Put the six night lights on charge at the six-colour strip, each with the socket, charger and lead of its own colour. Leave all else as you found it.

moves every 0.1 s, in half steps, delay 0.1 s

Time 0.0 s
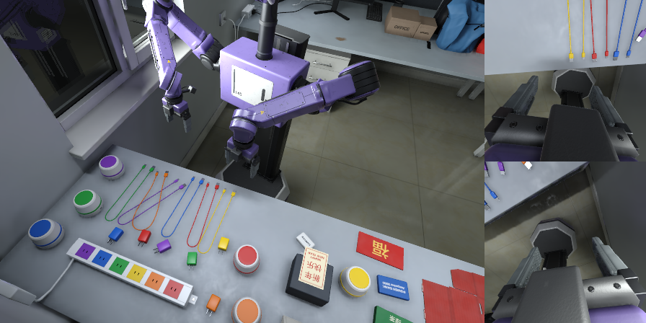C550 R442694455500600500418500557094e421602527 L508685393500600500418500557094e585600407

hold
R500494500 L500494500
R500480500e500482500 L500480500e500482500
R500462500e500464500 L500462500e500464500
R500444500e500448503 L500444500e502446501
R502436501e500442503 L500436500e500440503
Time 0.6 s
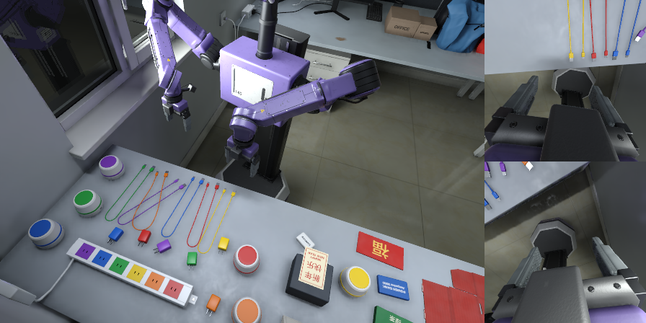C550 R442691454500600500418500557094e421598527 L508682393500600500418500557094e585596407

R500438500e500442503 L500438500e500440503
R500448500e500444497 L500448500e498444499
R500468500e499458494 L500468500e498460496
hold
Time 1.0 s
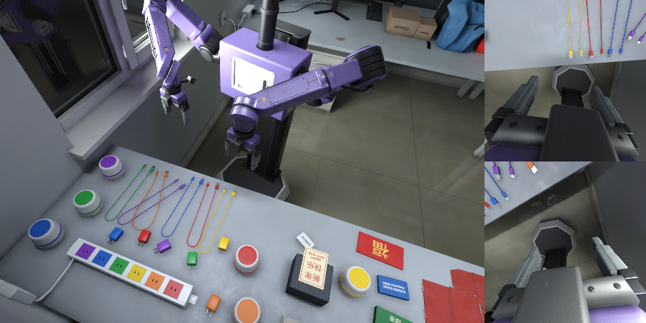C550 R442681455500600500418500557094e421589527 L508672393500600500418500557094e585587407

hold
hold
hold
hold
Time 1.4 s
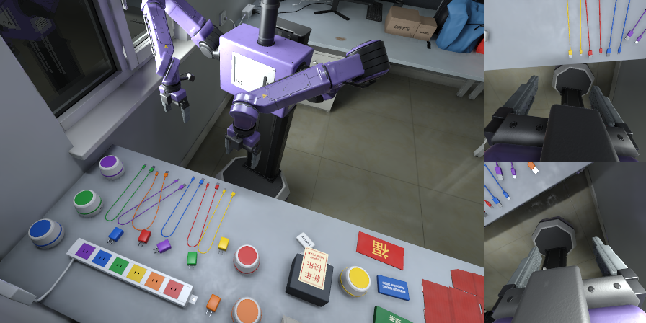C550 R442680455500600500418500557094e421588527 L508671393500600500418500557094e585586407

R497498498499500502500
R488498486494502505500
R476498469486504512500
R459494448475506519500e498500496
R446488426466508524500e498502493
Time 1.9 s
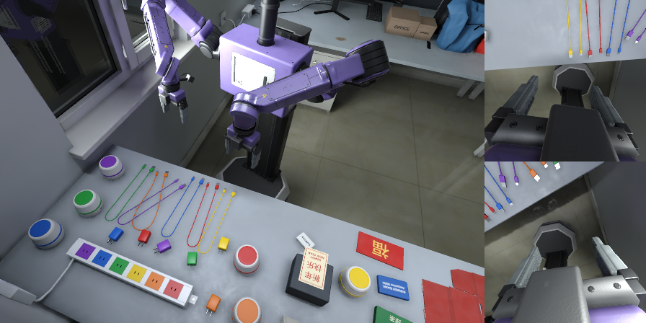C550 R439680451495600494419499558094e422587526 L508671393500600500418500557094e585586407

R435478404454510527500e498502493
R430466385442510529500e499502492
R433450367432506529500
R442432356424500527500
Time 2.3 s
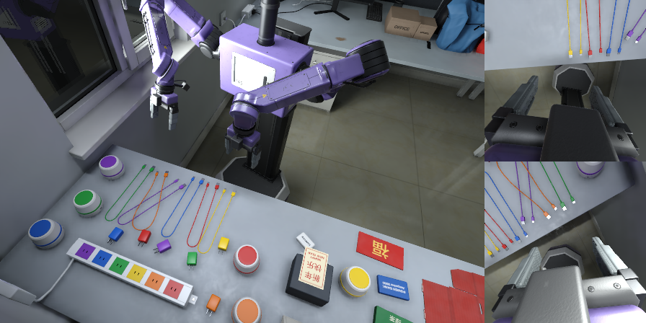C550 R429677437482594473421502562094e421588525 L508671393500600500418500557094e585586407

R459414347420492522500e501500486
R481402348418482515500e501500486
R510396356421470507500e502500484
R541398372427458499500e501500483
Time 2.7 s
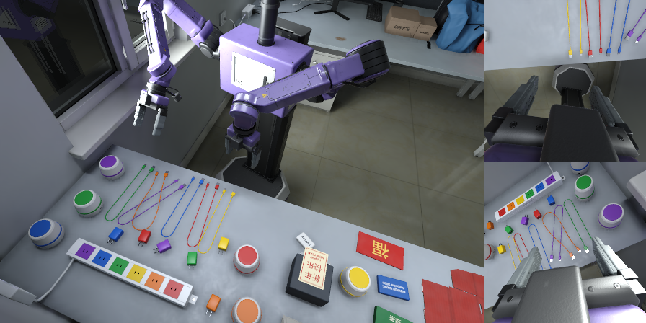C550 R423662411474569432417520552094e422588522 L508671393500600500418500557094e585586407

R568410396439448493500e499502484
R588432422456438491500e498504483
R598460452475434490500e496506482
R597492479496432492500
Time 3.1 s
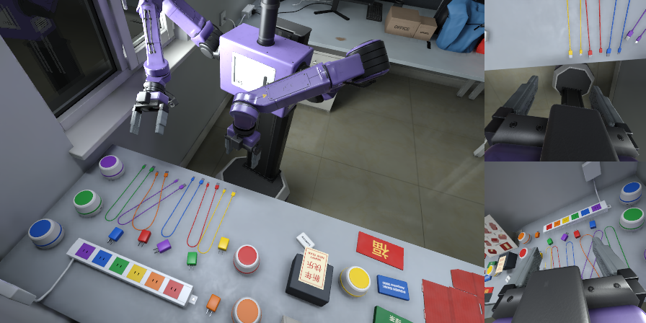C550 R432650397496548412408533522094e422587520 L508671393500600500418500557094e585586407

R584524506515436497500e496508482
R563550526532444504500e496508482
R535568543543456513500e499506482
R505580552550468521500e499504482
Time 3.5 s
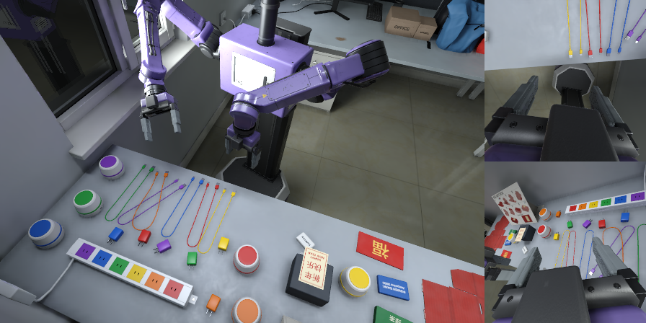C550 R446655398527556422406533491094e422588516 L508671393500600500418500557094e585586407

R474584556552480528500e501504483
R451578553550492534500e501502483
R434568550546500535500e502502484
R426554544539506538500e503502487
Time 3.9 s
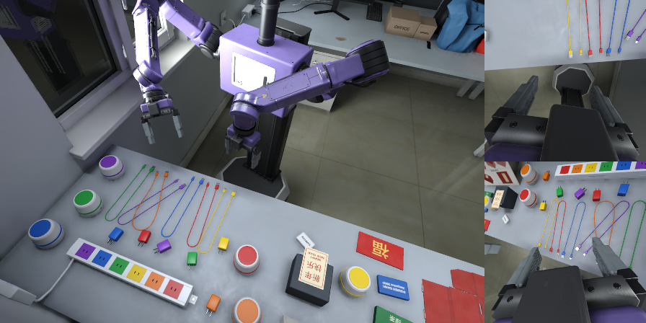C550 R441668406523579442403521490094e422589514 L508671393500600500418500557094e585586407

R426540537533510536500e501500488
R432528529526510532500e503500490
R444518520519510525500e503500490
R460512512512508517500e503500492
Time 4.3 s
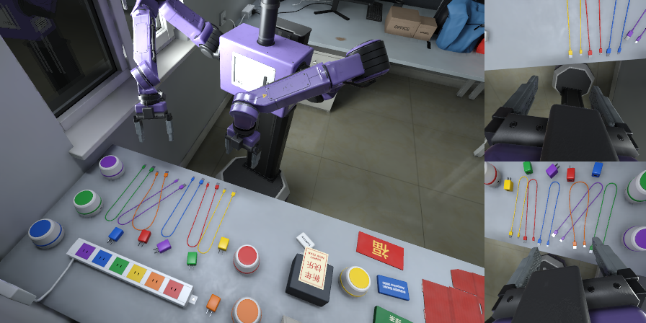C550 R430673411505589455400504497094e422589512 L508671393500600500418500557094e585586407

Re502500497
R490502503
hold
hold
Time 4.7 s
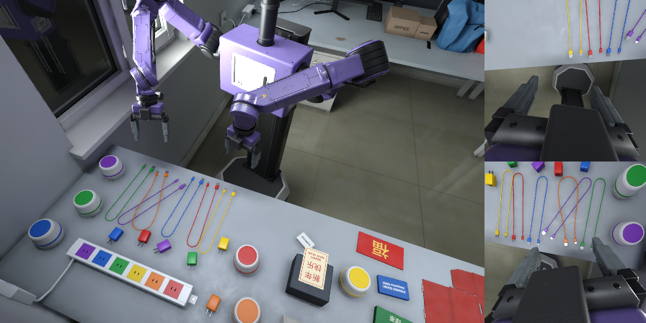C550 R427674412501591458400501499094e422590512 L508671393500600500418500557094e585586407

hold
B500500501
B500500507
B500500516
B500500528
L503500500 B500500538
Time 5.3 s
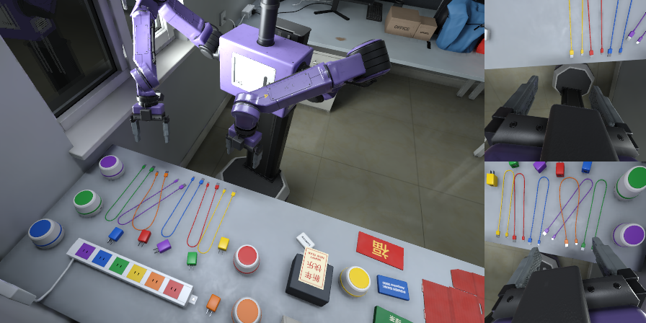C550 R429674409502591458400501496094e422589507 L511671392500600500416500554094e589586409

R504498498 B500500548
L503500500 B500500557
L503500500 B500500565
R501500498 B500500571
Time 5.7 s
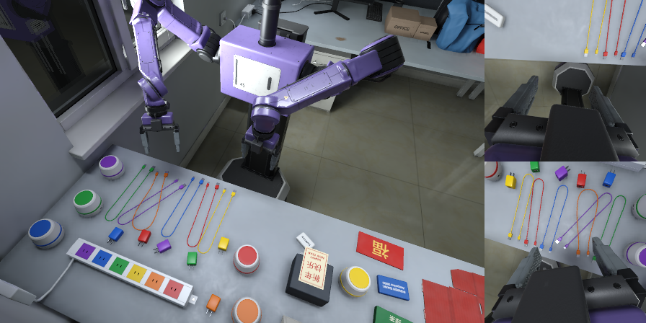C550 R445674395508591458402501482094e423589490 L528671390500600500409500542094e604586419

B500500576
R503500500 B500500580
L502498501 B500500583
B500500584
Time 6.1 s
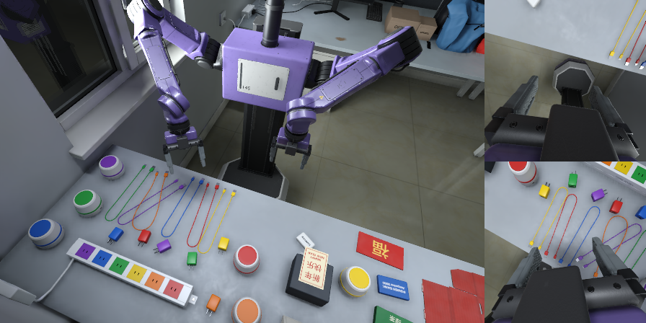C550 R471674378517591461408501461094e429589465 L554671391500600500402500521094e622586437

B500500584
L502500501 B500500583
B500500580
R500500500499500502500 B500500576
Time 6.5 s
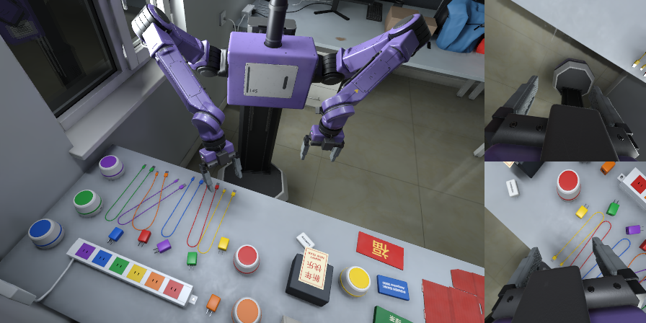C550 R504674367526591466420501440094e442589441 L581671399500600500400500497094e636586459

B500500570
B500500563
R497498500 B500500555
L497500500 B500500547
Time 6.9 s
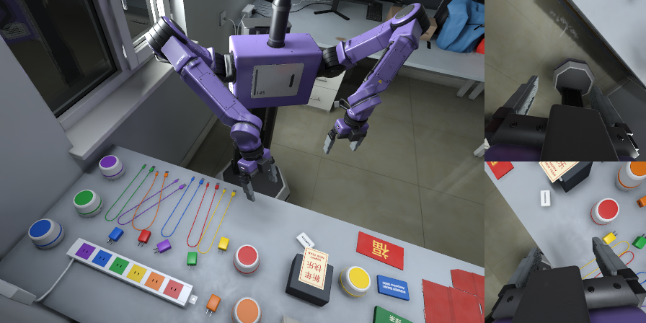C550 R532674363531591472433500426094e456589425 L601671410500600500403500477094e642586479

B500500537
R497500500 B500500527
L497500498 B500500516
R496500499 B502500506
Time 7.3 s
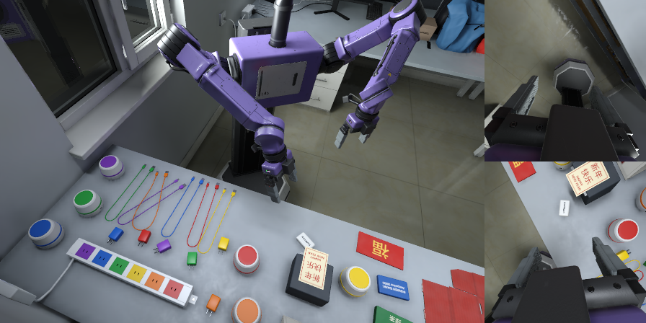C550 R545674364534591475441500419094e463589419 L610671418500600500405500468094e644586488

L497498498 B511500500
B527500499
B543500500
B553500500
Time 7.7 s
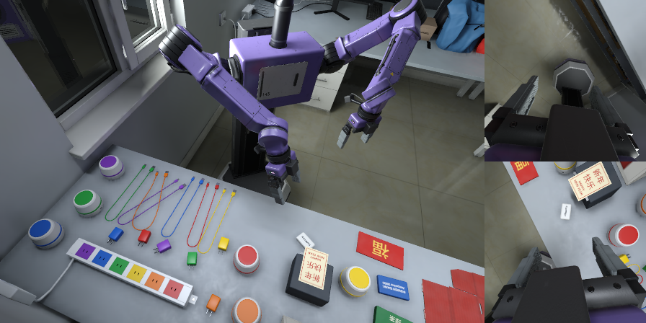C550 R547673361534590474441499419094e464589414 L610671415500600499406500467094e645586484

B556500500
B553500500
B544500501
B529500501
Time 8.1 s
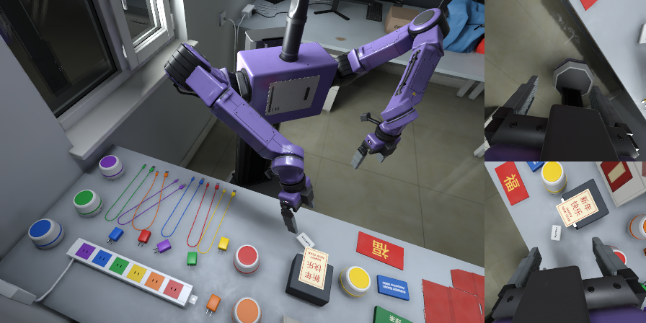C550 R555674337534591475441500419094e472589394 L619672391500600500406500467094e653586463

B512500499
B502500488
B499500470
R495498504 L495498504 B499500451
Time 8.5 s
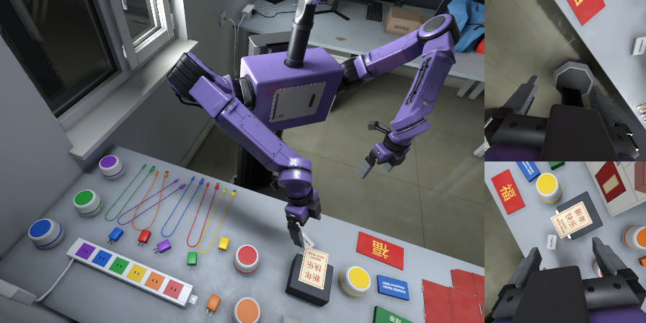C550 R556674330534591475441500419094e474589387 L621672384500600500405500468094e655586455

R494504495 B499500440
B500500437
R497500500 L498500499 B501500443
B500500456
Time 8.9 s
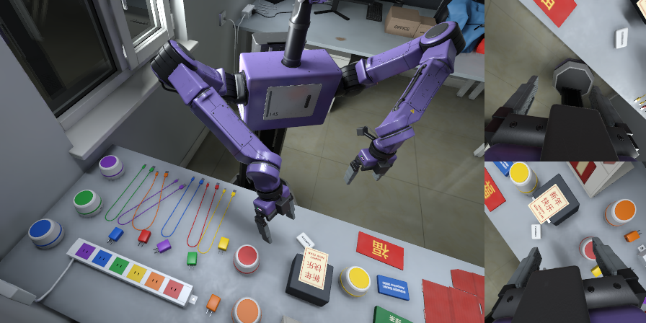C550 R533674331530591470429500430094e461589399 L605672374500600500401500483094e651586438

B500500475
R504498501 L504500501
R506500499
hold
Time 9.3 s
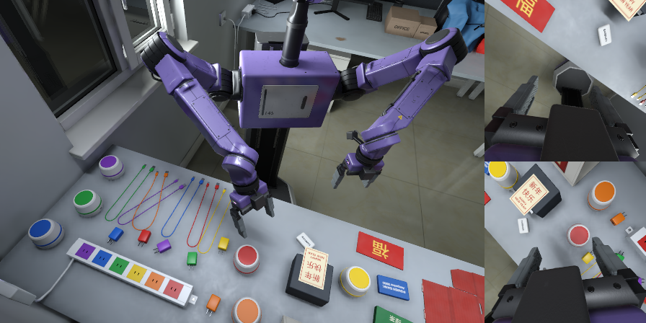C550 R521674333527590467423500436094e454589407 L596671369500600500400500492094e647586429

R503500500 L502500501
hold
hold
hold
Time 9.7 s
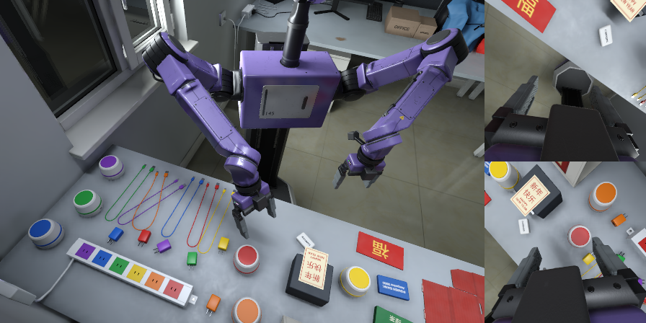C550 R522674333527591467423500436094e455589407 L597671369500600500400500491094e647586429

hold
R491508488491484511460
R480516477482468524460
R466528459471442544473
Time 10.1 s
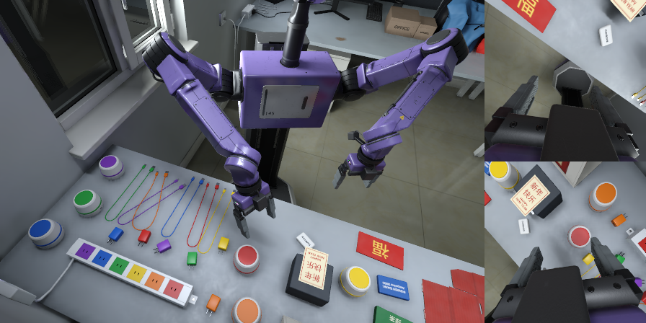C550 R522674332527591467424499435073e455589407 L597671369500600500400500491094e647586429

R456536446465426559500
R449542435462412572500e524518468
R447544431464408579500e527520465
R445544430468408584500e531522463
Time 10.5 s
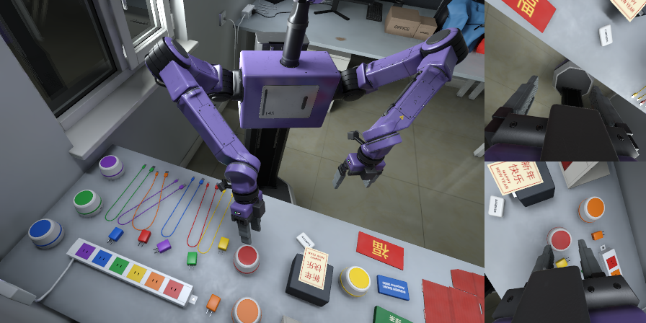C550 R514680324513590458463465414046e459592402 L597671370500600500400500491094e647586429

R444544432473408588500e535522464
R444544432477410591500e539524462
R444542432483412593500
R444542432488414597500
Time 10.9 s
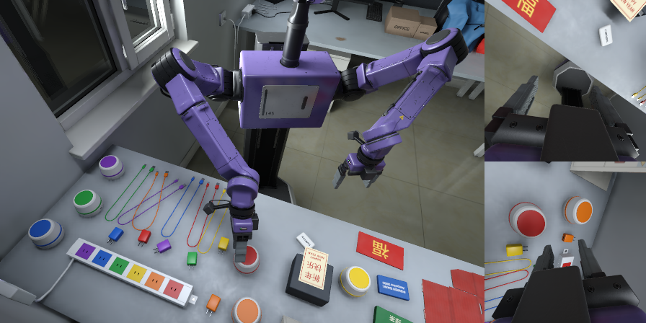C550 R506687313495585447528450418046e464596396 L597671370500600500400500491094e647586429

R446540433493418598500
R449536438499426593500e551532464
R456532446501438584500e546534467
R466524459503454565500
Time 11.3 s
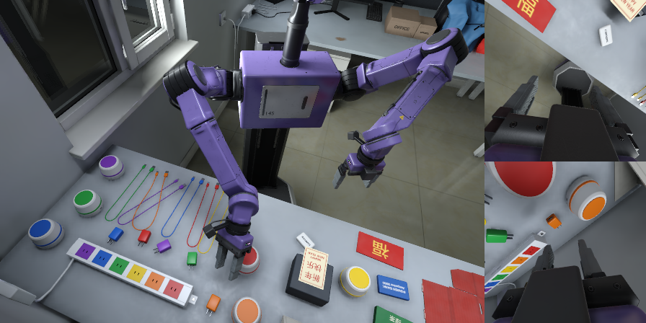C550 R498693304480577439575472440046e470599391 L597671369500600500400500491094e647586429

R476518472502468547500
R485508483502482527500
hold
hold
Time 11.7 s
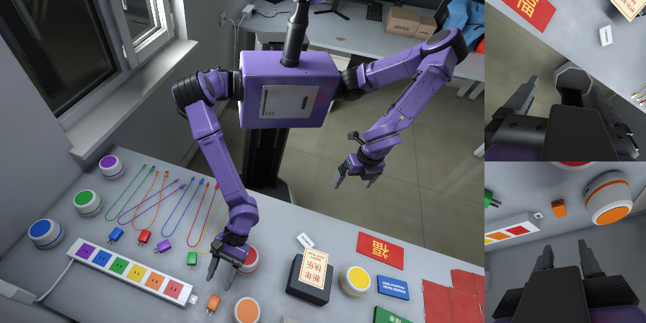C550 R493697298471571435591499459046e475603388 L597671369500600500400500491094e647586429

hold
hold
R500514497
R497530490
R493560482
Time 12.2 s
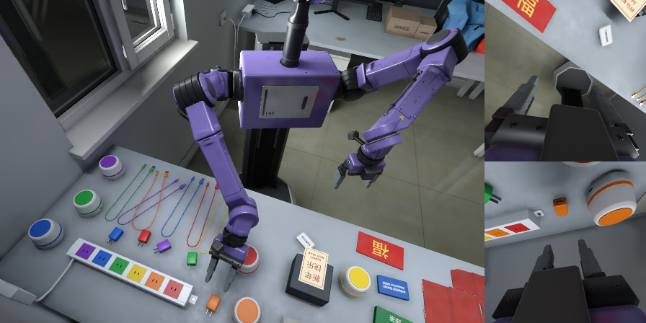C550 R493697298471570435591500459046e475603387 L597671370500600500400500491094e647586429

R491582475e512564469
R488596473
R488596473
R489580479
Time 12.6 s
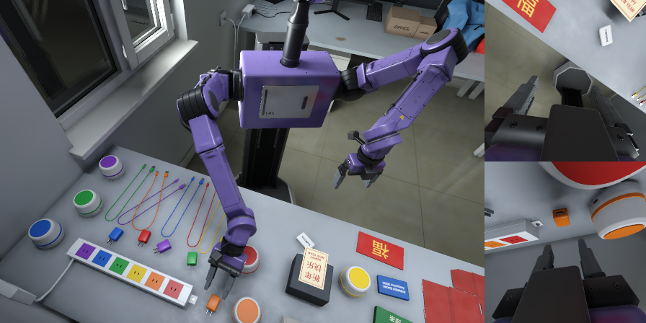C550 R492708294471570435591500459046e477612383 L597671370500600500400500491094e647586429

R492560484
R496544489
R496536492
R496530492
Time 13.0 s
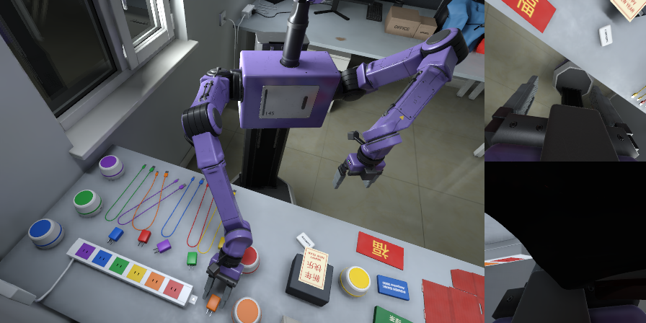C550 R491719291471570435591500459046e480621380 L597671369500600500400500491094e647586429

R498526493
hold
hold
R500502500
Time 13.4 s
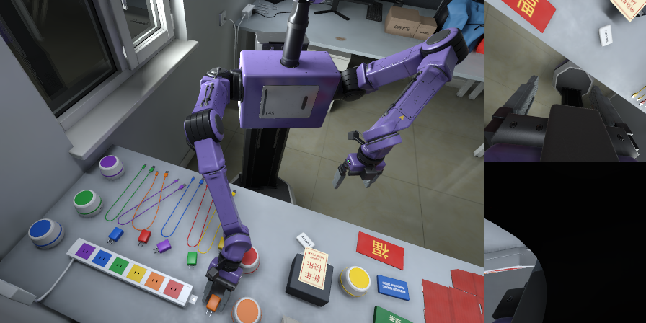C550 R490723290471570435591500459046e481625379 L597671369500600500400500491094e647586429

hold
R500500500500500500460
R500500500500502500460
R500500500500502500469
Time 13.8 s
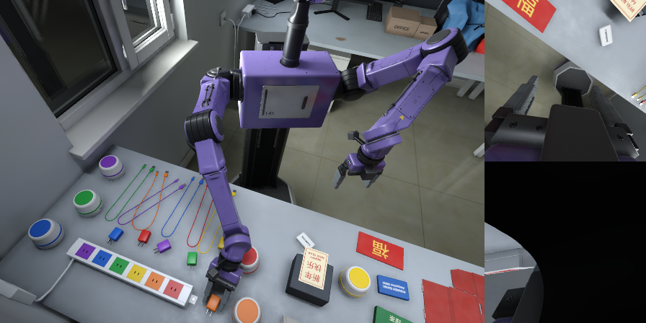C550 R490724290471570435591500459031e481625379 L597671370500600500400500491094e647586429

hold
hold
hold
R499486502
R497470500500502497500e484480505
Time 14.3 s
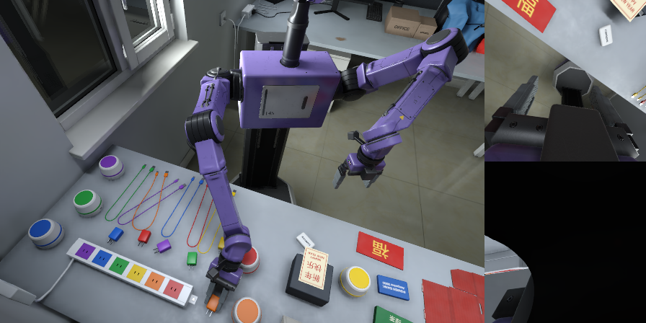C550 R490724290470570435591500459030e481625379 L597671370500600500400500491094e647586429

R490448503497512488500
R481438505492524474500
R466440511486544456500
R453452515478562440500
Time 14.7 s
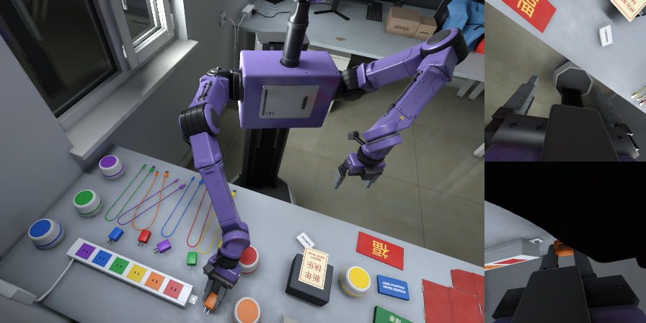C550 R488715291471571436586489449030e476618381 L597671369500600500400500491094e647586429

R444464517475578428500e432472523
R437472519473586421500
R434476520472592418500
R433478521474594416500
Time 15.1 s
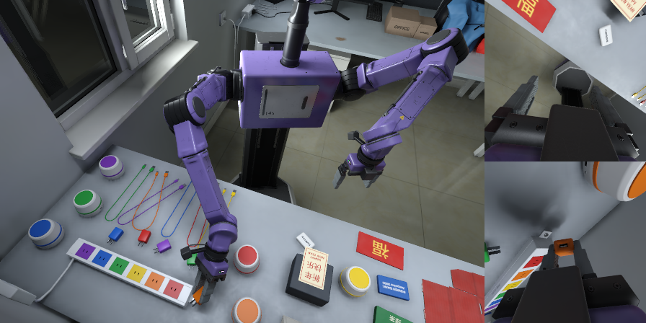C550 R478710294473574438544452424030e465614385 L597671369500600500400500491094e647586429

R434478520474594416500e426490534
R434478520475596418500e425496535
R434478520474596419500e426500537
R433478521476598420500e431498540
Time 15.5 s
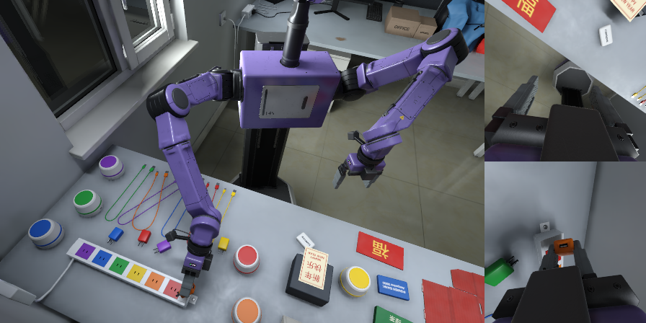C550 R469707297475576440486436424030e456613389 L597671370500600500400500491094e647586429

R433478521476598420500e435500541
R433478521477598422500e439504539
R434478520477600422500e441504543
R434478520479600423500e444506543
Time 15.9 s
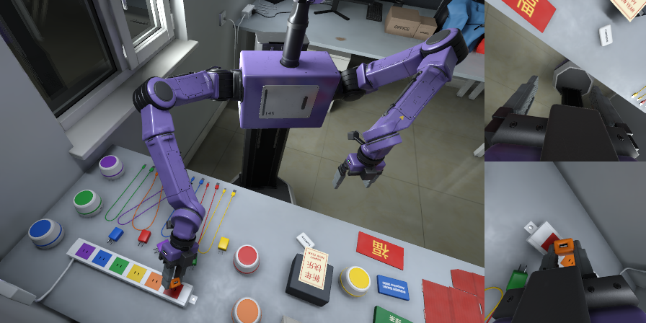C550 R459703300477579443426448457030e446613395 L597671370500600500400500491094e647586429

R434478520479602423500e449504544
R436482521481598427500e454506540
R447494517484584439500e464510530
R459508514489564456500
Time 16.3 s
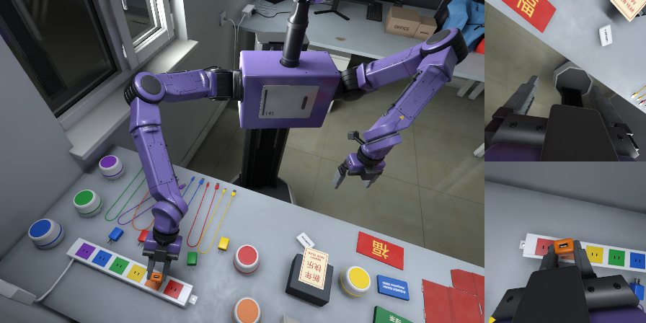C550 R447700303480581445402487516030e436614403 L597671370500600500400500491094e647586429

R474518508494540472500
R486522505497522485500
R494518501
hold
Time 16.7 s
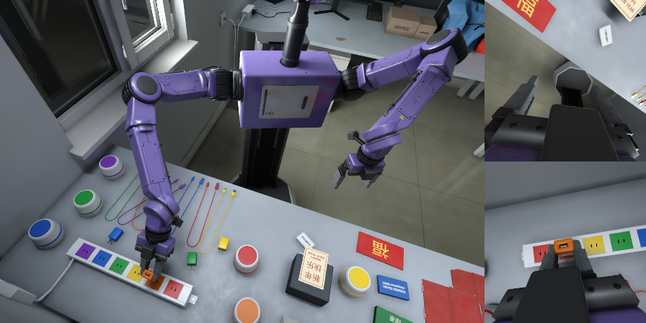C550 R444703304481582447406500534030e434616404 L597671369500600500400500491094e647586429

hold
R502500501
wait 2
R500510500
R501522498500498500500
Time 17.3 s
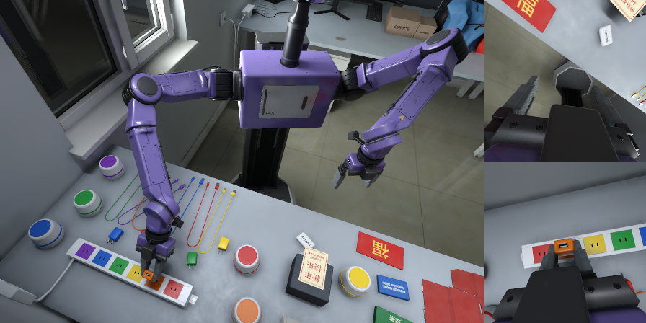C550 R444704304481582446406500534030e435616404 L597671370500600500400500491094e647586429

R501530498
R502530497
R501524498
R501518498
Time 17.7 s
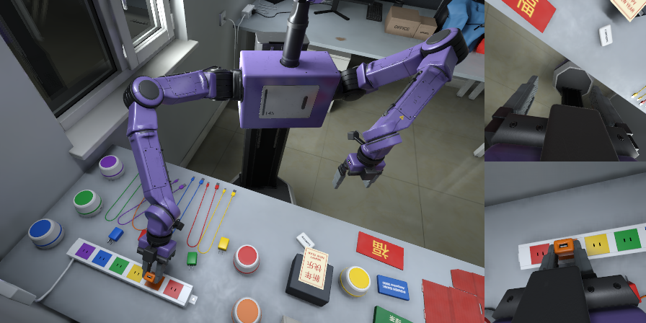C550 R444708304481582446406500533030e435617402 L597671369500600500400500491094e647586429

R500514500
hold
hold
R499504502
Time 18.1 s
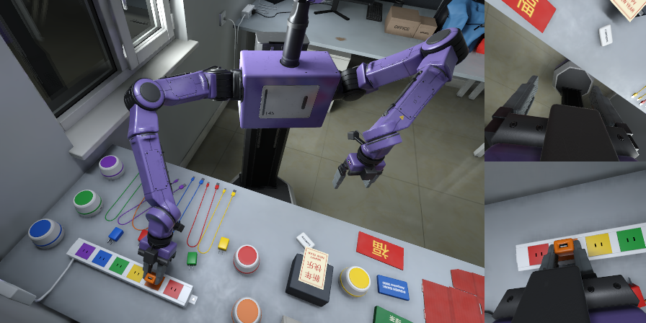C550 R444710304481582446406500533030e436618401 L597671370500600500400500491094e647586429

R496504502
hold
R493504502
hold
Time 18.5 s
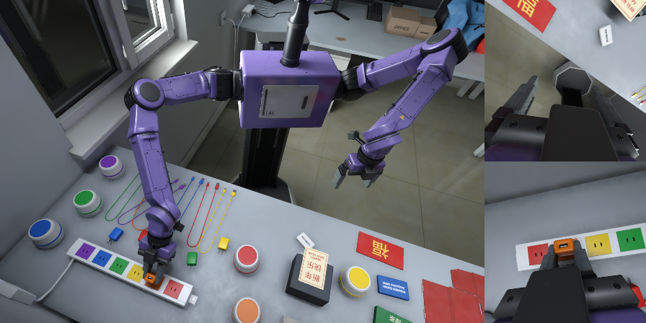C550 R444710304481582446406500533030e436618401 L597671370500600500400500491094e647586429

R496504499
R499504494
R499504492
R499504492499500502500
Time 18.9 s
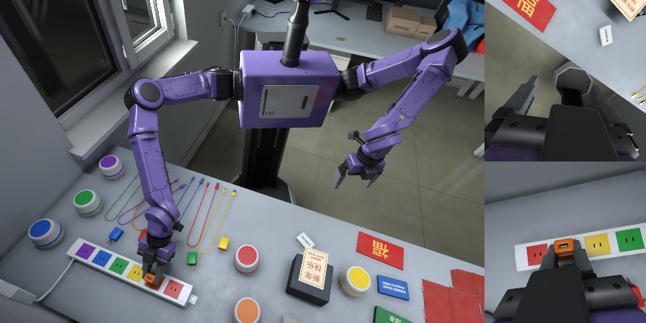C550 R444710304481582446406500533030e436619401 L597671370500600500400500491094e647586429

R499504494492500504500
R502504501485500506500
R502502507479500507500
R502502507479498507500
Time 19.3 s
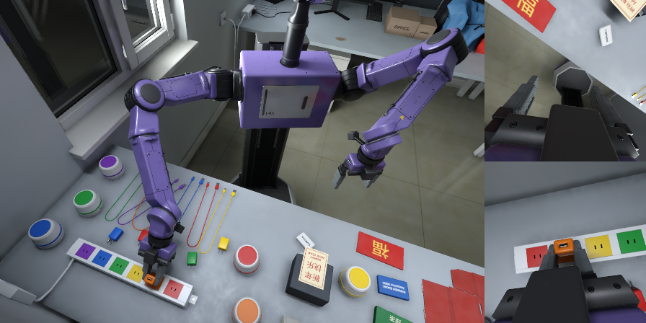C550 R444711304479579443406499533030e436619401 L597671370500600500400500491094e647586429

R504504508481498505500
R504504508484500505500
R504504505
R502504504494500501500
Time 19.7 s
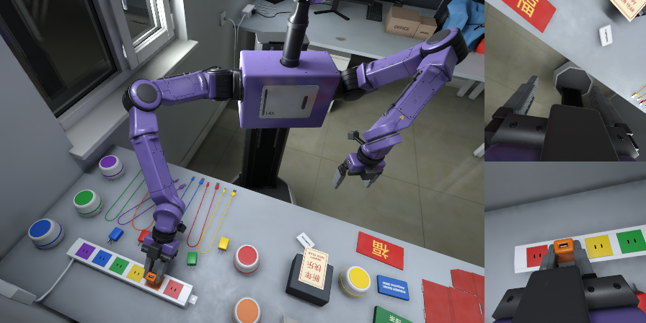C550 R444711305477572434406500533030e433621403 L597671370500600500400500491094e647586429

hold
hold
hold
hold
R502514501
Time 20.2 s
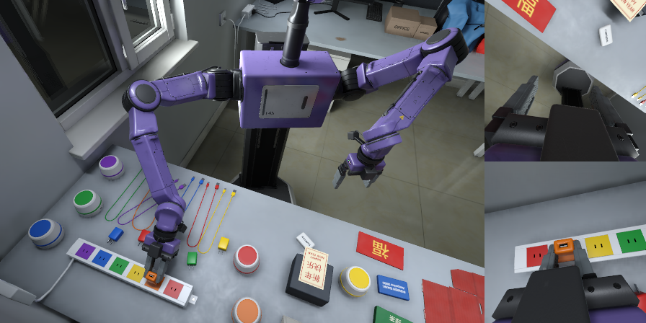C550 R444711305477571433406500533030e432622404 L597671370500600500400500491094e647586429

R502526501
R502536501
R499544502
R499548502
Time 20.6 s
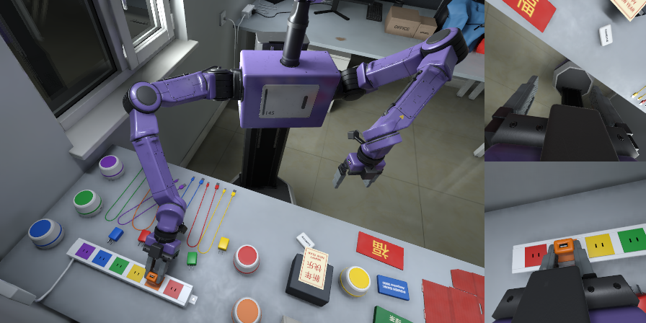C550 R444713305476569432406500533030e433623403 L597671370500600500400500491094e647586429

R499556502
R498506496500500500500
R498506496500500500500
hold
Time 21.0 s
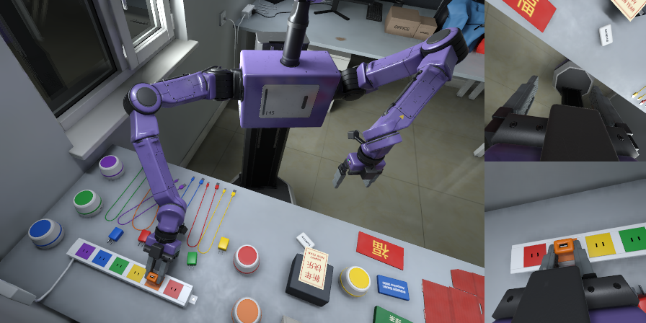C550 R444714305476569432406500533030e433624403 L597671370500600500400500491094e647586429

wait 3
R498504496
R498502499
R498500499
R498498499
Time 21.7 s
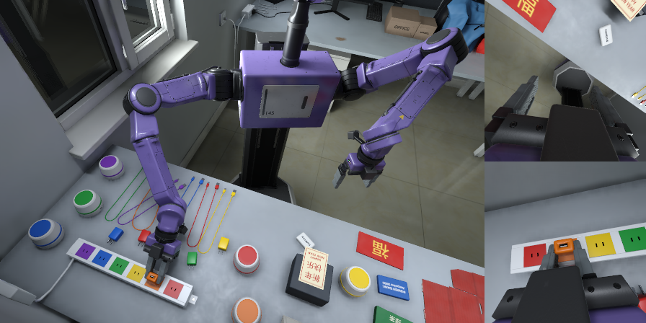C550 R444714305476569432406500533030e432624403 L597671370500600500400500491094e647586429

R498496499504498498500
R498494499507498498500
R498492499
hold
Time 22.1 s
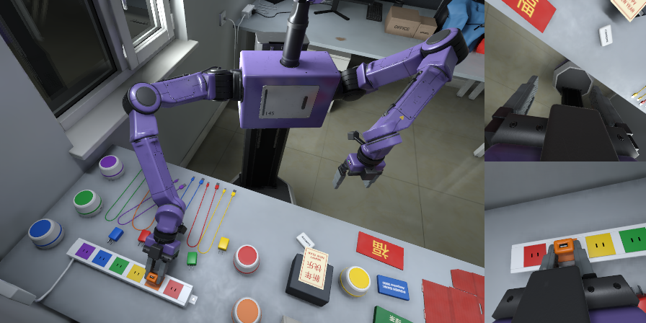C550 R444714305478572434405500532030e433622403 L597671369500600500400500491094e647586429

hold
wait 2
R500496500
R500500500
R500502500
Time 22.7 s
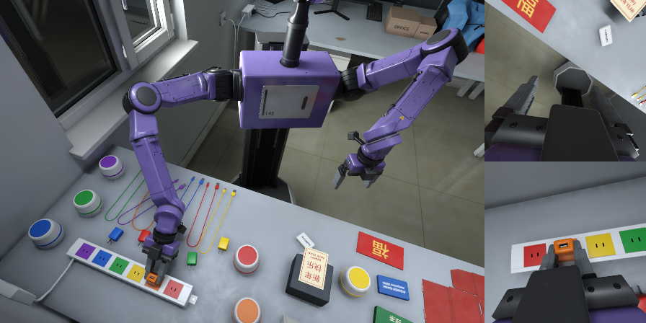C550 R444714305478572434405500532030e433622403 L597671369500600500400500491094e647586429

R500502500497500500516
hold
hold
hold
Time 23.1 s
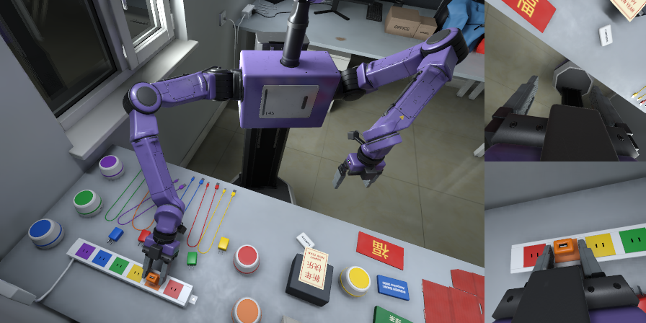C550 R444714305478571434405500532046e433623403 L597671370500600500400500491094e647586429

R500496503
R503480512
R507458523
R510428533
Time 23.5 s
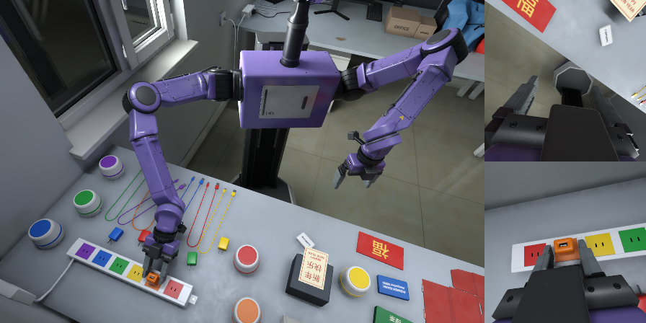C550 R444712306478571433405500532046e432622405 L597671369500600500400500491094e647586429

R511406534
R511408529
R508428522
R504458511502502501500
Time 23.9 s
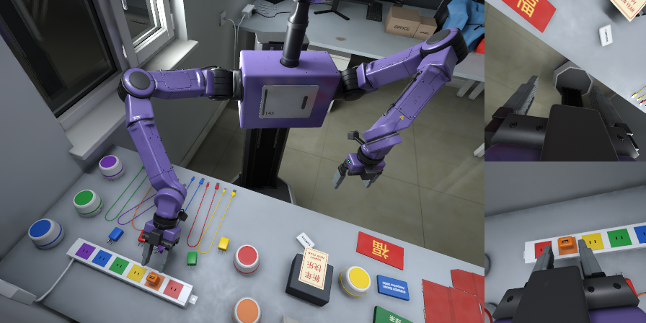C550 R446698311478571433405501532046e427616413 L597671370500600500400500491094e647586429

R502480504
hold
hold
hold
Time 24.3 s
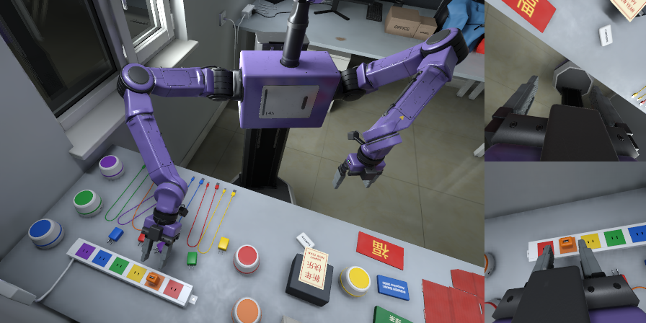C550 R446696311477571434406500533046e427615414 L597671370500600500400500491094e647586429

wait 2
R501504511508482522500
R503510520519464545500
R506514532531444567500
R506516538540434582500
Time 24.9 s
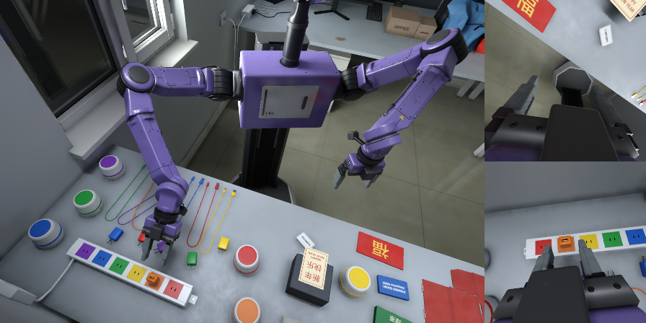C550 R446696312476572435404491526046e428614413 L597671369500600500400500491094e647586429

R507516541547428587500e548450471
R507518543550426589500
R506518545554424587500
R506518545556424584500
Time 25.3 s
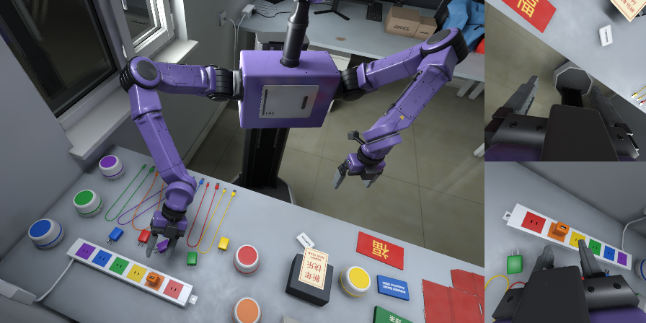C550 R447699318466573440416448483046e435606409 L597671369500600500400500491094e647585429

R506518545560424582500
R506516545563426579500e571464467
R506518545567424577500e573470468
R506518545570424577500e569476470
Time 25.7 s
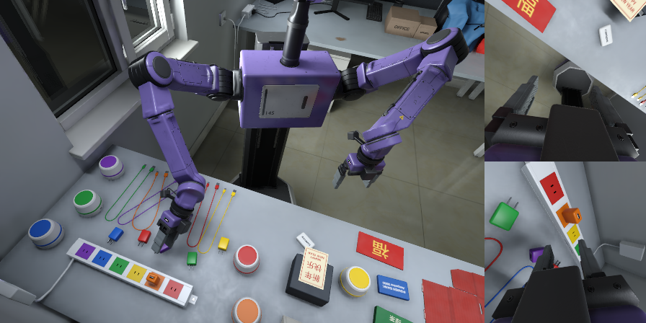C550 R449702326455573449469433432046e448598403 L597671370500600500400500491094e647585429

R507518543572424573500e570482471
R507516543575426570500e568486471
R507514541571432562500e560492475
R506512535565442553500e549494480
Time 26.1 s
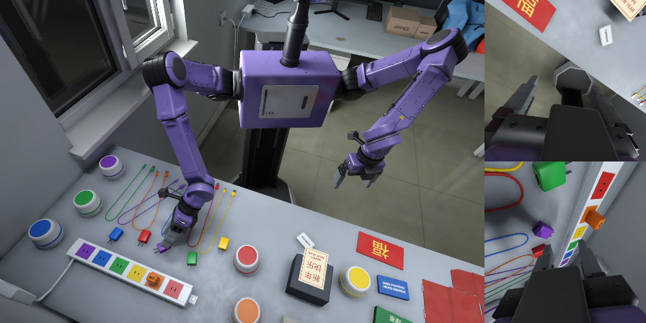C550 R450705333446572457524464410046e459595398 L597671370500600500400500491094e647586429

R504510528551456539500
R503508520535468527500
R501504511521482516500
hold
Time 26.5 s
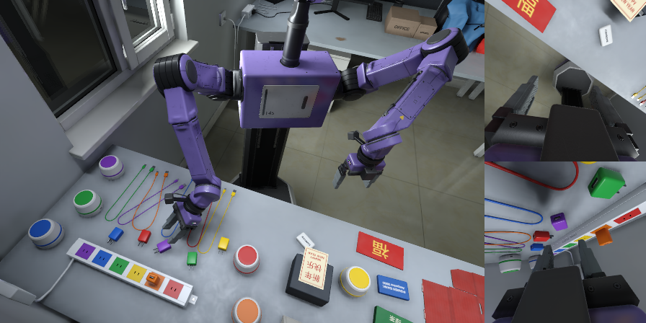C550 R450707338440571462551497414046e464595396 L597671369500600500400500491094e647586429

hold
hold
hold
R494512495
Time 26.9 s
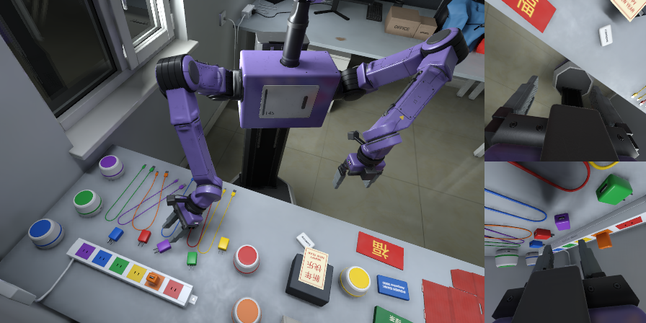C550 R450707338440571463553500415046e464595396 L597671370500600500400500491094e647586429

R486526492
R474546485500500497500
R467558480
R471558482
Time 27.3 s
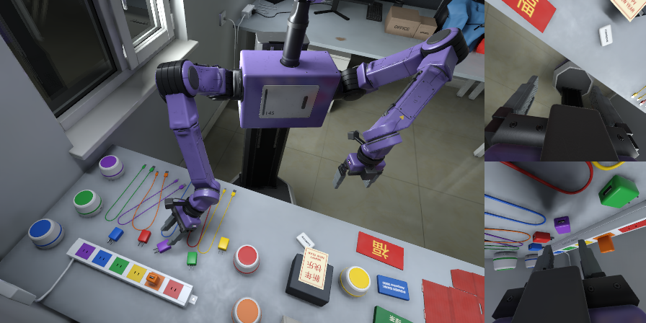C550 R448711337440571463553500415046e464598394 L597671370500600500400500491094e647586429

R479550488e489542479
R488540493
R491534495
R494530495
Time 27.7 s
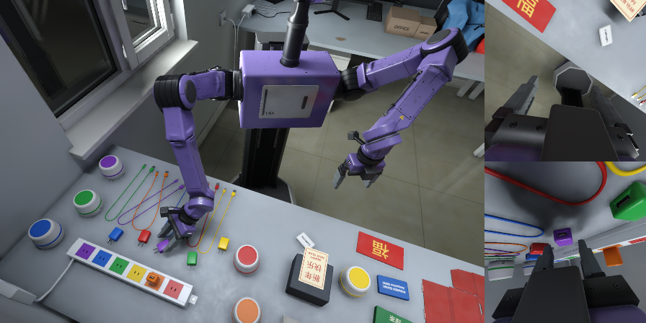C550 R444719334440571463552500415046e462605390 L597671369500600500400500491094e647586429

R494526495
hold
R498508499
hold
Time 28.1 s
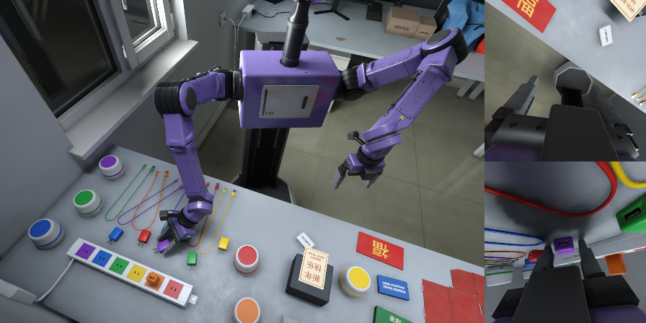C550 R443723334440571463553500415046e462608388 L597671369500600500400500491094e647586429

hold
R500500500500500500460
R500500500500500500460
R500500500500500500460
R500500500500500500490
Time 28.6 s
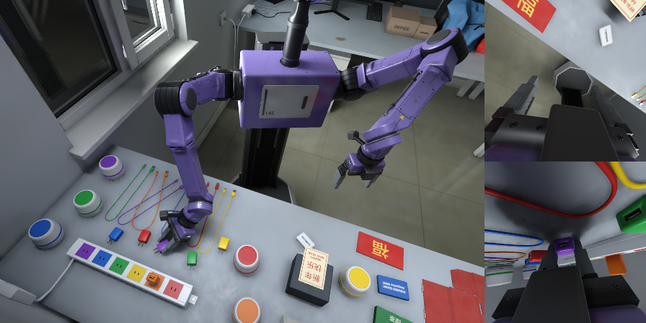C550 R443723334440571463553500415030e462608388 L597671370500600500400500491094e647586429

R500500500500500500490
R500500500500500500490
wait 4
R500486500
R497470500498502499500
R488448499491508493500
R474436498479520484500e459456544
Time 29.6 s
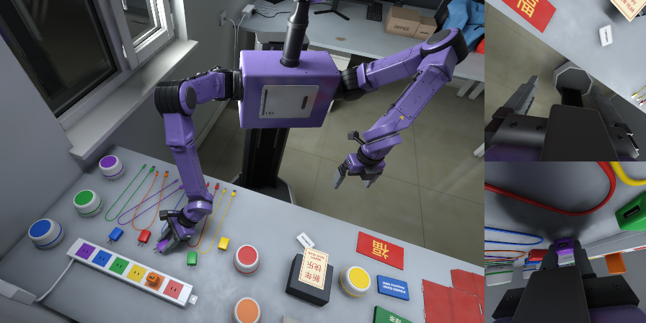C550 R443721334441571463552499415030e462606390 L597671369500600500400500491094e647586429

R451440495463536469500e430464557
R429452491450554454500e407480567
R411464487441566442500e391496575
R404472487436574435500e385512583
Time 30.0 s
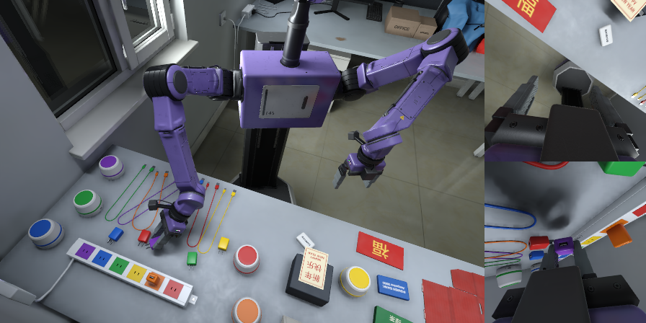C550 R437712333444573460537479409030e453601397 L597671370500600500400500491094e647586429

R401474487436578433500e389524588
R401476487438582429500e397532590
R400476486441582426500e409540589
R400476486443584426500e421544583
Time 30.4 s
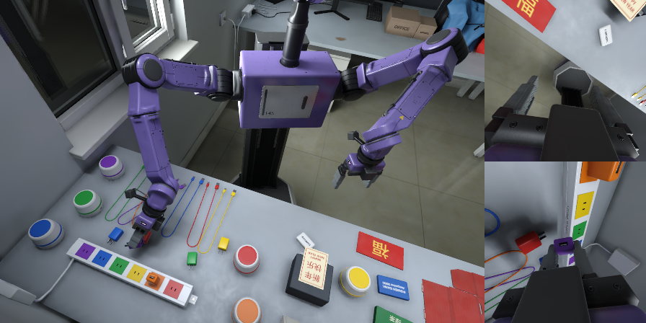C550 R422708331454577456485444418030e436604410 L597671369500600500400500491094e647586429

R400476486446584426500e432548574
R403476485450586424500e445546564
R403476485454586422500e454548556
R401476487457586421500e460554548
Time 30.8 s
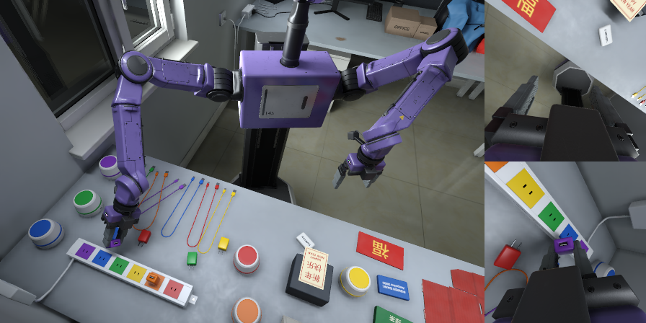C550 R404704328466580451425445463030e423612425 L597671369500600500400500491094e647586429

R403474485460586421500e464564540
R404478487466584423500
R421490487473570434500
R441506492481554450500
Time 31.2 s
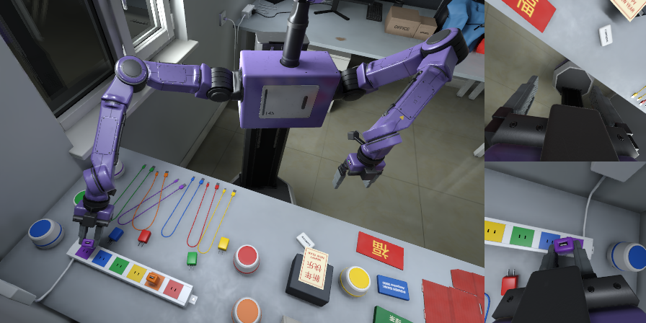C550 R389700326477582447403481513030e418622430 L597671370500600500400500491094e647586429

R464518495488532470500
R481522498494518485500
hold
hold
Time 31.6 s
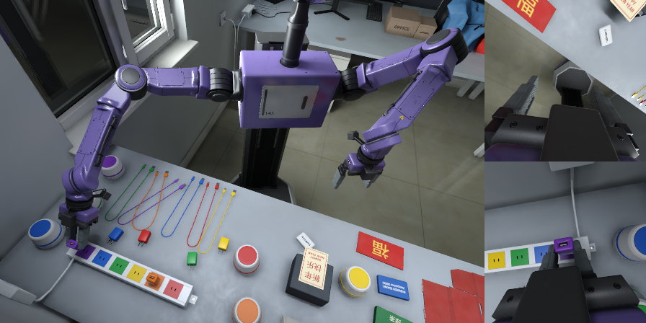C550 R383703325481582445405500532030e417626429 L597671369500600500400500491094e647586429

hold
R500500500
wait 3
R502510501
R502522504
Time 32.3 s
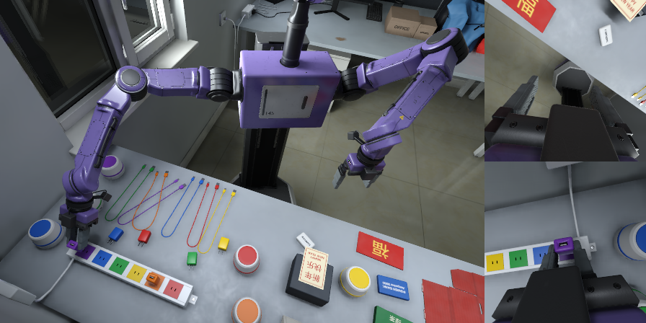C550 R383703325481582445406500533030e417627429 L597671369500600500400500491094e647586429

R502528504
R500528503
R500524503
R502520501
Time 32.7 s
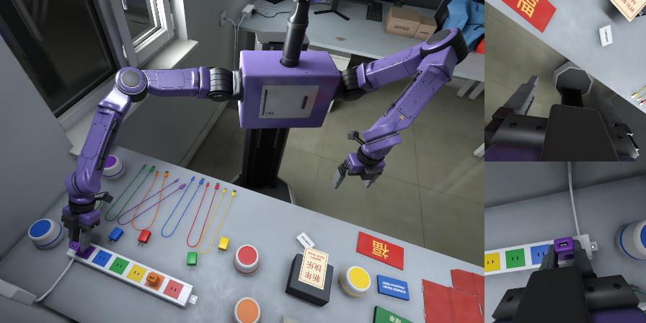C550 R383707326481582445406500533030e417627428 L597671369500600500400500491094e647586429

R502514501498500499500
hold
R499504502
R497504500
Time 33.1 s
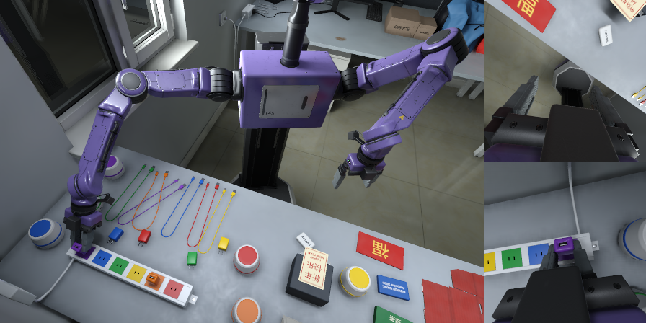C550 R383710326481581445406500533030e417628427 L597671370500600500400500491094e647586429

R496504502
hold
R494504501
R494504501
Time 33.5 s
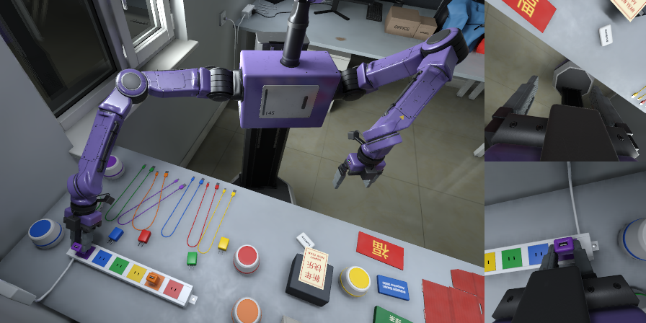C550 R383710326481581445406501533030e417628428 L597671370500600500400500491094e647586429

R497504498
R498504496
R499504494
R499504492
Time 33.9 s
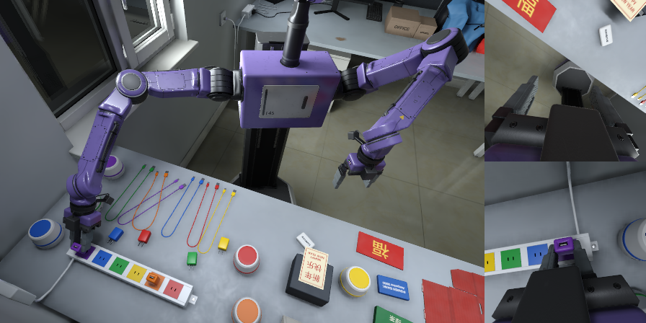C550 R382710326481581445406501533030e417629427 L597671370500600500400500491094e647586429

R498504496493500502500
R500500500486500505500
R502502504478500508500
R502504504478500508500
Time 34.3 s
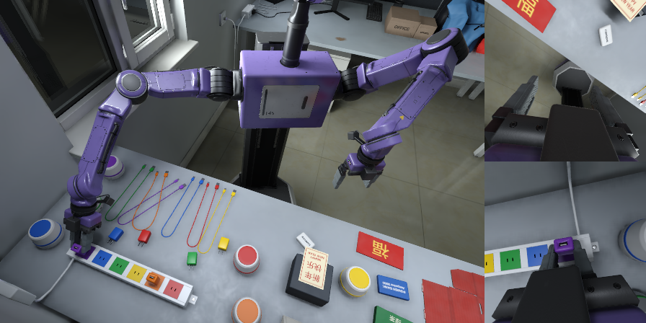C550 R382710325480579442406501533030e417629428 L597671370500600500400500491094e647586429

R502506507479500507500
R502506507484500505500e511462489
hold
hold
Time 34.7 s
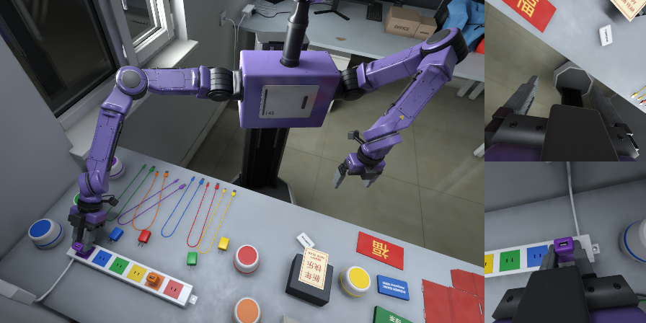C550 R383711326477571433406501533030e418624428 L597671370500600500400500491094e647586429

hold
hold
hold
hold
R502514501
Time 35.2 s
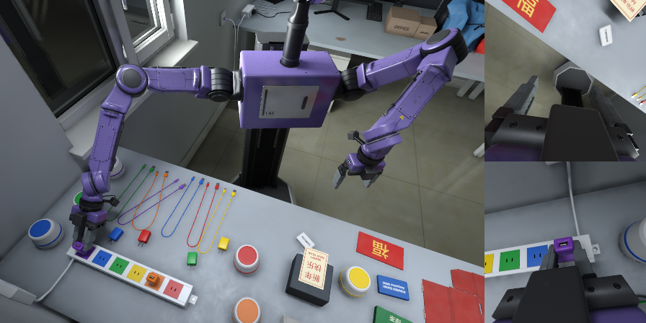C550 R383711326477570432406501533030e418623427 L597671370500600500400500491094e647586429

R502526501
R502536501
R500538500e497522488
R500544500e494530495
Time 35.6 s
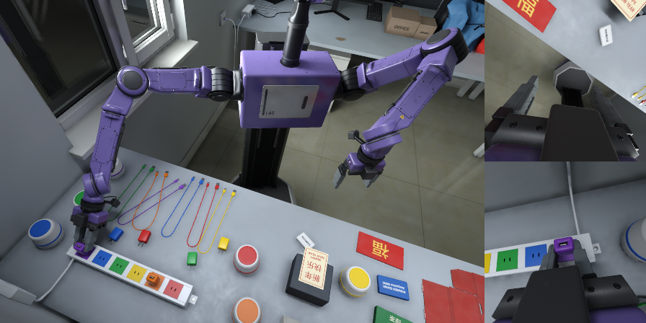C550 R383713326477569432406501533030e419624426 L597671370500600500400500491094e647586429

R500550500e490536500
R499548502e494530498
R499546502e497522500
R499534502e497512508
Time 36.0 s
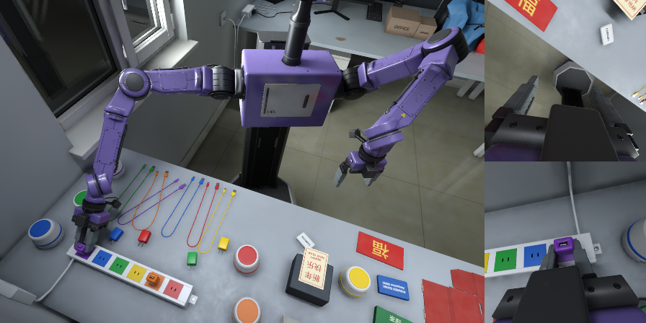C550 R383714326476568430405500533030e418628427 L598671371499600499400499491094e647586429

R499522502
R499508502
R499496502507500498500
R500494500
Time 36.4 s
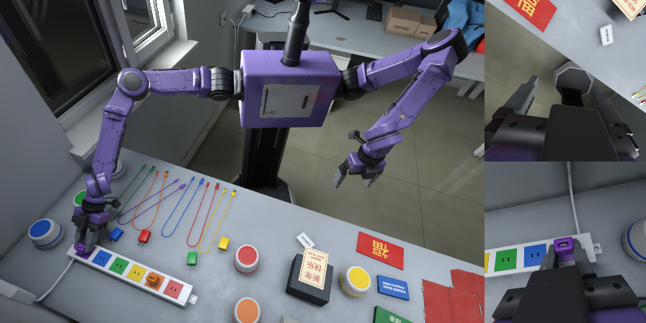C550 R383714326477570432405500533030e417627429 L597672370500600500400500491094e647586429

hold
R499494502
hold
L500500500
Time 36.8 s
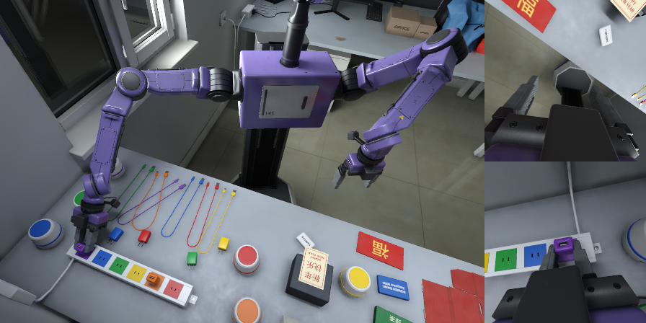C550 R383714326477570433405501532030e417627429 L597671369500600500400500491094e647586429

hold
hold
R499498502
R499500502
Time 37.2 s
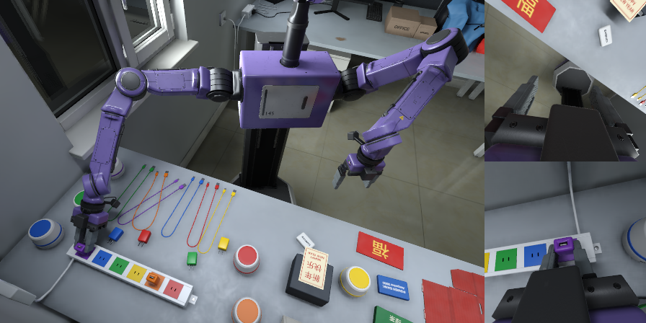C550 R383714326478570433405501532030e417627429 L597671369500600500400500491094e647586429

R500500500
R500500500500500500516 L502500501
hold
hold
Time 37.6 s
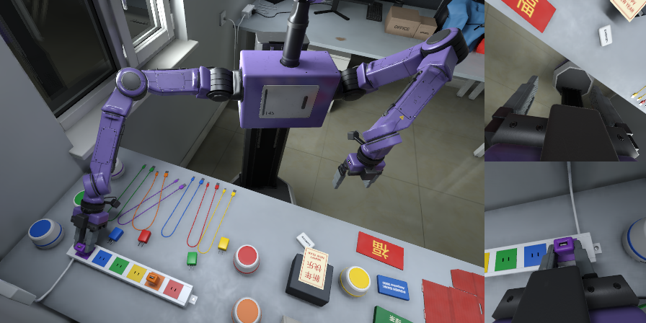C550 R383714326477570432405501532046e417627429 L597671369500600500400500491094e647586429

R500500500
R502496501
R504482511
R508458522
R511426531
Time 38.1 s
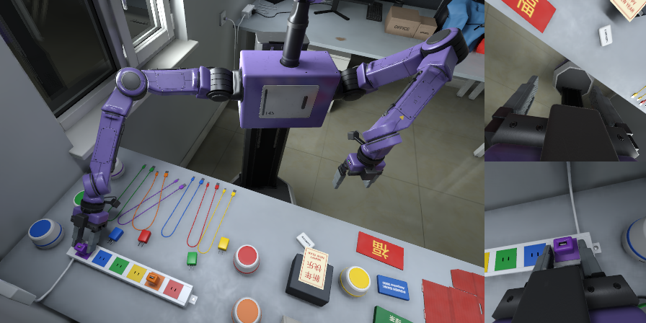C550 R383713327478570432405501532046e417624430 L597671369500600500400500491094e647586429

R512404537e524396524
R507408533e526408522
R503428525e525428517
R502460514e517458508
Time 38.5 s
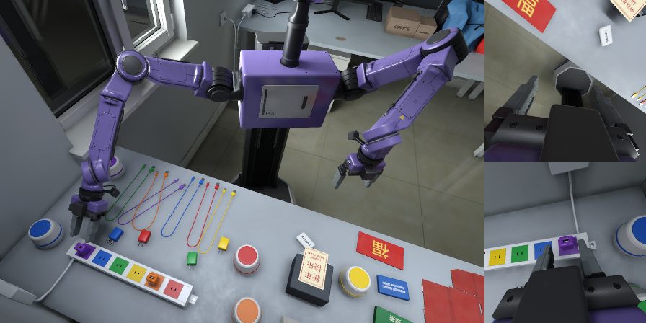C550 R385701331478570432405501532046e420612432 L597671369500600500400500491094e647586429

R501482506e509480502
Re503492500
R500498500
hold
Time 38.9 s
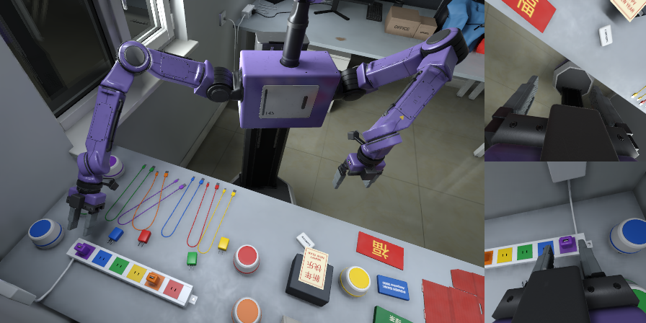C550 R385696333477570432405501532046e422607433 L597671369500600500400500491094e647586429

hold
R517502501499510489500
R536504500494522475500
R570508498487542452500
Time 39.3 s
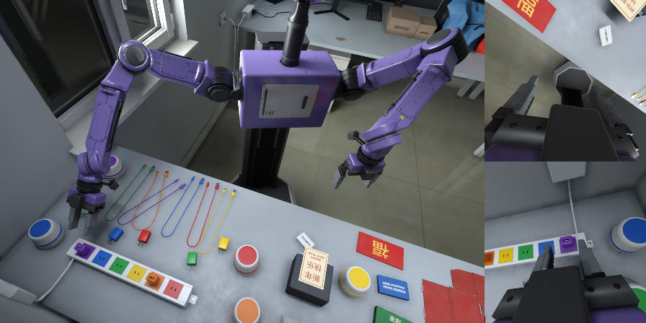C550 R387696333478571433407506536046e423605432 L597671369500600500400500491094e647585429

R595512498481560433500
R617514499478574417500
R625516498477580409500
R630518499478582407500e544468466
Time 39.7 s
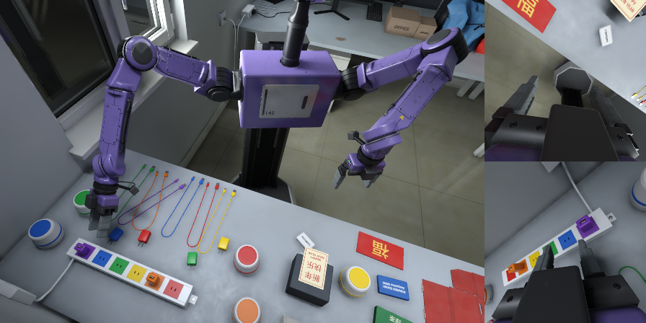C550 R400697333481571432429538559046e430599426 L597671369500600500400500491094e647585429

R628518501479582406500e534478476
R628518501482580405500e526484480
R630516499483580404500e517492485
R630516499486580403500e507500488
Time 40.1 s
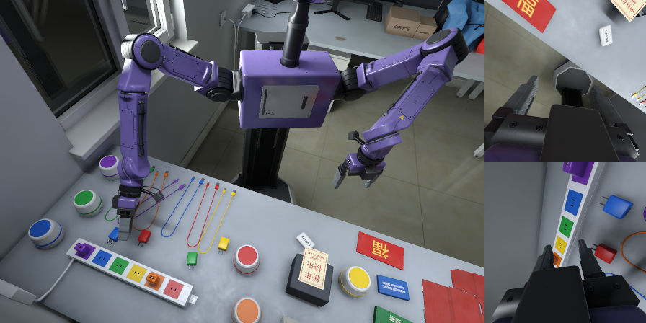C550 R423700332488571430497570572046e437594420 L597671369500600500400500491094e647586429

R630516499489582403500e497510490
R630516499491582404500e491518493
R630516499492582403500e479528494
R630516499493582404500
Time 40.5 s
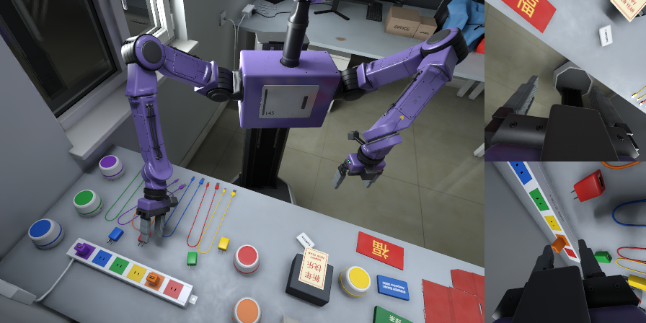C550 R444703332494571430562558553046e436596418 L597671369500600500400500491094e647586429

R627516499495580405500
R617514499497574412500
R603512501499564423500
R578508500498548440500
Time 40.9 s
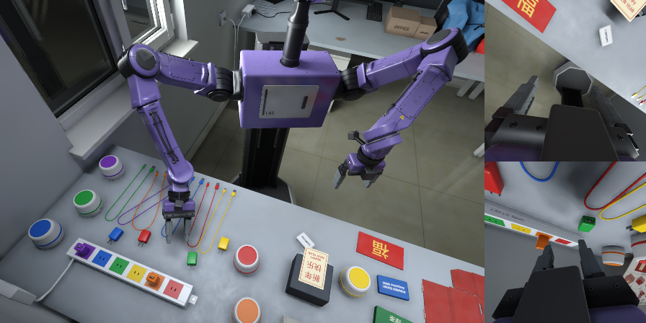C550 R461705332499571430595523522046e432602417 L597671369500600500400500491094e647585429

R554506499499534459500
R530504500500520474500
hold
R506500499501502496500
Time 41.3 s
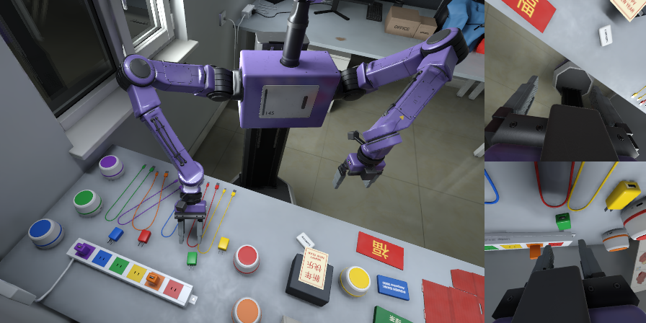C550 R469706331502571429600500503046e428609416 L597671369500600500400500491094e647585429

hold
hold
hold
R501512493
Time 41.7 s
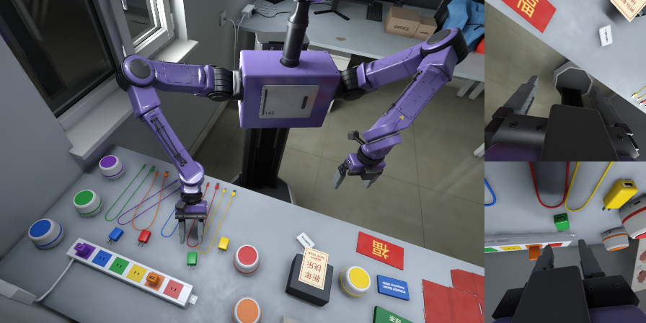C550 R470706331502571429600499502046e428610416 L597671369500600500400500491094e647585429

R499526484
R498546470499498502500
R498560460
R498558463
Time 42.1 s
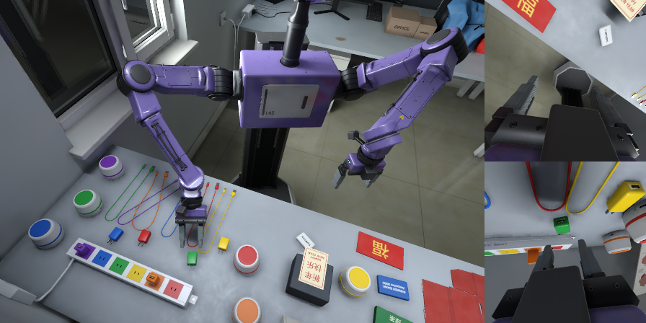C550 R470711329502571429600500503046e428612413 L597671370500600500400500491094e647585429

R500550474
R501540486
R502534491
R501530493
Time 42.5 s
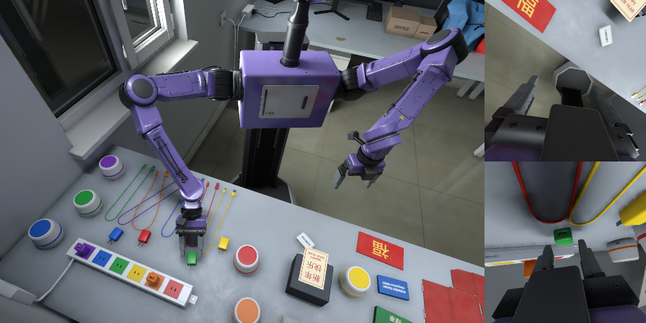C550 R469719324502571429600500503046e430619408 L597671369500600500400500491094e647585429

R501526493
R499518494
hold
hold
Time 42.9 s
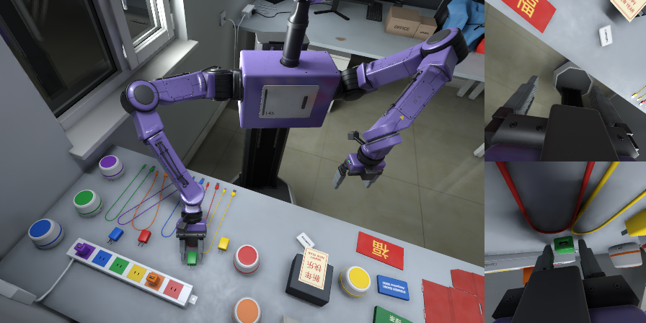C550 R469723323502571429600500503046e431623405 L597671369500600500400500491094e647585429

hold
hold
R500500500500500500460
R500500500500500500460
R500500500500500500460
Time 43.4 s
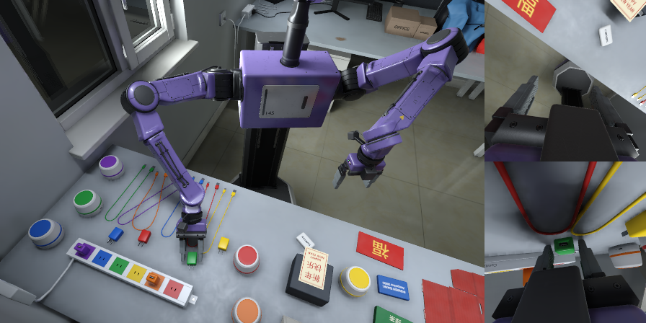C550 R469723323502571429600500503041e431623405 L597671369500600500400500491094e647585429

hold
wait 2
R500484500
R498466499500498503500e505468506
R487446497502488514500e511442511
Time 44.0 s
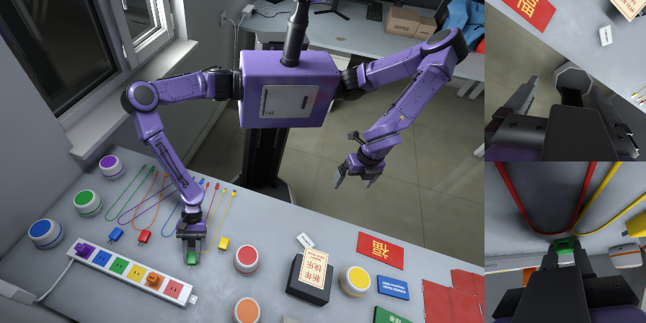C550 R469723323502571429600500503030e431623405 L597671369500600500400500491094e647585429

R475434496502474530500e524420511
R452440493505454552500e542406505
R435450490505436572500e561402494
R419462488507422586500
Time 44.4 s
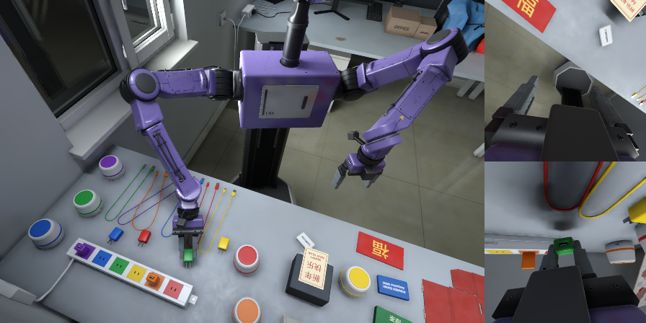C550 R466714323502572430598513515030e433612407 L597671369500600500400500491094e647586429

R411470484509416593500
R408472485512412595500
R408474485515410595500
R410474486518408595500
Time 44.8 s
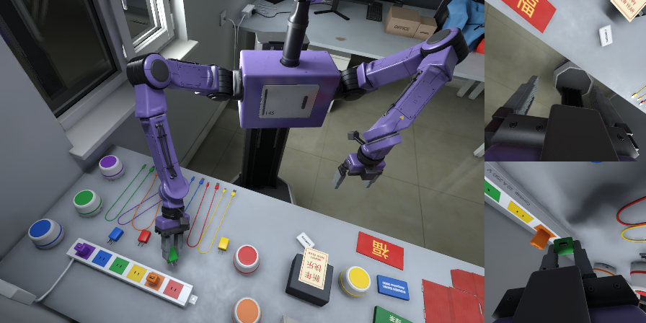C550 R453709321497574433566552554030e444600405 L597671369500600500400500491094e647585429

R409474487519406593500
R409474487520406592500
R409474487523404588500
R409474487524404587500
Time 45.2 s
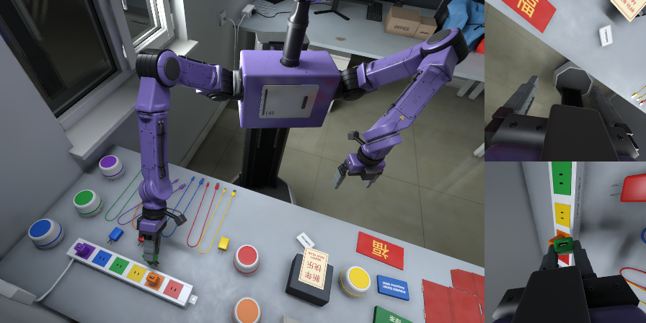C550 R438704318491578438491561578030e451595403 L597671369500600500400500491094e647585429

R409474487525402585500
R409474487526402584500
R411478487526404581500
R423490488525418570500
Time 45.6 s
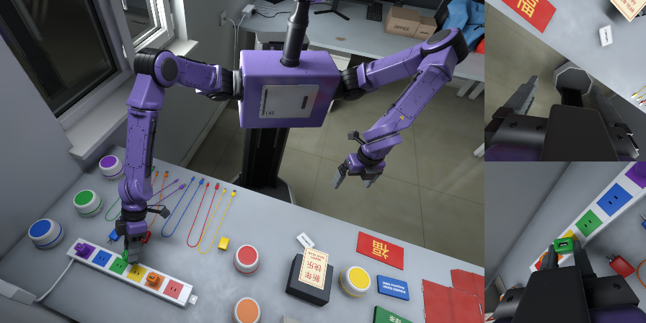C550 R425701316486580442434536566030e448596404 L597671369500600500400500491094e647585429

R439504491520436553500
R461516495513460535500
R480522497507478518500
R493518499
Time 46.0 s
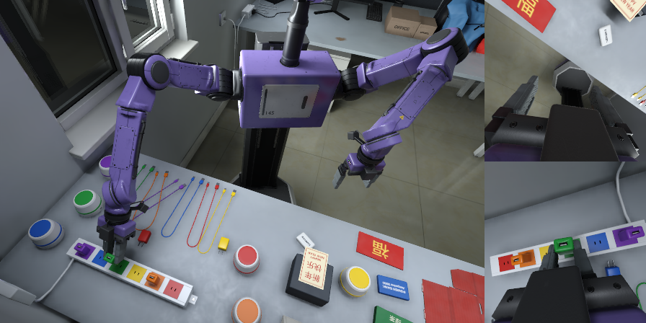C550 R414700315482582446407504536030e443600406 L597671369500600500400500491094e647585429

hold
hold
hold
hold
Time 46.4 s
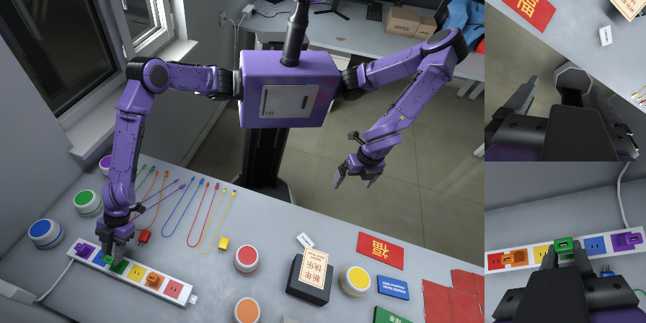C550 R413703315482582446405500533030e442602405 L597671369500600500400500491094e647585429

R502512501
R500524503
R500532503
R500532503
R500528503
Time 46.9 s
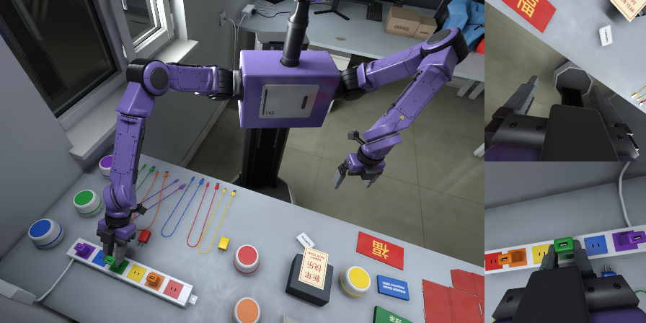C550 R414705315482582446405500533030e442603404 L597671369500600500400500491094e647585429

R502520501
R502514501
R500508500
R499506502
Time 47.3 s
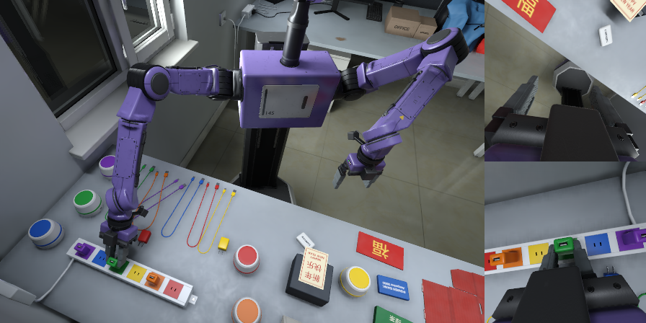C550 R414709315482582446405500533030e443605402 L597671369500600500400500491094e647585429

hold
R496504502502500501500
R495504504
R493504502
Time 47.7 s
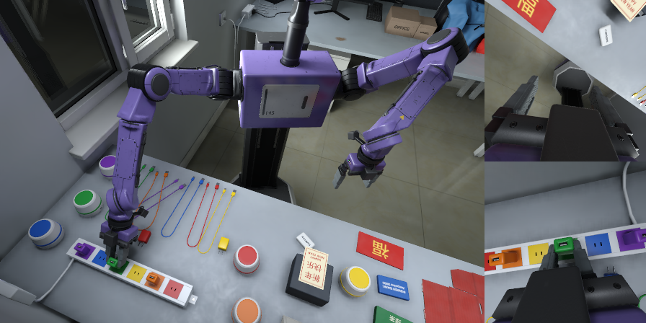C550 R414710315482582445405500533030e442606402 L597671370500600500400500491094e647585429

hold
R497502498
R498502496
R498504493
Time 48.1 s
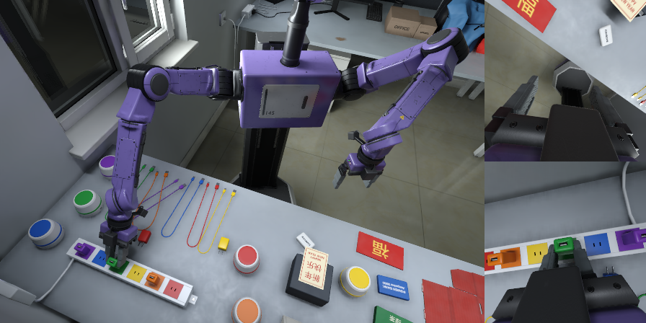C550 R413710315482582446405500532030e442606402 L597671370500600500400500491094e647585429

R499504492499500502500
R501506496492500504500
R502504501485500506500
R502502507479500507500
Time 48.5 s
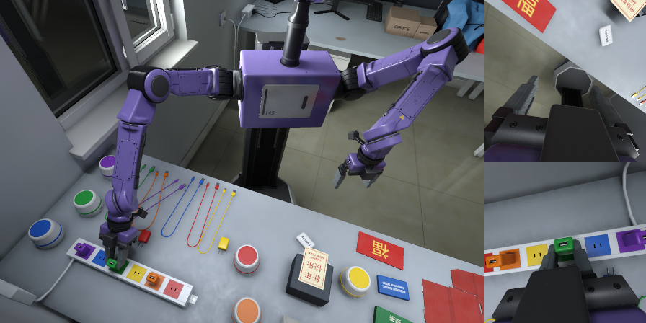C550 R413711314481582446405500533030e443607401 L597671369500600500400500491094e647585429

R502502507479500507500e553488470
R502504507481500505500
R502504507484500505500
hold
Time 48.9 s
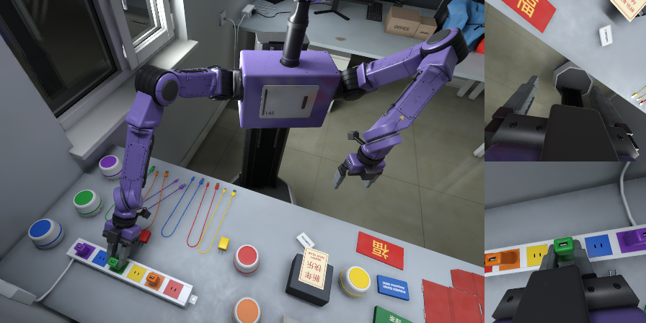C550 R413711315478573436405500533030e452605395 L597671369500600500400500491094e647586429

hold
R500502503
R500502503500500500500
hold
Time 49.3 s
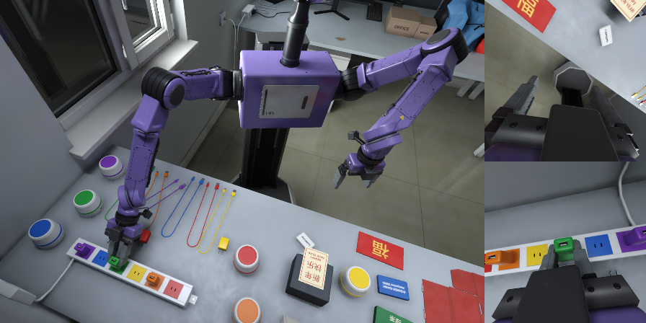C550 R413711316477571433405500533030e454605394 L597671369500600500400500491094e647586429

hold
hold
R502512501
R502524501
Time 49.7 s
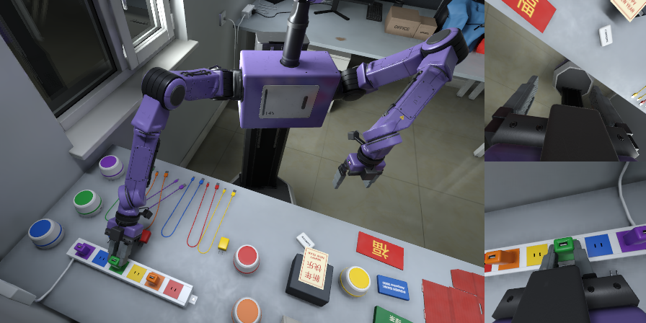C550 R414711316477571433405500533030e454605394 L597671369500600500400500491094e647586429

R500532500
R500538500
R500542500
R500546500
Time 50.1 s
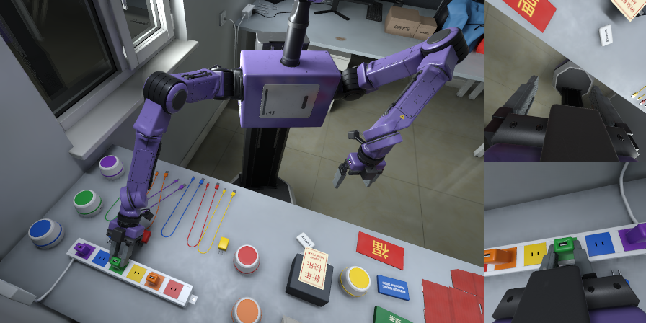C550 R414714316476569432406500533030e455607392 L597671370500600500400500491094e647586429

R499546502
hold
R499534502
R499520502
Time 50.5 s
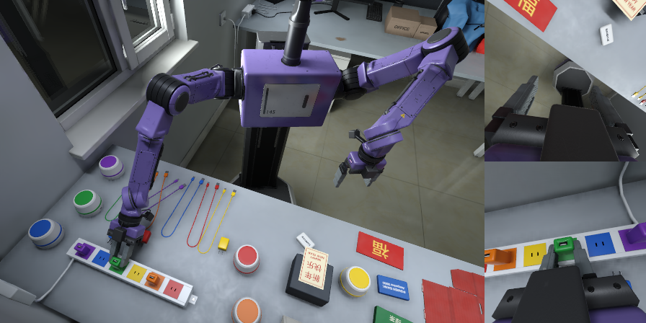C550 R413714316475567430406500533030e455609391 L598671371500600499400499491094e647585429

R493510492501500498500
hold
hold
hold
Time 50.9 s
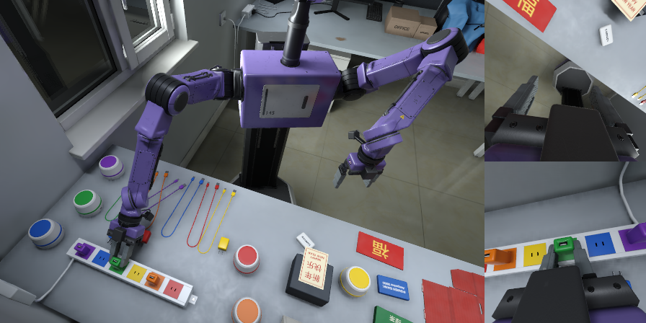C550 R413714316476568431406500533030e456608391 L597671370500600500400500491094e647586429

hold
R496508492504500498500
R495504491508500496500
R495502491510500497500
hold
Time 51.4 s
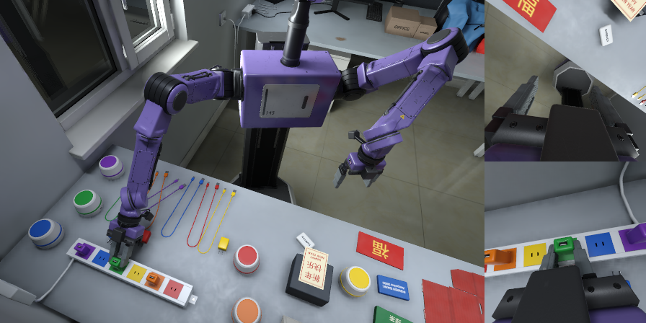C550 R413714316477570433406500533030e454607393 L597671370500600500400500491094e647586429

hold
R495504494500500500500
hold
hold
hold
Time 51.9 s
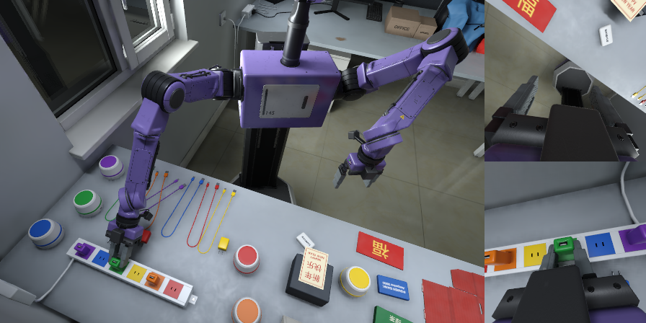C550 R413714316477571434405500533030e453607393 L597671370500600500400500491094e647586429

R496508495
R496510495
R496512495
R495512494500500500516
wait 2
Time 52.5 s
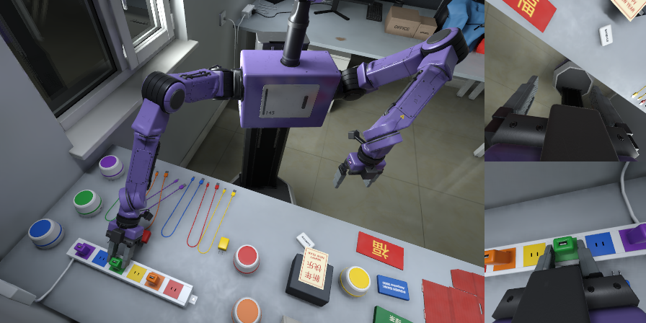C550 R413715315477571434406500533046e453608393 L597671370500600500400500491094e647586429

hold
R502494501
R504478511
R508458522
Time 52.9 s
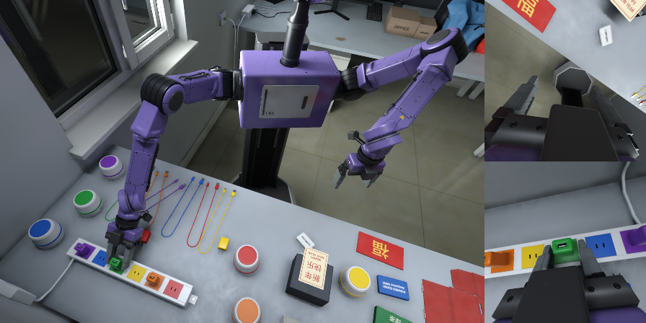C550 R413715315477571434405500533046e453608393 L597671369500600500400500491094e647586429

R511426531
R513406535
R510408530
R507428521
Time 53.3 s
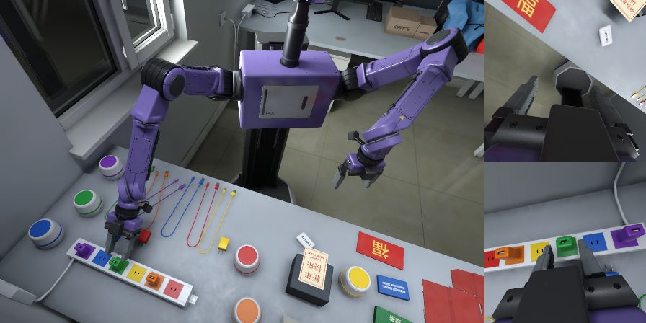C550 R415702320477571433405500533046e454596400 L597671369500600500400500491094e647586429

R501458511
hold
hold
hold
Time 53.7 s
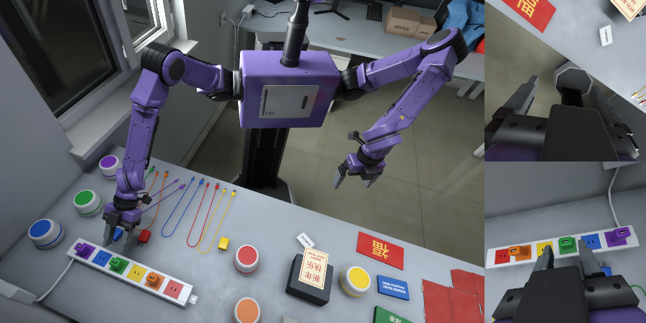C550 R415697321477571433405500533046e454592403 L597671369500600500400500491094e647586429

hold
B500500499
B500500490
B500500473
R499500502 L497500500 B500500454
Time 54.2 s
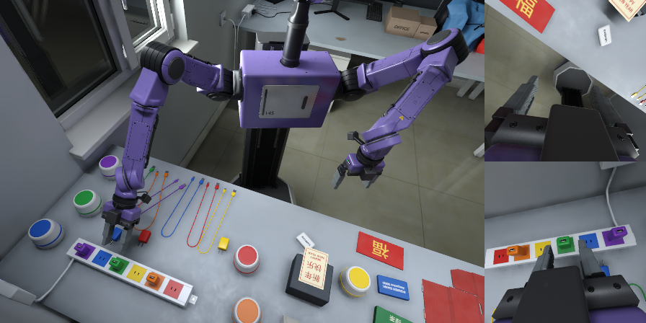C550 R411697325475571434407500536046e452592406 L594671368500600500400500494094e646586426

R495502504 B500500441
L494500501 B500500434
B500500435
B500500442
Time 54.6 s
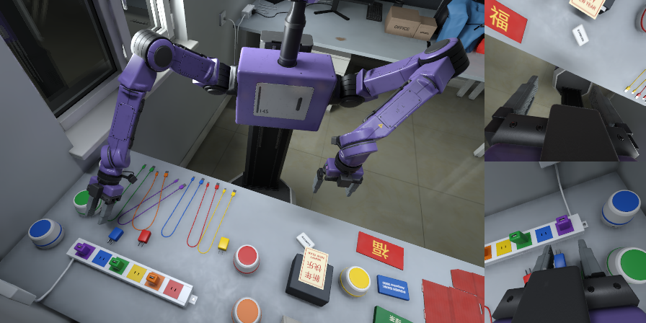C550 R386697352464571440414500552046e441592424 L574671361500600500401500512094e636586409

B500500456
B500500474
R504498498
R504498495 L506500499
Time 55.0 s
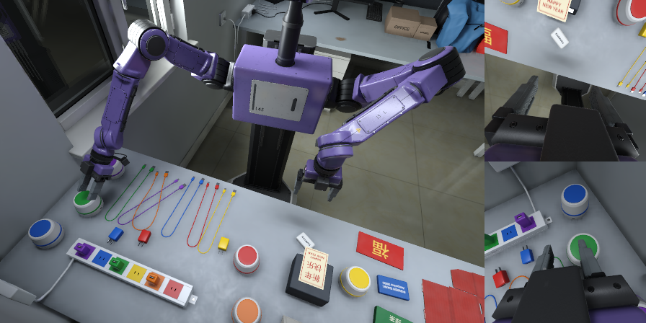C550 R376697367459571443419500559046e437592434 L564671359500600500402500521094e630586401

hold
L503500500
hold
hold
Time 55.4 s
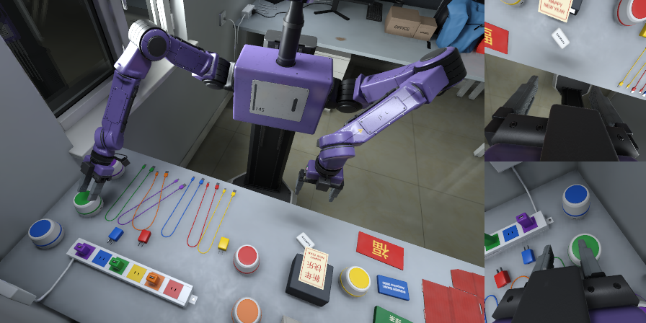C550 R377697366459571443419500559046e438592433 L565671359500600500402500521094e630586402

R509504495488520483500
R520506490475540463500
R531510483462562445500
R535512481454574432500
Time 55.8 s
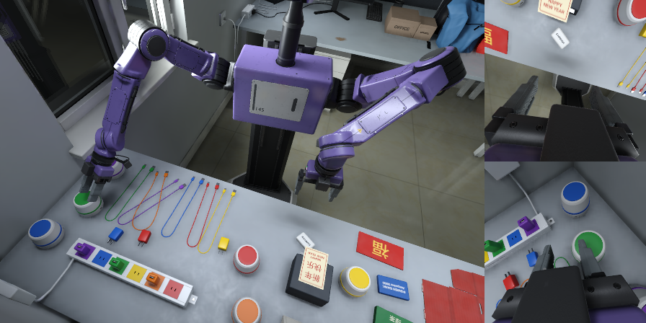C550 R379698364460571442431518570046e437593434 L565671359500600500402500521094e630586401

R536514480451580426500
R540514478450582424500
R540514478452584422500
R540514478452584422500
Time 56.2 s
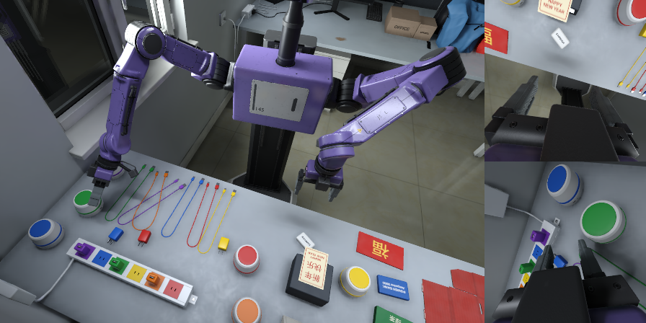C550 R384700362462571441474553581046e434594436 L565671359500600500402500521094e630586401

R540514478453584420500
R540514478453584420500
R539514479454584419500
R539514479455584417500
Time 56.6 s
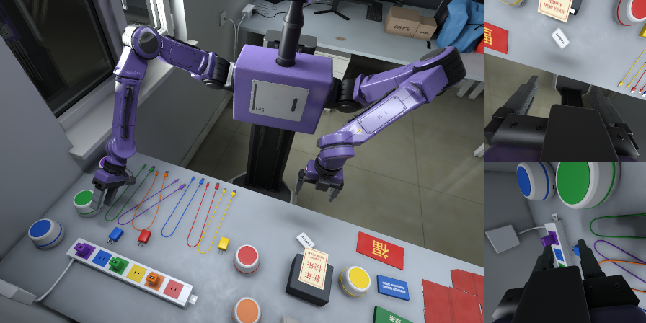C550 R391702358465571439544570556046e429597439 L565671359500600500402500521094e630586401

R539514479457584419500
R540512478457584419500
R540514478460584418500e465538526
R539514479460582418500e461546528
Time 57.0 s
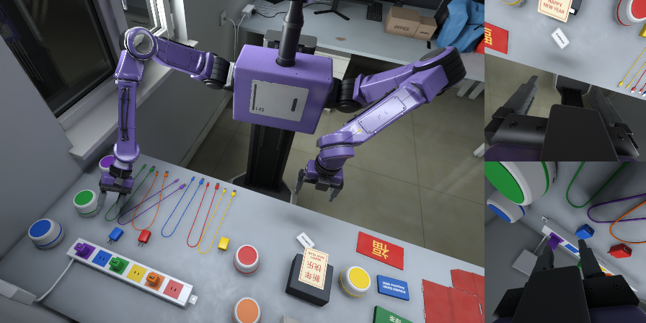C550 R397704354468571437587548510046e424602443 L565671359500600500402500521094e630586401

R536512483463574423500
R532510484469566433500
R524506488476550449500
R517506491484534465500
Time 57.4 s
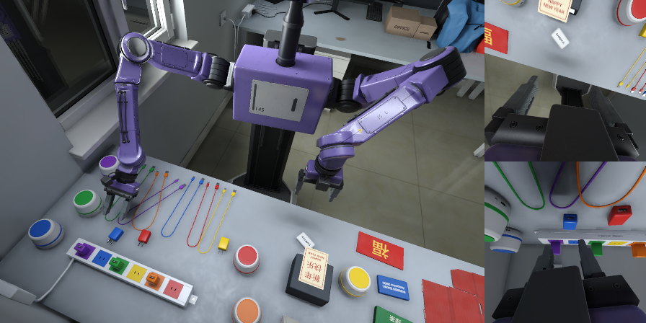C550 R402706352471571435595513472046e419608447 L565671359500600500402500521094e630586401

R509504495490520480500
hold
hold
hold
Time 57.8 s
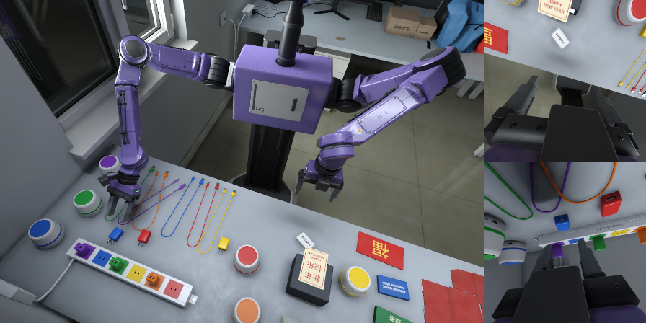C550 R403707351472571435592500460046e417612449 L565671359500600500402500521094e630586401

hold
R498510493
R492524484502498501500
R486544469
R482556461
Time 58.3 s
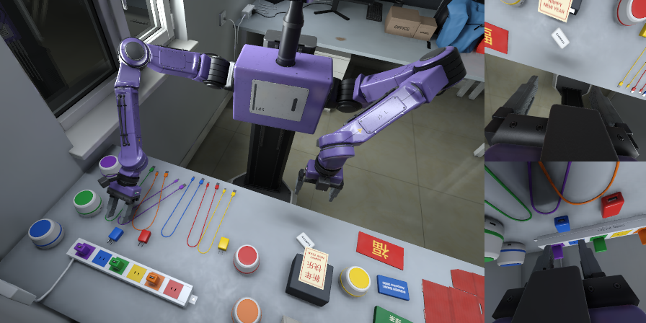C550 R403710349472571435592500461046e417614446 L565671359500600500402500521094e630586401

R484558465
R488550476
R493540487
R496534492
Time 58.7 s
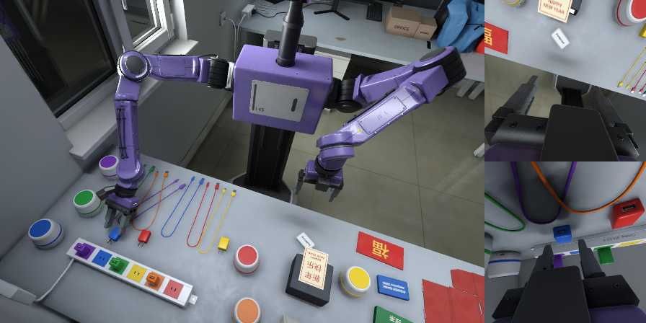C550 R400718344472571435592501461046e417621440 L565671359500600500402500521094e630586401

R498530493
R498526493
hold
hold
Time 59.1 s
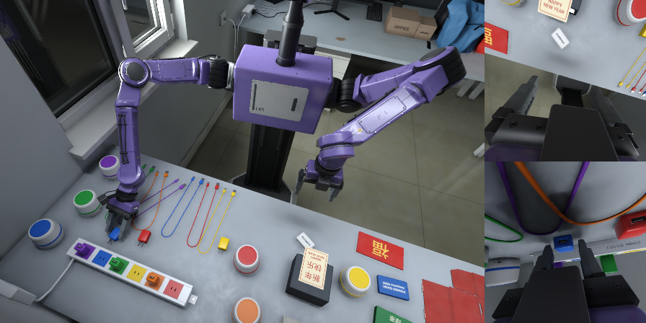C550 R400723343472571435592500461046e417625439 L565671359500600500402500521094e630586401

hold
R500500500
R500500500500500500460
R500500500500500500460
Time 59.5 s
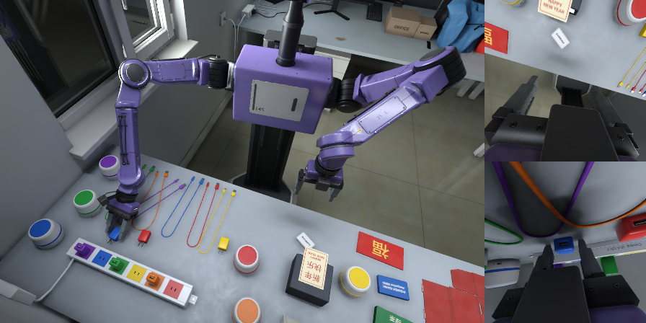C550 R400723343472571435592500461046e417625439 L565671359500600500402500521094e630586401

R500500500500500500462
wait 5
R500486500500498500500
R501470498503496502500
R501448493506486512500
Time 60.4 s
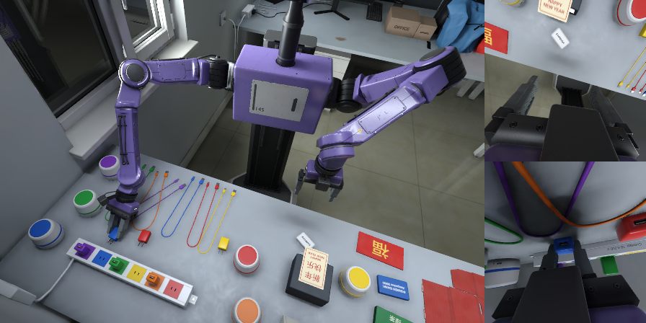C550 R400722343472571435592500461030e417625439 L565671359500600500402500521094e630586401

R501436488512472524500
R498440483521452542500
R497450478529432558500
R496464472535418570500
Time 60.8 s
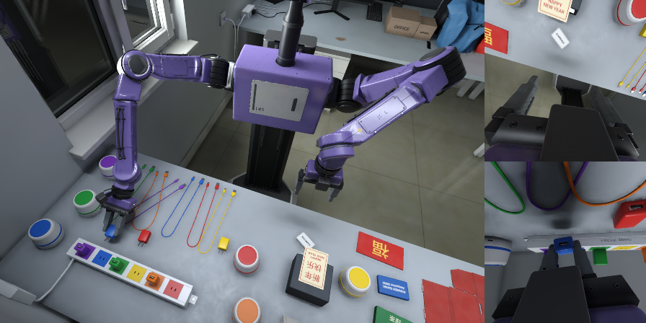C550 R400713341473572435596516478030e420616436 L565671359500600500402500521094e630586401

R496470469538408575500
R497474468538404578500
R499476469540402579500
R499478469538402578500
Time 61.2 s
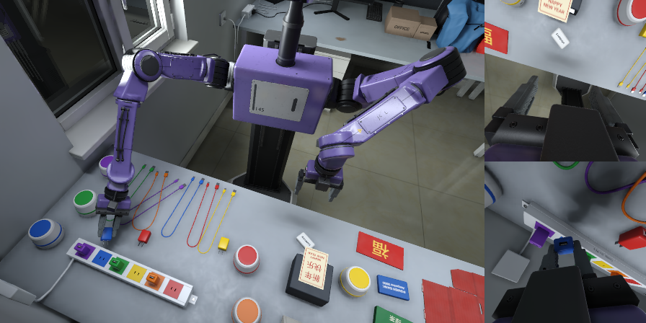C550 R399709336475574438580552530030e431608426 L565671359500600500402500521094e630585401

R499478469537400577500
R499478469537400574500
R498478470537400574500
R498478470535398575500
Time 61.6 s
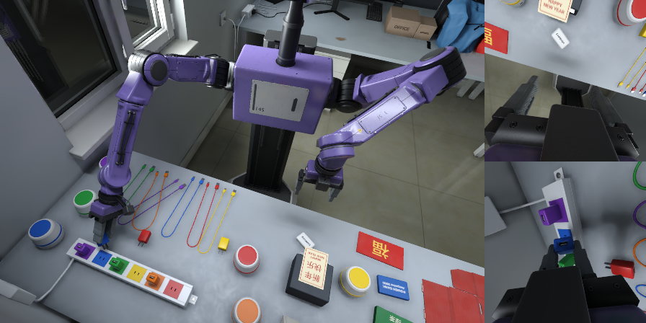C550 R399705330478577441516563576030e439606420 L565671359500600500402500521094e630585401

R497478468534396574500
R497478468533396571500
R497478468533396571500e482522504
R498478470532394570500e478524506
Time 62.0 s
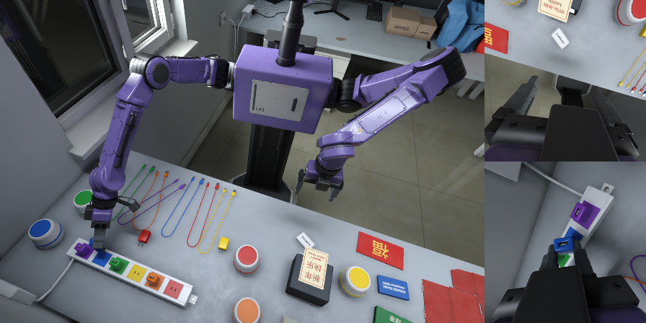C550 R399702326479579443457545578030e439608419 L565671359500600500402500521094e630586401

R498480470530396569500e475528506
R497490475526412558500
R497506480519432545500
R498518486512456527500
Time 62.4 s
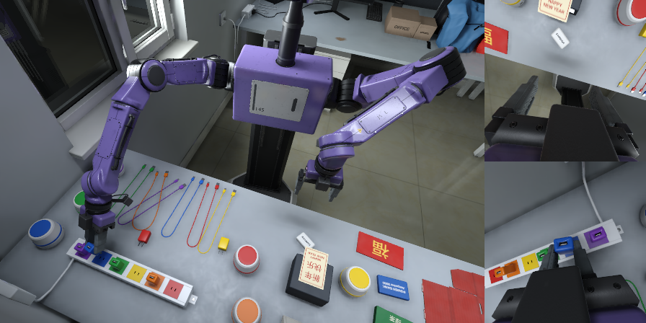C550 R399699321481582445412510546030e435612419 L565671359500600500402500521094e630586402

R499522492506476515500
R500518497
hold
hold
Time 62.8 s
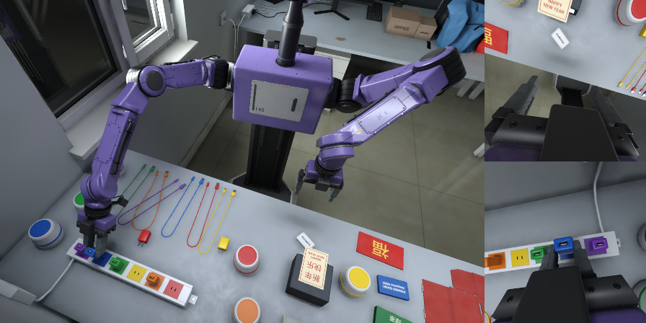C550 R398702320481582446405500532030e434616418 L565671359500600500402500521094e630586402

hold
R500512503
R500526503
R499534504
R499532504
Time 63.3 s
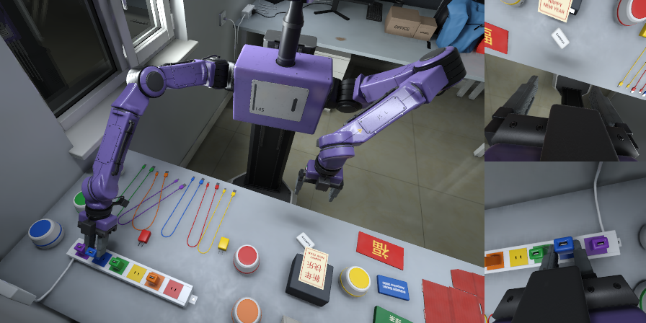C550 R398705320481582446405500532030e434618418 L565671359500600500402500521094e630586401

R500526503
R500520503
R500514500
hold
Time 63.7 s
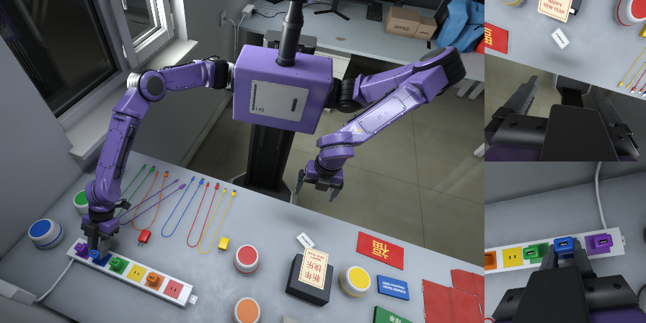C550 R398709321481582446405500532030e434619417 L565671359500600500402500521094e630586401

R499506502
R499504502
R496504502
hold
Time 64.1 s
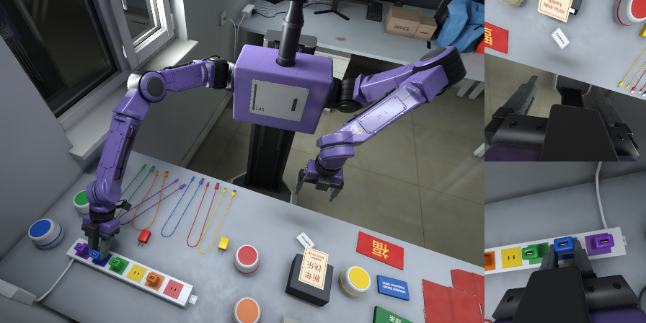C550 R398710321481582445405500532030e434620417 L565671359500600500402500521094e630586401

R493504502
hold
R496504499
R498504496
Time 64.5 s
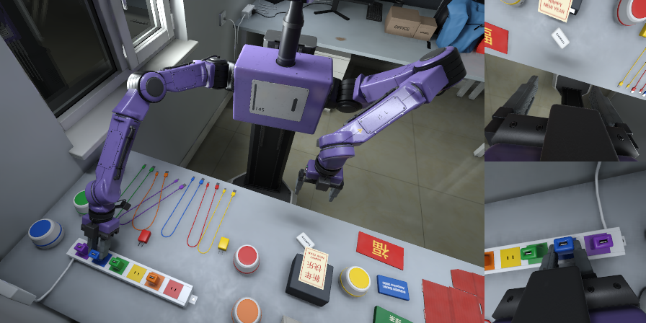C550 R398710321482582446405500532030e433620417 L565671359500600500402500521094e630586401

R498504493
R499504492
R499506494493500502500
R502504501486500505500
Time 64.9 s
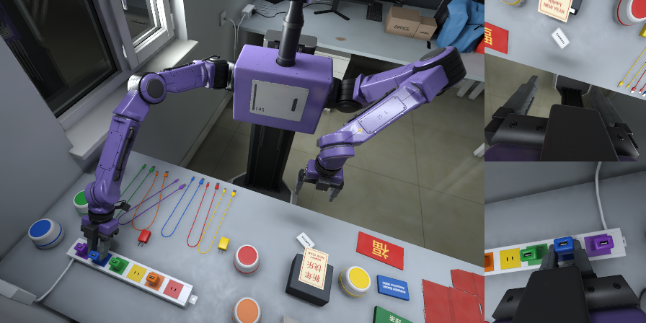C550 R398710320481582446405500532030e434621417 L565671359500600500402500521094e630586401

R502502507479500507500
R502504507479500507500
R504506508479500507500
R504506508484500505500
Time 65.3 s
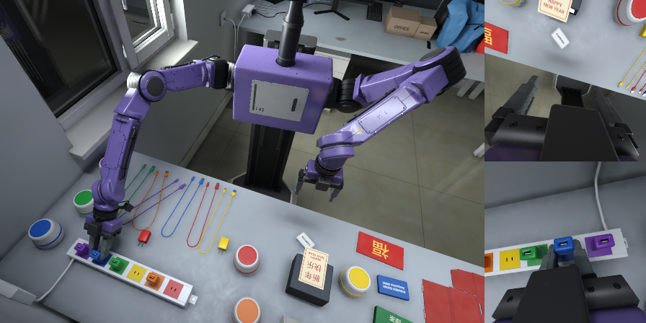C550 R398711321479575438405500533030e434619417 L565671359500600500402500521094e630586401

R502504507489500504500
hold
hold
hold
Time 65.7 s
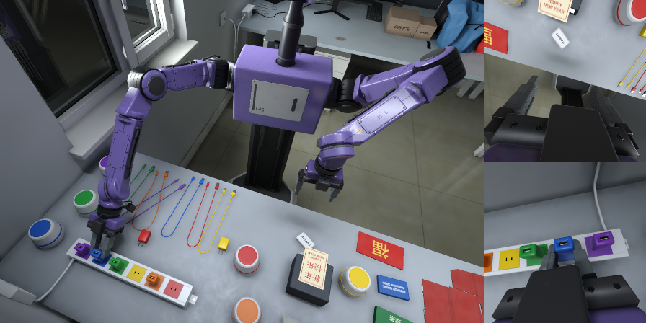C550 R398711321477570433405500533030e435617417 L565671359500600500402500521094e630586401

hold
R500514503
R500524503
R500534503
R499538502
R499542502
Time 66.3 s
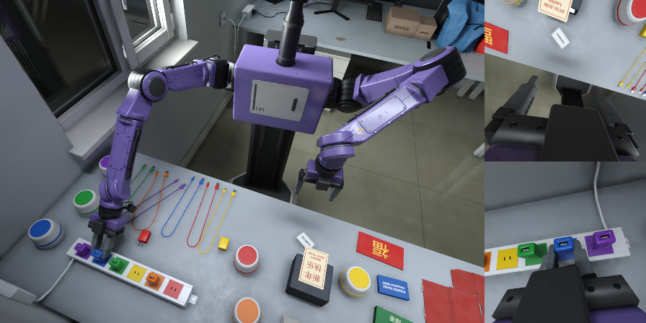C550 R398713322476570432405500533030e435619416 L565671359500600500402500521094e630586401

R499550502
R499546502
R499542502
R499532502
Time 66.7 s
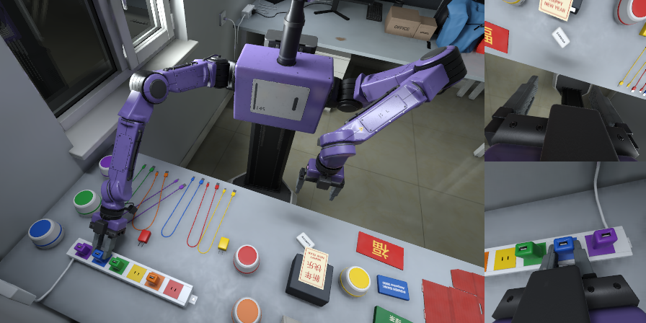C550 R398714321476568431406500533030e435621416 L565671360500600500402500521094e630585401

R499520502
R499508502
R499496502
R499494502
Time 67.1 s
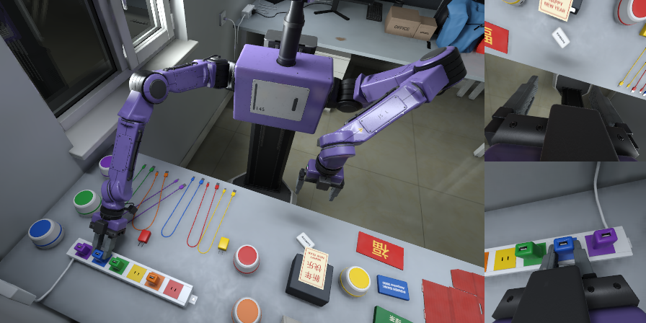C550 R398714321476568431406500533030e435620416 L565671359500600500402500521094e630586401

hold
hold
hold
R500498503
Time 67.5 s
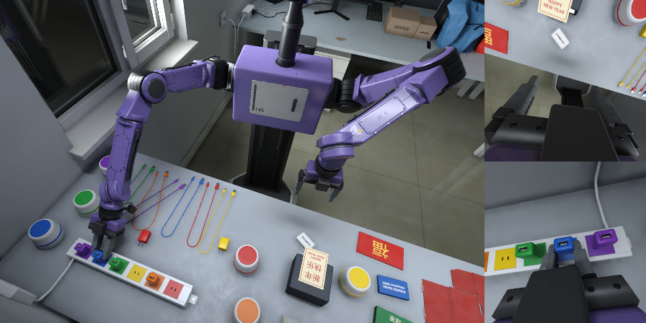C550 R398714321477571433405500533030e435619417 L565671359500600500402500521094e630586402

R500500503
hold
R500500503500500500516
hold
hold
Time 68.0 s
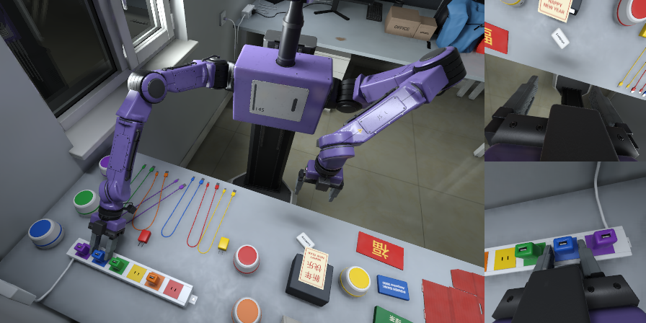C550 R398714322477571433405500533046e435619417 L565671359500600500402500521094e630586402

hold
R502498501
R504482511
R508458522
R511426531
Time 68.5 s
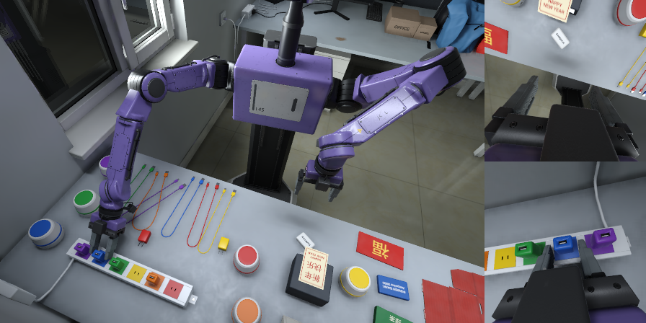C550 R398713322477571433405500533046e435618417 L565671359500600500402500521094e630586401

R513404535
R510410530
R507430521
R504460511
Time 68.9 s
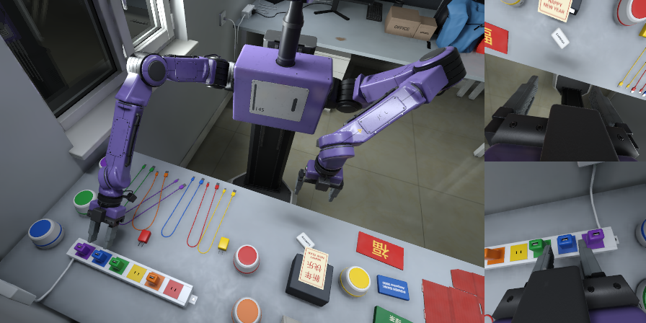C550 R400699327477570433405500532046e437604423 L565671359500600500402500521094e630586401

hold
R499494502
hold
R500498500
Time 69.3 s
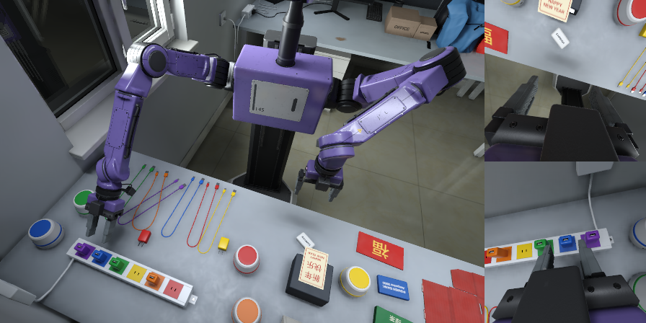C550 R400696328477571433405500533046e437602424 L565671359500600500402500521094e630586401

hold
hold
R516502502497510490500
R536504505493522477500
R569508513486544456500
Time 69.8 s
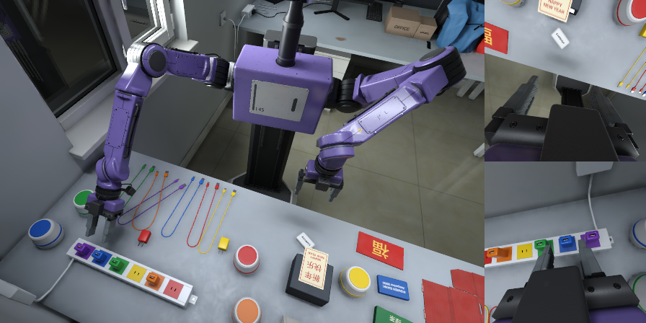C550 R401696328477571433406502535046e438601424 L565671359500600500402500521094e630586401

R598510517480562441500
R618512523477576429500
R628514524474584422500
R630516525474586419500
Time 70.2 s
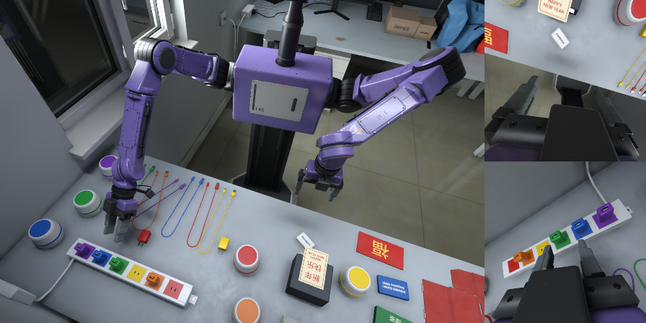C550 R414697330478571433423529556046e446597421 L565671359500600500402500521094e630586401

R631516523474586416500
R633516524474586416500
R633516524474586416500e535486494
R633516524474586416500
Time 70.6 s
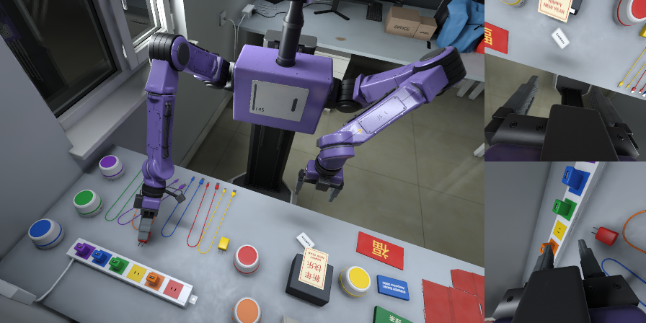C550 R435699334478571433477563574046e456592419 L565671359500600500402500521094e630586401

R633516524474586416500
R633516524474586416500
R633516524474586416500
R633516524474586416500
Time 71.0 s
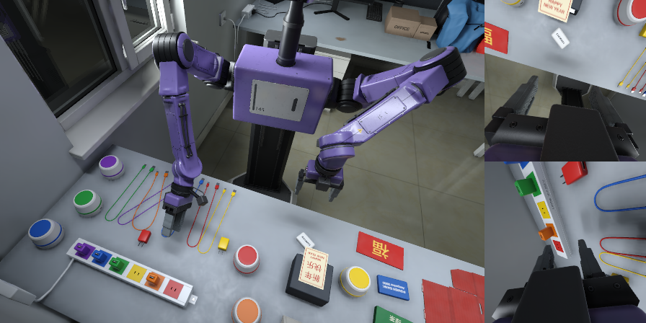C550 R458702338478571433548568555046e456593418 L565671359500600500402500521094e630585401

R633516524475586418500e482544474
R634514523475586418500e493550467
R631514523474584419500
R622512521475578425500
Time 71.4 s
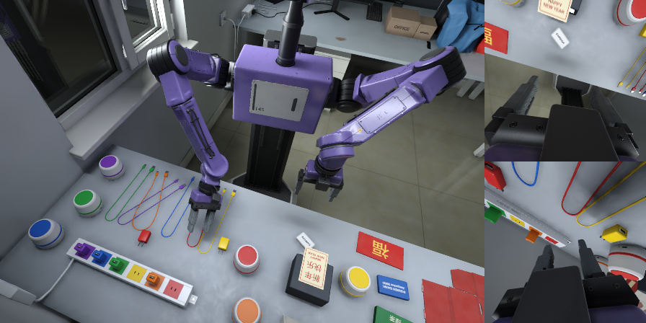C550 R477704341478571433587545519046e454598415 L565671359500600500402500521094e630585401

R604512520477568434500
R579508513484552449500
R554506509490536464500
R532502504
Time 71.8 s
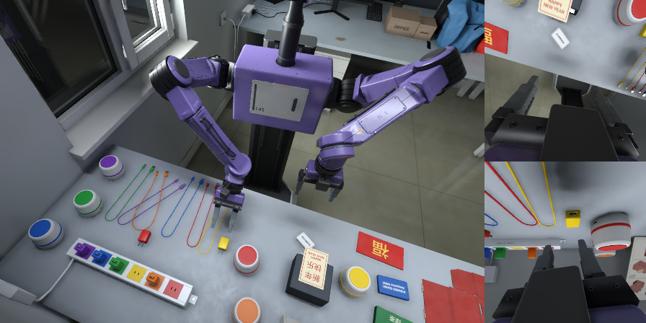C550 R495706344478571433597507475046e456608408 L565671359500600500402500521094e630586401

R515502504497508490500
hold
R502500501
hold
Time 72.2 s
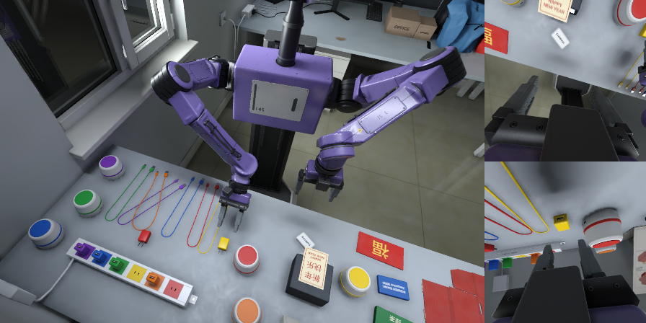C550 R498707345478571433595500469046e456609407 L565671359500600500402500521094e630586401

hold
R496510492500498500500
R492524484500496500500
R485546471500494500500
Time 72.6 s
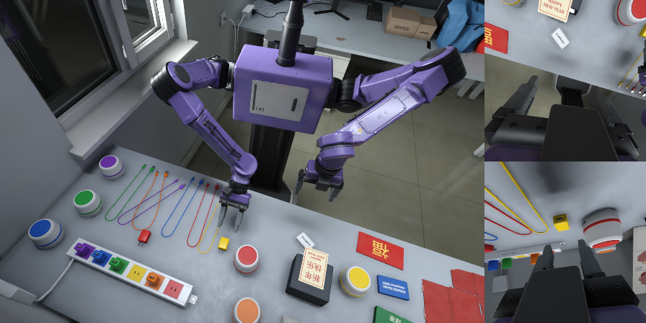C550 R498707344479571433595500470046e456609407 L565671359500600500402500521094e630586401

R482558461500492500500 L500500500
R486558466
R490550477
R495540486e510528487
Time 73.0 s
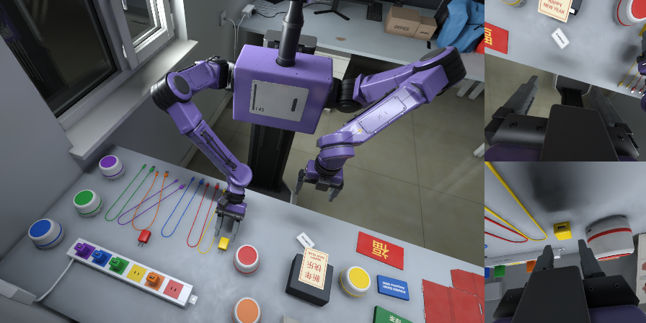C550 R496717339481571432596500473046e455617404 L565671359500600500402500521094e630586402

R497534490
R497530490
R498526493
R498518496
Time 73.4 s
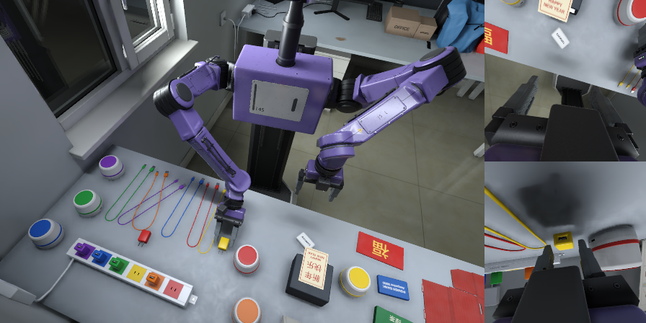C550 R495722337481571432596500474046e457620403 L565671359500600500402500521094e630586402

hold
hold
hold
R500500500500500500460
R500500500500500500460
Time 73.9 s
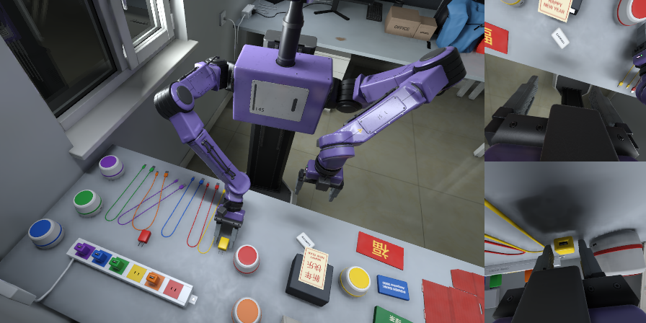C550 R495723337481571432596500474046e457621402 L565671359500600500402500521094e630586402

R500500500500500500460
R500500500500500500490
R500500500500500500490
R500500500500500500490
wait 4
R500484500
R498464499499498502500
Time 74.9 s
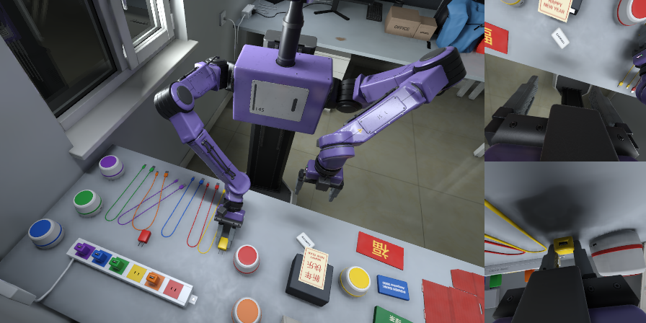C550 R495723337481571432596500474030e457621402 L565671359500600500402500521094e630586402

R489428494503490510500
R477400490507478521500
R456376481515458539500
R438366475520442556500
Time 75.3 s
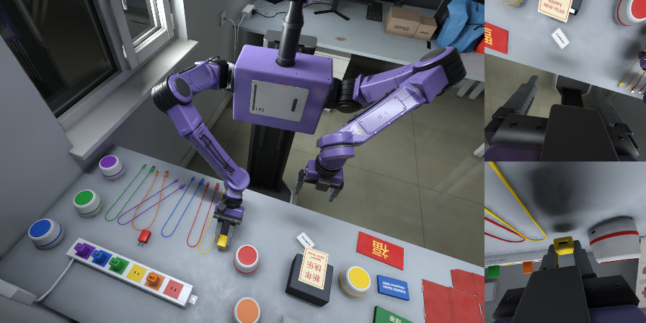C550 R493712336482571432598507480030e454611407 L565671359500600500402500521094e630586402

R425372470523428568500e505382569
R416388465527420574500
R410416463528414578500
R407442461529410580500
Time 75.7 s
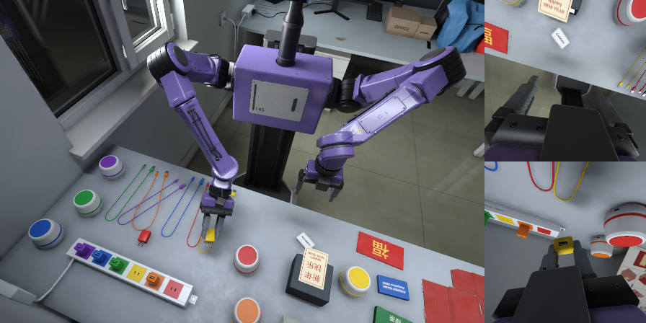C550 R483695332482573434592536514030e455597415 L565671359500600500402500521094e630586401

R405468459529406583500
R403486458529402583500
R402494460532402583500
R402498460530400582500
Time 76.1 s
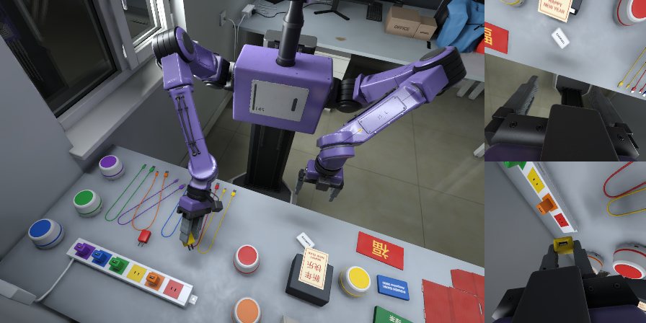C550 R468688326481576437550562560030e458590419 L565671359500600500402500521094e630586402

R402498460532400580500
R402502460532398580500
R401510459532396580500
R401522459533394578500
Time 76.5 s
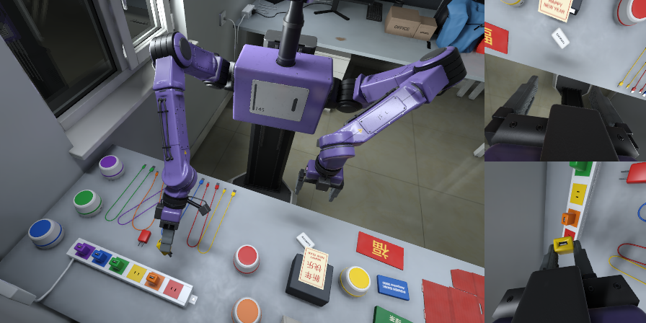C550 R451688318481578441475554580030e452596418 L565671359500600500402500521094e630586402

R402536460531394577500
R404550461531396574500
R416560468527410564500
R433562476520430549500
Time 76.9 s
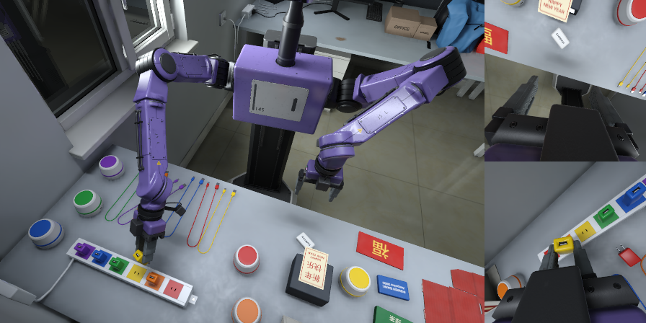C550 R438692313481581444424524560030e444605416 L565671359500600500402500521094e630586402

R458554485513456533500
R481542493507476518500
R494524498
hold
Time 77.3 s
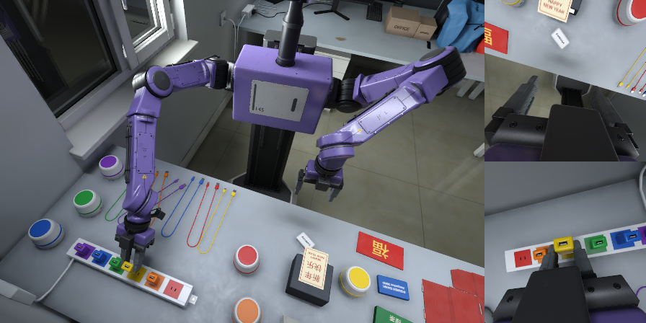C550 R429701310481582446406501535030e440616413 L565671359500600500402500521094e630586402

hold
hold
R500514500500498500500
R500528503
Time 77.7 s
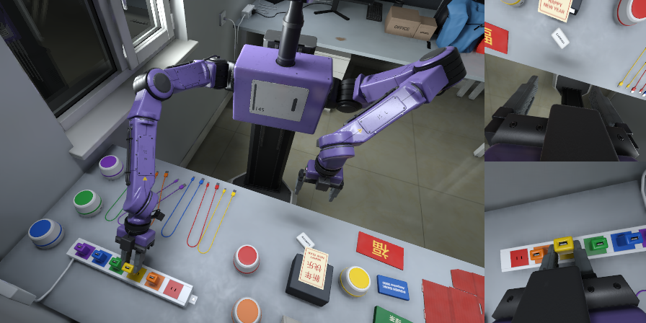C550 R429703309481582446406500533030e440617413 L565671359500600500402500521094e630586401

R499536504
R499536504
R500528503
R500520503
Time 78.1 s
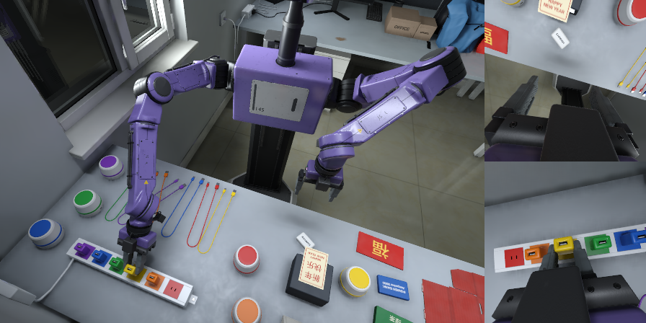C550 R429709310481582446405500532030e440620412 L565671359500600500402500521094e630586401

R500514500
R500508500
R497506500
hold
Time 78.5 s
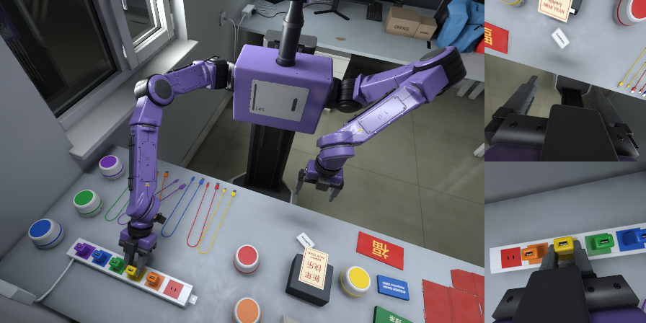C550 R429710310481582445405500532030e441621411 L565671359500600500402500521094e630585401

R496504502
hold
R493506502
R494504501500500500500
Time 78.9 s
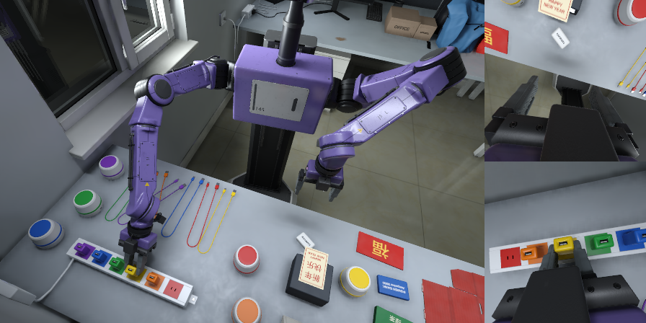C550 R429710310481582445405500532030e440621411 L565671359500600500402500521094e630586401

R496504499
R497504498
R498504493
R496504492499500502500
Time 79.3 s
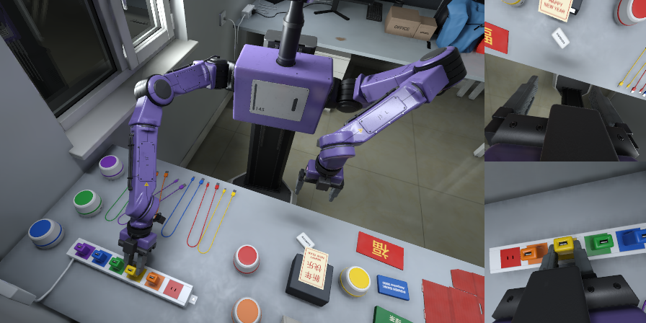C550 R428710310482582445405500532030e440621412 L565671359500600500402500521094e630586402

R498504493492500504500
R500504500485500506500e525476491
R500502503478500508500e532464492
R501504506479500507500
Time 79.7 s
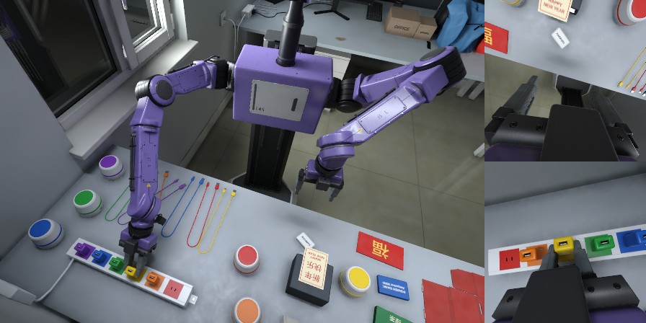C550 R428711310480577440405500532030e443619410 L565671359500600500402500521094e630586402

R500506510484500505500e519478495
R500508510486500505500e504490501
R501506508490500503500e498496503
R501504506
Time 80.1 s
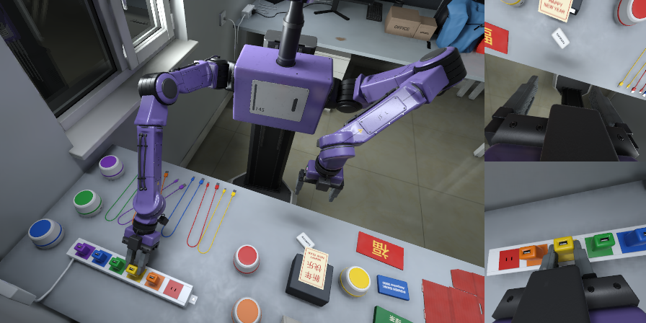C550 R429711310477571433405500532030e444617410 L565672359500600500402500521094e630586402

hold
hold
hold
hold
R500514503
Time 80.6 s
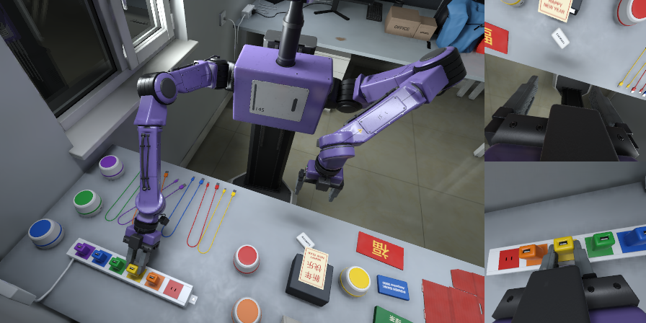C550 R429711311477570432405500532030e444617410 L565671359500600500402500521094e630586402

R500524503
R499534502
R499538502
R500542500
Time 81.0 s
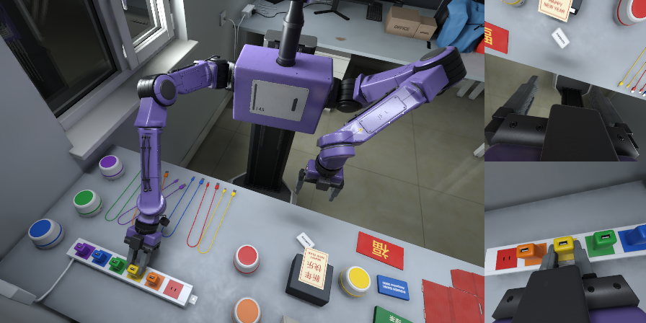C550 R429713311477569432405500532030e443619410 L565671359500600500402500521094e630586402

R498548499
R497544500
hold
R497532500
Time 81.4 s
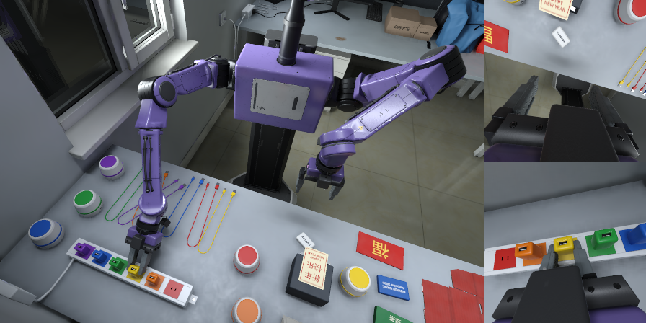C550 R429714311476568430405500532030e442622410 L565671360500600499402500521094e630586401

R497520500
R497508500
R498498499
R498496499
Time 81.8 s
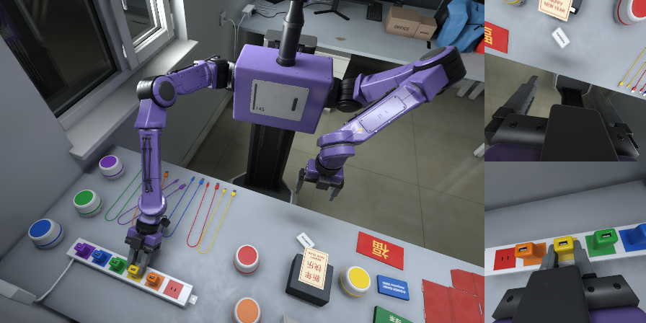C550 R429714311477569432405500532030e443620410 L565671359500600500402500521094e630586402

hold
R500496500
hold
hold
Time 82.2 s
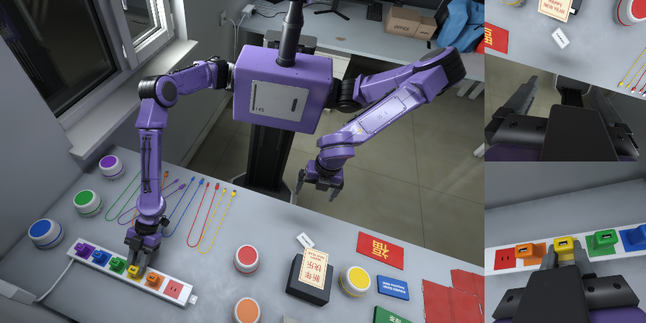C550 R429714310477571433405500532030e444618409 L565671359500600500402500521094e630586402

hold
R500498500
R500502500
hold
R500502500500500500516
hold
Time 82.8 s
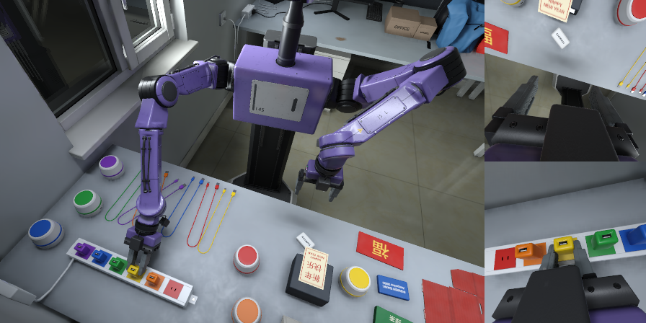C550 R429714310477570433405500532030e444619409 L565671359500600500402500521094e630586402

hold
hold
R500498503
R503480512
R507458523
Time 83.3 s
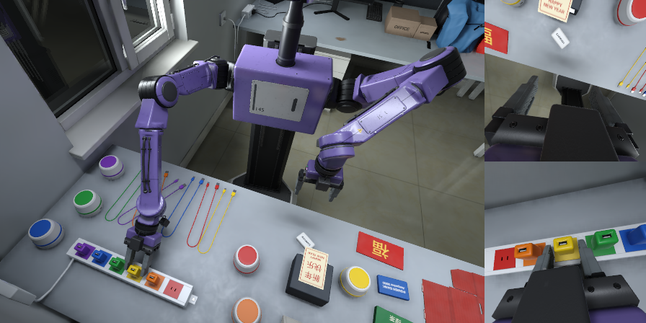C550 R429714311477571433405500532046e445619409 L565671359500600500402500521094e630586402

R510426533
R512406537
R510410530e508420539
R506430522e511440529
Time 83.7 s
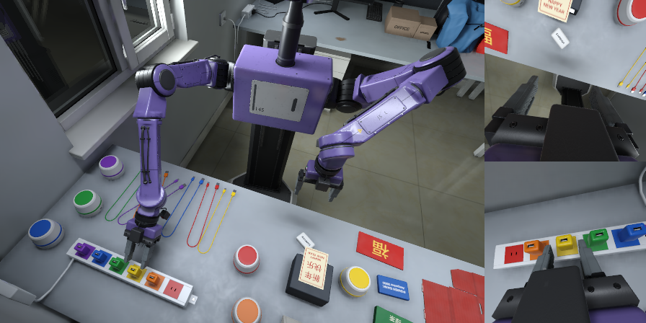C550 R430703315477570433405500532046e444606415 L565671359500600500402500521094e630586402

R504460511
hold
R502494501
R502498501
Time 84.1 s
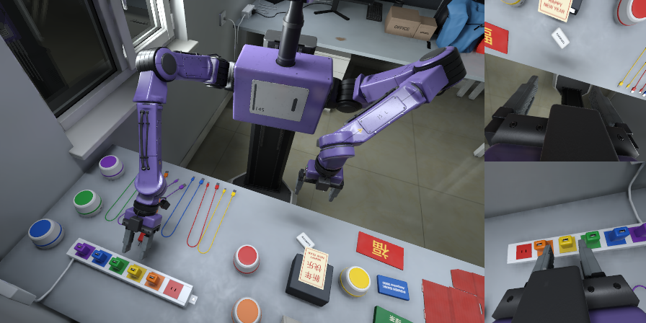C550 R431696317477571433405500532046e445602417 L565671359500600500402500521094e630586402

hold
hold
R499504512493520479500
R496508522486540459500
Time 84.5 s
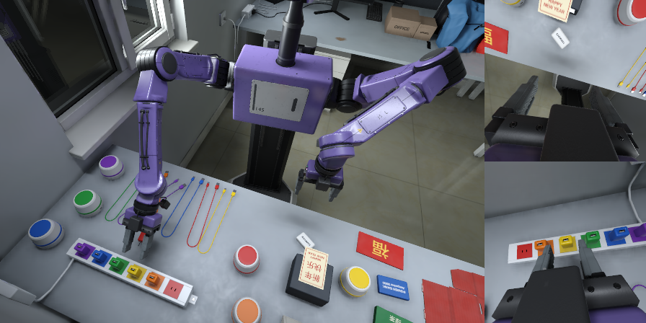C550 R431696317477571433405500532046e445602417 L565671359500600500402500521094e630586402

R494512534479564436500
R492514539474576422500
R493514545473584414500
R493514545473586411500
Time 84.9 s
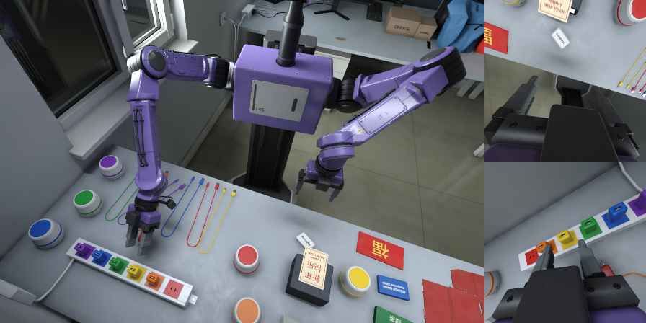C550 R430698321478571433421528555046e435606423 L565671359500600500402500521094e630586402

R495514546473586411500
R493516548476588410500
R492516547476588410500
R492514547476588410500
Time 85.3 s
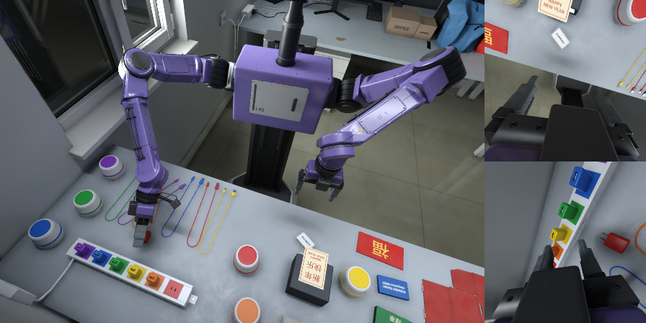C550 R429700329480571432476564573046e422616434 L565671359500600500402500521094e630586402

R492516547476588410500
R492516547477588409500
R492516547477588409500
R492516547477588409500
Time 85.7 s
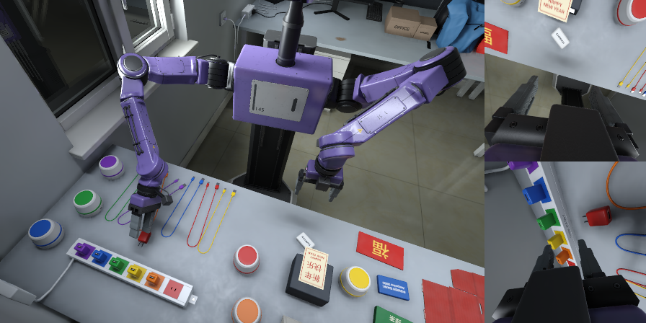C550 R428703336482571432544568559046e414625445 L565671359500600500402500521094e630586402

R492514547479588410500
R495514546480586411500
R494514544481580417500
R495512536483570427500
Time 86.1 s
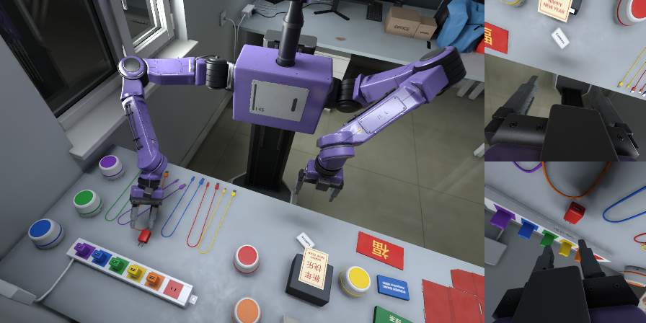C550 R427705344484571431590538519046e411633454 L565671359500600500402500521094e630586402

R496510528488554443500
R498506519492538458500
R499504512
hold
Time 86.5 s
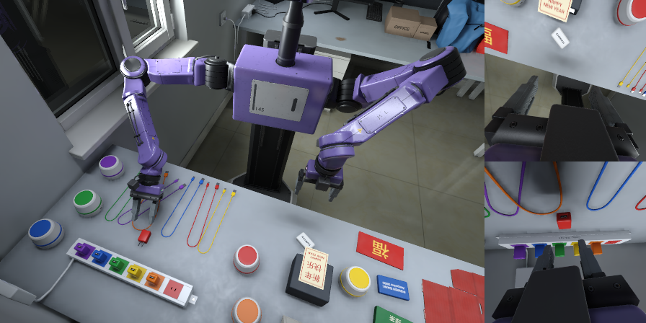C550 R426707349486571431598503483046e409637461 L565671359500600500402500521094e630586402

hold
hold
hold
R501512493500502500500
R498526483
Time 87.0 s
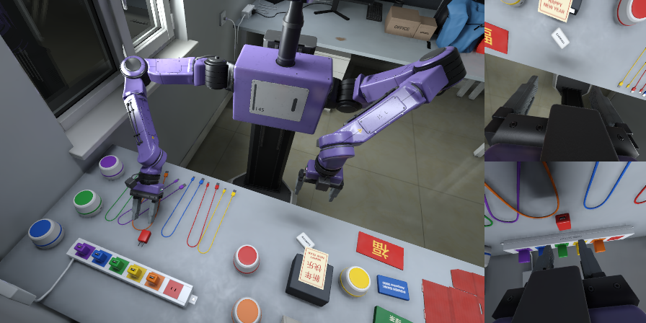C550 R426707349486571430598500480046e409637462 L565671359500600500402500521094e630586402

R498546470
R495558464
R497558468
R498548476500502500500
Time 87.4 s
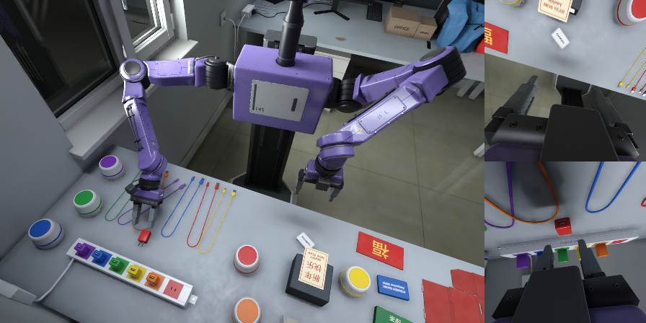C550 R426714345486571431598500479046e411638453 L565671359500600500402500521094e630586402

R498540486
R499534489
R498530493
R499524492
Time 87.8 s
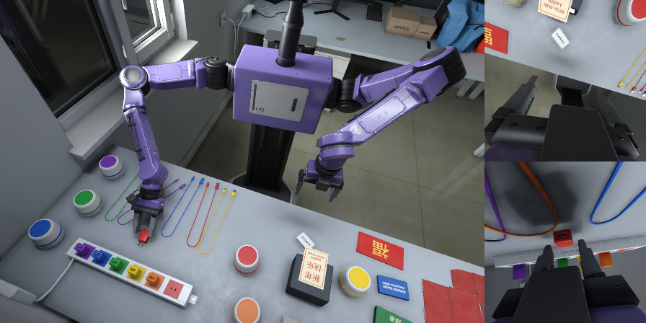C550 R425720343485571431598500479046e411639450 L565671359500600500402500521094e630586402

R498516496
R500508497
hold
hold
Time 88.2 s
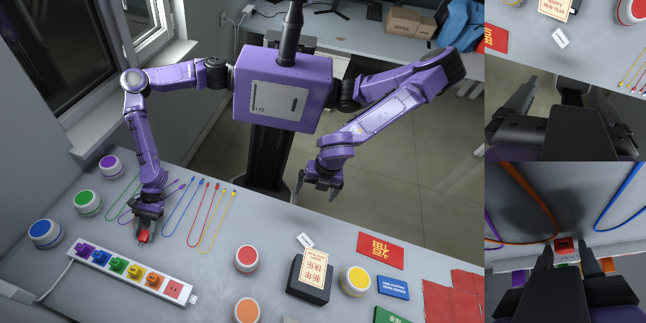C550 R425723342485571431598500479046e412640448 L565671359500600500402500521094e630586402

hold
R500500500500500500460
R500500500500500500460
R500500500500500500462
hold
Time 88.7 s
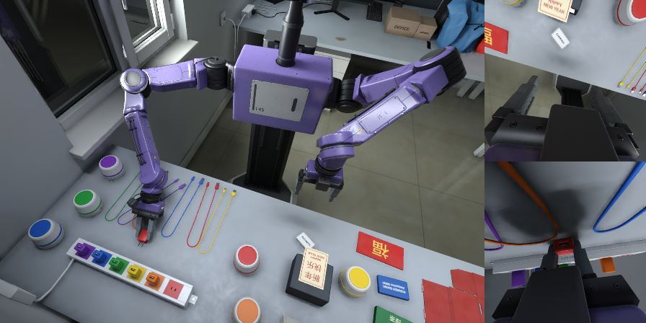C550 R425723341485571431598500479030e412640448 L565671359500600500402500521094e630586402

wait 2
R500486500502498501500
R501470498502496504500
R506448492504488511500
R515438484507476523500
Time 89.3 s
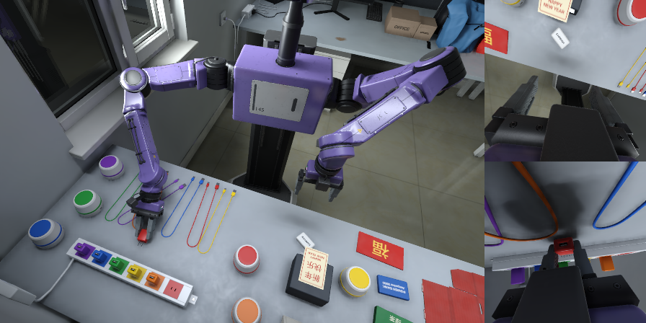C550 R425720341485571431598502481030e412638448 L565671359500600500402500521094e630586402

R526440470513456543500
R536450457518438559500e520454452
R542464446522424573500e532450429
R546472440524416580500e544444417
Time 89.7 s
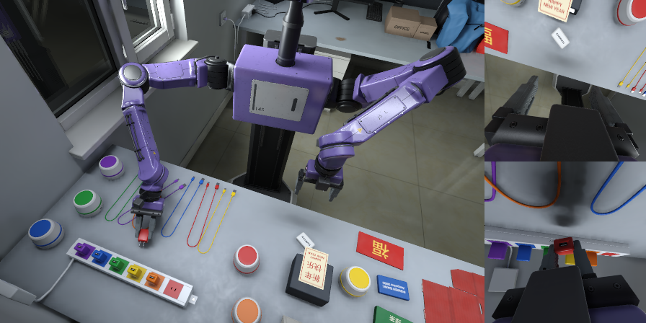C550 R429712337485572432597524504030e413633445 L565671359500600500402500521094e630586402

R549476440526412584500e556436412
R549476440526408584500e567432410
R549476440526408584500e574436413
R549474437528406582500e582442417
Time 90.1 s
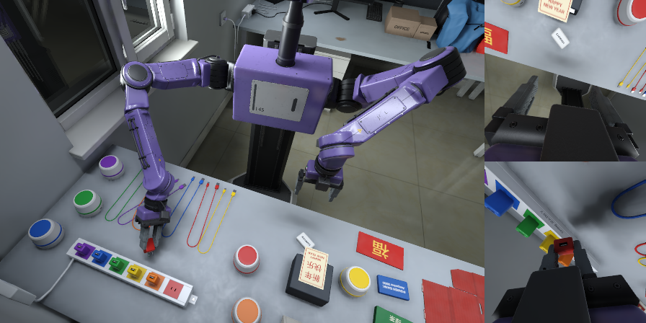C550 R437708327484575436564557551030e421624432 L565671359500600500402500521094e630586402

R551476438529406580500
R551474438529404580500
R549476440530402579500
R551474438528402578500
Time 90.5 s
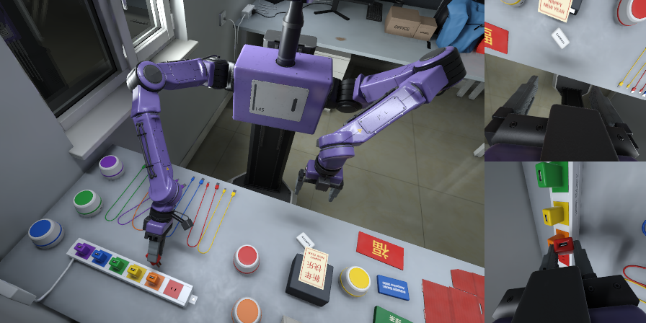C550 R444705317483578439502562579030e434616419 L565671359500600500402500521094e630586402

R551476438530400576500
R551478438528400575500
R551478438529400573500
R549480440529402570500
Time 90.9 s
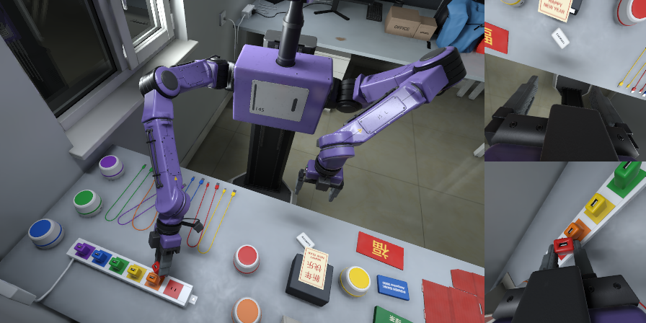C550 R452701307482580443439537571030e446614410 L565671359500600500402500521094e630586402

R542494452525416560500
R533508464520436546500
R520518477512460527500
R510522487506478515500
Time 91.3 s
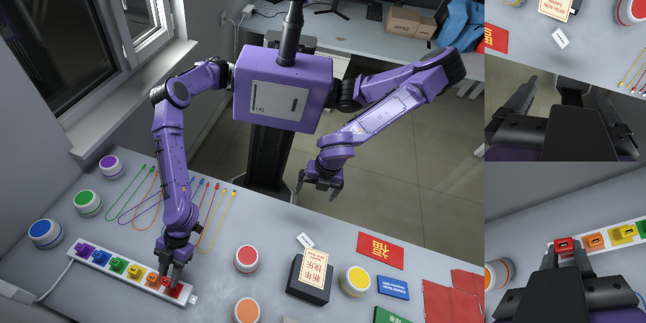C550 R459701299481582446407503537030e455620404 L565671359500600500402500521094e630586402

R504516495
hold
hold
hold
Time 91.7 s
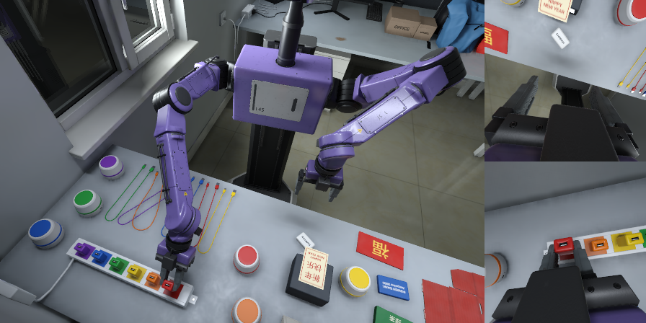C550 R459703298481582446406500533030e456622403 L565671359500600500402500521094e630586402

R499514502
R499526504
R499534504
R499532504
R500526503
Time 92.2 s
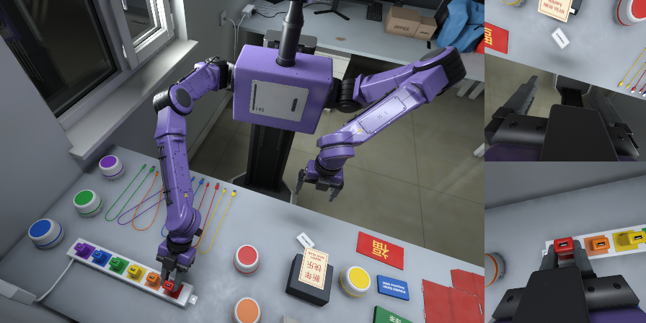C550 R459707299481582446406500533030e456624402 L565671359500600500402500521094e630586402

R500520503
R500514500
R500510500
R499506502
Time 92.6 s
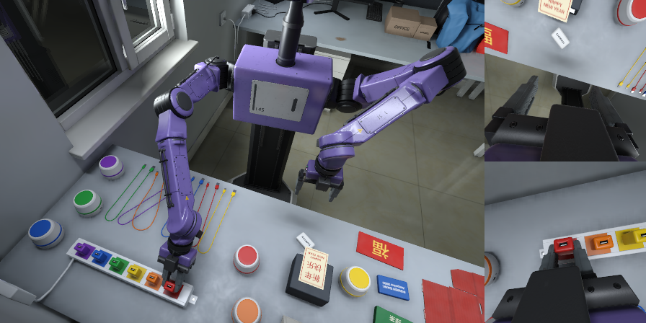C550 R459710299481582446406500533030e456626402 L565671359500600500402500521094e630586402

R499504502
R496504502
hold
R493504502
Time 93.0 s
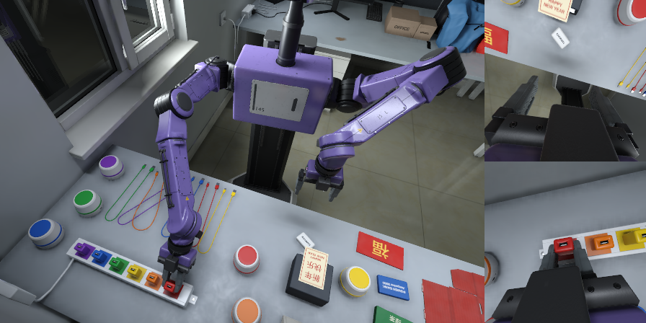C550 R459710299481582446406500533030e456626402 L565671359500600500402500521094e630586402

hold
R494504501
R495504496500500503500
R496504495
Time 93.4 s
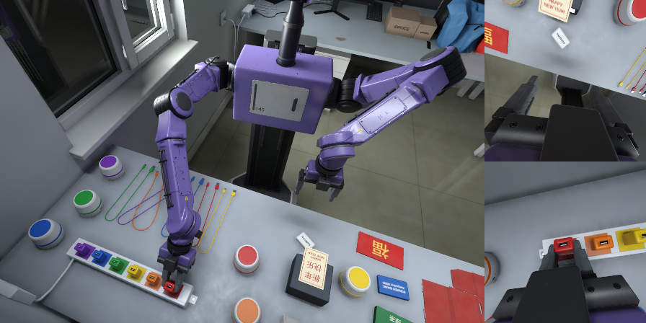C550 R459710299482582446406501533030e455626402 L565671359500600500402500521094e630586402

R496504492
R496506495494500505500
R500506500485500506500
R501504506479500507500
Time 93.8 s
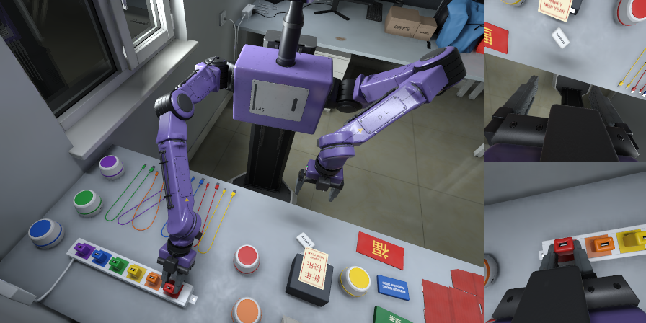C550 R459711298480580444406500533030e456626402 L565671359500600500402500521094e630586402

R501504508479500507500
R500506510482500507500
R500506510485500506500e517480498
R501506508e515488497
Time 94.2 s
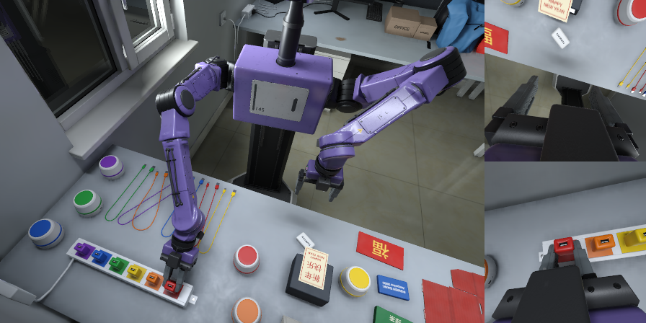C550 R459711299478573436406500533030e458623402 L565671359500600500402500521094e630586402

R501506506496500502500e510492500
R499504504
hold
hold
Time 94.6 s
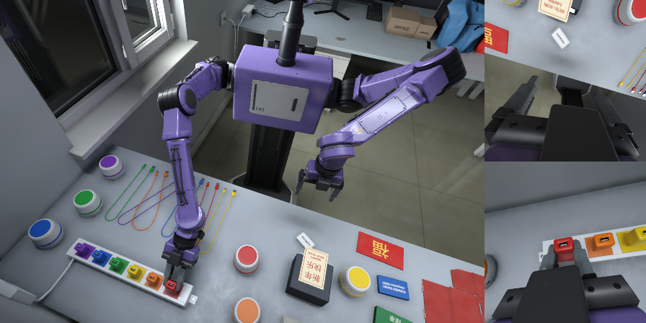C550 R459711300477570433405500533030e459621402 L565671359500600500402500521094e630586401

R498514503
R498524503
R499534502
R499542502
R499544502
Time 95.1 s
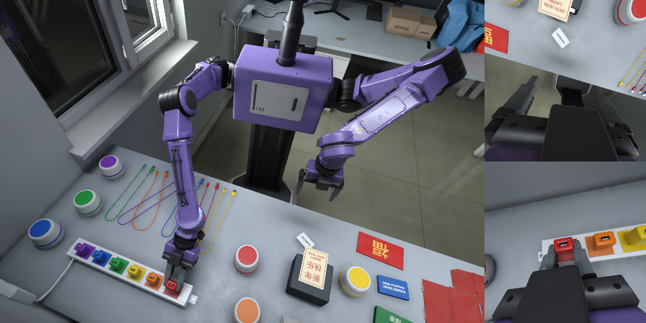C550 R459713300477570432405500533030e460622401 L565671359500600500402500521094e630586402

R499552502
R497548500
R499542502
R498532503
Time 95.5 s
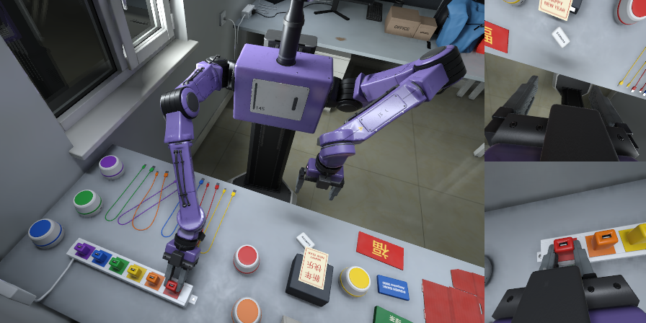C550 R459714300476568431406500533030e460625401 L565671360500600499402500521094e630586401

R498520503
R498508503
R499498502
R499496502
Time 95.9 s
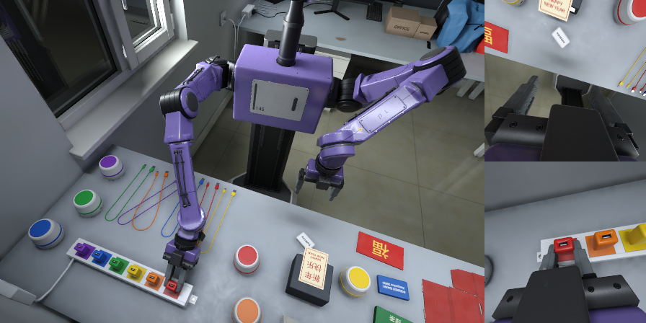C550 R459714300476569432405500533030e460623401 L565671359500600500402500521094e630586402

hold
hold
hold
hold
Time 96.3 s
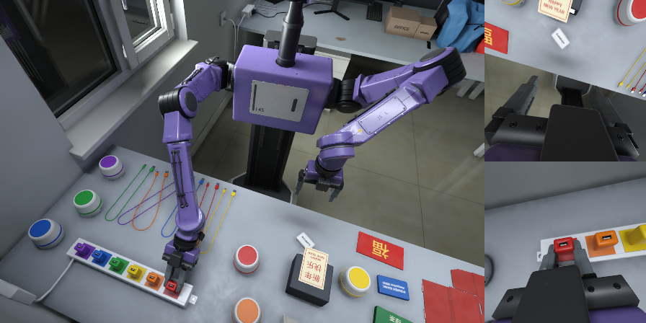C550 R459714300477571433405500532030e460623401 L565671359500600500402500521094e630586402

hold
R499498502
R499502502
hold
R499502502500500500516
hold
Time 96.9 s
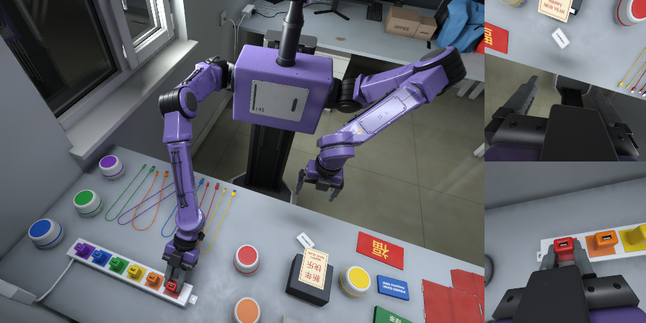C550 R459714300477571433405500533030e460623401 L565671359500600500402500521094e630586402

hold
hold
R502496504
R506480512
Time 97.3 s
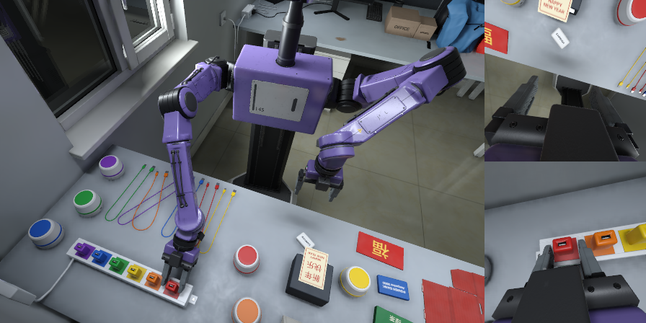C550 R459714300477571433405500533046e460623401 L565671359500600500402500521094e630586402

R507458523
R510428533
R510406536
R511410529
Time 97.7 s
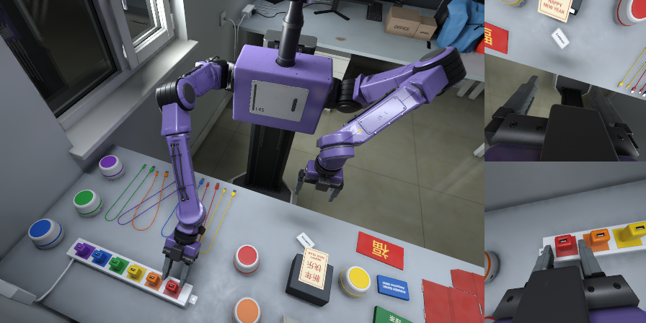C550 R460707303477571433405500533046e459617403 L565671359500600500402500521094e630586402

R507428521
R506458512
hold
hold
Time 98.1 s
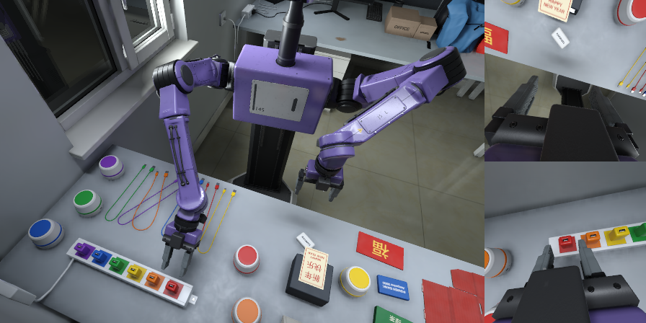C550 R461696307477571433405500532046e458606408 L565671359500600500402500521094e630586402

R500498500
hold
hold
B500500505
B500500518
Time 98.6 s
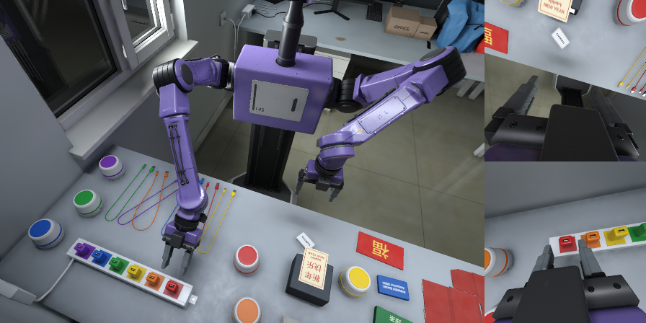C550 R462696307477571433405500532046e458606408 L565671359500600500402500521094e630586402

B500500537
R506498499 L504500501 B500500554
R508498499 L507500501 B500500563
B500500563
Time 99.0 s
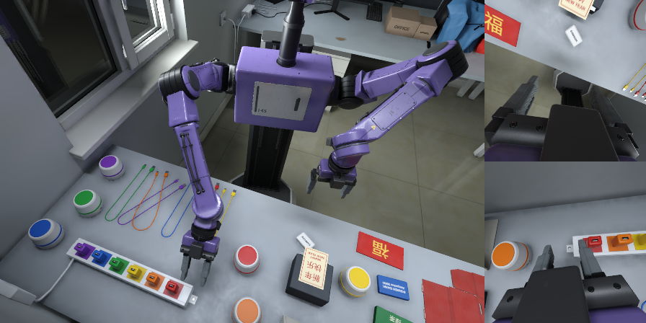C550 R481696298485571431402500521046e464606400 L577671362500600500400500509094e636586409

B500500555
R497500500 B500500541
B500500522
R494500501 L496500499
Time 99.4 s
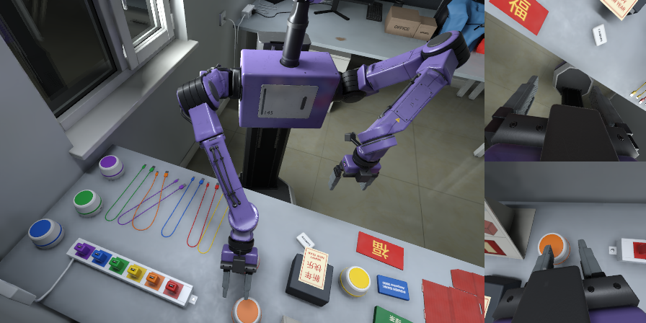C550 R508696291495571430400500507046e477606388 L594671368500600500400500495094e646586425

R493500499 L496500499
R494500501 L496500499
hold
hold
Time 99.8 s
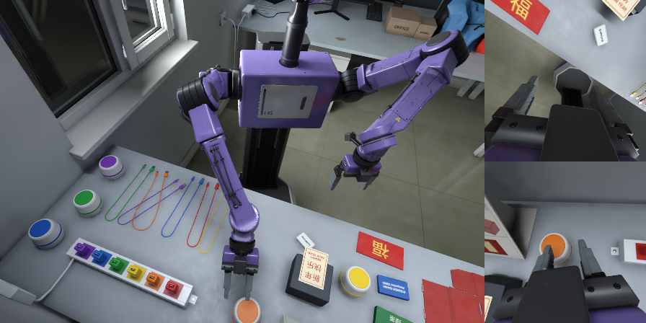C550 R507696290495571430400500507046e477606388 L593671368500600500400500495094e646586426

hold
hold
R494504521510500497482
R487510546521500496500
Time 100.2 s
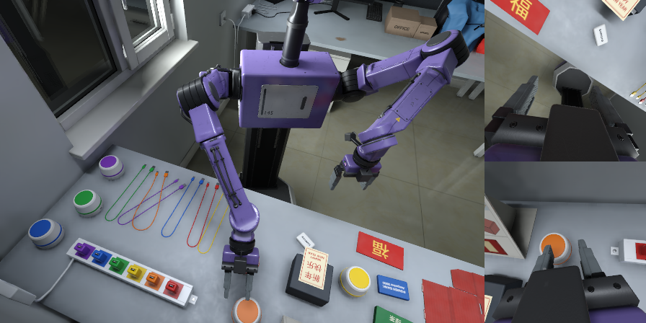C550 R507696291495571430400500507038e477606388 L593671368500600500400500495094e646586426

R477518588542502492500
R467526624559502490500
R463530653573502488500
R462532670579502486500
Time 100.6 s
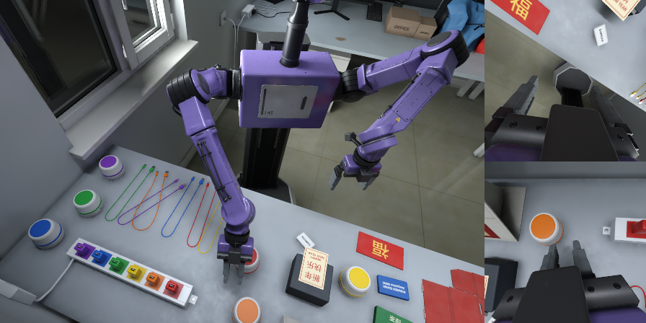C550 R503699307498587451400503509028e467603392 L594671368500600500400500495094e646586426

R463532679585502485500
R463530681585502485500
R463526681587504486500
R462524683585504488500e444520520
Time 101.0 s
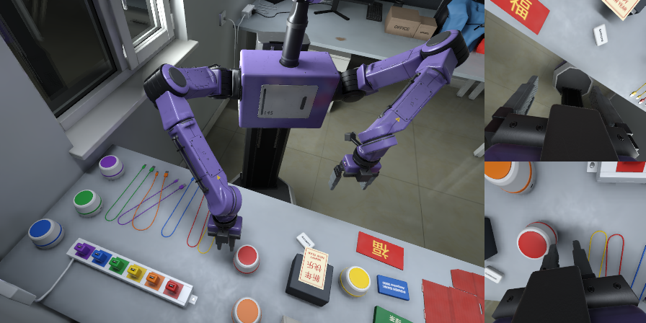C550 R497704335505600493401506512028e453605397 L593671368500600500400500495094e646586426

R460520682587504489500e455522516
R459518681587502492500e464524510
R457516679587502492500e471528505
R458512675586502493500
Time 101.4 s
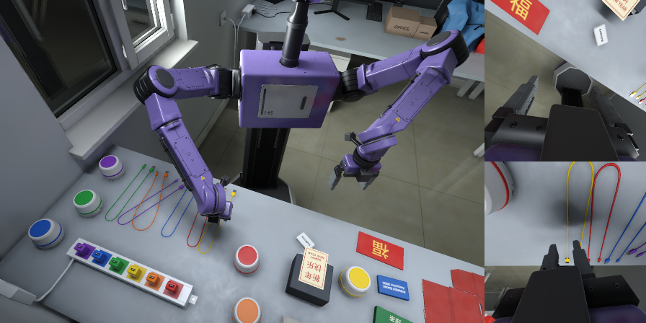C550 R491707359510594532401505516028e447607399 L593671368500600500400500495094e646586426

R461510662579502496500e464548505
R467508641569502495500e442576513
R475504607552502498500e437584519
R481502574537502498500e447574520
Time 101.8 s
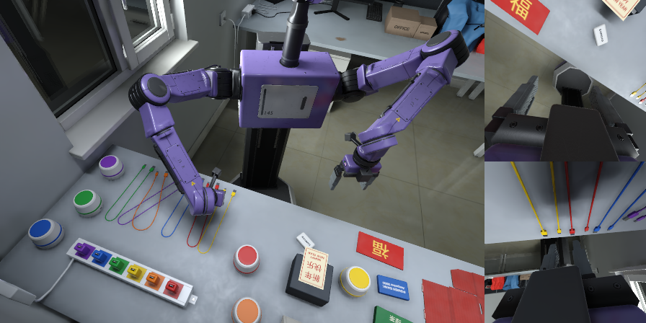C550 R486709384514574566402502518028e441614400 L594671368500600500400500495094e646586426

R488502541523500500500e466550514
Re484526508
R498500506504500501500
hold
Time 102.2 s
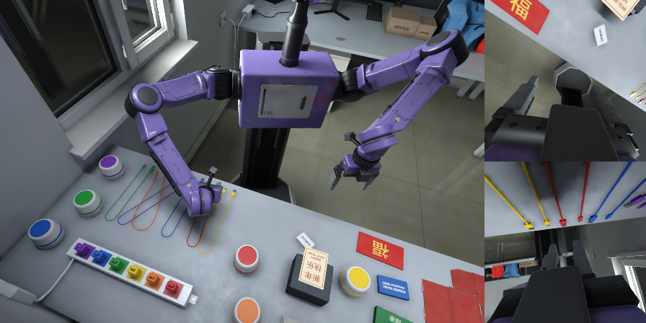C550 R484709391514564575402500519028e434624403 L593671368500600500400500495094e646585426

hold
hold
R501512511
R504528521500502500500
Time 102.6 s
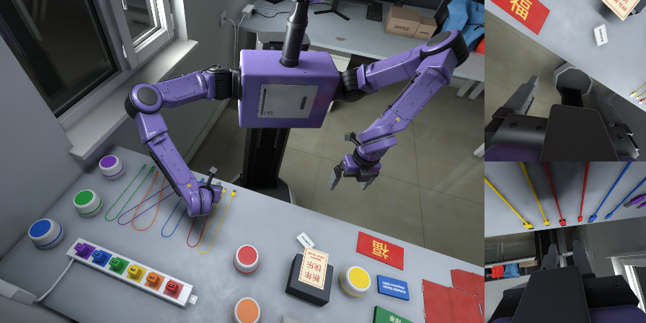C550 R484709391514564575402500519028e434624403 L593671368500600500400500495094e646585426

R506550538
R507568546
R507566543500502500500
R506556532
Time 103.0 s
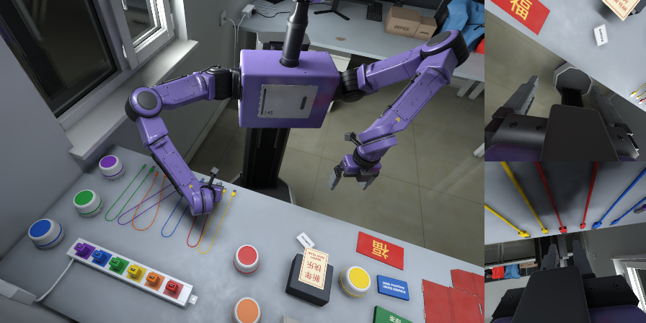C550 R485717396515564575402500520028e433627403 L593671368500600500400500495094e646585426

R504542521
R503530512
R502520507
R500510503
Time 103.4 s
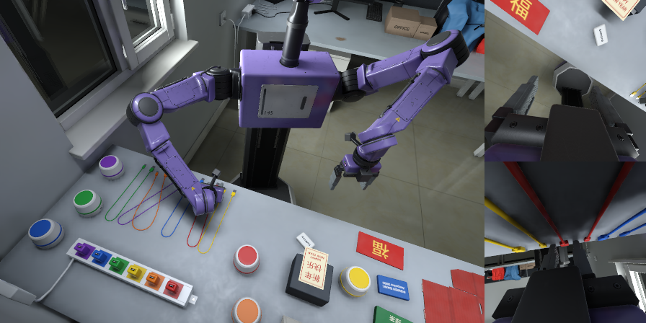C550 R485723400515564575402500520028e433631402 L593671368500600500400500495094e646585426

R499506502500500500472
hold
R498506503500500500500
hold
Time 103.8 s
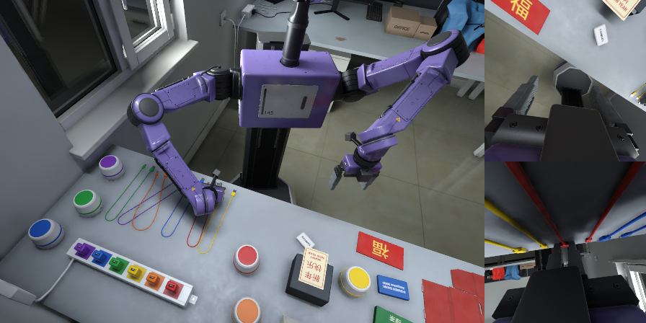C550 R486724400516564575402500520014e433631402 L594672368500600500400500495094e646585426

hold
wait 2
R496492502
R496476499499500502500
R490454480492500504500
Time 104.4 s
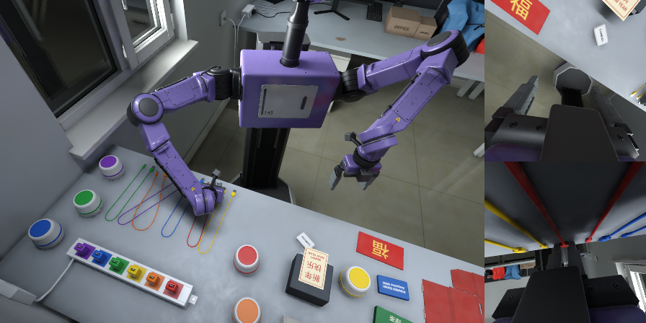C550 R485723400516564575402500521014e432631402 L594672368500600500400500495094e646586426

R484436452482500507500
R472436412466502511500
R460444378452502516500
R450454355443502519500
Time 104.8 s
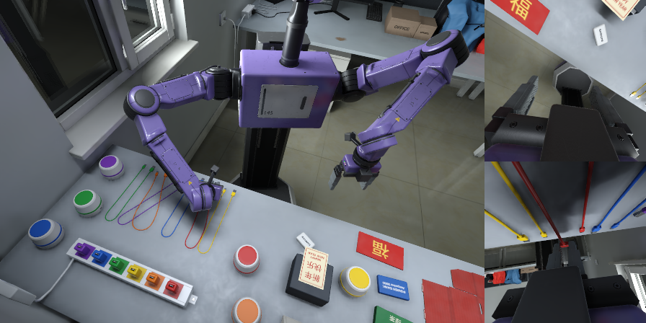C550 R483716394514570570402499521014e431626405 L593671368500600500400500495094e646585426

R446458342437502519500
R445458339436504521500
R445454336433504521500
R446452334434504520500
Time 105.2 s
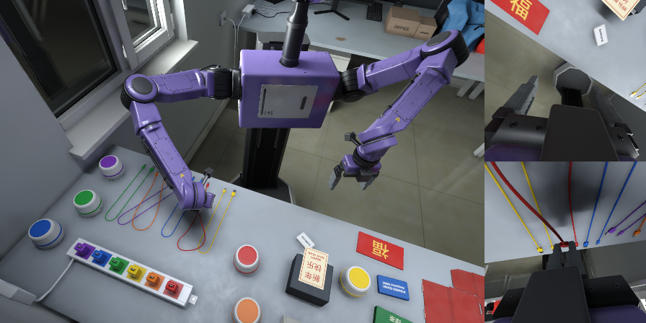C550 R475709371507590544403496523014e430620408 L593671368500600500400500495094e646585426

R444452333433504519500
R444452333433504519500
R443450332431504517500
R443448332432504516500
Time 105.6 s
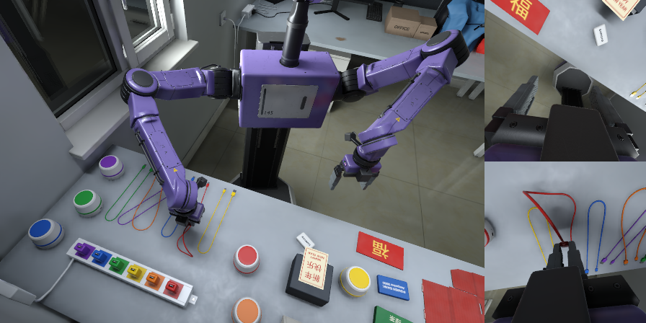C550 R466701345497599510404495528014e431616409 L593671368500600500400500495094e646585426

R444446333432504516500
R446448337433504514500
R451458348436504514500
R467490383450502509500
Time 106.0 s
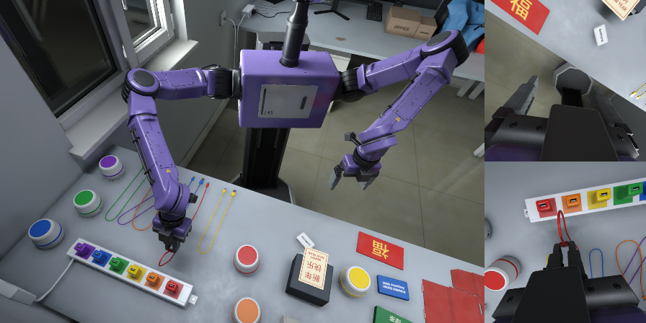C550 R457693319488596475405497532014e433615407 L593671368500600500400500495094e646585426

R484526422467500507500
R513538454
R535530471
R543514480
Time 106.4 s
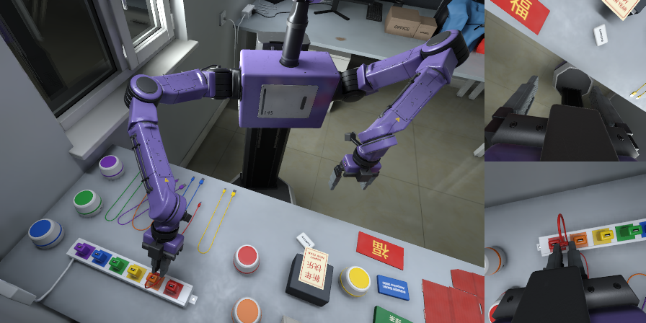C550 R454694303484587454406500533014e436619402 L593671368500600500400500495094e646585426

R538506487
R525502494
hold
hold
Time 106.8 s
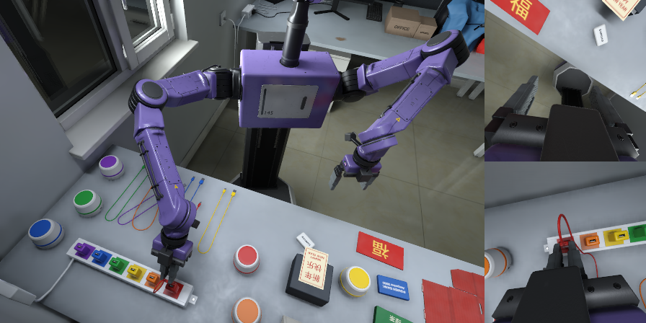C550 R459696301483587453406500533014e439619399 L594671368500600500400500495094e646585426

hold
hold
hold
R500506500500500503500
R500516500502500504500
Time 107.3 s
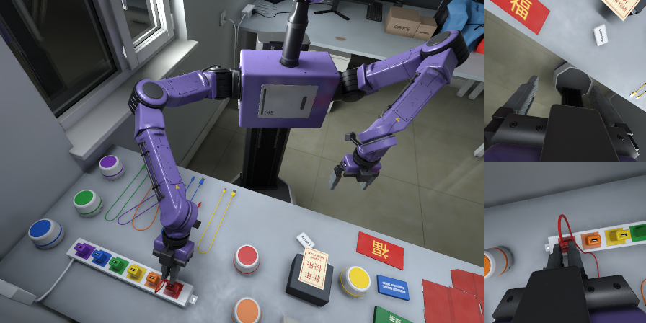C550 R460696301484587453406500533014e439619399 L593671368500600500400500495094e646585426

R498526499504500508500
R498532499504500511500
R500530500503498510500
R500526500502498507500
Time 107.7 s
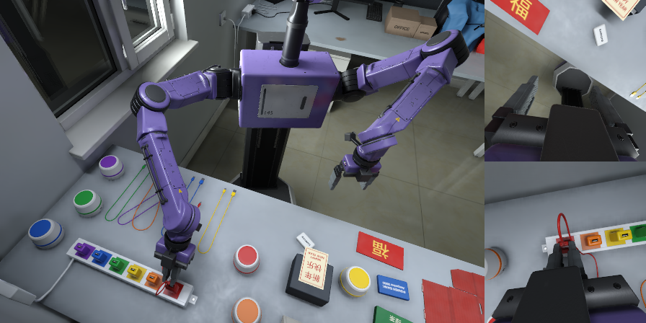C550 R459700301480587455406495533014e441619398 L593671368500600500400500495094e646585426

R500520500
R500516500500500503500
R499512502
R500510500
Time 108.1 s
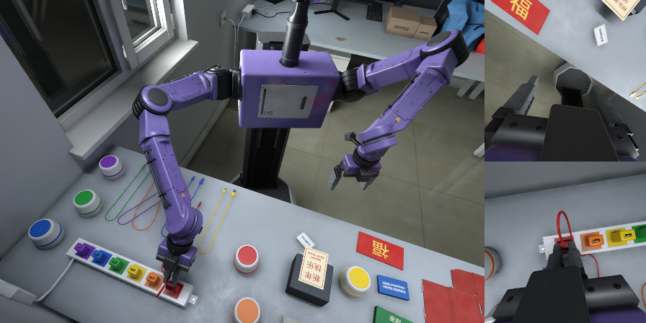C550 R459703301478587455406492532014e443621396 L593671368500600500400500495094e646585426

R501506498
R502504497
R504502495
R505502494
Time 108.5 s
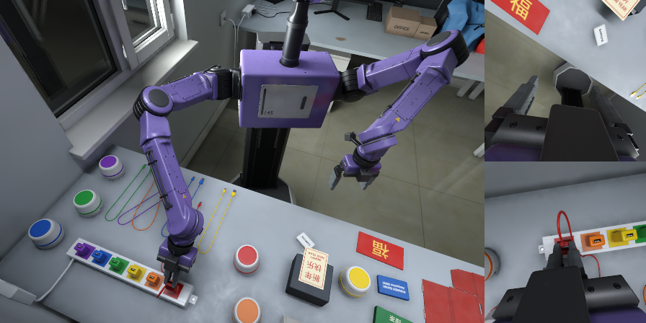C550 R460704300478587455406492532014e443621395 L593671368500600500400500495094e646585426

R504502495493500499500
R501504498484500498500
R500504503477500500500
R499504504476498499500
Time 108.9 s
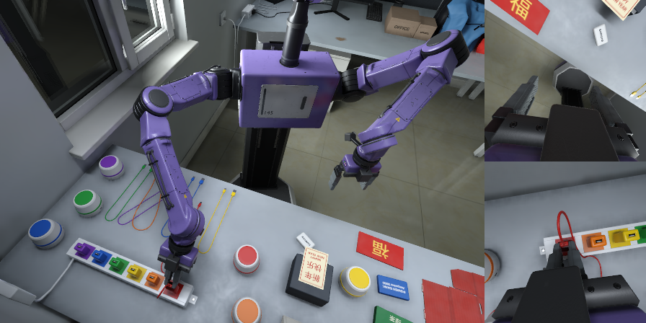C550 R460704300477585452406494533014e443621396 L593671368500600500400500495094e646585426

R499506504478498498500
R501506506481500498500
R501506506487500497500
hold
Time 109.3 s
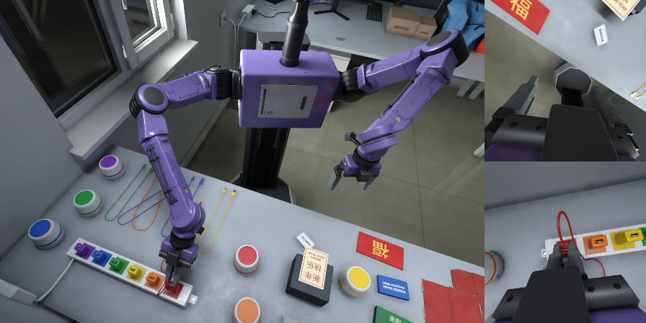C550 R460705301478578442406498533014e439621398 L593671368500600500400500495094e646585426

hold
hold
hold
hold
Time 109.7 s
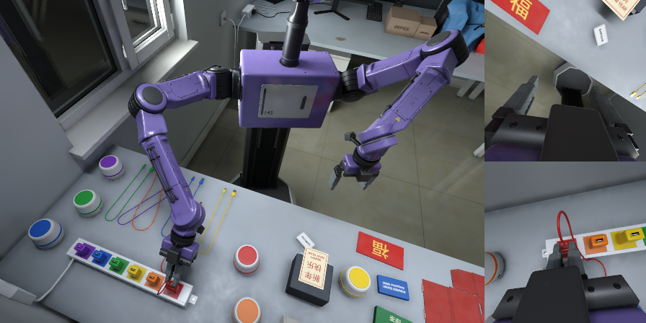C550 R460705301478577440406499533014e438622399 L593671368500600500400500495094e646585426

R500514500
R500526500
R500534500
R499544502
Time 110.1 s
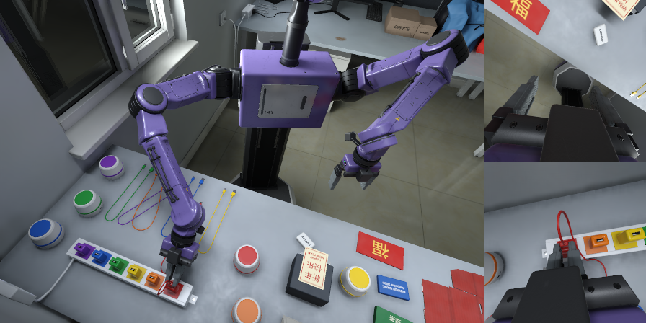C550 R460706301478576439406499533014e438622399 L594671368500600500400500495094e646585426

R499548502
R499556502
R499556502
hold
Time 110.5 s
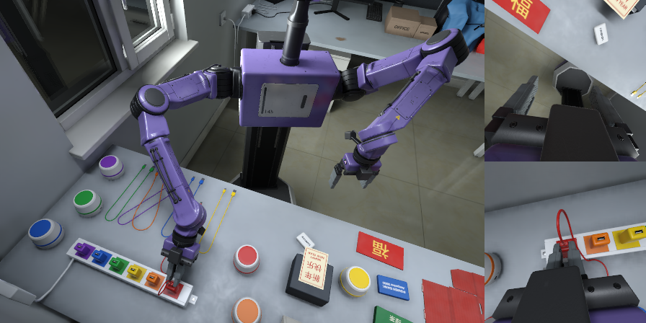C550 R460707301477574437406500533014e439623398 L594671369500600499400500495094e646585426

R498540499
R498528499
R498518499
R498508499
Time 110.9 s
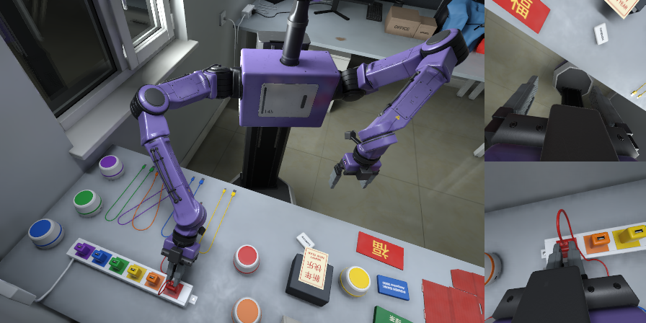C550 R460707301478575438406500533014e439623398 L594671369500600500400500495094e646586426

R498506499
hold
hold
hold
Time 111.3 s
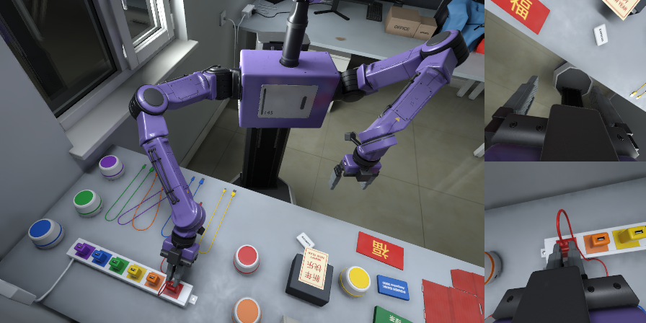C550 R460707301478577439406499533014e439622399 L594671368500600500400500495094e646586426

R500500500
R500494500
R500492500
hold
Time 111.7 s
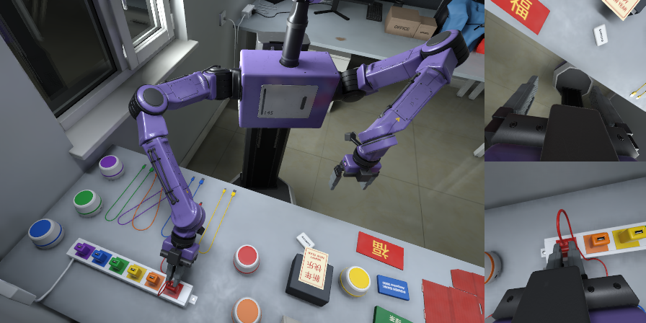C550 R460707301479577440406499533014e439622399 L593671368500600500400500495094e646586426

hold
hold
R500496500
R500498500
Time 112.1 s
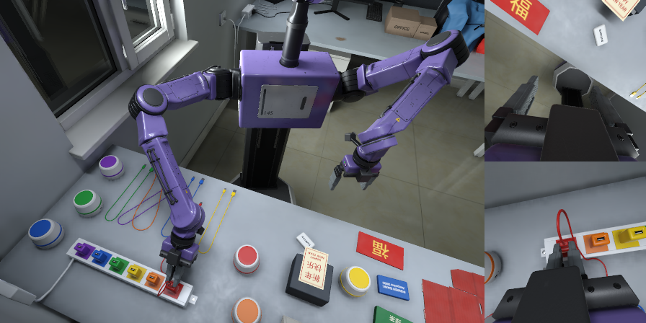C550 R460707301479578441406499533014e439622399 L593671368500600500400500495094e646585426

hold
R500500500499500502514
hold
hold
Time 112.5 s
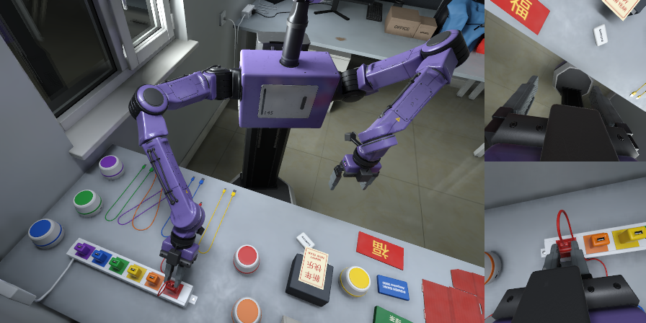C550 R460707301479577440406499533028e439622399 L593671368500600500400500495094e646585426

hold
R500498503
R504480511
R507456521
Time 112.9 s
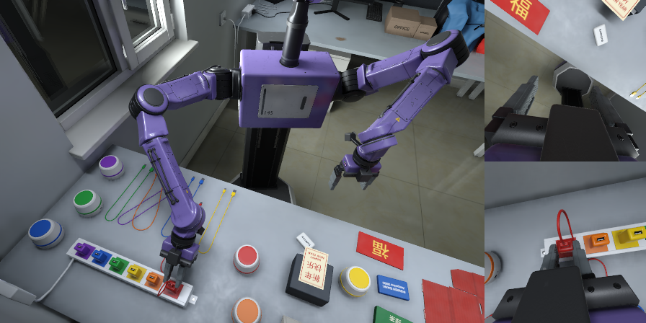C550 R460706301478577440406499533028e439622399 L593671368500600500400500495094e646585426

R511424529
R511402531
R509408527
R505428519
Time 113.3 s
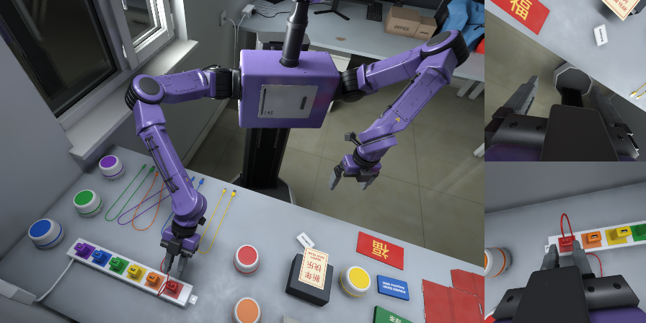C550 R461695305479577440405499533028e436617403 L593671368500600500400500495094e646585426

R504458511
hold
hold
hold
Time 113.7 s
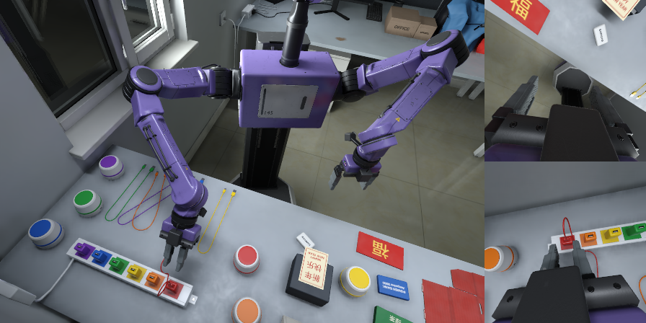C550 R462688307479577440405499533028e435613406 L593671368500600500400500495094e646585426

hold
B500500496
B500500484
B500500467
R494500501 L496500499 B500500450
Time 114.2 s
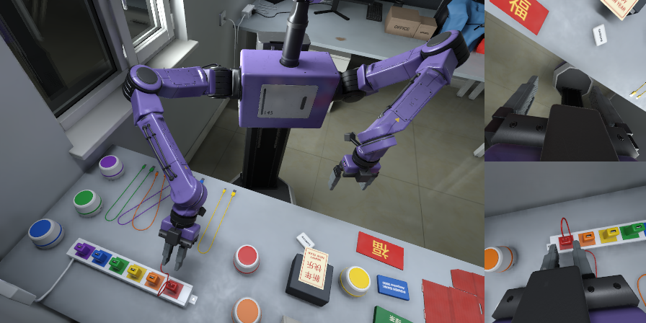C550 R458688309477577441406499535028e432612411 L591672367500600500400500497094e644585422

R493500502 B500500438
R492500504 B500500431
B500500428
B500500430
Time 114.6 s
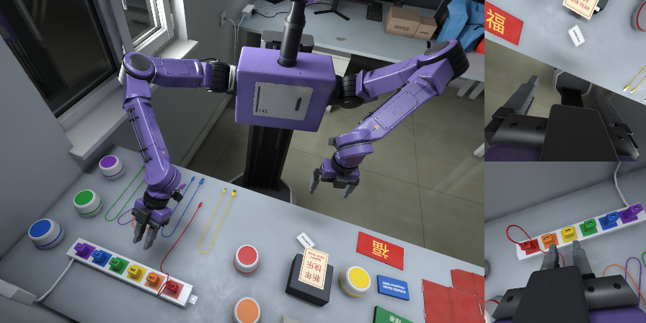C550 R429688328467577446414499551028e422613434 L571671360500600500401500515094e632585404

B500500437
B500500448
R503500500 B500500463
R504500498 L503500500 B500500480
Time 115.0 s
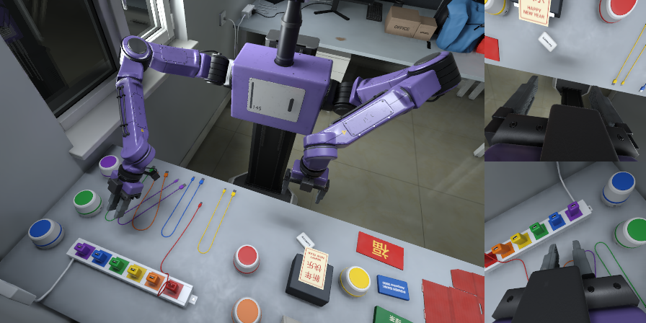C550 R408688348459577452423499564028e418613451 L552671358500600500405500531094e622585393

R505498496
R506498495 L506500499
hold
hold
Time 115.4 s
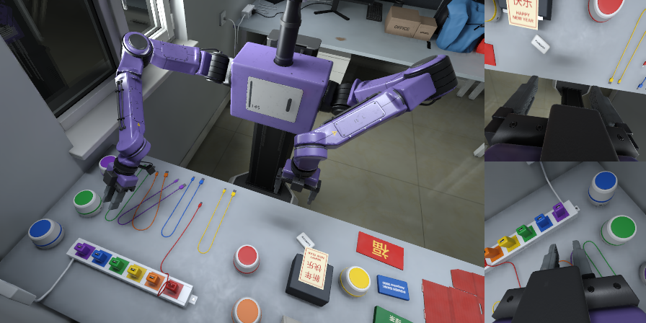C550 R404688353457577453426499567028e417613455 L549671357500600500406500534094e619585390

hold
R502500501498502499500
R514504505497512490500
R530510510492528478500
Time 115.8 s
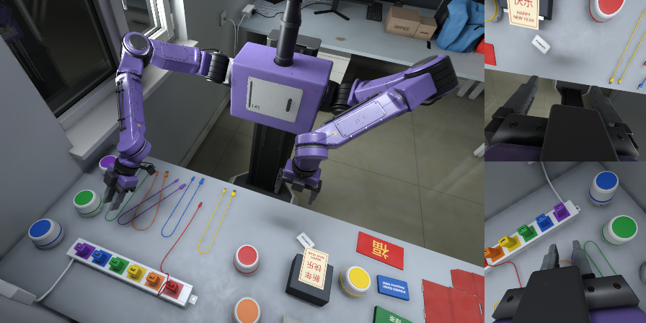C550 R404688352457577453426499567028e418612455 L549671358500600500406500534094e620585391

R555520520485552461500
R576528529480574447500
R590534534479590438500
R597538537480598434500
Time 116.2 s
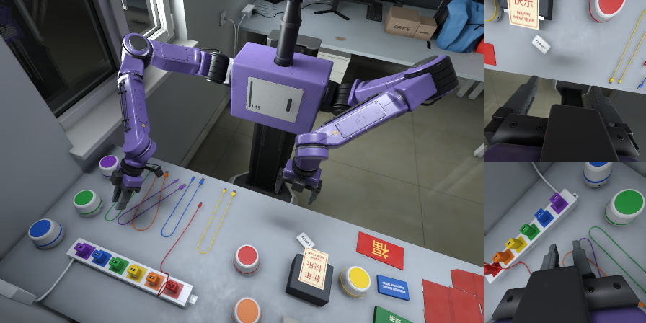C550 R413691355461582459450519584028e417614454 L549671358500600500406500534094e620585391

R600538537482604435500
R602538538485608438500
R602536538487610442500
R602536538489612446500
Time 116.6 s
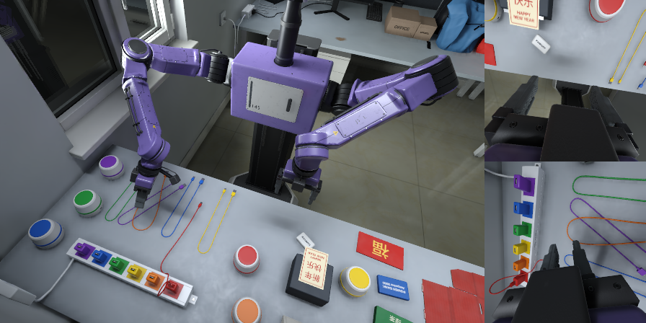C550 R427696361470590468503535594028e417616452 L549671357500600500406500534094e620585391

R601536540494614449500
R601536540497616452500
R601536540500618454500
R602536538502618458500
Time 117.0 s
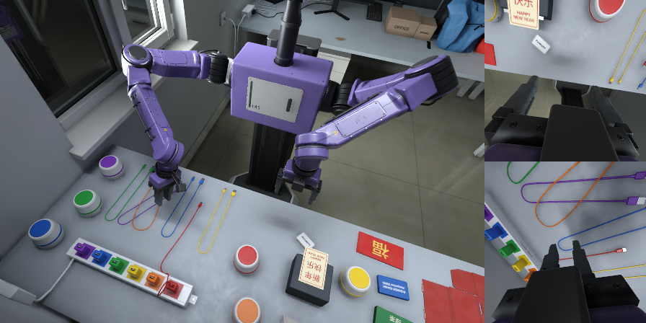C550 R443702367480596479565529570028e418620448 L549671358500600500406500534094e620585391

R602536538505620464500e507540468
R600534537510618467500
R591532535511610473500
R581526532513596477500
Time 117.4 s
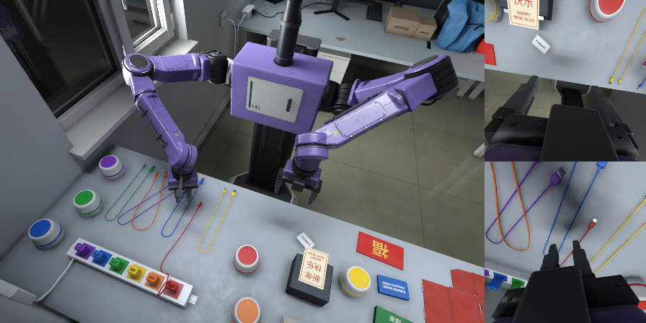C550 R461708373492599492599508508028e419627442 L549671357500600500406500534094e620585391

R562520525509574485500
R542514517509552489500
R525508510505530494500
R512504504
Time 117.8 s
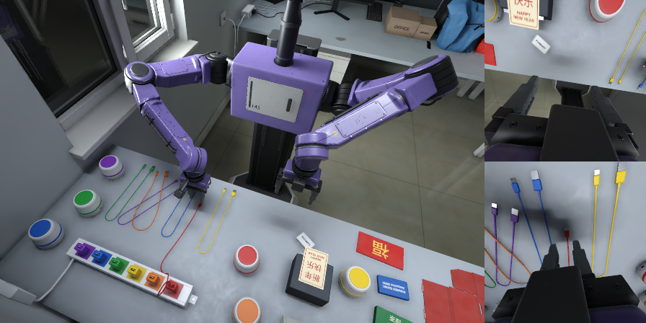C550 R470711377499600499595501468028e420630439 L549671357500600500406500534094e620585391

hold
hold
hold
R497512498
R495526494
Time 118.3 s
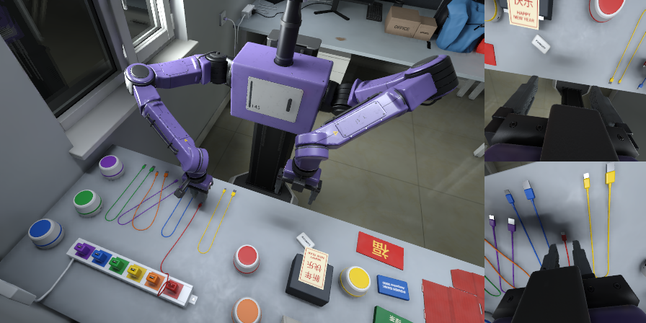C550 R471712377500600500594500465028e421630439 L549671357500600500406500534094e620585391

R491550488
R489568484
R491568488
R493556492
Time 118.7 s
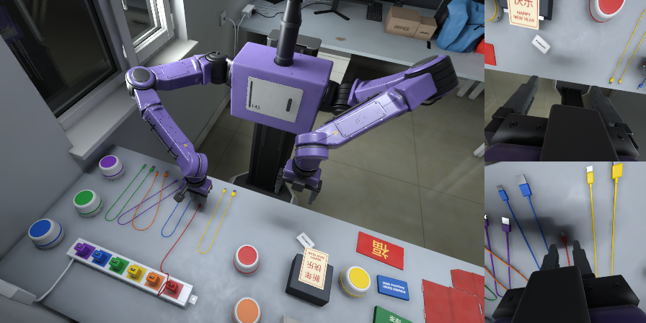C550 R470718376500600500594500465028e421633437 L549671358500600500406500534094e620585391

R497540498
R498528499
R500518500
hold
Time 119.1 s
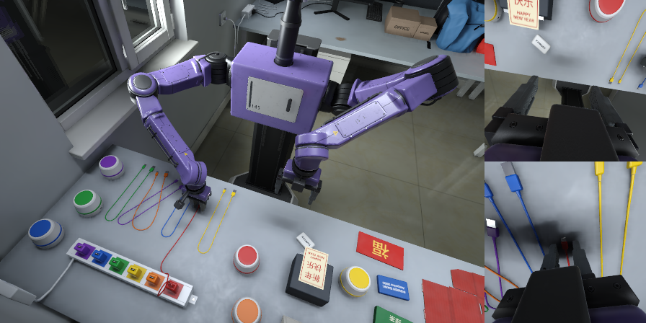C550 R469726375500600500594500465028e422637436 L549671357500600500406500534094e620585391

R500504500
R500504500500500500472
hold
hold
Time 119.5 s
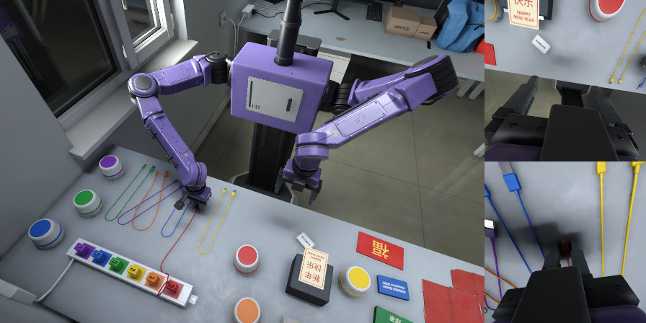C550 R469726375500600500594500465011e422637435 L549671358500600500406500534094e620585391

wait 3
R500490500 L478508503499498512460
R500472500498502499500 L451516505497498523460
R498444496495516496500 L407532512495496546460
R496422489490538490500 L370544518493494565461e507540462
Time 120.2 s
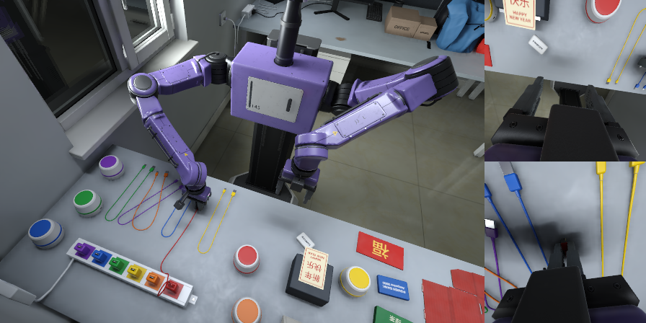C550 R469725375500600500594500465010e422637436 L546672358496600499406496533061e620586390

R492414484486568479500 L342550522493492581500
R489418479483590469500 L332550524494492586500
R487430477486594466500 L346542523493494581500
R487442477489586466500 L366534520495496572500e432506473
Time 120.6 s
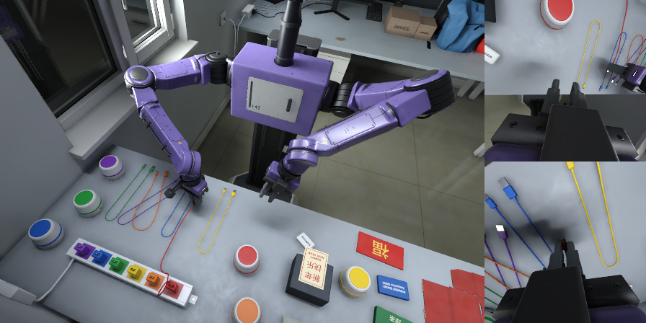C550 R468711372509599490574486434010e416634445 L522681361455589494414459530022e616593382

R487450480492576468500 L383528523497498563500e386470500
R489452481493572467500 L386528526499498563500e337458518
R491452483496570466500 L379530525499498567500e315480514
R491456483496566466500 L373532521496496570500e328528491
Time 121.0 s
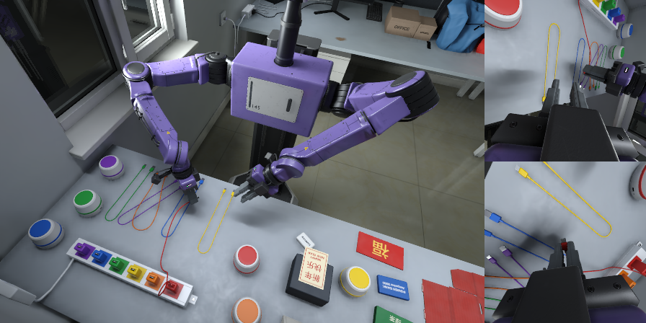C550 R466704369519596480541474413010e414635451 L504686364430571492430435530022e603590381

R491464485498554470500 L373530513495494572500e361578464
R494474488499538479500 L386528510495494565500e400604450
R501484493500522487500 L413522508497496553500e431598455
L440514509499496537500e457578467
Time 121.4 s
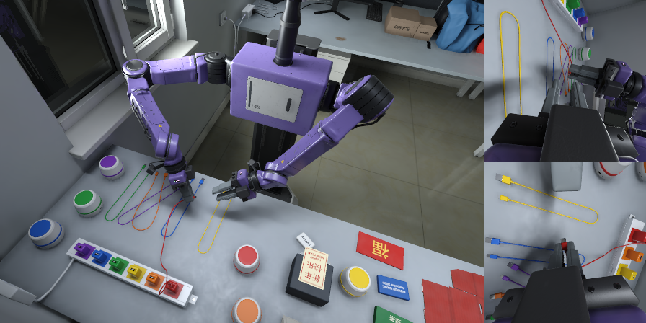C550 R465698367527592471505468405010e412637457 L483691367408538490461413530022e577601376

L467508507498498522500
hold
R499500502
hold
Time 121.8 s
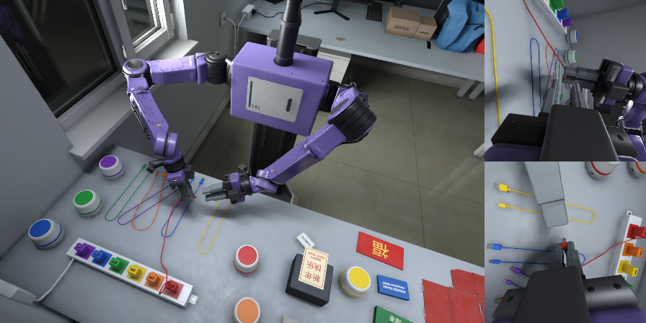C550 R465697367528591470502468405010e412637457 L477693368404526489472409530022e574607374

hold
R500500500 L488502499
L477504497
L464508495
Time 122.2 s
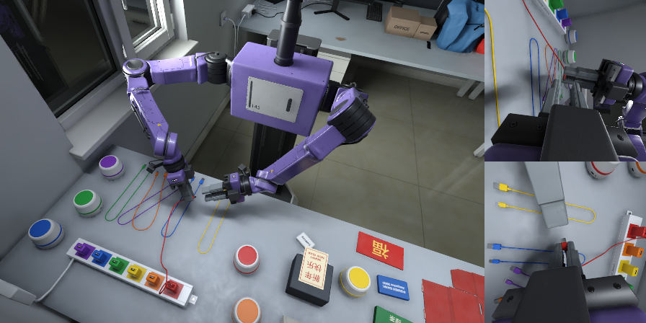C550 R465697367528591470502468405010e412637457 L477693368404526489472409530022e574607374

L458510493
L462510496
L471506498
L484502498
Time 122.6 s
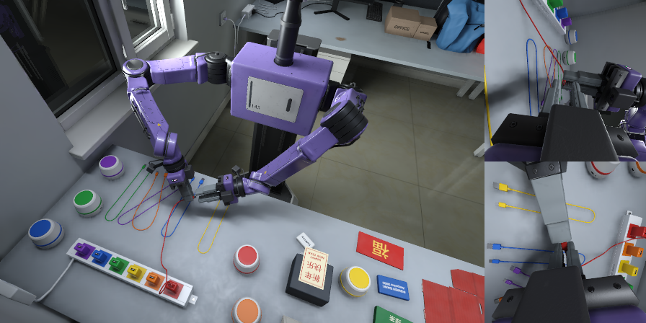C550 R465697366528591470502468405010e412637457 L471694367404526489472409530022e570610374

hold
hold
hold
L500500500500500500478
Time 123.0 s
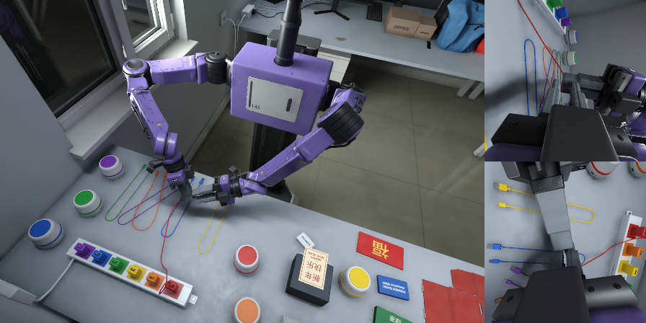C550 R465697366528591470502468405010e412637457 L468694367404526489472409530022e569611375

hold
hold
hold
hold
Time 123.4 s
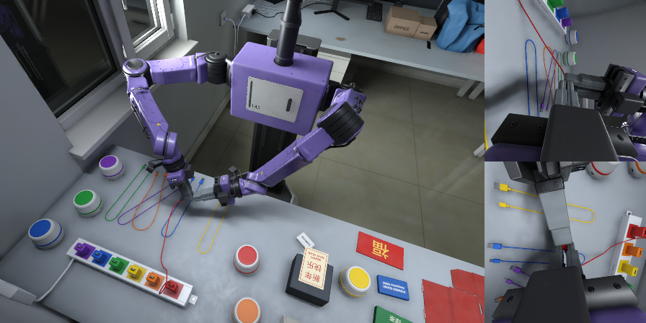C550 R465697367528591470502468405010e412637457 L469695367404527489471409530002e568611375

hold
R502502501 L500500500
R502500501500500500516
L500500497
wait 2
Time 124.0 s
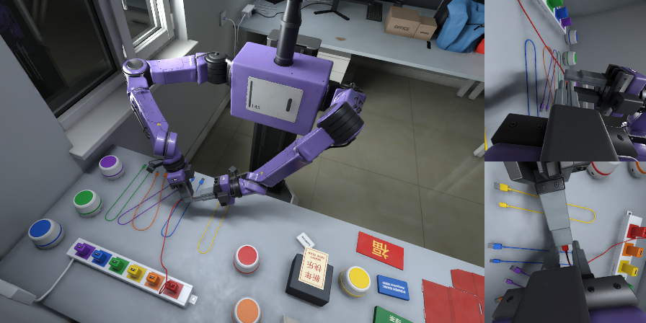C550 R465697367528591470502468405026e412637457 L468695367404526489472409530002e568611375

R499496502
R494484505
R491468511
R491444518
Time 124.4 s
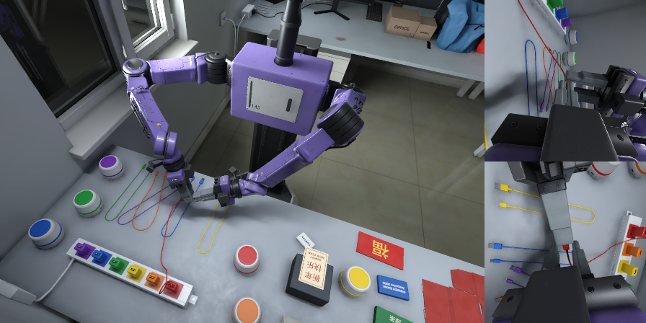C550 R465696367528591470502468405026e412636458 L468695367404526489472409530002e569611375

R493428525
R497428523
R500442520
R501464511
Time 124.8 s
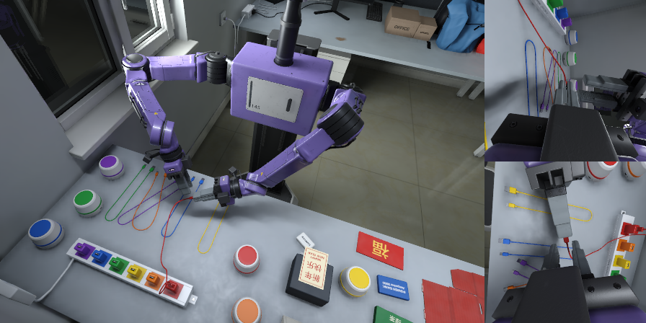C550 R463685371528591470502468405026e411633462 L468695367404526489472409530002e569611375

L500500500
R500494503
hold
hold
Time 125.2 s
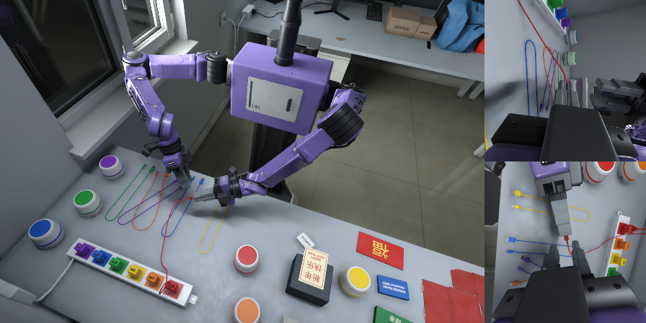C550 R464682372528591470502468405026e411632463 L468695367404526489472409530002e569611375

R501510496
R502524491500502500500
R501548483
R501566476501504498500
R504568475
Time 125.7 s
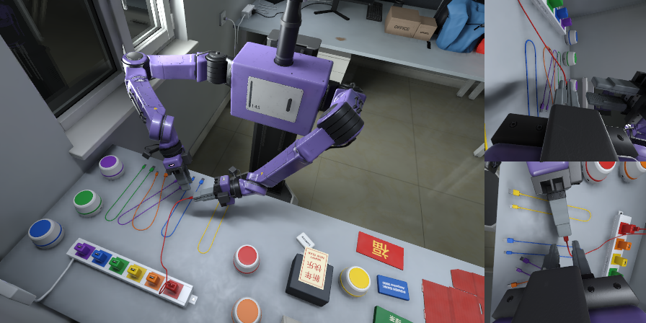C550 R464685371528591470502468405026e411633462 L468695367404526489472409530002e569611375

R506558479
R507542488
R507528491
R505516494
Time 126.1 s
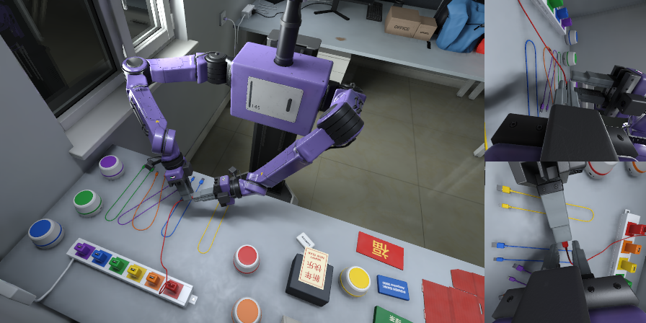C550 R464695367528591470500469405026e412636458 L468695367404526489472409530002e569611375

R502508497
hold
hold
R502500501500500500474
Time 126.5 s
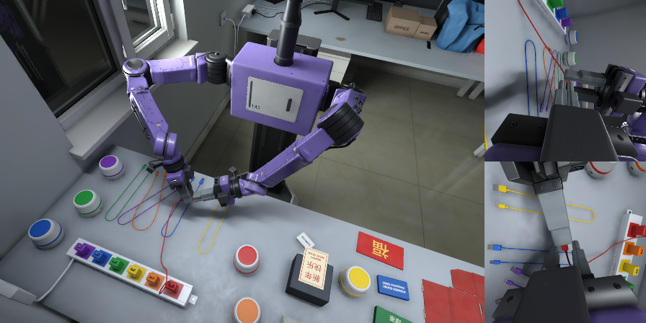C550 R465697366528591470500469405026e412636457 L468695367404526489472409530002e569611375

hold
hold
hold
hold
hold
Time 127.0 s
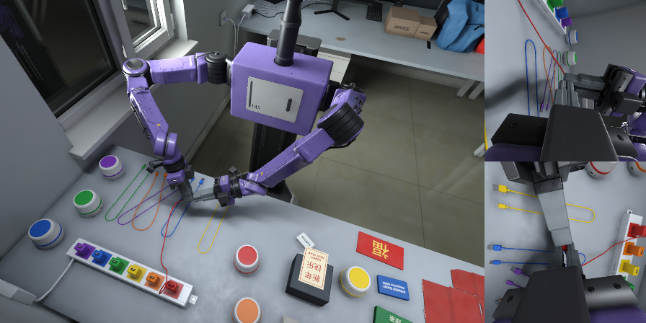C550 R465697366528591470500468405010e412636457 L469695367404526489472409530002e569611375

L500500500500500500515
hold
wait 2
L509498502
L520494503
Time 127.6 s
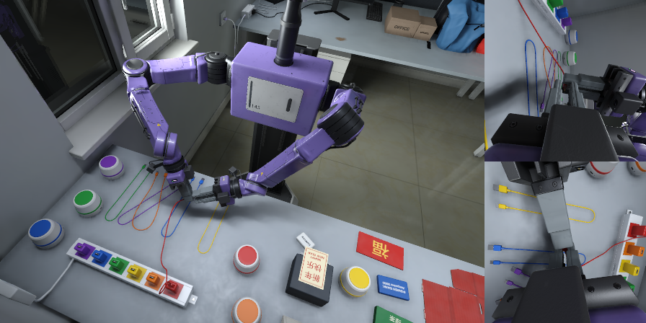C550 R465697366528591470500469405010e412636457 L468695367404526489472409530017e569611374

L539488505
L558484507
L562482508
L552484508
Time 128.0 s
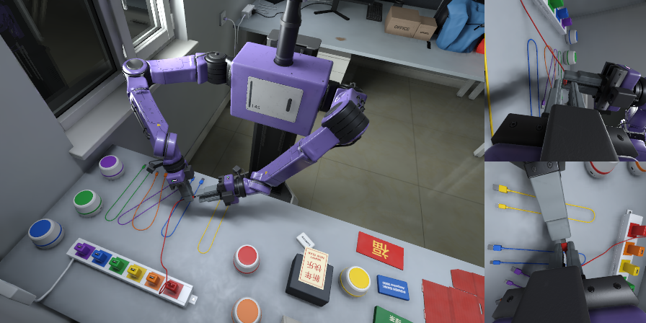C550 R465697366528591470500469405010e412636457 L473694367404526489472409530017e572609374

L535490504
hold
hold
L502498501
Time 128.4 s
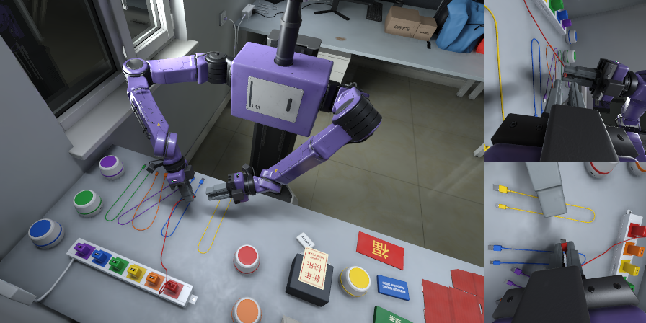C550 R465697366528591470500469405010e412636457 L480692368404526489472409530017e577606374

hold
hold
L510488487491506493540
L522476472477514484540
L542460446458530473540
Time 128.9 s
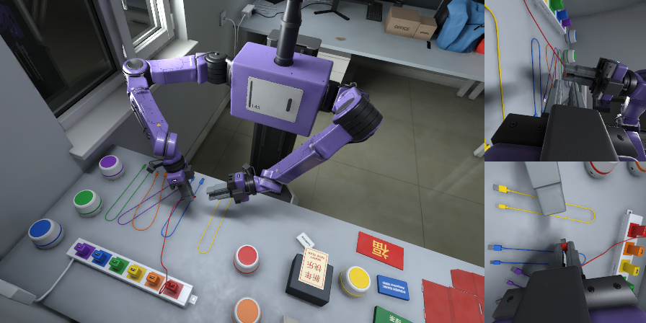C550 R465697366528591470500469405010e412636457 L481691368404527490471409531031e577605374

L558450426441544462537e548424540
L573450405427558457500e536426545
L583460392421568454500e505436552
L590476387420578453500e477460540
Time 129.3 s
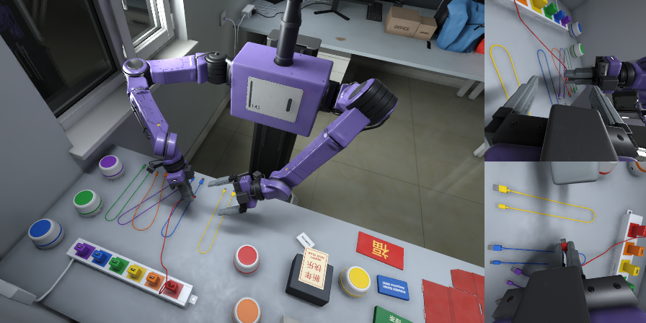C550 R465697366528591470500469405010e412636457 L490683356410543501468431565094e584592381

L594492385423586456500
L597506385426594458500
L601518383433600463500e438546482
L602532384440606466500e425578470
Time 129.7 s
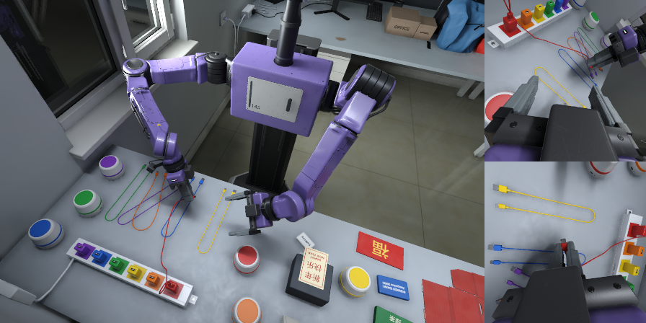C550 R465697366528591470500469405010e412636457 L504681338426566516496471596094e578592382

L598542389446608471500e422604460
L587548400457604477500e437628451
L574550413467594484500e451642452
L555546436479572488500e468632460
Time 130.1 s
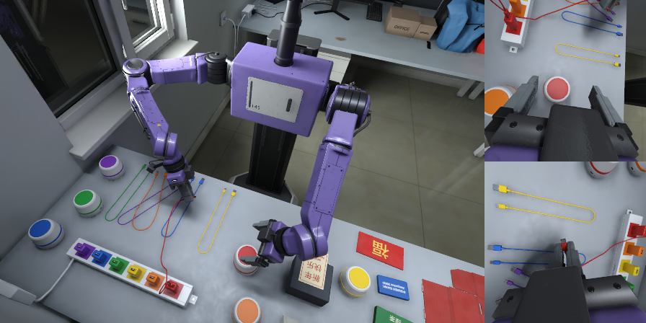C550 R465697366528591470500469405010e412636457 L518686322448581529541494591094e570604378

L536536460485552493500e479604471
L516524482492530497500
hold
hold
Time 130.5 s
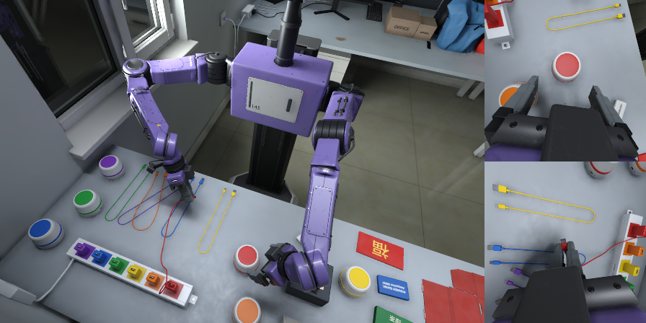C550 R465697366528591470500469405010e412637457 L525692313464586535569500572094e566622372

L500502500500502500500
L500500500
hold
hold
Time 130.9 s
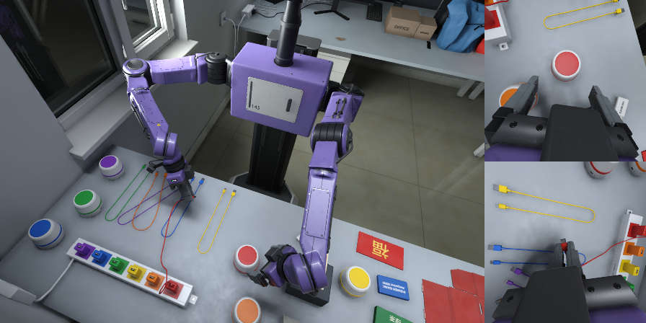C550 R465697366528591470500469405010e412637457 L525693313465587535571500570094e566624372

L495514506
L489532511e478512508
L479562524e462524513
L471586531
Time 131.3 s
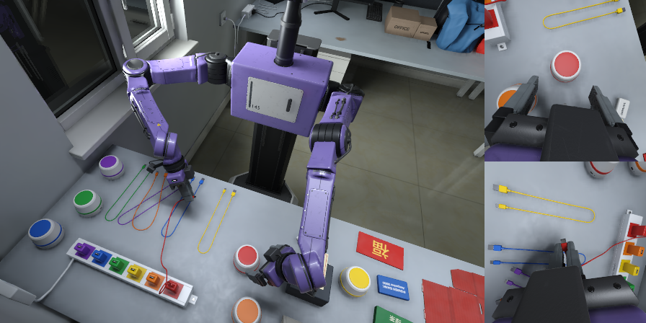C550 R465697366528591470500469405010e412636457 L524697314465586536571500570094e563625373

L465598536
L465598536
L469586534
R500498500 L472574529
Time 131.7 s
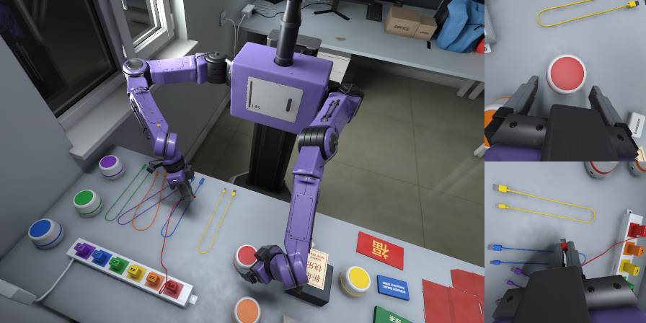C550 R465697366528591470500469405010e412636457 L518712320465586536571500570094e558631375

L479556524
L482540517
L490524510
R500500500
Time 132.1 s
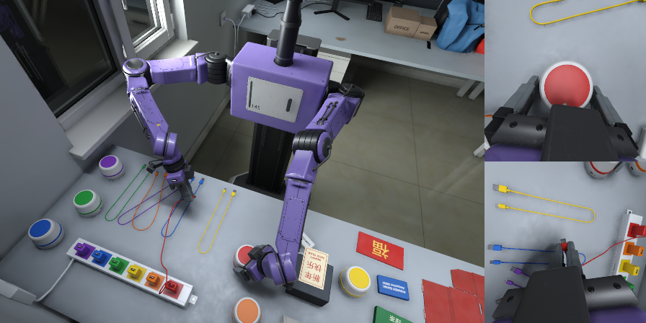C550 R465697366528591470500469405010e412636457 L516719323465587536571500570094e557634376

L499504502
hold
L502500501500500500460
L500500500500500500460
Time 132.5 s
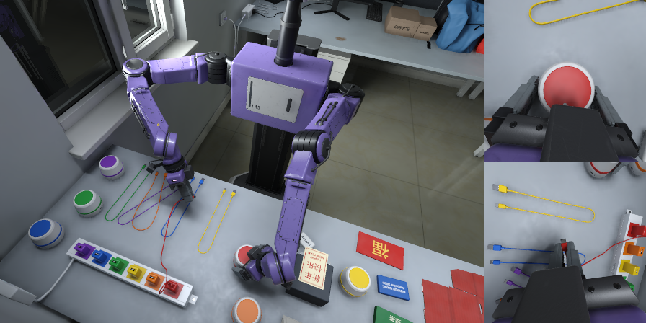C550 R465697366528591470500469405010e412636457 L515720323465587536571500570093e556635376

L500500500500500500460
L500500500500500500490
L500500500500500500490
L500500500500500500490
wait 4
R511508486507510501500
R526516467514520501500
R549534437526540505500e547504390 Le499500502
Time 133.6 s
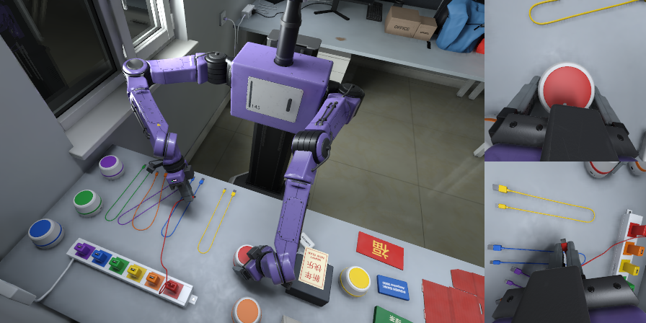C550 R465697366528592471498470405010e413636454 L515720323465587535571500570087e556635376

R570546410535556507500
R584556391540568511500
R591558383539574515500
R593558383537576518500
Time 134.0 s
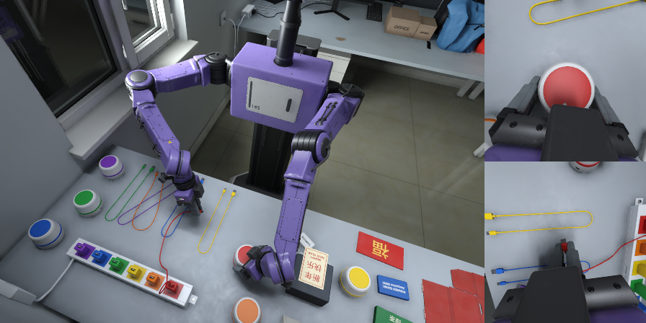C550 R475705352518597483471488405010e427637429 L515720323465587535571500570087e556635376

R590558387533576520500
R579556402525566520500
R563556422518554516500
R541548453510534510500
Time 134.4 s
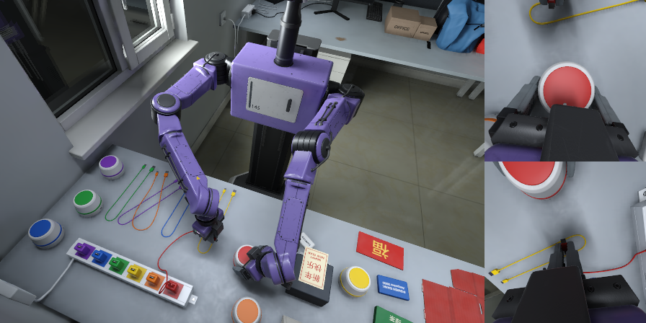C550 R489714334504600497437500422010e456642409 L515720323465586535571500570087e556635376

R521540476
R506526492500508503500
hold
hold
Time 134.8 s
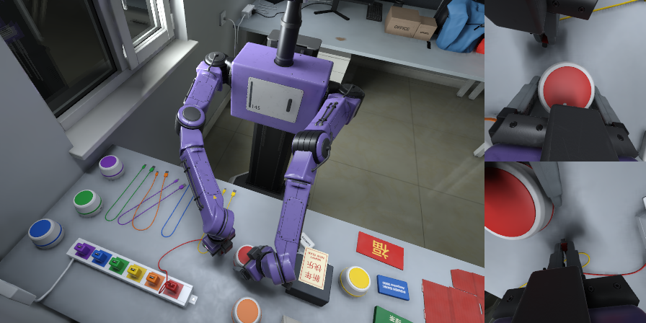C550 R493720330500600500429500429010e465646407 L515720323465586536571500570087e556635376

hold
hold
R506504505497496498500
R516506512495494494500
R527512521490488487500
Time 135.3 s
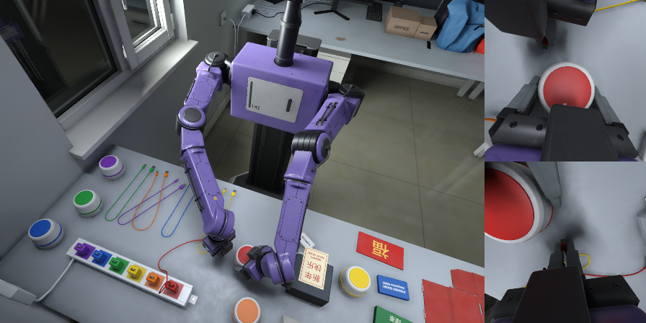C550 R493721330500600499429500429010e464646407 L515720323465586536571500570087e556635376

R538516529485486483500
R543518533483484482500
R544518531483484482500
R537514518
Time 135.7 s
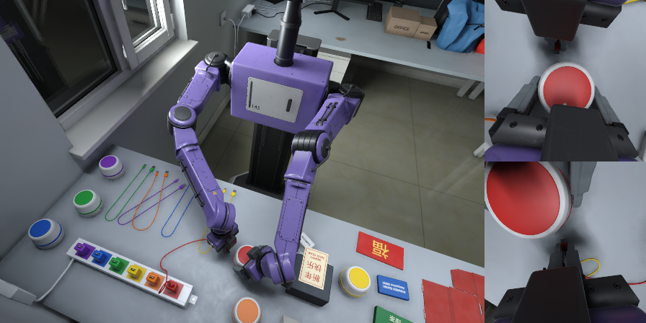C550 R498723334507600493434499425010e456647410 L515720323465586536571500570087e556635376

R526510505493494492500
R518504496
R513502493
R511500493
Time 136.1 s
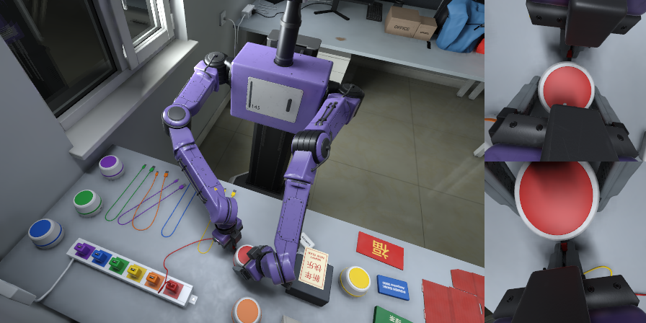C550 R503725336513598489438499422010e454649411 L515720323465586536571500570087e556635376

R508500493
R504502495
R501504496
hold
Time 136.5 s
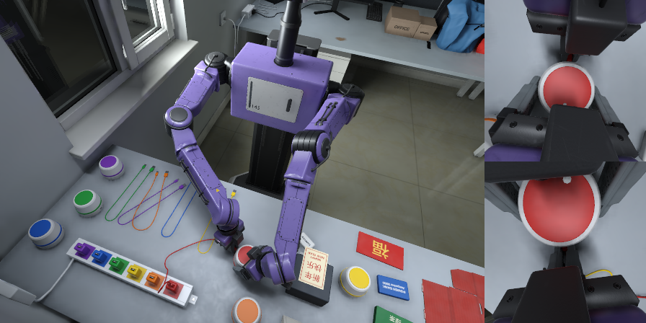C550 R504725335513598489438499422010e455649411 L515720323465587535571500570087e556635376

R498504496
R498502496
R496502495502500501500
R500500497506504505500
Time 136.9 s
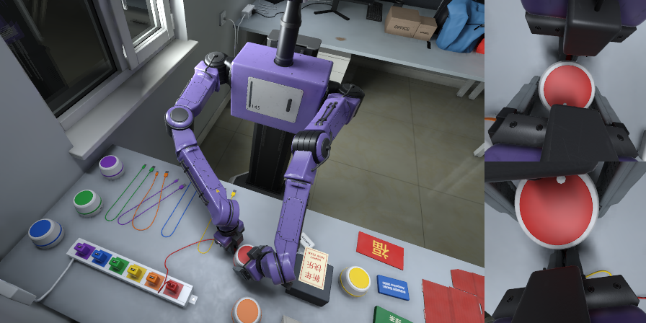C550 R504725334513598488437499422010e455650411 L515720323465587536571500570087e556635376

R502498497510510510500
R504496498513512515500
R504496498515514517500
R506496499513512515500
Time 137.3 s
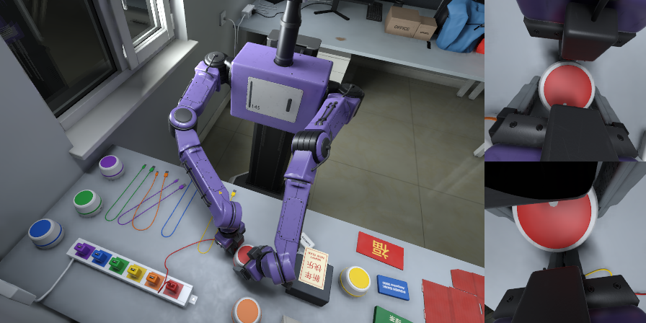C550 R504725334509599493435500424010e459649409 L515720323465587535571500571087e556635376

R507496498510512513500
R509496495507508508500 L495502506
R513498490 L490504510
R515498487 L486506515
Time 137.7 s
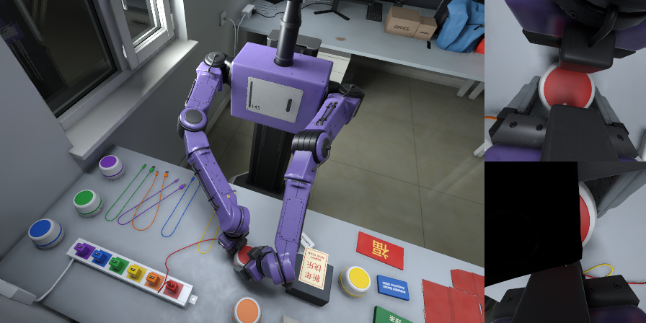C550 R504724334500600500430500428010e468648407 L516720323465587535571500571087e556635376

R517498485 L481508518
R518500483 L480510520
R517500485 L478510521
R517500485497498498500
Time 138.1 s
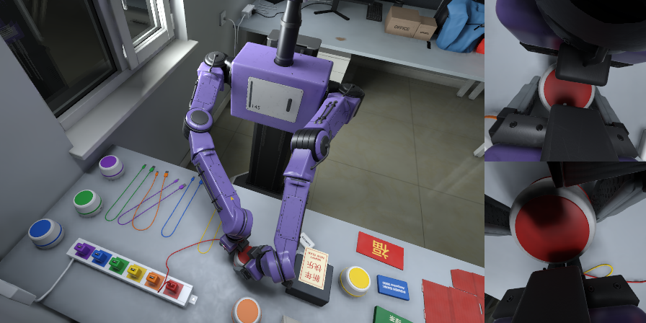C550 R505724334499600501430500429010e471648406 L516720323466588533571500571087e555634376

hold
R509498492 L483510515
R504498498 L490508510
R499498502 L496506505
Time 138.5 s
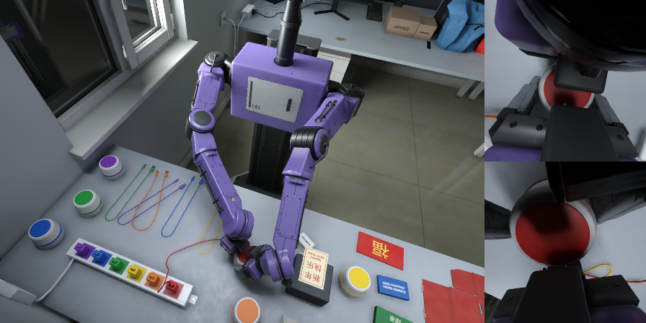C550 R505724333498600502430500429010e473648406 L516720323467588533570500571087e555634377

R495498506 L500504500
R494498508 L503502500
hold
hold
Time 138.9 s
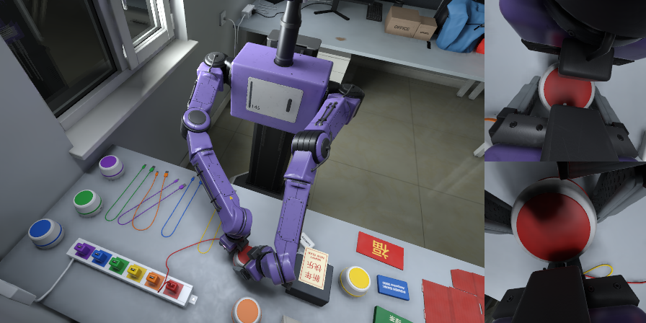C550 R505724334500600500430500428010e468648407 L515720323465586536571500570087e556635376

hold
hold
R499500502 L502502497
R500500500 L501502498
L500502500
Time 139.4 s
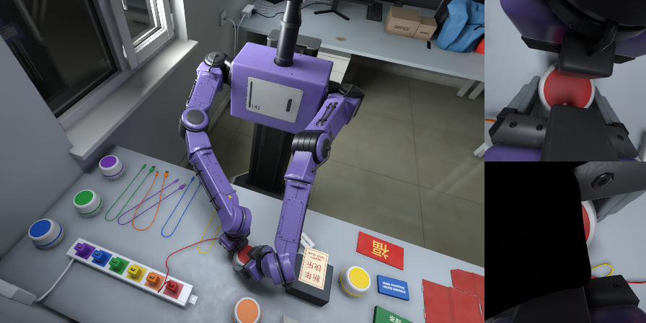C550 R505724334500600500430500428010e468648407 L515720324464586536571500570087e556635376

R501500498500500500516 L500502500498498499510
hold
hold
hold
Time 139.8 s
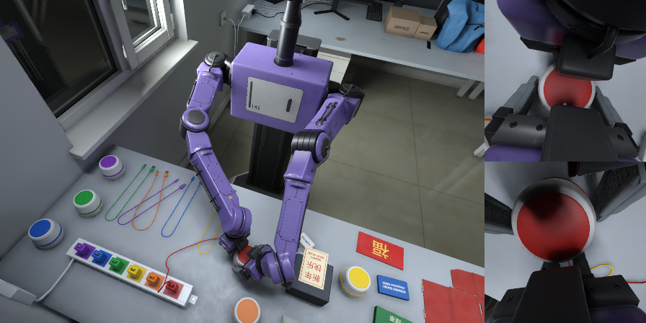C550 R505724334500600500430500428026e468648407 L515721324464587535571500571094e556635376

R500496500 L501498498
R499476502 L504488495
R499450502 L511472489
R500418500 L522446479
R500396500 L530426470
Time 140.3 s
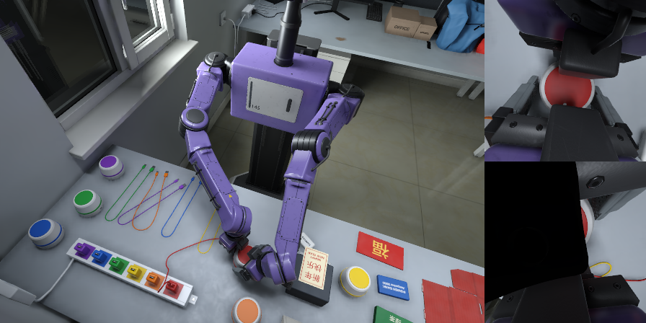C550 R505722334500600500430500428026e467646407 L516719323464587535571500571094e556634376

R502402501 L533418467
R500424503 L532422469
R499458502 L526440477
L516458482
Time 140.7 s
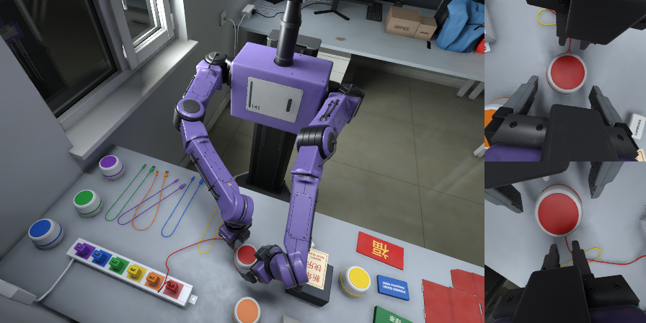C550 R505706334500600499430500428026e464637407 L521706318464587535570500571094e559628375

R500494500 L509478492
L504488495
hold
hold
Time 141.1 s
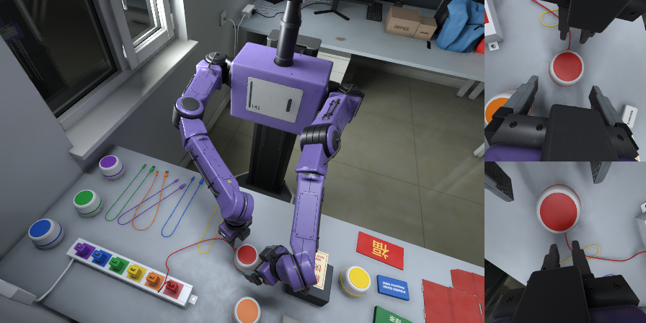C550 R505704334500600500430500428026e464637407 L523702316464587535570500571094e560628374

hold
hold
R486496512 L513496487
R468490528 L532490472
R438480553 L561478457e539528472
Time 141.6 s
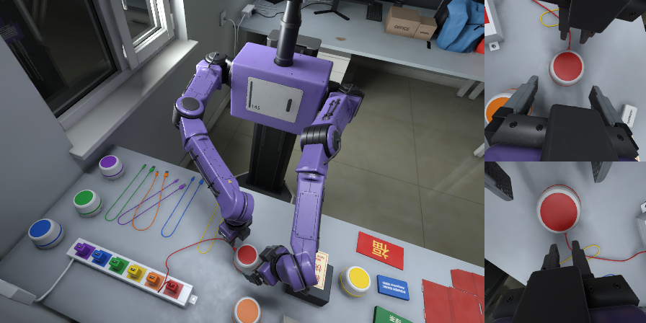C550 R504704335500600500430500428026e462636408 L523702315465587535571500571094e562629373

R413474577 L588470452e542526475
R395470593 L608462468e527492488
R386466604 L623458494
R383464609 L630454528
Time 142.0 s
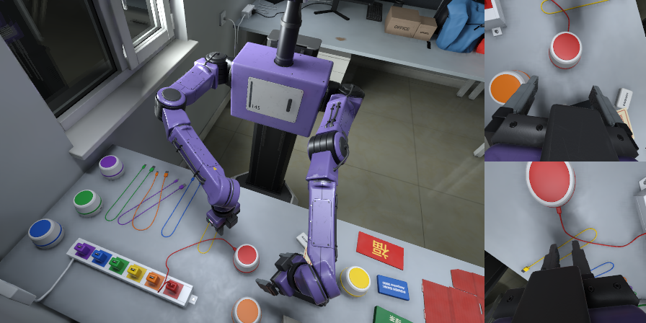C550 R491700346500600499430499428026e442631417 L537697308465587536571500571094e567629370

R382464611 L636452557
R382464611 L632454582
R382466611 L621458599e489390550
R380466609 L605462616501502498500
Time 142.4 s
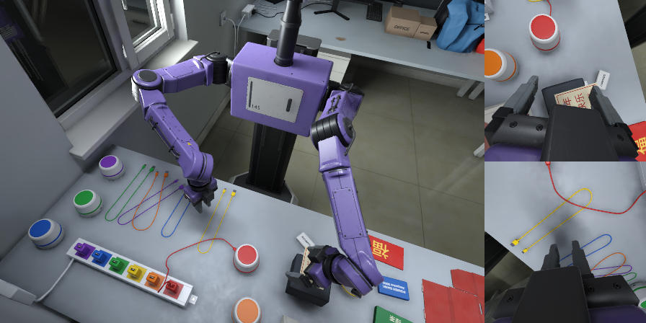C550 R472695363500600499430499428026e424627435 L558690316464587535570501571094e564612376

R381464608 L589466630
R381464608 L572472632e489412567
R384466607 L555478626e498418564
R393470599 L537484599e511430551
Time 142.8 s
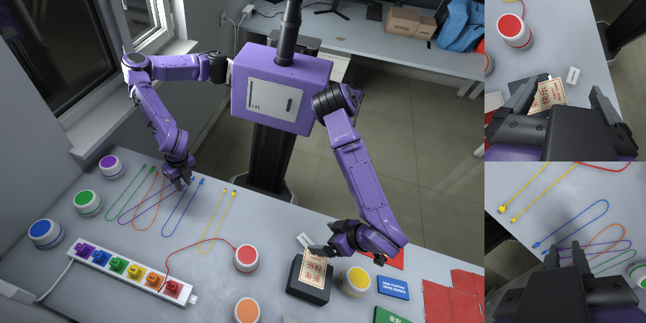C550 R454689379500600499430499428026e413625457 L572685335464587534570501571094e563598386

R408474586 L522490573e519444537
R430480565 L513494543e518466522
R451486543
R472492524
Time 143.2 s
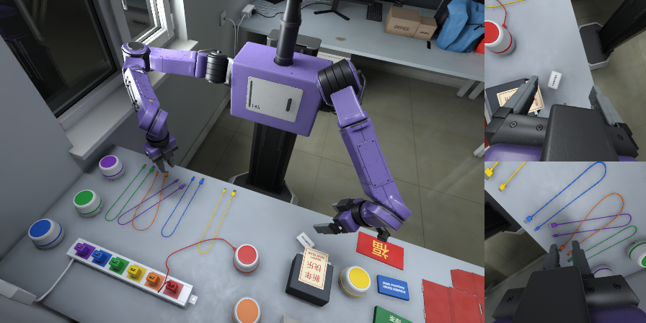C550 R440685393500600499430499428026e410628473 L576683346464587535571501571094e565590391

hold
hold
R499500502
hold
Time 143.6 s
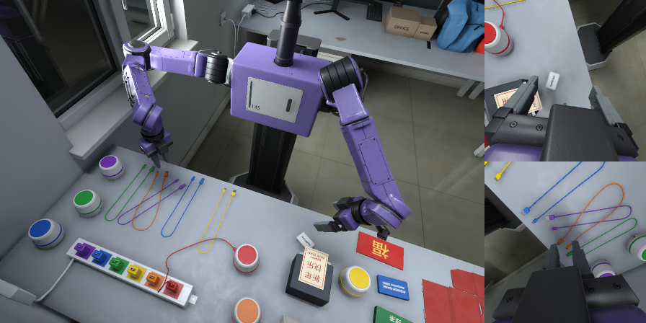C550 R437684395500600500430500428026e410628474 L576683347465587535571500571094e565590391

hold
B500500505
B500500518
B500500537
R504498498 L506502499 B500500553
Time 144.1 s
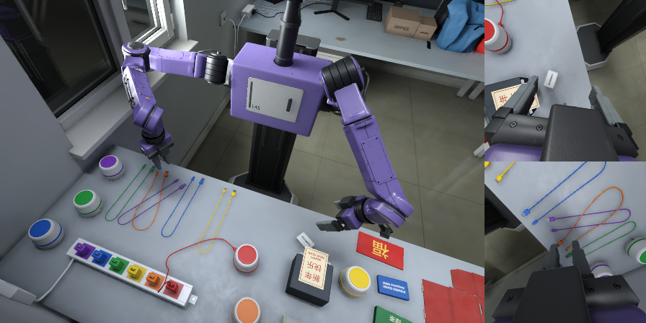C550 R441684390500600499434500425026e410628468 L581683348463587534567500574094e569590392

R505498496 B500500563
B500500564
B500500557
B500500543
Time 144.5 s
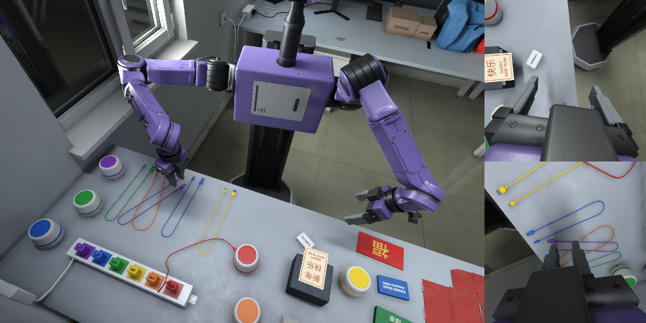C550 R458684372500600500448500415026e413628444 L604683356458587527553500585094e583590398

B500500525
hold
R496500502 L496498499
hold
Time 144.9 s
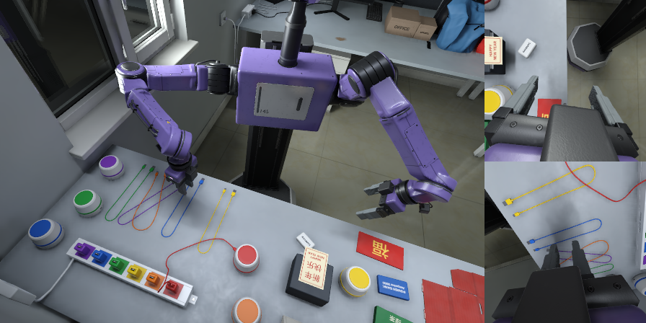C550 R462684369500600500452500412026e414628438 L609683359456587525549500587094e587590400

hold
L500500500
hold
hold
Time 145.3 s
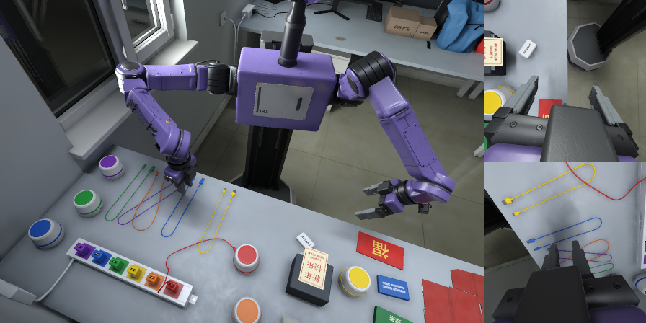C550 R462684369500600500452500412026e414628438 L608683359457587525550500587094e586590400

hold
R508506503504470498503
R517512508509436495500
R527518511515404491500
R533522513517386488500
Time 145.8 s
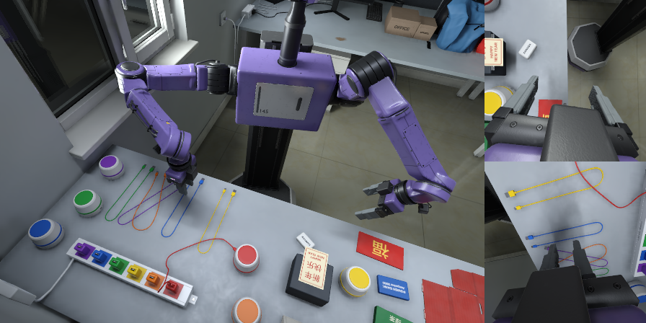C550 R463685370502600502469503405029e415628438 L608683359457587525550500587094e586590400

R535524514518376483500
R535524514516372479500
R536524515515372474500
R536524515513372470500
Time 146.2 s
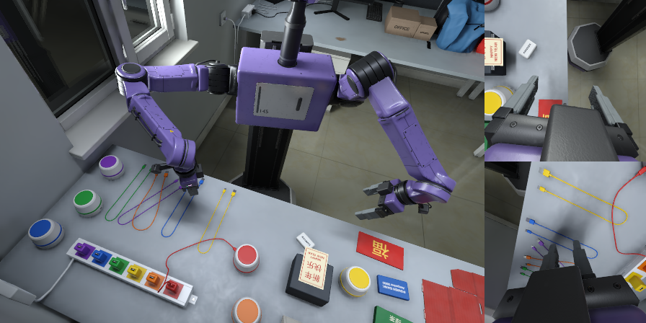C550 R469689372505599514535512407029e417626432 L608683359457587525550500587094e586590400

R536524515511374466500
R535524514511374463500
R535522514509374459500
R535522514507376455500
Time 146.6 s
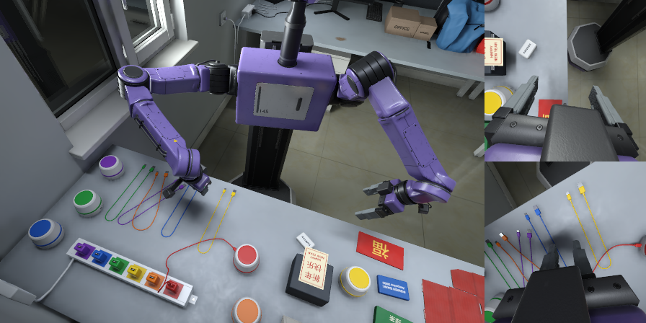C550 R475693374510596527591502459029e421625425 L608683359457587525550500587094e586590400

R535524514505378451500e517512468
R535524514505380448500
R535522514506380444500
R535522514502382441500
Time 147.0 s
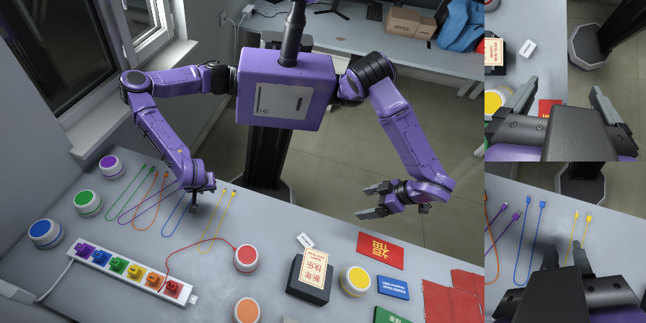C550 R480697376514591538594476523029e424626420 L608683359457587525550500587094e586590400

R536522515502384436500
R535522514501386433500
R535522514499388429500
R535522514498390428500
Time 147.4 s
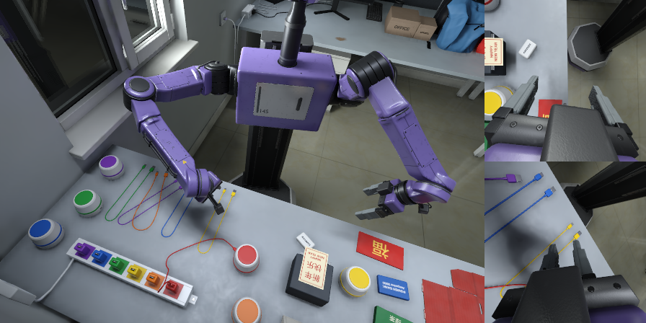C550 R485700378517586548557452566029e426627416 L608683359457587525550500587094e586590399

R536522513496392424500
R536522513496394421500
R536520513495396418500
R535520514495400415500
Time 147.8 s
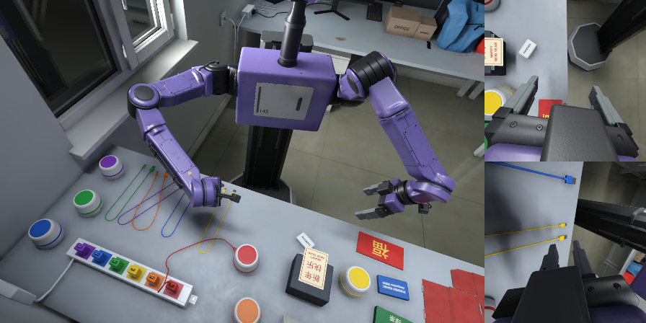C550 R492704380521578559480444581029e431631410 L608683359457587525550500587094e586590400

R535520514493402411500
R533520513493406408500
R531520512492416413500
R530518510493426421500
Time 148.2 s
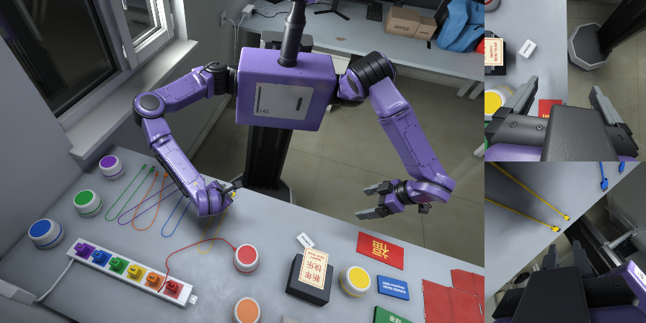C550 R496706382523571567427467560029e434634406 L608683359457587525550500587094e586590400

R522514507492444438500
R515508507496462456500
R509504505497478475500
hold
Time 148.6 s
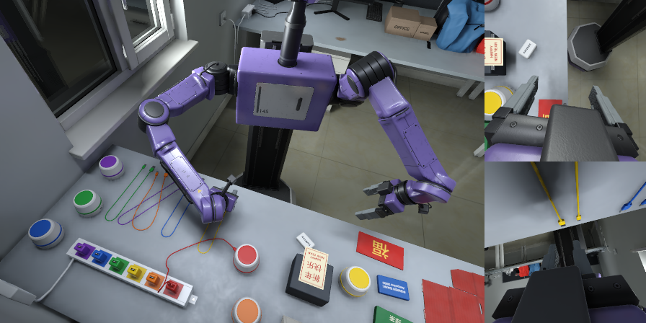C550 R500709383525565572407497536029e437638404 L608683359457587525550500587094e586590400

hold
hold
hold
R501512508
R505528519
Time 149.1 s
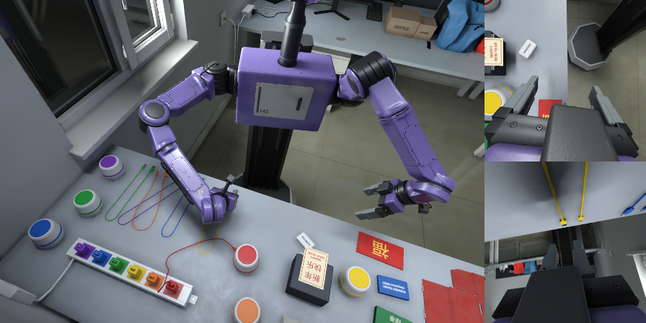C550 R500709384525565572406500533029e438639403 L608683359457587525550500587094e586590399

R509552535501498498500
R514568544
R514568541502498501500
R510556530502498501500
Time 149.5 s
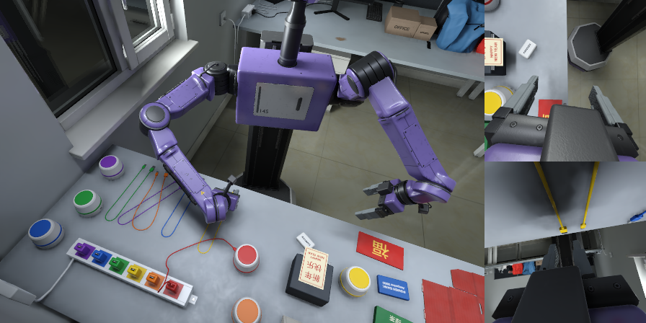C550 R502717389525564573405501532029e438642404 L608683359457587525550500587094e586590399

R505542519
R503530512
R502520507
hold
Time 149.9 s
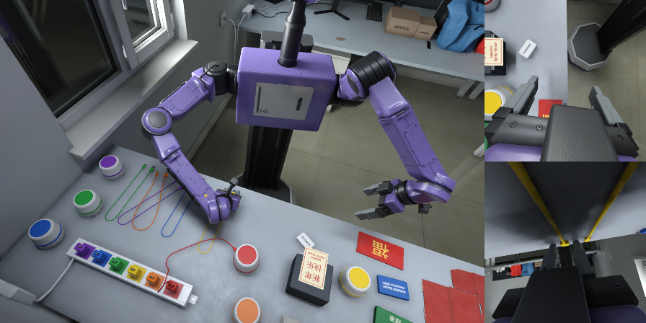C550 R503723392524564573405500531029e439646403 L608683359457587525550500587094e586590399

hold
R500506503499500502472
hold
hold
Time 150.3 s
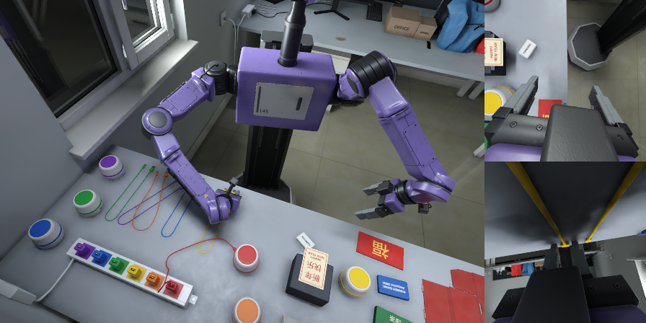C550 R503723392524564573405500532014e439646403 L608683359457587525550500587094e586590399

R498506503500500500500
hold
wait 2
R498492503
R496476499497500500500
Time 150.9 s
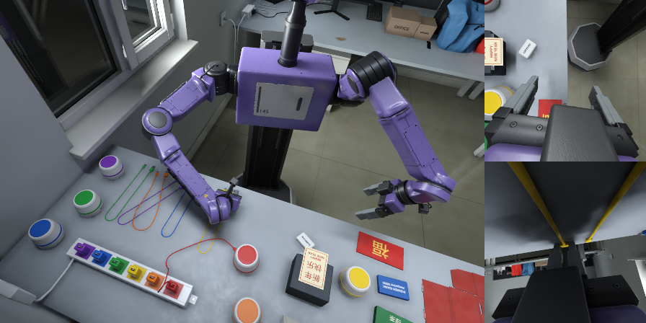C550 R503723392525564573405500532014e438646403 L608683359457587525550500587094e586590399

R482452481489500504500
R466436456479500507500
R440436424465500513500
R418444396454500517500
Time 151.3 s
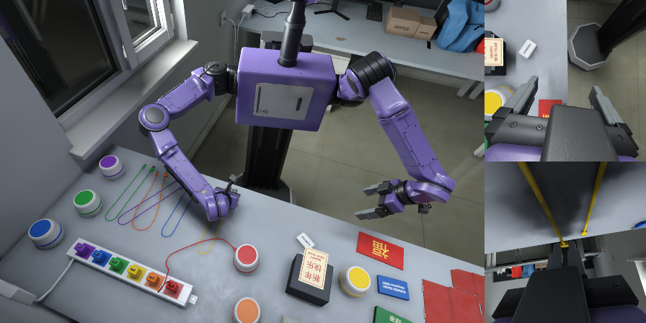C550 R500717388523569568405500532014e435640406 L608683359457587525550500587094e586590400

R401452376444500520500
R392458366440500522500
R390458362437500522500
R389456359437500522500e479468527
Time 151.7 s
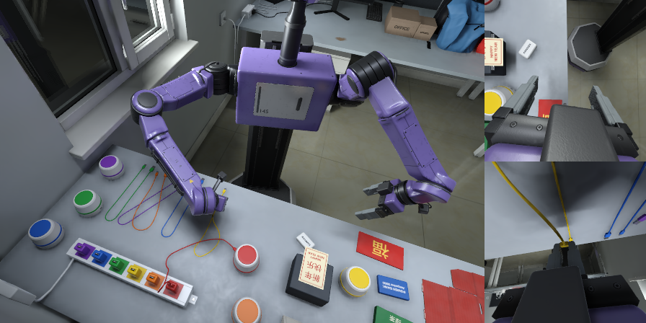C550 R485709370515588545405500532014e431631410 L608683359457587525550500587094e586590399

R389454359436500521500
R391452357436500521500
R389450356434500523500
R389450356434500523500
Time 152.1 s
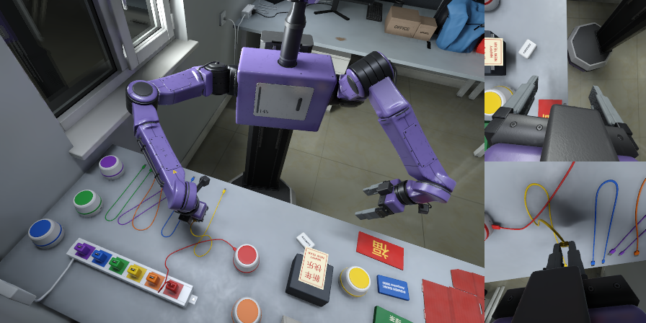C550 R467702348505599513405500532014e428627414 L608683359457587525550500587094e586590400

R388448358434500523500
R389448359434500523500
R391446360436500521500
R398454368438500521500
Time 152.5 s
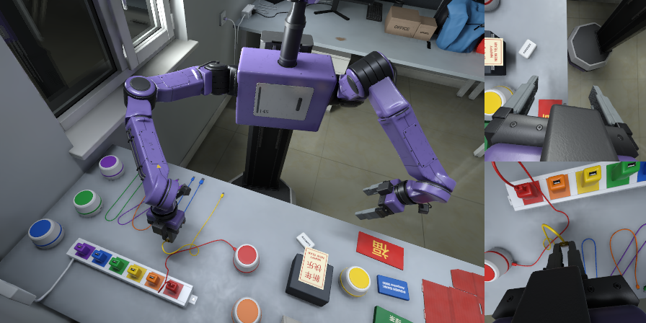C550 R452695328494598483405500533014e427626415 L608683359457587525550500587094e586590400

R418486396452500516500
R439522432466500511500
R449536471
R450532496
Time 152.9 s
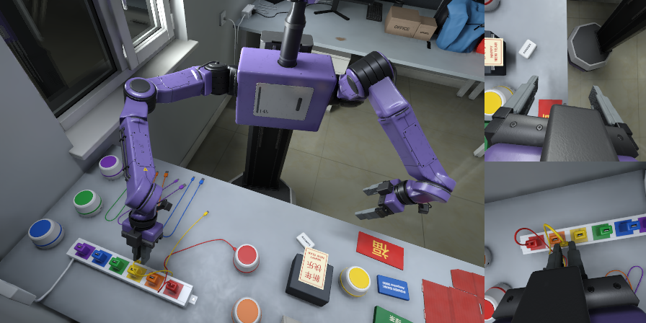C550 R438691311485589457406500533014e427628415 L608683359457587525550500587094e586590400

R453516509
R462506513
R477500510
R489500504
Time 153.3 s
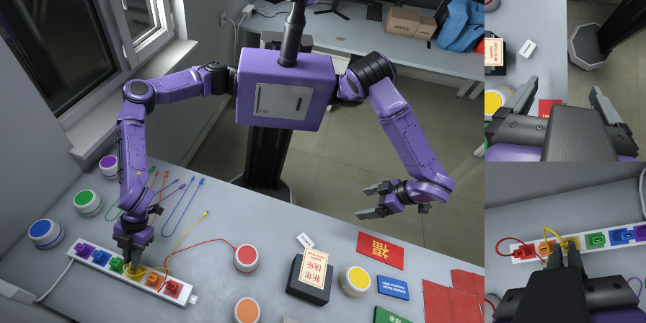C550 R430695311484587454406500533014e425631417 L608683359457587525550500587094e586590400

hold
hold
hold
hold
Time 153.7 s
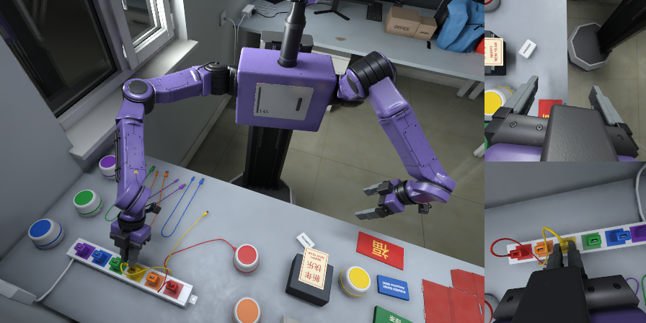C550 R429695311484587454406500533014e424631418 L608683359457587525550500587094e586590400

hold
hold
hold
hold
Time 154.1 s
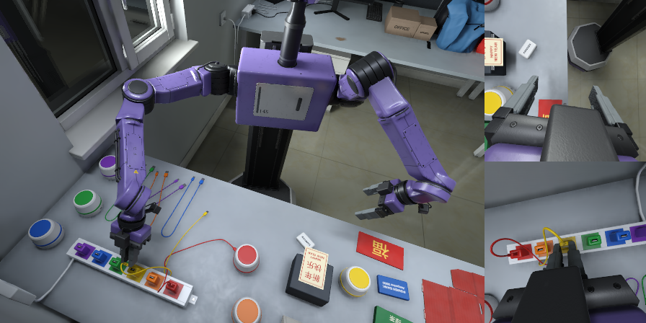C550 R429695311484587454406500533014e424631418 L608683359457587525550500587094e586590400

R499508502500500503500
R499516502502500504500
R500528503502500507500
R500534503503500510500
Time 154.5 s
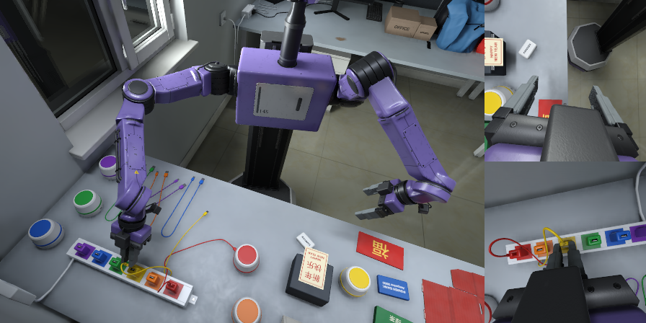C550 R429696311483587454406499533014e425631417 L608683359457587525550500587094e586590400

R500532503503498510500
R500526503
R499518502502500504500
R499516502
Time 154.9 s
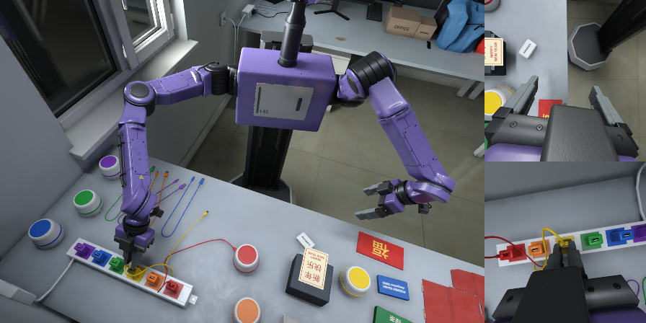C550 R429702312479587455405494532014e426632416 L608683359457587525550500587094e586590400

R499512502
R500510500
R501506498
R504504495
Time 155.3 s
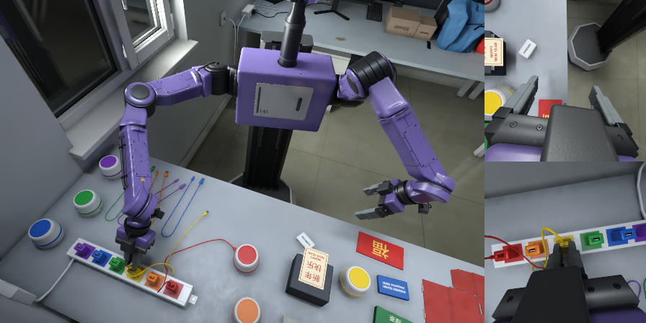C550 R429704312479587456406493533014e426633415 L608683359457587525550500587094e586590400

R505502494
hold
R502504497493500499500e492512507
R500506500483500499500
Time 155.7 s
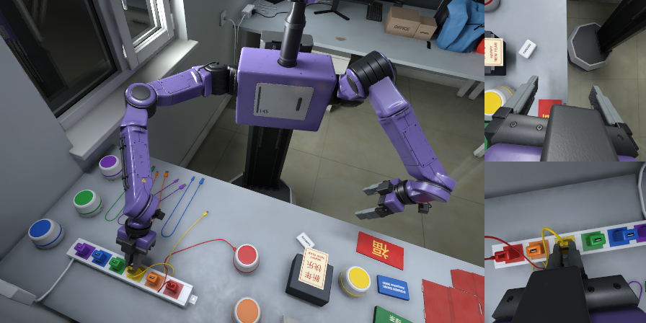C550 R429704311478587456406493533014e427633415 L608683359457587525550500587094e586590400

R499506504478500498500
R498508506477498497500
R499506504478498498500
R499506504481500498500
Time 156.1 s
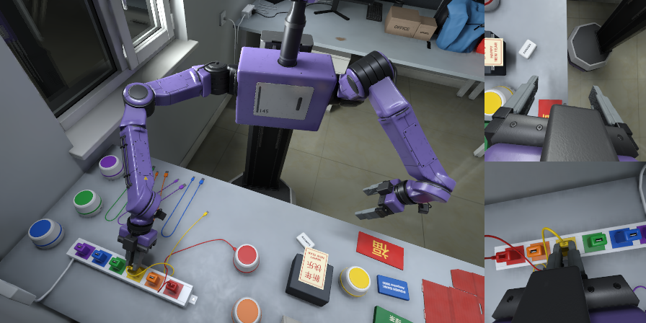C550 R429704311479582447406497533014e423635419 L608683359457587525550500587094e586590399

R499506504487500500500
R499506504493500499500
hold
hold
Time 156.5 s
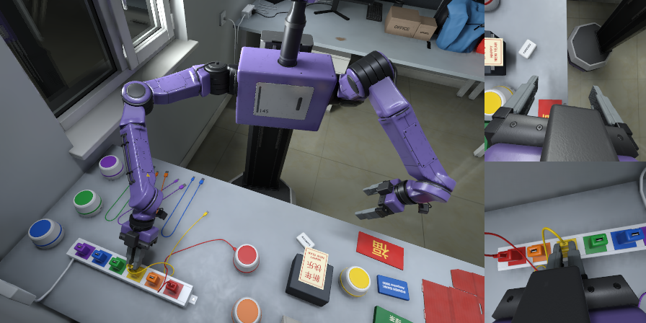C550 R429705312479577440406500533014e421636422 L608683359457587525550500587094e586590399

hold
hold
R500514500
R499526502
R499536502
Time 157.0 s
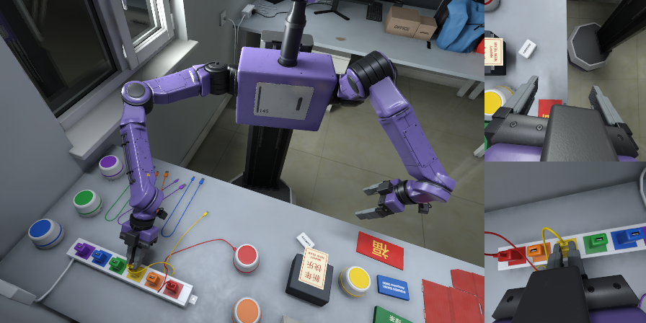C550 R429705312479577439406500533014e421636422 L608683359457587525550500587094e586590399

R499544502
R498550503
R499556504507500498500
R499556504
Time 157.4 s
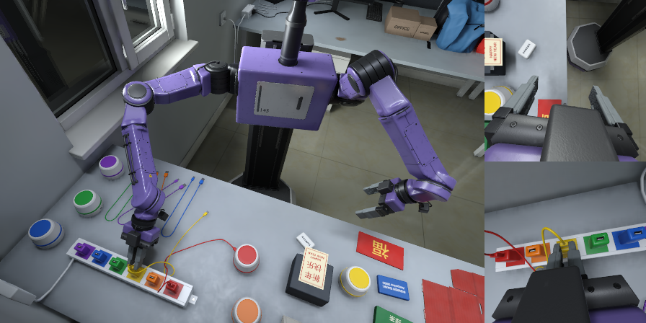C550 R429707312478575437406500533014e421637422 L609683360456587525550500587094e586590399

R498548503
R498540503
R498528503
R498518503
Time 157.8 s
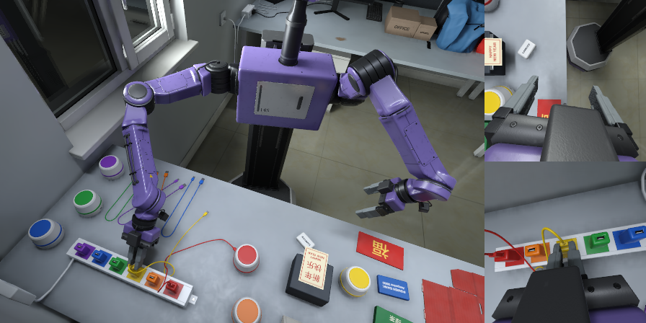C550 R429707312478574437406501533014e421637422 L609683360456587525550500587094e586590399

R498508503
R498506503
hold
hold
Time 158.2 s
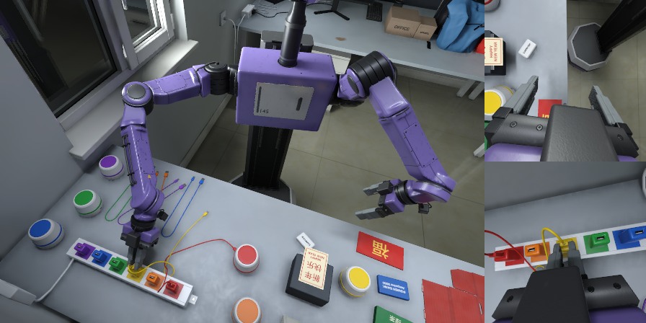C550 R429707312479577439405500533014e421637422 L608683359457587525550500587094e586590399

hold
R499500502
R499496502
R499494502
hold
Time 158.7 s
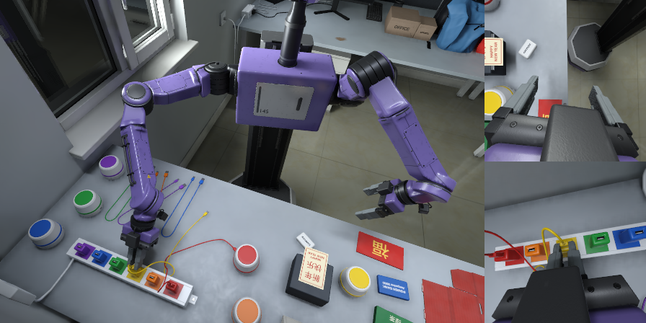C550 R429707312480577440405500533014e421636422 L608683359457587525550500587094e586590400

hold
hold
R499498502
R499500502
hold
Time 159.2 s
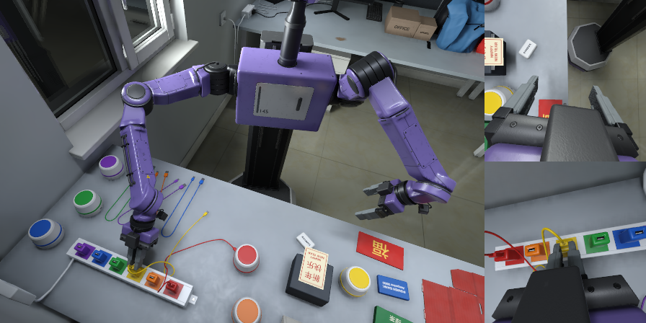C550 R429707312480578440405500532014e421636422 L608683359457587525550500587094e586590400

R498502503500500500514
hold
hold
hold
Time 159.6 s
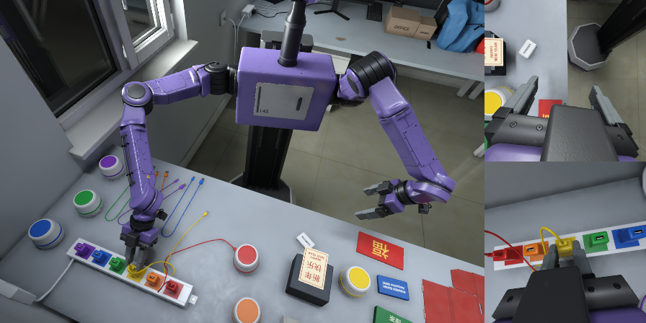C550 R429707312480578440405500533028e421636422 L608683359457587525550500587094e586590399

R502496501
R505478509
R508454519
R511422529
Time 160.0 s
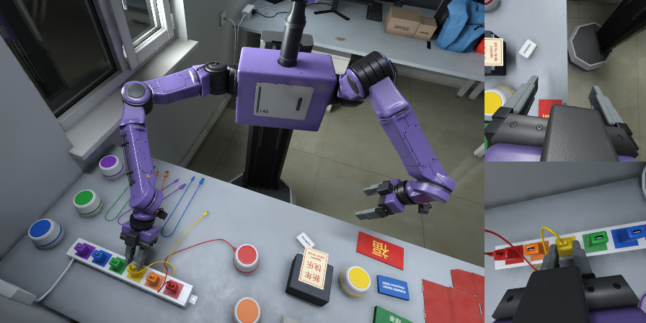C550 R429705313480578440405500533028e420635423 L608683359457587525550500587094e586590399

R510402533e479476540
R509408527
R505428519
R503456510
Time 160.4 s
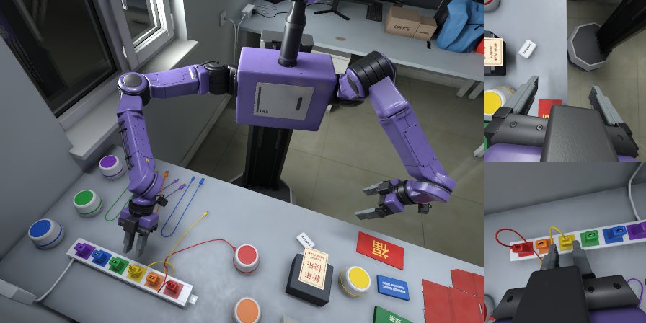C550 R431692317480577440405500532028e418632428 L608683359457587525550500587094e586590399

R502480504
hold
hold
hold
B500500496
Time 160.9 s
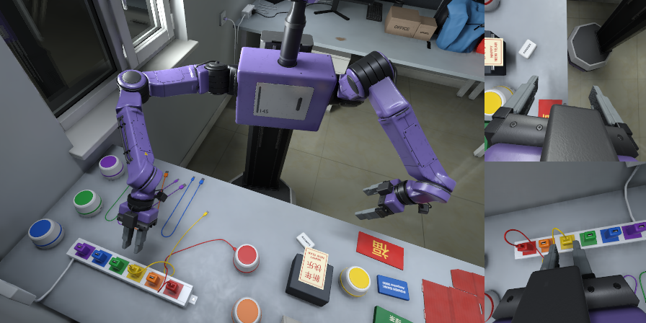C550 R431688318480578440405500532028e417631430 L608683359457587525550500587094e586590399

B500500485
B500500467
R496500502500502500500 L497498500 B500500450
L494498501 B500500438
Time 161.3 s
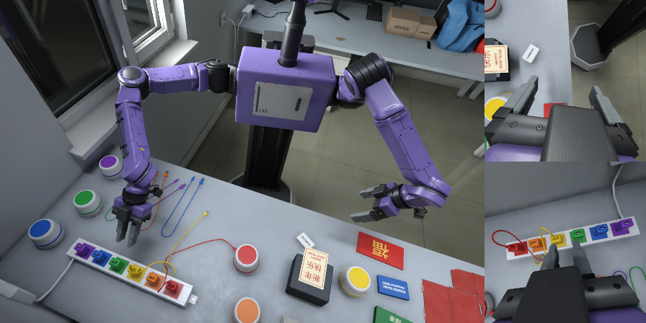C550 R422688325476578442408500538028e416631435 L602683355458586527555500584094e583590398

R495500504 B500500431
R498500503 L497500500 B500500429
B500500431
B500500438
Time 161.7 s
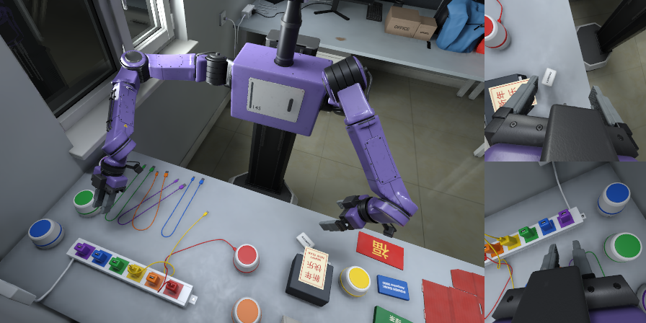C550 R395688353465578448417500556028e411631461 L577683347464587535570500571094e568590392

B500500448
B500500463
R502500497 L503500500 B500500480
hold
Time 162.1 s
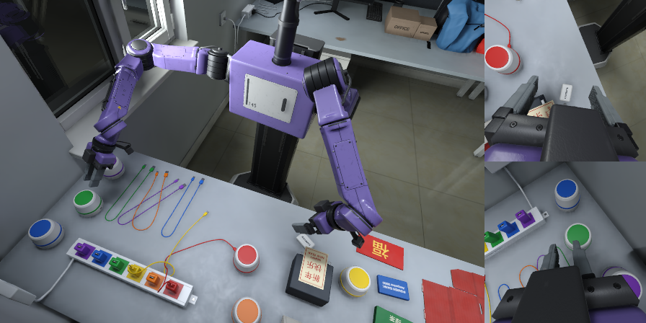C550 R379688375458578453426501567028e410631483 L559683344470587540579500561094e554590390

R505498494 L507500498
hold
hold
hold
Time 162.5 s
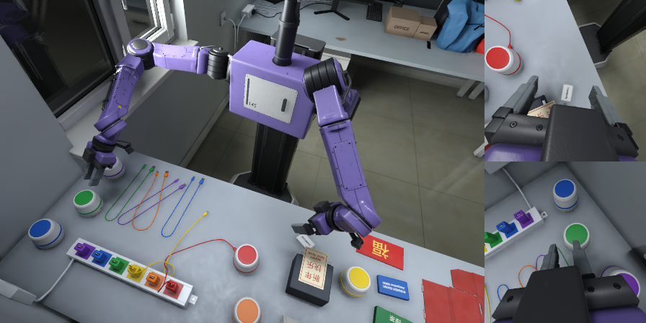C550 R380688374458578453426500567028e410631482 L560683344470587540579500561094e555590389

L501500498
L517502488500498500500
L535506471500496500500
L566512447500490500500
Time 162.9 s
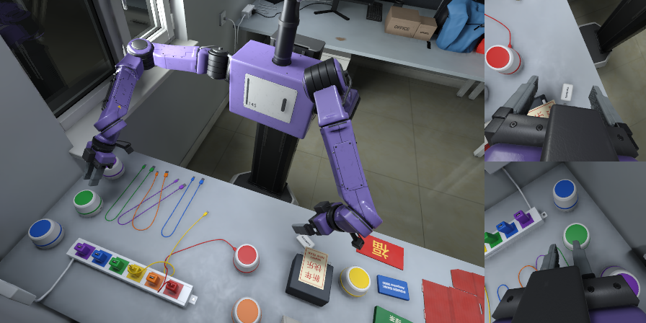C550 R380688374458578453426500567028e410631482 L561683342469587539579500562094e556591388

L593518425500486500500
L614522408500482500500e563552415
L626524400498482499500e561570411
L630524398498482499500e560588412
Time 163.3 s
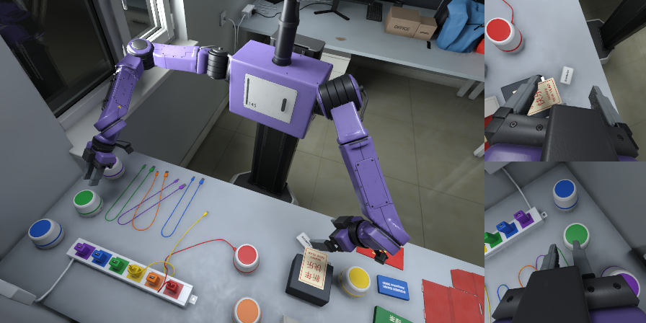C550 R380688374458578453426500567028e410631482 L574685331466586538574500567094e563594379

L630524398498482499500e568598416
L630522398498482499500e581608421
L628522397498482499500e592620430
L619522405498482499500e604620441
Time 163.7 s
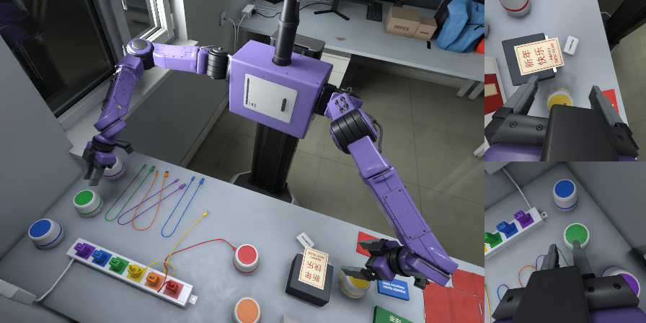C550 R380688374458578453426500567028e410631482 L597689313463587534567500575094e578613363

L604520418500484500500e610614459
L578516439499488502500e598588477
L552510459e577564489
L528506476
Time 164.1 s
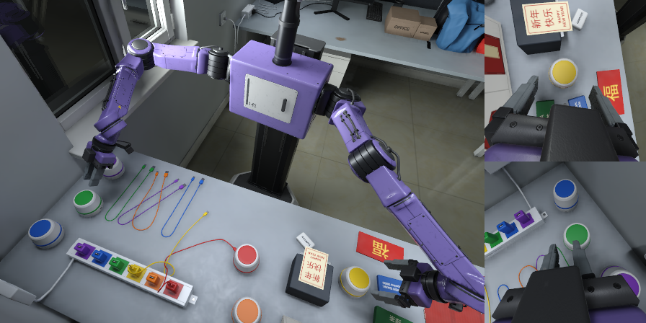C550 R380688374458578453426500567028e410631482 L612692302461586531561499579094e594629357

hold
hold
L501500498500498500500
L500498500
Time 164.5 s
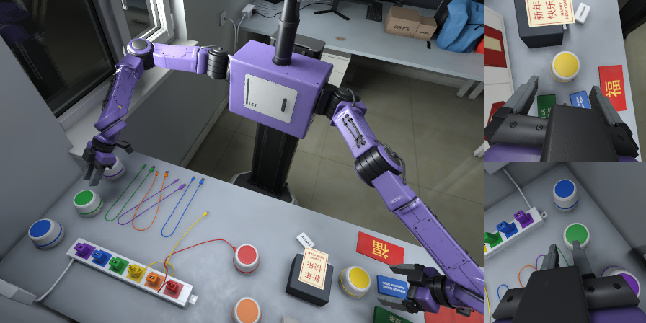C550 R380688374458578453426500567028e410631482 L613693300460587530561500580094e597631357

hold
L496508502
L491522505
L483548512
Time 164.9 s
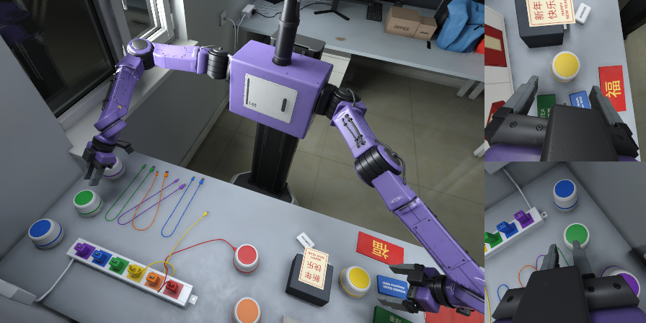C550 R380688374458578453426500567028e410631482 L613693300460586530560500580094e596632357

L474576520
L468594526
L464602527
L465594529
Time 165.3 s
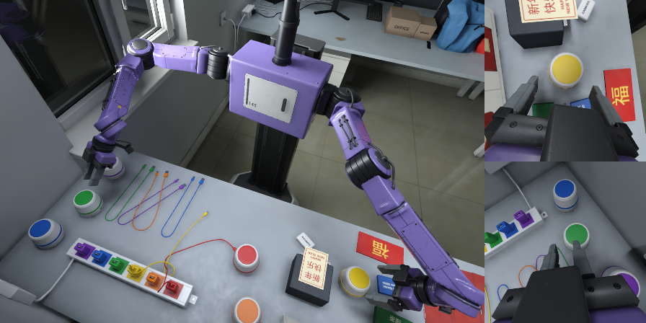C550 R380688374458578453426500567028e410631482 L609704303460586530560500580094e591634357

L468582526
L473564522498500499500
L479548517
L486532512
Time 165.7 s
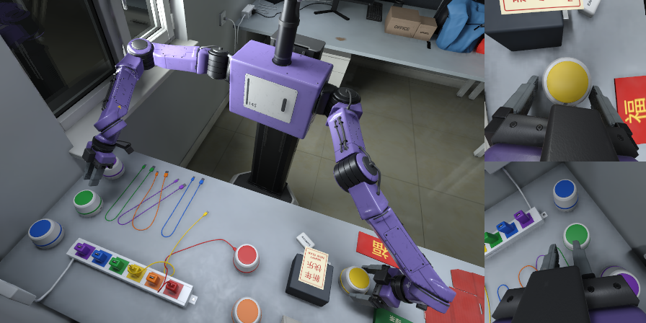C550 R380688374458578453426500567028e410631482 L603718307460587530560500580094e584640357

hold
hold
hold
L500500500
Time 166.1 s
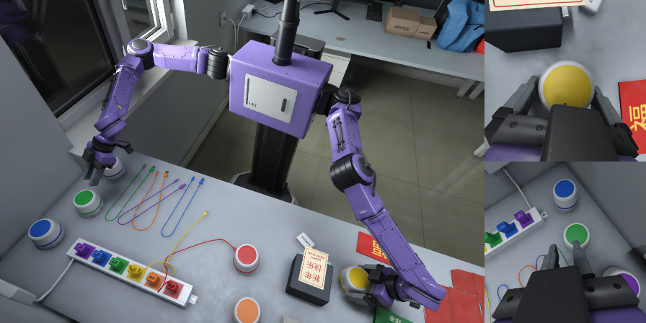C550 R380688374458578453426500567028e410631482 L603720308460587530560500580094e583640357

L500500500500500500460
L500500500500500500460
L500500500500500500460
L500500500500500500490
L500500500500500500490
L500500500500500500490
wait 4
Le507492498
Le520478497
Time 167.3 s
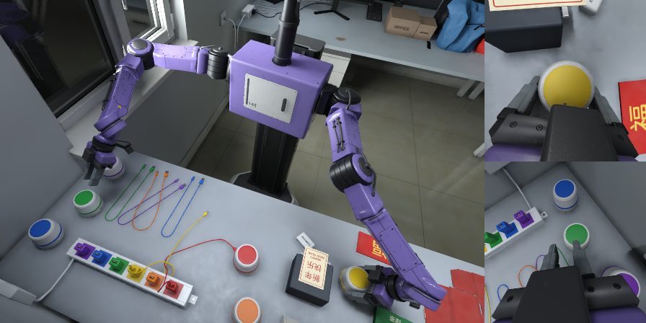C550 R380688374458578453426500567028e410631482 L602720308460587530560500580087e583640357

Le532462497
Le540452498
Le554444499
Le553454500
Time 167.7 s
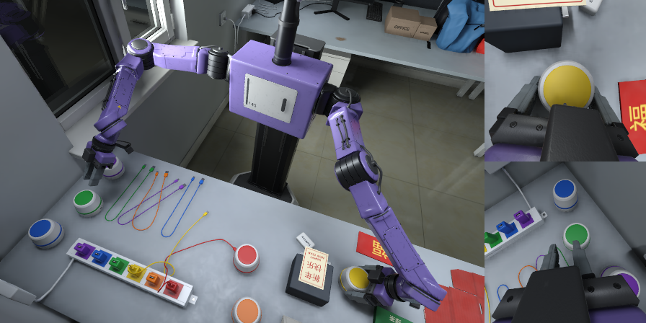C550 R380688374458578453426500567028e410631482 L603720308460587530560500580087e586636357

L500492500
L498476499
L498450499
L498418499
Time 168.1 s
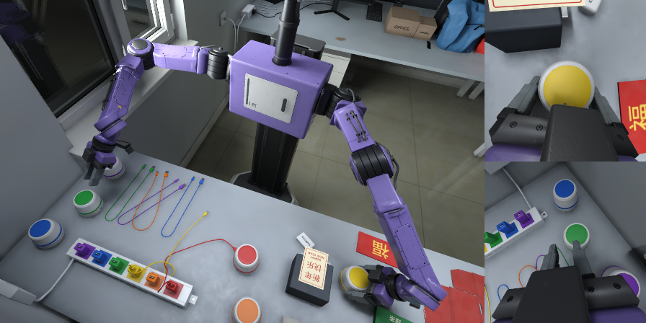C550 R380688374458578453426500567028e410631482 L603719308460587530560500580087e592628357

L496398502
L491388505500498500500
L471396515500492500500
L442410529500486500500
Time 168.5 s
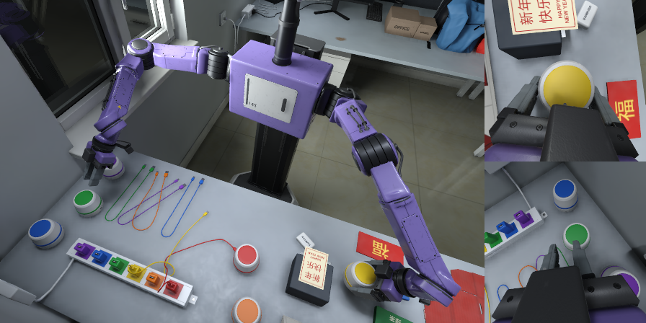C550 R380688374458578453426500567028e410631482 L602704308460587529559500580087e589616360

L409430543502478501500
L378448557503472500500
L357466564503468500500e375438567
L346478568501466498500
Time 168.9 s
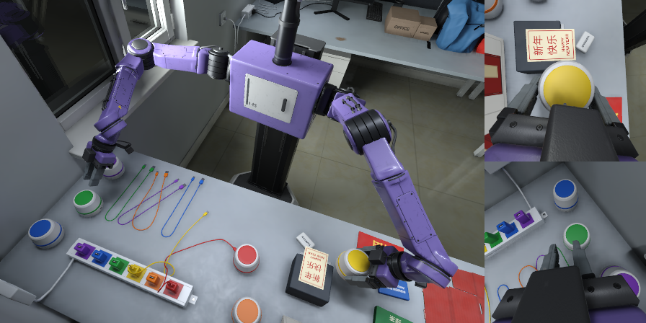C550 R380688374458578453426500567028e410631482 L590694314457587525551500586087e579606365

L343488568500468500500
L343494568500472500500e385468590
L344500571502474501500e417460590
L345506573502476501500e451448589
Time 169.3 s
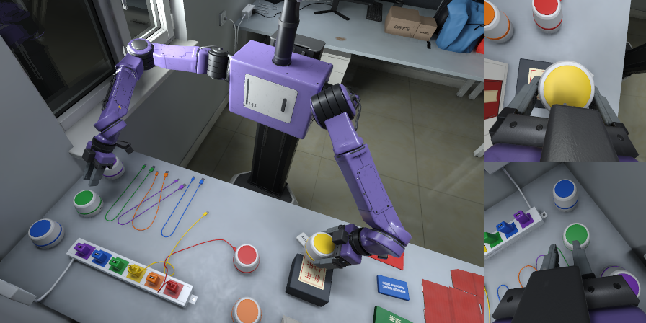C550 R380688374458578453426500567028e410631482 L563691325454587516534500594087e555597382

L369508565502480501500e475450574
L413504547502486501500e489464550
L456502524e496482525
Le501492508
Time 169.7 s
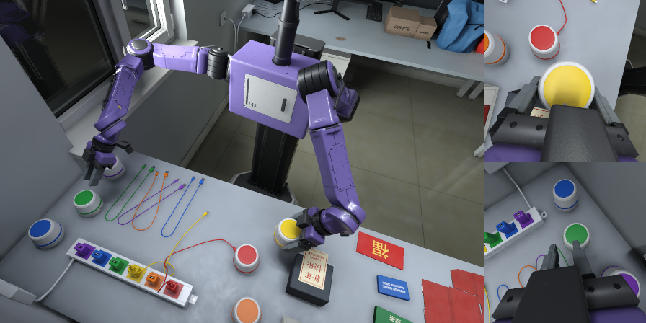C550 R380688374458578453426500567028e410631482 L545691334452587512525500597087e552592391

hold
hold
hold
hold
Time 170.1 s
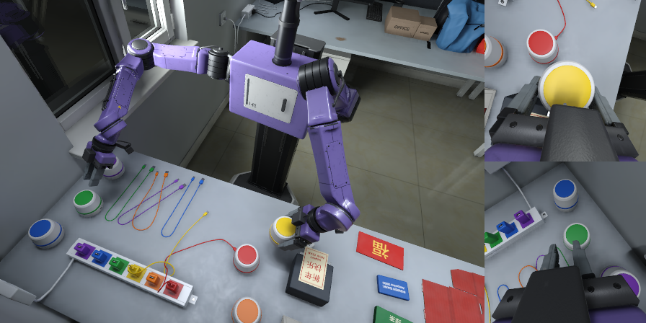C550 R380688374458578453426500567028e410631482 L543692335452587512523500597087e552591392

Le514490498
Le540476491
Le568464484
Le584460479
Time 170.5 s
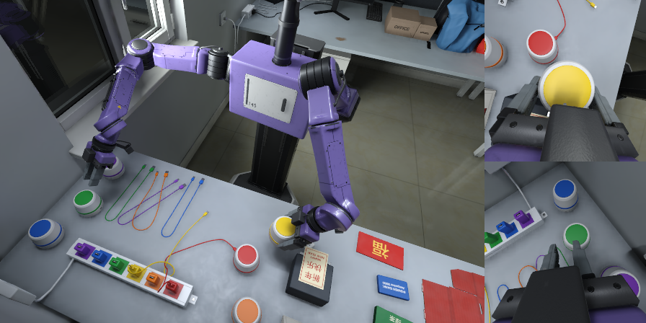C550 R380688374458578453426500567028e410631482 L543692336452587512523500597087e554590391

Le593464478
Le593470478
Le572480485
hold
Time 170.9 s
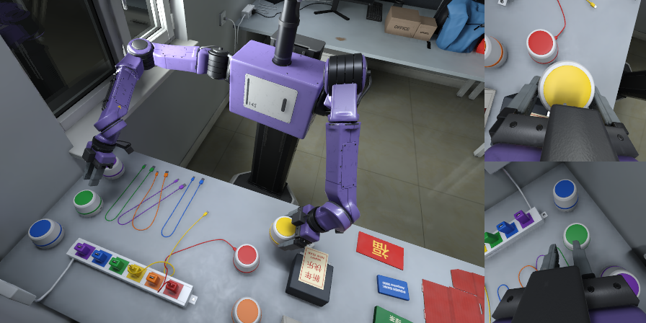C550 R380688374458578453426500567028e410631482 L543692336452587512523499597087e570583387

hold
hold
hold
hold
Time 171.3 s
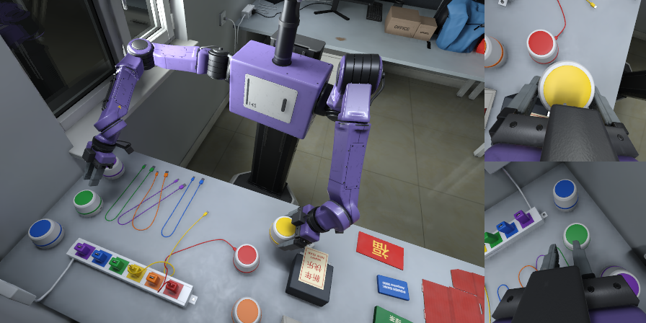C550 R380688374458578453426500567028e410631482 L543692335452587512523500597087e573583387

hold
Le515496497
Le537494491
Le558492487
Le569494485
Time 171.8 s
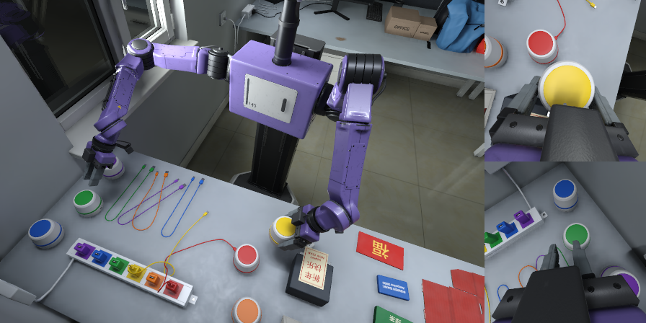C550 R380688374458578453426500567028e410631482 L543692335452587512523500597087e577582385

L492504507498494499500e560496491
L477510520498486499500e534494501
L450524542498470496500e499490514
L424540565499454494500e472488524
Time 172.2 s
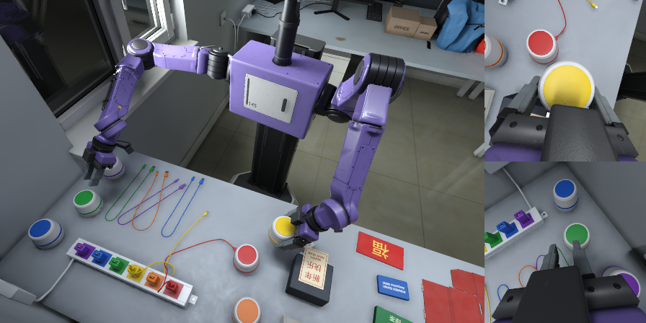C550 R380688374458578453426500567028e410631482 L541693337452587510519500598087e584581385

L402554584499438494500e464492520
L394560595500430497500e485506496
L401560595498432499500
L416554589500440500500e596580399
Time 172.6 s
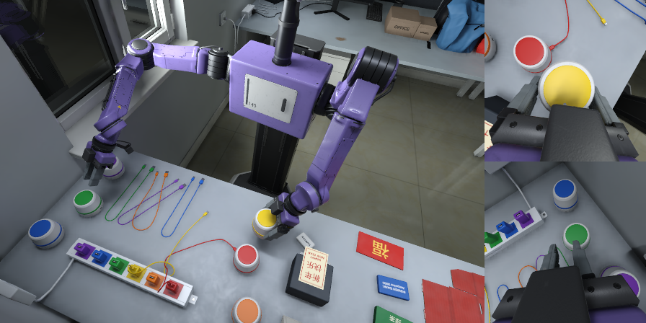C550 R380688374458578453426500567028e410631482 L525701349453588493487501599087e581582385

L430546577502446501500e595610384
L434544565500450503500
L432552556497452508500
L439560546497460508500
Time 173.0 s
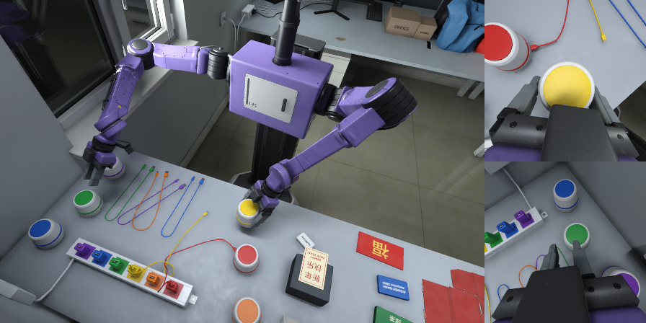C550 R381688374458578453426500567028e410631482 L515709361457588482462500592087e591594371

L458558531
L481548515
L496538505
L502526501
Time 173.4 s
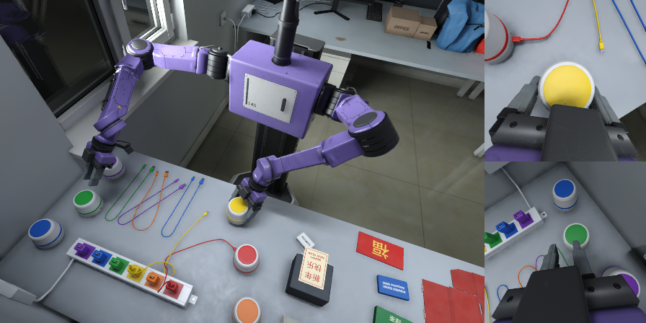C550 R380688374458578453426500567028e410631482 L507718367458587473446500584087e585611362

hold
hold
hold
hold
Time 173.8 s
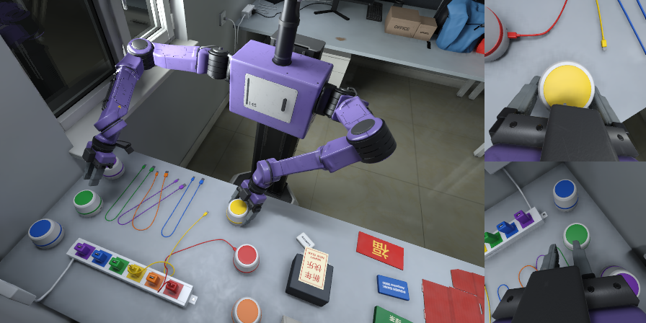C550 R380688374458577453426500567028e410631482 L507720367458587473446500584087e585612362

R517504498496512492500
R535510497492526481500
R568518494485550463500
R596526493480572447500
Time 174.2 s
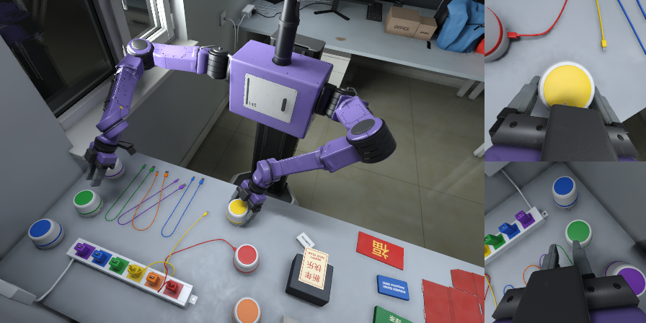C550 R383689374458579454431506572028e410631482 L507720367458587473446500584087e585612362

R619530491477588439500
R629532491477598434500
R631534490479604436500
R631534490481608437500e510514442
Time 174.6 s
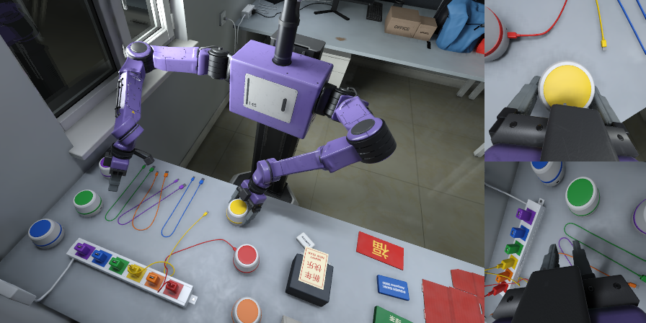C550 R401693373466586462477532592028e411631477 L507720367458586473446500584087e585612362

R631534490482610441500e512518439
R633534492486612443500e515524435
R633534492488614447500e517524435
R633532492491616450500e521530430
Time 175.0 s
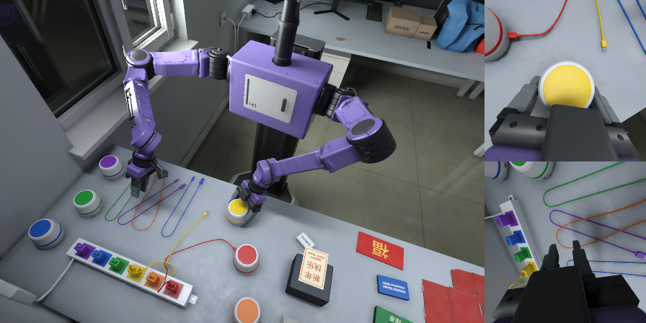C550 R422699371474593472543537582028e413633467 L507720367458586473446500584087e585612362

R632534493494618455500
R633532492497618458500
R632534493501620460500
R633532492501620463500
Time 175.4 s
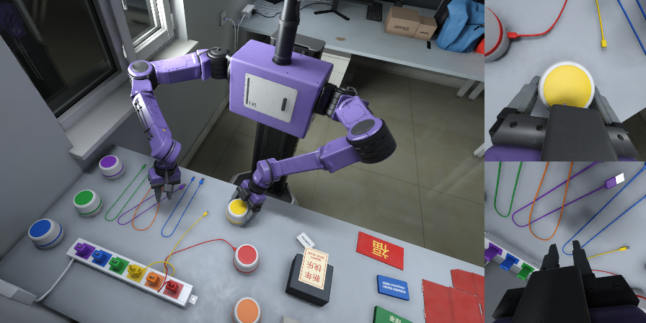C550 R443704370483597483590522537028e416638456 L507720367458586473446500584087e585612362

R633530492506620466500
R630530492508620471500
R620528492510612475500
R606526494510598480500
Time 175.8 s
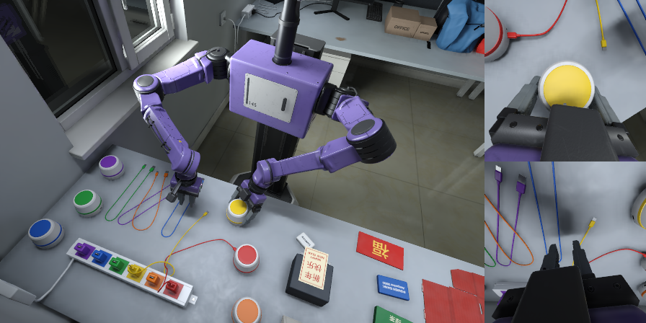C550 R463709368493600493596505474028e423644445 L507720367458586473446500584087e585612362

R582518495508574486500
R555512497507552491500e527530475
R531508499504530495500
hold
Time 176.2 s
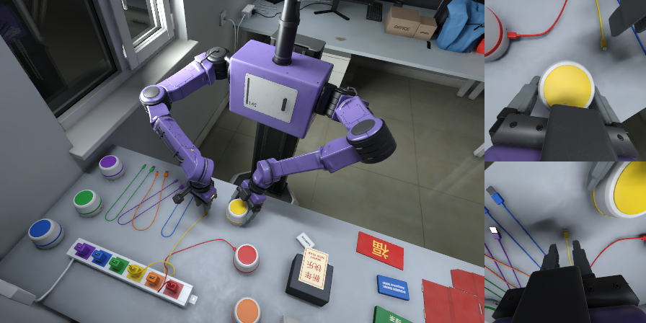C550 R476712368500600500578500438028e429650438 L507720367458586473446500584087e585612362

hold
hold
hold
R497512498
R494526495
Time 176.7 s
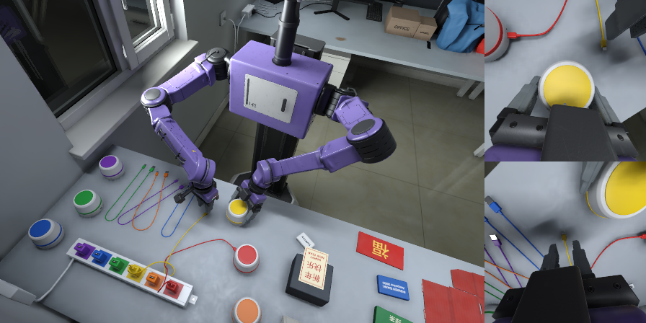C550 R477712368500600500576500435028e430651437 L507720367458586473446500584087e585612362

R488550493
R485566491
R488568493
R492556494
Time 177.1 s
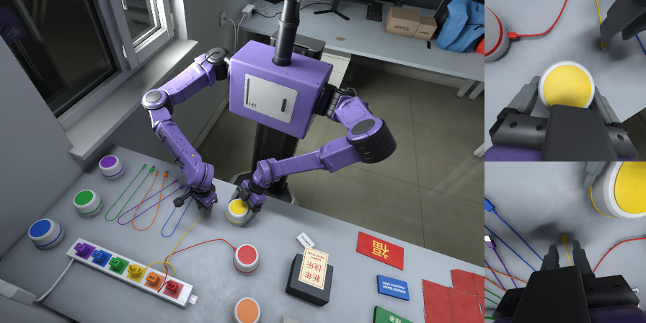C550 R476720367500600500576500435028e431656437 L507720367458586473446500584087e585612362

R497540498
R498528499
R500518500
hold
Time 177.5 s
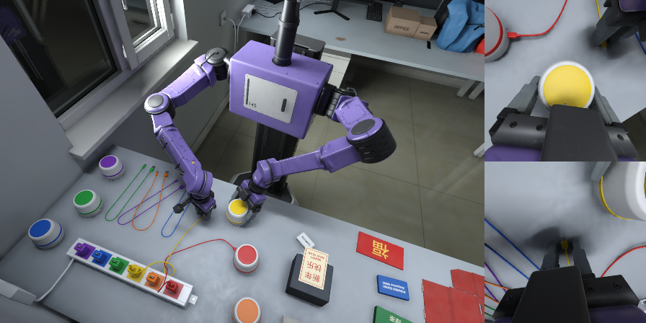C550 R475726366500600500576500435028e432658437 L507720367458586473446500584087e585612362

hold
R500504500500500500472
hold
hold
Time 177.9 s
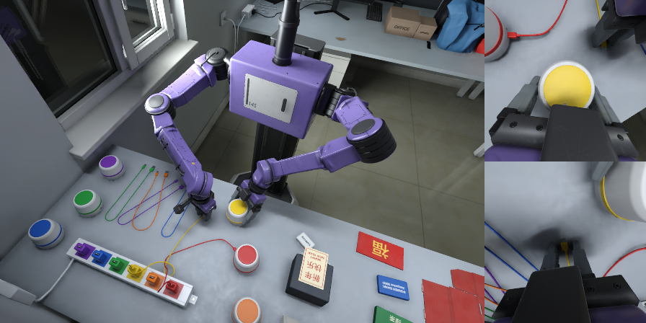C550 R475726366500600500576500435026e432658437 L507720367458586473446500584087e585612362

hold
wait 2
R500490500
R501474498500504500500
R513452487500518500500
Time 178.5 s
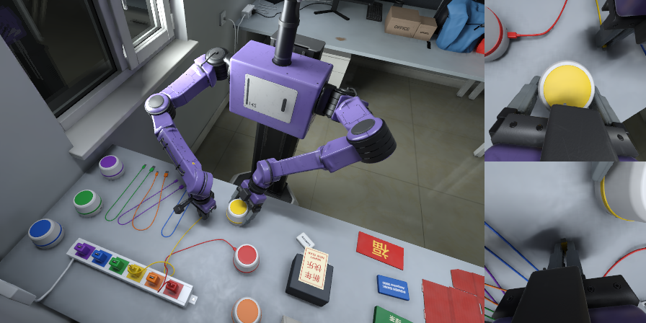C550 R475726366500600500576500435010e432658437 L507720367458586473446500584087e585612362

R528440471500540500500
R553448445500572500500
R571464428500594500500
R572488429500594500500
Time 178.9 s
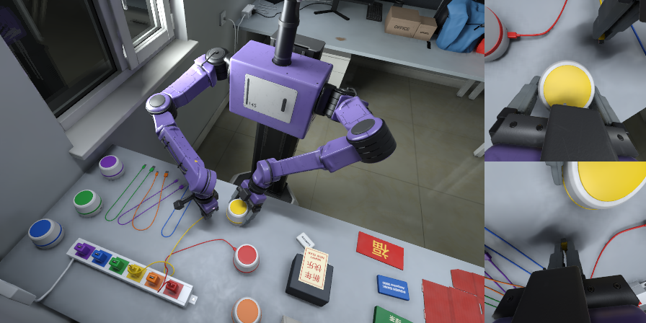C550 R480718361500600500558500418010e435655433 L507720367458586473446500584087e585612362

R561506441500580500500
R538520464498552499500
R519524482
R505520494
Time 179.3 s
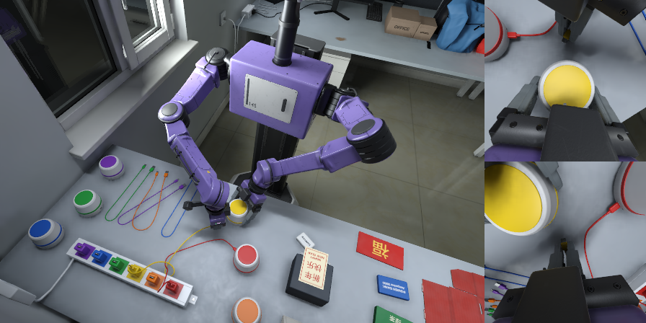C550 R489719352500600500519500402010e448658425 L507720367458586473446500584087e585612362

hold
hold
hold
hold
R498504509502498497500
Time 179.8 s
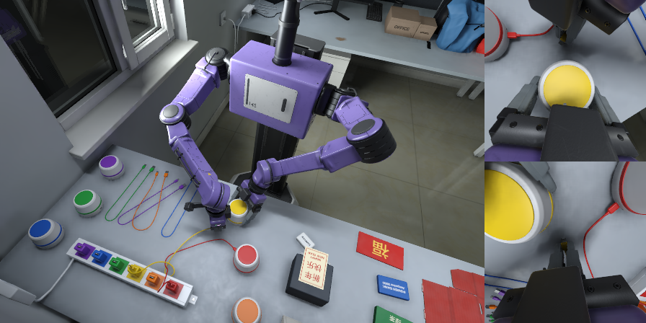C550 R489720352500600500518500402010e448659425 L507720367458586473446500584087e585612362

R497506520503494492500
R495512536504492485500
R495516549503488480500
R494520556504488478500e455538549
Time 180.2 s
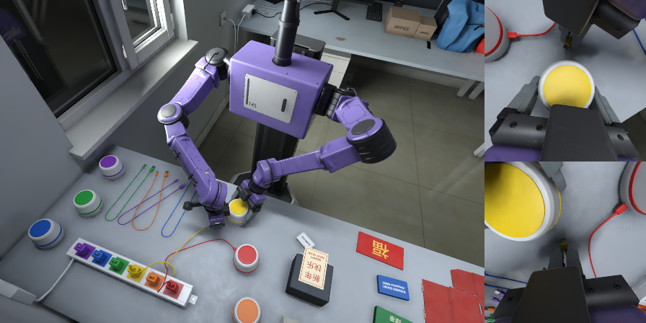C550 R488722356506600501522500402010e444661428 L507720367458586473446500584087e585612362

R496518555504488478500e459534547
R502516540505492484500
R509510525
R514506511
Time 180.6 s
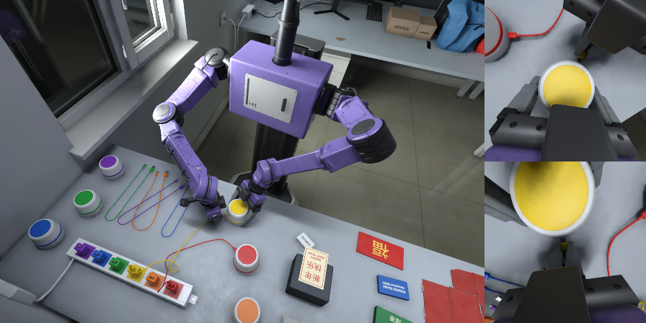C550 R488724363516599504526499404010e439665434 L507720367458586473446500584087e585612362

R515504507
R513502503
R509500502
R506502499
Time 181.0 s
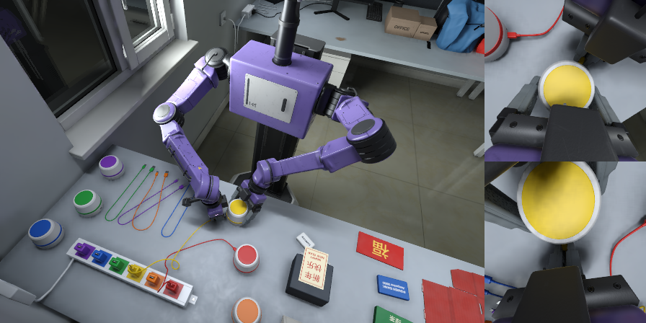C550 R491725364516599504527500404010e439666434 L507720367458586473446500584087e585612362

R504504498
R502504497
R502504497
R502502497
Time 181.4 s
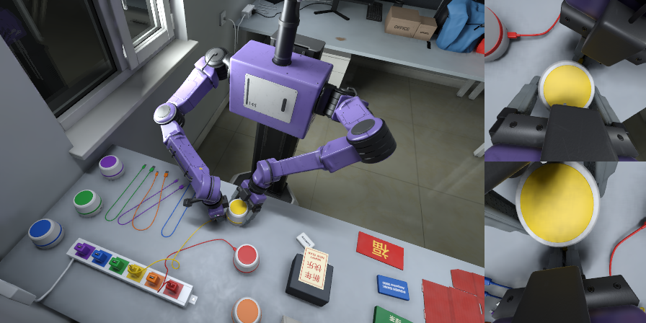C550 R491725364516599504527500404010e440666434 L507720367458586473446500584087e585612362

R502502497499500502500
R502500497498504506500
R503496500496508515500
R503494502495512519500
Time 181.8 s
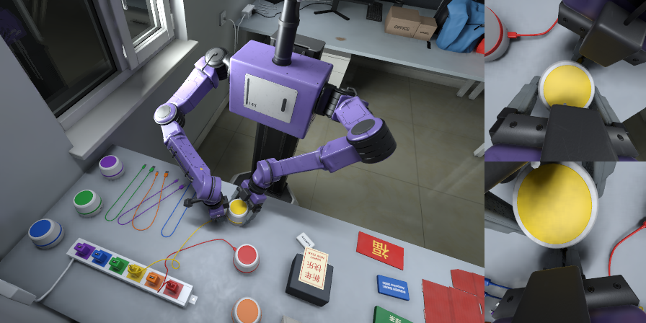C550 R491725363513599503525500403010e440665433 L507720367458586473446500584087e585612362

R504494505496514522500
R504494505497514518500
R506494505498510516500
R511496506 L493506499
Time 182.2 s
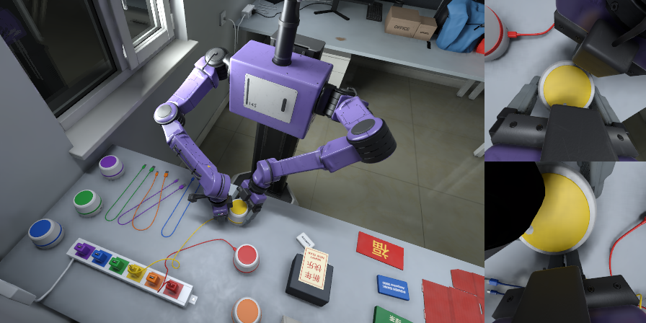C550 R491725364502600500518500402010e441663432 L508720367458587473446500584087e585612362

R516496505501504506500 L488508499
R521498506 L482510497
R526498505 L478512496
R529498505 L474512495
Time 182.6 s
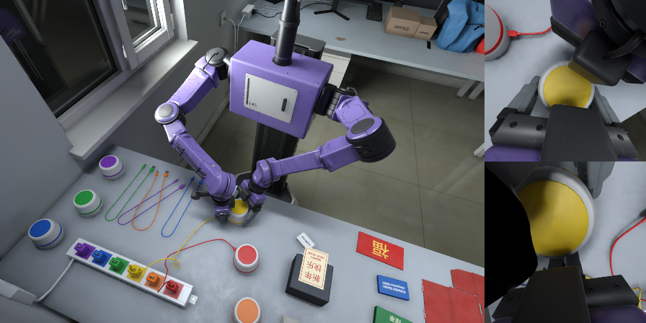C550 R491724364497600500516500401010e442663431 L508720367459587473445500584087e585612362

R531500506 L472512494
R529500505
L475510496
R519498502 L481508498
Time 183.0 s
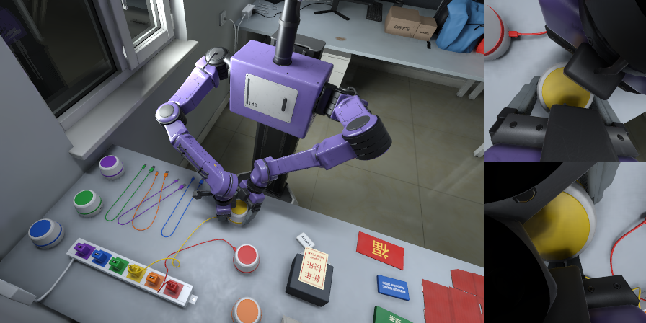C550 R492724365496600500515501401010e443662430 L507721366461588471444503583087e582611363

R509498502 L490506500
R501498498 L497504500
R494498498501498493500 L503502502
L506502502
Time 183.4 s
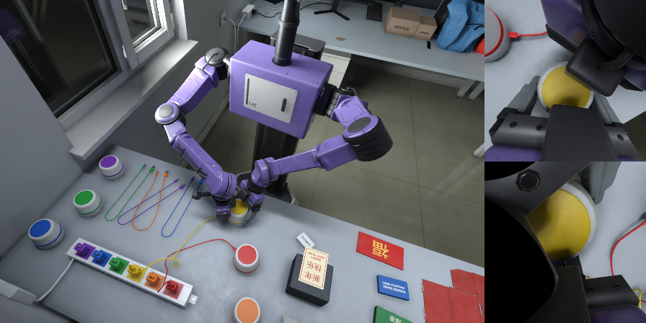C550 R492724365499600501517501401010e442663431 L507721366459587472446502584087e584612362

hold
R496500499
hold
hold
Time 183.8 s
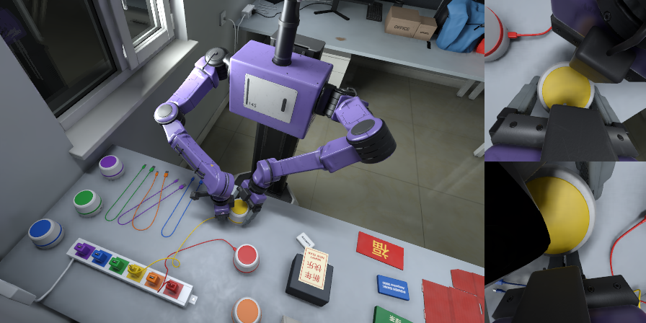C550 R491724364500600500517500401010e441663431 L508720367458586473446501584087e585612362

hold
R487500497 L502504501
R475500493 L500504500
R469496481
R473492469 L497504500
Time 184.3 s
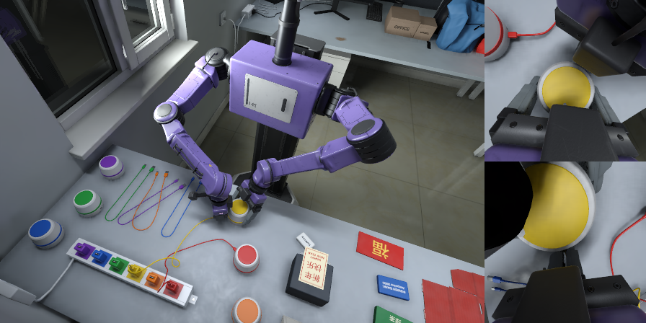C550 R489724364500600500517500401010e441663431 L508720367458586473446501584087e585612362

R490486451
R505482441
R513484444 L500504500
R511486456
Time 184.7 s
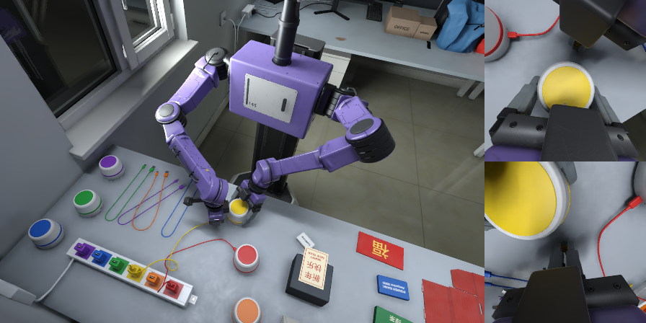C550 R488722355500600501517501401010e445660427 L507720367458587472446501584087e585612362

R507492475
hold
hold
hold
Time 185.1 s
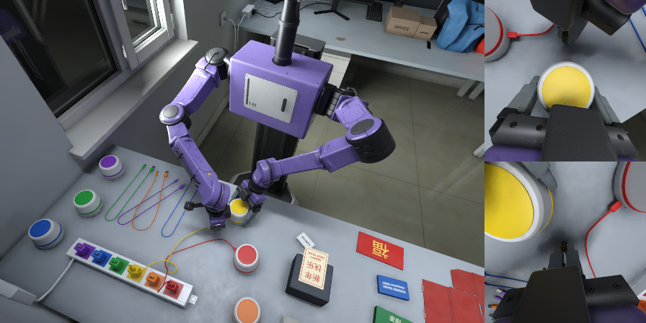C550 R489720352500600500517500401010e448659425 L507720367458587472446501584087e585612362

hold
R500504510501498496500
R498506522502498491500
R498512539502496484500
R499516550503494480500
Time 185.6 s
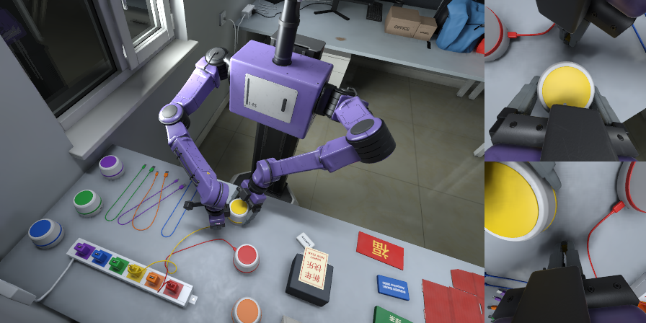C550 R489721354502600501517500402010e447660426 L507720367458587473446501584087e585612362

R499518557503492477500
R502518557503492477500
R505514542
R510512526503496490500
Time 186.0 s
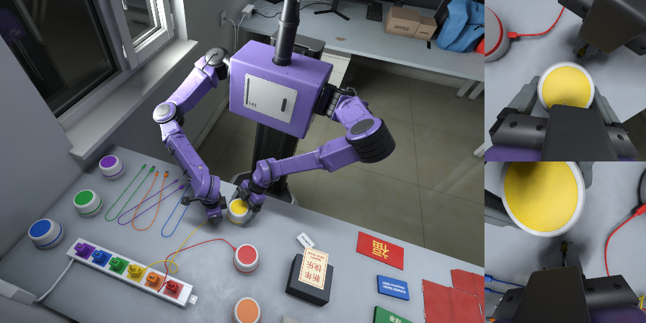C550 R489724363514599502521499402010e440664433 L507720367458587472446501584087e585612362

R514506511
R515504504
R513502503
R509500502
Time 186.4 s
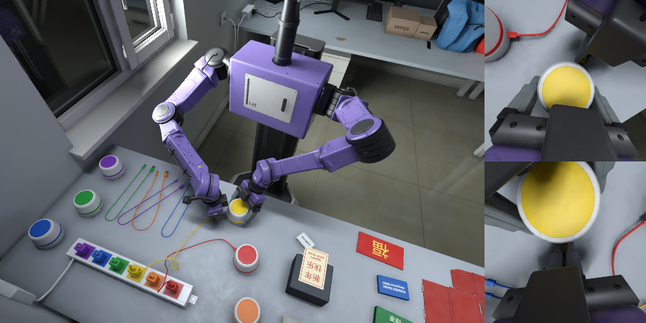C550 R491725365517599503522499403010e438666435 L507720367458587472446501584087e585612362

R506502499
hold
R502504497
R501504496
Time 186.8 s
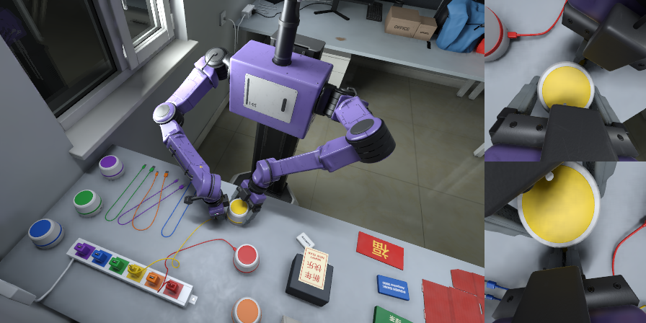C550 R492725365517599503522499403010e439666435 L507720367458587472446501584087e585612362

R502504494
R502502494499502502500
R502500497497506508500
R502496501496510515500
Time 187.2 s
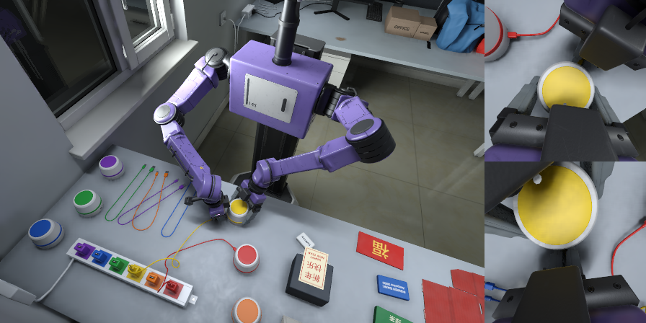C550 R492725364516599503521499402010e440666434 L507720367458587472446501584087e585612362

R502494504497512520500
R502494504498512522500
R502494504500512520500
R502496504499510517500
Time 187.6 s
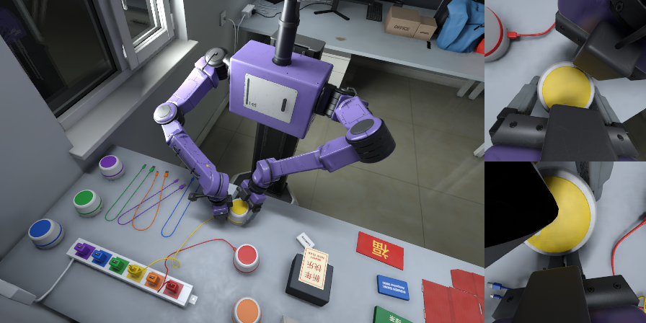C550 R492724365505600500515500401010e440664432 L507720367458587472446501584087e585612362

R508496503499508512500 L493506499
R515498504 L488508499
R520500503 L481510498
R526498505 L477510497
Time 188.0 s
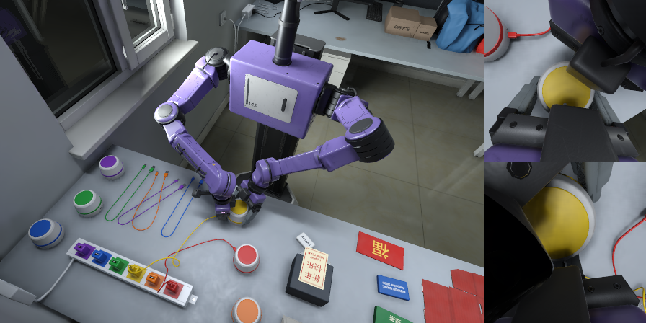C550 R492724365498600499511500401010e442663431 L507721367460587472446502584087e583612362

R531498506 L472512496
R534498506 L470512497
hold
L472512496
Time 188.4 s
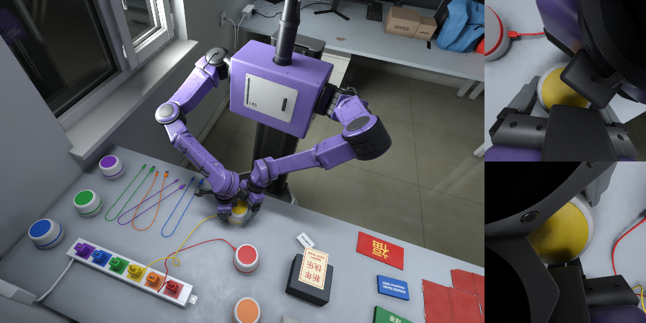C550 R493724365496600499510499401010e442662430 L507721367462588471445503583087e581611363

R519502502 L481508498
R509502502 L490506500
R500502500 L497504500
R493500499 L504502501
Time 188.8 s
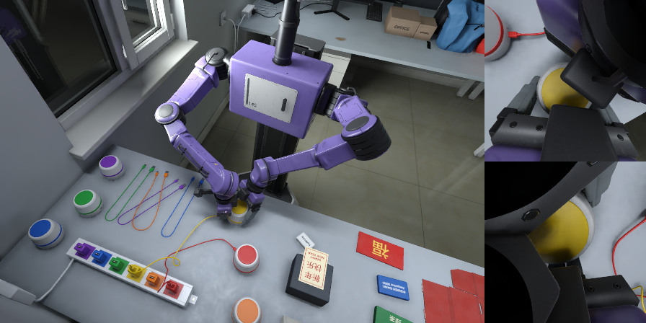C550 R493724365498600500511500401010e442663431 L507721367461587471445503584087e582611362

R491500498 L506502502
hold
hold
hold
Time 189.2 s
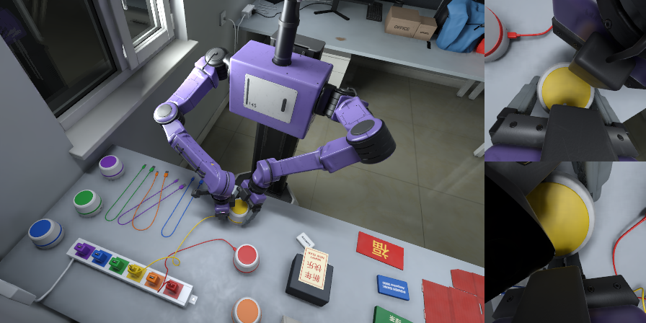C550 R492724365500600500512500401010e441663431 L508720367458586472446501584087e585612362

hold
R487500497
R474500495 L500504500
R468496483
R472492471
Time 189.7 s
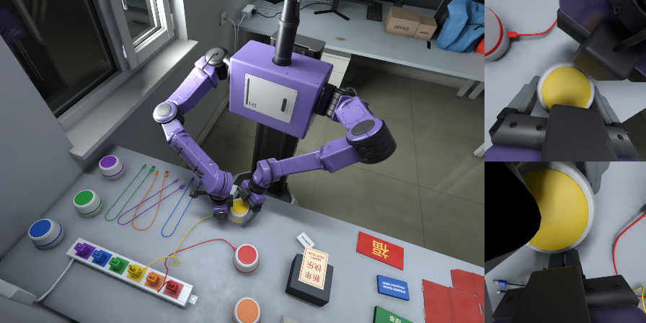C550 R489724364500600500512500401010e440662432 L508721367458586472446501584087e585612362

R487486452
R501482440
R510482445
R509486456
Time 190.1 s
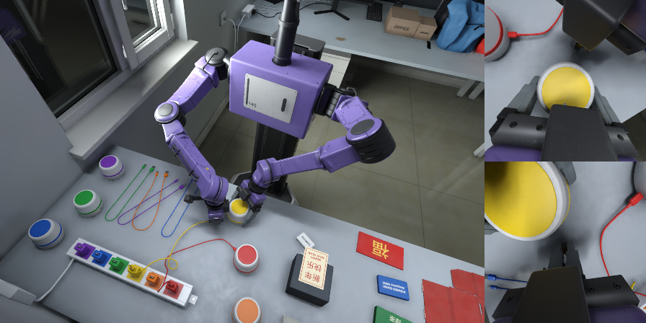C550 R488721356500600500512500401010e444660428 L508721367458587472446501584087e585612362

R507492475 L500504500
hold
hold
hold
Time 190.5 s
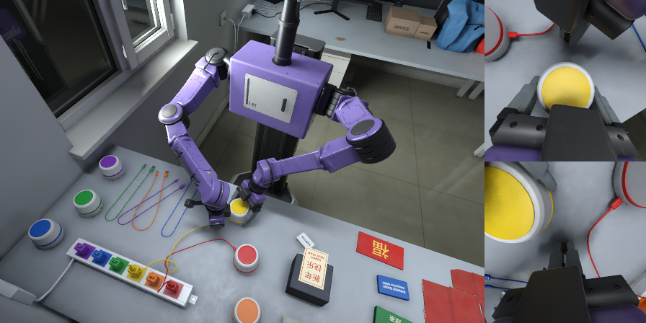C550 R489720353500600500512500401010e447659426 L508721367458587472446501584087e585612362

hold
R501502508501498496500
R500506520502496491500
R499512537502492484500e467528533
R499516550503490480500
R500518556503490477500
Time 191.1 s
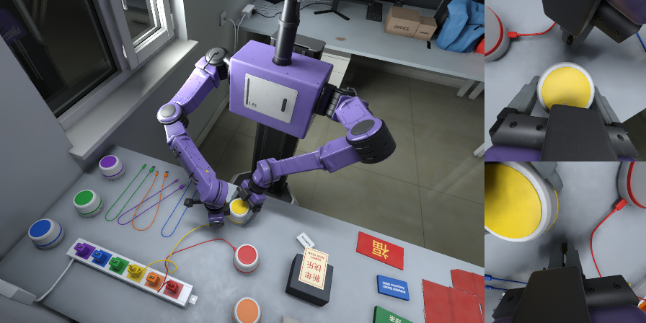C550 R489721356504600500514500401010e444661428 L508720367458587472446501584087e585612362

R501516554503490480500
R505514542502492484500
R512508524
R514506511
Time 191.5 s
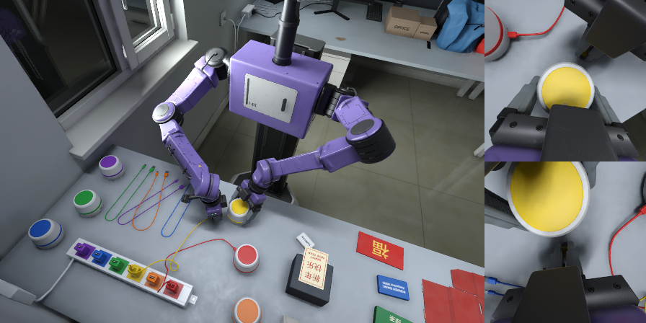C550 R489723364515599502519499402010e438666435 L508721367458587472446501584087e585612362

R515502504
R513502503
R510502500
hold
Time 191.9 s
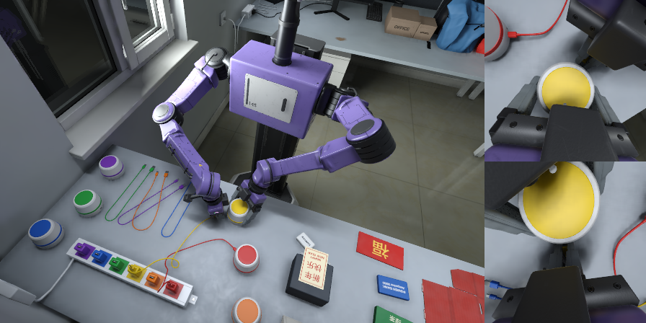C550 R491724366517599502520499402010e438667436 L508721367458587472446501584087e585612362

R504504498
R502504497
R501504496
R501504496
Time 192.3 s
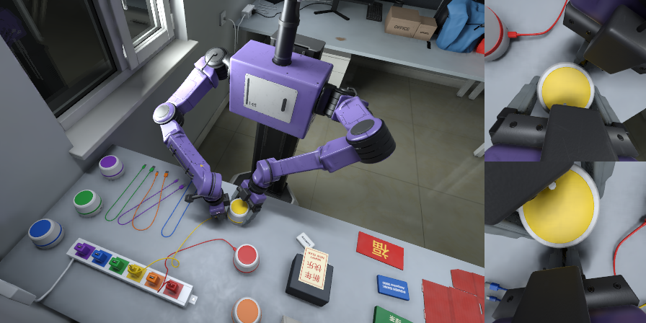C550 R492725365517599502520499402010e439667435 L508721367458587472446501584087e585612362

R501502496
R501500498499506507500
R502496501499510514500
R503494502498512522500
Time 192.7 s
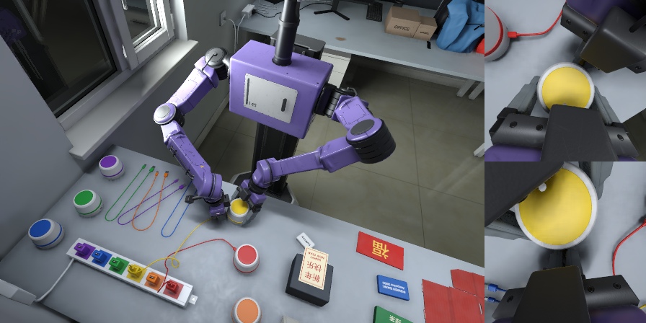C550 R492725365515599502519499402010e439667434 L508721367458587472446501584087e585612362

R502494504497512523500
R502494504497512520500
R502496504498512519500 L498504499
R508496503 L493506499
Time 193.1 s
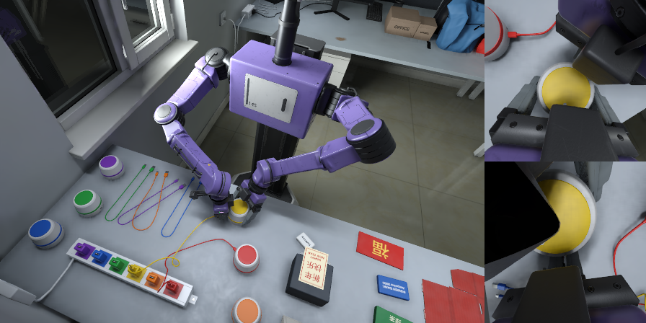C550 R493724366504600500512500401010e441664432 L508721367458587472446501584087e585612362

R513498503 L486508499
R517498501 L481510498
R522500502 L478510498
R526498502 L474512498
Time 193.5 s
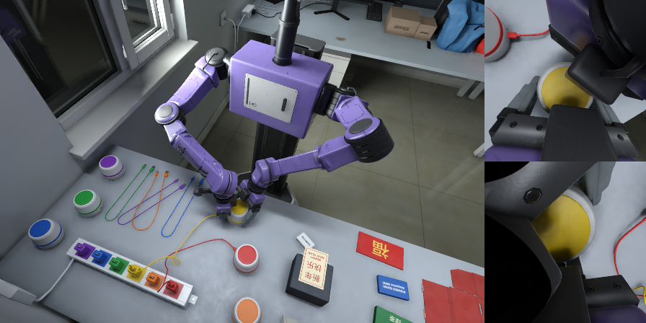C550 R493724366497600500509500400010e442663431 L507721367460587471445502584087e583612362

R530498503 L471512498
hold
R529498502 L474510498
R498502499500500500500 L498502499500500500500
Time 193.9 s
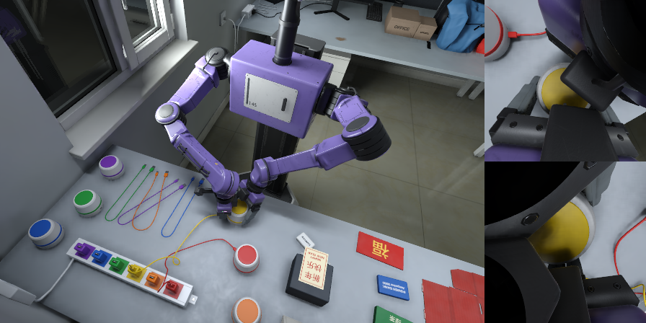C550 R493724366496600500508500400010e442663431 L507721367461587471445503583087e582611362

hold
hold
hold
hold
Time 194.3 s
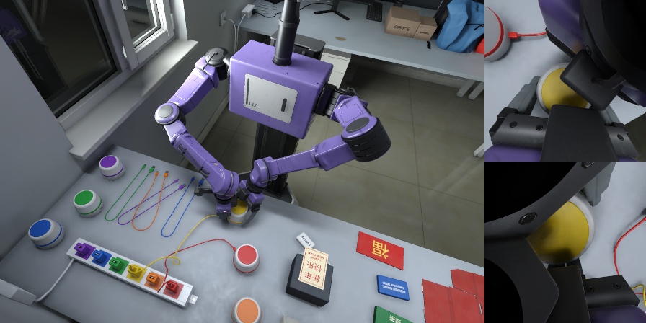C550 R493724366496600500508500400010e442663431 L507721366461587471445503583087e582611362

R498500499501498496500 L504502501503502502500
R496498499501496493500 L506502502505504506500
L509502502
hold
hold
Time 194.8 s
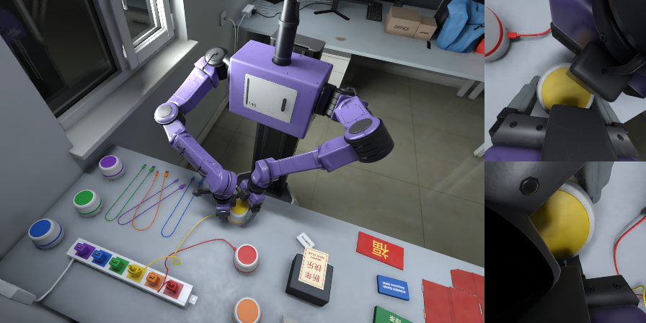C550 R492724366499600500509500400010e441663431 L507721367459587472446501584087e584612362

hold
hold
R487500500 L500504500
R475500496
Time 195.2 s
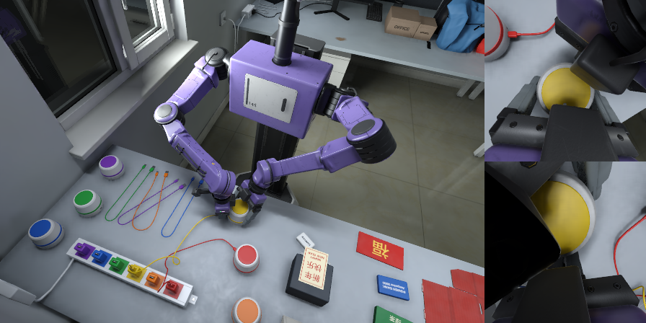C550 R492724366499600500509500400010e441663432 L508720367458587473446500584087e585612362

R468496486 L497506500
R470494470
R484488452
R499484439
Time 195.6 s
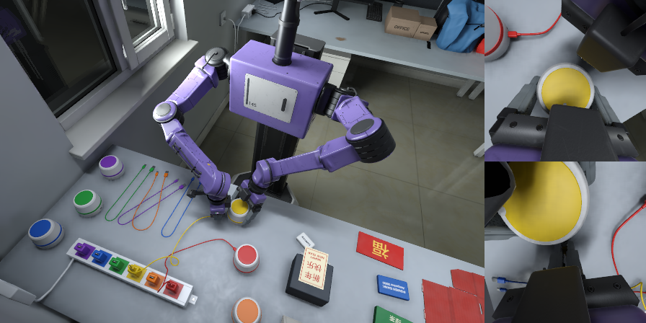C550 R488723363499600500510500400010e440663432 L508721367459587472446501584087e585612362

R507484442
R509488456
R505492474
hold
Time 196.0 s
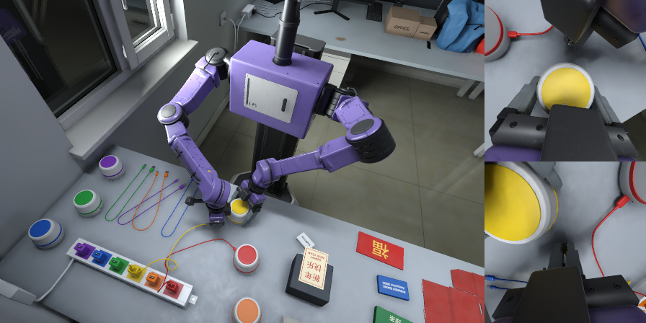C550 R489721355499600500510500400010e446660426 L508721367459587473446501584087e585612362

hold
hold
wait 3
R498502499501500498500
hold
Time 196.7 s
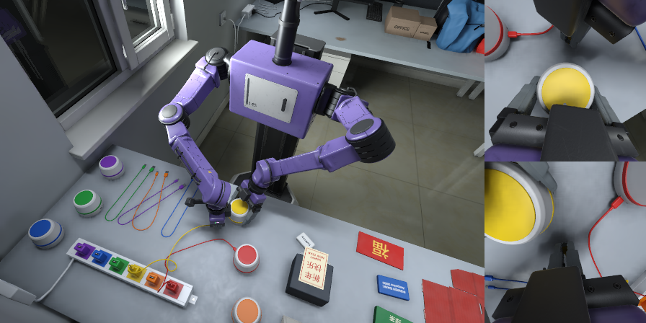C550 R489720354499600500510500400010e447660426 L508721367459587473446501584087e585612362

hold
hold
R499504507501498496500
R498508519501496493500
R499514534501492486500
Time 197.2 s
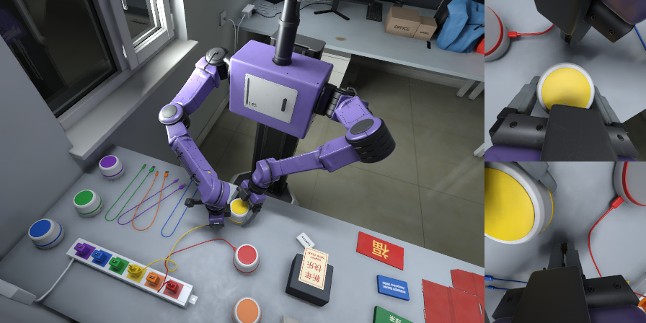C550 R489721354501600500510500401010e446660427 L508721367459587473446501584087e585612362

R499518547502488478500
R501520554501486476500
R502518552503486477500
R507516541502490484500
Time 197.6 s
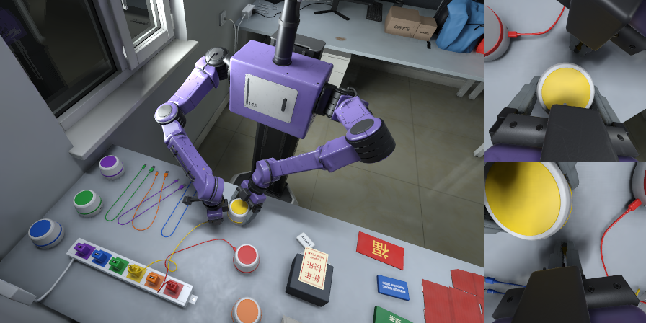C550 R489723360510600501515499401010e441664432 L508721367459587473446501584087e585612362

R510510523
R514506511501498496500
R516504502
R513502500
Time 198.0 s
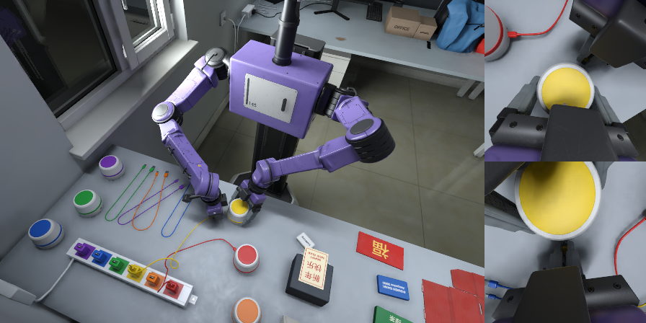C550 R490725366517599502519499402010e438667436 L508721367459587472446501584087e585612362

R510502500
R506502499
R504504498
R501504496
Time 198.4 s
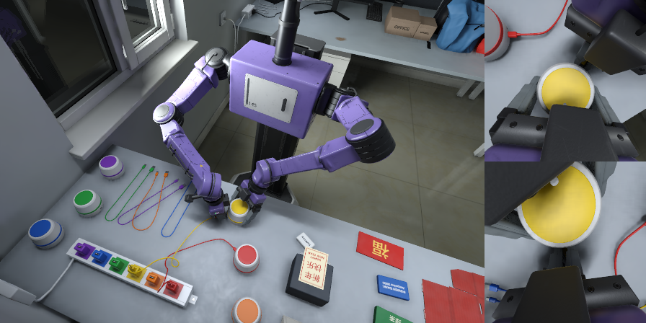C550 R492725366517599502519499402010e438667436 L508721367459587472446501584087e585612362

R501504496
R501504496
R501502496
R500500497499504507500
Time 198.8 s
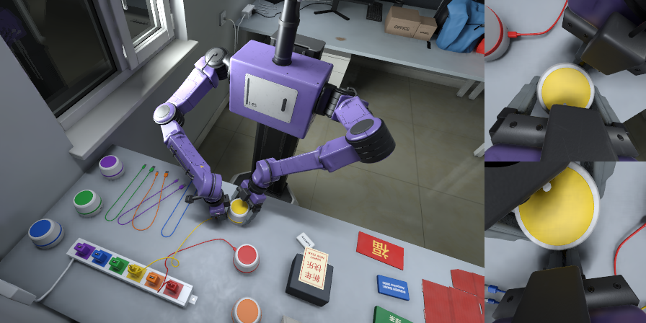C550 R492726365517599502519499402010e439667435 L508721367459587472446501584087e585612362

R500496500499508514500
R502494501497512520500
R502494504497514523500
R502494504498512522500
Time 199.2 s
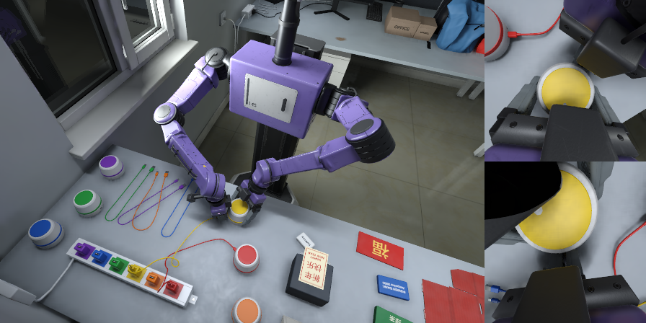C550 R492725365511599501516499401010e440666434 L508721367459587472446501584087e585612362

R504496505499512517500
R508498503 L493506499
R513498503499504507500 L486508499
R517500501 L481510498
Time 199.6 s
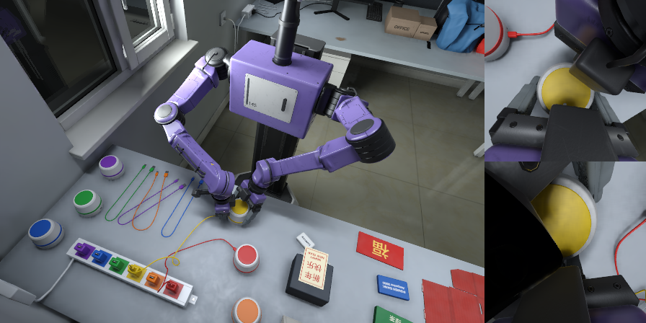C550 R493724366501600500509500400010e441664432 L507721367459587472446501584087e584612362

R522500502 L476512499
R526500502 L474512498
R529498502 L471512498
R530498503
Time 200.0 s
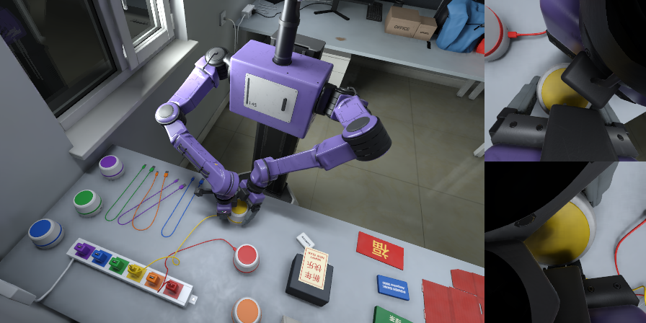C550 R493725366496600499508500400010e442663431 L507721367461588471445503583087e582611362

R529498502
R522498502 L480510497
R512498501 L488506499
R503498500 L497504500
R496498499 L504502501
hold
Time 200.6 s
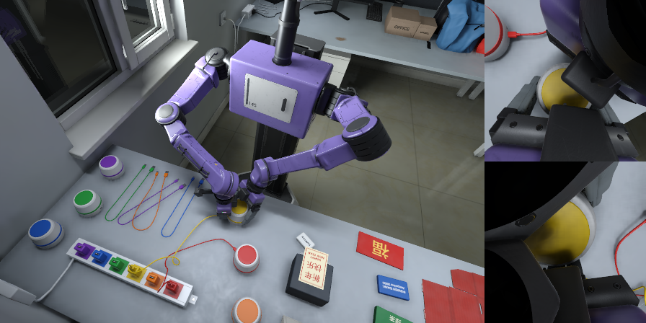C550 R493725366497600500508500400010e442663431 L507721367461588472445503584087e582611362

R493500499 L504504501
L504504501
hold
R500500500
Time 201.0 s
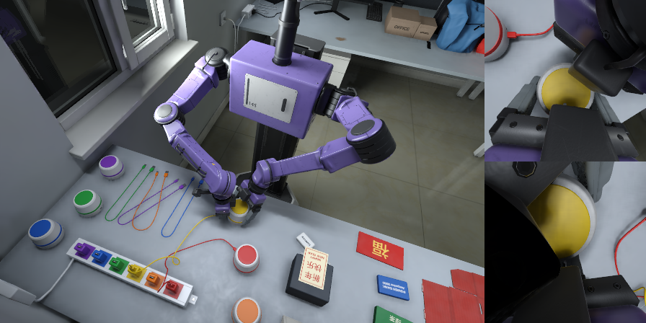C550 R492724366500600500509500400010e441663432 L507721367458587473446500584087e585612362

hold
hold
hold
R503500500
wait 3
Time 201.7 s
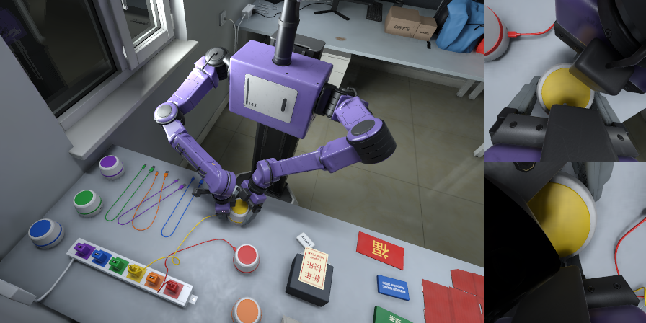C550 R493724366500600500509500400010e441663431 L508721367458587473446500584087e585612362

hold
hold
R503500500 L500504500
hold
R503500500500500500516 L500504500503500500510
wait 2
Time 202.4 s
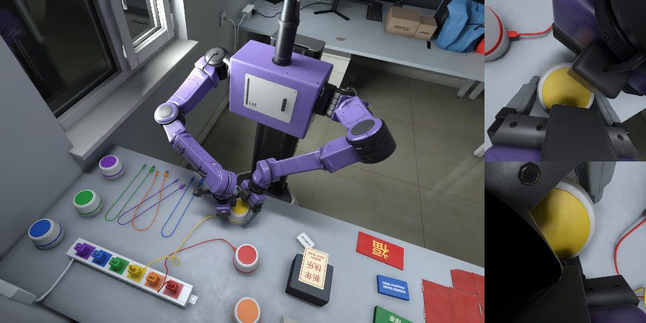C550 R493724366499600500509500400025e441663431 L508721367458587473446500584094e585613362

L500500500500500500500
R500496500 L502496501
R500478500 L505488504
R500452500 L512472507
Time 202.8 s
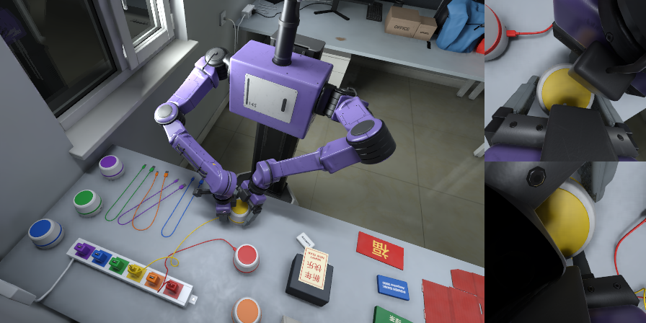C550 R493724366499600500509500400026e441663431 L508721367458587474446500584094e585613362

R500418500 L526448515
R502396501 L536426523
R502402501 L540418526
R502424501e494468495 L538424527
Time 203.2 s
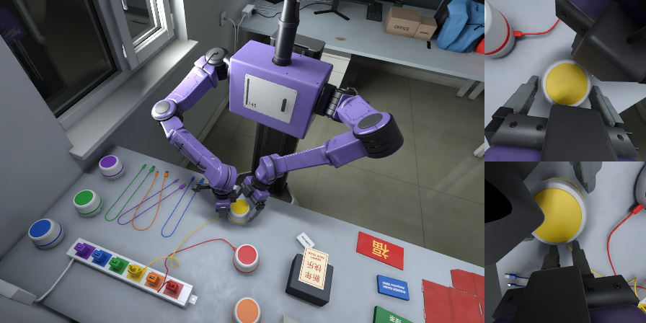C550 R493714366500600500509500400026e440658430 L511714368458587474446500584094e589607364

R500456500 L528442519
L519460512
L511478506
hold
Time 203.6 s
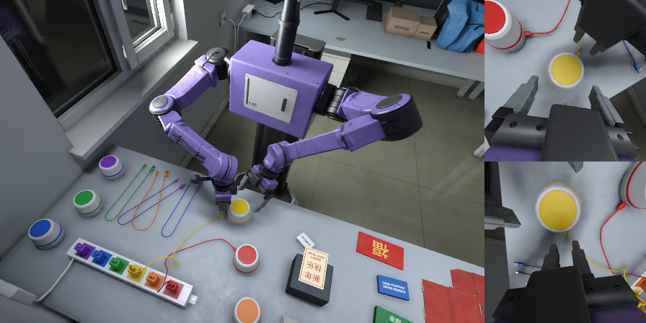C550 R493704366500600500509500400026e439654430 L516703372458587474446500584094e597597369

L502496501
hold
hold
hold
R500510500500490500500
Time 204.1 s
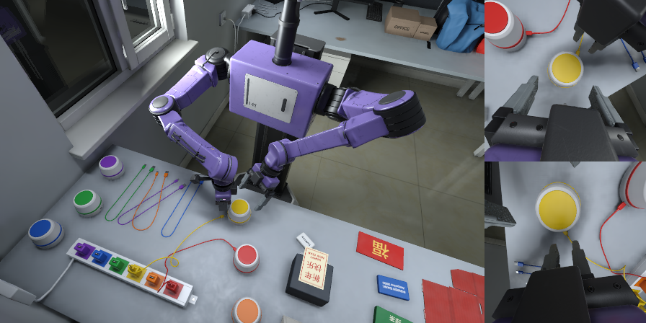C550 R493704366500600500509500400026e439654430 L516703372458587474446500584094e598597370

R500520500500478500500
R502532501500462500500
R500538503500454500500
R500536503500458500500
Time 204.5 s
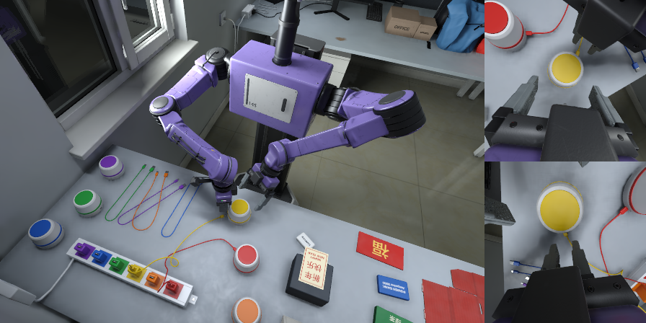C550 R493707366500600500522500402026e439655430 L516703372458587474446500584094e598597370

R499528502500468500500
R500516500500480500500
hold
hold
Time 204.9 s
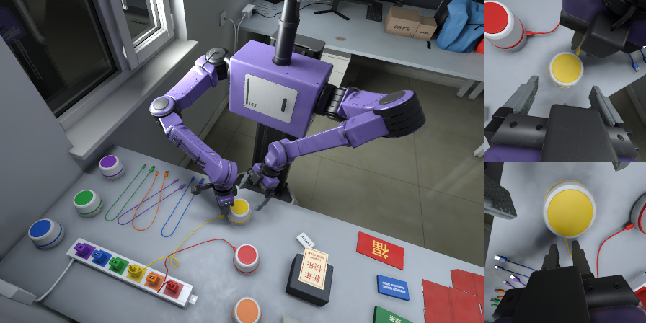C550 R493712366500600500537500407026e439655430 L516703372458587474446500584094e598597370

hold
hold
R497512500
R494526498501500498500
R488552496
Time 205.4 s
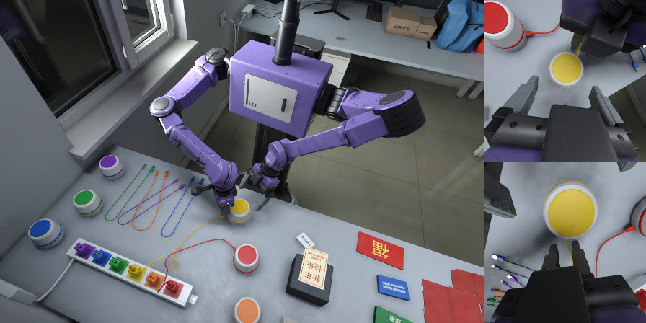C550 R493713366500600500539500408026e439656430 L516703372458587474446500584094e598597370

R482566494501498498500
R485568496
R490556497
R497540500
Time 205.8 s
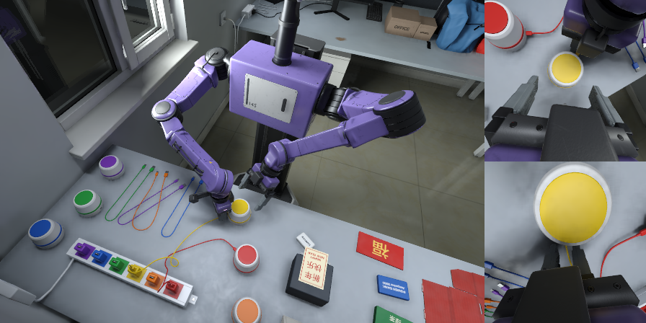C550 R491723365501600501540500408026e440661431 L516703372458587474446500584094e598597370

R500528500
R500518500
hold
hold
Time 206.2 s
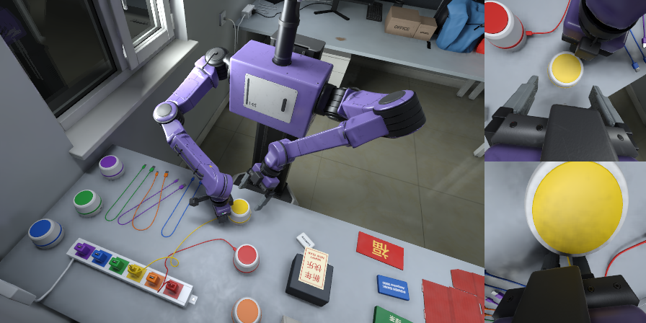C550 R491726365500600500540500408026e441662431 L516702372458587474446500584094e598597370

L500500500
R500504500500500500474
hold
hold
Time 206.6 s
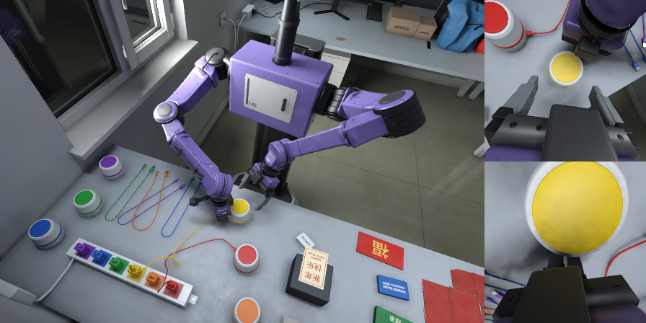C550 R491726365500600500540500408010e441662431 L516702372458587474446500584094e598597370

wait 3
R500492500 L506490495500516500500
R498478499 L513480490501530498500
R498462496 L517472488501540498500
R498450493 L517470491500540500500e518444549
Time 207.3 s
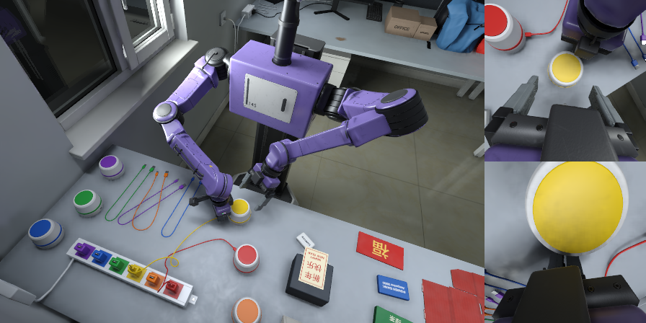C550 R490725365500600500540500408010e440661431 L518701371457587478454500589094e602594372

R495448491 L516470492500540500500e498434559
R493448489 L516472492500538500500e489436560
R488442483 L513470487499536502500e513464538
R484430472 L511472486498534503500e554508506
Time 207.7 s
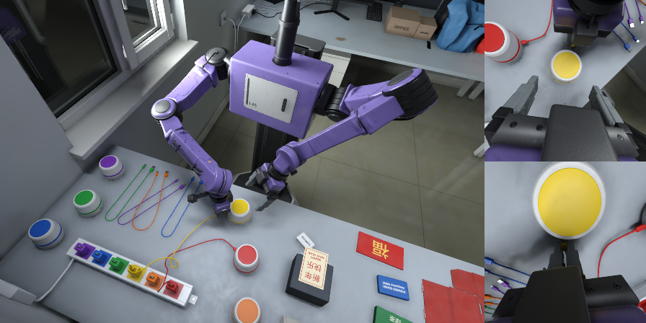C550 R490718364500600500540500408010e439658430 L520697370454588487472499596094e602587379

R481426465 L510478490498528503500e572536485
R484436468 L509488495e559536482
R487456477 L506494499500510500500e531522489
R491476488 Le511508496
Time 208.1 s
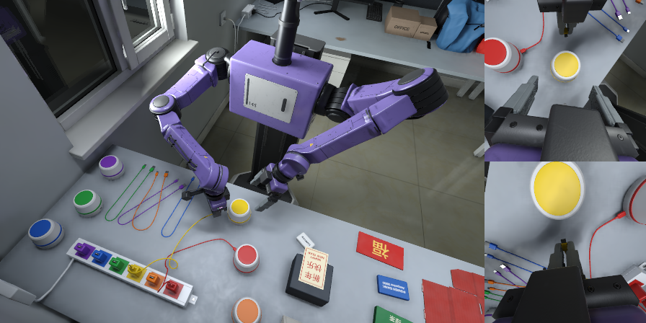C550 R487707359500600500540500408010e440652428 L522693369451587494487500599094e610589379

hold
hold
hold
hold
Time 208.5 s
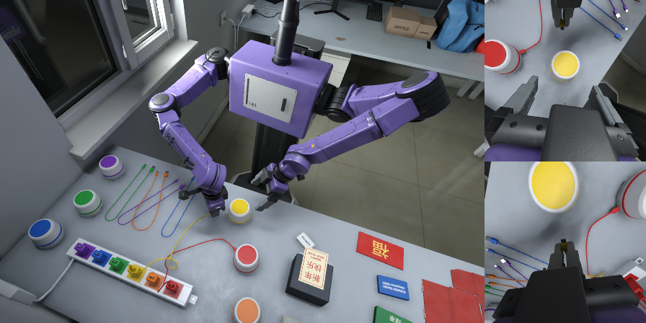C550 R486704358500600500540500408010e440650428 L522693369451587495489500599094e612590378

hold
hold
R496500502
hold
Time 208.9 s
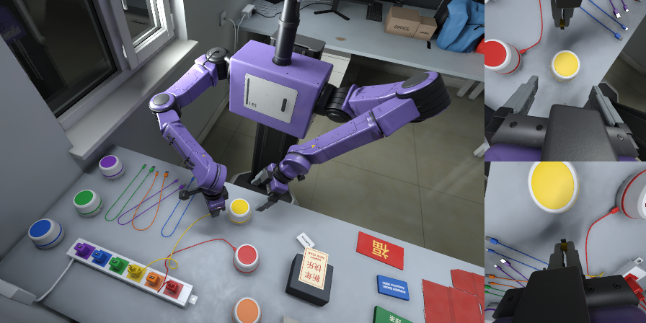C550 R486704358500600500540500408010e440650428 L522693369451587494489500599094e612590378

hold
hold
L493514499
L484532498
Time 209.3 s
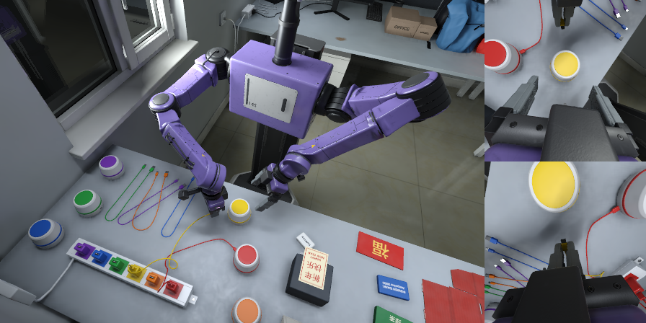C550 R486704358500600500540500408010e440650428 L522693369451587494489500599094e611590378

L474558495e405490485
R500500500 L465576496e418526459
L458588498
L457592497500500503500
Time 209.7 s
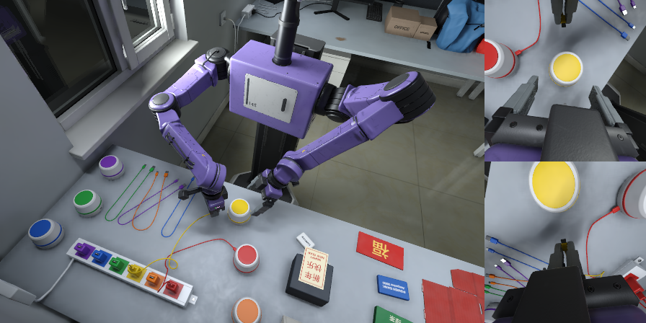C550 R486704358500600500540500408010e440650428 L518702368451587494489500599094e601589376

L458586493
L461576492
L466560494
L472546496
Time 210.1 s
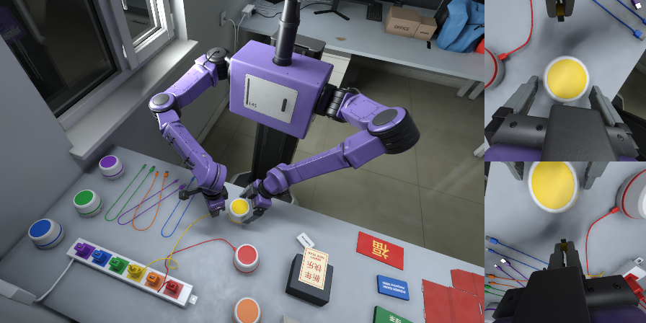C550 R486704358500600500540500408010e440650428 L511715367450587495489500599094e596605365

L482528497
L491516498
L497506500
hold
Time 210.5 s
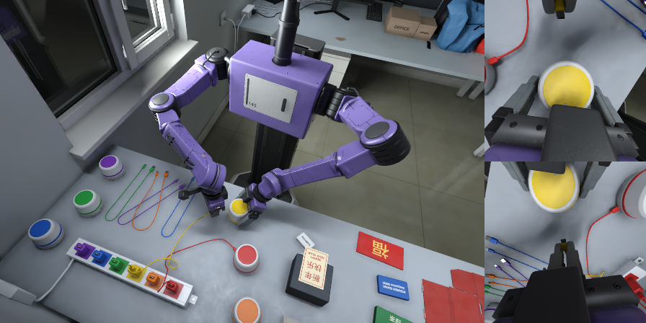C550 R486704358500600500540500408010e440650428 L508720367450587494489500599094e594613361

hold
L500500500500500500460
L500500500500500500460
L500500500500500500460
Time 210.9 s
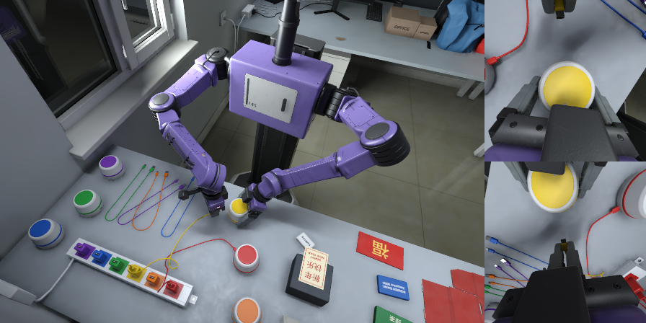C550 R486704358500600500540500408010e440650428 L508720367450586494489500599087e594613361

L500500500500500500490
L500500500500500500490
L500500500500500500490
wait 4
R505520494500516500500
R511542486500532500500
R517572478500546500500
R520586475500550500500
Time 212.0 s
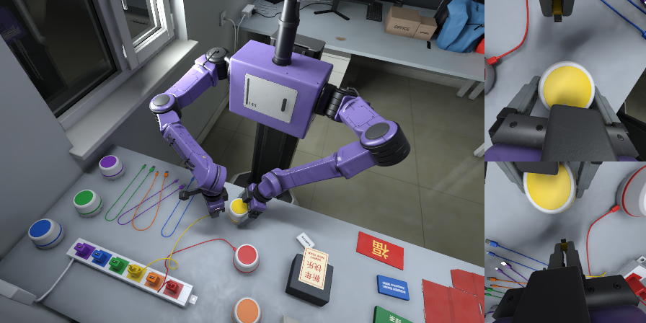C550 R487708357500600501531500405010e443653427 L508720367450586494489500599087e594613361

R515578481500540500500
R509558489
R504532498
hold
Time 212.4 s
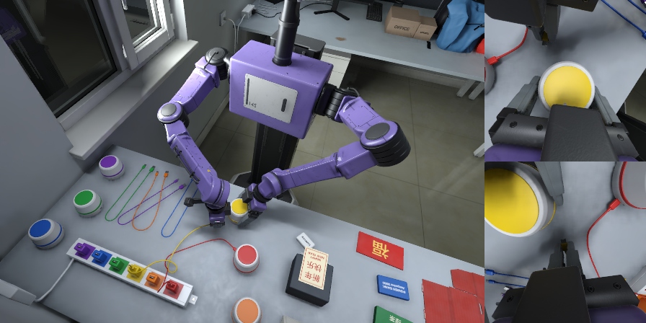C550 R489719354500600501511501401010e447659426 L508720367450586494489500599087e594613361

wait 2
R500500500
hold
R499500504500498497500
R499502514499496494500
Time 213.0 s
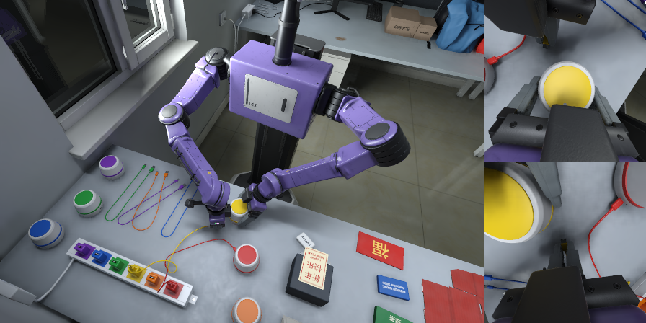C550 R489721354500600501511501401010e447659426 L508720367450586494489500599087e594613361

R500508530501494488500
R500512543501490483500
R501516554502488478500
R502516557501486476500
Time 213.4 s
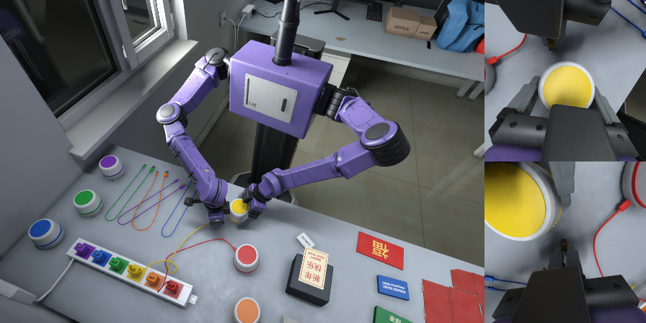C550 R489721357505600501514500401010e443661429 L508720367450586494489500599087e594613361

R505514549503488480500
R508510532
R513506515
R515504507
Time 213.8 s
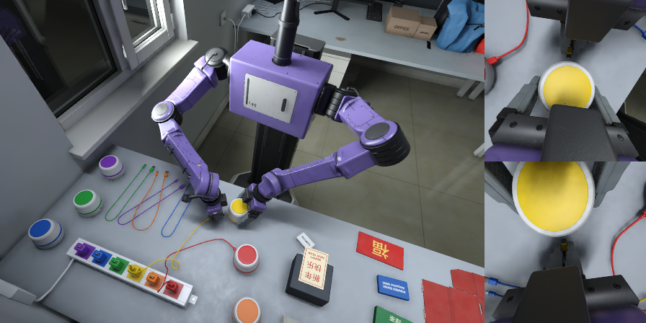C550 R490724365516599502520499402010e437665436 L508720367450586494489500599087e594613361

R516502502
R512500501
R507502501498500499500
R504502498
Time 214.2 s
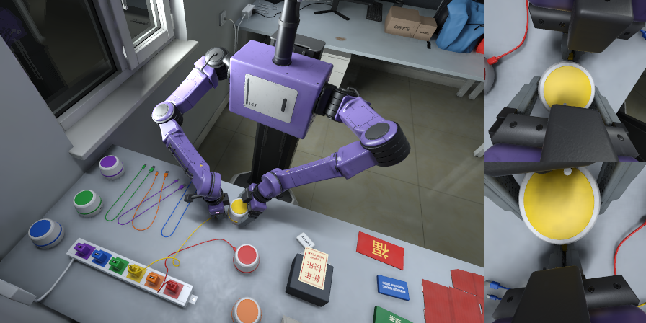C550 R492724366517599503521499402010e438666435 L508720367450586494489500599087e594613361

R502504497
hold
R502504497
R502502497
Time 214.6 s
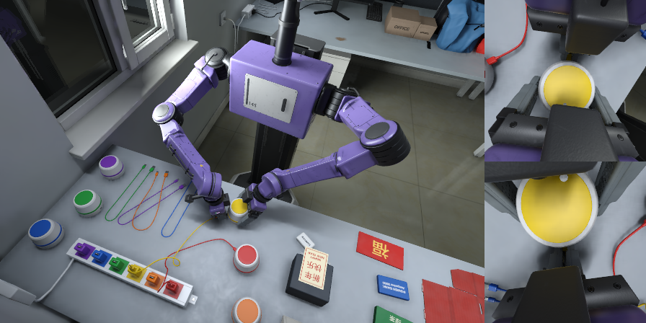C550 R492725365517598501520498402010e438666435 L509720367450587495489500599087e594613361

R502502497500502503500
R501500498499508512500
R502498501498512519500
R503496502497514523500
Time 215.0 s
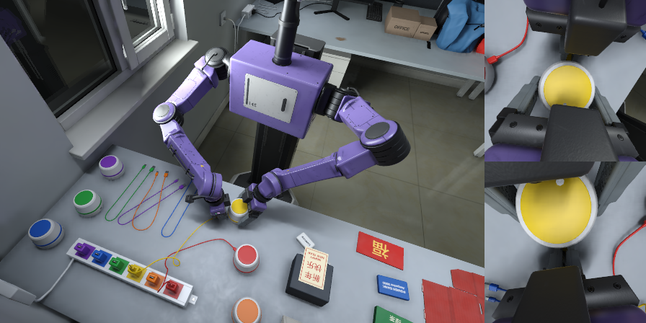C550 R493725365516599502520499402010e439666435 L509720367450587494488500599087e594613361

R505496504498514522500e513494487
R505496504498512519500
R505496504499510514500
R505498504498506509500
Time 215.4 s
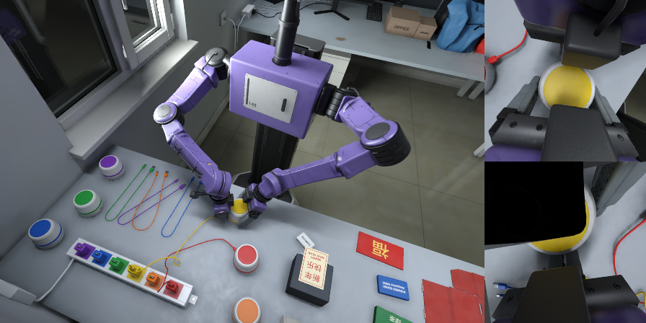C550 R493724366503600500512500401010e441664432 L509720367450587494488500599087e594613361

hold
hold
hold
hold
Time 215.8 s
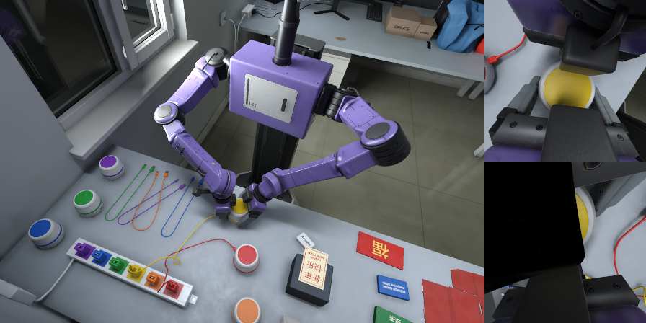C550 R493724366500600499510499400010e441664432 L509720367450587494489500599087e594613361

hold
R509500502 L493502499
R516500502 L487502497
R520500503 L481504498
R523500503 L477506497
R523500503 L475506496
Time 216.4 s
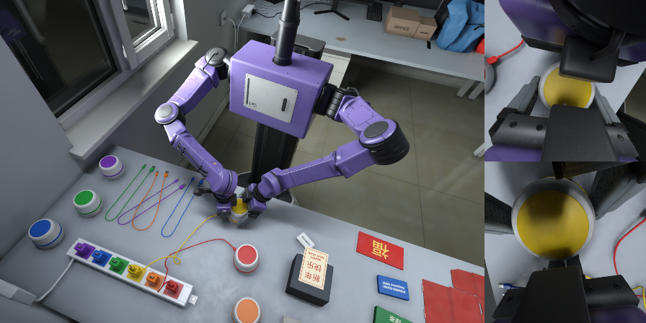C550 R493724366499600499509499400010e441664431 L508720367451587495488500599087e593613361

R525500504 L475508496
hold
R523500503
R516500502 L482504497
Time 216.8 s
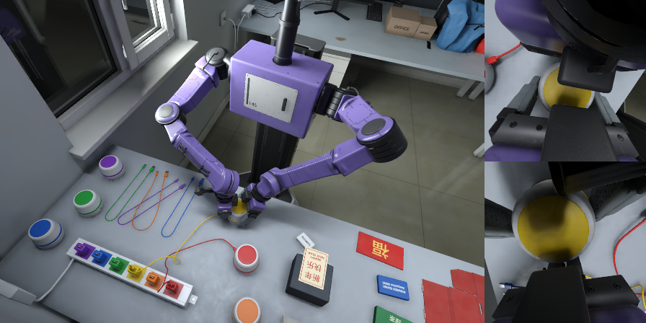C550 R494724366497600499509499400010e442663431 L508720367452588495488500599087e591611362

R509500502 L491502498
R502500501 L498500499
R494500501 L504500501
L506500499
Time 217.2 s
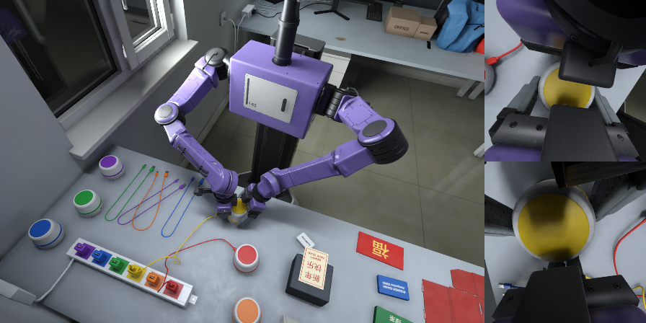C550 R493724366500600499510499400010e441664432 L508720367451587495489500599087e593613361

R493500499
L506500499
hold
hold
R497500500 L503502500
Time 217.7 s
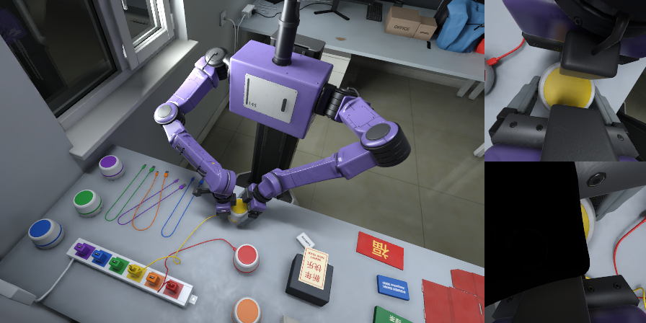C550 R493724366501600499510499401010e441664432 L508720367449586495489500599087e595614361

R502500501 L500502500
hold
R502500501500500500516 L500502500501500498510
R502500501500500500500
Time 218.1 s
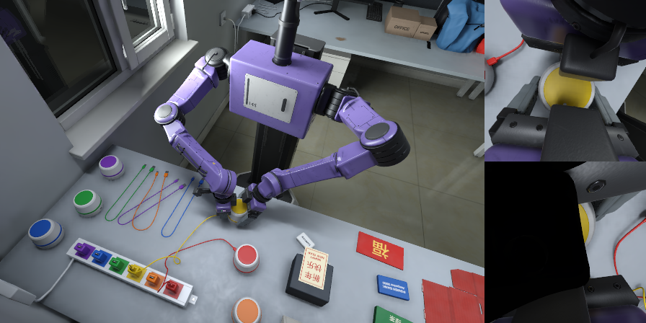C550 R493724366500600499510499400010e441664432 L508720367450586495489500599087e594613361

L498502499500500500500
hold
R500496500 L500498500
R500476500 L507488501
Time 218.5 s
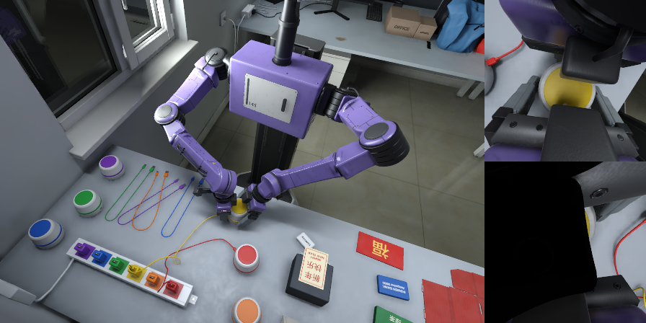C550 R494724366500600499510499400026e441664432 L508721367450586495489500599094e594613361

R500450500 L516472502
R500418500 L530446503
R500396500 L544426506
R500402503 L548418507e528398559
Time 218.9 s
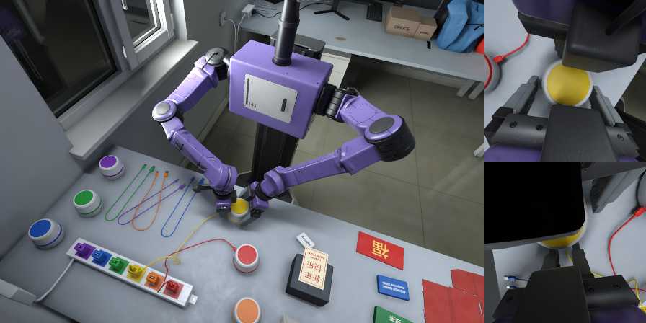C550 R494716366500600499510499400026e440661431 L511716367450586495489500599094e596610362

R500424503 L545424507
R500456503 L534442506
L523460503
L514478501
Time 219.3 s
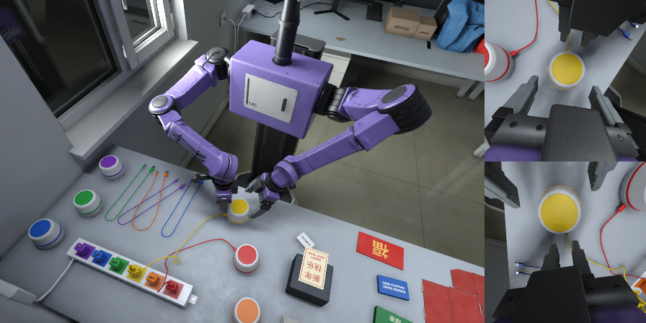C550 R494704366500600499510499401026e439654430 L517704368450586495489500599094e600595371

hold
hold
hold
L500500500
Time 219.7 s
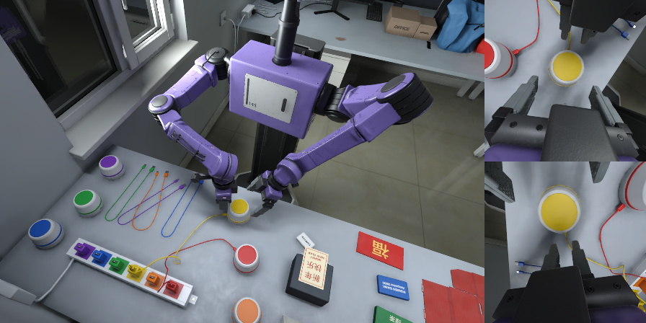C550 R494703366500600499510499400026e439653430 L519702368450586495489500599094e599590376

hold
hold
L515494491499500494500e515498504
L530486478500500490500e546510500
L560474458502498478500e595528498
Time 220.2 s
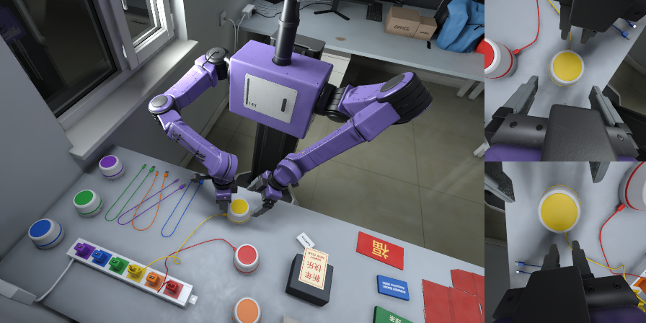C550 R494704366500600499510499400026e439653430 L519702367451587494489500599094e601589376

L590464443504500468500
L614456431508500461500
L626450428509502456500
L630448426507502455500e567506531
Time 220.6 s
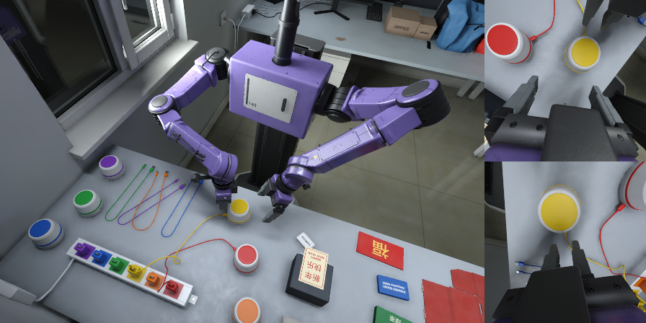C550 R494704366500600499510499400026e439653430 L533696358466594495488500599094e619595377

L629446425507502455500e545496530
L619450428505500458500e526490525
L604454434504500462500e510486520
L582466450503500470500
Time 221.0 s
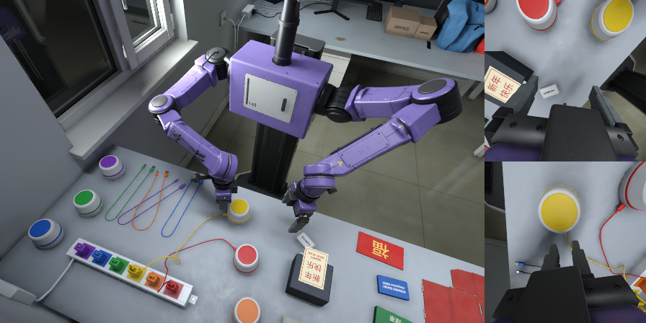C550 R494704366500600499510499400026e439653430 L550689348485599499489500599094e625595381

L557474463502500478500
L534484479501498486500
hold
hold
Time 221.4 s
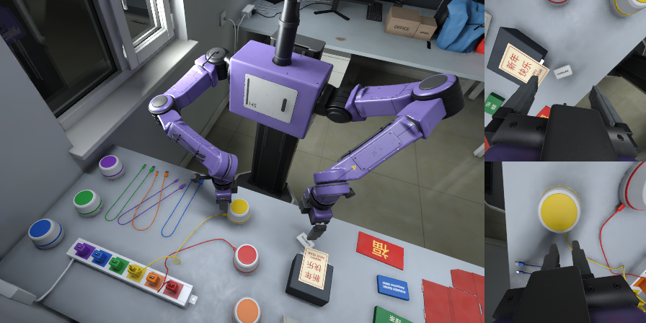C550 R494704366500600499510499400026e439653430 L561684341499600501489499599094e625593383

hold
hold
hold
B500500497
B500500488
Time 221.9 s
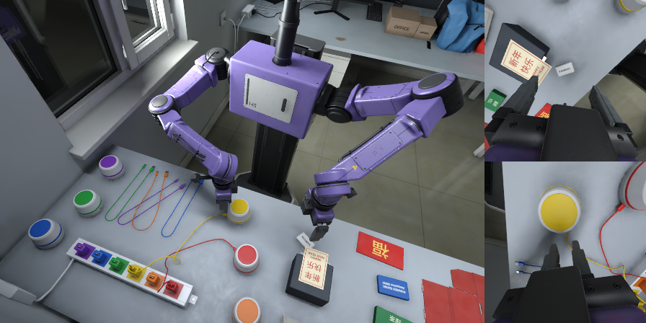C550 R494704366500600499510499400026e438653430 L562684341500600500489500599094e624592383

B500500473
R497500500 L497500500 B500500457
L494500501 B500500444
R496500502 L494500501500502500500 B500500434
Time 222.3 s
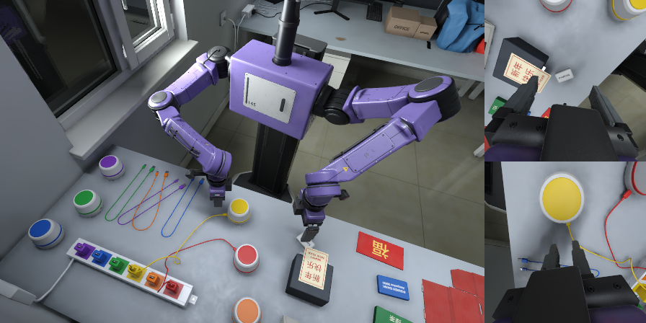C550 R487704370500600499503499400026e436653437 L553684340500600500495500600094e618592378

R496500502 B500500427
L497500500 B500500423
B500500424
B500500427
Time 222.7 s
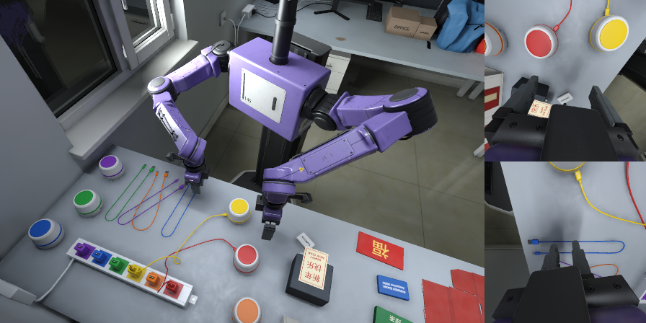C550 R467704384500600499483499401026e431653460 L526684341500600501516499599094e597592365

B500500434
B500500443
L503498500 B500500456
B500500470
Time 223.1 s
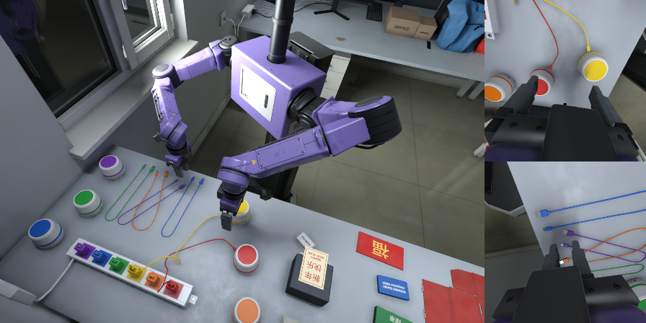C550 R450704403500600499463499407026e431653486 L498684348500600501536499593094e572592356

R504500498 L504500498 B500500486
L506500499500498500500
hold
R501500498 L503500500
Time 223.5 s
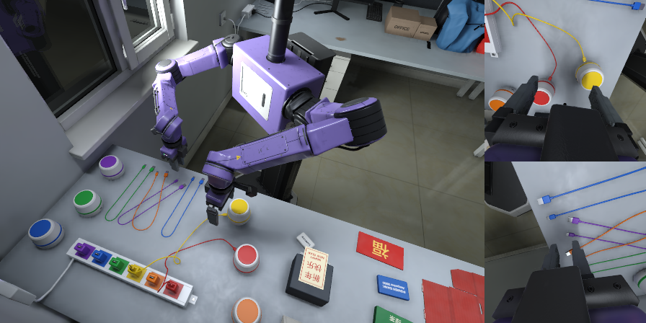C550 R447704406500600499459499409026e431653489 L494684350500600501540500592094e569592355

L500500500
hold
hold
hold
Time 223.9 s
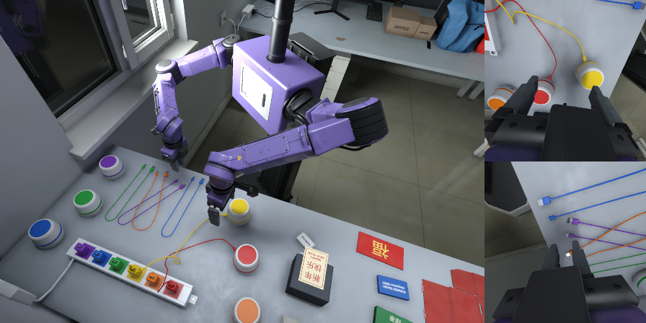C550 R447704406500600499459499409026e431653488 L494684350500600500539500592094e569592356

R492496517 L485506513506486499460
R481490538 L466514531514470498460
R461480573 L433528557528442494460
R446472602 L405540581540420488474
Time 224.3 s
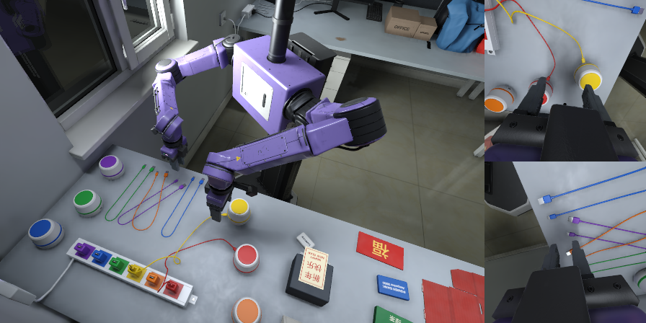C550 R447703408500600499459499409026e430653490 L493685351500600503534497594054e567592356

R435466627 L384548597547402481500e360530501
R432464637 L374552607551396474500e355548501
R430462643 L370552609553394465500
R430460643 L369550611553396458500
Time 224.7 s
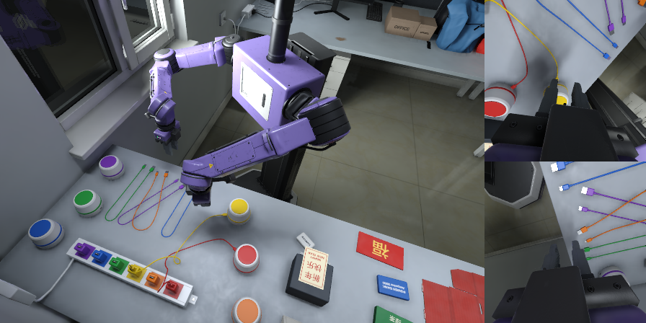C550 R438699425500600499459499409026e426650509 L477692365503597526487475596028e547595356

R430460643 L369550611554398450500
R429460645 L369550611553402445500
R430460643 L370548609552406436500
R430460640 L371546608551412431500
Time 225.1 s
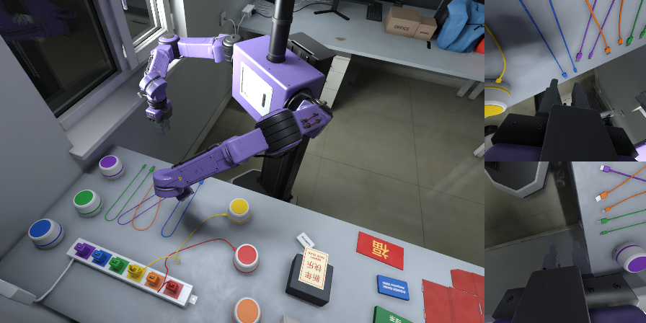C550 R427692447500600499459499409026e427645532 L457700382504584554432463564028e524607360

R435464629 L380542599547424430500
R445470614 L394536588543436435500
R458476587 L420528567533454447500
R472484559 L446518547524468463500
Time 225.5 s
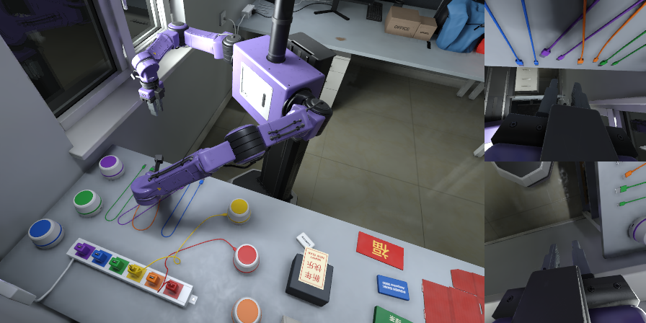C550 R416687468500600499459499409026e434641551 L438707397505566575403485520028e507629368

R484490533 L470510525513482480500
hold
hold
hold
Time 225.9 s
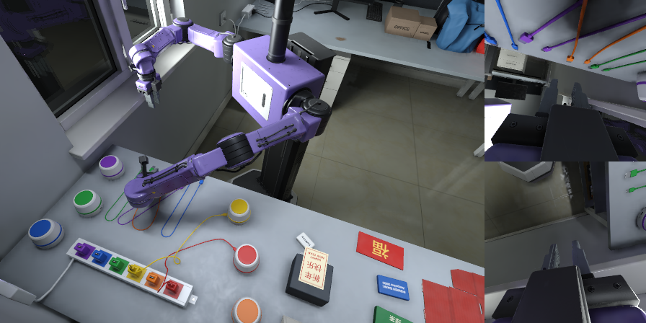C550 R413685476500600499459499409026e437639556 L431709403504557582400500505028e502641374

hold
L499512507
L498526519500502500500
L497550536
L496566548500504500500
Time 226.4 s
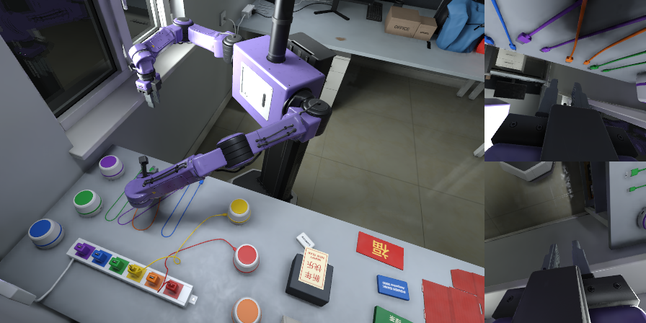C550 R413684476500600499459499409026e437639556 L430711405504557582400500505028e502643376

L497566543
L498556532
L500542520
L500530513
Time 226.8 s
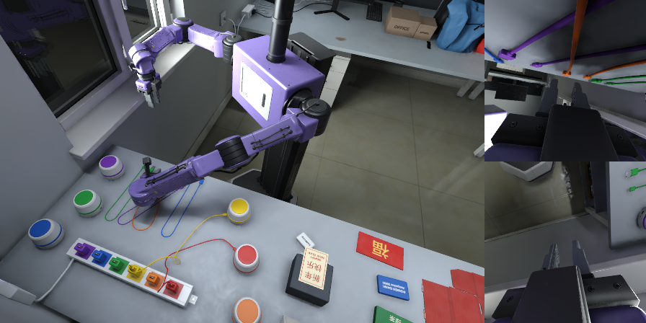C550 R412685476500600499459499409026e437639556 L430721411505557582400500507028e500651381

L501518508
hold
hold
hold
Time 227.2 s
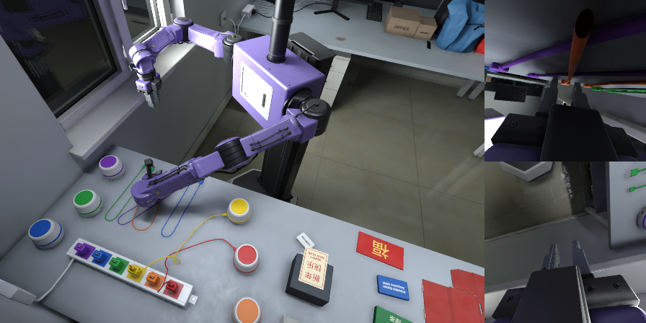C550 R413684476500600499459499409026e437639556 L430724412505557582400500506028e500653382

L500506503500500500472
hold
hold
hold
hold
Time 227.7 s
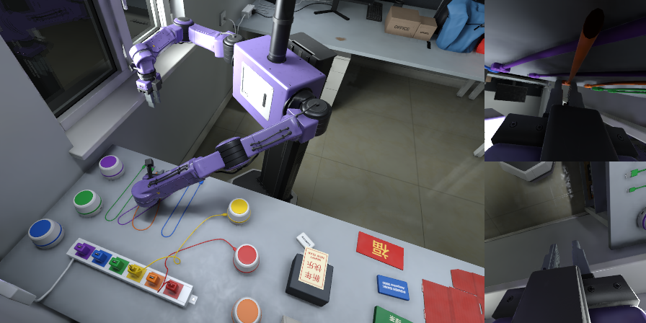C550 R413684476500600499459499409026e437639556 L430724412505557582400500507014e500653382

hold
L497490500
L497474498497500500500
L500452477490500503500
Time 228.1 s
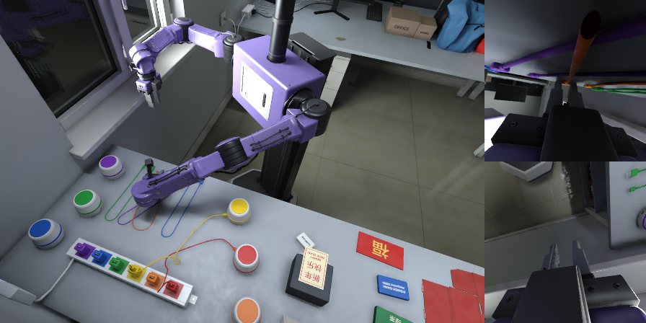C550 R413685476500600499459499409026e437639556 L430723413505557582400500507014e500652381

L505436448481502505500
L509436406464504510500
L512444370451504515500
L513454343441506518500
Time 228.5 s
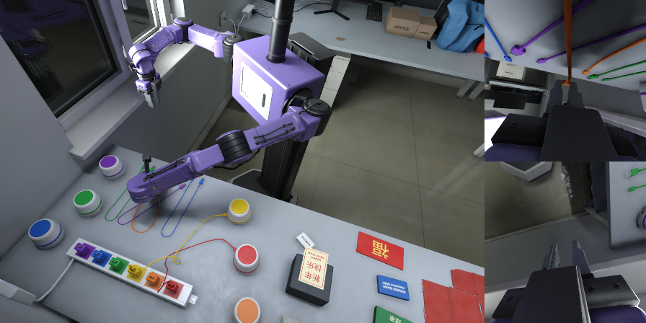C550 R413684476500600499459499409026e437639556 L431713401503569572400496508014e502636375

L514458331437506517500
L513458326435508515500
L513456326433508514500
L513454323433510514500
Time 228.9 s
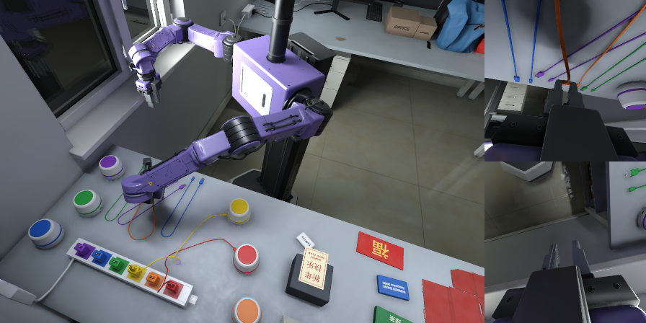C550 R413685476500600499459499409026e437639556 L432708378498588548401491513014e505624372

L513452323432510513500
L513452323430510512500
L513450323431510510500e516456505
L513450323430510509500
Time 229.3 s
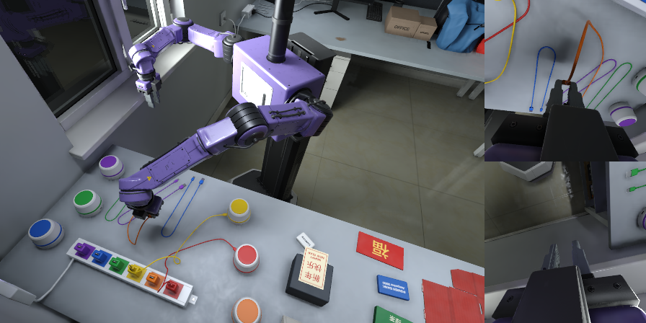C550 R413685476500600499459499409026e437639556 L434700350493599514403490522014e508613373

L513448323431510507500
L512450325432510506500
L512456335435510505500
L511488372449506504500
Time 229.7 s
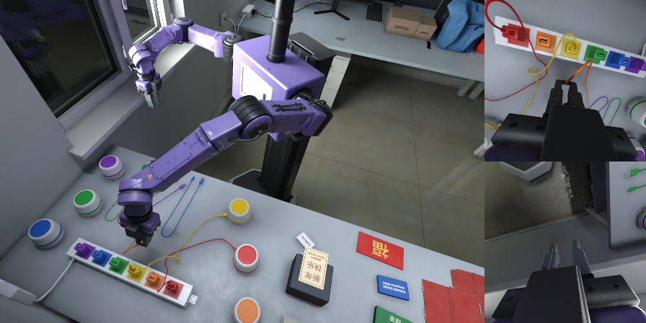C550 R413684476500600499459499409026e437639556 L436693322489597479405495530014e510609374

L513522414466504501500
L525536451482502501500
L539532469
L540514481
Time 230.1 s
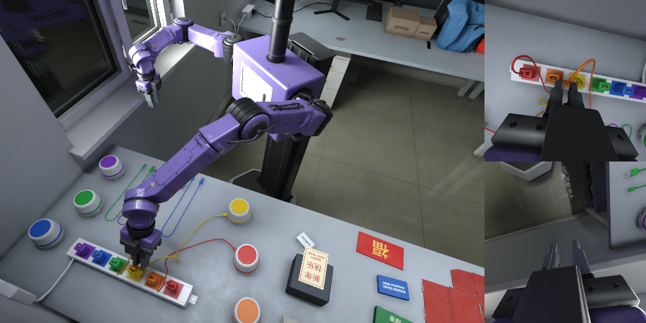C550 R412685476500600499459499409026e437639556 L440695307487591461405500532014e509610374

L538504487
hold
L512500497
hold
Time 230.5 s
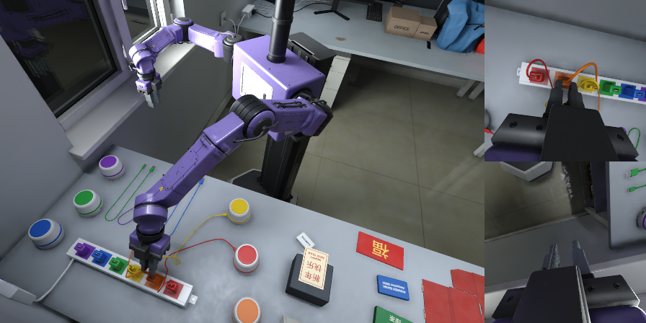C550 R413684476500600499459499409026e437639556 L445696306486591461405500532014e511607373

hold
hold
L500508500500500497500
L500516500499500494500
L499526502496502492500
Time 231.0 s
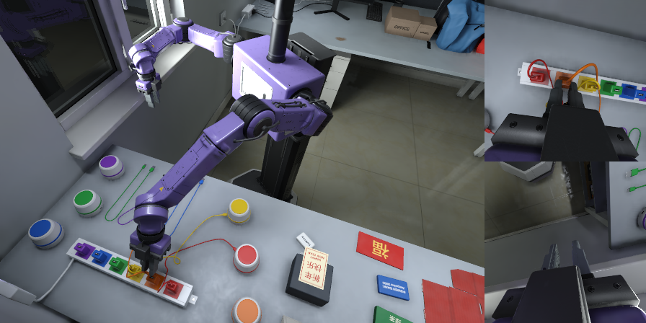C550 R413684476500600499459499409026e437639556 L445696306487591461405501532014e511608373

L499530502496502489500
L500530503496502489500
L502524501
L500518500498500496500
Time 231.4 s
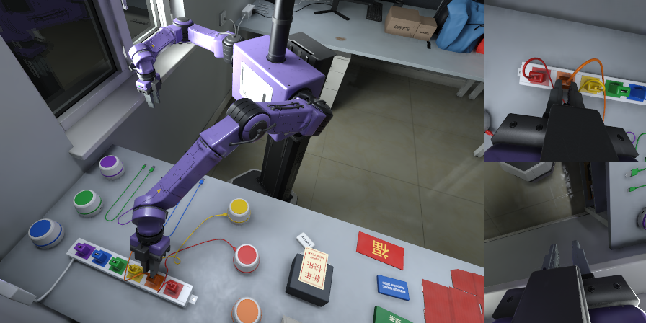C550 R413685476500600499459499409026e437639556 L445700306491591459406506533014e509611374

L500516500
L500512500
L500510500
L497506500
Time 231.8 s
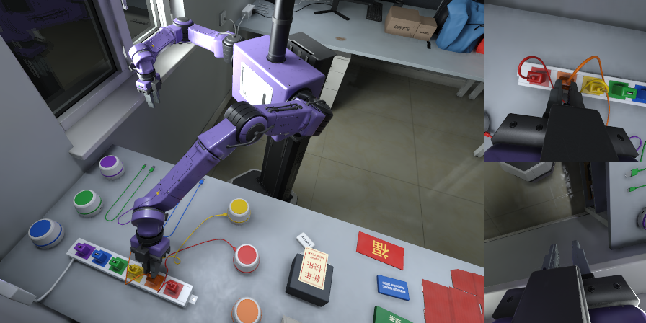C550 R413685476500600499459499409026e437639556 L445703306493591458406508533014e508614374

L494504498
L492502497
L492504497
L496504499494500505500
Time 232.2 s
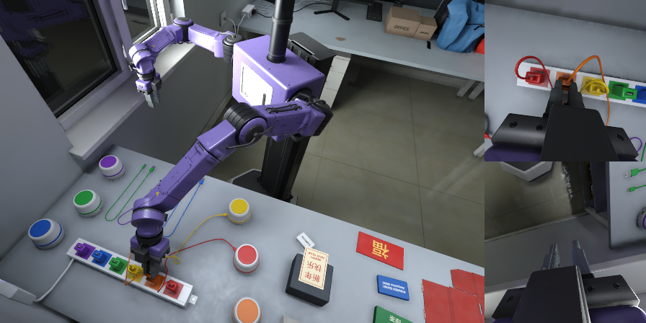C550 R413684476500600499459499409026e437639556 L444703306493591458406508533014e507615373

L500506500487500510500
L500504503482500517500
L502506504482500517500
L503506502483500515500
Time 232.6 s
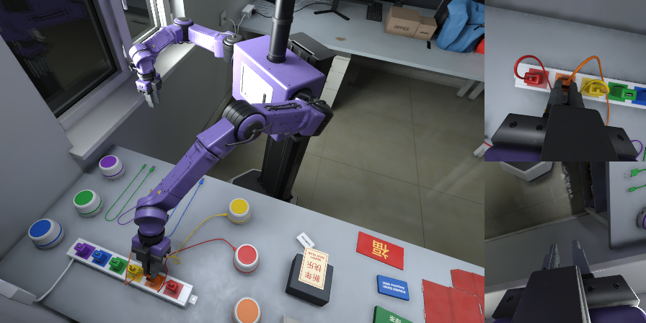C550 R413684476500600499459499409026e437639556 L444704306488587453406505532014e506612378

R498500499 L505506504486500512500
L503506502491500508500
hold
hold
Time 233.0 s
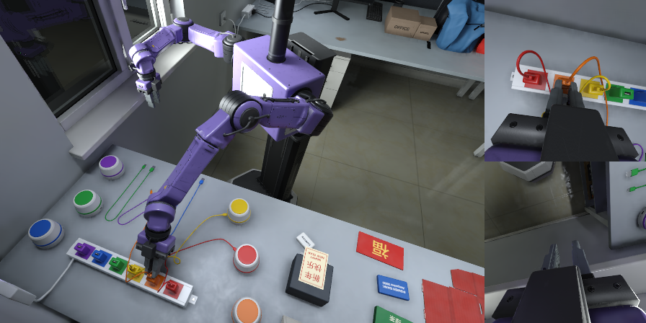C550 R413684476500600499459499409026e437639556 L444704306482582446405501533014e504610383

hold
hold
L501516498
L501526498
L501536498
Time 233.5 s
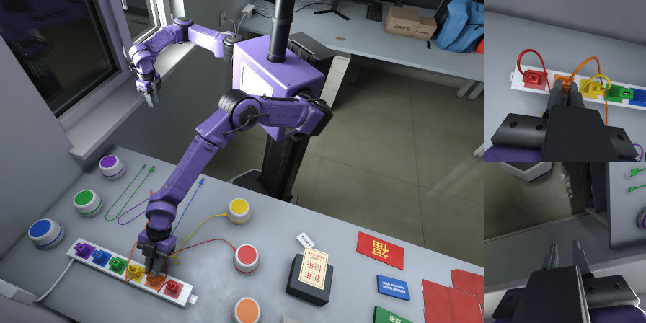C550 R413684476500600499459499409026e437639556 L444705306482582446405501532014e504611383

L501542498
L503550500
L501558498
L501556498
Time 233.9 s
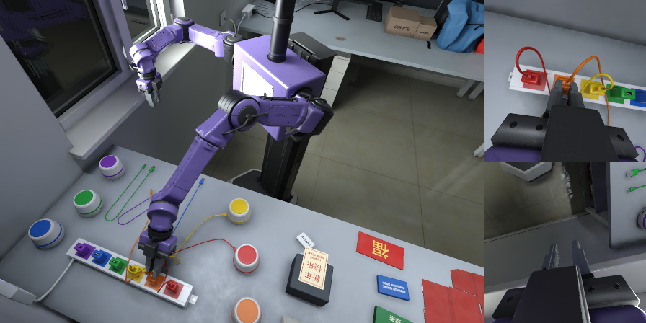C550 R413684477500600499459499409026e437639556 L445707306481580444405500532014e502613384

L501548498
L501538498
L501528498
L501516498
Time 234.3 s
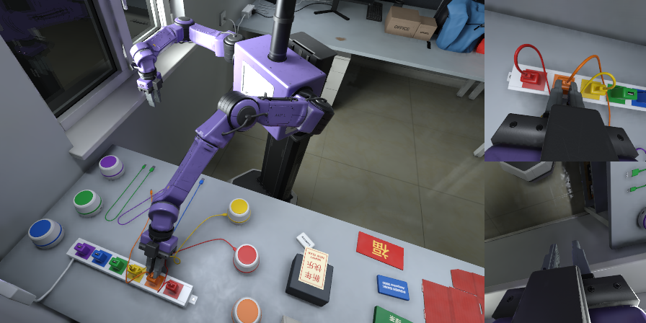C550 R413684477500600499459499409026e437639556 L445707306481580443405500532014e502614384

L501508498
L501506498
hold
hold
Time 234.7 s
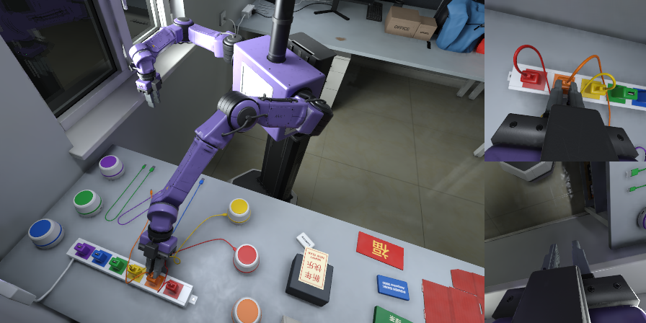C550 R413684476500600499459499409026e437639556 L445707306482582445405501532014e503612383

hold
L500500500
L500494500
hold
hold
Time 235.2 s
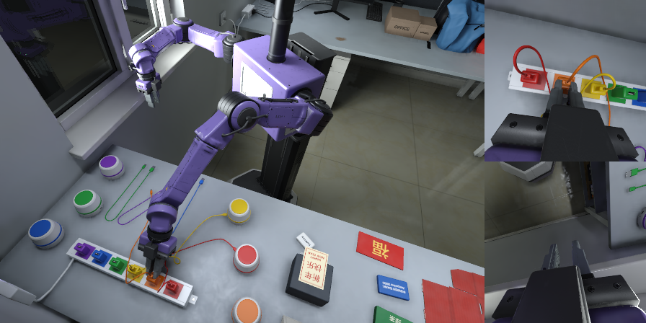C550 R413684476500600499459499409026e437639556 L445707306482582446405501532014e503612383

hold
L501498498
L501500498
hold
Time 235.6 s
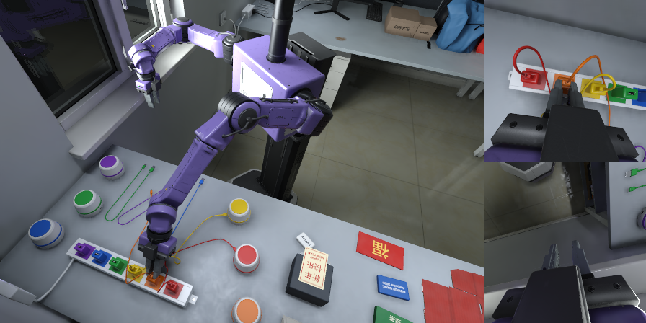C550 R412684476500600499459499409026e437639556 L445707306482583447405501532014e504612382

L501500498499500502514
hold
hold
hold
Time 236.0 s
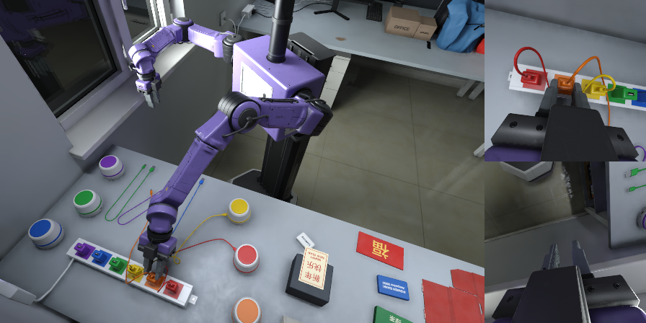C550 R413684476500600499459499409026e437639556 L445707306482582446405500532028e504612382

L500498503
L503480510
L505456519
L508422526
L510398530e533422526
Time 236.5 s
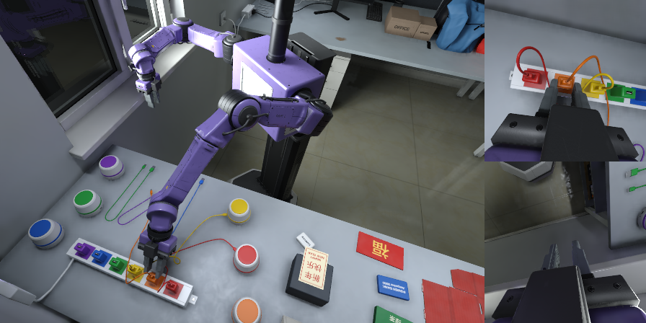C550 R412685476500600499459499409026e437639556 L445705307482582446405500532028e504609383

L509404525
L507426518
L504458508501500498500
L500480503
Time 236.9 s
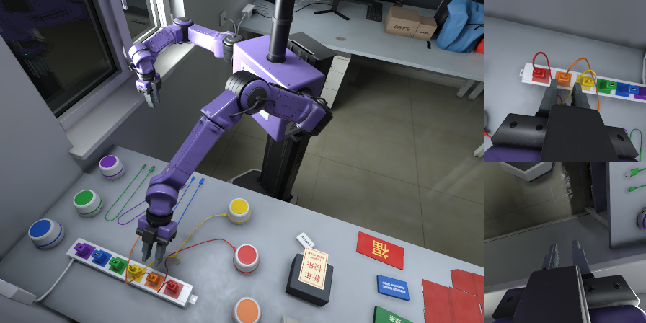C550 R413684476500600499459499409026e437639556 L446690311481582446405500532028e509599387

hold
hold
hold
hold
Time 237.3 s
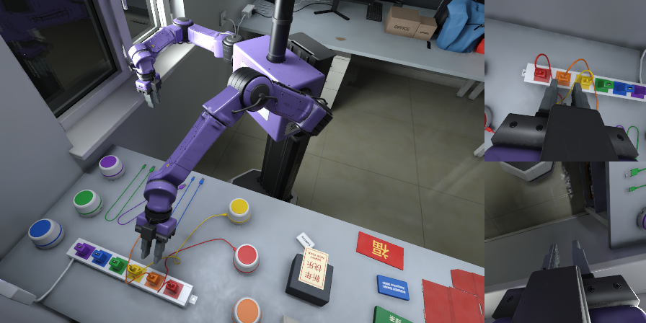C550 R412684476500600499459499409026e437639556 L446688311482582446405501533028e510597387

B500500505
B500500518
R501500498 L503500500 B500500537
L505502496 B500500554
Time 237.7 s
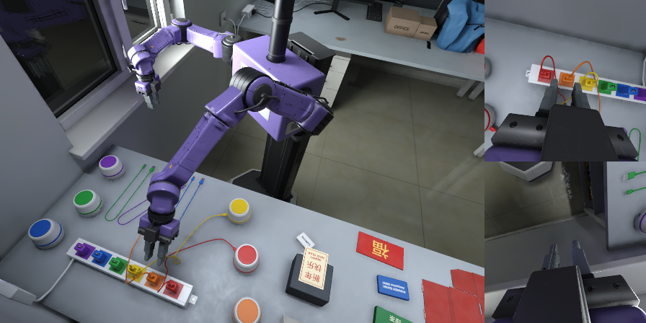C550 R412685470500600499464499407026e433639551 L454687307485582445404501528028e514597386

R502498494 L506502495500500500500 B500500564
R502498494 B500500564
B500500556
B500500542
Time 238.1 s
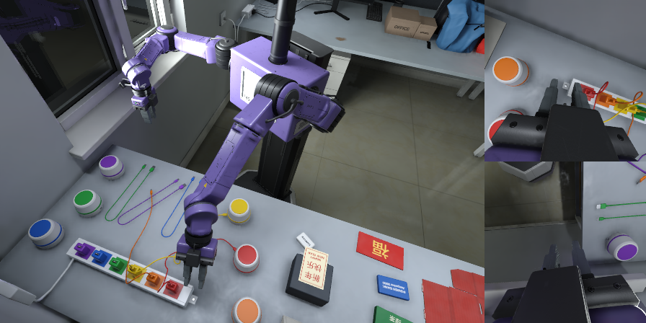C550 R415684448500600499479499402026e424639534 L482688294493582444401501512028e526597382

R499500504 B500500523
L496498502
R498500506 L495498504
hold
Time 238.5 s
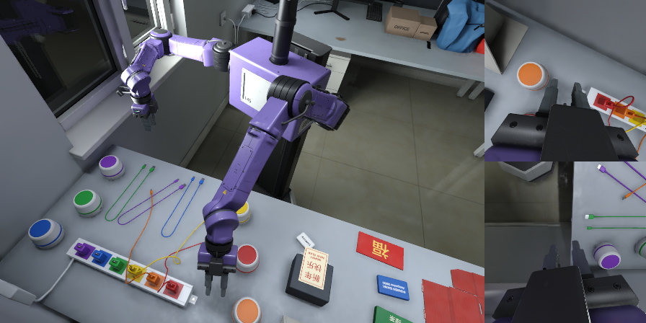C550 R417684440500600499485499401026e419639524 L493688291497582443400501506028e534597381

hold
hold
R501500498 L501500498
hold
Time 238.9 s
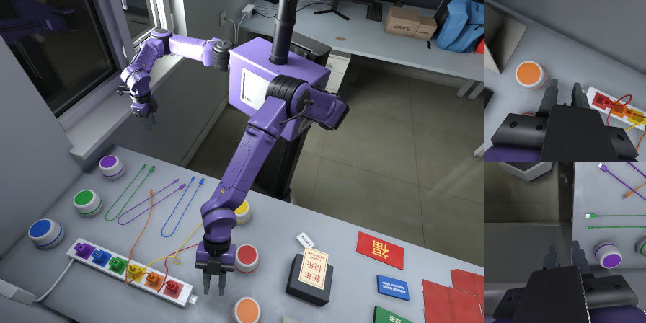C550 R416684441500600499485499401026e419639525 L492687291497582443400501507028e533597381

hold
L515502497511506496540
L534504489525514491540
L567506479548526484540
L593508468569538480527
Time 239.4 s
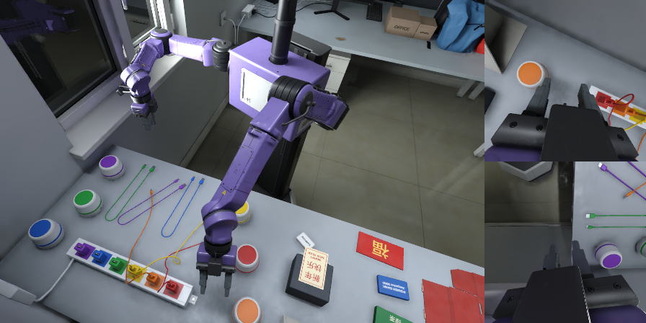C550 R416685441500600499485499401026e419639525 L495688291497586449401503511068e540597374

L605508465577544482500
L603506466574544486500
L584502474556534493500
R499500502 L561500484539524495500
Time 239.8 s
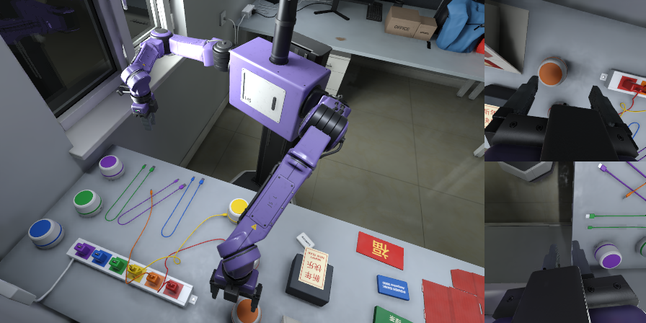C550 R417684441500600499485499401026e419639525 L510689285499599486406504534094e556609357

L536498493522514497500
hold
hold
hold
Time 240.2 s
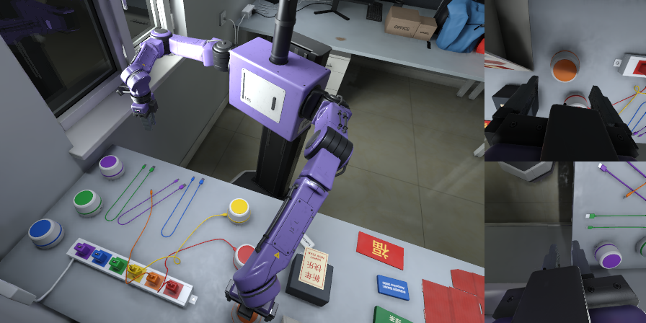C550 R416684441500600499485499401026e419639525 L515689284500600499409500542094e558614354

hold
hold
L499512502
L499526502
L499554502
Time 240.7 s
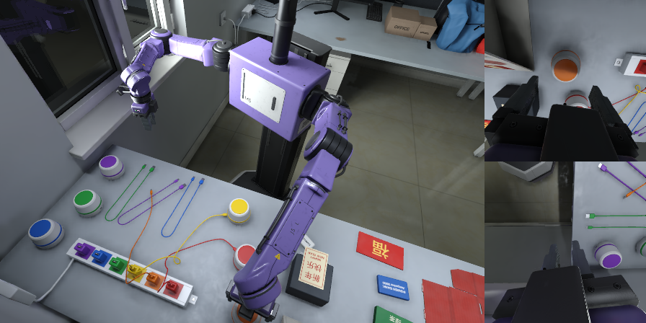C550 R416684441500600499485499401026e419639525 L516690284500600500409500542094e558615354

L499576502
L499594502502500501500
L499600502
L500594500
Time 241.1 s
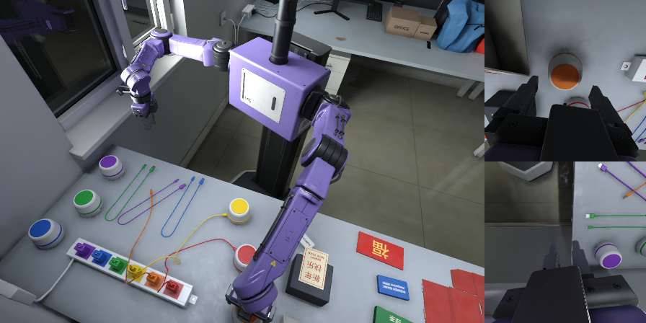C550 R416684441500600499485499401026e419639525 L515701284500600500409500542094e556619353

L500584500
L500572500
L499562502
L499548502
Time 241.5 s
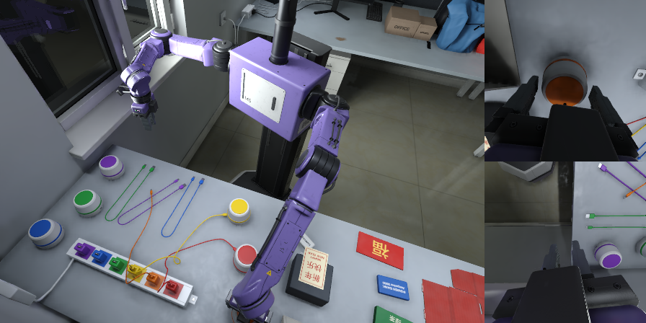C550 R416684441500600499485499401026e419639525 L515716284500600501409500542094e554630351

L500534500
L500520500
hold
L500504500
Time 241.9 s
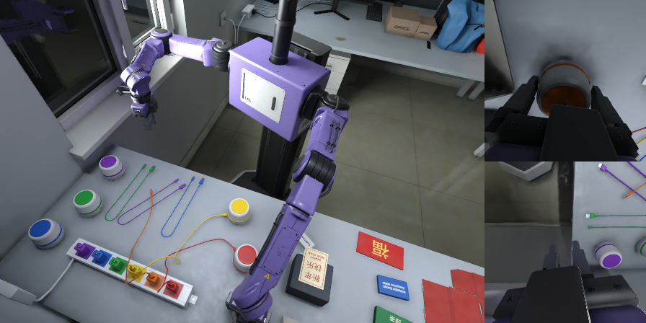C550 R416684441500600499485499401026e419639525 L515720284500600501409500542094e554632351

hold
L500500500500500500460
L500500500500500500460
L500500500500500500490
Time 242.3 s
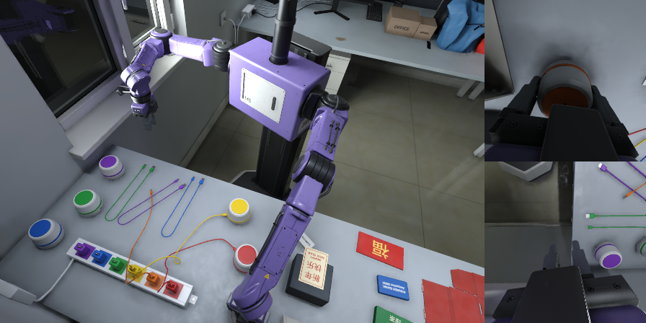C550 R416684441500600499485499401026e419639525 L515721284500600500409500542087e553633351

L500500500500500500490
L500500500500500500490
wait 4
L502482501
L502462504500498500500
L511422519499494502500
L519390540500488500500
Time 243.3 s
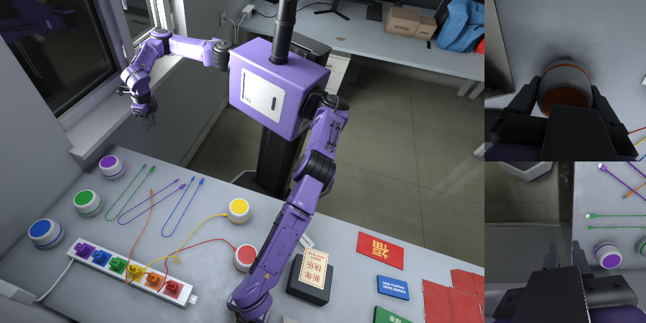C550 R416684441500600499485499401026e419639525 L515719284500600500409500542087e554631351

L529368563500482500500
L539366583501476498500e565340547
L548386605501470498500
L557414622503464500500
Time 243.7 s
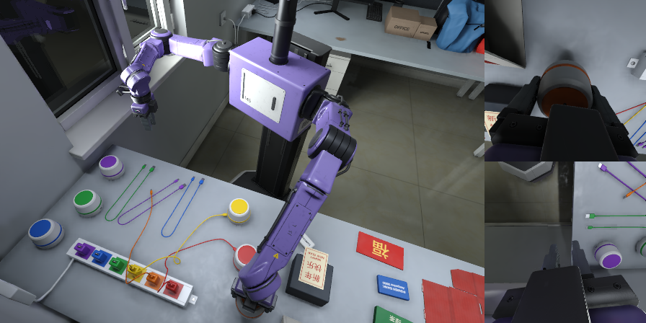C550 R416684441500600499485499401026e419639525 L520698293499600499405500533087e563603358

L564448640503460500500
L569476652503456500500
L571504653503454500500
L570530648503456500500
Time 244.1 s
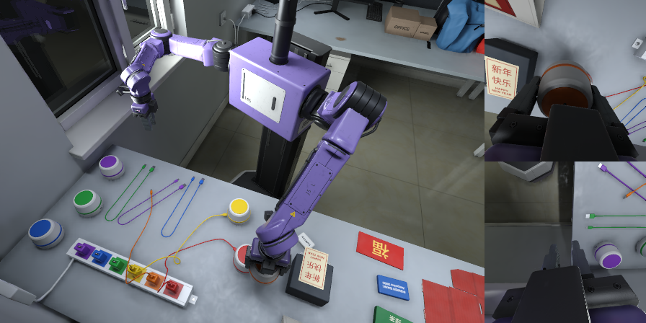C550 R416684441500600499485499401026e419639525 L528690312499600499401499515087e570588367

L564564633503460500500
L556596617503466500500
L544620597501472498500
L536630578501476498500
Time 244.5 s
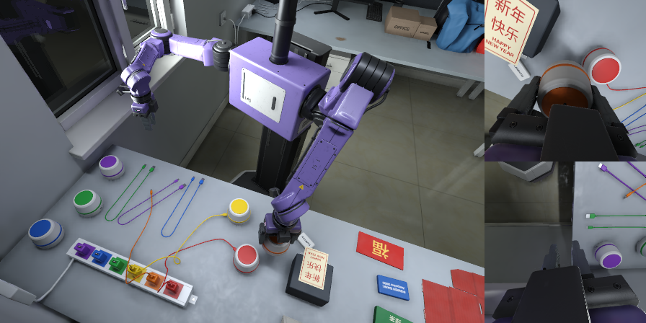C550 R416684441500600499485499401026e419639525 L538698333499600500400499492087e572579377

L524614551
L514588528
L506558512
L502536504
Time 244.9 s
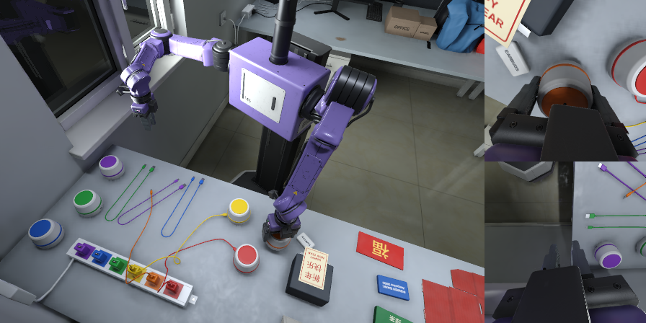C550 R416684441500600499485499401026e419639525 L542717343500600500402500482087e564585372

L500520500
hold
L500506500
hold
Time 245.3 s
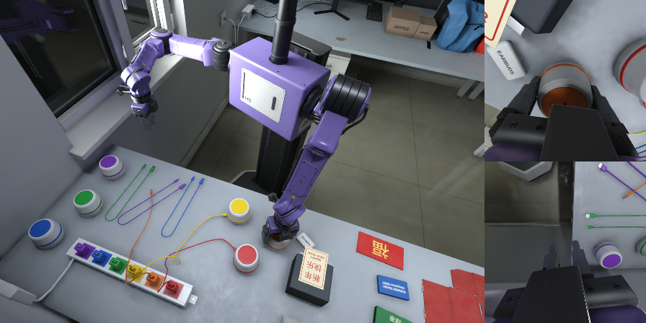C550 R416684441500600499485499401026e419639525 L543721344500600500402500482087e562588369

hold
L500506500500500500510
hold
hold
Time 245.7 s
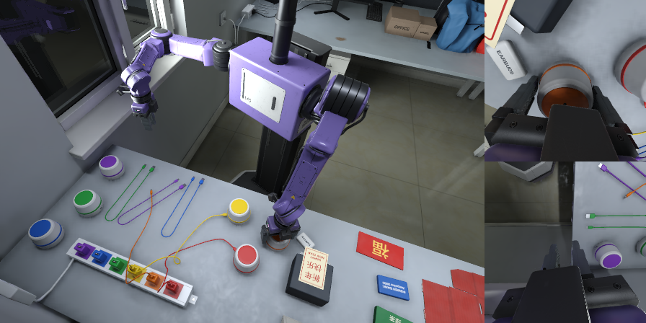C550 R416684441500600499485499401026e419639525 L543721344500600500402500482094e562588369

hold
L500492500
L500478500e519486507
L500454500e528470522
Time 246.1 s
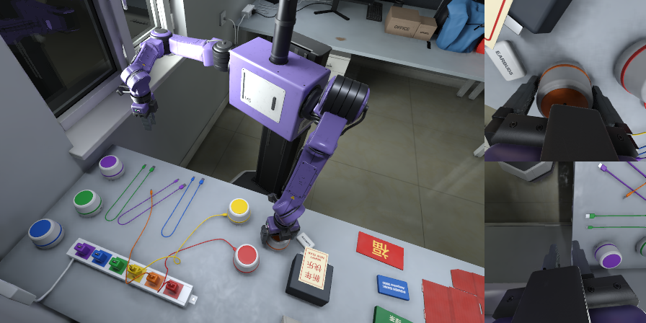C550 R416684441500600499485499401026e419639525 L543721344500600500402500482094e561588369

L500426500
L502408501
L502406501
L502420501
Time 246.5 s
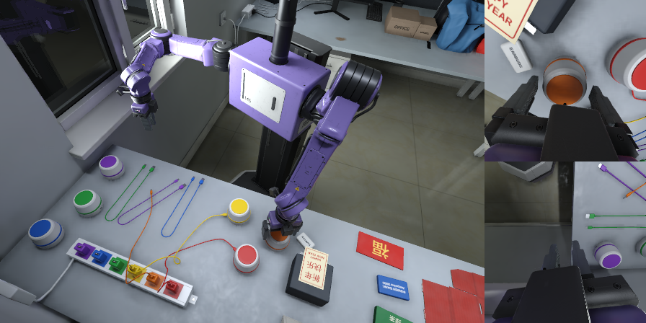C550 R416684441500600499485499401026e419639525 L543708344500600500402499482094e568580377

L501442498
L501464498
hold
hold
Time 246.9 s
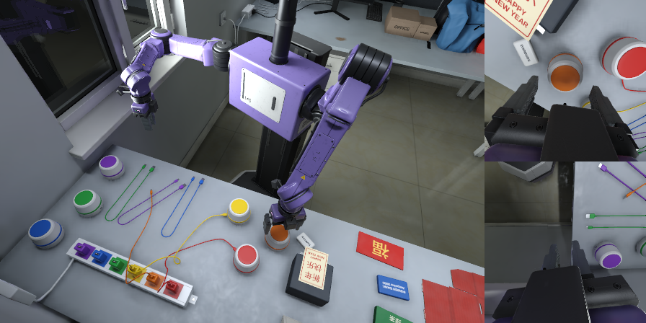C550 R416684441500600499485499401026e419639525 L543700343500600500402500482094e572576381

hold
hold
B500500501
B500500509
B500500524
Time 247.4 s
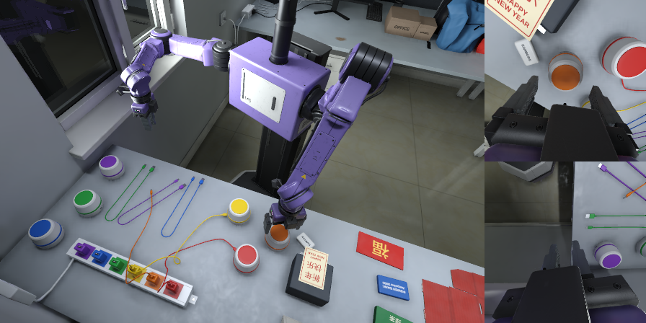C550 R416684441500600499485499401026e419639525 L543700343500600500402500482094e572576382

R501500498 B500500542
B500500557
R504498495 L504500498 B500500566
B500500571
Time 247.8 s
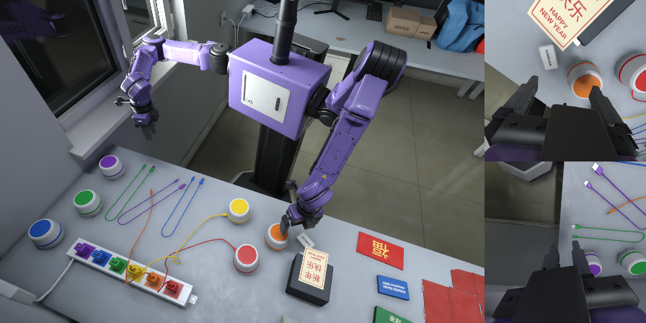C550 R421684425500600499497499400026e415639512 L559700344500600500405500469094e581576385

B500500571
R500500500 L502500501 B500500567
B500500558
B500500544
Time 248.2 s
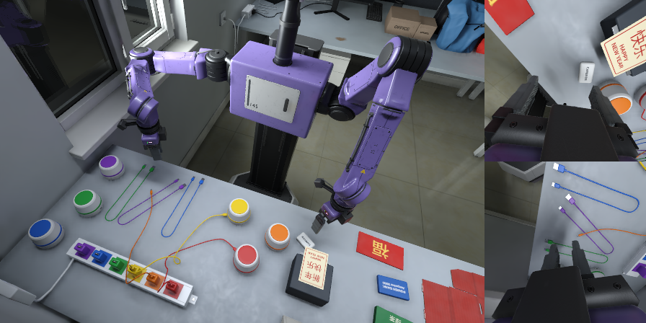C550 R435684399500600499519499402026e409639478 L587700350500600500414500450094e602576396

R499500502 L499500502 B500500527
R498500503 L497498500
R496500505 L494498501
hold
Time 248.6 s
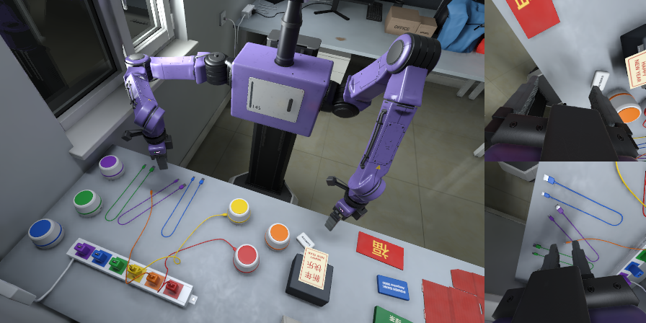C550 R439684393500600499524499403026e409639472 L593700352499600500416500445094e606576399

hold
R500500500
hold
hold
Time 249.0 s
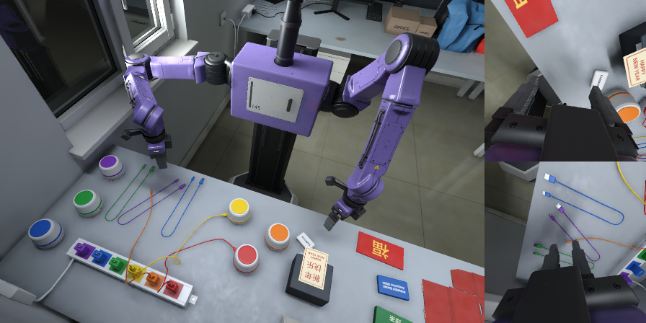C550 R439684394500600499524499403026e409639473 L593700352500600500416500446094e605576399

hold
R491512498500478500500
R482528497500452500500
R469548494500418500500
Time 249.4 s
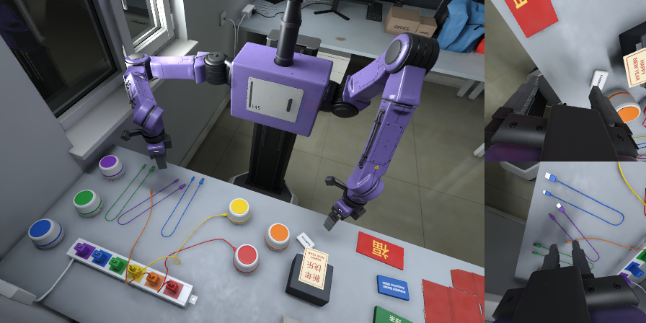C550 R438685394501600499528499404026e409639473 L593700352500600500416500446094e605576399

R459562491499394502500
R452572490499378502500
R449576488499370502500
R449578488499366502500
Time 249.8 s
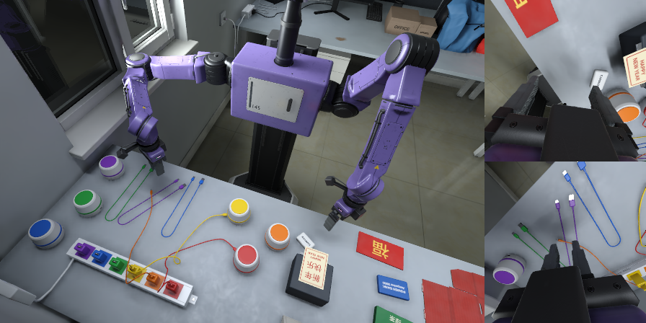C550 R431696392501600500581499441026e409640474 L593700352500600500416500446094e605576399

R450576489499368502500
R453570492499376502500
R458562493499390502500e502518494
R468548493499414502500e501514496
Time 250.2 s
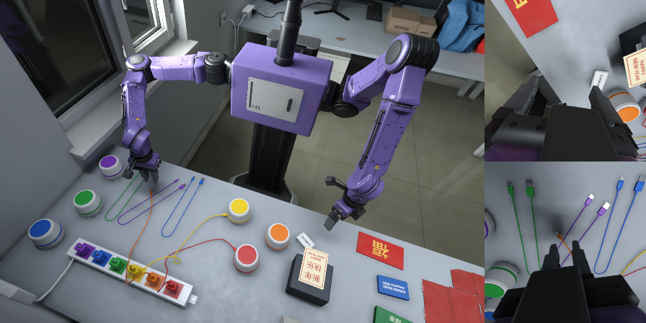C550 R423708391501600500600499505026e409642473 L593700352500600500416500446094e605576399

R476534494499440502500
R487518497499464502500
hold
hold
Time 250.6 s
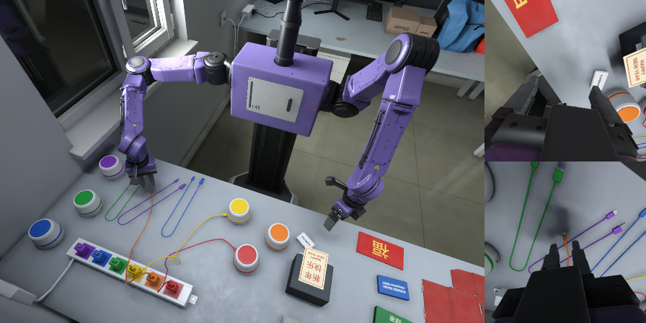C550 R420712390500600499595500532026e409643473 L593700352500600500416500446094e605576399

R500500500
hold
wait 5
R500514500500500500493
R500530500
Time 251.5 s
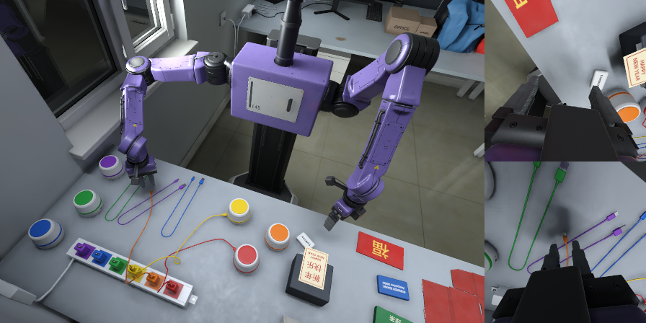C550 R420712390500600499595500533019e409643473 L593700352500600500416500446094e605576399

R500548500
R499558502502502501500
R499558502
R500550500
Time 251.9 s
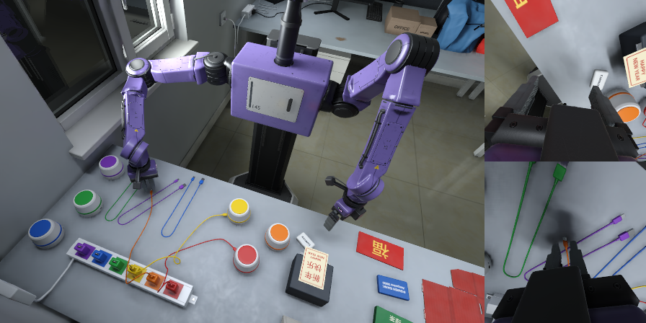C550 R420719390500600500595500532019e409644471 L593700352500600500416500446094e605576399

R500540500500500500500
R500532500
hold
R502512501500500500481
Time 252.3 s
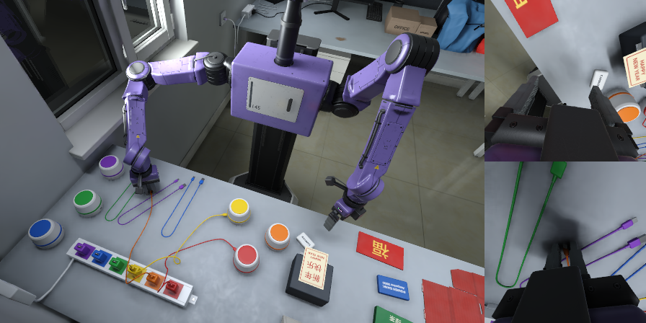C550 R420726390500600500595500532019e410646470 L593700352500600500416500446094e605576399

hold
hold
hold
R497508500
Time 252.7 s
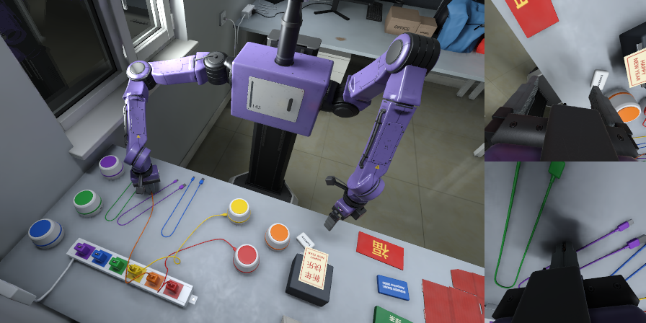C550 R420726390500600500595500532005e410646470 L593700352500600500416500446094e605576399

R496498499502498501500
R491490498502492501500
R478484496502474501500
R465482493500456500500
R461490492500446500500
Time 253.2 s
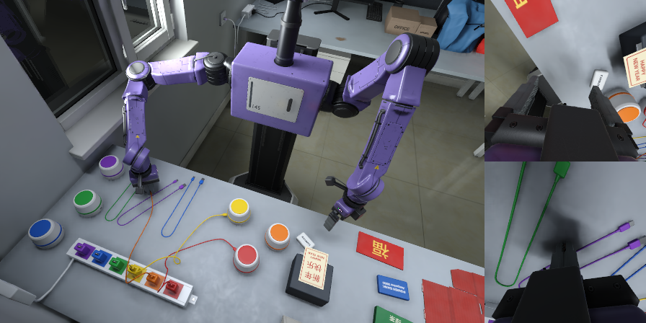C550 R418725390500600500592500539005e410646470 L593700352500600500416500446094e605576399

R461504492500450500500
R474516495500464500500
R485520496
R496516499
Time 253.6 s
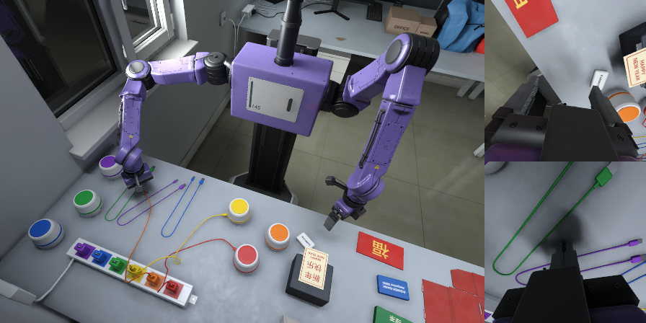C550 R413725389500600500581500559005e410645469 L593700352500600500416500446094e605576399

R498508499499498502516
hold
hold
hold
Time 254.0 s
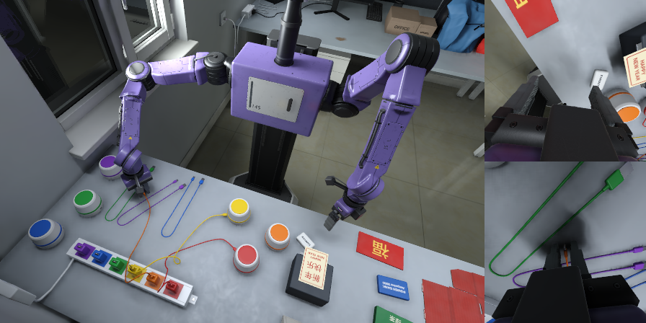C550 R413726389500600500578500562021e410646468 L593700352500600500416500446094e605576399

R500500500
R500486500
R500470500500500500505
R500444500
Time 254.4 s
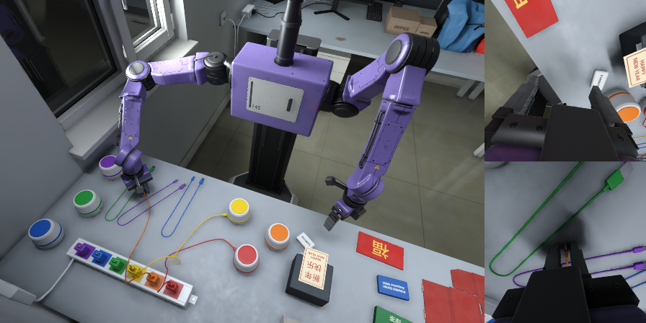C550 R413726389500600500578500562021e410646469 L593700352500600500416500446094e605576399

R501426498
R501426498
R500440500e499492512
R500464500
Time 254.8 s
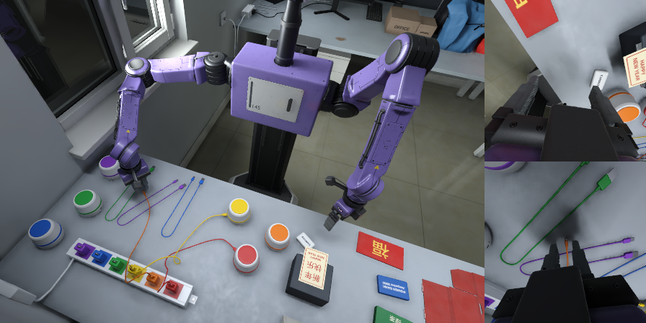C550 R413716388500600500578500562026e409643470 L593700352500600500416500446094e605576399

hold
hold
hold
hold
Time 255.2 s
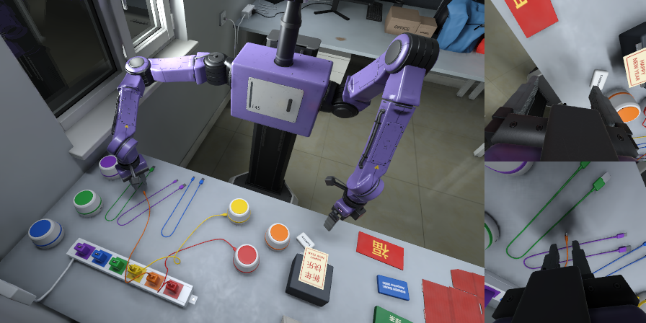C550 R413712389500600500578500562026e409643471 L593700352500600500416500446094e605576399

hold
hold
hold
hold
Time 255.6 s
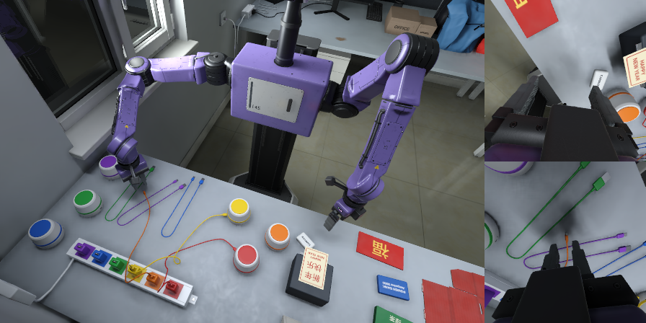C550 R413712389500600500578500562026e409643471 L593700352500600500416500446094e605576399

hold
hold
hold
hold
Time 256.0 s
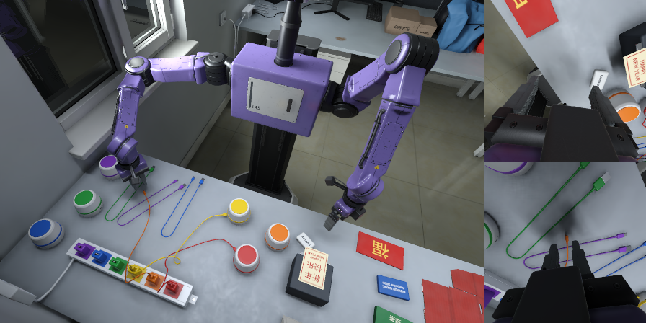C550 R413712389500600500578500562026e409643471 L593700352500600500416500446094e605576399

hold
hold
hold
hold
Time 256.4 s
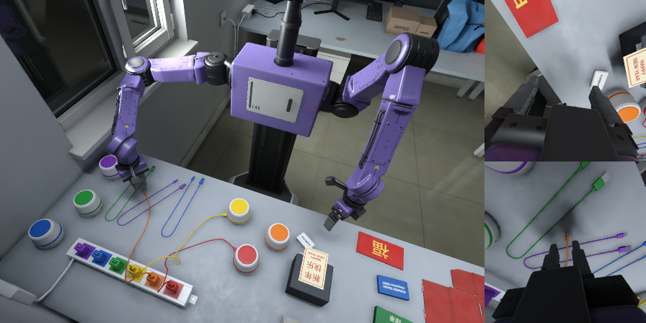C550 R413712388500600500578500562026e409643471 L593700352500600500416500446094e605576399

hold
hold
hold
hold
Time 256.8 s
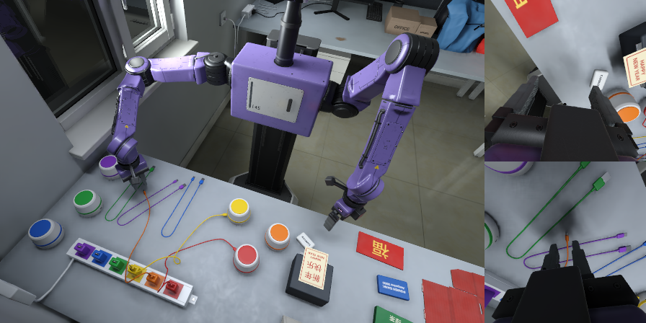C550 R413712388500600500578500562026e409643471 L593700352500600500416500446094e605576399

hold
hold
hold
R504510498500508500500
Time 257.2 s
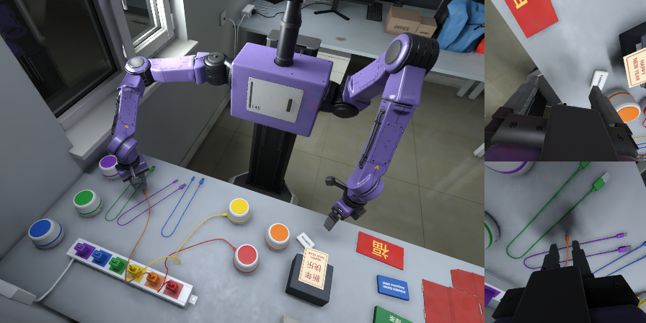C550 R413712388500600500578500562026e409643471 L593700352500600500416500446094e605576399

R506526495500516500500
R513550490500530500500
R515568487500538500500
R513568490500532500500
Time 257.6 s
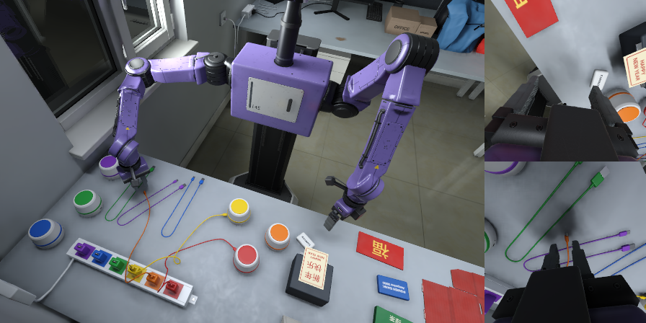C550 R413715388500600500583500556026e409643470 L593700352500600500416500446094e605576399

R508556493500520500500
R504540498500510500500
R503528500
hold
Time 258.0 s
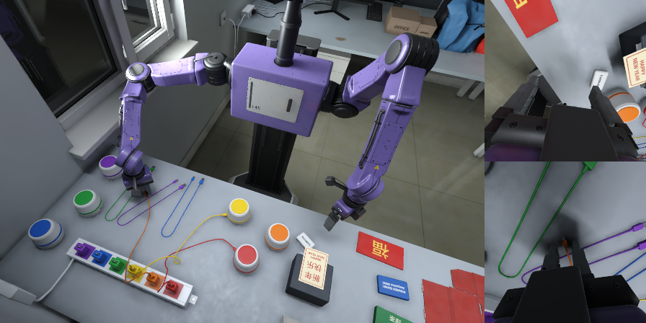C550 R415725386500600500590500544026e410646467 L593700352500600500416500446094e605576399

R500510500
R500510500500500500474
hold
hold
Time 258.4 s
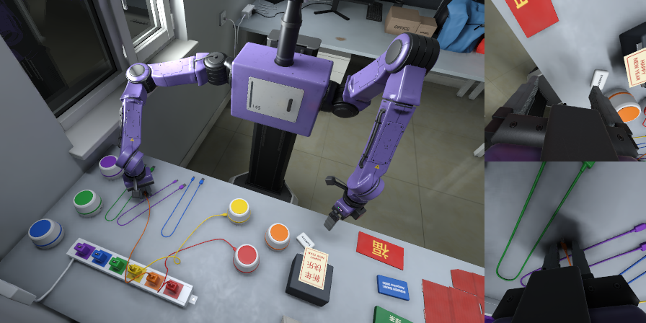C550 R416726386500600500590500543012e410647466 L593700353500600500416500446094e605576399

hold
hold
hold
R494494498
R494474498
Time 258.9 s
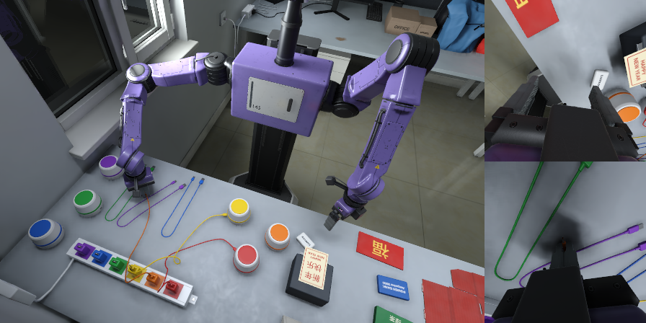C550 R416726386501600500590500544005e410647467 L593700353500600500416500446094e605576399

R496440499
R500404500
R503380500
R506370495
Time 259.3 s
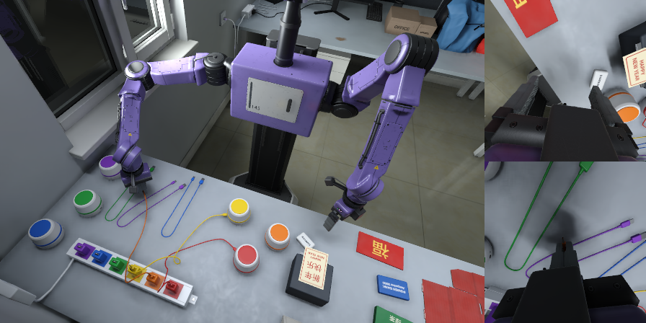C550 R415716386500600500590500543005e410644468 L592700352500600500416500446094e605576399

R513364480
R523358464e503464470
R534350450e509460449
R541344441e514458433
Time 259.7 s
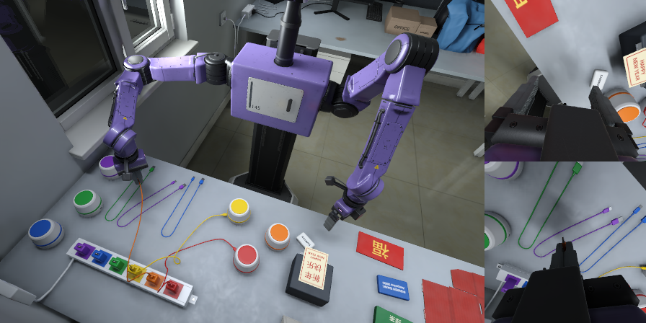C550 R417695383500600500590500544005e409639467 L593700352500600500416500446094e605576399

R546342437e522444423
R546342434e528436421
R546342434e537428420
R546342434
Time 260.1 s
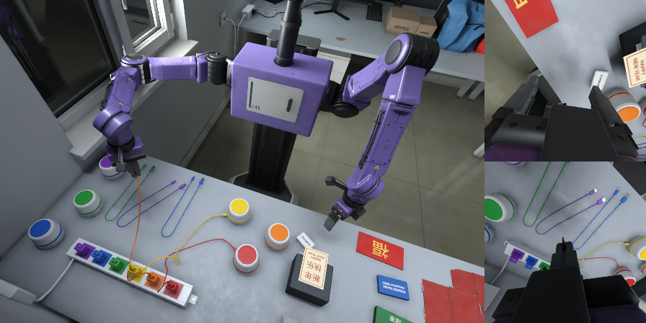C550 R424670373500600500590500544005e412631456 L593700352500600500416500446094e605576399

R546340434
R546342437
R544352440
R539368447
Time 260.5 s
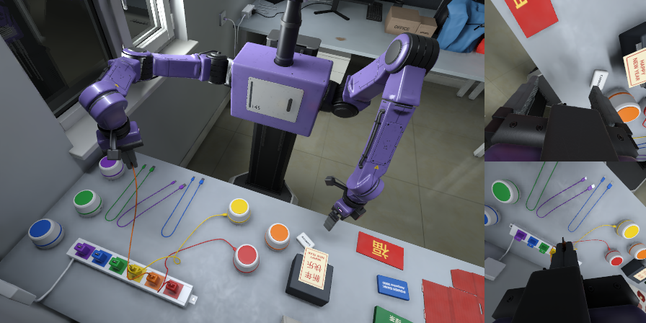C550 R431645362500600501590499544005e420617443 L593700352500600500416500446094e605576399

R529398459
R520430470
R511460483
hold
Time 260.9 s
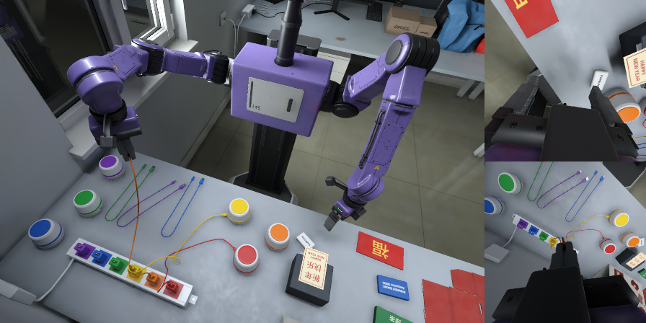C550 R436629356500600500590500544005e434605433 L593700352500600500416500446094e605576399

hold
hold
hold
hold
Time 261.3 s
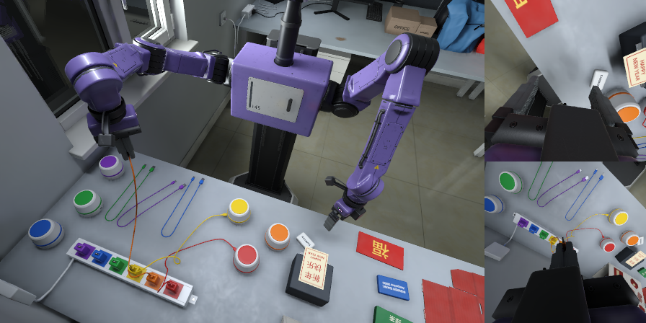C550 R436628355500600500590500544005e434604433 L593700352500600500416500446094e605576399

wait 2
R506516499498514499500 L477496500497494508460
R514534495496530495500 L447494500493486515460
R530566488493556489500 L398488497488474531460
R541592483491580485500 L360482495486466545467
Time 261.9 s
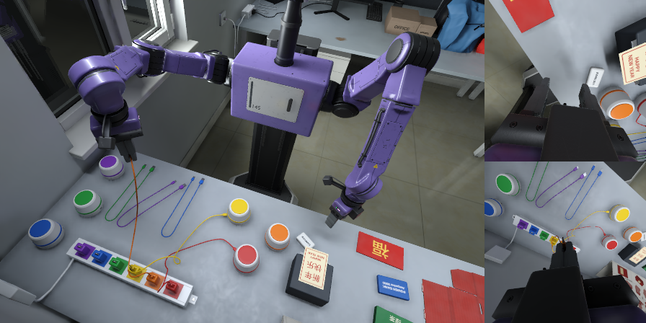C550 R438632354502600498595499532005e432608433 L586699352493600497420493441052e606576399

R550614478490598480500e452610500 L331478493486458555500
R556622477491610475500e458622495 L320474495486456560500
R557626476494614472500 L314472495491454564500
R557626476498614470500 L314470495493456568500
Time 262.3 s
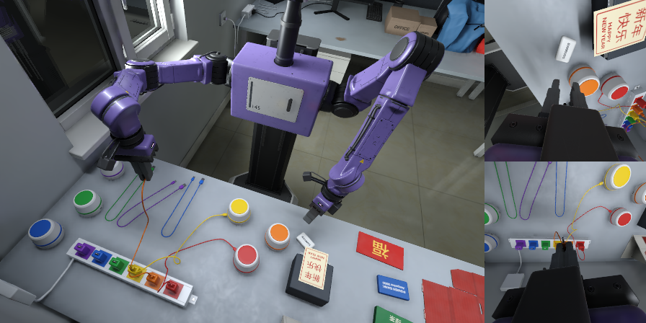C550 R446651351510599491597488478005e425626433 L559696351466593485441467426022e609577398

R558626477500614467500 L313468497497458569500
R558624477501610466500 L314466495499460570500
R553612478503600467500 L314466495502462572500
R545598481505586471500 L317464495504464574500e526628394
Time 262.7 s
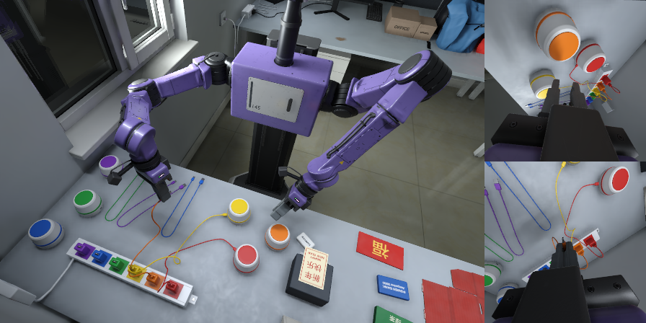C550 R454668347518597483569475432005e423640433 L533692351443578475470452418022e613584391

R534572486506566476500 L318462496508468575500
R525550491503546482500 L321460493510470576500
R514528495 L321458496513474578500
R507514498501512496500 L325458494513476578500
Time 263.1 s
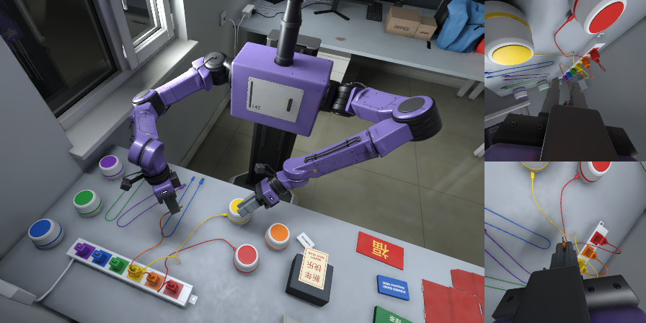C550 R459679345523595478538471412005e424652434 L504687351422553466504450413022e614603374

L338460496514482574500e432670447
L357466495514486567500
L390474498511492551500
L424482500509494537500
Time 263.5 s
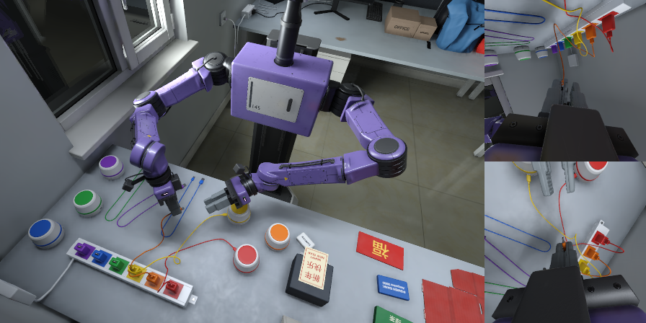C550 R460681345523595478535470411005e424653434 L477681350411522461531465411022e602634364

L459490501
L480496503501498511500
L492498501
hold
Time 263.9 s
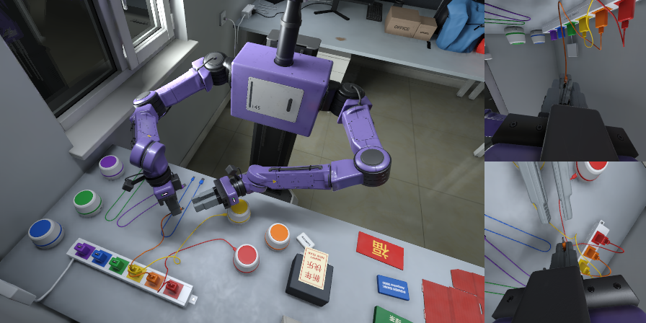C550 R460681345523595478535470411005e424653434 L472680350410514460535470411022e598640363

hold
hold
L491500495
L480502490
L468504483
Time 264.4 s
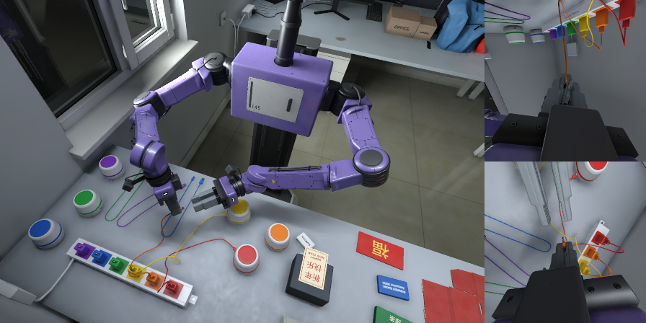C550 R460681345523595478535470411005e424653434 L471679350410514460535470411022e598640363

L460506479500500503500
L465506483
L473504489
L485502493500500500500
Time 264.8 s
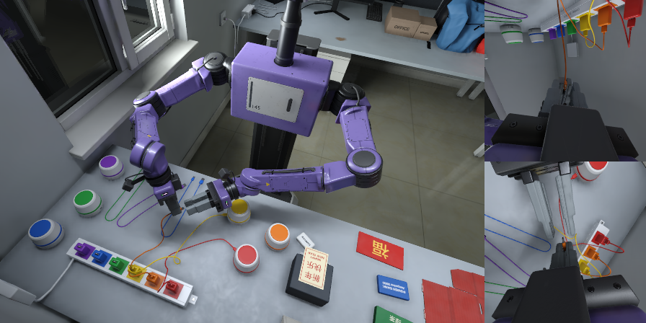C550 R460681345523595478535470411005e424653434 L465680347409513460535470411022e592642364

hold
hold
hold
hold
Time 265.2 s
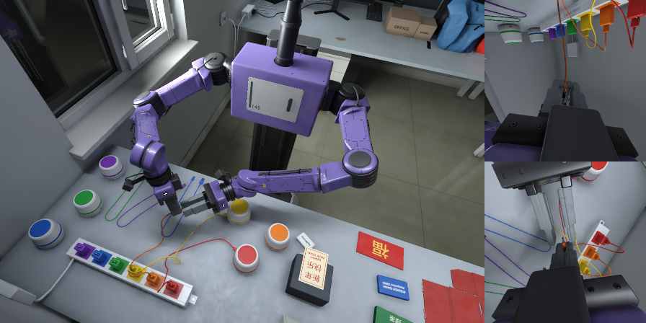C550 R460681345523595478535470411005e424653434 L464681347409513460535470411022e591642364

L500500500500500500478
hold
hold
hold
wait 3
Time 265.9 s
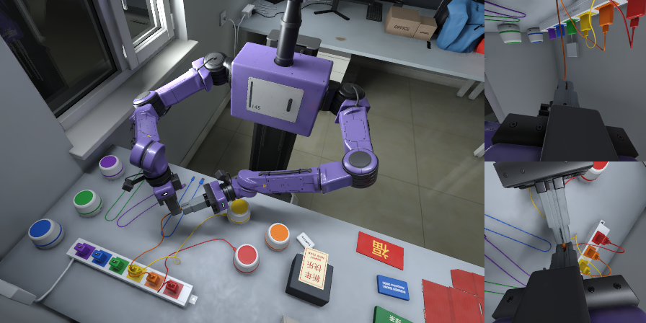C550 R459681345523595478535471411005e424653434 L464681346410513459535470411002e591642364

R500500500500502500521 L500500500
hold
hold
hold
R499498502
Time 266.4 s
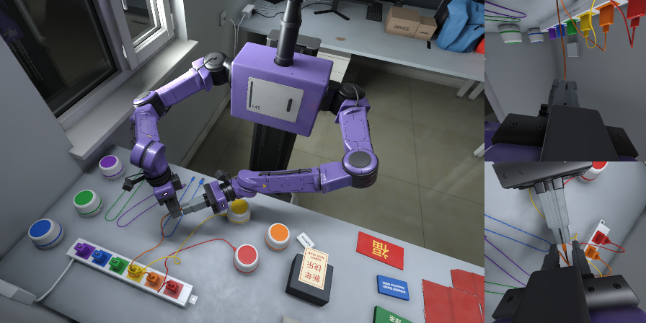C550 R459681345523595478534471411026e424653434 L464681346409513460535470411002e591642364

R496484505
R494468508 L500498500494500498500
R493444515 L500498500467504487500
R496430522500498500500 L500496500437510474500
R500430523 L500496500411514461500
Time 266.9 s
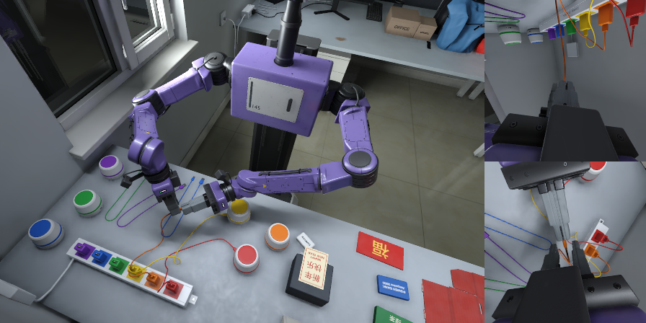C550 R459675346523595478534471411026e423650435 L464681346409513460533462414002e590640364

R503444520 L500496500399514454500
R503464512500500497500 L501496498396514452500
L501496498394514451500
L501496496394514451500
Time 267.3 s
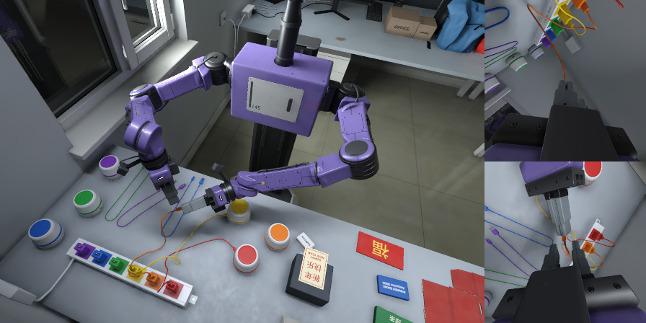C550 R459667349523595478535470411026e422647435 L464680346409512460516422440002e586631365

R502498501500500500500 L500496497396516452500
L500496497405514457500
L501496498417512464500
L501496498438508472500
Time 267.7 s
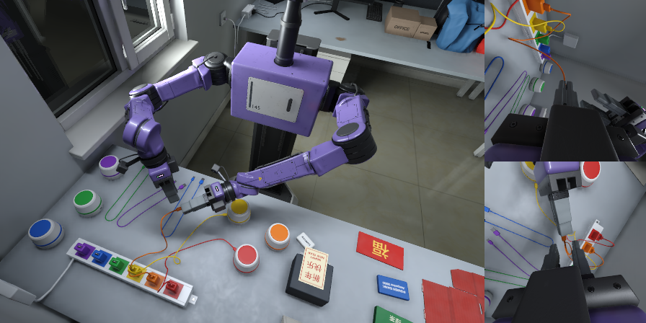C550 R459666349524594478534470411026e422646436 L464679346409513461490401492002e579620368

L501498498458506483500
L500498500477504490500
hold
L500498500497500498500
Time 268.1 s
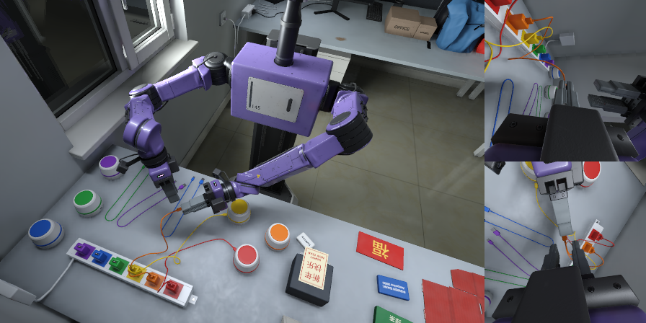C550 R459666349524594478535470411026e422646436 L464679346409513461477405522002e575614371

R500500500
hold
hold
R500510497e503514500
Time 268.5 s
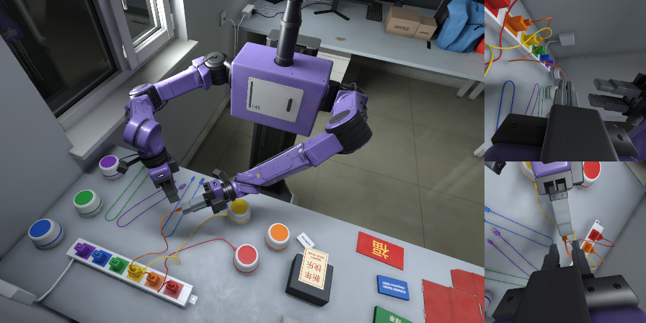C550 R459666349524594478535470411026e422646436 L464679346409513460477405522002e574614372

R501524493
R500548487502502501500
R498564483
R501566483
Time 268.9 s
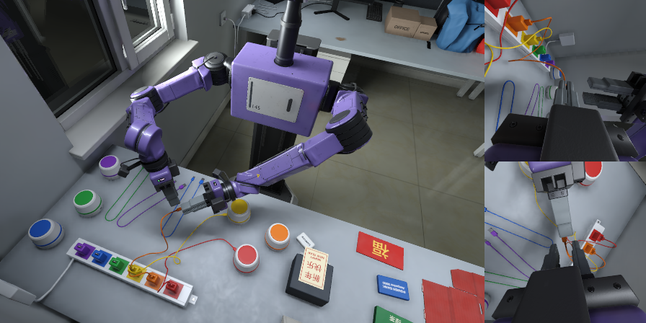C550 R459672348523595478534471411026e423650435 L464679346409513460477405522002e574614372

R503556487
R506542489
R505528494
R505518496
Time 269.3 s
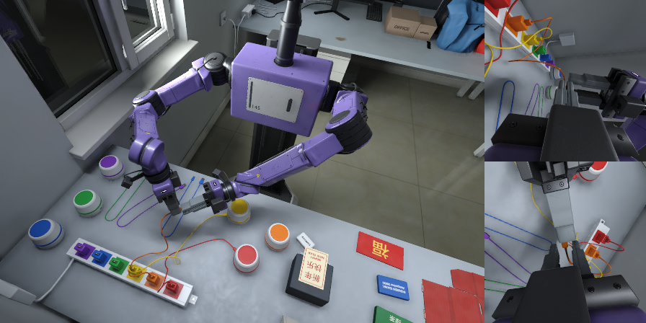C550 R459679346523595478534471411026e424653435 L464679346409513460477405522002e575614372

hold
hold
R500500500
R500498500500500500474
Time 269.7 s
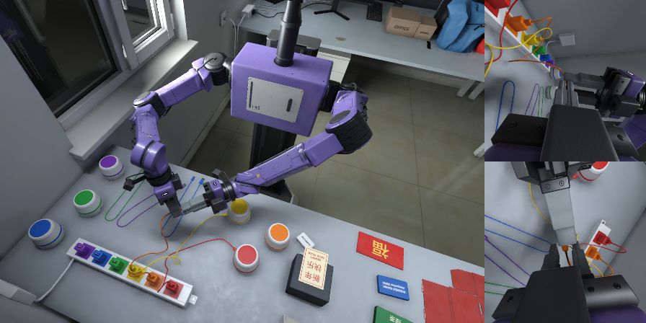C550 R460681346523595478534471411026e424654435 L464679346409513460477405522002e575614372

hold
hold
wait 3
L502500501500500500515
hold
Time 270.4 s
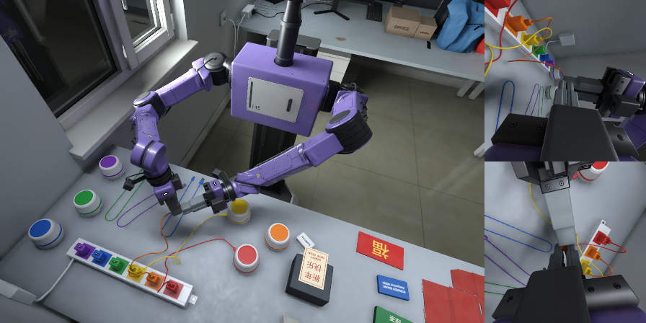C550 R460681346523595478534471411010e424654435 L464679346409513460477405522002e575614372

hold
hold
L508498503
L519498507
L536494515
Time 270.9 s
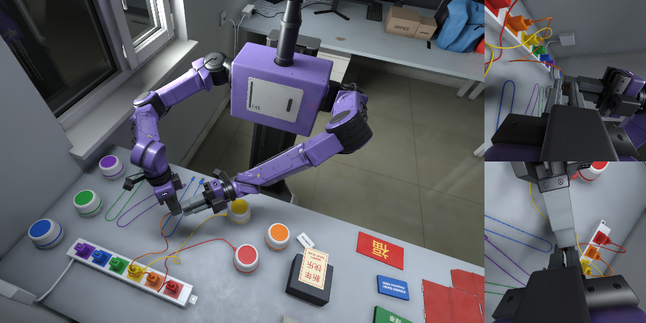C550 R460681346523595478534471411010e424654435 L464679346409513460477405522017e575614372

L554492524
L558490527
L550492524
L533494516
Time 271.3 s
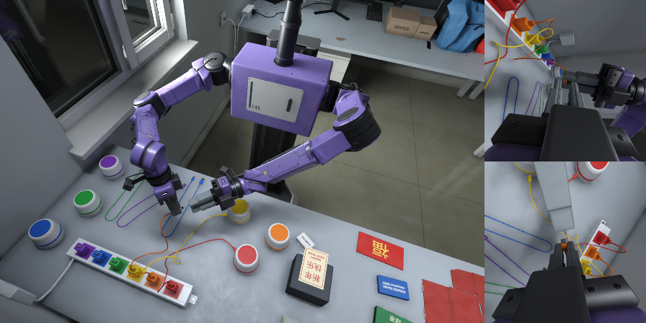C550 R460681346523595478534471411010e424654435 L471678349409513460477405522017e580611371

L517498508
hold
hold
hold
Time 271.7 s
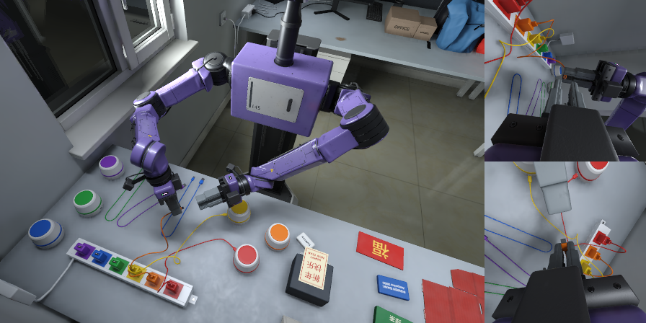C550 R460681346523595478534471411010e424654435 L475677351409513460477405522017e583609371

L520492497491506488540
L546482493481512475540
L587468486463526453540
R502500501 L619462481449536438537
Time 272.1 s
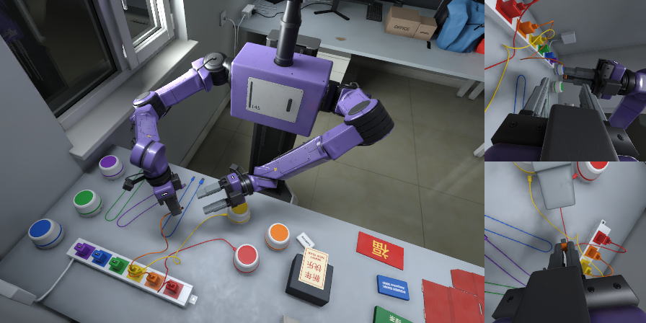C550 R459681346523595478534471411010e424654435 L479676350409517463471409528068e585606372

L632466480446544433500
L630478482449548435500
L617490489454550442500
L599498486461544452500e700628480
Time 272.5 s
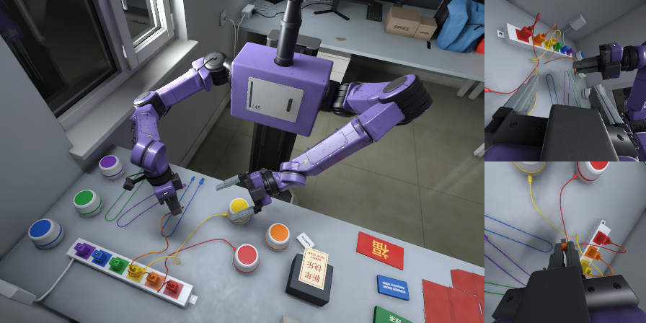C550 R460681346523595478534471411010e424654435 L498671348411540476455434560094e603593379

L588502477465536460500e681666478
L582502472470530470500e639654491
L578504477474528472500e594610507
L571504487477530474500
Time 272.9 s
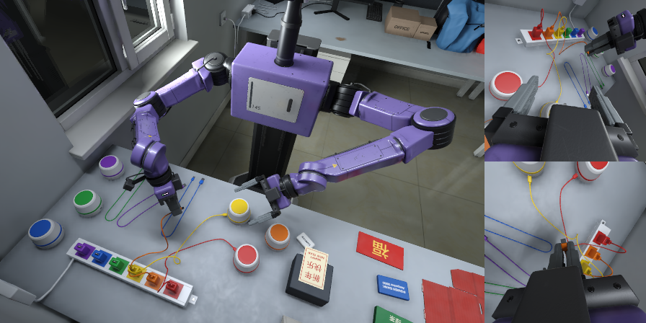C550 R460681345523595478534471411010e424654435 L513671345418556486458459581094e634617377

L574508489475538470500
L599522486468556463500
L630540482463574456500
L649560481463586453500
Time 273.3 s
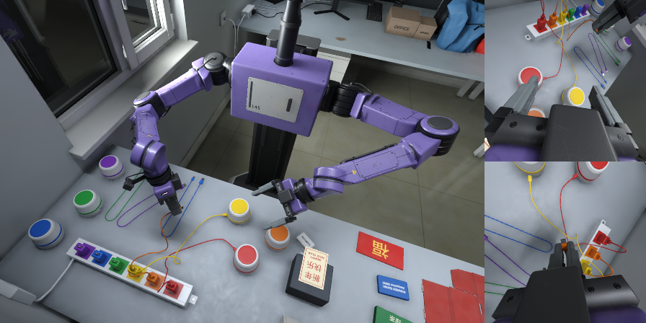C550 R459681346523595478534471411010e424654435 L524673343426566494471477593094e640622379

L649576481465588457500
L632586483473582464500
L609590486479572471500
L579576490486554479500
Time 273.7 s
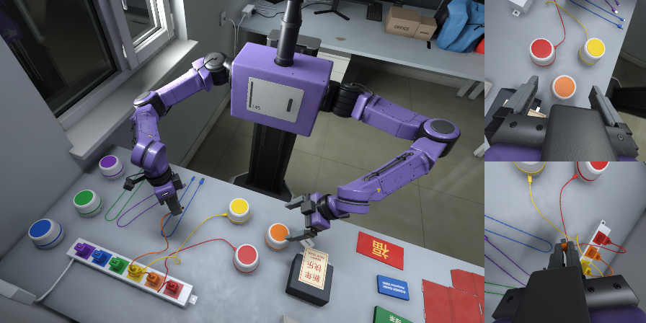C550 R460681346523595478534471411010e424654435 L547684340443581510514497599094e646627382

L553556493491536485500
L528532496
L513514500
hold
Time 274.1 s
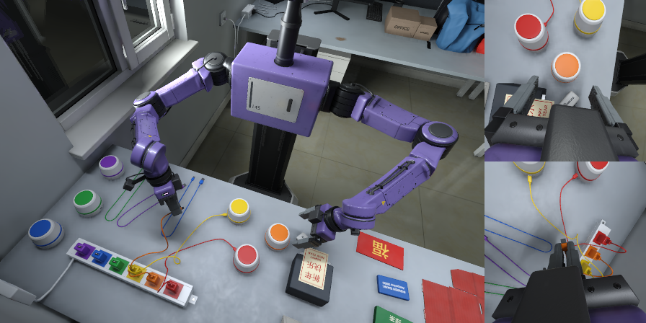C550 R460681346523595478534471411010e424654435 L555693339452586517533500594094e646630382

hold
hold
L493514502e496512495
L486532505
L474562510
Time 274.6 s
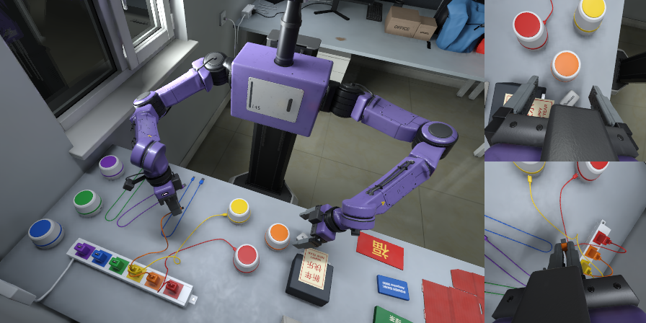C550 R460681346523595478534471411010e424654435 L556693339452586517533500594094e645630382

L463586515
L457598517
L454598517
L458586515
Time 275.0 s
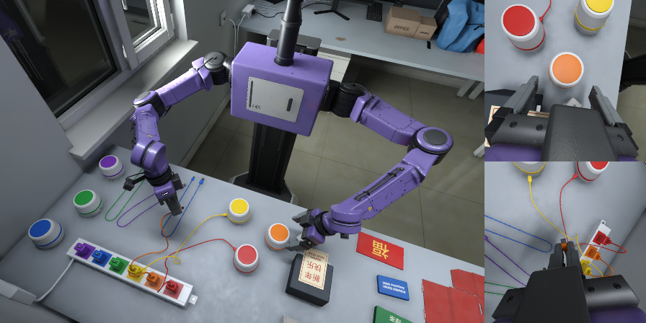C550 R460681346523595478534471411010e424654435 L551705340453586517533500594094e642633378

L463572515498500499500
L471556511
L478540508
L486524505
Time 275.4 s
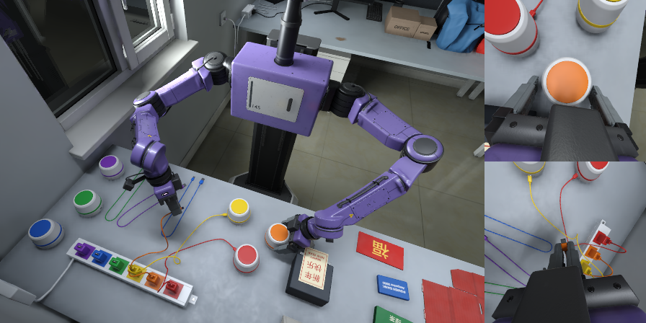C550 R460681346523595478534471411010e424654435 L545717343453587517534500594094e636636374

L495512504500500500500
hold
hold
L500498500500500500460
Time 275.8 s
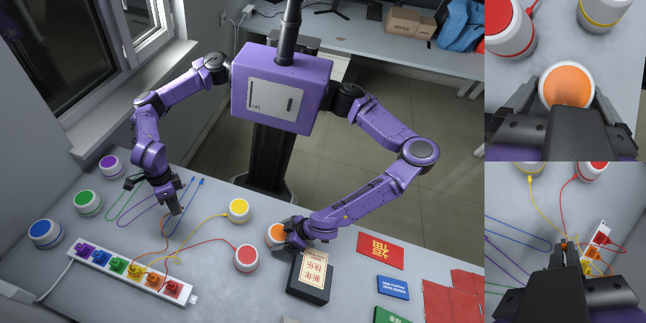C550 R460681346523595478534471411010e424654435 L543721343453587517534500594094e634637373

L500498500500500500460
L500498500500500500460
L500498500500500500490
L500500500500500500490
L500500500500500500490
hold
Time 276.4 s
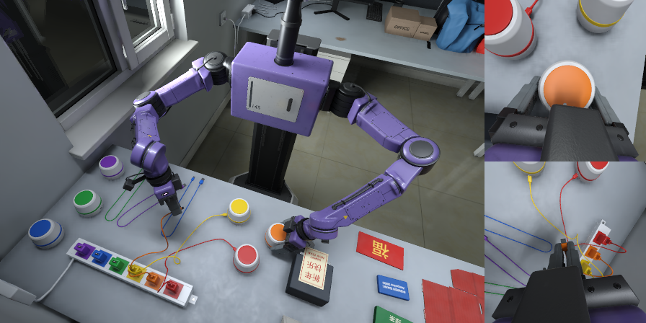C550 R460681346523595478534471411010e424654435 L543721343453587517534500594087e634637373

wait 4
L500484500
L498468499500506500500
L496456489498530499500e488496493
L495458481500560497500
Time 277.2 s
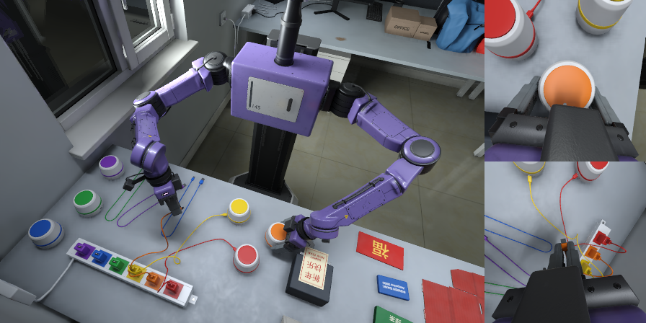C550 R460681346523595478534471411010e424654435 L543718343454587517535500594087e634637373

L491476473500582497500
L489500471502586501500
L490524480502564501500
L496538489500536503500
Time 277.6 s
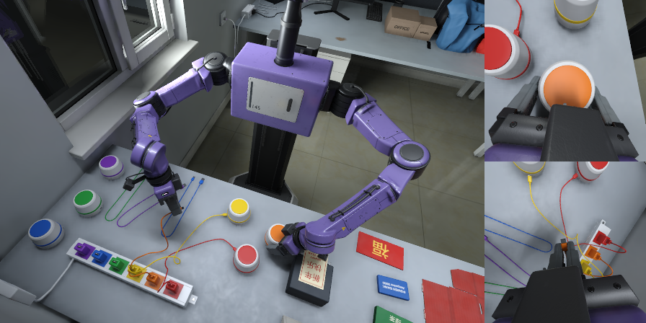C550 R460681346523595478534471411010e424654435 L542715339465587534570499572087e625638369

L500538497
L503532500
L502520501500500500500
L500510500
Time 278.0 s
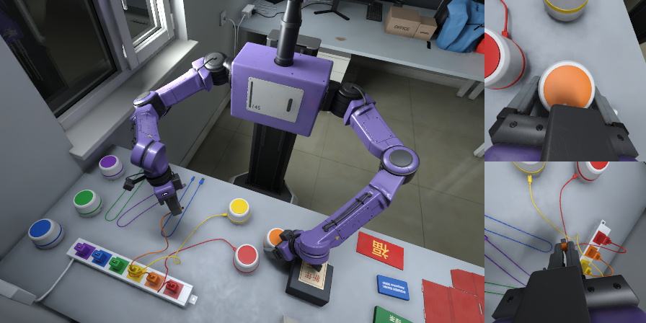C550 R460681346523595478534471411010e424654435 L542721338468587538577500564087e619641367

hold
hold
hold
R514508498503510500500
R533520500508520499500
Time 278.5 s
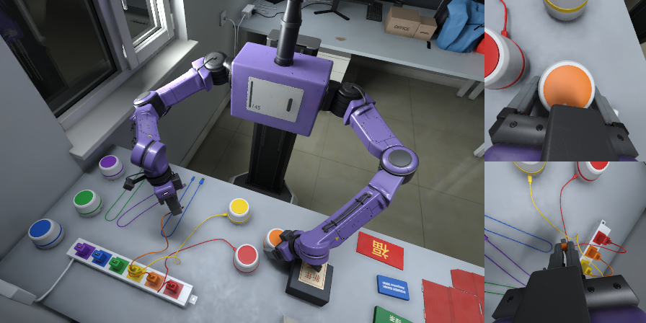C550 R460681346523595478534471411010e424654435 L541721338468587538577500564087e619642367

R567540501516538499500
R597556502523554500500
R620570502524568501500
R630574502526576502500
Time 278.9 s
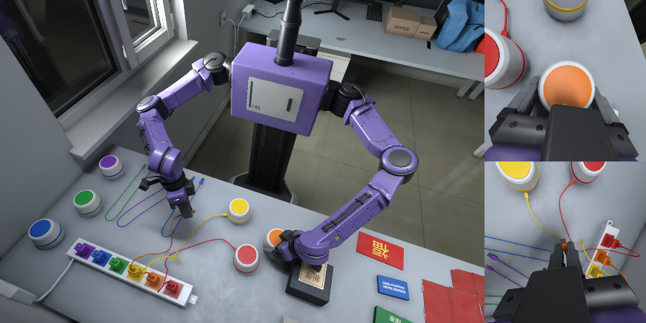C550 R472689346518597483509481402010e430658429 L541721338468587538577500564087e619642367

R633576504525578504500e582542442
R633576504525580504500e594544444
R634576503524580506500
R634576503522580507500
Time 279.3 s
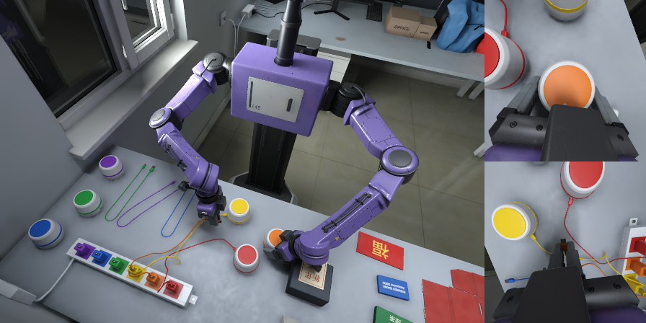C550 R491699346511599489473493404010e439662423 L541721338468587538577500564087e619642367

R634576503518580509500
R630576505517578511500
R606572504513564510500
R578564504509546507500
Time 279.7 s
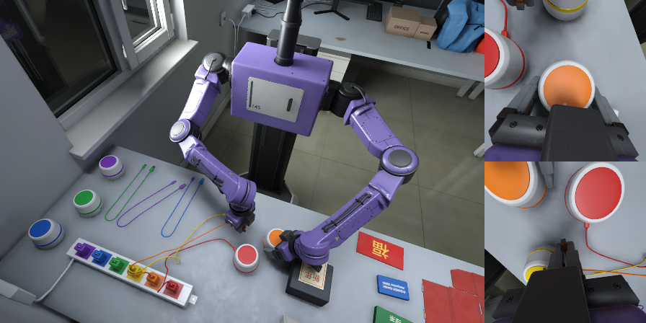C550 R512711347503600498435500424010e457668415 L541721338468587538577500564087e619641367

R543552503504526505500
R522538502
R506524499
hold
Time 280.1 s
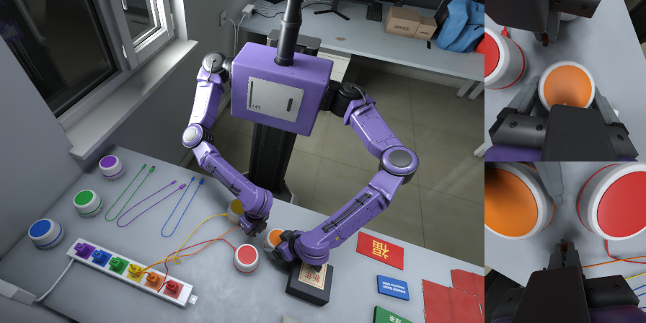C550 R519720347500600500424500435010e469671413 L541721338468587538577500564087e619641367

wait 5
R498500499
hold
hold
R506504505498498496500
R515508509493496492500
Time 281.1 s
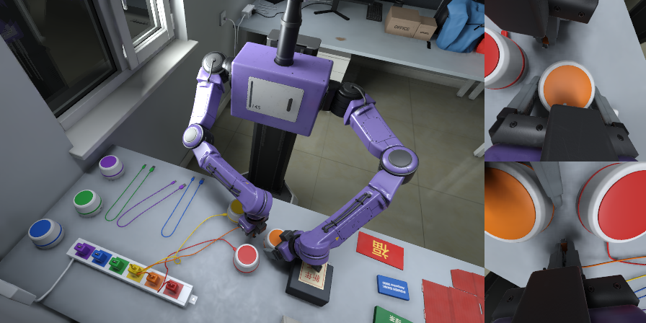C550 R519720347500600500424500435010e468672414 L542721338468587538577500564087e619641367

R528514519489492489500
R539518525484488485500
R545520530482488484500
R545518527482488484500
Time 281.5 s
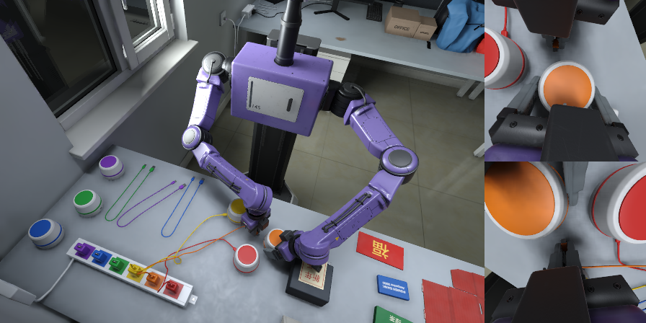C550 R524723351507599493428500431010e466678418 L541721338468587538577500564087e619641367

R536514515
R526510502492494494500
R516506492
R511504489
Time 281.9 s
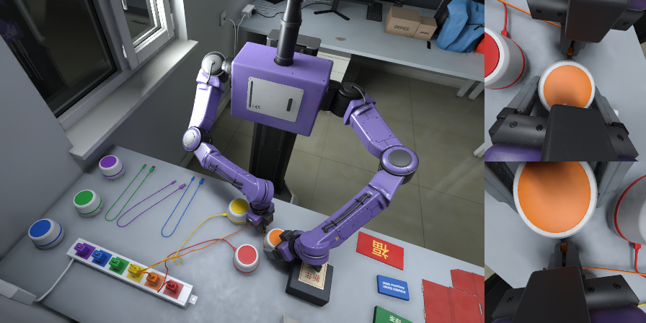C550 R529725352512598487430499428010e466681420 L541721338468587538577500564087e619641367

R507502491
R506500492
R502502494
R501504496
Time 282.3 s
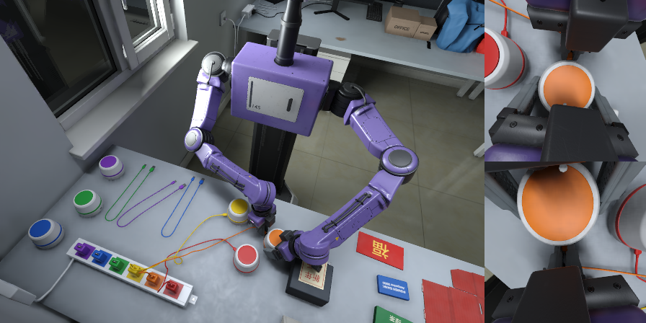C550 R531725351512598487430499428010e468681420 L541721338468587538577500564087e619641367

R498504496
R498504496
R498504496
R496504495502502501500
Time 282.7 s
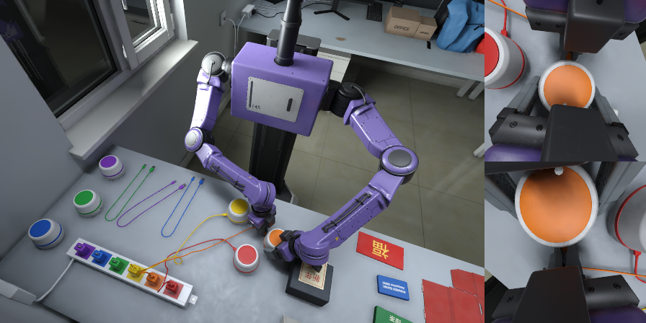C550 R530725351512598487431499428010e468681420 L542721338468587538577500564087e619641367

R499502494506506505500
R501500496513510510500
R501498496515514514500
R502498497516514515500
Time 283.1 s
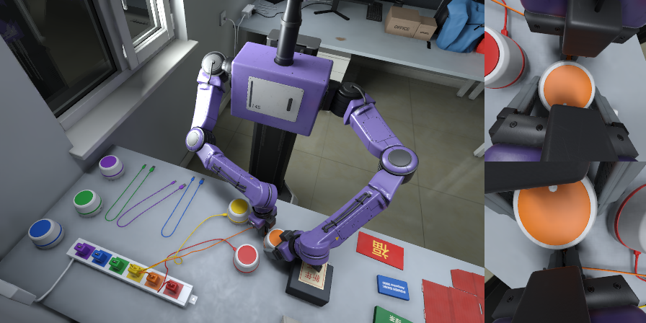C550 R530725351509599491429500430010e469680418 L542721338468587538576500565087e619641367

R504498495515514514500
R505498496513512513500
R504498495
hold
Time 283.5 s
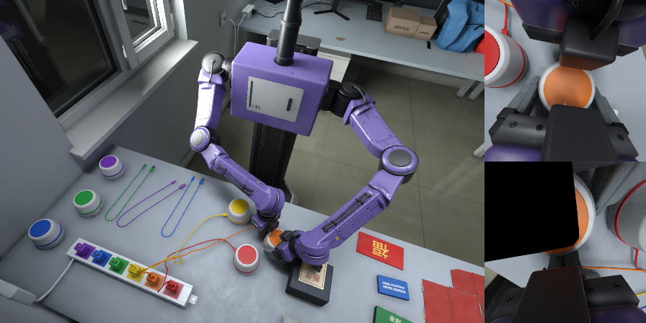C550 R531724351501600499424500435010e474675415 L542721338468587538576500565087e619641367

hold
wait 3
R506500492500500500500 L494508508
R509500489 L490510513
R512502484 L488510516
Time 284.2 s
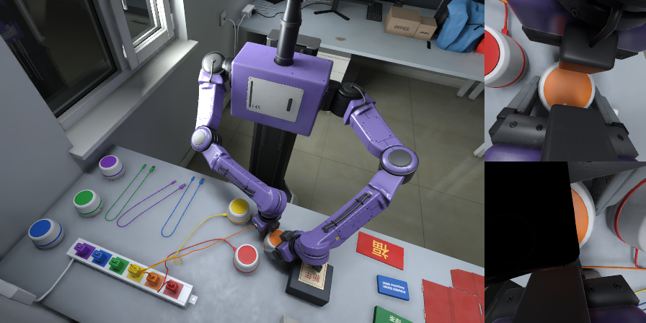C550 R531724351500600501423500436010e477673413 L542721338468587538576500565087e619641367

R515502481 L484512521
R515502481 L483514522
R512502484 L482514524
R512500484 L480514525
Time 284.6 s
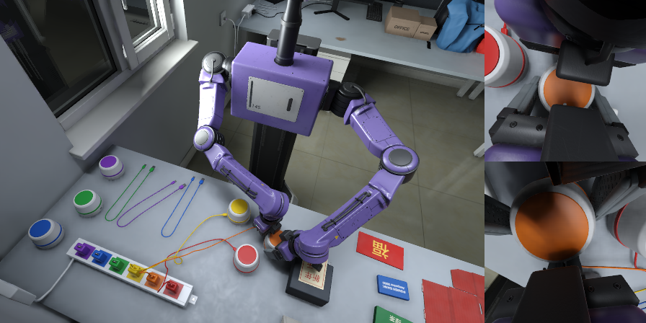C550 R532724350499600502423501436010e479672413 L542721338469588536576500565087e619641367

R511500486 L482514524
R506500492 L485512519
R501500498 L490510513
R496500505 L495508506e502516501
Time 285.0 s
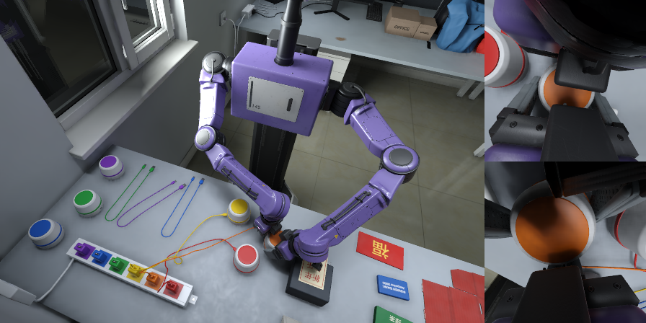C550 R532724349499600502423500436010e479672413 L542721338470588536576500565087e619641367

R491500508 L499506502
L503506500
hold
hold
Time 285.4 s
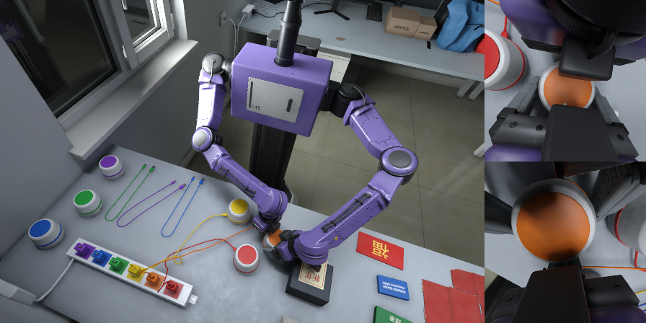C550 R531724350500600500423500436010e476674413 L541721339468587539577500564087e619642367

hold
R497500500 L504504498
R498502499 L501502498
hold
R498500499500502500516 L501502498498500499510
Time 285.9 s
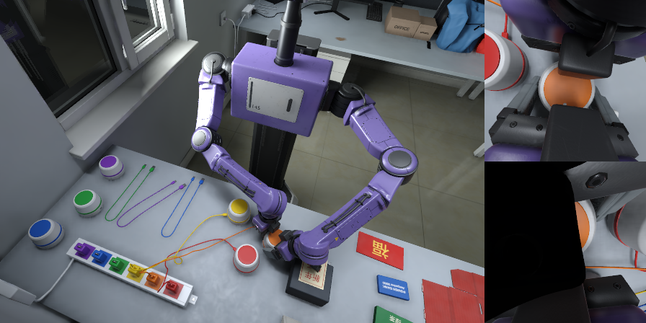C550 R531724350501600500423500436010e476674413 L541721339468587538576500564087e619642367

R498500499
R498500499500500500500
hold
R500496500 L500498500
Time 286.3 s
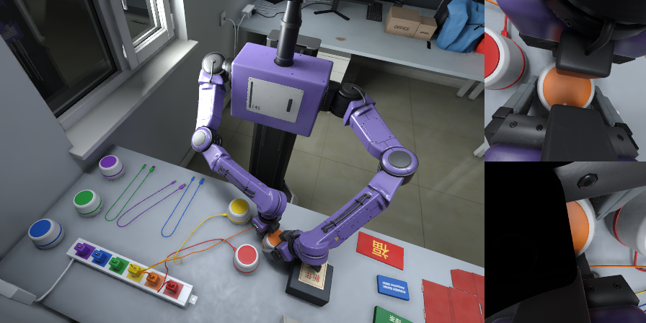C550 R531725350501600500423500436026e476674413 L541721338468587538577500564094e619642367

R502478501 L504488495
R500452500 L509474489
R500418500 L518448476
R498396499 L527426468
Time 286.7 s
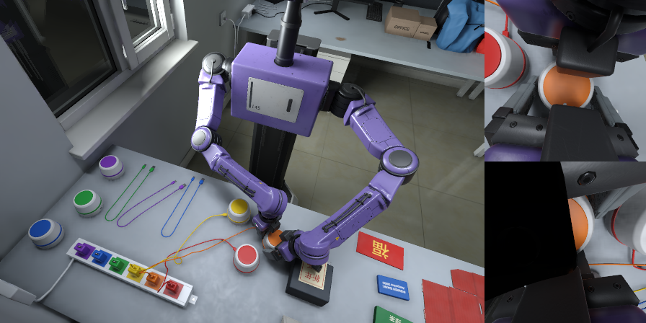C550 R531720350500600500423500436026e475671412 L542719337468587538577500564094e620641367

R500404500 L530418465
R499426502 L530422468
R500456503 L522440474
L516458482
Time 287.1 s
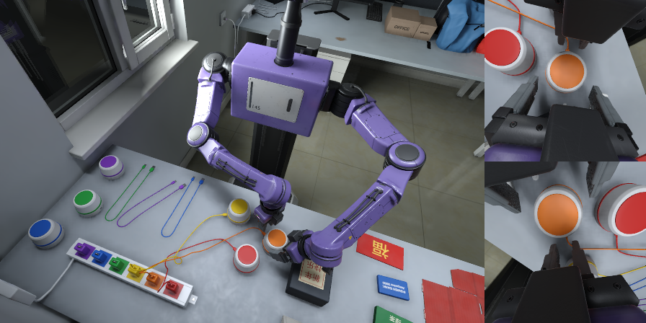C550 R531707350500600500423500436026e474665410 L546708333468587538576500565094e622636367

R500492500
L504490495
hold
hold
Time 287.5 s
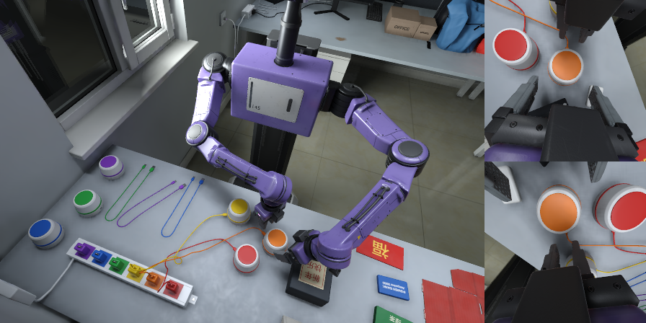C550 R531704350500600500423500436026e473664409 L548703330468587538577500564094e622634368

hold
R479502491502508497503
R454504485508518493500
R414506474514532488500
R382508472521546483500
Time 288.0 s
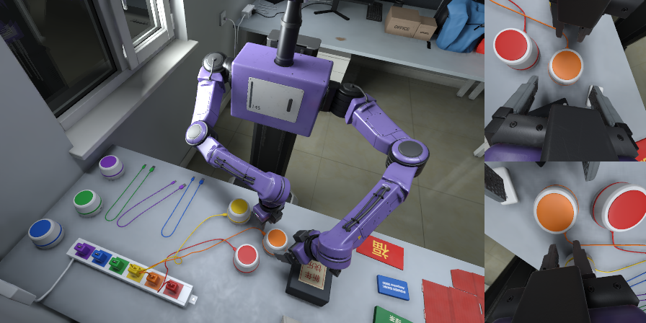C550 R527705348502600502420503440029e471664410 L548702330468587538577500564094e622634368

R358510478527554481500
R346510490532560482500
R343508510535560484500
R345508527537562485500
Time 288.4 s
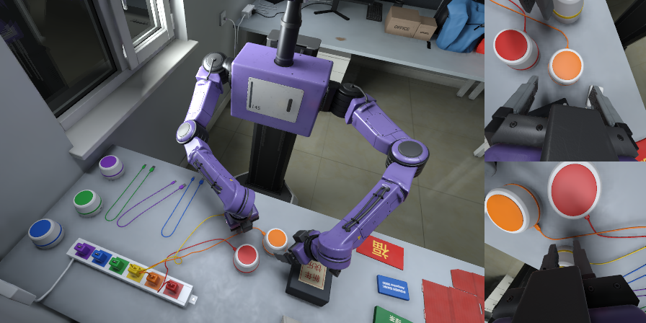C550 R509706345513598512409517462029e463665412 L548703330468587538577500564094e622634368

R345508547540562488500
R344508561541562489500
R344508571545560491500
R347506577548558494500
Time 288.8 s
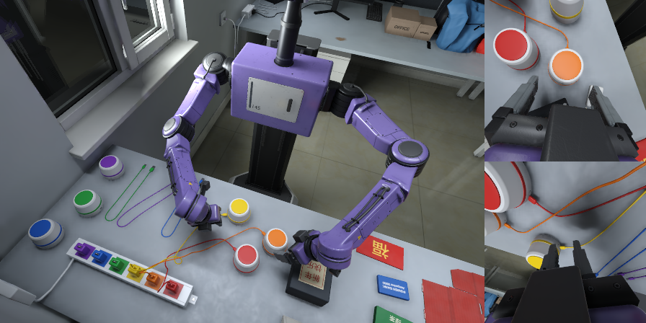C550 R484707351527593526404528499029e449666418 L548703330468587538577500564094e622634368

R356506585551556496500
R365506596552556498500
R380504609557554498500
R394504620557552501500
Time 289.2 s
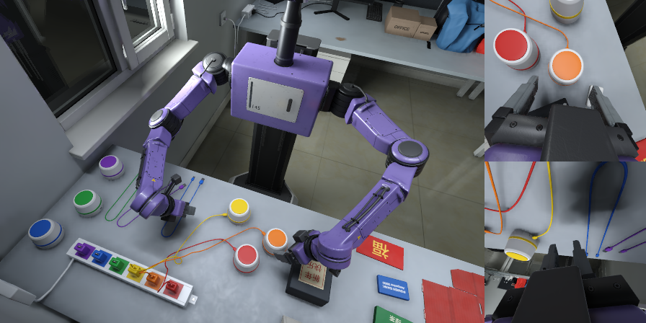C550 R459709366542582540412525541029e433665429 L548703330468587538577500564094e622634368

R416504625556546503500e429484579
R435504619552540505500
R459502599543530503500
R474502573532522502500
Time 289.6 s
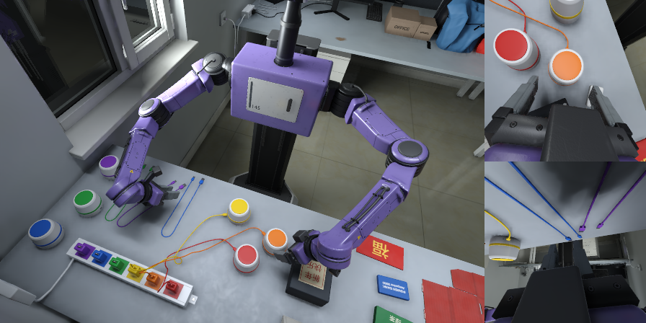C550 R445709385552569550426508567029e423663442 L548703330468587538577500564094e622634368

R487502543
hold
R499500507
hold
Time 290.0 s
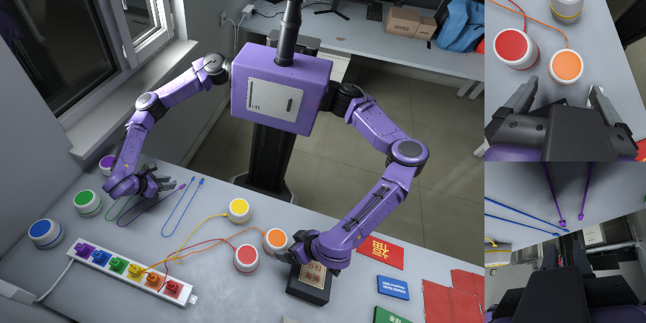C550 R443709392556564553431501572029e421663446 L548703330468587538577500564094e622634368

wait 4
R502500501
hold
hold
hold
R508510506502502501500
R516526512
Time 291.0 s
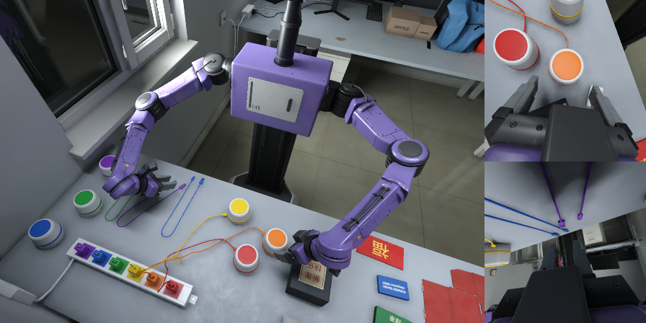C550 R443709392556564553431501572029e421663446 L548703330468587538577500564094e622634368

R530550523502504501500
R538566529500506500500
R534566529
R524554521
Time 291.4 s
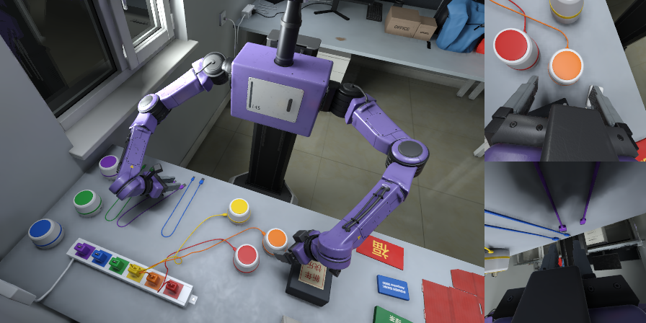C550 R446715395556564552432500573029e422669449 L548703330468587538577500564094e622634368

R515540514
R509530507
hold
R503510502
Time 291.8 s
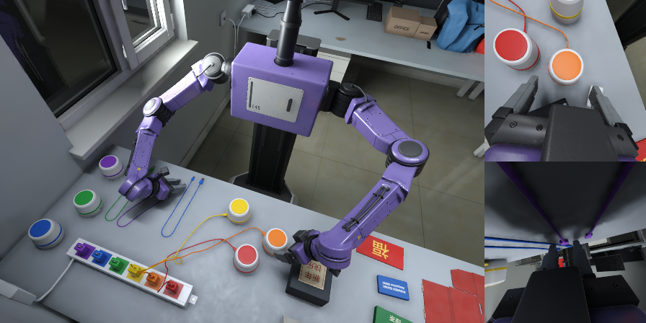C550 R450723398557564551433500574029e424675452 L548703330468587538577500564094e622634368

R502506501499500502472
hold
hold
R500504503502500501500
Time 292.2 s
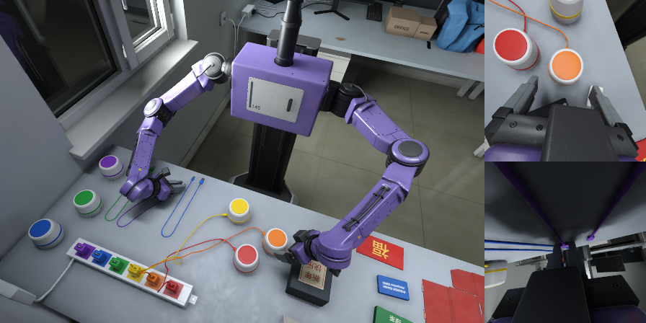C550 R450724397557564551433500575014e424675452 L548703330468587538577500564094e622634368

hold
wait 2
R500490503 L500498500
R499470502
R495432496497500500500
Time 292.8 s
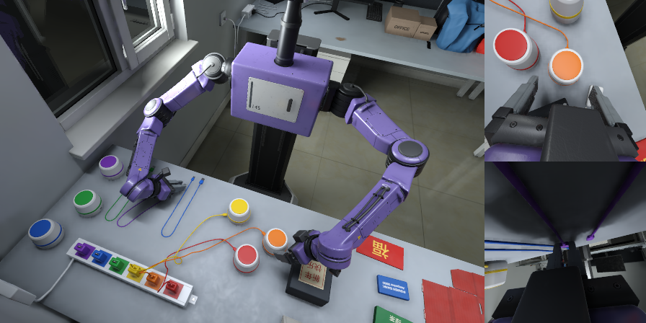C550 R450723398557564551433499575014e423675452 L548703330468587538577500564094e622634368

R490394487493500502500
R483366477486498505500
R476348469484498505500
R473342464481496508500
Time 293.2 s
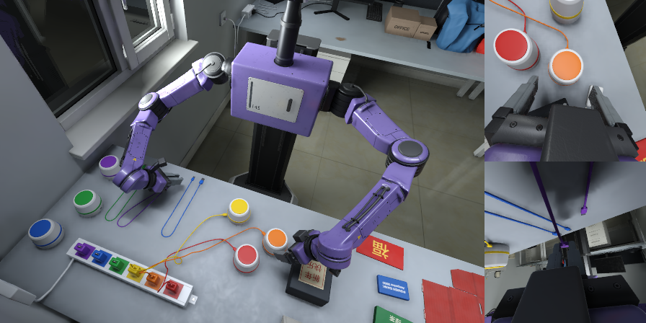C550 R448707395555568548433502574014e420669453 L548702330468587538577500564094e622634368

R471338462479498507500
R471338462479496507500
R469338461478496508500
R464344455477496510500
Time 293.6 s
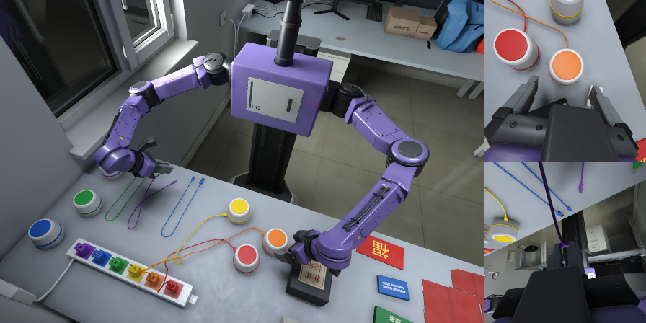C550 R444682389552575542432507573014e416654450 L548702330468587538577500564094e622634368

R458356447473496512500
R449374435465494516500
R439396422458492521500
R425422404452488526500
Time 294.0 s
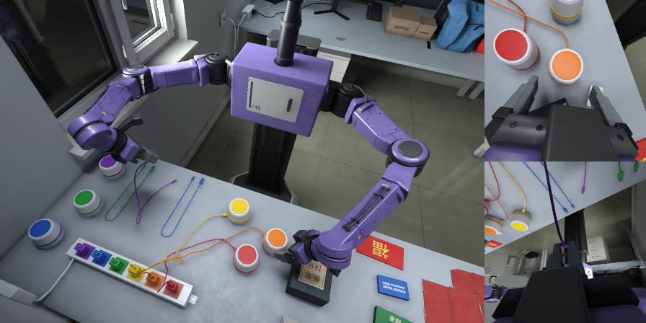C550 R436658379544585529428514568014e417631445 L548702330468587538577500564094e622634368

R413444390446484531500
R400468374438482538500
R391488363434480543500
R390512362436480547500
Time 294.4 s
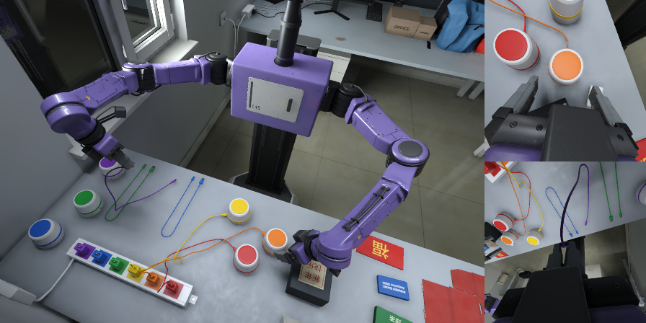C550 R423651364529595508421520558014e421626439 L548702330468587538577500564094e622634368

R392530366439480546500
R401556376446482544500
R410578387451484543500
R422604402458486538500
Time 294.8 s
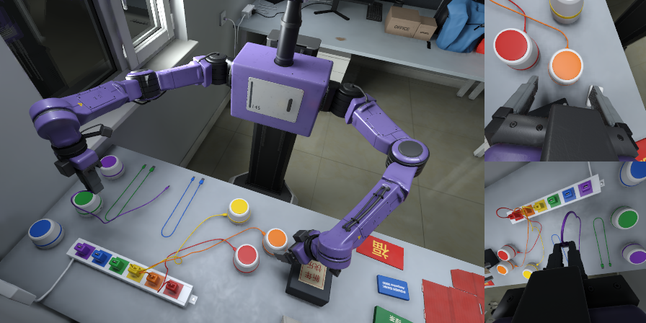C550 R405657342504597476410514542014e426631431 L548702330468587538577500564094e622634368

R430624413463488535500
R438640424468490531500
R446648433472492529500
R458644450477494523500
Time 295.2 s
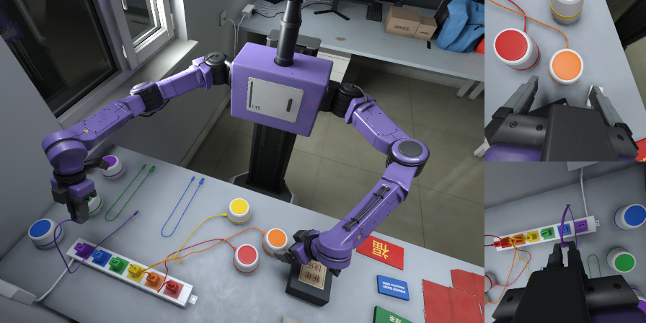C550 R395674330490592461407505535014e426640430 L548702330468587538577500564094e622634368

R466632469485496516500
R463596489491498508500
R455560506
R455528513
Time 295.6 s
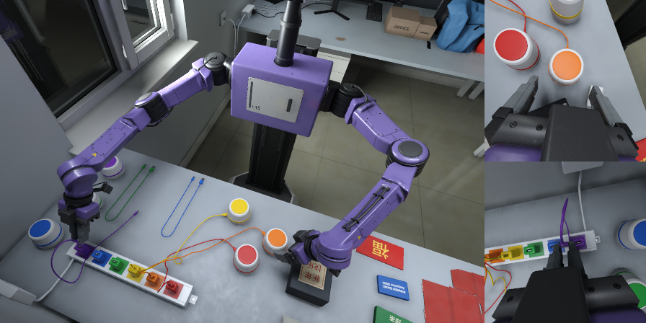C550 R389693325484587454406500533014e428650429 L548702330468587538576500564094e622634368

R462510513
R477502510
hold
hold
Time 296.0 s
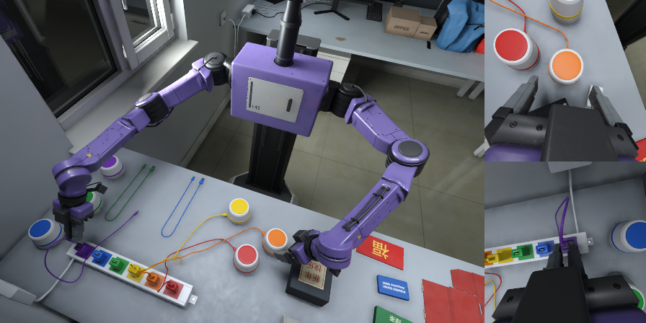C550 R384695327484587453406500533014e429650428 L548702330468587538577500564094e622634368

hold
R499510502
R499518502500500503500
R496528502502500504500
R496534502502500507500
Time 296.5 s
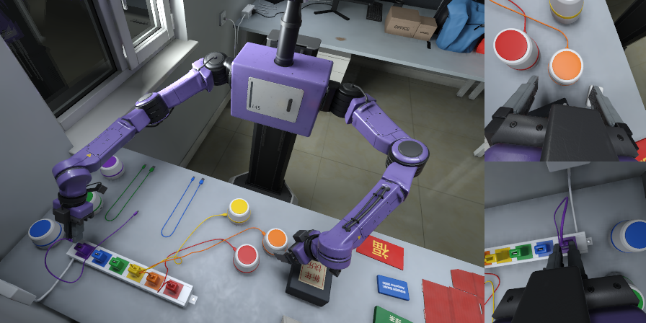C550 R383697327483587453406499533014e429651429 L548702330468587538577500564094e622634368

R498532503
R499526502
R499520502500500503500
R499516502
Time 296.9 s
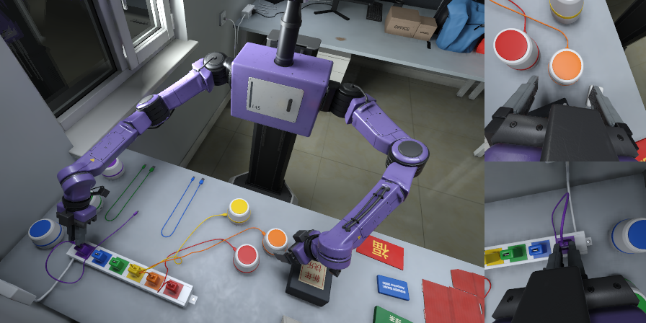C550 R383701328481587454406496533014e429653429 L548702330468587538577500564094e622634368

R500512500
R500510500
R501506498
R504504495
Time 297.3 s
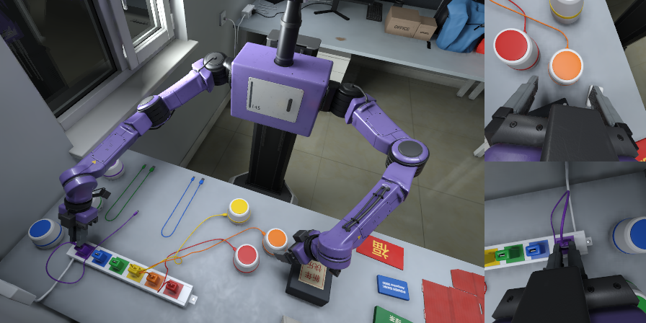C550 R383703328480587454406496533014e429654429 L548702330468587538577500564094e622634368

R505502494
R505502494498500499500
R502504497491500498500
R502506501484500498500
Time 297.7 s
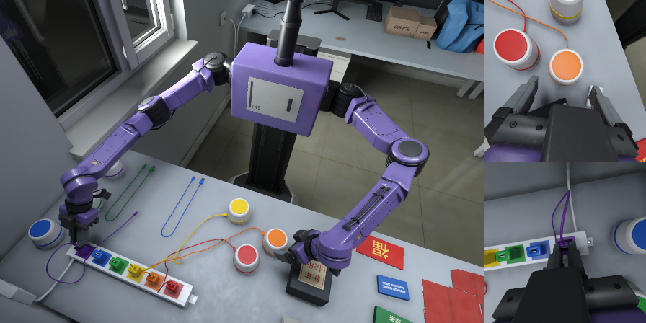C550 R383704327480587454406496533014e430654428 L548702330468587538577500564094e622634368

R499508504478500498500
R499506507477500497500
R499504507478500498500
R499506507481500498500
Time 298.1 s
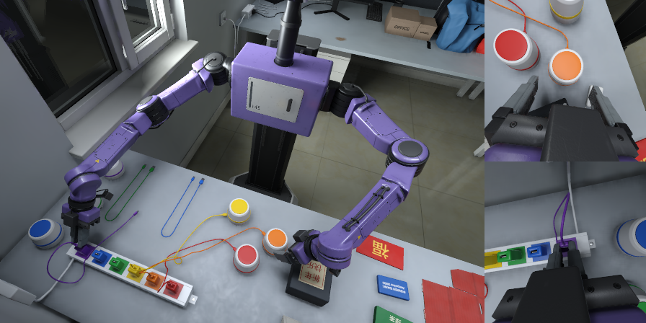C550 R383704327481581445406500533014e425659436 L548702330468587538577500564094e622634368

R499504504487500500500
hold
hold
hold
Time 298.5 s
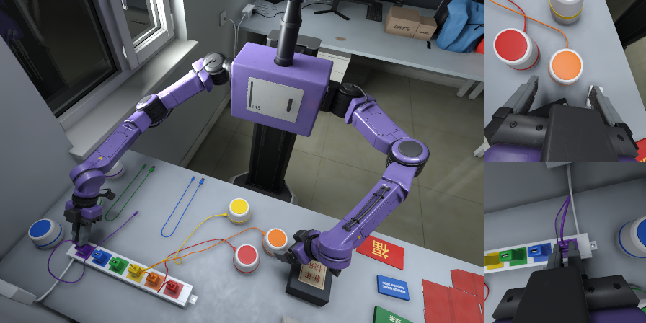C550 R383705328481577439406502533014e423662440 L548702330468587538577500564094e622634368

hold
R499514502
R499524502
R499534502
R499540502
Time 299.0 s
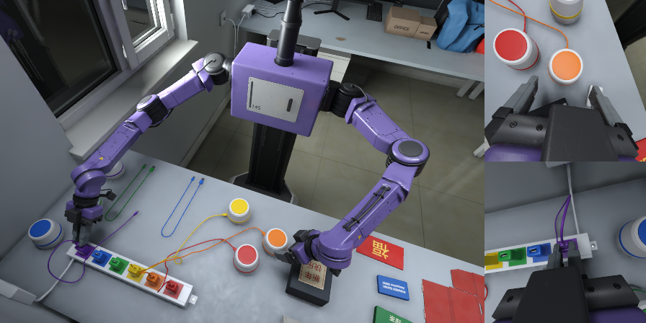C550 R383706328480576438406502533014e424662440 L548702330468587538577500564094e622634368

R499548502
R499554502
R499552502
R499550502
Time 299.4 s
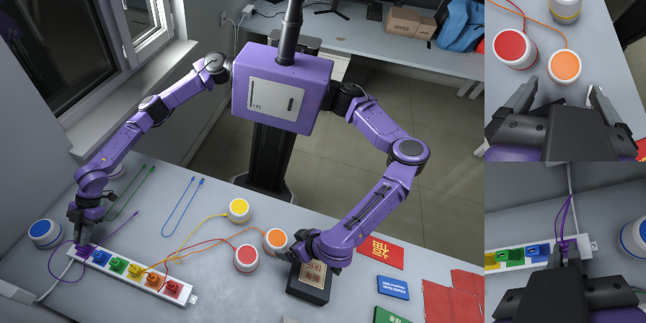C550 R383707328479574436406502533014e424663440 L549702331468587538577500564094e622634368

R499540502
R497530500
R497518500
R497510500
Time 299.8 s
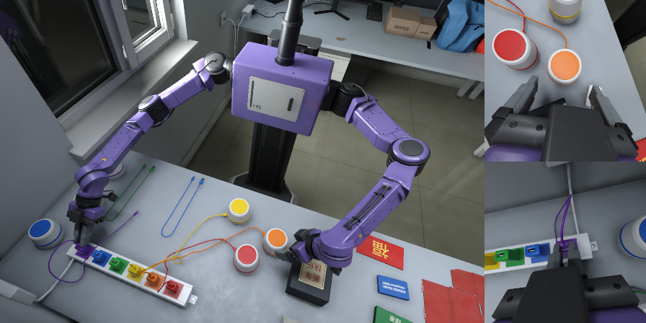C550 R383707328479574437406501533014e424664441 L548702331468587538577500564094e622634368

R499508502
hold
R499508502
hold
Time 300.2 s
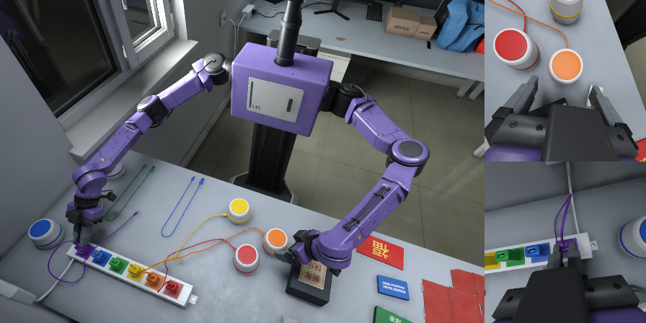C550 R383707328480576438406502533014e424663440 L548702330468587538577500564094e622634368

hold
R499500502
R499496502
R499494502
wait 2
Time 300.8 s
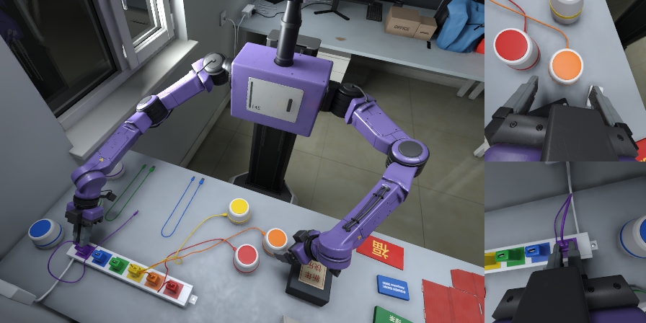C550 R383707328481577439406502533014e424662440 L548702330468587538577500564094e622634368

hold
R499498502
R499500502
hold
R499502502500500500514
hold
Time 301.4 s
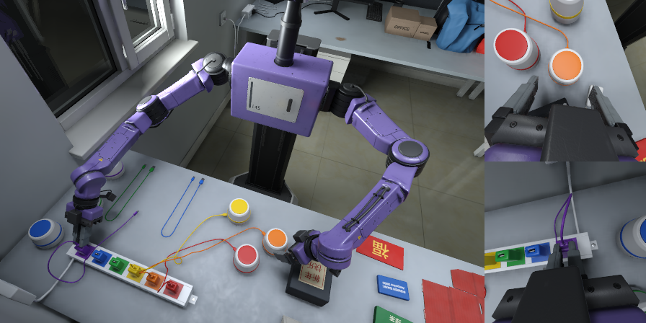C550 R383707328481577439406503533015e424662440 L548702330468587538577500564094e622634368

hold
hold
R502496501
R504478511
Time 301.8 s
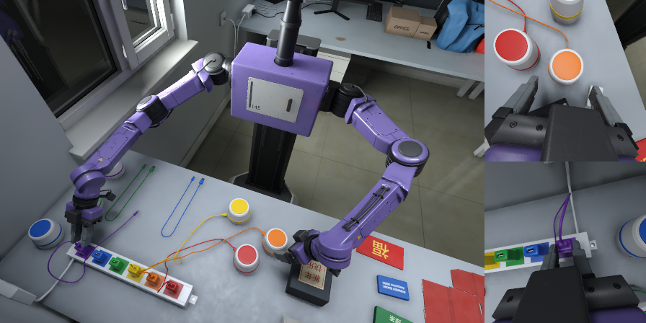C550 R383707328481577439406503533028e424662440 L548702330468587538577500564094e622634368

R507456521
R510424530
R510404533
R509406527
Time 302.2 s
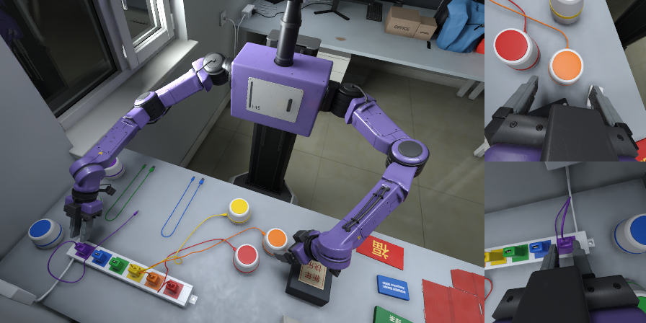C550 R384700331481577439406502533028e421661443 L548702330468587538577500564094e622634368

R508426519
R504458511
R502480504
hold
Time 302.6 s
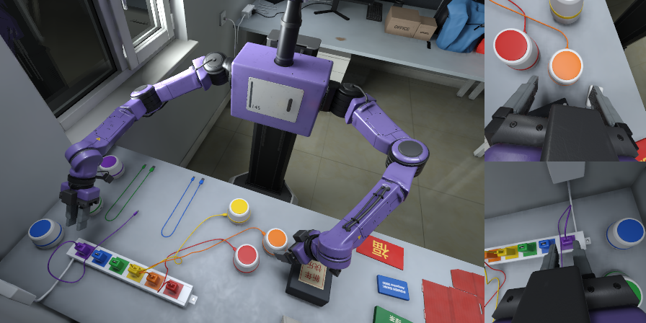C550 R385688334481577439406503533028e417656448 L548702330468587538577500564094e622634368

hold
hold
R502502514509480517540
R502502530520460536540
R502504547531436554540
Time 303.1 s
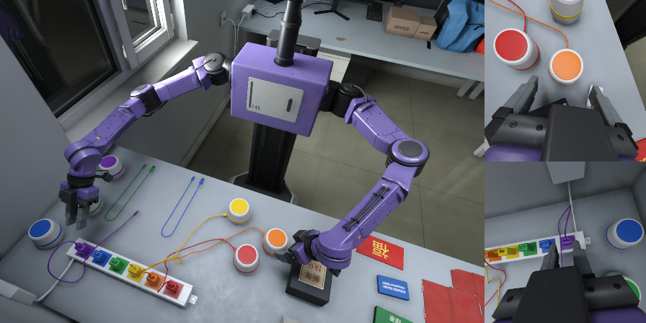C550 R385688334481577440405501531033e417656448 L548702330468587538577500564094e622634368

R503504558540420566530
R503506565546410571500
R503508568551404572500
R503508568553402569500
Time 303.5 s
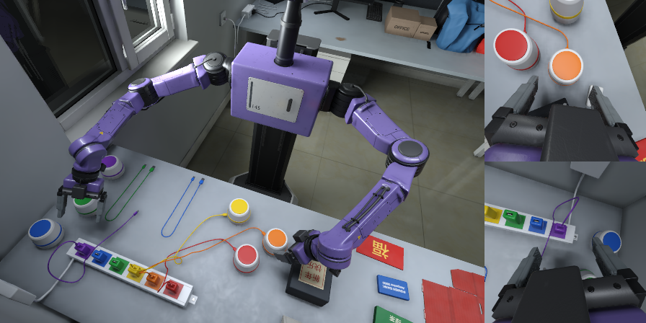C550 R385689344476582448409463484094e413651455 L548702330468587538577500564094e622634368

R502508570555400566500e486474535
R502506570558398562500e489478534
R502506570558398560500
R505506569561396555500
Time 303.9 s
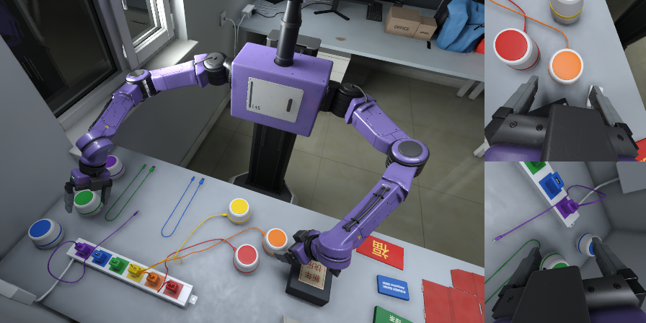C550 R386690353472586457443449435094e411648460 L548702330468587538577500564094e622634368

R503504568561396552500
R503504568565394547500
R503506568564394545500
R505506569566392539500
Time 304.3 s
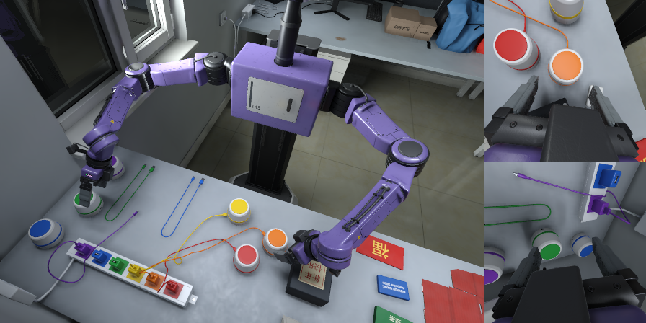C550 R386691364467589469504468405094e410644465 L548702330468587538577500564094e622634368

R505506569567392537500
R505504569570392531500
R505504569571392529500
R505504569573392523500
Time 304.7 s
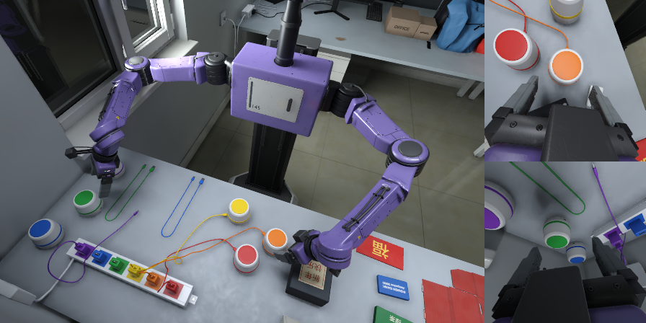C550 R387691376462591482565513426094e409639470 L548702330468587538577500564094e622634368

R505504569573392521500
R503504568573392516500e497492523
R503504568574392512500e499496524
R505504569575392508500
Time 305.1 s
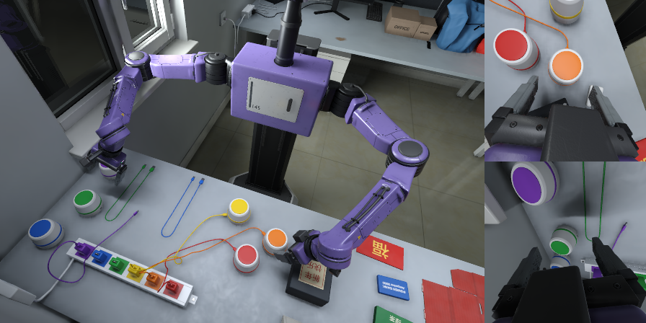C550 R388692386459591493589539476094e409638473 L548702330468587538577500564094e622634368

R503504571578392504500
R505502569578392500500
R505502569578396497500
R504502564573404493500
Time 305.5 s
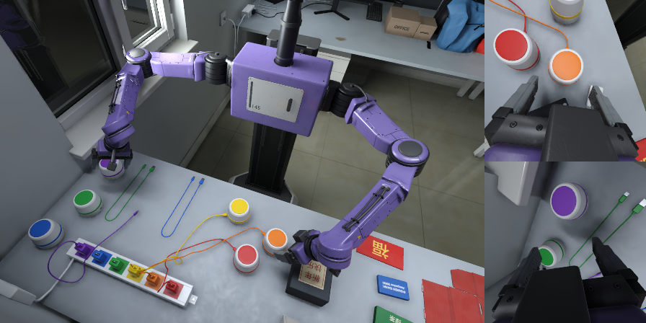C550 R388693397456590505581537545094e409637477 L548702330468587538577500564094e622634368

R504502556567414491500
R503502542552434492500
R502500530538454494500
R502500517521474496500
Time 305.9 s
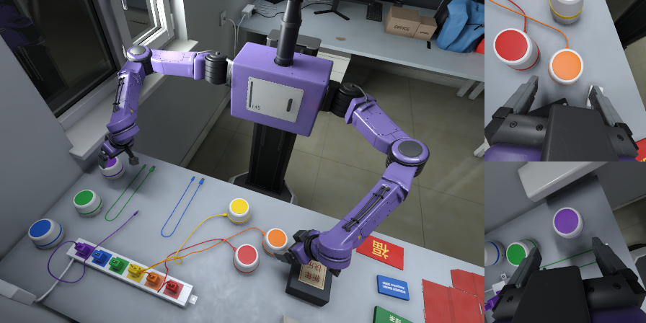C550 R389693406454587516548509587094e409636480 L548702330468587538577500564094e622634368

hold
hold
hold
hold
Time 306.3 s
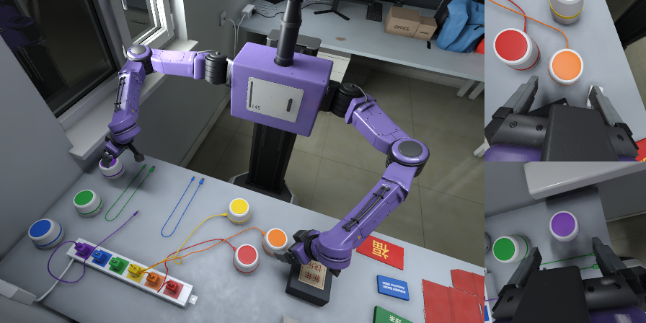C550 R389693408454587519538500592094e409636481 L548702330468587538577500564094e622634368

R493514502
R484532505
R470562510
R458586515501500498500
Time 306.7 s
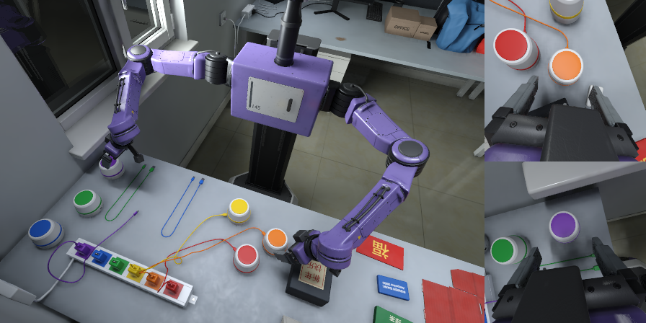C550 R387697409454587519538500592094e409637481 L548702330468587538577500564094e622634368

R451598518
R451598518
R457588517
R463574515
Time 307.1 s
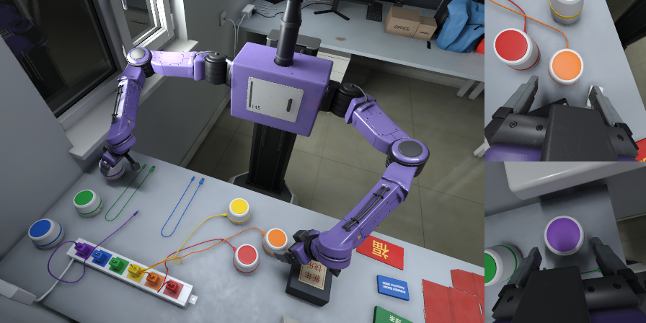C550 R380710411454587520539499592094e409638481 L548702330468587538577500564094e622634368

R473556512
R478540508
R488524506
hold
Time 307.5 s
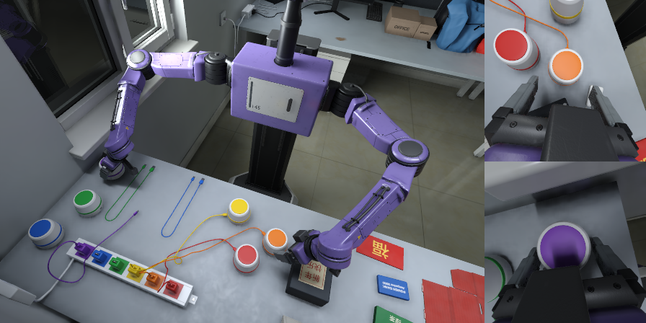C550 R376720413454587520539500592094e409640480 L548702330468587538577500564094e622634368

hold
hold
R500500500500500500460
R500500500500500500460
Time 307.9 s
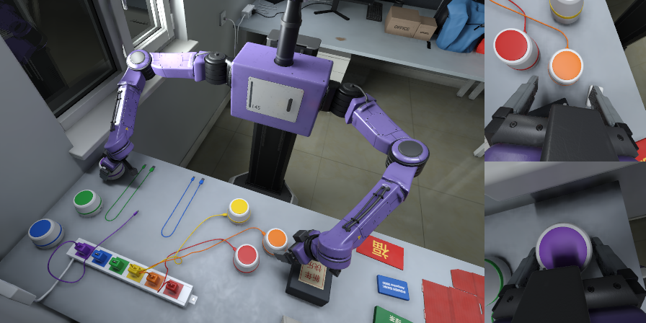C550 R376720413454587519538500592094e409640480 L548702330468587538577500564094e622634368

R500500500500500500460
R500500500500500500490
R500500500500500500490
R500500500500500500490
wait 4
R500486500
R508472499498506499500
R536462493494528495500e502500494
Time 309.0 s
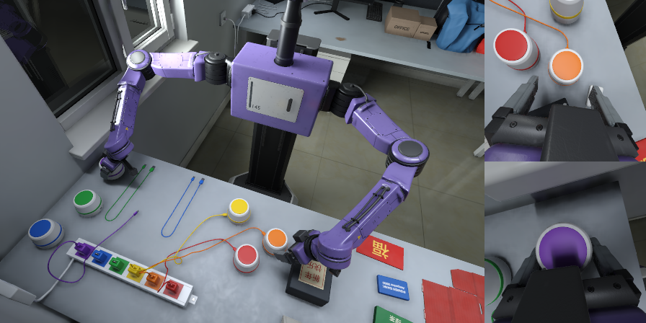C550 R376719413454587520539500592086e409640480 L548702330468587538577500564094e622634368

R572462482487556490500
R609472473485586486500
R637482467487608485500
R652490463493622487500
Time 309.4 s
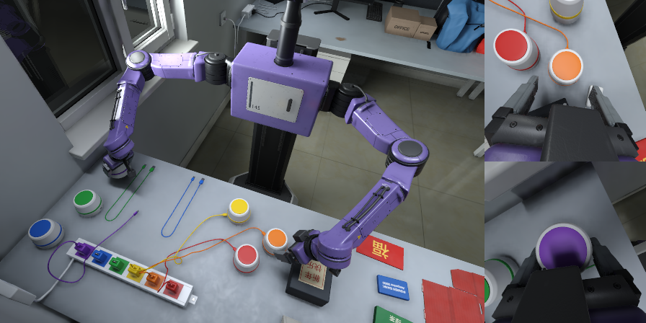C550 R389714410469591528570503571086e409640475 L548702330468587538577500564094e622634368

R659492461499628489500
R662492461508630493500e514520417
R659492461515628497500
R647506464521614499500
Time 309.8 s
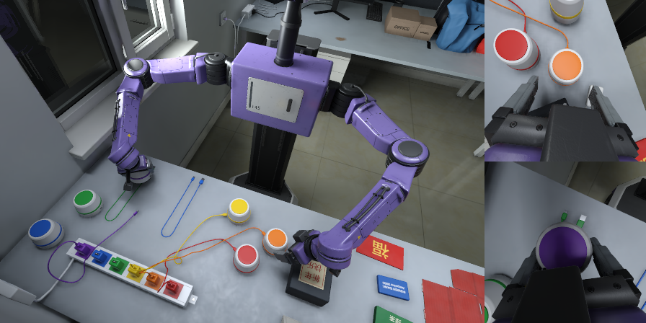C550 R414713404497591541600498510086e410642462 L548702330468587538577500564094e622634368

R622520470521596499500
R583534481516564499500
R546542490
R518540496
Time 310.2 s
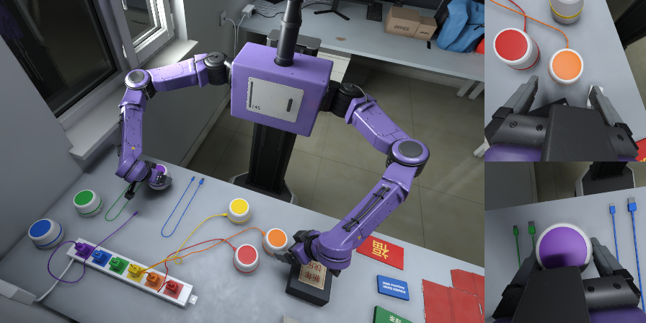C550 R429716400516587547595499469086e413646455 L548703330468587538577500564094e622634368

R506532499
hold
R500510500
hold
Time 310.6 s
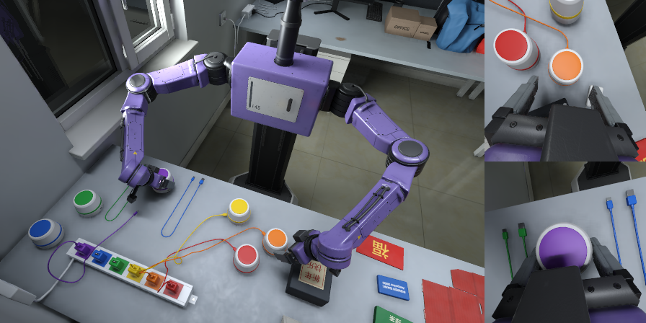C550 R430720399517587547594500466086e413649454 L548702330468587538577500564094e622634368

hold
hold
R500508500500500500510
hold
R500504500
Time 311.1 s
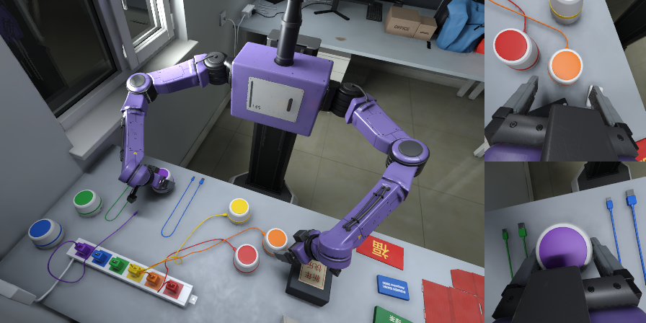C550 R430721399517587547594500466094e414649454 L548702330468587538577500564094e622634368

hold
R500490497
R496480492
R493460479
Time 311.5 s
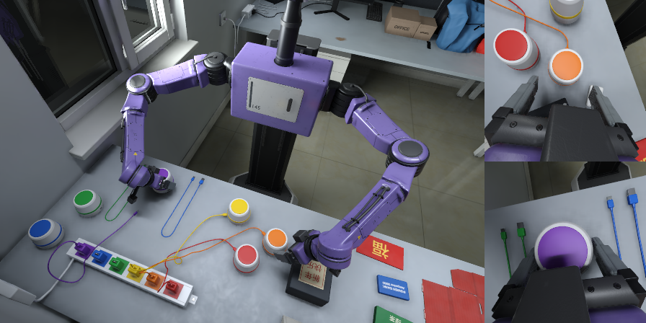C550 R430721399517587547594500466094e414649453 L548702330468587538577500564094e622634368

R487436465
R485422458
R483418457
R488430463
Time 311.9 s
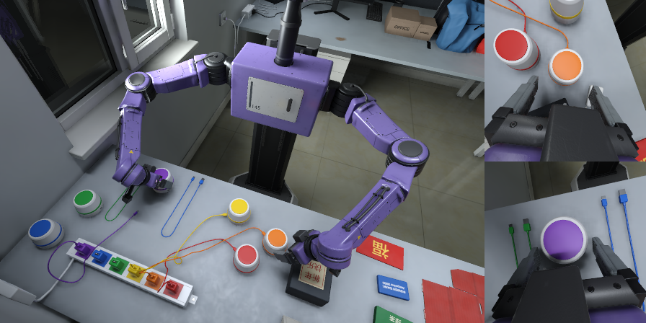C550 R428711394517587547594499466094e414644449 L548702330468587538577500564094e622634368

R491448473
R495468484
R496484492
hold
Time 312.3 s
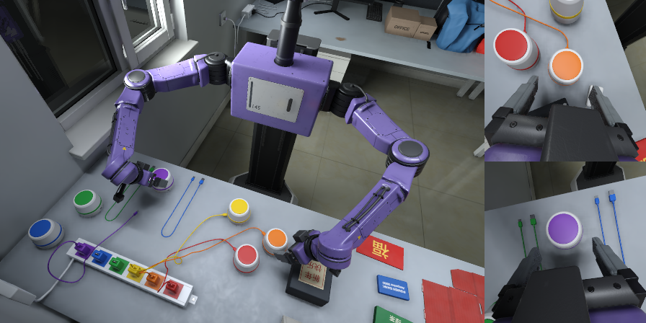C550 R427704390517587547594499466094e415641447 L548702330468587538577500564094e622634368

hold
hold
R509492512 L514492508e518504506
R520480526 L529480518
R540460553 L560462534
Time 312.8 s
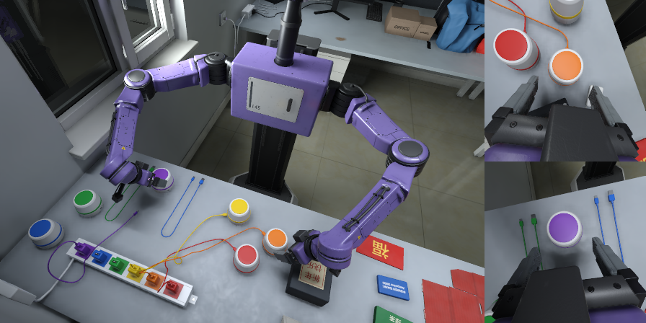C550 R427703390517587547594499466094e415640447 L548702330468587538577500564094e622634368

R557442577 L586444549
R571430595 L606432559
R576426602e475490587 L612428564
R571430595 L605432561
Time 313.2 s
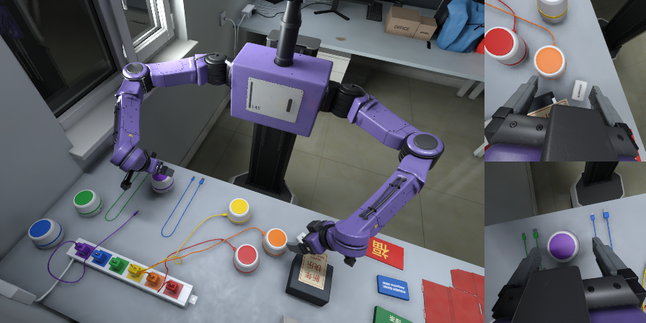C550 R435694401517587546594500466094e411638460 L562694338468587537576500565094e640631377

R559440584 L591442553
R545454563 L568456540
R530468543 L546470528
R517482523 L526484515
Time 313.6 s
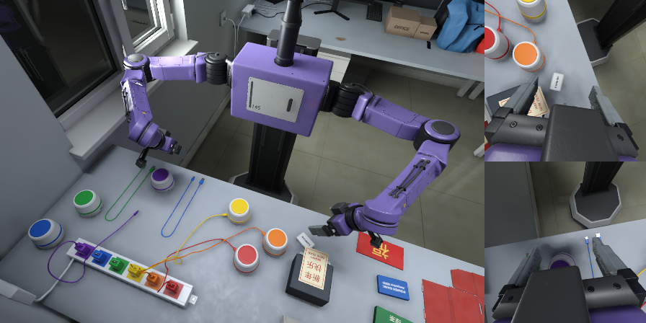C550 R444685413517587546594500466094e409637468 L574685345468587537576501565094e649630385

L512492507
hold
hold
hold
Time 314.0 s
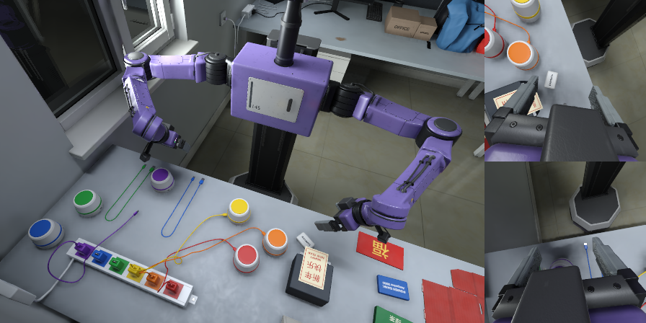C550 R446683416517587547594500466094e409636469 L578683347468587538576500564094e652630388

B500500498
B500500491
B500500480
R499500502 L497500500 B500500468
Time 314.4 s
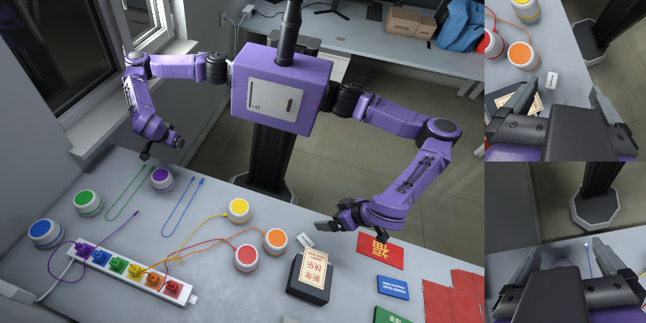C550 R445683418518587547593500464094e409636473 L575683346469587539578500563094e650630385

R498500503 B500500458
B500500449
L497500500 B500500440
B500500433
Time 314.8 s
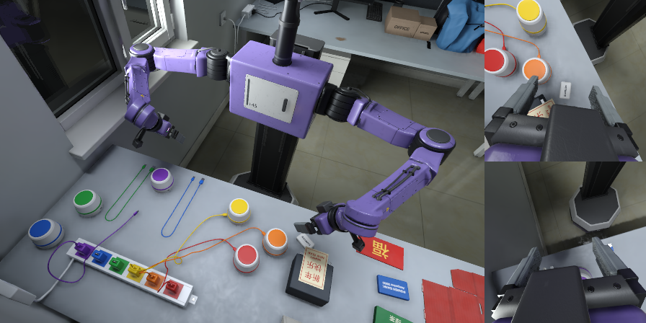C550 R438683433525587544587500451094e411636492 L557683343475587543586500551094e636630372

R499500502 B500500427
B500500422
B500500419
R500500503500502500500 B500500417
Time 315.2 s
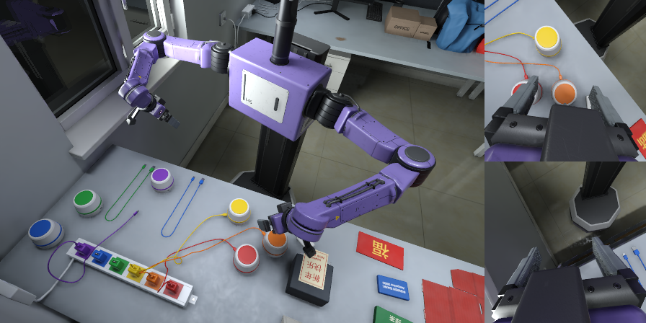C550 R432683458534587537575500433094e418636521 L528683344485587547595500531094e612630354

B500500416
B500500416
B500500418
B500500422
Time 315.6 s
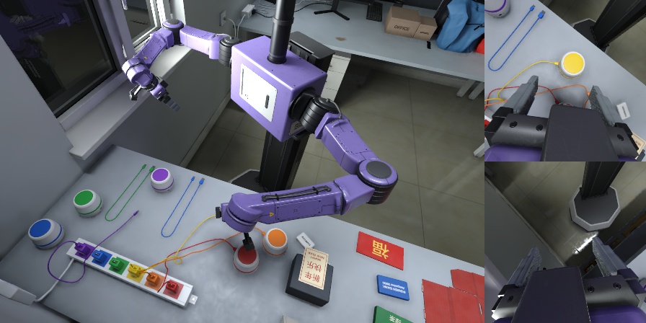C550 R432683485542587528556500417094e433636550 L497683352497587549600500507094e581630342

B500500428
B500500434
B500500442
B500500450
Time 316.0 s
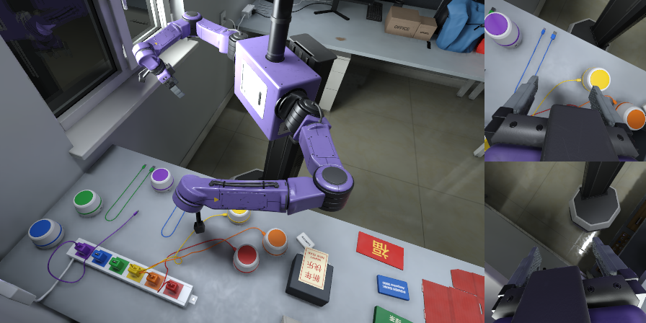C550 R436683505546587520540499409094e447636567 L477683362505587549599500490094e561630338

R500500497 B500500460
B500500470
R500500497500498500500 L501500498 B500500481
L502500497 B500500491
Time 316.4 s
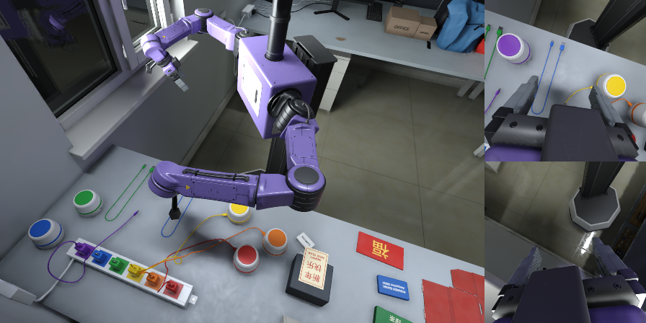C550 R440683517548587515530499405094e460636579 L465683371511587548598500479094e543630337

R500500497
hold
hold
hold
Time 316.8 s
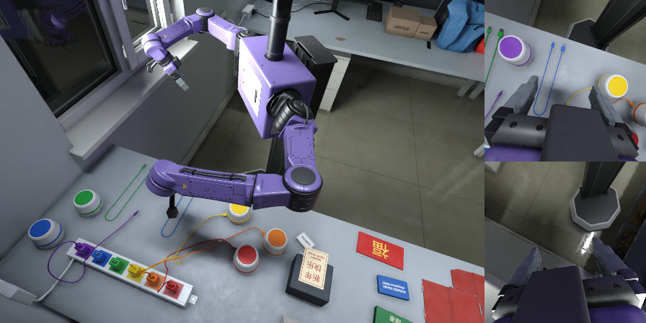C550 R440683517548587515530499405094e460636579 L465683371511587548598500478094e542630337

hold
L481510498495504504460
L457524497489508507460
L418546492479514511460
L383564491471520515472
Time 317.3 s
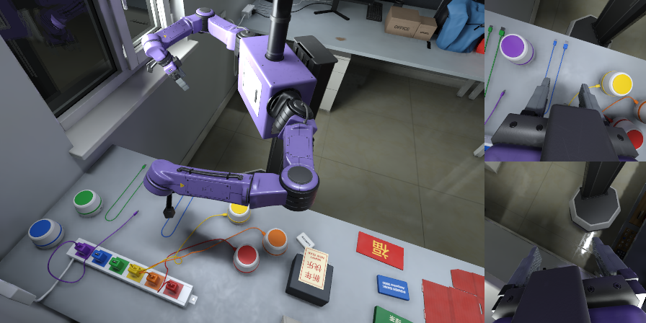C550 R440683517548587515530500405094e460636579 L462685370510588546597501476043e540630337

L360576488464524517500
L349582487460526519500e359512548
L344582486458528518500
L346582487458528518500
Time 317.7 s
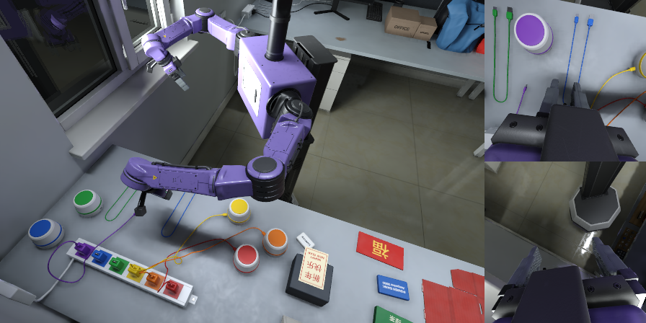C550 R440683517548587515530500405094e460636579 L440697368507596527593503463026e521629342

L355576489462528516500
L371568491465524513500
L401552491471520511500
L431536495479512507500
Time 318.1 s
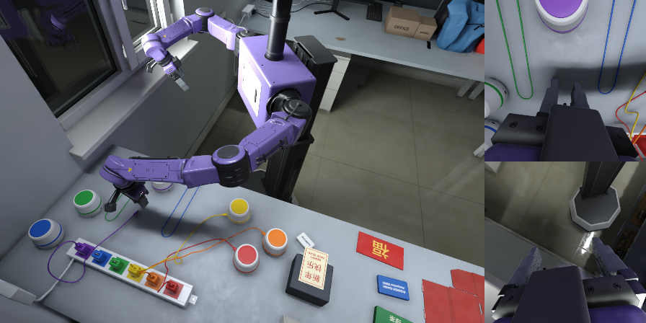C550 R440683517548587515530500405094e460636579 L418709367503600507586501450026e500634355

L461520495488508506500
L481508498
hold
hold
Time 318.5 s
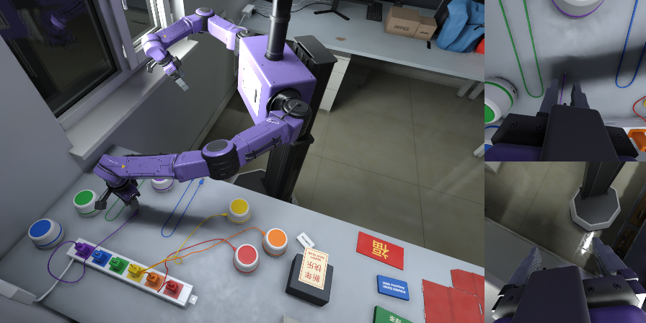C550 R440683517548587515530499405094e460636579 L412712366501600500584500446026e493637362

hold
L498510496
L496526492
L493550487500498500500
L489566481e487548520
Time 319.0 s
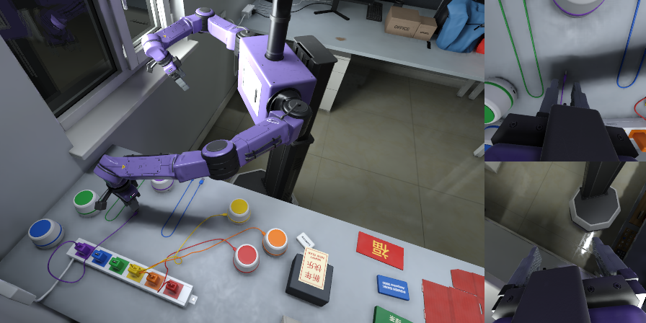C550 R440683517548587515530499405094e460636579 L411714365500600500584500446026e492638363

L491566485
L495554491
L498540496499500502500
L500528497
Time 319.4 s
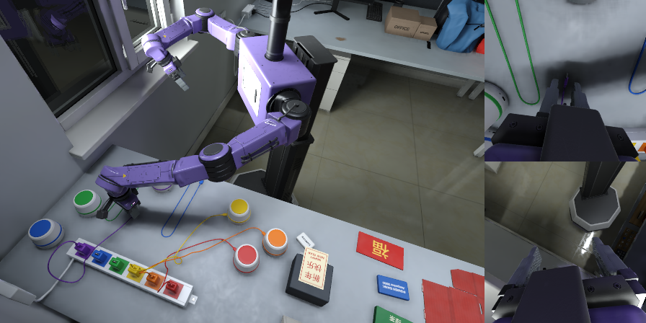C550 R440683517548587515530499405094e460637579 L410723363501600500584500446026e490644366

L500518500
hold
hold
hold
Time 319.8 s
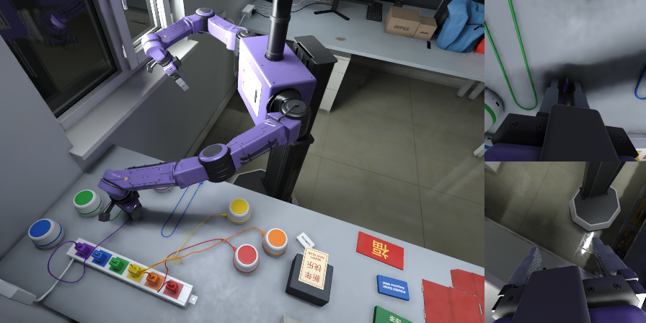C550 R440683517548587515530499405094e460636579 L410726363500600500584500446026e490646366

L500502500500500500474
hold
hold
hold
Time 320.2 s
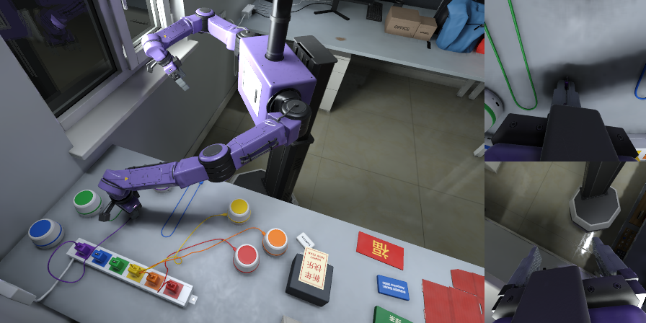C550 R440683517548587515530499405094e460637579 L410726363500600500584500446005e490646366

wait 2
R496502476499506502460 L500490500
R491504450496514502460 L499476502502498501500
R482508405492528504460 L501452508505490506500
R476510368488540506468 L507434521511478511500
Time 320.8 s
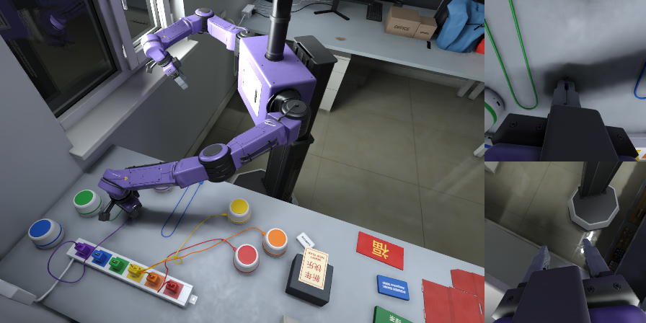C550 R439684513548587512527499404054e457638576 L410725363499600500585500447005e490644365

R471512338485550506500 L515430539526456522500
R469512324484554505500 L522434560542436530500
R468510319482556504500e447556411 L527440576557420534500e607474408
R470510317482556501500 L531442584567414534500
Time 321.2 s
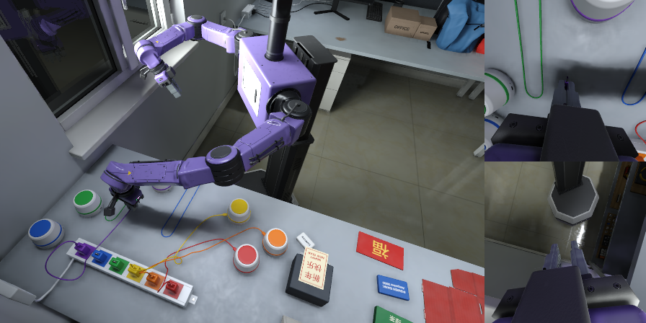C550 R435685493546589497505494400022e450642568 L411716368489599509592514464005e498638357

R467510317480556500500 L531440587575416530500
R467510317480556497500 L530438586579420526500
R465510319479556494500 L526442578578430520500
R465510319481556493500 L523450566572442515500
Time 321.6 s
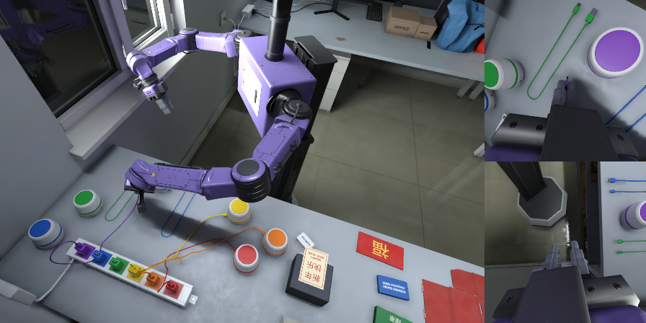C550 R430687464542587476476485404022e443650552 L416707381462587532593534517005e515636344

R465508319479556491500 L518462549555458510500
R464508318479556488500e497550386 L513474533541474506500
R465508319477554487500e507552384 L507484518523486503500
R465508323477552484500
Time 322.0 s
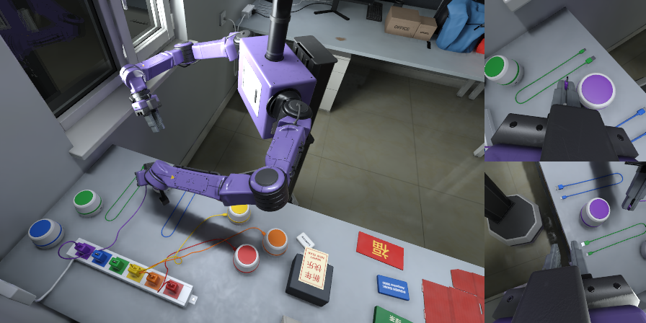C550 R424688436536582456449478417022e440658535 L419700390446570546581528551005e525637340

R466506335478548486500
R470506356480542487500
R477504389483532489500 L502500501
R484504422488524493500
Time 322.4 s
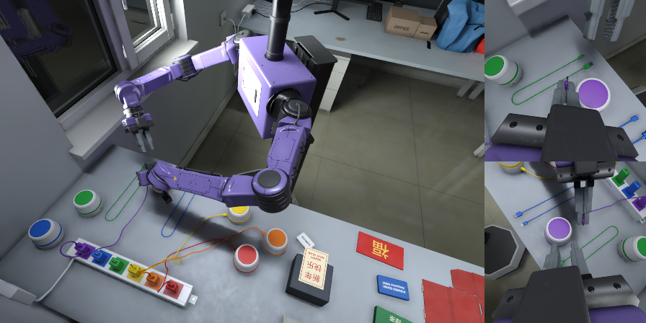C550 R418690407528572437426475438022e443664513 L419699391445568548580526555005e526637340

R489502456
hold
R498500493
hold
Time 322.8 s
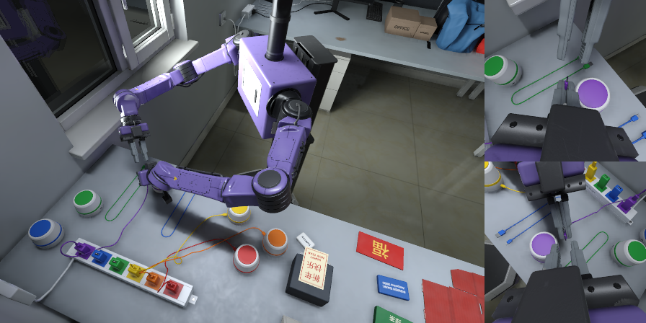C550 R416690400525569432421474445022e444665509 L419699391445568548580526555005e526637340

hold
hold
R503508492
R507516485
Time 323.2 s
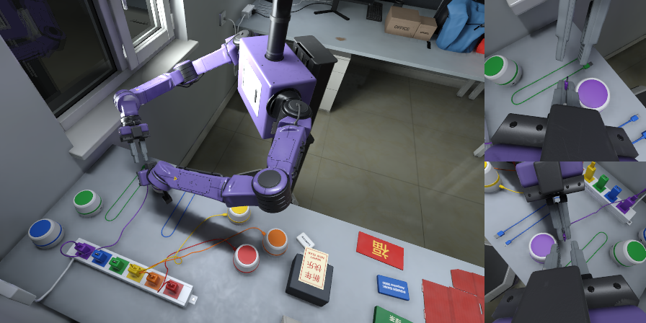C550 R416690400524569432420474445022e444665509 L419699391445568548580526555005e526637340

R510526475
R510530470
R509528472 L500500500
R509520479
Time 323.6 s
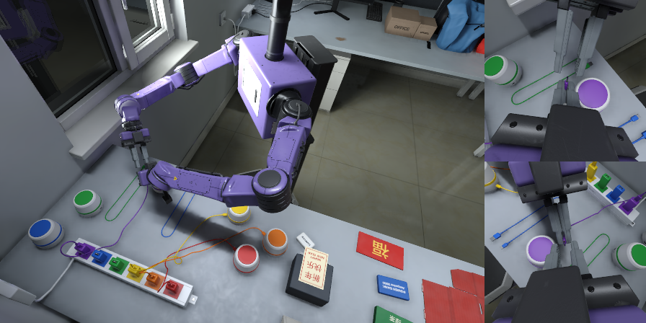C550 R418694395524569432420474445022e446666505 L419699391445568548580526555005e526637340

R504512488
hold
hold
hold
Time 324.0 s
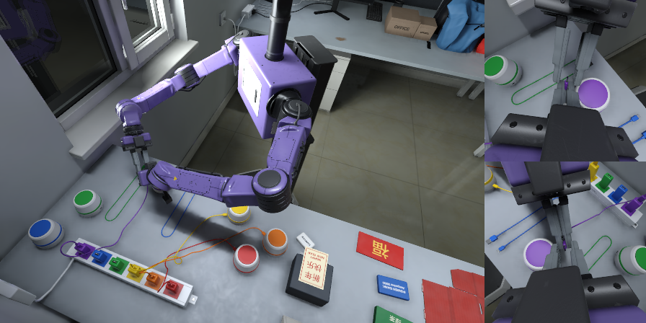C550 R418696394524569432420474445022e446666504 L419699391445568548580526555005e526637340

R500500500500500500478
hold
hold
hold
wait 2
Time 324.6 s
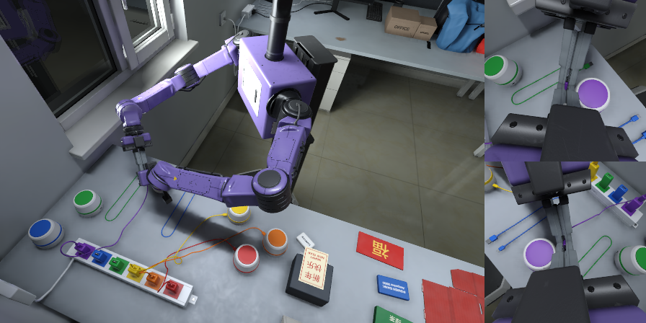C550 R419696394525569432420474445005e446666504 L419699391445568548580526555005e526637340

L500500500
L500500500500500500521
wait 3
L501498498
L508490493
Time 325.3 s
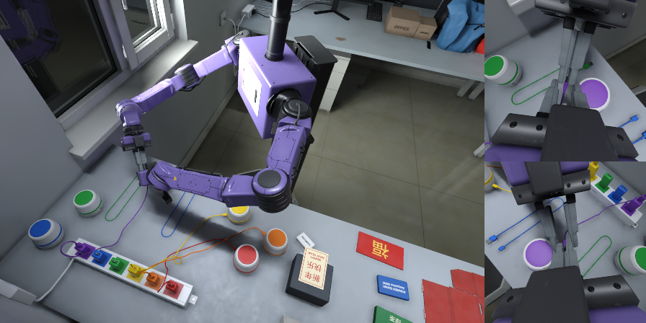C550 R418696394524569432420474445005e446666504 L419699391445568548580526555026e526638340

R500500500499498504500 L514478485500504500500
R500498500494488524500 L518464473498520499500
R498498499488474549500 L517452465497542498500
R498496499484460576500 L510448465498564499500e472512506
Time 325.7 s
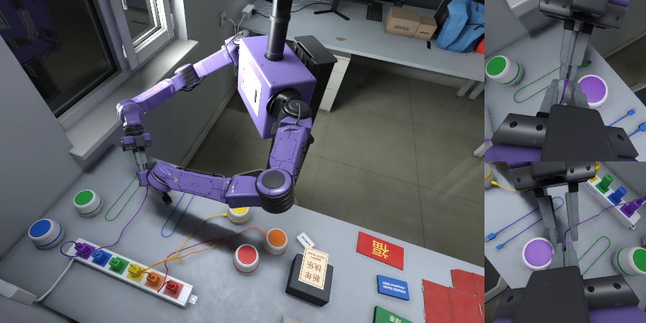C550 R418696394521570431426465442005e446666505 L422695387449569552584526548026e529637339

R497496498483450593500 L502448468500578500500e444512520
R497496498488444604500 L497456478504570501500e436512524
R497496498491442607500 L497466485505554504500e447512522
R498494499496446600500 L499482492503532502500e466508514
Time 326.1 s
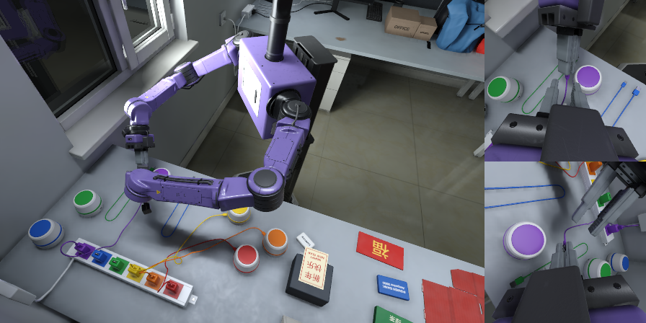C550 R418695393505571430465435432005e445667509 L422688383470569566595525517026e523639341

R498494499500454588500 L502492497502516501500e482502507
R500496500501464567500
R498498499503476545500
R500498500500486526500
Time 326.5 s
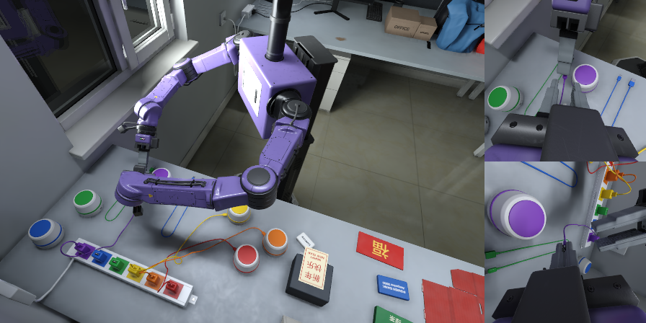C550 R417695393490570429515430430005e443665513 L422686383476568570596526508026e518639343

L500500500
hold
hold
hold
L496510505
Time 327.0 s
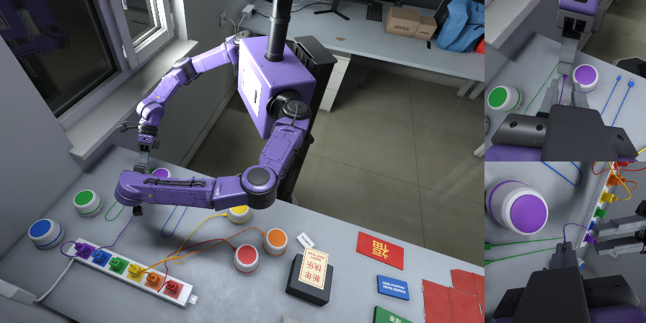C550 R418695393487569428524432431005e443664514 L422686383476568570596526508026e518639343

L493520512
L486540525
L483554535
L482554537
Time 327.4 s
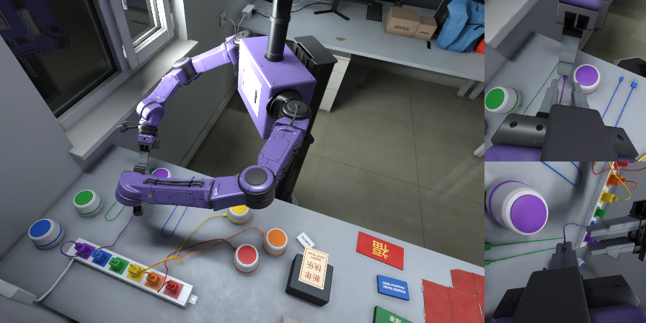C550 R418695393487569428524432431005e443664514 L421690385476568570596526508026e517640343

L486546532
L490532525499502502500
L494522521
R504492495499498502500
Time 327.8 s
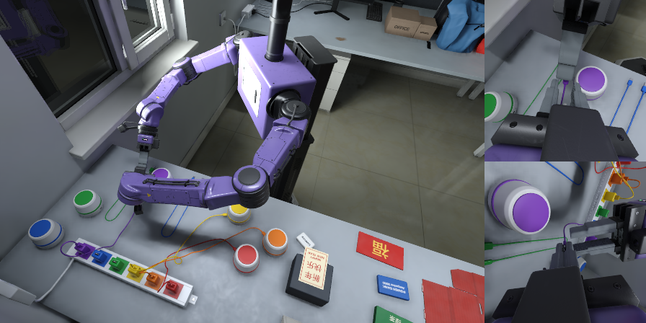C550 R417696394487570429523433429005e443664514 L418696389476567570596527508026e514643345

L498514516498500499474
hold
hold
hold
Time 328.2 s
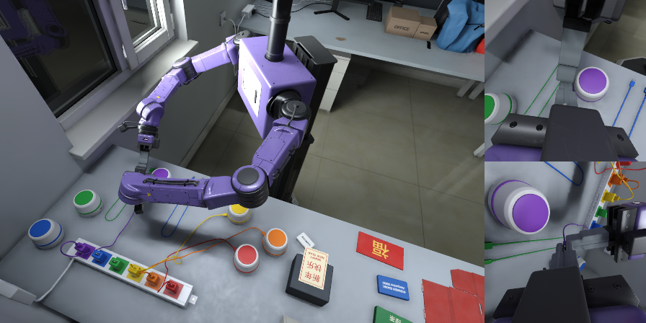C550 R417695394487570430523433429005e442664514 L418698390475568569596527508000e513643346

hold
L502504507
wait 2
L502504507500502500526
hold
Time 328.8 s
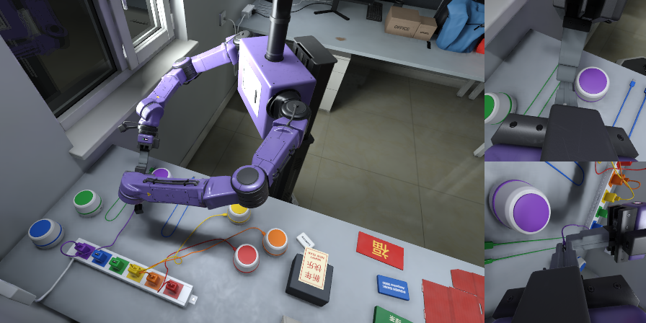C550 R417695394487570430523433429000e442664514 L418698390476568569596527508006e513643346

hold
hold
L502494494
L505484484
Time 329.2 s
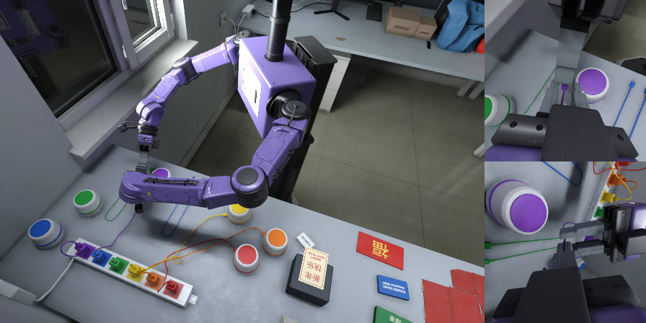C550 R417695393487569429524432430001e442664514 L418698391476568570596527507026e513643346

L510470470
L515458458
L516456457
L514462463
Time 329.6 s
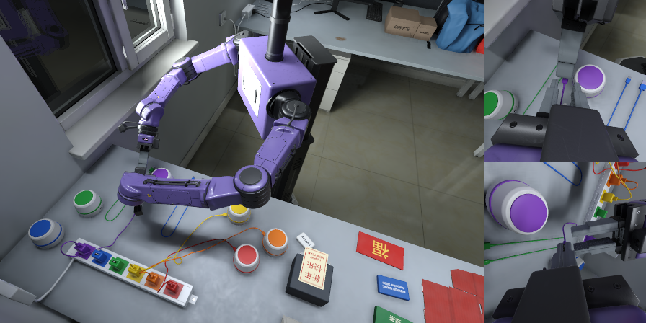C550 R417695393487569429524432430001e442664514 L419694386476568570596527507026e514642345

L510474475
hold
hold
hold
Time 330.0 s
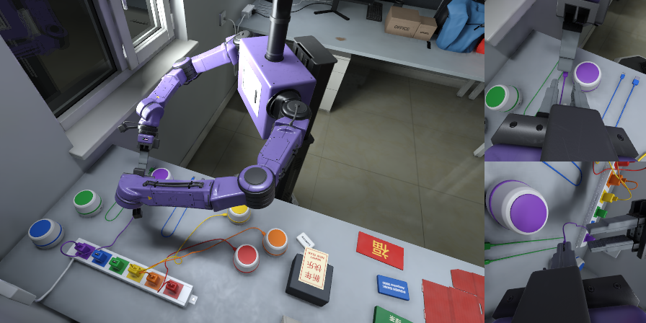C550 R417695393487569429524432430001e442664514 L421690382476568569596527507026e517640343

hold
L504494505
L507488508501502498500
L507484508
L506484505
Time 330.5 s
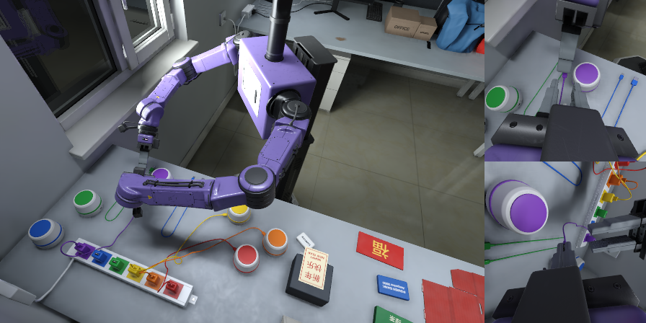C550 R417695393487569429524432430001e442664514 L421688383477568570596526507026e517639343

L505488504
hold
hold
hold
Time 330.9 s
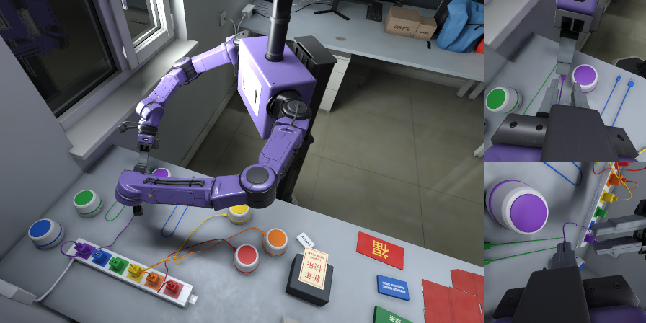C550 R417695393487569429524432430001e442664514 L422687383477568570596526507026e518639343

hold
L496508505
Re502500501 L491520511e492514504
L484540521e483522509
L478554528
L480554530499498502500
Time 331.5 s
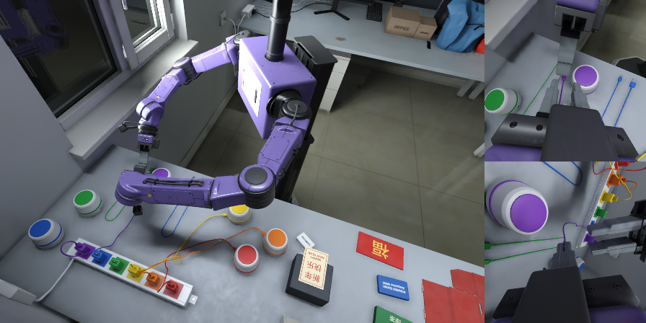C550 R417695393487569429524432430001e443664514 L421691385477568570596526506026e515641344

L482544529
R500498500 L489530524
L493520519
L496512512
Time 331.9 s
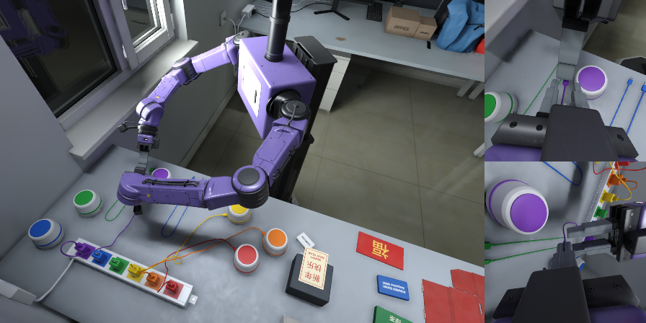C550 R417695393487569429524432430001e443664514 L418697390476568570596526507026e513643346

L498506506
hold
hold
hold
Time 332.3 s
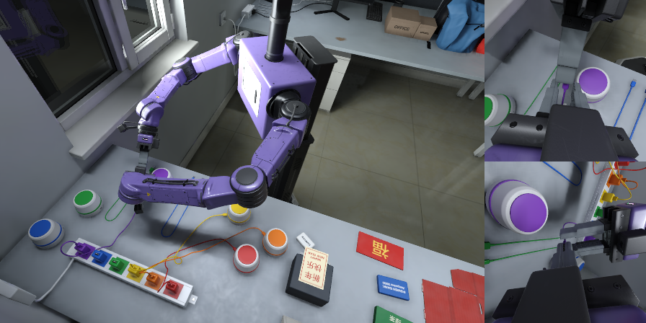C550 R417695393487569429524432430001e443664514 L417699391476568570596527507026e512644346

L500500500500500500474
hold
hold
hold
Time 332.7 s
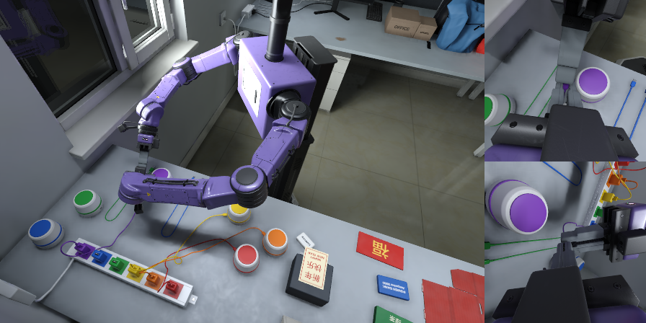C550 R417695393487569429524432430001e443664514 L417699391476568570596526507010e512644346

hold
hold
R500500500501500498515
hold
hold
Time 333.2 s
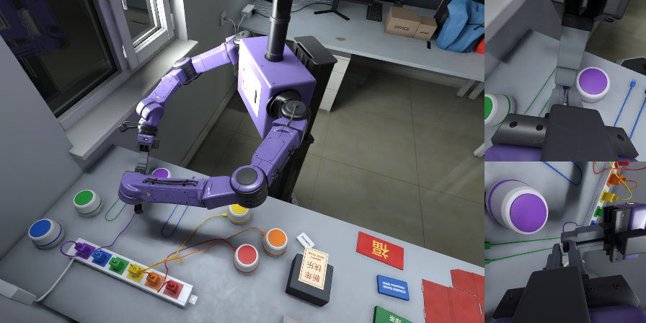C550 R417695393487569429523433430016e443664513 L417699391476568570596526507010e512644346

hold
R502494507
R502484517
R504470531
R507458543
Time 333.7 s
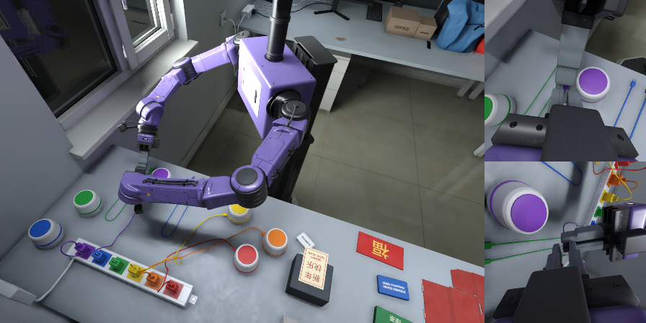C550 R417694394488569429523433430016e442664514 L417699391476568570596526507010e512644346

R510456546
R508462539
R505476526
R502486514
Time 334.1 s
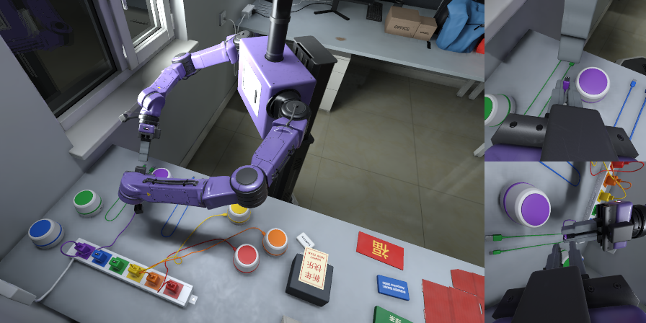C550 R419687400487569429523433430016e441662521 L417699391476568570596527507010e512644346

hold
hold
hold
R501506506506512476540 L501502493
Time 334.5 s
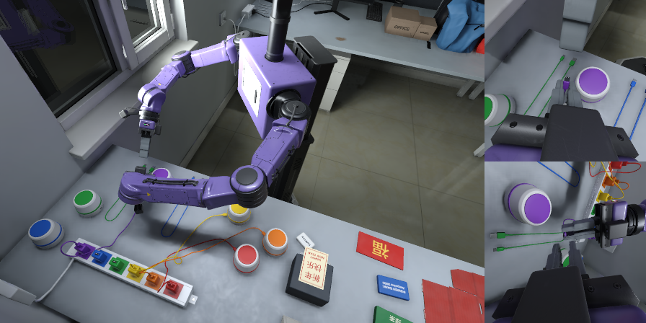C550 R419686402487569429523433430016e440661522 L417699391476568570596526507010e512644346

R503512512511524450540 L501506483
R504518518522542423540 L498512470
R507522521529554406539 L497516462
R509524525540564399500 L496514466
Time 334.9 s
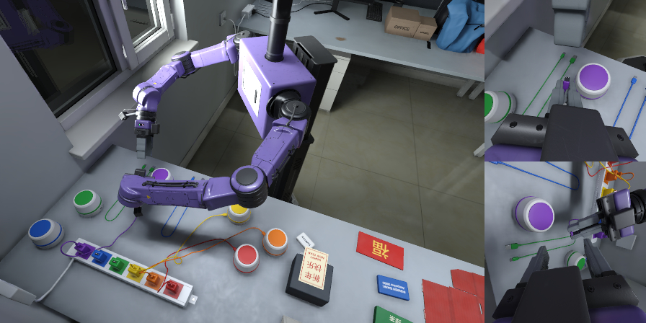C550 R419688404500577437488437423094e440660519 L417700387476568570596526507010e512644346

R510522526547568400500 L498512473
R509518527551566408500
R509516525551560421500
R505512519542546442500
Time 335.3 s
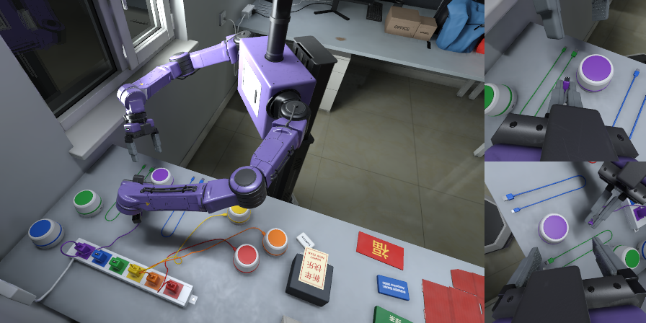C550 R420691408521585452441472425094e440657512 L417702384476568570596526507010e512645346

R505508514532534462500
R502504507519518479500
hold
R500500503
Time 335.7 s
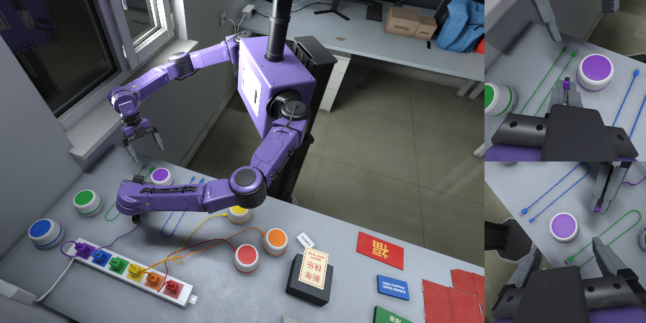C550 R421693410533586462424500435094e441653505 L417702384476568570596526507010e512645346

hold
hold
hold
R505514494
R511534489
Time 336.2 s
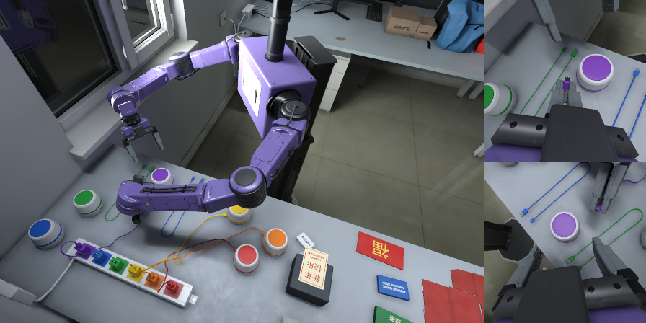C550 R421693410533587462424500435094e441653505 L417702384476568570596526507010e512645346

R520564477
R526586470500502500500
R533600464
R534598463
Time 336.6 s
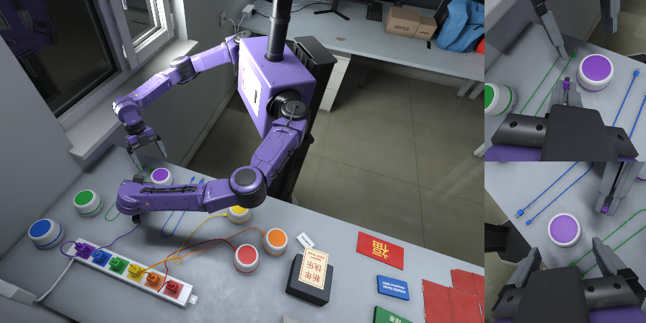C550 R424702406533587462424500435094e443657503 L417702384476568570596526507010e512645346

R531588466
R528574471499500502500
R521556476
R516540482
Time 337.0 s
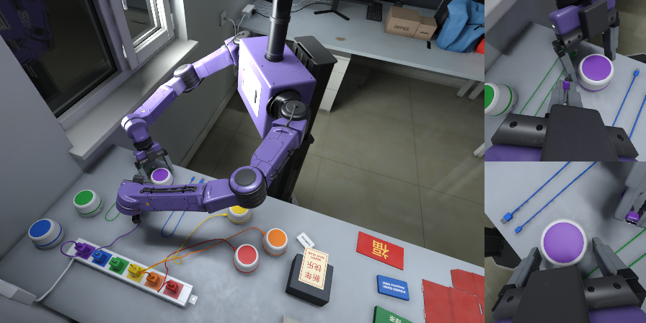C550 R429717401533587462424500435094e448664497 L417702384476568570596527507010e512645346

R509524489
R504512495
hold
hold
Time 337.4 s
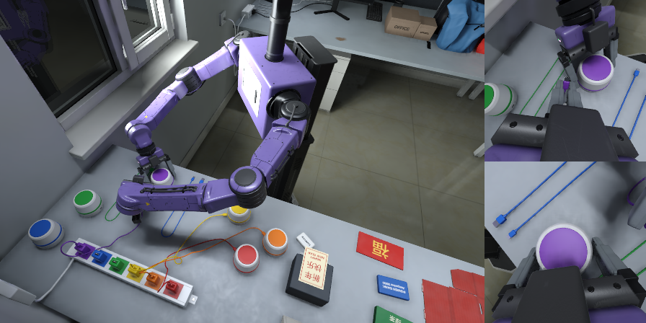C550 R430720399532587462424500435094e449665496 L417702384476568570596526507010e512645346

R500500500500500500460
R500500500500500500460
R500500500500500500460
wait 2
R502498501500500500490
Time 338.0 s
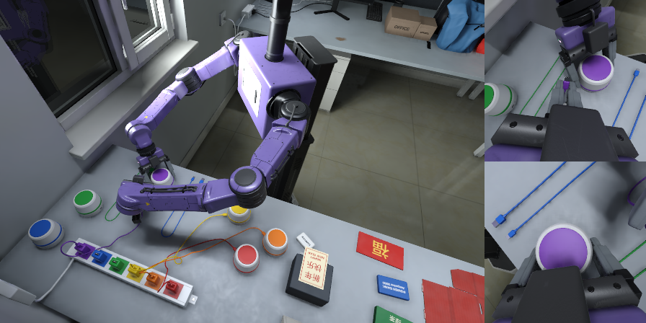C550 R430720399532587462424500435087e449665495 L417702384476568570596526507010e512645346

R502498501500500500490
R502498501500500500490
R500500500
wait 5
L507506498493494489500
L518514493485486481500
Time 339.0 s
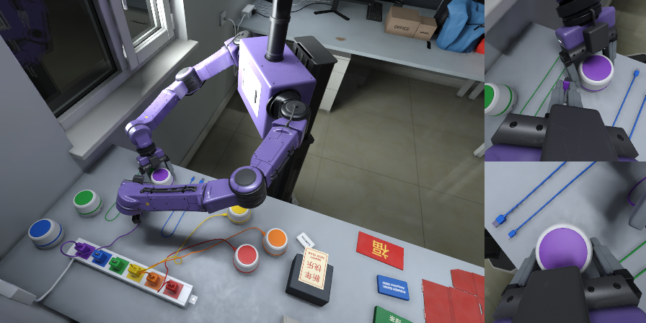C550 R430721399532587462424500435087e449665496 L417702384476568570596526507010e512645346

L534526489469470461500
L548536484455456447500e506444495
Re504504498 L559544480442442440500e501434498
L562546475435432440500e491430508
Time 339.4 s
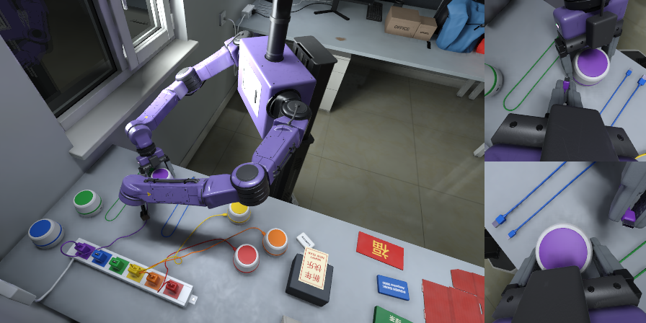C550 R430721399532587462424500435087e449665496 L422706382482582554598508520010e513640345

L566546473432428447500
L565544472431428455500
L554544476442440468500
L537544481456456479500
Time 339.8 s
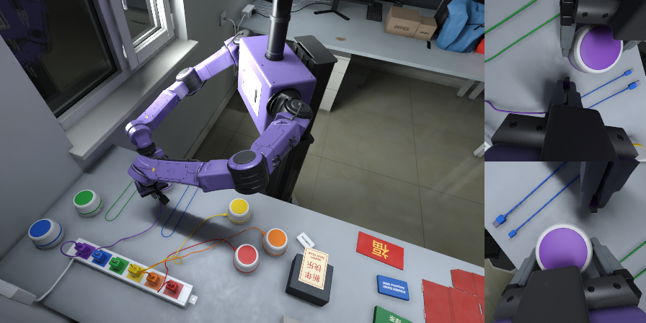C550 R430721399532587462424500435087e450665495 L432713378495599516583496555010e511629347

L521540489473474489500
L509532495
L504520498
hold
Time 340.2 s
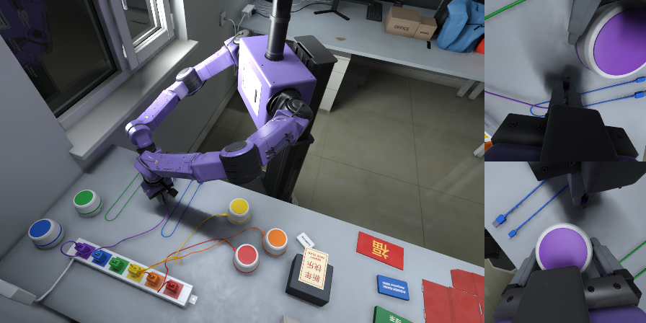C550 R430721399532587462424500435087e450665495 L436720376500600500574500567010e506625351

hold
hold
hold
L509506512506506505500
L519512525511510509500
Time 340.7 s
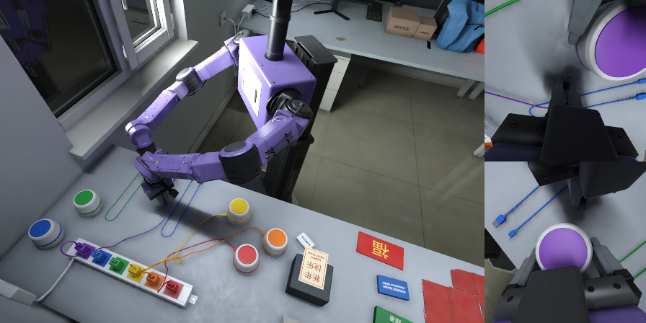C550 R430721399532587462424500435087e450665495 L436720376500600500574500567010e506626351

L532520540519516515500e546520467
L540522549521520519500e554524463
L533520546519518517500e542522472
L517514536513512513500e522520484
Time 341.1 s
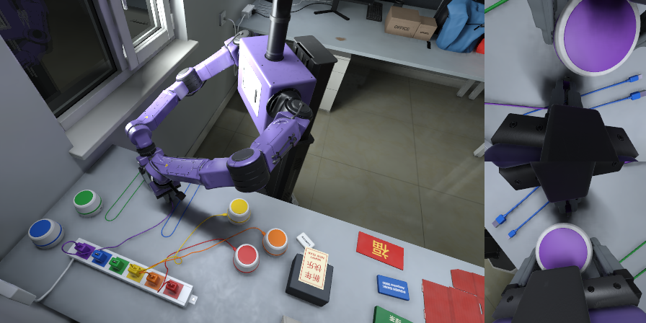C550 R430721399532587462424500435087e450666495 L441723382493599509579500561010e511628348

L502510527e506510495
L493506519
L491502511
L492500507
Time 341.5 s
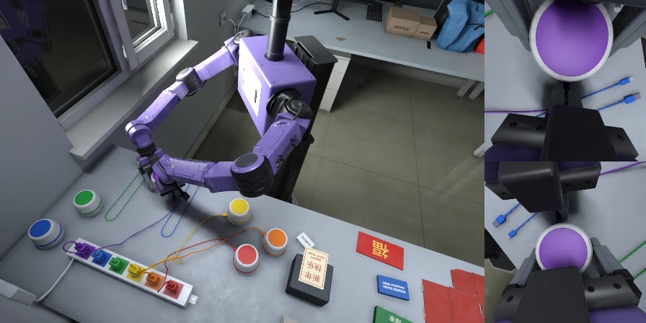C550 R430721399532587462424500435087e450666495 L441725386489598514582501558010e513630346

hold
L498502503
L497504500
L496504499
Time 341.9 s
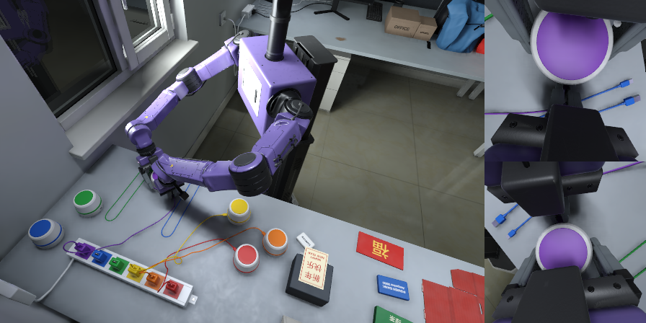C550 R430721399532587462424500435087e449666495 L441725387489598514582501558010e512630346

hold
L496500499
L497498500494496495500
L498498503489490489500
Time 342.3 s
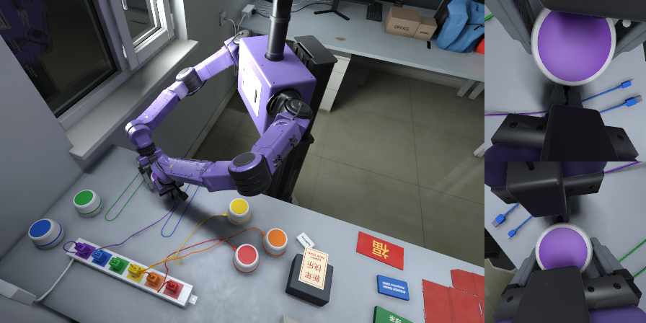C550 R430720399532587462424500436087e449665495 L440725387490599514582501558010e512630346

L499496504485488486500
L498494506484486485500
L498494506484488488500
L499494507486488489500
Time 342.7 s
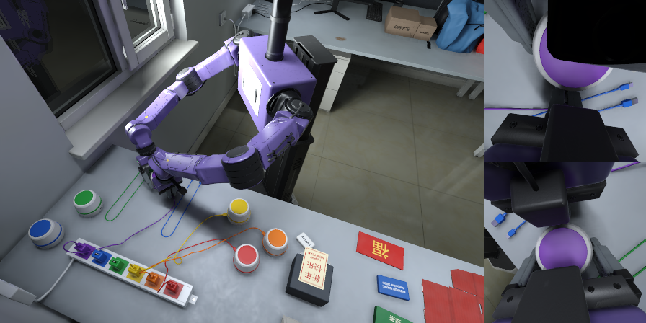C550 R430720400532587462424500436087e449665495 L441725387497600504578499563010e506627351

hold
hold
hold
hold
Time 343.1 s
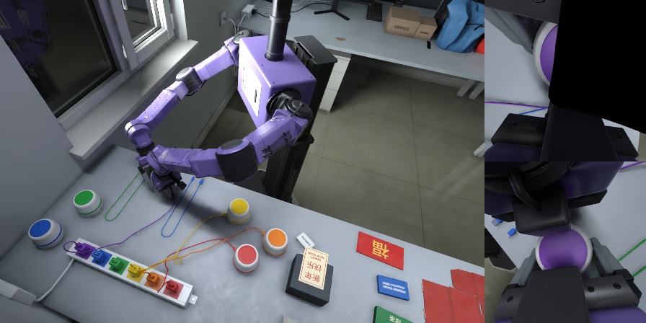C550 R430720400532587462424500435087e449665495 L441724387500600500575500566010e503626353

hold
L506498495
L512498484
L513494470
L503492457
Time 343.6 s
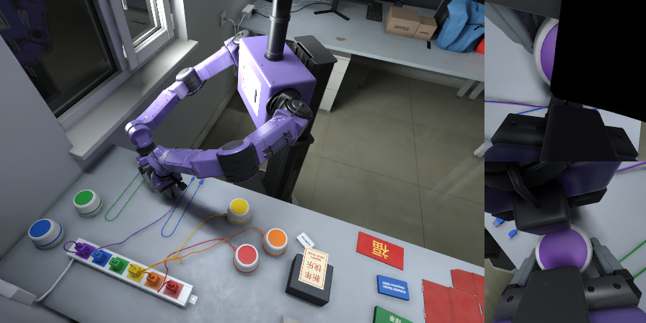C550 R430721399532586461424500435087e450666495 L442724385500600500575500566010e505625352

L481484453e513506490
L463480453
L459480461
L466486471
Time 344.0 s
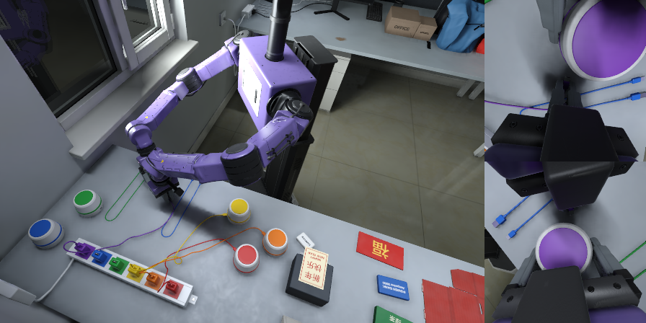C550 R430721399532587462424500435087e450666495 L438722378500600501575500566010e506626351

L479492484
hold
hold
hold
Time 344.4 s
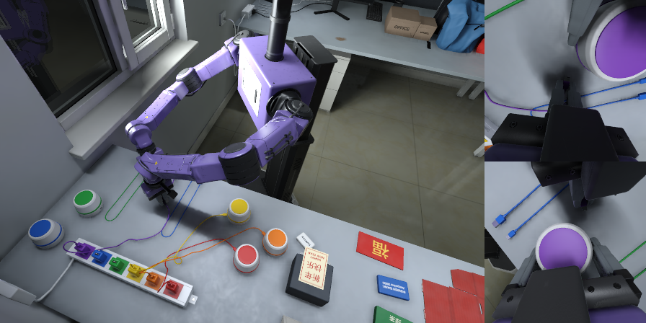C550 R430721399532587462424500435087e450666495 L435721376500600500575500566010e505626351

hold
L506502505503502502500
L515506514506504505500
L525510527511508509500
L533514536515512514500
L537516541518514516500
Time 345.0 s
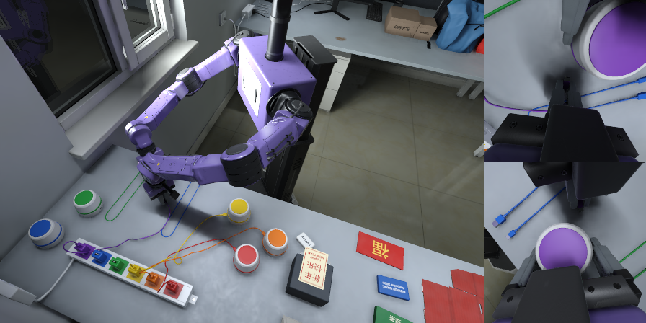C550 R430721399532587462424500435087e450666495 L437721378498600503576500564010e507627350

L534516541518512516500
L521514534
L508510526508504506500e512514491
L497506518
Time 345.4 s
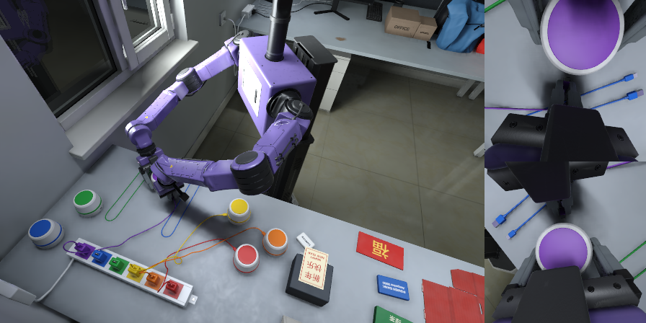C550 R430721399532587462424500435087e449666495 L442724384490599512580501559010e514629346

L492502514
L493500509
L494500508
hold
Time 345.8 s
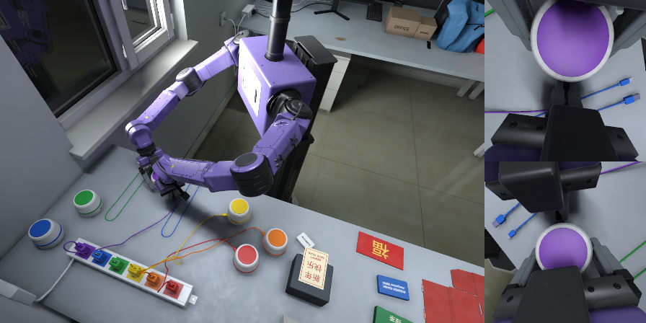C550 R430721399532587462424500435087e450666495 L441725386489598514581501559010e513630346

L496502502
L496504499
L496504499
L496502499
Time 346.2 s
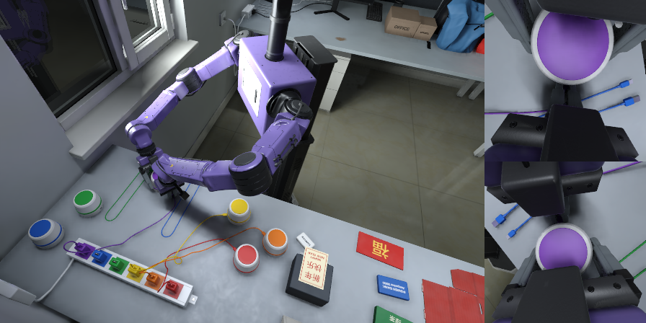C550 R430721399532587462424500435087e449666495 L441725387489599514581501559010e512630346

L496502499498500499500
L497500500494496495500
L499498502487492490500
L499496504484488488500
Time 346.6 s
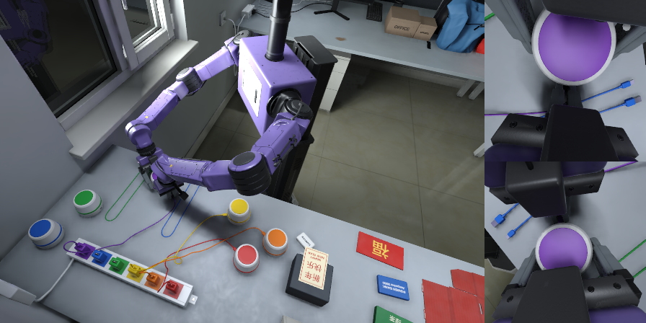C550 R430721399532587462423500436087e449666495 L440725387490599513581500559010e511630347

L499496504484486485500
L499496504485486486500
L499496504486488489500
L498496506491492493500
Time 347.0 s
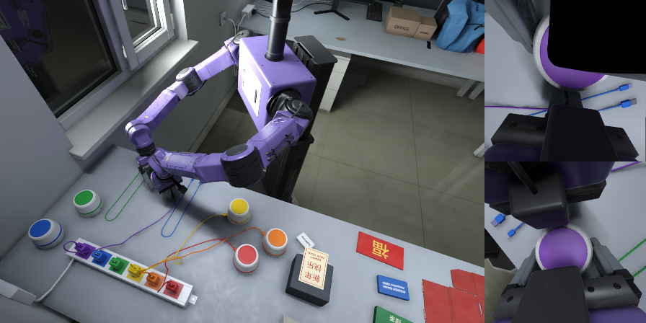C550 R430721399532587462423500436087e449666495 L441724387497600504577500564010e506627351

hold
hold
hold
hold
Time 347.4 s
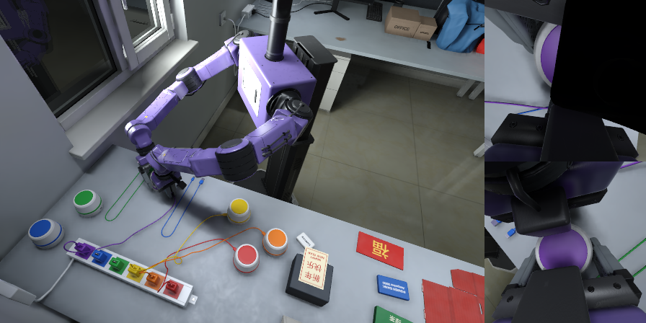C550 R430721400532587462423500436087e449665496 L441724387501600499575500567010e503625353

L508500493
L513498483
L513496470e526504480
L503492457
L481484453
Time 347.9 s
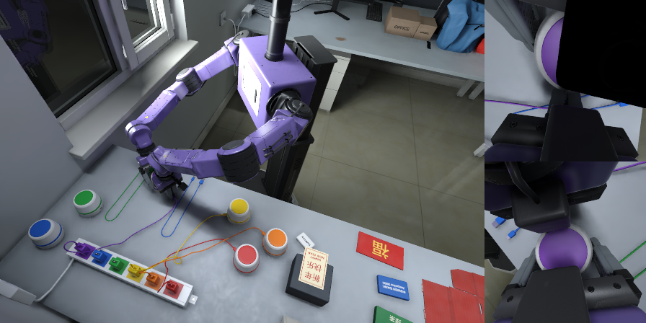C550 R430721399532587462424500435087e450666495 L442724385500600500575500567010e505625352

R499498502 L464480452
L461482459
L468486470
L479492484
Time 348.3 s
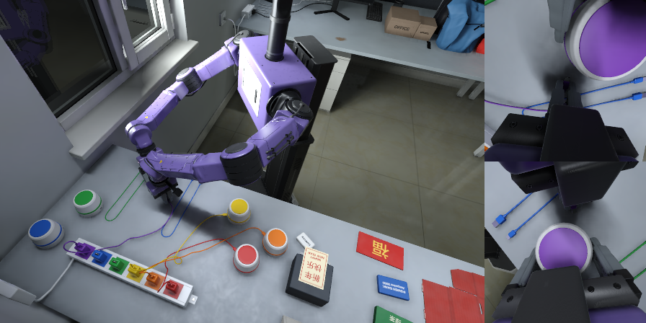C550 R430721399532587462424500435087e449666495 L438721378500600500575500567010e506626351

L491494493
hold
hold
hold
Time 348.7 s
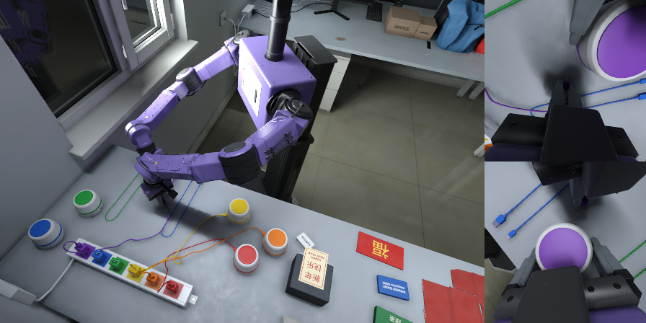C550 R430720399532587462424500435087e449666495 L435720376500600500575500567010e505626352

hold
L507504508503502502500
L515506517506504505500
L525512530513508510500
L532514537516510515500e540516471
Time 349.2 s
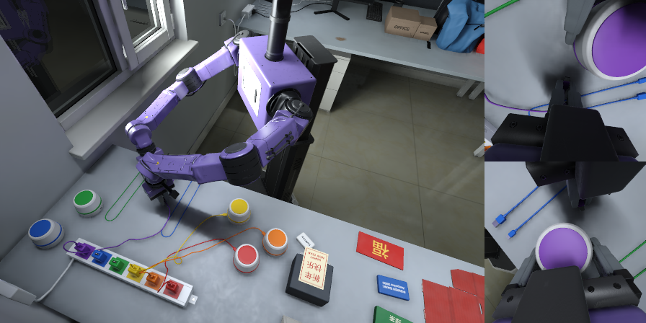C550 R430720399532587462424500435087e449666495 L437721378498600503576500565010e507626350

L537516544518512516500e549520467
L534516544518512516500
L523512536
L508508526508506506500
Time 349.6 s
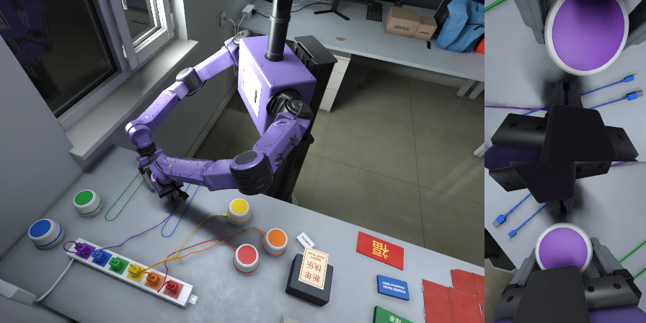C550 R430720399532587462424500435087e449666495 L442724384491599511579501561010e513628346

L497504518503502502500
L492502514
L491502511
L494500508
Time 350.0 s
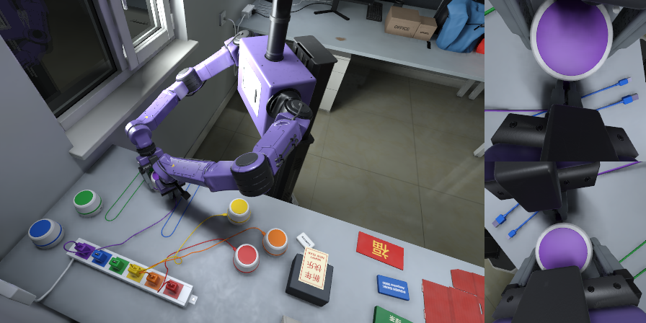C550 R430720399532587462424500435087e449666495 L442724387489599514580500560010e513629346

L496502505
L496502502
L496504499
hold
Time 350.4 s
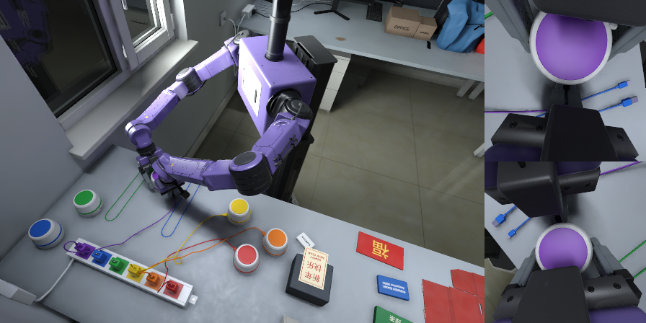C550 R430721399532587462424500435087e449666495 L441725387489599513580501560010e512630346

L496502499
L496500499
L497498500494496495500
L499496502487492490500
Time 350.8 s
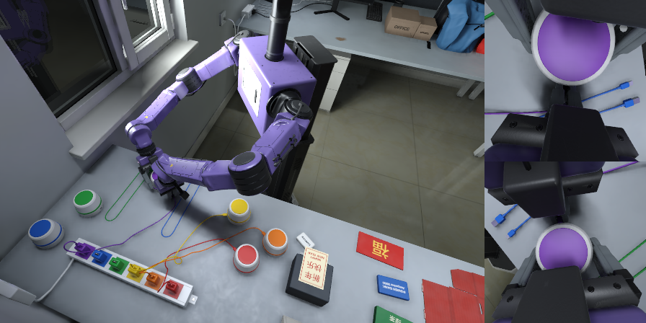C550 R430721399532587462423500436087e449666495 L441725387489599513580500560010e512630347

L499494504484488488500
L499494507484486485500
L499494507485486486500
L499494507487488487500
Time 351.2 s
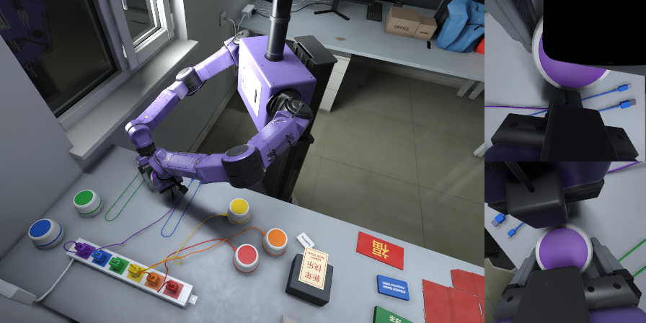C550 R430721400532587462424500436087e449665495 L441724387496600505577500564010e507627350

hold
hold
hold
hold
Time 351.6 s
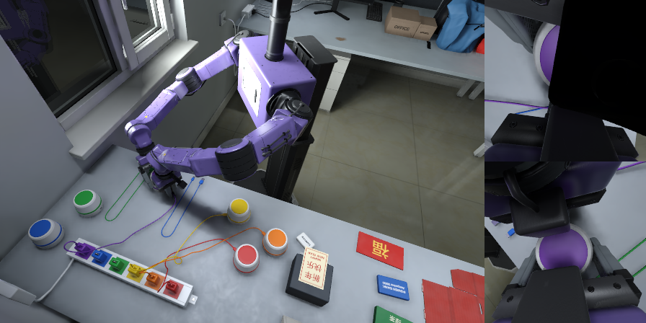C550 R430720400532587462424500435087e449665496 L441724388501600500574500568010e503625353

L508498493
L515498484
L513494470e526504480
L505492458
L483486454
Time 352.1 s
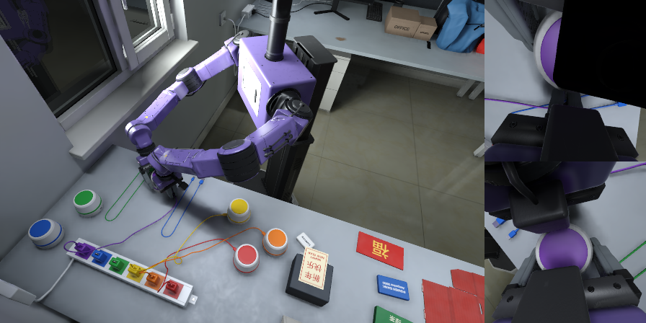C550 R430720399532587462424500435087e449666495 L442724385500600500574500567010e506625351

L464484452
L459484458
L466486469
hold
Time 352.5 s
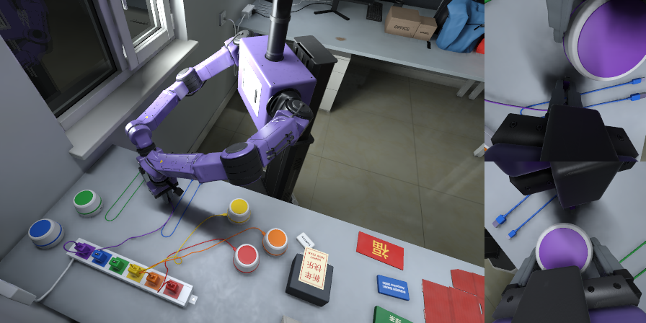C550 R430720399532587462424500435087e449666495 L438722378500600500574499567010e506626351

hold
L497498498
hold
hold
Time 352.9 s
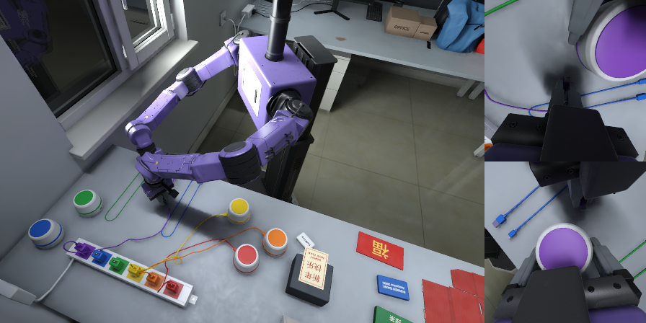C550 R430720399532587462424500435087e449666495 L436720376500600500574500568010e505626351

hold
L507504508503502502500
L515508517505504506500
L526514528511508511500
L532516537515510514500e540516471
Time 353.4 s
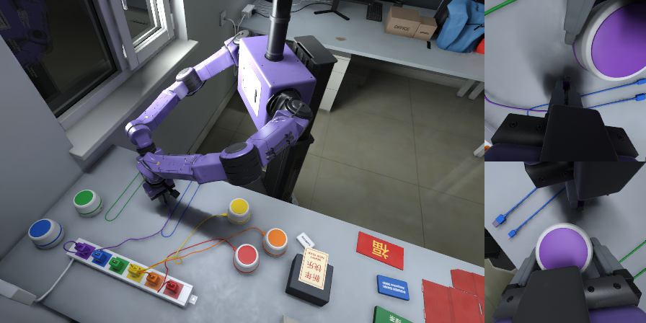C550 R430720399532587462424500435087e449666495 L437721377498600502575500567010e506626351

L535518543518510516500
L534518544518510516500
L522514537
L508510526507504508500
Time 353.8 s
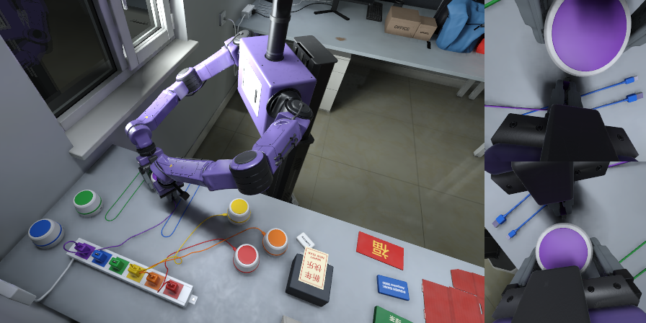C550 R430720399532587462424500435087e449666495 L442724384490599511578501562010e513628346

L497506518
L492504514
L491500511
L494500508
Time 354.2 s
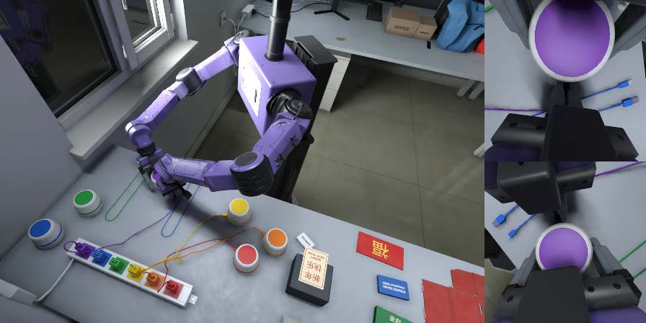C550 R430721399532587462424500435087e450666495 L442725387488598513579501562010e513629346

L495500504
L496502502
L496504499
L496504499
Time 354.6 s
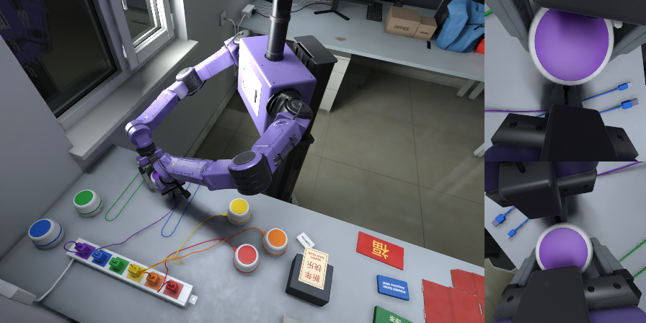C550 R430721399532587462424500436087e449665495 L441725387489599513579501562010e512629347

L496502499
L496500499
L497498500494496495500
L498496503490492490500
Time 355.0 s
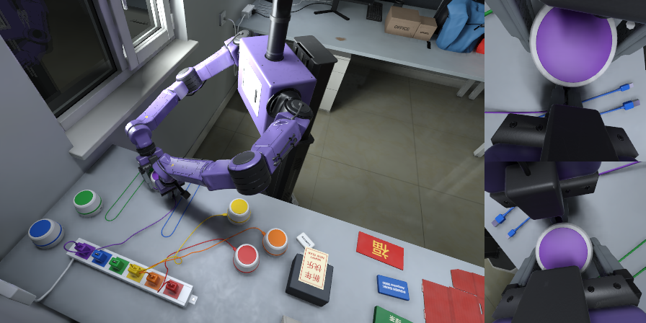C550 R430720399532587462424500436087e449665495 L441726387489599513579501562010e512630347

L499494504485488486500
L499494507484486485500
L499494507485486486500
L499494507489488489500
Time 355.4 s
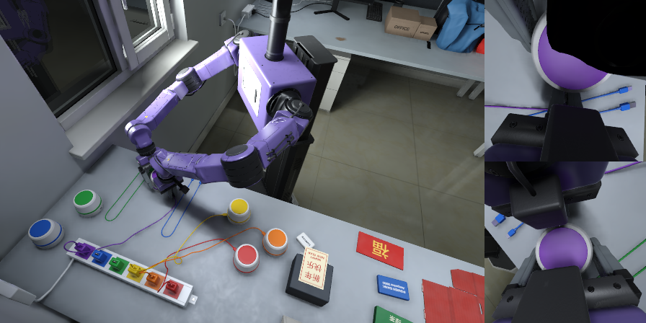C550 R430720400532587462424500435087e449665495 L441725387497600503574500567010e506626351

L498494506
L498496506497496498500
hold
L496496505500500500500
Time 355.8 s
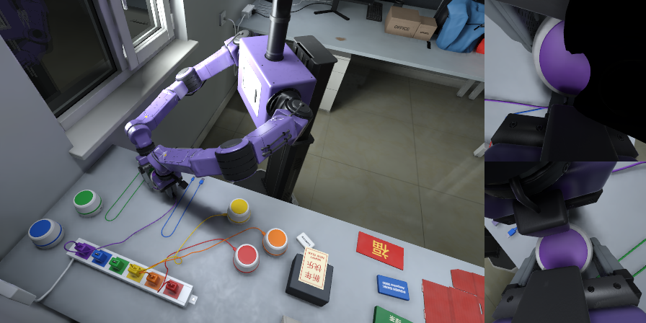C550 R430720400532587462424500435087e449665496 L441725388500600500572500569010e503625353

hold
hold
hold
L508498496
L514496485e521504483
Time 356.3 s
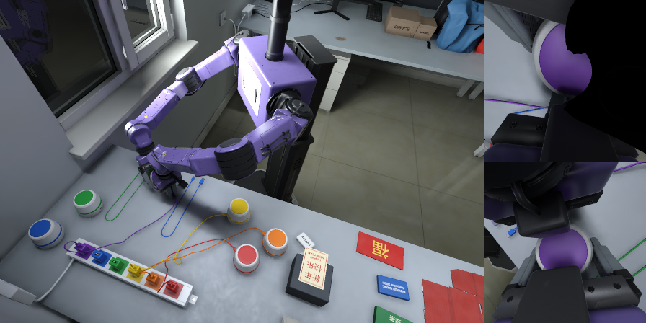C550 R430720400532587462424500435087e449665496 L441725388500600499572500569010e503625354

L515494471
L505490458
L484484452
L464478452
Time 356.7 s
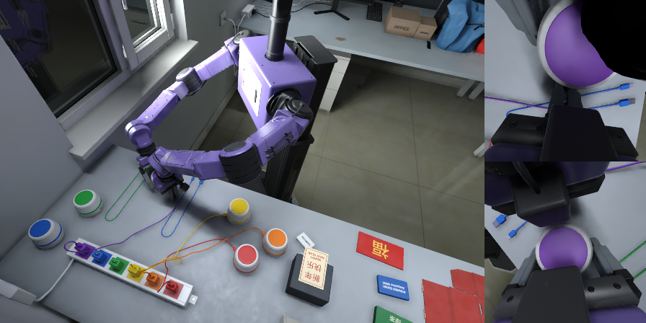C550 R431720399532587462424500435087e450666495 L443724383500600500572500569010e507625351

L459478461
L466482471
L481490483
hold
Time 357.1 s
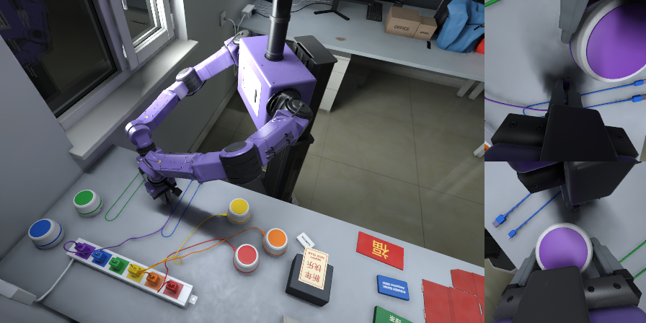C550 R430721399532587462424500435087e449666495 L437721378500600500572500569010e506625351

hold
hold
hold
L507502508503502502500
L513506515508506506500
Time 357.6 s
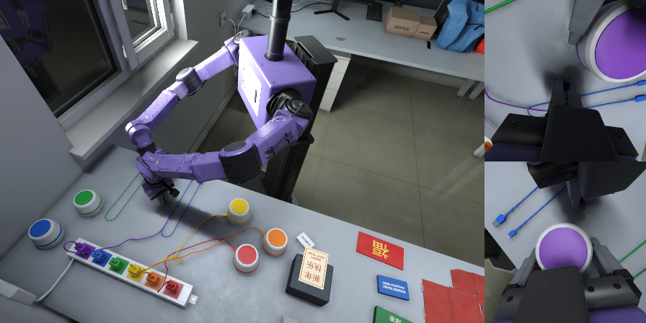C550 R430720399532587462424500435087e449666495 L436721376500600500572500569010e506625351

L525512527511510511500
L532516537515512514500e540518471
L537518544518514516500
L534516544518514516500
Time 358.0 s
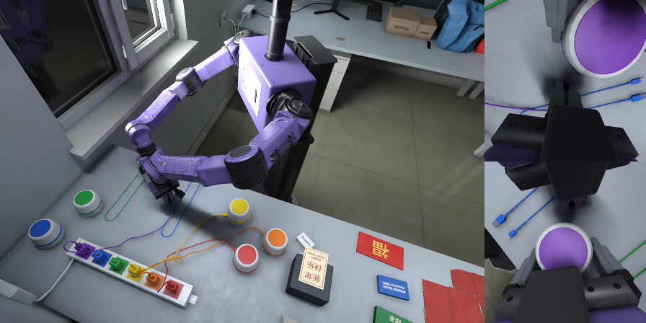C550 R430721399532587462424500435087e449666495 L441723381493600507576500565010e511627347

L521512534
L508508526
L497506518503502502500
L492504514
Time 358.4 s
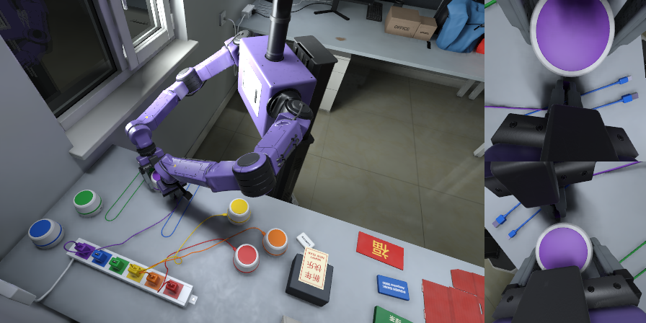C550 R430720399532587462424500435087e449666495 L443724386489599513579501561010e514629345

L491502508
L494500508
L496500505
L498502503
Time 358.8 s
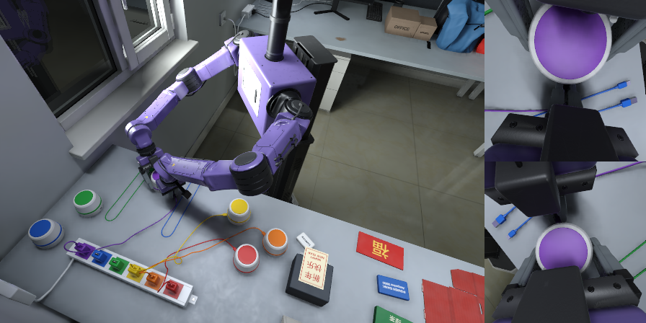C550 R430720399532587462424500435087e449666495 L442725387489598513579501561010e513629346

L497504500
L496504499
L497502498
L497500498498500499500
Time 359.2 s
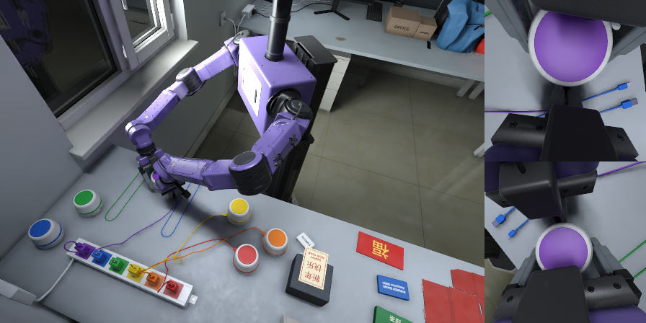C550 R430720399532587462424500435087e449666495 L441725388489598513579501561010e512629346

L497500498494496495500
L497498500489490489500
L500496503485488486500
L501494506485486483500
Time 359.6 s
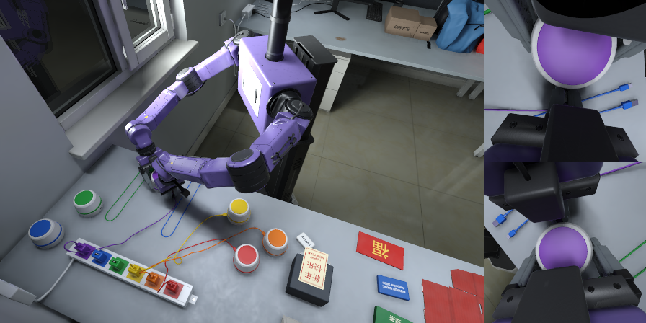C550 R430720399532587462424500435087e449665495 L441725387492599510577500563010e510628348

L499494507485488486500
L499494507487488487500
hold
hold
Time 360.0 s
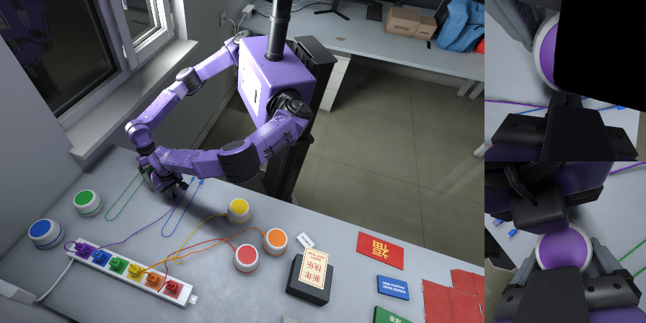C550 R430720400532587462424500435087e449665496 L441724388500600500573500569010e504625353

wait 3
R504500495 L498498506
R506502492 L493498509
R511504489 L489498514
R516506482 L485498519
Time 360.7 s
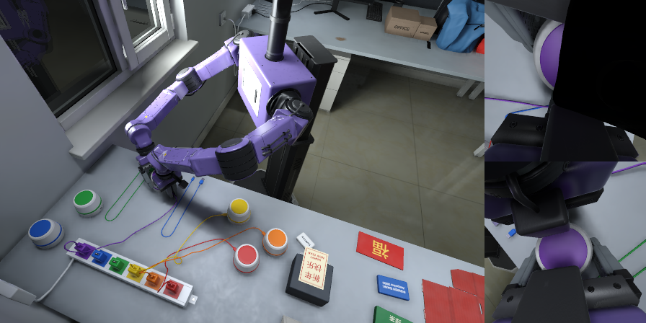C550 R430720400532587462424500435087e449665495 L441724388501600499572500569010e503625354

R519508479 L483498522
R523510477 L482498524e489508507
R525510474 L480500525
hold
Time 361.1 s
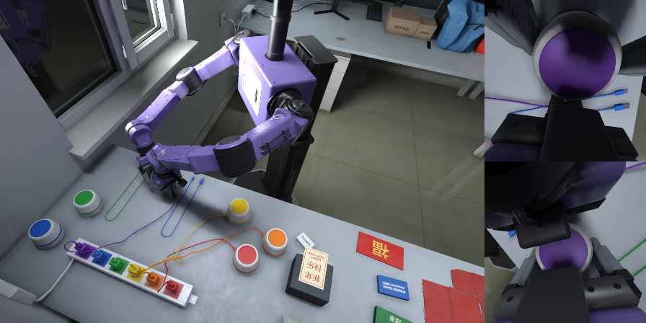C550 R430720399531588463423500436087e450665495 L441724388502600498572500570010e501625355

R524506478
R517504488 L493498509
R511502493 L499498504
R504500501 L504498498
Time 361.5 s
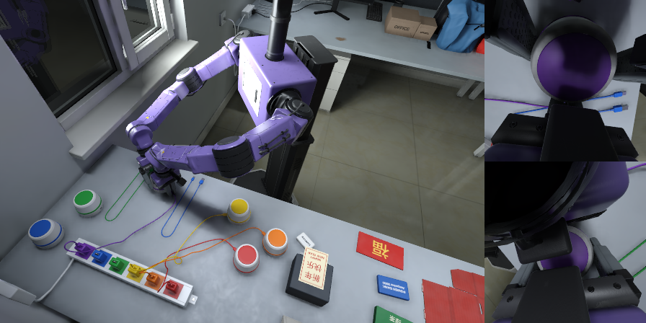C550 R430721399530588463423499436087e450665494 L440724389502600498572500569010e501625355

R499498507 L511498493
R497498508
hold
hold
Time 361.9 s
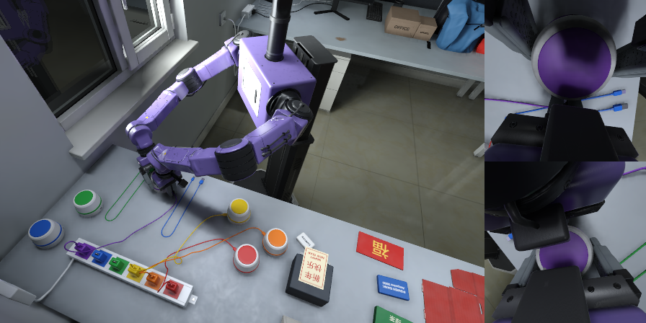C550 R431720399532586461424500435087e450666495 L441724389500600501572500569010e503625353

hold
R496502505 L501500496
R499502502 L498500499
R500502500
R500502500502500501510 L500500500498500499516
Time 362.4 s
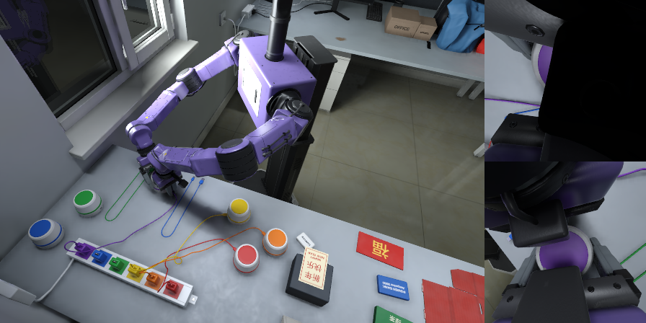C550 R431720399533586461424500435087e450666495 L441724389500600501572500569010e503625353

hold
hold
hold
R499498502 L500496500
R495488506 L500476500
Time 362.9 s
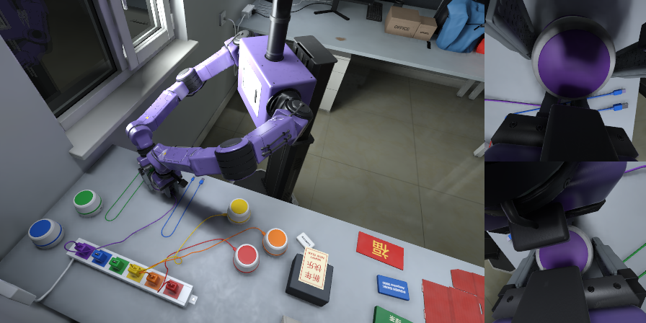C550 R431721399532587462424500436094e450666495 L441724389500600500572500569026e503625354

R490474513 L500452500
R482448524 L500418500e525464491
R474426533 L500398503e530456490
R469418537 L500402500e529460492
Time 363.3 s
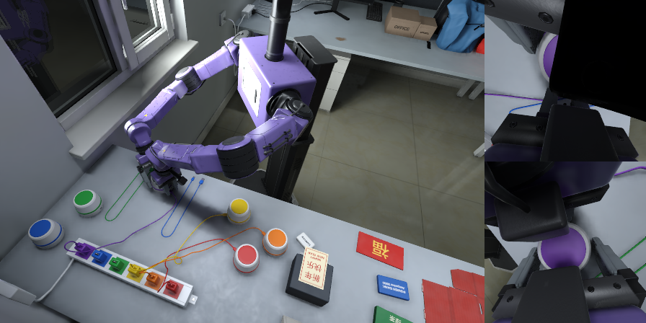C550 R430718400532587462424500436094e448665497 L441718389500600500572500569026e505622353

R471422534 L500424500
R479440527 L500456500500500500500
R484458518
R493476509
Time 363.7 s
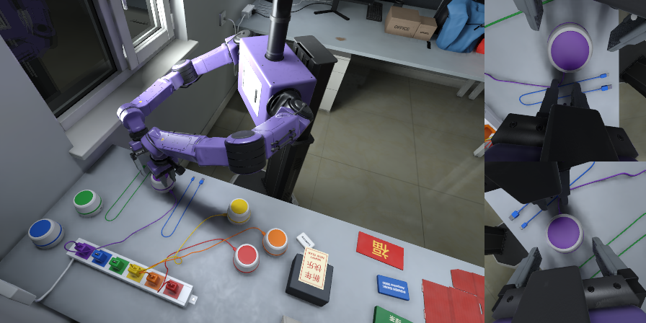C550 R425705406532587461423500436094e444660502 L441705389500600500572500569026e509616352

hold
hold
hold
hold
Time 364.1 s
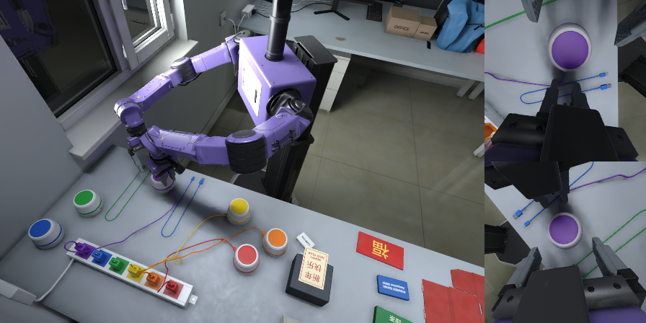C550 R424702407532587462424500435094e443658503 L441704389500600500572500569026e509616352

L510502503508478496503
L522506507517452491500
L534508511528424484500e525508481
R500500500 L542510515534406476500e527512478
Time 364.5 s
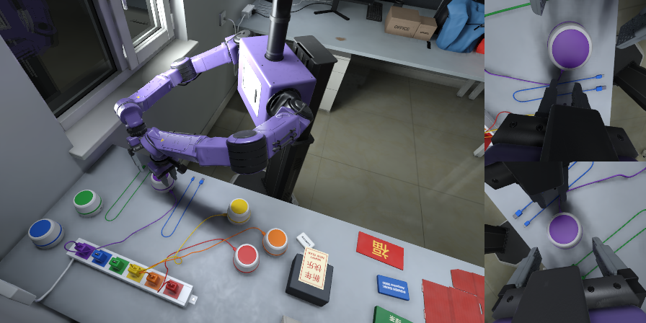C550 R424702407532586462424500435094e443658503 L443705389502600505562495578029e510616352

L548512517536396467500e530512478
L551512516535392459500e529514479
L549510518534392450500
L548508517533394444500
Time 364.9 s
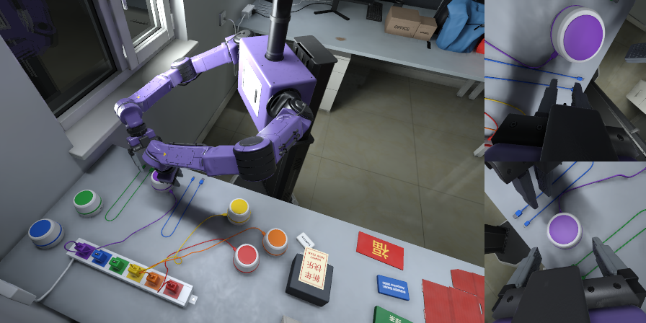C550 R424702407532587462424500435094e443658503 L451707392511595530500469595029e515618348

L549508515529398439500
L549508515526402434500
L549506515523406427500e514516488
L547506514522412423500
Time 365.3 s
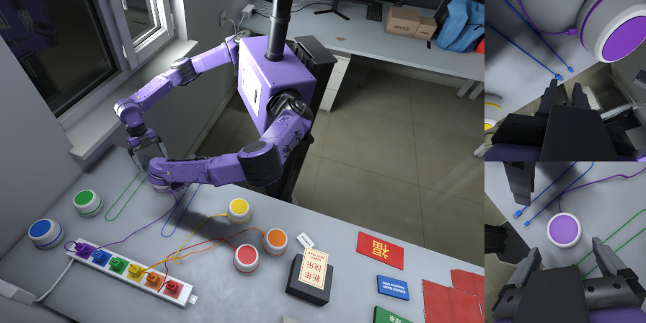C550 R424702407532587462424500435094e443658503 L459708395519583553440467573029e517620346

L543504513520422425500
L537504511515434431500
L528502509512452446500
L521502506508468461500
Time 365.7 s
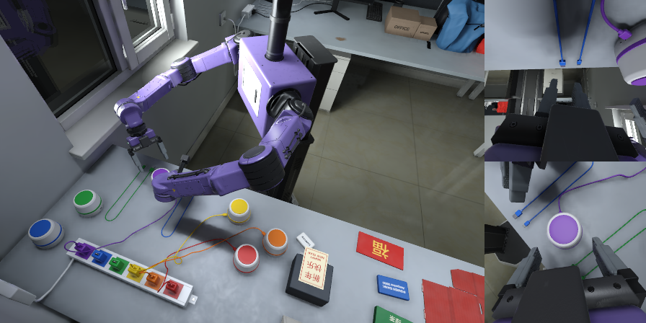C550 R424702407532587462424500435094e443658503 L465709396525568569409491541029e518622345

hold
L506500502503492490500
hold
hold
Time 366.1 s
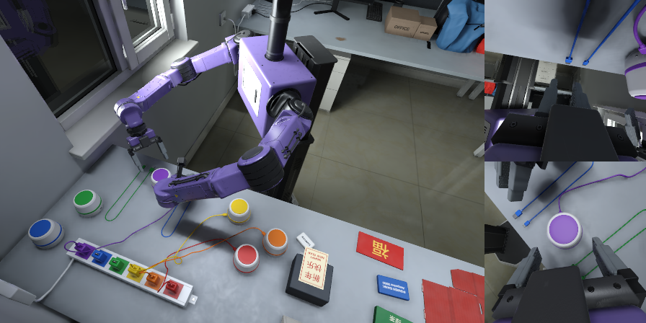C550 R424702407532587462424500435094e443658503 L466709397526564572406500534029e518622345

hold
L503512510
L504528518
L509552535500498500500
L510568543e476536504
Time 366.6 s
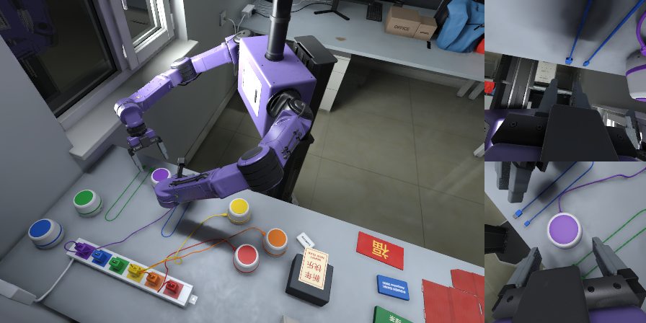C550 R424702407532587462424500435094e443658503 L467710398526564572406500534029e517623345

L512568540
L508558529
L505542516
L504530511
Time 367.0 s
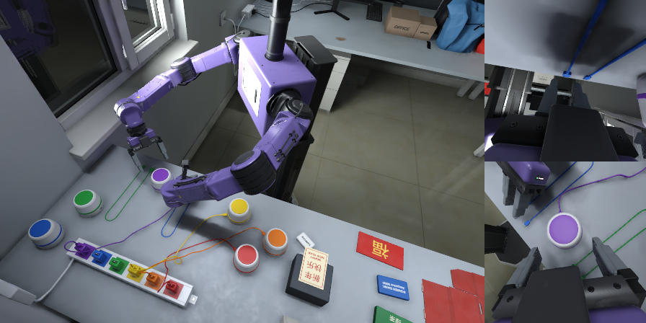C550 R424702407532587462424500435094e443658503 L468721404525564573406500533029e513629346

L502518507
hold
hold
hold
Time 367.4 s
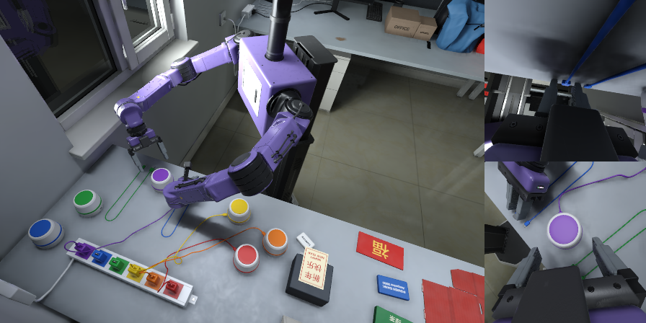C550 R424702407532587462424500435094e443658503 L469724405525564573406500533029e512630346

L500504503500500500471
hold
hold
L499504502
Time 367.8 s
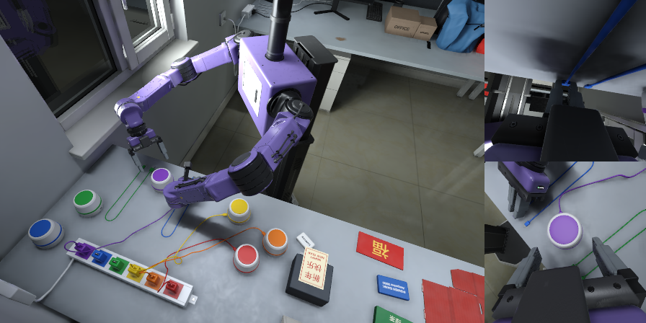C550 R424702407532587462424500435094e443658503 L469724405525564573406500533014e512630346

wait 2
L500490500
L497474498497498500500
L485452481490498503500
L469436458479500507500
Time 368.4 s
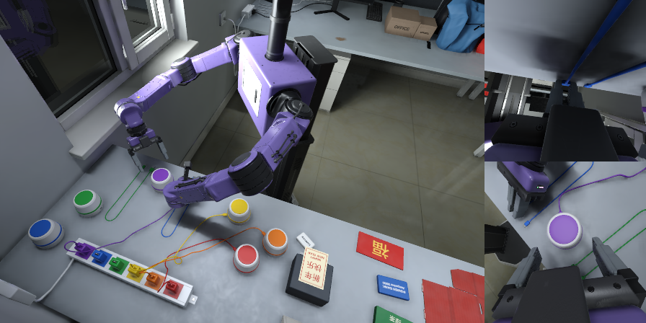C550 R424702407532587462424500435094e443658503 L469723405525564573405500533014e512629346

L443436423465500513500
L421444393452502516500e497432520
L405454371443500519500e488434529
L398458360438500521500e479442534
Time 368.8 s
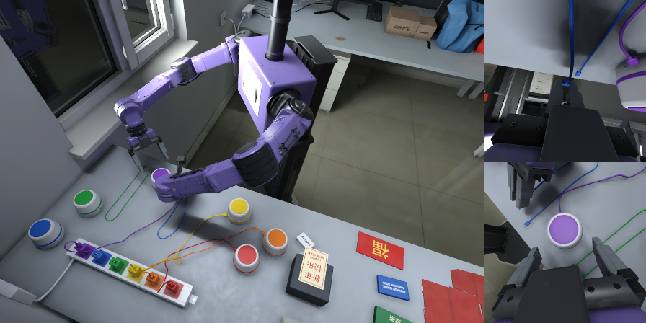C550 R424702407532587462424500435094e443658503 L462713395521576562405499532014e514619348

L396458356436500521500e471446541
L396456356434500523500e466452544
L396454354434500523500e462460546
L395452355434500523500e459470547
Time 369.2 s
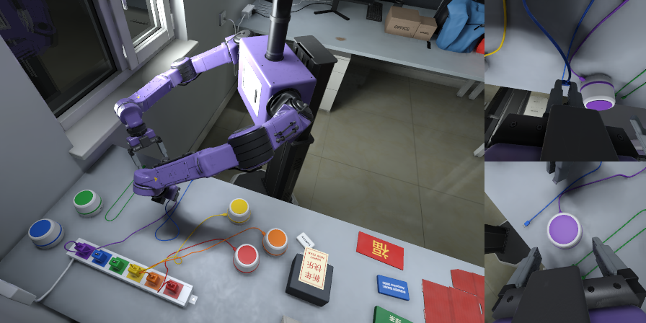C550 R424702407532587462424500435094e443658503 L446707373511593534405500532014e510611353

L394450352434500523500e455480549
L393450354434500523500e450492548
L394448352434502523500
L393448354434502523500
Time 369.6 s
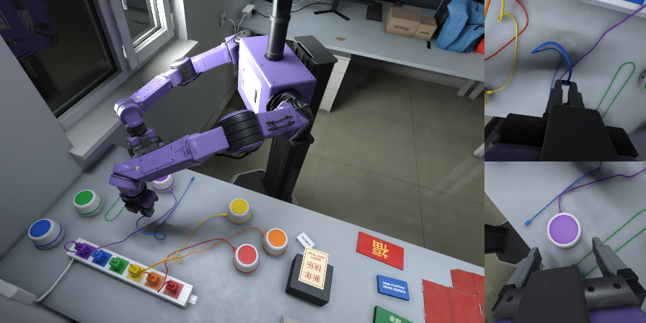C550 R424702407532587462424500435094e443658503 L429699351500600500405500532014e504607360

L396448356434502523500
L400456367438500521500
L420486398451500518500
L440520434466500511500
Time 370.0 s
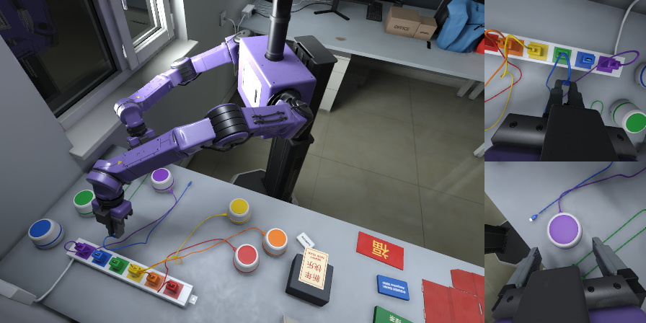C550 R424702407532587462424500435094e443658503 L413692328489594467406500533014e495611368

L449536471
L448532495
L451518510496502502500
L462508513
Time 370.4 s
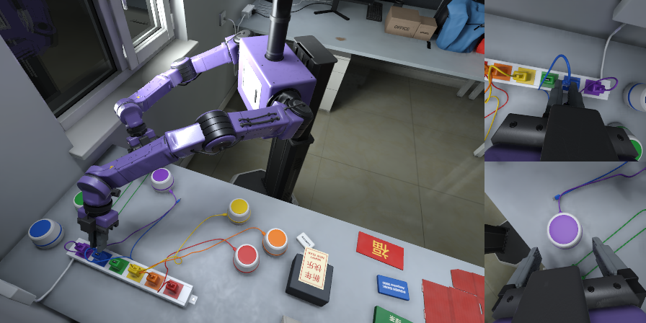C550 R424702407532587462424500435094e443658503 L402695320484587453405500532014e486624373

L477502510
hold
hold
hold
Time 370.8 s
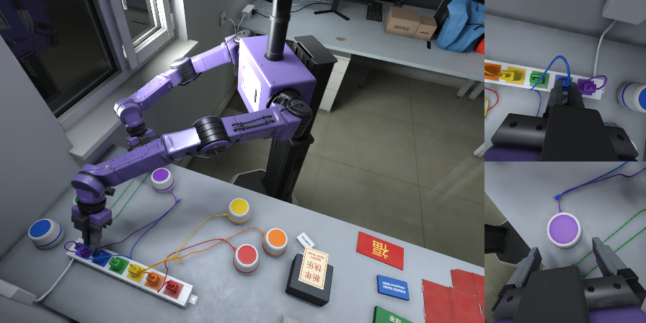C550 R424702407532587462424500435094e443658503 L399695322484587453406500533014e485628375

hold
L500508500502500501500
L500516500504498505500
L500528500504498508500
L500532500504498511500
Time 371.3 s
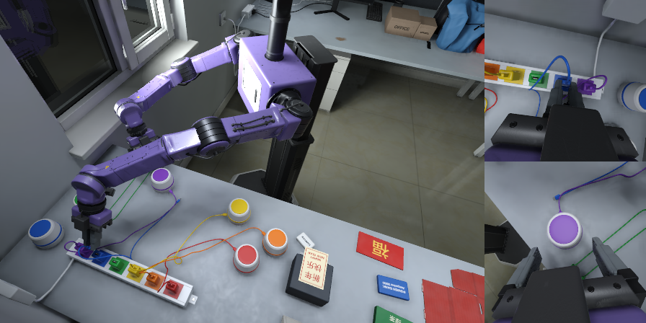C550 R424702407532587462424500435094e443658503 L398696322483587453406499533014e485629375

L499530502505498509500
L499524502504498508500
L499520502
L500516500
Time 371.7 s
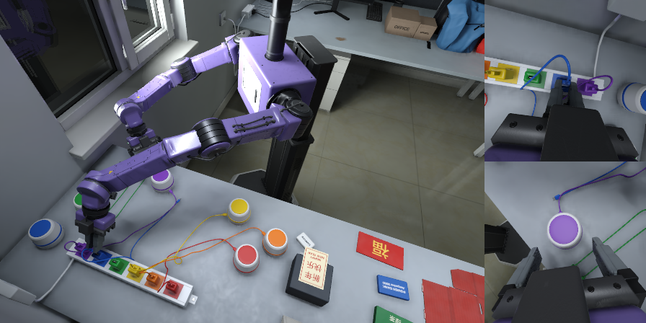C550 R424702407532587462424500435094e443658503 L398701322479587455405494532014e485628374

L500514500
L500510500
L501506498
L502502497
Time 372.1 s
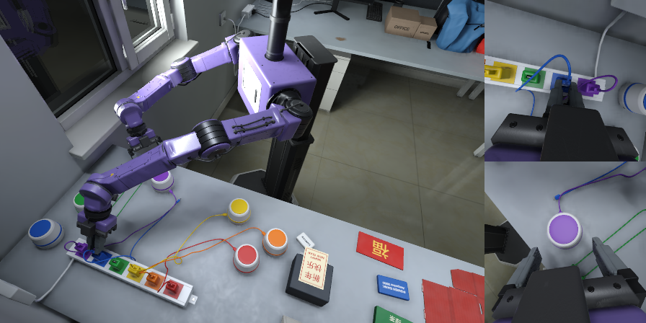C550 R424702407532587462424500435094e443658503 L398703322478587456405493531014e485630374

L505502494
L506502492
L504504495493500499500
L502506501486500499500e499492507
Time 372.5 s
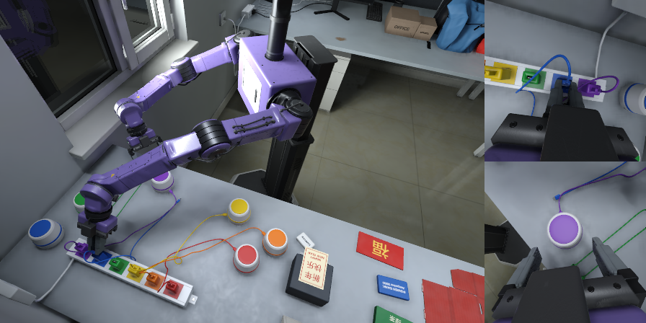C550 R424702407532587462424500435094e443658503 L399703321478587456405492532014e485629373

L501506506478500498500
L501506506476500499500
L498506506477500497500
L499506504481500498500
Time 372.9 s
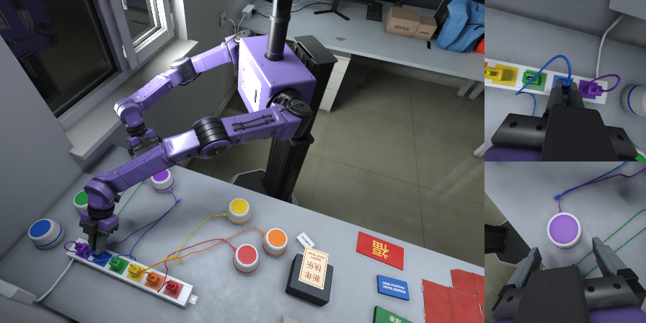C550 R424702407532587462424500435094e443658503 L399704322478582448405496532014e485628375

L499506504487500500500
hold
hold
hold
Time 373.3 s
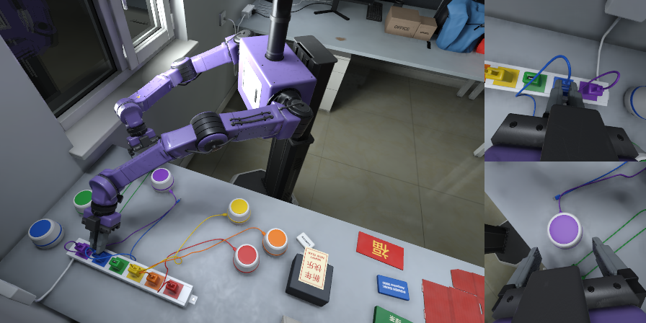C550 R424702407532587462424500435094e443658503 L399704322478577440405499533014e483627378

L500504500501500498500
hold
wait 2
L500514500
L500526500
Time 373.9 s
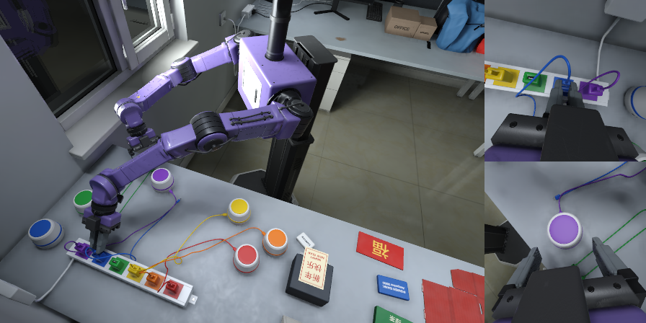C550 R424702407532587462424500435094e443658503 L399704322479577440405499533014e483627379

L500536500
L500544500
L502550501
L502558501
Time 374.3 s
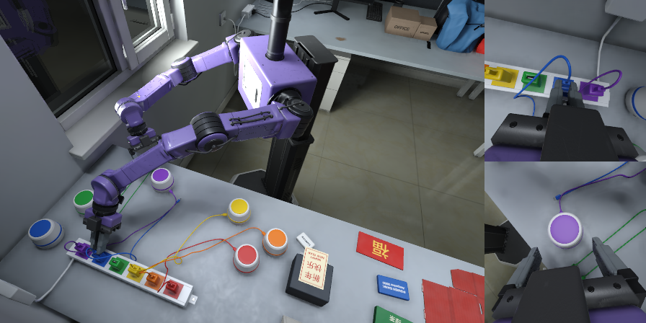C550 R425702407532587461424499435094e443658503 L399706322478576439405499533014e482629379

L501556498
L501548498
L501540498
L501528498
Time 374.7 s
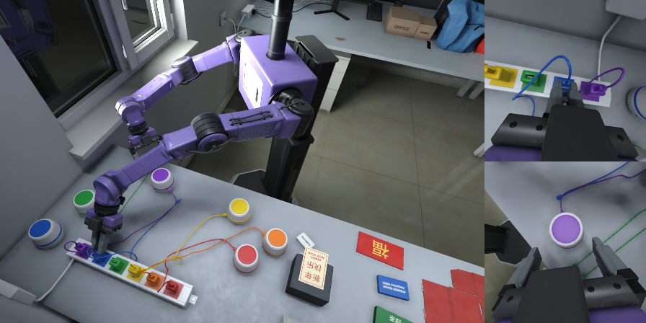C550 R425702408532586461424499435094e443658503 L399707322478575437405499533014e482631380

L501518498
L501508498
L501506498
hold
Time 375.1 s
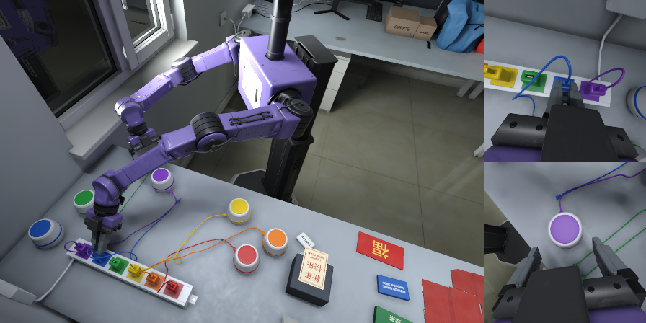C550 R424702407532587461424500435094e443658503 L399707322478576439405499533014e482629379

hold
hold
L501500498
L501496498
L501494498
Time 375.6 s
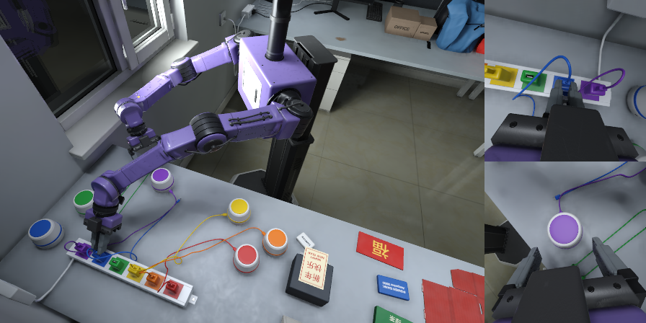C550 R424702407532587461424500435094e443658503 L399707322478577440405499533014e483629379

hold
hold
hold
L500498500
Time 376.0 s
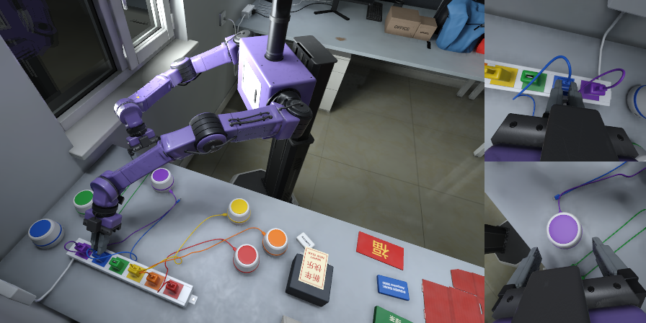C550 R424702407532587462424500436094e443658503 L399707322479578441406499533014e483628379

L500500500
hold
L500502500500500500514
hold
L500502500
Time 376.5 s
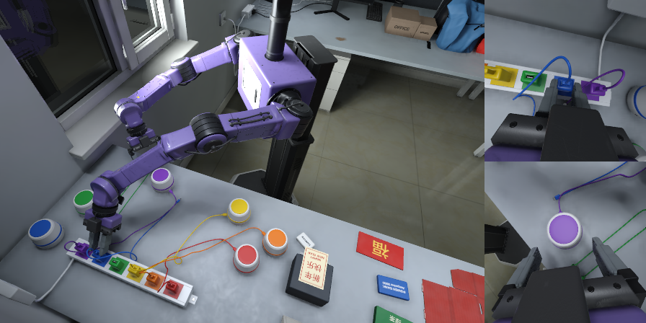C550 R424702407532587462424500435094e443658503 L399707322479578441406499533028e483629379

hold
L502498501
L503482510
L508458519
L509422527
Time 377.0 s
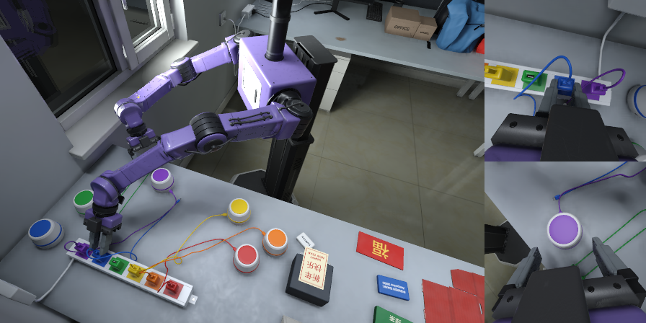C550 R424702407532587462424500435094e443658503 L399706323479578441406499533028e483628379

L513400533e521410509
L509404527e521424506
L508426519e518446503
L504458508e512472501
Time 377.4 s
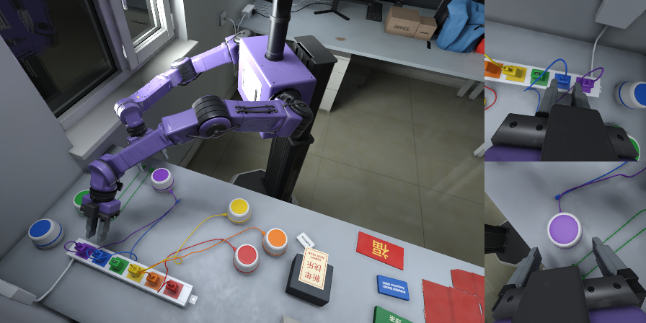C550 R424702407532586461424500435094e443658503 L401690328478577441406499533028e486613380

L502480504e503488500
Le501496498
hold
hold
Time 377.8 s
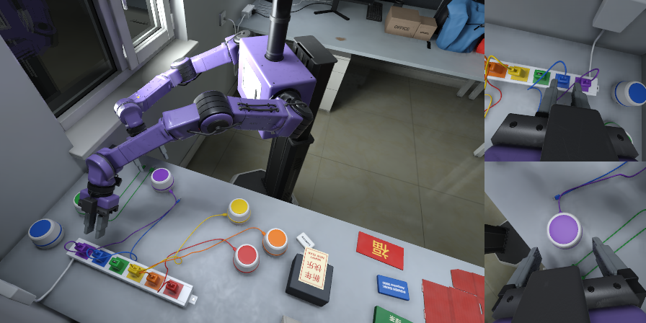C550 R424702407532587462424500435094e443658503 L401688328479578441406499533028e487612380

L500500500
L503504502500512490494
L509512507499534472500
L519520515498560453500
L527526518499582439500
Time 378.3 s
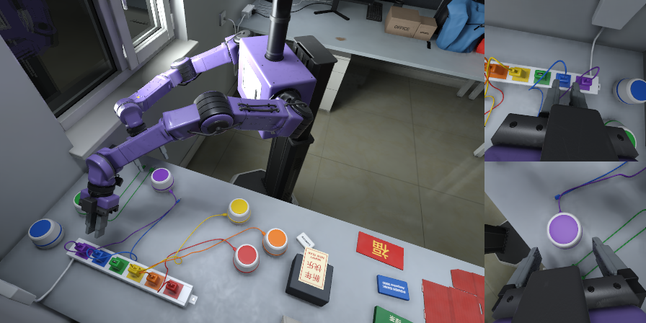C550 R424702407532587462424500435094e443658503 L401689329479579442409506541022e488612379

L530530520500596432500
L531530522501604430500e526510450
L530532523503608431500e526516450
L532532524505610435500e526518450
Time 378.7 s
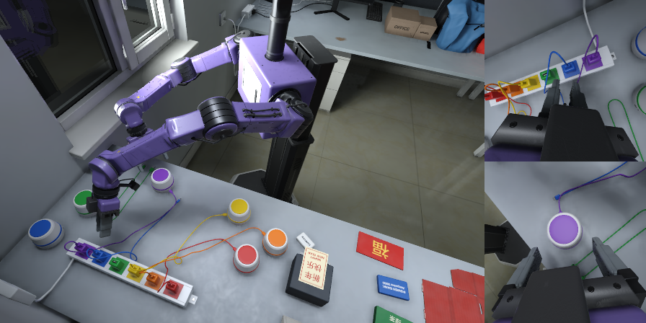C550 R424702407532587462424500435094e443658503 L405693331482585451441531575022e490612374

L532532524505612438500e525520454
L532530524506616444500e525522454
L532530524508618448500
L530530523508618451500
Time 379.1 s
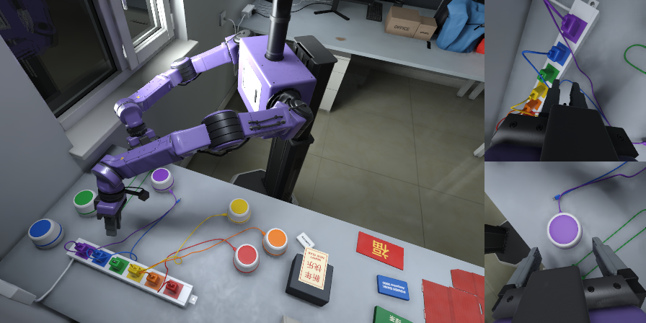C550 R424702407532587462424500435094e443658503 L411698336487592464515538591022e496616364

L530530523510620455500
L532530524512622459500
L532530524514622463500e523534464
L533528523516624467500e523538464
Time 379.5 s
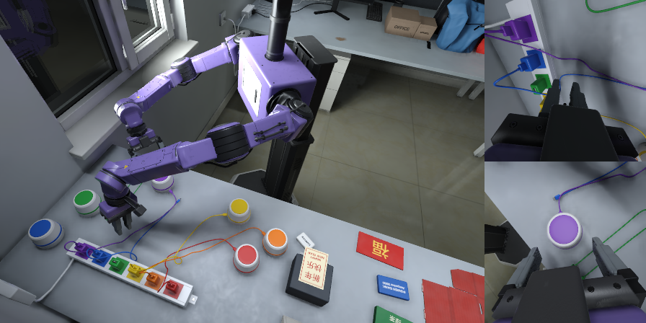C550 R424702407532587462424500435094e443658503 L415703339491596475569524568022e498619360

L533530523516624469500e522540469
L533530523517624475500e520540470
L530528523517620481500
L526524522517610485500
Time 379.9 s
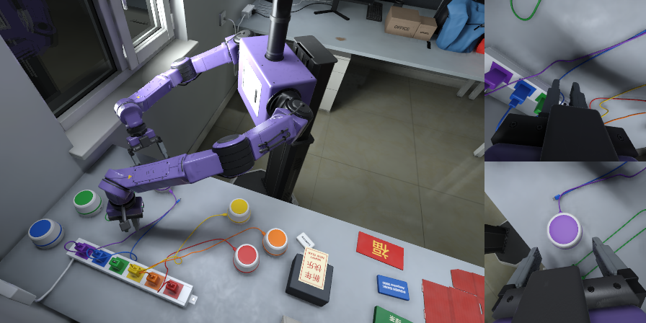C550 R424702407532587462424500435094e443658503 L421708343496599490600504502022e502626354

L522520517516590489500
L516514512513566493500
L509508507508542496500
hold
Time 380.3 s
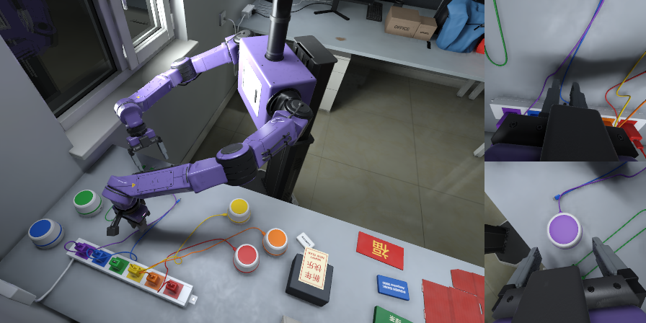C550 R424702407532587462424500435094e443658503 L424711346500600499589500455022e504629352

L503502502
L502500501500504500500
hold
hold
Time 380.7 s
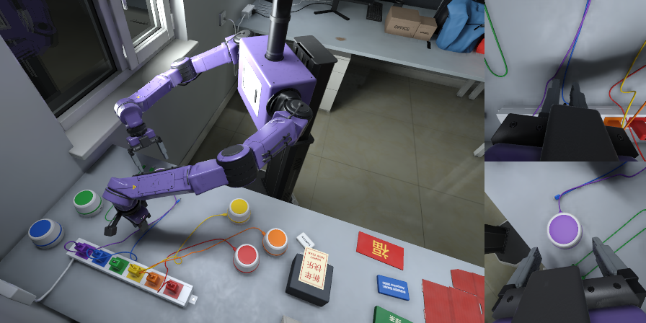C550 R424702407532587462424500435094e443658503 L425712346500600500586500449022e504630352

hold
L500510497500500500494
L498524496
L495548491
L491564488
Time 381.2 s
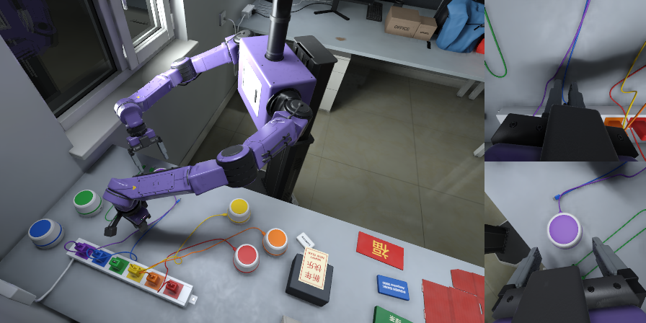C550 R424702407532587462424500435094e443658503 L425713346500600500586500449016e504630352

L493568489
L496558492
L498542496
L500530500
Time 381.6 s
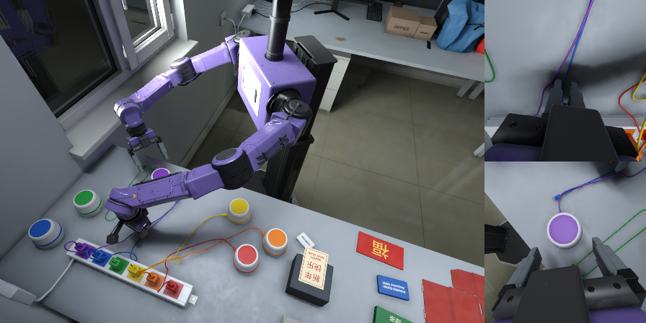C550 R424702407532587462424500435094e443658503 L424723344500600500586500449016e501636354

L500518500
hold
hold
hold
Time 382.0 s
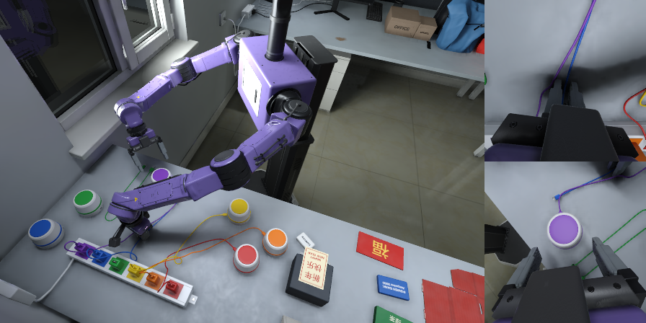C550 R424702407532587462424500435094e443658503 L423726344500600500586500449016e500638355

L502500501500498500484
hold
hold
L500500500
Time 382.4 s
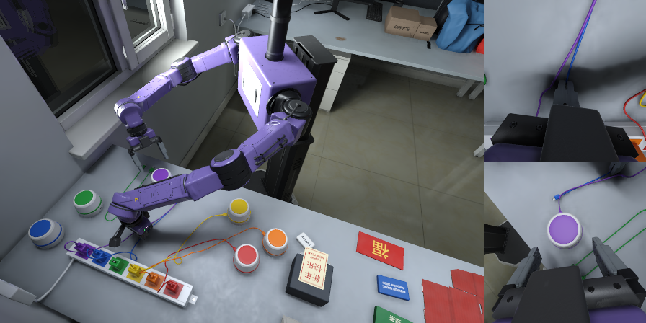C550 R424702407532587462424500435094e443658503 L424726344500600500586500450002e500638355

hold
L507492498e509498492
L518484496e522490482
L533480493
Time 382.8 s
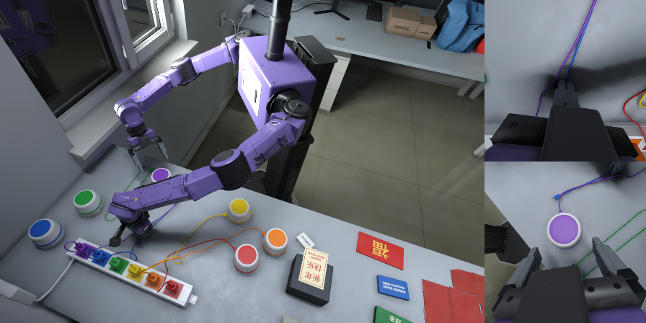C550 R424702407532587462424500435094e443658503 L424726344500600500586500450002e501637354

L547482491
L557490488
L563496488
L561502487
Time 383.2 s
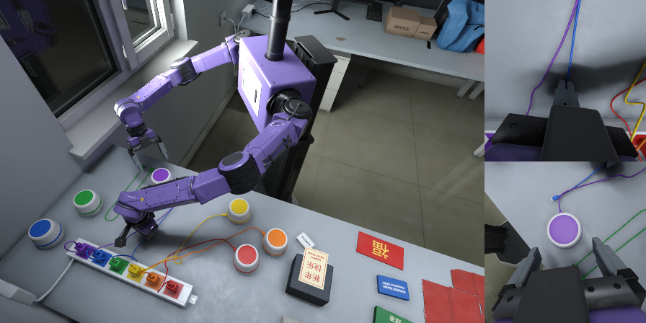C550 R424702407532587462424500435094e443658503 L430724343500600500586500450002e506634350

L554504489
L539512492
L522514497500500500516
L510514497
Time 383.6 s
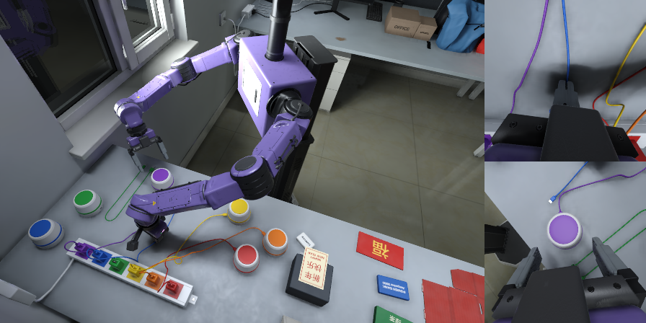C550 R424702407532587462424500435094e443658503 L438724341500600500586500450002e514632345

hold
hold
L502498501
L502484501
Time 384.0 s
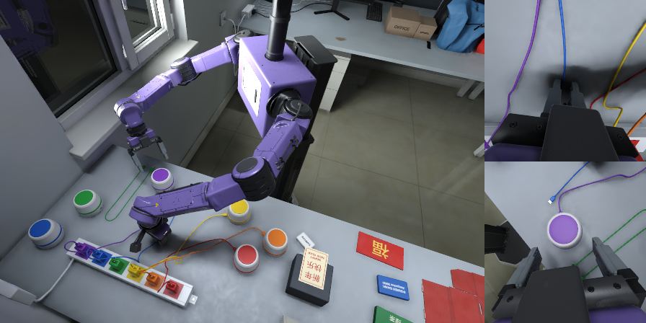C550 R424702407532587462424500435094e443658503 L440726340500600500586500450018e515633345

L500464500
L500430500e518474493
L500404500e526466492
L500392500e526464492
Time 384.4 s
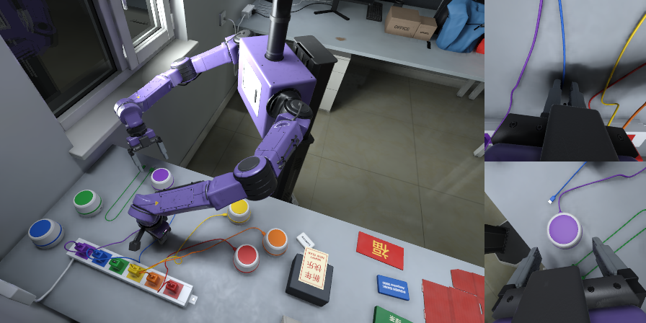C550 R424702407532587462424500435094e443658503 L440720340500600500586500450018e517629344

L502398501
L500418500
L500442500
L500468500
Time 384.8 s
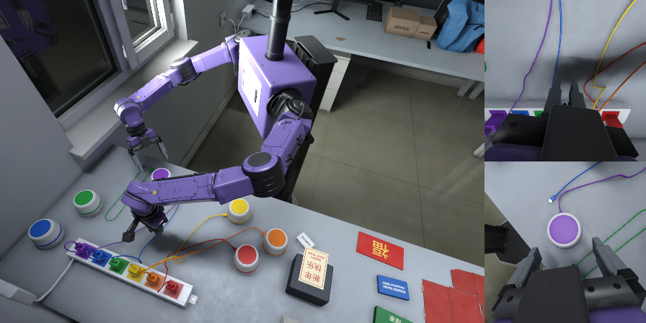C550 R424702407532587462424500435094e443658503 L440704340499600500586500450018e520624343

hold
hold
hold
hold
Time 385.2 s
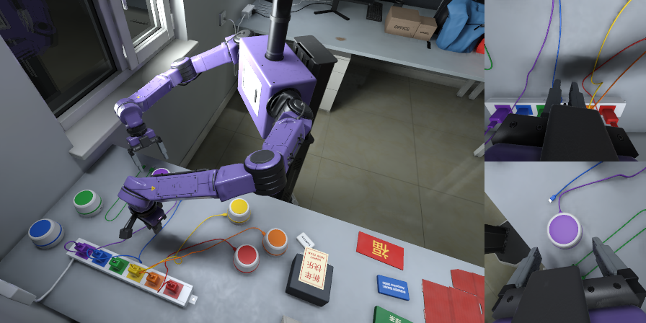C550 R424702407532587462424500435094e443658503 L440702340500600500586500450018e521624343

hold
hold
hold
hold
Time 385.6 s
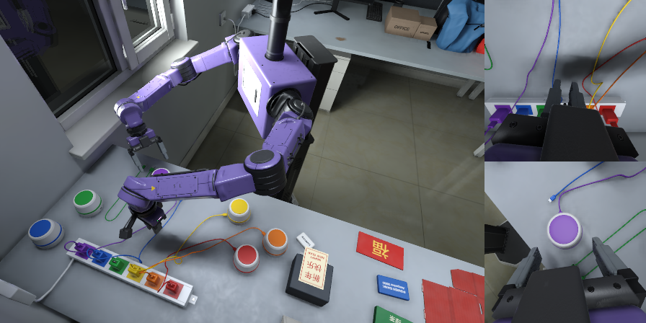C550 R424702407532587462424500435094e443658503 L440702340500600500586500450018e521624343

hold
hold
hold
R501496518 L510492513
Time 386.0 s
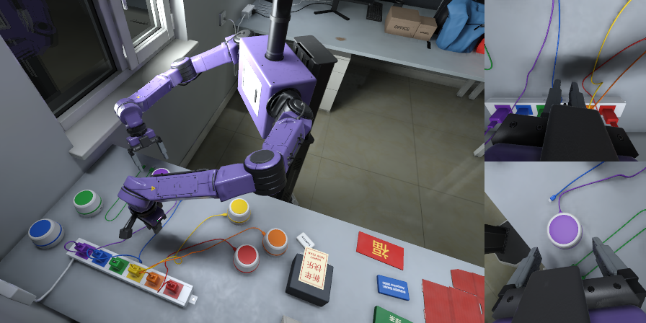C550 R424702407532587462424500435094e443658503 L440702340500600500586500450018e521624343

R501490541 L525482527
R503480581 L550464554
R506470613 L571448578
R506464639 L587436597e582482482
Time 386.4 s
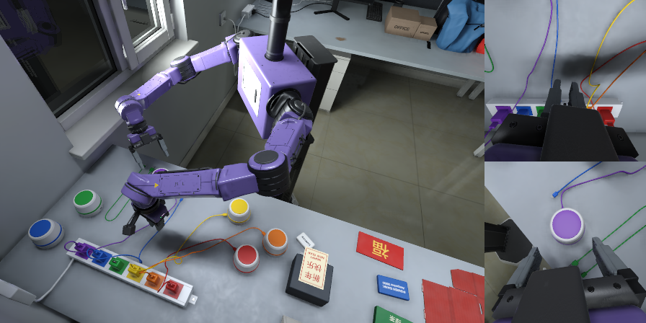C550 R424701414532587462423500436094e441659514 L444699345500600500586500450018e527621342

R509460651 L593434602
R508462656 L588440596
R510462657e515494643 L578448583
R510460657 L558460562
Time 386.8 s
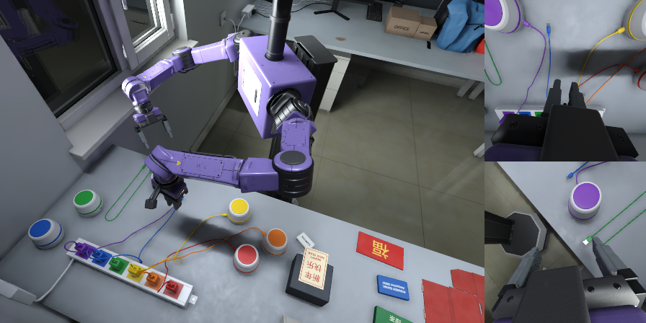C550 R425696434531587461423499436094e440659532 L456690358499600500586501450018e537620340

R510460657 L541472545
R508460656 L523484526
R507462655
R508464640 L505498504
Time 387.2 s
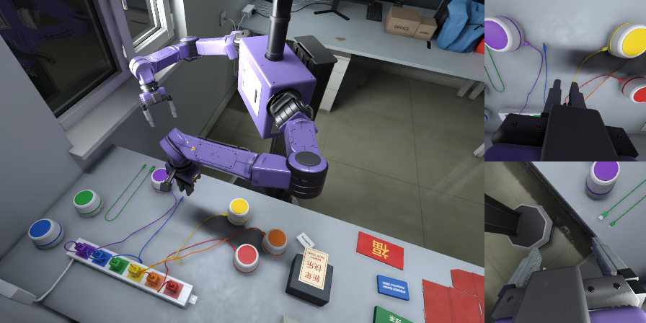C550 R427689458531587461423499436094e445657554 L464684367499600500586501450018e543619339

R507470622
R506476593
R504484564
R502490537
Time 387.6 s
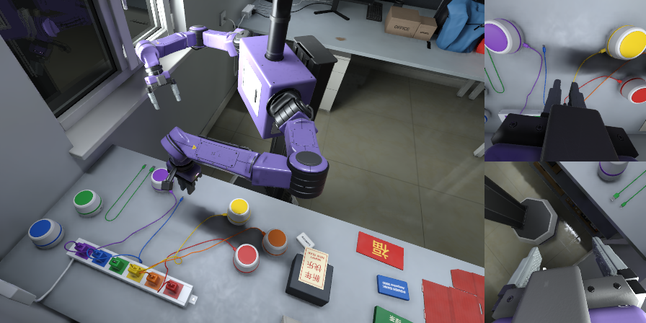C550 R428684480531587461423499436094e455651572 L465684367500600500586500450018e543619339

hold
hold
hold
hold
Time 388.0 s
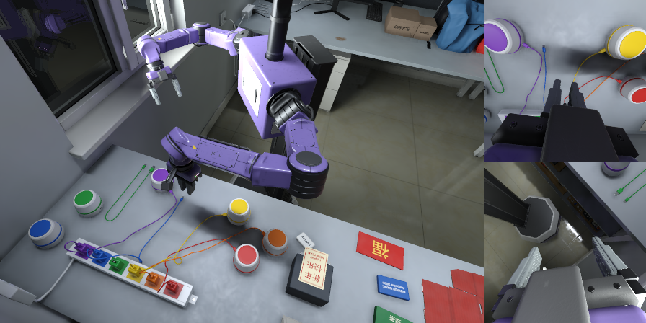C550 R428683483532587461424500435094e456650573 L465684367500600500586500450018e543619339

B500500497
B500500489
B500500478
R500500503 L499500502 B500500465
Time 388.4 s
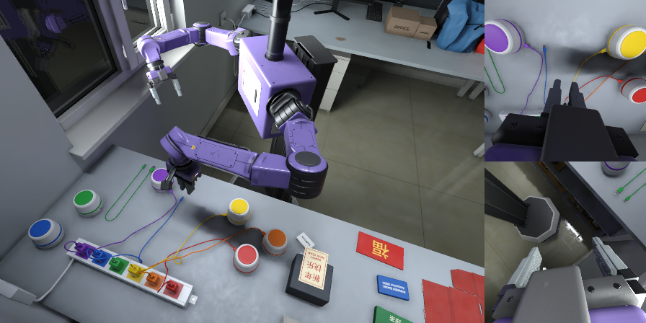C550 R428683485531587461423500437094e459650576 L463684369500600500585500448018e539619339

B500500454
L498498503 B500500444
R500500503 B500500436
L499500502500502500500 B500500429
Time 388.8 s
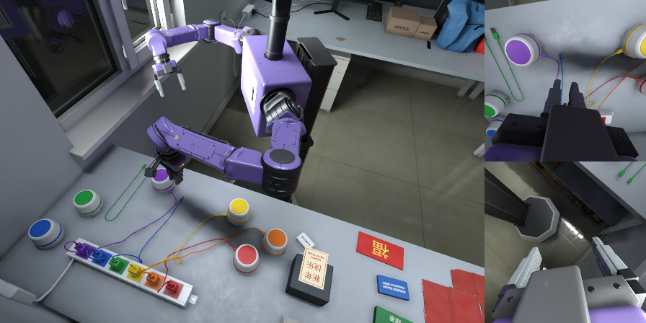C550 R431683499527587458416500446094e470650584 L451684379500600500579500439018e525619341

R500500503 L499500502 B500500424
B500500420
B500500418
B500500417
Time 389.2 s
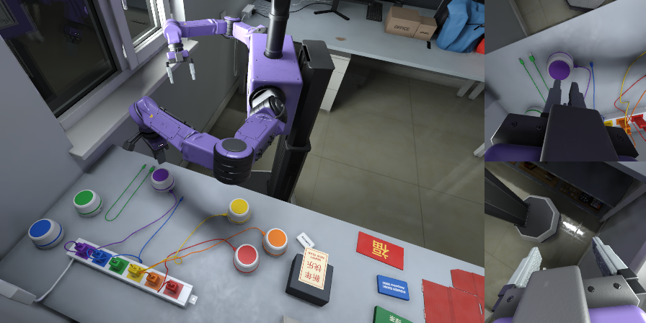C550 R440683526516587452405500468094e503650601 L431684405500600500561500421018e490619351

B500500419
B500500422
B500500428
B500500435
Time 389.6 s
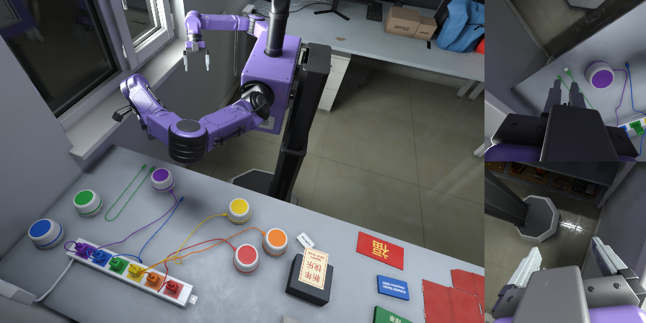C550 R455683549504587450400500491094e533650607 L418684433500600500541500409018e464619367

B500500443
L501500498 B500500452
R500500497 B500500463
B500500475
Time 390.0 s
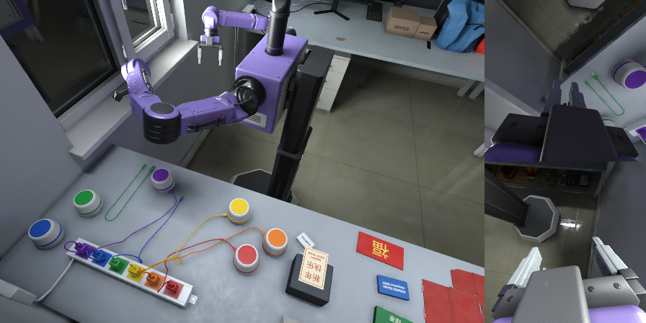C550 R468683562496586450400500506094e552650608 L414684453500600500527500404018e450619380

L501500496 B500500487
R498500496 L499500494500498500500
hold
hold
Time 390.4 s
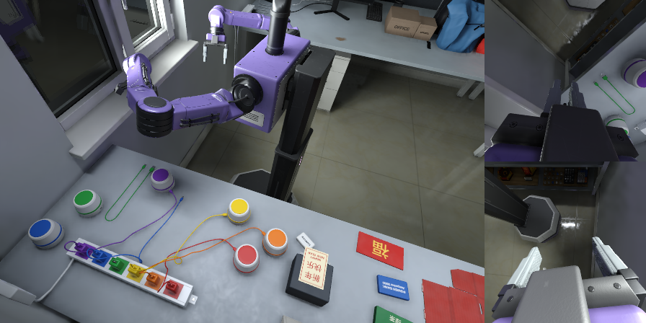C550 R471683564495587450400500510094e555650607 L413684458500600500524500403018e448619382

hold
hold
L492502484499484502540
L481504463498466503540
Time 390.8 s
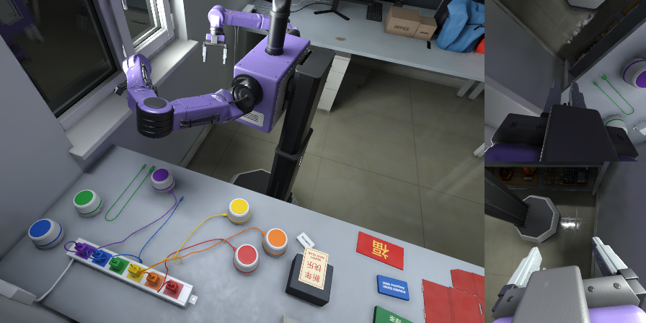C550 R471683564495587450400500510094e555650607 L413684457500600500524500403018e448619381

L464506429495434509540
L449508402495408514536
L439510382495388516500
L434510373495378519500
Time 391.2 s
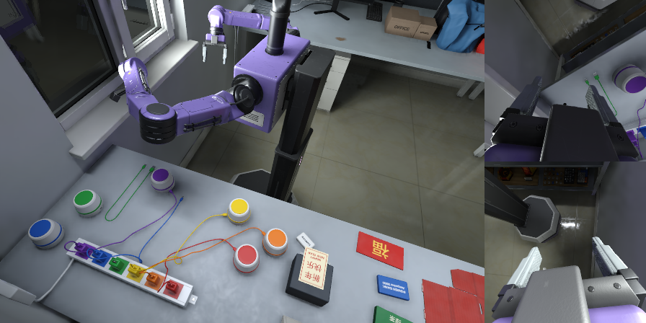C550 R471683564495587450400500510094e555650607 L409685449497600498550500413094e451622377

L430510368498374522500
L432512366499374524500
L430512365502374527500
L432512366504374528500
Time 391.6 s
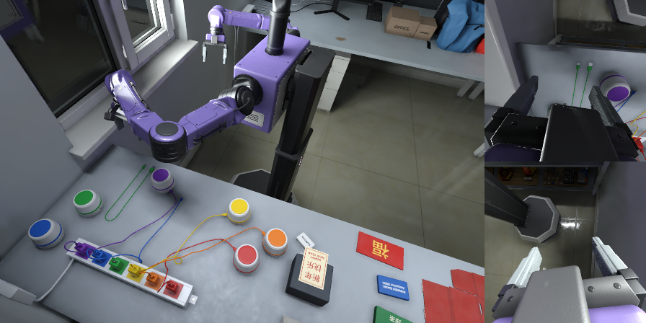C550 R471683564495587450400500510094e555650607 L398686429489599492593507463094e458631369

L430510365507374531500
L431512363508376532500
L431510363511376534500
L431510363515378537500
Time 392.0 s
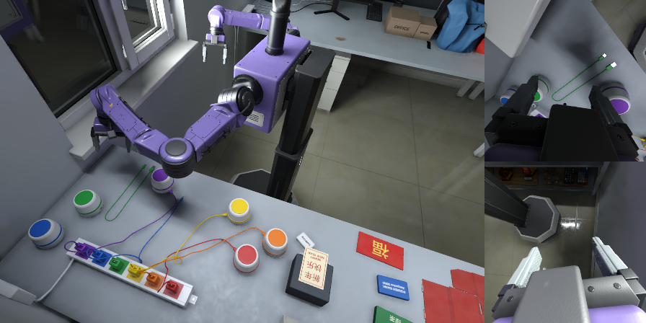C550 R471683564495587450400500510094e555650607 L387688408482597486593522529094e463641365

L431510363518378539500
L430510365519380540500
L430508365521380542500
L430508365524380544500
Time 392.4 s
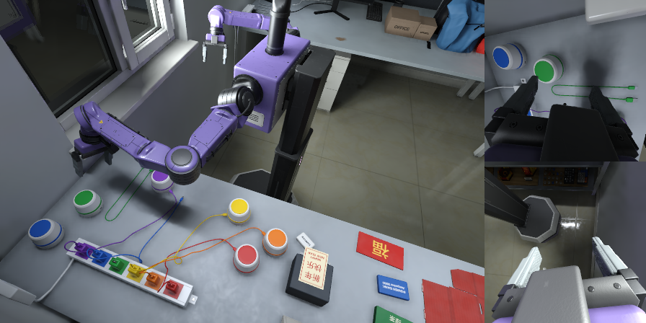C550 R471683564495587450400500510094e555650607 L376690387474595480549531581094e466646363

L430508365526382548500
L432508366528386549500
L437506375527396546500
L444504389525408542500
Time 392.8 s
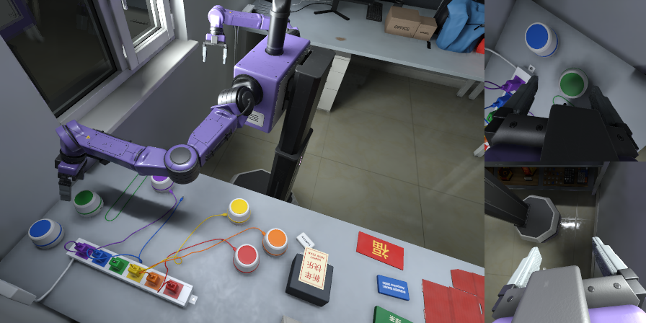C550 R471683564495587450400500510094e555650607 L365692366467591474483522596094e465645364

L456502416519430535500
L470500441513450525500
L482498468
L489498484
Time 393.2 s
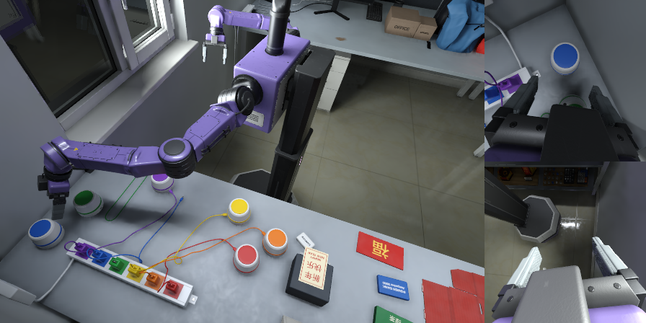C550 R471683564495587450400500510094e555650607 L358693351462587469441503581094e462640365

L495498494500496503500
hold
hold
hold
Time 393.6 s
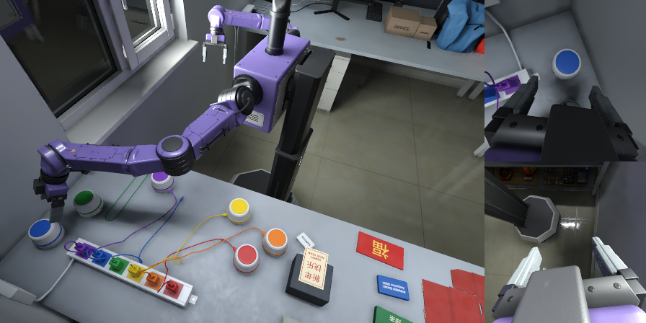C550 R471683564495587450400500510094e555650607 L356693349461587468437500578094e461639366

L497510498
L491524493
L481548485
L472566478
L465582473
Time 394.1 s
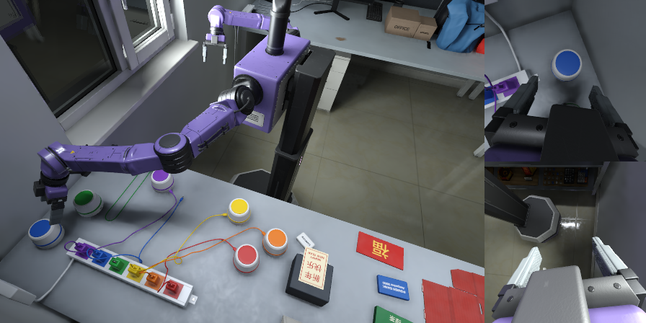C550 R471683564495587450400500510094e555650607 L355697348462587468437500578094e457634369

L459586471
L461582472
L464572477
L469562481
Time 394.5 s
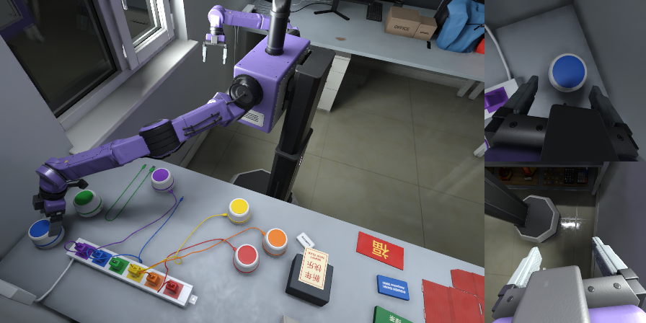C550 R471683564495587450400500510094e555650607 L350709344462587468437501577094e448633377

L475554483
L480544487
L486534492
L491522495
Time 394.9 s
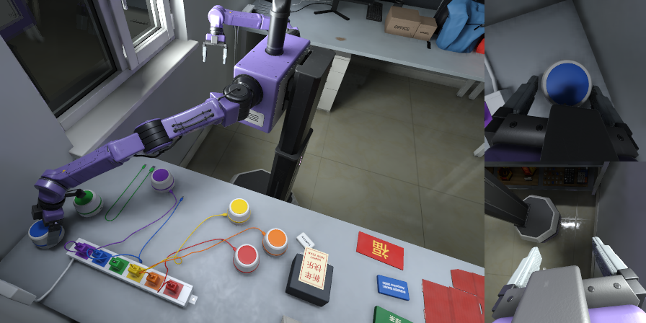C550 R471683564495587450400500510094e555650607 L345718341462587468437500578094e441643387

L497510498
hold
L501500498
hold
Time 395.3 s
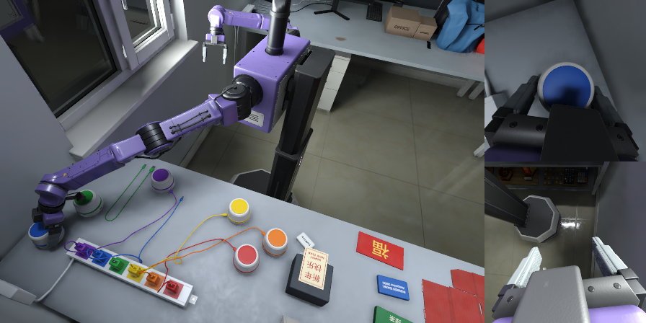C550 R471683564495587450400500510094e555650607 L344720340461587468437500578094e439649391

L500500500500500500460
L500500500500500500460
L500500500500500500460
L500500500500500500490
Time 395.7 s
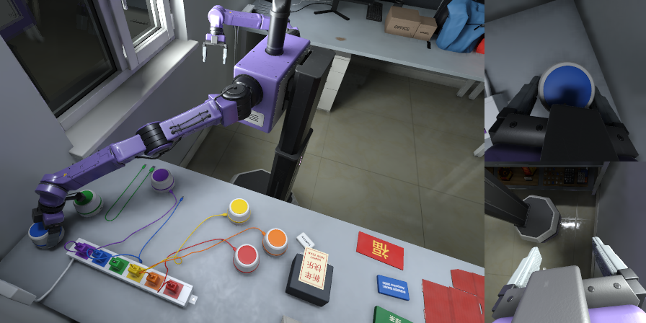C550 R471683564495587450400500510094e555650607 L344720340461587468437500578087e439649391

L500500500500500500490
L500500500500500500490
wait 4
L500484500
L503466502
L509440512e528420444
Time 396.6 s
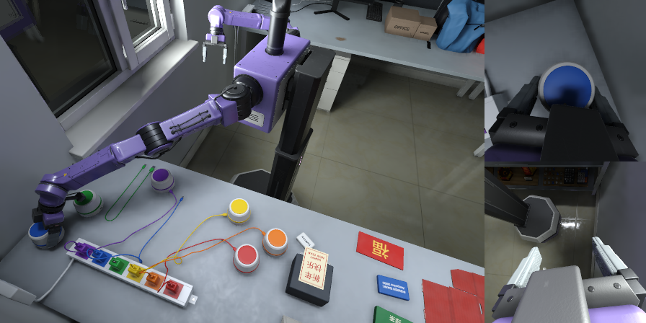C550 R471683564495587450400500510094e555650607 L344720340461587468437500578087e439649391

L518422526e548416425
L527406544e567426413
L533388561
L540374576
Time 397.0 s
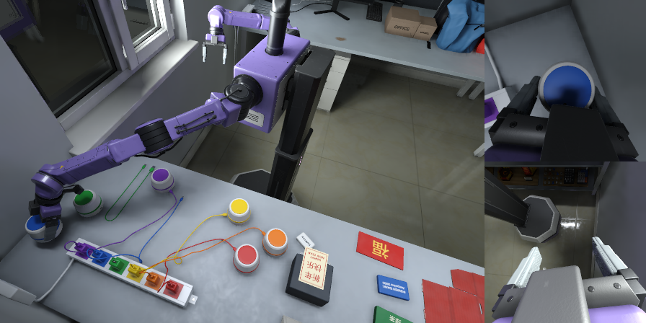C550 R471683564495587450400500510094e555650607 L346710343462587468437500577087e445637381

L545368585
L550370592
L555382596
L559398601
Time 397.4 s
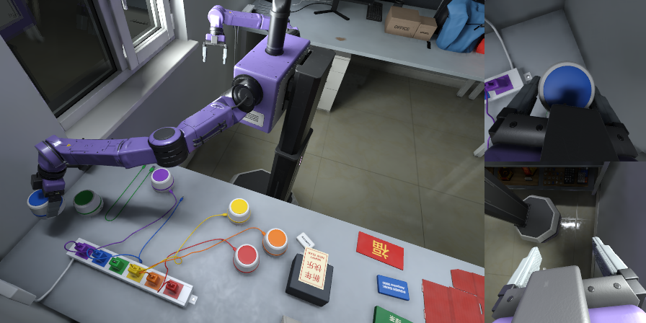C550 R471683564495587450400500510094e555650607 L354688358461587469437500578087e460636367

L565418609
L569436617
L575456626
L578472634
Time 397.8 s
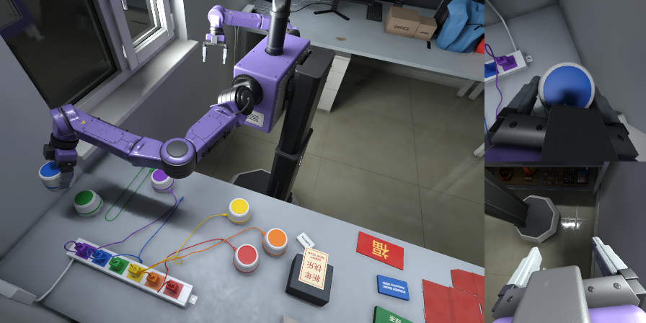C550 R471683564495587450400500510094e555650607 L363677372461586468437500578087e464641364

L584488640
L585496644
L587502646
L586504647
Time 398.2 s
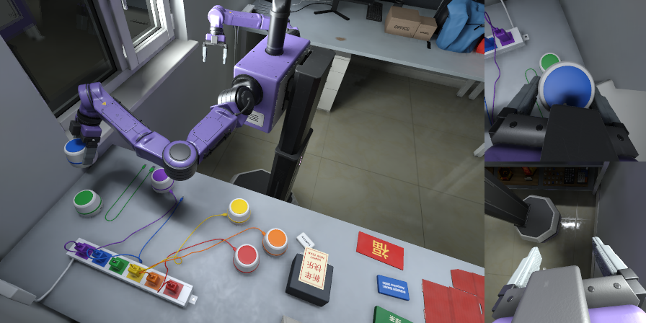C550 R471683564495587450400500510094e555650607 L377673397460586468437499577087e464640364

L586508647
L586512647
L587520646
L587528643
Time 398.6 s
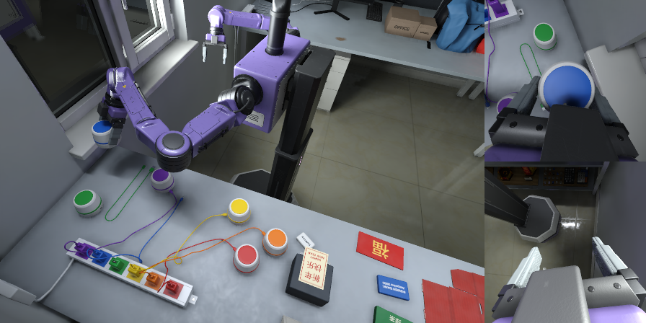C550 R471683564495587450400500510094e555650607 L388673417460586468437499577087e460634367

L585534642
L582540636e437414591
L577542626
L565540606
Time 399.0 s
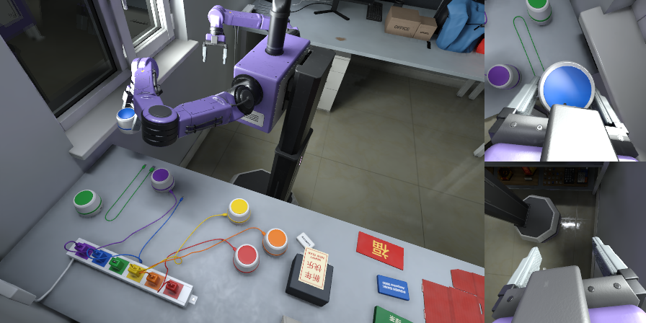C550 R471683564495587450400500510094e555650607 L401677439460586468437499577087e451619378

L550532579
L534524551
L519514527
hold
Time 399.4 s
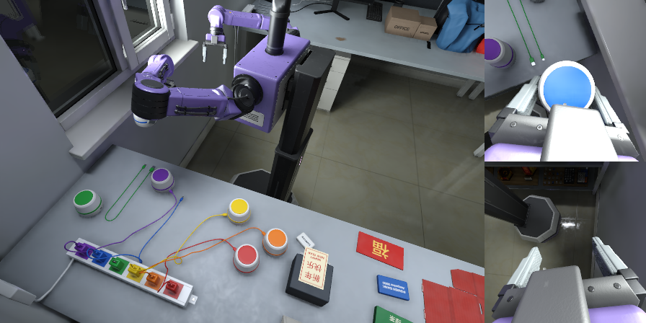C550 R471683564495587450400500510094e555650607 L410682454461586468437500578087e444610392

hold
hold
L502500501
hold
B500500505
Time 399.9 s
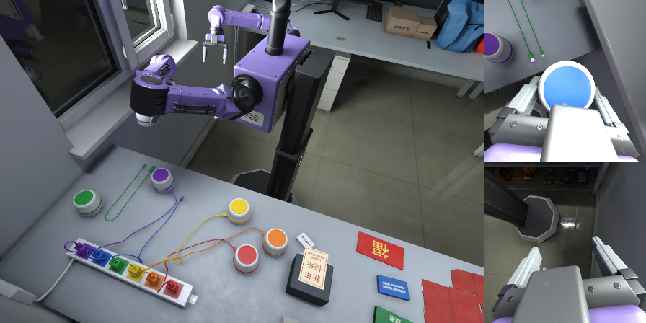C550 R471683564495587450400500510094e555650607 L410683455461587468437500578087e443610393

B500500517
B500500534
R498500496 L501500496 B500500549
L499500494 B500500560
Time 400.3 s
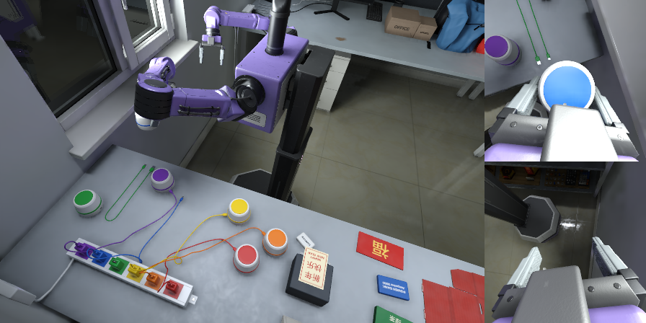C550 R466683560498586450400500504094e549650608 L412683447463586466432500573087e447610389

B500500568
B500500574
L501498498 B500500577
B500500576
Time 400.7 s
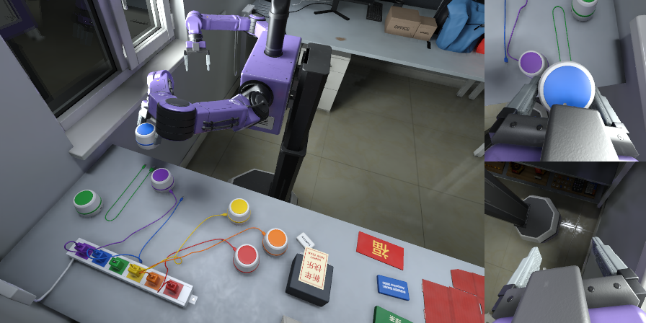C550 R448683539509587451402500481094e516650604 L421683417472587459417500556087e471610367

B500500571
B500500564
B500500554
L500498503 B500500541
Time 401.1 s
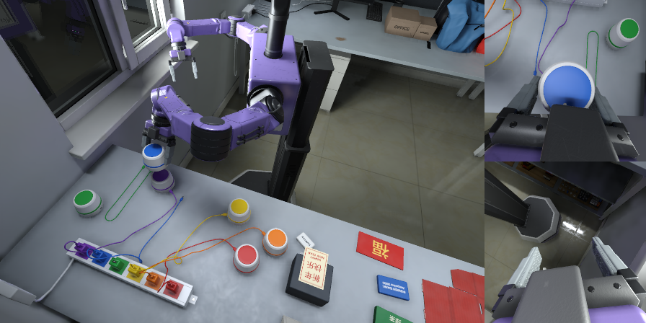C550 R437683519518587454407500463094e492650597 L434683394480587454408500540087e492611354

B500500526
L499498504
R502500504 L498500506
hold
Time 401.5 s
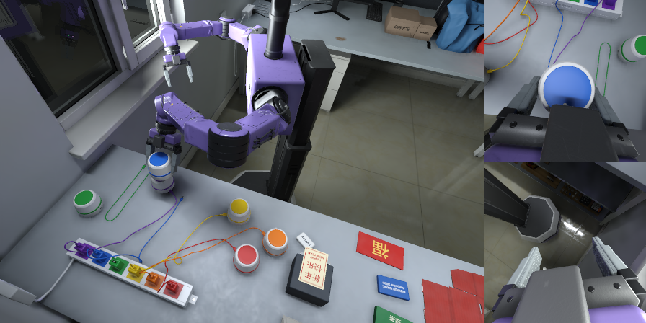C550 R435683514521587454409500458094e486650594 L438683389482587453406500535087e498610352

R500500503
hold
hold
L510506497499524482500
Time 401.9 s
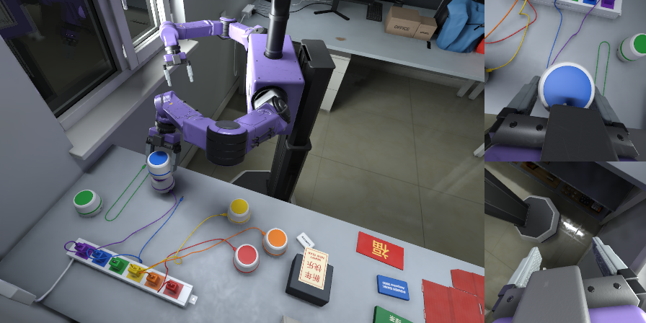C550 R435683515520587454409500459094e487650594 L438683390482587453407500536087e497610353

L520514497498548463500
L532522494499576446500e517536475
L539528492502592436500e518546473
L542530492504602432500
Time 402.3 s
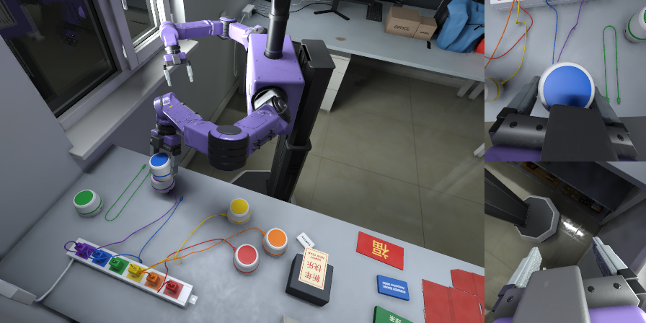C550 R435683515520587454409500459094e487650594 L441686389487589457421517558087e498612351

L542530492507606432500
L542530492510610435500
L543530493515612435500
L543530493519612439500e526546480
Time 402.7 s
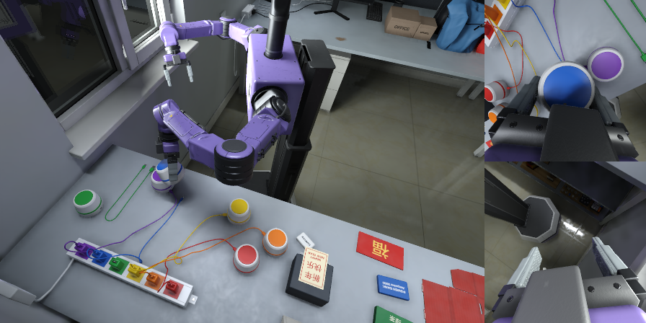C550 R435683515520587454409500459094e487650594 L447690388498593464476534591087e502619347

L543530493522612442500
L542530492526614444500
L542530492528614448500
L542530492532616452500
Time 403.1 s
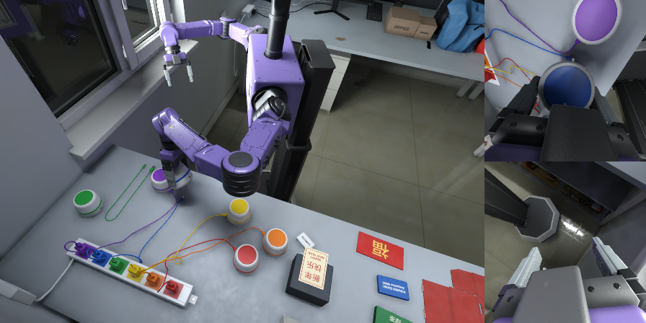C550 R435683515520587454409500459094e487650594 L454695387510596474542520588087e506626343

L542528492535616454500
L543528493540616455500
L543528493542614459500
L543528493547614463500
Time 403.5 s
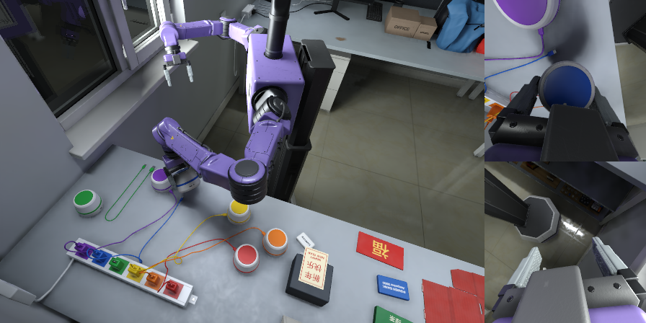C550 R435683515520587454409500459094e486650594 L461700385521596483588489546087e511631341

L542528492550614465500
L541528493554614469500
L541528493558614471500
L541526493561612477500
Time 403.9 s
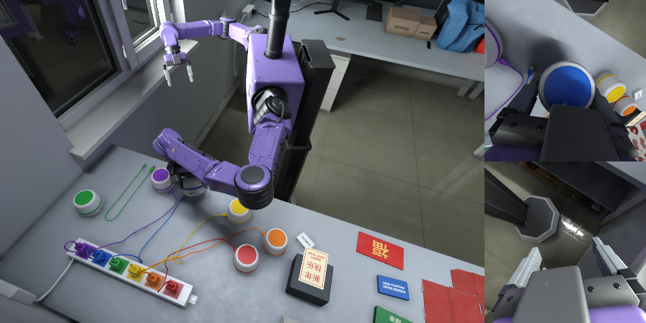C550 R435683515520587454409500459094e486650594 L467705384532594492593467481087e515634340

L543526493564610479500
L543526493566610483500
L542528492568606484500
L535536494564594489500
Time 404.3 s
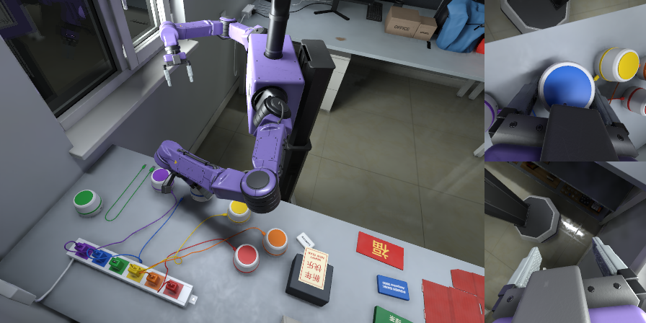C550 R435683515520587454409500459094e486650594 L475710383543590504553478418087e520638339

L529546495555578492500
L520552497536552495500
L511550499
L506542499508512499500
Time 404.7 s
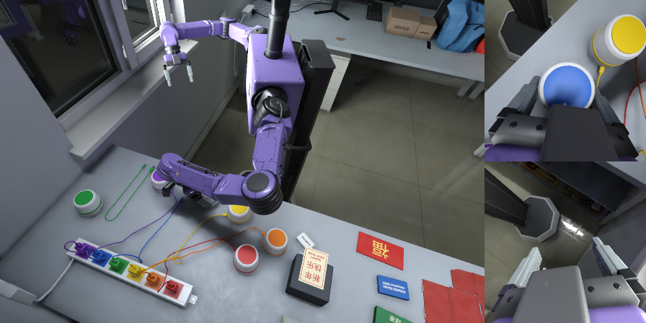C550 R435683515520587454409500459094e486650594 L478716382549587509522498403087e520639339

L502532501
hold
L500508500
hold
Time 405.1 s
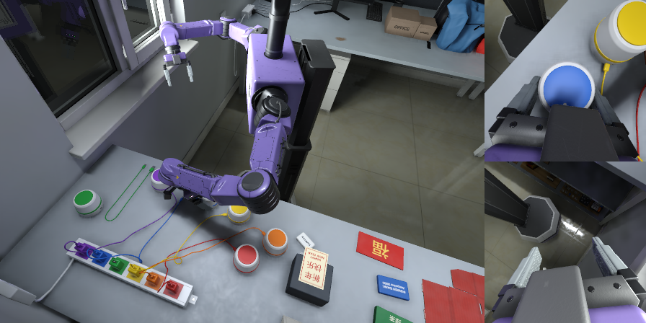C550 R436683515520587454409500459094e486650594 L479721382550586510519500402087e518639339

hold
L500508500502500501510
hold
hold
L500500500499500502500
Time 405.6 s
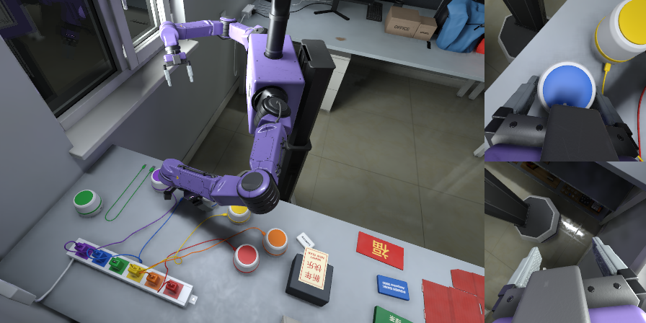C550 R435683515520587454409500459094e487650594 L479722382550586510519500402094e518639339

L500496500
L494486498
L485472496
L469448494e494494501
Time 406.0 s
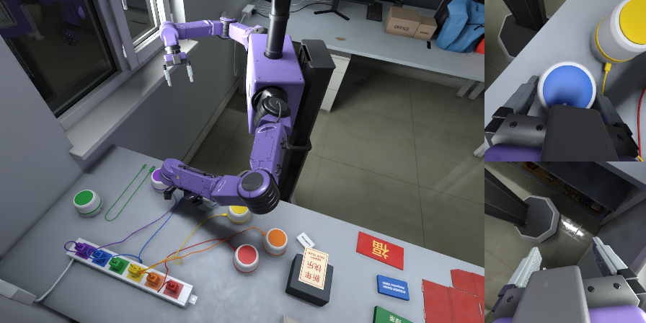C550 R435683515520587454409500459094e486650594 L479721382549587510519500402094e518639339

L458426493e489490501
L453418492e483488502
L456422491e483486502
L468440493
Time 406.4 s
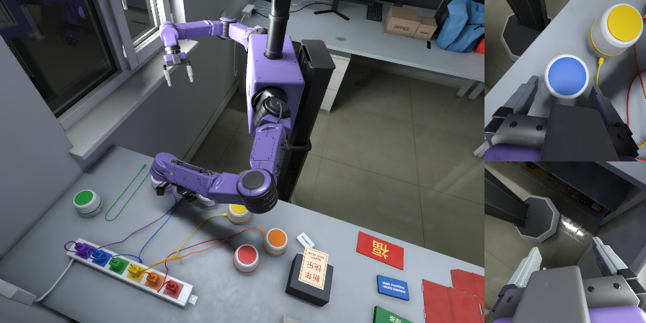C550 R435683515520587454409500459094e486650594 L472710381549587510519500402094e516637339

L476458494
hold
hold
L497496500
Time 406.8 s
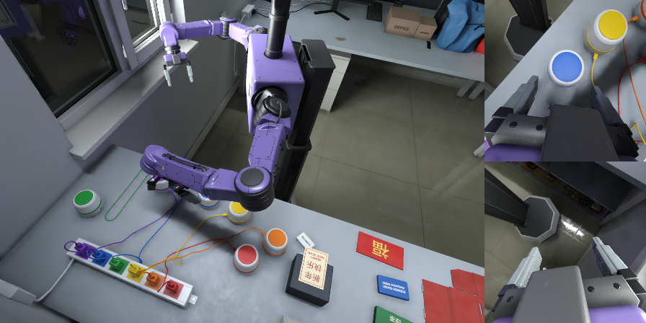C550 R435683515520587454409500459094e487650594 L468703380549587510519500402094e515636340

hold
hold
hold
L483486509
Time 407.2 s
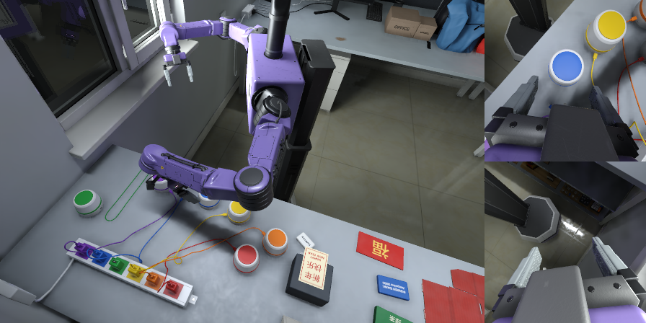C550 R435683515520587454409500459094e487650594 L468703380549587510519500402094e515636340

L461470521
L428444538
L401424553
L391416560
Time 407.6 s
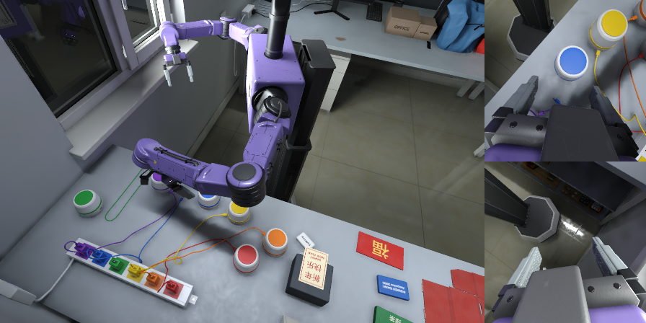C550 R436683514520587454409500459094e487650594 L459696385549587510519500402094e506632343

L394418559
L416434546
L442452533
L468474518
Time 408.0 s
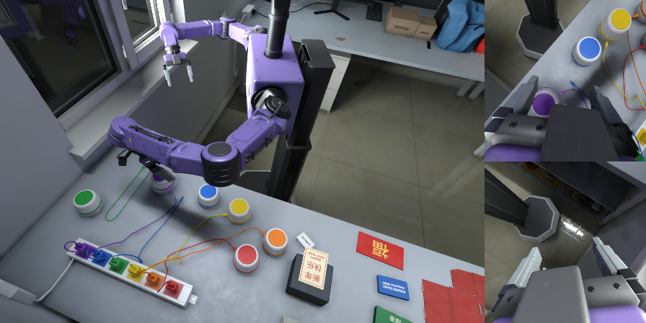C550 R435683515520587454409500459094e487650594 L446686392549586509519500402094e494625349

L485488509
hold
hold
hold
hold
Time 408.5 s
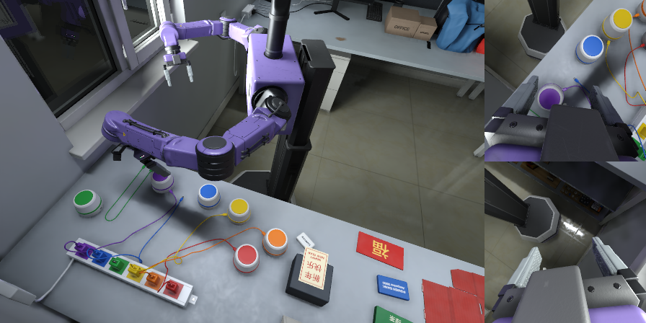C550 R435683515520587454409500459094e487650594 L443683394549587510519500402094e490623352

B500500504
B500500512
B500500522
L501500496 B500500532
B500500540
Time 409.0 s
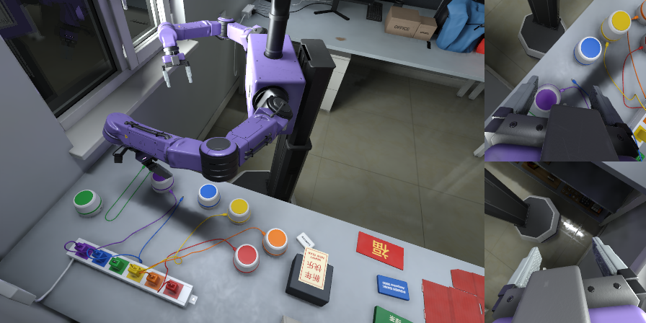C550 R434683510522586455411500455094e480650591 L446683390549587511523500403094e497623349

R500500497 B500500548
B500500555
B500500562
L501500498 B500500568
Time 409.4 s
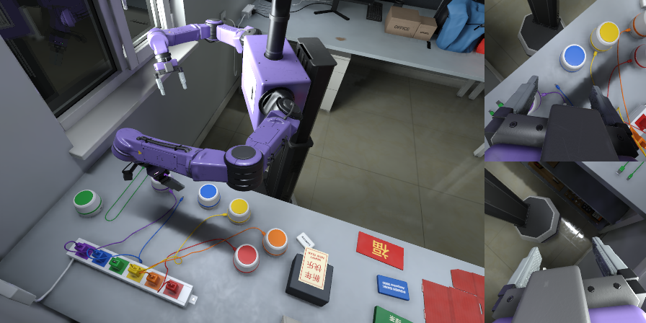C550 R430683496528586458417500445094e468650583 L457683378547587517534500406094e511623345

R501498498 B500500573
L503500500 B500500578
L503500500 B500500582
R501500498 B500500584
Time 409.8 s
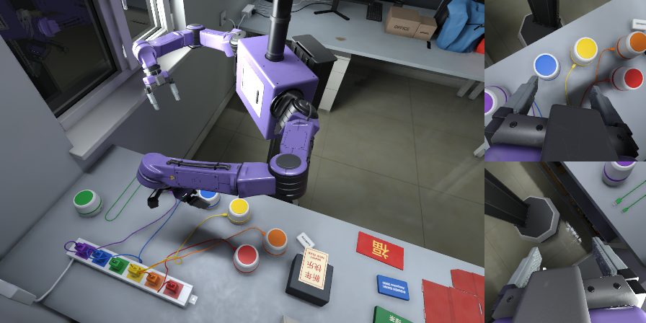C550 R428683472536587465430500429094e447650565 L478683362542587527553500415094e538623340

B500500586
B500500587
B500500587
B500500585
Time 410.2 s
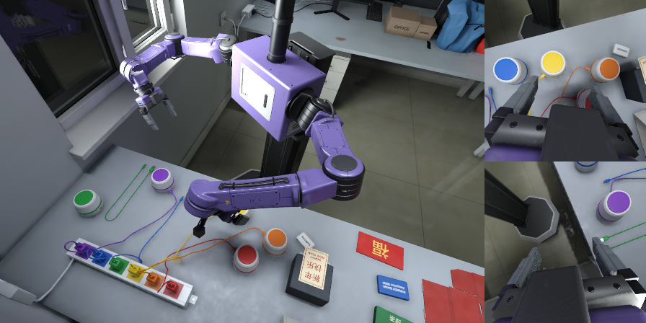C550 R432683443543587474450500414094e427650537 L508683349535587536572500431094e571623342

B500500583
B500500580
B500500576
B500500571
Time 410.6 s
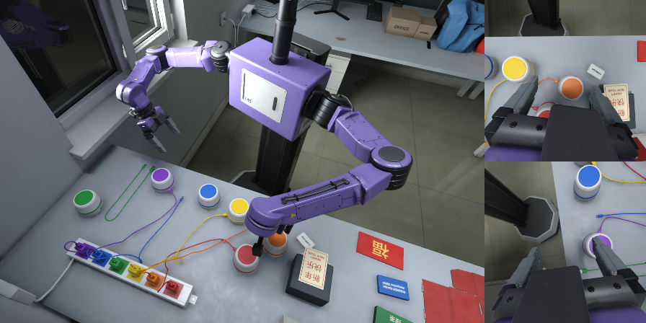C550 R444683414548587487474500403094e414650500 L542683343524587544588500452094e607623355

B500500565
B500500559
B500500551
R499500502 B500500543
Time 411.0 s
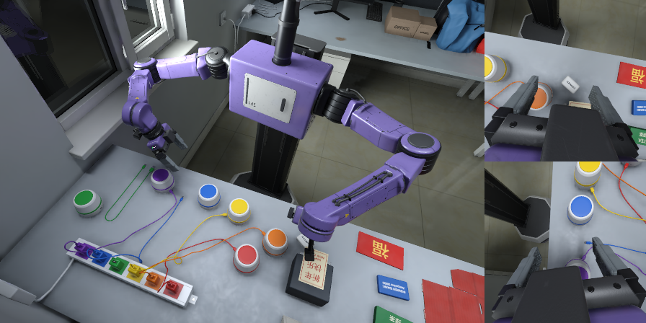C550 R456683396550587496492500400094e411650477 L566683345515587548595500469094e627623368

L497500500 B500500535
R498500503 B500500527
B500500517
R498500503 L497498500 B500500508
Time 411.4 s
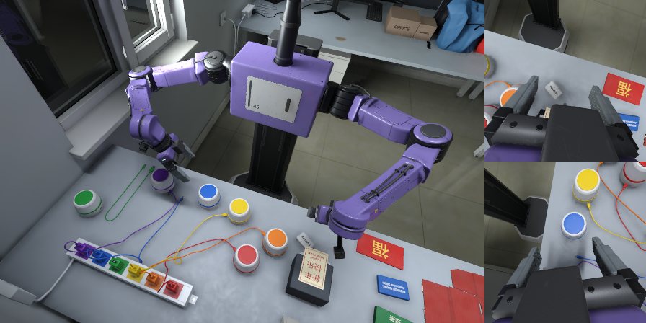C550 R464683388550587501502500400094e411650466 L578684347511587549598500478094e635623375

L497498500
hold
hold
hold
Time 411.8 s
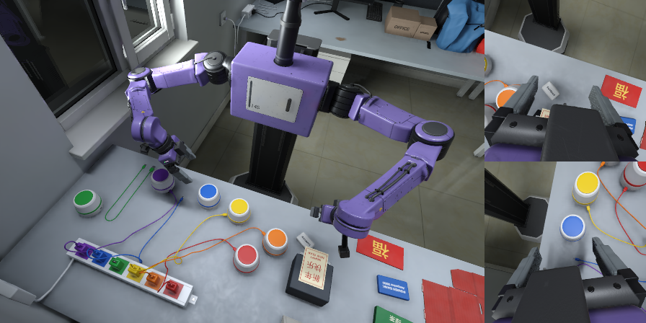C550 R464683388550587501503500400094e411650466 L578683347510587549598500479094e635623375

R494516498491484508460
R486534495482466517460
R475562490471438531460
R465582486464416540472
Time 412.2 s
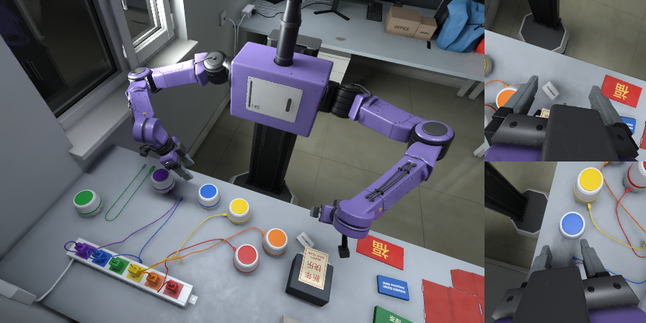C550 R463688387544590501517493402042e411650465 L578683347510587549598500479094e635623375

R461596482462398549500
R458600483467390553500
R458594483474392550500
R461582485483402545500
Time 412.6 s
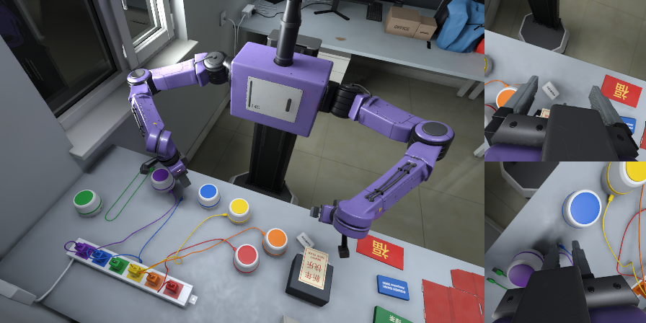C550 R457701385521598501563487424026e412649462 L578683347510587549598500479094e635623375

R470564490490424535500
R479544491495448526500e506506482
R488524496498470516500
hold
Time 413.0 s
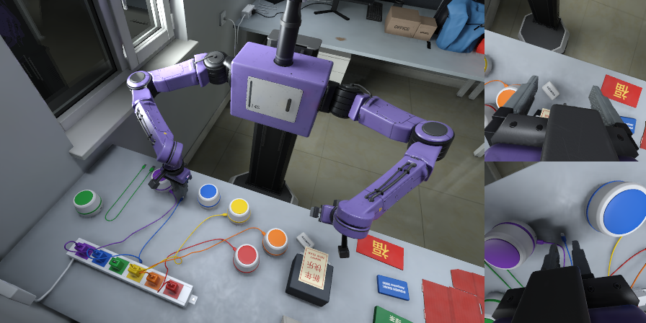C550 R452712383501600500591499458026e413650457 L578683347510587549598500479094e635623375

hold
R500500500500500500500
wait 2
R502516501500500500493
R504530505
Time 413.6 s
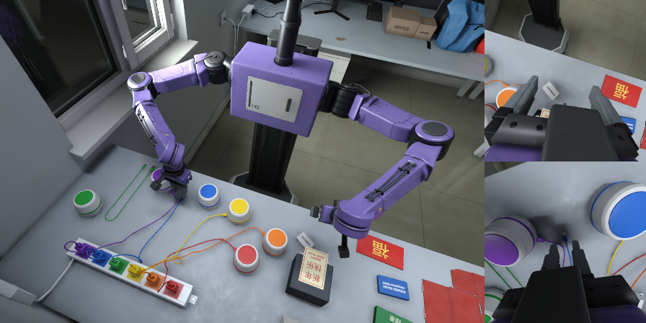C550 R452712383500600500591500460023e413650457 L578683347510587549598500479094e635623375

R504550508
R502558507500500497500
R504558505
R502550504
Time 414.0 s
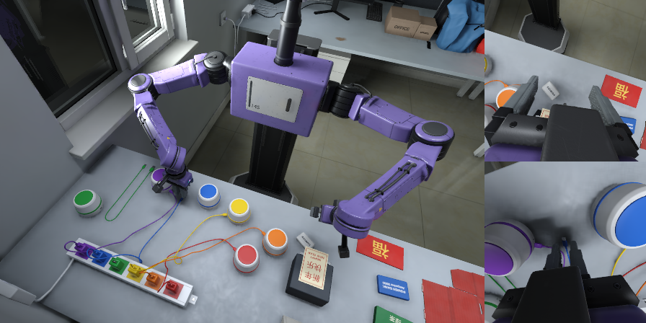C550 R452719384500600500592500460019e414653457 L578683347510587549598500479094e635623375

R502540501500500500500
R500532500
R500522500
hold
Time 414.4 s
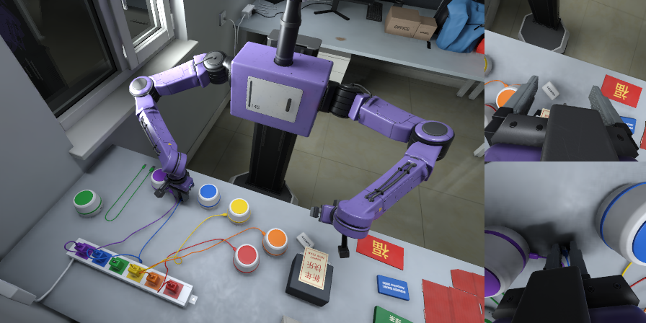C550 R453726384501600500592499460019e414655457 L578683347510587549598500479094e635623375

hold
R500504500500500500481
hold
hold
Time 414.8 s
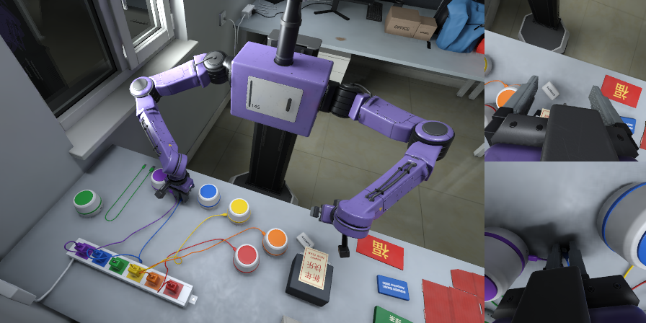C550 R452726384500600500591500460011e414655457 L578683348510587549598500479094e635623375

hold
R503500500
R503490500
R511482493500506500500
R523476483500514500500
R536484477500520500500
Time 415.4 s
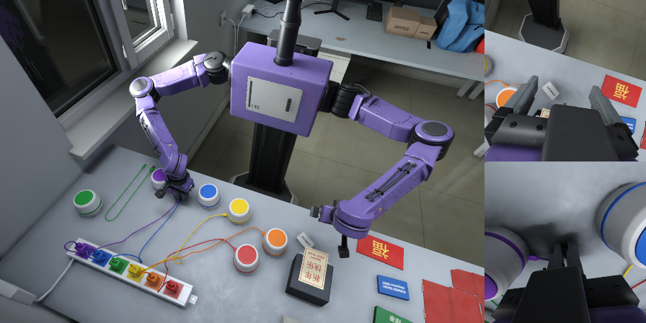C550 R453725384500600500591500458011e414654456 L578683347510587549598500479094e635623375

R537498475500522500500
R529512479500518500500
R517520488
R508518496
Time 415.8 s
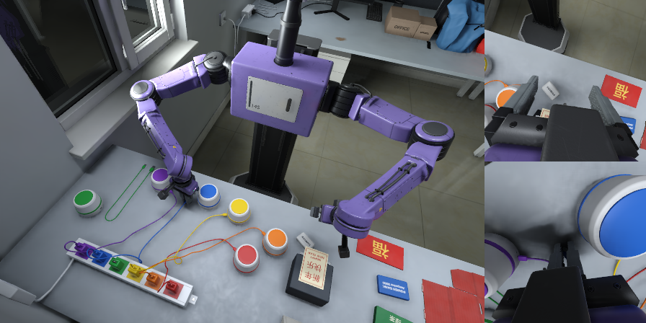C550 R458725380500600500586500449011e417656451 L578683347510587549598500479094e635623375

R503512500
R500506500498500499510
R500502500
hold
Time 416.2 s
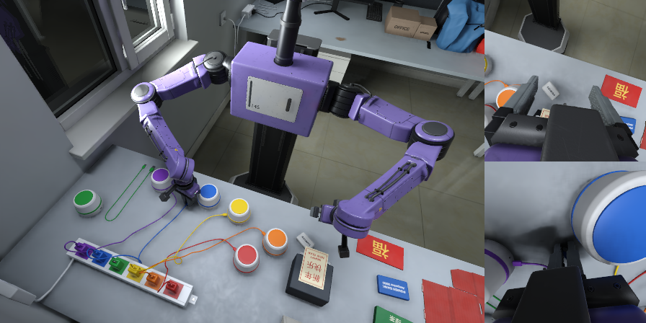C550 R459726380500600500585500448016e417657451 L578683347510587549598500479094e635623375

R500502500500500500500
R500494500
R500480500
R498456499500500500505e495488504
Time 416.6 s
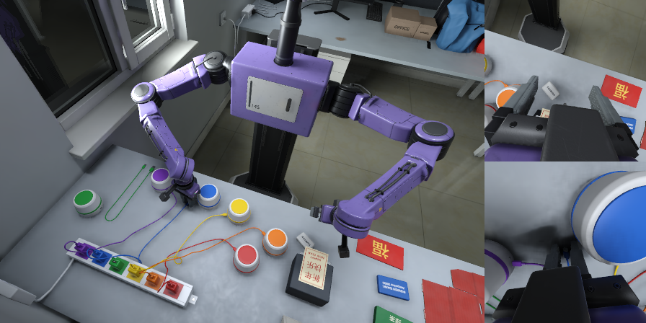C550 R459726380500600500585500448021e417657451 L578683347510587549598500479094e635623375

R496432499e492478504
R494424498e492474504
R492432497
R495452496
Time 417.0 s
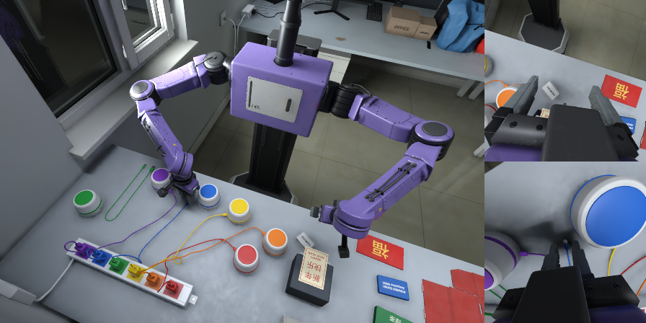C550 R458716379500600500585499448026e416653452 L578683347510587549598500479094e635623375

hold
hold
hold
hold
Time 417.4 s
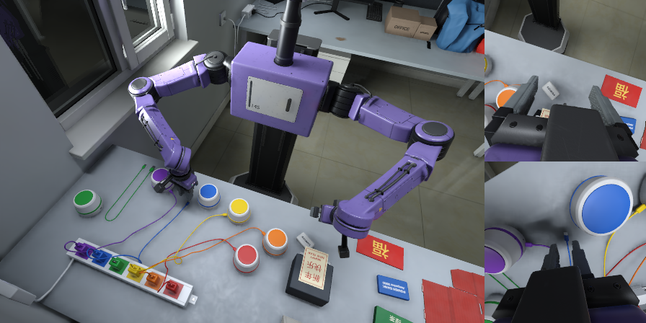C550 R458712379500600500585499448026e415651451 L578683347510587549598500479094e635623375

hold
R498512499
R496526495500502500500
R496552489
R494568485500504500500
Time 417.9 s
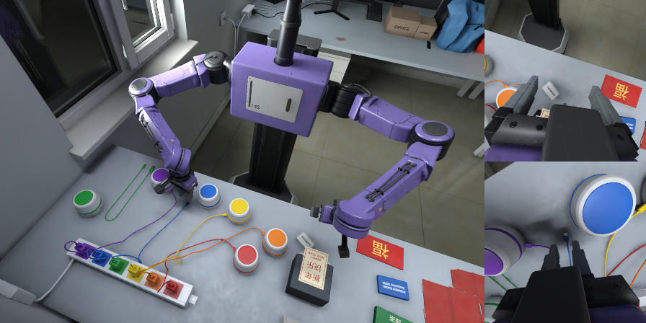C550 R458715378500600500585500447026e416653451 L578683347510587549598500479094e635623375

R494568488
R496556492
R500540497
R498528499
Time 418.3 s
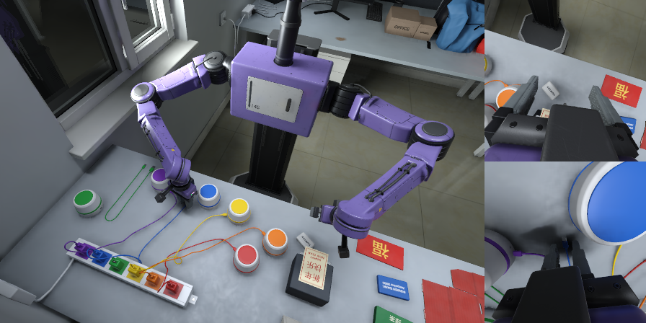C550 R457725377501600500584500446026e417656449 L578683347510587549598500479094e635623375

R500518500
hold
hold
hold
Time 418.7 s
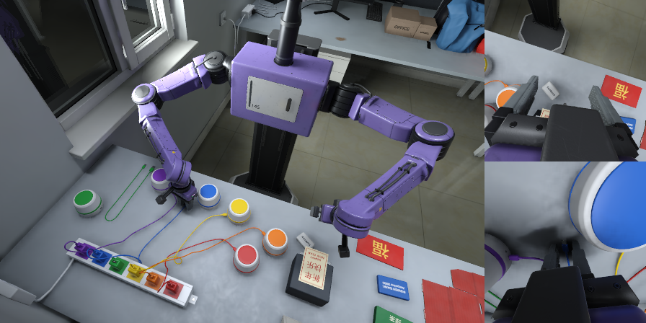C550 R457726377500600500584500446026e418657449 L578683348510587549598500479094e635623375

R500504500500500500474
hold
hold
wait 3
R500492500 L476502504495496506460
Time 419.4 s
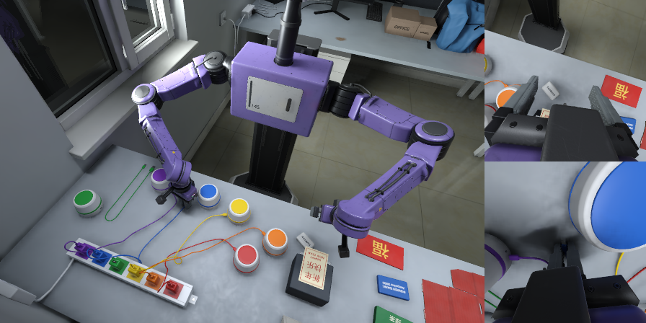C550 R457726377500600500584500446011e418657449 L578683348510587549598500479094e635623375

R501478498500502500500 L449506511490494513460
R504452495501508493500 L403512521483488525460
R509430492499520484500 L366514530476482534464
R515420484501540463500 L338516536470478542500
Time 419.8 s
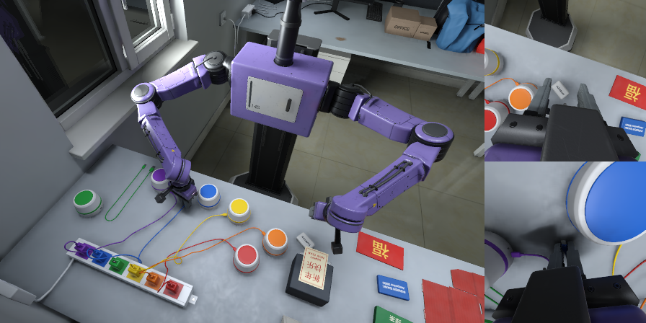C550 R457722376502600500583499444011e417656449 L570685349502590544598506482035e635624375

R525418474504562445500e494512521 L324514538466476547500e492522491
R530422468513574431500 L318514539465476549500e485524486
R531422463519578426500 L317512538465474551500
R530428465521572430500 L317512538465474551500
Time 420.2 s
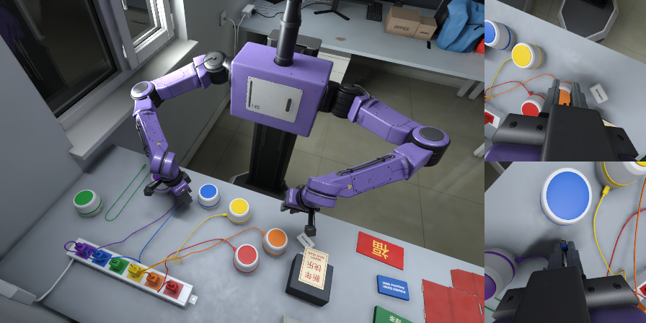C550 R461710372529596498558481421011e416656452 L543687355476593527596527492022e633627373

R526438470522560439500 L319510537465474551500
R520452477518544453500 L320508540465476551500e433510469
R512468484516528467500 L320506540465476551500e416514465
R507482491509516482500 L319506542467476553500e401520464
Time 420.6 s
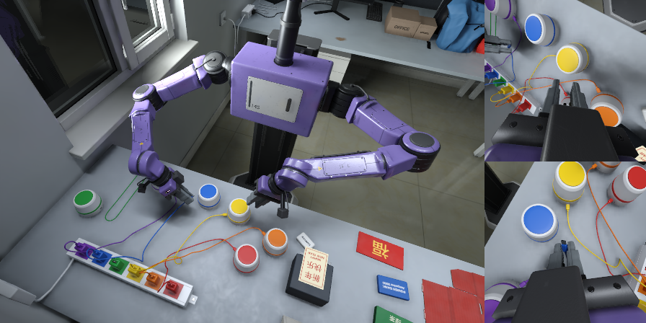C550 R465700367558581494521478405011e417660453 L511690361448585501585552497022e622629367

L323504543468478551500e390536466
L336502542470480548500e382558472
L354498539473482545500
L386496530479486537500
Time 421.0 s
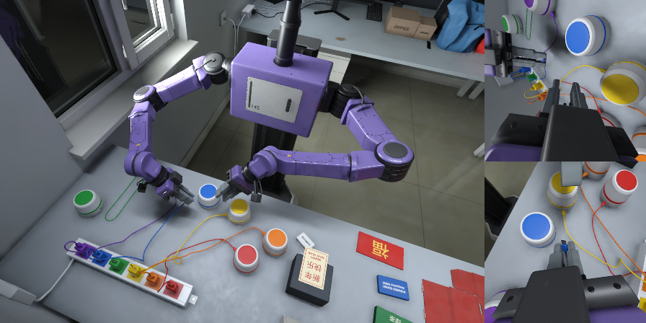C550 R466699367561579494517479404011e417661453 L485691367430569481570571496022e604635363

L420496522486490527500
L456496511492494517500
L479498504495496509500
hold
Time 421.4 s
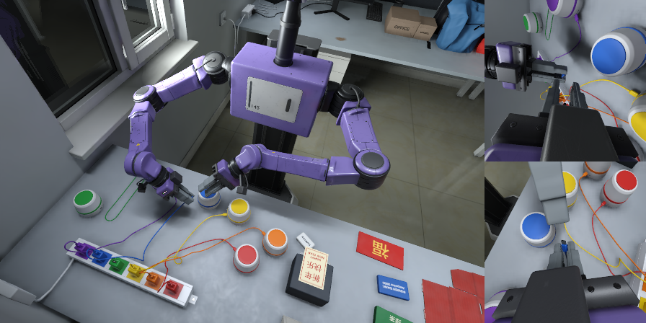C550 R465699367561579494517479404011e417661453 L475690370423559475562578494022e597641362

hold
hold
hold
L491506498
L481514495
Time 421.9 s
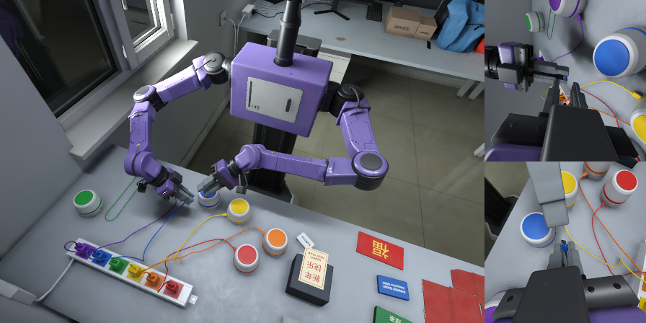C550 R466699367561579494517479404011e417661453 L475690370423558474561579494022e596643362

L471522492
L465526490
L467522490
L476516492
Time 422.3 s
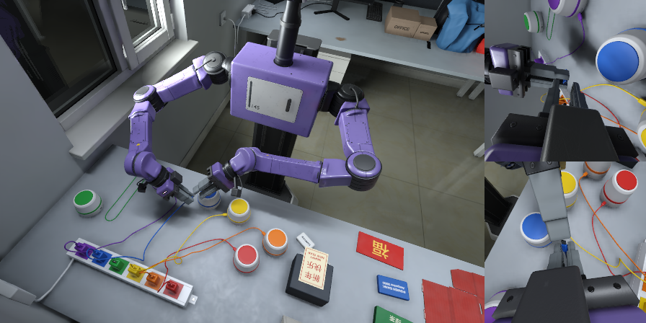C550 R465699367561579494517479404011e417661453 L469694369423558474561579494022e591645363

L486508495
L494504498
hold
hold
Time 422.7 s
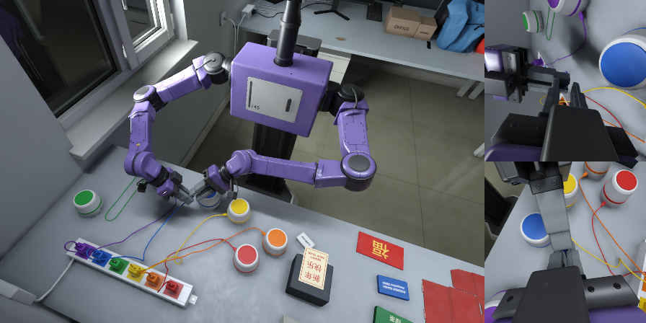C550 R466699367561579494517479404011e417661453 L468695368423558474561579494022e590645363

hold
L500500500500500500478
hold
hold
hold
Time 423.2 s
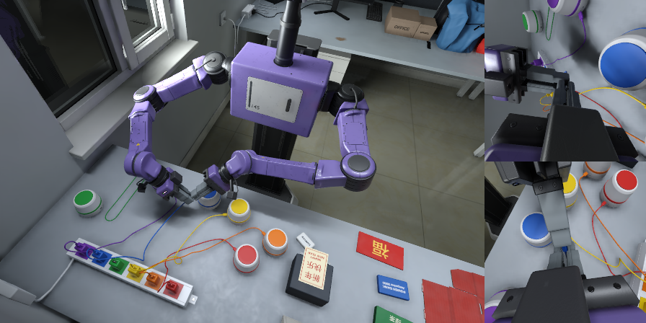C550 R465699367561579494517479404011e417661452 L468695368423558474561579494005e590645363

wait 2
R502500501
R500500503500500500515 L500500500
hold
L500502500500500500500
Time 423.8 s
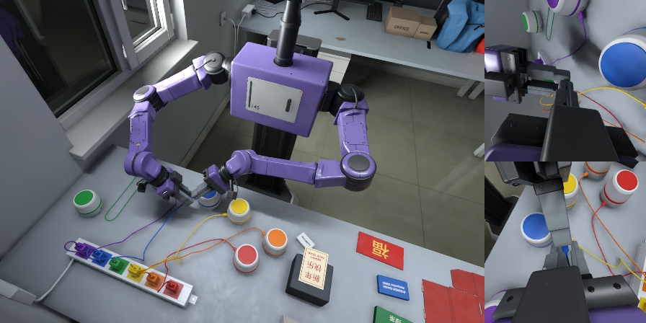C550 R466699367561579494518480404026e417661453 L468695368423558474561579494001e590645363

R500500500
R498498499
R492488501 L500500500
R482476501500496500500 L500500500500496500500
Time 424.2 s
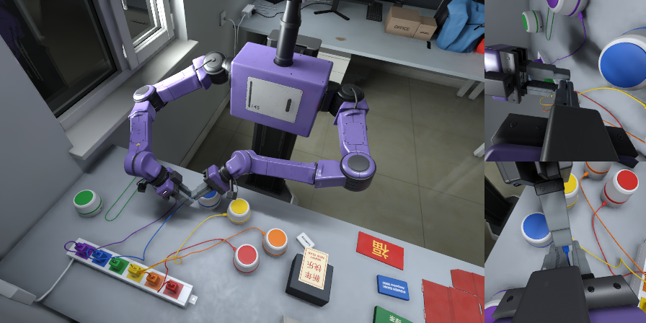C550 R465698367561579494517480404026e417661453 L468696368423558474561579493002e590645363

R475458496500480503500 L501500498501482498500e488514503
R472446491500458503500 L501500498502464497500
R478442483500436503500 L500500497501440498500e443538514
R483446479500424500500 L502500497500422500500
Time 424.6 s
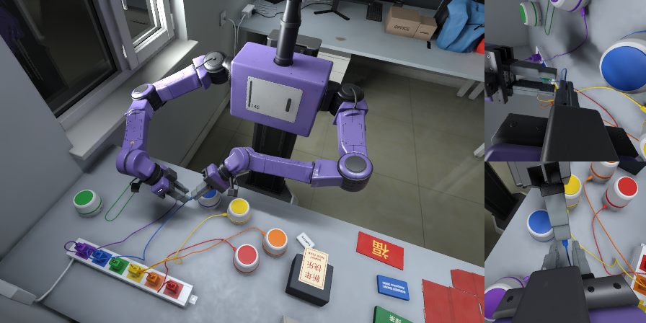C550 R462692367561580502530480407026e417657450 L468696368427559466563578501002e588647363

R489456481501432498500 L502498497499426502500
R494466485500448497500 L503496500496442502500e433534524
R496478492500470497500 L503496500496466502500
L502498501
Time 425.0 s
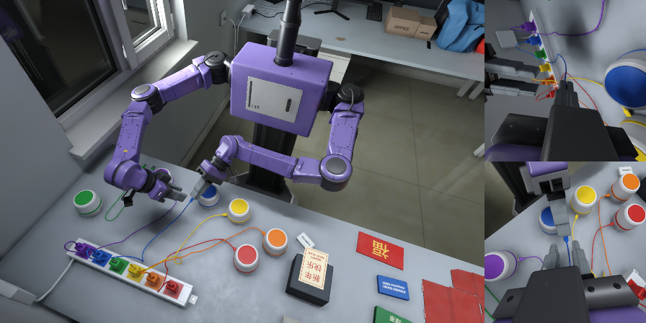C550 R460686364557579523560479422026e423647436 L468696367444559442558578523002e577653367

R500496500500494500500
L500500500500498500500
R500500500
hold
R503506500
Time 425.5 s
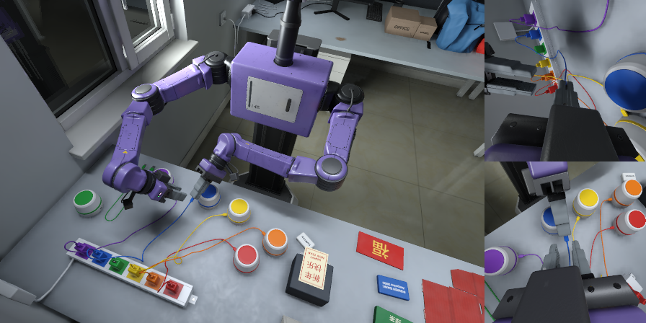C550 R460685363556579525563479425026e425645433 L468695367446558439556579525002e574654368

R507516501
R514534501
R523556503500502500500
R529564505
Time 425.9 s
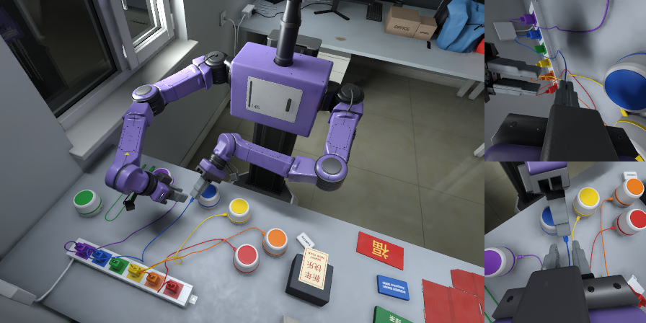C550 R461688363556579525563479425026e425646433 L468695367446558439556579525002e574654368

R529560505
R525546507
R519532507
R514520505
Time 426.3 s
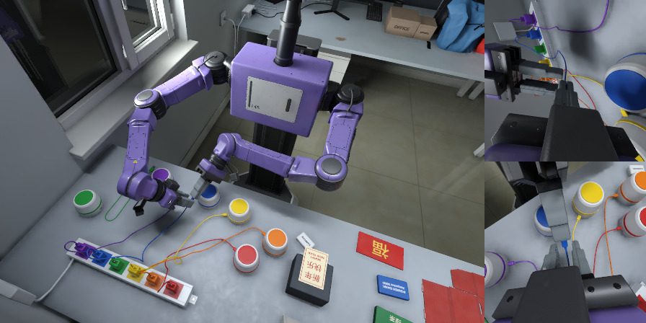C550 R465697364556579525562479425026e426652434 L468695367446558439557579525002e574654368

R508510503
hold
hold
hold
R500500500500500500474
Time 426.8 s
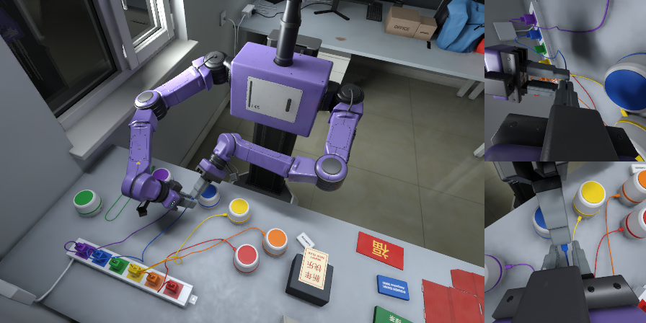C550 R466699365556579525562479425026e426653434 L468695367446558439556579525002e574654368

hold
hold
hold
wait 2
L502498501500500500515
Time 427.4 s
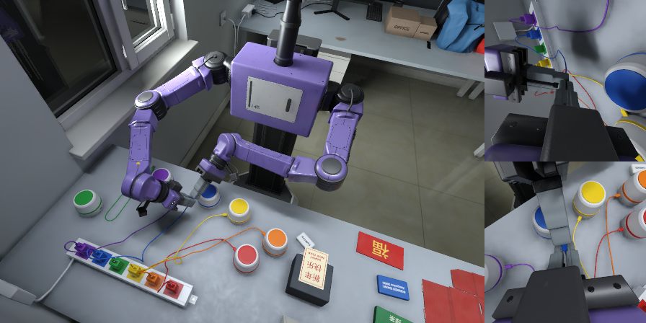C550 R466699365556579525562479425010e426653434 L468695367446558439557579525002e574654368

hold
hold
L500500500
L504496505
L510488513
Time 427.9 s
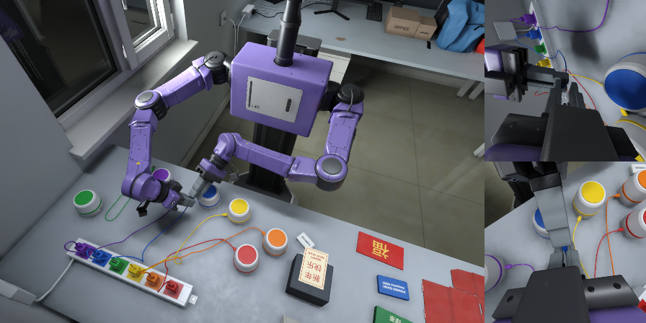C550 R466699365556579525562479425010e426653434 L468695367446558439557579525017e574654368

L522476524
L532466537
L535462540e514496495
L530468533
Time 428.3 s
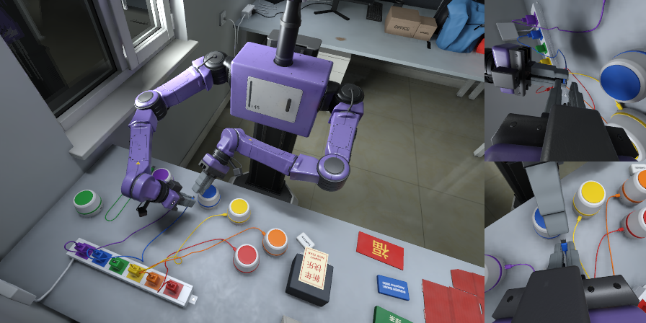C550 R466699365556579525562479425010e426653434 L471692371446558439556579525017e575653367

L520478523
hold
hold
hold
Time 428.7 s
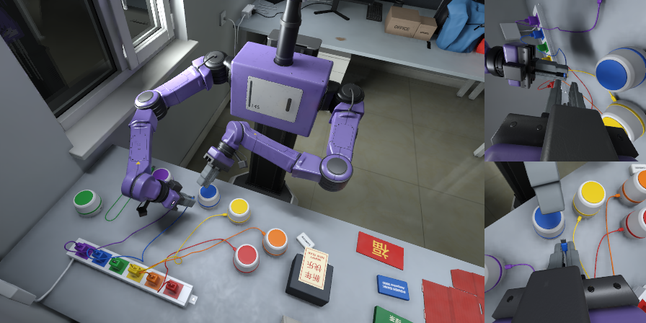C550 R466699365556579525562479425010e426653434 L475688375446558439557579525017e577653367

hold
L509502505518492509540
L520506510539482518540
L532510517565468527540e545536497
L541512522583458534539e556546500
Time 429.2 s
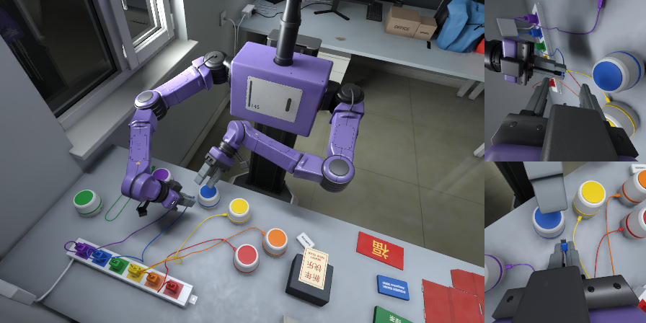C550 R466699365556579525562479425010e426653434 L477689376446564445548577542065e580655366

L544514524593450534500e562548502
L546514525597444532500e562544505
L546514528597440525500e556536506
L548512527594438519500e554530506
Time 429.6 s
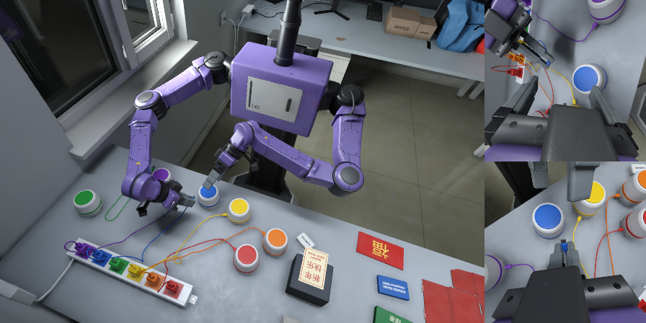C550 R466699365556579525562479425010e426653434 L483691380447576463522555581094e587661367

L543510526584442512500e545522504
L538508522574450506500e538516504
L529506518554462502500e526510502
L519502512538474499500
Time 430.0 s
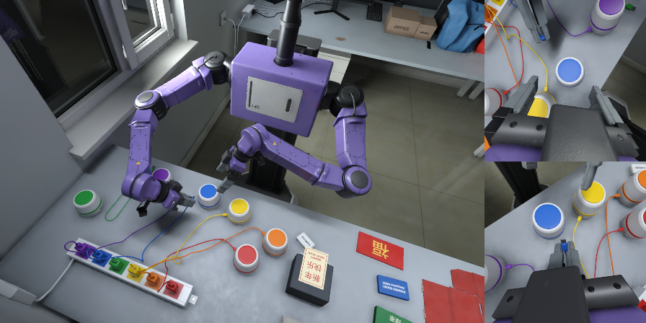C550 R466699365556579525562479425010e426653434 L490693383449585484491513599094e595665367

L509502507521484499500
hold
hold
hold
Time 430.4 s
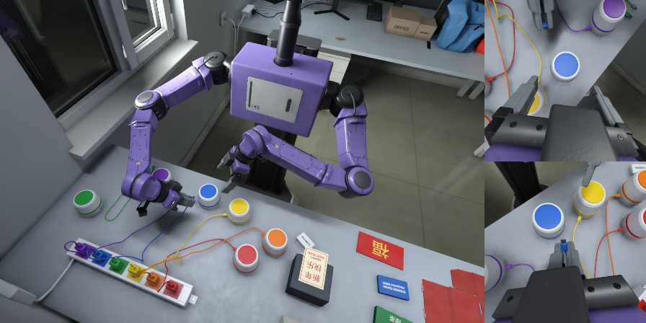C550 R466699365556579525562479425010e426653434 L492693385451587491481500598094e597665367

hold
L496514499
L487532497500502500500
L474562495e485534516
L461586492e477546523
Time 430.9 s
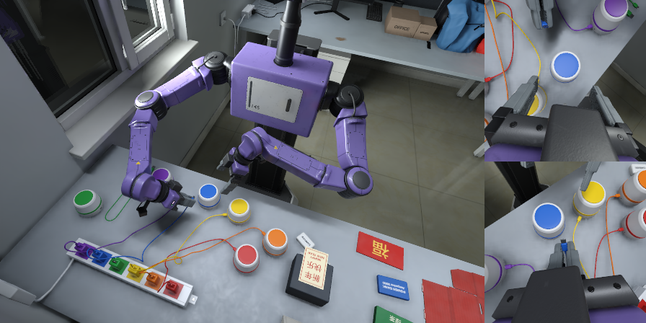C550 R466699365556579525562479425010e426653434 L490697384451587491482500598094e596667368

L455598493e474552528
L455600493e472548526
L458588493e473540525
L462574493e474532520
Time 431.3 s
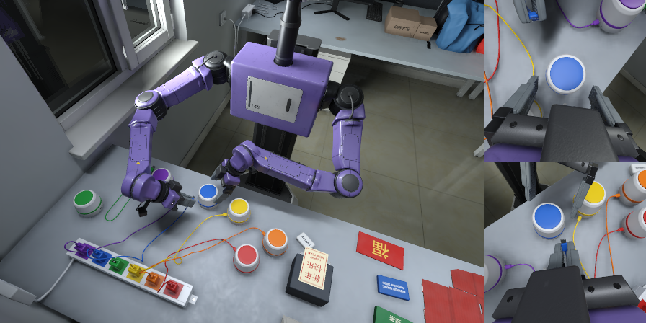C550 R466699365556579525562479425010e426653434 L484710383451587491482500598094e593673371

L469556494
L478540496
L487524497
hold
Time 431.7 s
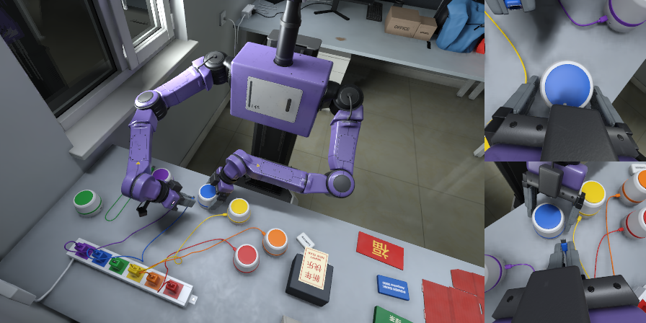C550 R466699365556579525562479425010e426653434 L479720382451587491482500598094e589678374

hold
hold
L500500500500500500460
L500500500500500500460
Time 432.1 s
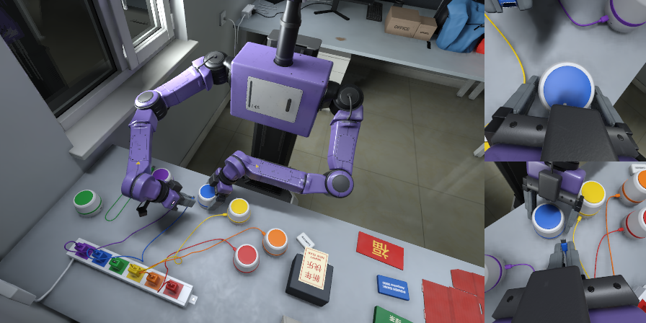C550 R466699365556579525562479425010e426653434 L479720382451587491482500598087e588678374

L500500500500500500460
L500500500500500500490
L500500500500500500490
L500500500500500500490
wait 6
R496510502500508513500
R492522504499518527500
R485542506499536550500e484512528
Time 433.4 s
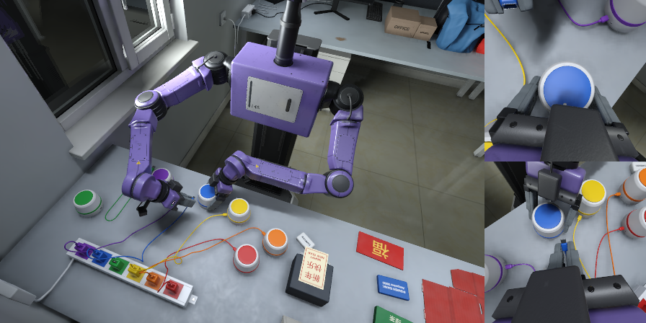C550 R466699365555580524562481424010e425653434 L479720382451587491482500598087e588678374

R480558510497552569500
R474568510492564582500
R473572509485570585500
R477568507482562569500
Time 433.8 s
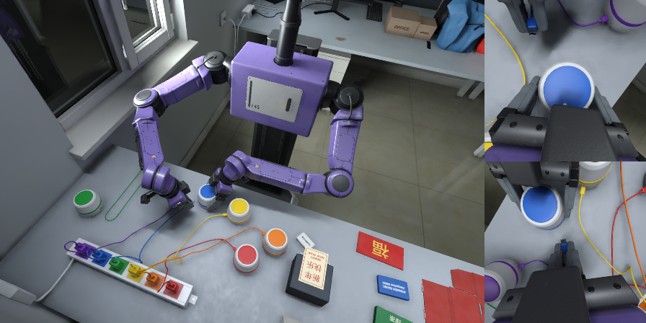C550 R462710367521597510538501407010e422655440 L479720382451587491482500598087e588677375

R484562505482546549500
R489550504488528529500
R495538504
R499524502
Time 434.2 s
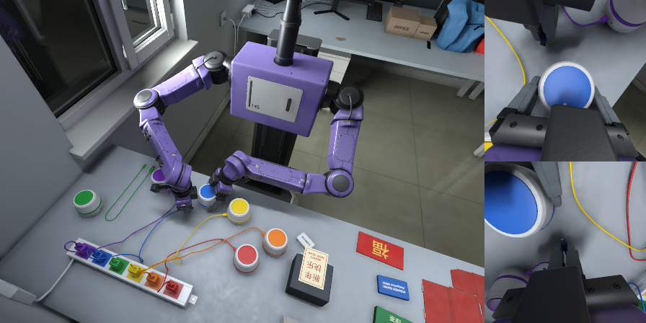C550 R460719367500600500518500402010e422658442 L479720382451587491482500598087e588677375

R500512500
hold
hold
hold
R500502510501498496500
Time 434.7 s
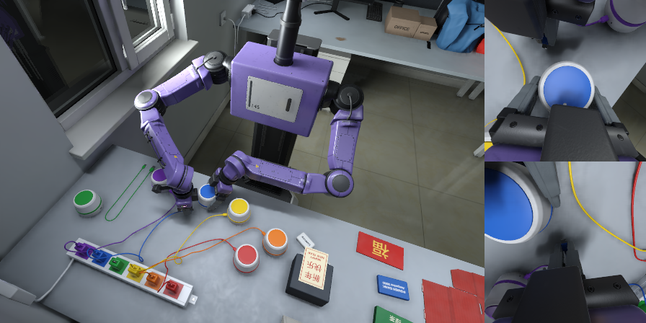C550 R460720367500600500517500401010e422658442 L479720382451587491482500598087e588677375

R498506522502494491500
R496512538504490485500
R498516549506488479500
R497518556506486476500
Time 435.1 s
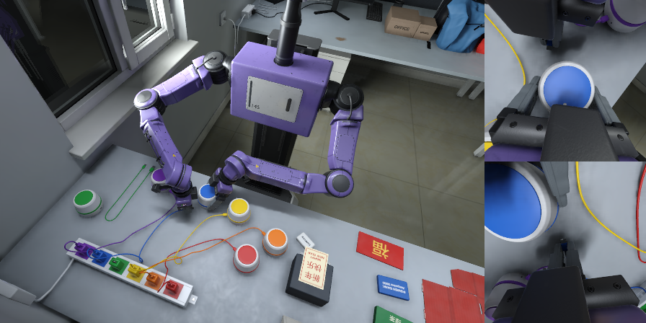C550 R460722371504600501520500402010e420659446 L479720382451587491482500598087e588677375

R500518556506486476500
R504512541503490482500
R509510525
R514506511
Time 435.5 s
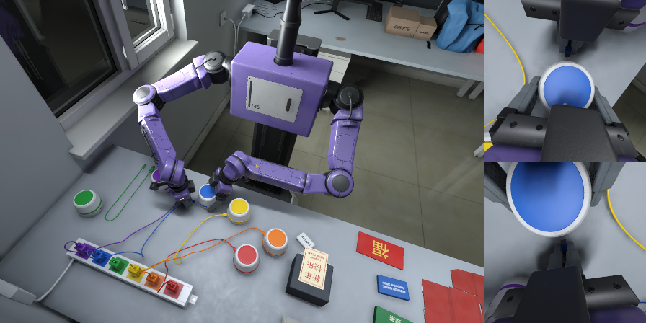C550 R460724378515599504526500404010e417660452 L479720382451587491482500598087e588677375

R516502505
R513500503
R509500502
R506502499
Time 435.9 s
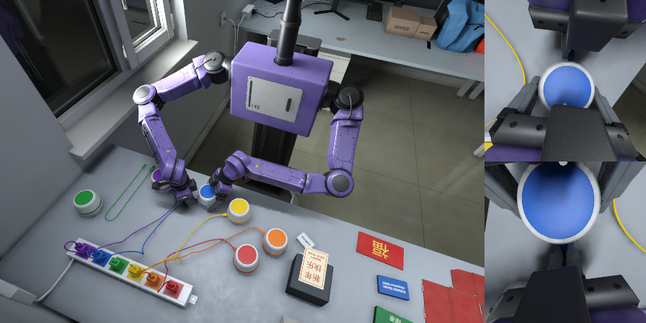C550 R462725380517598504527500404010e417660453 L479720382451587491482500598087e588677375

R504504498
hold
R502504497
R502502497
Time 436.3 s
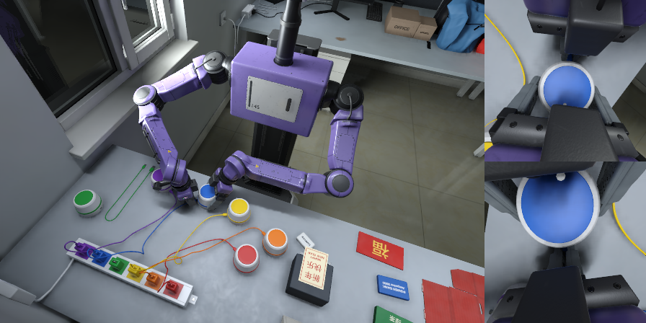C550 R462725379517599504527499404010e418661452 L479720382451587491482500598087e588677375

hold
R504500498498504506500
R503498500496508515500
R503496502497512520500
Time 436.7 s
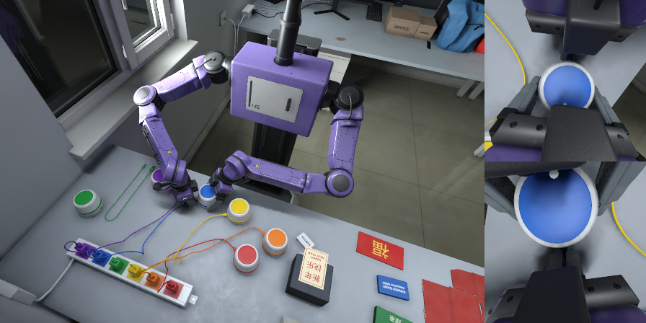C550 R463725379515599504526500404010e418661452 L479720382451587491482500598087e588677375

R505496504496514522500e503502492 L499500502
R506496505497512520500
R506496505497510518500
R511496506 L493502499
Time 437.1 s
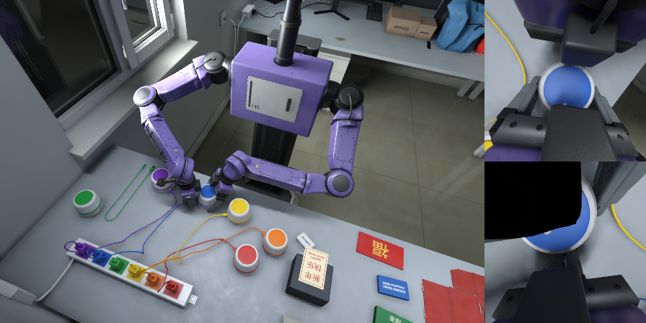C550 R463724380504600501520500402010e418660450 L479720382451587491482500598087e588678374

R514498505 L487504497
R521498506500502500500 L481504498
R524498506 L477506497500500503500
R526500505 L475508496
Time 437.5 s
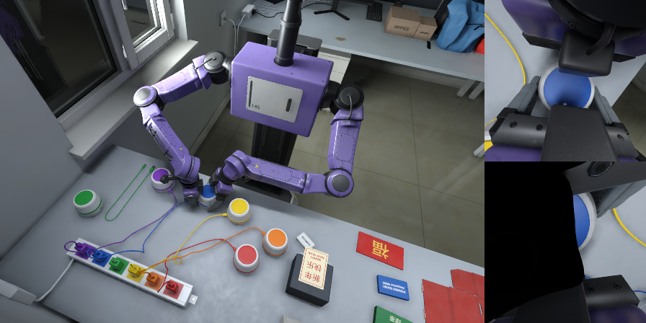C550 R463724380498600500517500401010e418660450 L479720382452587491482500598087e588677374

R529500505 L474508495
hold
L480508497
R518500503 L487506497
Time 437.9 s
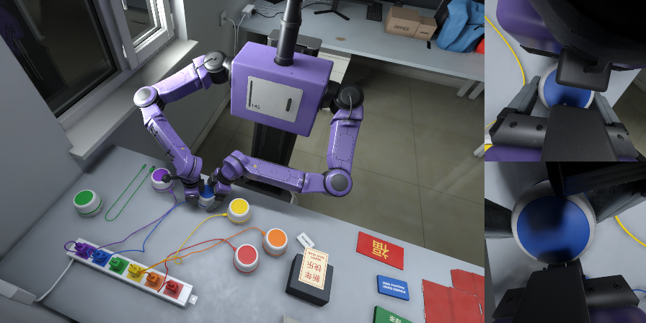C550 R463724380497600500516500401010e419660449 L478720382453588492482500598087e586677374

R510500503 L496504499
R502500501 L502502501e512510504
R496500499 L509500502e516510505
hold
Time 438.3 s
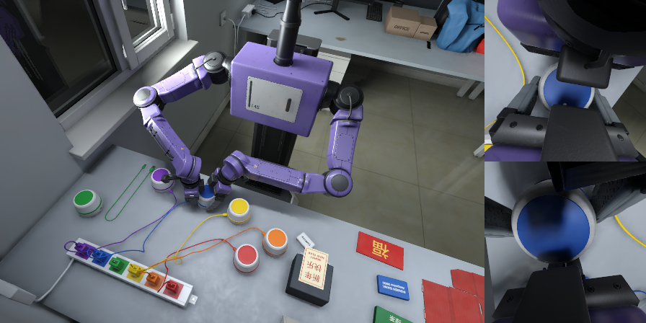C550 R464724380499600500517500401010e419660450 L478720382452587491482500598087e587677374

R493498499
hold
R491500498
hold
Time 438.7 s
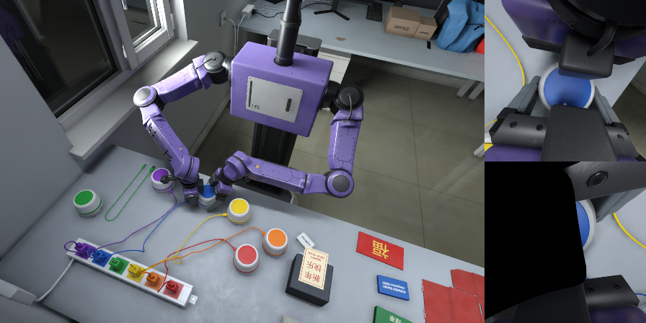C550 R464724380501600501518501402010e418660450 L478720382450586492482499598087e589678375

hold
R497500500 L504502501
R500498500 L503502500
R502498501 L501502498
R502498501499500502516 L501502498500500497510
hold
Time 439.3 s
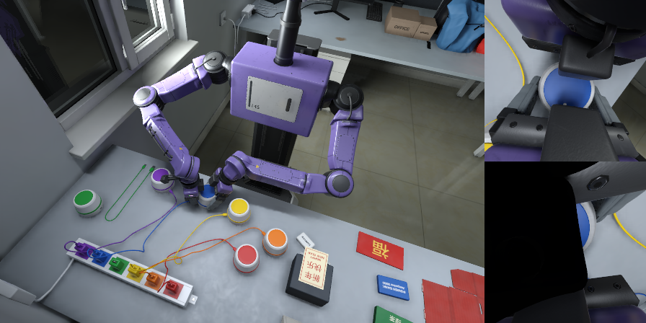C550 R464724380501600501517501402010e418660450 L478720382450586492482500598087e589678375

hold
L499500502500500500500
R500496500 L502498501
R500478500 L506488502
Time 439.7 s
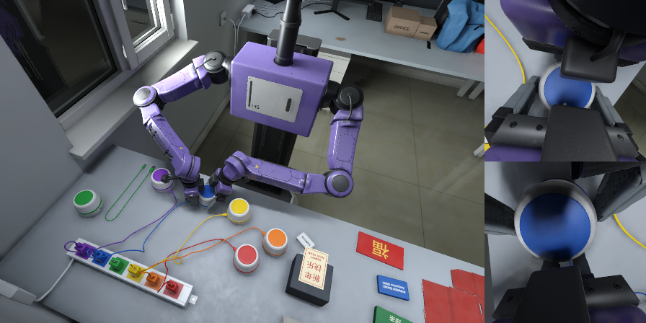C550 R464724380500600500517500402026e418660450 L478721382451587491482500598094e588678375

R500452500 L516472502
R500418500 L529446505e524482486
R500396500 L542426507e533474480
R500402500 L548420510e536472480
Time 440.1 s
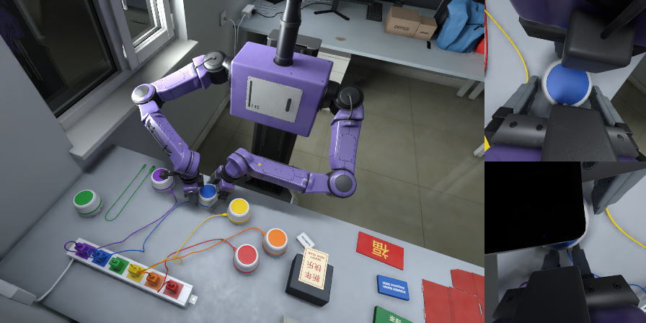C550 R464716380500600500517500402026e418658450 L481716383451587491482500598094e590676374

R500424500 L544424509e530470480
R500456500 L535440507
L525458504
R500494500
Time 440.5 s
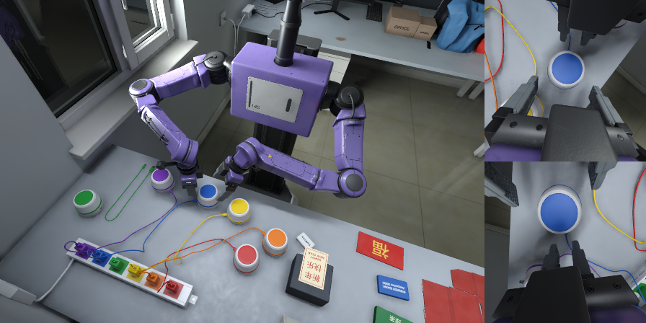C550 R464704380500600500517500402026e416652449 L488703384451586491482500598094e596671370

hold
hold
hold
hold
R486498499502486504540
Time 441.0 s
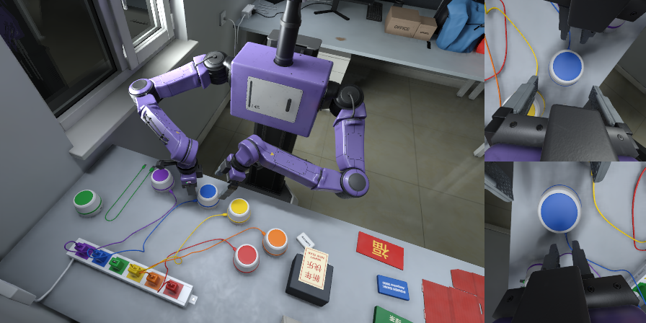C550 R464704380500600500517500402026e416652449 L489702384451587491482500598094e596670370

R468496496502468507540
R435492490504438511540
R407488486509412515529
R387484483512394517500
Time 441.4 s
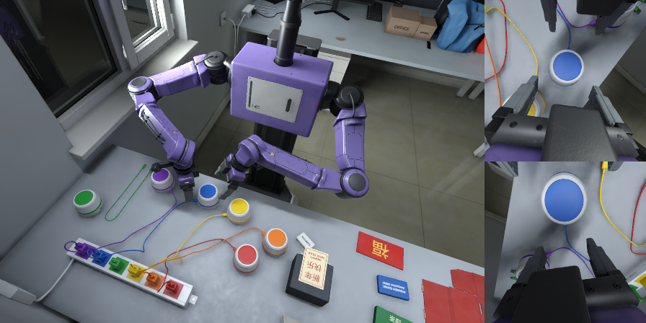C550 R458703379497600501536502407089e416649449 L489702384451587491482500598094e596670370

R379484483515386519500
R375482482518382519500e494458508
R375482482524380518500
R373482481528380516500
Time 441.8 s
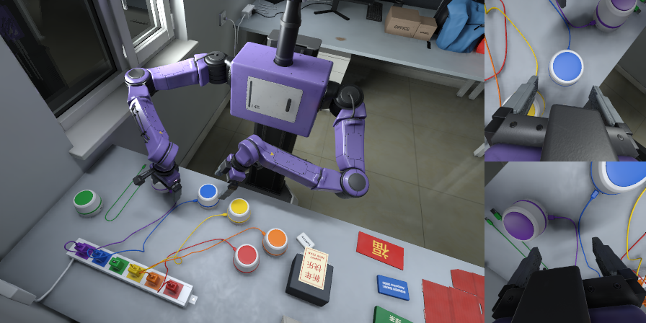C550 R439701377485599504583514445094e414642451 L489702384451587491482500598094e596670370

R375482482532380517500
R373482481535382517500
R375482482538382517500
R375480482542384515500
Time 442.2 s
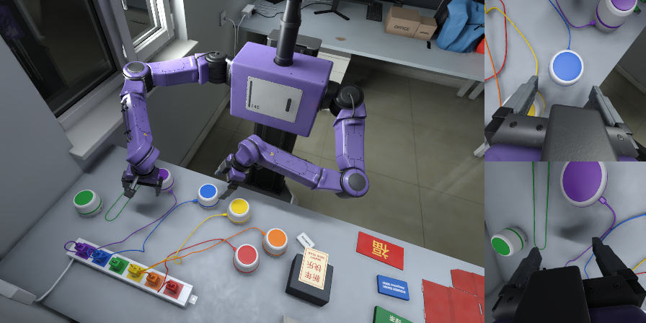C550 R419698374473596507596526510094e414636451 L489702384451587491482500598094e596670370

R375480482546386513500
R376480480549388512500e512480479
R376480480551390512500
R387482483550400511500
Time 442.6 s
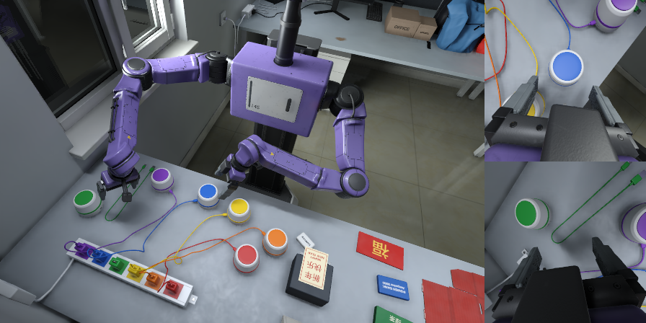C550 R400695371462592510569522569094e416630448 L489702384451587491482500598094e596670370

R401484484545412510500
R426488488535434507500
R449492491526454505500
R474494495515474504500
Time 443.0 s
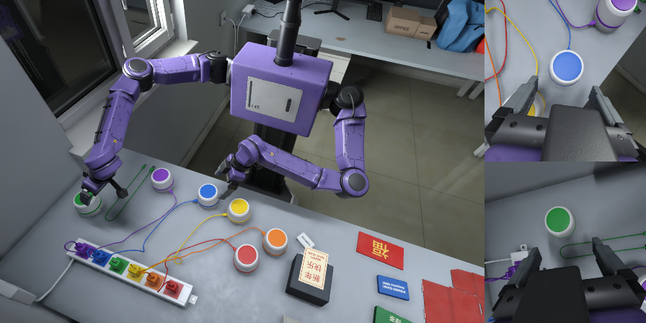C550 R384693368453587511527503596094e418628444 L489702384451587491482500598094e596670370

R488498499
hold
hold
hold
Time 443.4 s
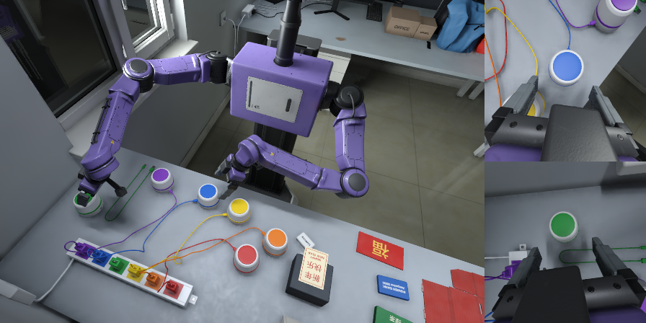C550 R382693368451586511522500598094e418628444 L489702384451587491482500598094e596670370

R493514499
R483532502
R469562504
R458586505
R451600508
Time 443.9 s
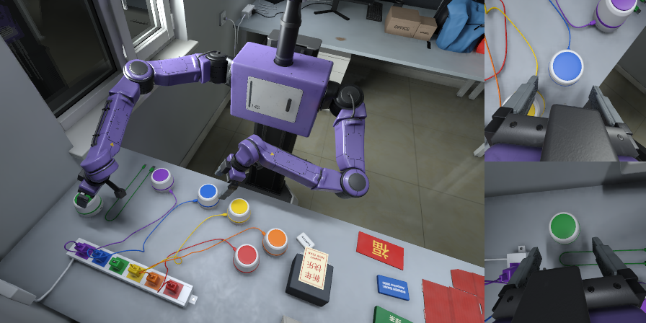C550 R379698369451586511522500597094e419632443 L489702384451587491482500598094e596670370

R451600508
R455588509498498499500
R461574508
R468556508
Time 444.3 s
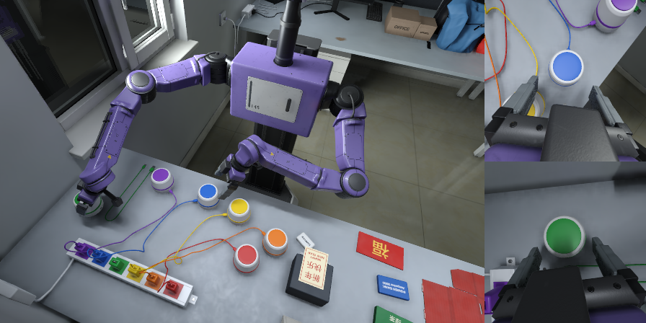C550 R372712370451587512522499597094e419639440 L489702384451587491482500598094e596670370

R478542506
R486524505500500500500
R493512502
hold
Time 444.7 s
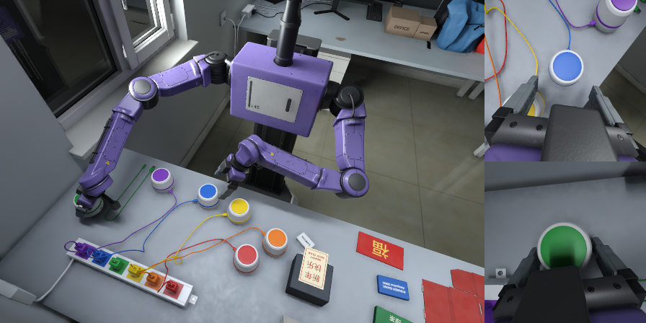C550 R368720371452587511522500598094e420643439 L489702384451587491482500598094e596670370

hold
hold
R500500500500500500460
R500498500500500500460
R500498500500500500460
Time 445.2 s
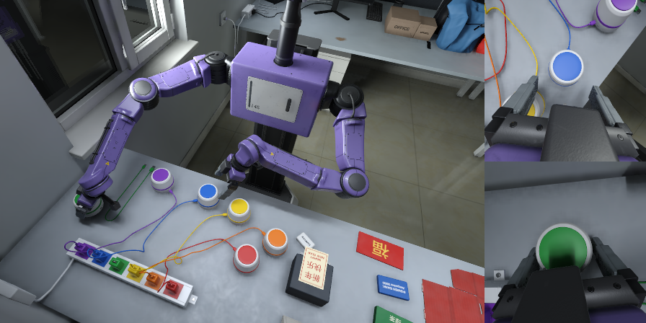C550 R368721371452587511522500598087e421644439 L489702384451587491482500598094e596670370

R500498500500500500490
R500498500500500500490
R500498500500500500490
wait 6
R503498500
hold
hold
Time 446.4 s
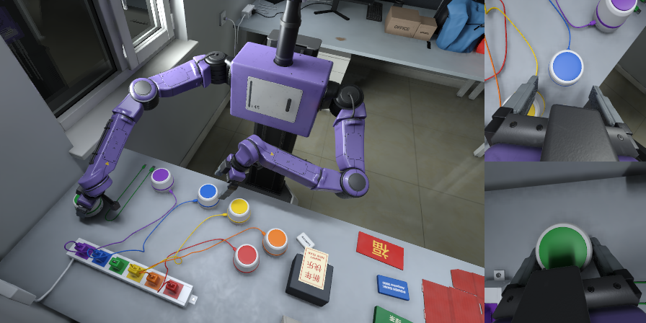C550 R368720371452587511522500598087e421644439 L489702384451587491482500598094e596670370

R501498498
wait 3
R503486500499502502500
R508474499496506499500
R531464496488526493500
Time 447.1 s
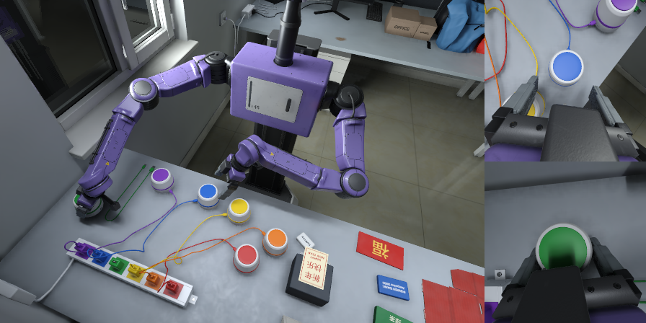C550 R368719370452587511523500597087e420643439 L489702384451587491482500598094e596670370

R556462493478548486500
R588472485467574480500e497492508
R610484479462594473500
R624494477464608472500
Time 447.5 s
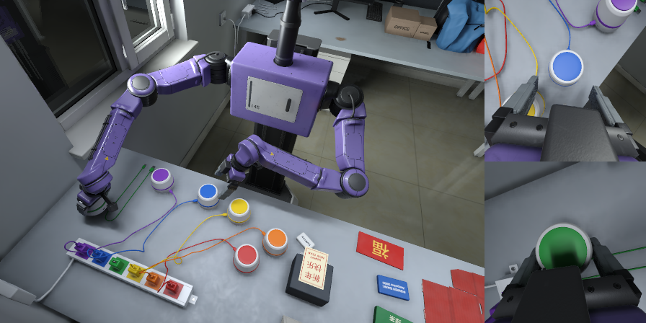C550 R379714368464592512554511584087e420641440 L489702384451587491482500598094e596670370

R630498476468616470500 L500498500
R632498476473620469500
R635496476480622470500
R635496476488624470500
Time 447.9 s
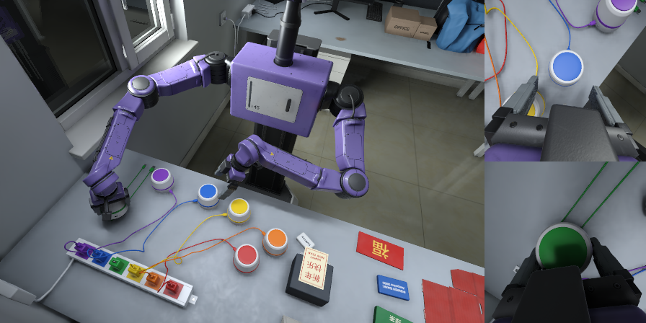C550 R400714364487598512594509533087e421642439 L489702384451587491482500598094e596670370

R635496476494624468500
R634496474502622468500
R632496476509622469500
R632494476517622468500
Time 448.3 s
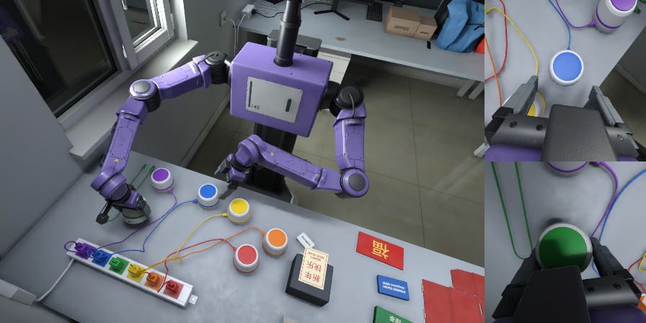C550 R421713360512599511594493467087e422645437 L489702384451587491482500598094e596670370

R632492476524622468500e518538483
R632492476532618469500
R630494476537614468500
R614508480538600471500
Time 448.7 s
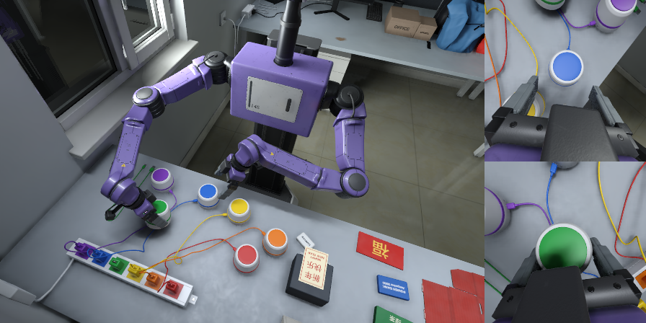C550 R441712356535593510552489416087e425651434 L489702384451587491482500598094e596670370

R595522482534582476500
R561536489523552483500
R532540494512528491500
R511538499
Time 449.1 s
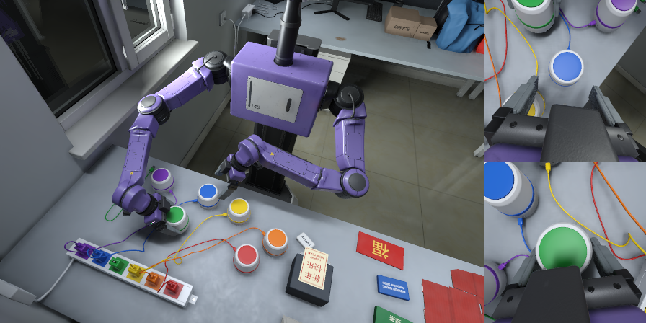C550 R453716354548587509520499402087e428656432 L489702384451587491482500598094e596670370

R503530500
hold
hold
hold
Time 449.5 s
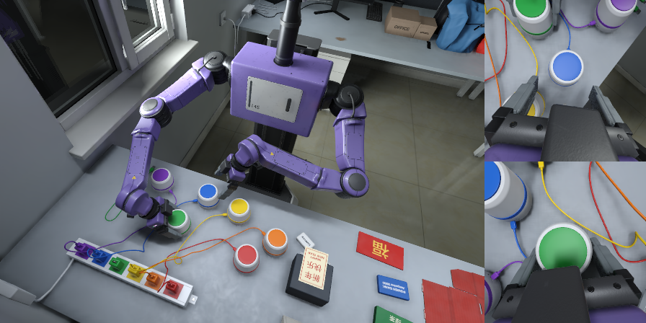C550 R454720354549587508517500401087e429659432 L489702384451587491482500598094e596670370

R500504500500500500510
hold
R498500499
R494488498
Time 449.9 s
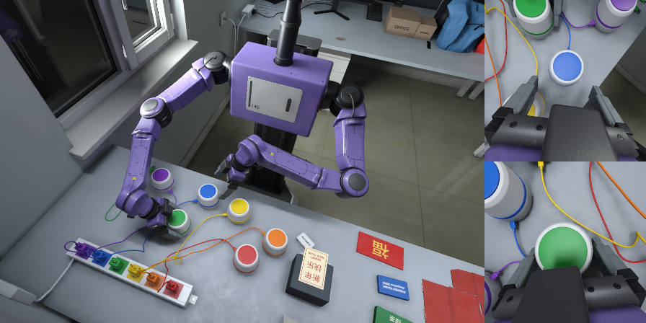C550 R454721354549587508517500401094e429659432 L489702384451587491482500598094e596670370

R484472498
R471446495
R458426493
R453416492
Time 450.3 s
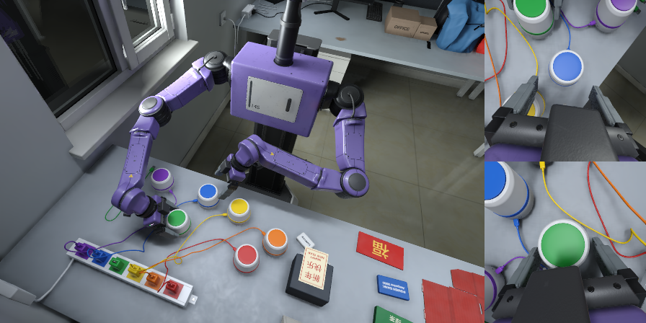C550 R450714353549587508517500401094e429655432 L489702384451587491482500598094e596670370

R456422494
R465440496
R477458497
R487476497
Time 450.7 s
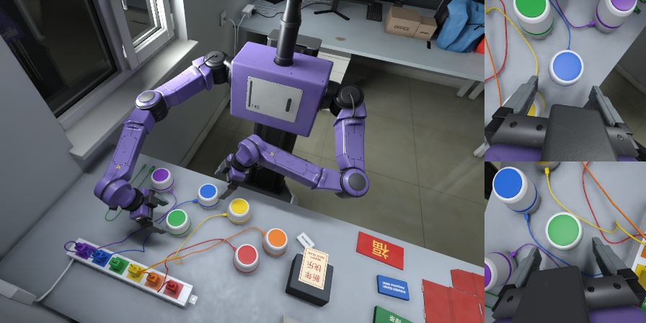C550 R444704352549587508517500401094e428650431 L489702384451587491482500598094e596670370

hold
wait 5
R500502500
hold
hold
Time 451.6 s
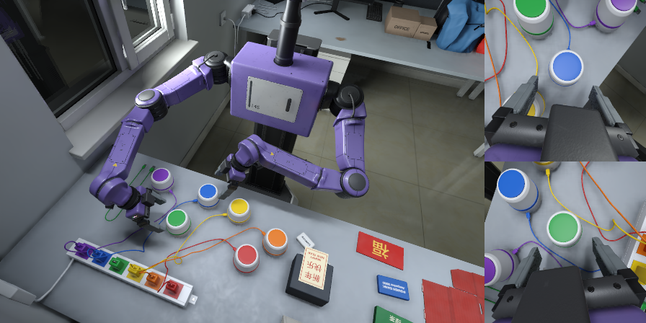C550 R443702352549587508517500401094e428649430 L489702384451587491482500598094e596670370

hold
hold
L519496492500500497500
L542492482501500493500e532488494
L579484463503500487500e565476492
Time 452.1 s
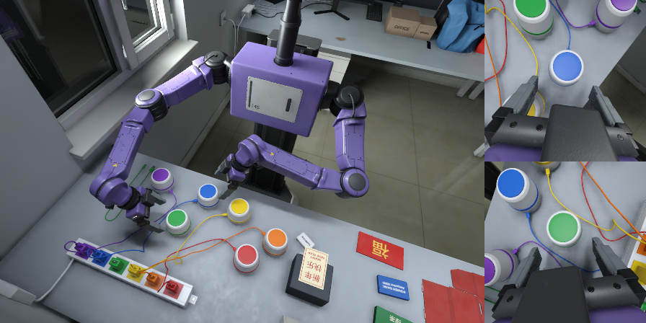C550 R443703352549587508517500401094e428649430 L489702384451587491482500598094e596670370

L613478448505500481500e589464493
L637474437504500478500e608452498
L649470431504500475500e613446504
L652470431505500474500e614444513
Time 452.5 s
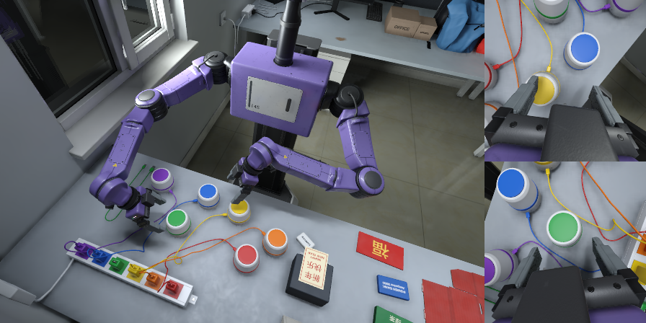C550 R443703352549587508517500401094e428649430 L504699377458591493482500598094e608665368

L655470430505500474500e610444522
L655468430505500474500e606444529
L656468429505500471500e598444533
L656468429505500471500e587448537
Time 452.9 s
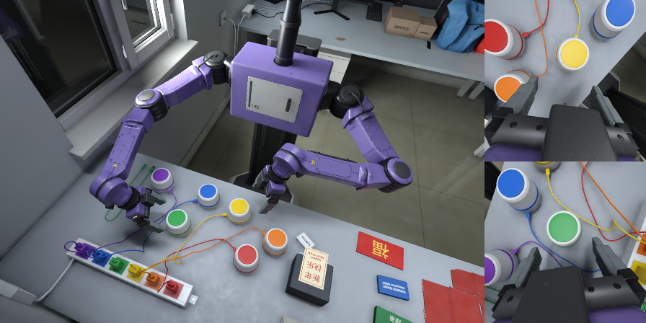C550 R443703352549587508517500401094e428649430 L531694364472596495482500598094e630655372

L656468429506500472500e579450541
L656468429505500474500e576456546
L654468432505500474500e563460543
L643470436504500475500
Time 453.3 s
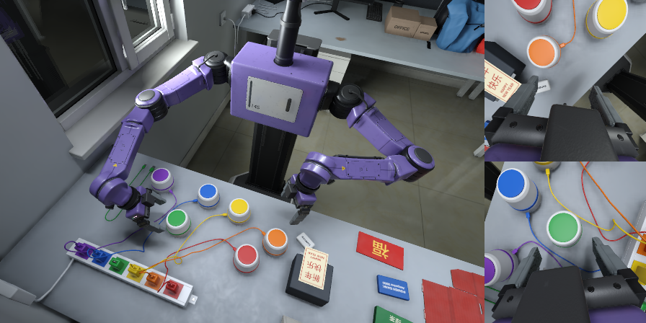C550 R443703352549587508517500401094e428649430 L552690355485599497482500598094e640649377

L625472443504500478500
L595478455503500482500
R499500502 L566486470503500487500
L538492484
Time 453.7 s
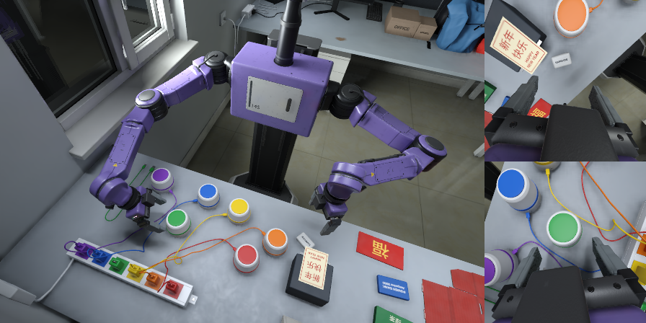C550 R443703352549587508517500401094e428649430 L572685345496600500482500598094e648644383

hold
hold
hold
hold
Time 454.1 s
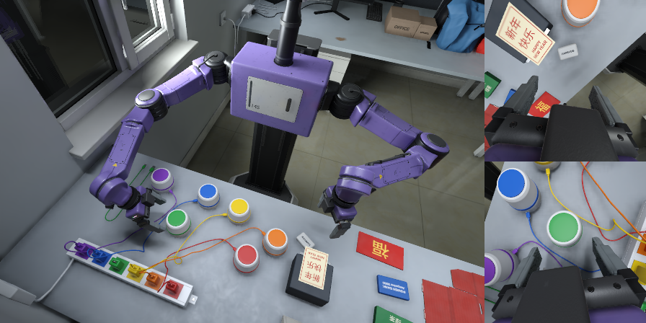C550 R443703352549587508517500401094e428649431 L577684343500600500482500598094e649643384

B500500499
B500500489
L500500500 B500500473
B500500459
R495500504 L494498501 B500500458
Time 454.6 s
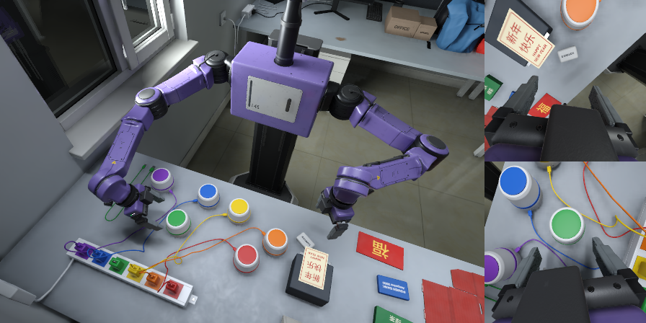C550 R438702357549587506512500401094e425649438 L571684342500600500487500599094e643643378

R496500502 B500500472
L500500500
R508498496 L507502498
hold
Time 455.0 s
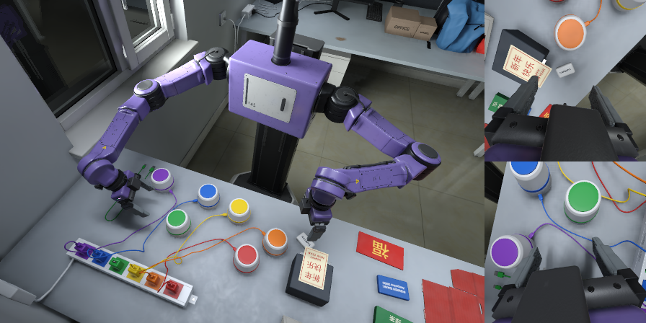C550 R429703365550587502505500400094e424649445 L561684340500600500494500600094e638643373

R501500498 L503500500
hold
hold
hold
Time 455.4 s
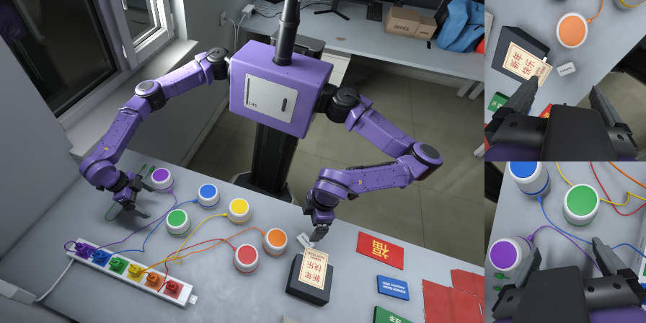C550 R430703364550587503506500400094e424649444 L562684340500600500493500600094e638643373

hold
hold
hold
hold
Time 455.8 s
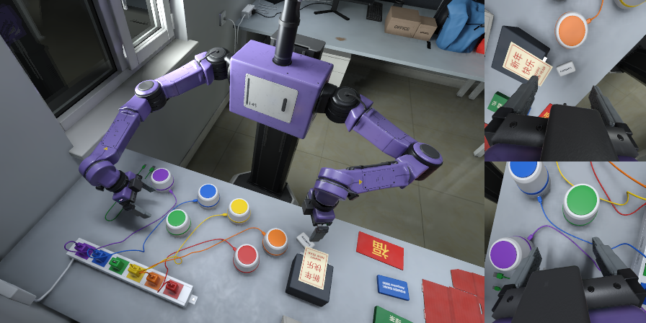C550 R430702364550587503506500400094e424649444 L563684340500600500493500600094e638643373

L480502503500500503500
L457504507499498507500
L415508515497498513500
L378512520495496519500e438522459
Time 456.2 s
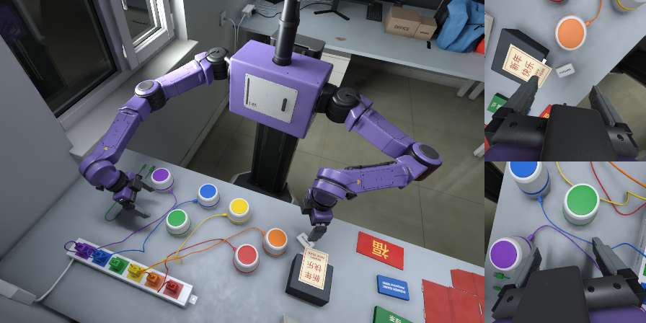C550 R430702364550587503506500400094e424649444 L559685341498600500493500600094e636643371

L352514525496496522500e418528452
L338516526496494525500e410536453
L334514528496494528500e402534457
L333514530496494528500e397538463
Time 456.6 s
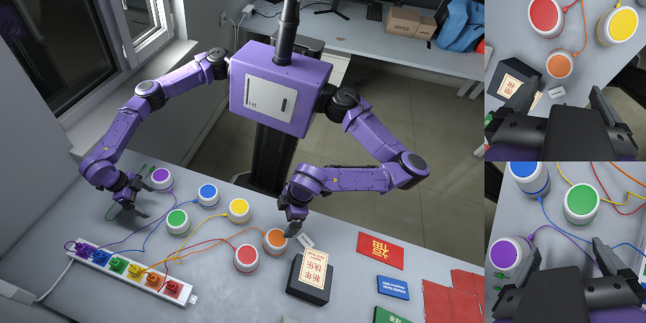C550 R430703364550587503506500400094e424649444 L537687344487599498490501600094e622648364

L333514530496494528500e392536470
L331514529496494528500e389540477
L331514529495494529500e385538485
L331514529497494530500e386540493
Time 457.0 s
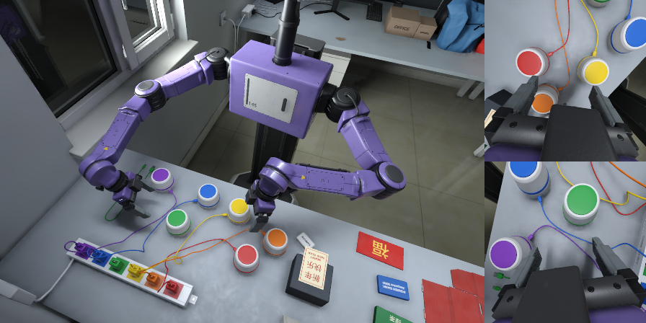C550 R430703364550587503506500400094e424649444 L510689349473596495487501599094e605654359

L333514530498496529500e386536500
L336512530496496528500e385532507
L350512528496496525500e393530514
L368510524497496523500e408526517
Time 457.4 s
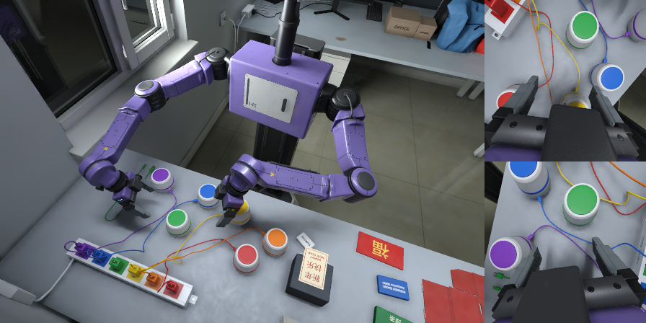C550 R430703364550587503506500400094e424649444 L484691353460591493484500599094e586659360

L400508519498496519500e431522517
L430504512
L462502506498498509500
hold
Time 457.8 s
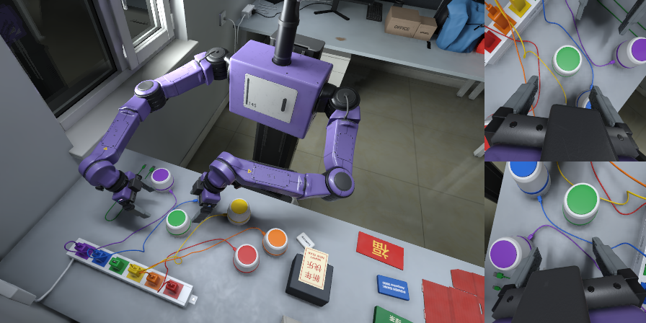C550 R430703364550587503506500400094e424649444 L469693356453588492483500598094e578661362

L494500501
hold
hold
hold
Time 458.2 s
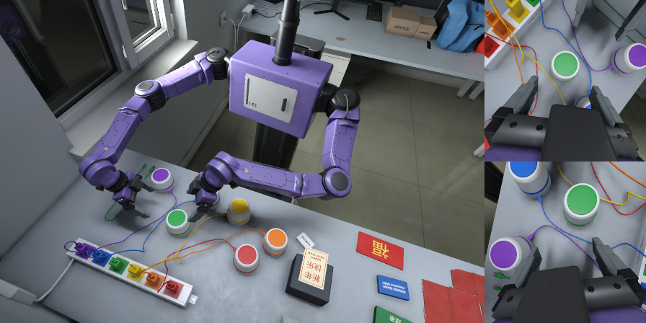C550 R430703364550587503506500400094e424649444 L467693356451587491482500598094e577661362

L494516498
L485534496
L472564494e478526516
L461586492e467534523
L455600490e458538528
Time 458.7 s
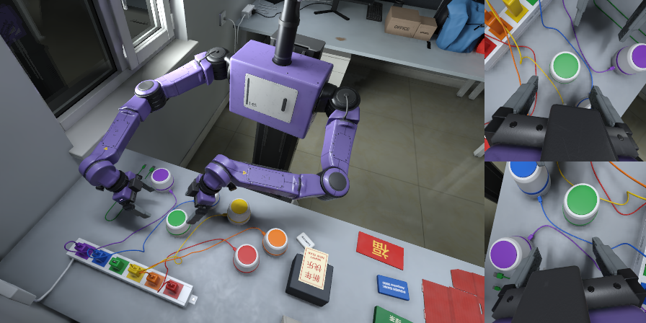C550 R430703364550587503506500400094e424649444 L465698356451587491482500598094e574664364

L455600490e457536530
L457588490e460530529
L463574492e462522526
L471556495e467518523
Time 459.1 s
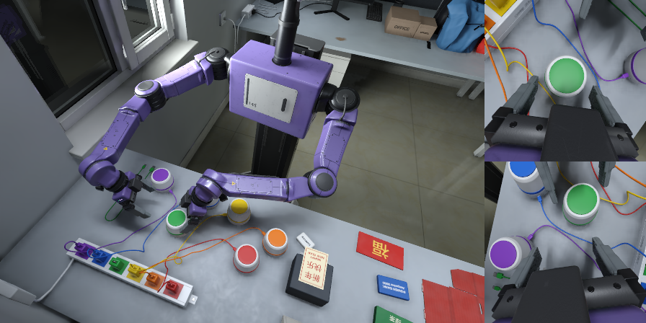C550 R430703364550587503506500400094e424649444 L457714354451587492482500598094e567669369

L478540496
L487524497
hold
hold
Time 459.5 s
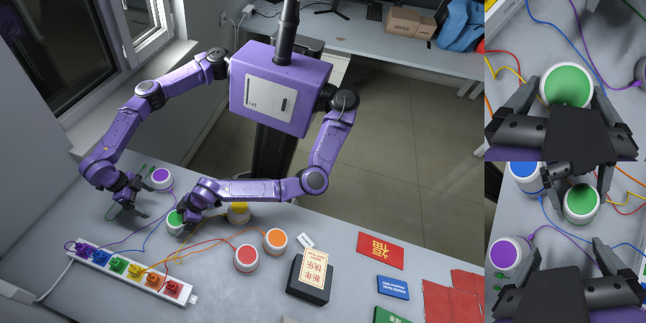C550 R430703364550587503506500400094e424649444 L454720354451587491482500598094e564671371

hold
hold
L500500500500500500460
L500500500500500500460
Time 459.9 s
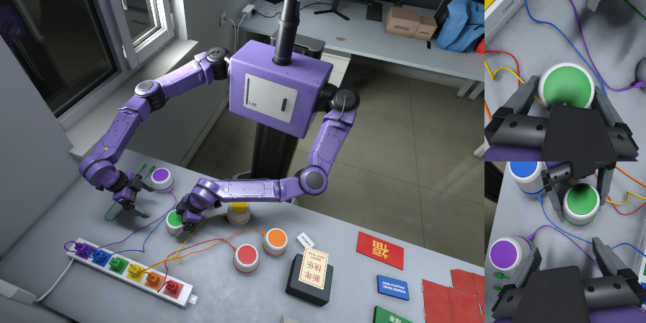C550 R430703364550587503506500400094e424649444 L454720354451587491482500598087e564671371

L500500500500500500460
L500500500500500500490
L500500500500500500490
L500500500500500500490
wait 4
R492488517495492504460
R483476538488480509460
R465460574479460517460
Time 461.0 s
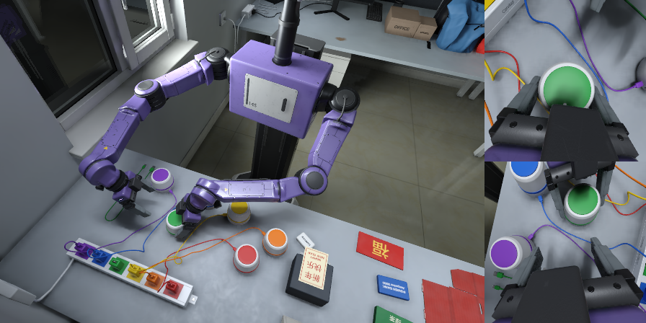C550 R429701366548588502509498400058e422648447 L454720353451587491482500598087e564671371

R452450607473444525468
R439454635468428531500
R435466649467420536500
R433488655472414536500
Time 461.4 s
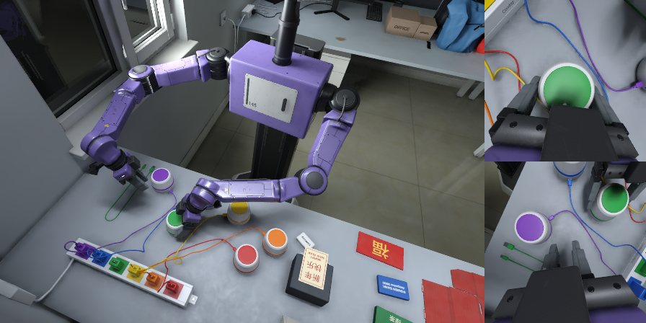C550 R422695381536593502537487408026e415644461 L454720353451587491482500598087e564671371

R433508655476412537500
R436534648483416535500
R439558638487420533500
R448576619492432529500
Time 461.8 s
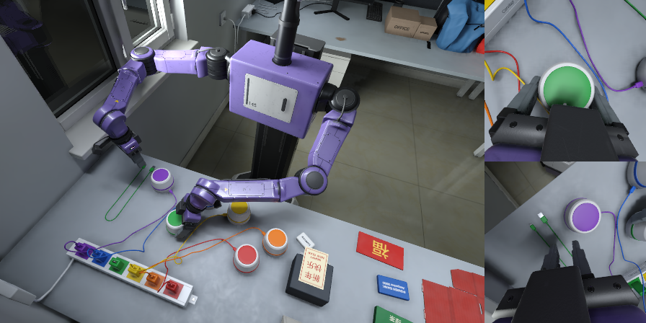C550 R412697405515599500576488437026e410640486 L454720354451587491482500598087e564671371

R457584598496442525500
R471574571499458517500
R480556545499472512500
R489532524
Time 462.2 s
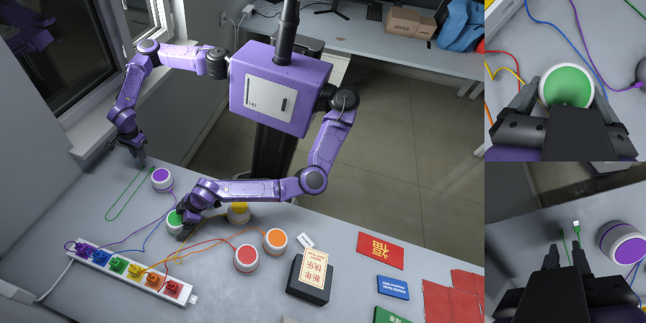C550 R405710421502600500594498465026e412640503 L454720354451587491482500598087e564671371

R496516512500494503500
hold
hold
hold
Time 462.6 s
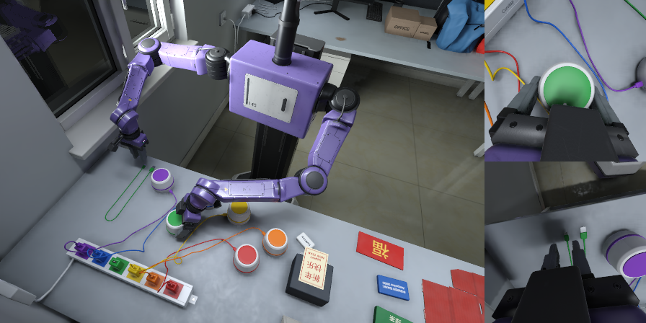C550 R404712423501600500594499467026e413641504 L454720354451587491482500598087e564671371

R499510494
R499524492500498500500
R498550483
R497566480499496502500
R498566483
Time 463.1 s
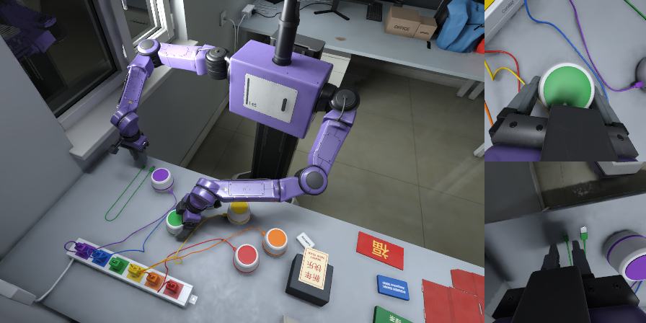C550 R404716421501600500595500468026e412642501 L454720354451587491482500598087e564671371

R499556489
R499540494
R501528498
R500516500
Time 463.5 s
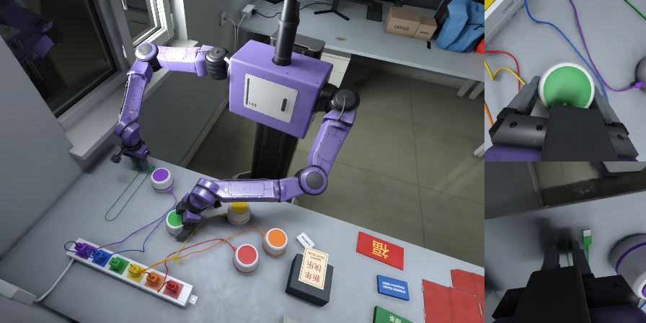C550 R404725419500600500595500469026e411643498 L454720354451587491482500598087e564671371

R500508500
hold
hold
R500504500500500500474
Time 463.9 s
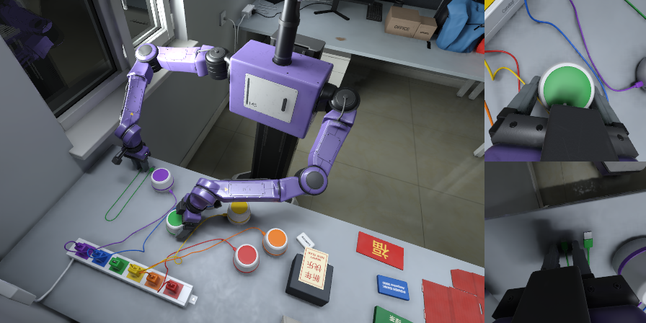C550 R404726419500600500595500469026e411644498 L454720354451587491482500598087e564671371

hold
hold
hold
hold
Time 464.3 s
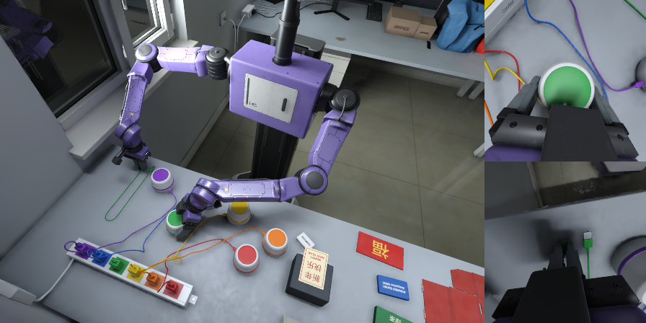C550 R404726419500600500595500469010e411644498 L454720354451587491482500598087e564671371

hold
R499488502
R501470498
R505434486500506500500
R513402467500512500500e499490492
R524378443502522501500e494490465
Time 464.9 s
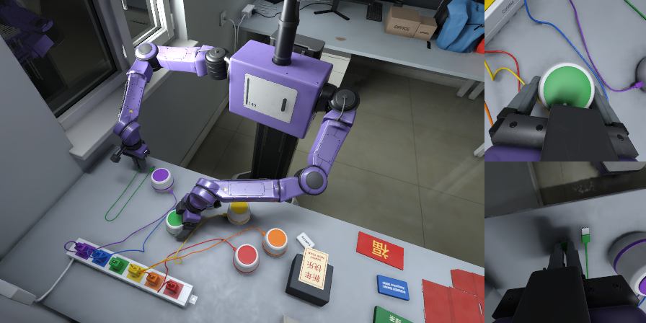C550 R404721418500600499595500468010e411643499 L454720354451587491482500598087e564671371

R533372422502530501500
R540380402500538500500
R546396389500542500500
R552422374500548500500
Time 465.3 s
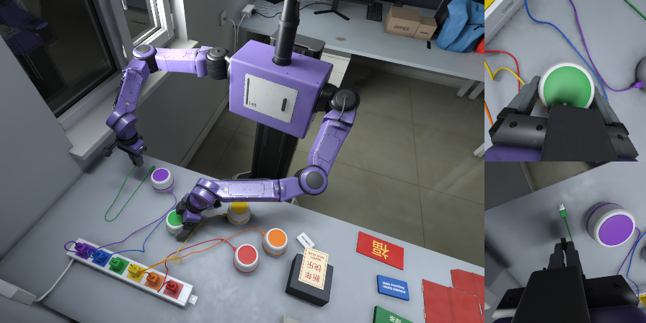C550 R410700404500600500587500450010e410640488 L454720354451587491482500598087e564671371

R556448362500552500500
R562472351500558500500
R563488344498560499500
R564500342497560500500
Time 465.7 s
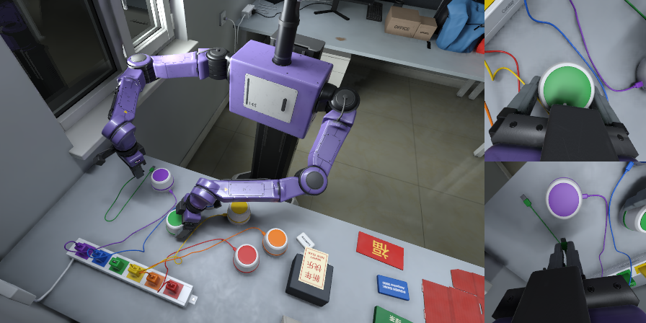C550 R417693384500600501571501430010e411639471 L454720354451587491482500598087e564671371

R563512344497560500500
R561534352499556502500
R556558362499554502500
R552586374499548502500
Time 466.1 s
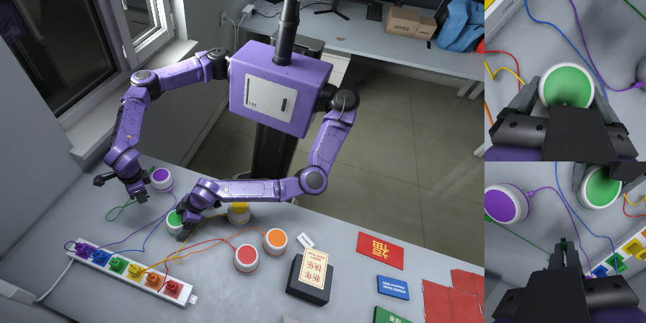C550 R428696357501600501542501409010e425641441 L454720354451587491482500598087e564671371

R545606386496544502500
R537614407496536502500
R528608431496528502500
R516584459499516502500
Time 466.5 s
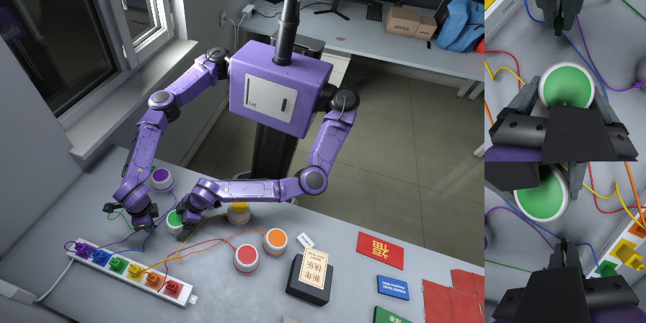C550 R435713341501600500521500402010e445649424 L454720354451587491482500598087e564671371

R507560481
R499534494
R497518500
hold
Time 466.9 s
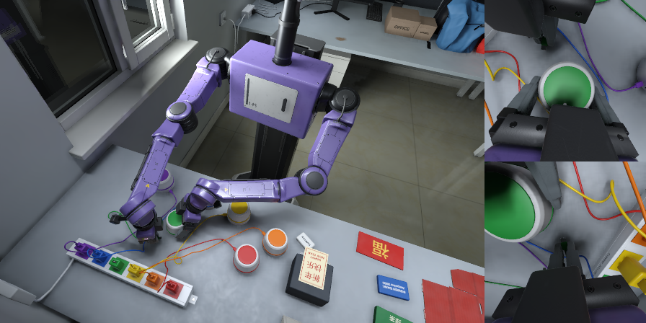C550 R436720339500600500518500402010e456651419 L454720353451587491482500598087e564671371

hold
hold
hold
R498504509501498496500
R497506520502496491500
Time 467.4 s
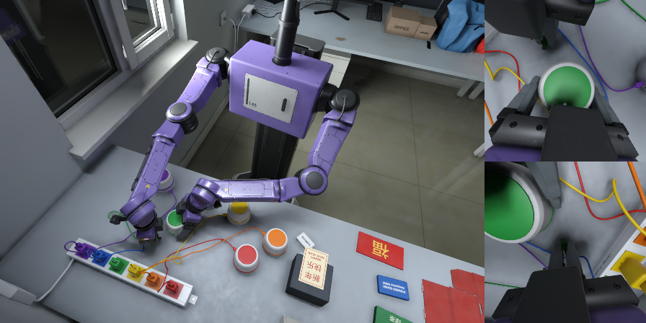C550 R436720339500600500519500402010e456651419 L454720354451587491482500598087e564671371

R495512536502492484500
R495514549503488480500
R494516556503488477500
R497516556504488478500
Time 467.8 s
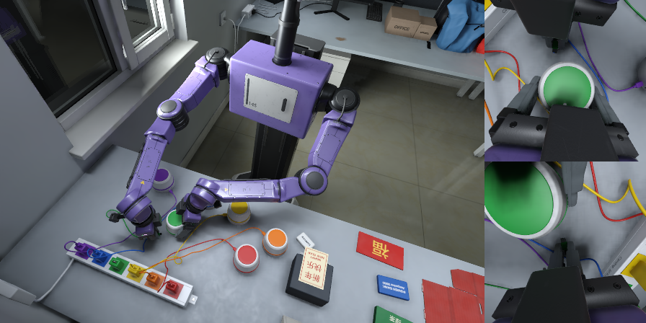C550 R435722344508600502523500403010e447653424 L454720354451587491482500598087e564671371

R504512541503490482500
R509510525
R514506511501498496500
R514502505e493512509
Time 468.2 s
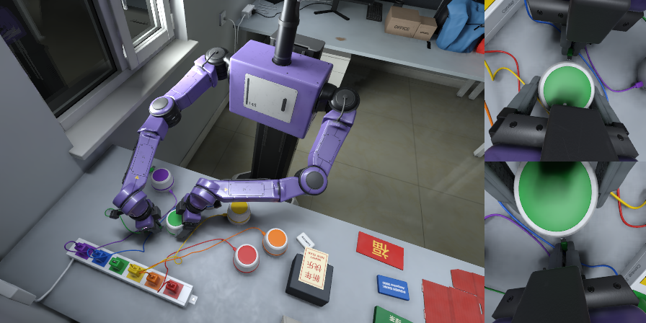C550 R436724350517599504528499404010e439656430 L454720354451587491482500598087e564671371

R512500504
R510500503
R507502501
R504502498
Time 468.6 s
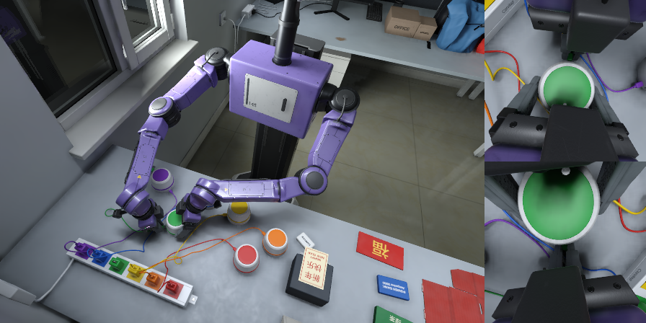C550 R437724351516599503527499404010e438657431 L454720354451587491482500598087e564671371

R502504497
R502504497
R502502497
R504502495
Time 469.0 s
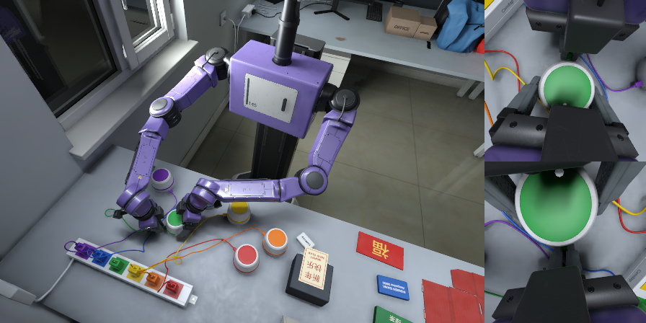C550 R437725351516599503527499404010e438657431 L454720354451587491482500598087e564671371

R504500498499504507500
R504498498496510515500
R504498501495512519500
R505496504494514521500
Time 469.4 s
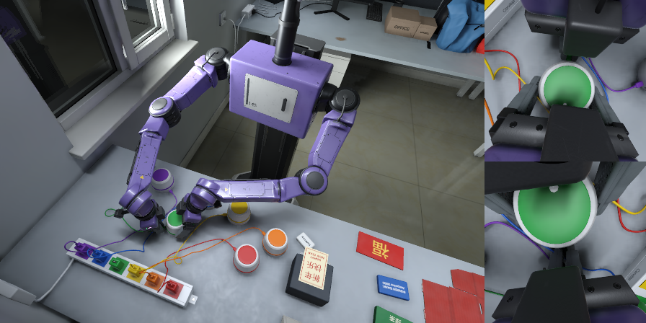C550 R438724350512599503525500403010e438657431 L454720353451587491482500598087e564671371

R506496505495512519500
R508496506497512518500
R512498504 L493502499
R516498505 L486504499
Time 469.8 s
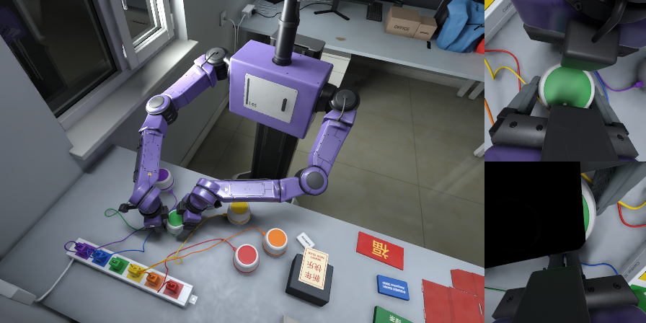C550 R438724351500600499518499402010e434657434 L454720354451587491482500598087e564671371

R522500504 L481506498
R526500505 L477506497
R529500505 L475508496
R532502504 L474508495
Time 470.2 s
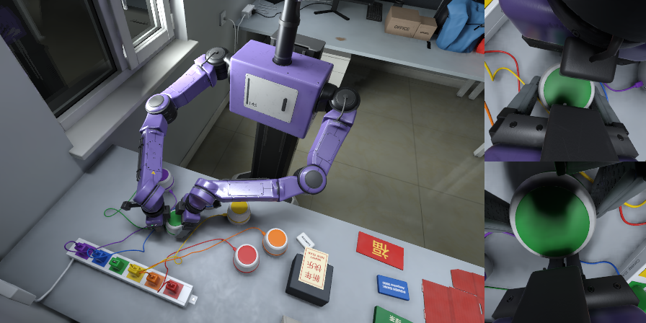C550 R438723351496600498516499401010e434657435 L454720354452588492483500598087e563670371

hold
R526502502 L481508495
R519502502 L490506497
R510502500 L496504499
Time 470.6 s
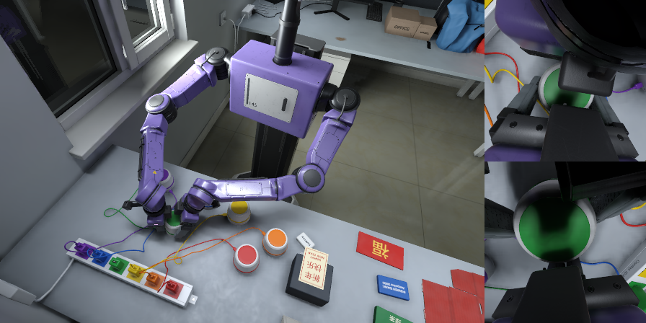C550 R438723351496600498516499401010e434657435 L453720353453588492483500599087e561670372

R504502498 L503502500
R497502498 L509500502
L510500503
R493500499 L509500502
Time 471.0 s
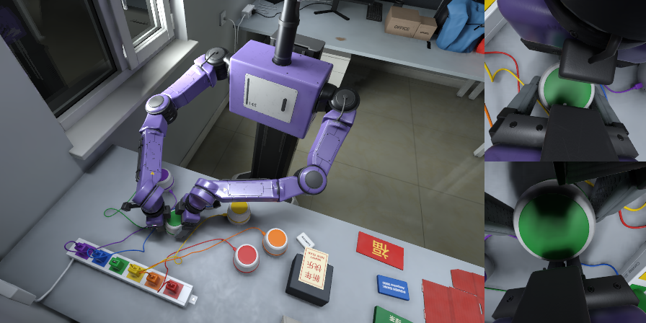C550 R439724351500600500517500402010e434657434 L453720353450586491482500598087e563670371

R491500498
hold
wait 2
R496500499 L503502500
R500500500 L500502500
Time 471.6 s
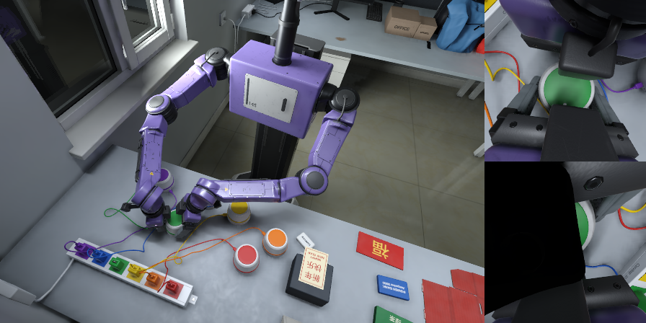C550 R439724351501600500518500402010e434657434 L453720354450586491482500598087e564670371

R502500501
R503500500500500503516 L500502500500500497510
hold
R503500500500500500500
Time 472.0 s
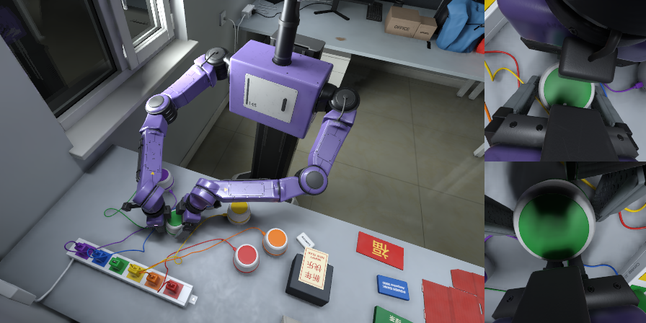C550 R439724351499600500517500402026e434657434 L453721353451587491482500598094e563670371

R500500500 L500500500500500500500
R500496500 L500496500
R500478500 L507488501
R500452500 L516472502e517498491
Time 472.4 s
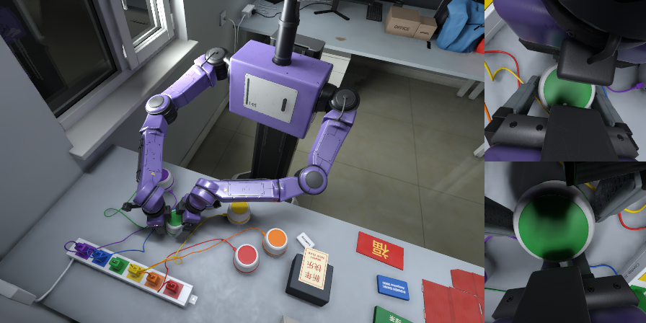C550 R439723351500600500517500401026e434657434 L453721353451587491482500598094e563670371

R500418500 L531448506e532492482
R500396503 L542426507e544488476
R500402503 L547418508
R502424501 L544422509
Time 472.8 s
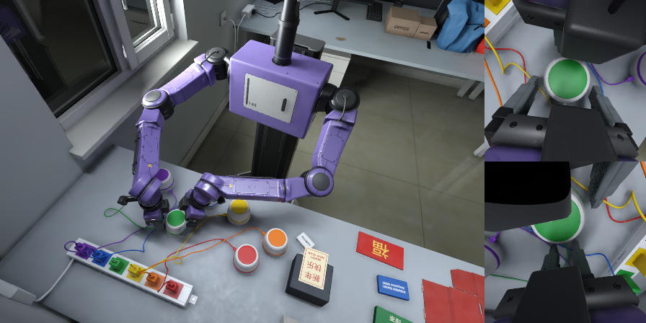C550 R439709351500600499517499402026e431650435 L459711354451586491482500598094e569668367

R500456500 L535440507
L524458506
L513476503
hold
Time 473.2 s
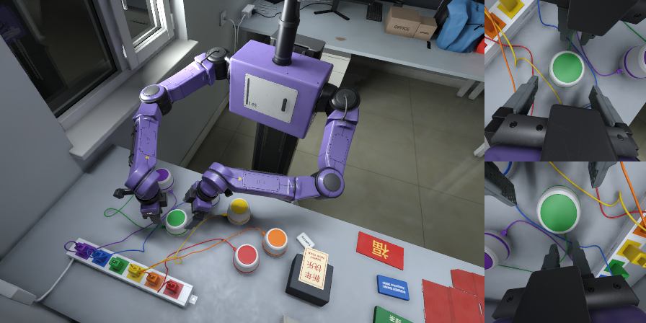C550 R439704351500600500517500401026e431647435 L464703355451586491482500598094e574665365

hold
hold
hold
R496492522 L520496497500500497500
R490484548 L546492493501500493500e532498492
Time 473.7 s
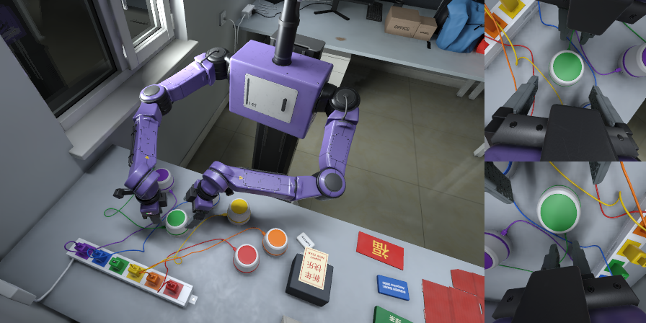C550 R439704351500600500517500402026e431647435 L464702355451587491482500598094e574665364

R483470591 L588484487503500487500e563492483
R477458624 L626478484505500481500e589484480
R474448652 L653472479506500476500e608470478
R472444663 L667470477505500474500e617462482
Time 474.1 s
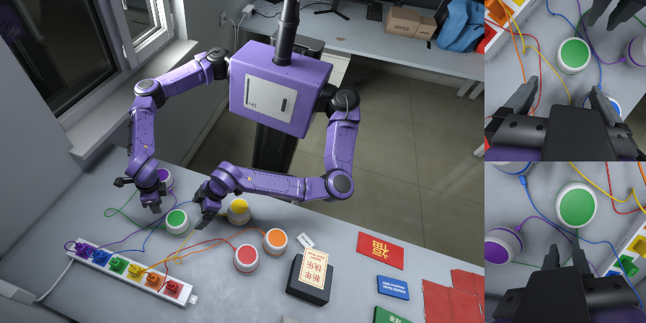C550 R437700362499600499517499402026e423646445 L474700353455589492482500598094e582664362

R472444668 L671470475505500474500e619460491
R472444668 L672470477505500474500e620458499
R473448656 L674470475506500472500e616454507
R475454640 L674470475506500472500e615456515
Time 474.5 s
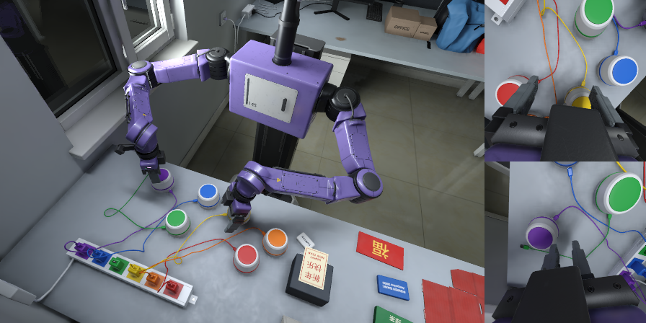C550 R432690391499600499517499402026e411641475 L504695349469595494482500598094e606656360

R482464608 L674470475506500472500e611452523
R487476576 L674468475506500472500e608452530
R494486544 L674468475506500472500e605452538
L671468475506500472500e600454544
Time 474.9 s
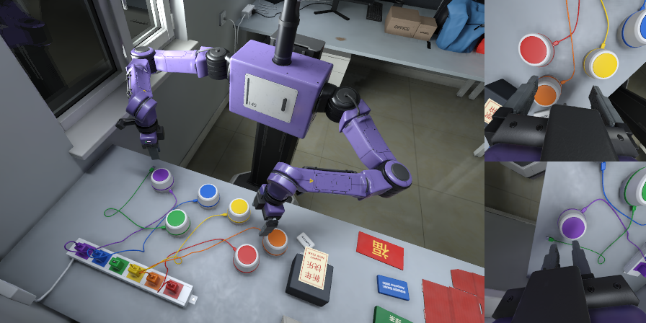C550 R429685406499600499517499402026e410639488 L527691346481598496482500598094e619651363

L658472478505500474500e584462545
L639474481504502478500
R499500502 L607480486503500482500
L576486490503500487500
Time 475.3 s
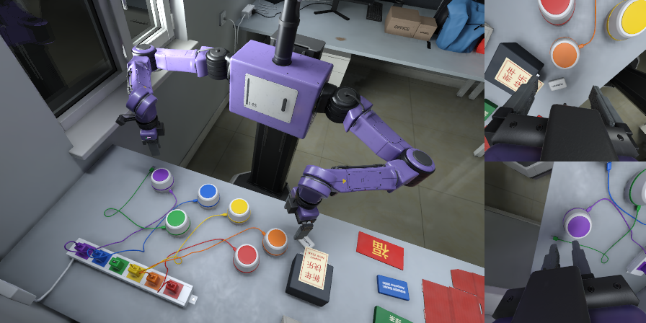C550 R429684409500600500517500402026e410639490 L553686342494600499482500598094e634645370

L544492496
hold
hold
hold
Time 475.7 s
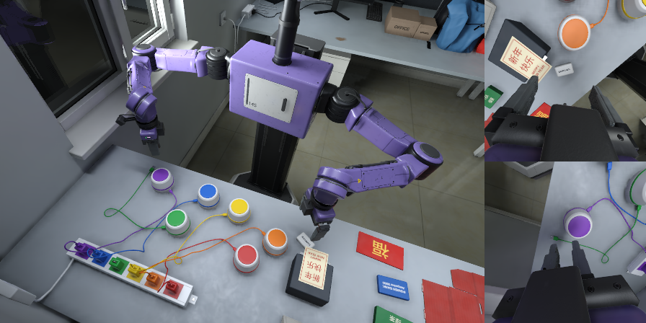C550 R429684409500600500517500402026e410639490 L562684341500600500482500598094e639642373

L501500498
hold
B500500498
B500500492
B500500482
B500500471
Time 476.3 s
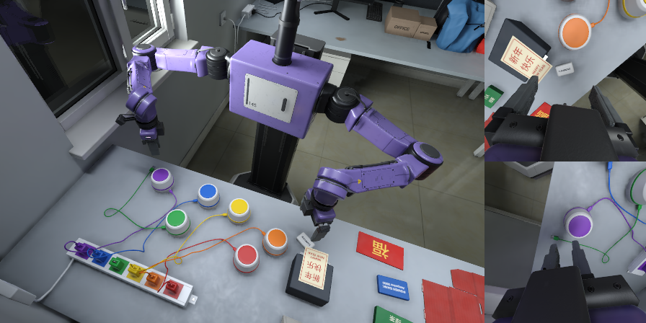C550 R428684410500600500516500401026e411639493 L561684340500600500483500599094e636642371

L497498500 B500500461
R498500503 B500500453
L497500500 B500500445
L497500500500502500500 B500500438
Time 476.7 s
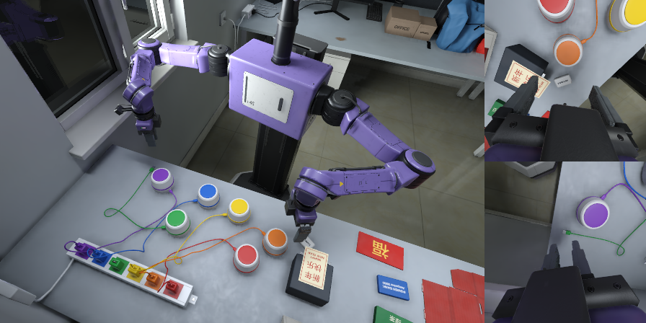C550 R422684425500600500504500400026e414639511 L545684339500600500495500600094e622642360

B500500432
R499500502 B500500426
B500500421
B500500417
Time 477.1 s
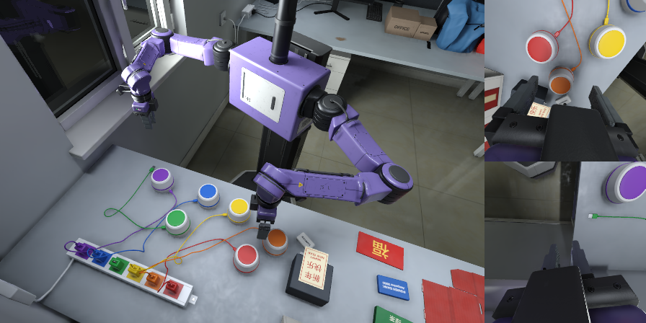C550 R415684450500600500484500401026e425639537 L518684342500600500515500599094e597642347

R500500503 B500500416
L499500502 B500500414
B500500414
B500500415
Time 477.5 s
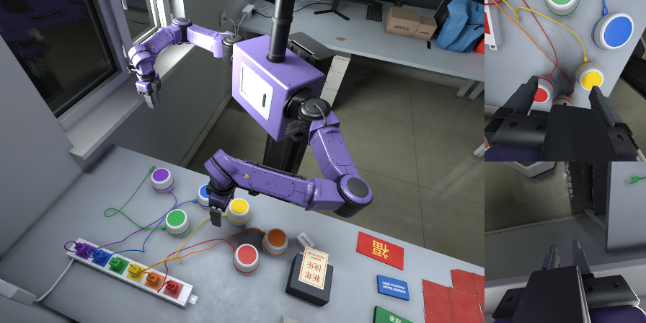C550 R413684483500600500461500408026e444639565 L487684353500600500539500592094e565642338

B500500418
B500500421
B500500426
B500500431
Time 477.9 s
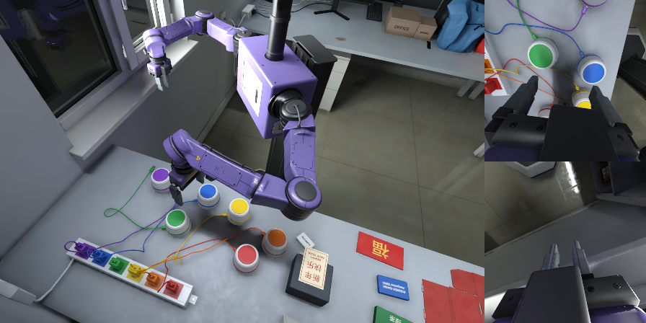C550 R418684510500600500443500418026e462639581 L463684368500600500557500582094e541642337

L501498498 B500500438
B500500445
R500498497 L502500497 B500500454
B500500462
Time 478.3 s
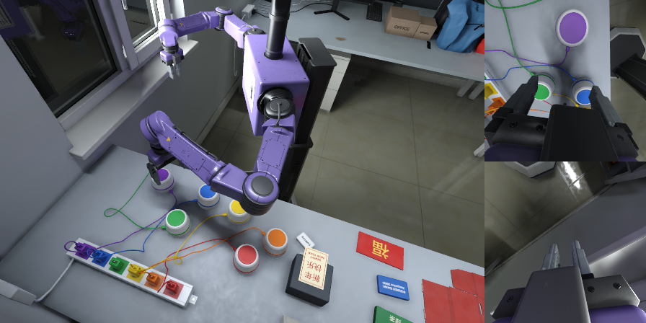C550 R428684535500600500428500431026e487639596 L444684386500600500572500569094e512642341

B500500472
R498500499 L501500498 B500500481
R498500499
R500500497 L502500497500498500500
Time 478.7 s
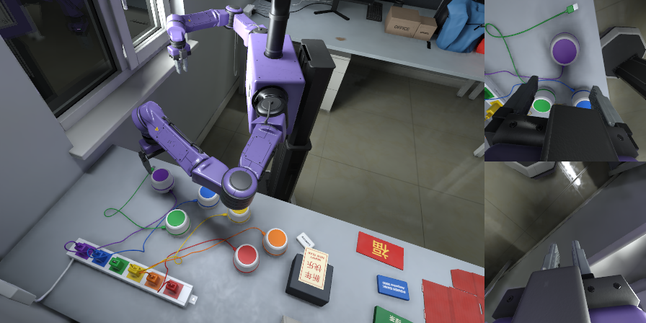C550 R433684543500600500423500436026e494639599 L438684393500600500577500564094e504642343

R500500497
L501500498
hold
hold
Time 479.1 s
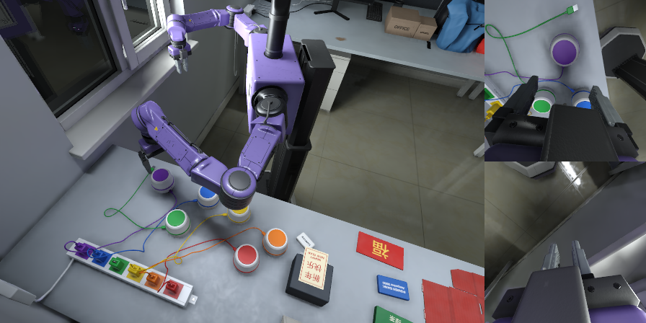C550 R433684543500600500423500436026e494639599 L438684393500600500577500564094e504642343

hold
hold
L492508504506484495460
L481518511513466490460
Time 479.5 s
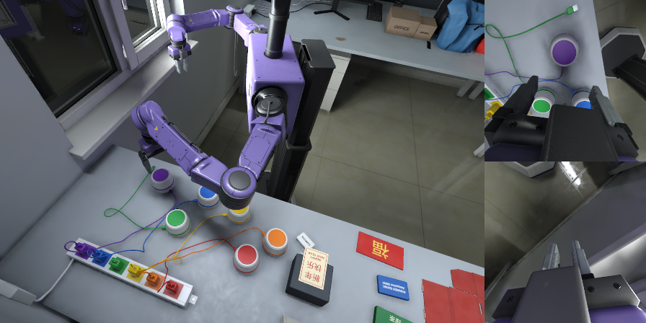C550 R433684543500600500423500436026e494639599 L438684393500600500577500564094e504642343

L468530521522438482460
L455542529526416472479
L449548534529402462500e449520526
L445550536528396454500e442526533
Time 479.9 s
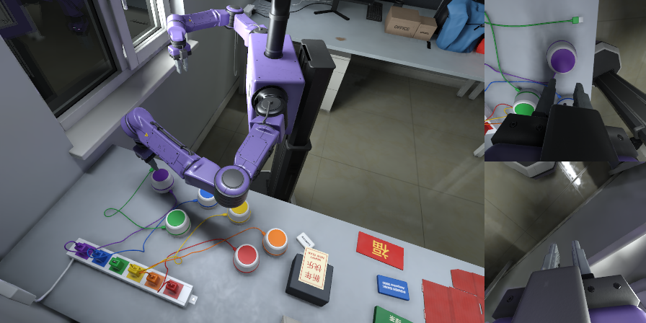C550 R433684543500600500423500436026e494639599 L432690397510598515544482588034e498644346

L445550536525396448500
L445550536521398443500
L443550534518402438500
L443550534514404433500e432524556
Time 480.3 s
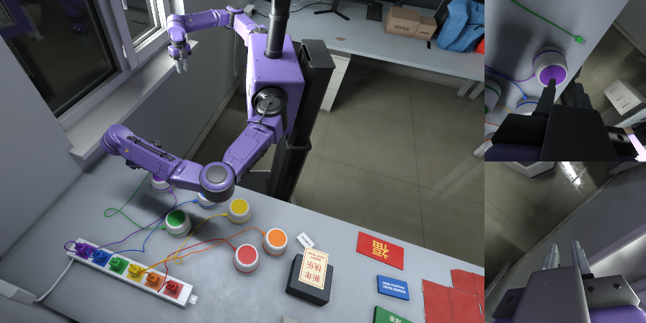C550 R433684543500600500423500436026e494639599 L425697402523591535491466594034e491647350

L442548536512408426500
L443546534507412422500
L448542531505424425500
L455534526501438433500
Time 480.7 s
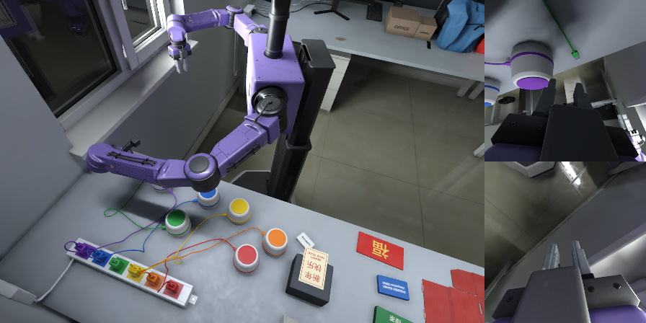C550 R433684543500600500423500436026e494639599 L416704407535576554436477573034e480650360

L467526520502454448500
L476518514500470464500
L487510507500482480500
hold
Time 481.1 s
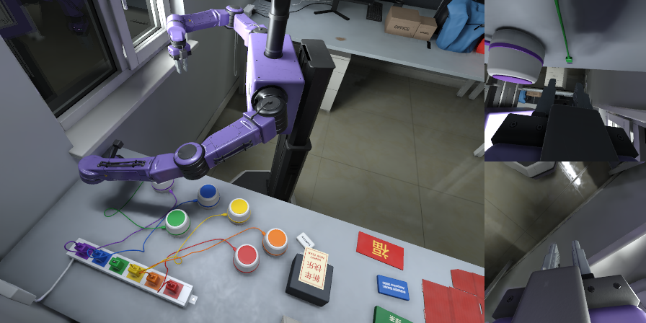C550 R432684543500600500423500436026e494639599 L410708410540565564416498555034e470653373

hold
hold
hold
L504512508
L509528517
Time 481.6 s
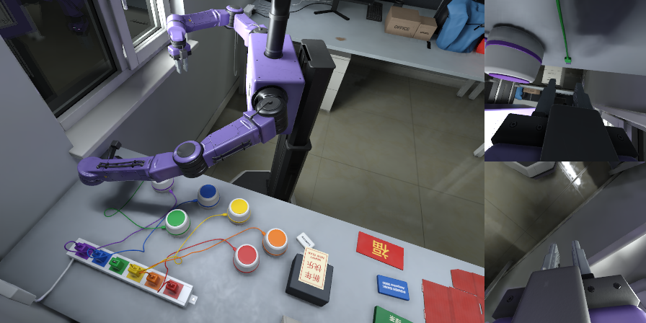C550 R433684543500600500423500436026e494639599 L410709411540564565415500552034e469653375

L518552532e511528496
L523568538e512536497
L522566537
L515556527
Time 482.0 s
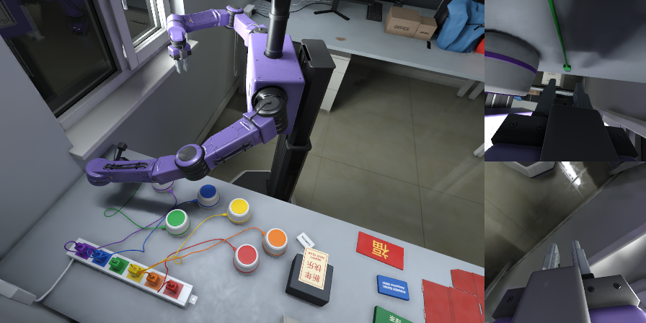C550 R433684543500600500423500436026e494639599 L413718416540564565415500553034e471658375

L509542517
L507532511
hold
hold
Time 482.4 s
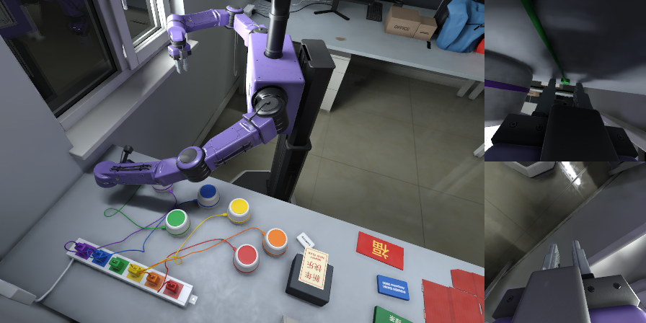C550 R433684543500600500423500436026e494639599 L414724418540564565415500553034e471660376

hold
L500504500
L500504500498500499466
hold
L499504502
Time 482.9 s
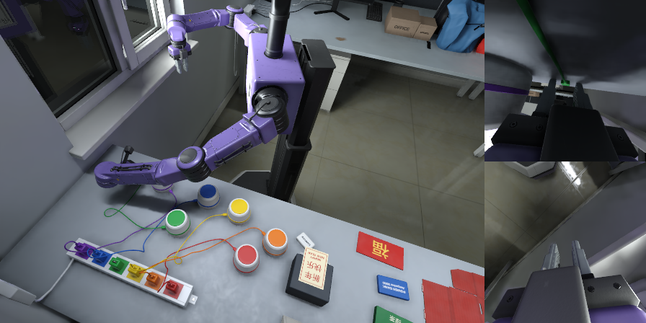C550 R433684543500600500423500436026e494639599 L415724418540564565415500553021e471660376

hold
hold
hold
L499488502
L498468499499500502500
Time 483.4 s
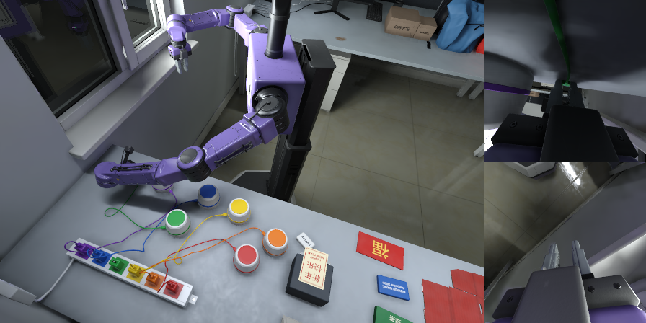C550 R433684543500600500423500436026e494639599 L415724418541564565415501553014e471660376

L500430487495500504500
L503396470489500504500e521446443
L506370446482500507500e531430433
L508358428475498509500e534424433
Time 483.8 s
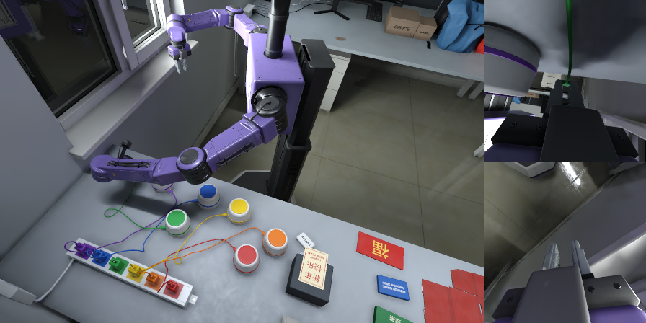C550 R432684543500600500423500437026e494639599 L414713416539567563415501552014e473656371

L508356415469498511500
L509364403465498513500
L512380390459498514500
L511400377455496516500e546438457
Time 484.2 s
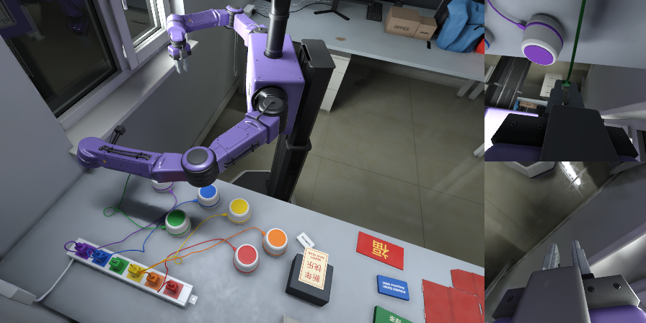C550 R433684543500600500423500436026e494639599 L416689401533581549414504551014e480640358

L511424359450496519500e549450460
L510448343446494521500e551464461
L512470327440494525500e557476458
L514486316435492528500e567488456
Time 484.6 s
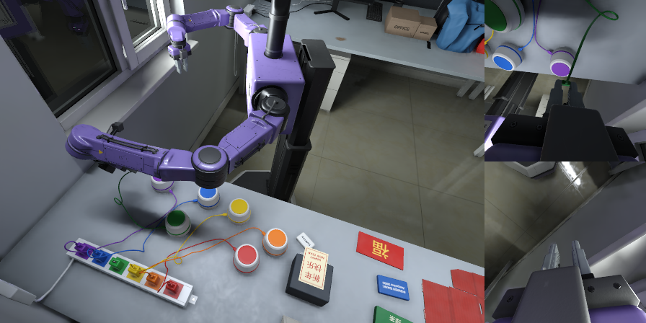C550 R433684543500600500423500436026e494639599 L417679378521594525412508546014e488633352

L514494309433492531500e575500455
L514500306432492533500e576508458
L512508307433492534500e578512462
L513520310434492533500e575522465
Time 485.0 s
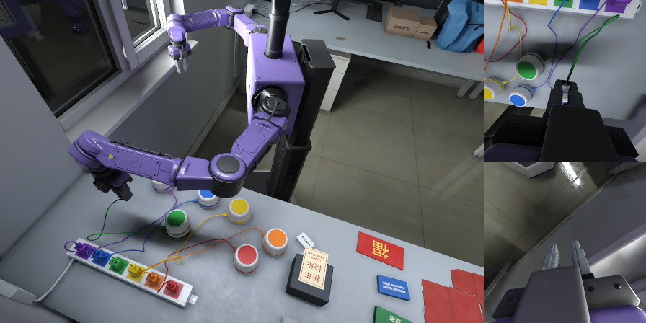C550 R433684543500600500423500436026e494639599 L419679348504600491408507539014e500633345

L512536315437492535500
L512552325442492533500
L508570359452496529500
L503582401464498520500
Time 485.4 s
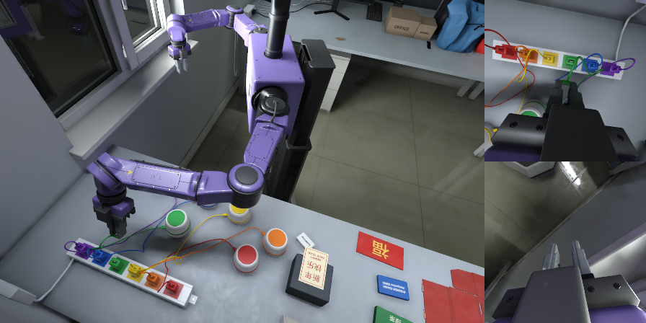C550 R433684543500600500423500436026e494639599 L421684323490593464406503534014e509636341

L482570451
L464548487
L457524507
L461508511
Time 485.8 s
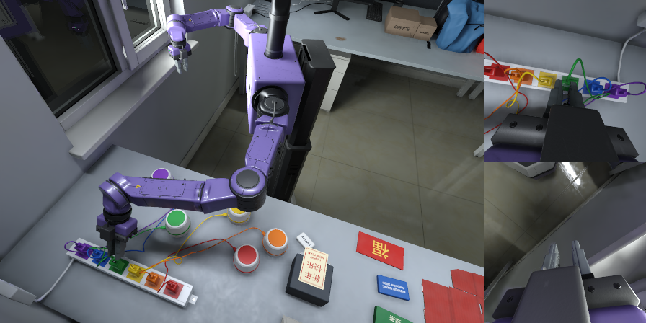C550 R433684543500600500423500436026e494639599 L418695315484587453406500533014e511639341

L475502509
hold
hold
hold
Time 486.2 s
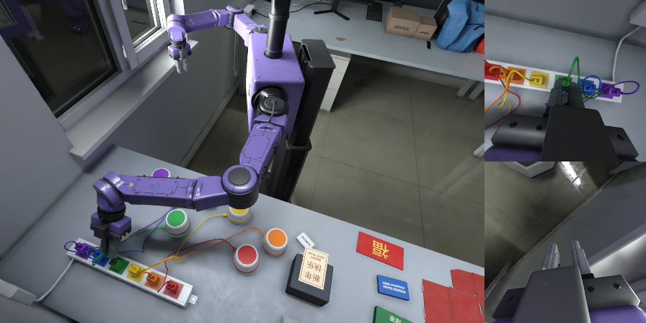C550 R433684543500600500423500436026e494639599 L414695316484587453406500533014e506639342

hold
L500506500500500497500
L500514500499500494500
L501526498497500490500
L501532498497500488500
L501530498497500488500
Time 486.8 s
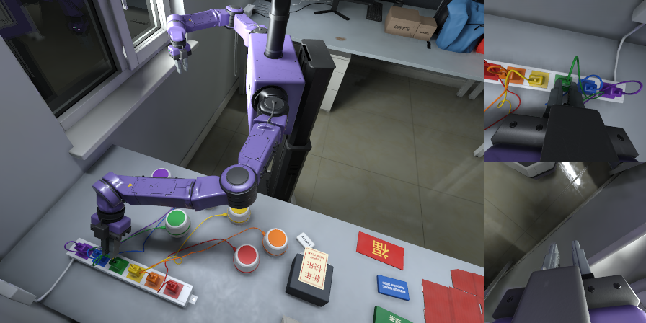C550 R433684543500600500423500436026e494639599 L414698316486587452406503533014e504639343

L500524500
L500518500
L500516500
L500512500498500499500
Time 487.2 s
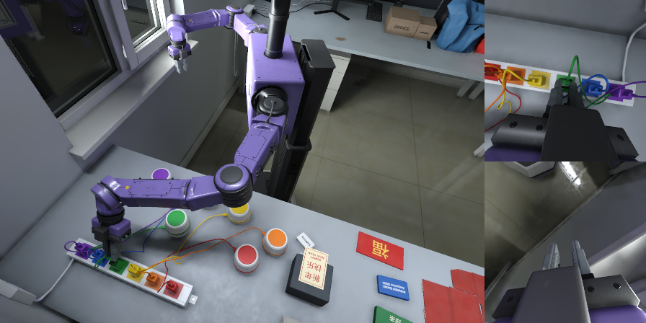C550 R432684543500600500423500436026e494639599 L414701316490587451406508533014e502640344

L500510500
L498506499
L494502498
L492502497
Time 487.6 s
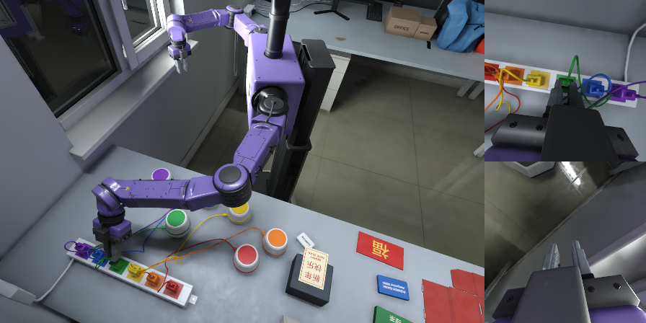C550 R433684543500600500423500436026e494639599 L414703316491586451406509533014e501640344

L492502497
L496504499495502506500
L499504502489502511500
L502506504483502515500
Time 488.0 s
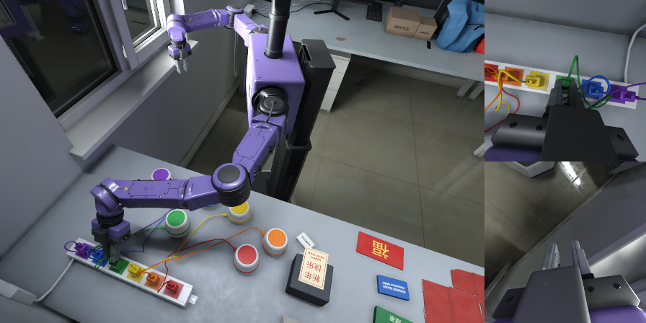C550 R433684543500600500423500436026e494639599 L413703316491586450406509533014e501641345

L504506505482500517500
L504506505483500515500
L504506505487500513500
L502506504491500508500
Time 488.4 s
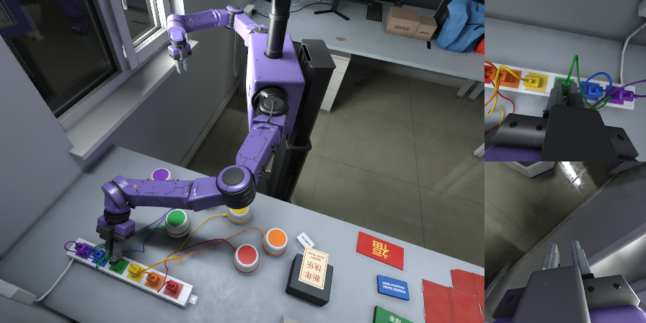C550 R433684543500600500423500436026e494639599 L414704316484580442406504533014e504641343

hold
hold
hold
hold
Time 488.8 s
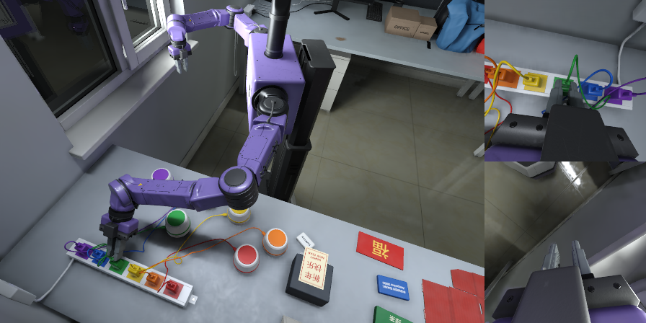C550 R433684543500600500423500436026e494639599 L414704317480577439405502533014e505641343

L500514500
L501526498
L501536498
L500542497
L498548499
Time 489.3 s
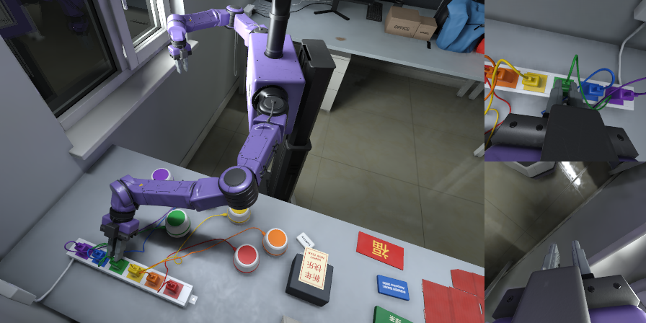C550 R433684543499600500423500436026e494639599 L414705317480576438405502532014e505641343

L498554499e492518504
L498550499
L498546499
R493502492 L493510492501500498500
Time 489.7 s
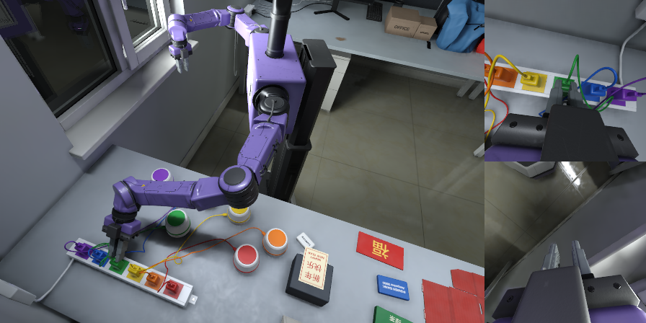C550 R434684544499600500423499436026e494639599 L414707317479574437405500532014e504643343

hold
hold
R495500496
hold
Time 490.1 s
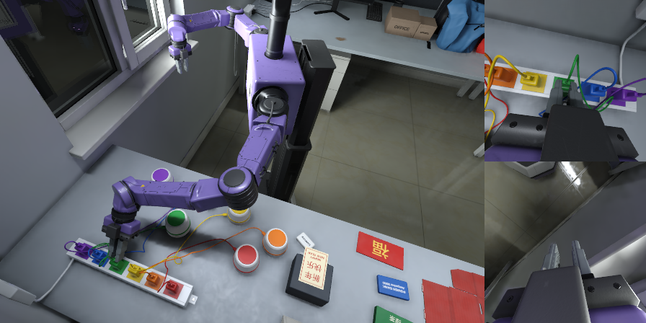C550 R433685543499600500423500436026e494640599 L414707317480575437405501532014e505643343

L495510496
L495508496
L497506498
L500506497
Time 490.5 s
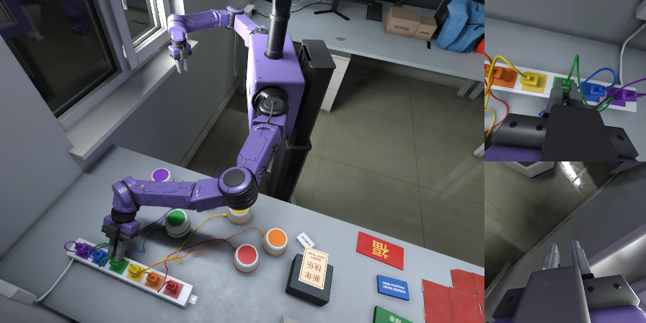C550 R433684543499600500423500436026e494639599 L414707317480575437405501532014e505643343

L500504497
L501502498
hold
L500498500505502496500
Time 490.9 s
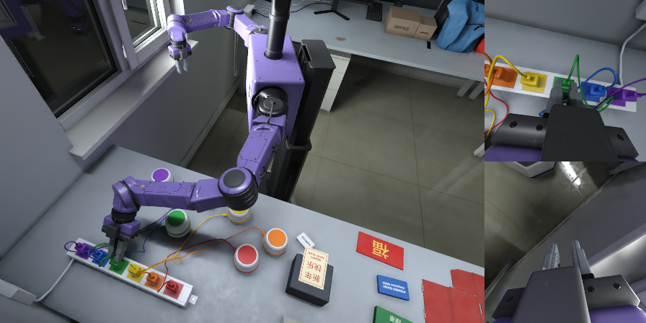C550 R433685543500600500423500437026e494639599 L414707317480575437405501532014e505642343

L500496500508504496500
hold
hold
L500496500
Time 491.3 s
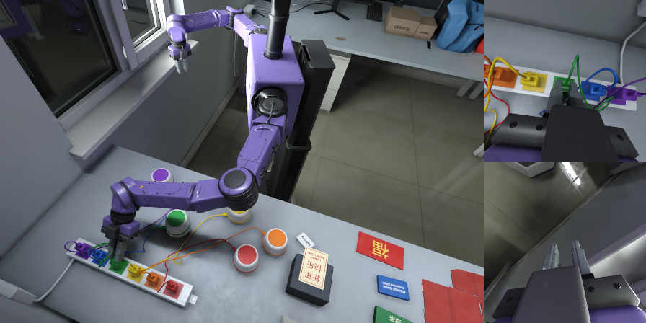C550 R433685543500600500423500436026e494639599 L414707317480577440406501533014e506642342

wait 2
L500500500
L500502500
L500504500
L500504500498500499514
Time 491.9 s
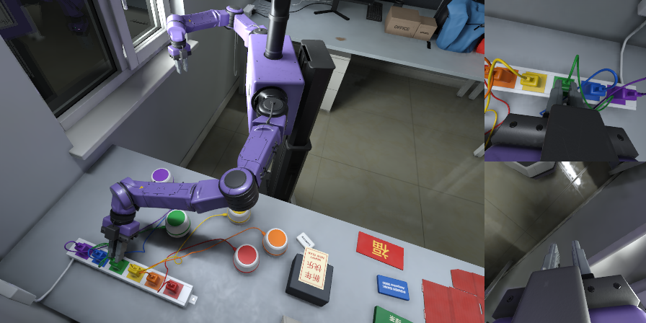C550 R433685543500600500423500436026e494639599 L414707317480578440406501534014e506642342

hold
hold
hold
L502500501
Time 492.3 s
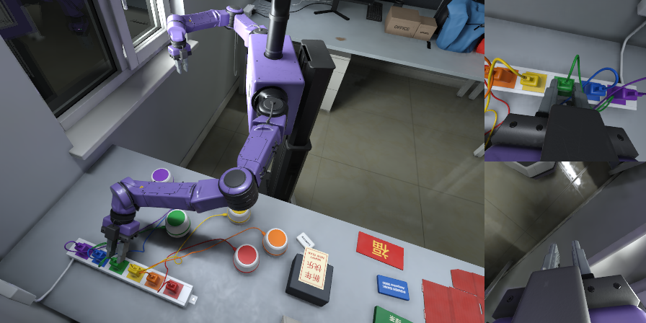C550 R433685543500600500423500436026e494639599 L414707317480577440406502533028e505642343

L504482511
L507458521
L508424529
L511402531
L509406527
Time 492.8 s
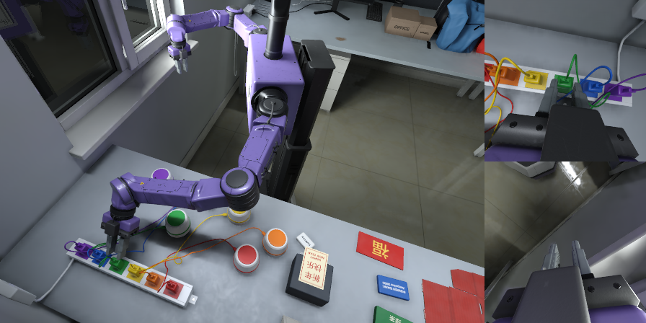C550 R433685543500600500423500436026e494639599 L415700320480577440406502534028e508640342

L507426518
L503456510
hold
hold
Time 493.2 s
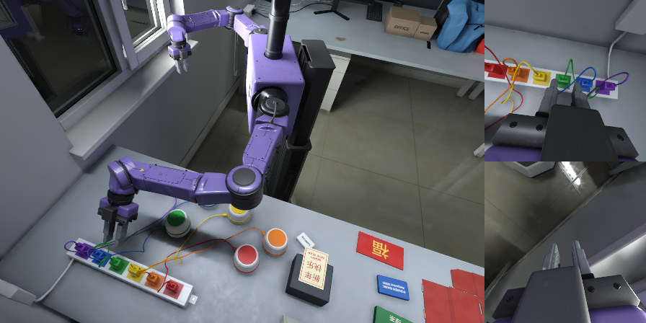C550 R433685543500600500423500436026e494639599 L416689323480577440406502534028e509638341

hold
hold
R512500501500500500520 L512494501500500500518
R524500501 L524488501
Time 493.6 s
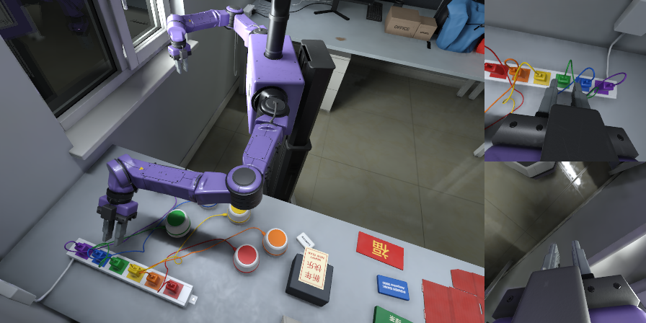C550 R433685543500600500423500436031e494639599 L416688323480577440406502534033e509638341

R542500502 L544478501
R554498502 L554470502
R552498502 L552472502
R540500501 L537478501
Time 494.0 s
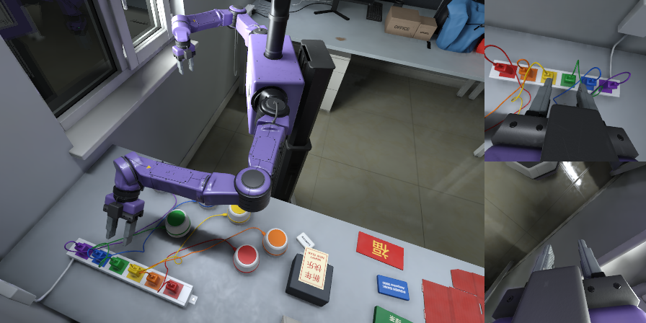C550 R439685543499600500423500436046e498639601 L422685323480577440406502534046e514638340

R522500502 L520488500
hold
L503500500
hold
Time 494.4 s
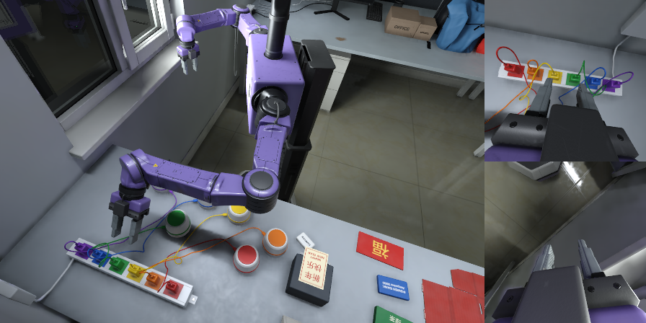C550 R442685543499600500423500436046e502639602 L426683323480577440406502534046e519638339

hold
hold
hold
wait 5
L503496515500512490500
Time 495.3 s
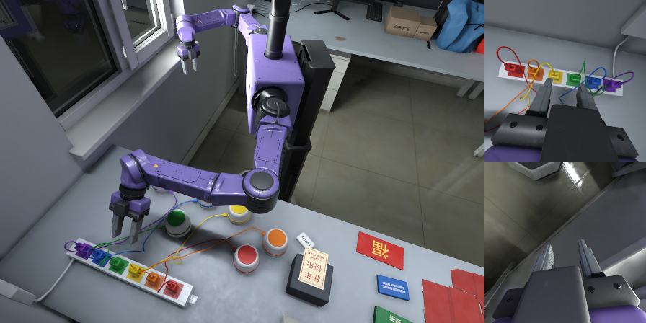C550 R443685543500600500423500436046e501639602 L426683323480577440406502534046e519638339

L506494532500526477500
L511490561501552460500
L515486585503572444500
L518484605503590434500
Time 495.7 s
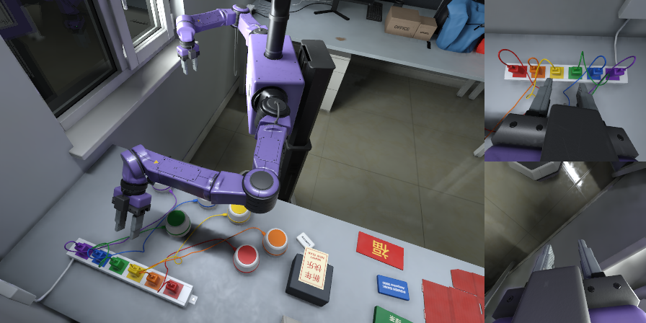C550 R443685543500600500423500436046e501639602 L427682329481580443414514548046e519638339

L520482614503600431500
L521484617504606432500
L521482617507608435500
L522482616508610438500e471492505
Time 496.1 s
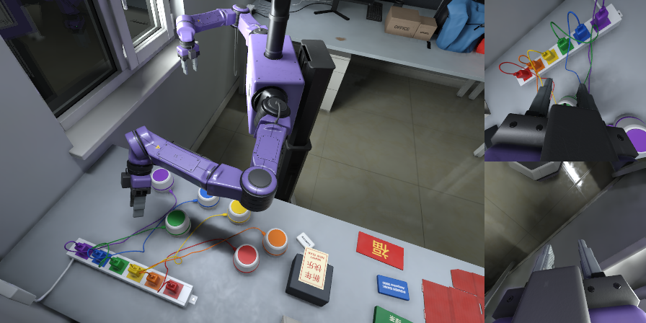C550 R443685543500600500423500436046e501639602 L430679346484587454460537584046e517636339

L522482616510612442500e469496507
L523484617509614446500
L522482618511616450500
L522482618513618454500
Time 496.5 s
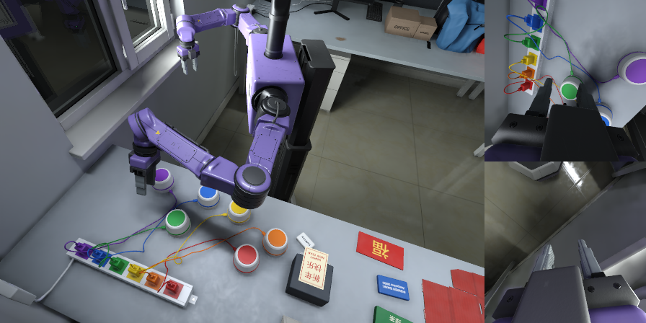C550 R443685543500600500423500436046e501639602 L434676366489594468535534588046e511635341

L522480618515618458500
L522482618517618462500
L521480617517620468500e458496515
L521480617519620472500
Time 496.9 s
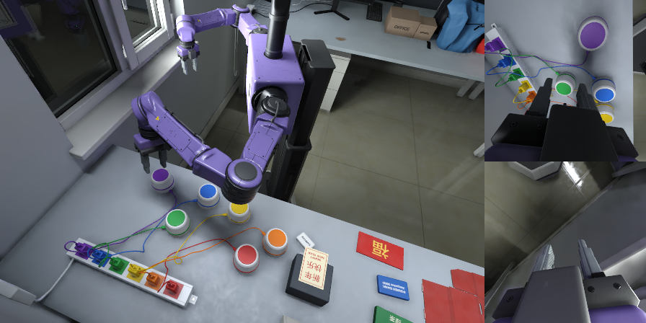C550 R443685543500600500423500436046e502639602 L437673385494598482586515549046e505633343

L520480614520620477500
L522482606519612482500
L519484593518598486500
L513488571515574491500e468508516
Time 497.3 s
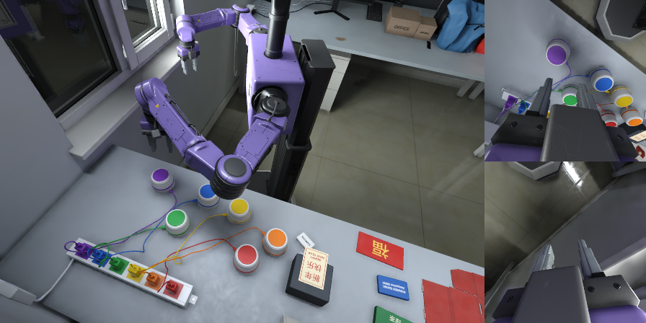C550 R443685543500600500423500436046e502638602 L441670402498600495599502490046e499632346

L509492550511552493500
L505496526507530498500
R501500498 L503498512
hold
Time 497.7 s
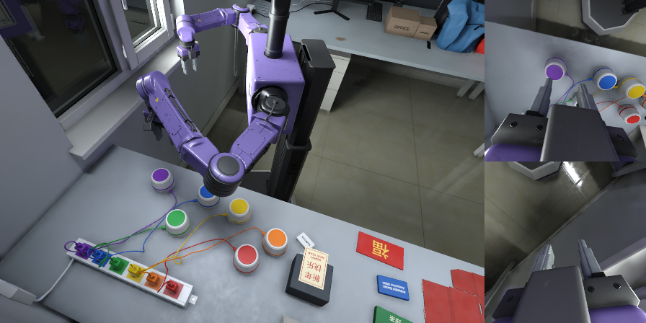C550 R442685543500600500423500436046e502638602 L442669408500600499595500468046e496633347

hold
hold
hold
hold
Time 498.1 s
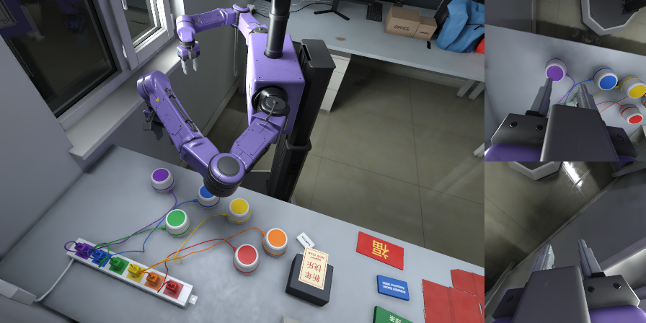C550 R443685543500600500423500436046e502638602 L442669409499600500594501467046e496634347

hold
hold
hold
hold
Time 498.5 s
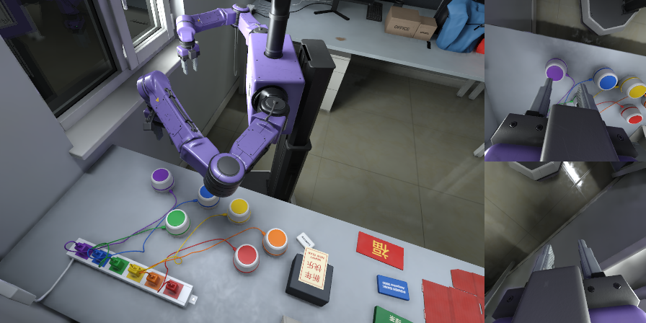C550 R443685543500600500423500436046e502638602 L442669409499600500594501467046e496634347

done
